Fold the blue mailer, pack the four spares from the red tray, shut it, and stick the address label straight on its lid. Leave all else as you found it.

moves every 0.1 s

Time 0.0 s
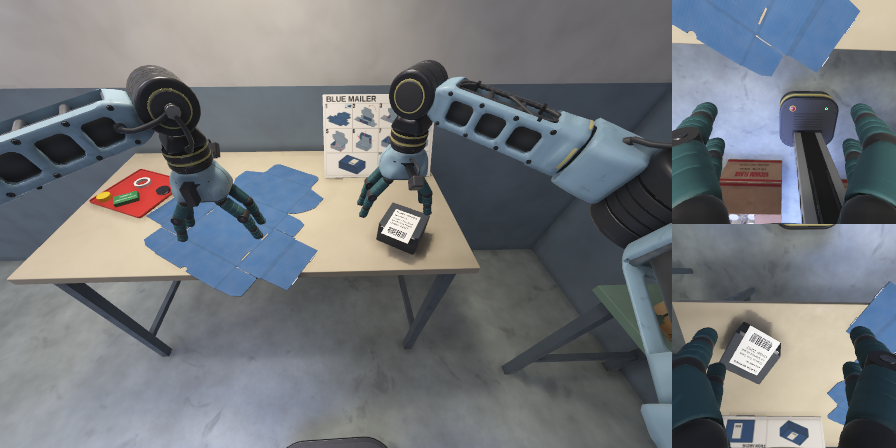C546 R534584351500600500400500496112t519434631i519566631m481566631r481434631e590540300 L451581332500600500600500505112t519566631i519434631m481434631r481566631e397538280 E497545

R500499499 L500499499
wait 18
L501500499500499500500
L500500498500496500500
L500501498500490499500
L499501497500483498500
L499501496500475498500
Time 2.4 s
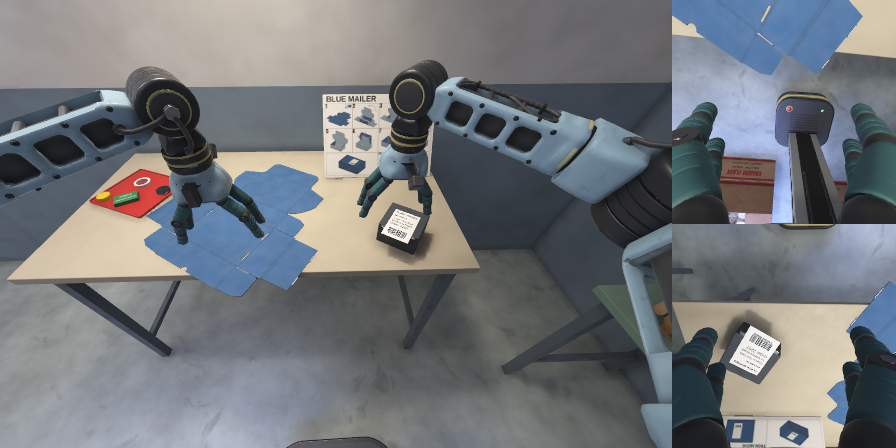C546 R534584351500600500400500496112t519434631i519566631m481566631r481434631e590540300 L451581332501600500599499511112t519566631i519434631m481434631r481566631e396538280 E497545

L499502495499467497500
L499502495499459497500
L499503494498452496500
L498503493497446495500
L498503493496441495500e492509493
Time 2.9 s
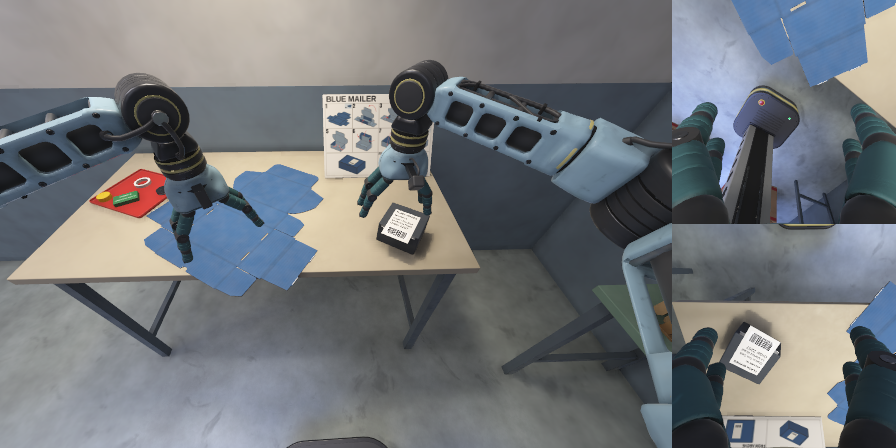C546 R534584351500600500400500496112t519434631i519566631m481566631r481434631e590540300 L451582330506600500575495566112t519566631i519434631m481434631r481566631e393539277 E497545

L498503492494437495500
L498503492493433495500
R501500499 L497504492492431494500
L497503492491430494500
L497503491490431494500
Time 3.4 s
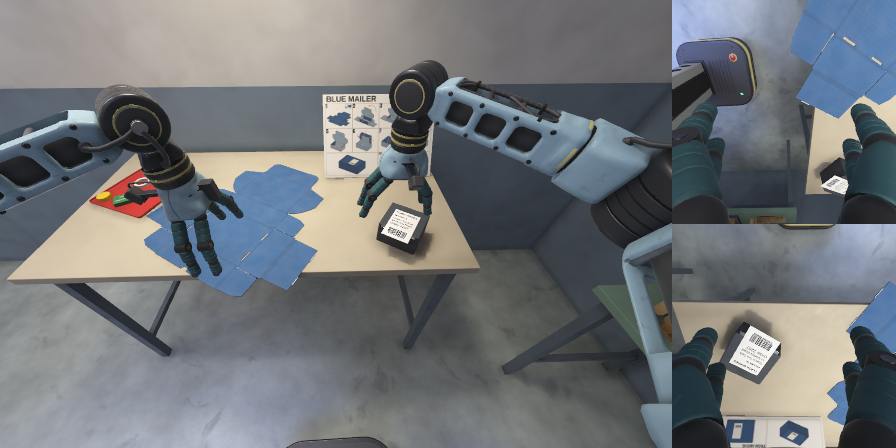C546 R534584351500600500400500496112t519434631i519566631m481566631r481434631e590540300 L450584328513599500501500600112t519566631i519434631m481434631r481566631e390542273 E497545

L498502491489432494500e492508490
L498502492488435495500
L498502493488438495500
L499502493488443495500
L499501493489448495500
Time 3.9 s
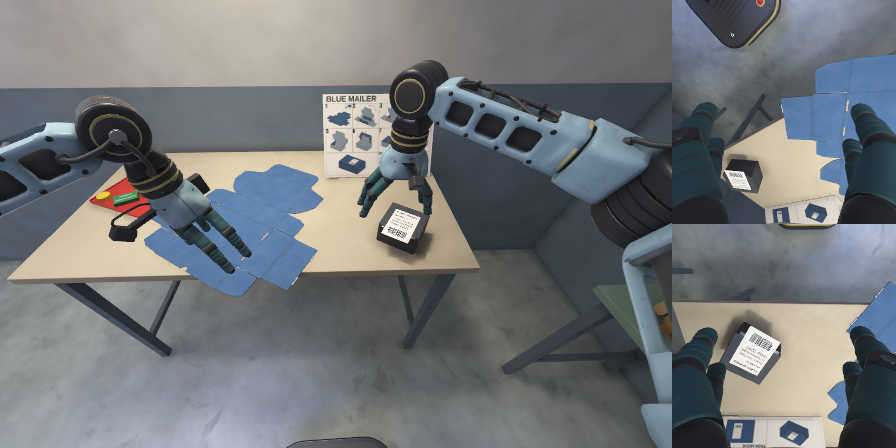C546 R534584351500600500400500496112t519434631i519566631m481566631r481434631e591540300 L449585325521598501417518553112t519566631i519434631m481434631r481566631e386544269 E497545

L499501493490455496500
L499501494491462497500
L499501495492470497500
L500500497494478498500
L500500498496486499500
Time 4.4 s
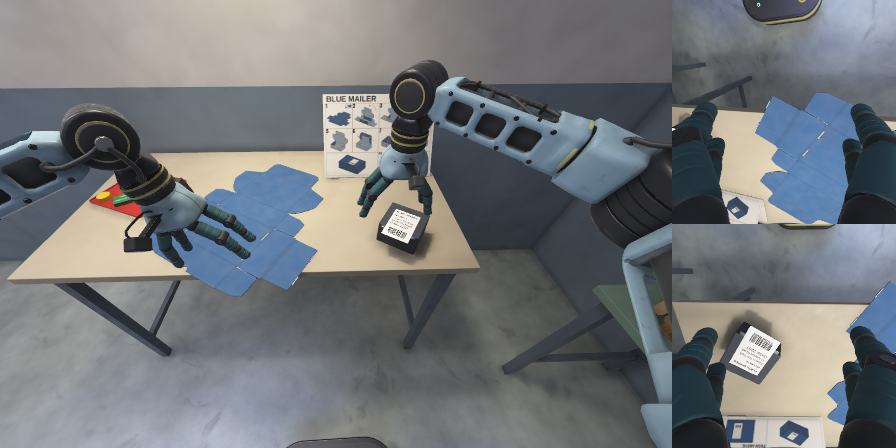C546 R534584351500600500400500496112t519434631i519566631m481566631r481434631e591540300 L449586323526597501403526501112t519566631i519434631m481434631r481566631e385545266 E497545

hold
hold
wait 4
L501499498
hold
hold
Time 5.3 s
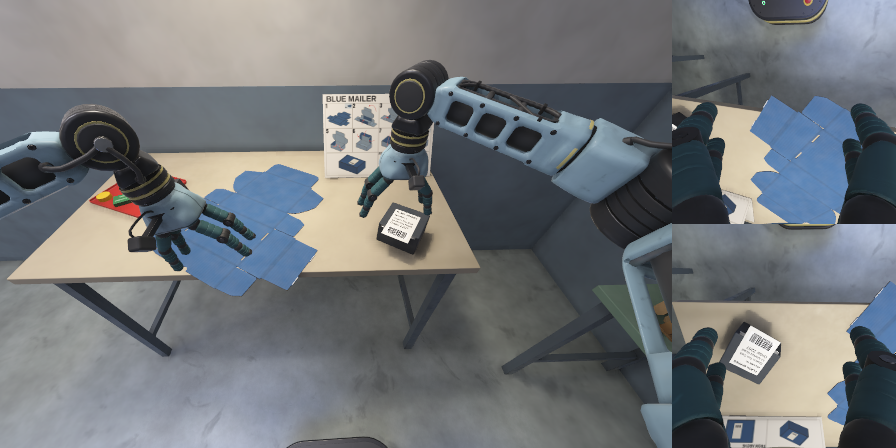C546 R534584351500600500400500496112t519434631i519566631m481566631r481434631e591540300 L449586323526597501403526495112t519566631i519434631m481434631r481566631e384545265 E497545

L501499498
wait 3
R500500499
R498502501502501501500
R495506504504503504500
R491510509507506507500
R487514513510509510500
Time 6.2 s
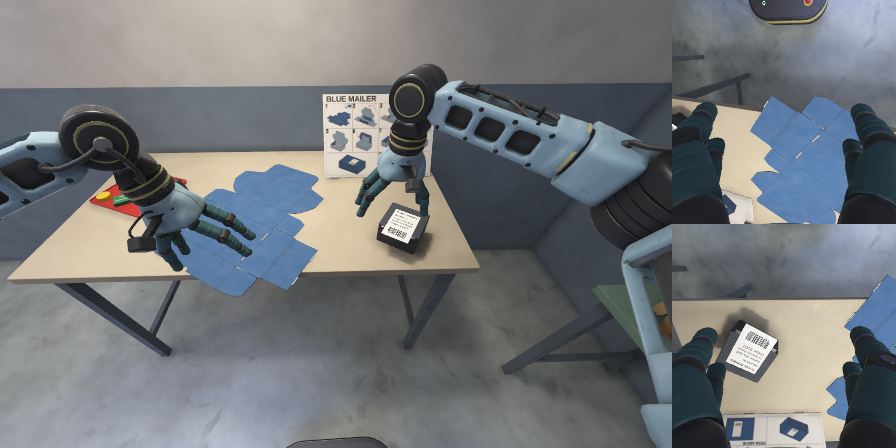C546 R532585352497600503400497498112t519434631i519566631m481566631r481434631e591541300 L449585322526597501403526495112t519566631i519434631m481434631r481566631e384545265 E497545

R482517517513511514500e509510497
R477519519515513518500e511512496
R471519521517514523500e513515495
R467517520518515528500e515519494 Le500504501
R462512518518515533500e517522492
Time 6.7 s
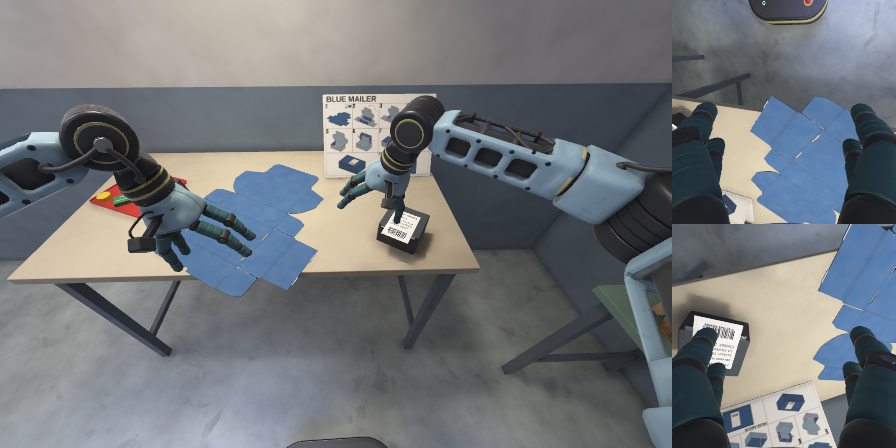C546 R522593361475594525405471513112t519434631i519566631m481566631r481434631e595546299 L449586322526597501403526495112t519566631i519434631m481434631r481566631e384545265 E497545

R462507514517514538500e519523489
R469505512517513542500e523526485
R482505509516512544500e529525479
R494503504515510545500e532527474
R499494499515507547500e528527474
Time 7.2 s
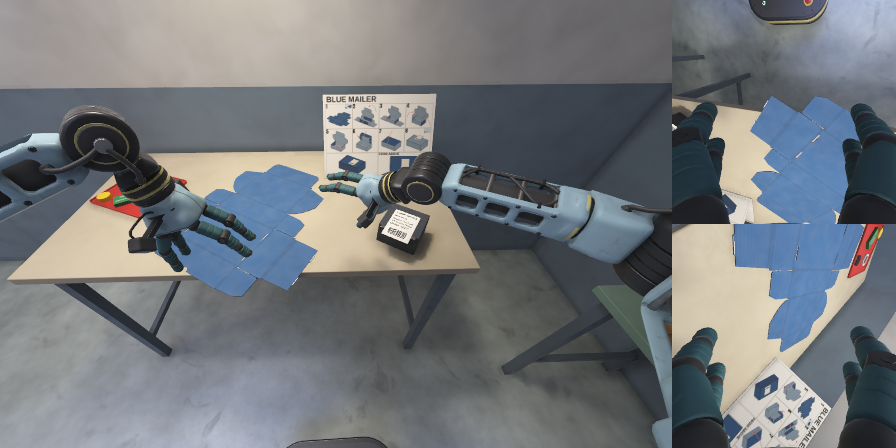C546 R510596367442565550433428518112t519434631i519566631m481566631r481434631e604556292 L449586322526597501403526495112t519566631i519434631m481434631r481566631e385546266 E497545

R497477493515500547500e523521477
R489449482517489545500e516512483
R481423464520475538500e512500488
R478412444520463528500e510489492
R480422425518454515500e508485494
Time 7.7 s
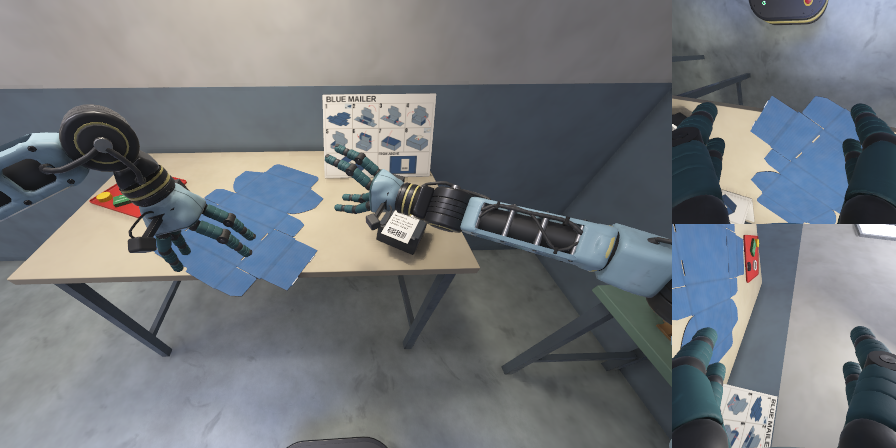C546 R505573360412504547491401491112t519434631i519566631m481566631r481434631e612559285 L449586322526597501403526495112t519566631i519434631m481434631r481566631e384546266 E497545

R488450413512450499500e508482494
R500481412507451484500e506484495 Le501501502
R514510421502457470500e505485494
R528530437499466458500e505485494
R542543457498477450500e505486496
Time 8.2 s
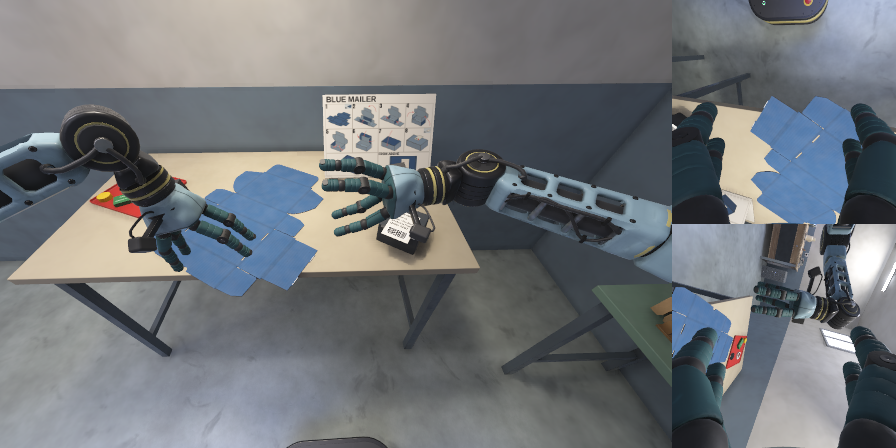C546 R505565326403520487484404476112t519434631i519566631m481566631r481434631e615553282 L449586323526597501403526495112t519566631i519434631m481434631r481566631e384546266 E497545

R553547476498489446500e504488496
R561544493499499445500e503487496
R565537504501508447500e503489496
R565527512502513452500e502490497 L500499499
R561517516504517458500e502492497
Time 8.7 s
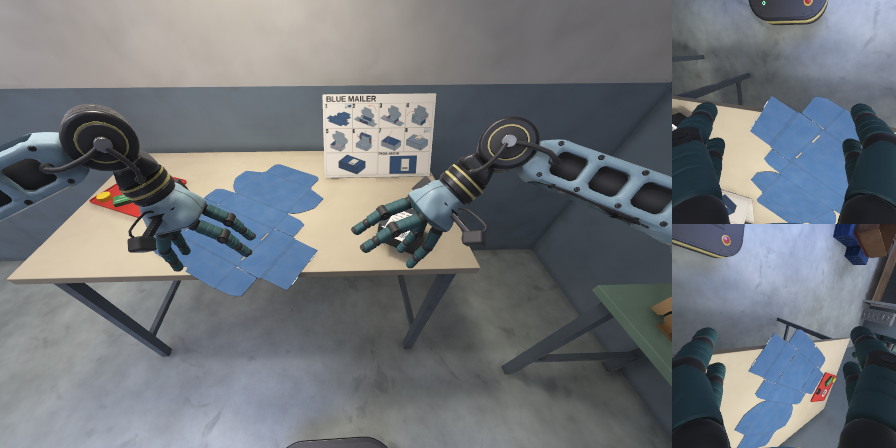C546 R526581321435574481430433476112t519434631i519566631m481566631r481434631e618548279 L449586323526597501403526495112t519566631i519434631m481434631r481566631e384546266 E497545

R555510517505518465500e501493498
R546504515505517471500e500493499
R535501512505514478500e500496500
R523499508504510486500
hold
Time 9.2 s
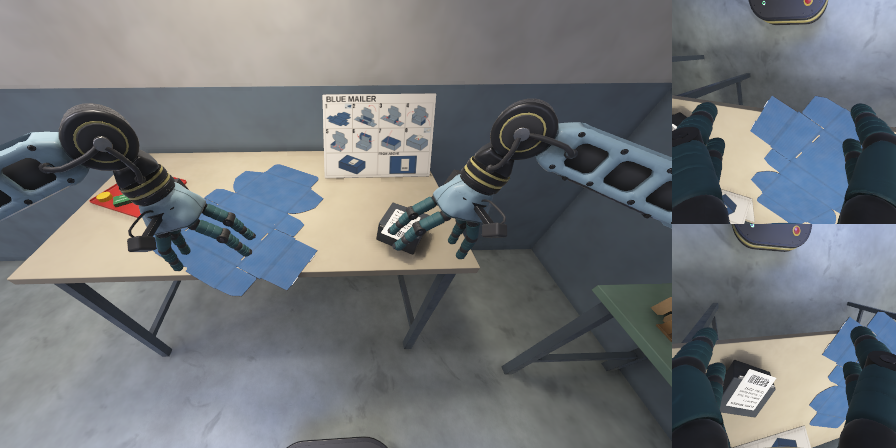C546 R547586328471596497405471493112t519434631i519566631m481566631r481434631e618546278 L449586323526597501403526495112t519566631i519434631m481434631r481566631e384546266 E497545

R505499501501502496500
hold
R501499499
hold
hold
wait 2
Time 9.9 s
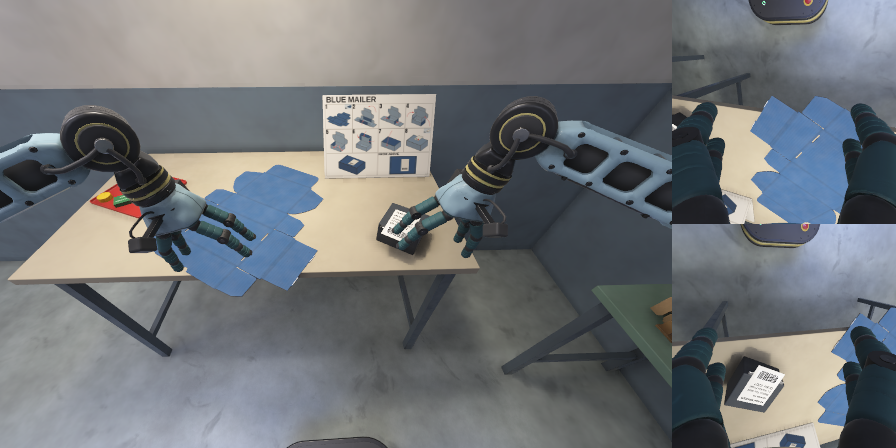C546 R549586328475597498403474495112t519434631i519566631m481566631r481434631e618546278 L449586323526597501403526495112t519566631i519434631m481434631r481566631e384546266 E497545

R500499498
hold
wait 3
B503504500
B508511499
B514521498
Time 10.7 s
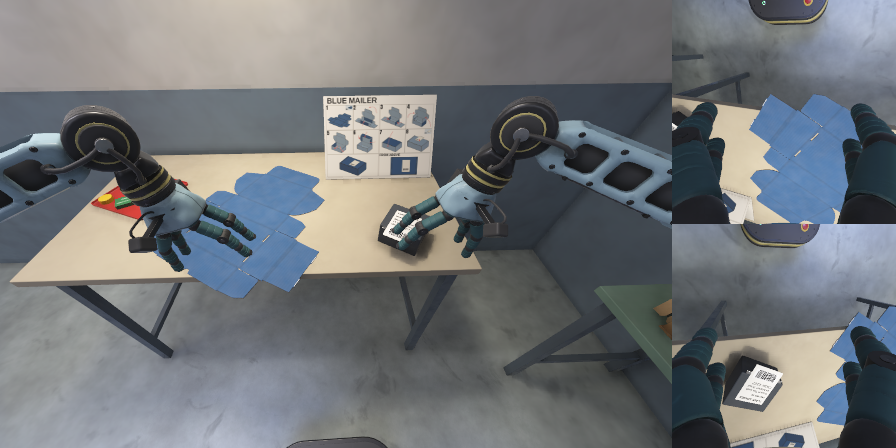C546 R548586328474597499404474495112t519434631i519566631m481566631r481434631e618547278 L448585323525597501403525495112t519566631i519434631m481434631r481566631e384547266 E497545

R496500501500500500500 L496502501500500499500 B519530498
B525538497
B530544497
B534549496
B536554496
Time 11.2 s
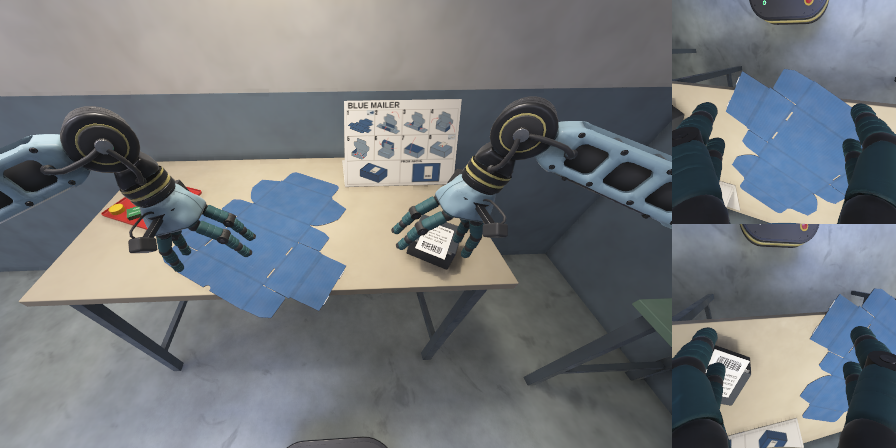C546 R549586328474597499404474495112t519434631i519566631m481566631r481434631e621547277 L449586323526597501404526495112t519566631i519434631m481434631r481566631e387547264 E497545

B538557495
B539558496
B539558496
B538556496
B535553495
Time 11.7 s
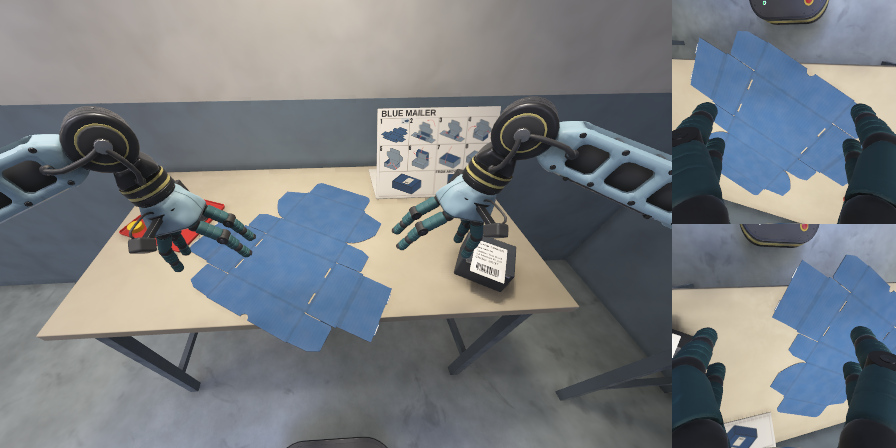C546 R549586328474597499404474495112t519434631i519566631m481566631r481434631e622546276 L449586323526597501404526495112t519566631i519434631m481434631r481566631e388547263 E497545

B532548496
B528542497
B524535498
B518527498
B512518498
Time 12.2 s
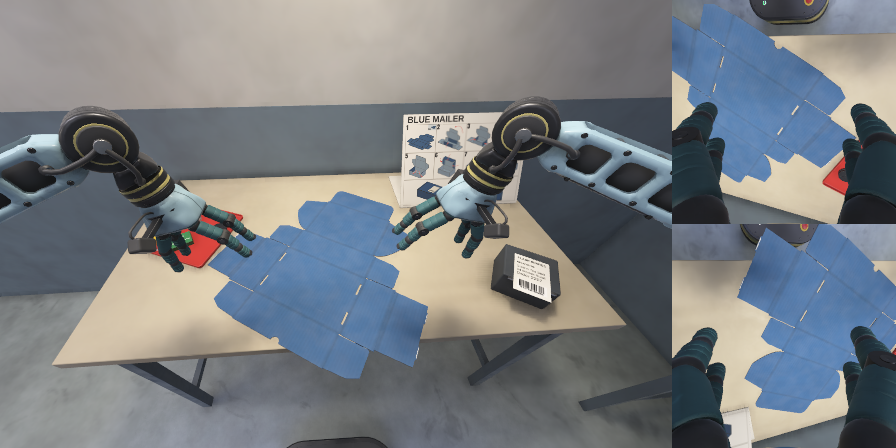C546 R549586328474597498403474495112t519434631i519566631m481566631r481434631e620546277 L449586322526596501404526495112t519566631i519434631m481434631r481566631e385546265 E497545

L503498498 B506509499
hold
hold
hold
hold
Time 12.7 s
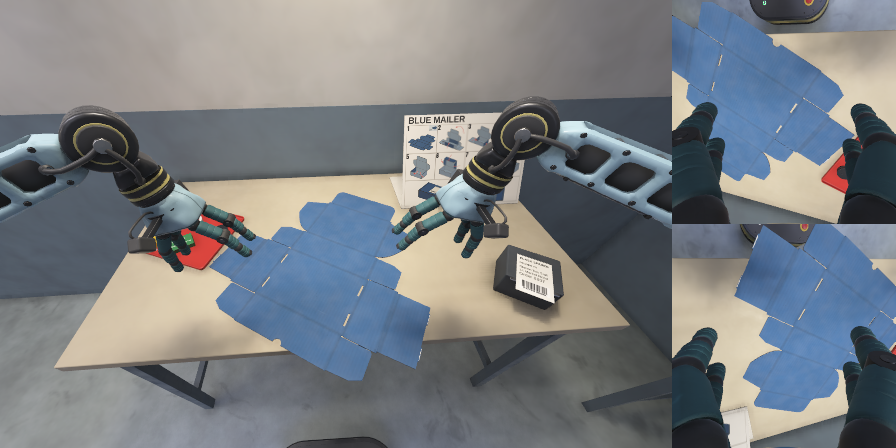C546 R549586328474597499404474495112t519434631i519566631m481566631r481434631e618546278 L449586323526597501404526495112t519566631i519434631m481434631r481566631e384547266 E497545

hold
hold
hold
hold
hold
hold
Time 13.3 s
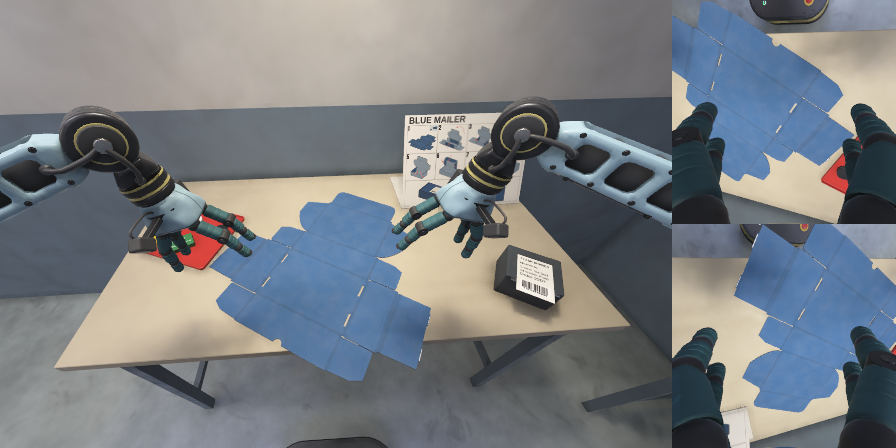C546 R549586328474597499404474495112t519434631i519566631m481566631r481434631e618546278 L449586323526597501404526495112t519566631i519434631m481434631r481566631e384547266 E497545

R500501499 L500501499
R500506499e499507501 L500506499e500507501
R500515499e499515501 L500515499e500515501
R500524499e500522501 L500524499e501522500
R500529499e500527501 L500529499e501527500
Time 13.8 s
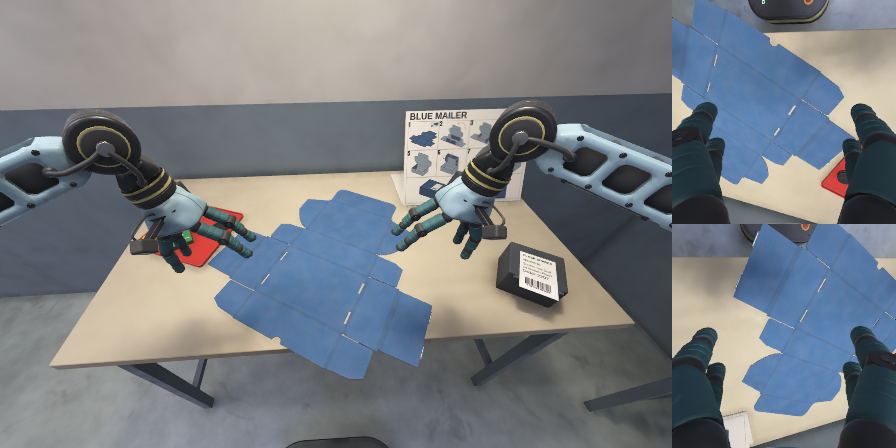C546 R549587328474597499404474495112t519434631i519566631m481566631r481434631e618547278 L449587323526597501404526495112t519566631i519434631m481434631r481566631e384547266 E497545

R500529499e500529501 L500529499e501529500
R500524499e499528501 L500524499e501529501
R500515499e499519501 L500515499
Re499510501 Le500510501
hold
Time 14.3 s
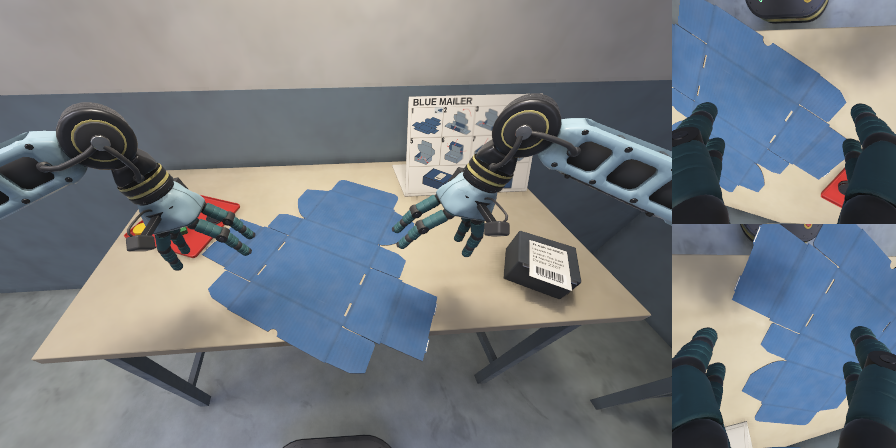C546 R549585328474597499404474495112t519434631i519566631m481566631r481434631e618546278 L449585323526597501404526495112t519566631i519434631m481434631r481566631e384546266 E497545

hold
hold
hold
E501500
E514505
E538514
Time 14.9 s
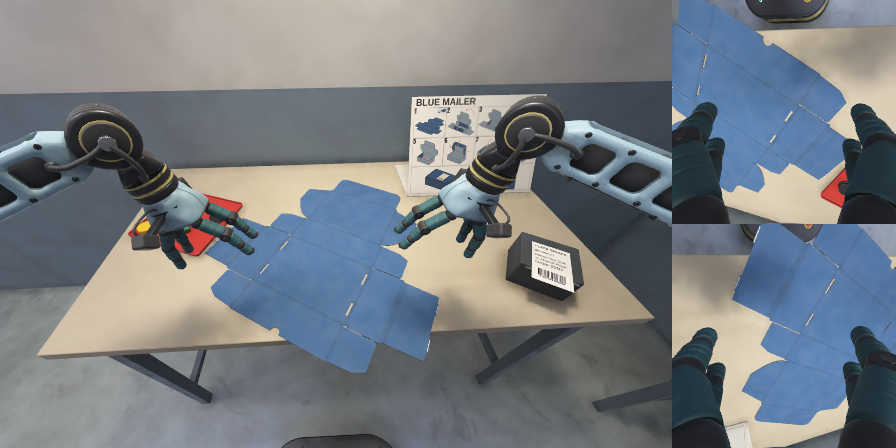C546 R551586327474597499403474497112t519434631i519566631m481566631r481434631e619546275 L451586324526597501403526497112t519566631i519434631m481434631r481566631e385546269 E499546

E561523
E568525
E553519
hold
hold
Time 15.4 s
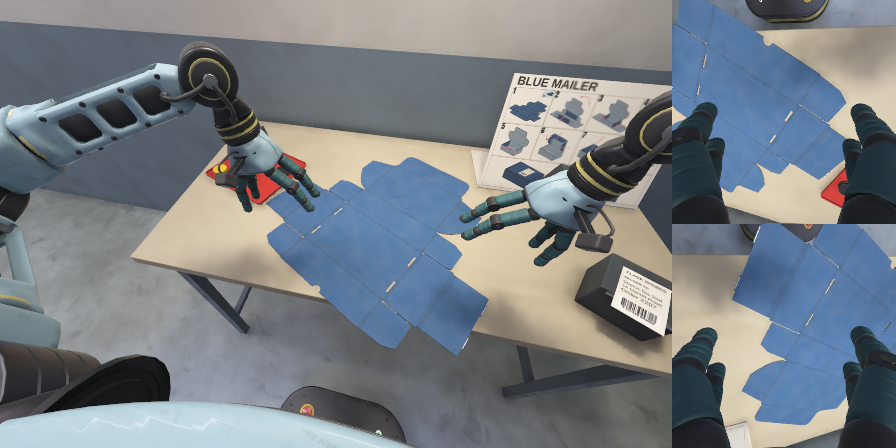C552 R575584312475597506406474523112t519434631i519566631m481566631r481434631e627544244 L478584336525597494406526523112t519566631i519434631m481434631r481566631e399545300 E514551

hold
hold
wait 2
R489506502t500503500i500496500m500496500r500504500 L508507503500503500500t500497500i500504500m500504500r500496500
R478513505500501500500t500512500i500488500m500488500r500512500 L517514507500507500500t500488500i500512500m500512500r500488500
R469519508t500512500i500488500m500488500r500512500 L523520511500510500500t500488500i500512500m500512500r500488500
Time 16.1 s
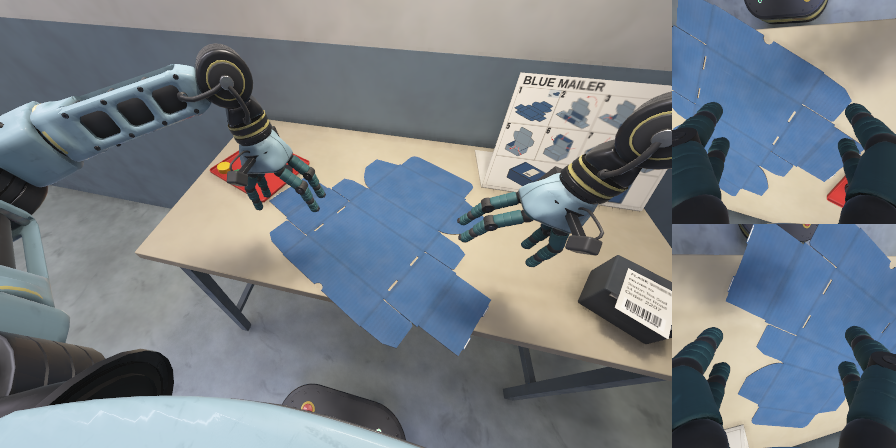C552 R571586313475597506406474524101t519442632i519559632m481559632r481441632e626545245 L481586338525597492408526528101t519558631i519441632m481441632r481559631e402545303 E514552

R467521510500502500500t500511500i500489500m500489500r500511500 L526521513500510500500t500489500i500511500m500511500r500489500
R466520509t500511500i500489500m500489500r500511500 L526521513501510500500t500489500i500511500m500511500r500489500
R466520509501502500500t500511496i500489498m500489498r500511498 L526521512501510500500t500489496i500511498m500511498r500489498
R465520508t500511491i500489493m500489493r500511493 L526522512501511500500t500489491i500511493m500511493r500489493
R466520509t500517483i500487486m500487486r500513486 L526522513501511499500t500483483i500513486m500513486r500487486
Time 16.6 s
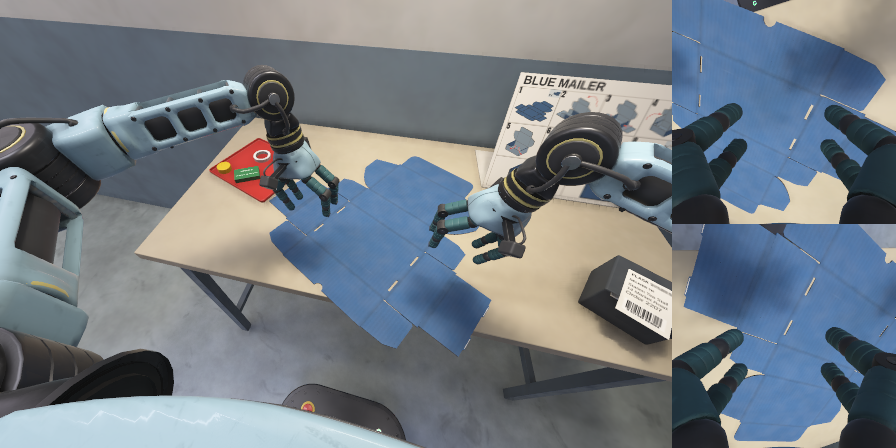C552 R558595317476597507407475526065t519460625i519542628m481542628r481458628e622547255 L492595343523597488413526541065t519540625i519458628m481458628r481542628e412548311 E514552

R466520509501502501500t500512490i500486490m500486490r500514490 L526522513501511499500t500488491i500513492m500513492r500487492
R466520509t500509499i500482496m500482496r500518496 L525522513501510499500t500491499i500518496m500518496r500482496
R466522509t500502496i500496494m500496494r500504494 L524523512501510500500t500498496i500504494m500504494r500496494
R467523509500502500500t500501495 L522525511501510500500t500499494
R469525508i500504495 L521527510501511500500i500496494m500496494
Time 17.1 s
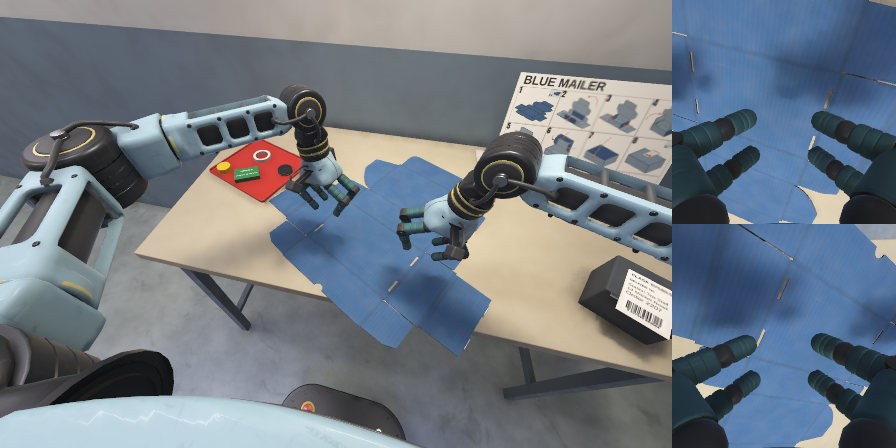C552 R544604321476597507408475529042t519472614i519530616m481530616r481470616e615550265 L502605349521597485420526554042t519529614i519470617m481470617r481530617e424551316 E514552

R472527507500502500500t500502498i500497498m500497498r500503498 L519529509501511499500t500498498i500502498m500502498r500498498
R475530507t500510495i500484493m500484493r500516493 L516532508501510499500t500490495i500515493m500515493r500485493
R479533506501502501500t500502499i500497499m500497499r500503499e486512513 L512533506501510500500t500501500i500501498m500501498r500499497
R483535504t500496501i500504499m500504499r500496499 L509534504501508500500
R488536503 L507533503501506500500
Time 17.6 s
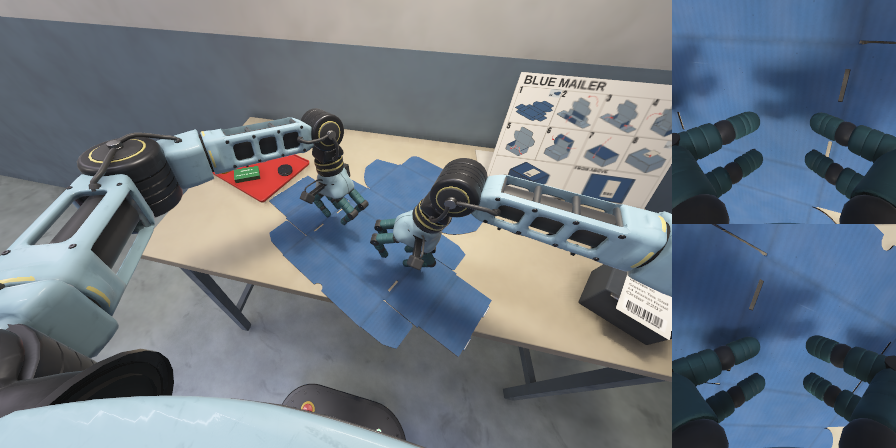C552 R535617324475597507408474531037t519473612i519526613m481526613r481474613e608555272 L508618351519596482428526565039t519528613i519473613m481473613r481527613e433557318 E514552

R492534501 L505531501t500502501i500497500m500497500r500503500
R496531500 L503528501501502500500
R498526500 L501524500
R499522499 L500520499
R499516499 L500515499
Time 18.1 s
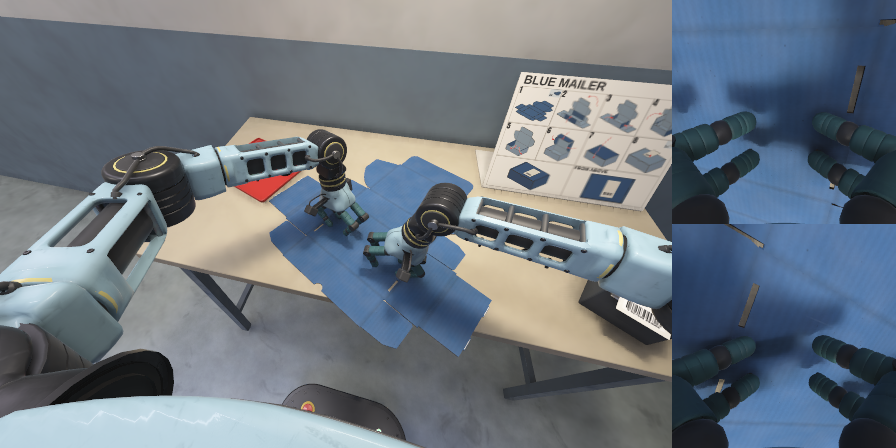C552 R533629325475597508408474531042t519471613i519529613m481529613r481471613e606561274 L509629352518597482430526567041t519528612i519471613m481471613r481528612e437562318 E514552

R500512499 L500510499
Lr500501501
R499509499500500500500 L501509498r500502502
Lt500503502
Rt500497503r500497503 Lt500503503r500503503
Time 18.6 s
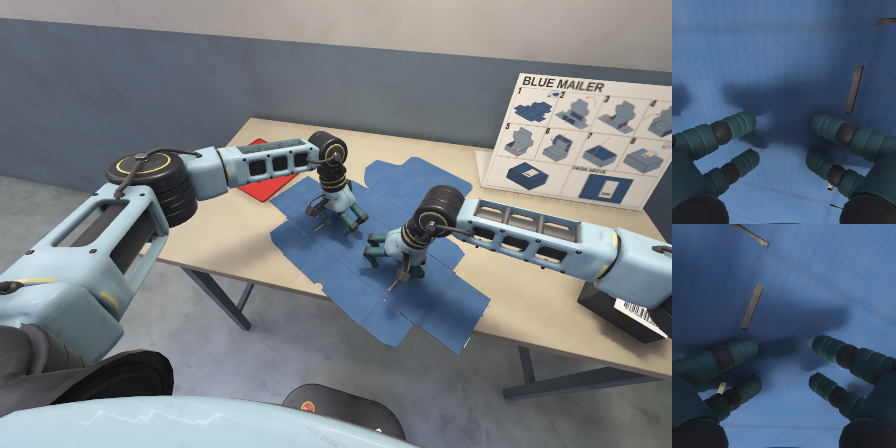C552 R534630326477597508408475530039t519474611i519529613m481529613r481473611e605561275 L509629354517597483430524567039t519527611i519471613m481471613r481527611e438562320 E514552

R498507500t500496503r500496503 Lt500504503r500504503
Rt500496504 Lt500504504r500504504
R499507500500499501500t500495505r500495504 L501507496498498498500r500505504
R502506499500497502500 L501506494498496498500t500505504
R506506499500493502500t500494505r500495504 L501507490498492498500r500505504
R511506499501489502500r500494504 L501507485498488499500
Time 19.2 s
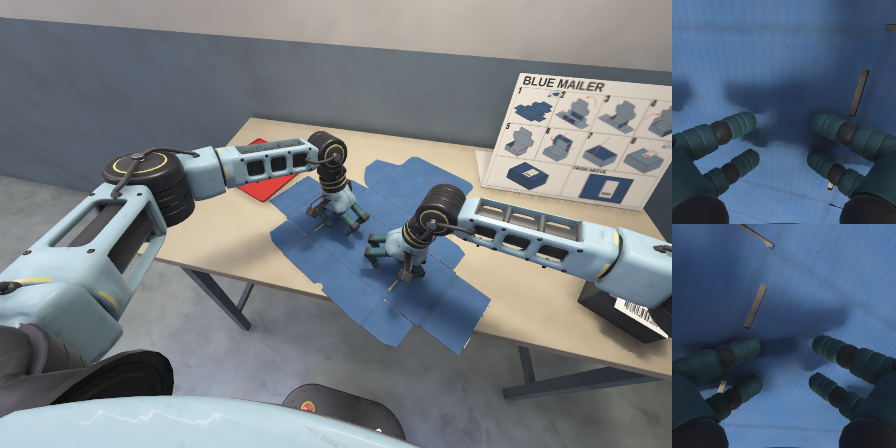C552 R534629325476597506407475526038t519475612i519529613m481529613r481474612e606561275 L509629353519597485427524563041t519528612i519471613m481471613r481528613e437562319 E514552

R515506499501485501500t500492504 L501507481499485499500t500504504r500505504
R518506500501484501500t500490504r500492504 L502508479498484499500
R519506499500483501500t500489504r500491504 L503508479498483499500t500504503
R519506500500483501500t500488504 L503508478498483498500t500504503
R518506500500483501500t500488504r500490504 L504509478498483498500
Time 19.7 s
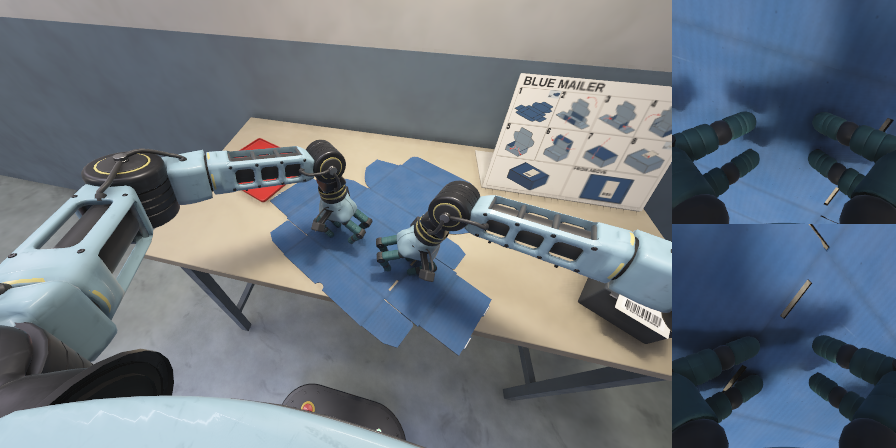C552 R540629325475597501403475505039t519474612i519529613m481529613r481474612e608561273 L510629346522597490415524546041t519529613i519471613m481471613r481529614e432562318 E514552

R518506500500483501500t500488504r500490504 L504509477498483498500r500504502
R517507500500484501500t500488504r500489504 L505509477498483499500
R517507501500484501500t500488504 L505509477498483499500
R515507501500485501500r500489504 L506509478498484498500e491501497
R514507501500487501500t500488505r500489504 L506509481498486498500
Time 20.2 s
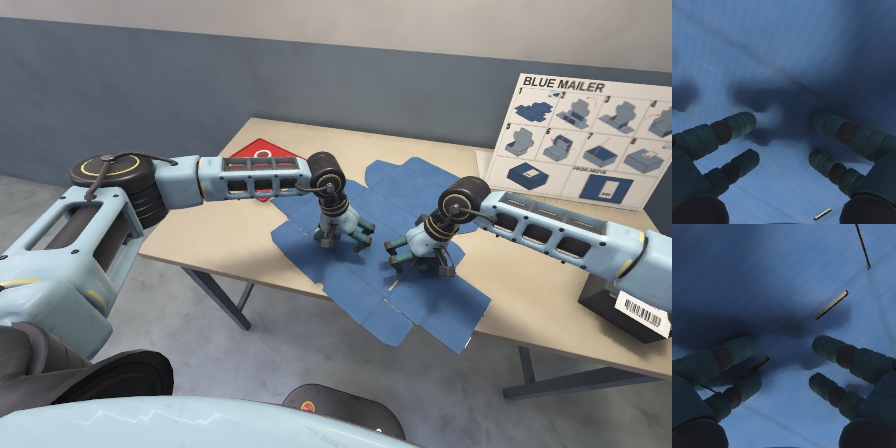C552 R546629325475597496405475484041t519472613i519529613m481529613r481473613e609561272 L512629339524597495407524526041t519529613i519471613m481471613r481529613e428561317 E514552

R511507500500490501500t500488504 L504509486498490498500
Rt500488504r500489503 L503509491
R506508500r500489503
Rt500488504r500489503
R505508500499500501500r500489503
Lr500503502
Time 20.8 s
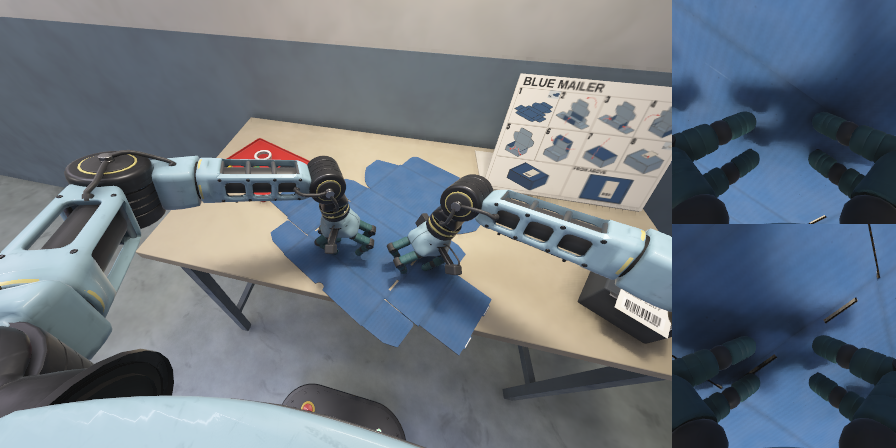C552 R547629325476597495406476477041t519472613i519529613m481529613r481471613e610561272 L512629337524597495405525520041t519529613i519471613m481471613r481529613e428561317 E514552

Rr500489503
R504506500t500488504 L502506496
R505497500 L500495497t500504502
R507488500500503502500 L495482499500500499500
R512481501500509502500t500489503 L484477505500504499500
R516478501500516502500t500494501i500499500m500499500r500495501 L472478509500509499500t500499499r500499499
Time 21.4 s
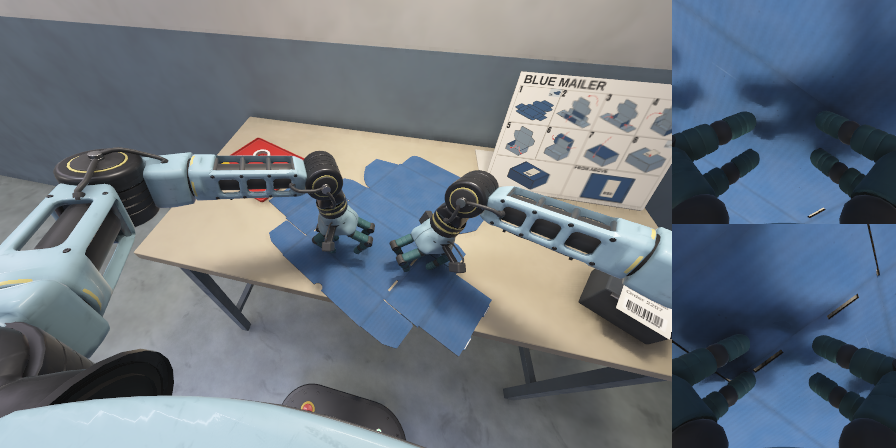C552 R548626325475597495405475481048t519465617i519529613m481529613r481467616e610559270 L510625336524597495405525521044t519531615i519471613m481471613r481531615e424559315 E514552

R522481500500521501500t500505497i500495498m500495498r500506497 L462486512500513499500t500498498r500498498
R527489500500523500500t500511495i500489496m500489496r500514494 L458493514500514499500t500498498r500498498
R531495501500524500500t500515493i500484493m500485493r500520491 L457497515500515500500
R532497502500524500500t500501498i500504501m500504501r500500499e515495481 L457499515500515500500
R533498501500524500500e514495481 L456499515500515501500
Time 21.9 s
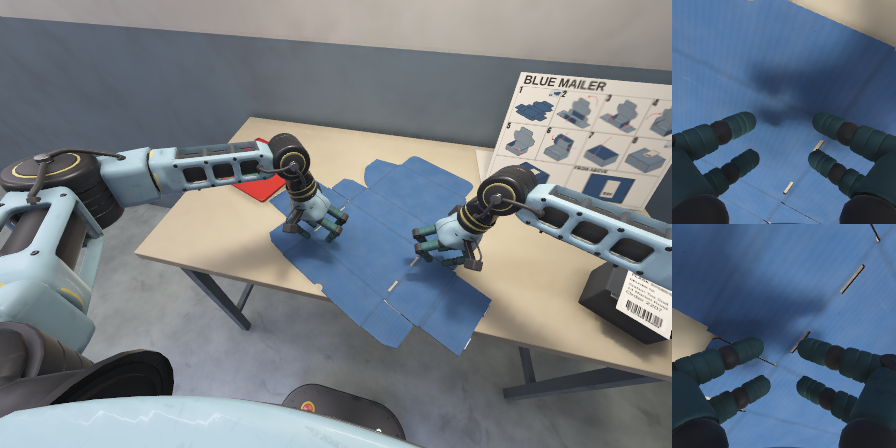C552 R559621326474597503404474511025t519477611i519518609m481519609r481481611e617557262 L494621342524597490412526539041t519529613i519471613m481471613r481529613e414557311 E514552

R533499501500524500500e512495483 L456499516500514501500
R531503501500524500500 L456499516500514500500
R529508502500524500500r500498500 L457500515500514500500
R522514502500524500500 L460505514500515500500
R515517503500524500500 L465511511500515501500
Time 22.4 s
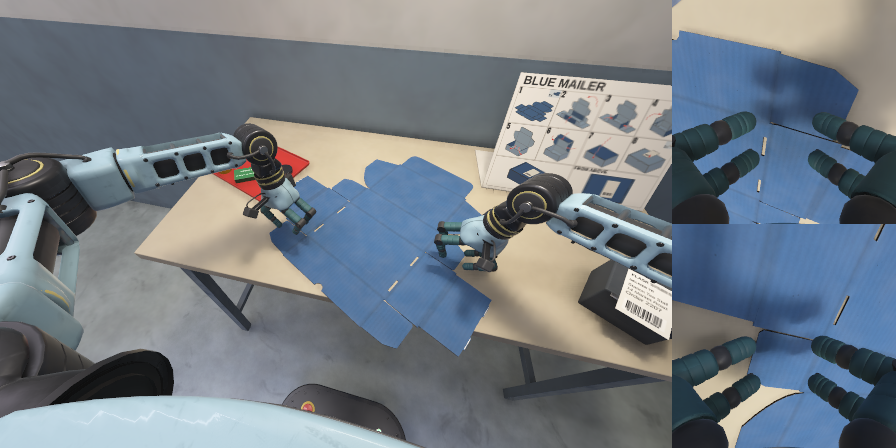C552 R571623327477597511413474543041t519472613i519528613m481528613r481472613e621556255 L476621348522596485421526556041t519529613i519471613m481471613r481529613e407556307 E514552

R509518503500521500500 L475518507500513501500
R505517503500518500500 L484522503500511501500
R503514501501512500500 L493521500
R501511500 L498517499
R498506501 L501511497
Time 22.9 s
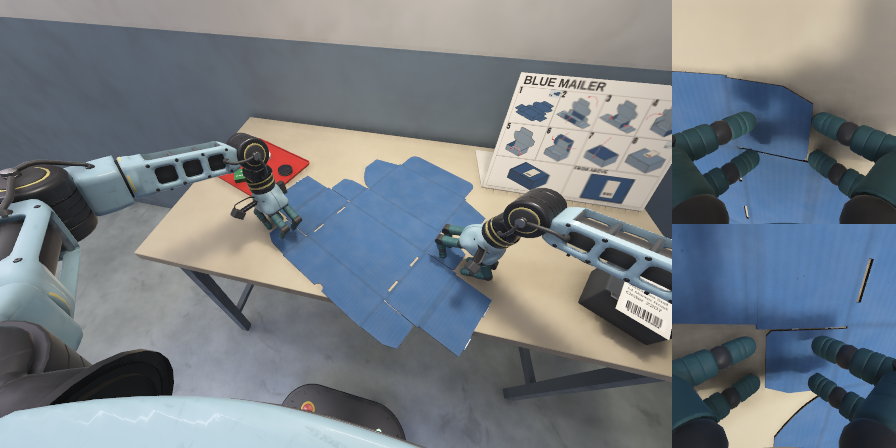C552 R574630328480597516425474561041t519472613i519528613m481528613r481472613e622558254 L469629350519596482430526566041t519529613i519471613m481471613r481529613e407559306 E514552

R496503502 L504505495
R494503504t500499501 L506504494
R493503505r500499501 L507503494r500501501
hold
L504503496
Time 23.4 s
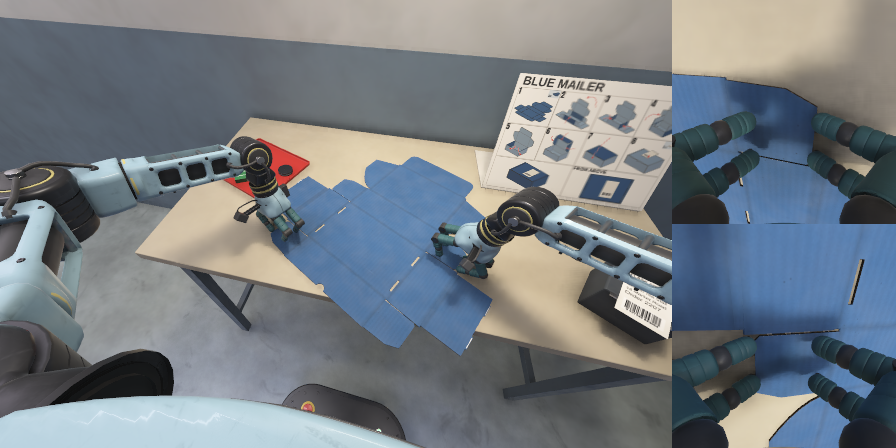C552 R572630330480597517426474562040t519472612i519528613m481528613r481472612e621559257 L471630349518597483430525567040t519528612i519471613m481471613r481528612e407559307 E514552

Rt500498501r500499501 Lt500502502r500502502
Rt500498502
Rr500498501
hold
R499503502500498500500 L502504495499499499500
R501503505500496500500t500498502 L503504490499497499500
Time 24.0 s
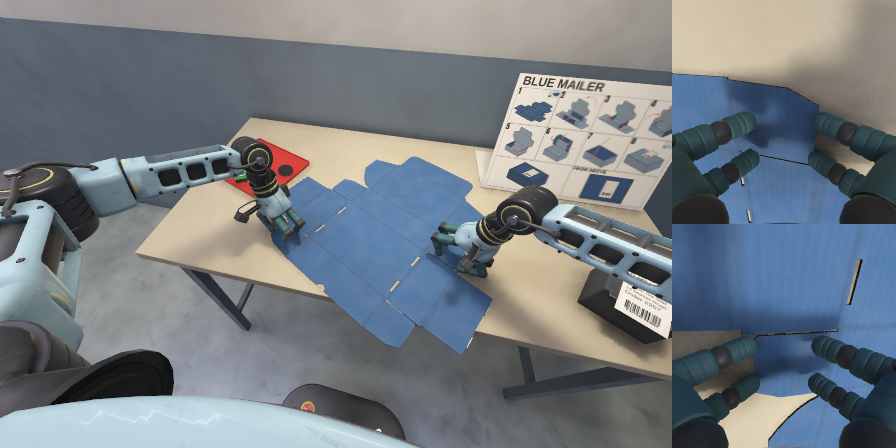C552 R572630331481597516426475562040t519472613i519528613m481528613r481471613e620559258 L471630349518597483430525566041t519529613i519471613m481471613r481529613e407559307 E514552

R504503510500493501500 L504504483499493499500
R506503515500489501500r500499501 L505504475499490499500
R507503519501486501500t500497501 L506504470499487499500
R507503521501485501500 L507504467499486499500
R507503521501485501500 L509504466498485499500
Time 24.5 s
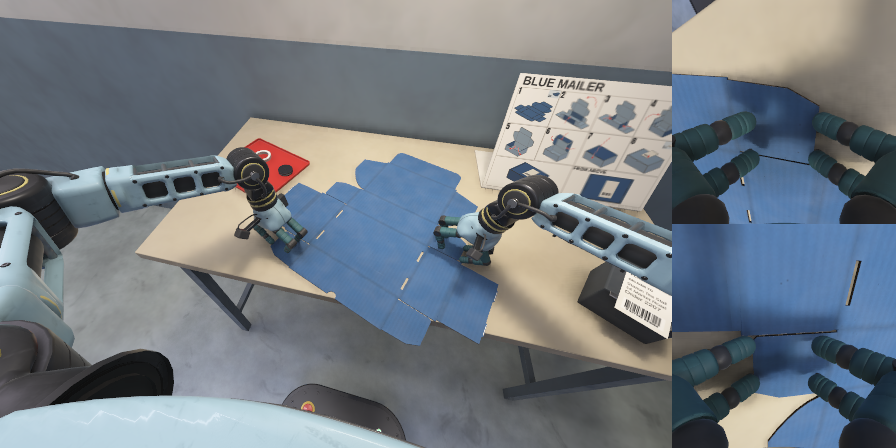C552 R575630336478597513418475551041t519471613i519528613m481528613r481471613e618559261 L472629341520597487421524556041t519529613i519471613m481471613r481529613e402559303 E514552

R506504521500485500500 L510504465498485499500
R505504521500484500500 L511504465498485499500
R503504521500484500500 L512504465499485499500e492498492
R502503522501484501500 L513504466499485499500
R502503521501485501500 L514503466499485498500
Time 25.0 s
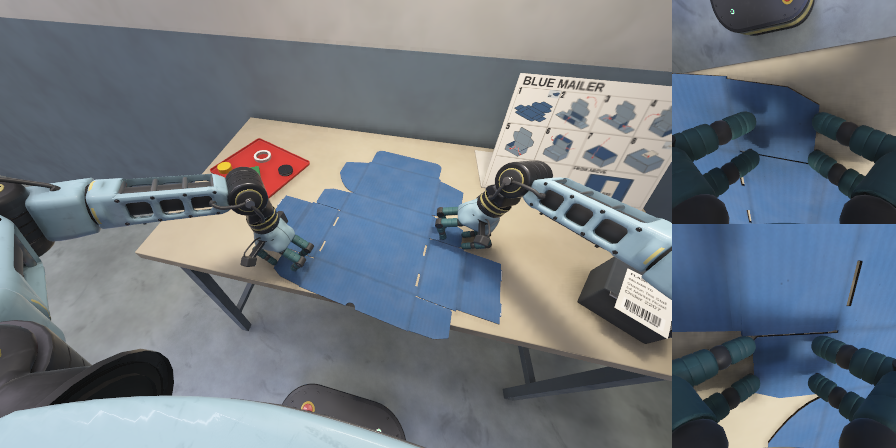C552 R577630346476597508408475531041t519471613i519528613m481528613r481472613e612560269 L477629327522597492410524537041t519528613i519471613m481471613r481529613e398558299 E514552

R500503519501486501500 L514504469498486498500
R499503515501488501500 L513504474498489498500
R499503511501491501500r500498502 L510504481498492498500
L507504488
hold
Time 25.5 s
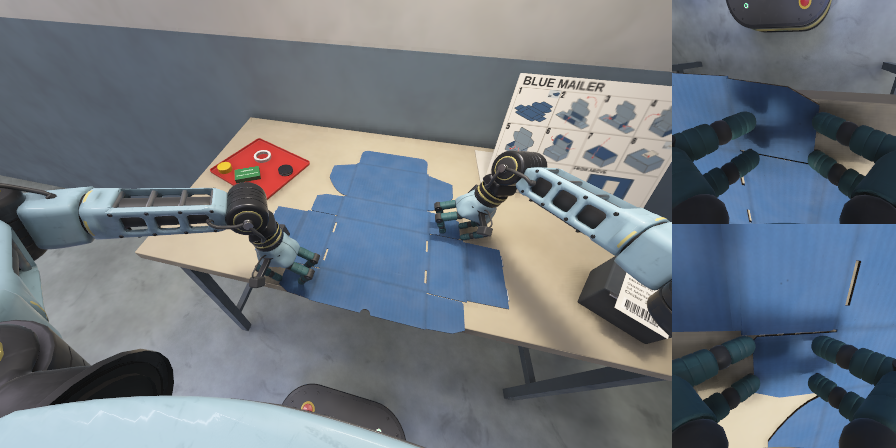C552 R578629351475597505405475519041t519471613i519528613m481528613r481471613e606561274 L480629319524597494407525525041t519529613i519471613m481471613r481529613e397558298 E514552

L503504496499499499500t500502502
hold
L502504498r500502502
L501501500
R501502501500501501500t500499500 L498487508
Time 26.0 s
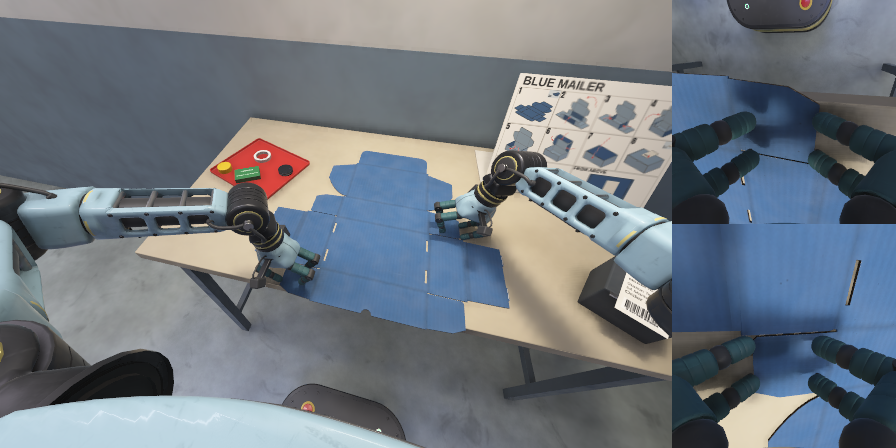C552 R578629351475597505405475519041t519471613i519528613m481528613r481471613e606561274 L480629319524597494406525525042t519529614i519471613m481471613r481529613e397558298 E514552

R504500501500502501500 L496472520t500502501
R507498502500504501500 L500468537t500500499r500501500
R508496501500504501500 L507473550t500499499r500499499
R506496500r500498501 L514485559
Rt500500499r500499500 L517493563t500499499r500499499e535499531
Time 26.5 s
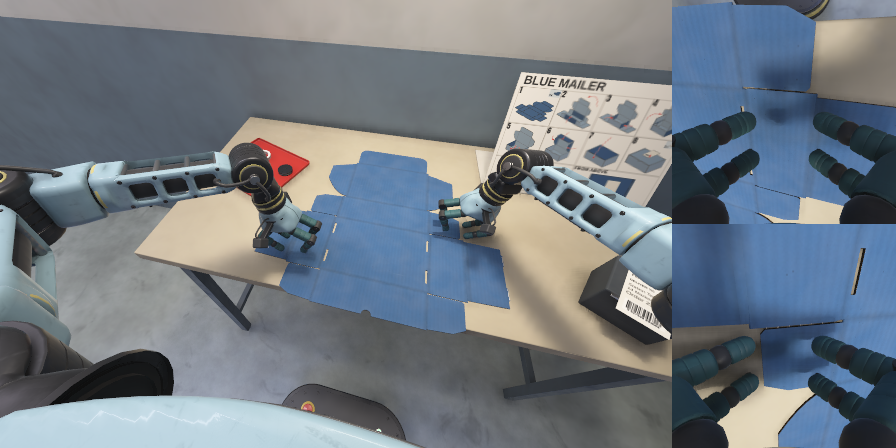C552 R580629351475597506406474523041t519471613i519528613m481528613r481470614e606561273 L481620333525597493407526524042t519530614i519471613m481471613r481530614e400556301 E514552

Rt500501500r500501499 L518497565
L518499566
L518499566502499500500
L518501564
Rt500499500 L516508556
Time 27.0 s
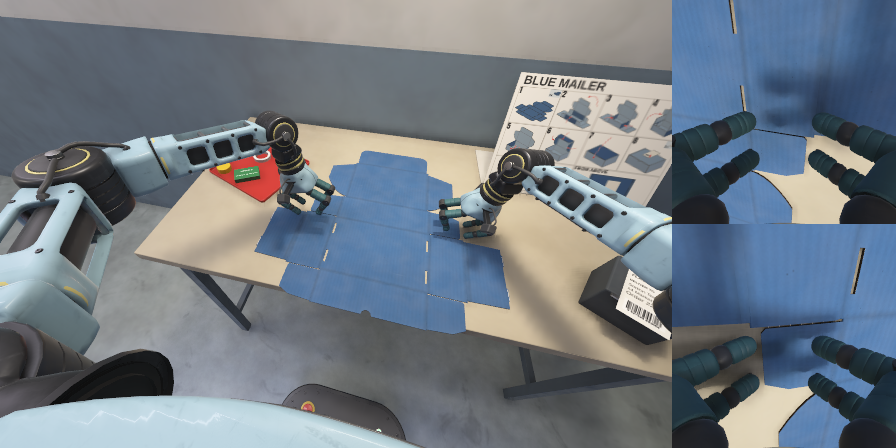C552 R580628351475597506406474523040t519472613i519528613m481528613r481471613e606561273 L489620362525596492407526524041t519529613i519471613m481471613r481529613e418557313 E514552

L513517546
L509524530
L505525516
L502519506
hold
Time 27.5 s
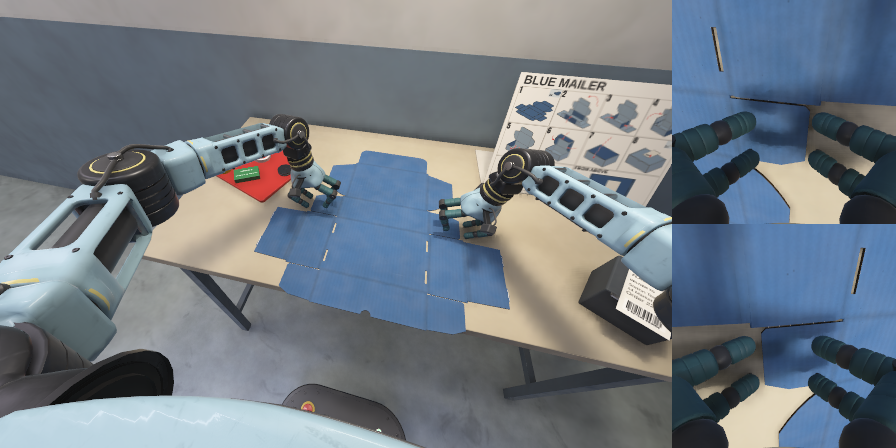C552 R580629351475597506406474523041t519471613i519528613m481528613r481471613e606561273 L492627373525597493406526524041t519529613i519471613m481471613r481529613e431561317 E514552

hold
hold
hold
R500504501500501500500 L501504502
R499507503 L502508505
R496507504 L506508504
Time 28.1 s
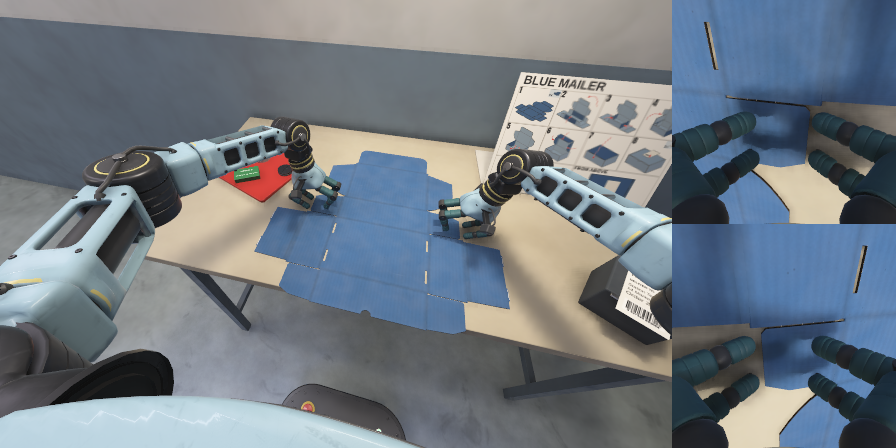C552 R580629351475597506406474524041t519471613i519528613m481528613r481471613e606561273 L493629374525597494406526524041t519528613i519471613m481471613r481528613e432562317 E514552

R493505504 L508505501
R490504503 L511504498t500501501
R490503503 L510503497
R492500502 L508500498t500502502
R493497501 L507498498r500502501
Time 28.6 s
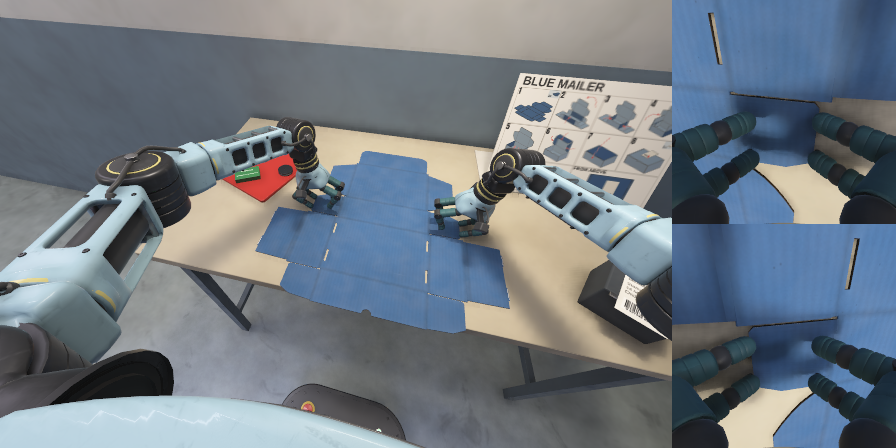C552 R578630353476597506406475524041t519471613i519528613m481528613r481471613e604561276 L495629375524597494406525524041t519529613i519471613m481471613r481529613e435562319 E514552

R494495501 L507495498r500501501
R494492501 L506492498
R493487501 L506488497
R492483500r500502498 L507483496t500498498
R489479500t500502498r500503498 L510479495500501499500t500499500i500501500m500501500r500499500
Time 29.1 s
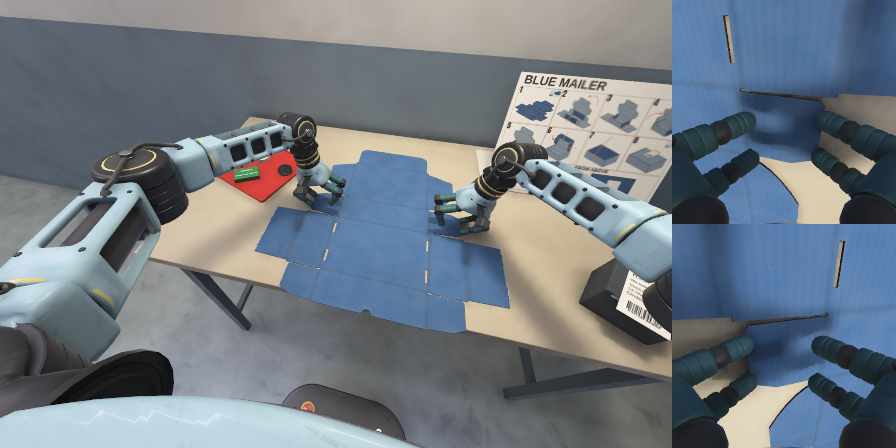C552 R577626353476597506406475524043t519469615i519528613m481528613r481469615e604560275 L496626374524597494406525524044t519532615i519471613m481471613r481532615e434560318 E514552

R486478501t500503497r500503497 L513477494t500496499i500504499m500504499r500495499
R482477503r500504497 L518477494t500495498i500506498m500506498r500493498
R477478504500500501500t500504497 L522478493
R472481505r500504497 L528481492
R468485506 L532485490
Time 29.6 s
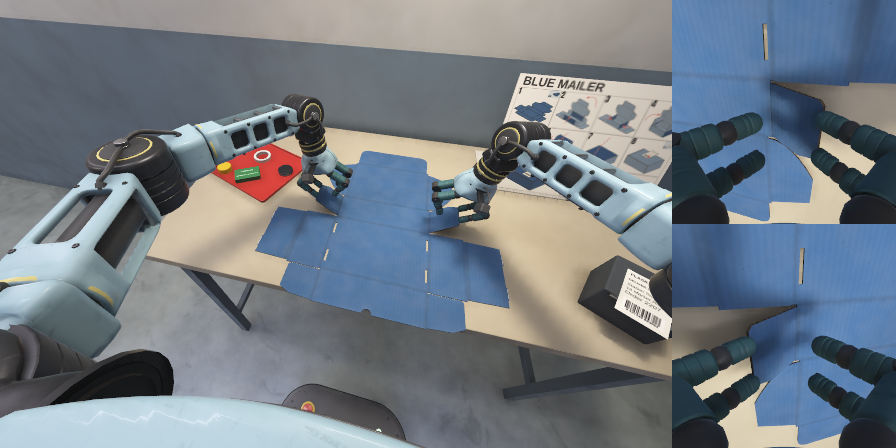C552 R573617355476597506406475524041t519472612i519528613m481528613r481471613e603555277 L500617374524597495406524524039t519531615i519476611m481476611r481532615e437556320 E514552

R466491507 L535491490
R465496507500500503500t500499501 L537497489499500497500t500495498r500493497
R466501507502500507500t500498502r500499501 L537502489497500492500t500498500i500498501m500498501r500496499
R467505507503500513500t500496504r500497503 L535506490496500487500i500497501m500497501r500500501
R469510506504500517500t500495505r500496504 L530511491495500483500t500505503r500504503
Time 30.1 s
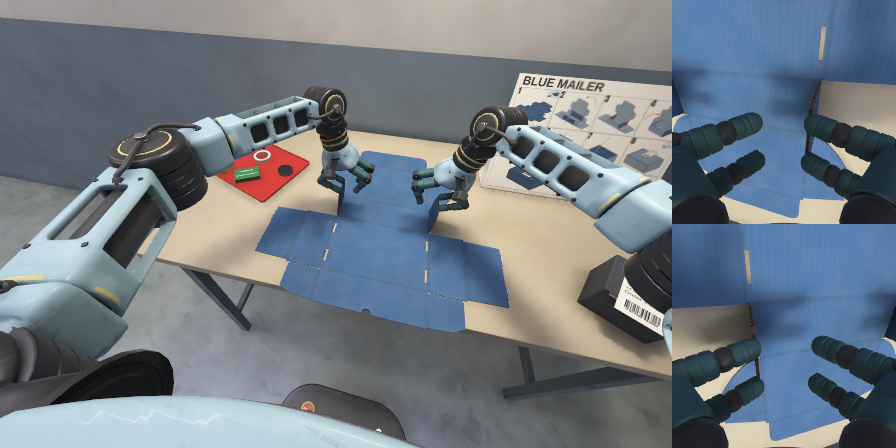C552 R559611358472596508407471523036t519476609i519528613m481528613r481476609e597555282 L514611370529596493408529524030t519522609i519476612m481476612r481522609e444555321 E514552

R473516506504501519500t500493505r500494504 L526515492495500481500
R478521504505501519500t500491506r500492505 L521520493495500481500i500498500m500498500
R483526503505501519500t500489506r500490506 L516525495495499481500r500506504
R487525503505501518500t500491504 L513524496496499482500t500503501i500499499m500499499r500505501
R490520501505500515500r500499500 L510520496497500485500t500502501i500498501m500498501r500505502
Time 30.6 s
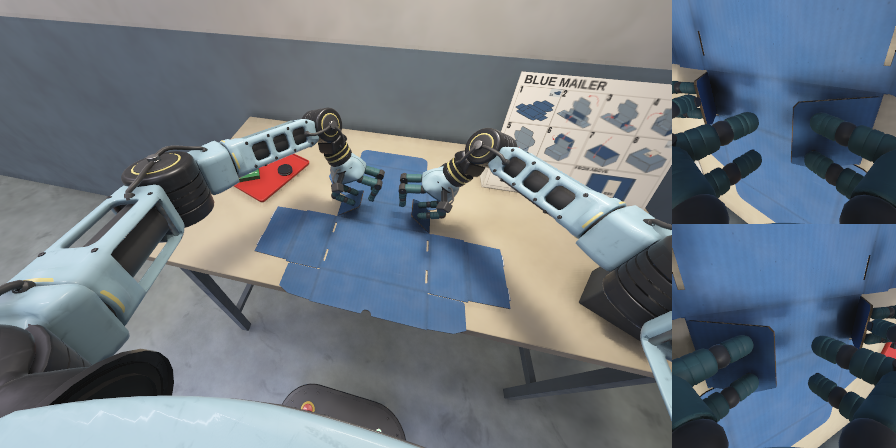C552 R549618360449585513418447522044t519469615i519528613m481528613r481469614e597563279 L523618367551585487418553521037t519527612i519473612m481473612r481526612e442564318 E514552

R493518499504500511500t500498500r500501499 L506518495498500489500i500498501m500498501r500505501
R495517499r500502498 L503517497498500493500t500502501
R497514499501500504500t500499499r500501499 L502514498499500496500r500503501
Rt500500498
R500497498499500498500 L500496499501500502500
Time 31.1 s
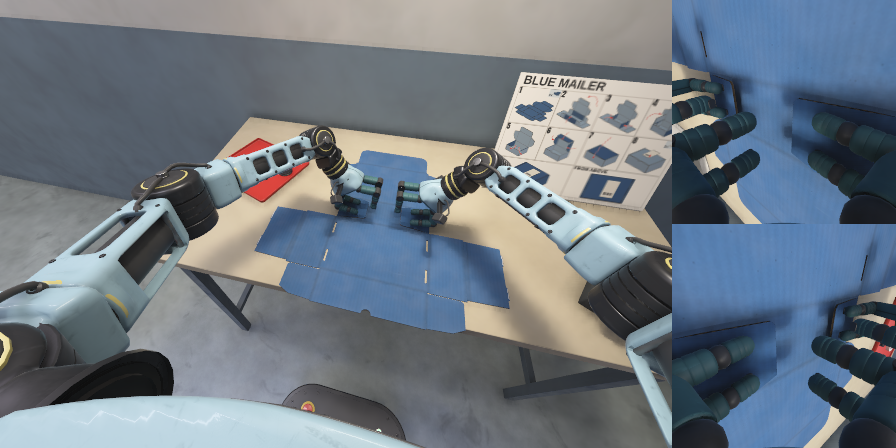C552 R547624361441579515424439520042t519471613i519528613m481528613r481471613e596568278 L525624366559579485424561520040t519528613i519472613m481472613r481528613e443569317 E514552

R503486498499500494500t500498500 L497486500502500506500
R510475497497500488500 L490476502503500511500
R519470494496500484500t500498500 L480470503504500516500
R529474491495500480500 L470474505505500520500
R538480489495500478500t500499500 L460480508506500522500
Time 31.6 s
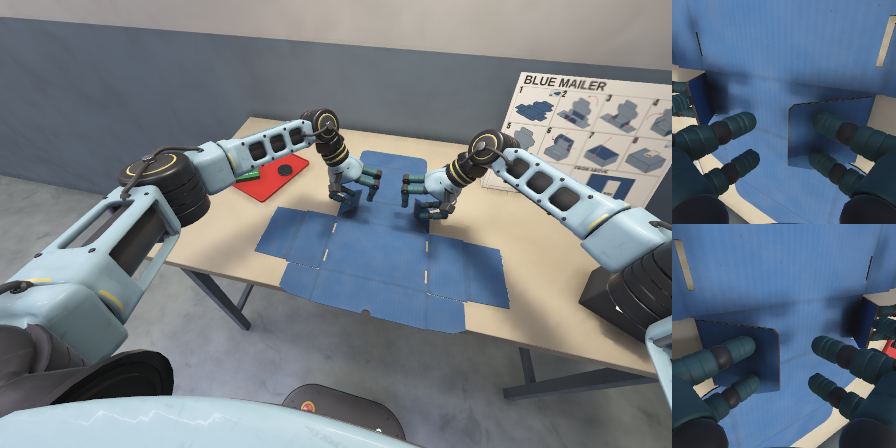C552 R552616359454588512415452522041t519471613i519528613m481528613r481471613e599561279 L520616367546588488415548522041t519529613i519472613m481471613r481529613e441562319 E514552

R551485486495500479500t500500499 L449484512505500521500r500500499
R559486481495500482500 L439486513504500518500
R559491470496500488500e530484478 L434491503503500513500
R553498457 L433497489e449492488
R547504448 L434504477
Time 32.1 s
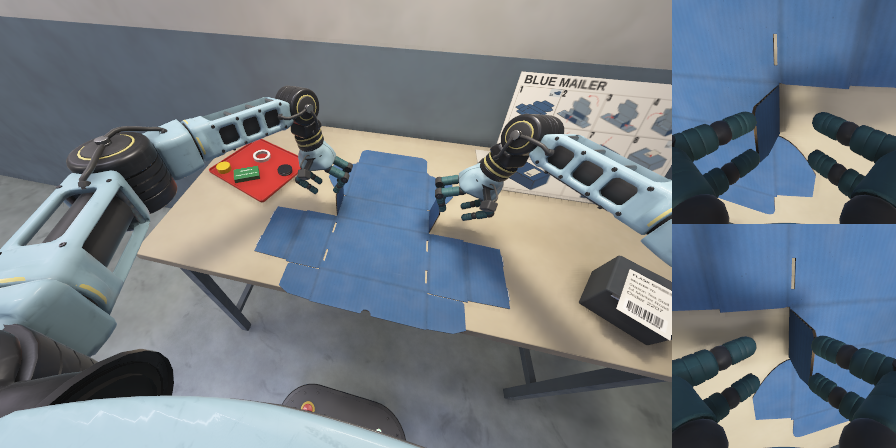C552 R572612352473596507407472524040t519472612i519528613m481528613r481471613e609553272 L499612371527596494407527524041t519529613i519471613m481471613r481528613e429555317 E514552

R543509443499500499500t500499501 L436509471
R539516443 L439516468
R536522443 L441522467
R533527443 L443527466
R530529446 L448528467
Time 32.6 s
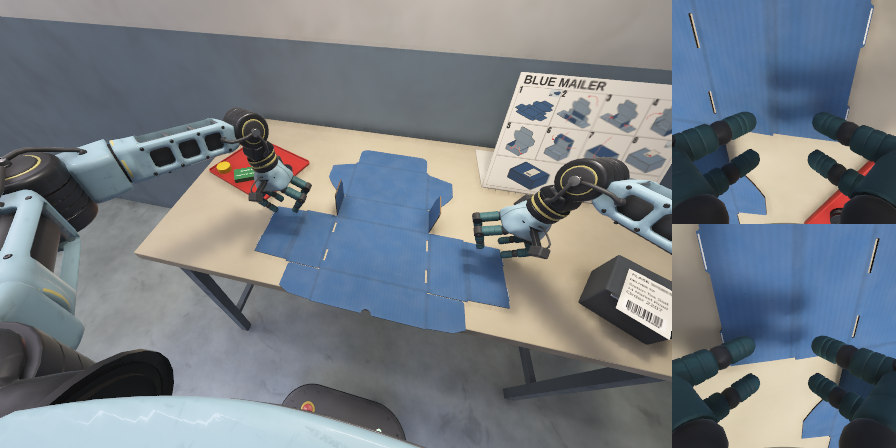C552 R589617330475597507407474524041t519471613i519528613m481528613r481471613e624554251 L474617360525597495406526524041t519529613i519471613m481471613r481528613e406556306 E514552

R521522461 L463521475
R512512478 L479512486
L492505495499500500500
R501501498 L498502499
hold
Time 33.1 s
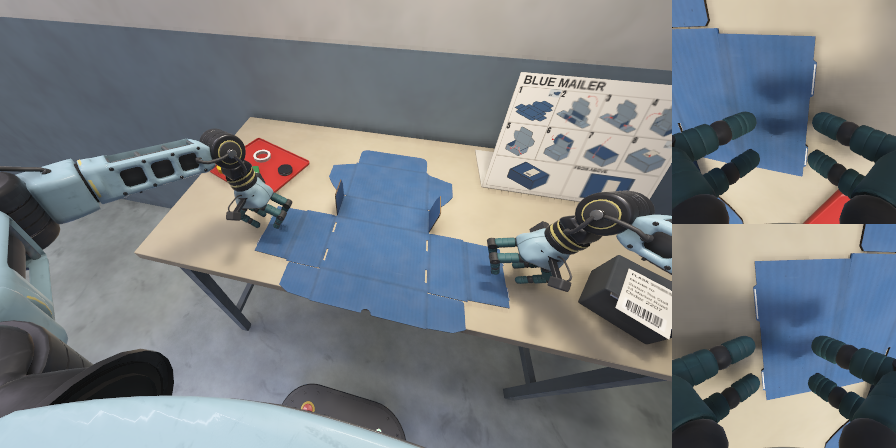C552 R596624318475597507407474524041t519471613i519528613m481528613r481471613e627555242 L463624353525597494406526524041t519529613i519471613m481471613r481528613e399556300 E514552

hold
R499507499 L500507498
R499515500 L501515499
R498519500 L501519499
R498517500 L502517499
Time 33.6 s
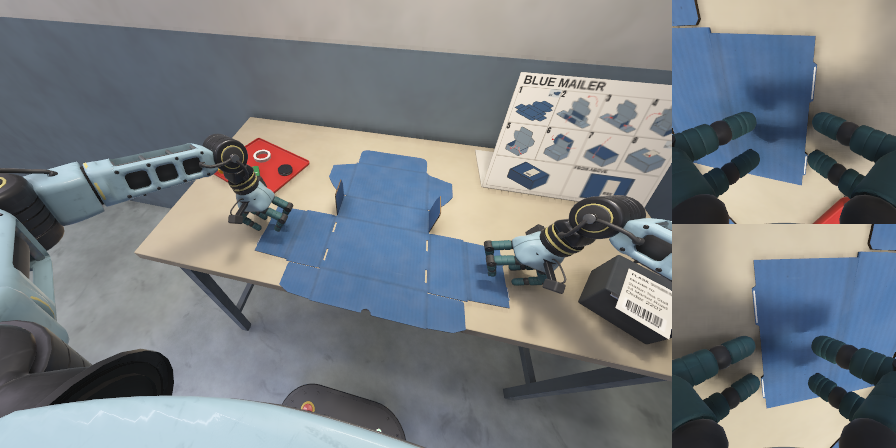C552 R595628319475597506407474524041t519471613i519528613m481528613r481471613e627556243 L463628353525597493407526524041t519529613i519471613m481471613r481528613e399558300 E514552

R495511501 L504511498
R492505501 L507505497
R489504502 L510504496r500501501
R489503502 L511503497
R492500502r500499501 L508500498
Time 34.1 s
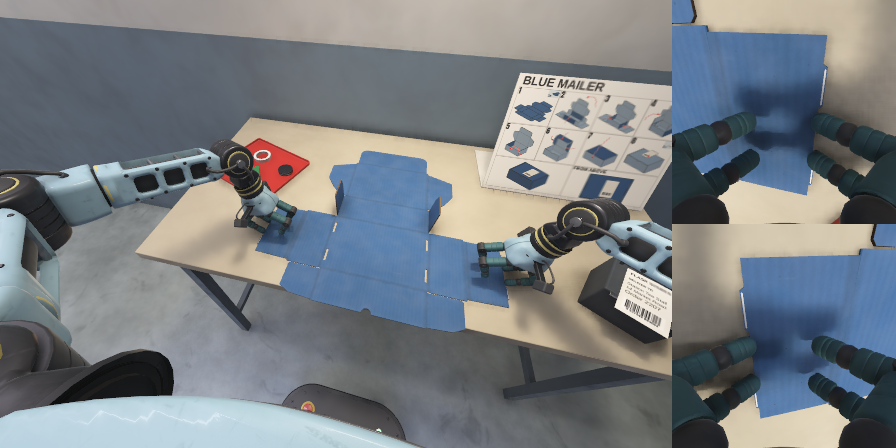C552 R594630320476597506406475524040t519472612i519528613m481528613r481472612e626557245 L465630353524597494406525524040t519528612i519471613m481471613r481528612e401558302 E514552

R493497501 L507497498
R494495501 L507495498t500501501r500501501
R494492501 L506492498
R494487501 L506487497
R493482500t500502498 L507483497
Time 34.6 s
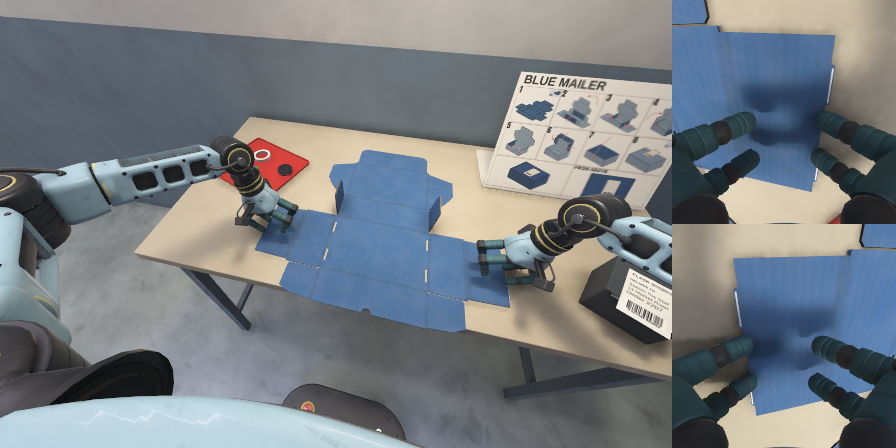C552 R592627320476597506406475525043t519469615i519528613m481528613r481469615e626556244 L466627352524597494406525524044t519532615i519471613m481471613r481532615e400558301 E514552

R490479500r500503497 L509479496t500497498r500497498
R487478501t500503497r500504497 L512478496t500496497r500496497
R484479503t500504497 L515478495
R481480504t500504497r500504496 L518480494t500495496r500495496
R478483505t500504497r500504497 L522483494
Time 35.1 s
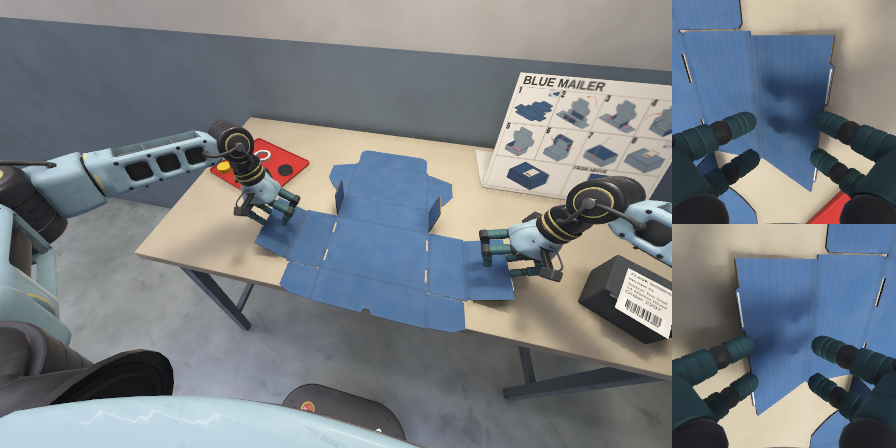C552 R590618321476597506406475524042t519470614i519528613m481528613r481470614e626554245 L468618352524597494406524524043t519530614i519471613m481471613r481530614e401555302 E514552

R478485504r500504497 L522485493e507494507
R492489500 L508489496
R507492492 L492492496r500498499
R505495478 L487495482r500499500
R491496464t500498501r500499501 L491495464t500501501r500501501
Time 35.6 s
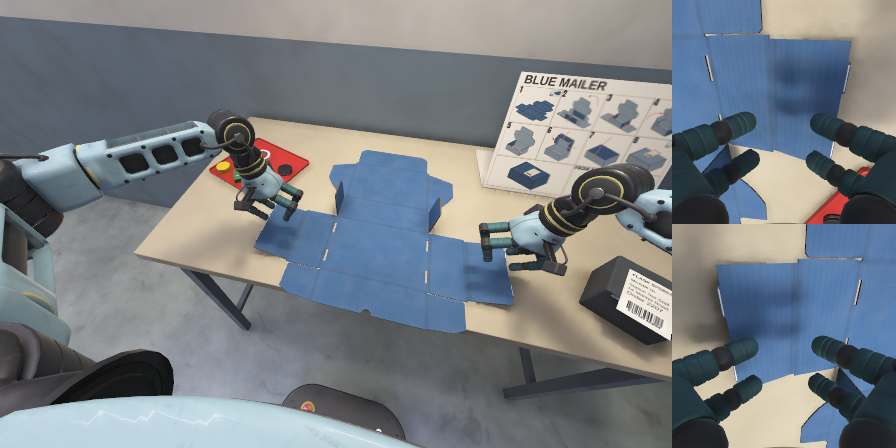C552 R588613319475597506406475524039t519474611i519528613m481528613r481474611e627553243 L470613349524597494406525524039t519527611i519471613m481471613r481526611e399553300 E514552

R476500455t500498502r500498502 L499499449
R468505454 L505504445t500502501r500502501
R465512458t500499501 L511512447t500501501r500502501
R463519463e502502490 L516519450
R461526470e499504502 L520527455
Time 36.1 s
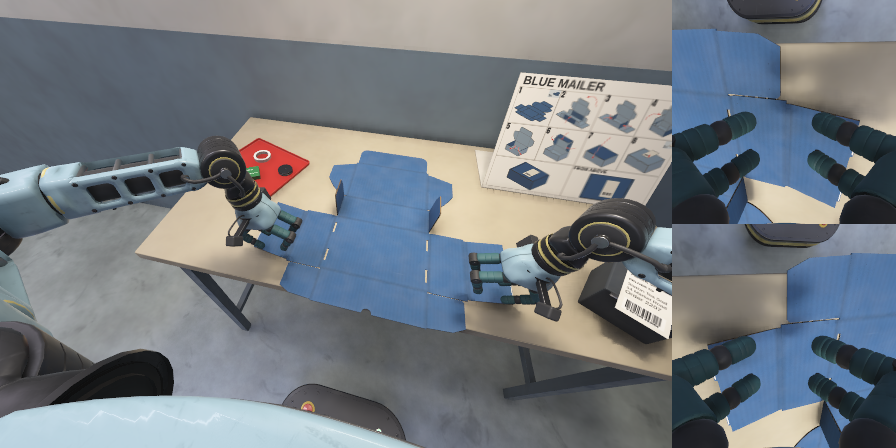C552 R576616303476597507406475524041t519471613i519528613m481528613r481472613e629553234 L472616330525597494406525524041t519529613i519471613m481471613r481528613e393554294 E514552

R462529477 L522530462
R472523486 L517523474
L510513486
hold
hold
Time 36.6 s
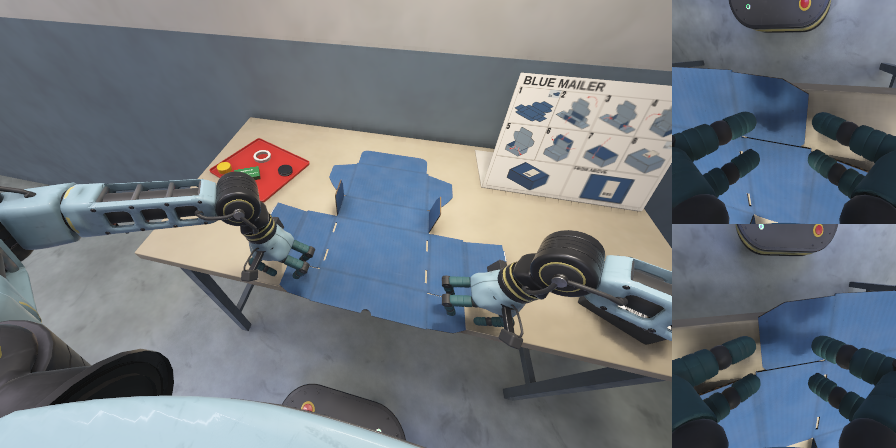C552 R566624297475597506406474524041t519471613i519528613m481528613r481472613e629555237 L478624319525597494406526524041t519529613i519471613m481471613r481529613e394557295 E514552

hold
R500500499
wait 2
R500500499 L499500500
hold
R500500500
hold
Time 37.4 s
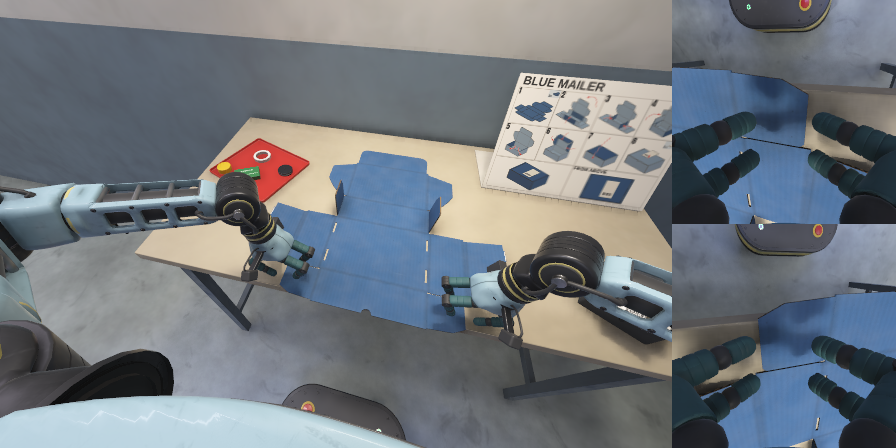C552 R566624297475597506406474524041t519471613i519528613m481528613r481472613e629555237 L478624320525597494406526524041t519529613i519471613m481471613r481529613e394557295 E514552

hold
R500500499
hold
R500504499 L501504499
R499511499 L501511499
R499517500 L502517499
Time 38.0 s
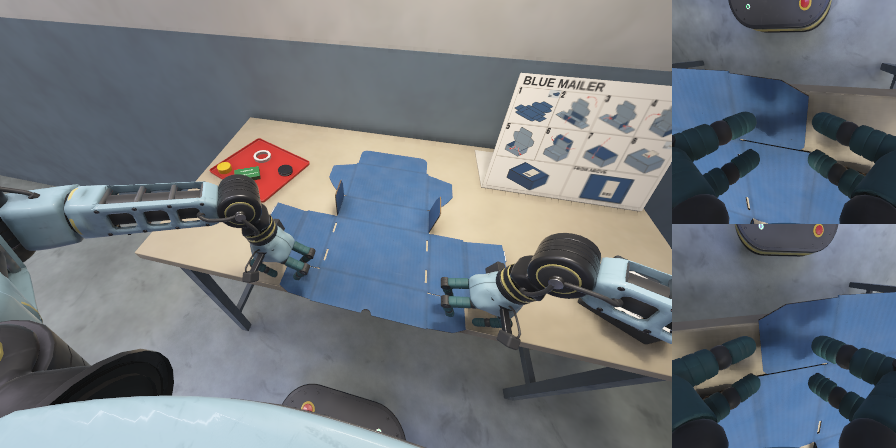C552 R566627297475597506406474524041t519471613i519528613m481528613r481472613e629556237 L478626320525597494406526524041t519529613i519471613m481471613r481529613e395557295 E514552

R499518500 L501518499
R497514500 L503514498
R494508500 L506508497
R490504501 L509504496
R489504502r500498501 L511504497
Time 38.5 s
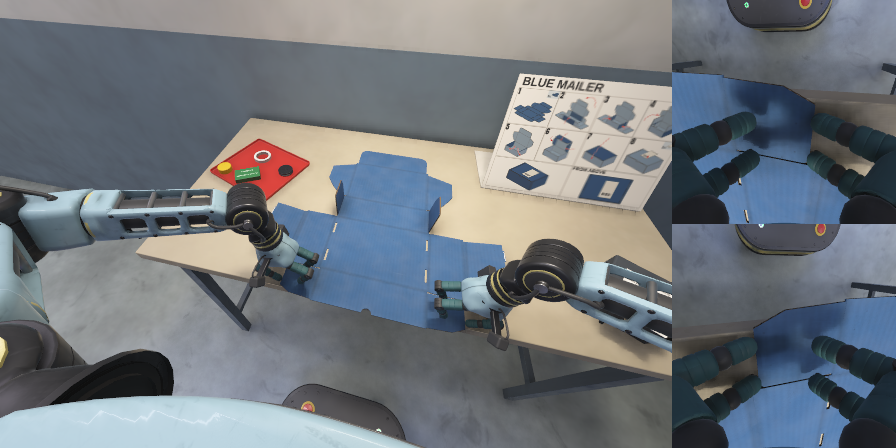C552 R564630298476597506406475524040t519473612i519528613m481528613r481473612e628558240 L480630320524597494406525524040t519527612i519471613m481471613r481527612e397559298 E514552

R490502502 L509502498t500502502r500502502
R493499502t500498502 L507499498
R493496502r500498501 L507496498
R494494501t500499501r500499501 L506494498t500501501r500501501
R494490501 L506491498
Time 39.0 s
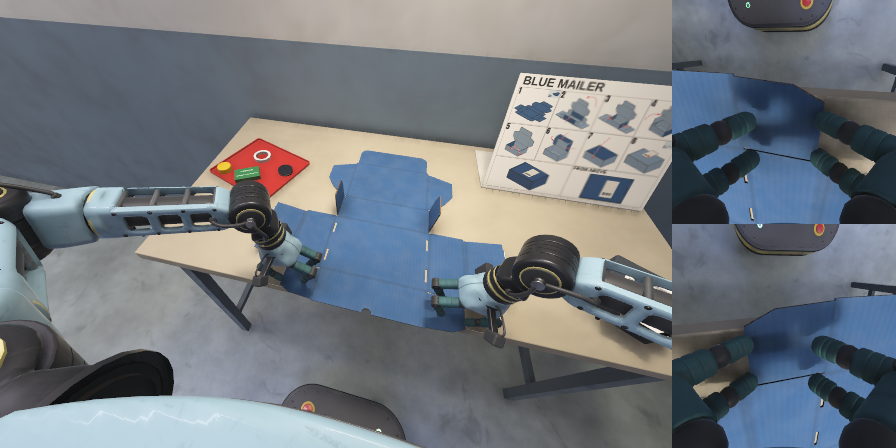C552 R563629298476597506406475525043t519469614i519528613m481528613r481469615e627558241 L481629319524597494406525524043t519531615i519471613m481471613r481531615e398559298 E514552

R494486500r500501499 L506486497t500499499
R492481500t500502498r500503498 L507481496t500497498r500497498
R489479501t500503497 L510478495t500496497r500496497e504491506
R484478503t500504497r500504497 L515478495e506492509
R480477504r500505496 L520478494t500495496r500495496
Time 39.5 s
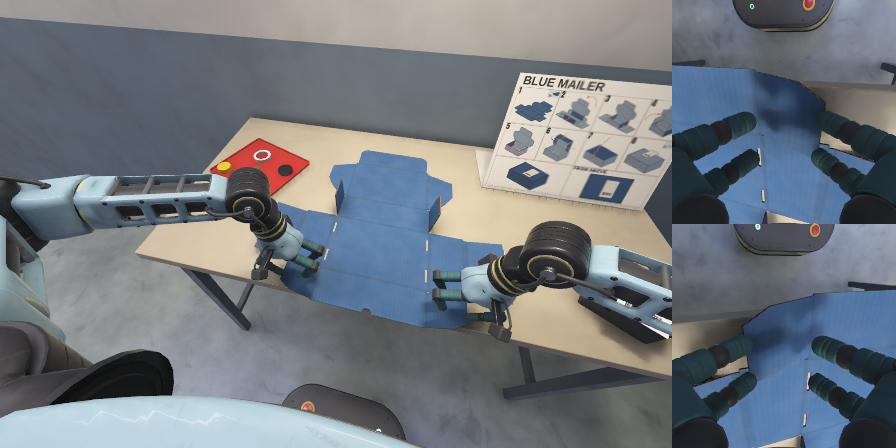C552 R561620299477597506406476525044t519468615i519528613m481528613r481468615e628556242 L483620319524597494406524524044t519532615i519471613m481471613r481532615e398556299 E514552

R474479505t500505496 L525479493r500495496
R470483507t500505496r500505496e492496524 L529483491t500495496r500495496
R466489508r500504497e489498528 L533489491r500496497
R465494508e488497529 L535494490
R465498508501500505500r500499501e489502524 L535498490498500495500r500501501
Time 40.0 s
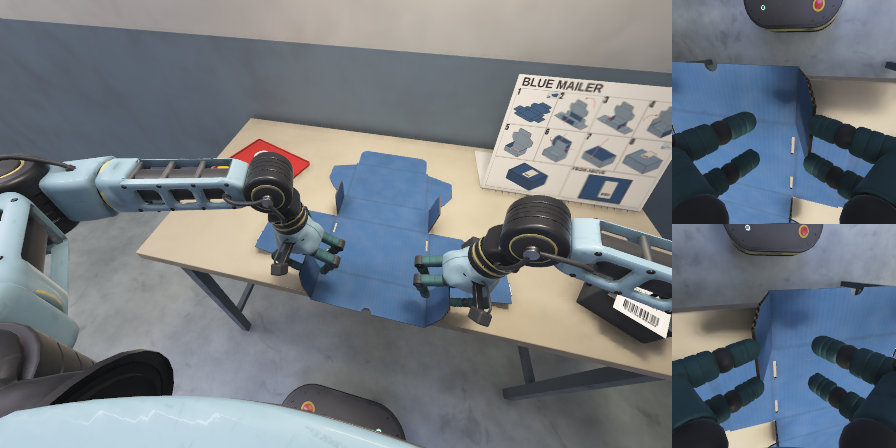C552 R550612302477597506406476524036t519476608i519528613m481528613r481476608e624553252 L494612317523597494406524524036t519524608i519471613m481471613r481524608e405554307 E514552

R466502508503500511500t500497503r500497503 L534502491497500490500t500503503r500503503
R468506507504500516500t500495505r500495505 L531506491496500485500t500505505r500505505
R471512506505500519500t500493506r500493506 L528512492495500481500t500507506r500507506
R476517505505500519500t500491507r500491506 L524517493495500480500t500509507r500509507
R480522504505500520500t500489507r500489507 L519522494495500480500t500511507r500511507
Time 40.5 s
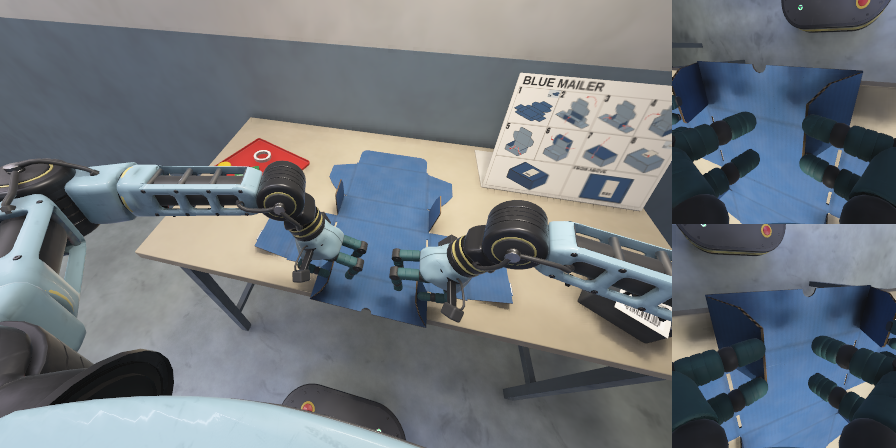C552 R538614305459590510412457523038t519474612i519528613m481528613r481475611e622556255 L507614313541590489413543523038t519526612i519471613m481471613r481525611e409558309 E514552

R486525503505500519500t500487507r500488507 L514526496495499482500t500514507r500513507
R488521502505500517500r500498501 L511521496496499483500t500503501r500504502
R492520500504500513500r500501499 L507519496497500486500r500499499
R494519499503500509500t500499499r500502498 L504518497498500490500t500500499
R497516500t500500499 L503516498t500500499r500498498
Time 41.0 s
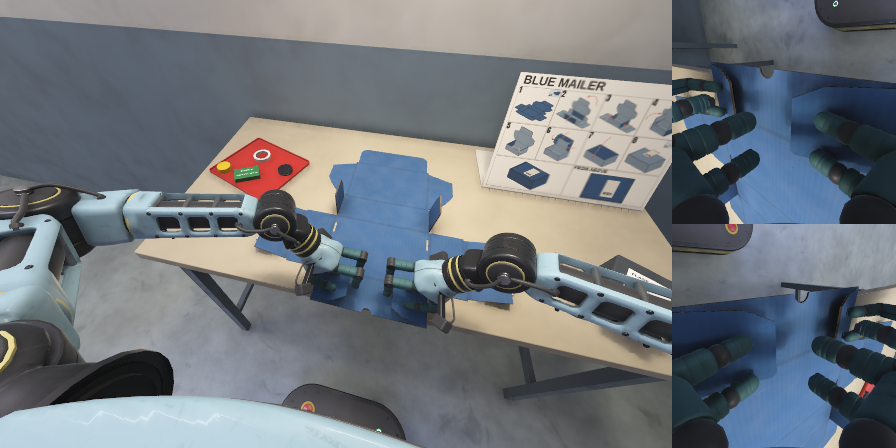C552 R533622305442580515423440520044t519469615i519528613m481528613r481471613e623563250 L511622311558580485423560520043t519530614i519471613m481471613r481530614e405564304 E514552

R498512500 L502512499t500500499r500499499
R499503499500500500500t500500499 L501503499500500500500t500500499
R501492499499500497500 L498492499501500504500
R505481498498501492500 L493481501502500509500
R514471496497501486500 L485472503504500514500
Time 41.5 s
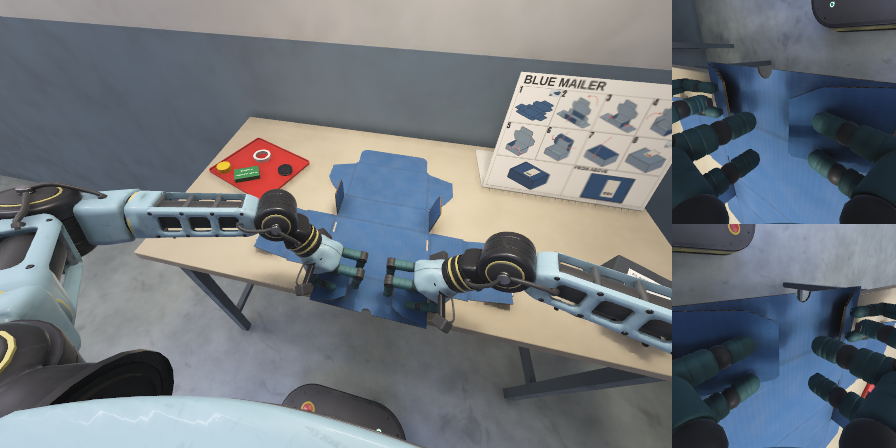C552 R534622305443581514421442520042t519471613i519528613m481528613r481471613e623563250 L510622311556581485421558520041t519529613i519471613m481471613r481529613e405564304 E514552

R524472493496500481500 L476472505505500518500
R533478490495500478500e503475503 L467477507506500521500t500501500
R544483488495500478500 L456483511506500522500e492478498
R556485485495500480500t500500499 L444485514505500520500t500501500e482478488
R553487486496500485500t500501499 L446487513503500516500t500500501
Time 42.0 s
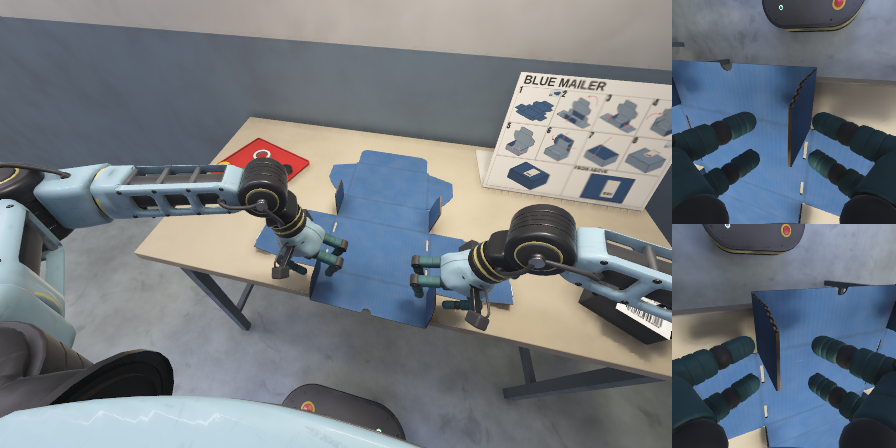C552 R551613301469595509408468524041t519471613i519528613m481528613r481471613e625554248 L493613316531595493408532524041t519529613i519471613m481471613r481529613e403556304 E514552

R536491489497500491500 L463491508t500500501
R517496494 L482496503501500505500t500499500
L494499501t500500499
R502500500
hold
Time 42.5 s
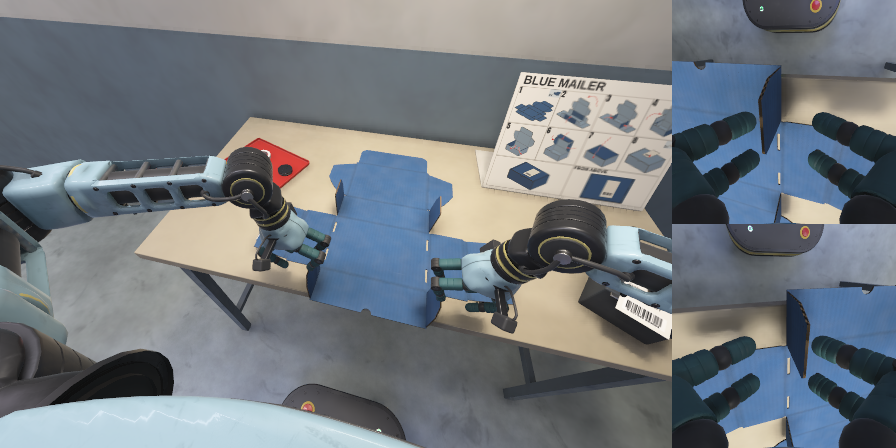C552 R558612299474596507407474524041t519471613i519528613m481528613r481471613e627552243 L486611318525597494407526524041t519529613i519471613m481471613r481529613e399554300 E514552

hold
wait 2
L500500499
hold
hold
B503499500
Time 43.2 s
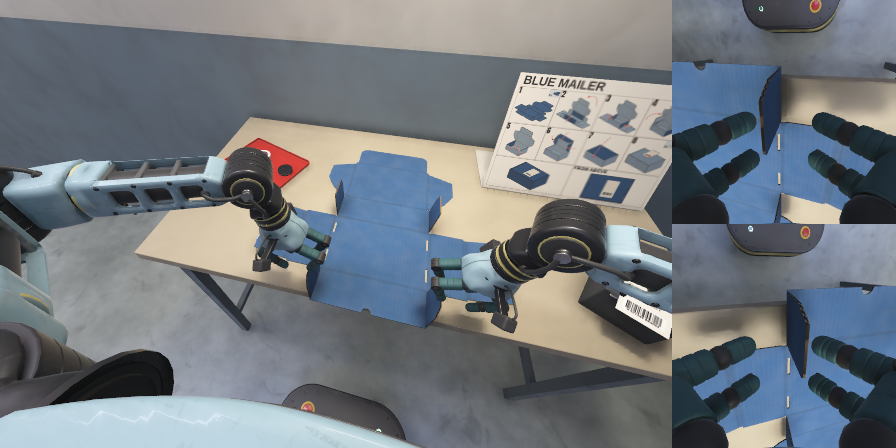C552 R558611299475597507407474524041t519471613i519528613m481528613r481471613e627552243 L486611317525597494406526524041t519529613i519471613m481471613r481529613e399554301 E514552

B512497500
B522495500
B523495499
B515497499
hold
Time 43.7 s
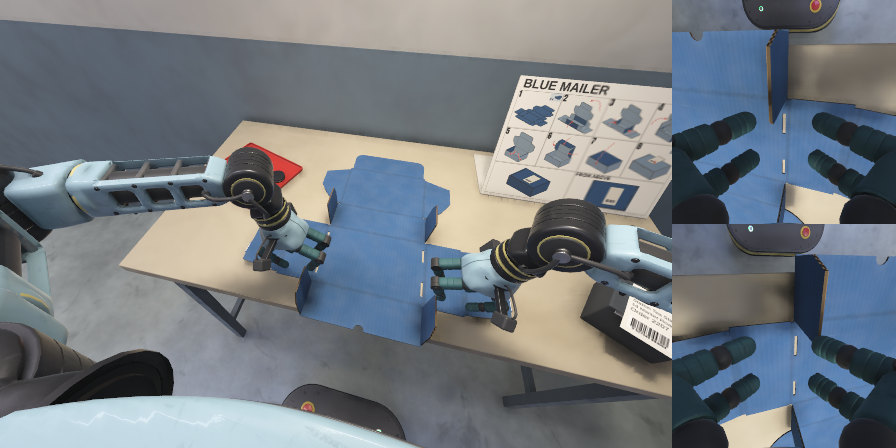C552 R557612298474596506407474524041t519471613i519528613m481528613r481471613e626552241 L486612317525597493406526524041t519529613i519471613m481471613r481529613e398553298 E514552

R497496493
hold
hold
hold
hold
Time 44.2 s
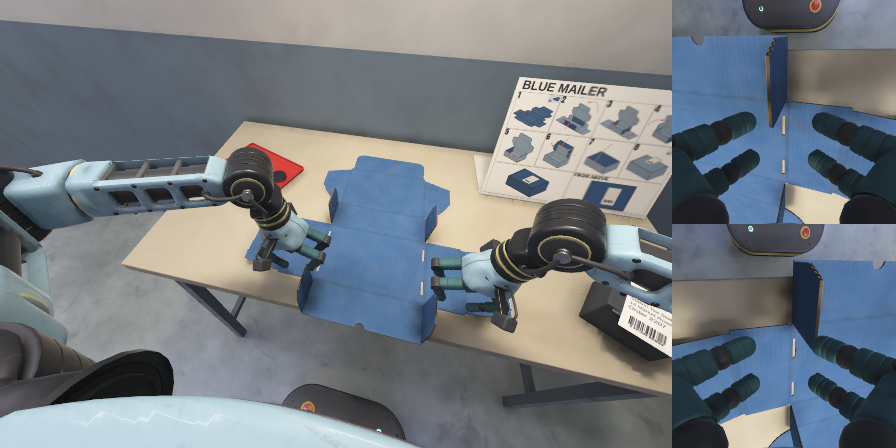C552 R558611299475597506407474524041t519471613i519528613m481528613r481471613e627552243 L486612318525597494406526524041t519529613i519471613m481471613r481529613e399554301 E514552

hold
hold
hold
hold
R504498489497504504500t500495504i500506504m500506504r500495504 L505483501502512501500t500505504i500494504m500494504r500505504
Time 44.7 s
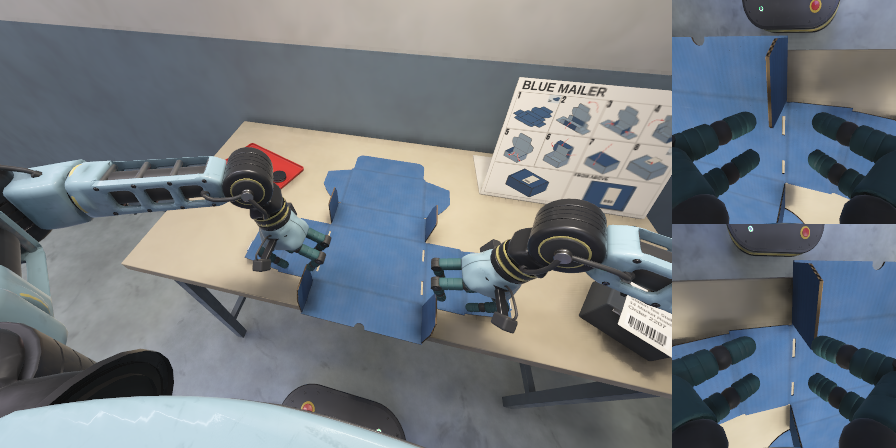C552 R558611299475597506407474524041t519471613i519529613m481529613r481471613e627552243 L486611317525597494407526524041t519529613i519471613m481471613r481529613e399554301 E514552

R508496478494508508500t500486514i500518518m500518518r500482518 L512467502504523502500t500513514i500486516m500486516r500514516
R510495467490515515500t500480517i500516517m500516517r500484517 L525460505505532503500t500513515
R509495463487519520500i500511511m500511511 L537466507506535504500
R507494463484523523500i500508504m500508504r500492504 L546479510506537504500i500497504m500497504
R505493463483524524500 L551489513506537504500
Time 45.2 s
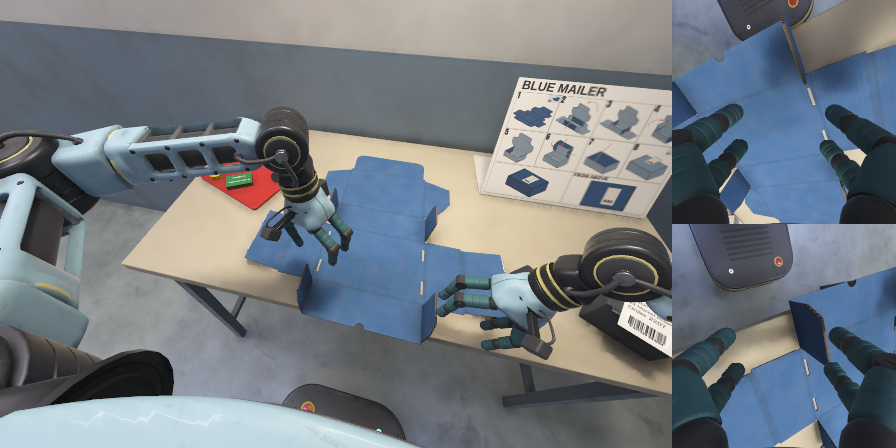C552 R560609286454589500423460550081t519450631i519548630m481548630r481452631e630552227 L498599321517598491426519565069t519543629i519457629m481457629r481543628e411550311 E514552

R504492463482524525500 L553496514506537503500
R502492463483524525500 L554499514506536503500
R498494463483524525500 L554501513506536503500
R493496464483524525500 L553504512507536503500
R486501467482524525500 L549514510507536502500
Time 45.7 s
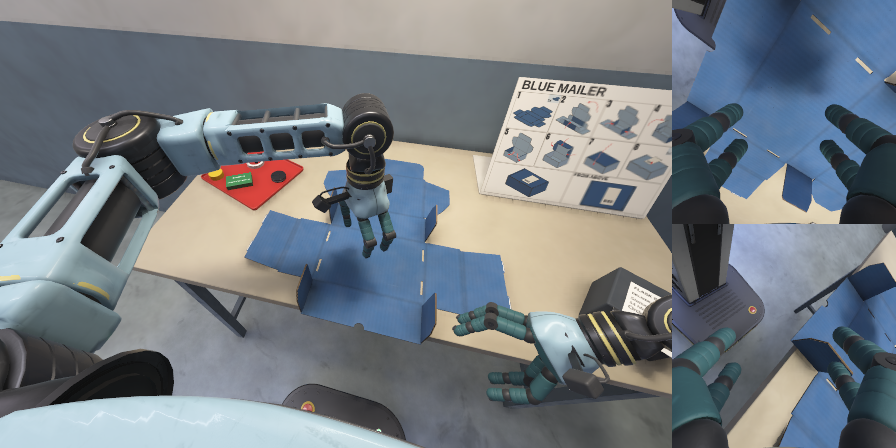C552 R559606272426568502461455580084t519450631i519550631m481550631r481450631e627549204 L520599326507599492467510594069t519543629i519457629m481457629r481543629e438549320 E514552

R479505471482524525500 L543526507507536502500
R473509476482525525500 L532539503507536502500
R469511481483524525500e495501487 L522547500507536502500
R469513487483524525500 L513550498506531502500e520516497
R469514492483524525500 L507549498505524502500e515515497
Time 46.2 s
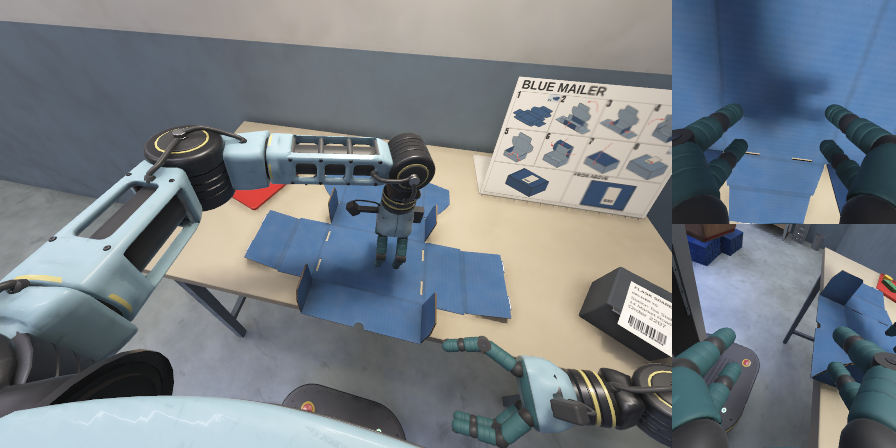C552 R549609264411543515501468595084t519450631i519550631m481550631r481450631e624547195 L531613328501600497512503599069t519543629i519457629m481457629r481543629e455554320 E514552

R472516498483524525500 L503543498503515501500
R474518502483524524500 L500537499
R478520506485521520500 L499529499
R482522508488516515500 L498521500
R489517507492510508500 L499513499501500499500
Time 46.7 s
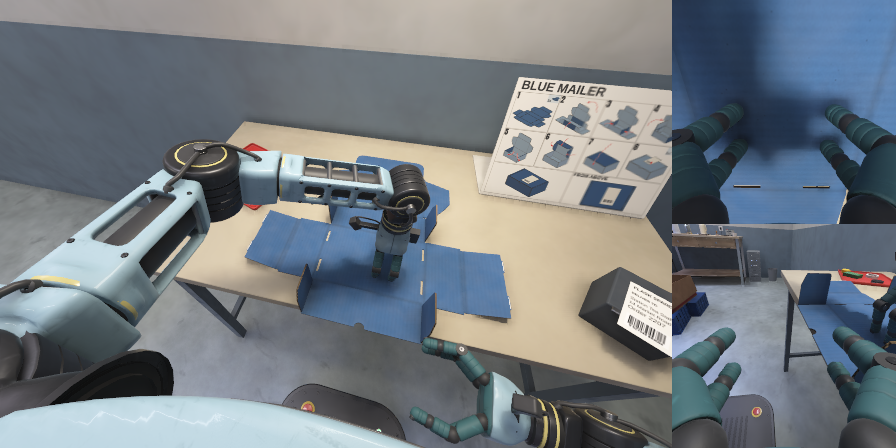C552 R539616266409518538539497592084t519450631i519550631m481550631r481450631e628554205 L533627328500600500525500597069t519543629i519457629m481457629r481543629e458558320 E514552

R494511504
hold
Lt500500501
R499500501500500500500 Lr500500501
Li500499501
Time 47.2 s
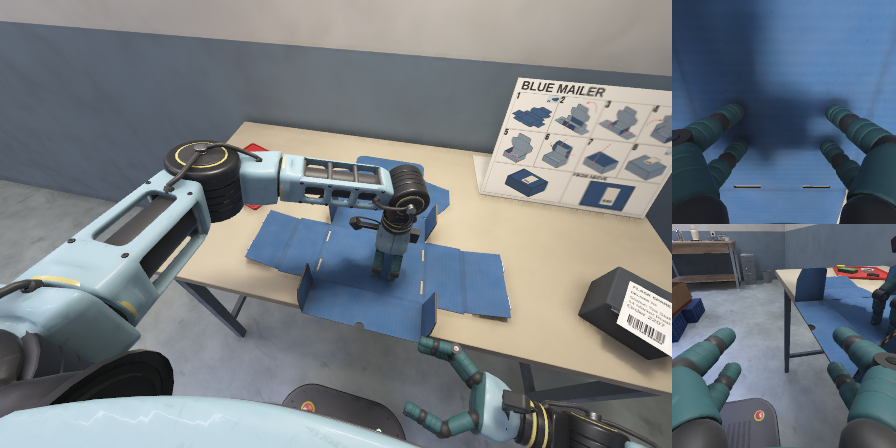C552 R538618267410518540541500591084t519450631i519550631m481550631r481450631e629555209 L533627328500600500525500597069t519543629i519458628m481457628r481543629e458559320 E514552

hold
Lm500499501
hold
hold
R500500502
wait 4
R499501509 Li500499502
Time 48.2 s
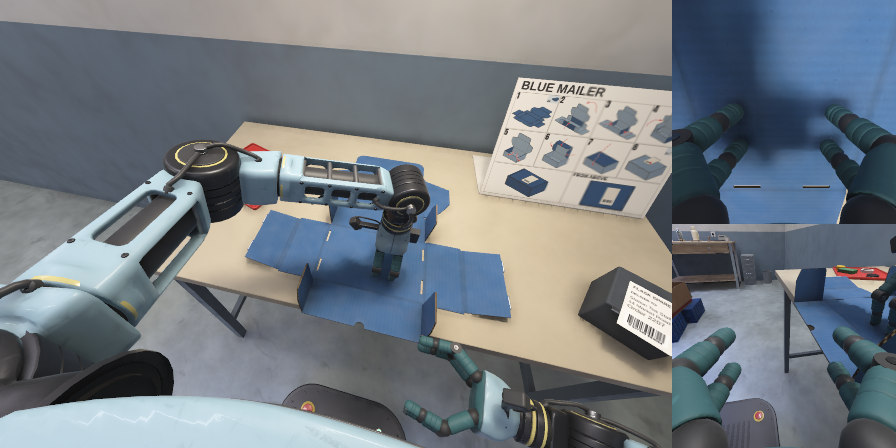C552 R538618268410518540541500591084t519450631i519550631m481550631r481450631e629556210 L533627328500600500525500597069t519543629i519457629m481457629r481543629e458559320 E514552

R499500516 Lm500499502
R500494519 Li500498502
R501487516501500501500
R502482514 Li500498501
R503480514
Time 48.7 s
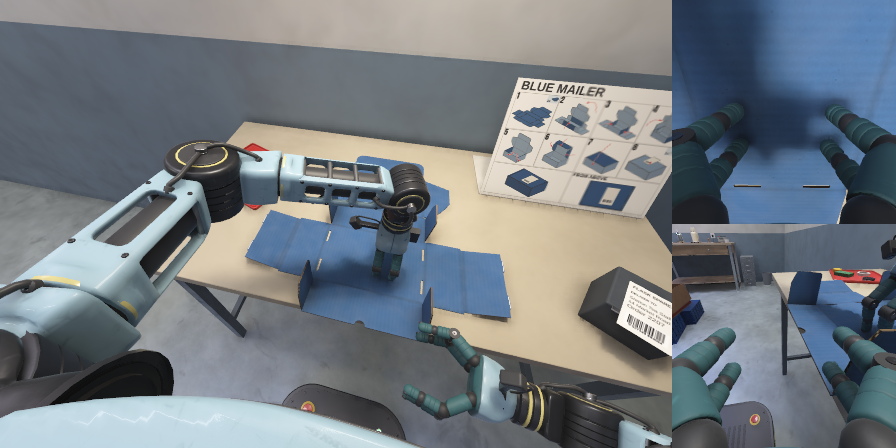C552 R538615273410517540541500591084t519450631i519550631m481545631r481450631e629556212 L533626328500600499525501597069t519543629i519458630m481458630r481543629e458559320 E514552

R503481516501500501500m500507499 Lt499500500m500498500
R504482518m500510499
R504483519501500502500m500512499 Li500497500
R505485521m500514498
R505487522m500516498
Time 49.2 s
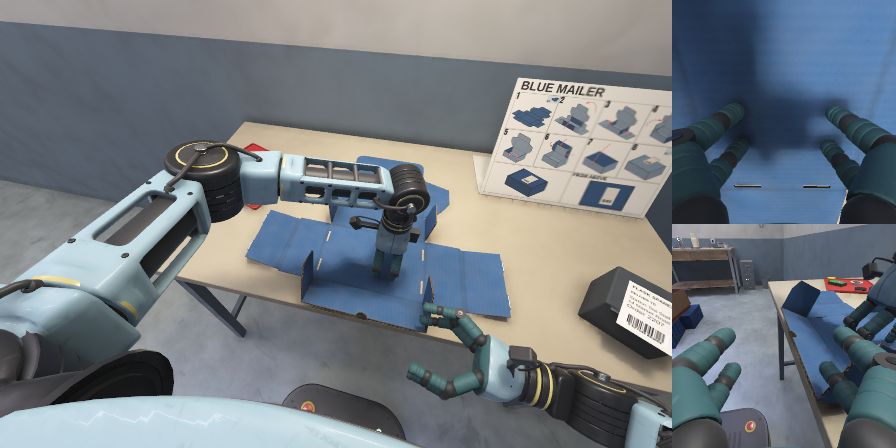C552 R540609279410515540541500591084t519450631i519550631m481542632r481450631e629555211 L533626328500600500525500597069t518543629i519458629m481458629r481543629e458559320 E514552

R505489523501500501500m500517498 Lm500497500
R505491525m500518497
R506494526501501502500m500518497 Lt500499500r500499500
R506496526m500518497 Li500496500
R506499526m500516497
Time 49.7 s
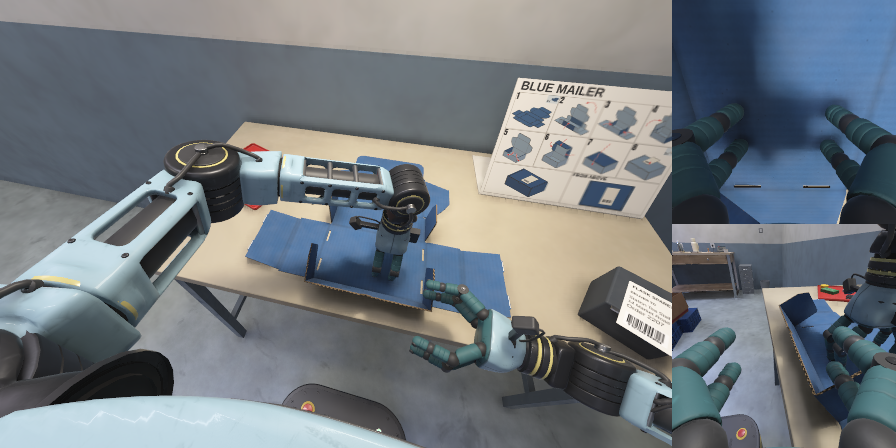C552 R542604288410513541541499591084t519450631i519550631m481551631r481450631e630555215 L533627328500600500525500597069t518543629i519458629m481458629r481543629e458559320 E514552

R506501526500500501500
R506503526500500502500 Lt501500501
R506504525m500505498e500507519 L498511499i500497501m500497501
R505505523m500502499 Lr500500501
R504506516m500500499
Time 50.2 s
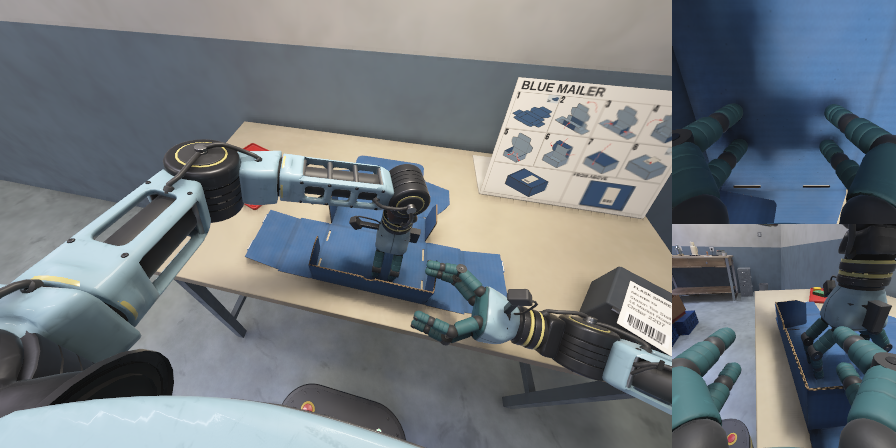C552 R544604298409511541541499591084t519450631i519550631m481559629r481450631e630557223 L533626328500600500525500597069t519542629i519457629m481457629r481543629e458558320 E514552

R502505509m500499500 L498508499
R501504504m500498500 L498491499
R500503502m500497501 L498470499
Rm500496501 L498450500m500498500
Rm500495501 L498437498i500501500m500501500
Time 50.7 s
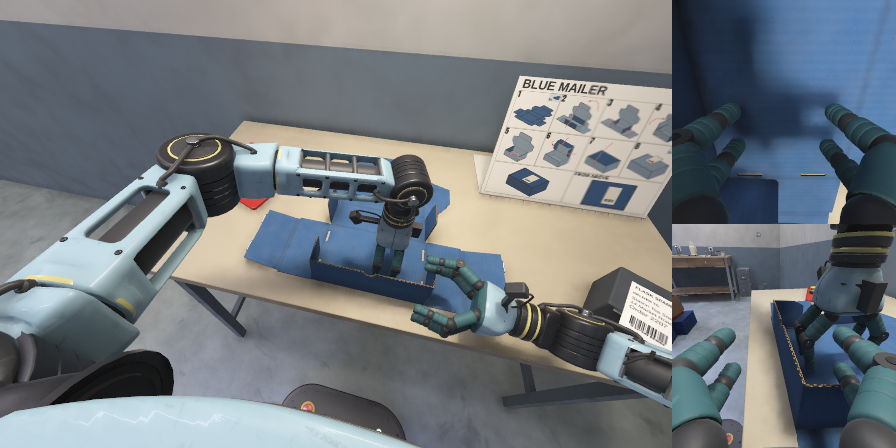C552 R544605299409511541541499591084t519450631i519550631m481555630r481450631e629557224 L532619327500600500525500597072t519543630i519455630m481455630r481543630e456555320 E514552

Rm500495501 L497438491t499500499i500502499m500502499r500500499
Rm500495501 L495444481
Rm500495501 L491460466
Rm500495501 L487480454i500501500
Rm500494501 L487507456
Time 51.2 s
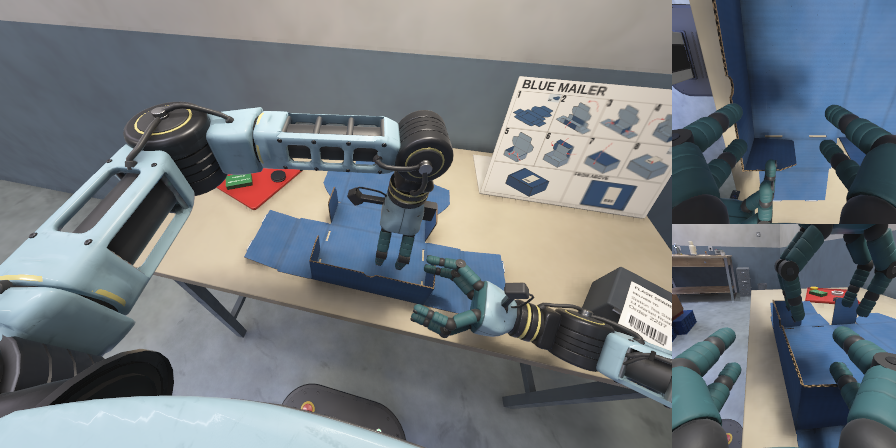C552 R544605300409511541541499591084t519450631i519550631m481552631r481450631e630557224 L530600319501600501525499597070t518543629i519457629m481457629r481543629e453546320 E514552

L490530466
Rm500495501 L495548484
Rm500495501 L498557498
L500556506
L501551508
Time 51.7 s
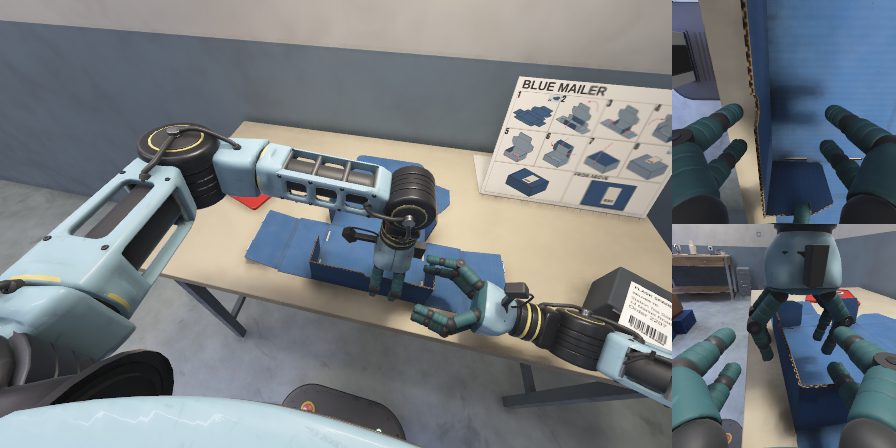C552 R544605300409511541541498591084t519450631i519550631m481550631r481450631e630557224 L529617312500600500525500597069t518543629i519457629m481457629r481543629e453554320 E514552

L500540506
Rm500496501 L500530503
L499518501
hold
hold
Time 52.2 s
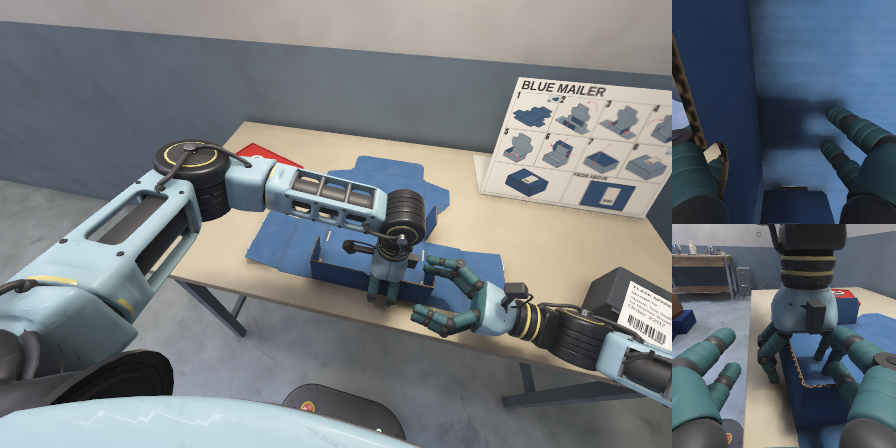C552 R545605300409511541541498591084t519450631i519550631m481552631r481450631e630557225 L529627314500600501525499597070t518543628i519457629m481457629r481543628e454559321 E514552

Rm500494501 Lt501499501m500501501r500500501
Rm500493501
Lr500500501
R502492503498500501500
R506474509496500502500 Lr500500501
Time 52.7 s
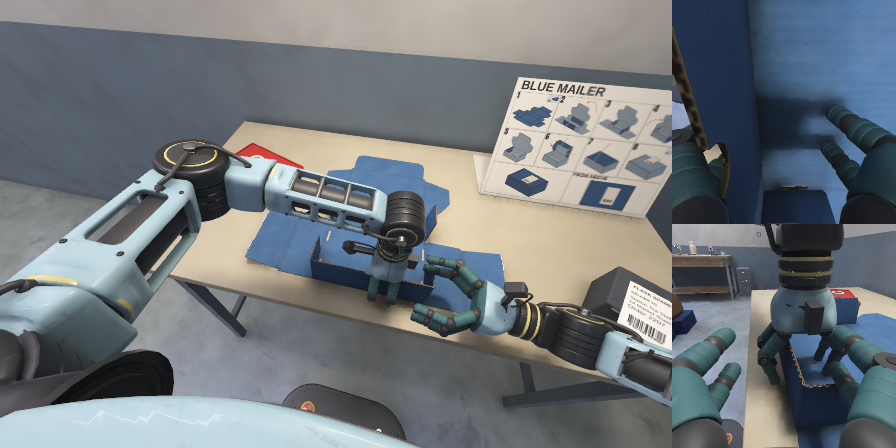C552 R544605300409511541541499591084t519450631i519550631m481551631r481450631e630557225 L529627314501600502525498597069t519543629i519457629m481457629r481543629e454559321 E514552

R512465522495500503500m500493500
R516471540495500502500m500501499 Lt500500501i500499500
R520484555495499502500m500504499
R521492564495499502500
R521496567496500502500 Lm500500499
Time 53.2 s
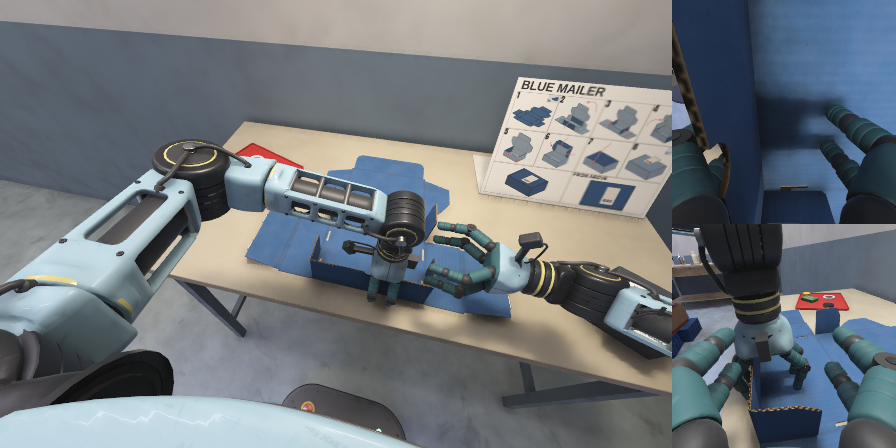C552 R550595313409511539540506592084t519450631i519550631m481548631r481450631e630555233 L529627314501600502525497597070t519543629i519457629m481457629r481543629e454559321 E514552

R521497568496500502500m500502500
R520500568496501502500 Lr500500501
R519503568495500502500 Lt500500501
R516511565495501502500
R513523561495501502500 Li500500501
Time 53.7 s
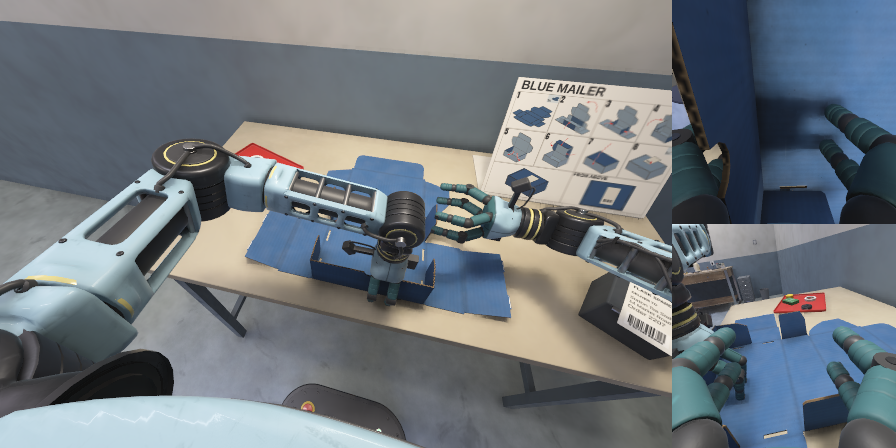C552 R560595342407510536538514592084t519450631i519550631m481550631r481450631e622557255 L529627314501600503525497597069t519542629i519457629m481457628r481542629e454559321 E514552

R507535549496501502500
R502544533496501502500 Li500501500
R498546517496501501500
R496541506496501501500 Lm500500501r500501500
R495531498496500501500 Lt500501500
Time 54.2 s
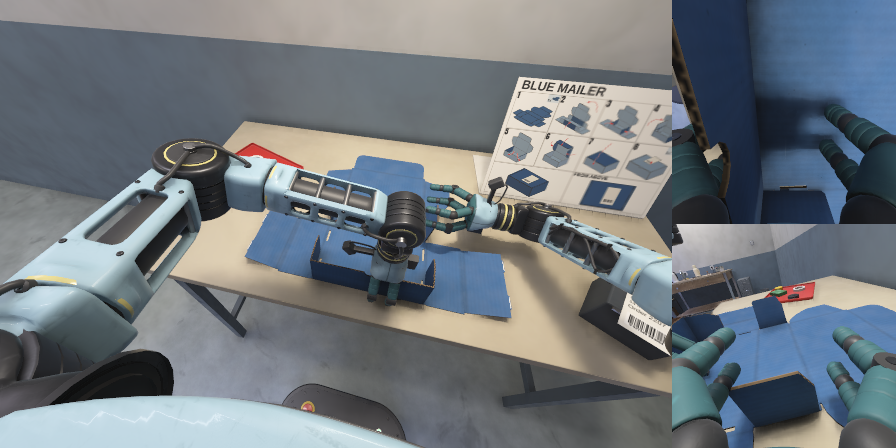C552 R561611355407510536537520591084t519450631i519550631m481550631r481448631e609568269 L529627314501600503525497597069t519542629i519457629m481457629r481542629e454558320 E514552

R494519491
R493506487 Lr500501500
R494494486e515488489
R496486487
R496482488 Lt500501501
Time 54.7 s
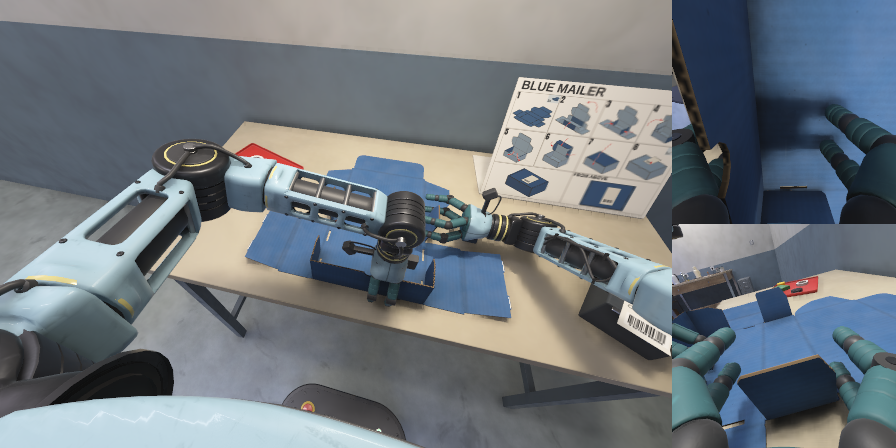C552 R559613351407510536537522590084t519450631i519550631m481552631r481449631e611568267 L529627314501600502525497597069t519543629i519457629m481457629r481543629e454559320 E514552

R496481487500500500500
R495482485m500496500
R495484483m500494501
R494485482m500492501 Lr500502501
R494487481m500490501
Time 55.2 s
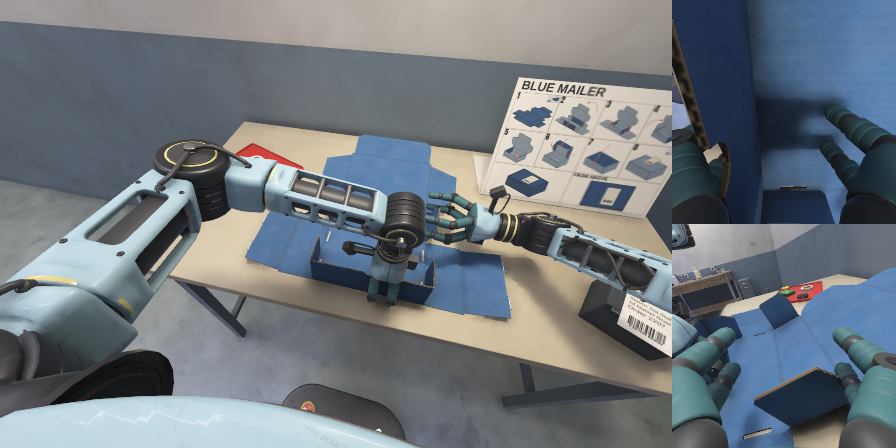C552 R557606345407510536537522590084t519450631i519550631m481557630r481449631e618562260 L529627314501600503525497597069t519542629i519457629m481457629r481542629e454559320 E514552

R494489480m500488502 Lt500502501
R494491478m500486502
R494493477m500485502
R493495477m500484502
R493498477m500483502 Lt499502500m500500499
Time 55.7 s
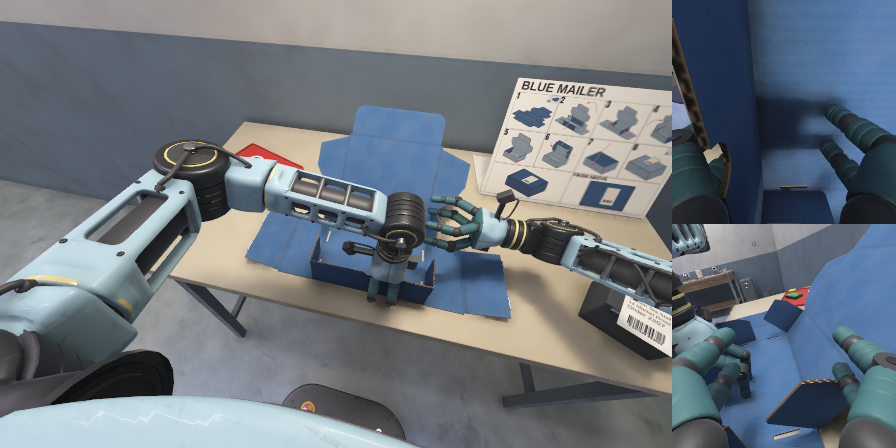C552 R555602338407510536537521590084t519450631i519550631m481554630r481449631e623559253 L529627314501600503525497597069t519543629i519457629m481457629r481543629e454559320 E514552

R492501476500500500500 Lr500502500
R492505475503500499500m500487501
R493509475506500498500m500490501 Lm500499500
R493512475508499497500m500493500
R493513479509499496500m500497500
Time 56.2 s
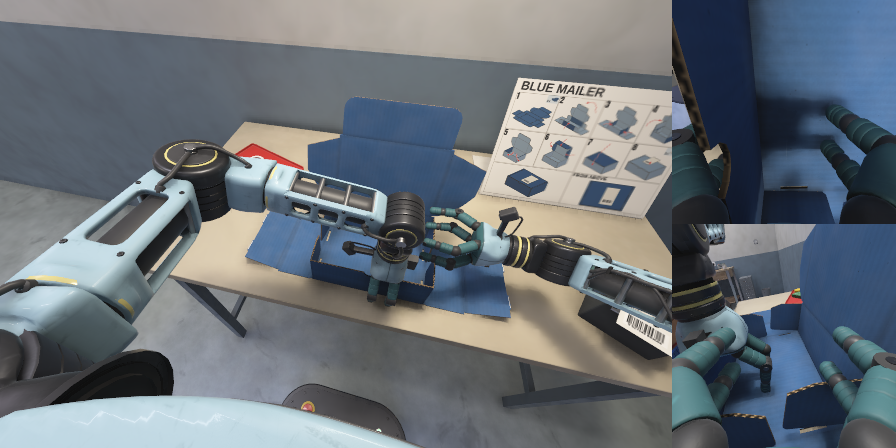C552 R553602328408510537538513591084t519450631i519550631m481542632r481449631e626559246 L529627314501600503525497597070t518543629i519457629m481457629r481543629e454559321 E514552

R493513486509499496500m500499500 Lt500501501
R495511493508500496500m500502500
R496509497506500497500m500503500 Lr500501501
R497508499m500505500
Rm500506500
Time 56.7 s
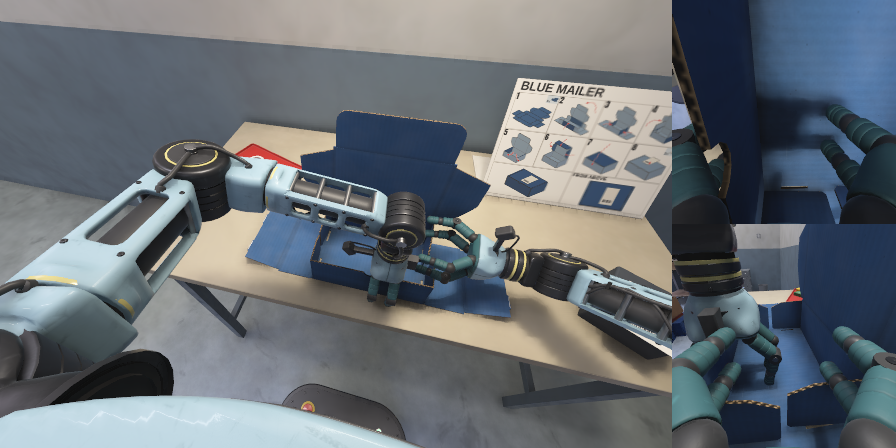C552 R551605324408511538538501592084t519450631i519550631m481544632r481450631e627561243 L529627314501600503525497597070t519543629i519458629m481457629r481543629e454559321 E514552

R499506501500500500500m500506500
Rm500506500
Rm500506499
Rm500506499 Lt500500501i500499500r500500501
hold
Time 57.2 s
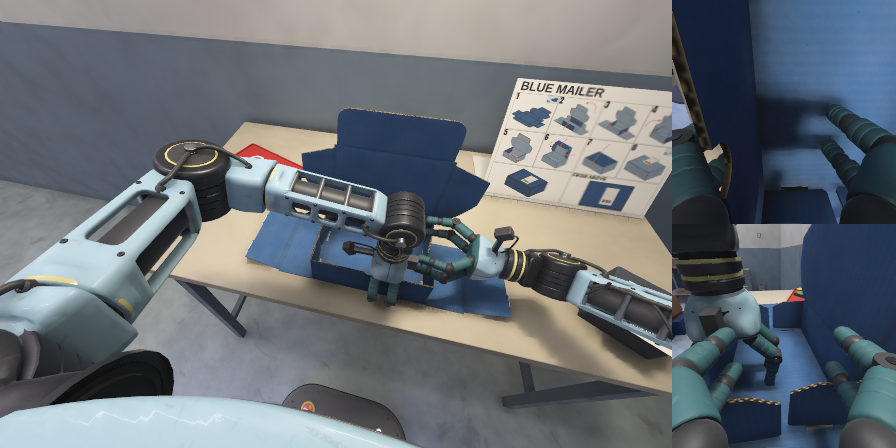C552 R550605324408511538538500592084t519450631i519550631m481549631r481451631e627561243 L529627314501600503525497597070t519544629i519458629m481457629r481544629e454559321 E514552

Rm500505499 Lm500501501
Rr500498500
L499504501
L498495500t500499500r500499500
L497480498
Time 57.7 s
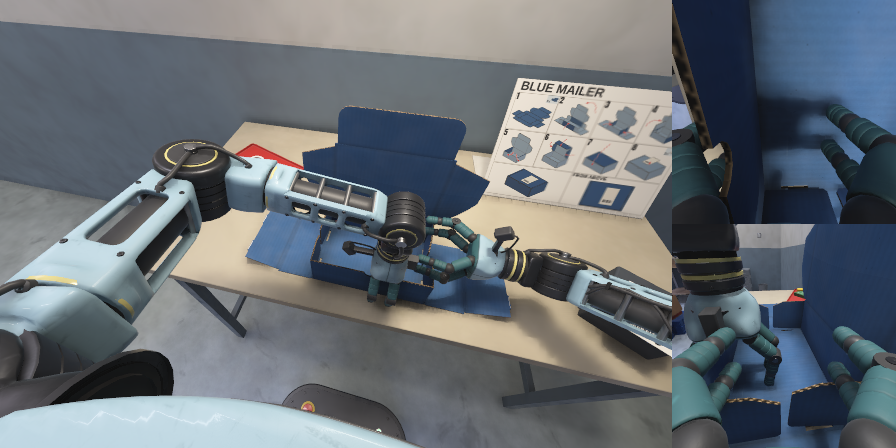C552 R550605324408511538538499592084t519450631i519550631m481550631r481450631e627561243 L529627314501600503525497597070t519544629i519457629m481457629r481544629e454559321 E514552

L495461495
L492444493
L487437492m500500499
L477441485498499500500
Rr500501500 L464453473497497500500
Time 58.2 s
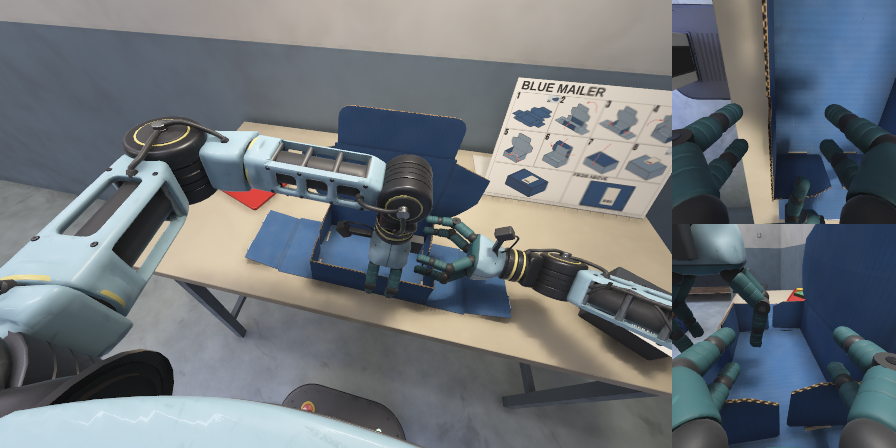C552 R550605324408511538538499592084t519450631i519550631m481550631r481449631e627560242 L525607311501600501525499597069t519543629i519457629m481458629r481543629e449550321 E514552

L454463464494490498500
L449469460489481495500e442493493
Rr500501500 L446474474484474492500e427500485
L443482497482470491500e417506474
L441489520481469490500e412508463
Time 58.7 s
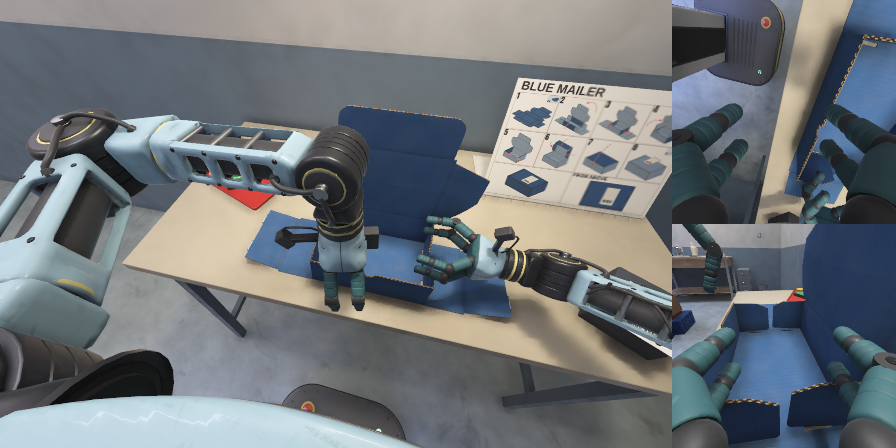C552 R550605324408511538538499592084t519450631i519550631m481550631r481450631e627561243 L506594299511599488500512599069t519543629i519457629m481458629r481543629e425548318 E514552

Rr500501500 L440494535481469490500
L440496542481469490500
L440497546481469490500
Rm500503500 L440497548482468490500
L439498549482468491500
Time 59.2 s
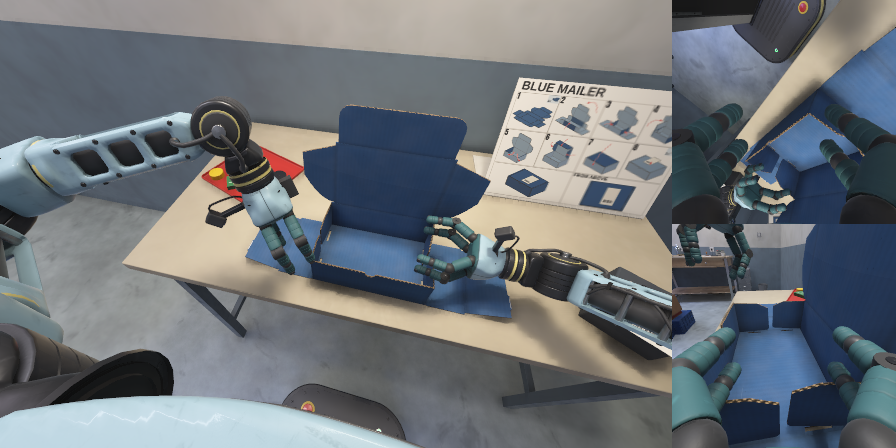C552 R550605324408511538538499592084t519450631i519550631m481550631r481450631e627560243 L485592313532591473466537586069t519543629i519457629m481458629r481543629e396551297 E514552

L441504550482468490500
L445515551482469490500
L452529551482469490500
L460542551483468491500
Rm500502500 L468550546483468491500
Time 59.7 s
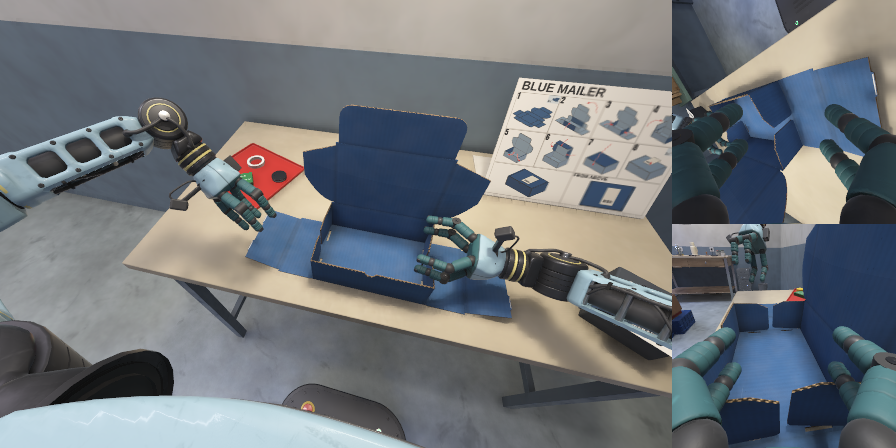C552 R550605324408511538538499592084t519450631i519550631m481551631r481450631e627560243 L462598336560575472441565548069t519543629i519457629m481458629r481543629e388552287 E514552

Rr500501501 L476554539483468491500
L485551528487474493500
L493546516492484496500
L499533507
Rr500501500 L502519501
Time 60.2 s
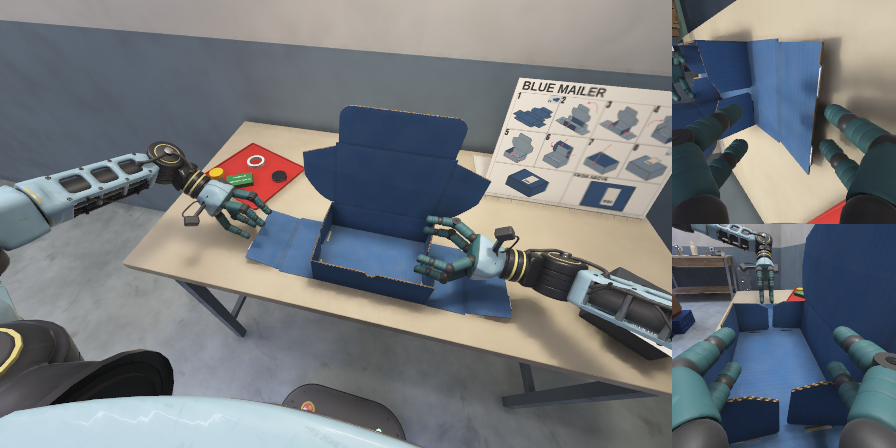C552 R550605324408511538538499592084t519450631i519550631m481550631r481450631e627560242 L456616347574564480438577517069t519543629i519457629m481458629r481543629e391558289 E514552

Rm500502499 L502508500
hold
hold
hold
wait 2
L502500501
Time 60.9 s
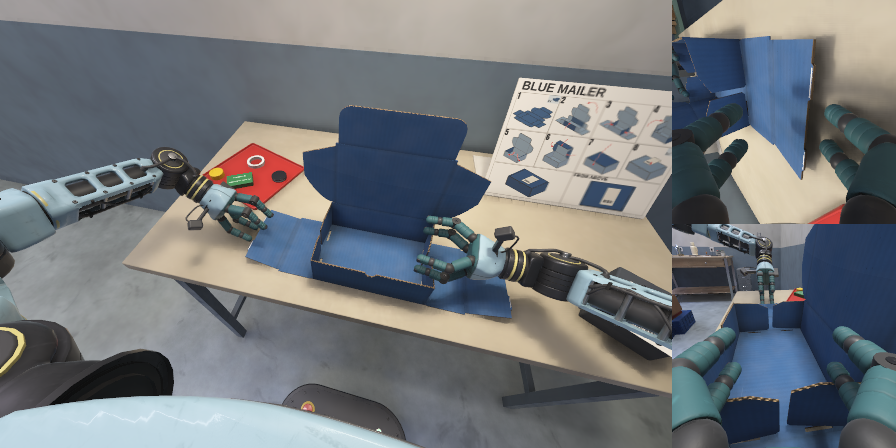C552 R550605324408511538538499592084t519450631i519550631m481550631r481450631e627560242 L456619347574564481438576516069t519543629i519457629m481458629r481543629e391558290 E514552

Rm500503500
hold
hold
L502500500500499499500
L507500499499499495500
Rr500501499 L513500497498500491500
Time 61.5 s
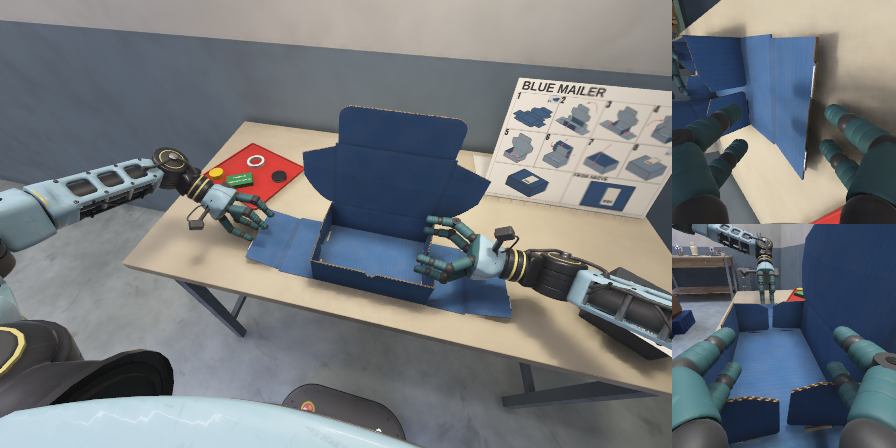C552 R550605324408511538538499592084t519450631i519550631m481550631r481450631e627560242 L457619347575563481439577516069t519543629i519457629m481458629r481543629e391559290 E514552

L516499496497500489500
L516499496497500490500
L518497496498500491500
L520495495498500493500
L521493494
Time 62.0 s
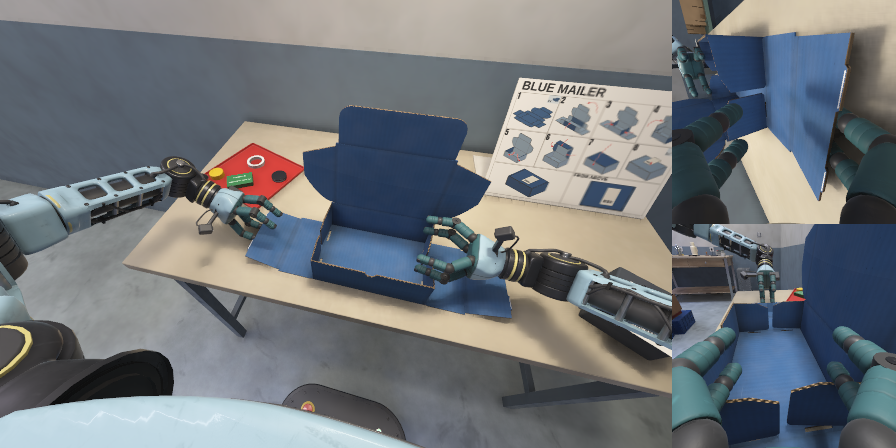C552 R550605324408511538538499592084t519450631i519550631m481550631r481451630e627560242 L463618346582553479449585513069t519543629i519457629m481458629r481543629e392561291 E514552

Rr500499501 L518492495
L514489496500500499500
Rm500504500 L510485498
L509480498
L510477498t500500499
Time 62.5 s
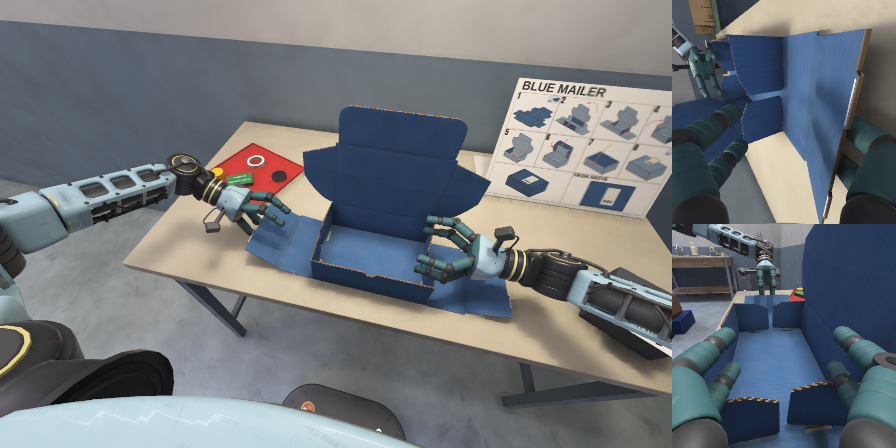C552 R550605324408511538538499592084t519450631i519550631m481550631r481449631e627560242 L469613344584550479451586512070t519543629i519457629m481458629r481543629e392560291 E514552

L511475497499500498500
Rm500503499 L512473497499500496500r500500499
Rr500501500 L514472497498500493500
L516471496498500490500e500494502
L519471496497500486500r500499500e501498502
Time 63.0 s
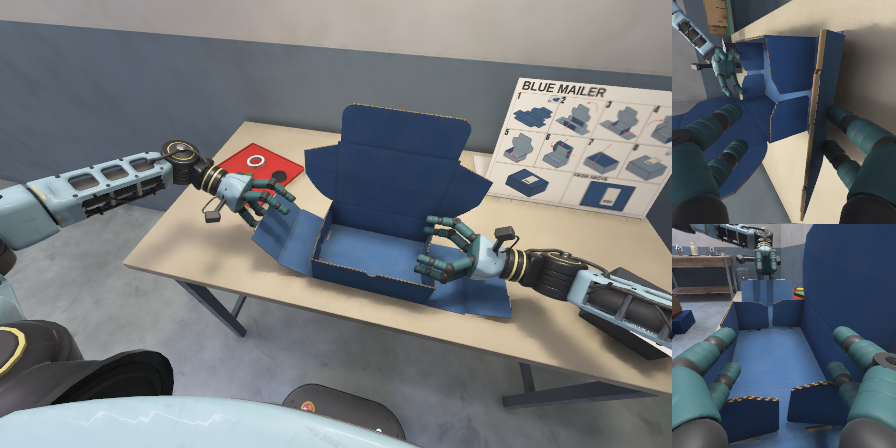C552 R550605324408511538538499592084t519450631i519550631m481550631r481449631e627560242 L473603343586546478455589511070t519544628i519457629m481458629r481544629e391558290 E514552

L521472495496500484500r500498500e501499502
L523475494495500481500t500499501
L525479494495500480500
Rr500502500 L526486494495500480500r500498501
L525494494495500481500t500498500
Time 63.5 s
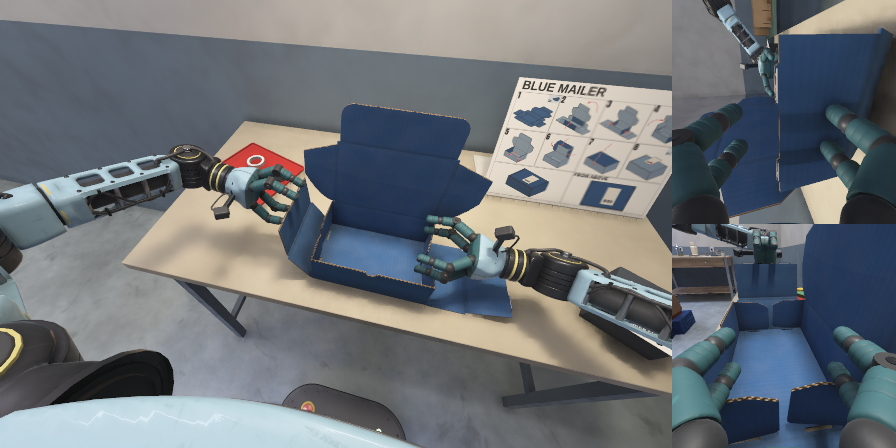C552 R550604324408511538538499592084t519450631i519550631m481550631r481450631e627560242 L483591340595521476480598505070t519544629i519457629m481458629r481543629e392559292 E514552

L523509495495500483500r500500501
L519523496496500486500
L515535496r500501500
L512540496500500498500t500501500
L512532496502500507500r500503499
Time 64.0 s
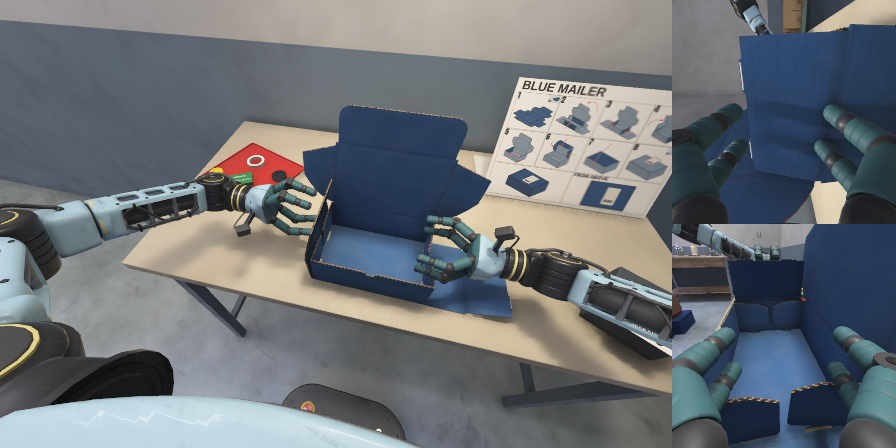C552 R550604324408511538538499592084t519450631i519550631m481550631r481450631e627560242 L490597339597503475497600501068t519542629i519457629m481458629r481538629e397567295 E514552

Rm500502500r500500501 L512522496503500516500r500512500
L512510497505500521500r500510500
L511506498506500524500r500506500
L510504498506500524500r500502500
L509504498506500524500r500498500
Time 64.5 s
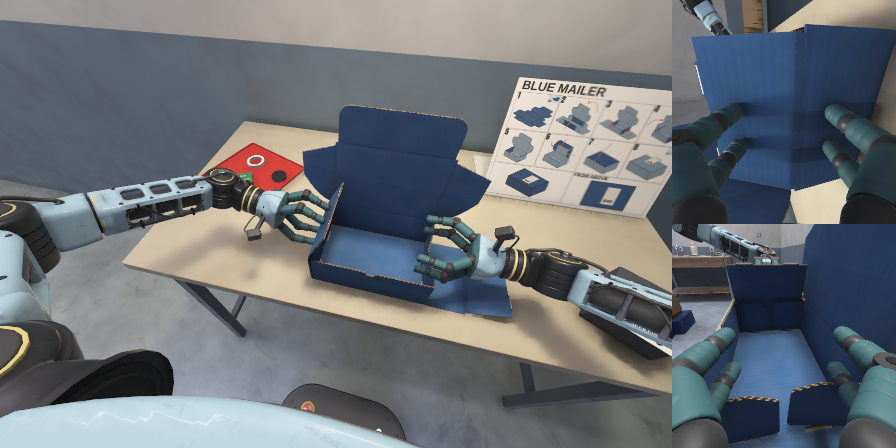C552 R550604324408511538538499592084t519450631i519550631m481550631r481449632e627560242 L494606337593526476475597506070t519543629i519457629m481457629r481546629e397563297 E514552

Rr500501500 L509505498506499524500
L509506498506499524500i500501500m500500501
Rm500503499 L510507498506500524500
L510507499506500524500
L510508499506500524500
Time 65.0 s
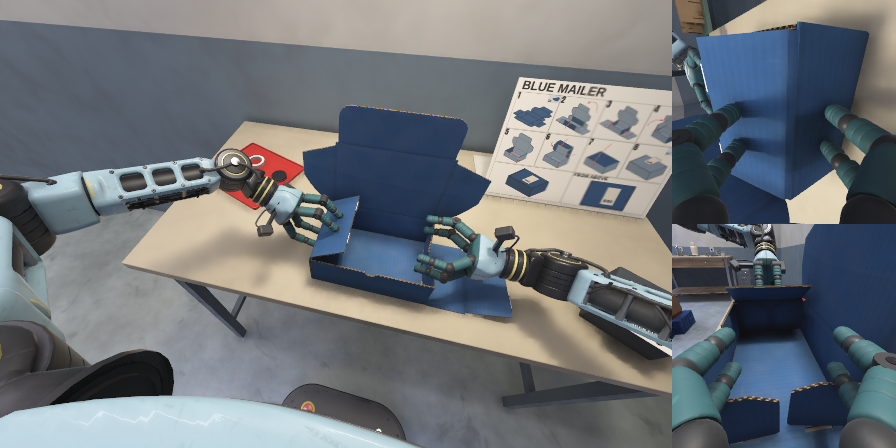C552 R550605324408511538538499592084t519450631i519550631m481550631r481450631e627560242 L498609336578560480442580514070t519543629i519456629m481456629r481543629e399557300 E514552

L509508499506500524500i500502500m500501500
L509509498507500524500
Rm500503500r500501499 L508509498506500523500m500501500
L506507499505500517500
hold
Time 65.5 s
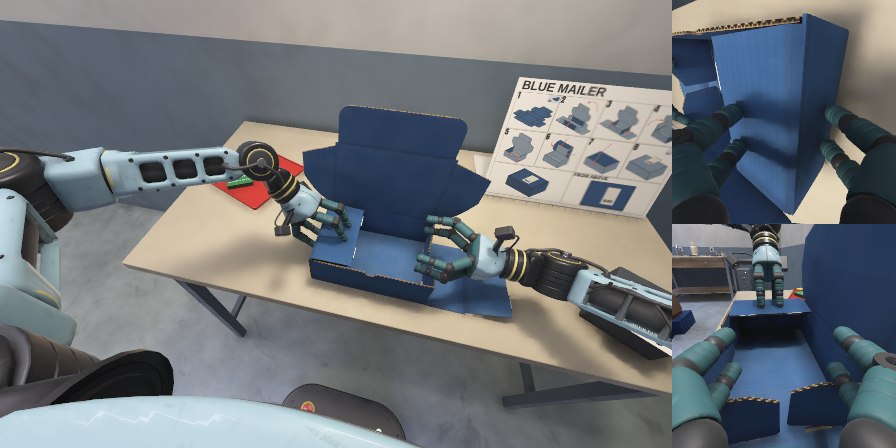C552 R550605324408511538538499592084t519450631i519550631m481550631r481450631e627560242 L500612336558581486422559520069t519543629i519458629m481457629r481543629e405552306 E514552

L502502500i500500501
Rm500504500
hold
Rr500500501
hold
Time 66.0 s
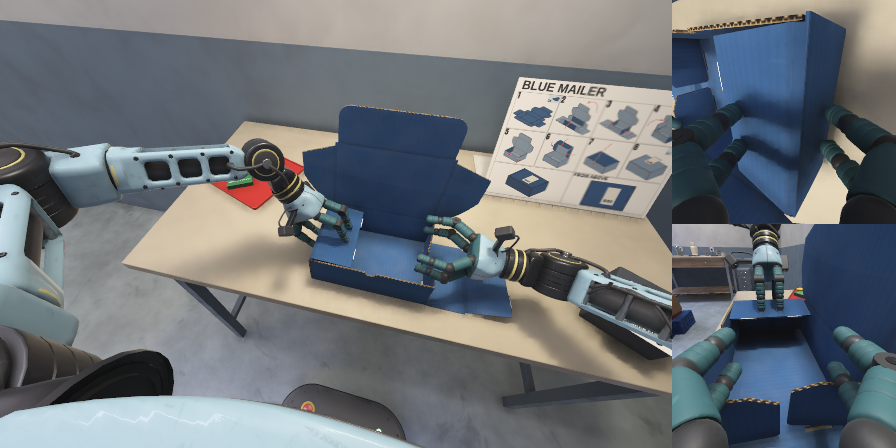C552 R550605324408511538538499592084t519450631i519550631m481550631r481450631e627560242 L501613336553584487419555521069t519543629i519457629m481457629r481543629e406551307 E514552

L501503500500500503500t500494492r500489488
L502509499502500509500t500485483r500485483
L503514499503500514500i500499500r500487485e518492513
Rr500499500 L503516499504500517500t500491489i500499500r500491489e522490515
Rr500499500 L502515500505500517500t500501500i500505500m500505500r500499500e522490514
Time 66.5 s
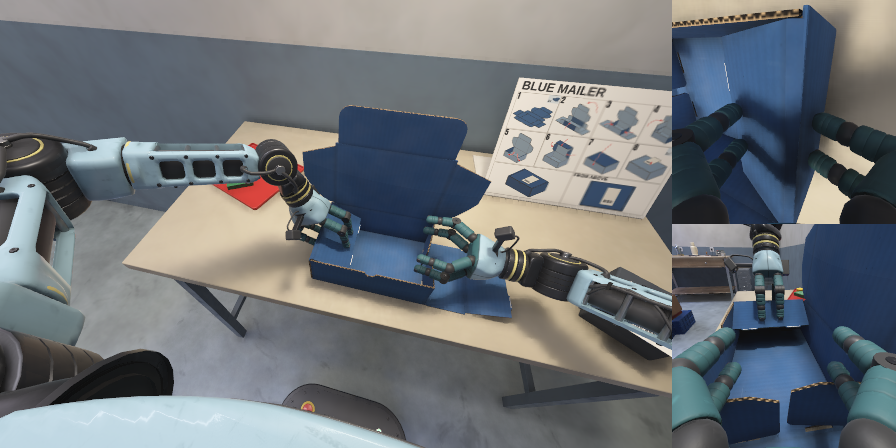C552 R550605324408511538538499592084t519450631i519550631m481550631r481450631e627560242 L501617336541591489412542522055t519527612i519456629m481457629r481528612e410550310 E514552

Rm500503499r500501500 L501515500505500517500t500500502i500511499m500510499r500498502e522491513
Rr500501500 L500514501504500516500t500497499i500512494m500511494r500496499
L499513501504500515500t500495497r500494497
L498511501504500514500i500504495m500504495
L498509501503500512500i500503497m500503497r500496498
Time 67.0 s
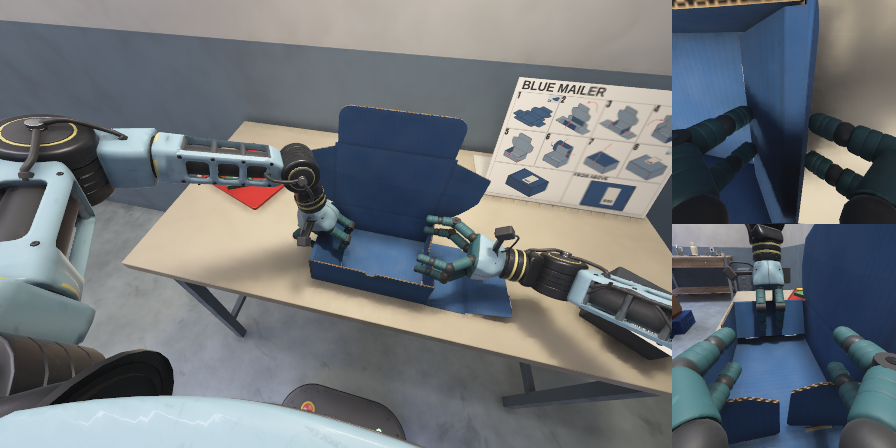C552 R550605324408511538538499592084t519450631i519550631m481550631r481450631e627560242 L500622336521598495405521524041t519525611i519467624m481467623r481524611e419547315 E514552

L498508501503500511500t500497499i500505496m500505496r500496498
L497508501503500510500t500497498i500505495m500505495r500495497
L497508501503500510500t500497497i500507493m500507493r500495497
L496507501502500509500t500496496i500511490m500511490r500494496
L496506501502500509500t500496497i500511490m500511490r500494496
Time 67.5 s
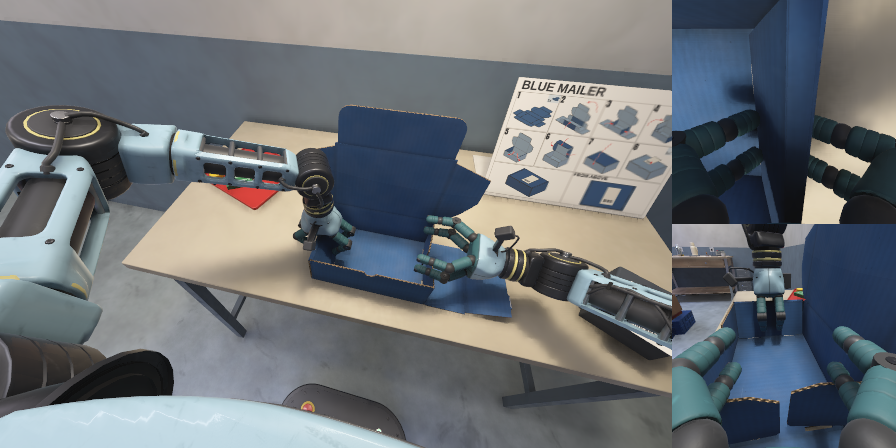C552 R550605324408511538538499592084t519450631i519550631m481550631r481450631e627560242 L498625337508600498403509525031t519521608i519474617m481474616r481520607e424546317 E514552

L496505501502500508500t500496498i500510492m500509492r500494497
L496505501502500507500t500496498i500507494m500507494r500494498
Rm500504500r500499500 L495505501501500506500t500491497i500508492m500508492r500490497
L494506501r500490497
L494508501i500508494m500508494r500490497
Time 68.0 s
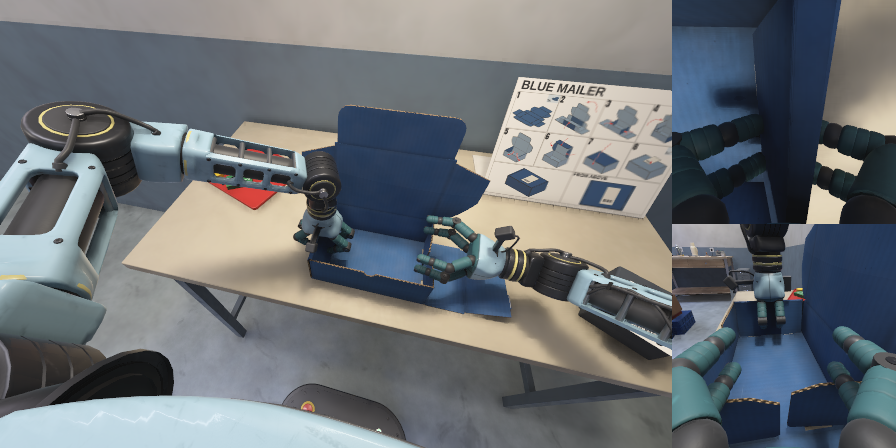C552 R550605324408511538538499592084t519450631i519550631m481550631r481450631e627560243 L496626337499600501403499524018t519514606i519479609m481479608r481514605e427545319 E514552

L495511501i500510494m500510494
Rr500500499 L497513501t500496498
L497515500500500501500r500493498
L498515500500500502500
Rr500499500 L498515500t500498499i500504499m500505499r500495500
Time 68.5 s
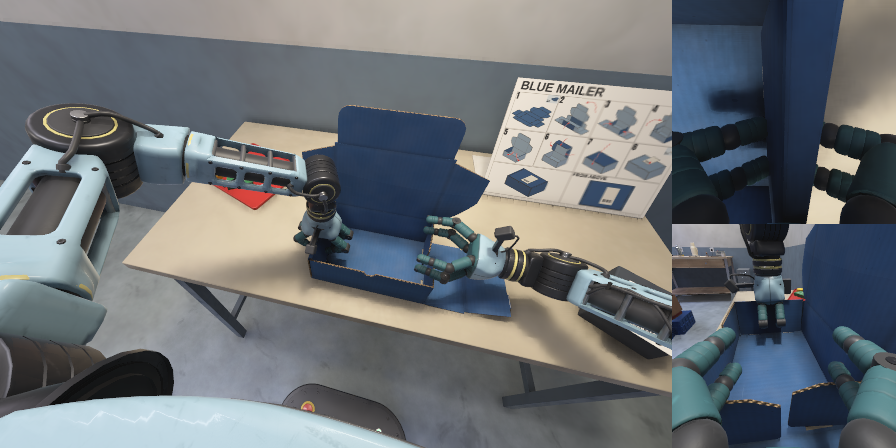C552 R550605324408511538538499592084t519450631i519550631m481551631r481451631e627561243 L496628338498600502403498524013t519512606i519483604m481483604r481511603e428546319 E514552

Li500503500m500503500r500496500
Rm500502499 Lt500499500i500501501m500502501r500497501
Li500501502m500501502
hold
hold
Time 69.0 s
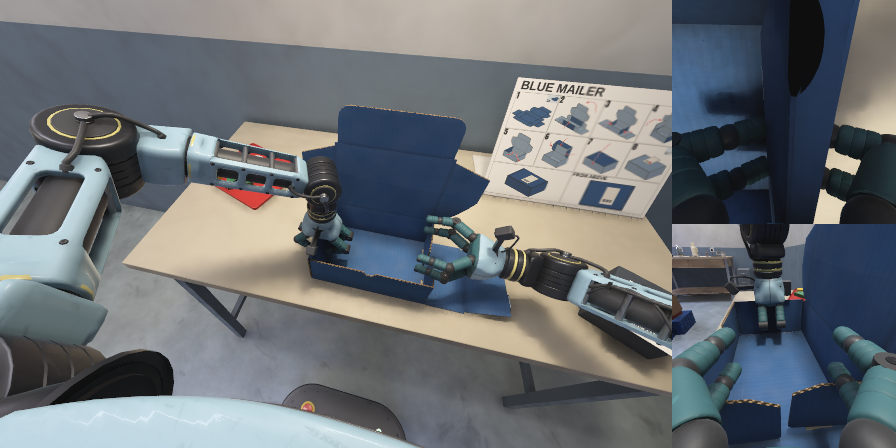C552 R550605324408511538538499592084t519450631i519550631m481551631r481450631e627560243 L496629338498600502403497524014t519512606i519482605m481482604r481512605e428546319 E514552

L496508501500500504500t500498499i500504500m500504500r500495498
Rm500501499 L495506501501500506500t500494496i500509496m500509496r500490494
Rm500501500r500499501 L494505501501500506500i500510495m500510495r500489493
L495505501500500504500i500510495
Li500509496m500509496r500491494
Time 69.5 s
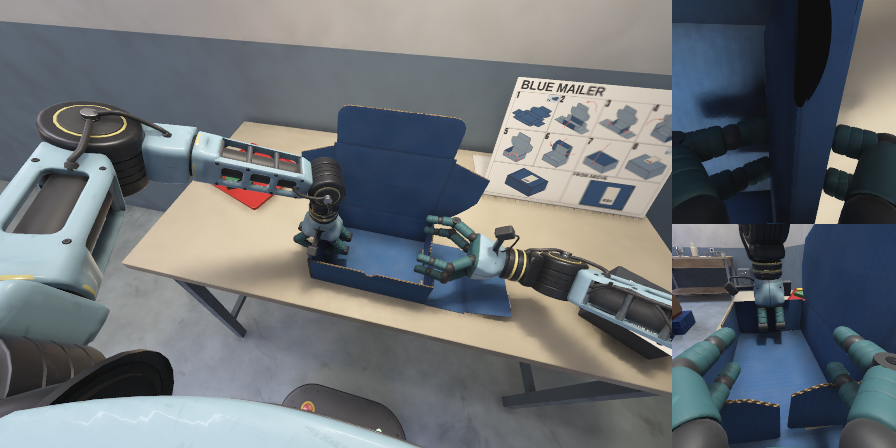C552 R550604324408511538538499592084t519450631i519550631m481550631r481449631e626560243 L495629338492600503403492524009t519510605i519485604m481484604r481509604e430546319 E514552

L497505501i500508497m500508497
hold
Rm500503500
Rr500501500
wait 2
R498506502 L497507501t500498498i500503498m500503498r500496497
R496504502r500501499 L497509500499501501500t500501500i500499500m500499500r500501500
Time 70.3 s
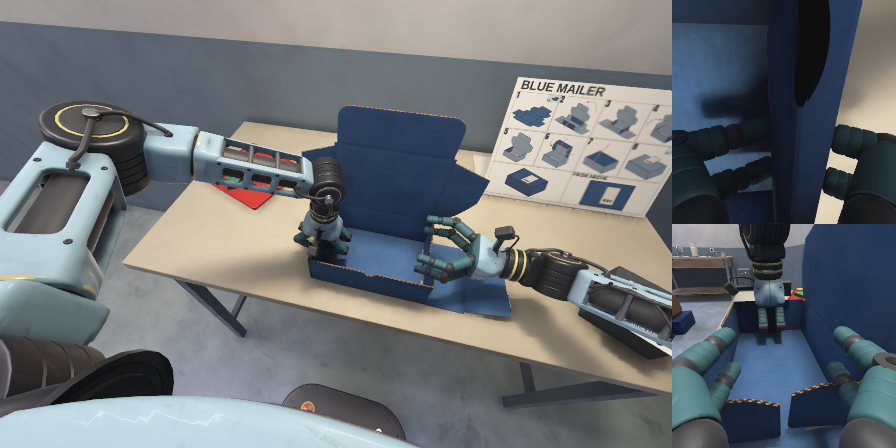C552 R550605324408511538538499592084t519450631i519550631m481550631r481449632e626560243 L495629338492600503403491524008t519510605i519486604m481485604r481509604e430546320 E514552

R495500502 L497510500500501502500t500502500i500498500m500498500r500502500
R497495502 L497511500t500503500i500497500m500497500r500503500
R504487500 L497511501500500502500
R511481498 L497511500
R511483498m500499500 Li500501500m500501500
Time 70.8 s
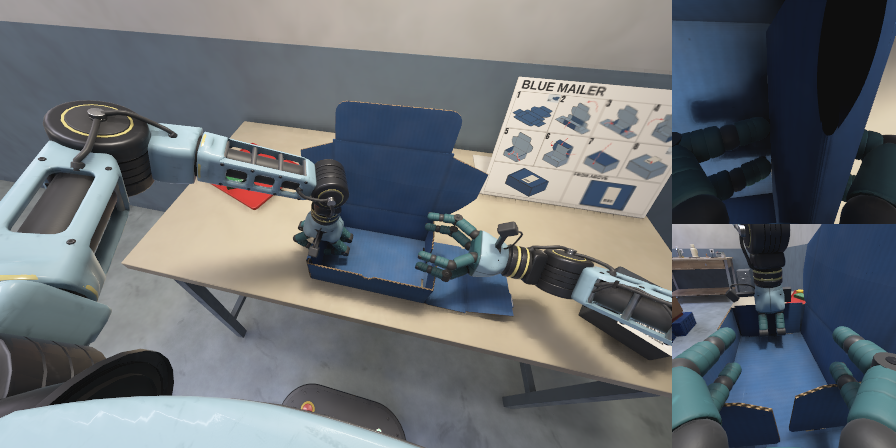C552 R551601324408511538538500592084t519450631i519550631m481552631r481450631e627559241 L494630337489599503404488524015t519514606i519482604m481482604r481513605e432546319 E514552

Rm500498500 Li500503500m500504500
hold
hold
hold
Li500501500
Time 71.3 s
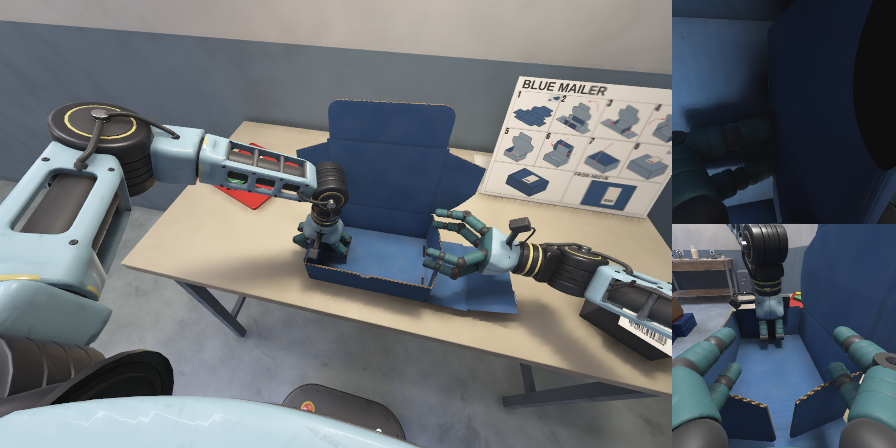C552 R552599323408511538538501592084t519450631i519550631m481551631r481450631e628557239 L494631337488599504404488525013t519514606i519485604m481485604r481513605e432546319 E514552

hold
Li500501500
R498500498
Lr500499499
Lm500502499
Li500501499
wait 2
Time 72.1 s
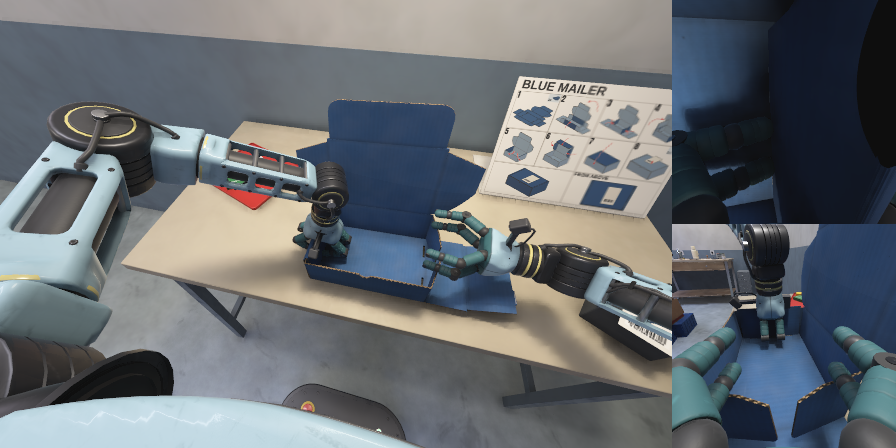C552 R552599322408510538538501592084t519450631i519550631m481551631r481450631e628557238 L494631337488599503404488524012t519514606i519485604m481485604r481513605e432546319 E514552

L498497499
L498492499
L498491500r500498499
L498492500499500498500
L498499499r500497499
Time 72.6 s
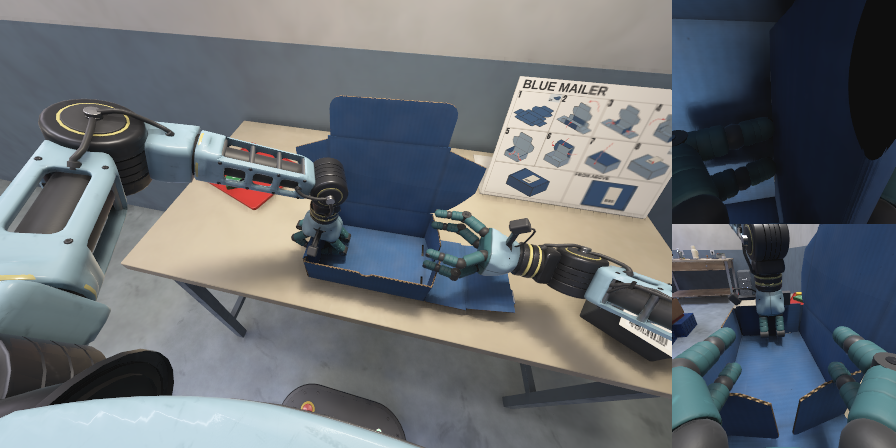C552 R552599322408511538538501592084t519450631i519550631m481551631r481450631e628557238 L494628337489599503404489524012t519514606i519486604m481486604r481514605e431545319 E514552

L498505499
L499509499500500499500t500499498m500499500
L499509499t500498498i500500501r500496498
hold
L499504499r500497497
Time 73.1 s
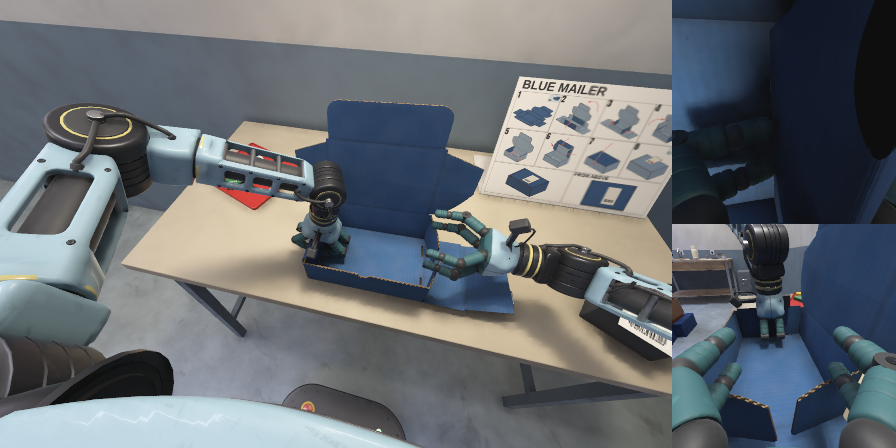C552 R552599322408511538538501592084t519450631i519550631m481551631r481450631e628557238 L494631337489599503404489524012t519514606i519486604m481486604r481513605e431546319 E514552

R499500500
hold
Lt500498497
hold
L499500499i500500499
L499494499r500496497
L499491499
L498491500
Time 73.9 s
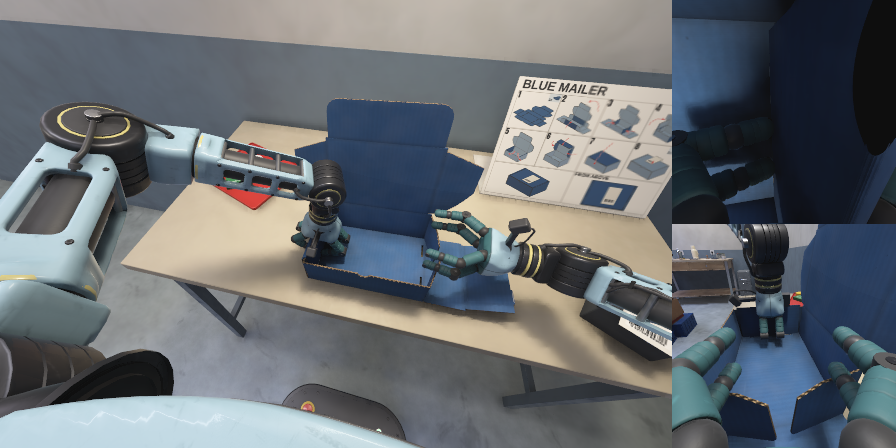C552 R552599322408511538538501592084t519450631i519550631m481551631r481450631e628557238 L493630337489599503404489524012t519514606i519485604m481485604r481513605e430546318 E514552

L498496499
Rm500499500 L498503500t500498496
Rr500500501 L499507500
L499509500i500500501e503503501
L499507499t500497496e503502501
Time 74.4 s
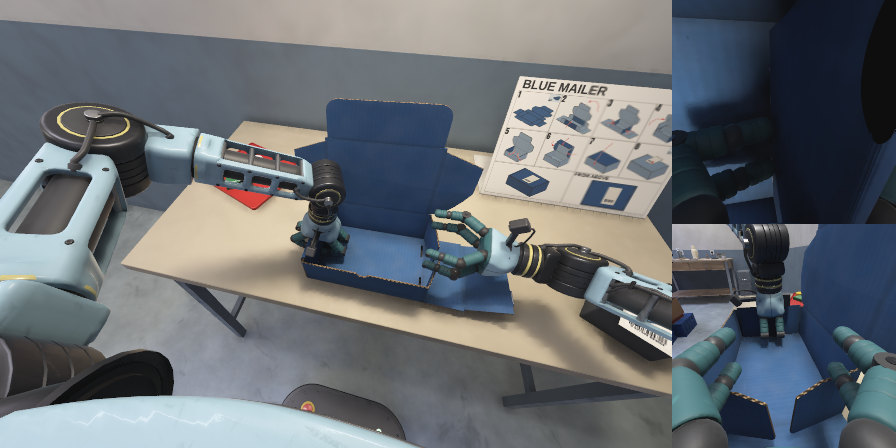C552 R552599322408511538538501592084t519450631i519550631m481550631r481450631e628557238 L493630337489599503404489524012t519514606i519485604m481485604r481513605e430546318 E514552

Le500501500
hold
hold
Lt500497496
Lt500497495
L499502499t500499500i500499504m500498505r500499502
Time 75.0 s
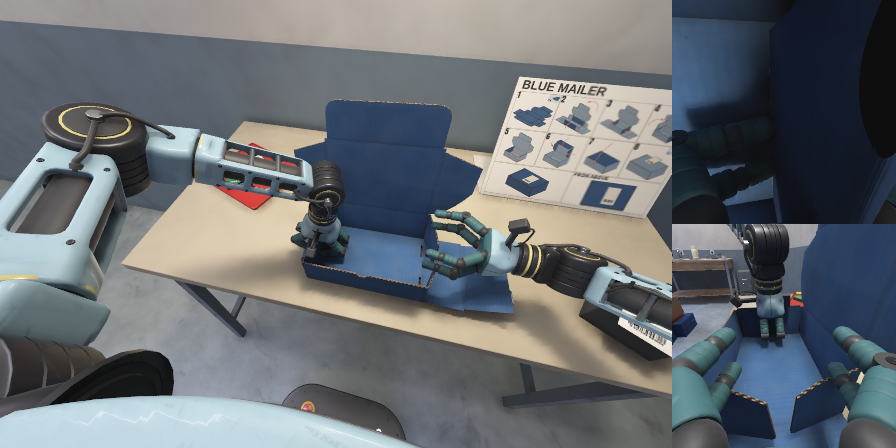C552 R552599323408511538538501592084t519450631i519550631m481550631r481450631e628557239 L493631338489599503404489524012t519513606i519485605m481485604r481513605e431546319 E514552

L499497499499500497500t500497499i500505500m500504501r500495499
L499492499499500496500t500493496i500511494m500510495r500489494
L499494499t500492495i500513490m500513490r500487491
L500499499500500499500t500491495i500513491m500512491r500486490
Lt500491495i500508496m500508496r500486490
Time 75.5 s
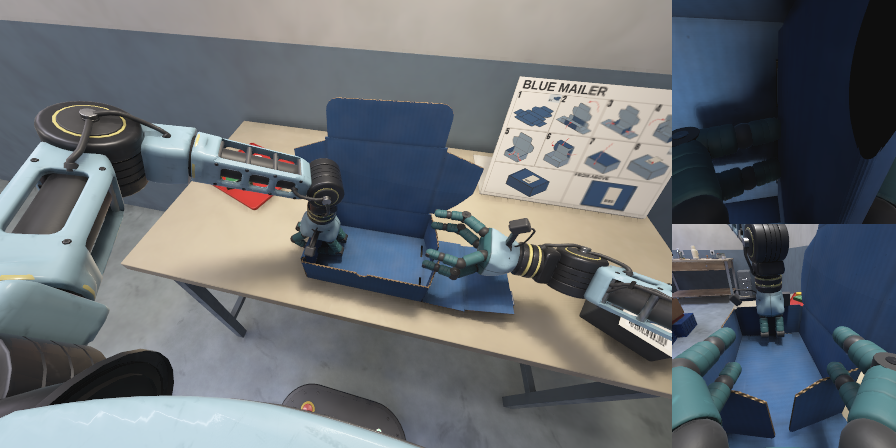C552 R552599322408511538538501592084t519450631i519550631m481550631r481450631e628557238 L493630337490599502404490524003t519511606i519492603m481491603r481511606e430545318 E514552

Rr500500499 L500502499i500507497m500507497
hold
L499500499i500508495r500486489
hold
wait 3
L498500498r500486487
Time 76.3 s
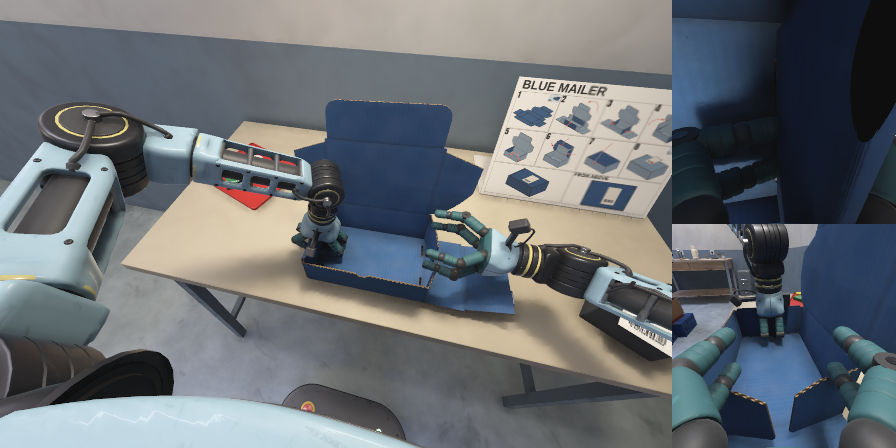C552 R552599322408511538538501592084t519450631i519550631m481550631r481450631e628557238 L493630337490599503404490524003t519511607i519491605m481491604r481510607e430546318 E514552

Rm500501501r500500501
hold
hold
hold
L497496499499500497500
L496493500
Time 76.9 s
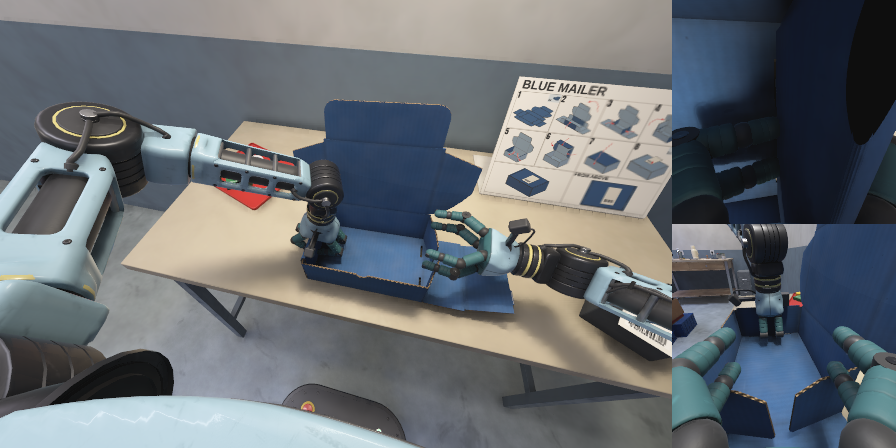C552 R552599322408510538538501592084t519450631i519550631m481550632r481449631e628557238 L492630337490599502403490524003t519511607i519491605m481491604r481510607e429546318 E514552

Rm500501499 L496496500
Rr500501500 L497501500500501498500i500507496r500486486
L499504499
L499503499500500498500
hold
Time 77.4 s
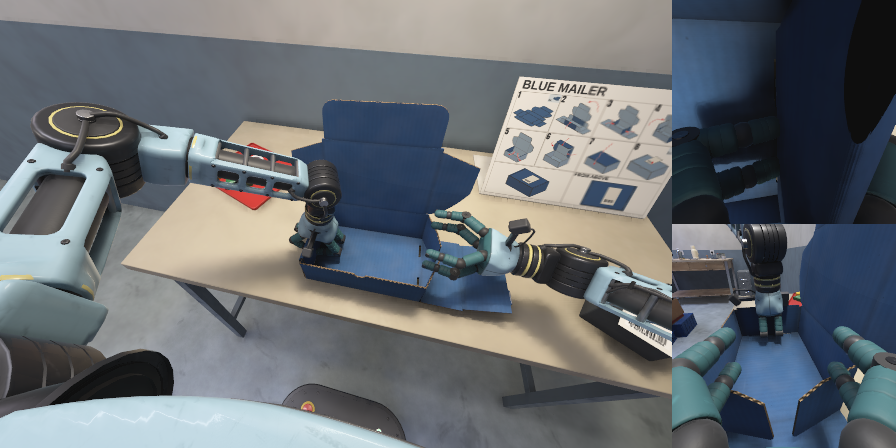C552 R552599322408511538538501592084t519450631i519550631m481551631r481450631e628557238 L492630337490599503404490524003t519511607i519491605m481491604r481510607e429546318 E514552

hold
Lr500485485
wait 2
Rm500499500r500501499 L497496500
L496494500499501497500
L496497500
L497501500500500498500
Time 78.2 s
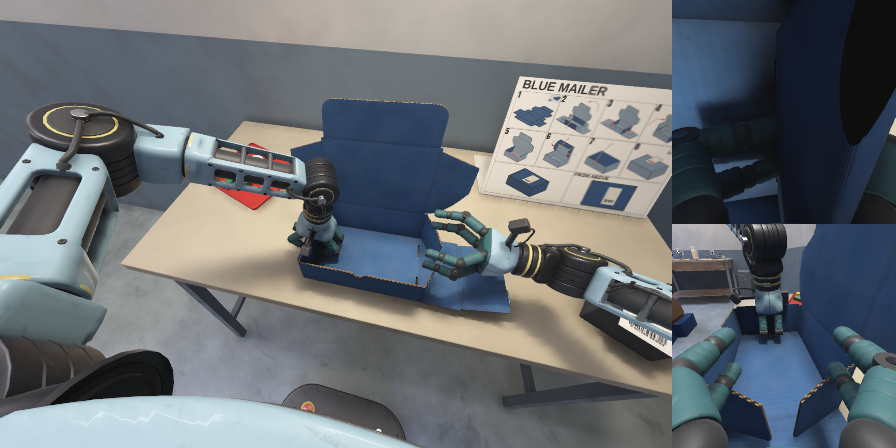C552 R552599322408510538538501592084t519450631i519550631m481550631r481450631e628557238 L491629337490600502404490524003t519511607i519491605m481491604r481510607e427545318 E514552

L499503499500500499500i500507496r500485483
hold
L500501499
Rr500500501
hold
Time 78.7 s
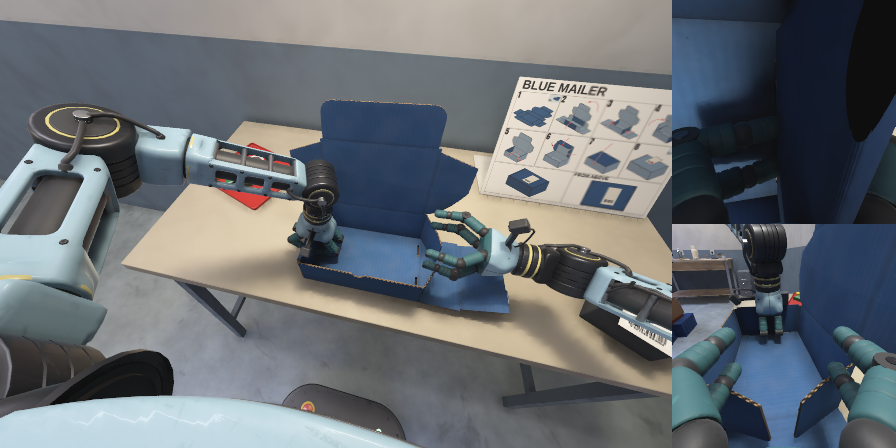C552 R552599322408511538538501592084t519450631i519550631m481550631r481450631e628557238 L491630337490599503404490524003t519511607i519491605m481491604r481510607e428546318 E514552

hold
hold
L499497499499500498500t500495496i500504498m500504497r500490490
L499494499499500497500t500499500i500501500m500501500r500498499
L499490499499500496500t500502500i500498500m500498500r500502500
L500486499499500495500t500503500i500496500m500496500r500503500
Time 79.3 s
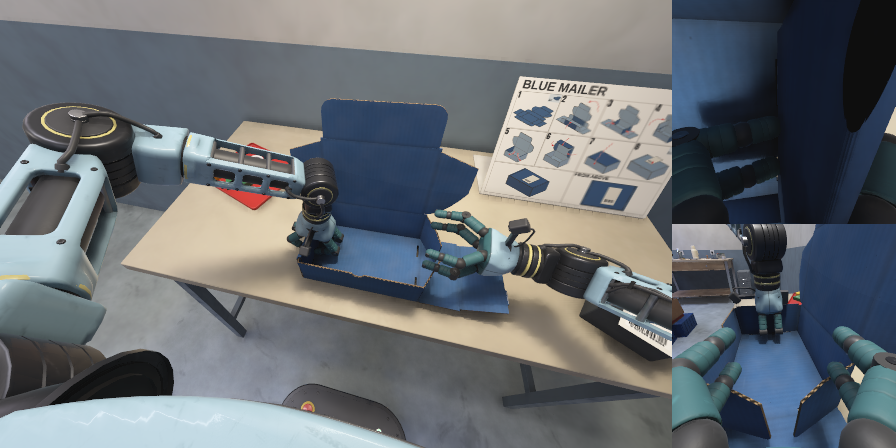C552 R552599322408511538538501592084t519450631i519550631m481550631r481450631e628557238 L491629337491600502403491524006t519513609i519490606m481490605r481512608e427545317 E514552

Rr500499500 L500485499499500495500t500507499i500492500m500492500r500507499
L500485500499500496500t500509499i500490502m500490502r500509499
L499489500499500497500t500507500i500491502m500492503r500508500
Rr500500499 Lt500504501i500494502m500494503r500504501
Rr500501500 Lt500501501i500497502
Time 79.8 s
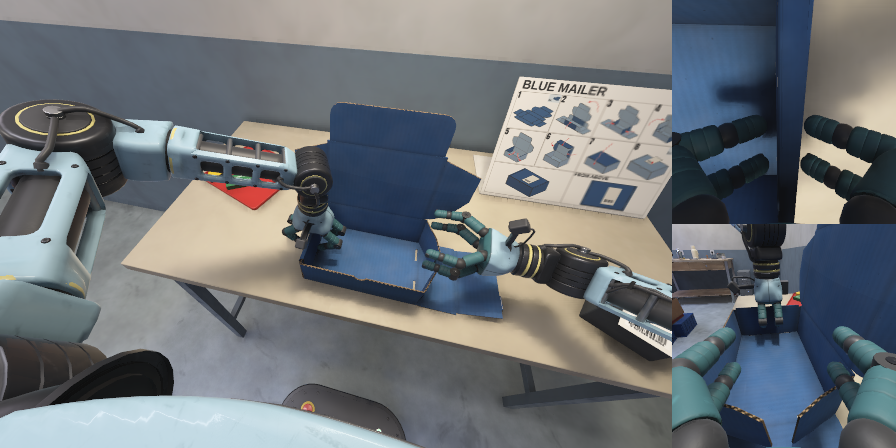C552 R552599322408511538538501592084t519450631i519550631m481550631r481450631e628557238 L491624337496600501403496524027t519522608i519479607m481479607r481522608e423544316 E514552

hold
Li500499501m500499501
hold
R507501496500498498500 L499489499t500499500i500502500m500502500r500498500e499492499
R520503491499496495500r500499500 L498469499t500494497i500509496m500508496r500492496
R527510488498494492500 L506455498t500498499i500503499m500503499r500497499
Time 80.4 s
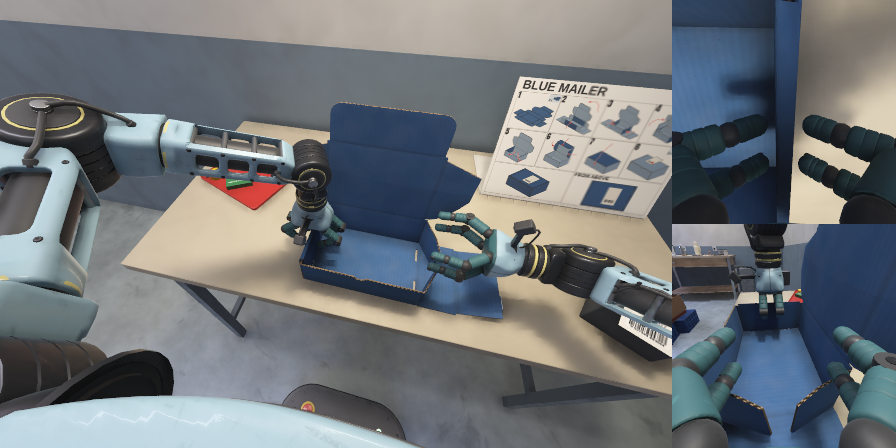C552 R556600321408513536536500593084t519450631i519550631m481550631r481450631e628557237 L491619337497600501403497524021t519519607i519482607m481482607r481518607e423542316 E514552

R524522489497493491500 L522455495t500494497i500509495m500509495r500491495
R510528494497492490500 L540470493499500498500t500499500i500502500m500502500r500499500
R492527501496492490500 L553489492499500496500t500496499i500506498m500506498r500494498
R480520505497493492500 L551513492498501495500t500502502i500495504m500495504r500505504
R476510506 L539535493498501493500
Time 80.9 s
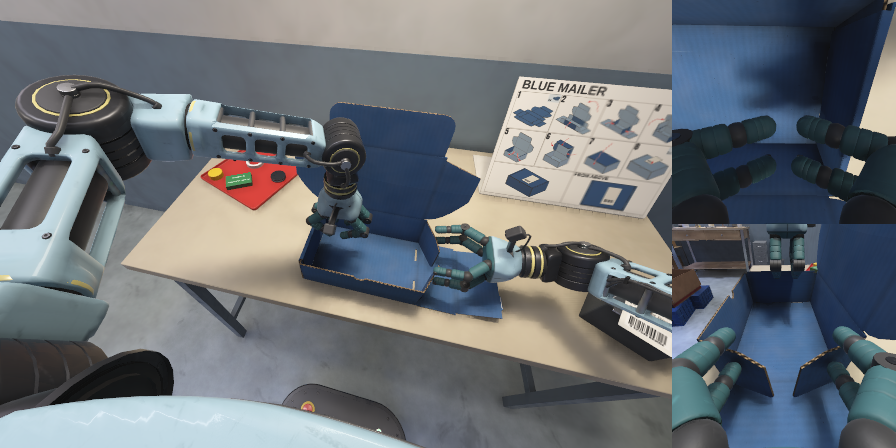C552 R556610320407526525526500597084t519450631i519550631m481550631r481450631e627556242 L507612335500600500403500525016t519517608i519485607m481485607r481515607e433538318 E514552

R478504504500498497500 L524549494499501493500m500495503
R481500503 L513554496499500492500i500497501e510527504
R484499502500500499500 L506548497499500493500
R487499502 L503539498499500494500
R491500502 L501528498
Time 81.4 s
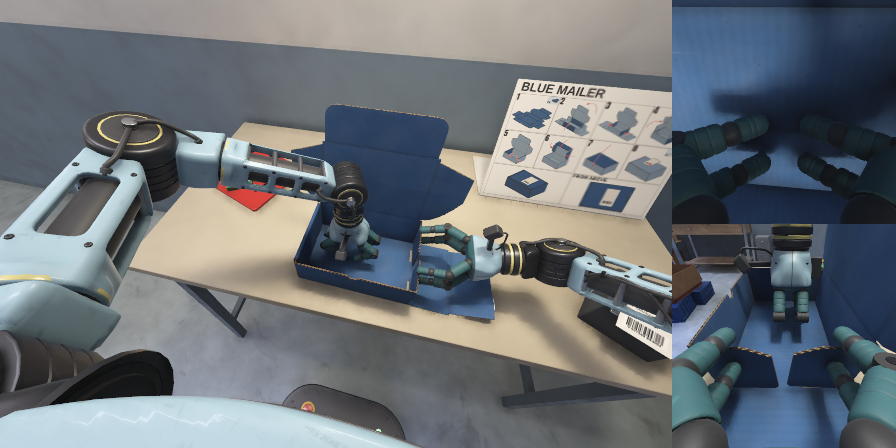C552 R550611321407528524525500597084t519450631i519550631m481550631r481450631e625557246 L513632334508600497404509525022t519519609i519481609m481481609r481519609e438549320 E514552

R494499501
R500499499
R508499498 L500508499500500499500t500501503
R519498495 Lt500502503r500502503
R529495493
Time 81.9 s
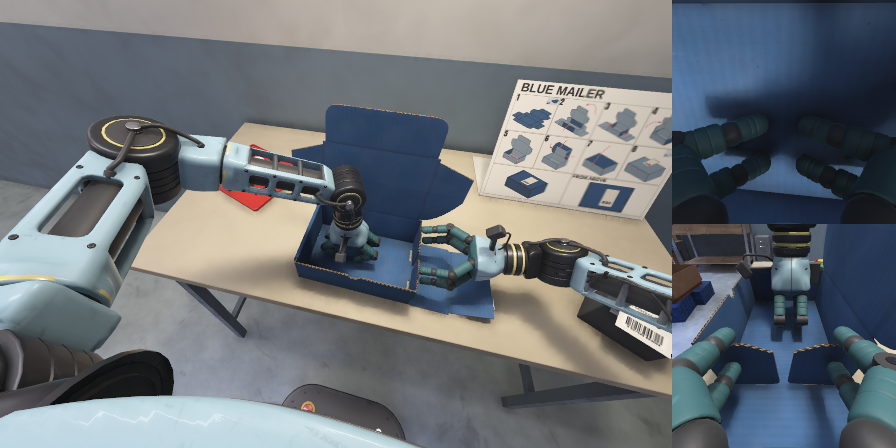C552 R553611321407528524525500597084t519450631i519550631m481550631r481450631e626557246 L513633334509600498404510525021t519518607i519481609m481481609r481518607e439551321 E514552

R529494493 Lt500503504r500503504
R520495495
Lt500503505r500503505
hold
Lt500504505r500504505
L500508498t500504505r500504505
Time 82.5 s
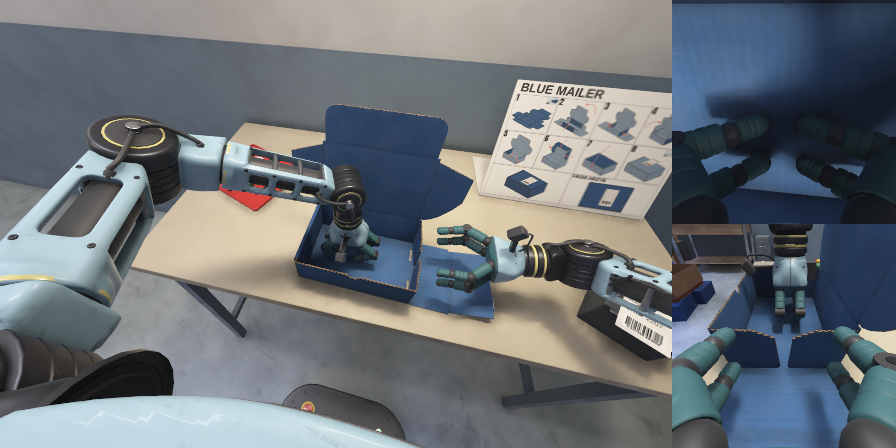C552 R559609320407528524525500597084t519450631i519550631m481550631r481450631e627556242 L513633335509600498404509525021t519518608i519481609m481481609r481518608e439551321 E514552

hold
Lt500505505r500505505
R500500500 Lt500505505r500505505
hold
R501500500 Lt500505505r500505505
R501500501 Lt499505505r500505505
Lt499505506
hold
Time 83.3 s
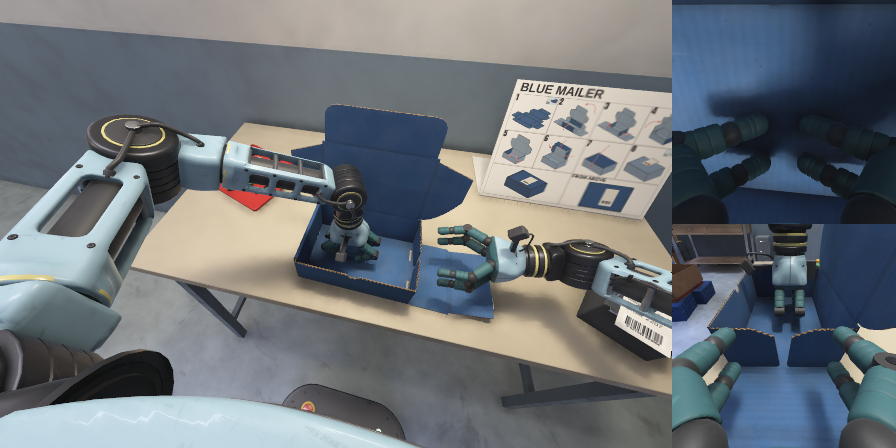C552 R559610320407528524525500597084t519450631i519550631m481550631r481450631e627556243 L513632334509600498404509525021t518518609i519481609m481481609r481519609e438550321 E514552

hold
R511496497505497497500t500506500i500494500m500494500r500505500
R522491494511494494500 L499510499t501506505
R531485491518489490500t500506498i500494499m500495499
R533483490524486487500i500496498m500497498r500505498
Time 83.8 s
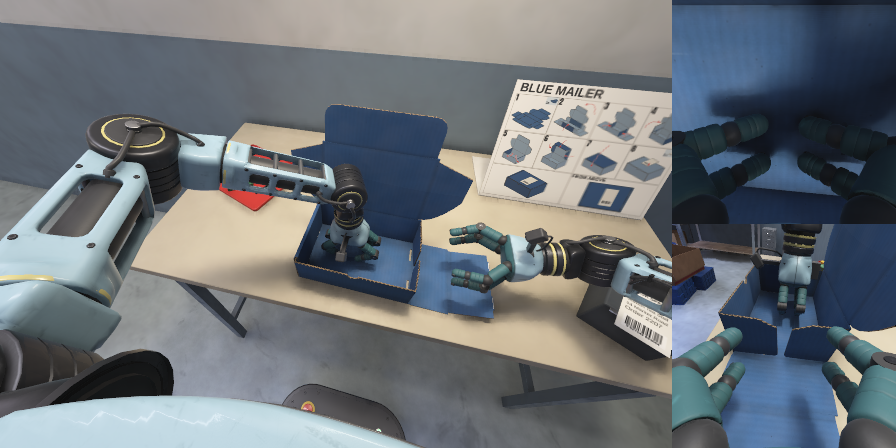C552 R566607318407531522518486597071t519457630i519544630m481544630r481454631e628555240 L513632335509600498404509525021t516518609i519481609m481481609r481519610e438550321 E514552

R532483490527484485500t500505499i500494501m500494501r500506501
R532485490528483485500t500500499i500499499m500499499r500502498
R531491492528482484500t500499500 Lr500504503
R530498496529482484500 Lt502507505
R527506500529482484500
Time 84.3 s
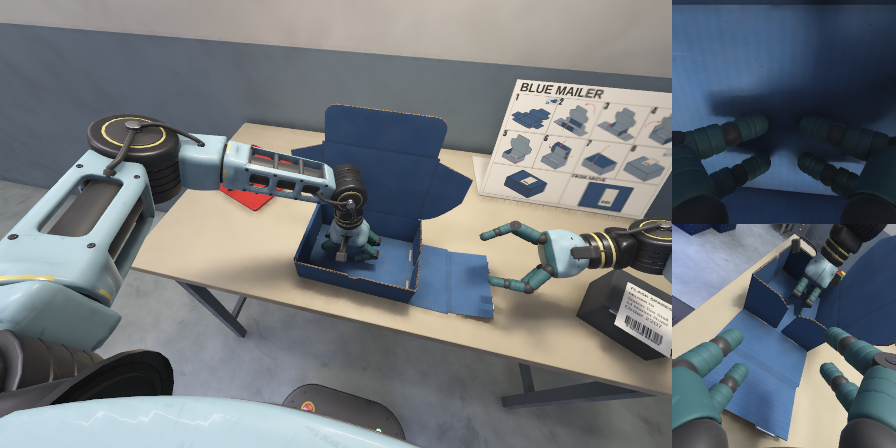C552 R578603314411542516492451587068t519458629i519542629m481542629r481457629e629552235 L513632335509600498404509525022t517519609i519481609m481481609r481519610e439550321 E514552

R524512502529483484500 Lr500504503
R520516503529483484500
R518519501529483484500
R513521499529483484500
R508523497529483484500 Lr500503503
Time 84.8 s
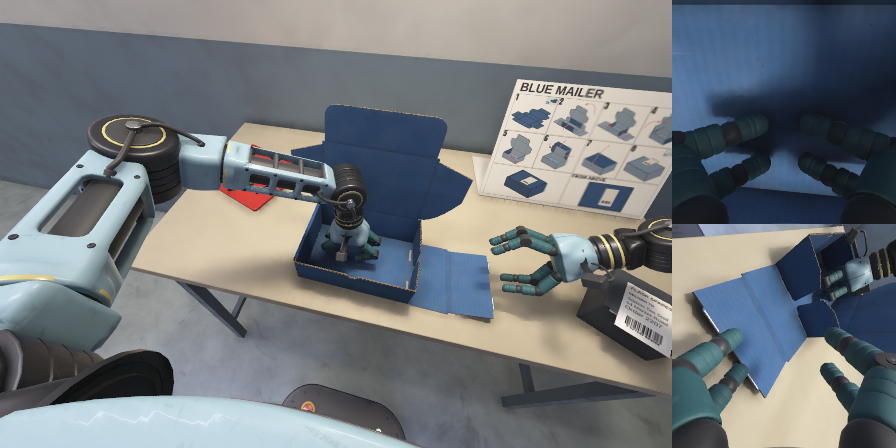C552 R587610314419556516458425551069t519457629i519543629m481543629r481457629e629553235 L513632334509600497404509525022t520519609i519481609m481481609r481520609e439550321 E514552

R501524494528483484500
R497523492527484484500
R496520493520488488500
R497517495513493493500 Lr500503503
R498512498 Lt499507505
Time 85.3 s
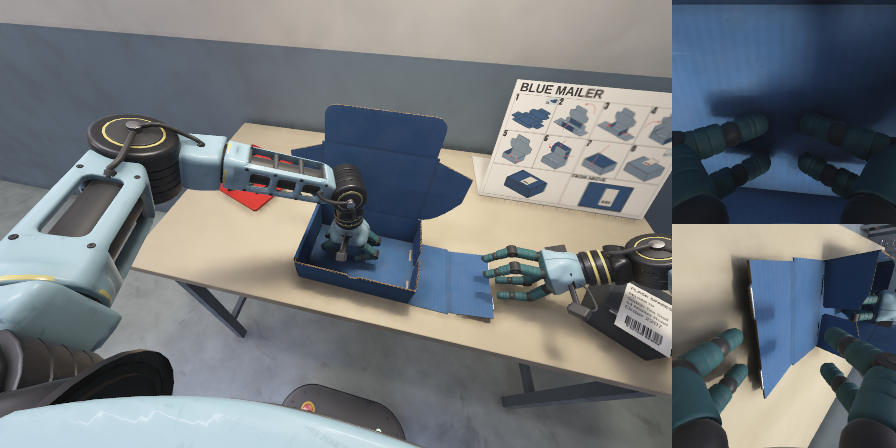C552 R587619312426564520439423518069t519457629i519543629m481543629r481457629e630554231 L513632335509600498404509525022t519519609i519481609m481481609r481519609e439550321 E514552

hold
R499502500500500499500
hold
Lr500502503
hold
R495500502501500503500
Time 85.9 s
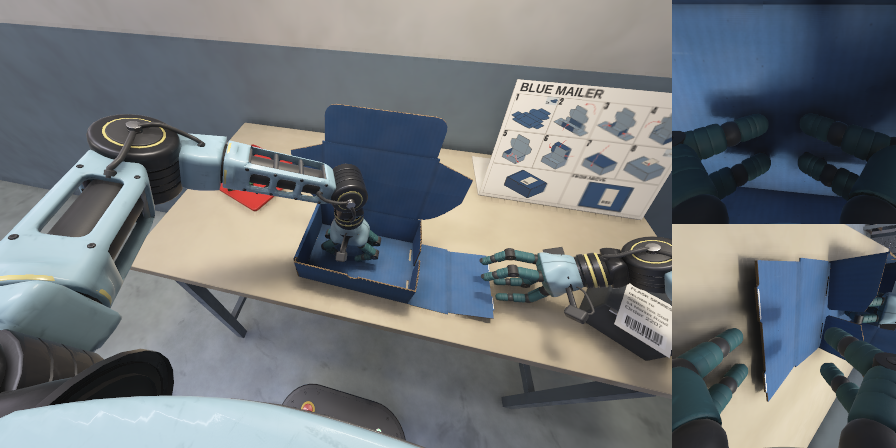C552 R587620312426564521438423517069t519457629i519543629m481543629r481457629e630554231 L513632335509600498404509525022t520519609i519481609m481481609r481519609e439550321 E514552

R489500505502499507500
R485500506503499510500 Lr500502503
R484499506503499511500
R483497505502500510500e499501507
R480495505502500508500e499500506
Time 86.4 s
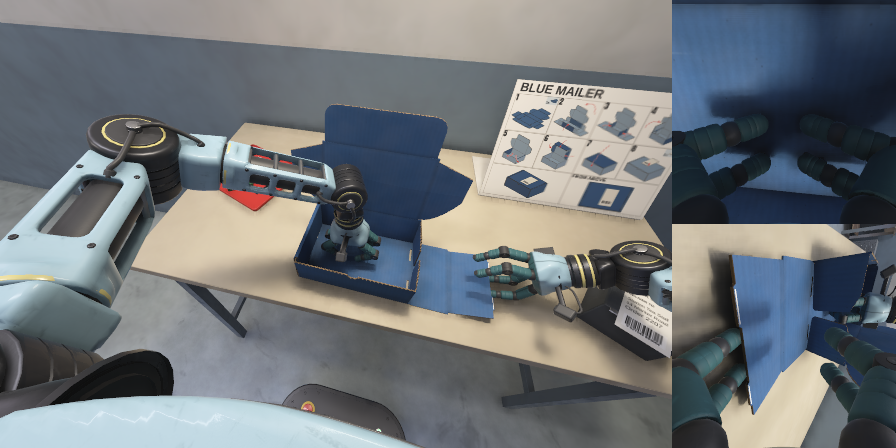C552 R582620314419554522447416514069t519457629i519543629m481543629r481457629e629556233 L513632334509600498404509525022t519519609i519481609m481481609r481519609e438550321 E514552

R479494506501500506500
R480493505501500503500
R484490505 Lt500508506
R488487503
R490482503
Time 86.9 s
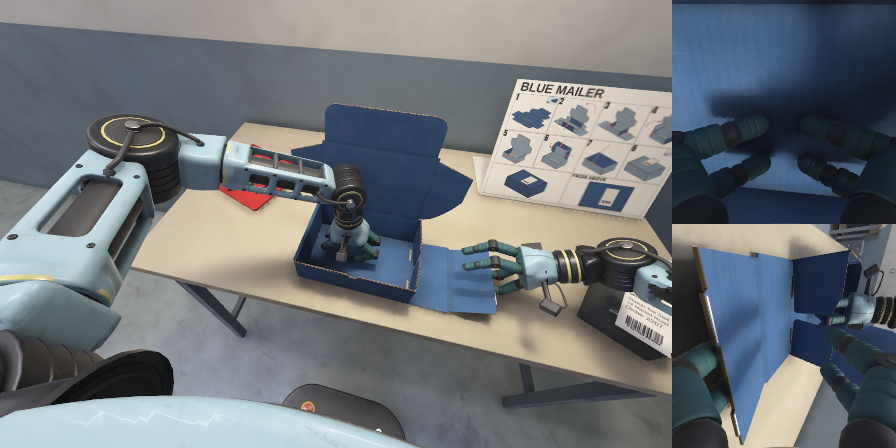C552 R575616316416550523452413513069t519457629i519543629m481543629r481457629e629556235 L513632334509600498404509525022t518519609i519481609m481481609r481519609e438550321 E514552

R491479502
R490476503500500501500r500501500
R489474503501500503500
R487473504501500506500
R485471504502500509500
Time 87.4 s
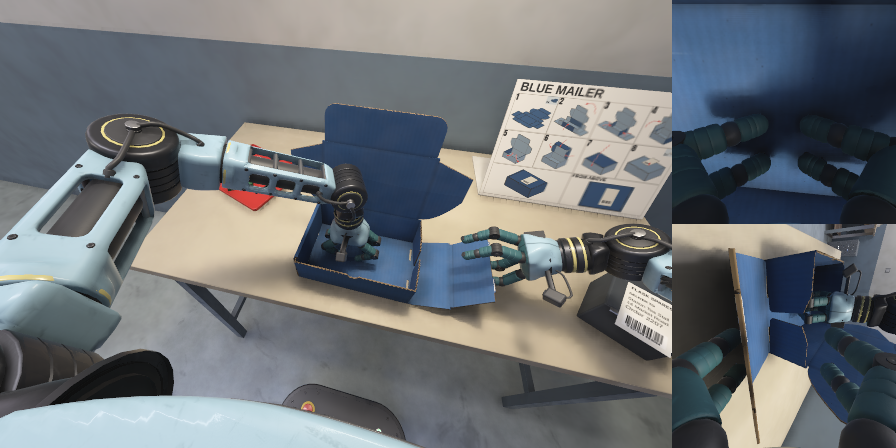C552 R571607317415548523454412512070t519457629i519543629m481543629r481456629e629554234 L513632334509600498404509525022t518519609i519481609m481481609r481519609e438550321 E514552

R483471505503500512500
R480471505504500515500
R478473506505500517500
R475477506505500519500r500502501 Lr500501503
R474482507505500520500t500501500
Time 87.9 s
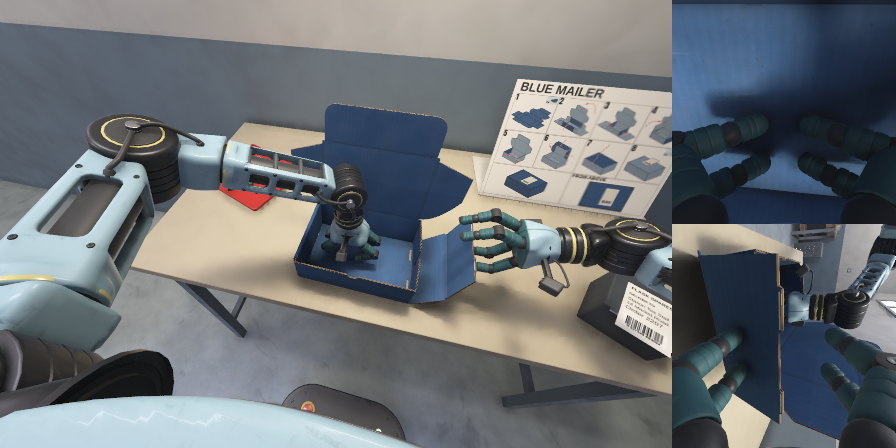C552 R564596318408532525469405508070t519457629i519543629m481543629r481456629e629555234 L513632334509600498404509525022t518519609i519481609m481481609r481519609e438550321 E514552

R474489507505500520500r500502500
R476501506505500518500
R479516505504500516500
R483530504503500511500
R487540504
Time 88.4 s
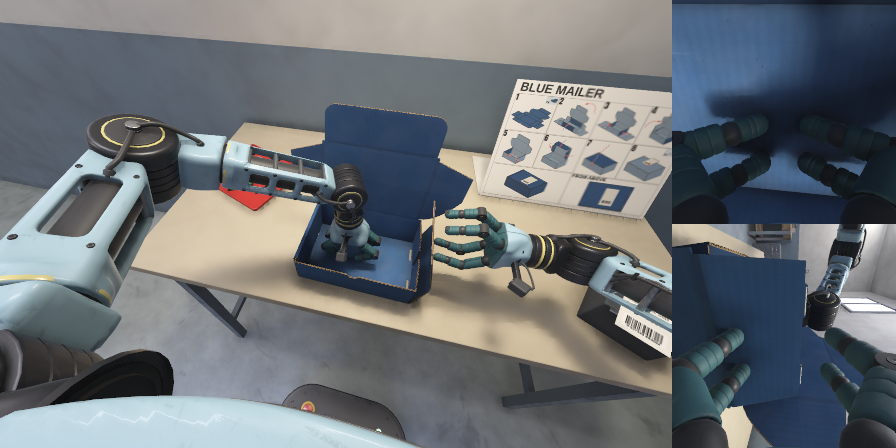C552 R555594321404506526494400502068t519458629i519543629m481543629r481459629e627562240 L513632335509600498404509525022t518519609i519481609m481481609r481519609e438550321 E514552

R488537503499500497500t500499500r500499500
R488527503496500488500r500495500
R488515503495500481500r500489501e501485507 Lr500501502
R488507503494500477500r500493501e503476506
R489504503494500476500r500495500e502474508
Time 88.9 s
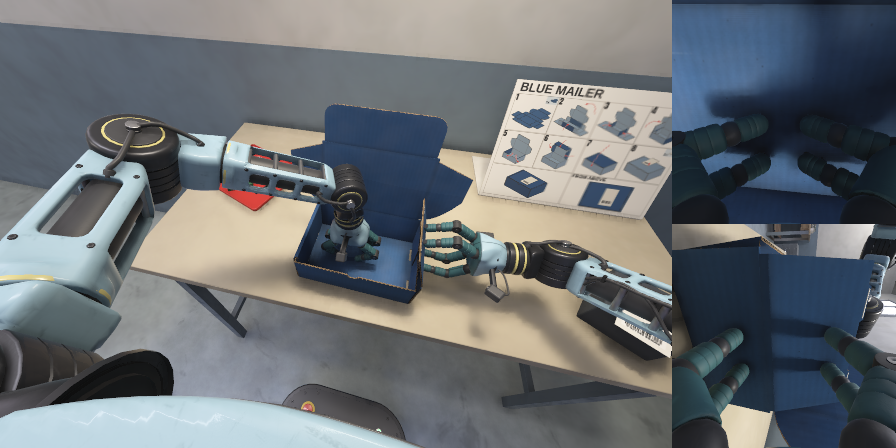C552 R550607322405519525481402505069t519457629i519543629m481543629r481457629e626562244 L513632334509600498404509525022t518519609i519481609m481481609r481519609e438550321 E514552

R490504503494501476500r500497500e501473509
R491505504494501476500r500500499
R491505503494500476500r500502500
R491506503494500476500m500499500
R491506503494500476500
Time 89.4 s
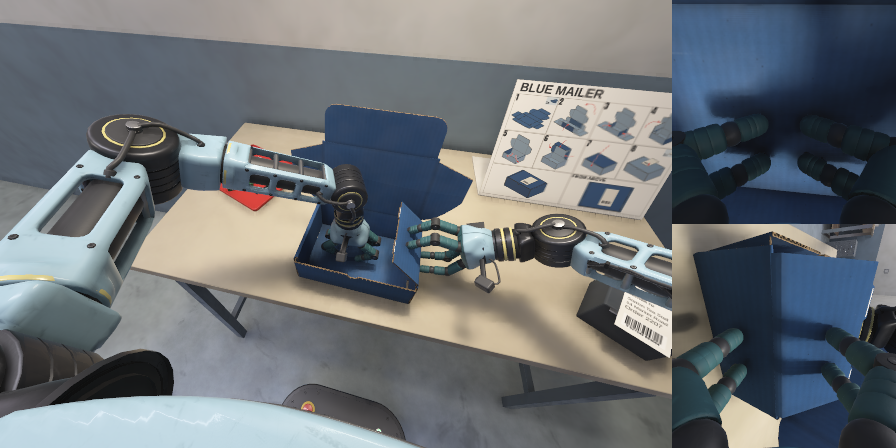C552 R547609323417551522451414513070t519457629i519544629m481544629r481456629e625551249 L513632335509600498404509525022t518519609i519481609m481481609r481519609e439550321 E514552

R490507503493500476500m500498500 Lt500508506
R491508503493500476500
R491509503493500476500e478463530
R491510503494500475500e475467530
R492509503495500479500e477475526 Lr500501502
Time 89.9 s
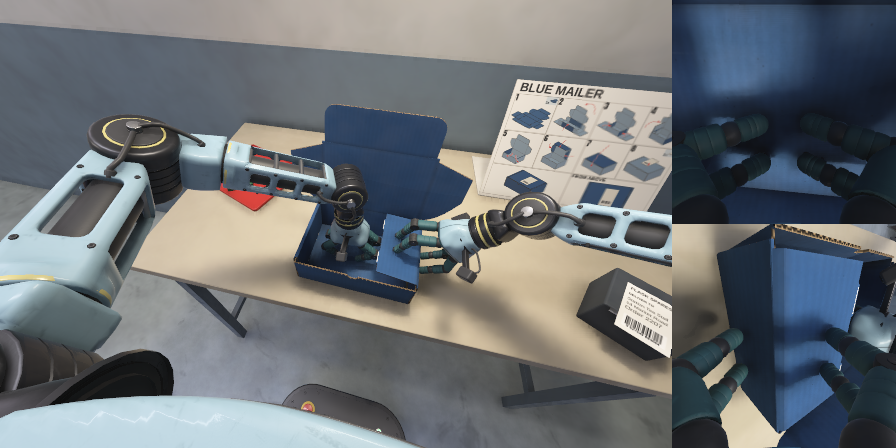C552 R544613324438576517426436520069t519457629i519543629m481542629r481457629e618537260 L514632334509600497404509525022t520519609i519481609m481481609r481519609e439550321 E514552

hold
hold
hold
Lt499508506
hold
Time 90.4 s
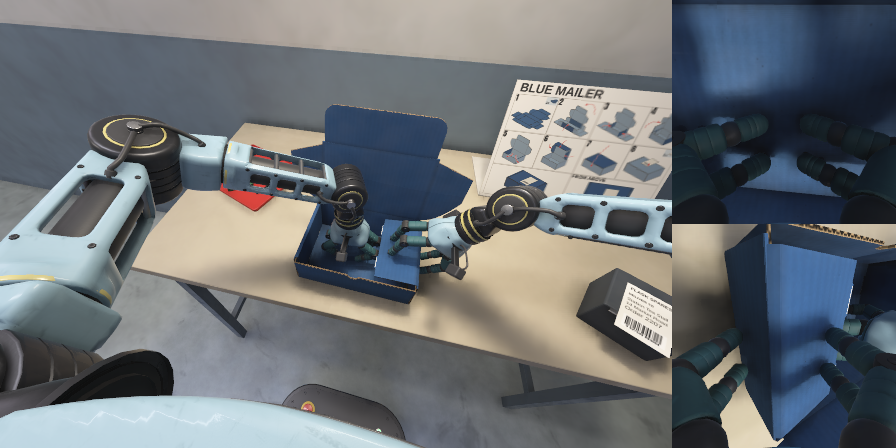C552 R543615324447583515419445521069t519457629i519543629m481542629r481457629e615533264 L514632334509600497404509525022t519519609i519481609m481481609r481518609e439551321 E514552

R499502500499500498500t500503495m500501500r500505492
R498507501498500493500t500514484r500515483e491495509 Lr500502502
R497512501496500487500t500514484r500514484e483493517
R497515501496500484500t500511488r500511488e477489521
R497516501496500483500t500508493r500508493e473488523
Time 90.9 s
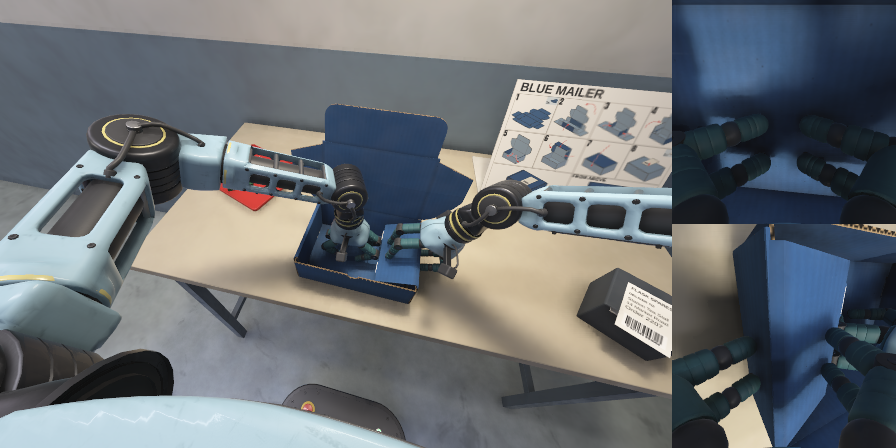C552 R543618324458590511413456523054t519473612i519543629m481543629r481473612e611531268 L514632334509600498404509525022t518519609i519481609m481481609r481519609e439550321 E514552

R499515501496500483500t500508496r500503498e472487522
R500515501496500483500t500501500i500489499m500489499r500503500
R500514500496500484500 Lt501509506
R501513500496500485500t500500499i500489496m500489496r500504498 Lr500502501
R502511500497500487500i500493490m500493490r500504497
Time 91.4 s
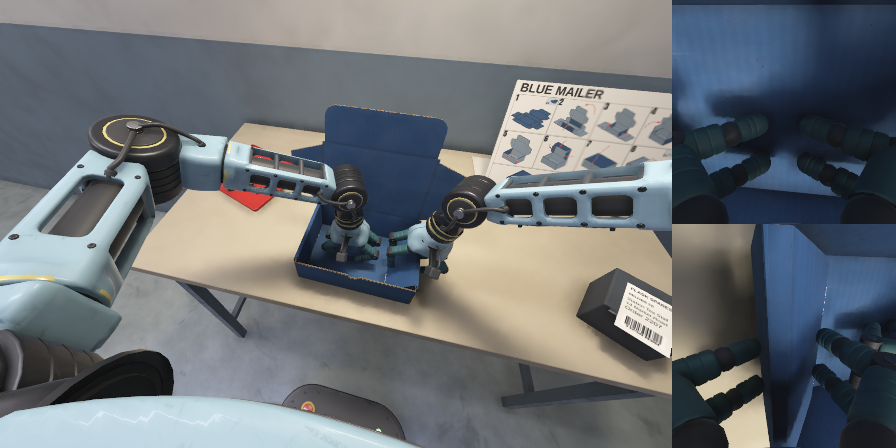C552 R544624324478597506406478525041t519476609i519534626m481533626r481477610e600527275 L514632334509600498404509525022t518519609i519481609m481481609r481519609e439551321 E514552

R503509500497500489500t500503498i500494491m500494491r500504497 Lt501509506
R503508500498500490500t500503498i500493491m500494491r500504497
R502507499498500490500t500503498i500493494m500493494r500504498
R502506499498500490500t500503498i500492494m500493494r500505497
R503506499498500491500t500503499i500492495m500493495r500505498
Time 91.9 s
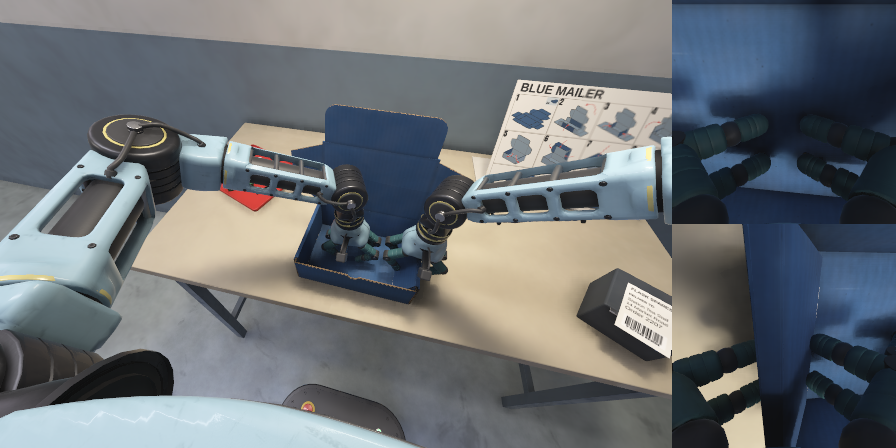C552 R545627323492600503404492526030t519480607i519526616m481526615r481481606e593525279 L514632334509600498404509525022t518519609i519481609m481481609r481519609e439551321 E514552

R504506499497500492500t500504499i500492495m500493495r500505498
R504505499498500493500t500504499i500492495m500493496r500505499
R505505499498500494500t500504498i500492494m500493494r500506498
R505505499499500496500t500508498i500491491m500492492r500510498 Lr500503502
R504506499t500509498i500492492m500492492r500510498
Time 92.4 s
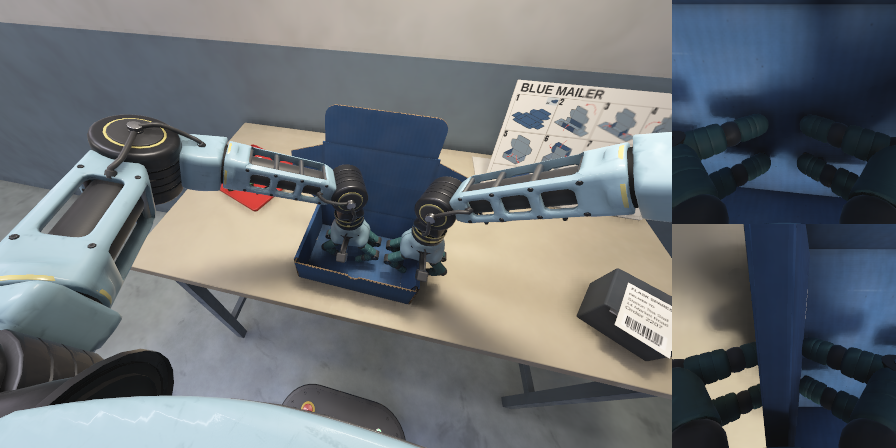C552 R547629323501600500403501526017t519486606i519519610m481519610r481487604e589525281 L514632334509600498404509525022t518519609i519481609m481481609r481519609e439551321 E514552

R503506499i500493493r500509498
hold
Rt500504500i500496498m500496498r500506500
Rt500501502i500499501m500500501r500503502 Lt500508507
R499500500500500500500i500501501m500501501r500502502 L499500500500500500500
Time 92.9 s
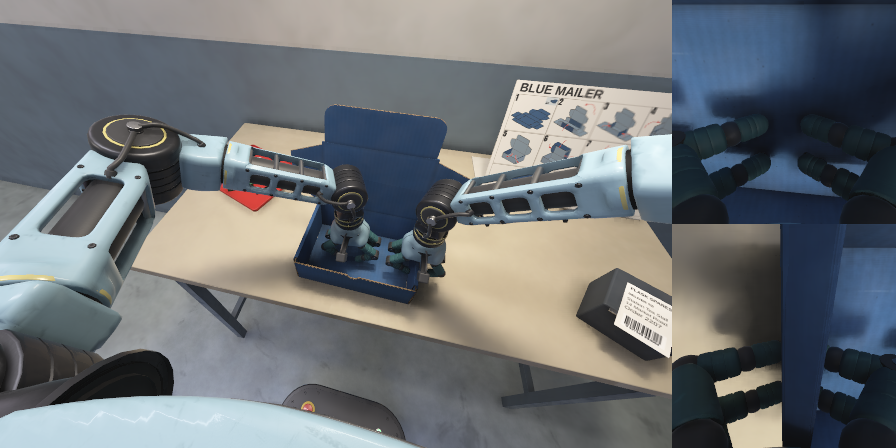C552 R548630323501600500403501526006t519493606i519516606m481515606r481494604e588525282 L514632334509600498404509525022t519520609i519481609m481481609r481519609e439551321 E514552

Rt500500501
hold
Rt500503499i500498500m500498500r500504499 Lt500506504r500499499
Lt500505503r500498499
R499502499t500501500i500500502m500500502r500502500 L498506500t500504502
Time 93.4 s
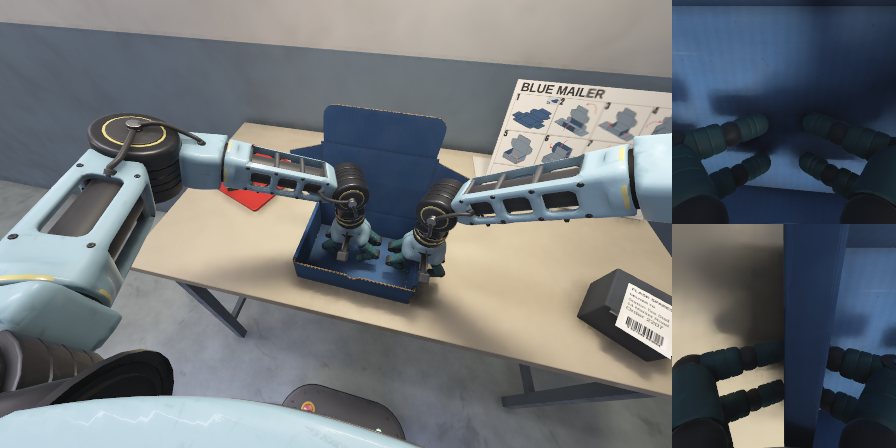C552 R548629322501600500404501526006t519494606i519517607m481516607r481495605e589525281 L514631334508600497404509525025t519522612i519481609m481481609r481521610e439550320 E514552

R498506499i500501502m500502502r500501500 L497511499501500498500t500503501
R498510498499499499500t500499501i500502502r500500501 L496516499501500497500
R498512499499499498500m500502501r500499502 Lt500503502
R498510500t500499501r500499502
R499509500499500498500t500499501i500501500m500501500r500499502
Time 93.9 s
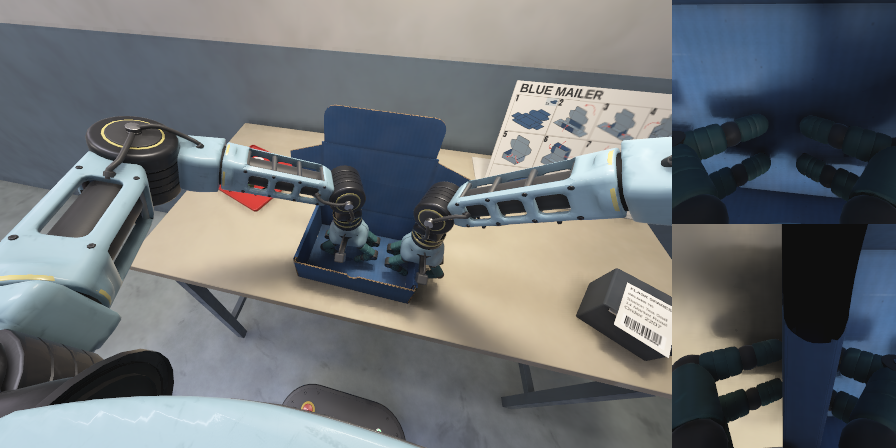C552 R548631323502600500403502526009t519493607i519519609m481519609r481493607e588526283 L513633335510599498404510525022t518519608i519481609m481481609r481518608e438551321 E514552

Rt500499501r500498502
hold
Rt500498501i500500499r500497501 Lt500505506r500502502
Rt500493501i500498500m500498500r500494501 Lt500505507
Rt500492501i500497500m500497500r500492501 Lt501506507r500503503
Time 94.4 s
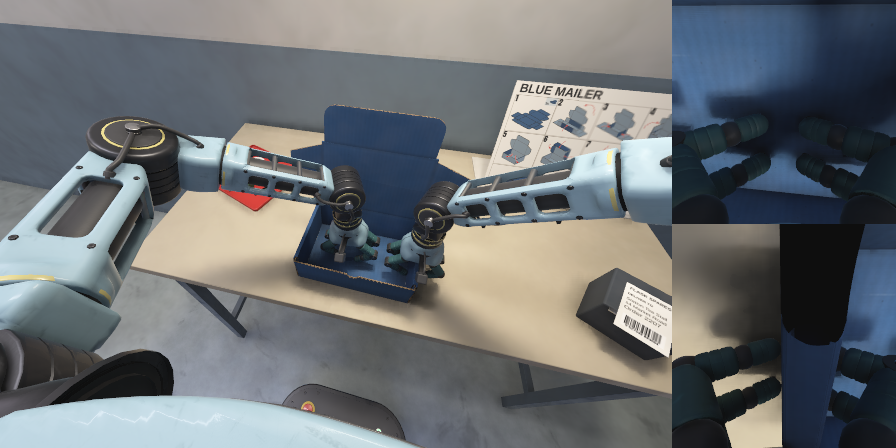C552 R548631323502600500403502526013t519490609i519519609m481519609r481490609e588526283 L513633335510600498404510525021t517518607i519481609m481481609r481518608e438551321 E514552

Rt500505500i500495500m500495500r500505500
R501506499498500495500t500505500i500499500m500495500r500505500 Lt498507507r500503503
R502504499498500493500t500505500i500501500m500501500 Lt497507508
R502503499498500493500t500504500r500505500 L499513498t497508508
Rt500502499i500496498m500496498r500502498 Lr500503503
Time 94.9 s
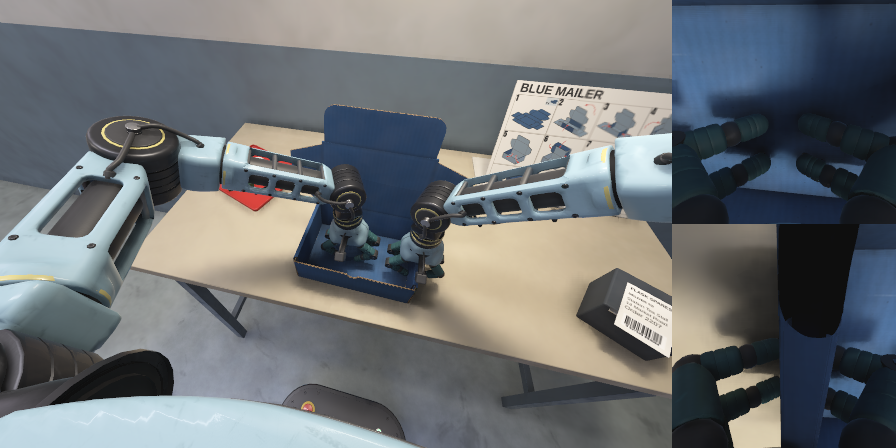C552 R549631323506600499404506526009t519494609i519519610m481518609r481493609e587526283 L513633335510600497404510525021t520518608i519481609m481481609r481518608e438551321 E514552

Rt500504496i500489494m500489494r500507494 Lt498509508
Rt500506493i500483489m500483489r500510490
Rt500508493i500481486m500481486r500512489 Lr500504504
Lt499510508
Rt500506495i500483487 Lr500505504
Lt499510509
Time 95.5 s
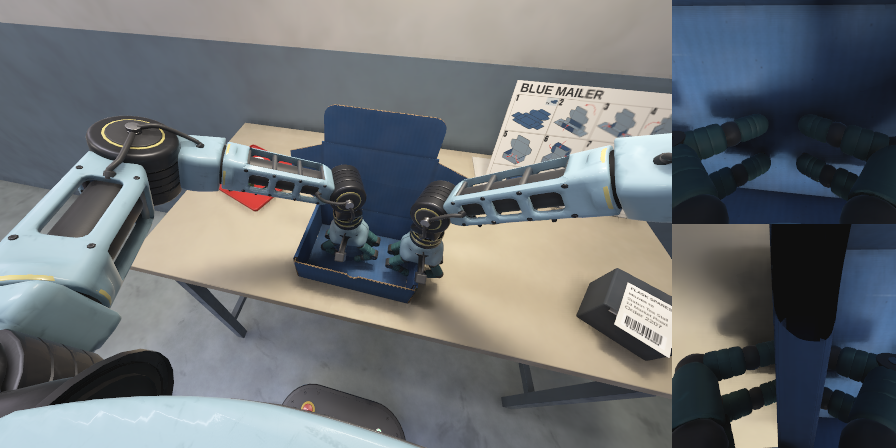C552 R549631323505600499404506526003t519496606i519516609m481515609r481496607e586526283 L513633335510600498404510525021t519518608i519481609m481481609r481518608e438551321 E514552

Lt499510509
Ri500484487m500484487r500510490 Lt500511509
R500505500499500496500t500503498i500492495m500492495r500505496 L499513499r500505504
R498506500t500499500i500501500m500501500r500499500
R497508500498500495500t500498500i500502500m500502500r500498500
R497510500498499494500t500496500i500504500m500504500r500496500 L499513499500500498500
Rt500487501i500508500m500508500r500487501
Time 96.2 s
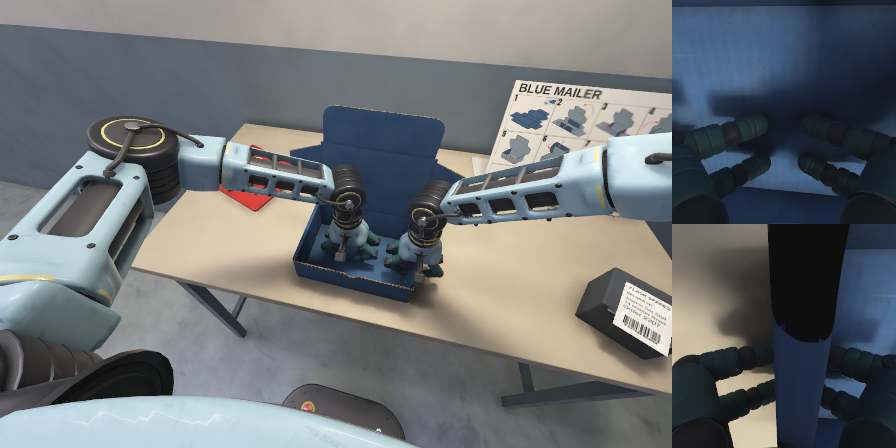C552 R548631323507600498404507526011t519492607i519520609m481519609r481493607e585526284 L513632335509600498404510525022t518520610i519481609m481481609r481520610e438551322 E514552

Rt500487502i500508500m500508500r500487502 L498514499
Lt500510507
Rt500497501i500499500m500499500r500496501
Ri500494499m500494499 Lt500509507r500503502
hold
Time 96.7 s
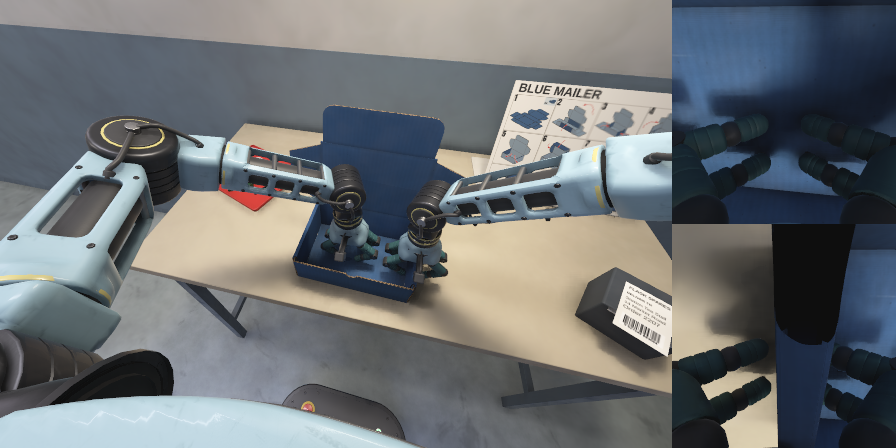C552 R548631323507600498404508525025t519481609i519522609m481522609r481481609e585526284 L513632335510600498404510526023t519520610i519481609m481481609r481520610e438551322 E514552

Lr500502502
Ri500498500m500498500
R496508501
R496502501
R496496501499500496500i500498500 Lr500502502
R496492501499500497500 Lt500509506
R497489500500500498500i500499500 Lr500501502
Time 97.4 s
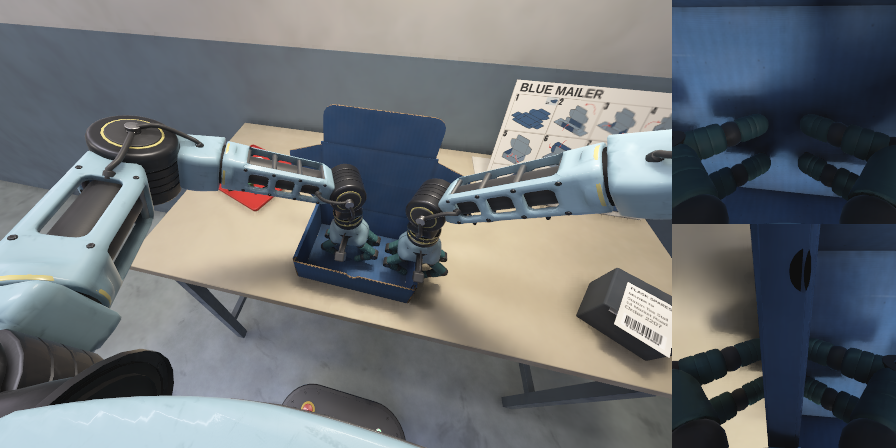C552 R548630323508600498404509525021t519481609i519519609m481519609r481481609e584525284 L513632335510599497404510525022t519519609i519481609m481481609r481519609e438551321 E514552

R499491500 Lt500509507
R500495499500500500500
Lt500510508r500503503
hold
Lt500511508
hold
Lr500503504
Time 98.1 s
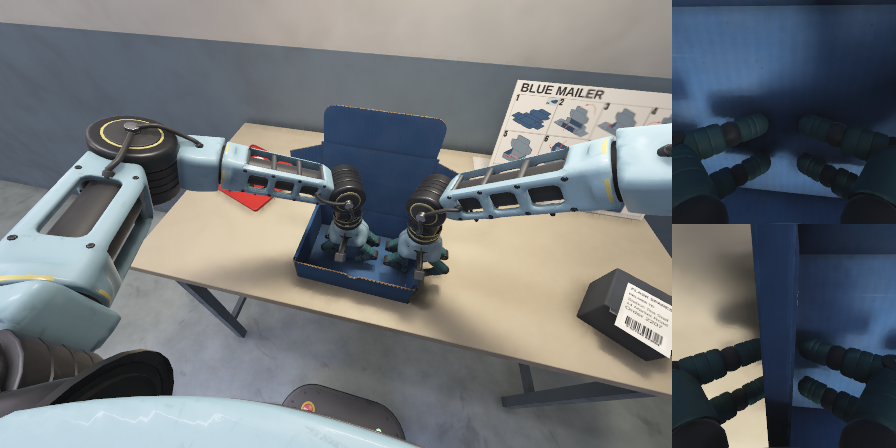C552 R548628322509600498404509525021t519481609i519518609m481519609r481481609e585524283 L513632334510599498404510525021t519518609i519481609m481481609r481519609e438551321 E514552

hold
R501501501 Lt500512508r500504504
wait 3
R500502500 Lt500512508
R500505500499500499500
R500509500499500498500
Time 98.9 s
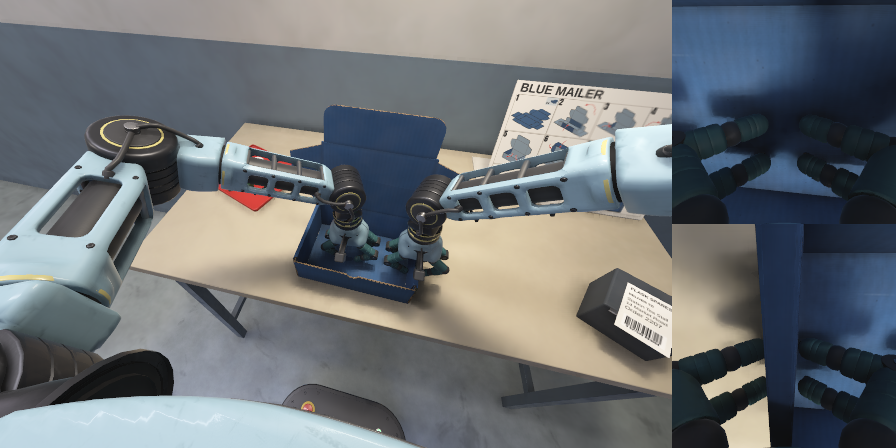C552 R548628322509600498404509525021t519481609i519518609m481519609r481481609e585524283 L513632334510599498404510525022t519519609i519481609m481481609r481519609e438551321 E514552

R500512500
R500513500 Lt500512508
R500512500
R500511500 Lr500504504
R500511500
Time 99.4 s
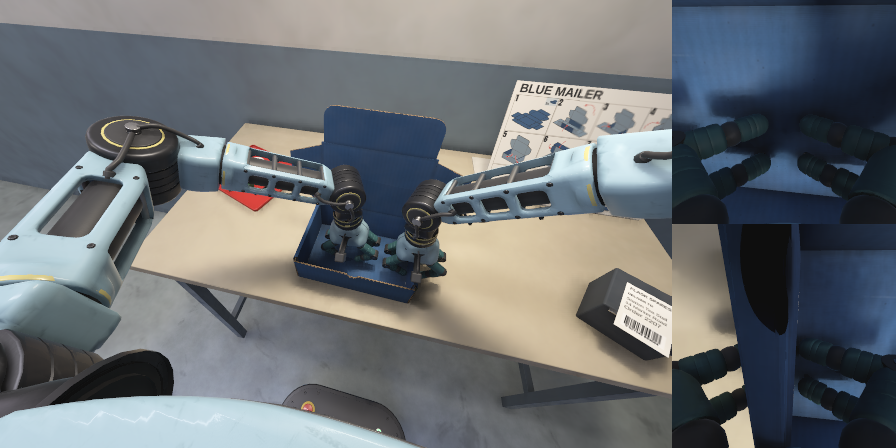C552 R548631323510599497404510525021t519481609i519519609m481519609r481481609e583526285 L514633335510599498404510525022t519519609i519481609m481481609r481519609e438551321 E514552

Lt500513508
R501510500
hold
hold
hold
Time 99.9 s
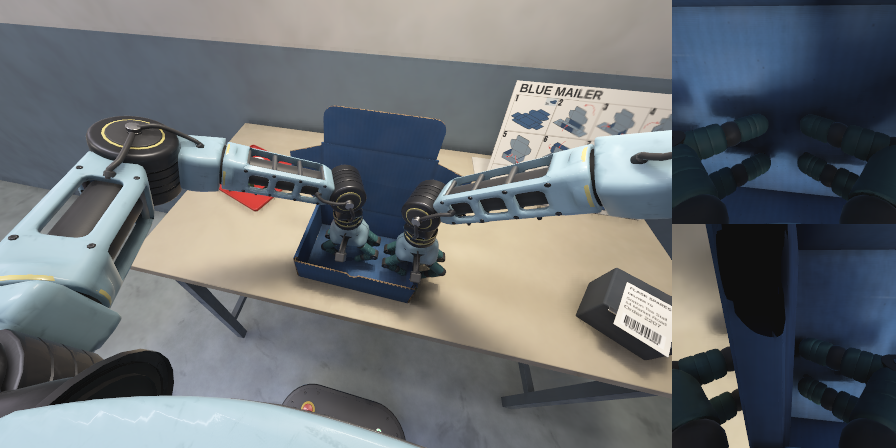C552 R548631323510599497404510525021t519481609i519519609m481519609r481481609e583526285 L514632335510599498404510525022t519519609i519481609m481481609r481519609e439551321 E514552

R501502500500500501500t500493501i500507501m500506501r500493501 L498490499t500521508i500494501m500493501r500511505
R501492500501500503500t500492502i500508502m500507502r500492502 L498466499t500524508i500493502m500492502r500514506
R501473500 L498444501t500523507r500513505
R501451499 L497430500t500503499r500502499
R501435496 L486429496t500494494r500497496
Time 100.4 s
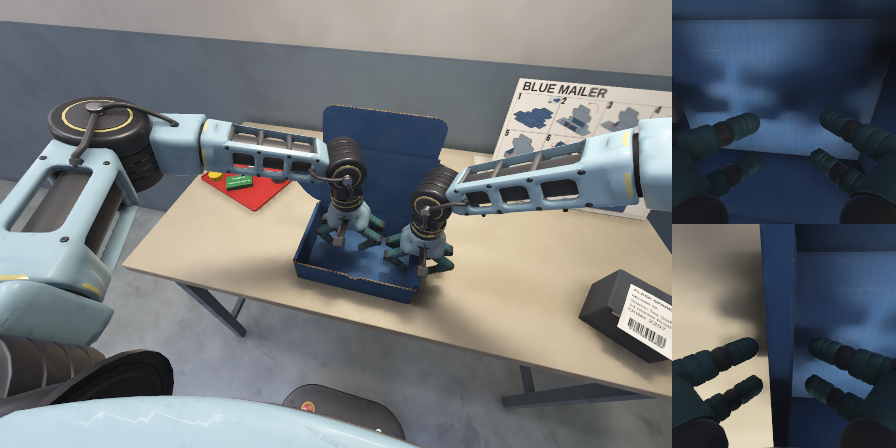C552 R548624322507600498404508525036t519474611i519526611m481526611r481474611e586521280 L513618334511599498404511525044t519535618i519474611m481474611r481531614e434544318 E514552

R504431494m500501500 L473437494500501500500t500492494i500499500r500496497
R515438489499499500500 L454455494500504501500t500495496r500498498
R528447482499497501500 L440472495500507502500e448488478
R541459474499491501500e545489458 L431484494501510504500
R550469468499485502500e559507453 L428489493501511504500
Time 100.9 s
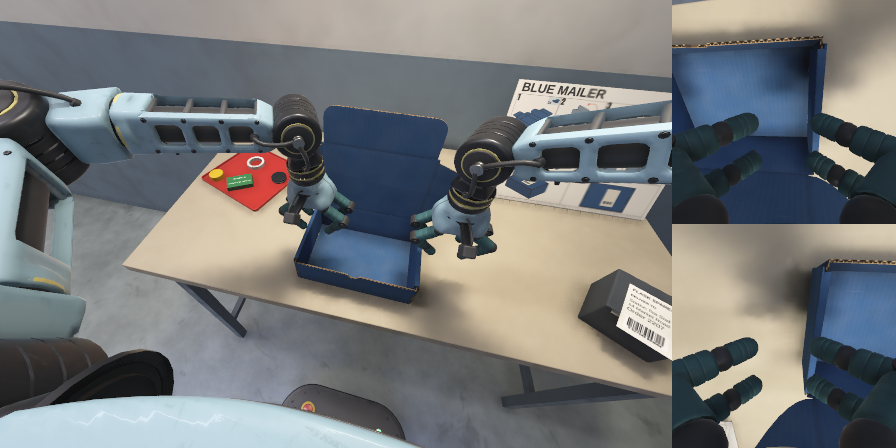C552 R557599316506600499402506520037t519473611i519526611m481526611r481474611e597510267 L493600332510599499406510533037t519527611i519474611m481474611r481527611e417537312 E514552

R556477464499480502500e566525448 L426491492501512505500
R558481463499478502500e566539444 L426492492501513505500
R559482463499478502500e557543440 L426492492501513505500
R559482464499478502500e546544438 L426492492501513505500
R559482464499479501500e535543438 L425492492501513505500
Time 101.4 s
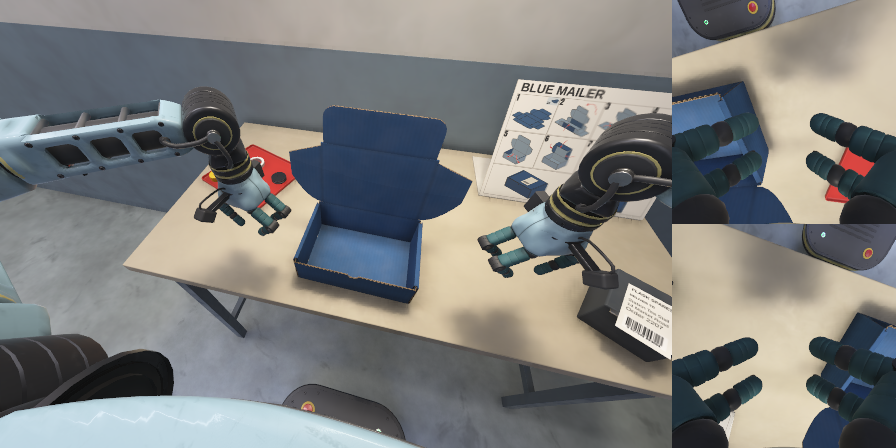C552 R580591302501600501401501490037t519473611i519526611m481526611r481474611e622524243 L463597330505600500413504549037t519527611i519473611m481474611r481527611e394540295 E514552

R556483465499480501500 L429493493500513505500
R540488474499485500500 L448495494500509504500
R523494485 L471498496
R509498494
hold
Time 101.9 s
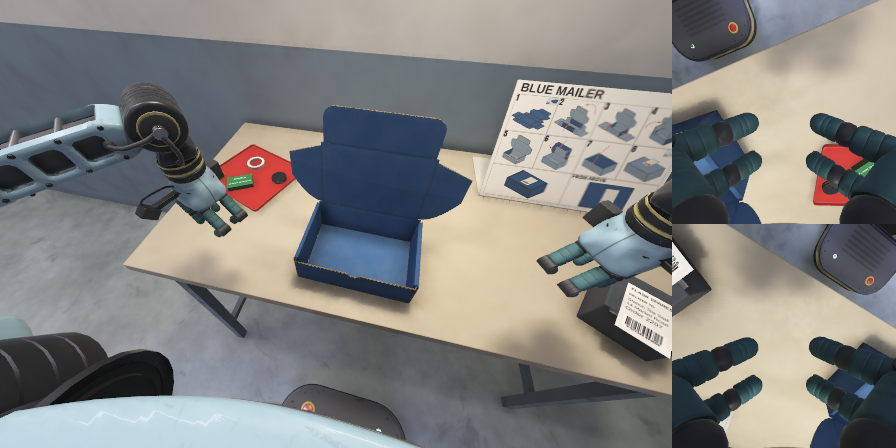C552 R593587295500600501403500474037t519473611i519526611m481526611r481474611e629535227 L447595329502600500418501557037t519527611i519473611m481474611r481527611e386546282 E514552

hold
hold
hold
hold
R500499498
hold
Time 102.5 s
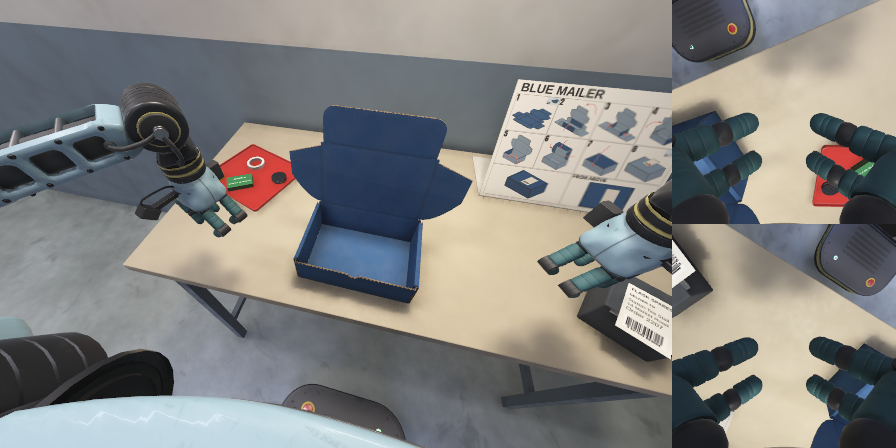C552 R593587294501600500403501474037t519473611i519526611m481526611r481474611e629534227 L446595329501600500418501557037t519527611i519473611m481474611r481527611e386545282 E514552

hold
hold
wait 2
Lt500505506i500495506m500495506r500505506
Lt500517515i500483516m500483516r500517516
Lt500529518i500469519m500469519r500530519
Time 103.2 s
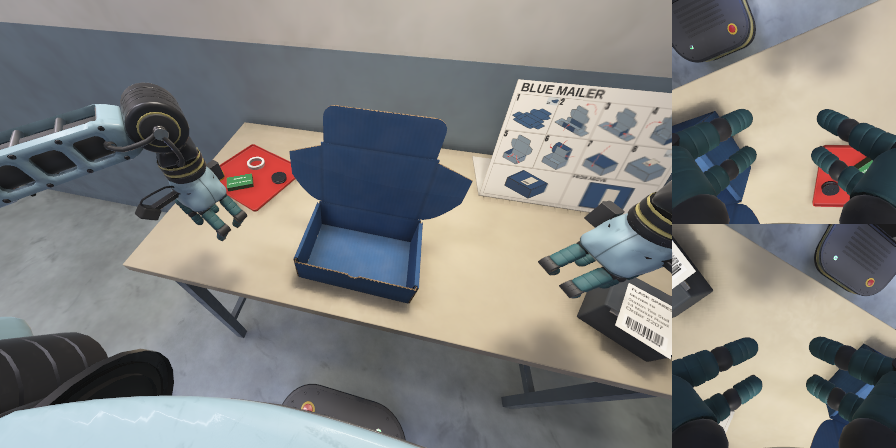C552 R593587294501600500403501474037t519473611i519526611m481526611r481474611e629535227 L446595329501600500418501557059t519538623i519463622m481463621r481537622e386545282 E514552

Lt500532512i500470514m500470514r500530514
Lt500521505i500481506r500519506
Lt500510501i500487501m500487501r500513501
hold
hold
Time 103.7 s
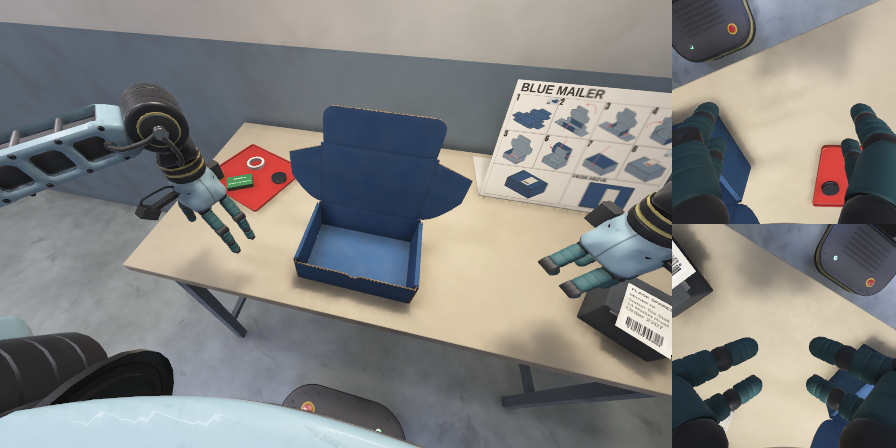C552 R593587294501600500403501474037t519473611i519526611m481526611r481474611e629535227 L446595329501600500418501557112t519566631i519434631m481434631r481565631e386545282 E514552

B501501499
B505507494
B513519484
B522532473
B529541465
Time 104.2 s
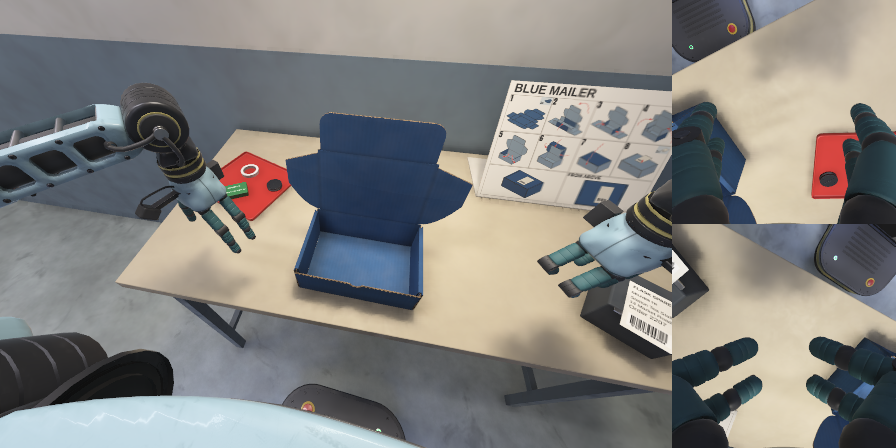C552 R592587295500600501403500474037t519473611i519526611m481526611r481474611e627534229 L446594329501600501418500557112t519566631i519433631m481434631r481566631e384546283 E514552

B532545462
B531544463
B526538468
B518527477
B509514489
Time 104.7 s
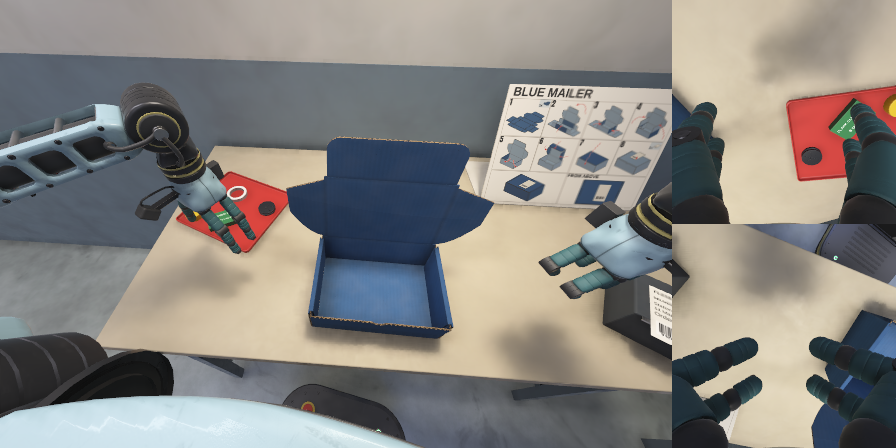C552 R593586294501600500403501474037t519473611i519526611m481526611r481474611e631535225 L447595328501600500418501557112t519566631i519433631m481434631r481566631e387545279 E514552

hold
R502500496
hold
hold
hold
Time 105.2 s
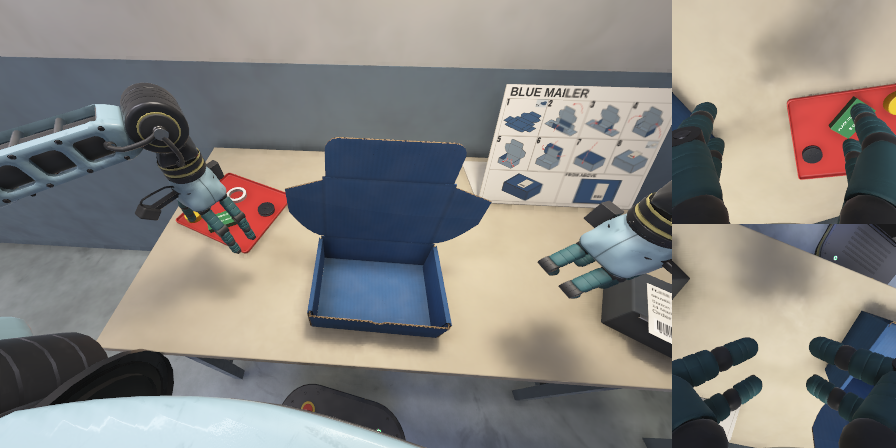C552 R593587294501600500403501474037t519473611i519526611m481526611r481474611e629535227 L446595329501600500418501557112t519566631i519433631m481434631r481566631e385545282 E514552

hold
hold
hold
hold
hold
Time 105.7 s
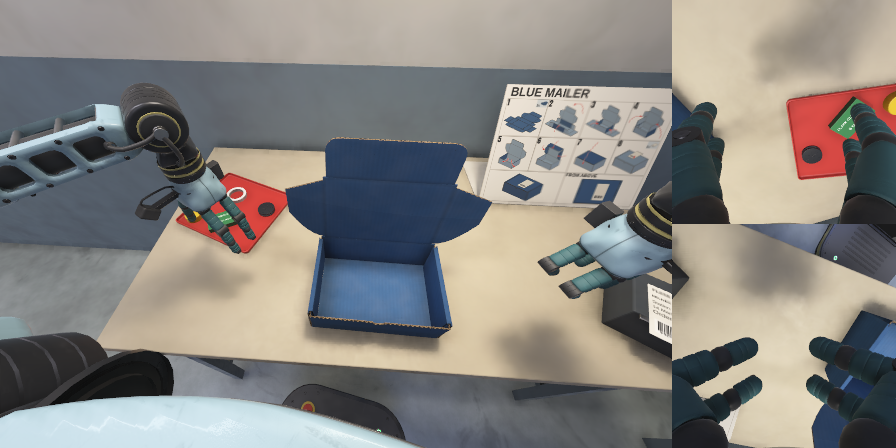C552 R593587294501600500403501474037t519473611i519526611m481526611r481474611e629535227 L446595329501600500418501557112t519566631i519433631m481434631r481566631e385546282 E514552

L489507516500507500500t500491500i500510500m500510500r500490500
L479515532500515500500t500488500i500513500m500512500r500488500
L471521546500520500500t500489500m500512500r500489500
L468523550501522501500t500490499i500510499m500511499r500489499
L468523551501523501500t500489500i500510500m500511500r500489500
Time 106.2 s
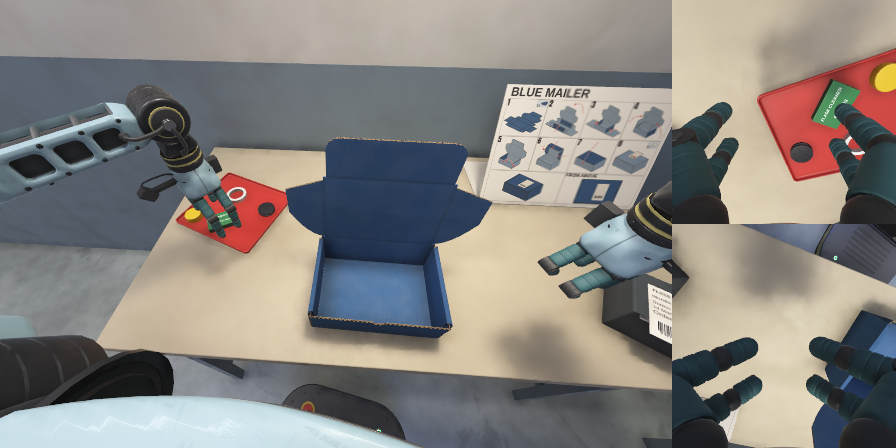C552 R593587294501600500403501474037t519473611i519526611m481526611r481474611e629535227 L438602343501600499432502573085t519550631i519448631m481449631r481551631e387546285 E514552

L468522548502523501500t500489500i500511500m500512500r500489500
L472520544502524501500t500497500i500505500m500505500r500495500
L476517537502522501500t500486499i500522499m500522499r500478499
L484511524502516501500t500497500i500504500m500503500r500496500
Lt500493499i500509499m500509499r500491499
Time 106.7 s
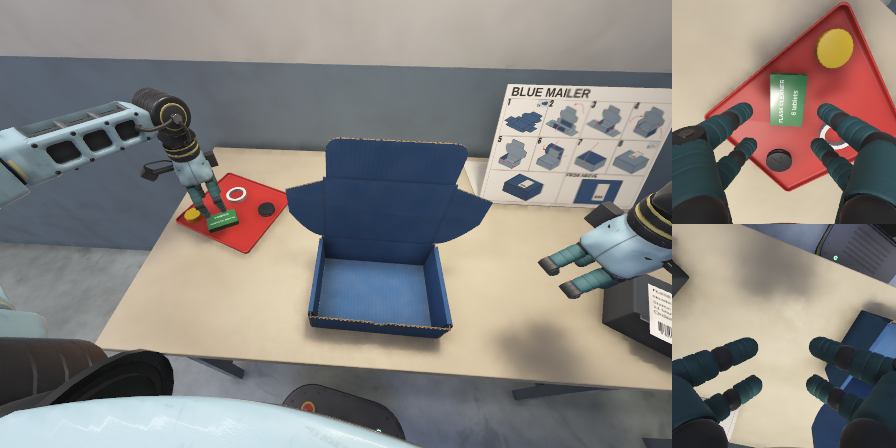C552 R593587294501600500403501474037t519473611i519526611m481526611r481474611e629535226 L428609358501600499456501590057t519537631i519464631m481465631r481535631e391546291 E514552

Lt500504500i500495500m500494500r500506500
Lt500503500
hold
hold
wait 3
L500499500
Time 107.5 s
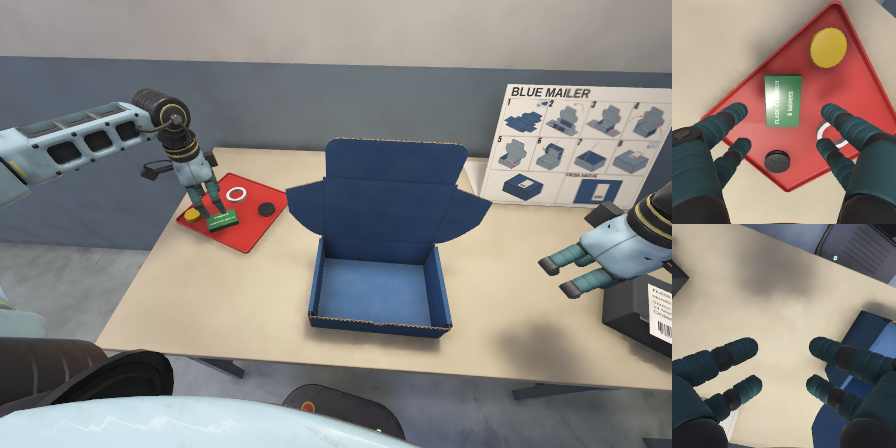C552 R593587294501600500403501474037t519473611i519526611m481526611r481474611e629535227 L428609359500600500457500590063t519540631i519460631m481460631r481540631e391546292 E514552

hold
hold
hold
hold
L501513499500501500500
L502527499
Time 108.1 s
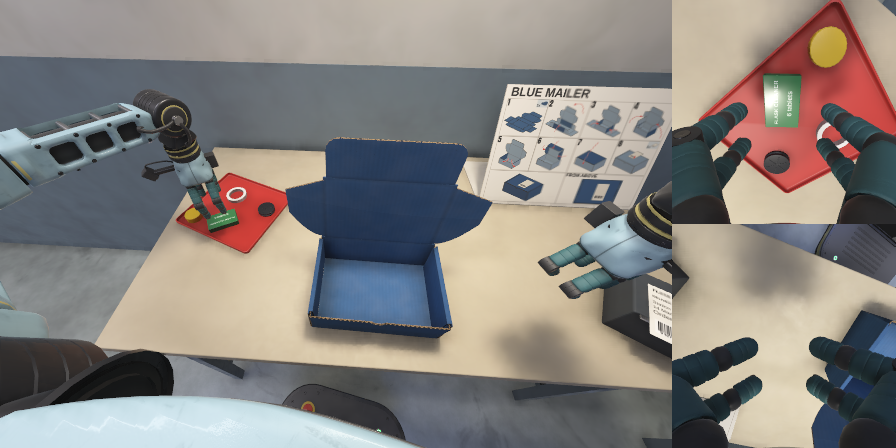C552 R593587294501600500403501474037t519473611i519526611m481526611r481474611e629535227 L428610359500600500457500590063t519540631i519460631m481460631r481540631e392546292 E514552

L502539499
L502542499e507505507
L501537499
L500529499
L500518499
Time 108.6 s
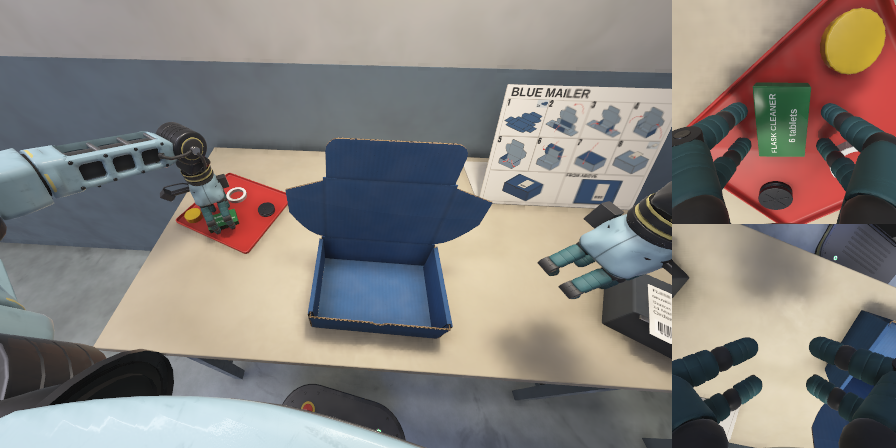C552 R593587294501600500403501474037t519473611i519526611m481526611r481474611e629535227 L428625359500600500458500591063t519540631i519460631m481460631r481540631e394548295 E514552

hold
hold
hold
hold
Lt500494500i500506500m500506500r500494500
Lt500488500i500512500m500512500r500488500
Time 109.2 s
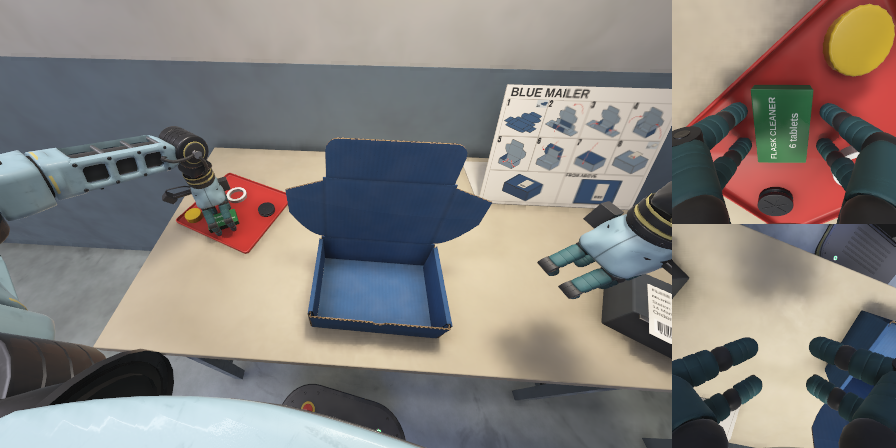C552 R593587294501600500403501474037t519473611i519526611m481526611r481474611e629535227 L428627360500600500458500591059t519537631i519461631m481462631r481539631e394549295 E514552

Lt500488500m500512500
Lt500495500i500512500m500511500r500489500
L499501499i500505500m500501500r500495500
Lt500499499i500502499m500502499r500498499
Lt500494499i500506499m500507499r500493499
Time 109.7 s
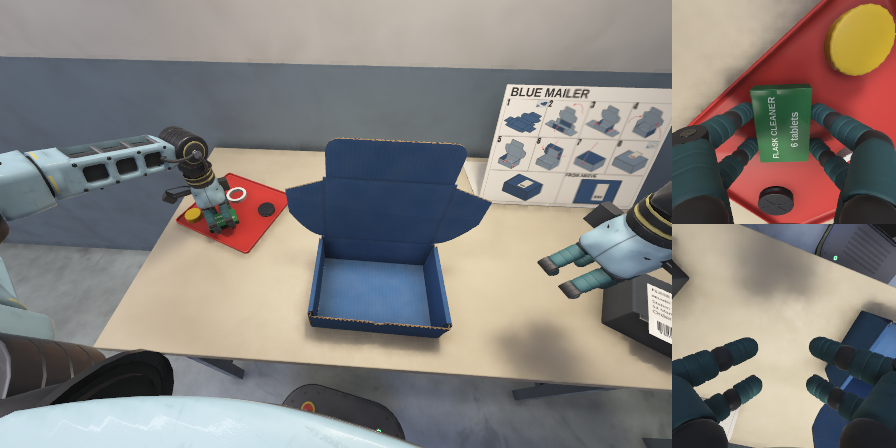C552 R593587294501600500403501474037t519473611i519526611m481526611r481474611e629535227 L428627360500600500458500591046t519529631i519467631m481469631r481531631e394549295 E514552

Lt500491498i500512497m500513497r500488497
Lt500491498i500515497m500516497r500485497
Lr500487497
Lm500515497
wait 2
L502478494
L507458487
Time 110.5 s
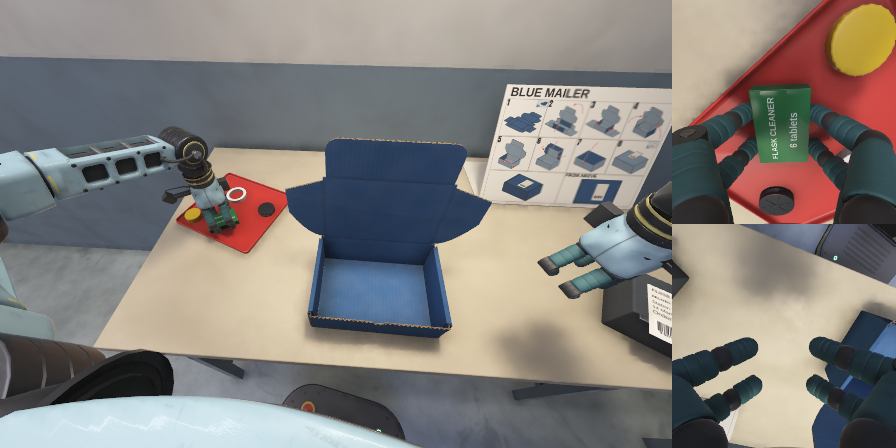C552 R593587294501600500403501474037t519473611i519526611m481526611r481474611e629535227 L428626359500600500458500591043t519527630i519468631m481470631r481529631e393548295 E514552

L517447473500498500500
L526452459500495500500
L533461448499492500500
L537468443499490500500
L538472441499489500500
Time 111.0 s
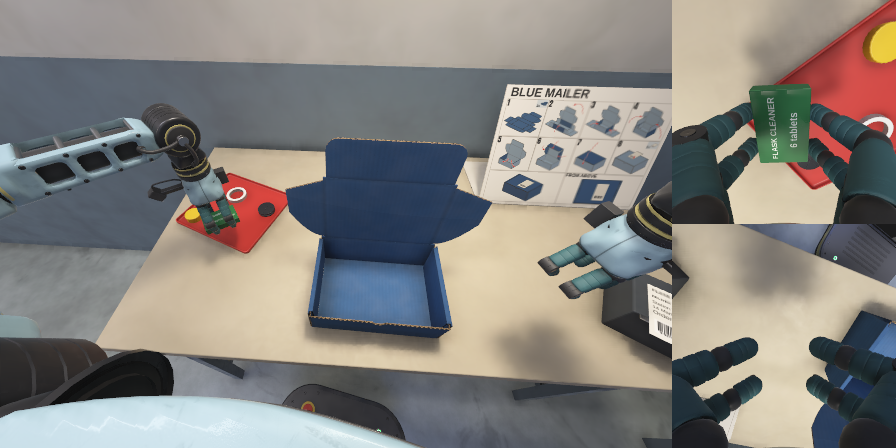C552 R593587294501600500403501474037t519473611i519526611m481526611r481474611e629535227 L439608344500600501451499587043t519527630i519468631m481470631r481529631e388547286 E514552

L539474441499489500500
L543476443499489500500
L547479446498488500500
L555484456499488500500e518485528
L562489465499488500500e529479541
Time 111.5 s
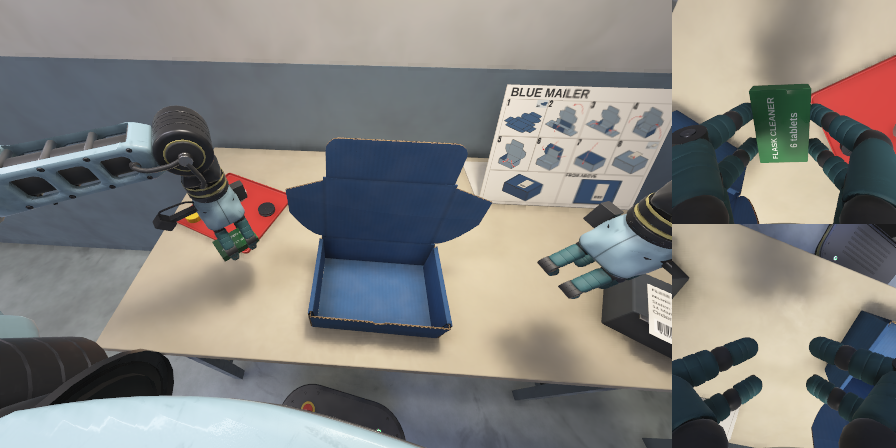C552 R593587294501600500403501474037t519473611i519526611m481526611r481474611e629535227 L457599322500600501438499578043t519527630i519468631m481470631r481529631e389545287 E514552

L569494475499488499500e544475551
L572497481499488499500e555477554
L574498484499488499500e561477551
L574499485499488499500
L574499486500488499500
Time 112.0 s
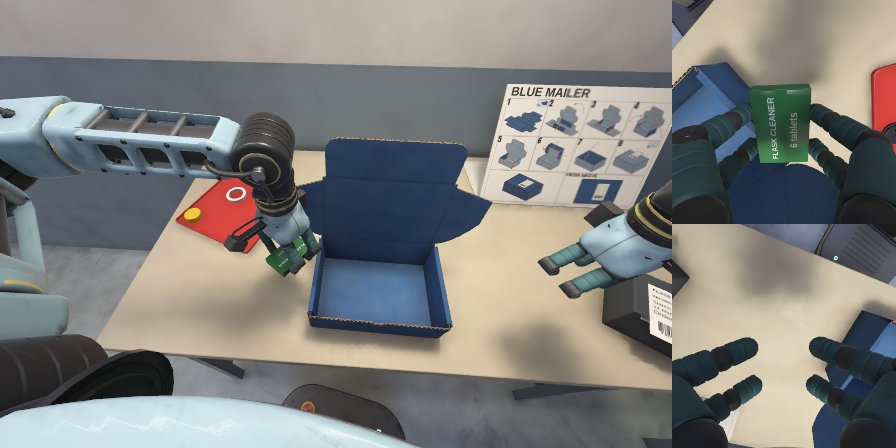C552 R593587294501600500403501474037t519473611i519526611m481526611r481474611e629534227 L485598314499600500425499567043t519527630i519468631m481470631r481529631e410535308 E514552

L574499486500489498500
L575501487500492498500
L573506487
L564520491
L551537495
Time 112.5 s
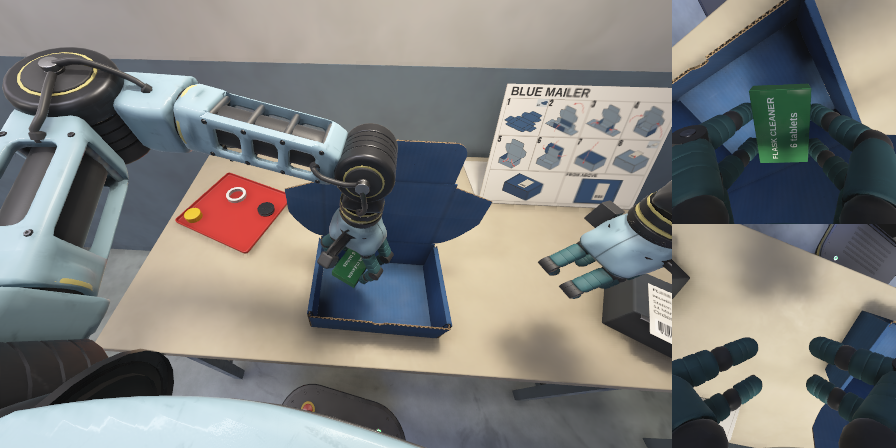C552 R593587294501600500403501474037t519473611i519526611m481526611r481474611e628534227 L514600310499600500419499559043t519527630i519468631m481470631r481529631e440533318 E514552

L532552500
L517559503
L506555505e514524503
L501547505
L499535503
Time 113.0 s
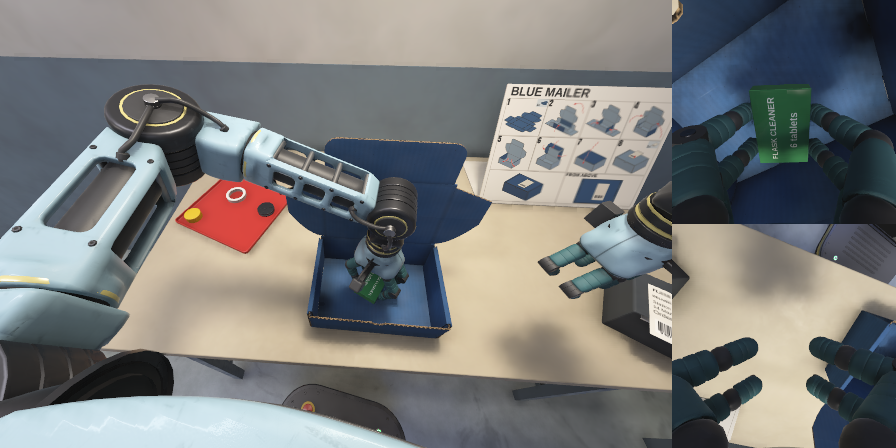C552 R592587294501600500403501474037t519473611i519526611m481526611r481474611e628534227 L523621311499600499419500558043t519527630i519468631m481470631r481529631e451543320 E514552

L499524502
L499513501
hold
hold
hold
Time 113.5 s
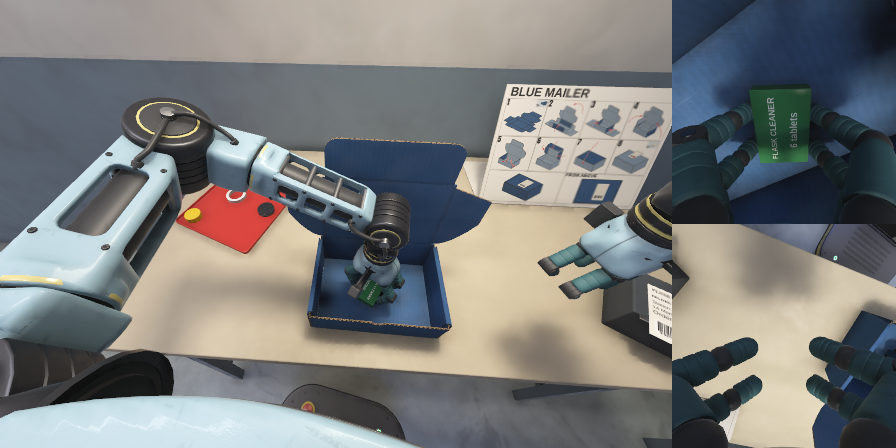C552 R593587294500600500403501474037t519473611i519526611m481526611r481474611e628535227 L523627312500600500419500559043t519527630i519468631m481470631r481529631e452546320 E514552

hold
hold
hold
L498500500
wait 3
Lt500494499i500510498m500511497r500491498
Lt500498500i500504500m500504500r500497500
Lt500501500i500499500m500499500r500501500
Lt500503500i500497500m500497500r500503500
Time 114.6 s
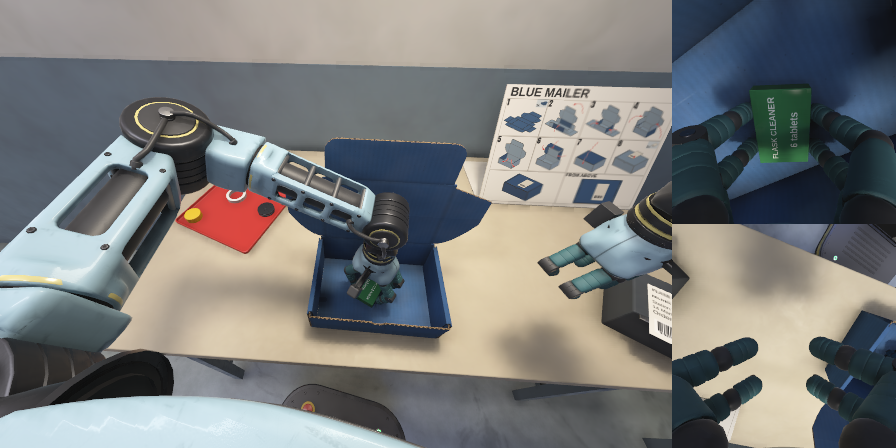C552 R593587294501600500403501474037t519473611i519526611m481526611r481474611e628535227 L523627312500600500419500559046t519529631i519467631m481469631r481531631e451546321 E514552

Lt500505500i500495500m500495500r500505500
Lt500510500i500491500m500491500r500508500
Lt500508500i500495500m500491500r500508500
Li500499500m500492500r500504500
Lm500494500
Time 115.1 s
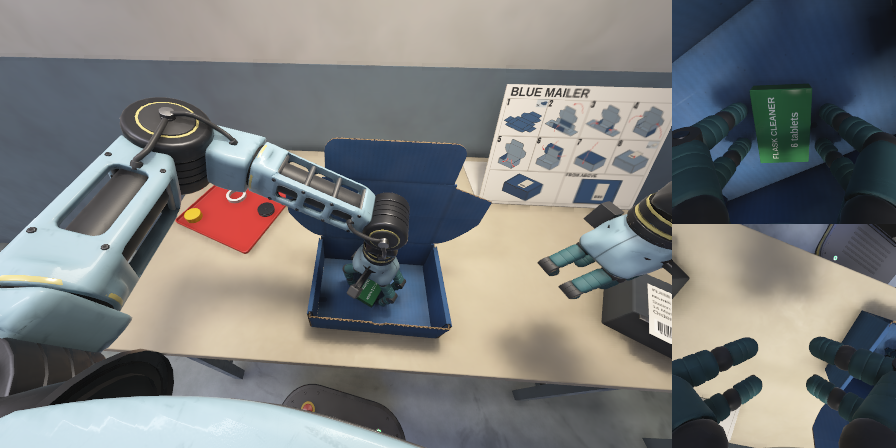C552 R593587294500600500403501474037t519473611i519526611m481526611r481474611e628535227 L523627312500600500419500559061t519538631i519460631m481459631r481538631e451546321 E514552

Lm500499500
Lm500503500
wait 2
L499478493i500502500
L498456487
L498437486i500501500
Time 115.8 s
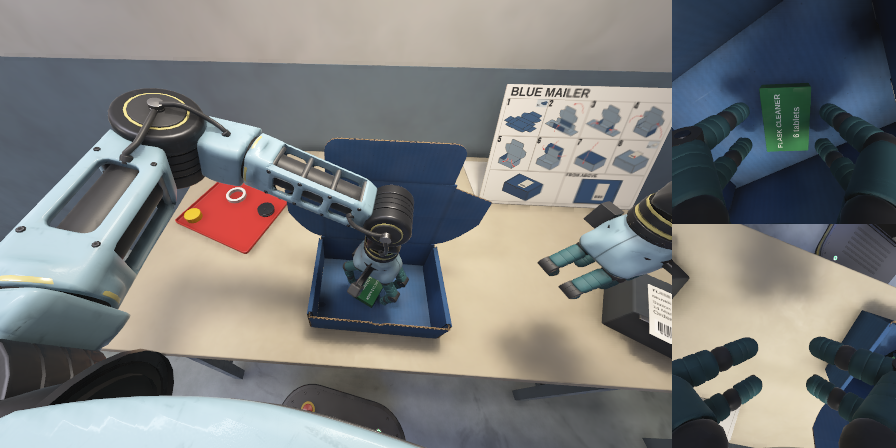C552 R593587294500600500403500474037t519473611i519526611m481526611r481474611e628535226 L523619310500600500419500559060t519538631i519462631m481461631r481538631e450543320 E514552

L494432489
L481438496i500499500
L465449502
L448467506499502501500
L436483509499505501500
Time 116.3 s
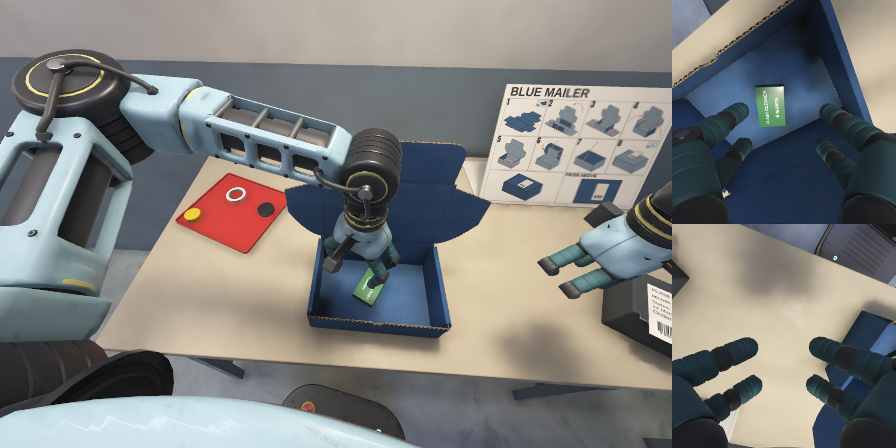C552 R592587294500600500403500474037t519473611i519526611m481526611r481474611e628535227 L514599309501600500419500559060t519538631i519462631m481461631r481538631e438533318 E514552

L429494510500510501500
L426499510500514501500
L426500509500516501500e428510467
L426500509499517501500e431512460
L426500510499518501500
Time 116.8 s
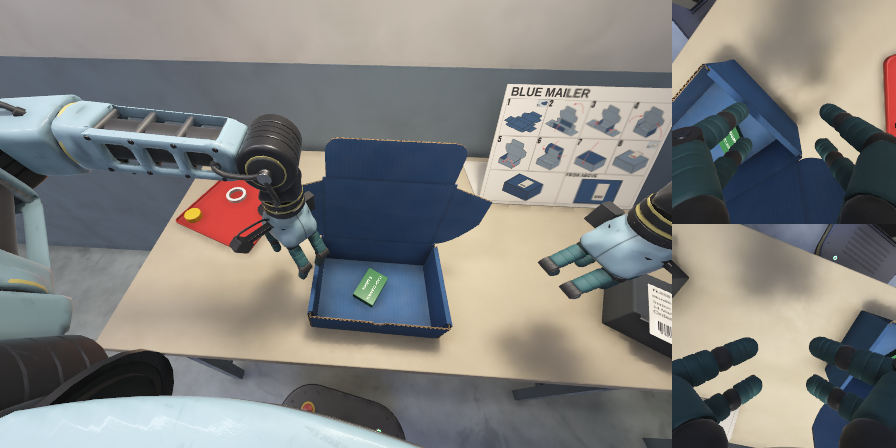C552 R593587294500600500403500474037t519473611i519526611m481526611r481474611e629535227 L483597314501600500433501574061t519538631i519462631m481461631r481538631e409536307 E514552

L427501512499518501500
L430502519500518502500
L435504529500517502500
L444506541500517502500
L453509552500517502500
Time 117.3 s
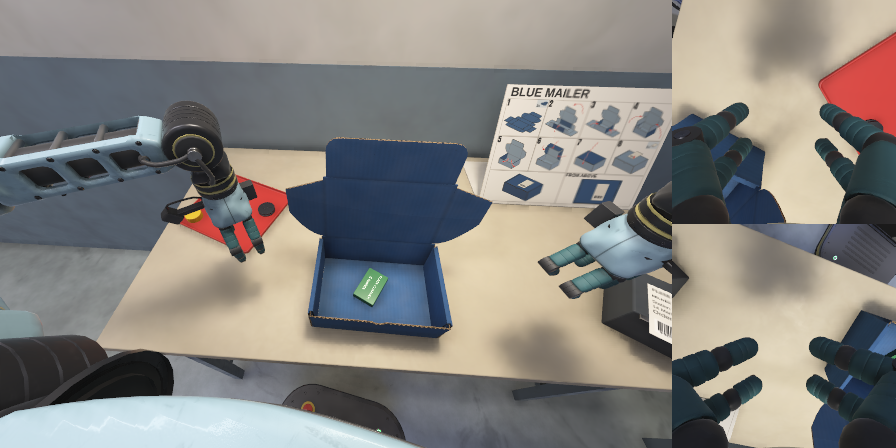C552 R593587294500600500403501474037t519473611i519526611m481526611r481474611e629535227 L457599326501600500453501588061t519538631i519462631m481461631r481538631e390543289 E514552

L461511559500518501500
L467511563501518501500
L470511565501518501500e513495518
L472511566502517501500
L472511567502517501500
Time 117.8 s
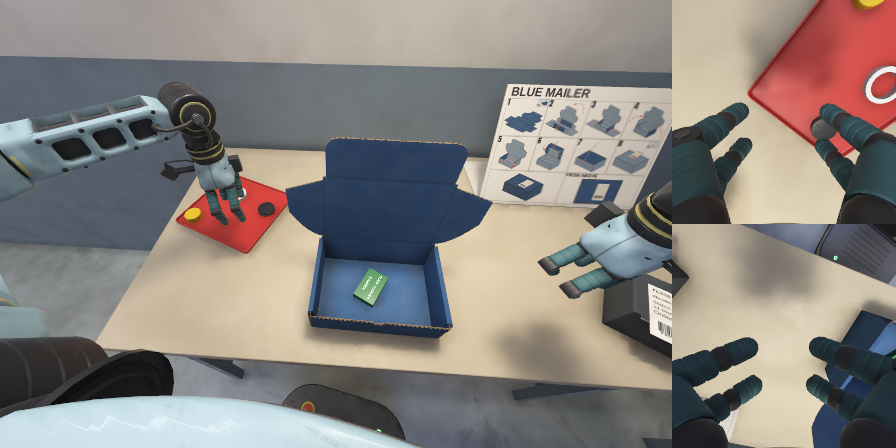C552 R593587294501600500403501474037t519473611i519526611m481526611r481474611e629534227 L444603351501600498476502597061t519538631i519462631m481461631r481538631e393543293 E514552

L472511567502517501500
L472511565502518501500
L474511563502518500500
L476510556502518500500
L480508547502517500500
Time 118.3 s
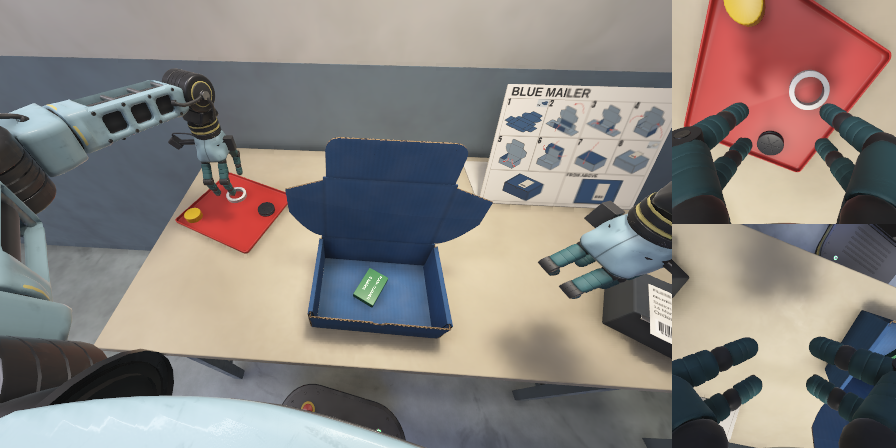C552 R593587294501600500403501474037t519473611i519526611m481526611r481474611e629535226 L434608377501600498501502600061t519538631i519462631m481461631r481538631e405544305 E514552

L487505531502512501500
hold
hold
hold
hold
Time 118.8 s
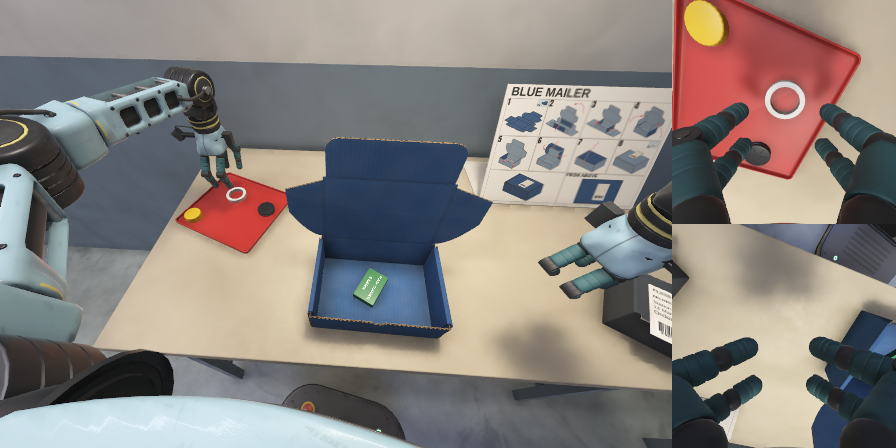C552 R593586294501600500403501474037t519473611i519526611m481526611r481474611e629535226 L431609383500600499509501600061t519538631i519462631m481461631r481538631e410545310 E514552

hold
L499513500
L499527501
L499539501
L500542501
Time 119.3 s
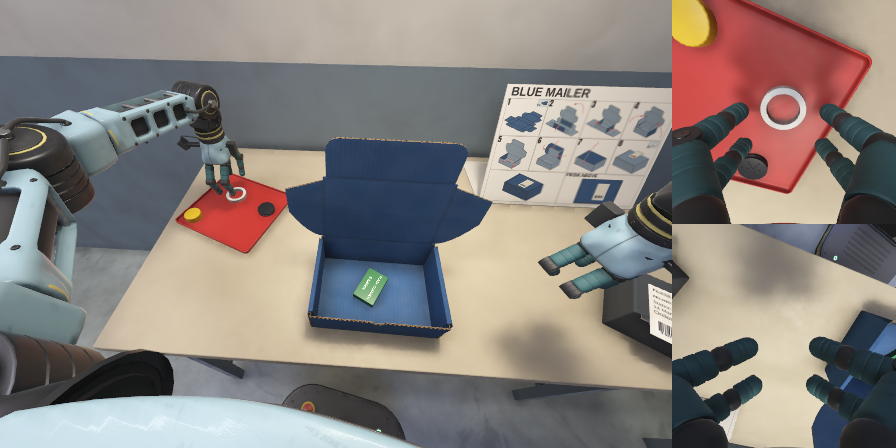C552 R593587294501600500403501474037t519473611i519526611m481526611r481474611e629535226 L431617384500600499509501600061t519538631i519462631m481461631r481538631e412548311 E514552

L499537500
L500529499
L500518498
hold
hold
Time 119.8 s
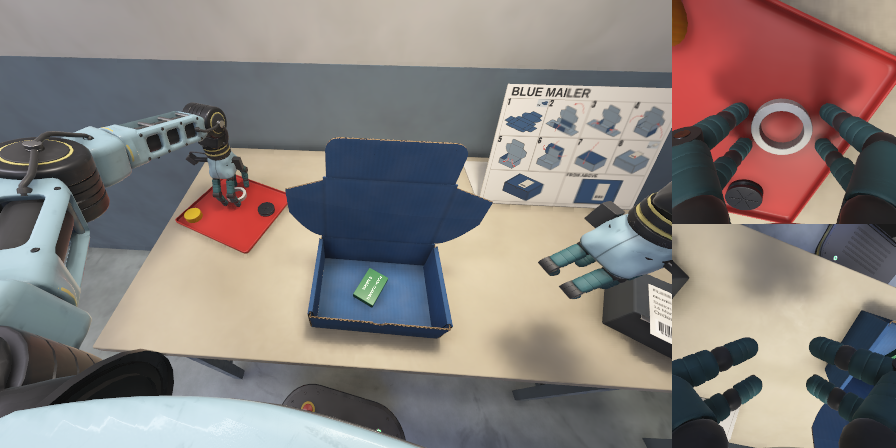C552 R593587294501600500403501474037t519473611i519526611m481526611r481474611e629535226 L431627384500600500509500600061t519538631i519462631m481461631r481538631e413552312 E514552

hold
hold
Lt500488500i500512500m500512500r500488500
hold
Lt500488500i500512500m500512500r500488500
Lt500495500i500505500m500505500r500495500
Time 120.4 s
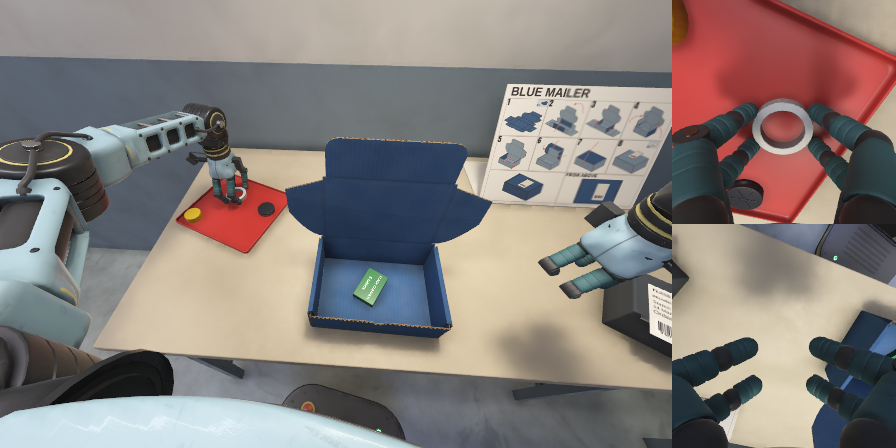C552 R593587294501600500403501474037t519473611i519526611m481526611r481474611e629535227 L431627384500600500509500600041t519527631i519470631m481470631r481530631e413552312 E514552

Lt500501500i500501500m500501500r500495500
Lt500499500i500503500m500502500r500498500
Lt500495499i500508498m500508498r500493498
Lt500491498i500513497m500513497r500488497
Lt500491498i500515496m500515496r500487497
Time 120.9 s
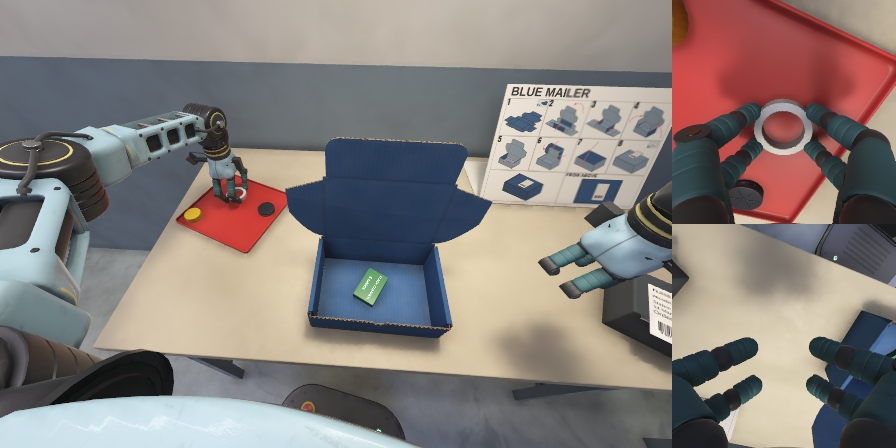C552 R593587294501600500403501474037t519473611i519526611m481526611r481474611e629535227 L431627384500600500509500600036t519525631i519473631m481473631r481526630e413552312 E514552

Lm500513497
Lt500492498i500512497
Li500509498m500509498
hold
hold
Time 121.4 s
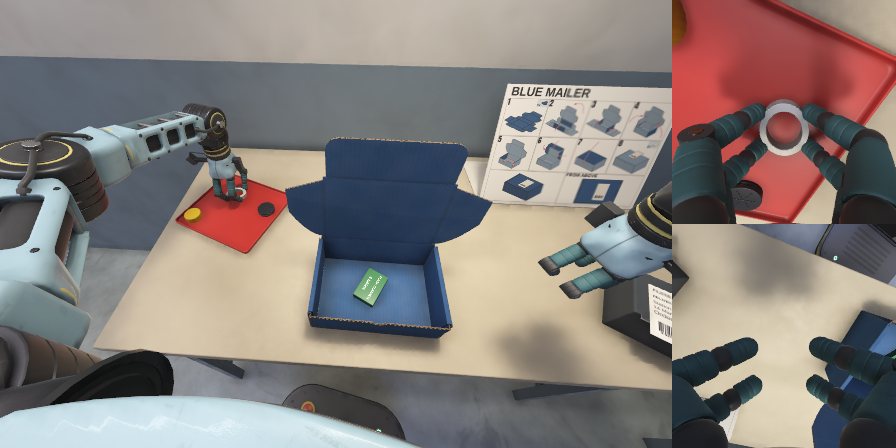C552 R593587294501600500403501474037t519473611i519526611m481526611r481474611e629535226 L431627384500600500509500600029t519522630i519477630m481477630r481524630e413552311 E514552

L502479493
L505459484
L512451468t500496499i500507498m500505498r500494498e470475479
L517458453t500497500i500506499m500504499r500495499e466478474
L522470441t500498500i500505499r500496499
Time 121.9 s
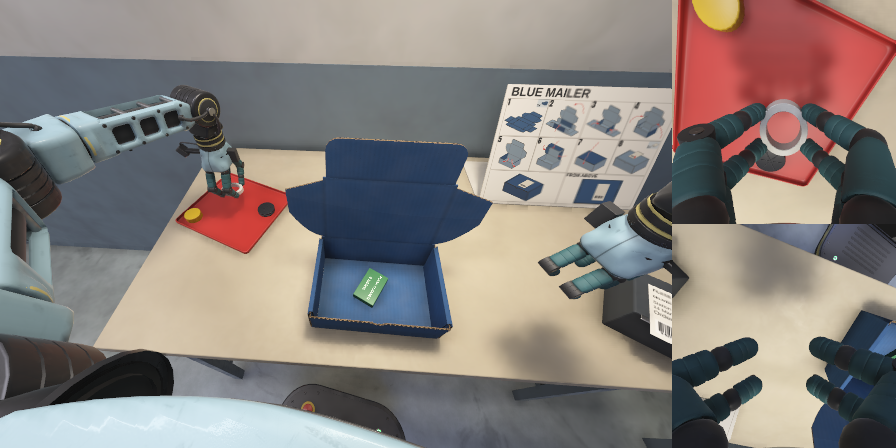C552 R593587294501600500403501474037t519473611i519526611m481526611r481474611e629535226 L435613374500600501509499600029t519522630i519477630m481477630r481523630e405546306 E514552

L523478435i500504499m500504499
L525482433i500503499m500503499r500497499
L525484432t500498500i500502500m500502500r500499500
L525484432i500501500m500502500
L525484432m500502500
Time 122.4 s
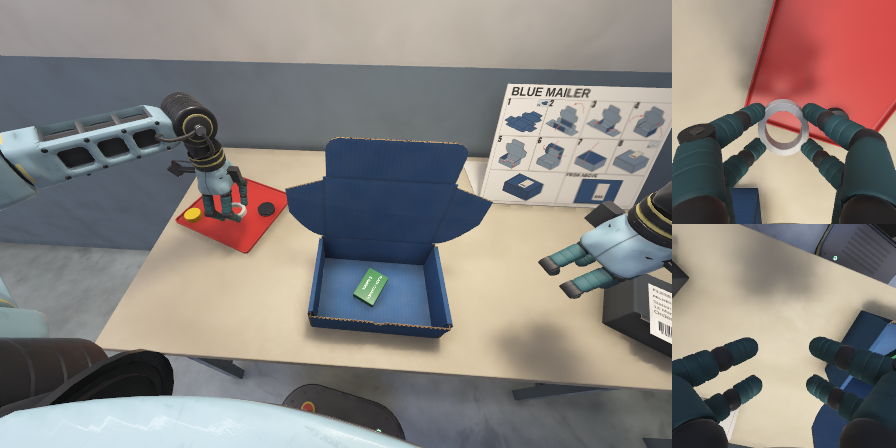C552 R593586294501600500403501474037t519473611i519526611m481526611r481474611e629534227 L445606347500600501509499600030t519523631i519476631m481476631r481524630e392545293 E514552

L525484432t500499499
L525485432i500501499m500502499r501500500
L525485432m500501500
L527485434t500497499i500505499m500505499r500496499
L535486440t500494499i500510498m500509498r500491498
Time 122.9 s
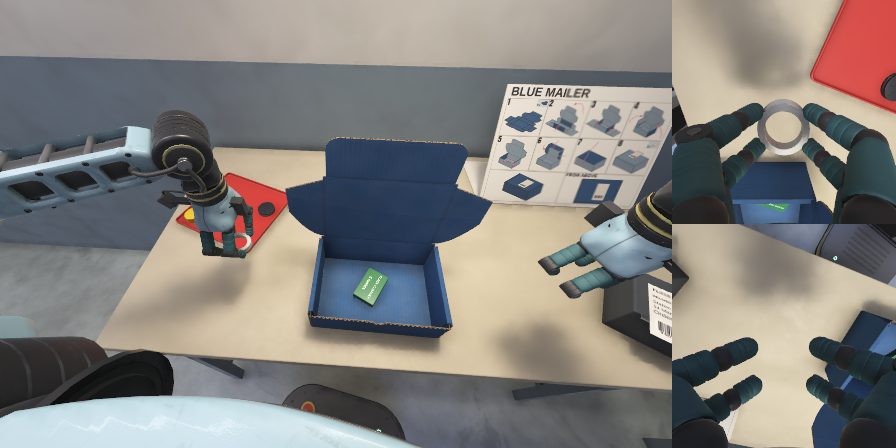C552 R593586294501600500403501474037t519473611i519526611m481526611r481474611e629534227 L456600320500600501509499600032t519523630i519475630m481475631r481525631e387546285 E514552

L545488449e517483525
L557492465e532476544
L565495480
L570498491t500496499i500506499m500506499r500494499
L572500497t500498499i500504499m500503499r500497499
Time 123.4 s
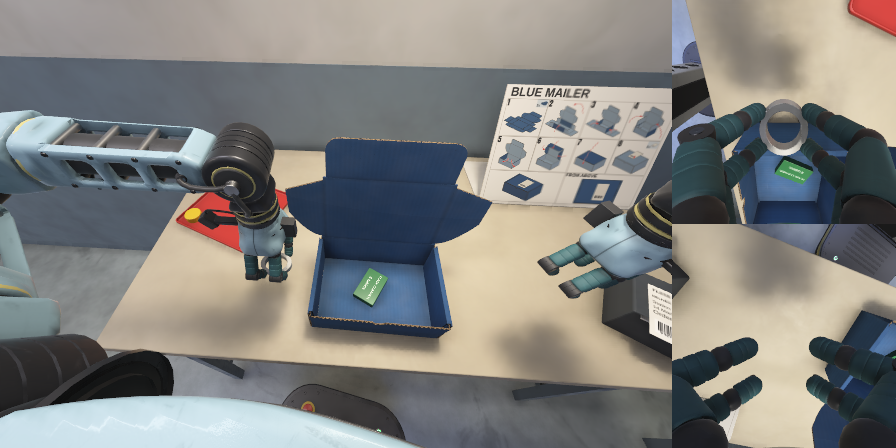C552 R593587294501600500403501474037t519473611i519526611m481526611r481474611e629534227 L479598309499600500509500600029t519522630i519477630m481477631r481523630e401538302 E514552

L573503500t500499500i500502500m500501500r500499500
L571508501t499500500i500501500m500500499r500500499
L560524503t500499500m500501500r500499500
L546540506t500497499i500503499m500503499r500497499e549513520
L528553508t500495499i500507498m500507499r500493499e534519513
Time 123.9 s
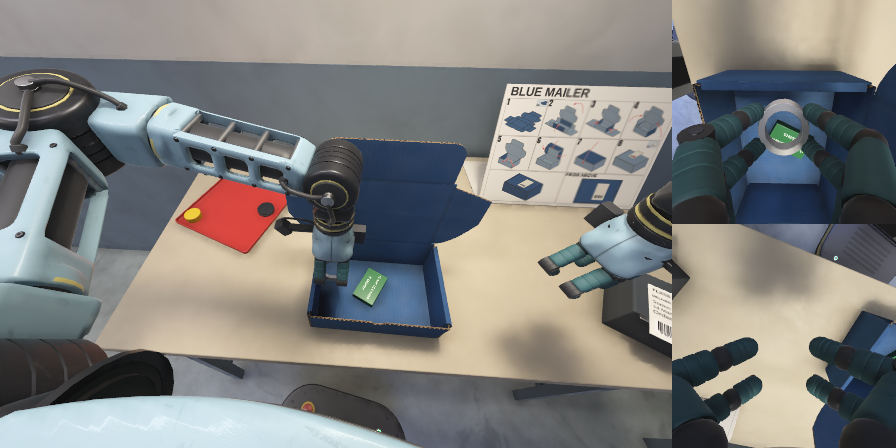C552 R593587294501600500403501474037t519473611i519526611m481526611r481474611e628534227 L503606311498600499509501600032t519523630i519475631m481475631r481524630e428536317 E514552

L514558508501500498500t500494498i500509497m500509498r500492498e519525509
L505553507i500510497r500492498e511525506
L501545506i500508498e507521504
Re500501501 L499533504t500496499i500507498m500506498r500494498
L499522503i500506499r500495499
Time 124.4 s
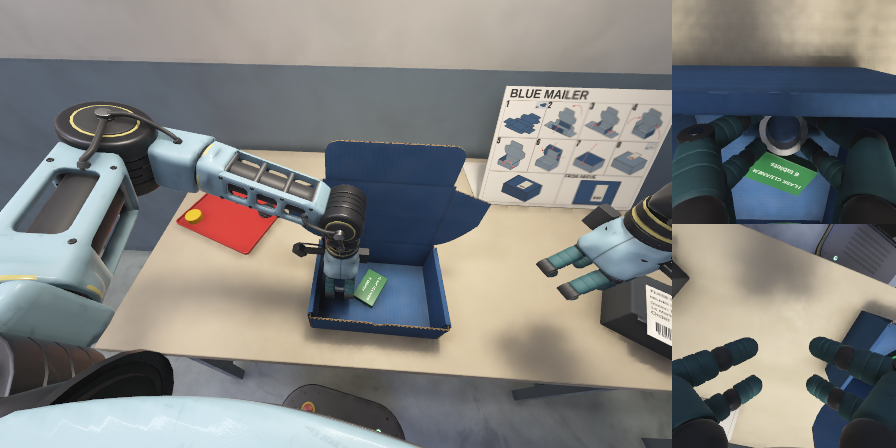C552 R593588294501600500403501474037t519473611i519526611m481526611r481474611e629535227 L506625313499600499509501600029t519522630i519477630m481477630r481523630e434546319 E514552

L499512501t500497500i500505499m500505499
Lm500504499r500496499
L499502500
Lt500499500i500501500m500501500r500499500
Lm501500500r501500500
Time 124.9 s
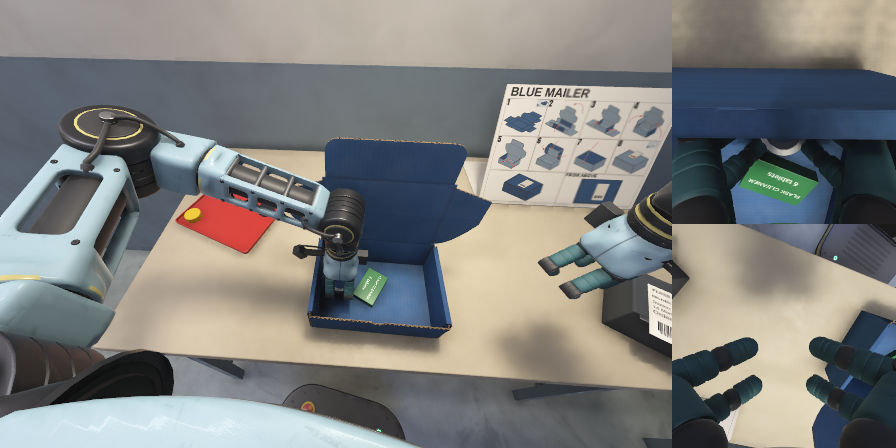C552 R593587294500600500403501474037t519473611i519526611m481526611r481474611e629535227 L506627314500600500509500600030t519523630i519476631m481476631r481524630e434547319 E514552

Lt499500500i500501500
Lt500500499i500501500
Lt500499500i500501500m500501500
Lt500501500i500498500m500499500r500501500
Lt500503500i500496500m500496500r500504500
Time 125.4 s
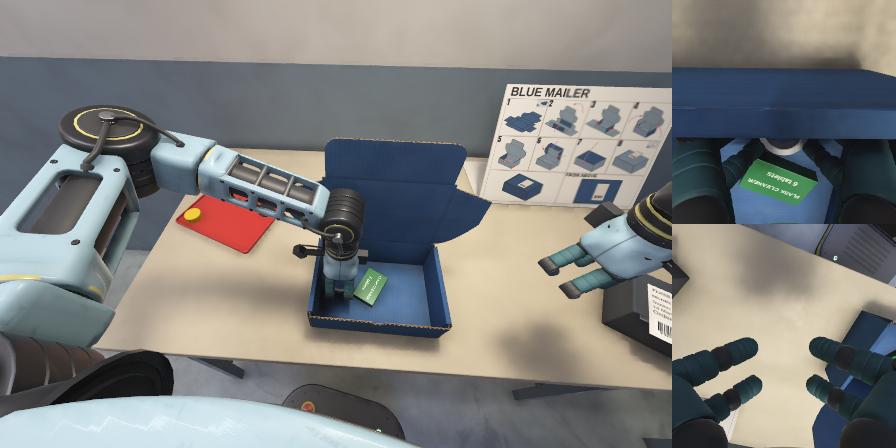C552 R593587294500600500403501474037t519473611i519526611m481526611r481474611e629535227 L506627314500600500509500600034t519525631i519474631m481474631r481526631e434547319 E514552

Lt500511500i500489500m500489500r500510500
Lt500514500i500486500m500486500r500513500
Lt500510500i500486500m500487500r500508500
Lt500503500i500490499m500494500
Li500498500m500500501
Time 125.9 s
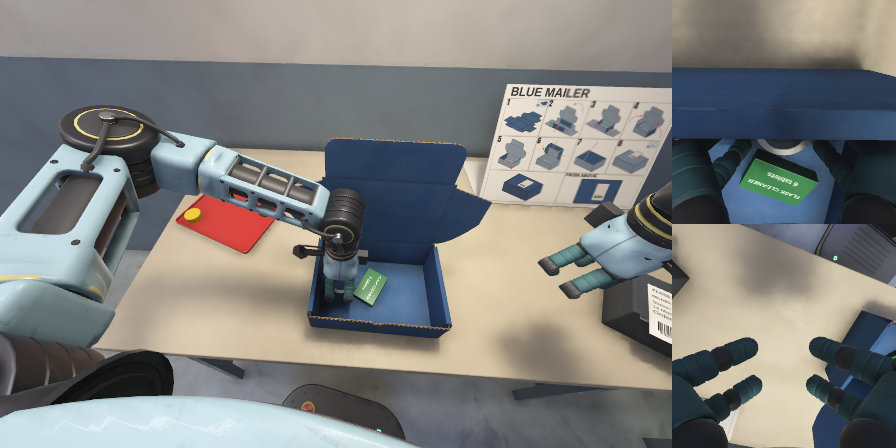C552 R593587294501600500403501474037t519473611i519526611m481526611r481474611e629535227 L506627314500600500509500600062t519537631i519459630m481461631r481536631e434547319 E514552

Li500503500m500502500
Lt500497500i500506500m500505500r500496500
Lt500500501i500503501m500502500r500500501
Lt500501500
Lr500502500
Lt500501500r500502500
hold
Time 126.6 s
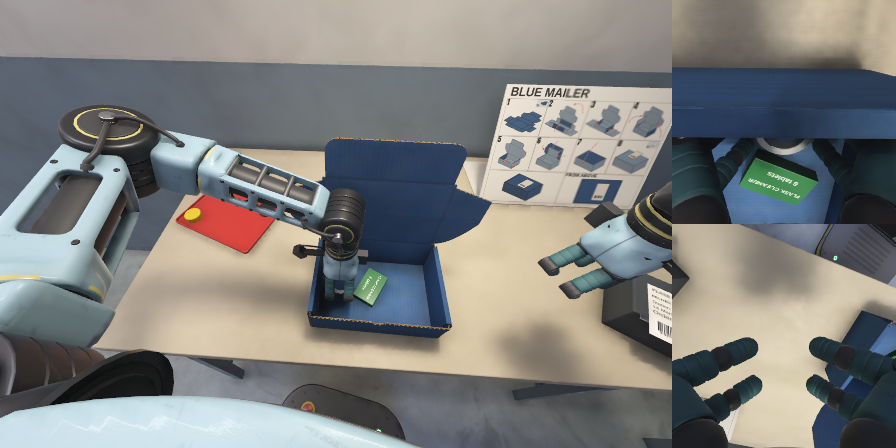C552 R593587294500600500403501474037t519473611i519526611m481526611r481474611e629535227 L506627314500600500509500600058t519537631i519463631m481463631r481537631e434547319 E514552

L499497498
L499478491i500501500
L498456485
L498437484e491468495
L494431487
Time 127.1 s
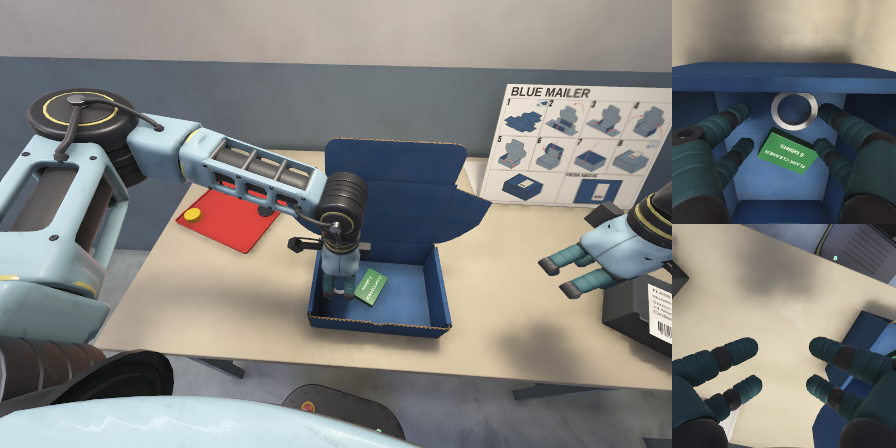C552 R593587294500600500403501474037t519473611i519526611m481526611r481474611e629535227 L506614310501600500509500600057t519537631i519463631m481463631r481537631e432542319 E514552

L480438491
L462450494499501501500
L443469495499502501500
L431484495499503501500
L425495496500504501500
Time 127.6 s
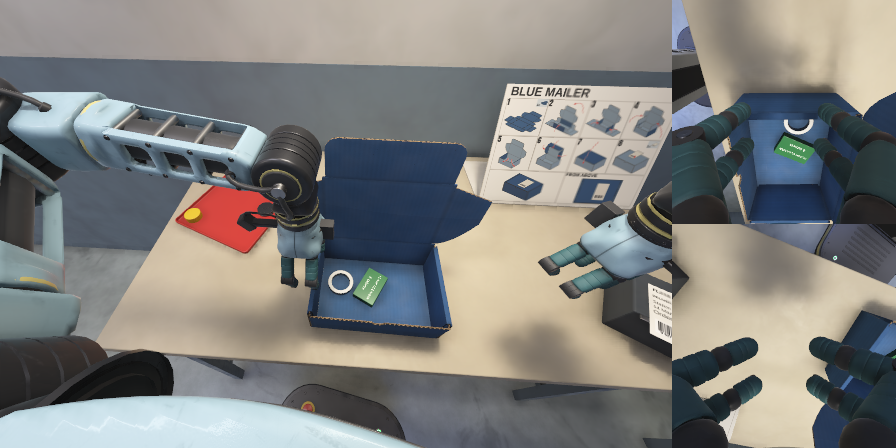C552 R593587294500600500403500474037t519473611i519526611m481526611r481474611e629535227 L488598308501600500511500599057t519537631i519463631m481463631r481537631e414535311 E514552

L424499499500504501500
L428502510500504501500
L436505524499504501500
L450509542499504501500
L465512557e493506491
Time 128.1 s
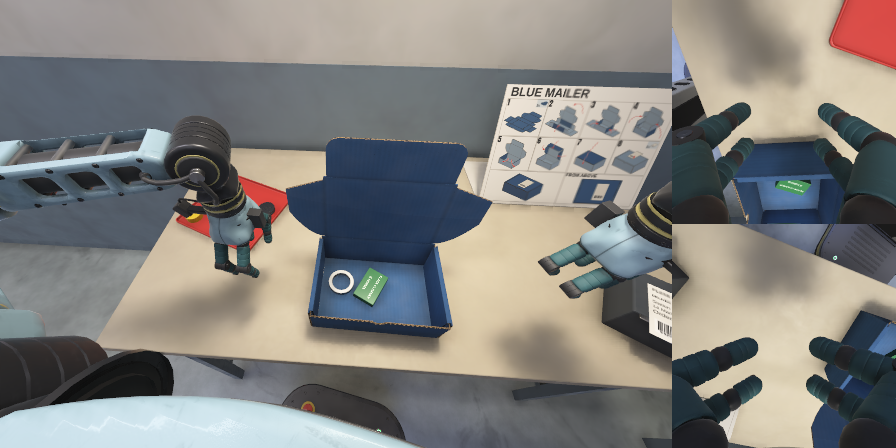C552 R593586294500600500403501474037t519473611i519526611m481526611r481474611e629535227 L463599317502600500516500599057t519537631i519463631m481463631r481537631e391543291 E514552

L478513567500503502500e508499511
L486513572501504502500e517494522
L489513573501504501500
L490513573502504501500
L490513572502504500500
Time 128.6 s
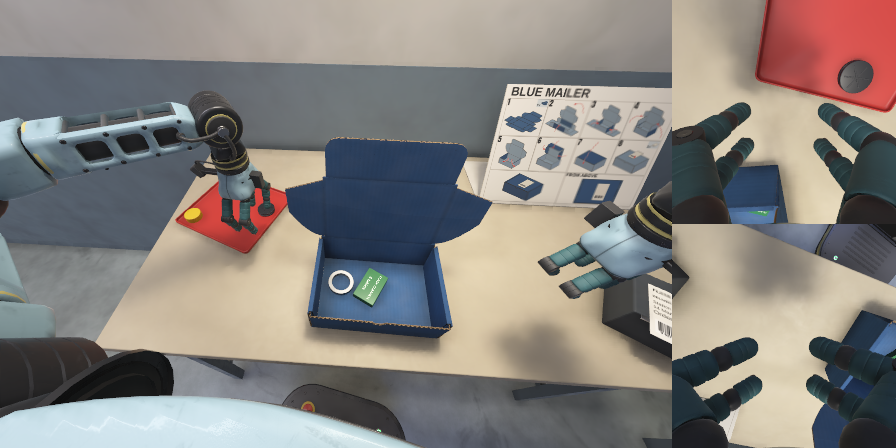C552 R593587294501600500403501474037t519473611i519526611m481526611r481474611e629535227 L457605346500600498521502598057t519537631i519463631m481463631r481537631e396542298 E514552

L491512570502504500500
L492511564502504500500
L494509554
L496506535
L498503518502501501500
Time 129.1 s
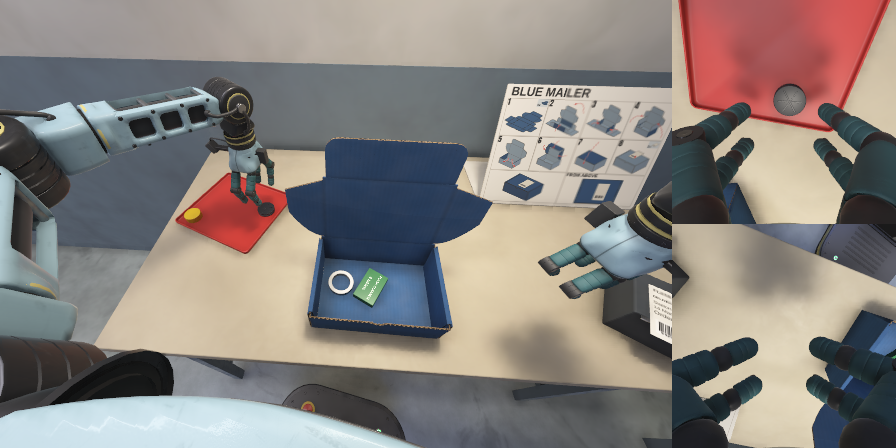C552 R593587294501600500403501474037t519473611i519526611m481526611r481474611e629535226 L455609367501600498525502597057t519537631i519463631m481463631r481537631e408543308 E514552

hold
hold
L499499500501501500500
hold
hold
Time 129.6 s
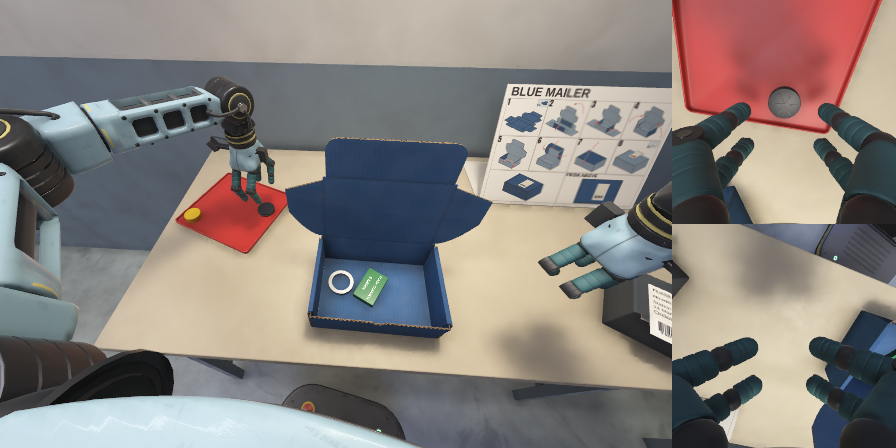C552 R593587294501600500403501474037t519473611i519526611m481526611r481474611e629535226 L454609369500600500526500596057t519537631i519463631m481463631r481537631e409544308 E514552

hold
L501514499500504500500t500497500i500505500m500505500r500495500
L501528499500509500500t500486498i500521496m500521496r500479496
L502540500500513500500t500495499i500508499m500508499r500492499
L501542500500514500500t500484497i500523494m500523494r500477494
L501537500501510500500t500504501i500492501m500492501r500508501e505510504
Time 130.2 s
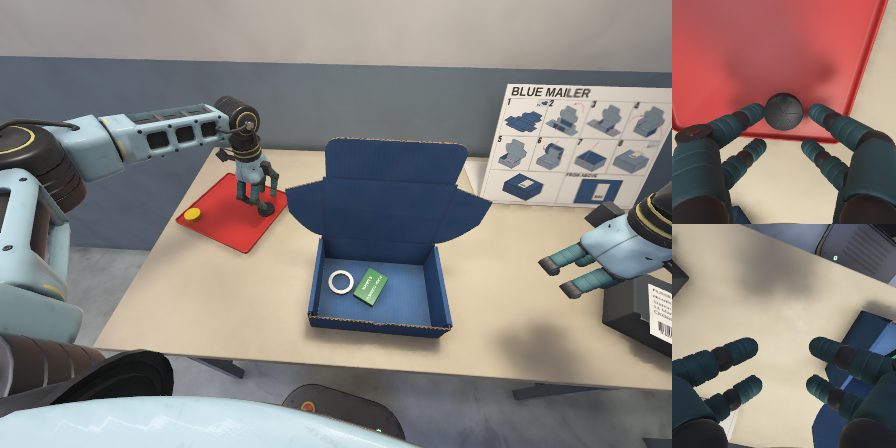C552 R593587294501600500403501474037t519473611i519526611m481526611r481474611e629535227 L455618369500600499536501593036t519528630i519476630m481475630r481525630e410547310 E514552

L500529499501506500500m500490502r500510502
L500517499
Li500493501
hold
Lt500501500
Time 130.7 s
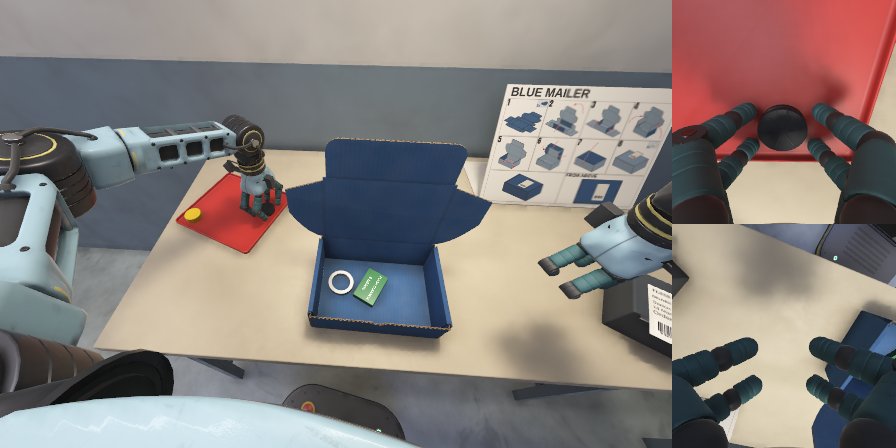C552 R593587294501600500403501474037t519473611i519526611m481526611r481474611e629535227 L455627370500600500542500591047t519532631i519468631m481468631r481531631e411549311 E514552

Lr500502500
Lm500499500
Lt500488500i500512500m500512500r500488500
Lr500488500
Lt500488500i500512500m500512500r500488500
L499501499t500497499i500505499m500505499r500495499
Lt500496498i500508497m500510497r500491497
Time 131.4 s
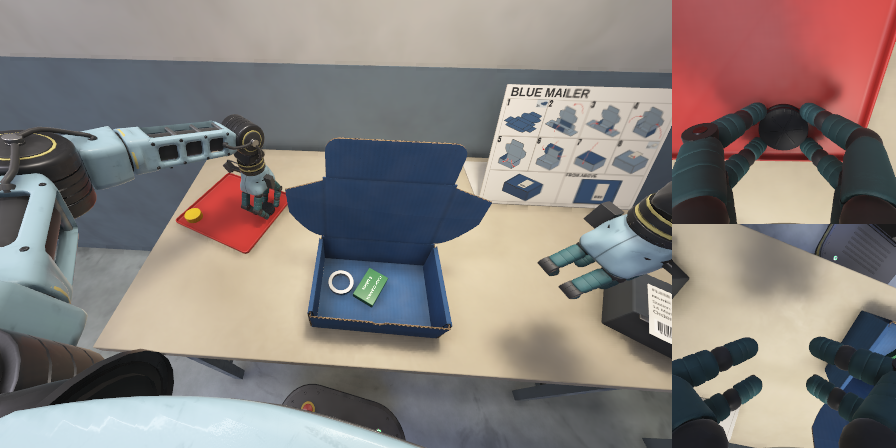C552 R593587294501600500403501474037t519473611i519526611m481526611r481474611e629535227 L455627370500600500542500591028t519522631i519477631m481476632r481523631e411549311 E514552

Lt500493497i500513495m500515495r500487495
Lm500514496r500487496
hold
Lm500512496
Li500511497
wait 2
L500479493
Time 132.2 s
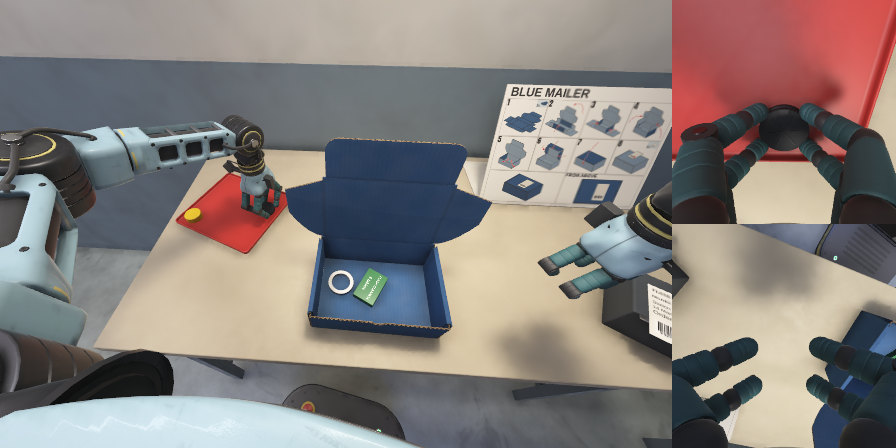C552 R593587294501600500403501474037t519473611i519526611m481526611r481474611e629535227 L455627370500600500542500591026t519521630i519479631m481478631r481523631e411549311 E514552

L500459485500500500500
L501449469
L502453453500498500500
L503463440499496500500
L503470434499495500500
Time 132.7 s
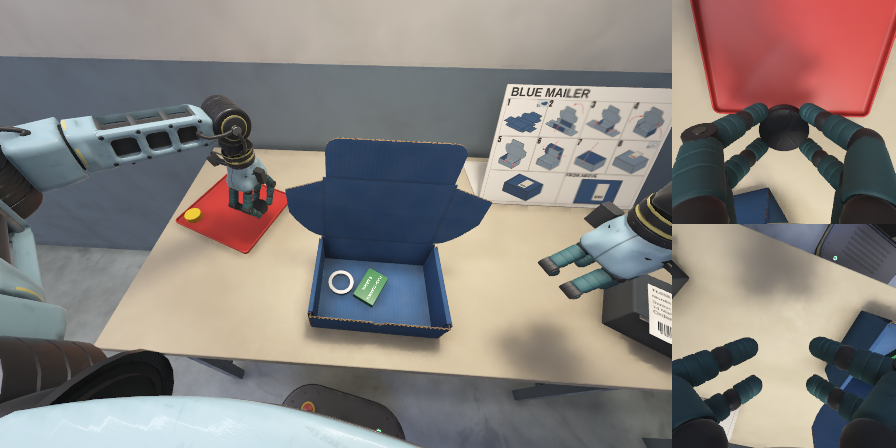C552 R593587294500600500403501474037t519473611i519526611m481526611r481474611e629535227 L456610354500600501540499592026t519521630i519479631m481478631r481523631e402544303 E514552

L503474431499494500500
L503476430499493500500
L506476430498493500500
L512478432498493500500
L527481441498493500500e500491499
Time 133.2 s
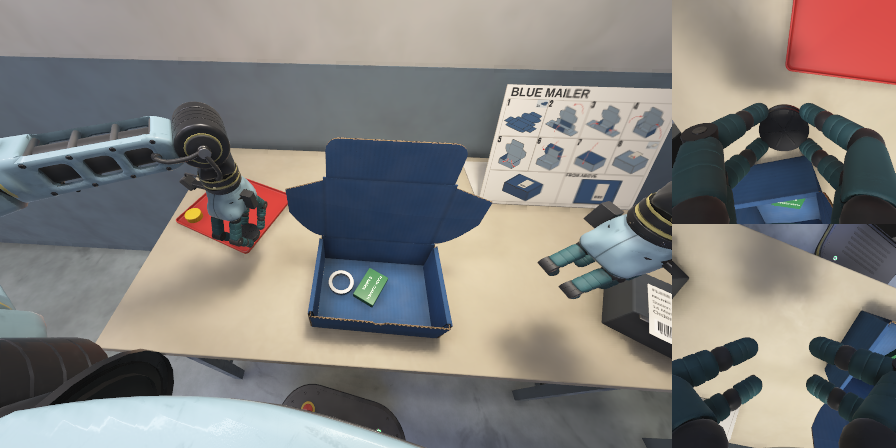C552 R593587294501600500403501474037t519473611i519526611m481526611r481474611e629535227 L459600327500600501531499595026t519521630i519479631m481478631r481523631e391544291 E514552

L542486452498493500500
L557491467498493500500
L565496477499493500500
L570498484499493500500
L572499486499493499500e566482545
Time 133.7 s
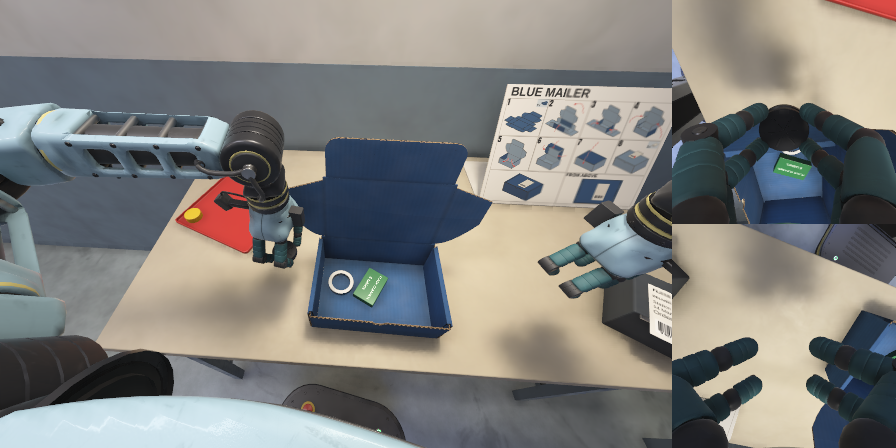C552 R593587294501600500403501474037t519473611i519526611m481526611r481474611e629535227 L482598315499600500522500598026t519521630i519479631m481478631r481523631e404538304 E514552

L573499487499493499500
L573500487500493499500
L572500488500493499500
L572499488500493498500
L572499488500494498500
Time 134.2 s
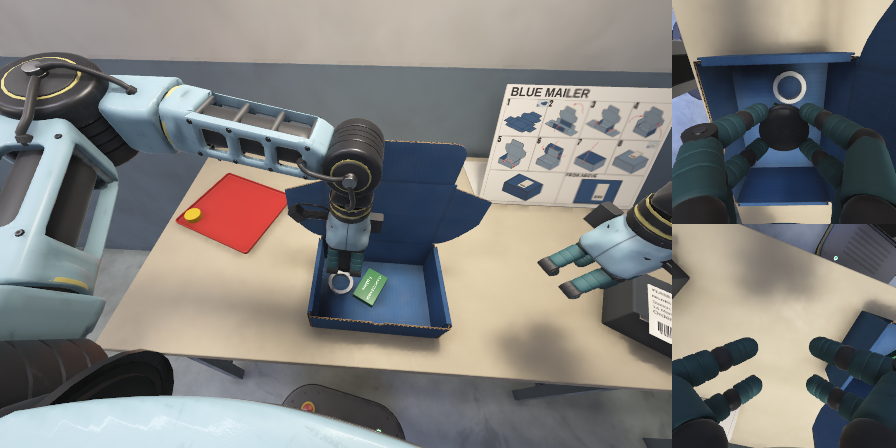C552 R593587294501600500403501474037t519473611i519526611m481526611r481474611e629535227 L508598312499600500513501599026t519521630i519479631m481478631r481523631e433533317 E514552

L572500488
L572503488
L569509490501499499500
L558525494
L544542500
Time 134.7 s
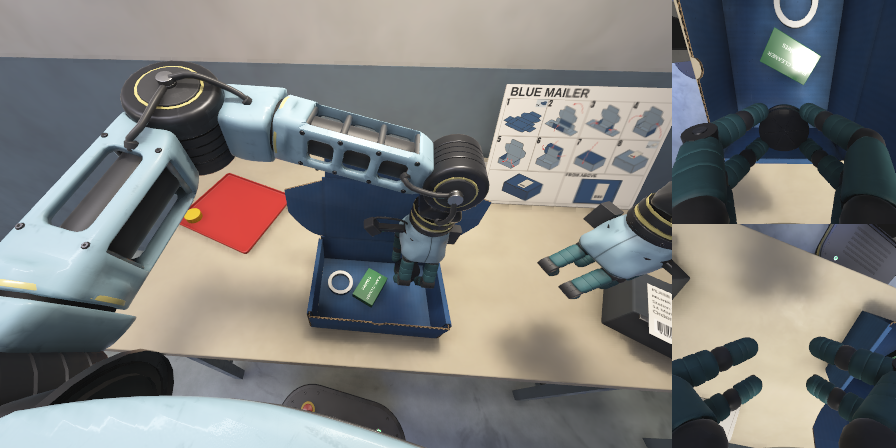C552 R592587294501600500403501474037t519473611i519526611m481526611r481474611e628535227 L536601308498600500509501600026t519521630i519479631m481478631r481523631e462535318 E514552

L526554505
L512557508
L504552509
L500544507
L500532505e504515499
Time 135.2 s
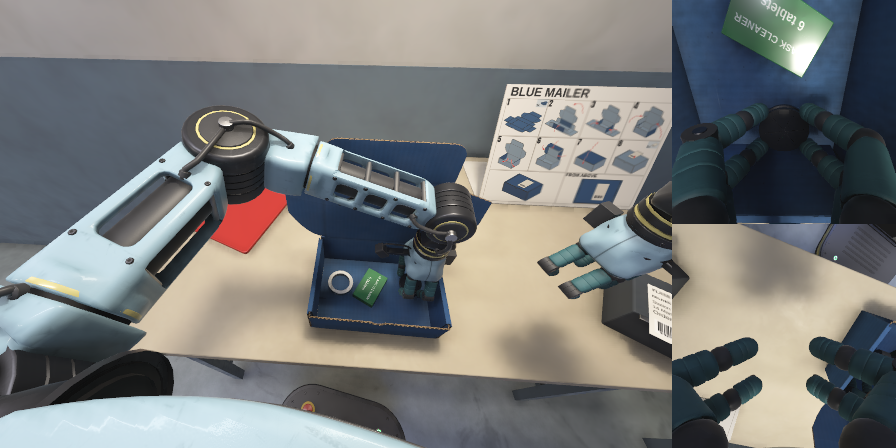C552 R592587294501600500403501474037t519473611i519526611m481526611r481474611e628535227 L543623311499600500509500600026t519521630i519479631m481478631r481523631e470546317 E514552

L499521503e503508499
L499511502
L499505500500500499500
hold
hold
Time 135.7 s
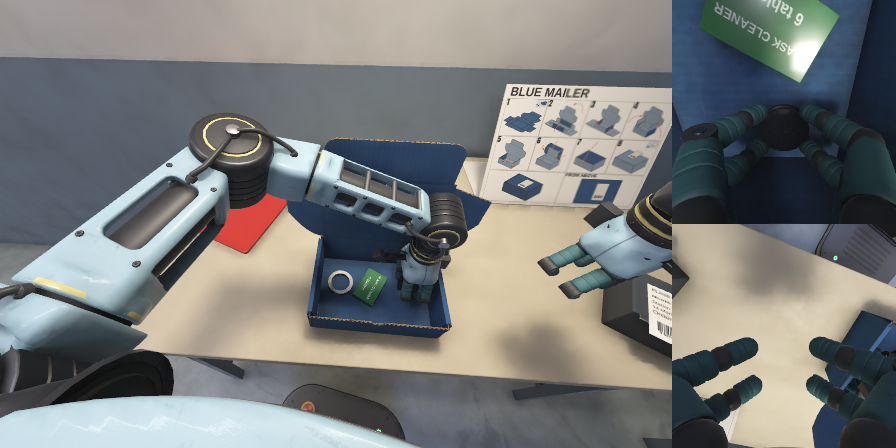C552 R592587294500600500403501474037t519473611i519526611m481526611r481474611e628535227 L543627312500600500509500600026t519521630i519479631m481478631r481523631e471548317 E514552

hold
Lt500497499i500506498m500506498r500493498
Lt500499500i500499500m500499500r500499500
Lt500502500i500498500m500498500r500502500
L499500500t500504500i500496500m500496500r500504500
Lt500508500i500493500m500494500r500508500
Lt500508500i500492500m500493500r500509500
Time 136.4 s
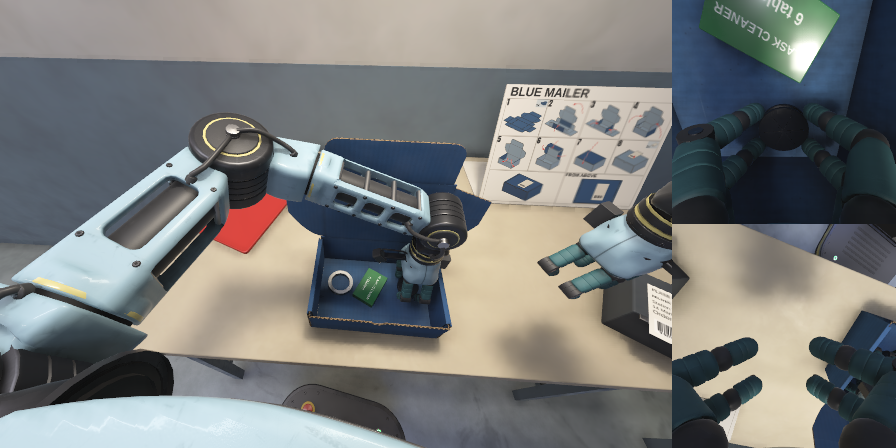C552 R592587294500600500403501474037t519473611i519526611m481526611r481474611e628535227 L543627312500600500509500600032t519524630i519475631m481474631r481525631e471548317 E514552

Li500492500m500493500r500508500
Li500495500m500497500r500507500
Lt500501501i500499501
Lr500503501
Lm500501501r500498501
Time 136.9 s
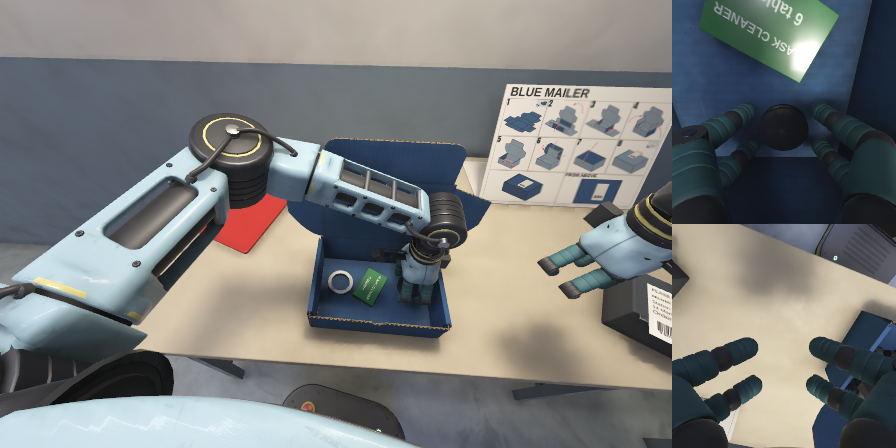C552 R592587294500600500403501474037t519473611i519526611m481526611r481474611e628535227 L543627312500600500509500600047t519531631i519468631m481468631r481535631e471548317 E514552

Lt499496500i500507499m500507500r500492500
Lt499491498i500513497m500513498r500485498
Lt500490498i500516497m500515497r500484497
L499497497t500497499i500506499m500505499r500491498
L498479490t500508501i500490501m500490501r500507501
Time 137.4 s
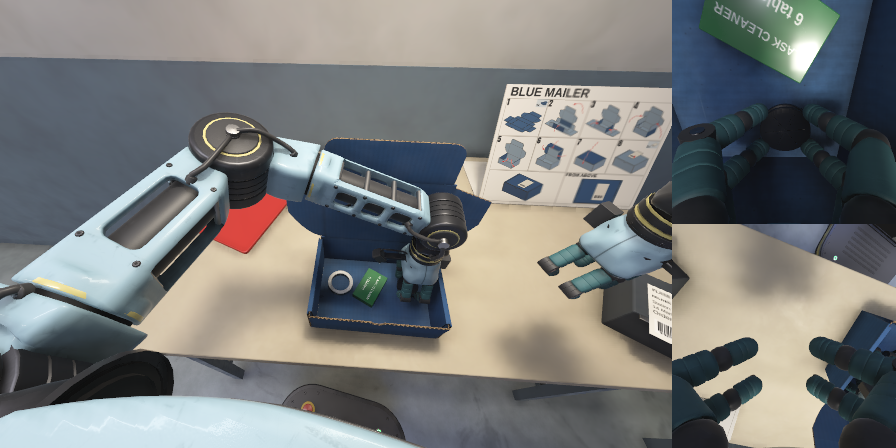C552 R592587294500600500403501474037t519473611i519526611m481526611r481474611e628535227 L543627312500600500509500600029t519524630i519478630m481478630r481524630e470548316 E514552

L498458483t500509502i500488502m500488502r500509502
L497459484t500507501i500488501r500509501
L498473489t500501500i500496500m500497500r500503500
Li500501500
Lm500501500r500499500
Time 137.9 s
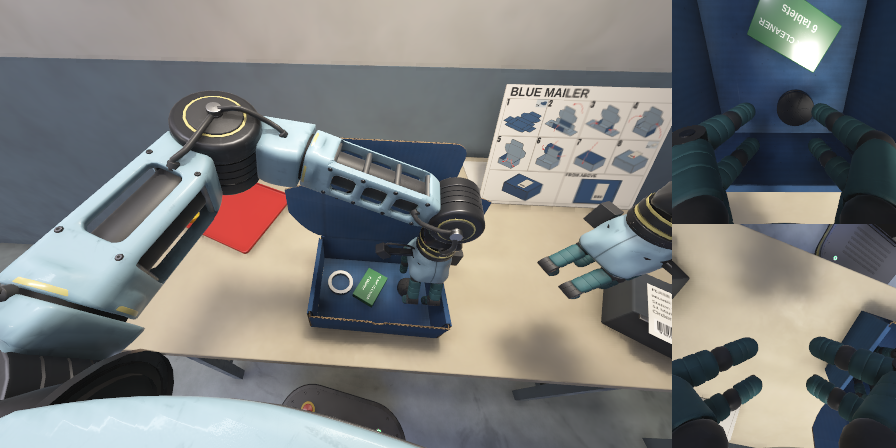C552 R592587294500600500403501474037t519473611i519526611m481526611r481474611e628535227 L543616307500600500509500600048t519532631i519467631m481468631r481532631e469542317 E514552

Lm500501500r500499500
L497496499
L490481498
L482464496
R498499499 L476451495
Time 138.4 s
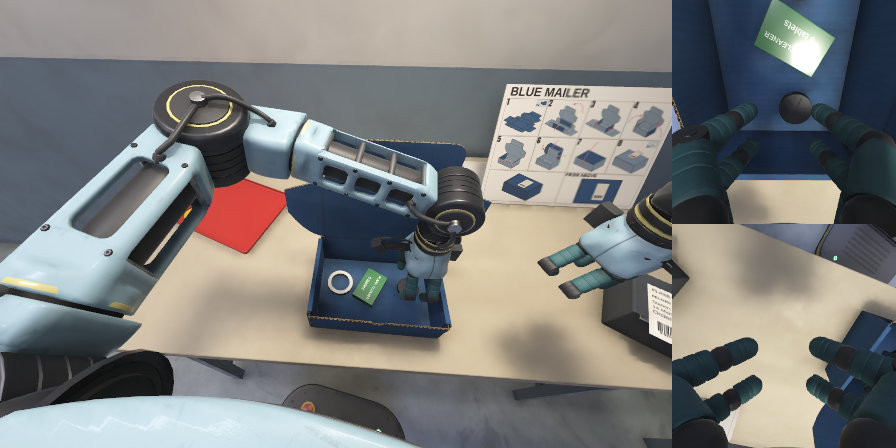C552 R592587294500600500403500474037t519473611i519526611m481526611r481474611e628535227 L540609307500600500509500600046t519531631i519469631m481469631r481531631e466540317 E514552

L470450495
L456464497
L441480499500499501500
L430493500500493501500
L425498500499488501500
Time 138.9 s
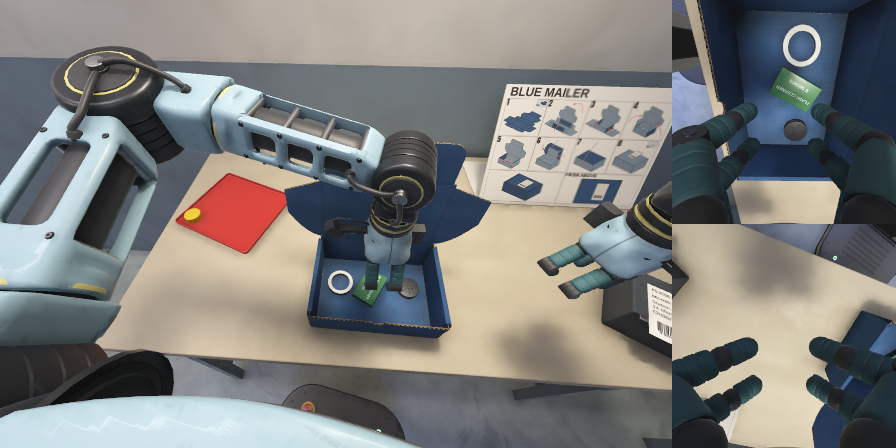C552 R592587294500600500403500474037t519473611i519526611m481526611r481474611e628535227 L520598306501600501506499600046t519531631i519469631m481469631r481531631e447532319 E514552

L424499499499484501500
L425500499499483501500
R499499499 L425500499499482501500
L425500500499482501500e425507467
L424500500500482501500
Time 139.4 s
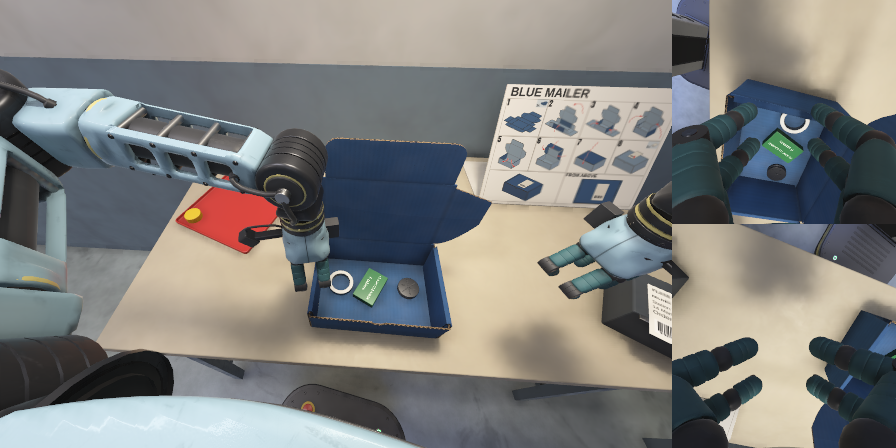C552 R592587294500600500403500474037t519473611i519526611m481526611r481474611e629535227 L490598307501600500482500598046t519531631i519469631m481469631r481531631e416534311 E514552

L425500501500482501500
L426501504499482501500
L427503510499482502500
L431505521499481502500
L435507531500481502500
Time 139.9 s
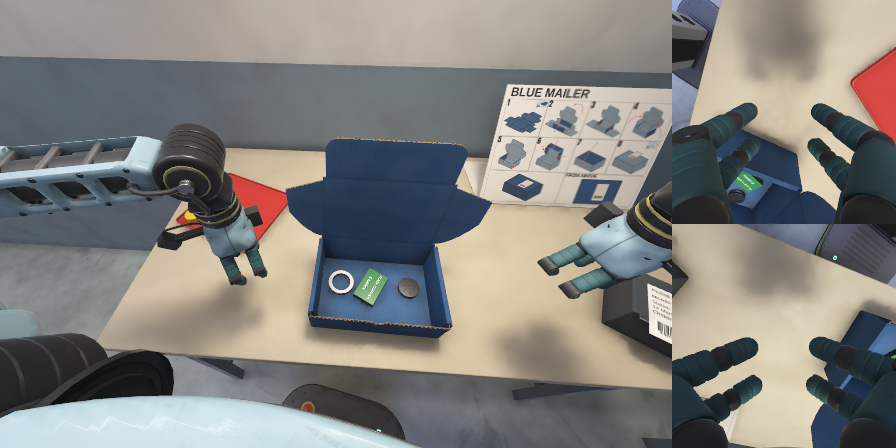C552 R593587294500600500403500474037t519473611i519526611m481526611r481474611e629535227 L464598310501600500460501592046t519531631i519469631m481469631r481531631e389543289 E514552

L440508540500481502500
L443509546500482502500
L446510550500482502500
L447511552500482501500
L447511552501482501500
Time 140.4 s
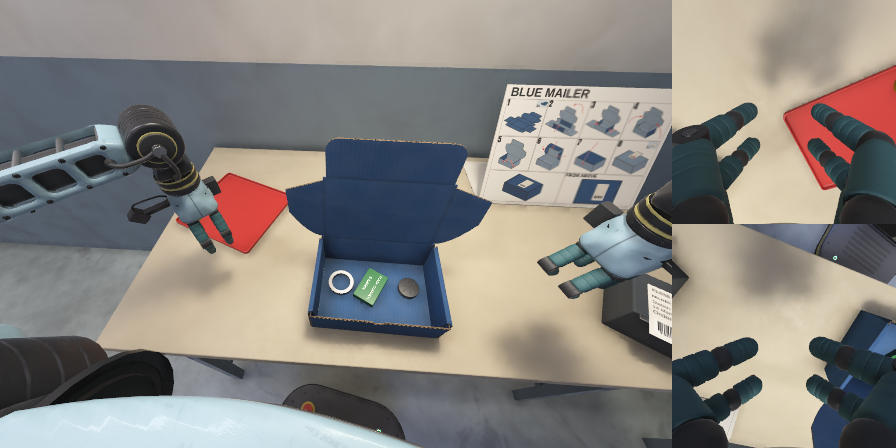C552 R593587294501600500403501474037t519473611i519526611m481526611r481474611e629535227 L439603331501600499436502577046t519531631i519469631m481469631r481531631e384548278 E514552

L448510552501482501500
L448510552501482501500
L448510552501481501500
L449510552502481501500e510494520
L451509550502481502500e512493522
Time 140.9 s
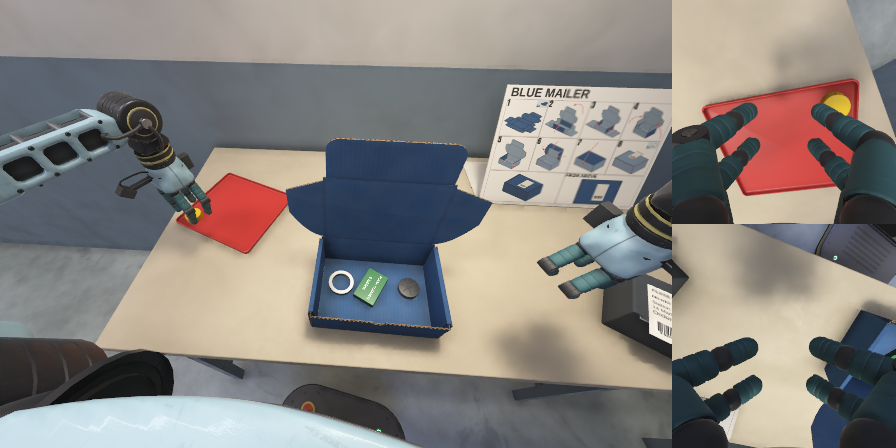C552 R593587294501600500403501474037t519473611i519526611m481526611r481474611e629535227 L420607350501600498420502560046t519531631i519469631m481469631r481531631e386548282 E514552

L457508544502482502500e514494524
L464507536501483502500e513496521
L476504523e510497516
L487501511501493501500
hold
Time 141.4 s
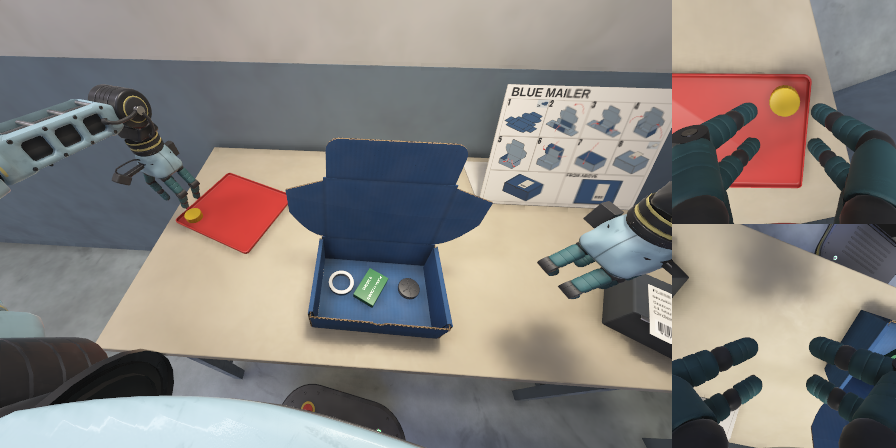C552 R592587294501600500403501474037t519473611i519526611m481526611r481474611e629535227 L407609364500600499410501543046t519531631i519469631m481469631r481531631e390546289 E514552

L499499500
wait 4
L501499499
hold
hold
hold
L502512498t500499500i500502500m500502500r500498500
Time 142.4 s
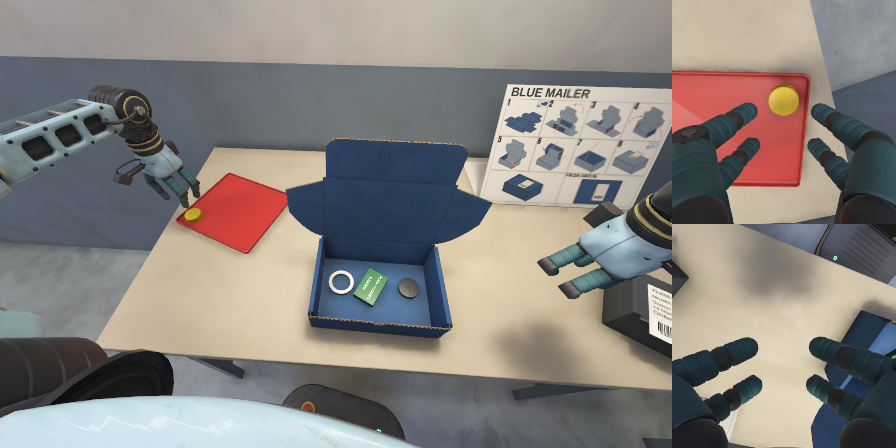C552 R593587294501600500403501474037t519473611i519526611m481526611r481474611e629535227 L407609364500600500409500542046t519531631i519469631m481469631r481531631e390545290 E514552

L503525497t500495499i500508499m500508499r500492499
L504535497t500498500i500504500m500504500r500496500
L503537498t500501500i500499500m500499500r500501500
L502533498
L501526498t500501500
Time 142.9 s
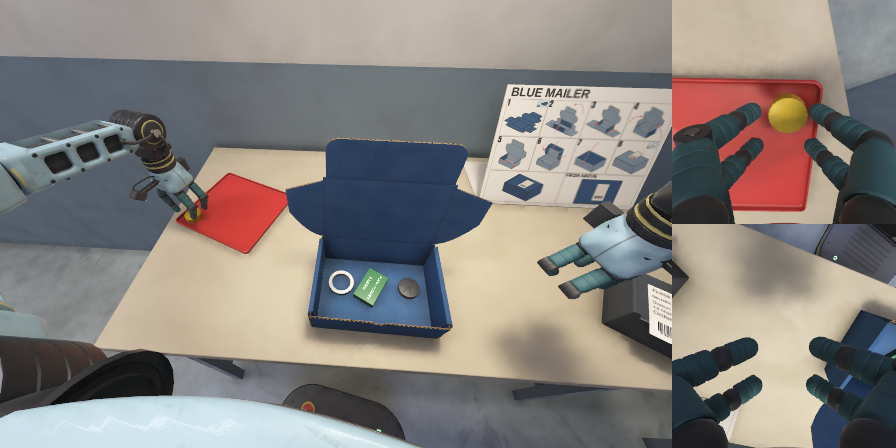C552 R593587294501600500403501474037t519473611i519526611m481526611r481474611e629535227 L408621363500600499409500542042t519530631i519472631m481472631r481528631e391548291 E514552

L501517498501500500500i500498500
L501509498
L501505498
L501503499
L502502499
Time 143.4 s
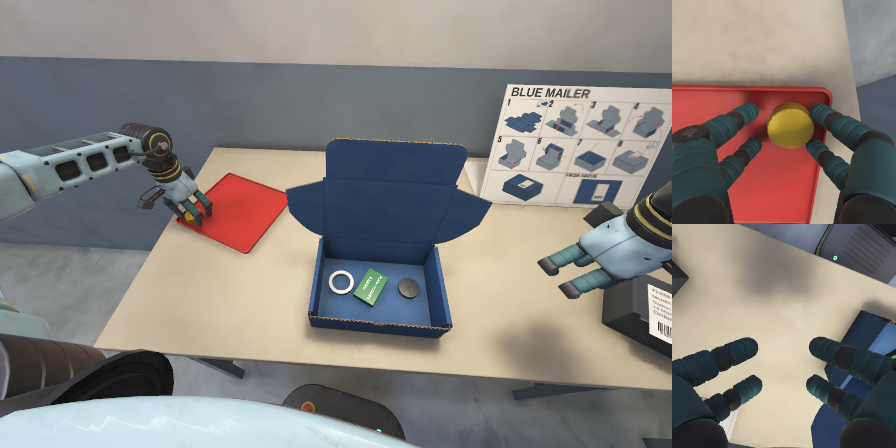C552 R593587294501600500403501474037t519473611i519526611m481526611r481474611e629535227 L409627363500600500409500542044t519530631i519470631m481471631r481530631e392549292 E514552

L502502499
L502502498
hold
hold
hold
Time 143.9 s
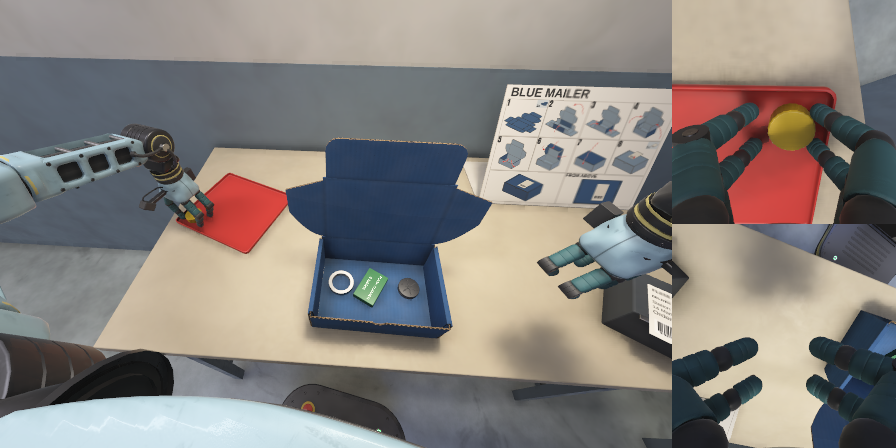C552 R592587294501600500403501474037t519473611i519526611m481526611r481474611e629535227 L409627363500600500409500542043t519530631i519471631m481471631r481530631e392549292 E514552

Lt500495500i500505500m500505500r500494500
Lt500488500i500511500m500511500r500488500
Li500512500m500512500
L500501499t500491500i500510500m500510500r500488500
Lt500498500i500504499m500504499r500494499
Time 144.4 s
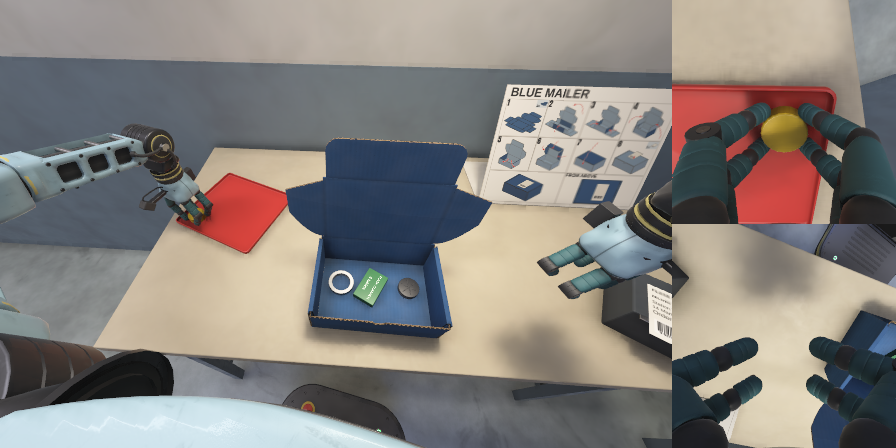C552 R592587294501600500403501474037t519473611i519526611m481526611r481474611e629535227 L409627363500600500409500542022t519519631i519481631m481479631r481522632e391549292 E514552

Lt500495498i500507497m500509497r500491497
Lt500493497i500511496m500513495r500488495
Li500510496
Lm500511496
Lr500490497
Li500509497
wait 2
L503478494
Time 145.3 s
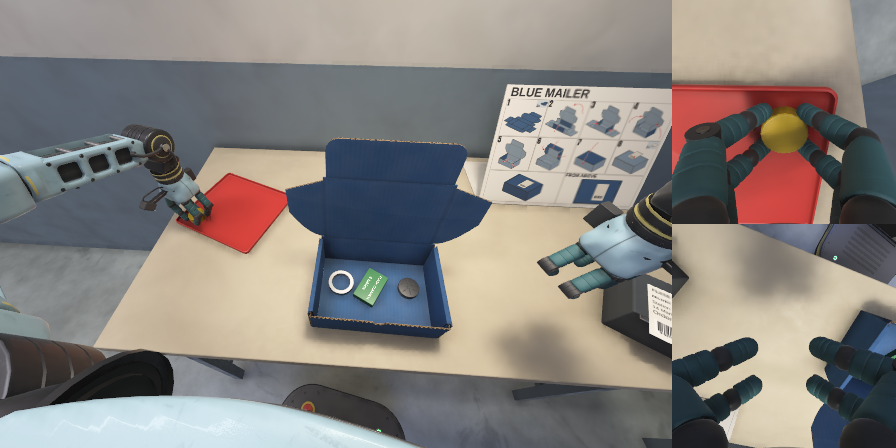C552 R592587294501600500403501474037t519473611i519526611m481526611r481474611e629535227 L409627363500600500409500542020t519518630i519482630m481481630r481520630e391549292 E514552

L508458486
L517448472500501500500
L525453458
L532462448500502500500
L535469443499503500500
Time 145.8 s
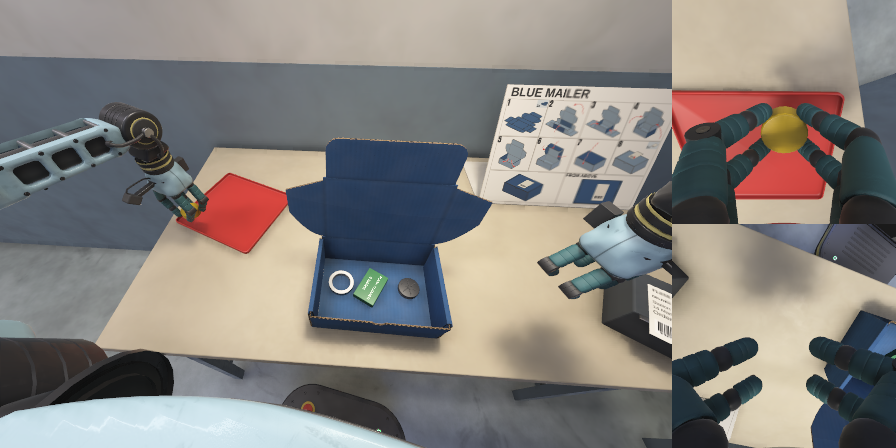C552 R593587294501600500403501474037t519473611i519526611m481526611r481474611e629535227 L416611352500600501410499543020t519518630i519482630m481481630r481520630e385548282 E514552

L537474440499504500500
L538475439499504500500
L541477441499504499500
L545478444498504499500
L552483452498504499500
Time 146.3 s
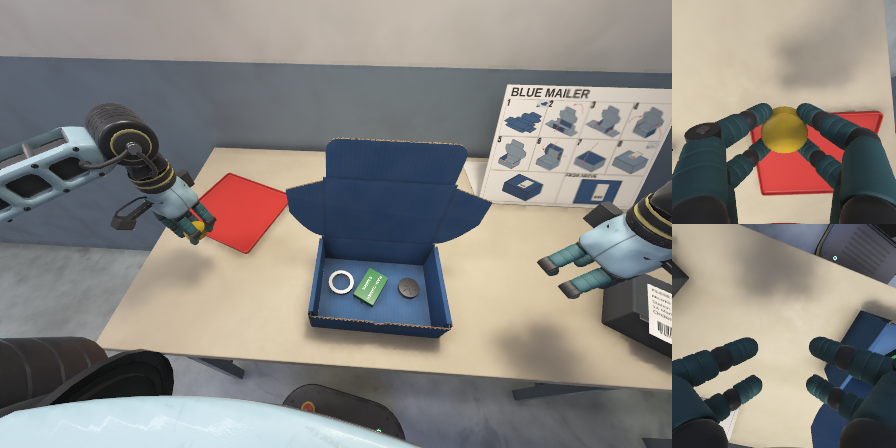C552 R593587294501600500403501474037t519473611i519526611m481526611r481474611e629535227 L430602331500600502412499547020t519518630i519482630m481481630r481520630e381550271 E514552

L559488460498504500500
L566493470498504500500
L571497477498504499500e525477553
L573499481499504499500
L573499483499504499500
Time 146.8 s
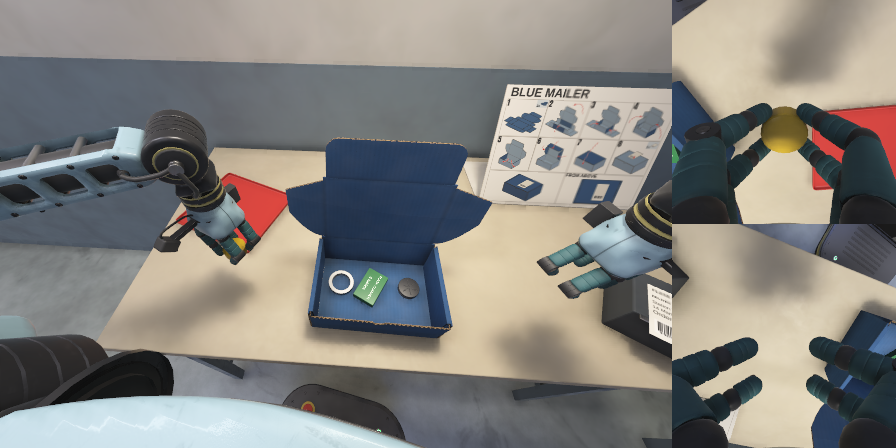C552 R593587294501600500403501474037t519473611i519526611m481526611r481474611e629535227 L458598317499600500415499552020t519518630i519482630m481481630r481520630e388544287 E514552

L573499483500504499500
L573500483500505499500
L574500483499505498500e565479550
L574500483499504498500e570481543
L574500483499504498500
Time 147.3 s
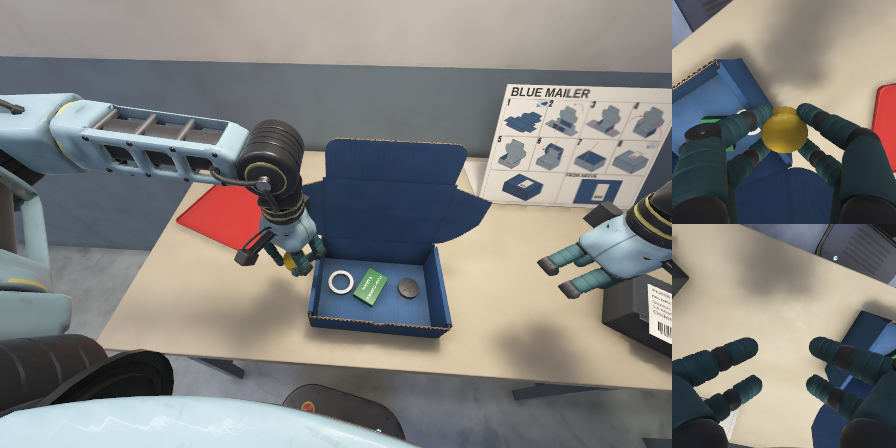C552 R592587294501600500403501474037t519473611i519526611m481526611r481474611e629535227 L488598311499600500418499557020t519518630i519482630m481481630r481520630e412534309 E514552

L574500483500504498500
L574499483
L573500483
L573502483
L570508483
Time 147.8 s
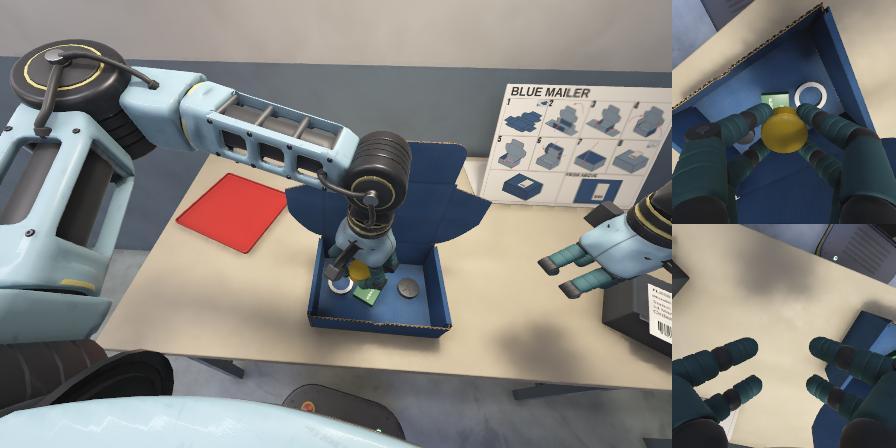C552 R592587294501600500403501474037t519473611i519526611m481526611r481474611e628535227 L517598304499600500420499560020t519518630i519482630m481481630r481520630e443531318 E514552

L561523486
L547540488
L529554493
L514559496
L504554498
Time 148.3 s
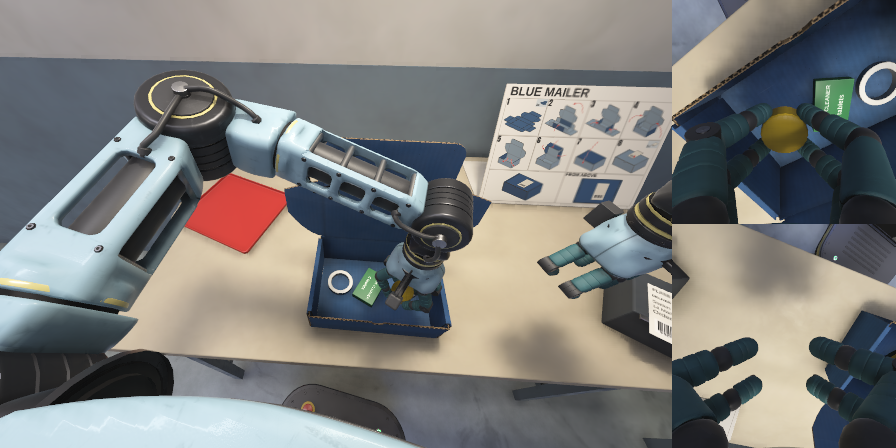C552 R592587294501600500403501474037t519473611i519526611m481526611r481474611e628534227 L535613301499600500420499560020t519518630i519482630m481481630r481520630e463539318 E514552

L500545498
L499533498
L499522498
L499512499
hold
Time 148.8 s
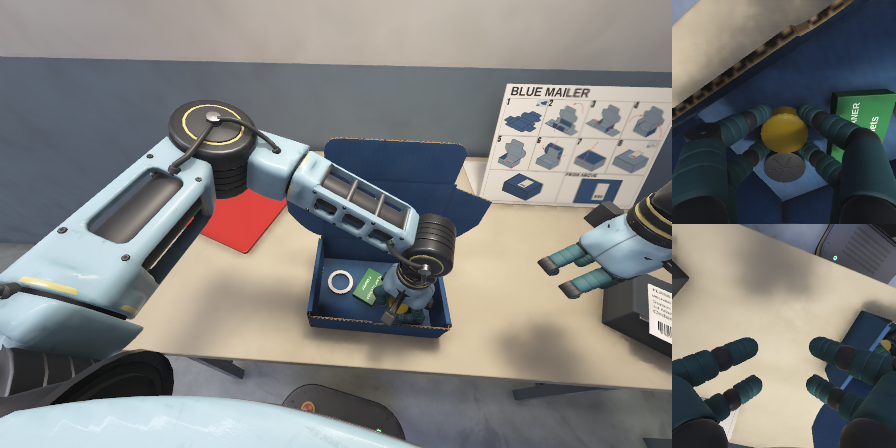C552 R592587294500600500403501474037t519473611i519526611m481526611r481474611e628535227 L536627300500600500420500560020t519518630i519482630m481481630r481520630e466545318 E514552

hold
hold
L499500499
hold
hold
hold
L498500499
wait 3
Lt500497499i500504499m500506498r500495499
Lt500501500i500501500m500501500r500501500
Lt500502500i500498500m500498500r500502500
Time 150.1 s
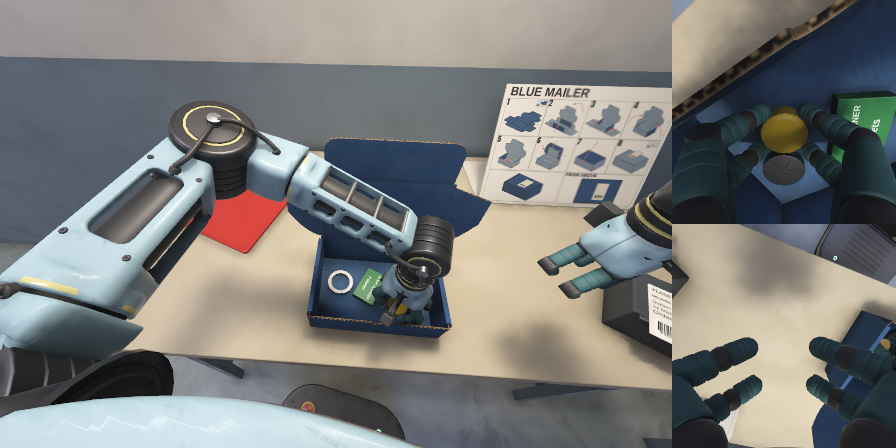C552 R592587294500600500403501474037t519473611i519526611m481526611r481474611e628535227 L536627300500600500420500560021t519519630i519482630m481480630r481521630e466546318 E514552

Lt500504500i500496500m500496500r500504500
Lt500507500i500492500m500492500r500507500
Lt500509500i500490500m500491500r500508500
Lt500508501i500491501m500492501r500508501
Lt499506501i500495501m500494501r500507501
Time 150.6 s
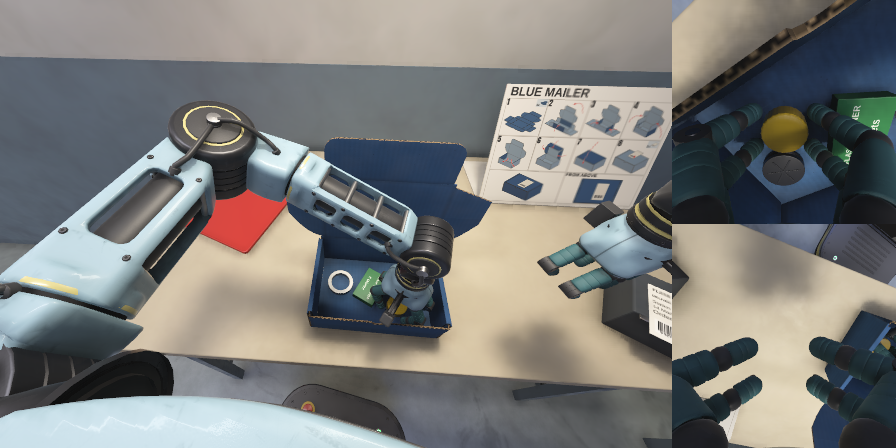C552 R592587294500600500403501474037t519473611i519526611m481526611r481474611e628535227 L536627300500600500420500560040t519528631i519472631m481472631r481528631e466546318 E514552

Lt499503501
Lt500498500i500503500m500503500r500497500
Lt500492499i500511498m500512498r500488498
Lt500487497i500519495m500520495r500479495
Lt500487496i500519494m500520494r500479494
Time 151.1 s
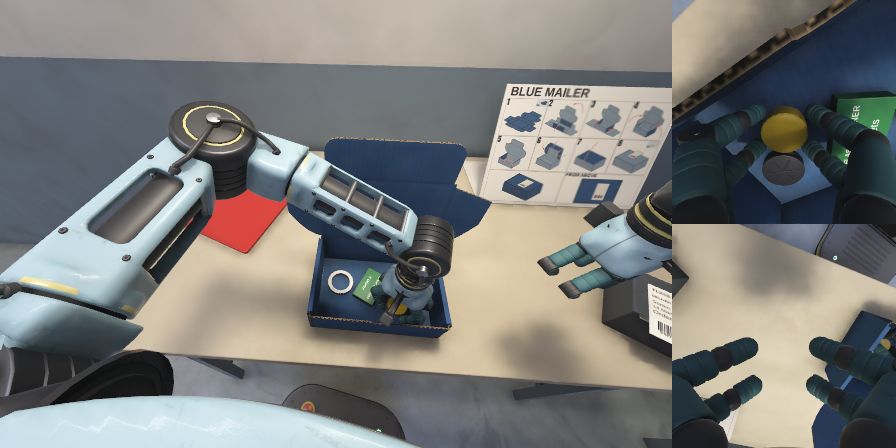C552 R592587294500600500403501474037t519473611i519526611m481526611r481474611e628535227 L535627300500600500420500560027t518523630i519480630m481479630r481521630e466546318 E514552

Lt500505501i500492501m500493501r500507501
Lt500509502i500488502m500488502r500511502
Lt500510502i500486502m500486502r500512502
R499499500 Lt500507501i500494501m500493501r500506501
R500493507505494504500 L498494500t500505501i500499500m500499500r500501500
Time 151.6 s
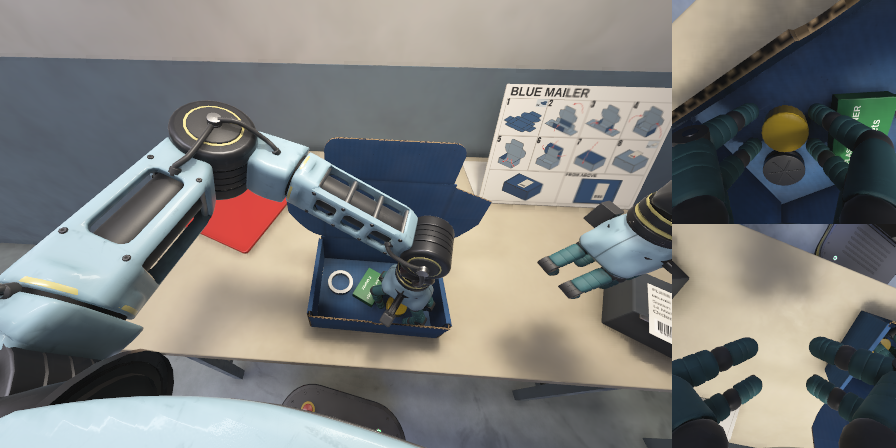C552 R592587294500600500403501474037t519473611i519526611m481526611r481474611e628535227 L536627300500600500420500560042t519529631i519470631m481471631r481530631e466546318 E514552

R502486516510486510500 L498487500i500502500m500502500r500498500
R504479523515480515500 L499479500t500500501
R506477525517477517500 L499476499t500497500
R506476527518476517500 L499475499t500496499
R506476528518476518500 L499475499
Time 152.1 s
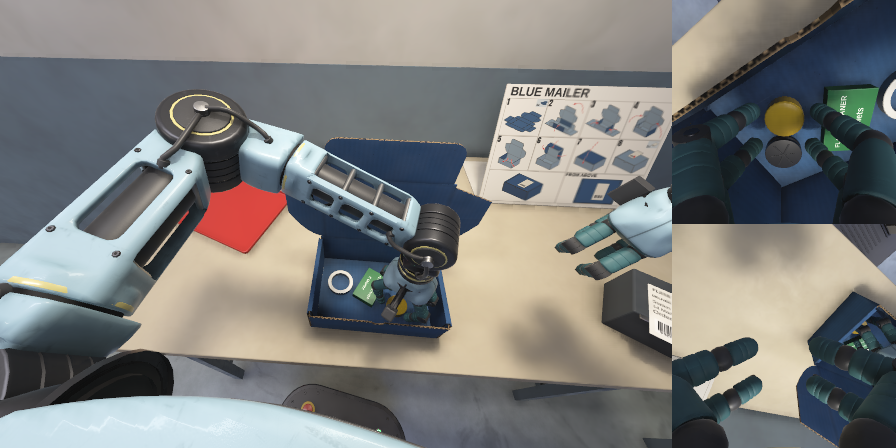C552 R594579303480597515414490450037t519473611i519526611m481526611r481474611e629538223 L535620300500600500420500560042t518530632i519472631m481472631r481528631e464542318 E514552

R505476528518476518500 L499475499500504501500
R506476528519476518500 L499475499500510501500
R506476528519476518500 L499474500500518500500
R506476529519476518500 L499475500500524500500
R505476529519476518500 L498475500500529500500
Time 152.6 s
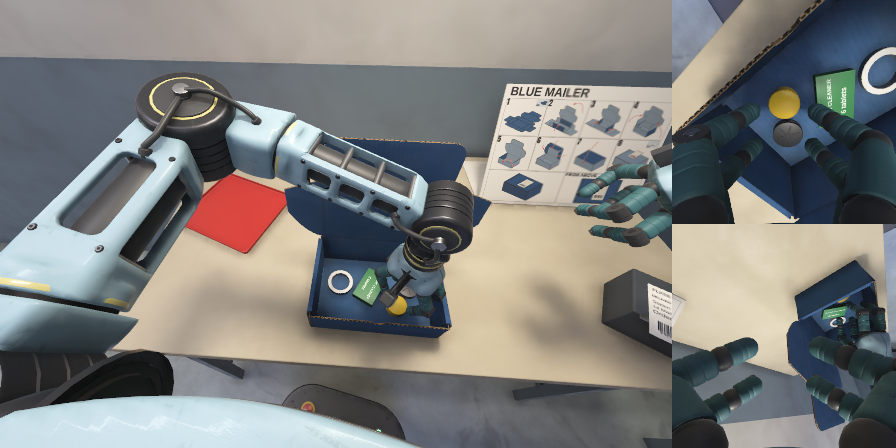C552 R596569315449582526440487421037t519473611i519526611m481526611r481474611e629538226 L535610300500600500431500572040t519528631i519472631m481472631r481528631e462537318 E514552

R505477529519476518500 L498475500500531500500
R505477529519476518500e493491535 L496476501500532500500
R504477529518477517500e491494543 L494476503500532500500
R503482522514483513500e491495534 L490478506500532500500
R500490513509490508500e494499521 L487481509500531500500
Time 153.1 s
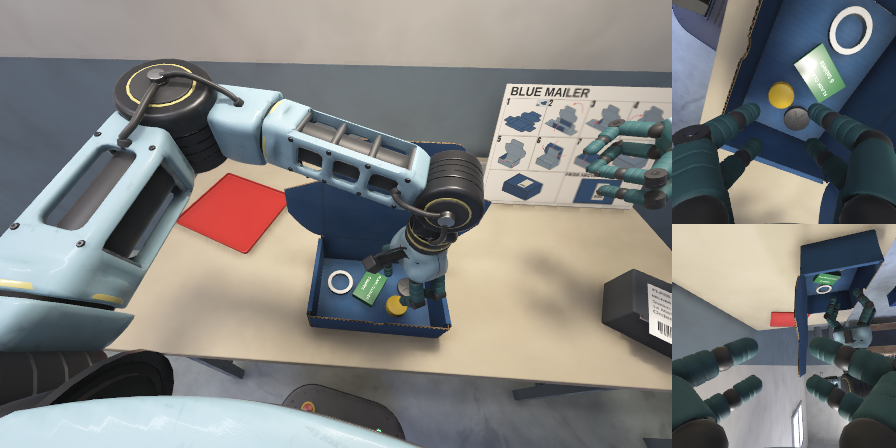C552 R598560327423560522471498404037t519473611i519526611m481526611r481474611e626535240 L534600301500600500469500595040t519528631i519472631m481472631r481528631e459534318 E514552

Re498502509 L484484510500531501500
L482487511500531501500
L481489512500532501500
L481492513500532500500
L485495510500524500500
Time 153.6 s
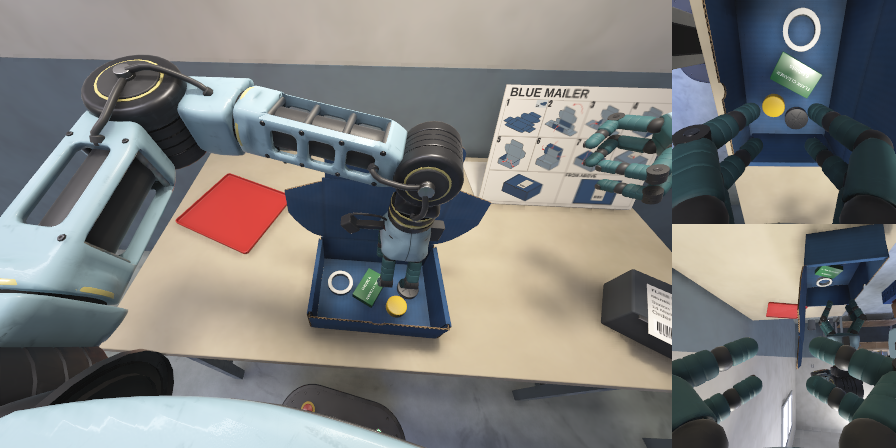C552 R598559328421557521475501403037t519473611i519526611m481526611r481474611e626536242 L527595306500600500513500599040t519528631i519472631m481472631r481528631e452534319 E514552

L491497506
hold
hold
hold
hold
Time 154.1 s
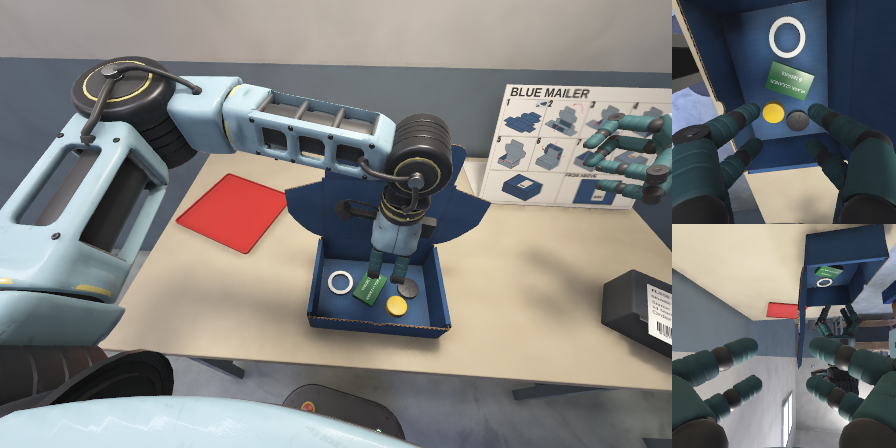C552 R598560328421557521474500403037t519473611i519526611m481526611r481474611e626536241 L525594308500600500525500597040t519528631i519472631m481472631r481528631e450534319 E514552

hold
hold
R498499499
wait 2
R498499499 Lt500501501i500499501m500499501r500501501
Lt500509502i500491502m500491502r500509502
Lt500522503i500478503m500478503r500522503
Lt500528501i500469500m500469500r500531500
Lt500526498i500471498m500471498r500529498
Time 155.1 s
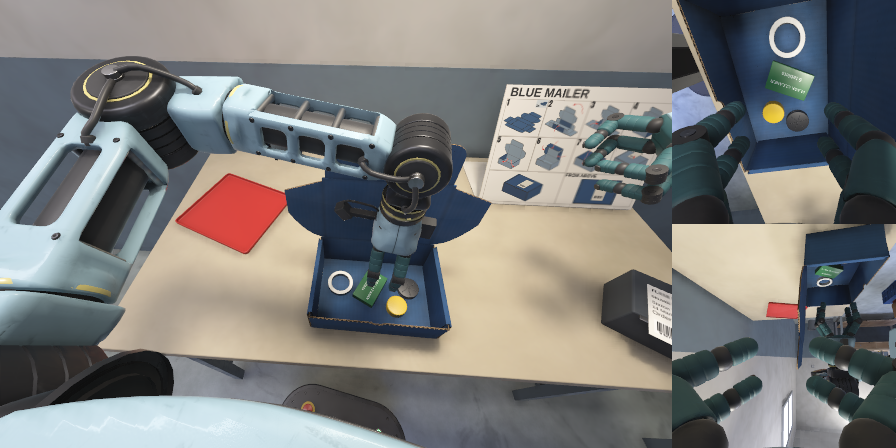C552 R598559328421557521474500403037t519473611i519526611m481526611r481474611e626536241 L525594308500600500525500597069t518543634i519458634m481458634r481542634e450534319 E514552

Lt500518497m500481497r500519497
Lt500509498
hold
hold
B498499501
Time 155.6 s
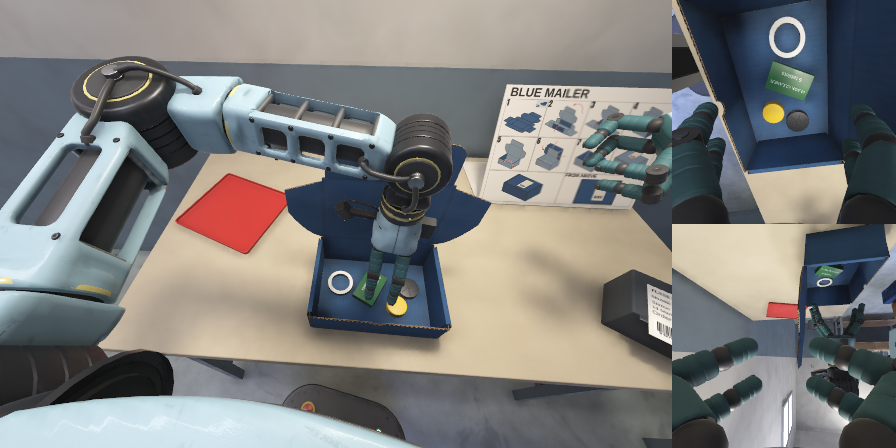C552 R598559328421557521474500403037t519473611i519526611m481526611r481474611e626536241 L525594308500600500525500597112t518566631i519435631m481435631r481565631e450534319 E514552

B490494507
B477487515
R499498496500500500500 B463480524
B454475530
R499497495 L499498496 B449471533
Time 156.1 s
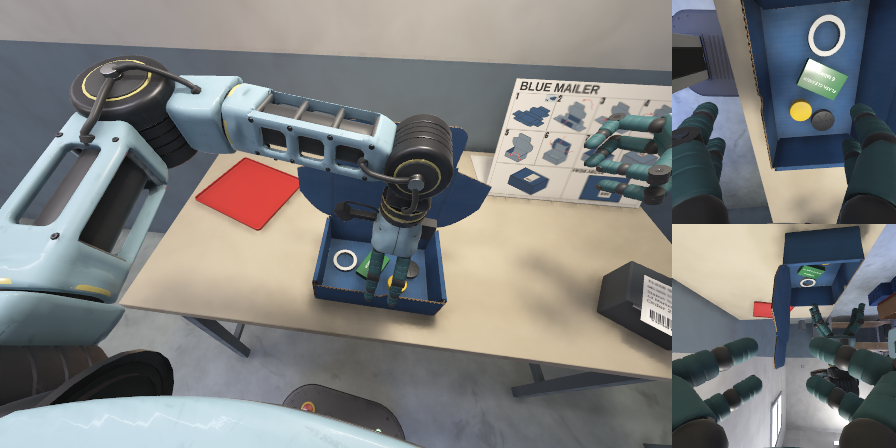C552 R598559327421557521474500403037t519473611i519526611m481526611r481474611e626536242 L525594307500600500525500597112t518566631i519435631m481434631r481566631e451534322 E514552

B449471533
R500501502 B454474530
B463479525
B474486517
B488494508
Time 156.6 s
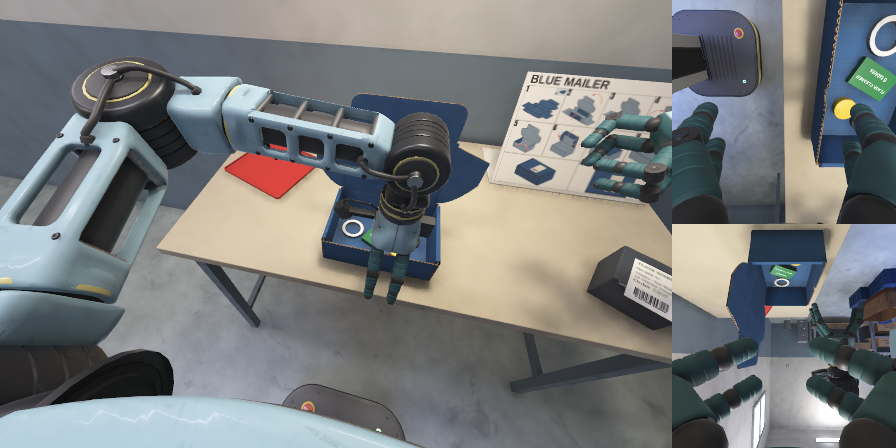C552 R597559329420557521474500403037t519473611i519526611m481526611r481474611e625536244 L525594309500600500525500597112t518566631i519435631m481434631r481566631e449535321 E514552

hold
hold
hold
hold
hold
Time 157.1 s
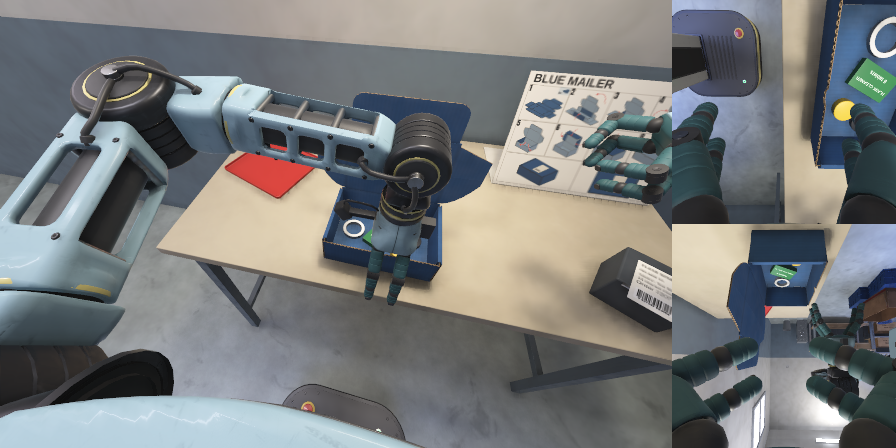C552 R598559328421557521474500403037t519473611i519526611m481526611r481474611e626536241 L525594308500600500525500597112t518566631i519435631m481434631r481566631e450534319 E514552

hold
hold
hold
hold
hold
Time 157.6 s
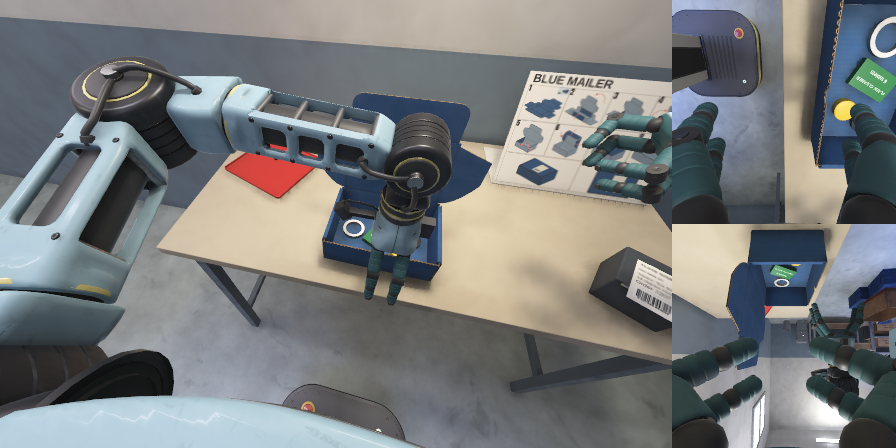C552 R598559328421557521474500403037t519473611i519526611m481526611r481474611e626536241 L525594308500600500525500597112t518566631i519435631m481434631r481566631e450534319 E514552

R488495513499500500500e493501517 L501509508502500499500t500496500i500504500m500505500r500496500
R477492528498500500500t500502499i500497499m500497499r500503499e486497532 L503518519505500499500t500495500
R467490541497500500500t500501500i500501500m500499500r500501500e479495545 L505527527506500498500i500504500m500505500r500496500
R464488545497500501500t500502499i500497499m500497499r500503499e474492548 L505529530507500498500t500496500i500504500m500505500r500496500
R463487545497500501500t500499500i500501500m500501500r500499500e468491549 L505532526508500498500t500496500i500504500m500505500r500496500
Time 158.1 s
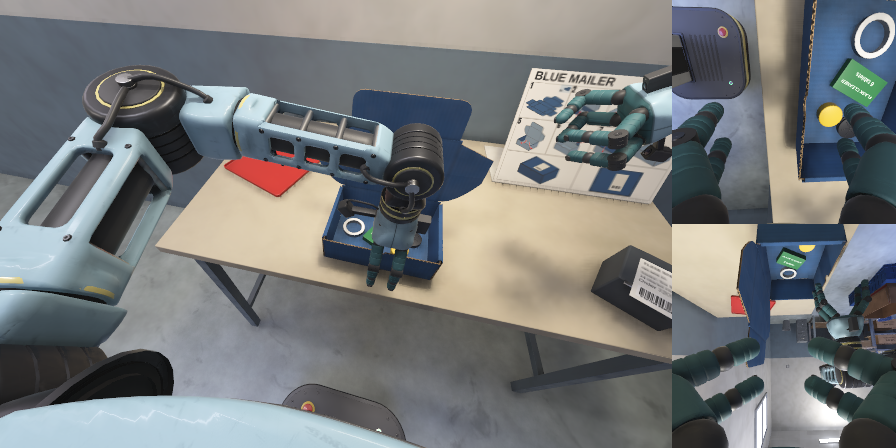C552 R588555341420557518475496403034t519475610i519525611m481525610r481476610e621533253 L527601316501600506525494597103t518559631i519440631m481442631r481560632e451537319 E514552

R463488544t500499500 L504534521508500498500t500496500i500504500m500504500
R462490543498501501500i500501500 L503537515508501498500t500496500i500504500m500504500r500497500
R459495541498501501500 L502539511508501497500t500496500i500504500m500504500r500497500
R456505534 L501538508508501497500t500496500i500504500m500504500r500497500
R453515526499501500500 L500533506508500497500t500496500i500504500m500504500r500497500
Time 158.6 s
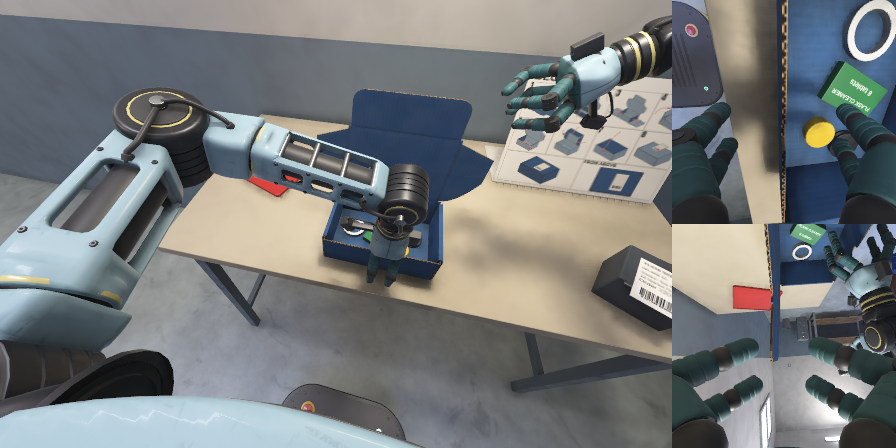C552 R575552356419557516475493403036t519474610i519526611m481526610r481474610e605531272 L529615322504599515525484595091t518553631i519446632m481447631r481555632e453542320 E514552

R452523518 L500522502t500496500i500504500m500504500r500497500
R453526512 L500511500t500496500i500504500m500504500r500497500
R459526508 Lt500496500i500504500m500504500r500497500
R466523505 L499500500501500500500t500496500i500504500m500504500r500497500
R478515503 Lt500496500i500504500m500504500r500497500
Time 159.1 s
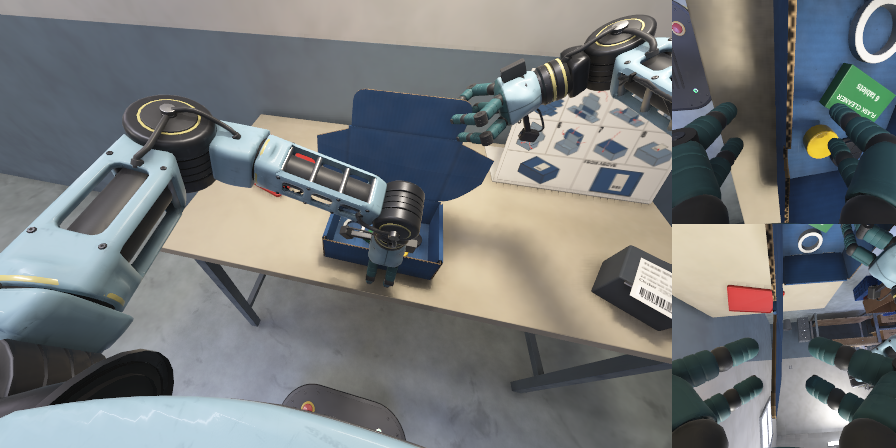C552 R556563362420557516475492404036t519474610i519526611m481526610r481474610e601535276 L529621323505598520525479595079t518547631i519452631m481453631r481551632e453545320 E514552

Lt500496498i500504499m500504498r500497499
Lt500496496i500504499m500504496r500497499
R498500498 Lt500495491i500504496m500505492r500496499
Lt500495491i500505492m500505491r500495499
Lt500495492i500505491m500505492r500494497
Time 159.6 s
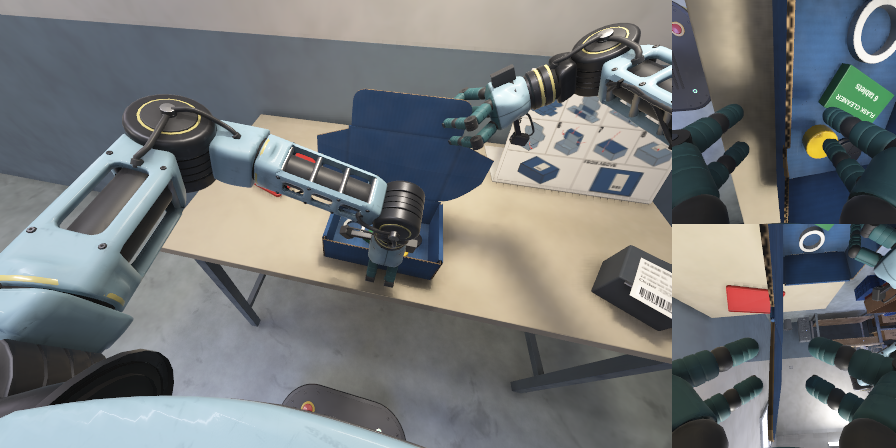C552 R555564363420557517475492404036t519474610i519526611m481526610r481474610e601535276 L529620323505598520525479595063t519539622i519459626m481461623r481545630e453545320 E514552

Lt500494493i500505491m500506492r500493491
Lt500493494i500506493m500507494r500494491
Rt500509499i500491499m500491499r500509499 Lt500493494i500507493m500507494r500495491
Rt500511499i500490499m500490499r500510499 Lt500494495i500507494m500506495r500495493
Rm500491499r500509499 Lt500496496i500506494m500505495r500494493
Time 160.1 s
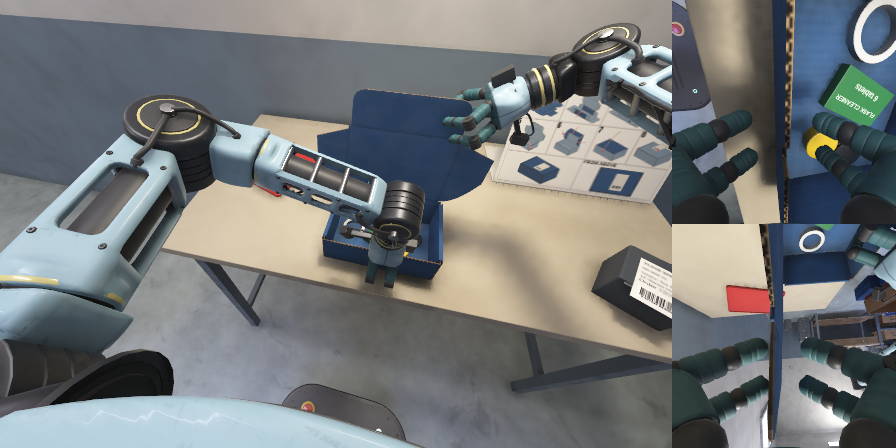C552 R555564363420557517475492404020t519483610i519519610m481519610r481481610e601535276 L529620323505598520525479595043t519528613i519469615m481470614r481536619e453545320 E514552

Rt500505499i500494499m500494499r500506499 Lt500497497i500505495m500504496r500493494
Rt500503498i500495497m500495497r500505497 Lt500497497i500504496m500503497r500494494
Rt500506496i500491494m500491494r500509494 Lt500497498m500503498r500495496
Rt500500501i500499500m500499500r500501500 Lt500496499i500503498m500503498r500496497
Rt500498502i500502502m500502502r500498502 Lt500495499i500503498m500503498r500497497
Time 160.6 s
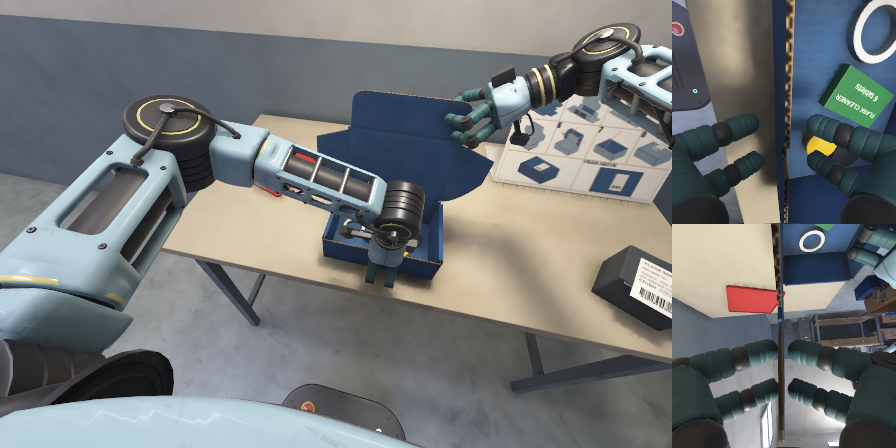C552 R555564363420557517475492404008t519487608i519511607m481511607r481489607e601535276 L529620323505598520525479595032t519523609i519474610m481475610r481527612e453545320 E514552

Lt500495500i500504499m500503499
Lt500495500i500504499m500505500r500497498
Lt500495500i500505500m500505500r500496499
Lt500495500i500505500m500505500r500496499
Lt500495500i500505500m500505500r500496500
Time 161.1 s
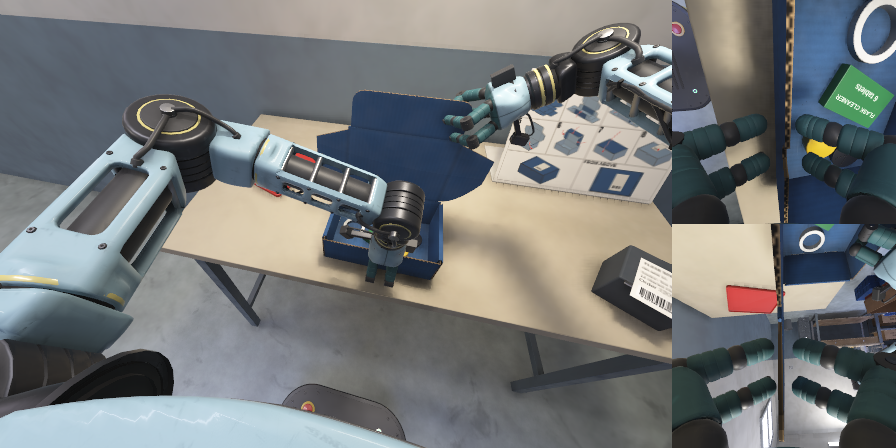C552 R555564363420557517475492404013t519485609i519514609m481514609r481486609e601535276 L529620323505598520525479595018t519515609i519481609m481481609r481522609e453545320 E514552

Lt500495500i500505500m500505500r500495500
Lt500495500i500505500m500505500r500495500
Lt500495500i500505500m500505500r500495500
Lt500495500i500505500m500505500r500495500
Lt500495500i500505500m500505500r500495500
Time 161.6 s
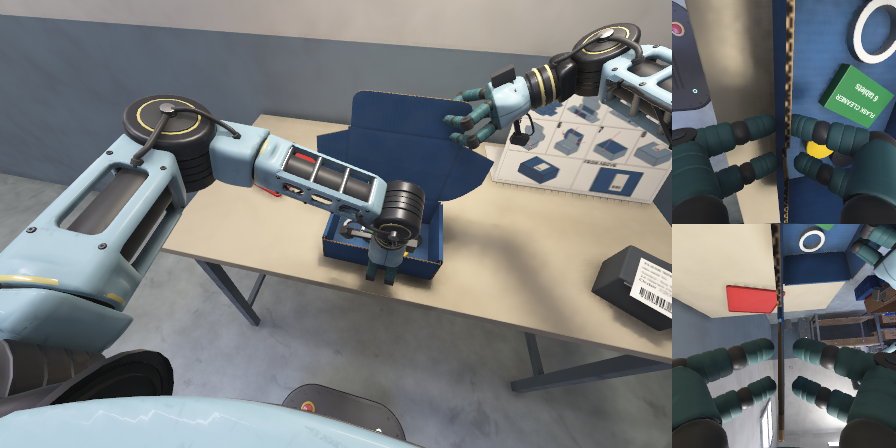C552 R555564363420557517475492404013t519485609i519514609m481514609r481486609e601535276 L529620323505598520525479595003t519507609i519488609m481489609r481515609e453545320 E514552

Lt500496500i500505500m500505500r500495500
Lt500500499i500505500m500501500r500495500
Lt500501500i500500499m500499500r500495500
Li500499499m500499499r500495500
Lr500495499
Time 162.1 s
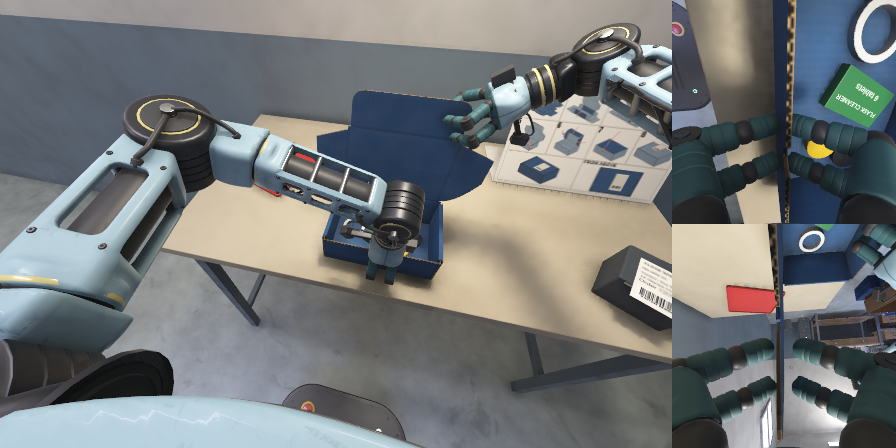C552 R555564363420557517475492404013t519485609i519514609m481514609r481486609e601535276 L529620323505598520525479595002t519507610i519489609m481489609r481508609e453545320 E514552

Lt500499499i500501499m500501499r500499499
R499499499505497499500 L499500499t500494495i500509494m500509494r500493494
R498498499514490497500 L499502499t500489490i500517486m500517486r500486487
R497498498523485495500 Lt500487487i500521480m500520480r500482481
R496498495527485493500 L499502499i500519482m500518482r500483482
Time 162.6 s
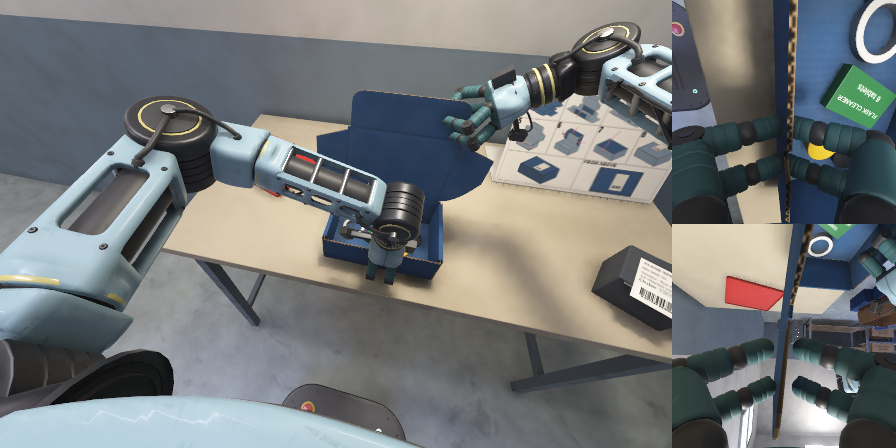C552 R554564363420557517485509402013t519485609i519514609m481514609r481486609e601536276 L529621323505598520525479595000t519505607i519493607m481493607r481506607e453545320 E514552

R496499492528487493500 Lt500488489i500518483m500517484r500483483
R497500490528490493500e521497482
R497501490528490492500 L500500499
R496502490528491492500
R496504490528491491500r500502499
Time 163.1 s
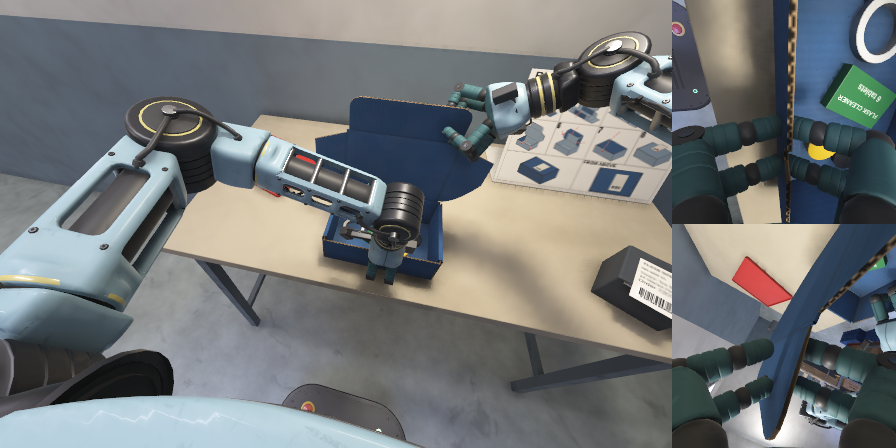C552 R553565360423557529502547412015t519485609i519516610m481514609r481483610e610535269 L529621323505598520525479595000t519505607i519493607m481493607r481506607e454545320 E514552

R496505491528491491500i500498499
R497507492528491491500i500497499r500504499
R497508493527490490500i500496498
R497510494527490490500i500495498r500506498
R497510494527490489500i500495498r500507498
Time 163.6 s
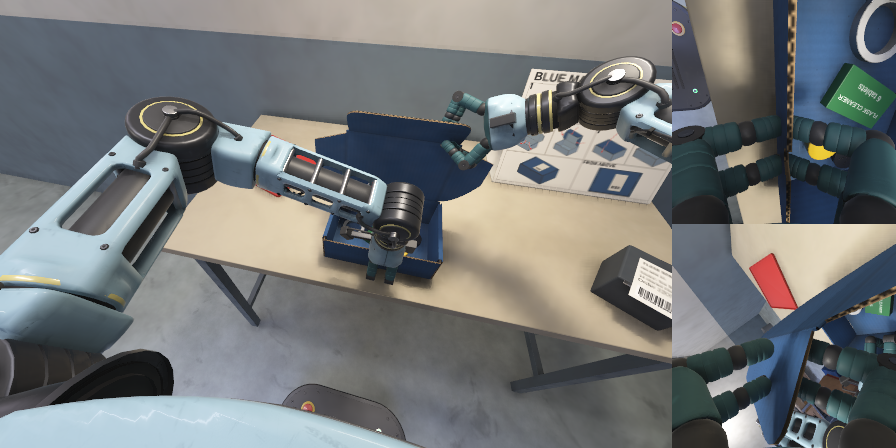C552 R553567357426553541520575437015t519485609i519516610m481514609r481482610e616538263 L529621324505598520525479595000t519505607i519493607m481493607r481506607e454545320 E514552

R498511495528491489500i500495498
R498511496528491488500i500495498r500508498
R498511497528491488500r500508497
R499511497528491487500r500508497
R499510498524493489500r500508496
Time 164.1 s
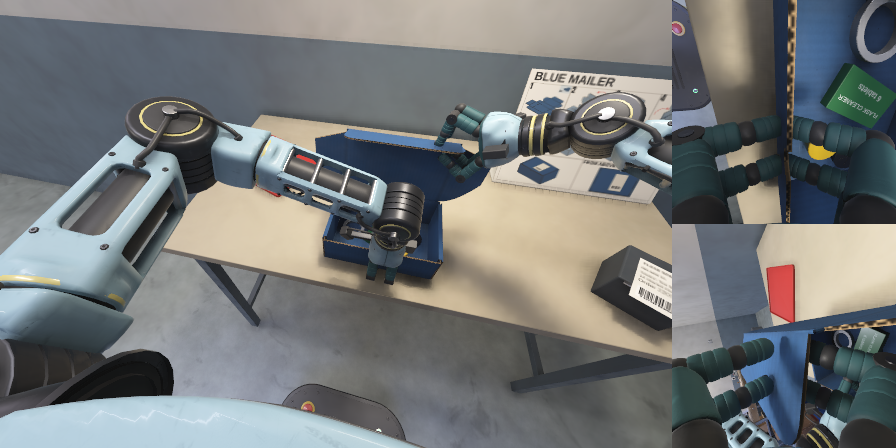C552 R552570356429547552539588473012t519485609i519514609m481514609r481484611e621543257 L529621323505598520525479595000t519505607i519493607m481493607r481506607e454545320 E514552

R499507499516495492500r500508496
Rr500508496
Rr500508495
Rr500508495
Ri500498499r500508495
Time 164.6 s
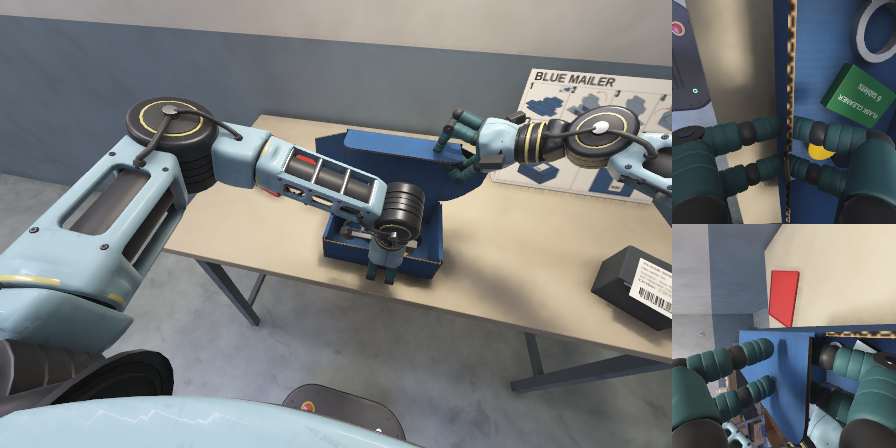C552 R552571356429546554544588483012t519485609i519514609m481514609r481485610e622545256 L529621323505598520525479595000t519505607i519493607m481493607r481506607e454545320 E514552

Rr500508495
R500500500496501502500t500493500i500505499m500507500r500501496 Lt500491493i500513489m500513489r500487488
R500495501483505508500t500488501i500513501m500512502r500494498e494490509 Lt500497498i500504497m500504497r500496497
R500490502469509514500i500514501r500491499 Lt500501500i500499500m500499500r500501500
R500487504458513518500i500509502r500491500 Lt500503500i500497500m500497500r500503500
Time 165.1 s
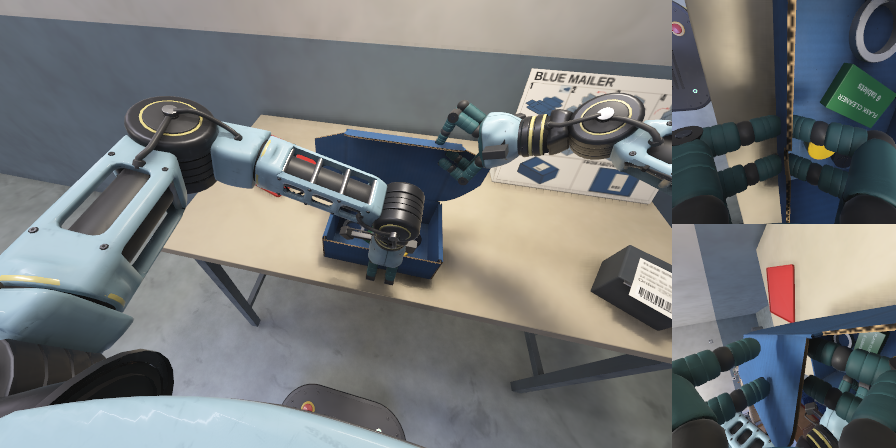C552 R552570356428549549534587463034t519474610i519525610m481524611r481479608e620543257 L529621323505598520525479595000t519507608i519491608m481491607r481507608e454545320 E514552

R500486506455514518500r500492501 L498495499t500506500i500495500m500495500r500505500
R501487507457514516500i500501501r500494501 L495476496499500500500t500518501i500482502m500482502r500519501
R504487506464512513500r500497502 L490455494497500499500t500519502i500482503m500482503r500519502
R514482498477508508500r500498502 L481441497496500499500t500513502i500488502m500488502r500513502
R526476490488504504500 L471439503495500499500t500504502m500495502r500505502
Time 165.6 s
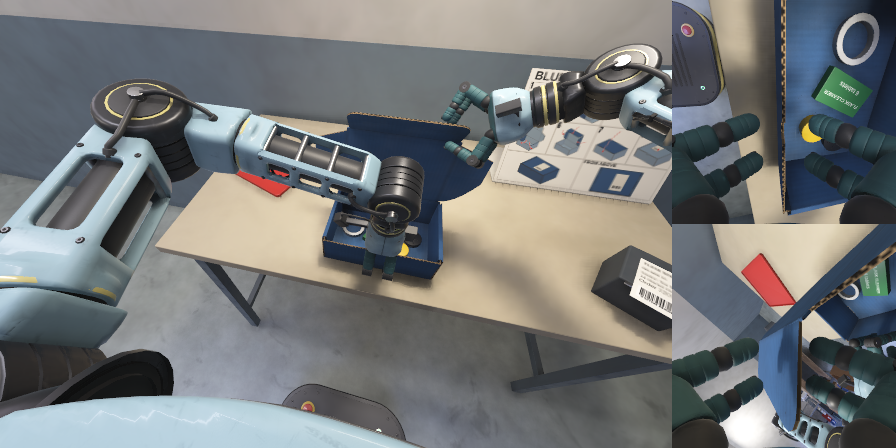C552 R555564357424556534509560421036t519474610i519526611m481526611r481474610e614537264 L526608322506598518525481595035t519526610i519474610m481474610r481525610e449540320 E514552

R537469483 L460444511495500500500t500501501i500499501m500499501
R541469482498501499500 L452451518495500500500
R535478487493505493500e503483487 L447457523495500500500
R527489493488510487500e495476497 L445460525495500500500e449490485
R520497498483514482500 L444461527495500500500
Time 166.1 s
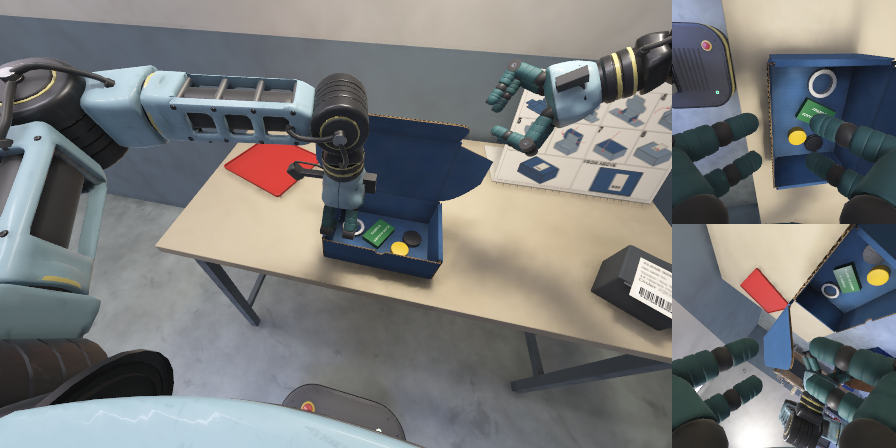C552 R569555353431564533507552415036t519474610i519526611m481526611r481474610e617532259 L507589330507599511525487596037t519526611i519474611m481474611r481526611e428534316 E514552

R517501501481516480500 L445461529495501500500
R515505502481517480500 L451462535495501501500
R512509504481517480500 L461464543495500501500
R509512505480517479500 L478468552495500501500
R505514506480516479500 L494473559495500500500
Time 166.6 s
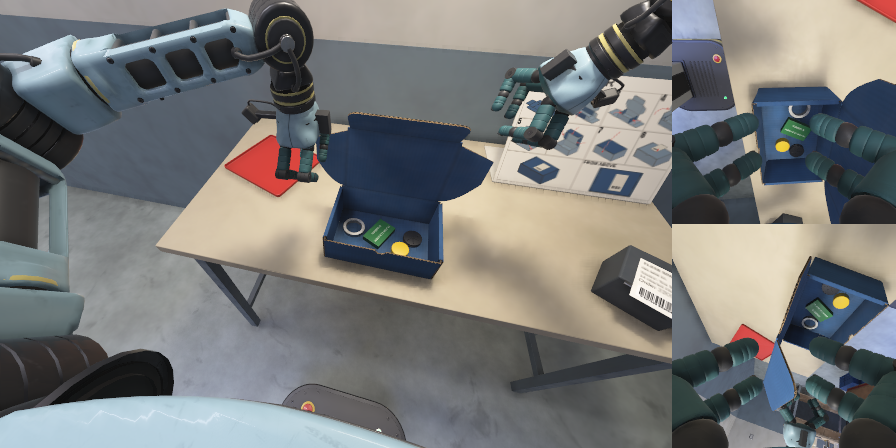C552 R576559354458587524496525403036t519474610i519526611m481526611r481474610e610522264 L491574347508600504525494597037t519526611i519473611m481474611r481526611e418532312 E514552

R502515506480516479500 L509478564496500500500
R500515506481516480500 L517482565496500500500
R499515505482516480500 L521484563497500500500
R498515504483515481500 L522488559497500500500
R497522502487511486500 L517503541
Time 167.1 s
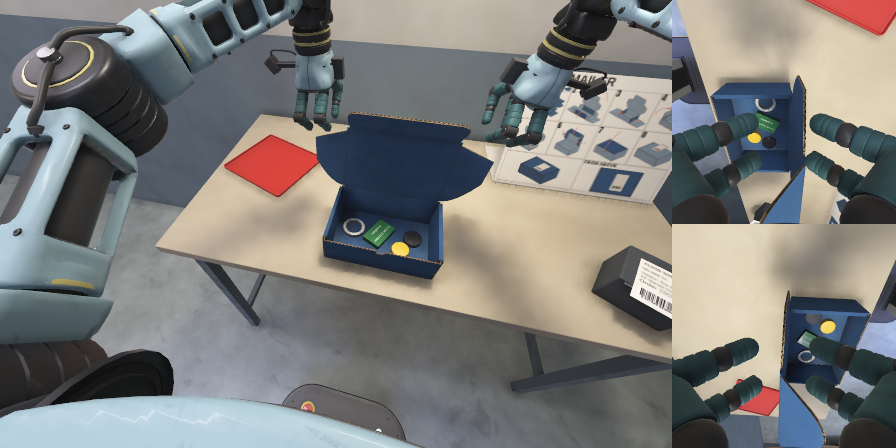C552 R576566356486599505478502402036t519474610i519526611m481526611r481474610e593519275 L498567372508600496526502597037t519526611i519473611m481474611r481526611e441530317 E514552

R496531501 L511521521
R496539499 L506535506
R495541499 L504540500
R496538499 L502538498
R497532499 L502532498
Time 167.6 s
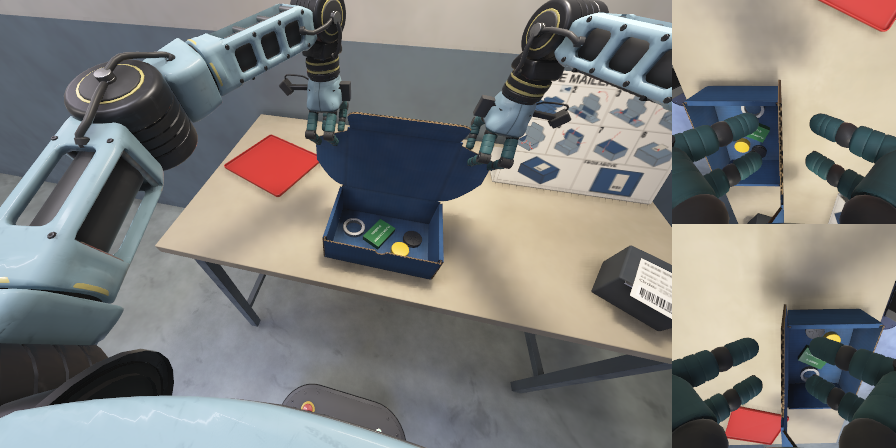C552 R575581356491600501475499403036t519474610i519526611m481526611r481474610e591524279 L501581376508600497525501597037t519526611i519473611m481474611r481526611e448535319 E514552

R498522499 L501522498
hold
hold
hold
hold
hold
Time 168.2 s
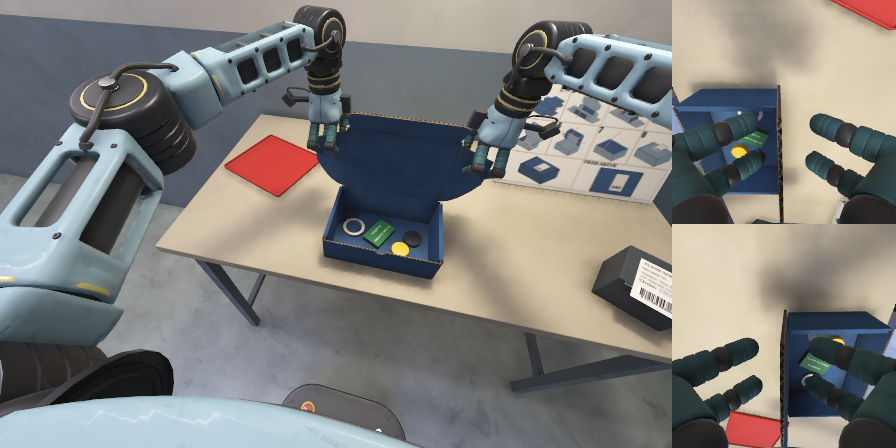C552 R575585356491600501475499403036t519474610i519526611m481526611r481474610e592526279 L501585376508600497525501597037t519526611i519473611m481474611r481526611e446538319 E514552

hold
L500499498
R500500498
hold
R501499498 L500499498
hold
R500499498
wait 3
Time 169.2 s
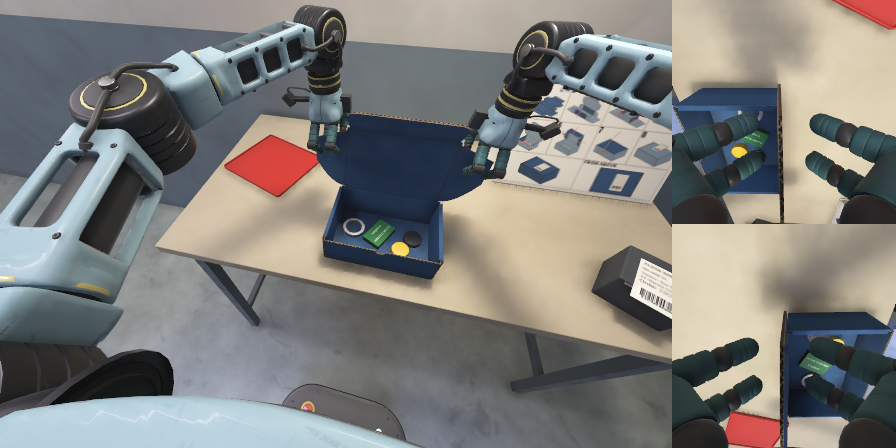C552 R575585356491600501475499403036t519474610i519526611m481526611r481474610e592526279 L501585375508600497525501597037t519526611i519473611m481474611r481526611e446538319 E514552

Re502510503
Re507520504
Re509528505
Re508532506 L500499499
Re505532506
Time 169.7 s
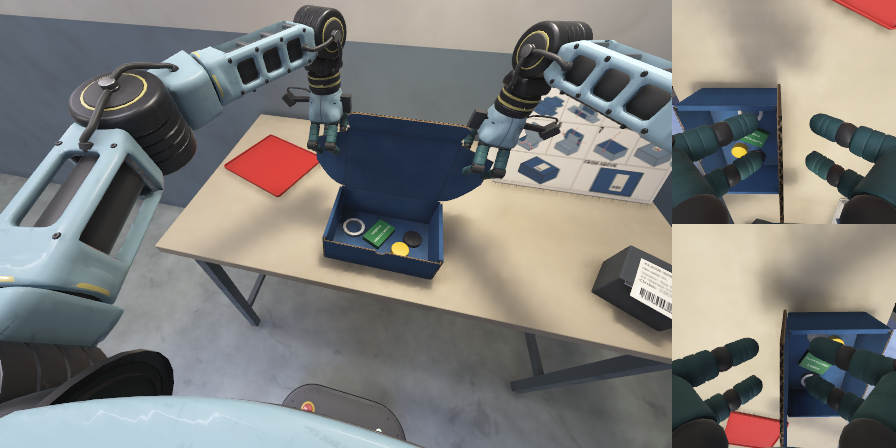C552 R575585356491600501475499403036t519474610i519526611m481526611r481474610e595532280 L501585375508600497525501597037t519526611i519473611m481474611r481526611e446538319 E514552

Re502534507
Re499533506
Re496533506
Re493531507
Rt500504499i500497498m500497498r500503499e489530507 Lt500497498i500503498m500503498r500497498e503501500
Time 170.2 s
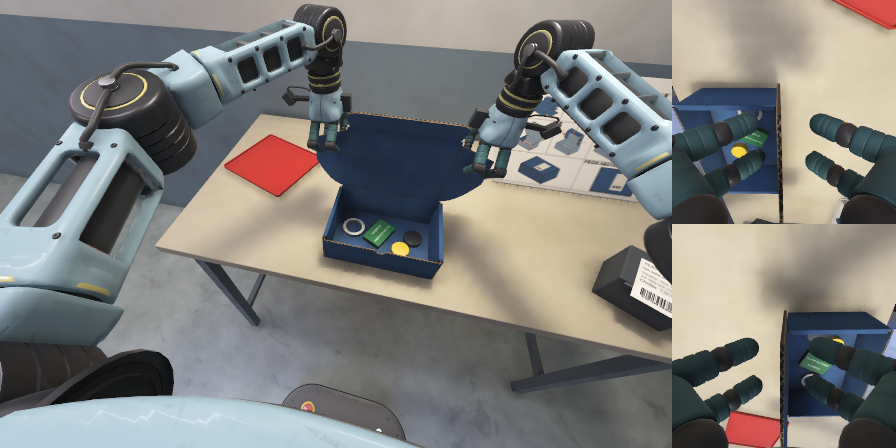C552 R575585356491600502475499403036t519474610i519526611m481526611r481474610e596545282 L501585375508600497525501597036t519526611i519474611m481474611r481526611e447538319 E514552

Rr500504499
Ri500497499 Lt500496499i500503499m500503499
Rt500506499i500496499m500496499r500504499 Lt500495500i500504500m500505500r500496500
Ri500495500m500495500r500506500 Lt500495500i500505500m500505500r500495500
Rt500505500i500495500m500495500 Lt500495500i500505500m500505500r500495500
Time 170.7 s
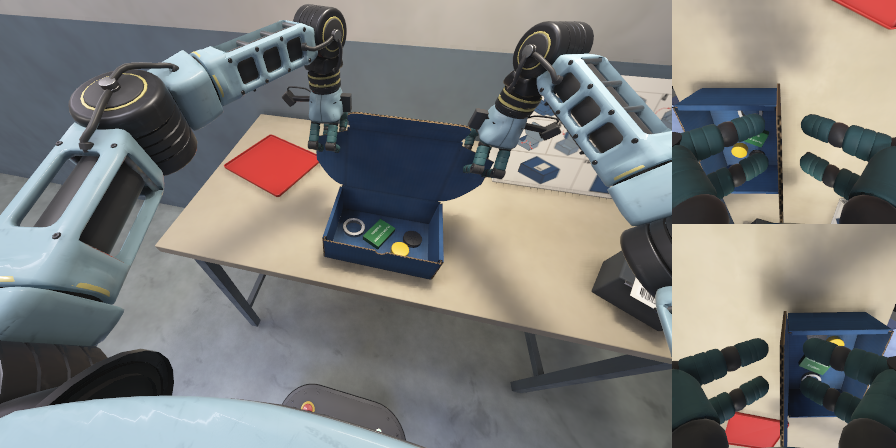C552 R575585356491600501475499403023t519482609i519521609m481520609r481480609e594551283 L501585375508600497525501597024t519519609i519479609m481480609r481520609e447538319 E514552

R499500499t500505500i500495500m500495500r500505500 L499500498t500495500i500505500m500505500r500495500
Rt500505500i500495500m500495500r500505500 Lt500495500i500505500m500505500r500495500
Rt500505500i500495500m500495500r500505500 Lt500495500i500505500m500505500r500495500
Rt500505500i500495500m500495500r500505500 L499499498t500495500i500505500m500505500r500495500
Rt500505500i500495500m500495500r500505500 Lt500495500i500505500m500505500r500495500
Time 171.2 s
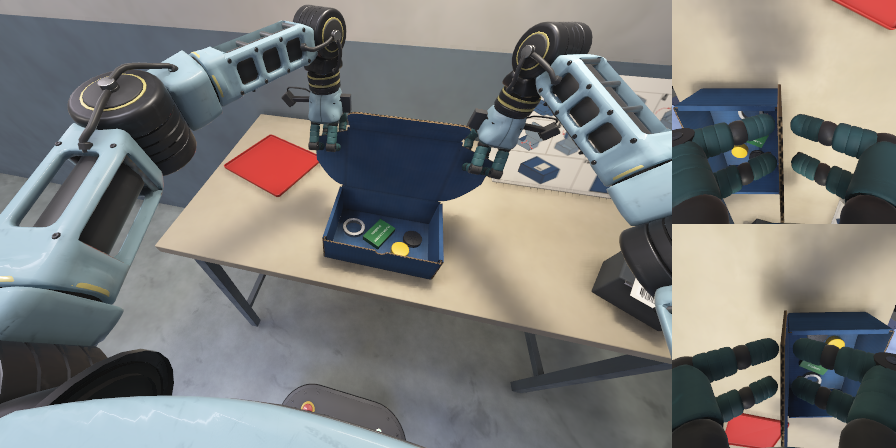C552 R575585356491600501475499403008t519490609i519514609m481513609r481488609e594551283 L501585375508600497525501597009t519511609i519486609m481487609r481513609e446538319 E514552

Rt500505500i500495500m500495500r500505500 L499499498500499499500t500495500i500505500m500505500r500495500
Rt500505500i500495500m500495500r500505500 Lt500495500i500505500m500505500r500495500
R499499495496507501500t500504500i500495500m500495500r500505500 L499499495496492500500t500495500i500505500m500505500r500495500
R497499492492515502500t500499500i500499500m500497500r500505500 L499499491492484502500t500499500i500505500m500500499r500495500
R496499489489523504500t500502497i500496496m500497497r500504496 L499500488489477502500t500499499i500502498m500502498r500498499
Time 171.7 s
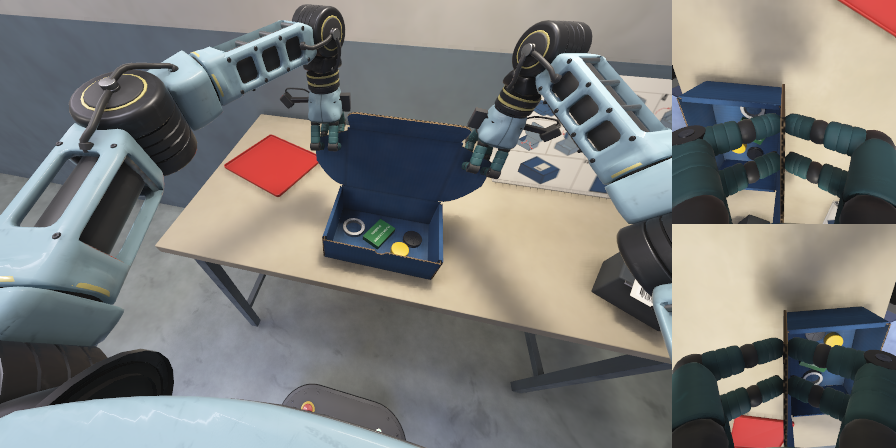C552 R575585355490599497466494406000t519493610i519509610m481509610r481493610e593550283 L501585374508599493515506599000t519507610i519492610m481491610r481507610e447538319 E514552

R494500488489526505500t500506495i500492493m500493493r500507493 L499500487487474501500t500496496i500506494m500507494r500495495
R493500488489527507500t500509493i500489491m500489490r500510490 L500500486487473499500t500493494i500510491m500512491r500492492
R492499487490527508500t500507495r500509493 L501500485487473498500t500492494i500511491m500512491r500491492e499501500
R492499487491527509500i500491493r500508493 L501500484488473497500i500510493e493502501
R491499487492527510500 L502499484488473496500r500492494
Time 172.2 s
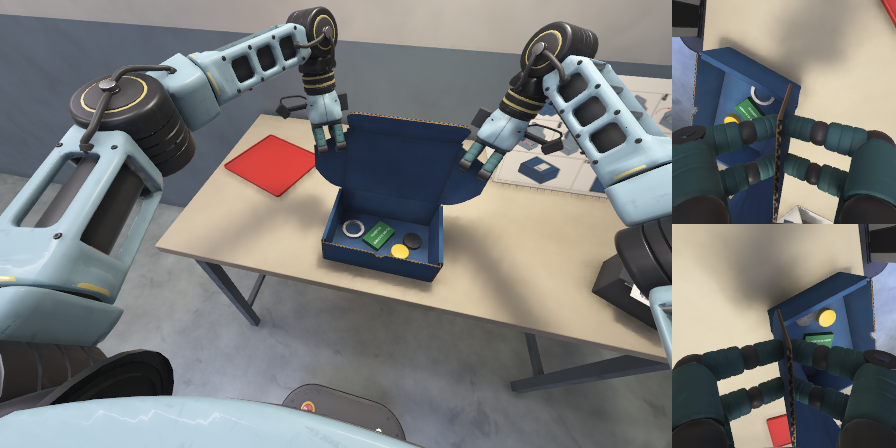C552 R572585350477597490436477427000t519494607i519508608m481508608r481495608e593552283 L501585369515597480478523595000t519506608i519493608m481492609r481506608e446538319 E514552

R490500488493527511500 L503500484489473494500t500494496
R490500489494526512500 L504500485490474492500
R489500489496526513500 L505501485491474490500
R488501490498526514500 L505502485491474489500
R487502490499526515500 L506502485492474487500i500511491m500511490
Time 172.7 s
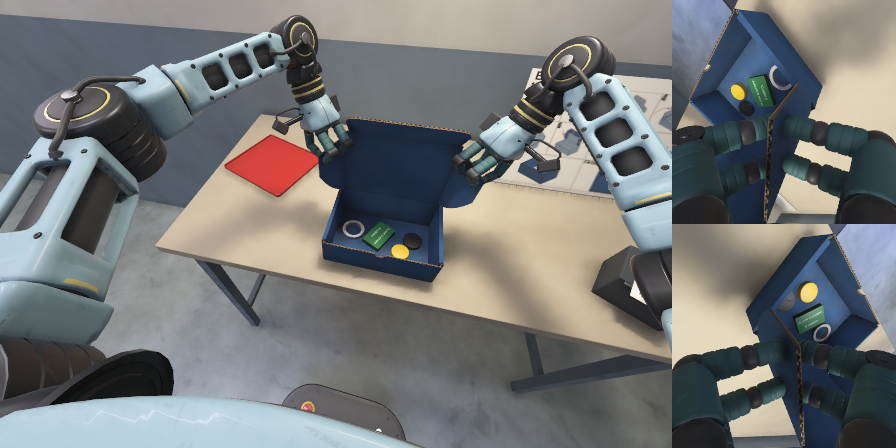C552 R568585347459591496418462457000t519494607i519509609m481509610r481494608e600559278 L503585363533591477449538577000t519506607i519491610m481492610r481507608e435541319 E514552

R487502491500526516500t500506497i500489491m500488489 L507503486493474486500
R487502491502525517500 L507503486494475484500
R487502492504525517500 L508503487495475483500t500494497i500512489m500512488
R487503493506525514500 L508504487498475485500
R487503493508526511500 L509504488501474487500
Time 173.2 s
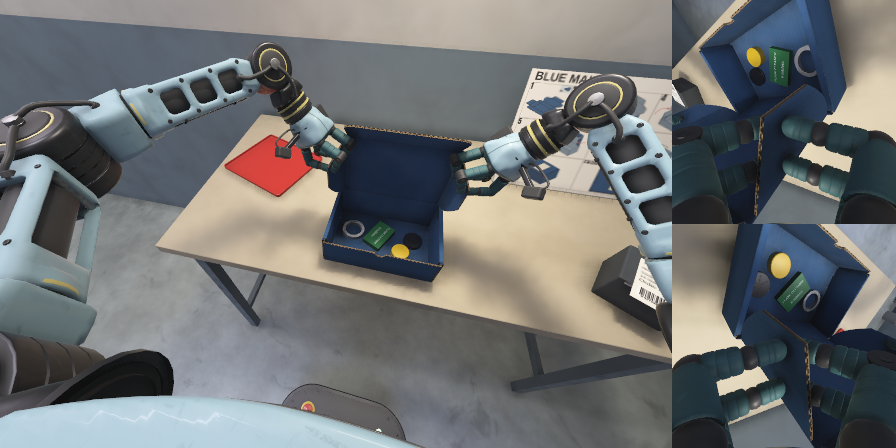C552 R563586344445582517417447485001t519494607i519511610m481510611r481493607e609569267 L506585359557581489434554553000t519506607i519490610m481490611r481507607e419545314 E514552

R487504494509526508500t500505498i500486488m500487486r500509495 L509504488504474489500t500494499i500514488m500514487r500492496
R487505494510525507500 L508505488506475490500
R488507490514518504500 L505508486511482490500
R490511485519510501500 L501512482516490490500
R492514482523503498500t500505499i500486487m500486485r500508497 L499515480521497491500t500495498i500515486m500514485r500493497
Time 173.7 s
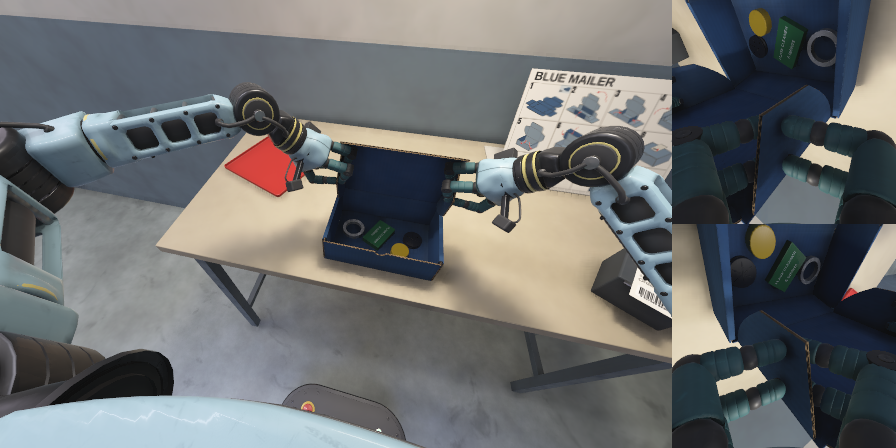C552 R559588341450573547417444499001t519494607i519511611m481510611r481493607e616576254 L508588355566573517428556541001t519506607i519489611m481490611r481507606e407546307 E514552

R493516481525500496500 L497518480523500492500
R494518482525499495500 L497520481524501492500
R494520483525499495500 L497521482525501493500t500495499i500515485r500494499
R494521485525499495500m500486484r500507498 L498522483525501493500
R495521486524498495500 L498523484524502493500
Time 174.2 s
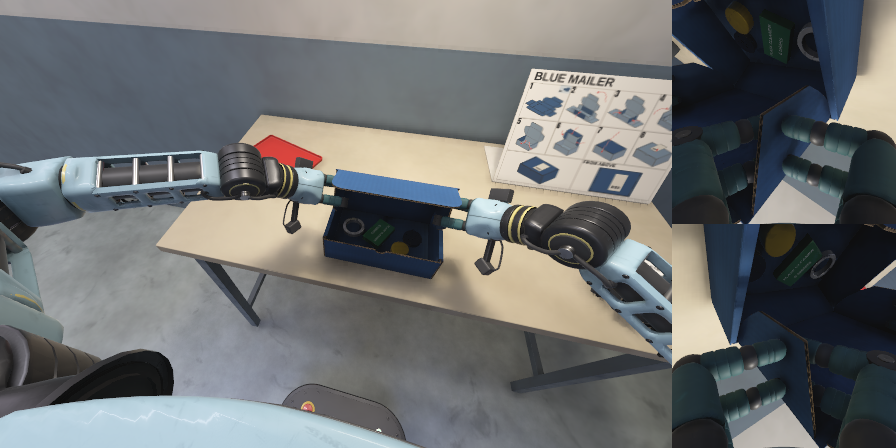C552 R557595336456559568413453483001t519494607i519511611m481510611r481493607e622580236 L506594349571559538431546556000t519506607i519489611m481490611r481507606e397551299 E514552

R495520488522498495500 L499521486522502493500
R496518490519498496500t500505499i500485486m500485483 L500519489519502494500
R496516492517499497500 L501517490517502494500t500496499i500516484m500515484r500495500e494537483
R496512494513499498500i500485485r500506499 L501513493512502496500e495534484
L500509495
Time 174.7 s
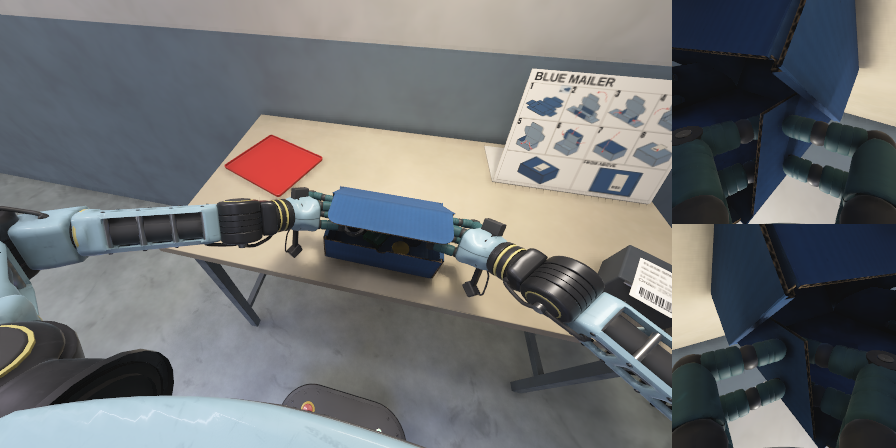C552 R557602332459540582410466471001t519494608i519511611m481510611r481493607e621583224 L506601345575541551435534568001t519506608i519489611m481490610r481507606e394563293 E514552

hold
Li500516483r500495502
hold
Rt500504500i500485484m500485482r500506501
Rt500503500i500489490m500489489r500504501 Lt500497500i500511489m500511489r500497501
Rt500501500i500497498m500497498r500501500 Lt500499500i500503498m500503498r500499500
Rt500498500i500502500m500502500r500498500 Lt500502500i500498500m500498500r500502500
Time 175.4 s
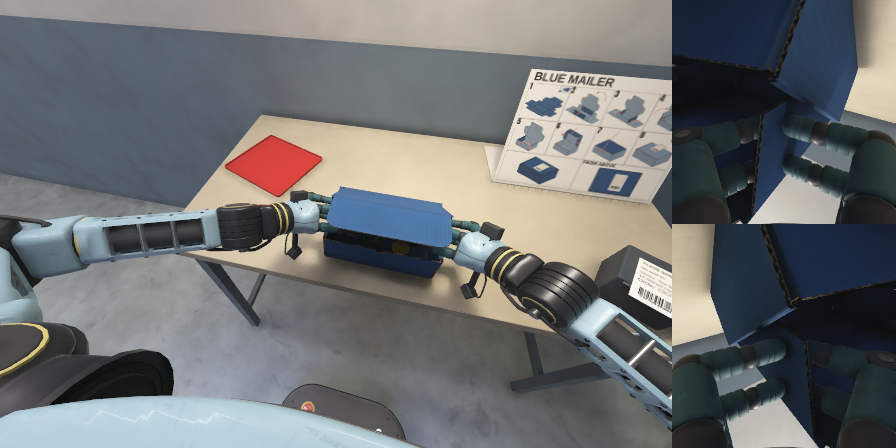C552 R556602332459539582410467471002t519494608i519511611m481510611r481493607e621584223 L505602345575540552435533568001t519506608i519489611m481490611r481507606e393566291 E514552

Rt500496500i500504499m500504499r500496500 Lt500504500i500496499m500496499r500504500
Rt500492500i500506499m500507499r500493501 Lt500508501i500494499m500494499r500507501
Rt500483502i500515500m500516500r500481503 L501500500t500518502i500484499m500484499r500519504
Rt500472510i500523509m500524509r500472513 Lt500528510i500477508m500476509r500528514
Rt500480509i500518508m500519508r500473512 L500499500501500500500t500520509r500525512
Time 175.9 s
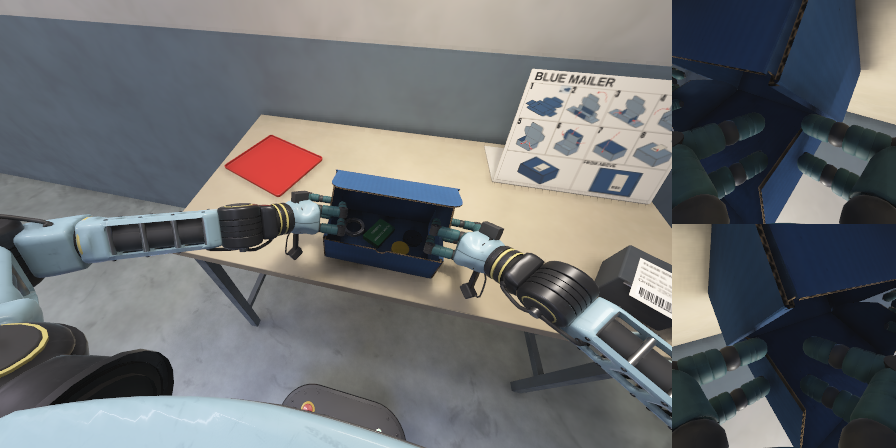C552 R556602332458539582411466470034t519475612i519526613m481525613r481476612e621584223 L506602345576540551436534569035t519525612i519474613m481475612r481524612e393566291 E514552

Rt500488507r500487507 Lt500511507i500489506m500488506r500514507
Lr500504502
Rr500501500
L500500499e500510496
Le501518492
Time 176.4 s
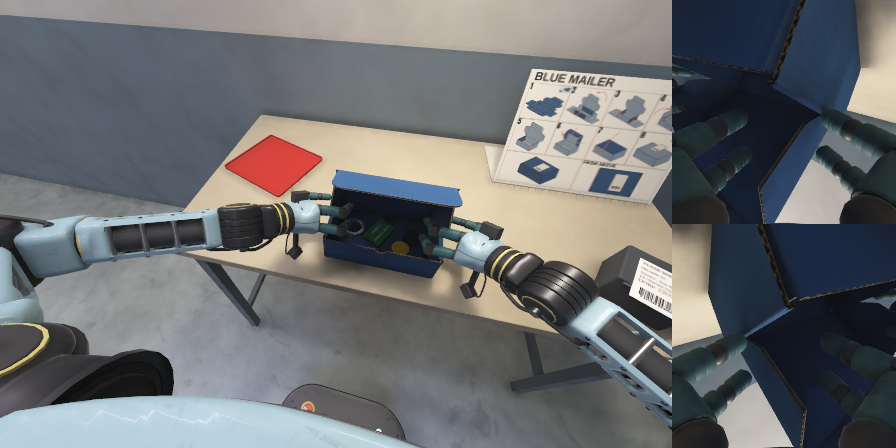C552 R556602332458539582411466470057t519463619i519536619m481537619r481463619e621584223 L506602345576539551436533569057t519536619i519464619m481464618r481537619e393566291 E514552

Le501526488
Le502528486
Le504531484
L500499499e506534482
Le510538479
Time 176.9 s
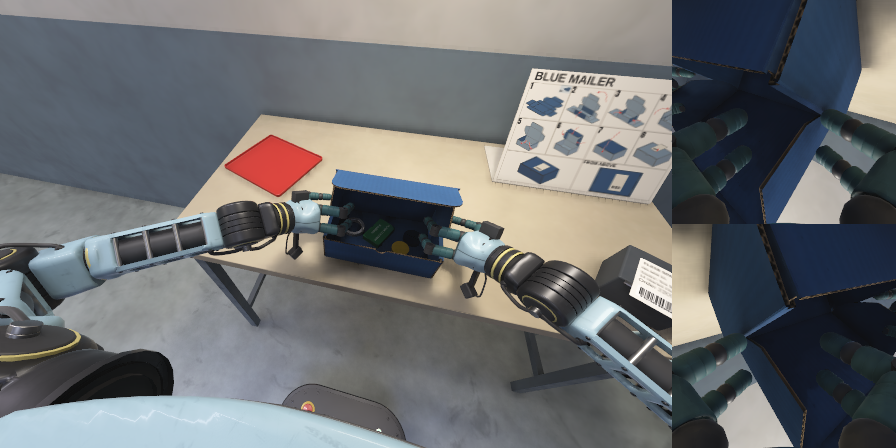C552 R556602332458539582411466470057t519463619i519536619m481537619r481463619e621584223 L506602345576540551436533570057t519536619i519463619m481464618r481537619e394577285 E514552

Le513542476
Le518545473
Le524548470
Le532551467
R501499494 L496500496e532546464
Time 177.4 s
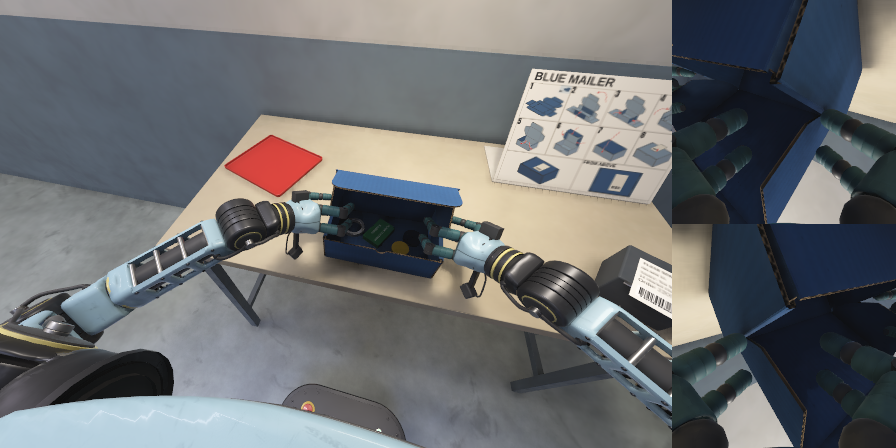C552 R556602332458539582411466470057t519463619i519536619m481537619r481463619e621584223 L506602345576539551436533570057t519536619i519463619m481464618r481537619e402595275 E514552

R505496480 L486497485e513526463
R511493467 L475493476
R521490461e517453463 L464491475
R527491464e516444464 L460491481
R527494474e512446473 L464494490
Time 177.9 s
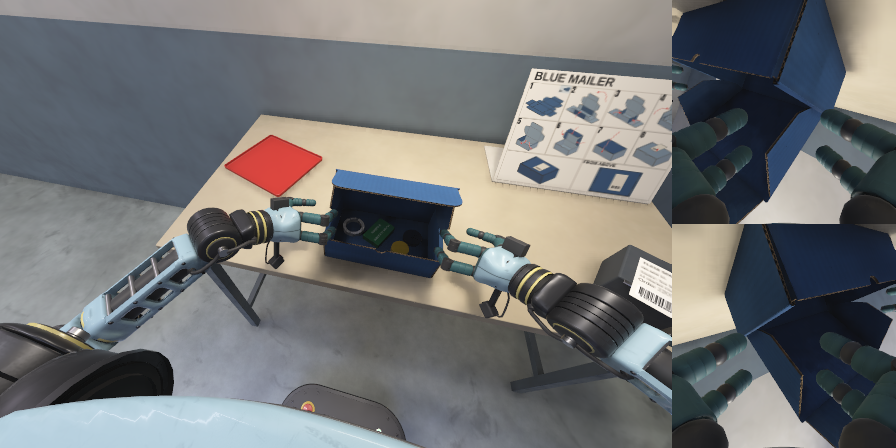C552 R562600322458539582411466470057t519463619i519536619m481537619r481463619e626571212 L496600338576539552436533569057t519536619i519463619m481464618r481537619e398596261 E514552

R522496483e508456481 L471495496
R518497488 L477496499
R517497489 L478496499
R520496486 L475496499
R528495483500500499500e490498466 L468495499
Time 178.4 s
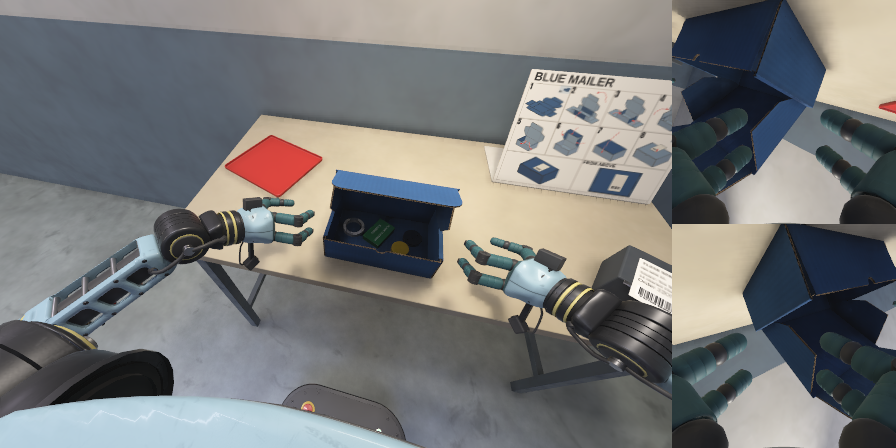C552 R570599316457539581411466470057t519463619i519536619m481537619r481463619e627558204 L485599337576539551436533569057t519536619i519463619m481464618r481537619e390587255 E514552

R532495482e486505462 L465495499
R525495486 L474496499
hold
L495499500
hold
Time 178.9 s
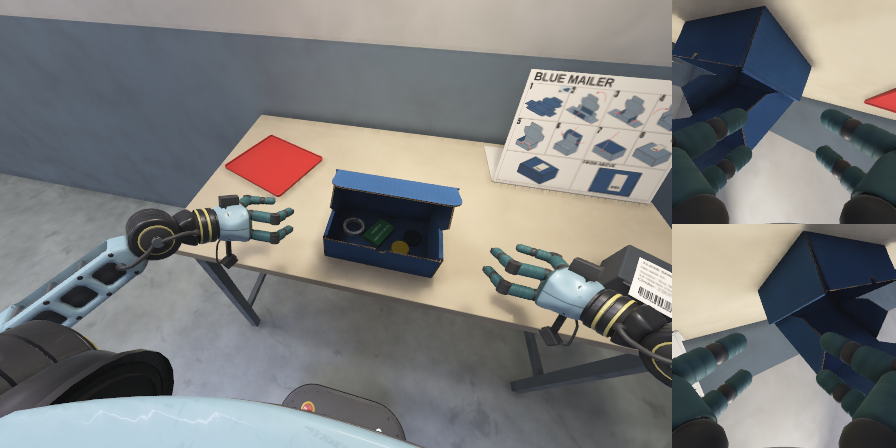C552 R579597311458540581411467470057t519463619i519536619m481537619r481463619e624560195 L476597338576539551436533569057t519536619i519463619m481464618r481537619e388583249 E514552

hold
R500500499
Re498506498
Re494517495
Re489529492
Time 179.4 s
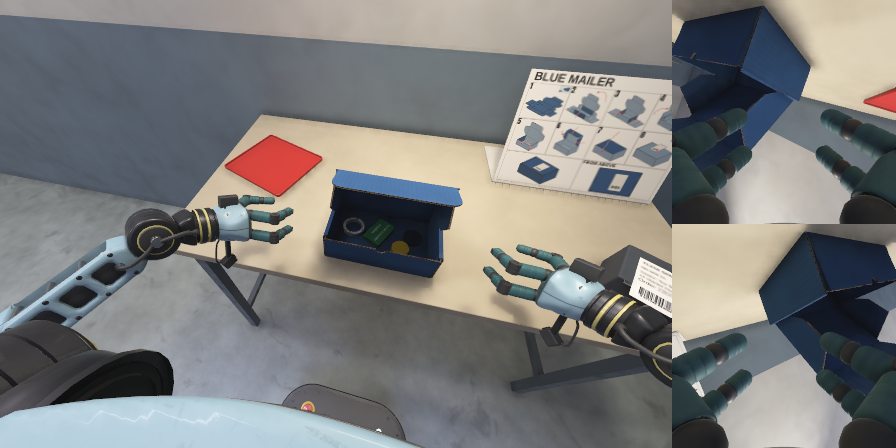C552 R579597311458540581411467470057t519463619i519536619m481537619r481463619e623561194 L476597338576539551436533569057t519536619i519463619m481464618r481537619e388583249 E514552

Re484539491
Re479546491
Re473552493
Re468556497
Re463557501
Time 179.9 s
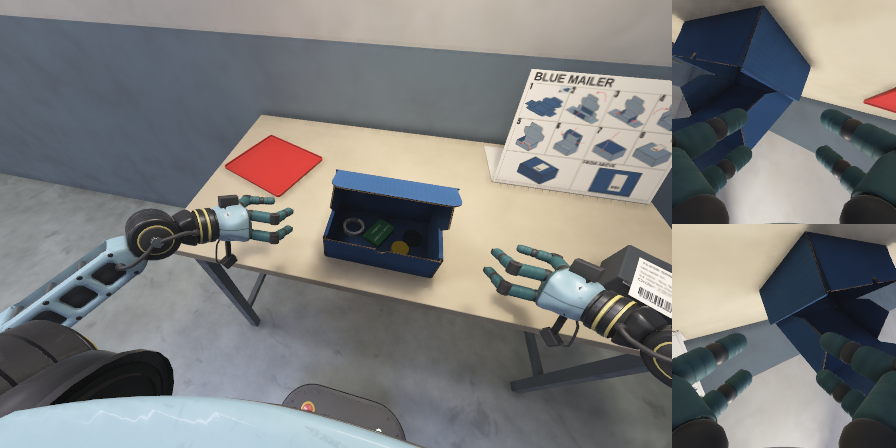C552 R579597311458540582411467470057t519463619i519536619m481537619r481463619e614580191 L476597338576539552436533569057t519536619i519463619m481464618r481537619e388583249 E514552

Re458557505
Re453555510
Rt500498502i500503503m500502503r500498503e451552516 L500499500t500502502i500497503m500497503r500502503
R503489502497495495500t500494510i500506510m500506510r500494510e479533527 L501492515502505505500t500511511i500485512m500485513r500515512
R509474504494488488500e519504540 L503481536506511512500t500526512i500474512m500474512r500526511
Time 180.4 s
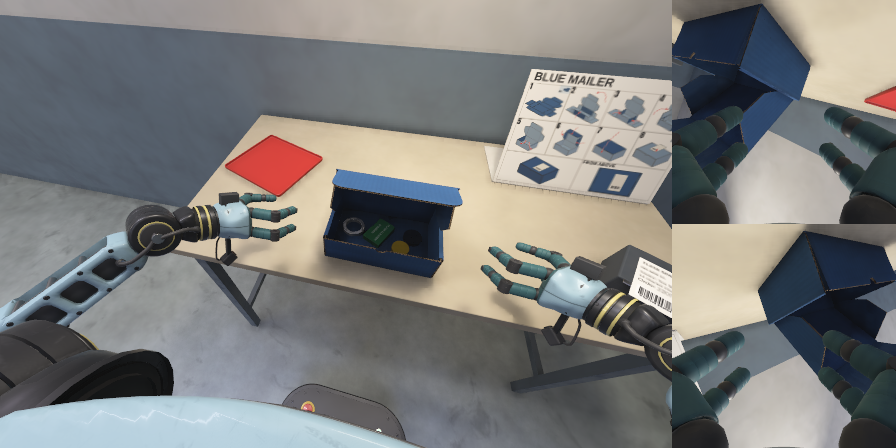C552 R579596312457541580411469468066t519459625i519541625m481541625r481459625e597601196 L476596340576541550437531571074t519544626i519455626m481455627r481545627e388582251 E514552

R514466506492485485500 L504474547507514516500t500523509i500476508m500476508r500524508
R514468506492486486500 L503475545507513515500t500514502i500484502m500484502r500516502e489436567
R511473504493488488500 L501479537506510513500t500506500m500493500e496446550
R508476501495490489500 L498481531506508511500e505476537
R508476501495490489500 L498481531506507511500e517513533
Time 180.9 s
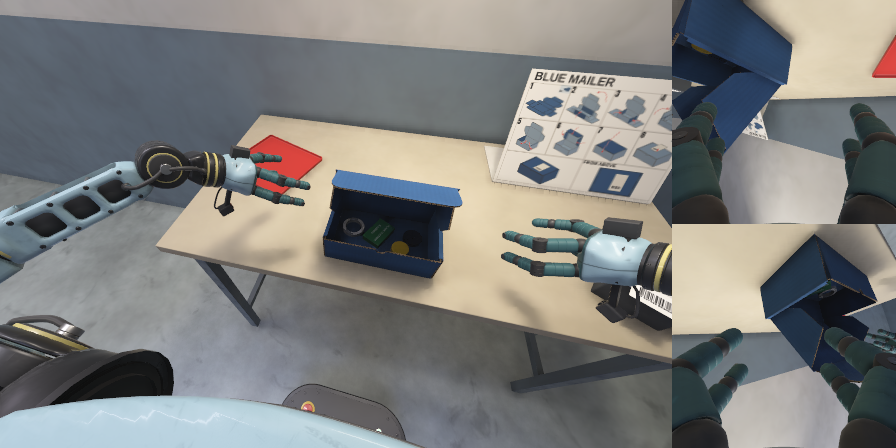C552 R584584313452558566413482454069t519457629i519543629m481543629r481457629e613592209 L477588356575551541446512583112t519566631i519434631m481434631r481566631e384564275 E514552

R509470504493487486500 L504479540507511514500e534538545
R511463507491483483500 L514477549508514518500e551537562
R510459509490481481500 L529480549509517520500
R508459509490482481500 L541486543509517521500
R499460510491482481500 L550493535510517521500
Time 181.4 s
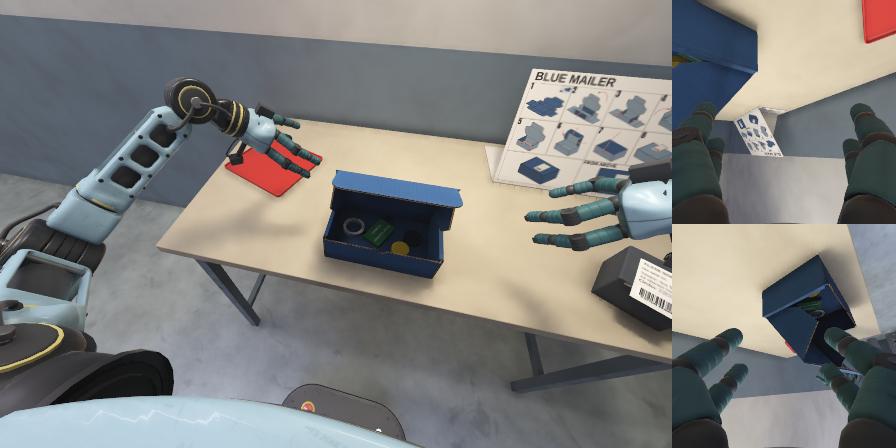C552 R587571315455576546424494436069t519457629i519542629m481543629r481457629e626571225 L485581374569565532464492593112t519566631i519434631m481434631r481566631e403575297 E514552

R484462514491480480500 L558498530511518522500
R469467520490479479500e482472587 L565503527512518523500
R457473524489478477500e474462586 L570508524512519524500
R452479525489478476500e469453576 L571513520512518523500
R449484523489477476500e464450566 L569517514510516520500
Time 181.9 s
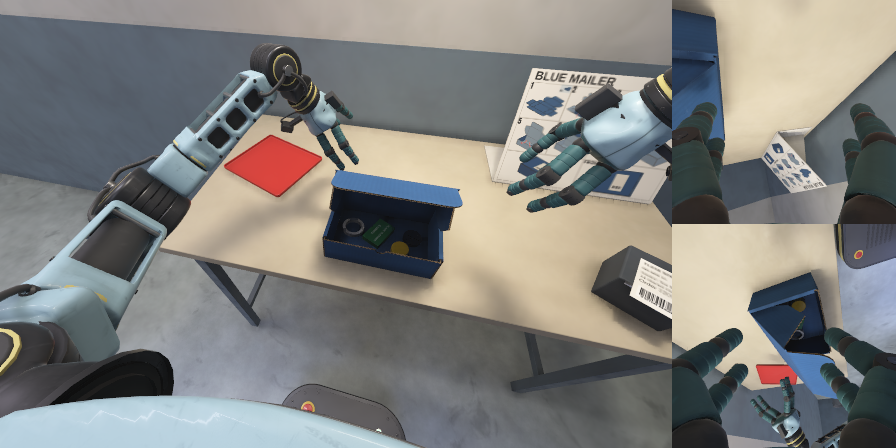C552 R574560323470593521446501416069t519457629i519542629m481543629r481457629e620558256 L512584384554580526496471596112t519566631i519434631m481434631r481566631e431568315 E514552

R448489521490477476500 L565522509508512515500
R447495520490478476500e452451551 L560528505
R447502519491480478500e451453541 L554533501
R449507518493484483500e455457530 L546537496502500501500
R452511515495489489500e460468522 L536538492
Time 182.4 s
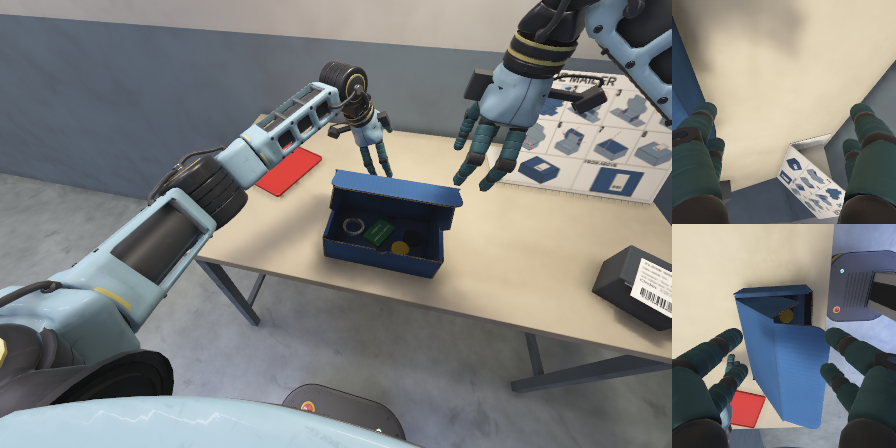C552 R556559331495600502471500404069t519457629i519542629m481543629r481457629e602539277 L533595386547584526508467594112t519566631i519434631m481434631r481566631e455564318 E514552

R456513514e466475516 L524536488
R459514512500497498500e471481512 L515533486
R463513511e475485509 L507527486
R466512510e477490508 L502519488
R471510508e479495508 L500510492
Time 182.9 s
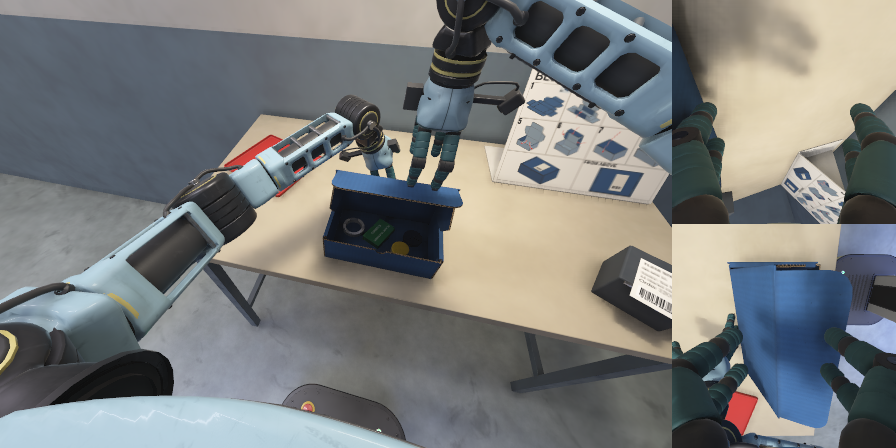C552 R541565336501600499476500403069t519457629i519542629m481543629r481457629e589530282 L540607382547584527507466594112t519566631i519434631m481434631r481566631e457571316 E514552

R477508506
hold
R494502501
hold
hold
hold
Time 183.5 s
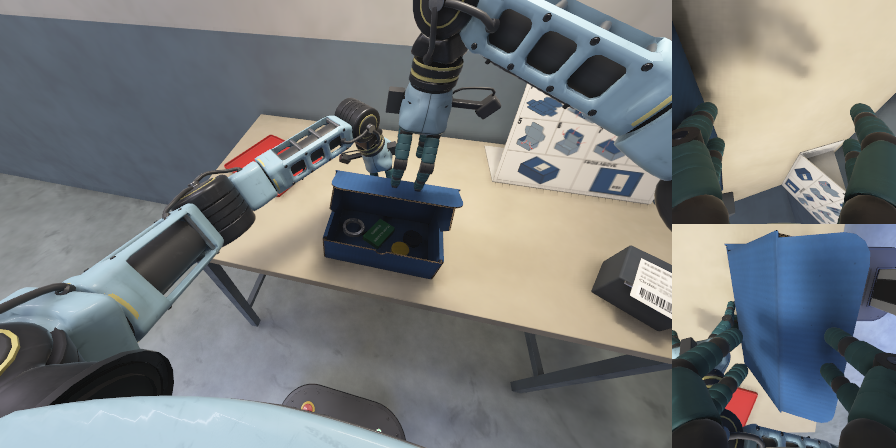C552 R535567338500600500476500403069t519457629i519542629m481543629r481457629e585530284 L540608381547584527507466594112t519566631i519434631m481434631r481566631e457572316 E514552

R499507495502500500500
R498515491504500499500
R496525484507500499500
R495530479508500498500
R495531480508500498500i500501500
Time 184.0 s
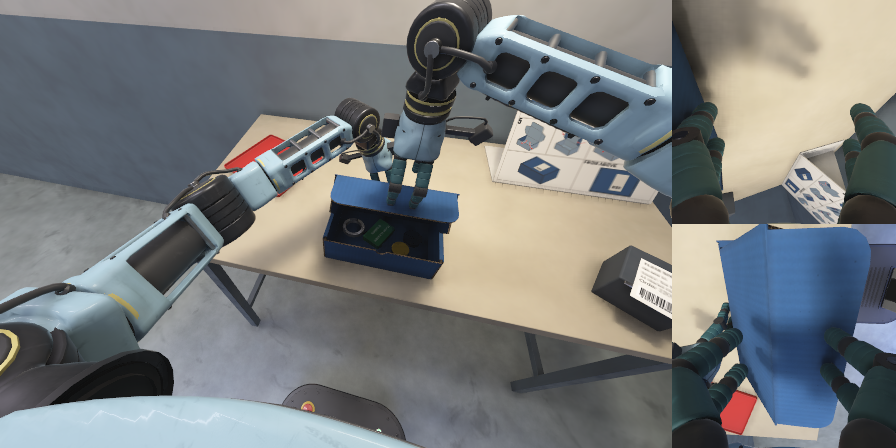C552 R534574335502600506476507403069t519457629i519542629m481543629r481457629e590532282 L540608381547584527507466594112t519566631i519434631m481434631r481566631e457572316 E514552

R496529484508500498500
R498527491508500498500
R499526496509500498500
R500524500509500498500
R501523503509500498500
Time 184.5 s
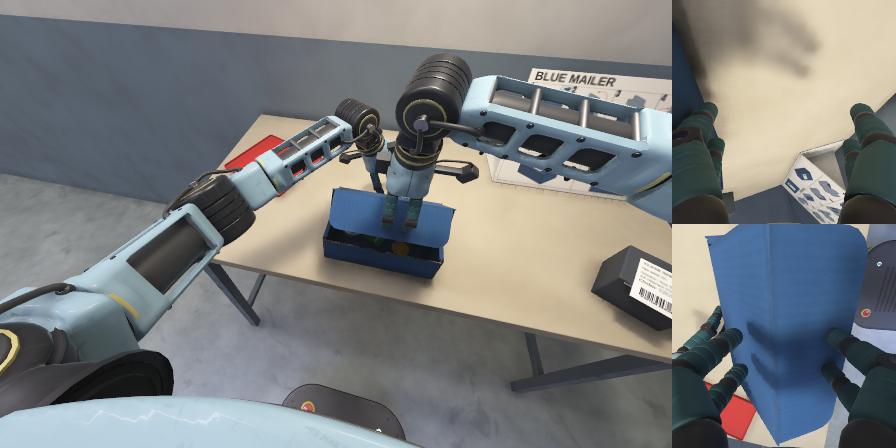C552 R533586332505598519476520405071t519457629i519544629m481544629r481457629e595536281 L540608381547584527507466594112t519566631i519434631m481434631r481566631e457572316 E514552

R502521505507500499500m500499501
R502519507505500499500
R502517508i500498501m500498501
R502516507i500497501m500497501
R501515505m500496500
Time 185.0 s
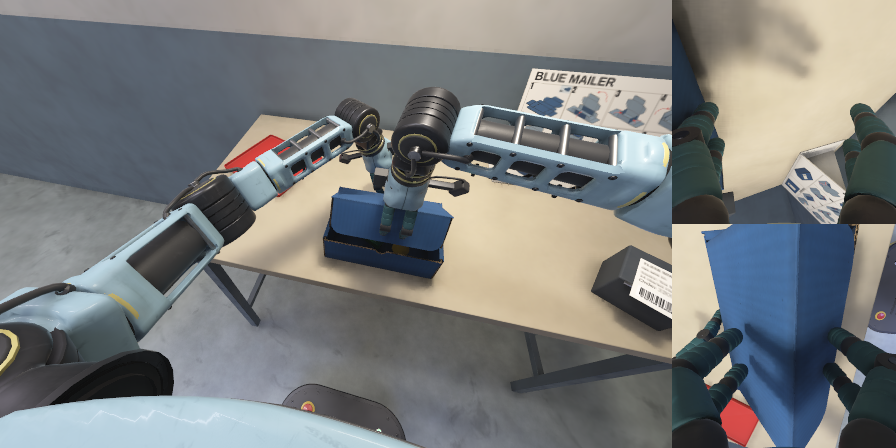C552 R534592334506597524476525406072t519457629i519545629m481545629r481457629e596539281 L540608381547584527507466594112t519566631i519435632m481434631r481566631e457572316 E514552

R501514502i500496500 L500500499i500498499
R500513500i500496500m500495500
R500513498i500496500
R500512497i500496500
R499513496i500496500 Li500497499
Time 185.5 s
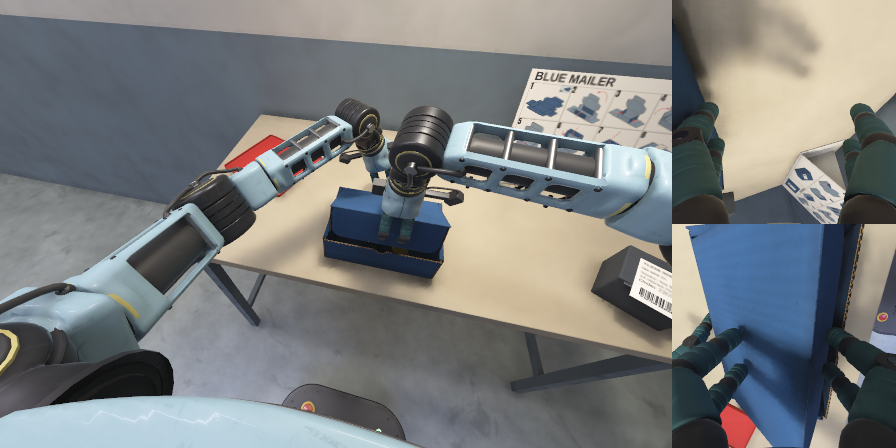C552 R534598334506597524476525406070t519457629i519543629m481543629r481457629e596542282 L540608381547584527507466594112t519566631i519435631m481434631r481566631e457572316 E514552

R499515495m500496500
R499516493
R499509492496500501500 Li500498499
R498503492491500502500
R498502493485500504500 Li500497498
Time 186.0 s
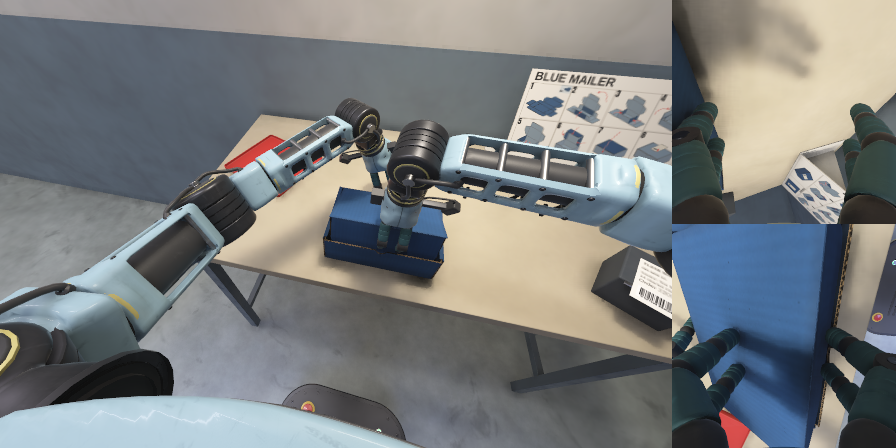C552 R533602332505598521476521405072t519454629i519542629m481542629r481454629e596543281 L540609381547584527507466594112t519566631i519434631m481434631r481566631e457572316 E514552

R498505494483500504500t500503500r500504500
R499509494483500504500t500504500i500499500
R499511495486500504500i500502500m500501500r500505500 Li500499500
R499511496490500503500t500504501m500503500 Li500501501
R499510497 Li500502501
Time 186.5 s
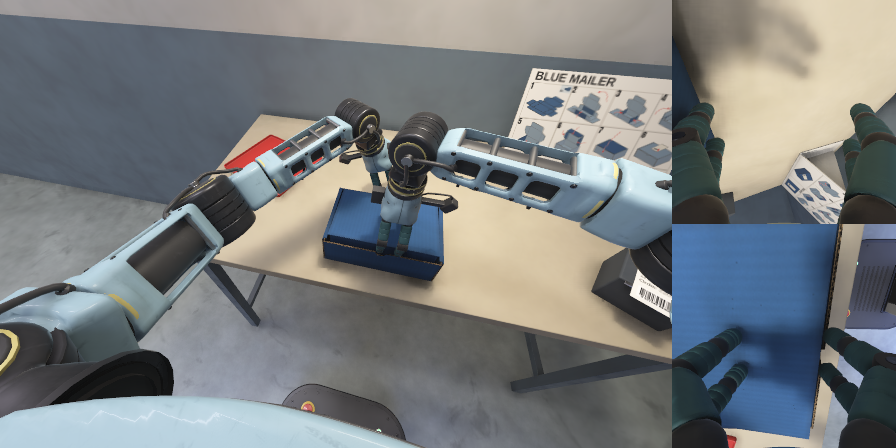C552 R533605330500600502476502403069t519457629i519542629m481542629r481458629e594547283 L540609381547584527507466594112t519566631i519432630m481434631r481566631e457572316 E514552

R500509498r500503501
R500509498r500500501
Rr500498500
Rt500503500
R500503499
hold
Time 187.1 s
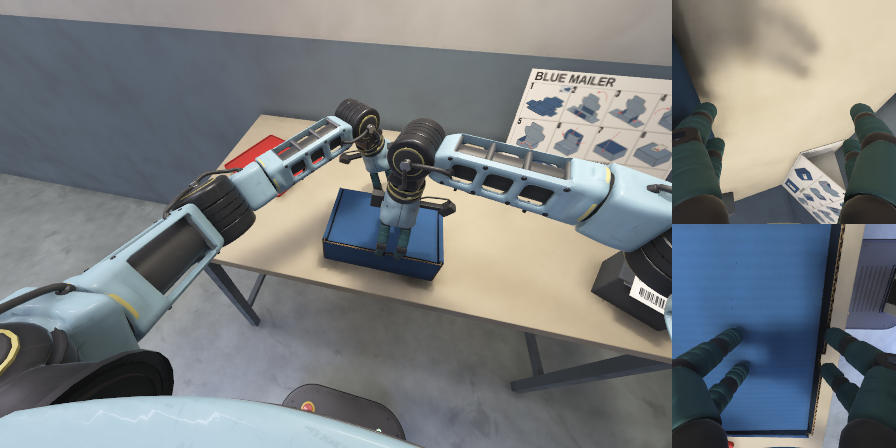C552 R533607330500600501476501403069t519457629i519543629m481543629r481458629e594548283 L540609381547584527507466594112t519566631i519434631m481434631r481566631e457572316 E514552

Rt500503500
hold
R502491499r500499500 L500488500t500488499i500513500m500512500r500488500
R505472498 L500468502
R516457498t500501500 L495450498t500490500i500512500m500511500r500489500
R531454496t500498500 L487442491t500488500i500511500m500511500r500489500
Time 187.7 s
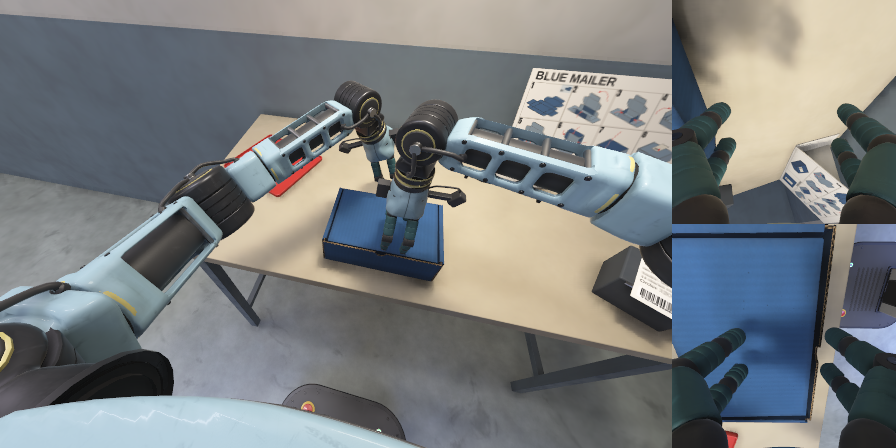C552 R535599329500600501476501403067t519459629i519543629m481543629r481457629e595545282 L539599381547584527507466594090t519553631i519447631m481446631r481554631e457568316 E514552

R546464494503500499500 L476448480500502501500t500488496i500512497m500511499r500489500
R556477493510500497500 L465462471500505502500t500489493i500512493m500511495r500489496
R562486493516500495500e547491459 L457474464500511506500t500483483i500514486m500512488r500490489
R565491492521500494500 L452483460500519510500t500485484i500516483m500517482r500484483
R565493492523500494500 L450487458500526515500t500489487i500513486m500514485r500486484
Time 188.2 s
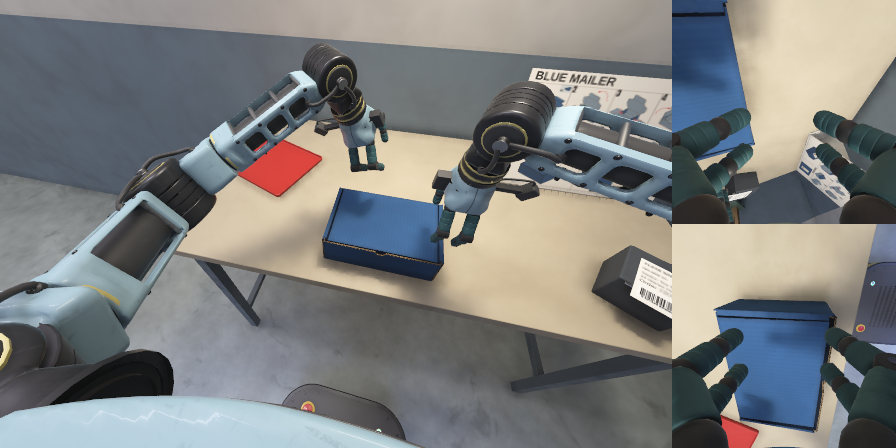C552 R556591328503599516476516404069t519458629i519543629m481543629r481457629e611540268 L526585371545586524517465592048t519530616i519466619m481464621r481537623e442566318 E514552

R565494491524500493500 L450489457500530517500t500496495i500509490m500510489r500489488
R565495492524500493500 L449489458499531518500t500498497i500503496m500504495r500493492
R565495492524500493500 L448489460499531518500t500498498i500502497m500502497r500497497
R565495492523500494500 L445488467499532518500m500502498r500498498
R565495491524500494500 L441488476499532518500t500497499i500505498m500505498r500496499e470474495
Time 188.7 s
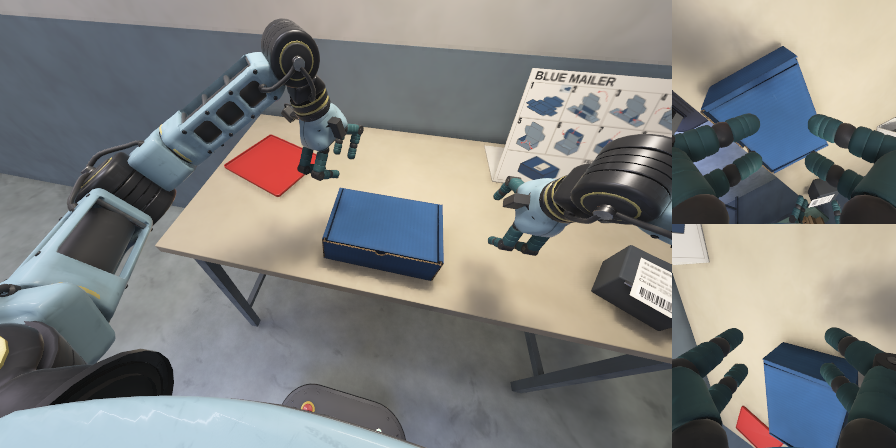C552 R586588326512585551479552417069t519458629i519543629m481543629r481457629e627544242 L503580354529595508564475572033t519525609i519475609m481474610r481525610e428562316 E514552

R553496492520500494500 L438488488499532518500t500499500i500501500m500501499r500499499e467464493
R533497494 L436488500499531518500t500501500e469458492
R514498497e501503484 L435488508499531518500t500501500m500499500e474458491
Re500499497 L435489513500531518500e478461489
L446491512500526515500e483469490
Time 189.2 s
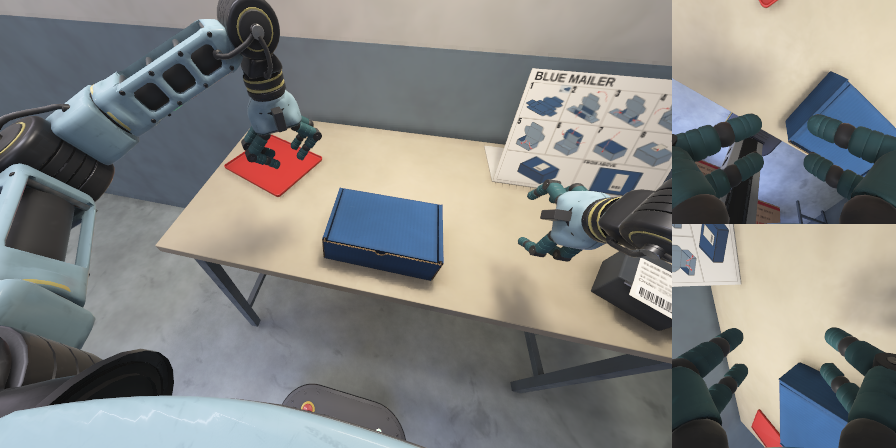C552 R597588325515577562482564425069t519458629i519543629m481543629r481457629e630547226 L477576355506600501593494537032t519525609i519476609m481475609r481524609e416548313 E514552

L466493507
L484496502
hold
hold
hold
hold
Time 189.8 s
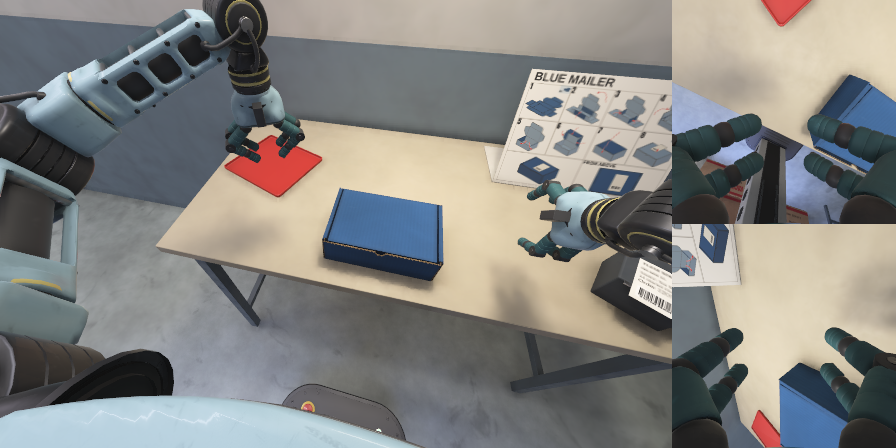C552 R597588325516577562482564425069t519458629i519543629m481543629r481457629e630547226 L471575356500600500596500528032t519524609i519476609m481475609r481525609e413543311 E514552

hold
Rt500498500i500501500m500501500r500499500
Rt500493502i500507502m500507502r500493502
Rt500486503i500515503m500515503r500485503
Rt500481502i500520502m500520502r500480502
Ri500517500m500516500r500484500
Rt500491499
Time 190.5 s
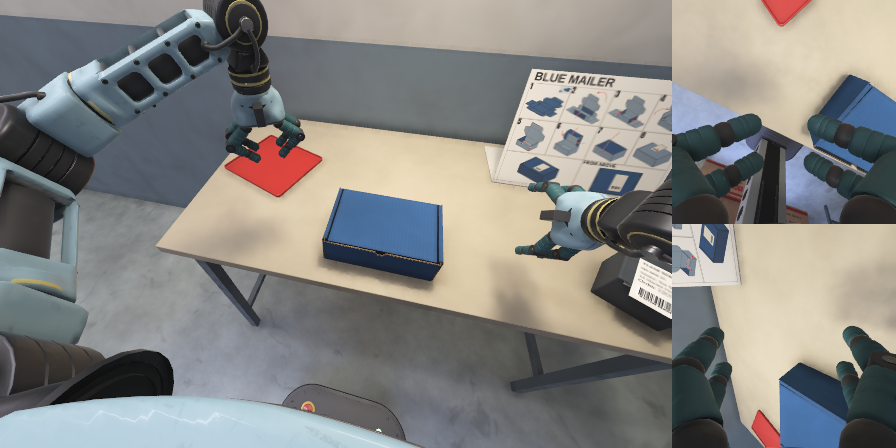C552 R597588325516577562482564425104t519440632i519559632m481560632r481440632e630547226 L471575356500600500596500528032t519524609i519476609m481475609r481525609e413543311 E514552

hold
Ri500501500m500502500
Rr500499500
B501502496
B502509483
B504520466
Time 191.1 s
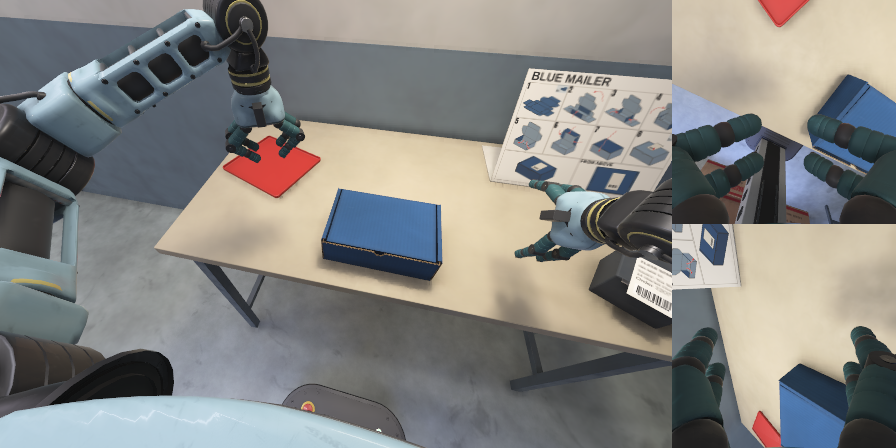C552 R597588325515577562482564426112t519434631i519566631m481566631r481434631e630547227 L471575356500600500596500528032t519524609i519476609m481475609r481525609e412543312 E514552

B507529450
B509535439
B511538432
B511539432
B510535438
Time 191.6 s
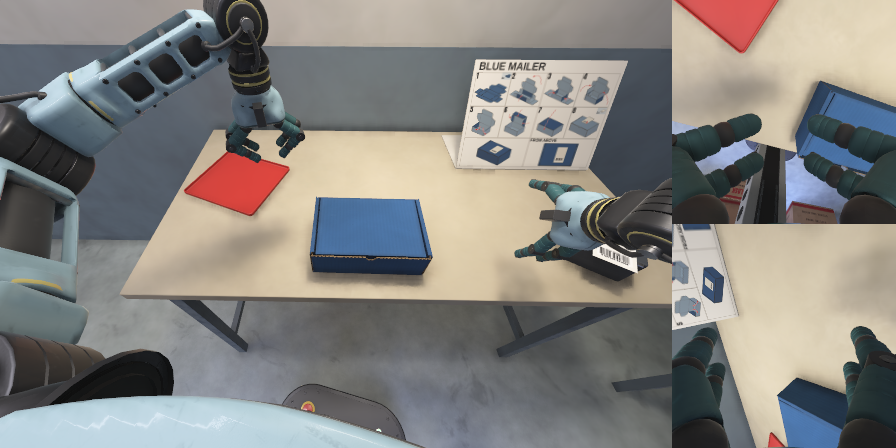C552 R597588325516577562482564425112t519434631i519566631m481566631r481434631e630547226 L471575356500600500596500528032t519524609i519476609m481475609r481525609e414543311 E514552

B507529449
B505520464
B502510482
hold
hold
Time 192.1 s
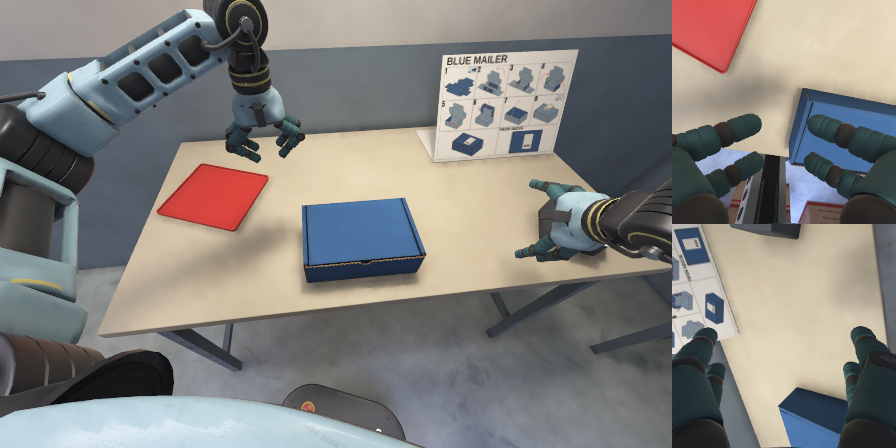C552 R597588324516577562482564425112t519434631i519566631m481566631r481434631e631547226 L471576356500600500596500528032t519524609i519476609m481475609r481525609e414543311 E514552

hold
hold
hold
hold
Re501506502
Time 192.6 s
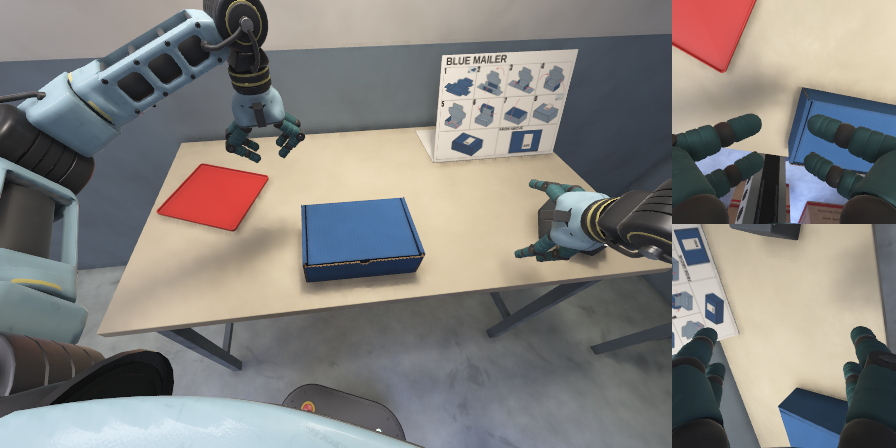C552 R597588325516577562482564425112t519434631i519566631m481566631r481434631e630547226 L471575356500600500596500528032t519524609i519476609m481475609r481525609e413543311 E514552

Re500512502 Le501501501
Re500517502 Le501500501
Re499518502
Re498519503
Re498520503
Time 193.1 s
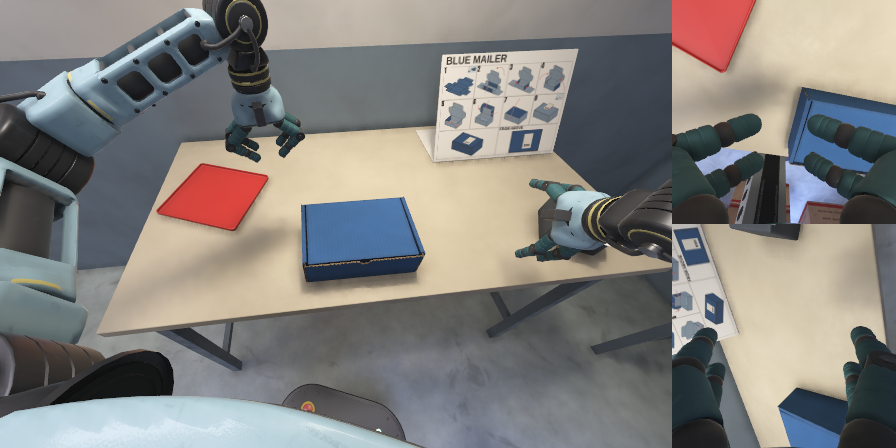C552 R597588325516577562482564425112t519434631i519566631m481566631r481434631e630552227 L471575356500600500596500528032t519524609i519476609m481475609r481525609e413543311 E514552

Re497522504
Re497524503
Re495529504
Re493533505
Re490539507
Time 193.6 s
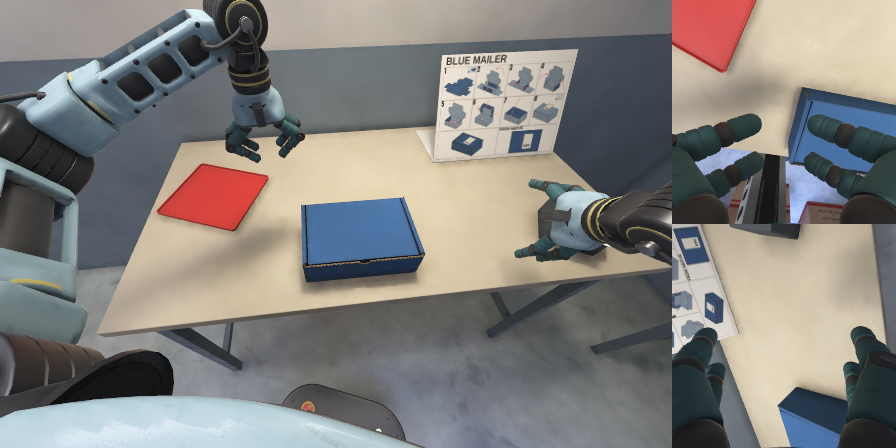C552 R597588325515577562482564425112t519434631i519566631m481566631r481434631e629562228 L471575356500600500596500528032t519524609i519476609m481475609r481525609e413543311 E514552

Re486545508
Re480551511
Re474556514
Re467558517
Re460558520
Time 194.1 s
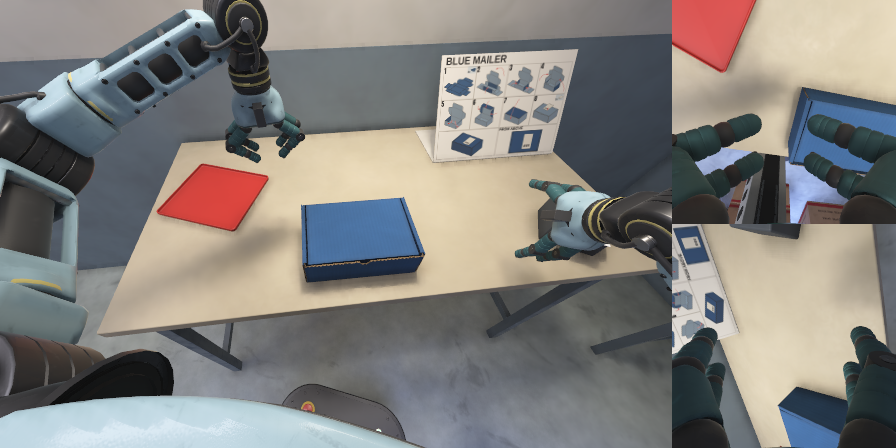C552 R597588325515577562482564425112t519434631i519566631m481566631r481434631e621582232 L471575356500600500596500528032t519524609i519476609m481475609r481525609e413543311 E514552

R503500498501501499500t500507500i500493500m500493500r500508500e460550515
R513502494505503498500t500512500i500488500m500488500r500513500
R525503490510505496500t500512500i500488500m500488500r500512500
R534504487514506494500t500511500i500489500m500489500r500511500
R538504486516506494500t500511500i500489500m500489500r500512500
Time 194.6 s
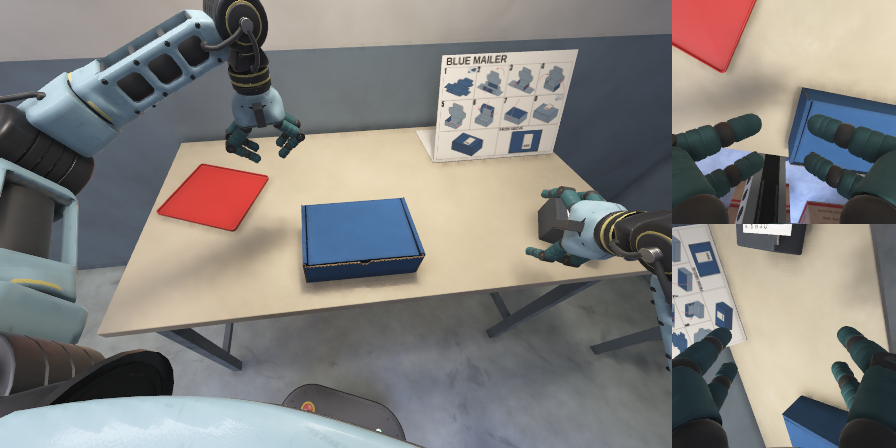C552 R604589322519571568481571432089t519448631i519553631m481553631r481447631e611596227 L471576356500600500596500528032t519524609i519476609m481475609r481525609e413543311 E514552

R539504486516505494500t500511500i500489500m500489500r500512500
R540504486516505494500t500511500i500489500m500489500r500511500
R540504486515506494500t500511500i500489500m500489500r500511500
R540504486516506494500t500512500i500489500m500489500r500512500
R539505486516506494500t500510500i500489500m500489500r500511500e468517470
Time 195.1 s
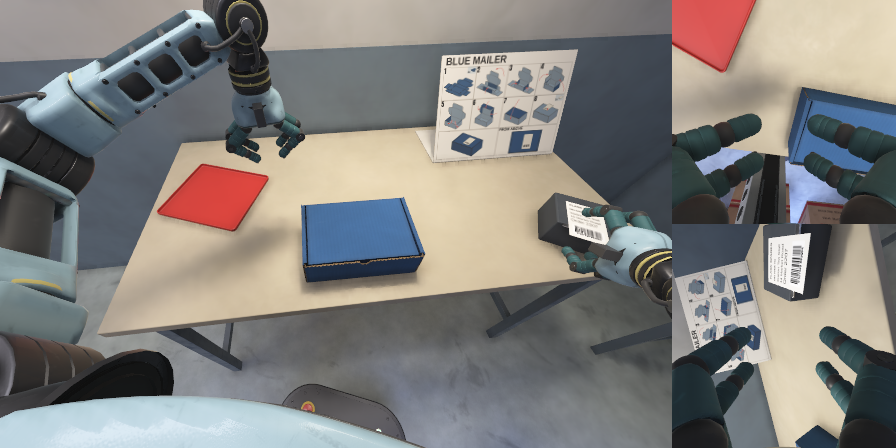C552 R620590318529553580483585450055t519466631i519537632m481537632r481464631e605600208 L471576356500600500596500528032t519524609i519476609m481475609r481525609e413543311 E514552

R539505486516506493500t500505500i500495500m500495500r500505500e465518475
R536505487516507494500t500503500i500495500m500495500r500504500e466516480
R531504488515506494500t500503499i500496499m500496499r500504499
R520503492510505496500t500508498i500489498m500489498r500511498
R510501495t500499500i500498500m500498500r500501500
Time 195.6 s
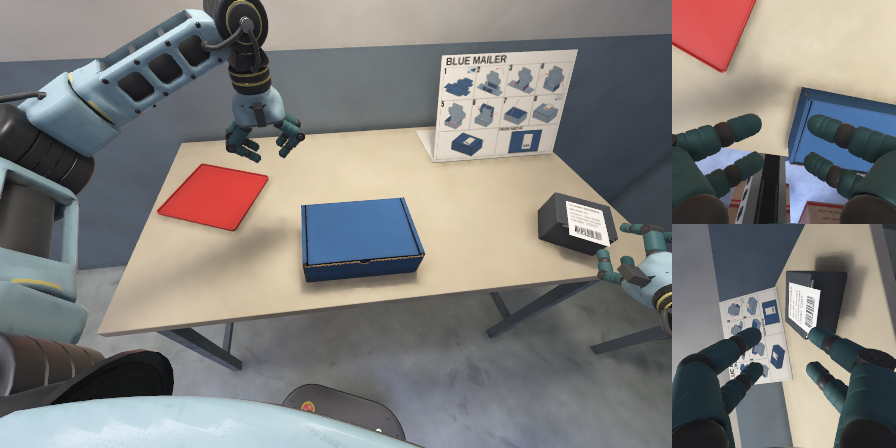C552 R634592313539533586487594470037t519474631i519528631m481528631r481474631e593605199 L471575356500600500596500528032t519524609i519476609m481475609r481525609e413543311 E514552

Rt500497500
Rt500496501
hold
hold
R500508501503500499500
R501522505506500497500
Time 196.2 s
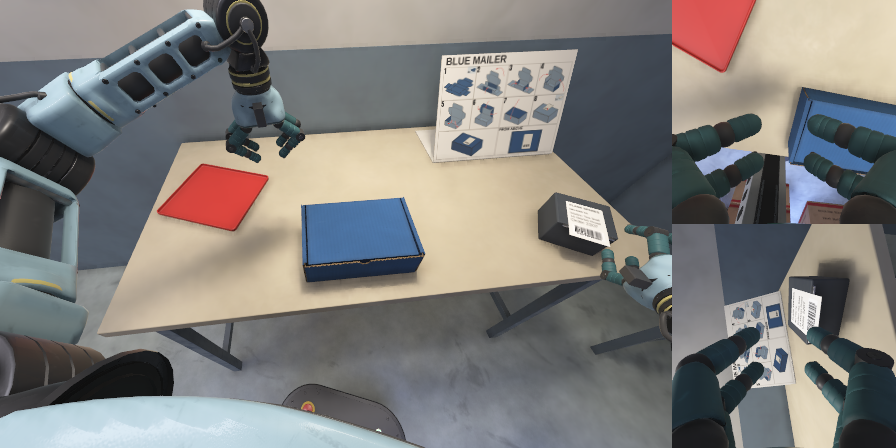C552 R635592313540531586487595472040t519472631i519528631m481528631r481472631e592606199 L471575356500600500596500528032t519524609i519476609m481475609r481525609e413543311 E514552

R502534508509500496500e472513501
R502540510510500495500e464517506
R504540514511500495500e465518515
R506537520511500495500e472517523
R510528526509501496500e484514532
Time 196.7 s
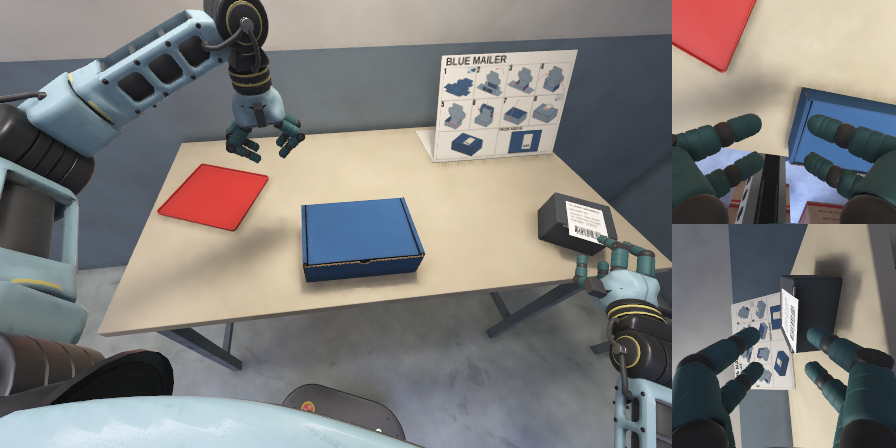C552 R637605318541518589493598484040t519472631i519528631m481528631r481472631e580612202 L471576356500600500596500528032t519524609i519476609m481475609r481525609e413543311 E514552

R513517532506501497500e493512539
R514508532e499509540
R513503528e500506537
R509500519e499503527
Re499502517
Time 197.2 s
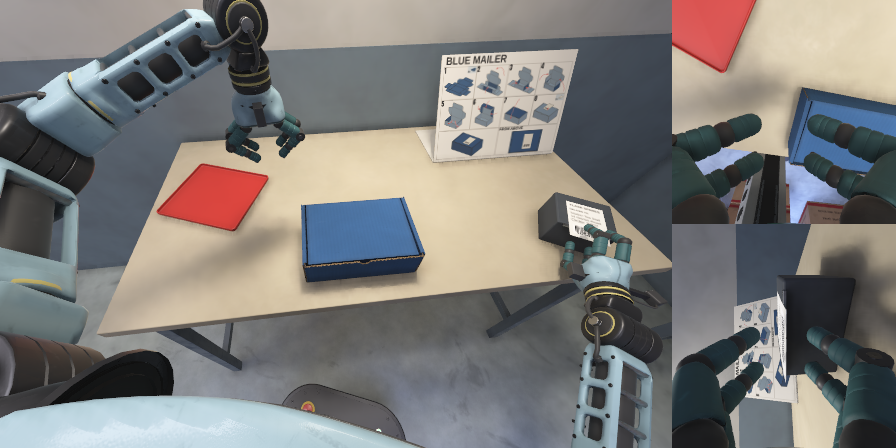C552 R642611329542510590496599491040t519472631i519528631m481528631r481472631e579615216 L471575356500600500596500528032t519524609i519476609m481475609r481525609e413543311 E514552

hold
hold
hold
hold
Rt500505500i500494500m500494500r500505500
hold
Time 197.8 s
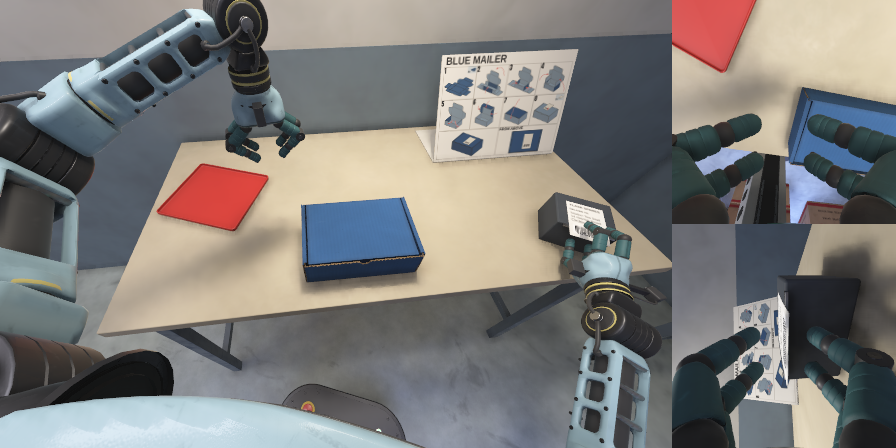C552 R643611331543510590496599491040t519472631i519528631m481528631r481472631e578615218 L471575356500600500596500528032t519524609i519476609m481475609r481525609e413543311 E514552

Rt500505500m500494500r500505500
Rt500505500i500494500m500494500r500505500
Rt500505500i500494500m500494500r500505500
Rt500505500i500494500m500494500r500505500
Rt500505500i500494500m500494500r500505500
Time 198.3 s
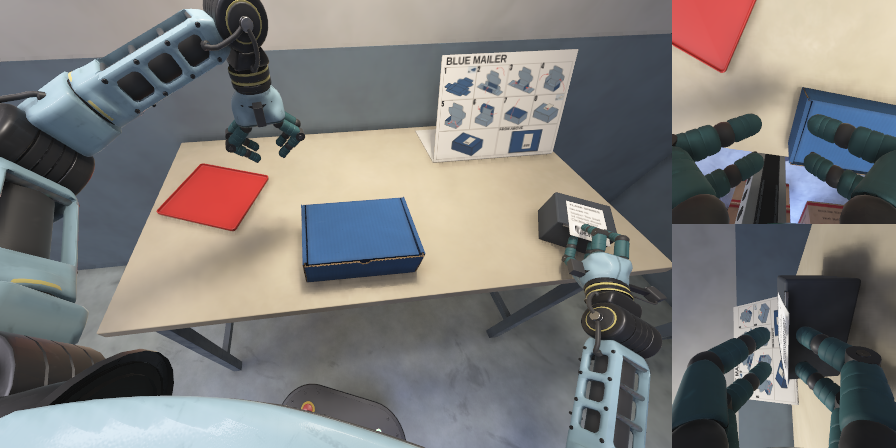C552 R643611331543510590496599491020t519481631i519518631m481518631r481481631e578615218 L471575356500600500596500528032t519524609i519476609m481475609r481525609e413543311 E514552

Rt500505500i500494500m500494500r500505500
Rt500505500i500494500m500494500r500505500
Rt500505500i500494500m500494500r500505500
Rt500505500i500494500m500494500r500505500
Rt500505500i500494500m500494500r500505500
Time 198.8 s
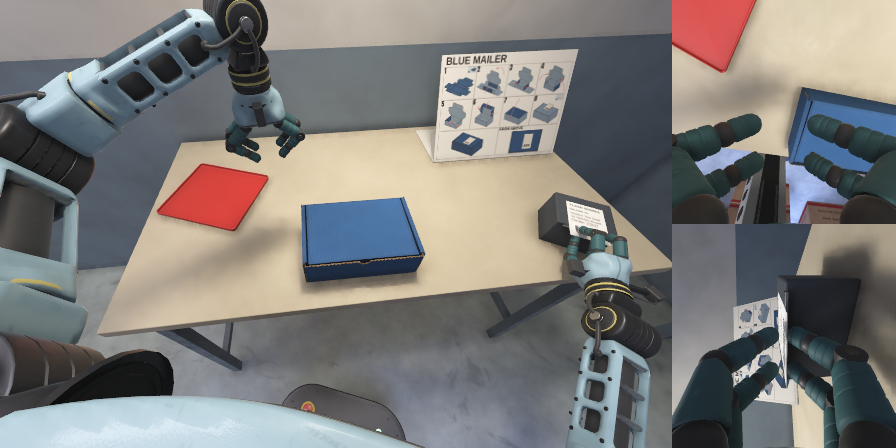C552 R643611331543510590496599491004t519489631i519509631m481509631r481488631e578615218 L471575356500600500596500528032t519524609i519476609m481475609r481525609e413543311 E514552

Rt500505500i500495500m500495500r500505500
Rt500505500r500505500
Rt500501500i500499500r500505500
Rt500505497i500491496m500492496r500507497
Rt500510494i500482490m500483490r500514492
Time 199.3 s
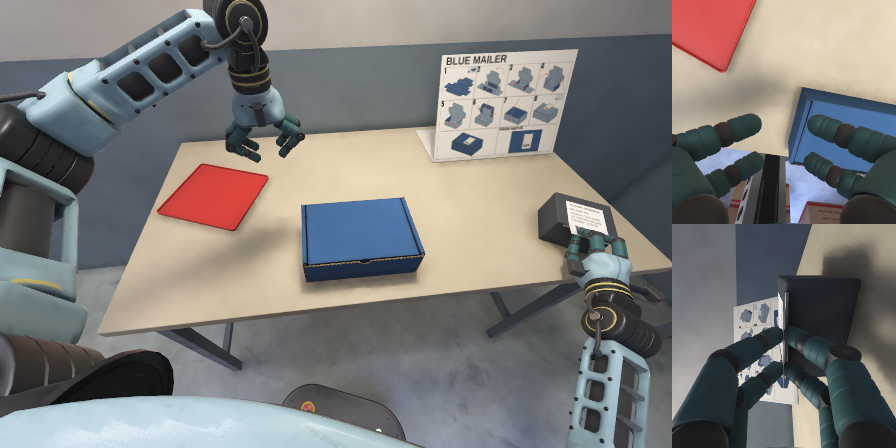C552 R643611331543510590496599491000t519493631i519506632m481506632r481493632e578615218 L471575356500600500596500528032t519524609i519476609m481475609r481525609e413543311 E514552

Rt500516492i500475485m500475485r500522487
R500499499t500515492i500476485r500522487
hold
hold
R498497494i500477486
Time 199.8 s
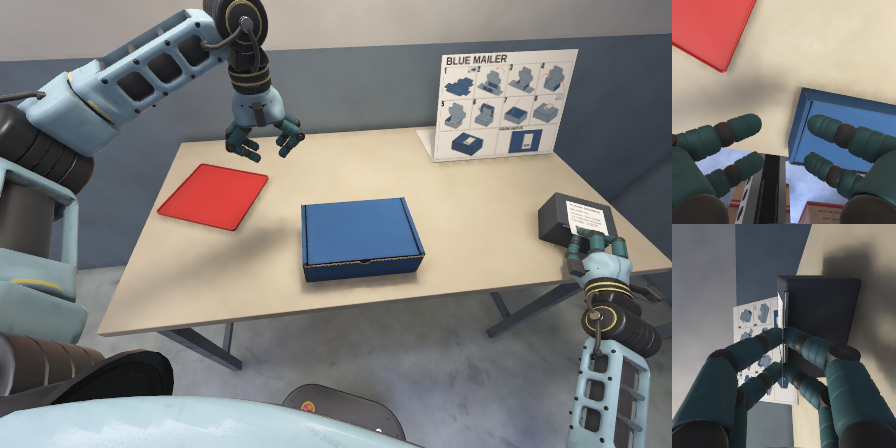C552 R643611331543510590496599491000t519494630i519505631m481504631r481493631e578615218 L471575356500600500596500528032t519524609i519476609m481475609r481525609e413543311 E514552

R494495487
R490493479
R489492476
R489491475
R489490476
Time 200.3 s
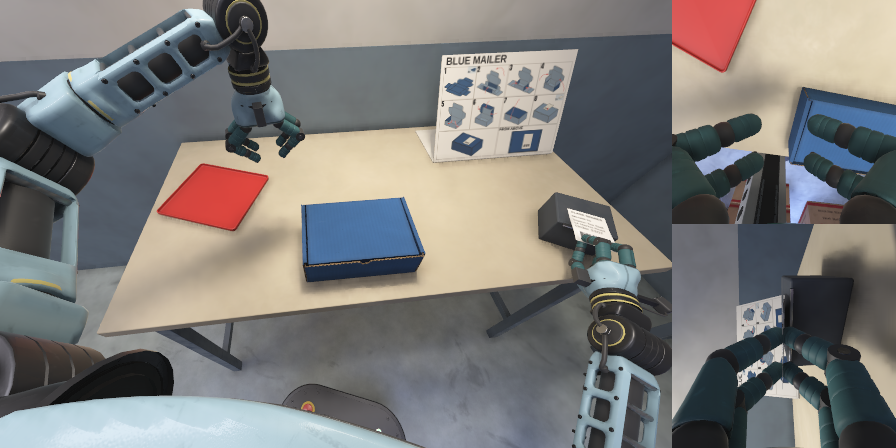C552 R639609324543511590496599490000t519494630i519505631m481504631r481493631e575615212 L471575356500600500596500528032t519524609i519476609m481475609r481525609e413543311 E514552

R489490476
R489489476
R491486479
R493481486
R496474492496500502500
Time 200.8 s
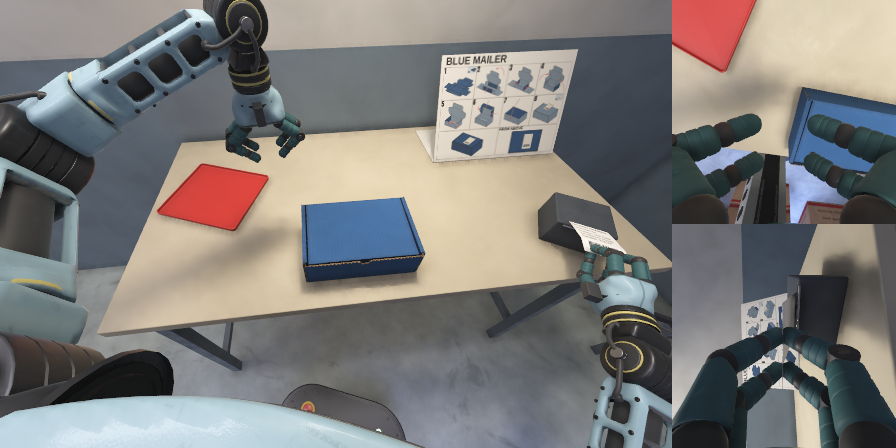C552 R635604316543511590496599490000t519494630i519505631m481504631r481493631e570615204 L471575356500600500596500528032t519524609i519476609m481475609r481525609e413543312 E514552

R498470496490500505500
R498468496484500508500
R499467496481500509500e529500529
R499467495480500510500
R500467495479500510500
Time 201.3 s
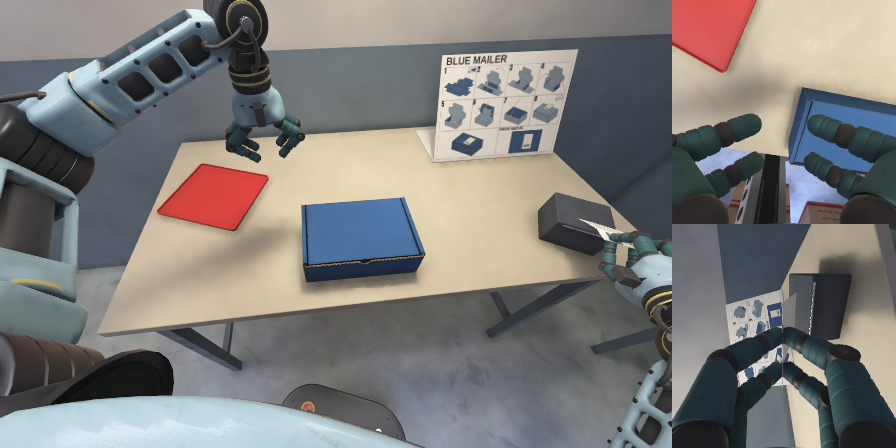C552 R634593315540529587488596474000t519494630i519505631m481504631r481493631e577615213 L471575356500600500596500528032t519524609i519476609m481475609r481525609e413543311 E514552

R499467496479500510500
R499467496479500510500
R499473496482500508500e551475530
R500483496e534481518
Re518489507
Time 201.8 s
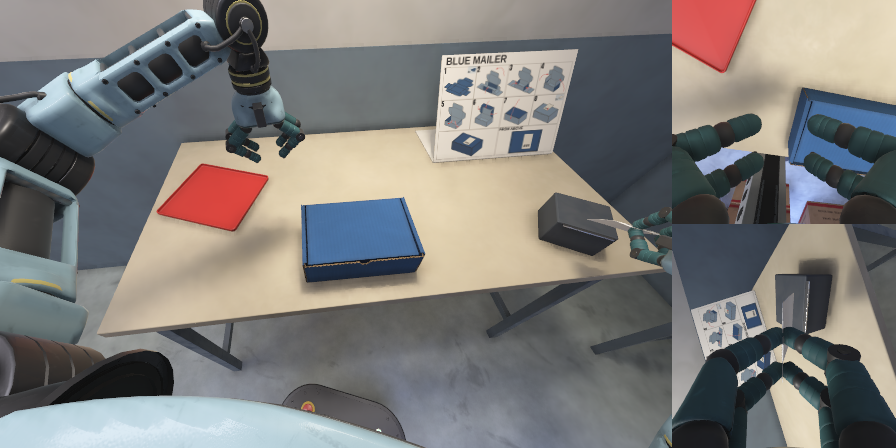C552 R634581313535557574476582448000t519494630i519505631m481504631r481493631e596608226 L471576356500600500596500528032t519524609i519476609m481475609r481525609e413543311 E514552

hold
hold
hold
R477499507e509495494 L512507497500501500500
R454499515e519487490 L524514494500503500500
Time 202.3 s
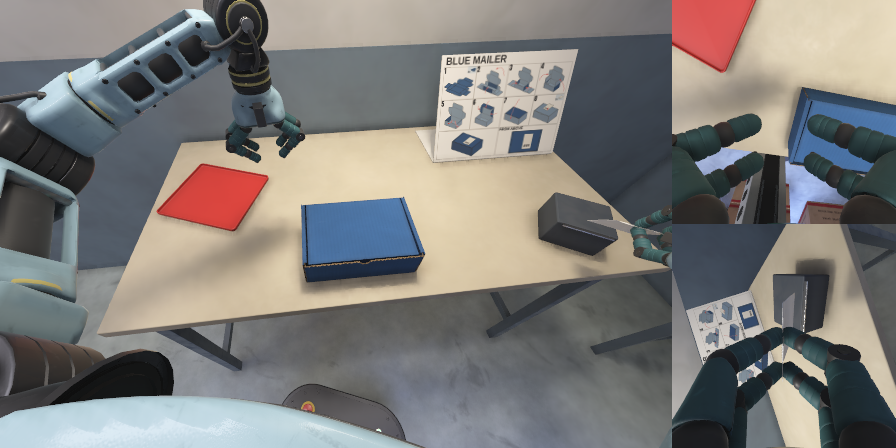C552 R633580313534559573475581447000t519494630i519505631m481504631r481493631e599607226 L472576356500600500596500528032t519524609i519476609m481475609r481525609e413543311 E514552

R436499520500496500500e527481491 L534520492500504500500
R430501522499492500500e524481502 L538522492500505500500
R428501522499489501500e523480512 L539521494500505500500
R427501522499488501500e521479521 L540519495500505500500
R428500522499487501500e518479528 L541517496500504499500
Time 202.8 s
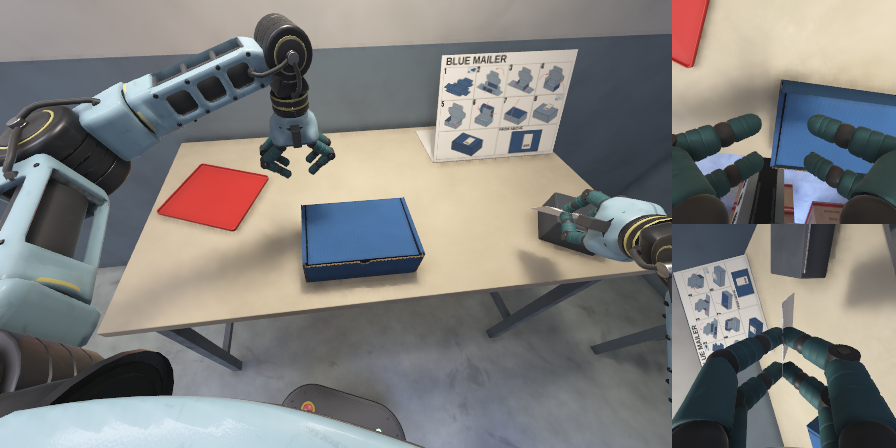C552 R608581321530559575479580444000t519494630i519505631m481504631r481493631e608599227 L485583354499600500597501522032t519524609i519476609m481475609r481525609e423546316 E514552

R428500522499487501500e513480535 L543514497501504499500
R428500522498486501500e507481541 L543512499501504499500
R427500522498486501500e504480545 L544510501501505499500
R427501521498486501500e497482547 L544509502500505500500
R427501519499487501500t500513493r500522486e493481548 L544508503500505500500
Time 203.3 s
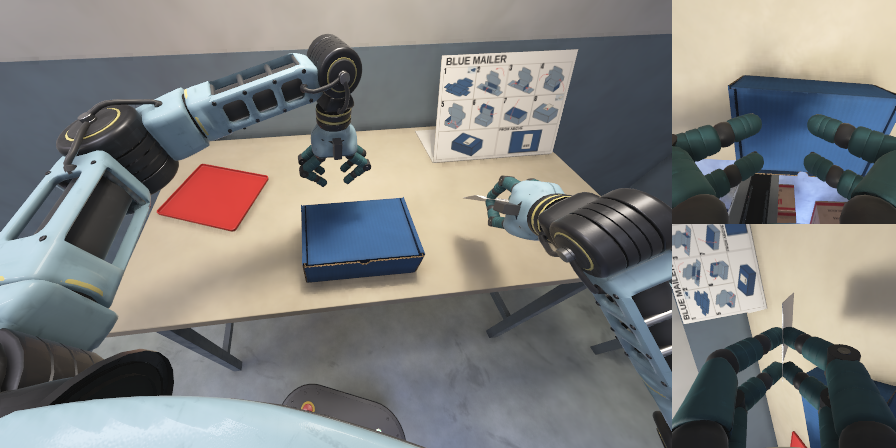C552 R576581332515562577490579439000t519494630i519505631m481504631r481493631e611591244 L504590354500600500599500516032t519524609i519476609m481475609r481525609e437547320 E514552

R426502515499487501500e491479547 L544507503501505500500
R425503511499487501500e489478545 L542506503501504499500
R425504506499486501500e485479542 L530504502501503499500
R425506502499486501500e481482539
R426507497498486501500e478482537
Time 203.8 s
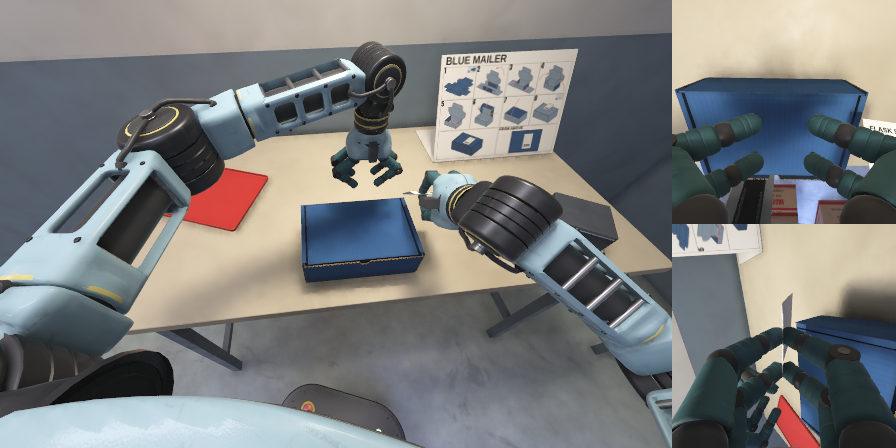C552 R546583336502563578500578437000t519494630i519505631m481504631r481493630e605583262 L519592355499600499599501510032t519524609i519476609m481475609r481525609e452547320 E514552

R429508494498487501500e476486533
R438507493e475484531
R449506494e478483527
R467504496500497500500e485485519
hold
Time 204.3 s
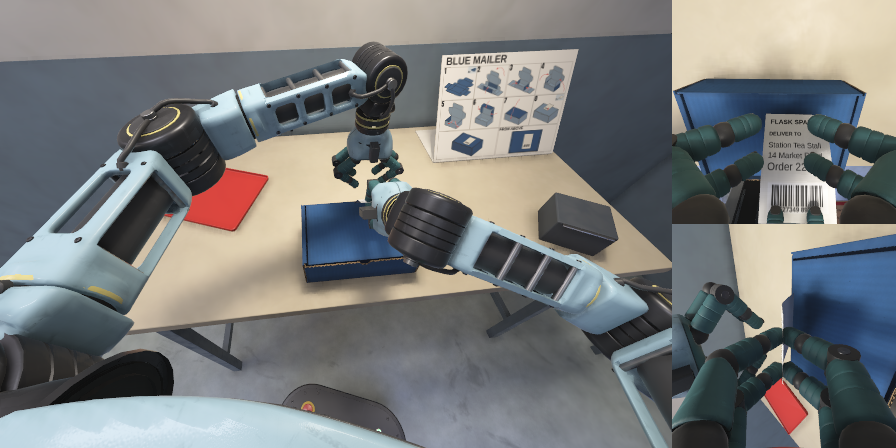C552 R523586335493564576506577436000t519494630i519505631m481504631r481493630e596577275 L519592355500600500599500510032t519524609i519476609m481475609r481525609e452547320 E514552

R493500498
hold
hold
hold
R500510495t500510496i500482490m500483491r500517491 L500502496
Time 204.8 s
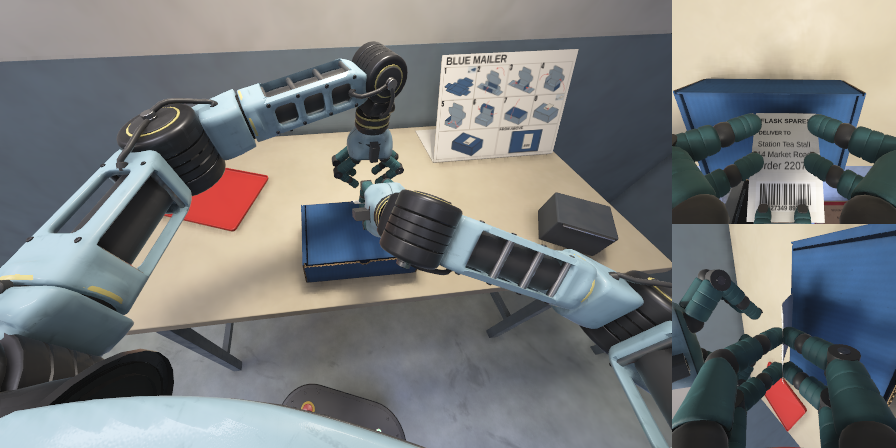C552 R521586334492564576507577436000t519494630i519505631m481504631r481493630e595576276 L519592355500600500599500510032t519524609i519476609m481475609r481525609e452547320 E514552

R501520492t500507497i500486492m500487493r500513493 L500505494
R501527488t500505498i500488494m500489495r500510495e509506491 L500509493
R502527486t500504499i500490495m500492496r500508496e511501492 L500512493
R501526485t500503499i500492496m500493497r500507497e511499493 L500516493
R501525486i500493497m500494497r500506497e509504492 L500519492
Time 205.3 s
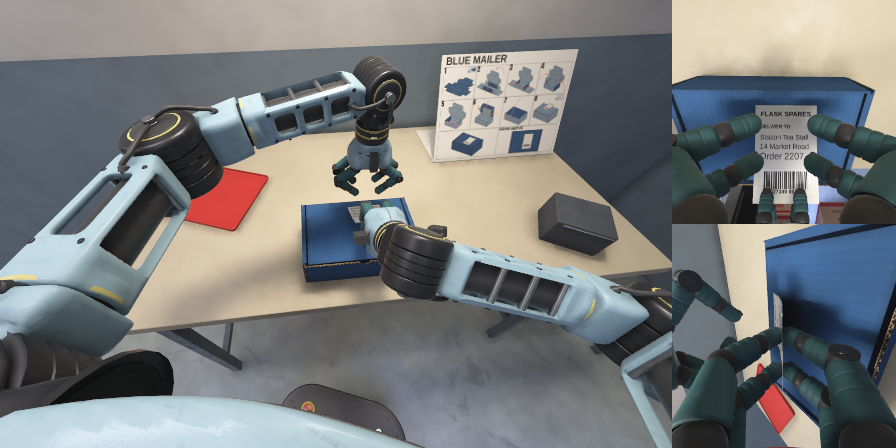C552 R522597330492564577507577437000t519492631i519505631m481504631r481492631e599577273 L520597353500600500599500510032t519524609i519476609m481475609r481525609e451549320 E514552

R501523489t500503499i500494498m500495498r500505498 L500522492
R501520491i500495498m500496498 L501523491
R500516493r500505498 L500523492
R500514495e503501497 L500523493
R500510496t500502499m500496498r500504498e504497499 L500521495
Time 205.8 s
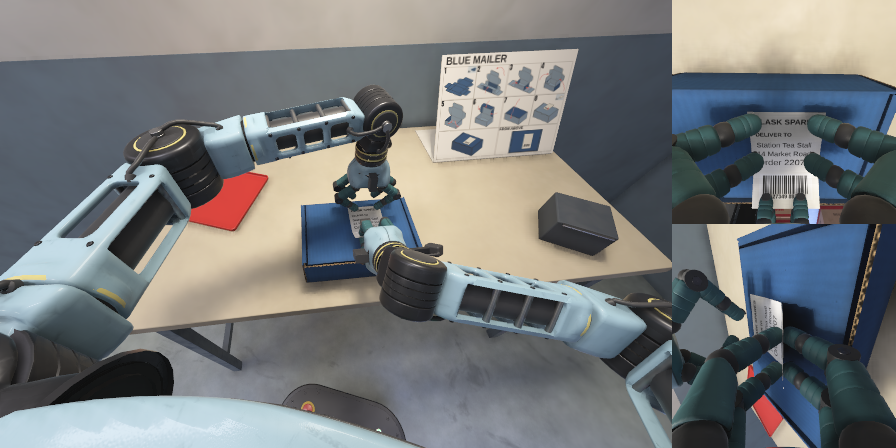C552 R522604327492564576507577436000t519492631i519505631m481505631r481492631e600580270 L520606350500600500599500510032t519524609i519476609m481475609r481525609e449553320 E514552

R500508498e504494501 L500519496
R500504498 L500517497
Ri500495498m500497499r500504499 L500515497
L500513498
Ri500496498 L500512499
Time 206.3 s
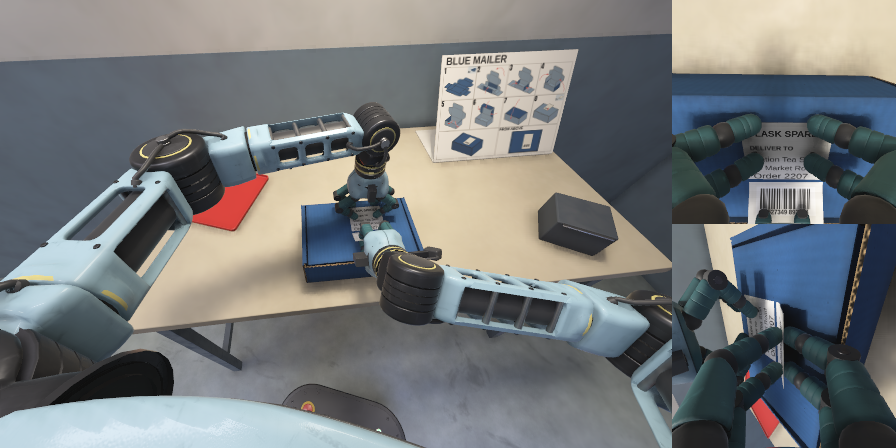C552 R522606327493564576507577436000t519492631i519505632m481505631r481492631e601578271 L520612350500600500599500510032t519524608i519476609m481475609r481524609e449556320 E514552

hold
L499511499i500499501
Lt500501502
Li500499502
hold
Li500498503m500499502r500501502
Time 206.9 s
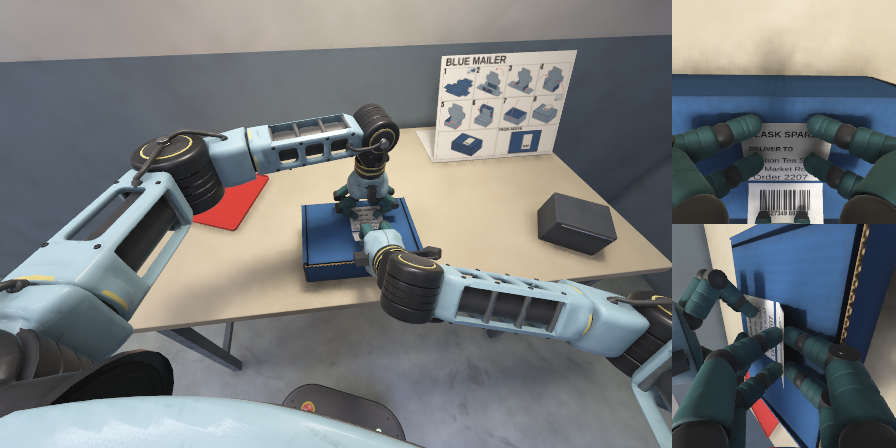C552 R523606327492564576507577436000t519492631i519505631m481505631r481492631e601579271 L520612350500600501599499510031t519524608i519476608m481476608r481524608e449557321 E514552

R500497501t500501500i500498499m500498499r500502499 Lt500502503
R499494504t500499500i500500501m500501500r500499500
R499492506t500498500i500502500m500502500r500498500
Rt500496500i500504500m500504500r500496500 Lt500502503i500498504
R500497503498500500500t500490500i500513499m500512500r500490500 Lm500499502
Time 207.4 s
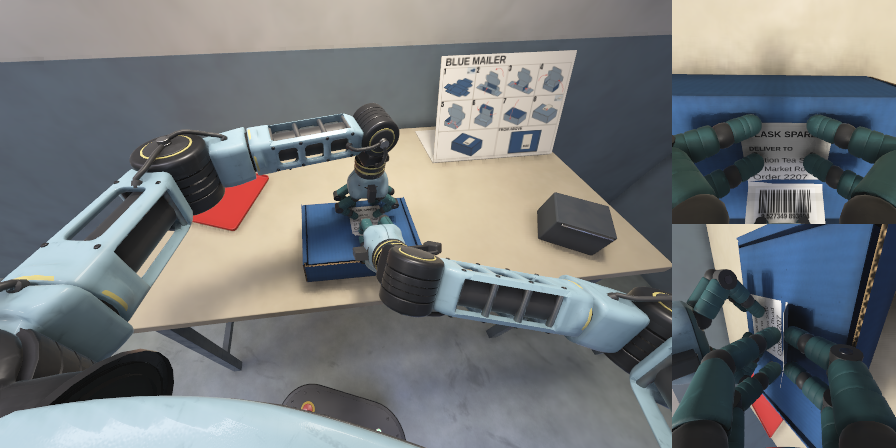C552 R522604329492564576507577436004t519489631i519509632m481508632r481489631e601578272 L520612350501600501599499510031t519524608i519476608m481476609r481524609e449557321 E514552

R500498502495500500500i500515499m500512500 Li500497504
R500498502492500499500i500514499r500494500 Lt500503503i500497504m500499502r500502502
R500498501490500499500i500509498 Lm500499502
R500499500490500499500 Lt500503504m500499503
R500499499489500499500 Li500496505
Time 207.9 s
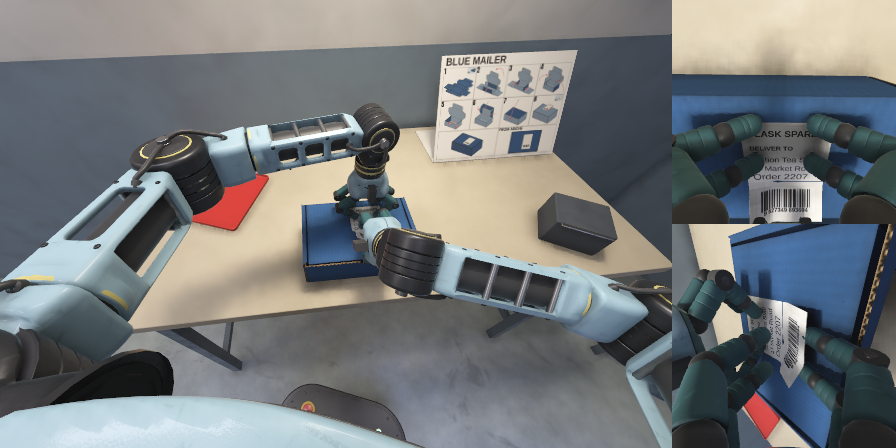C552 R522604329493572569507569428026t519481631i519524631m481519632r481481631e599576274 L520612350501600501599499510031t519524609i519476609m481476609r481524609e449556321 E514552

R500499498489500499500i500501499 Lm500498503r500502502
R500499498489500499500i500500499
R500500499489500499500i500498501
R500501501489500499500i500496501
R500501501490500499500i500496501 Li500495504
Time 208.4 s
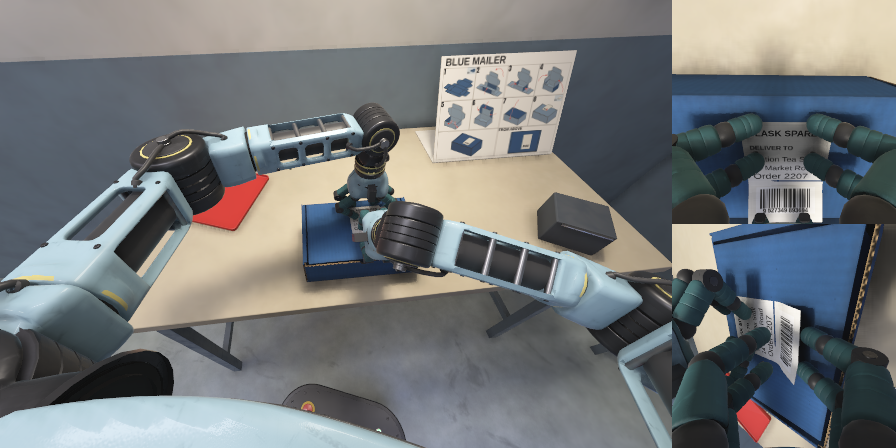C552 R522604329494582557509557419024t519481631i519522631m481519632r481481631e597575276 L520612351500600501599499510031t519524610i519476609m481476610r481524610e450556321 E514552

R500501501490500499500 Lt500504503
R500501500490500499500
R500501501489500498500 Lm500497502
R500501501489500498500 Lt499504503i500494504
R500501501489500499500
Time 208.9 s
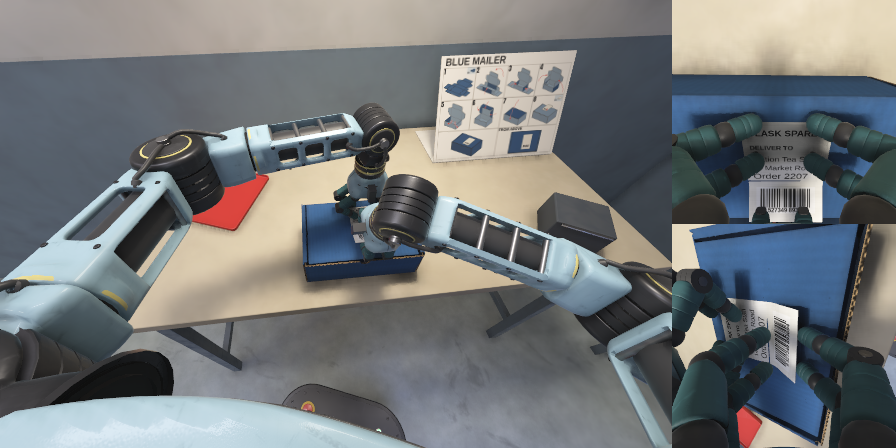C552 R522604329495589546510546412022t519481631i519520631m481519632r481481631e594574279 L520612351500600502599499510031t519524609i519476609m481476610r481524610e449556321 E514552

R501501500490500499500 Lt499505503
R501501500490500499500 Lr500502501
R500501500490500499500
R500501501489500499500 Li500493504
R500501500491500499500
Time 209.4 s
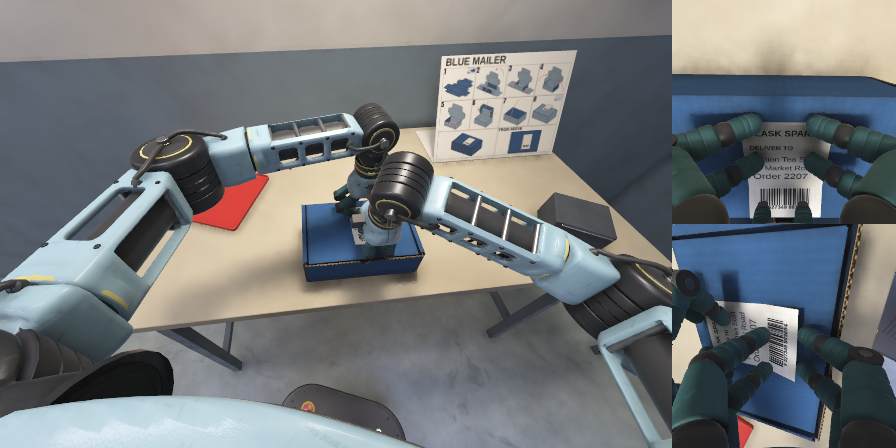C552 R522605328497595531510531405022t519481631i519520631m481519632r481481631e591572281 L520612351500600501599499510031t518524609i519476609m481476609r481524610e449556321 E514552

Lm500496502
R500500499 Lt501506504
R500500498
Li500492505
R501501498 Lt499507504
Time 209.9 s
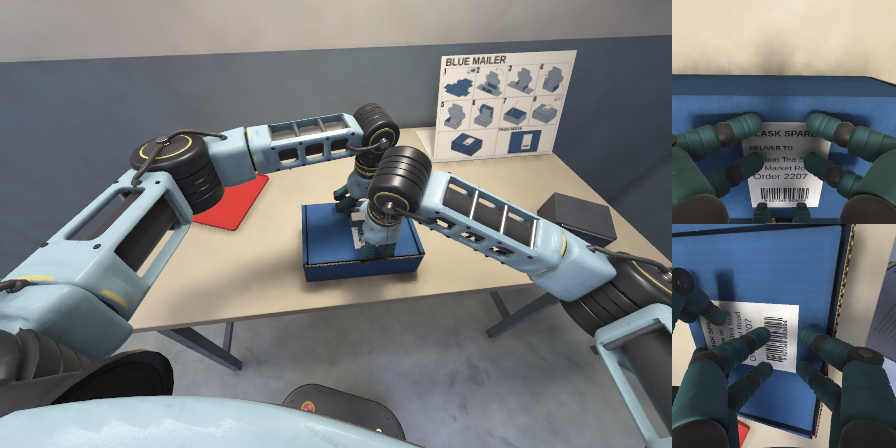C552 R522605328497596528510528405022t519481631i519520631m481519632r481481631e590572281 L520612351501600502599499510031t520524609i519476609m481476609r481525610e449556321 E514552

Lt499507504
Lr500502501
Lm500496502
hold
Li500491505
Lt500507504
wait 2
R500501501 Lt500508504
R500501502
hold
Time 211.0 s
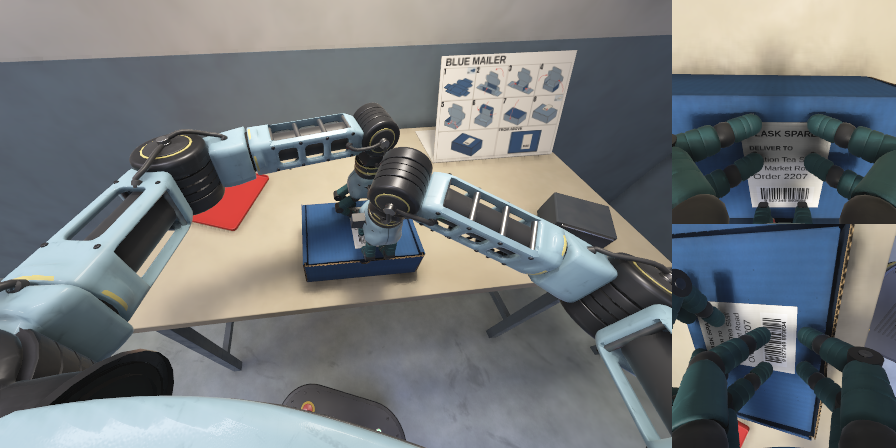C552 R523605327497596528510528405022t519481631i519520631m481519632r481481631e591572281 L520612351500600501599499510032t519525609i519476609m481475609r481525609e449556321 E514552

Li500490505
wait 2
R500500498
R501500496
R501499492
R502497489 Li500489505r500502500
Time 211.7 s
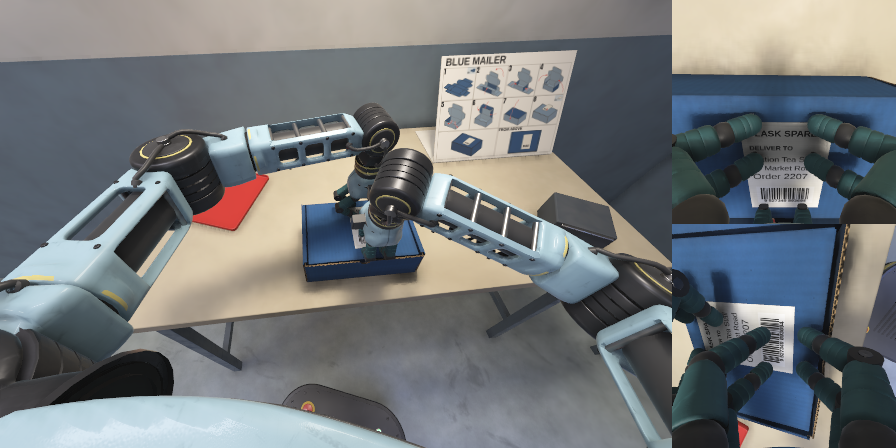C552 R523605327497596528510528405022t519481631i519520631m481519632r481481631e591572281 L520612351501600501599499510032t519525609i519476609m481475609r481525609e449556321 E514552

R502494484
R502491480e509492498
R502488477e511484500 Lm500497502
R503486477e514479500
R502490482e508483501
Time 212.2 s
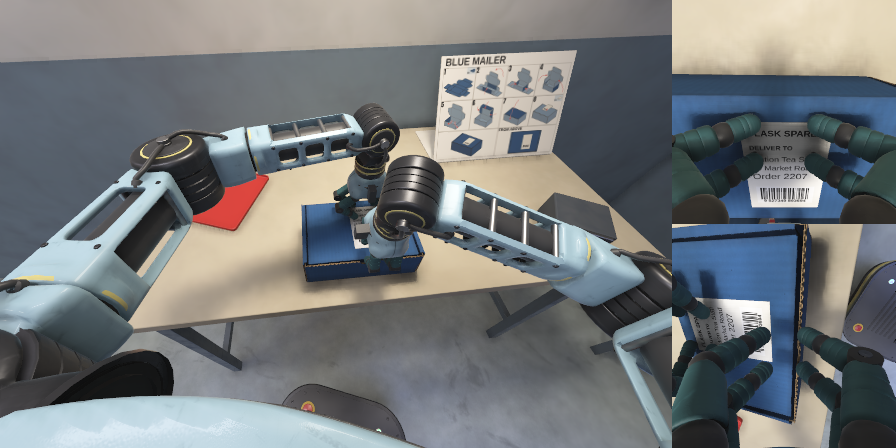C552 R524601318497596529510529405022t519481631i519520631m481519632r481481631e595569280 L520612351500600501599499510033t519525609i519475609m481475609r481525609e449556321 E514552

hold
Li500490506r500501501
hold
hold
R501507495504500501500 L499505499
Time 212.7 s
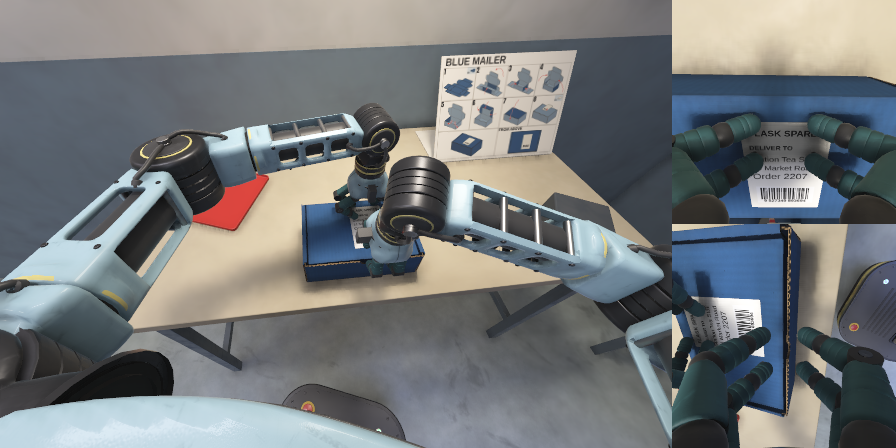C552 R524600316497596528510528405022t519481631i519520631m481519632r481481631e596566280 L520612351500600501599499510033t519525609i519475609m481475609r481525609e450556321 E514552

R501514489509500501500 L499500498
R502520484513500501500 L500497495
R501522482514500502500 L500496492t500504502i500495503m500500501r500499500
R501522482515500502500 L500499489t500498499i500502499m500502499r500498499
R501523483514500502500 L500503488t500496497i500505497m500503498
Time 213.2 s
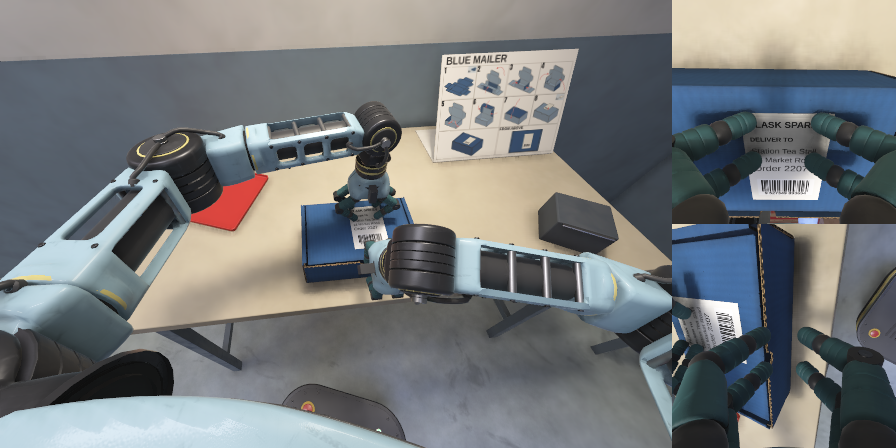C552 R524608309495589545509545411022t519481631i519520631m481519632r481481631e601570274 L520611347500600500599500510038t519527611i519472612m481474611r481525610e449556320 E514552

R500524489515500501500 L500507491
R500526495514500501500 L500510494i500503498
R499526503514500502500 L501509490t500499499m500501499r500499499
R499524508514500502500 L501508484i500501500m500501499
R499517508 L502507478
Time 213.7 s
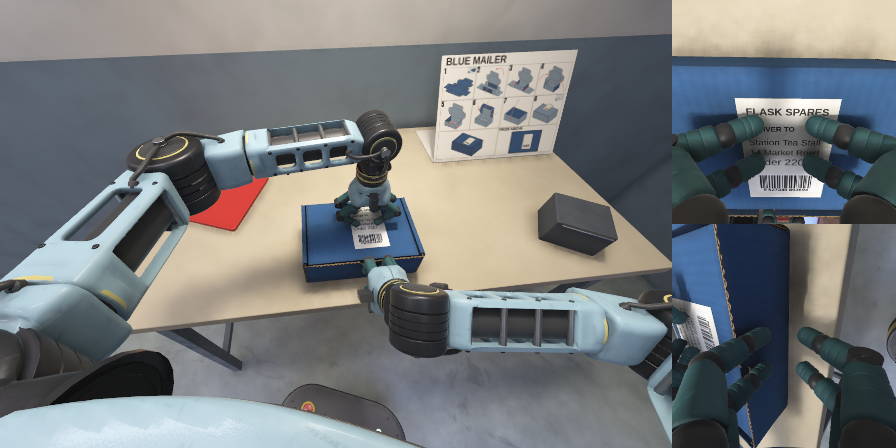C552 R524618310494579561508562422022t519481631i519520631m481519632r481481631e603576270 L521612344500600501599500510028t519523607i519478607m481477608r481523608e448557320 E514552

L502506476
R500503501502499500500 L502506475i500498502
R500501500 L502505475m500499501r500501501
L502505475
L502504476
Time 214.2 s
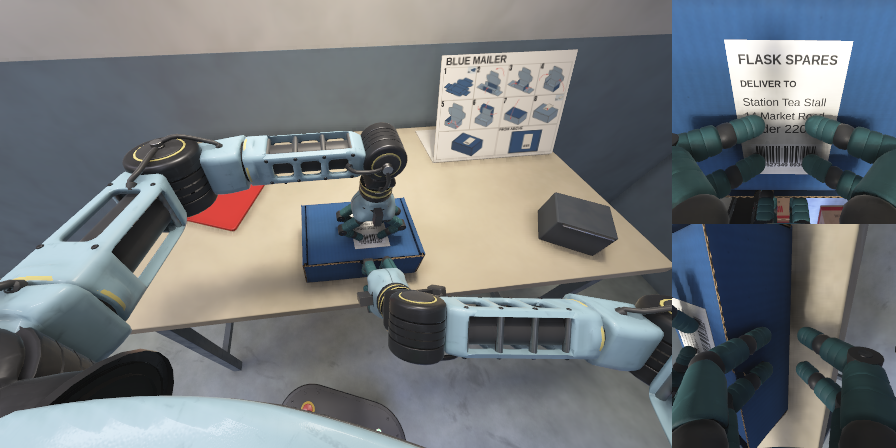C552 R524619311493577564508564424022t519481631i519520631m481519632r481481631e604577269 L522612335500600501599500510028t519523607i519479607m481477608r481523608e446557320 E514552

Rt500499500 L501497482
L501491489
L500490496
Lt500501501i500498501m500499501r500501501
L499496499
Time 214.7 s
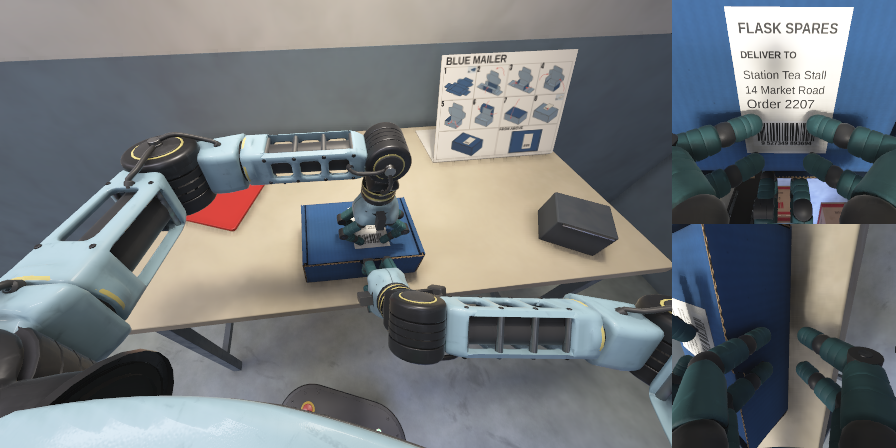C552 R524619311493577564508564424022t519481631i519520631m481519632r481481631e604577269 L522610331500600500599500510031t519524609i519476609m481476609r481524609e446557320 E514552

Li500499500
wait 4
R499499498
hold
hold
hold
L499499511t500494500i500506500m500505500r500495500
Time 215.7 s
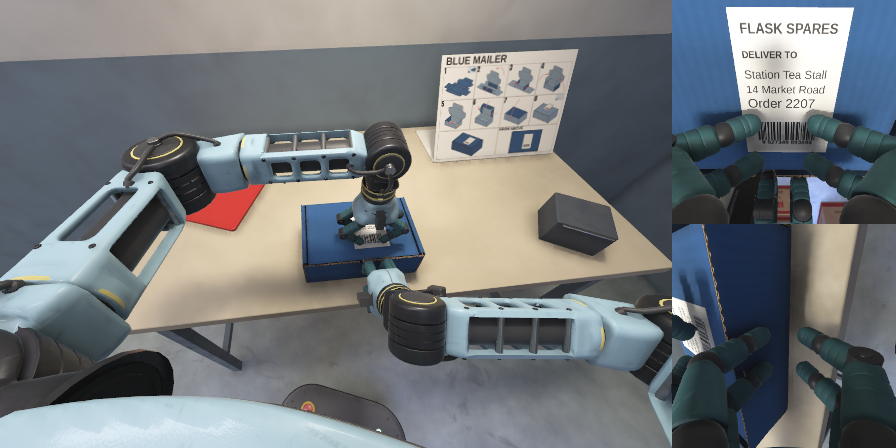C552 R524619310493577564508564424023t519481631i519520631m481519632r481481631e604577269 L522610331500600500599500510032t519524609i519476609m481476610r481524610e446557320 E514552

L497499523t500488500i500512500m500512500r500489500
L496499533t500491500i500509500m500509500r500491500
L496499536t500499499i500503499m500503499r500497499
L496500533t500498499i500503499m500504499r500496499
L496501528i500502499m500502499r500498499
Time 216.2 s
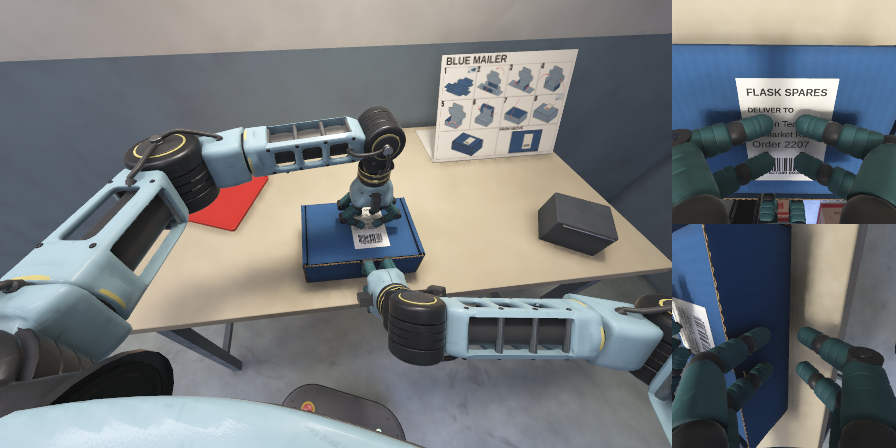C552 R524619310493577564508564424023t519481631i519520631m481519632r481481631e604577269 L521610343500600499599500510014t519516609i519485609m481485609r481516609e448556320 E514552

L498504515m500502499r500498499
L499507503t500500501i500500501m500500501r500500501
L500509497t500499500i500501500m500502500r500498500
L500510495t500500501i500500501m500500501r500500501
L500508490t500499499i500502499m500501499r500498499
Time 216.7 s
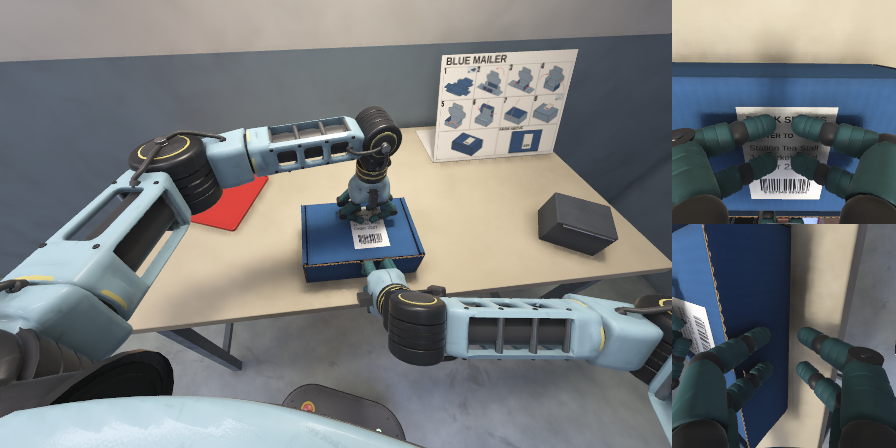C552 R524619310493577564508564424023t519481631i519520631m481519632r481481631e604577269 L520612346500600500599500510010t519513609i519487609m481487609r481513609e448557320 E514552

L501507484m500501499
L502506478
L502505476
L502504475t500501502
L502504475
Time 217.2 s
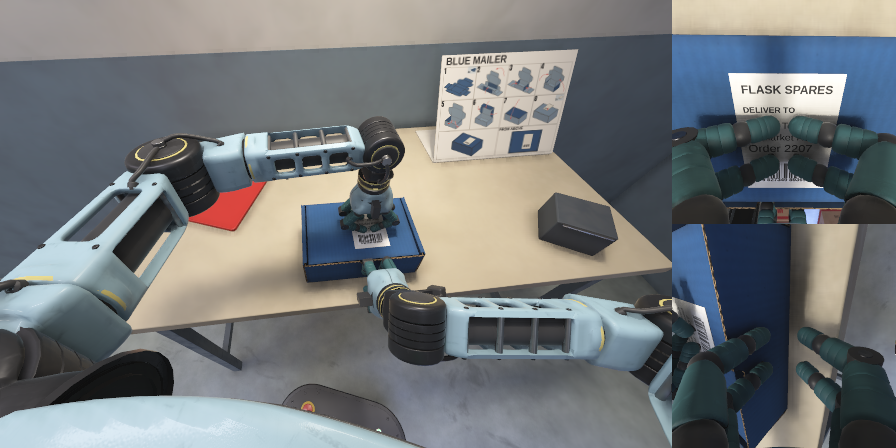C552 R524619310493577564508564424023t519481631i519520631m481519632r481481631e604577269 L521613339500600501599500510005t519511606i519489606m481489607r481511607e447557320 E514552

L502504475
L502503476
L501496481
L501490488
L500489495
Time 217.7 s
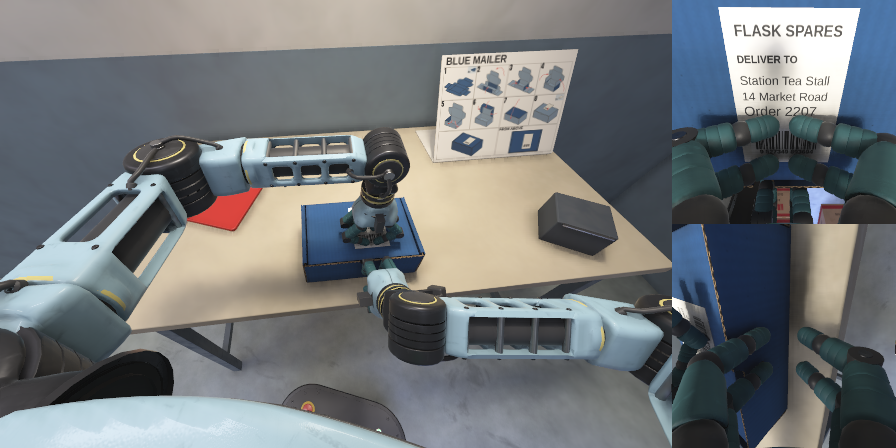C552 R524619310493577564508564424023t519481631i519520631m481519632r481481631e604577269 L522612332500600501599500510006t519511608i519489607m481488608r481512608e446558320 E514552

L500491498t500501501i500499501m500499501r500501501
Li500499501
Li500499501
hold
hold
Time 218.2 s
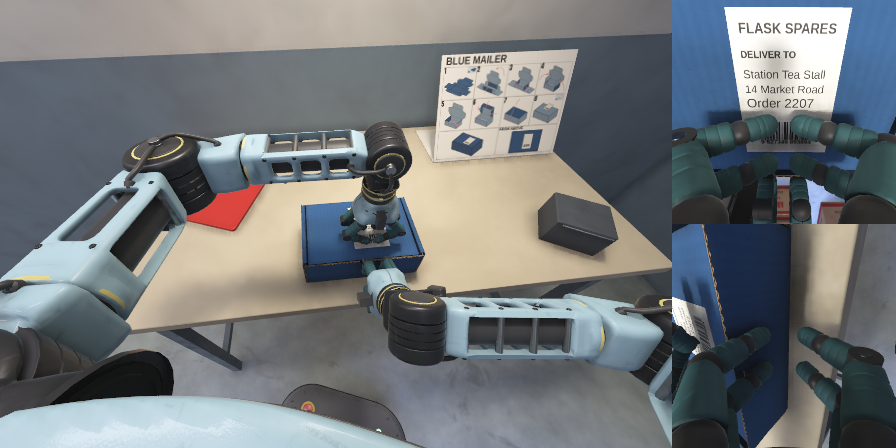C552 R524619310493577564508564424023t519481631i519520631m481519632r481481631e604577269 L522610331500600500599500510008t519512609i519488609m481488608r481512609e446557320 E514552

R507484493494500499500t500488500i500511500m500511499r500488500 L495478499t500512501i500488501m500488501r500512501
R515468488487500499500t500477500i500523500m500523499r500476500 L489457499t500523509i500476510m500477510r500523510
R524454488481501498500t500478500 L475445499t500527519i500475519m500475519r500525519
R528450492478500497500t500483499 L461448498t500517516
R532451499478500497500t500492499 L446458498i500488511m500488511r500512511
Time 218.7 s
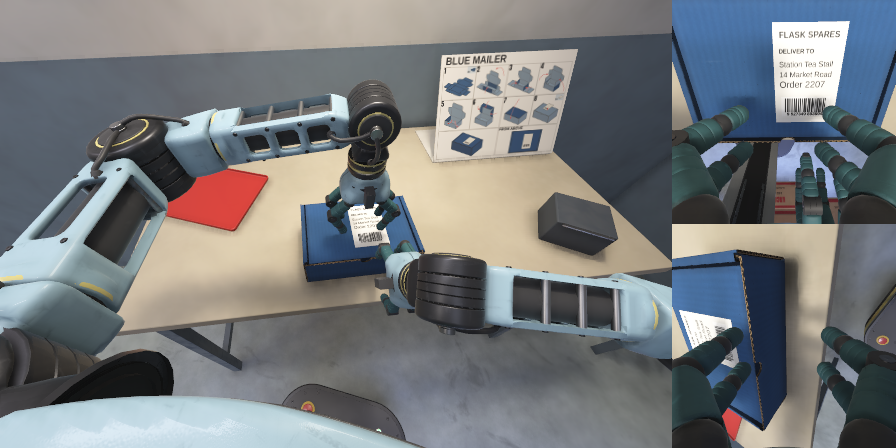C552 R532606307495588547509548413069t519455631i519541631m481541631r481459631e608570269 L514594331501600500599499510062t519540627i519462626m481462626r481538626e440551320 E514552

R536453503477500497500t500499500m500503500 L437467498t500503503i500494504r500506504
R541459507477500497500t500502500 L432473498
R546466510478500498500t500503500i500501500 L431475498
R550473513483500498500 L431476497
R552477514489500499500 L431476497
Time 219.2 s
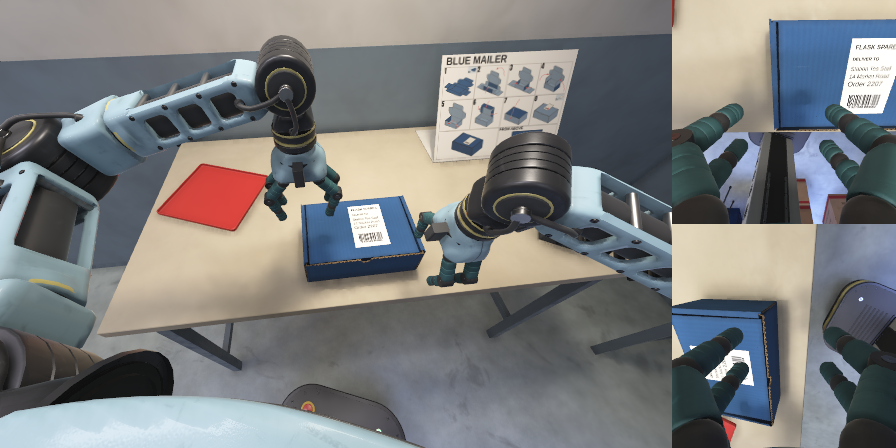C552 R547592309497597522510522403069t519457631i519543631m481543631r481457631e614560265 L490584331501600501599499510069t519543629i519458629m481457629r481542629e417547313 E514552

R553479514 L431476497
R552481513 L434478497
R552481513 L453484498
R550483512 L473491498
R537487509
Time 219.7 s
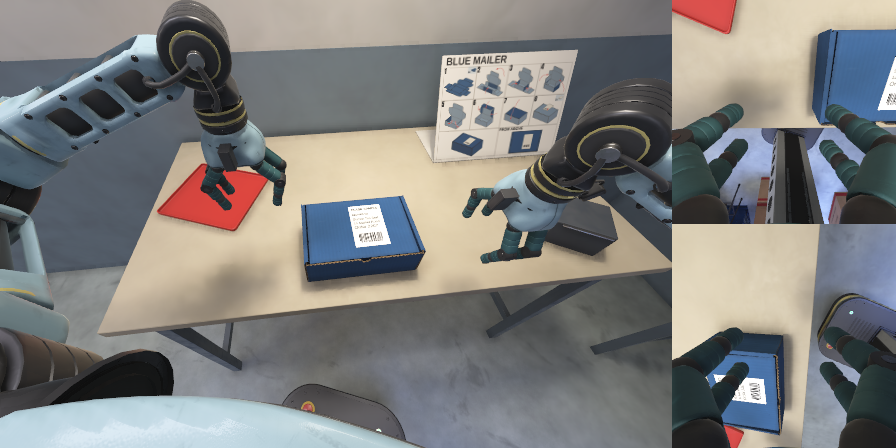C552 R570584316498598517511518402069t519457631i519543631m481543631r481457631e622556256 L467576330501600500599499510069t519543629i519458629m481457629r481542629e401546302 E514552

hold
hold
hold
hold
hold
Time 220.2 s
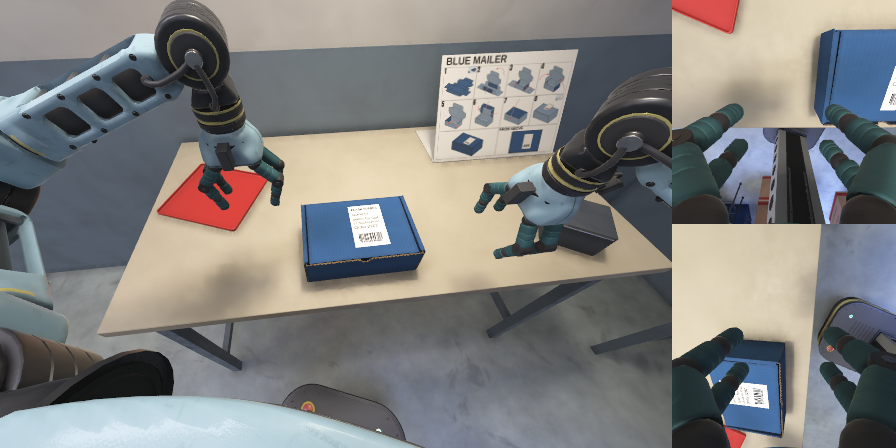C552 R574583317498598518510518402069t519457631i519543631m481543631r481457631e623555254 L467576330500600500599500510069t519543629i519458629m481457629r481542629e400546302 E514552

hold
hold
hold
hold
hold
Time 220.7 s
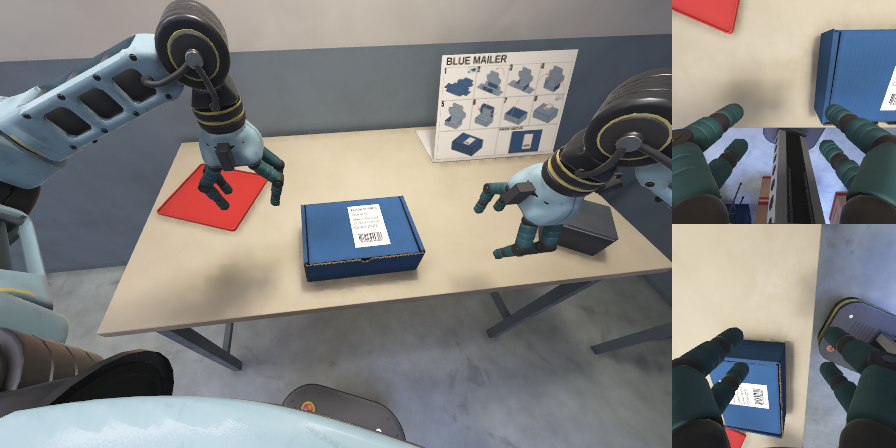C552 R573583317498598518510518402069t519457631i519543631m481543631r481457631e622555254 L467576330500600500599500510069t519543629i519458629m481457629r481542629e400546302 E514552

hold
hold
hold
hold
hold
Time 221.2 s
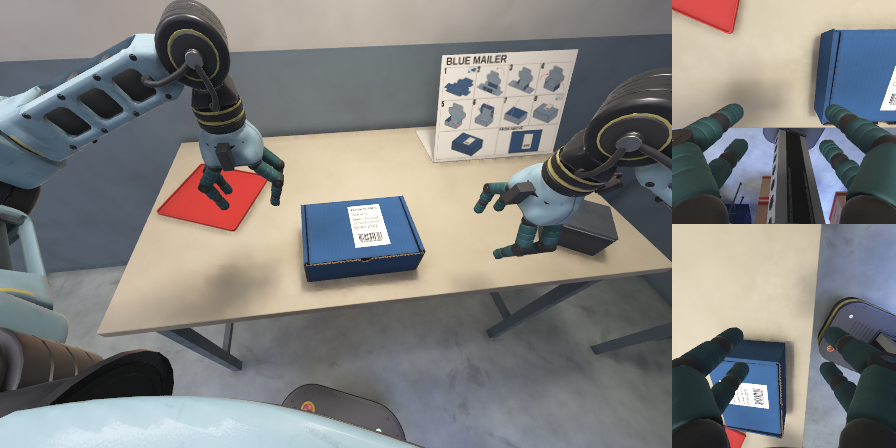C552 R573583317498598518510518402069t519457631i519543631m481543631r481457631e622555254 L467576330500600500599500510069t519543629i519458629m481457629r481542629e400546302 E514552

done
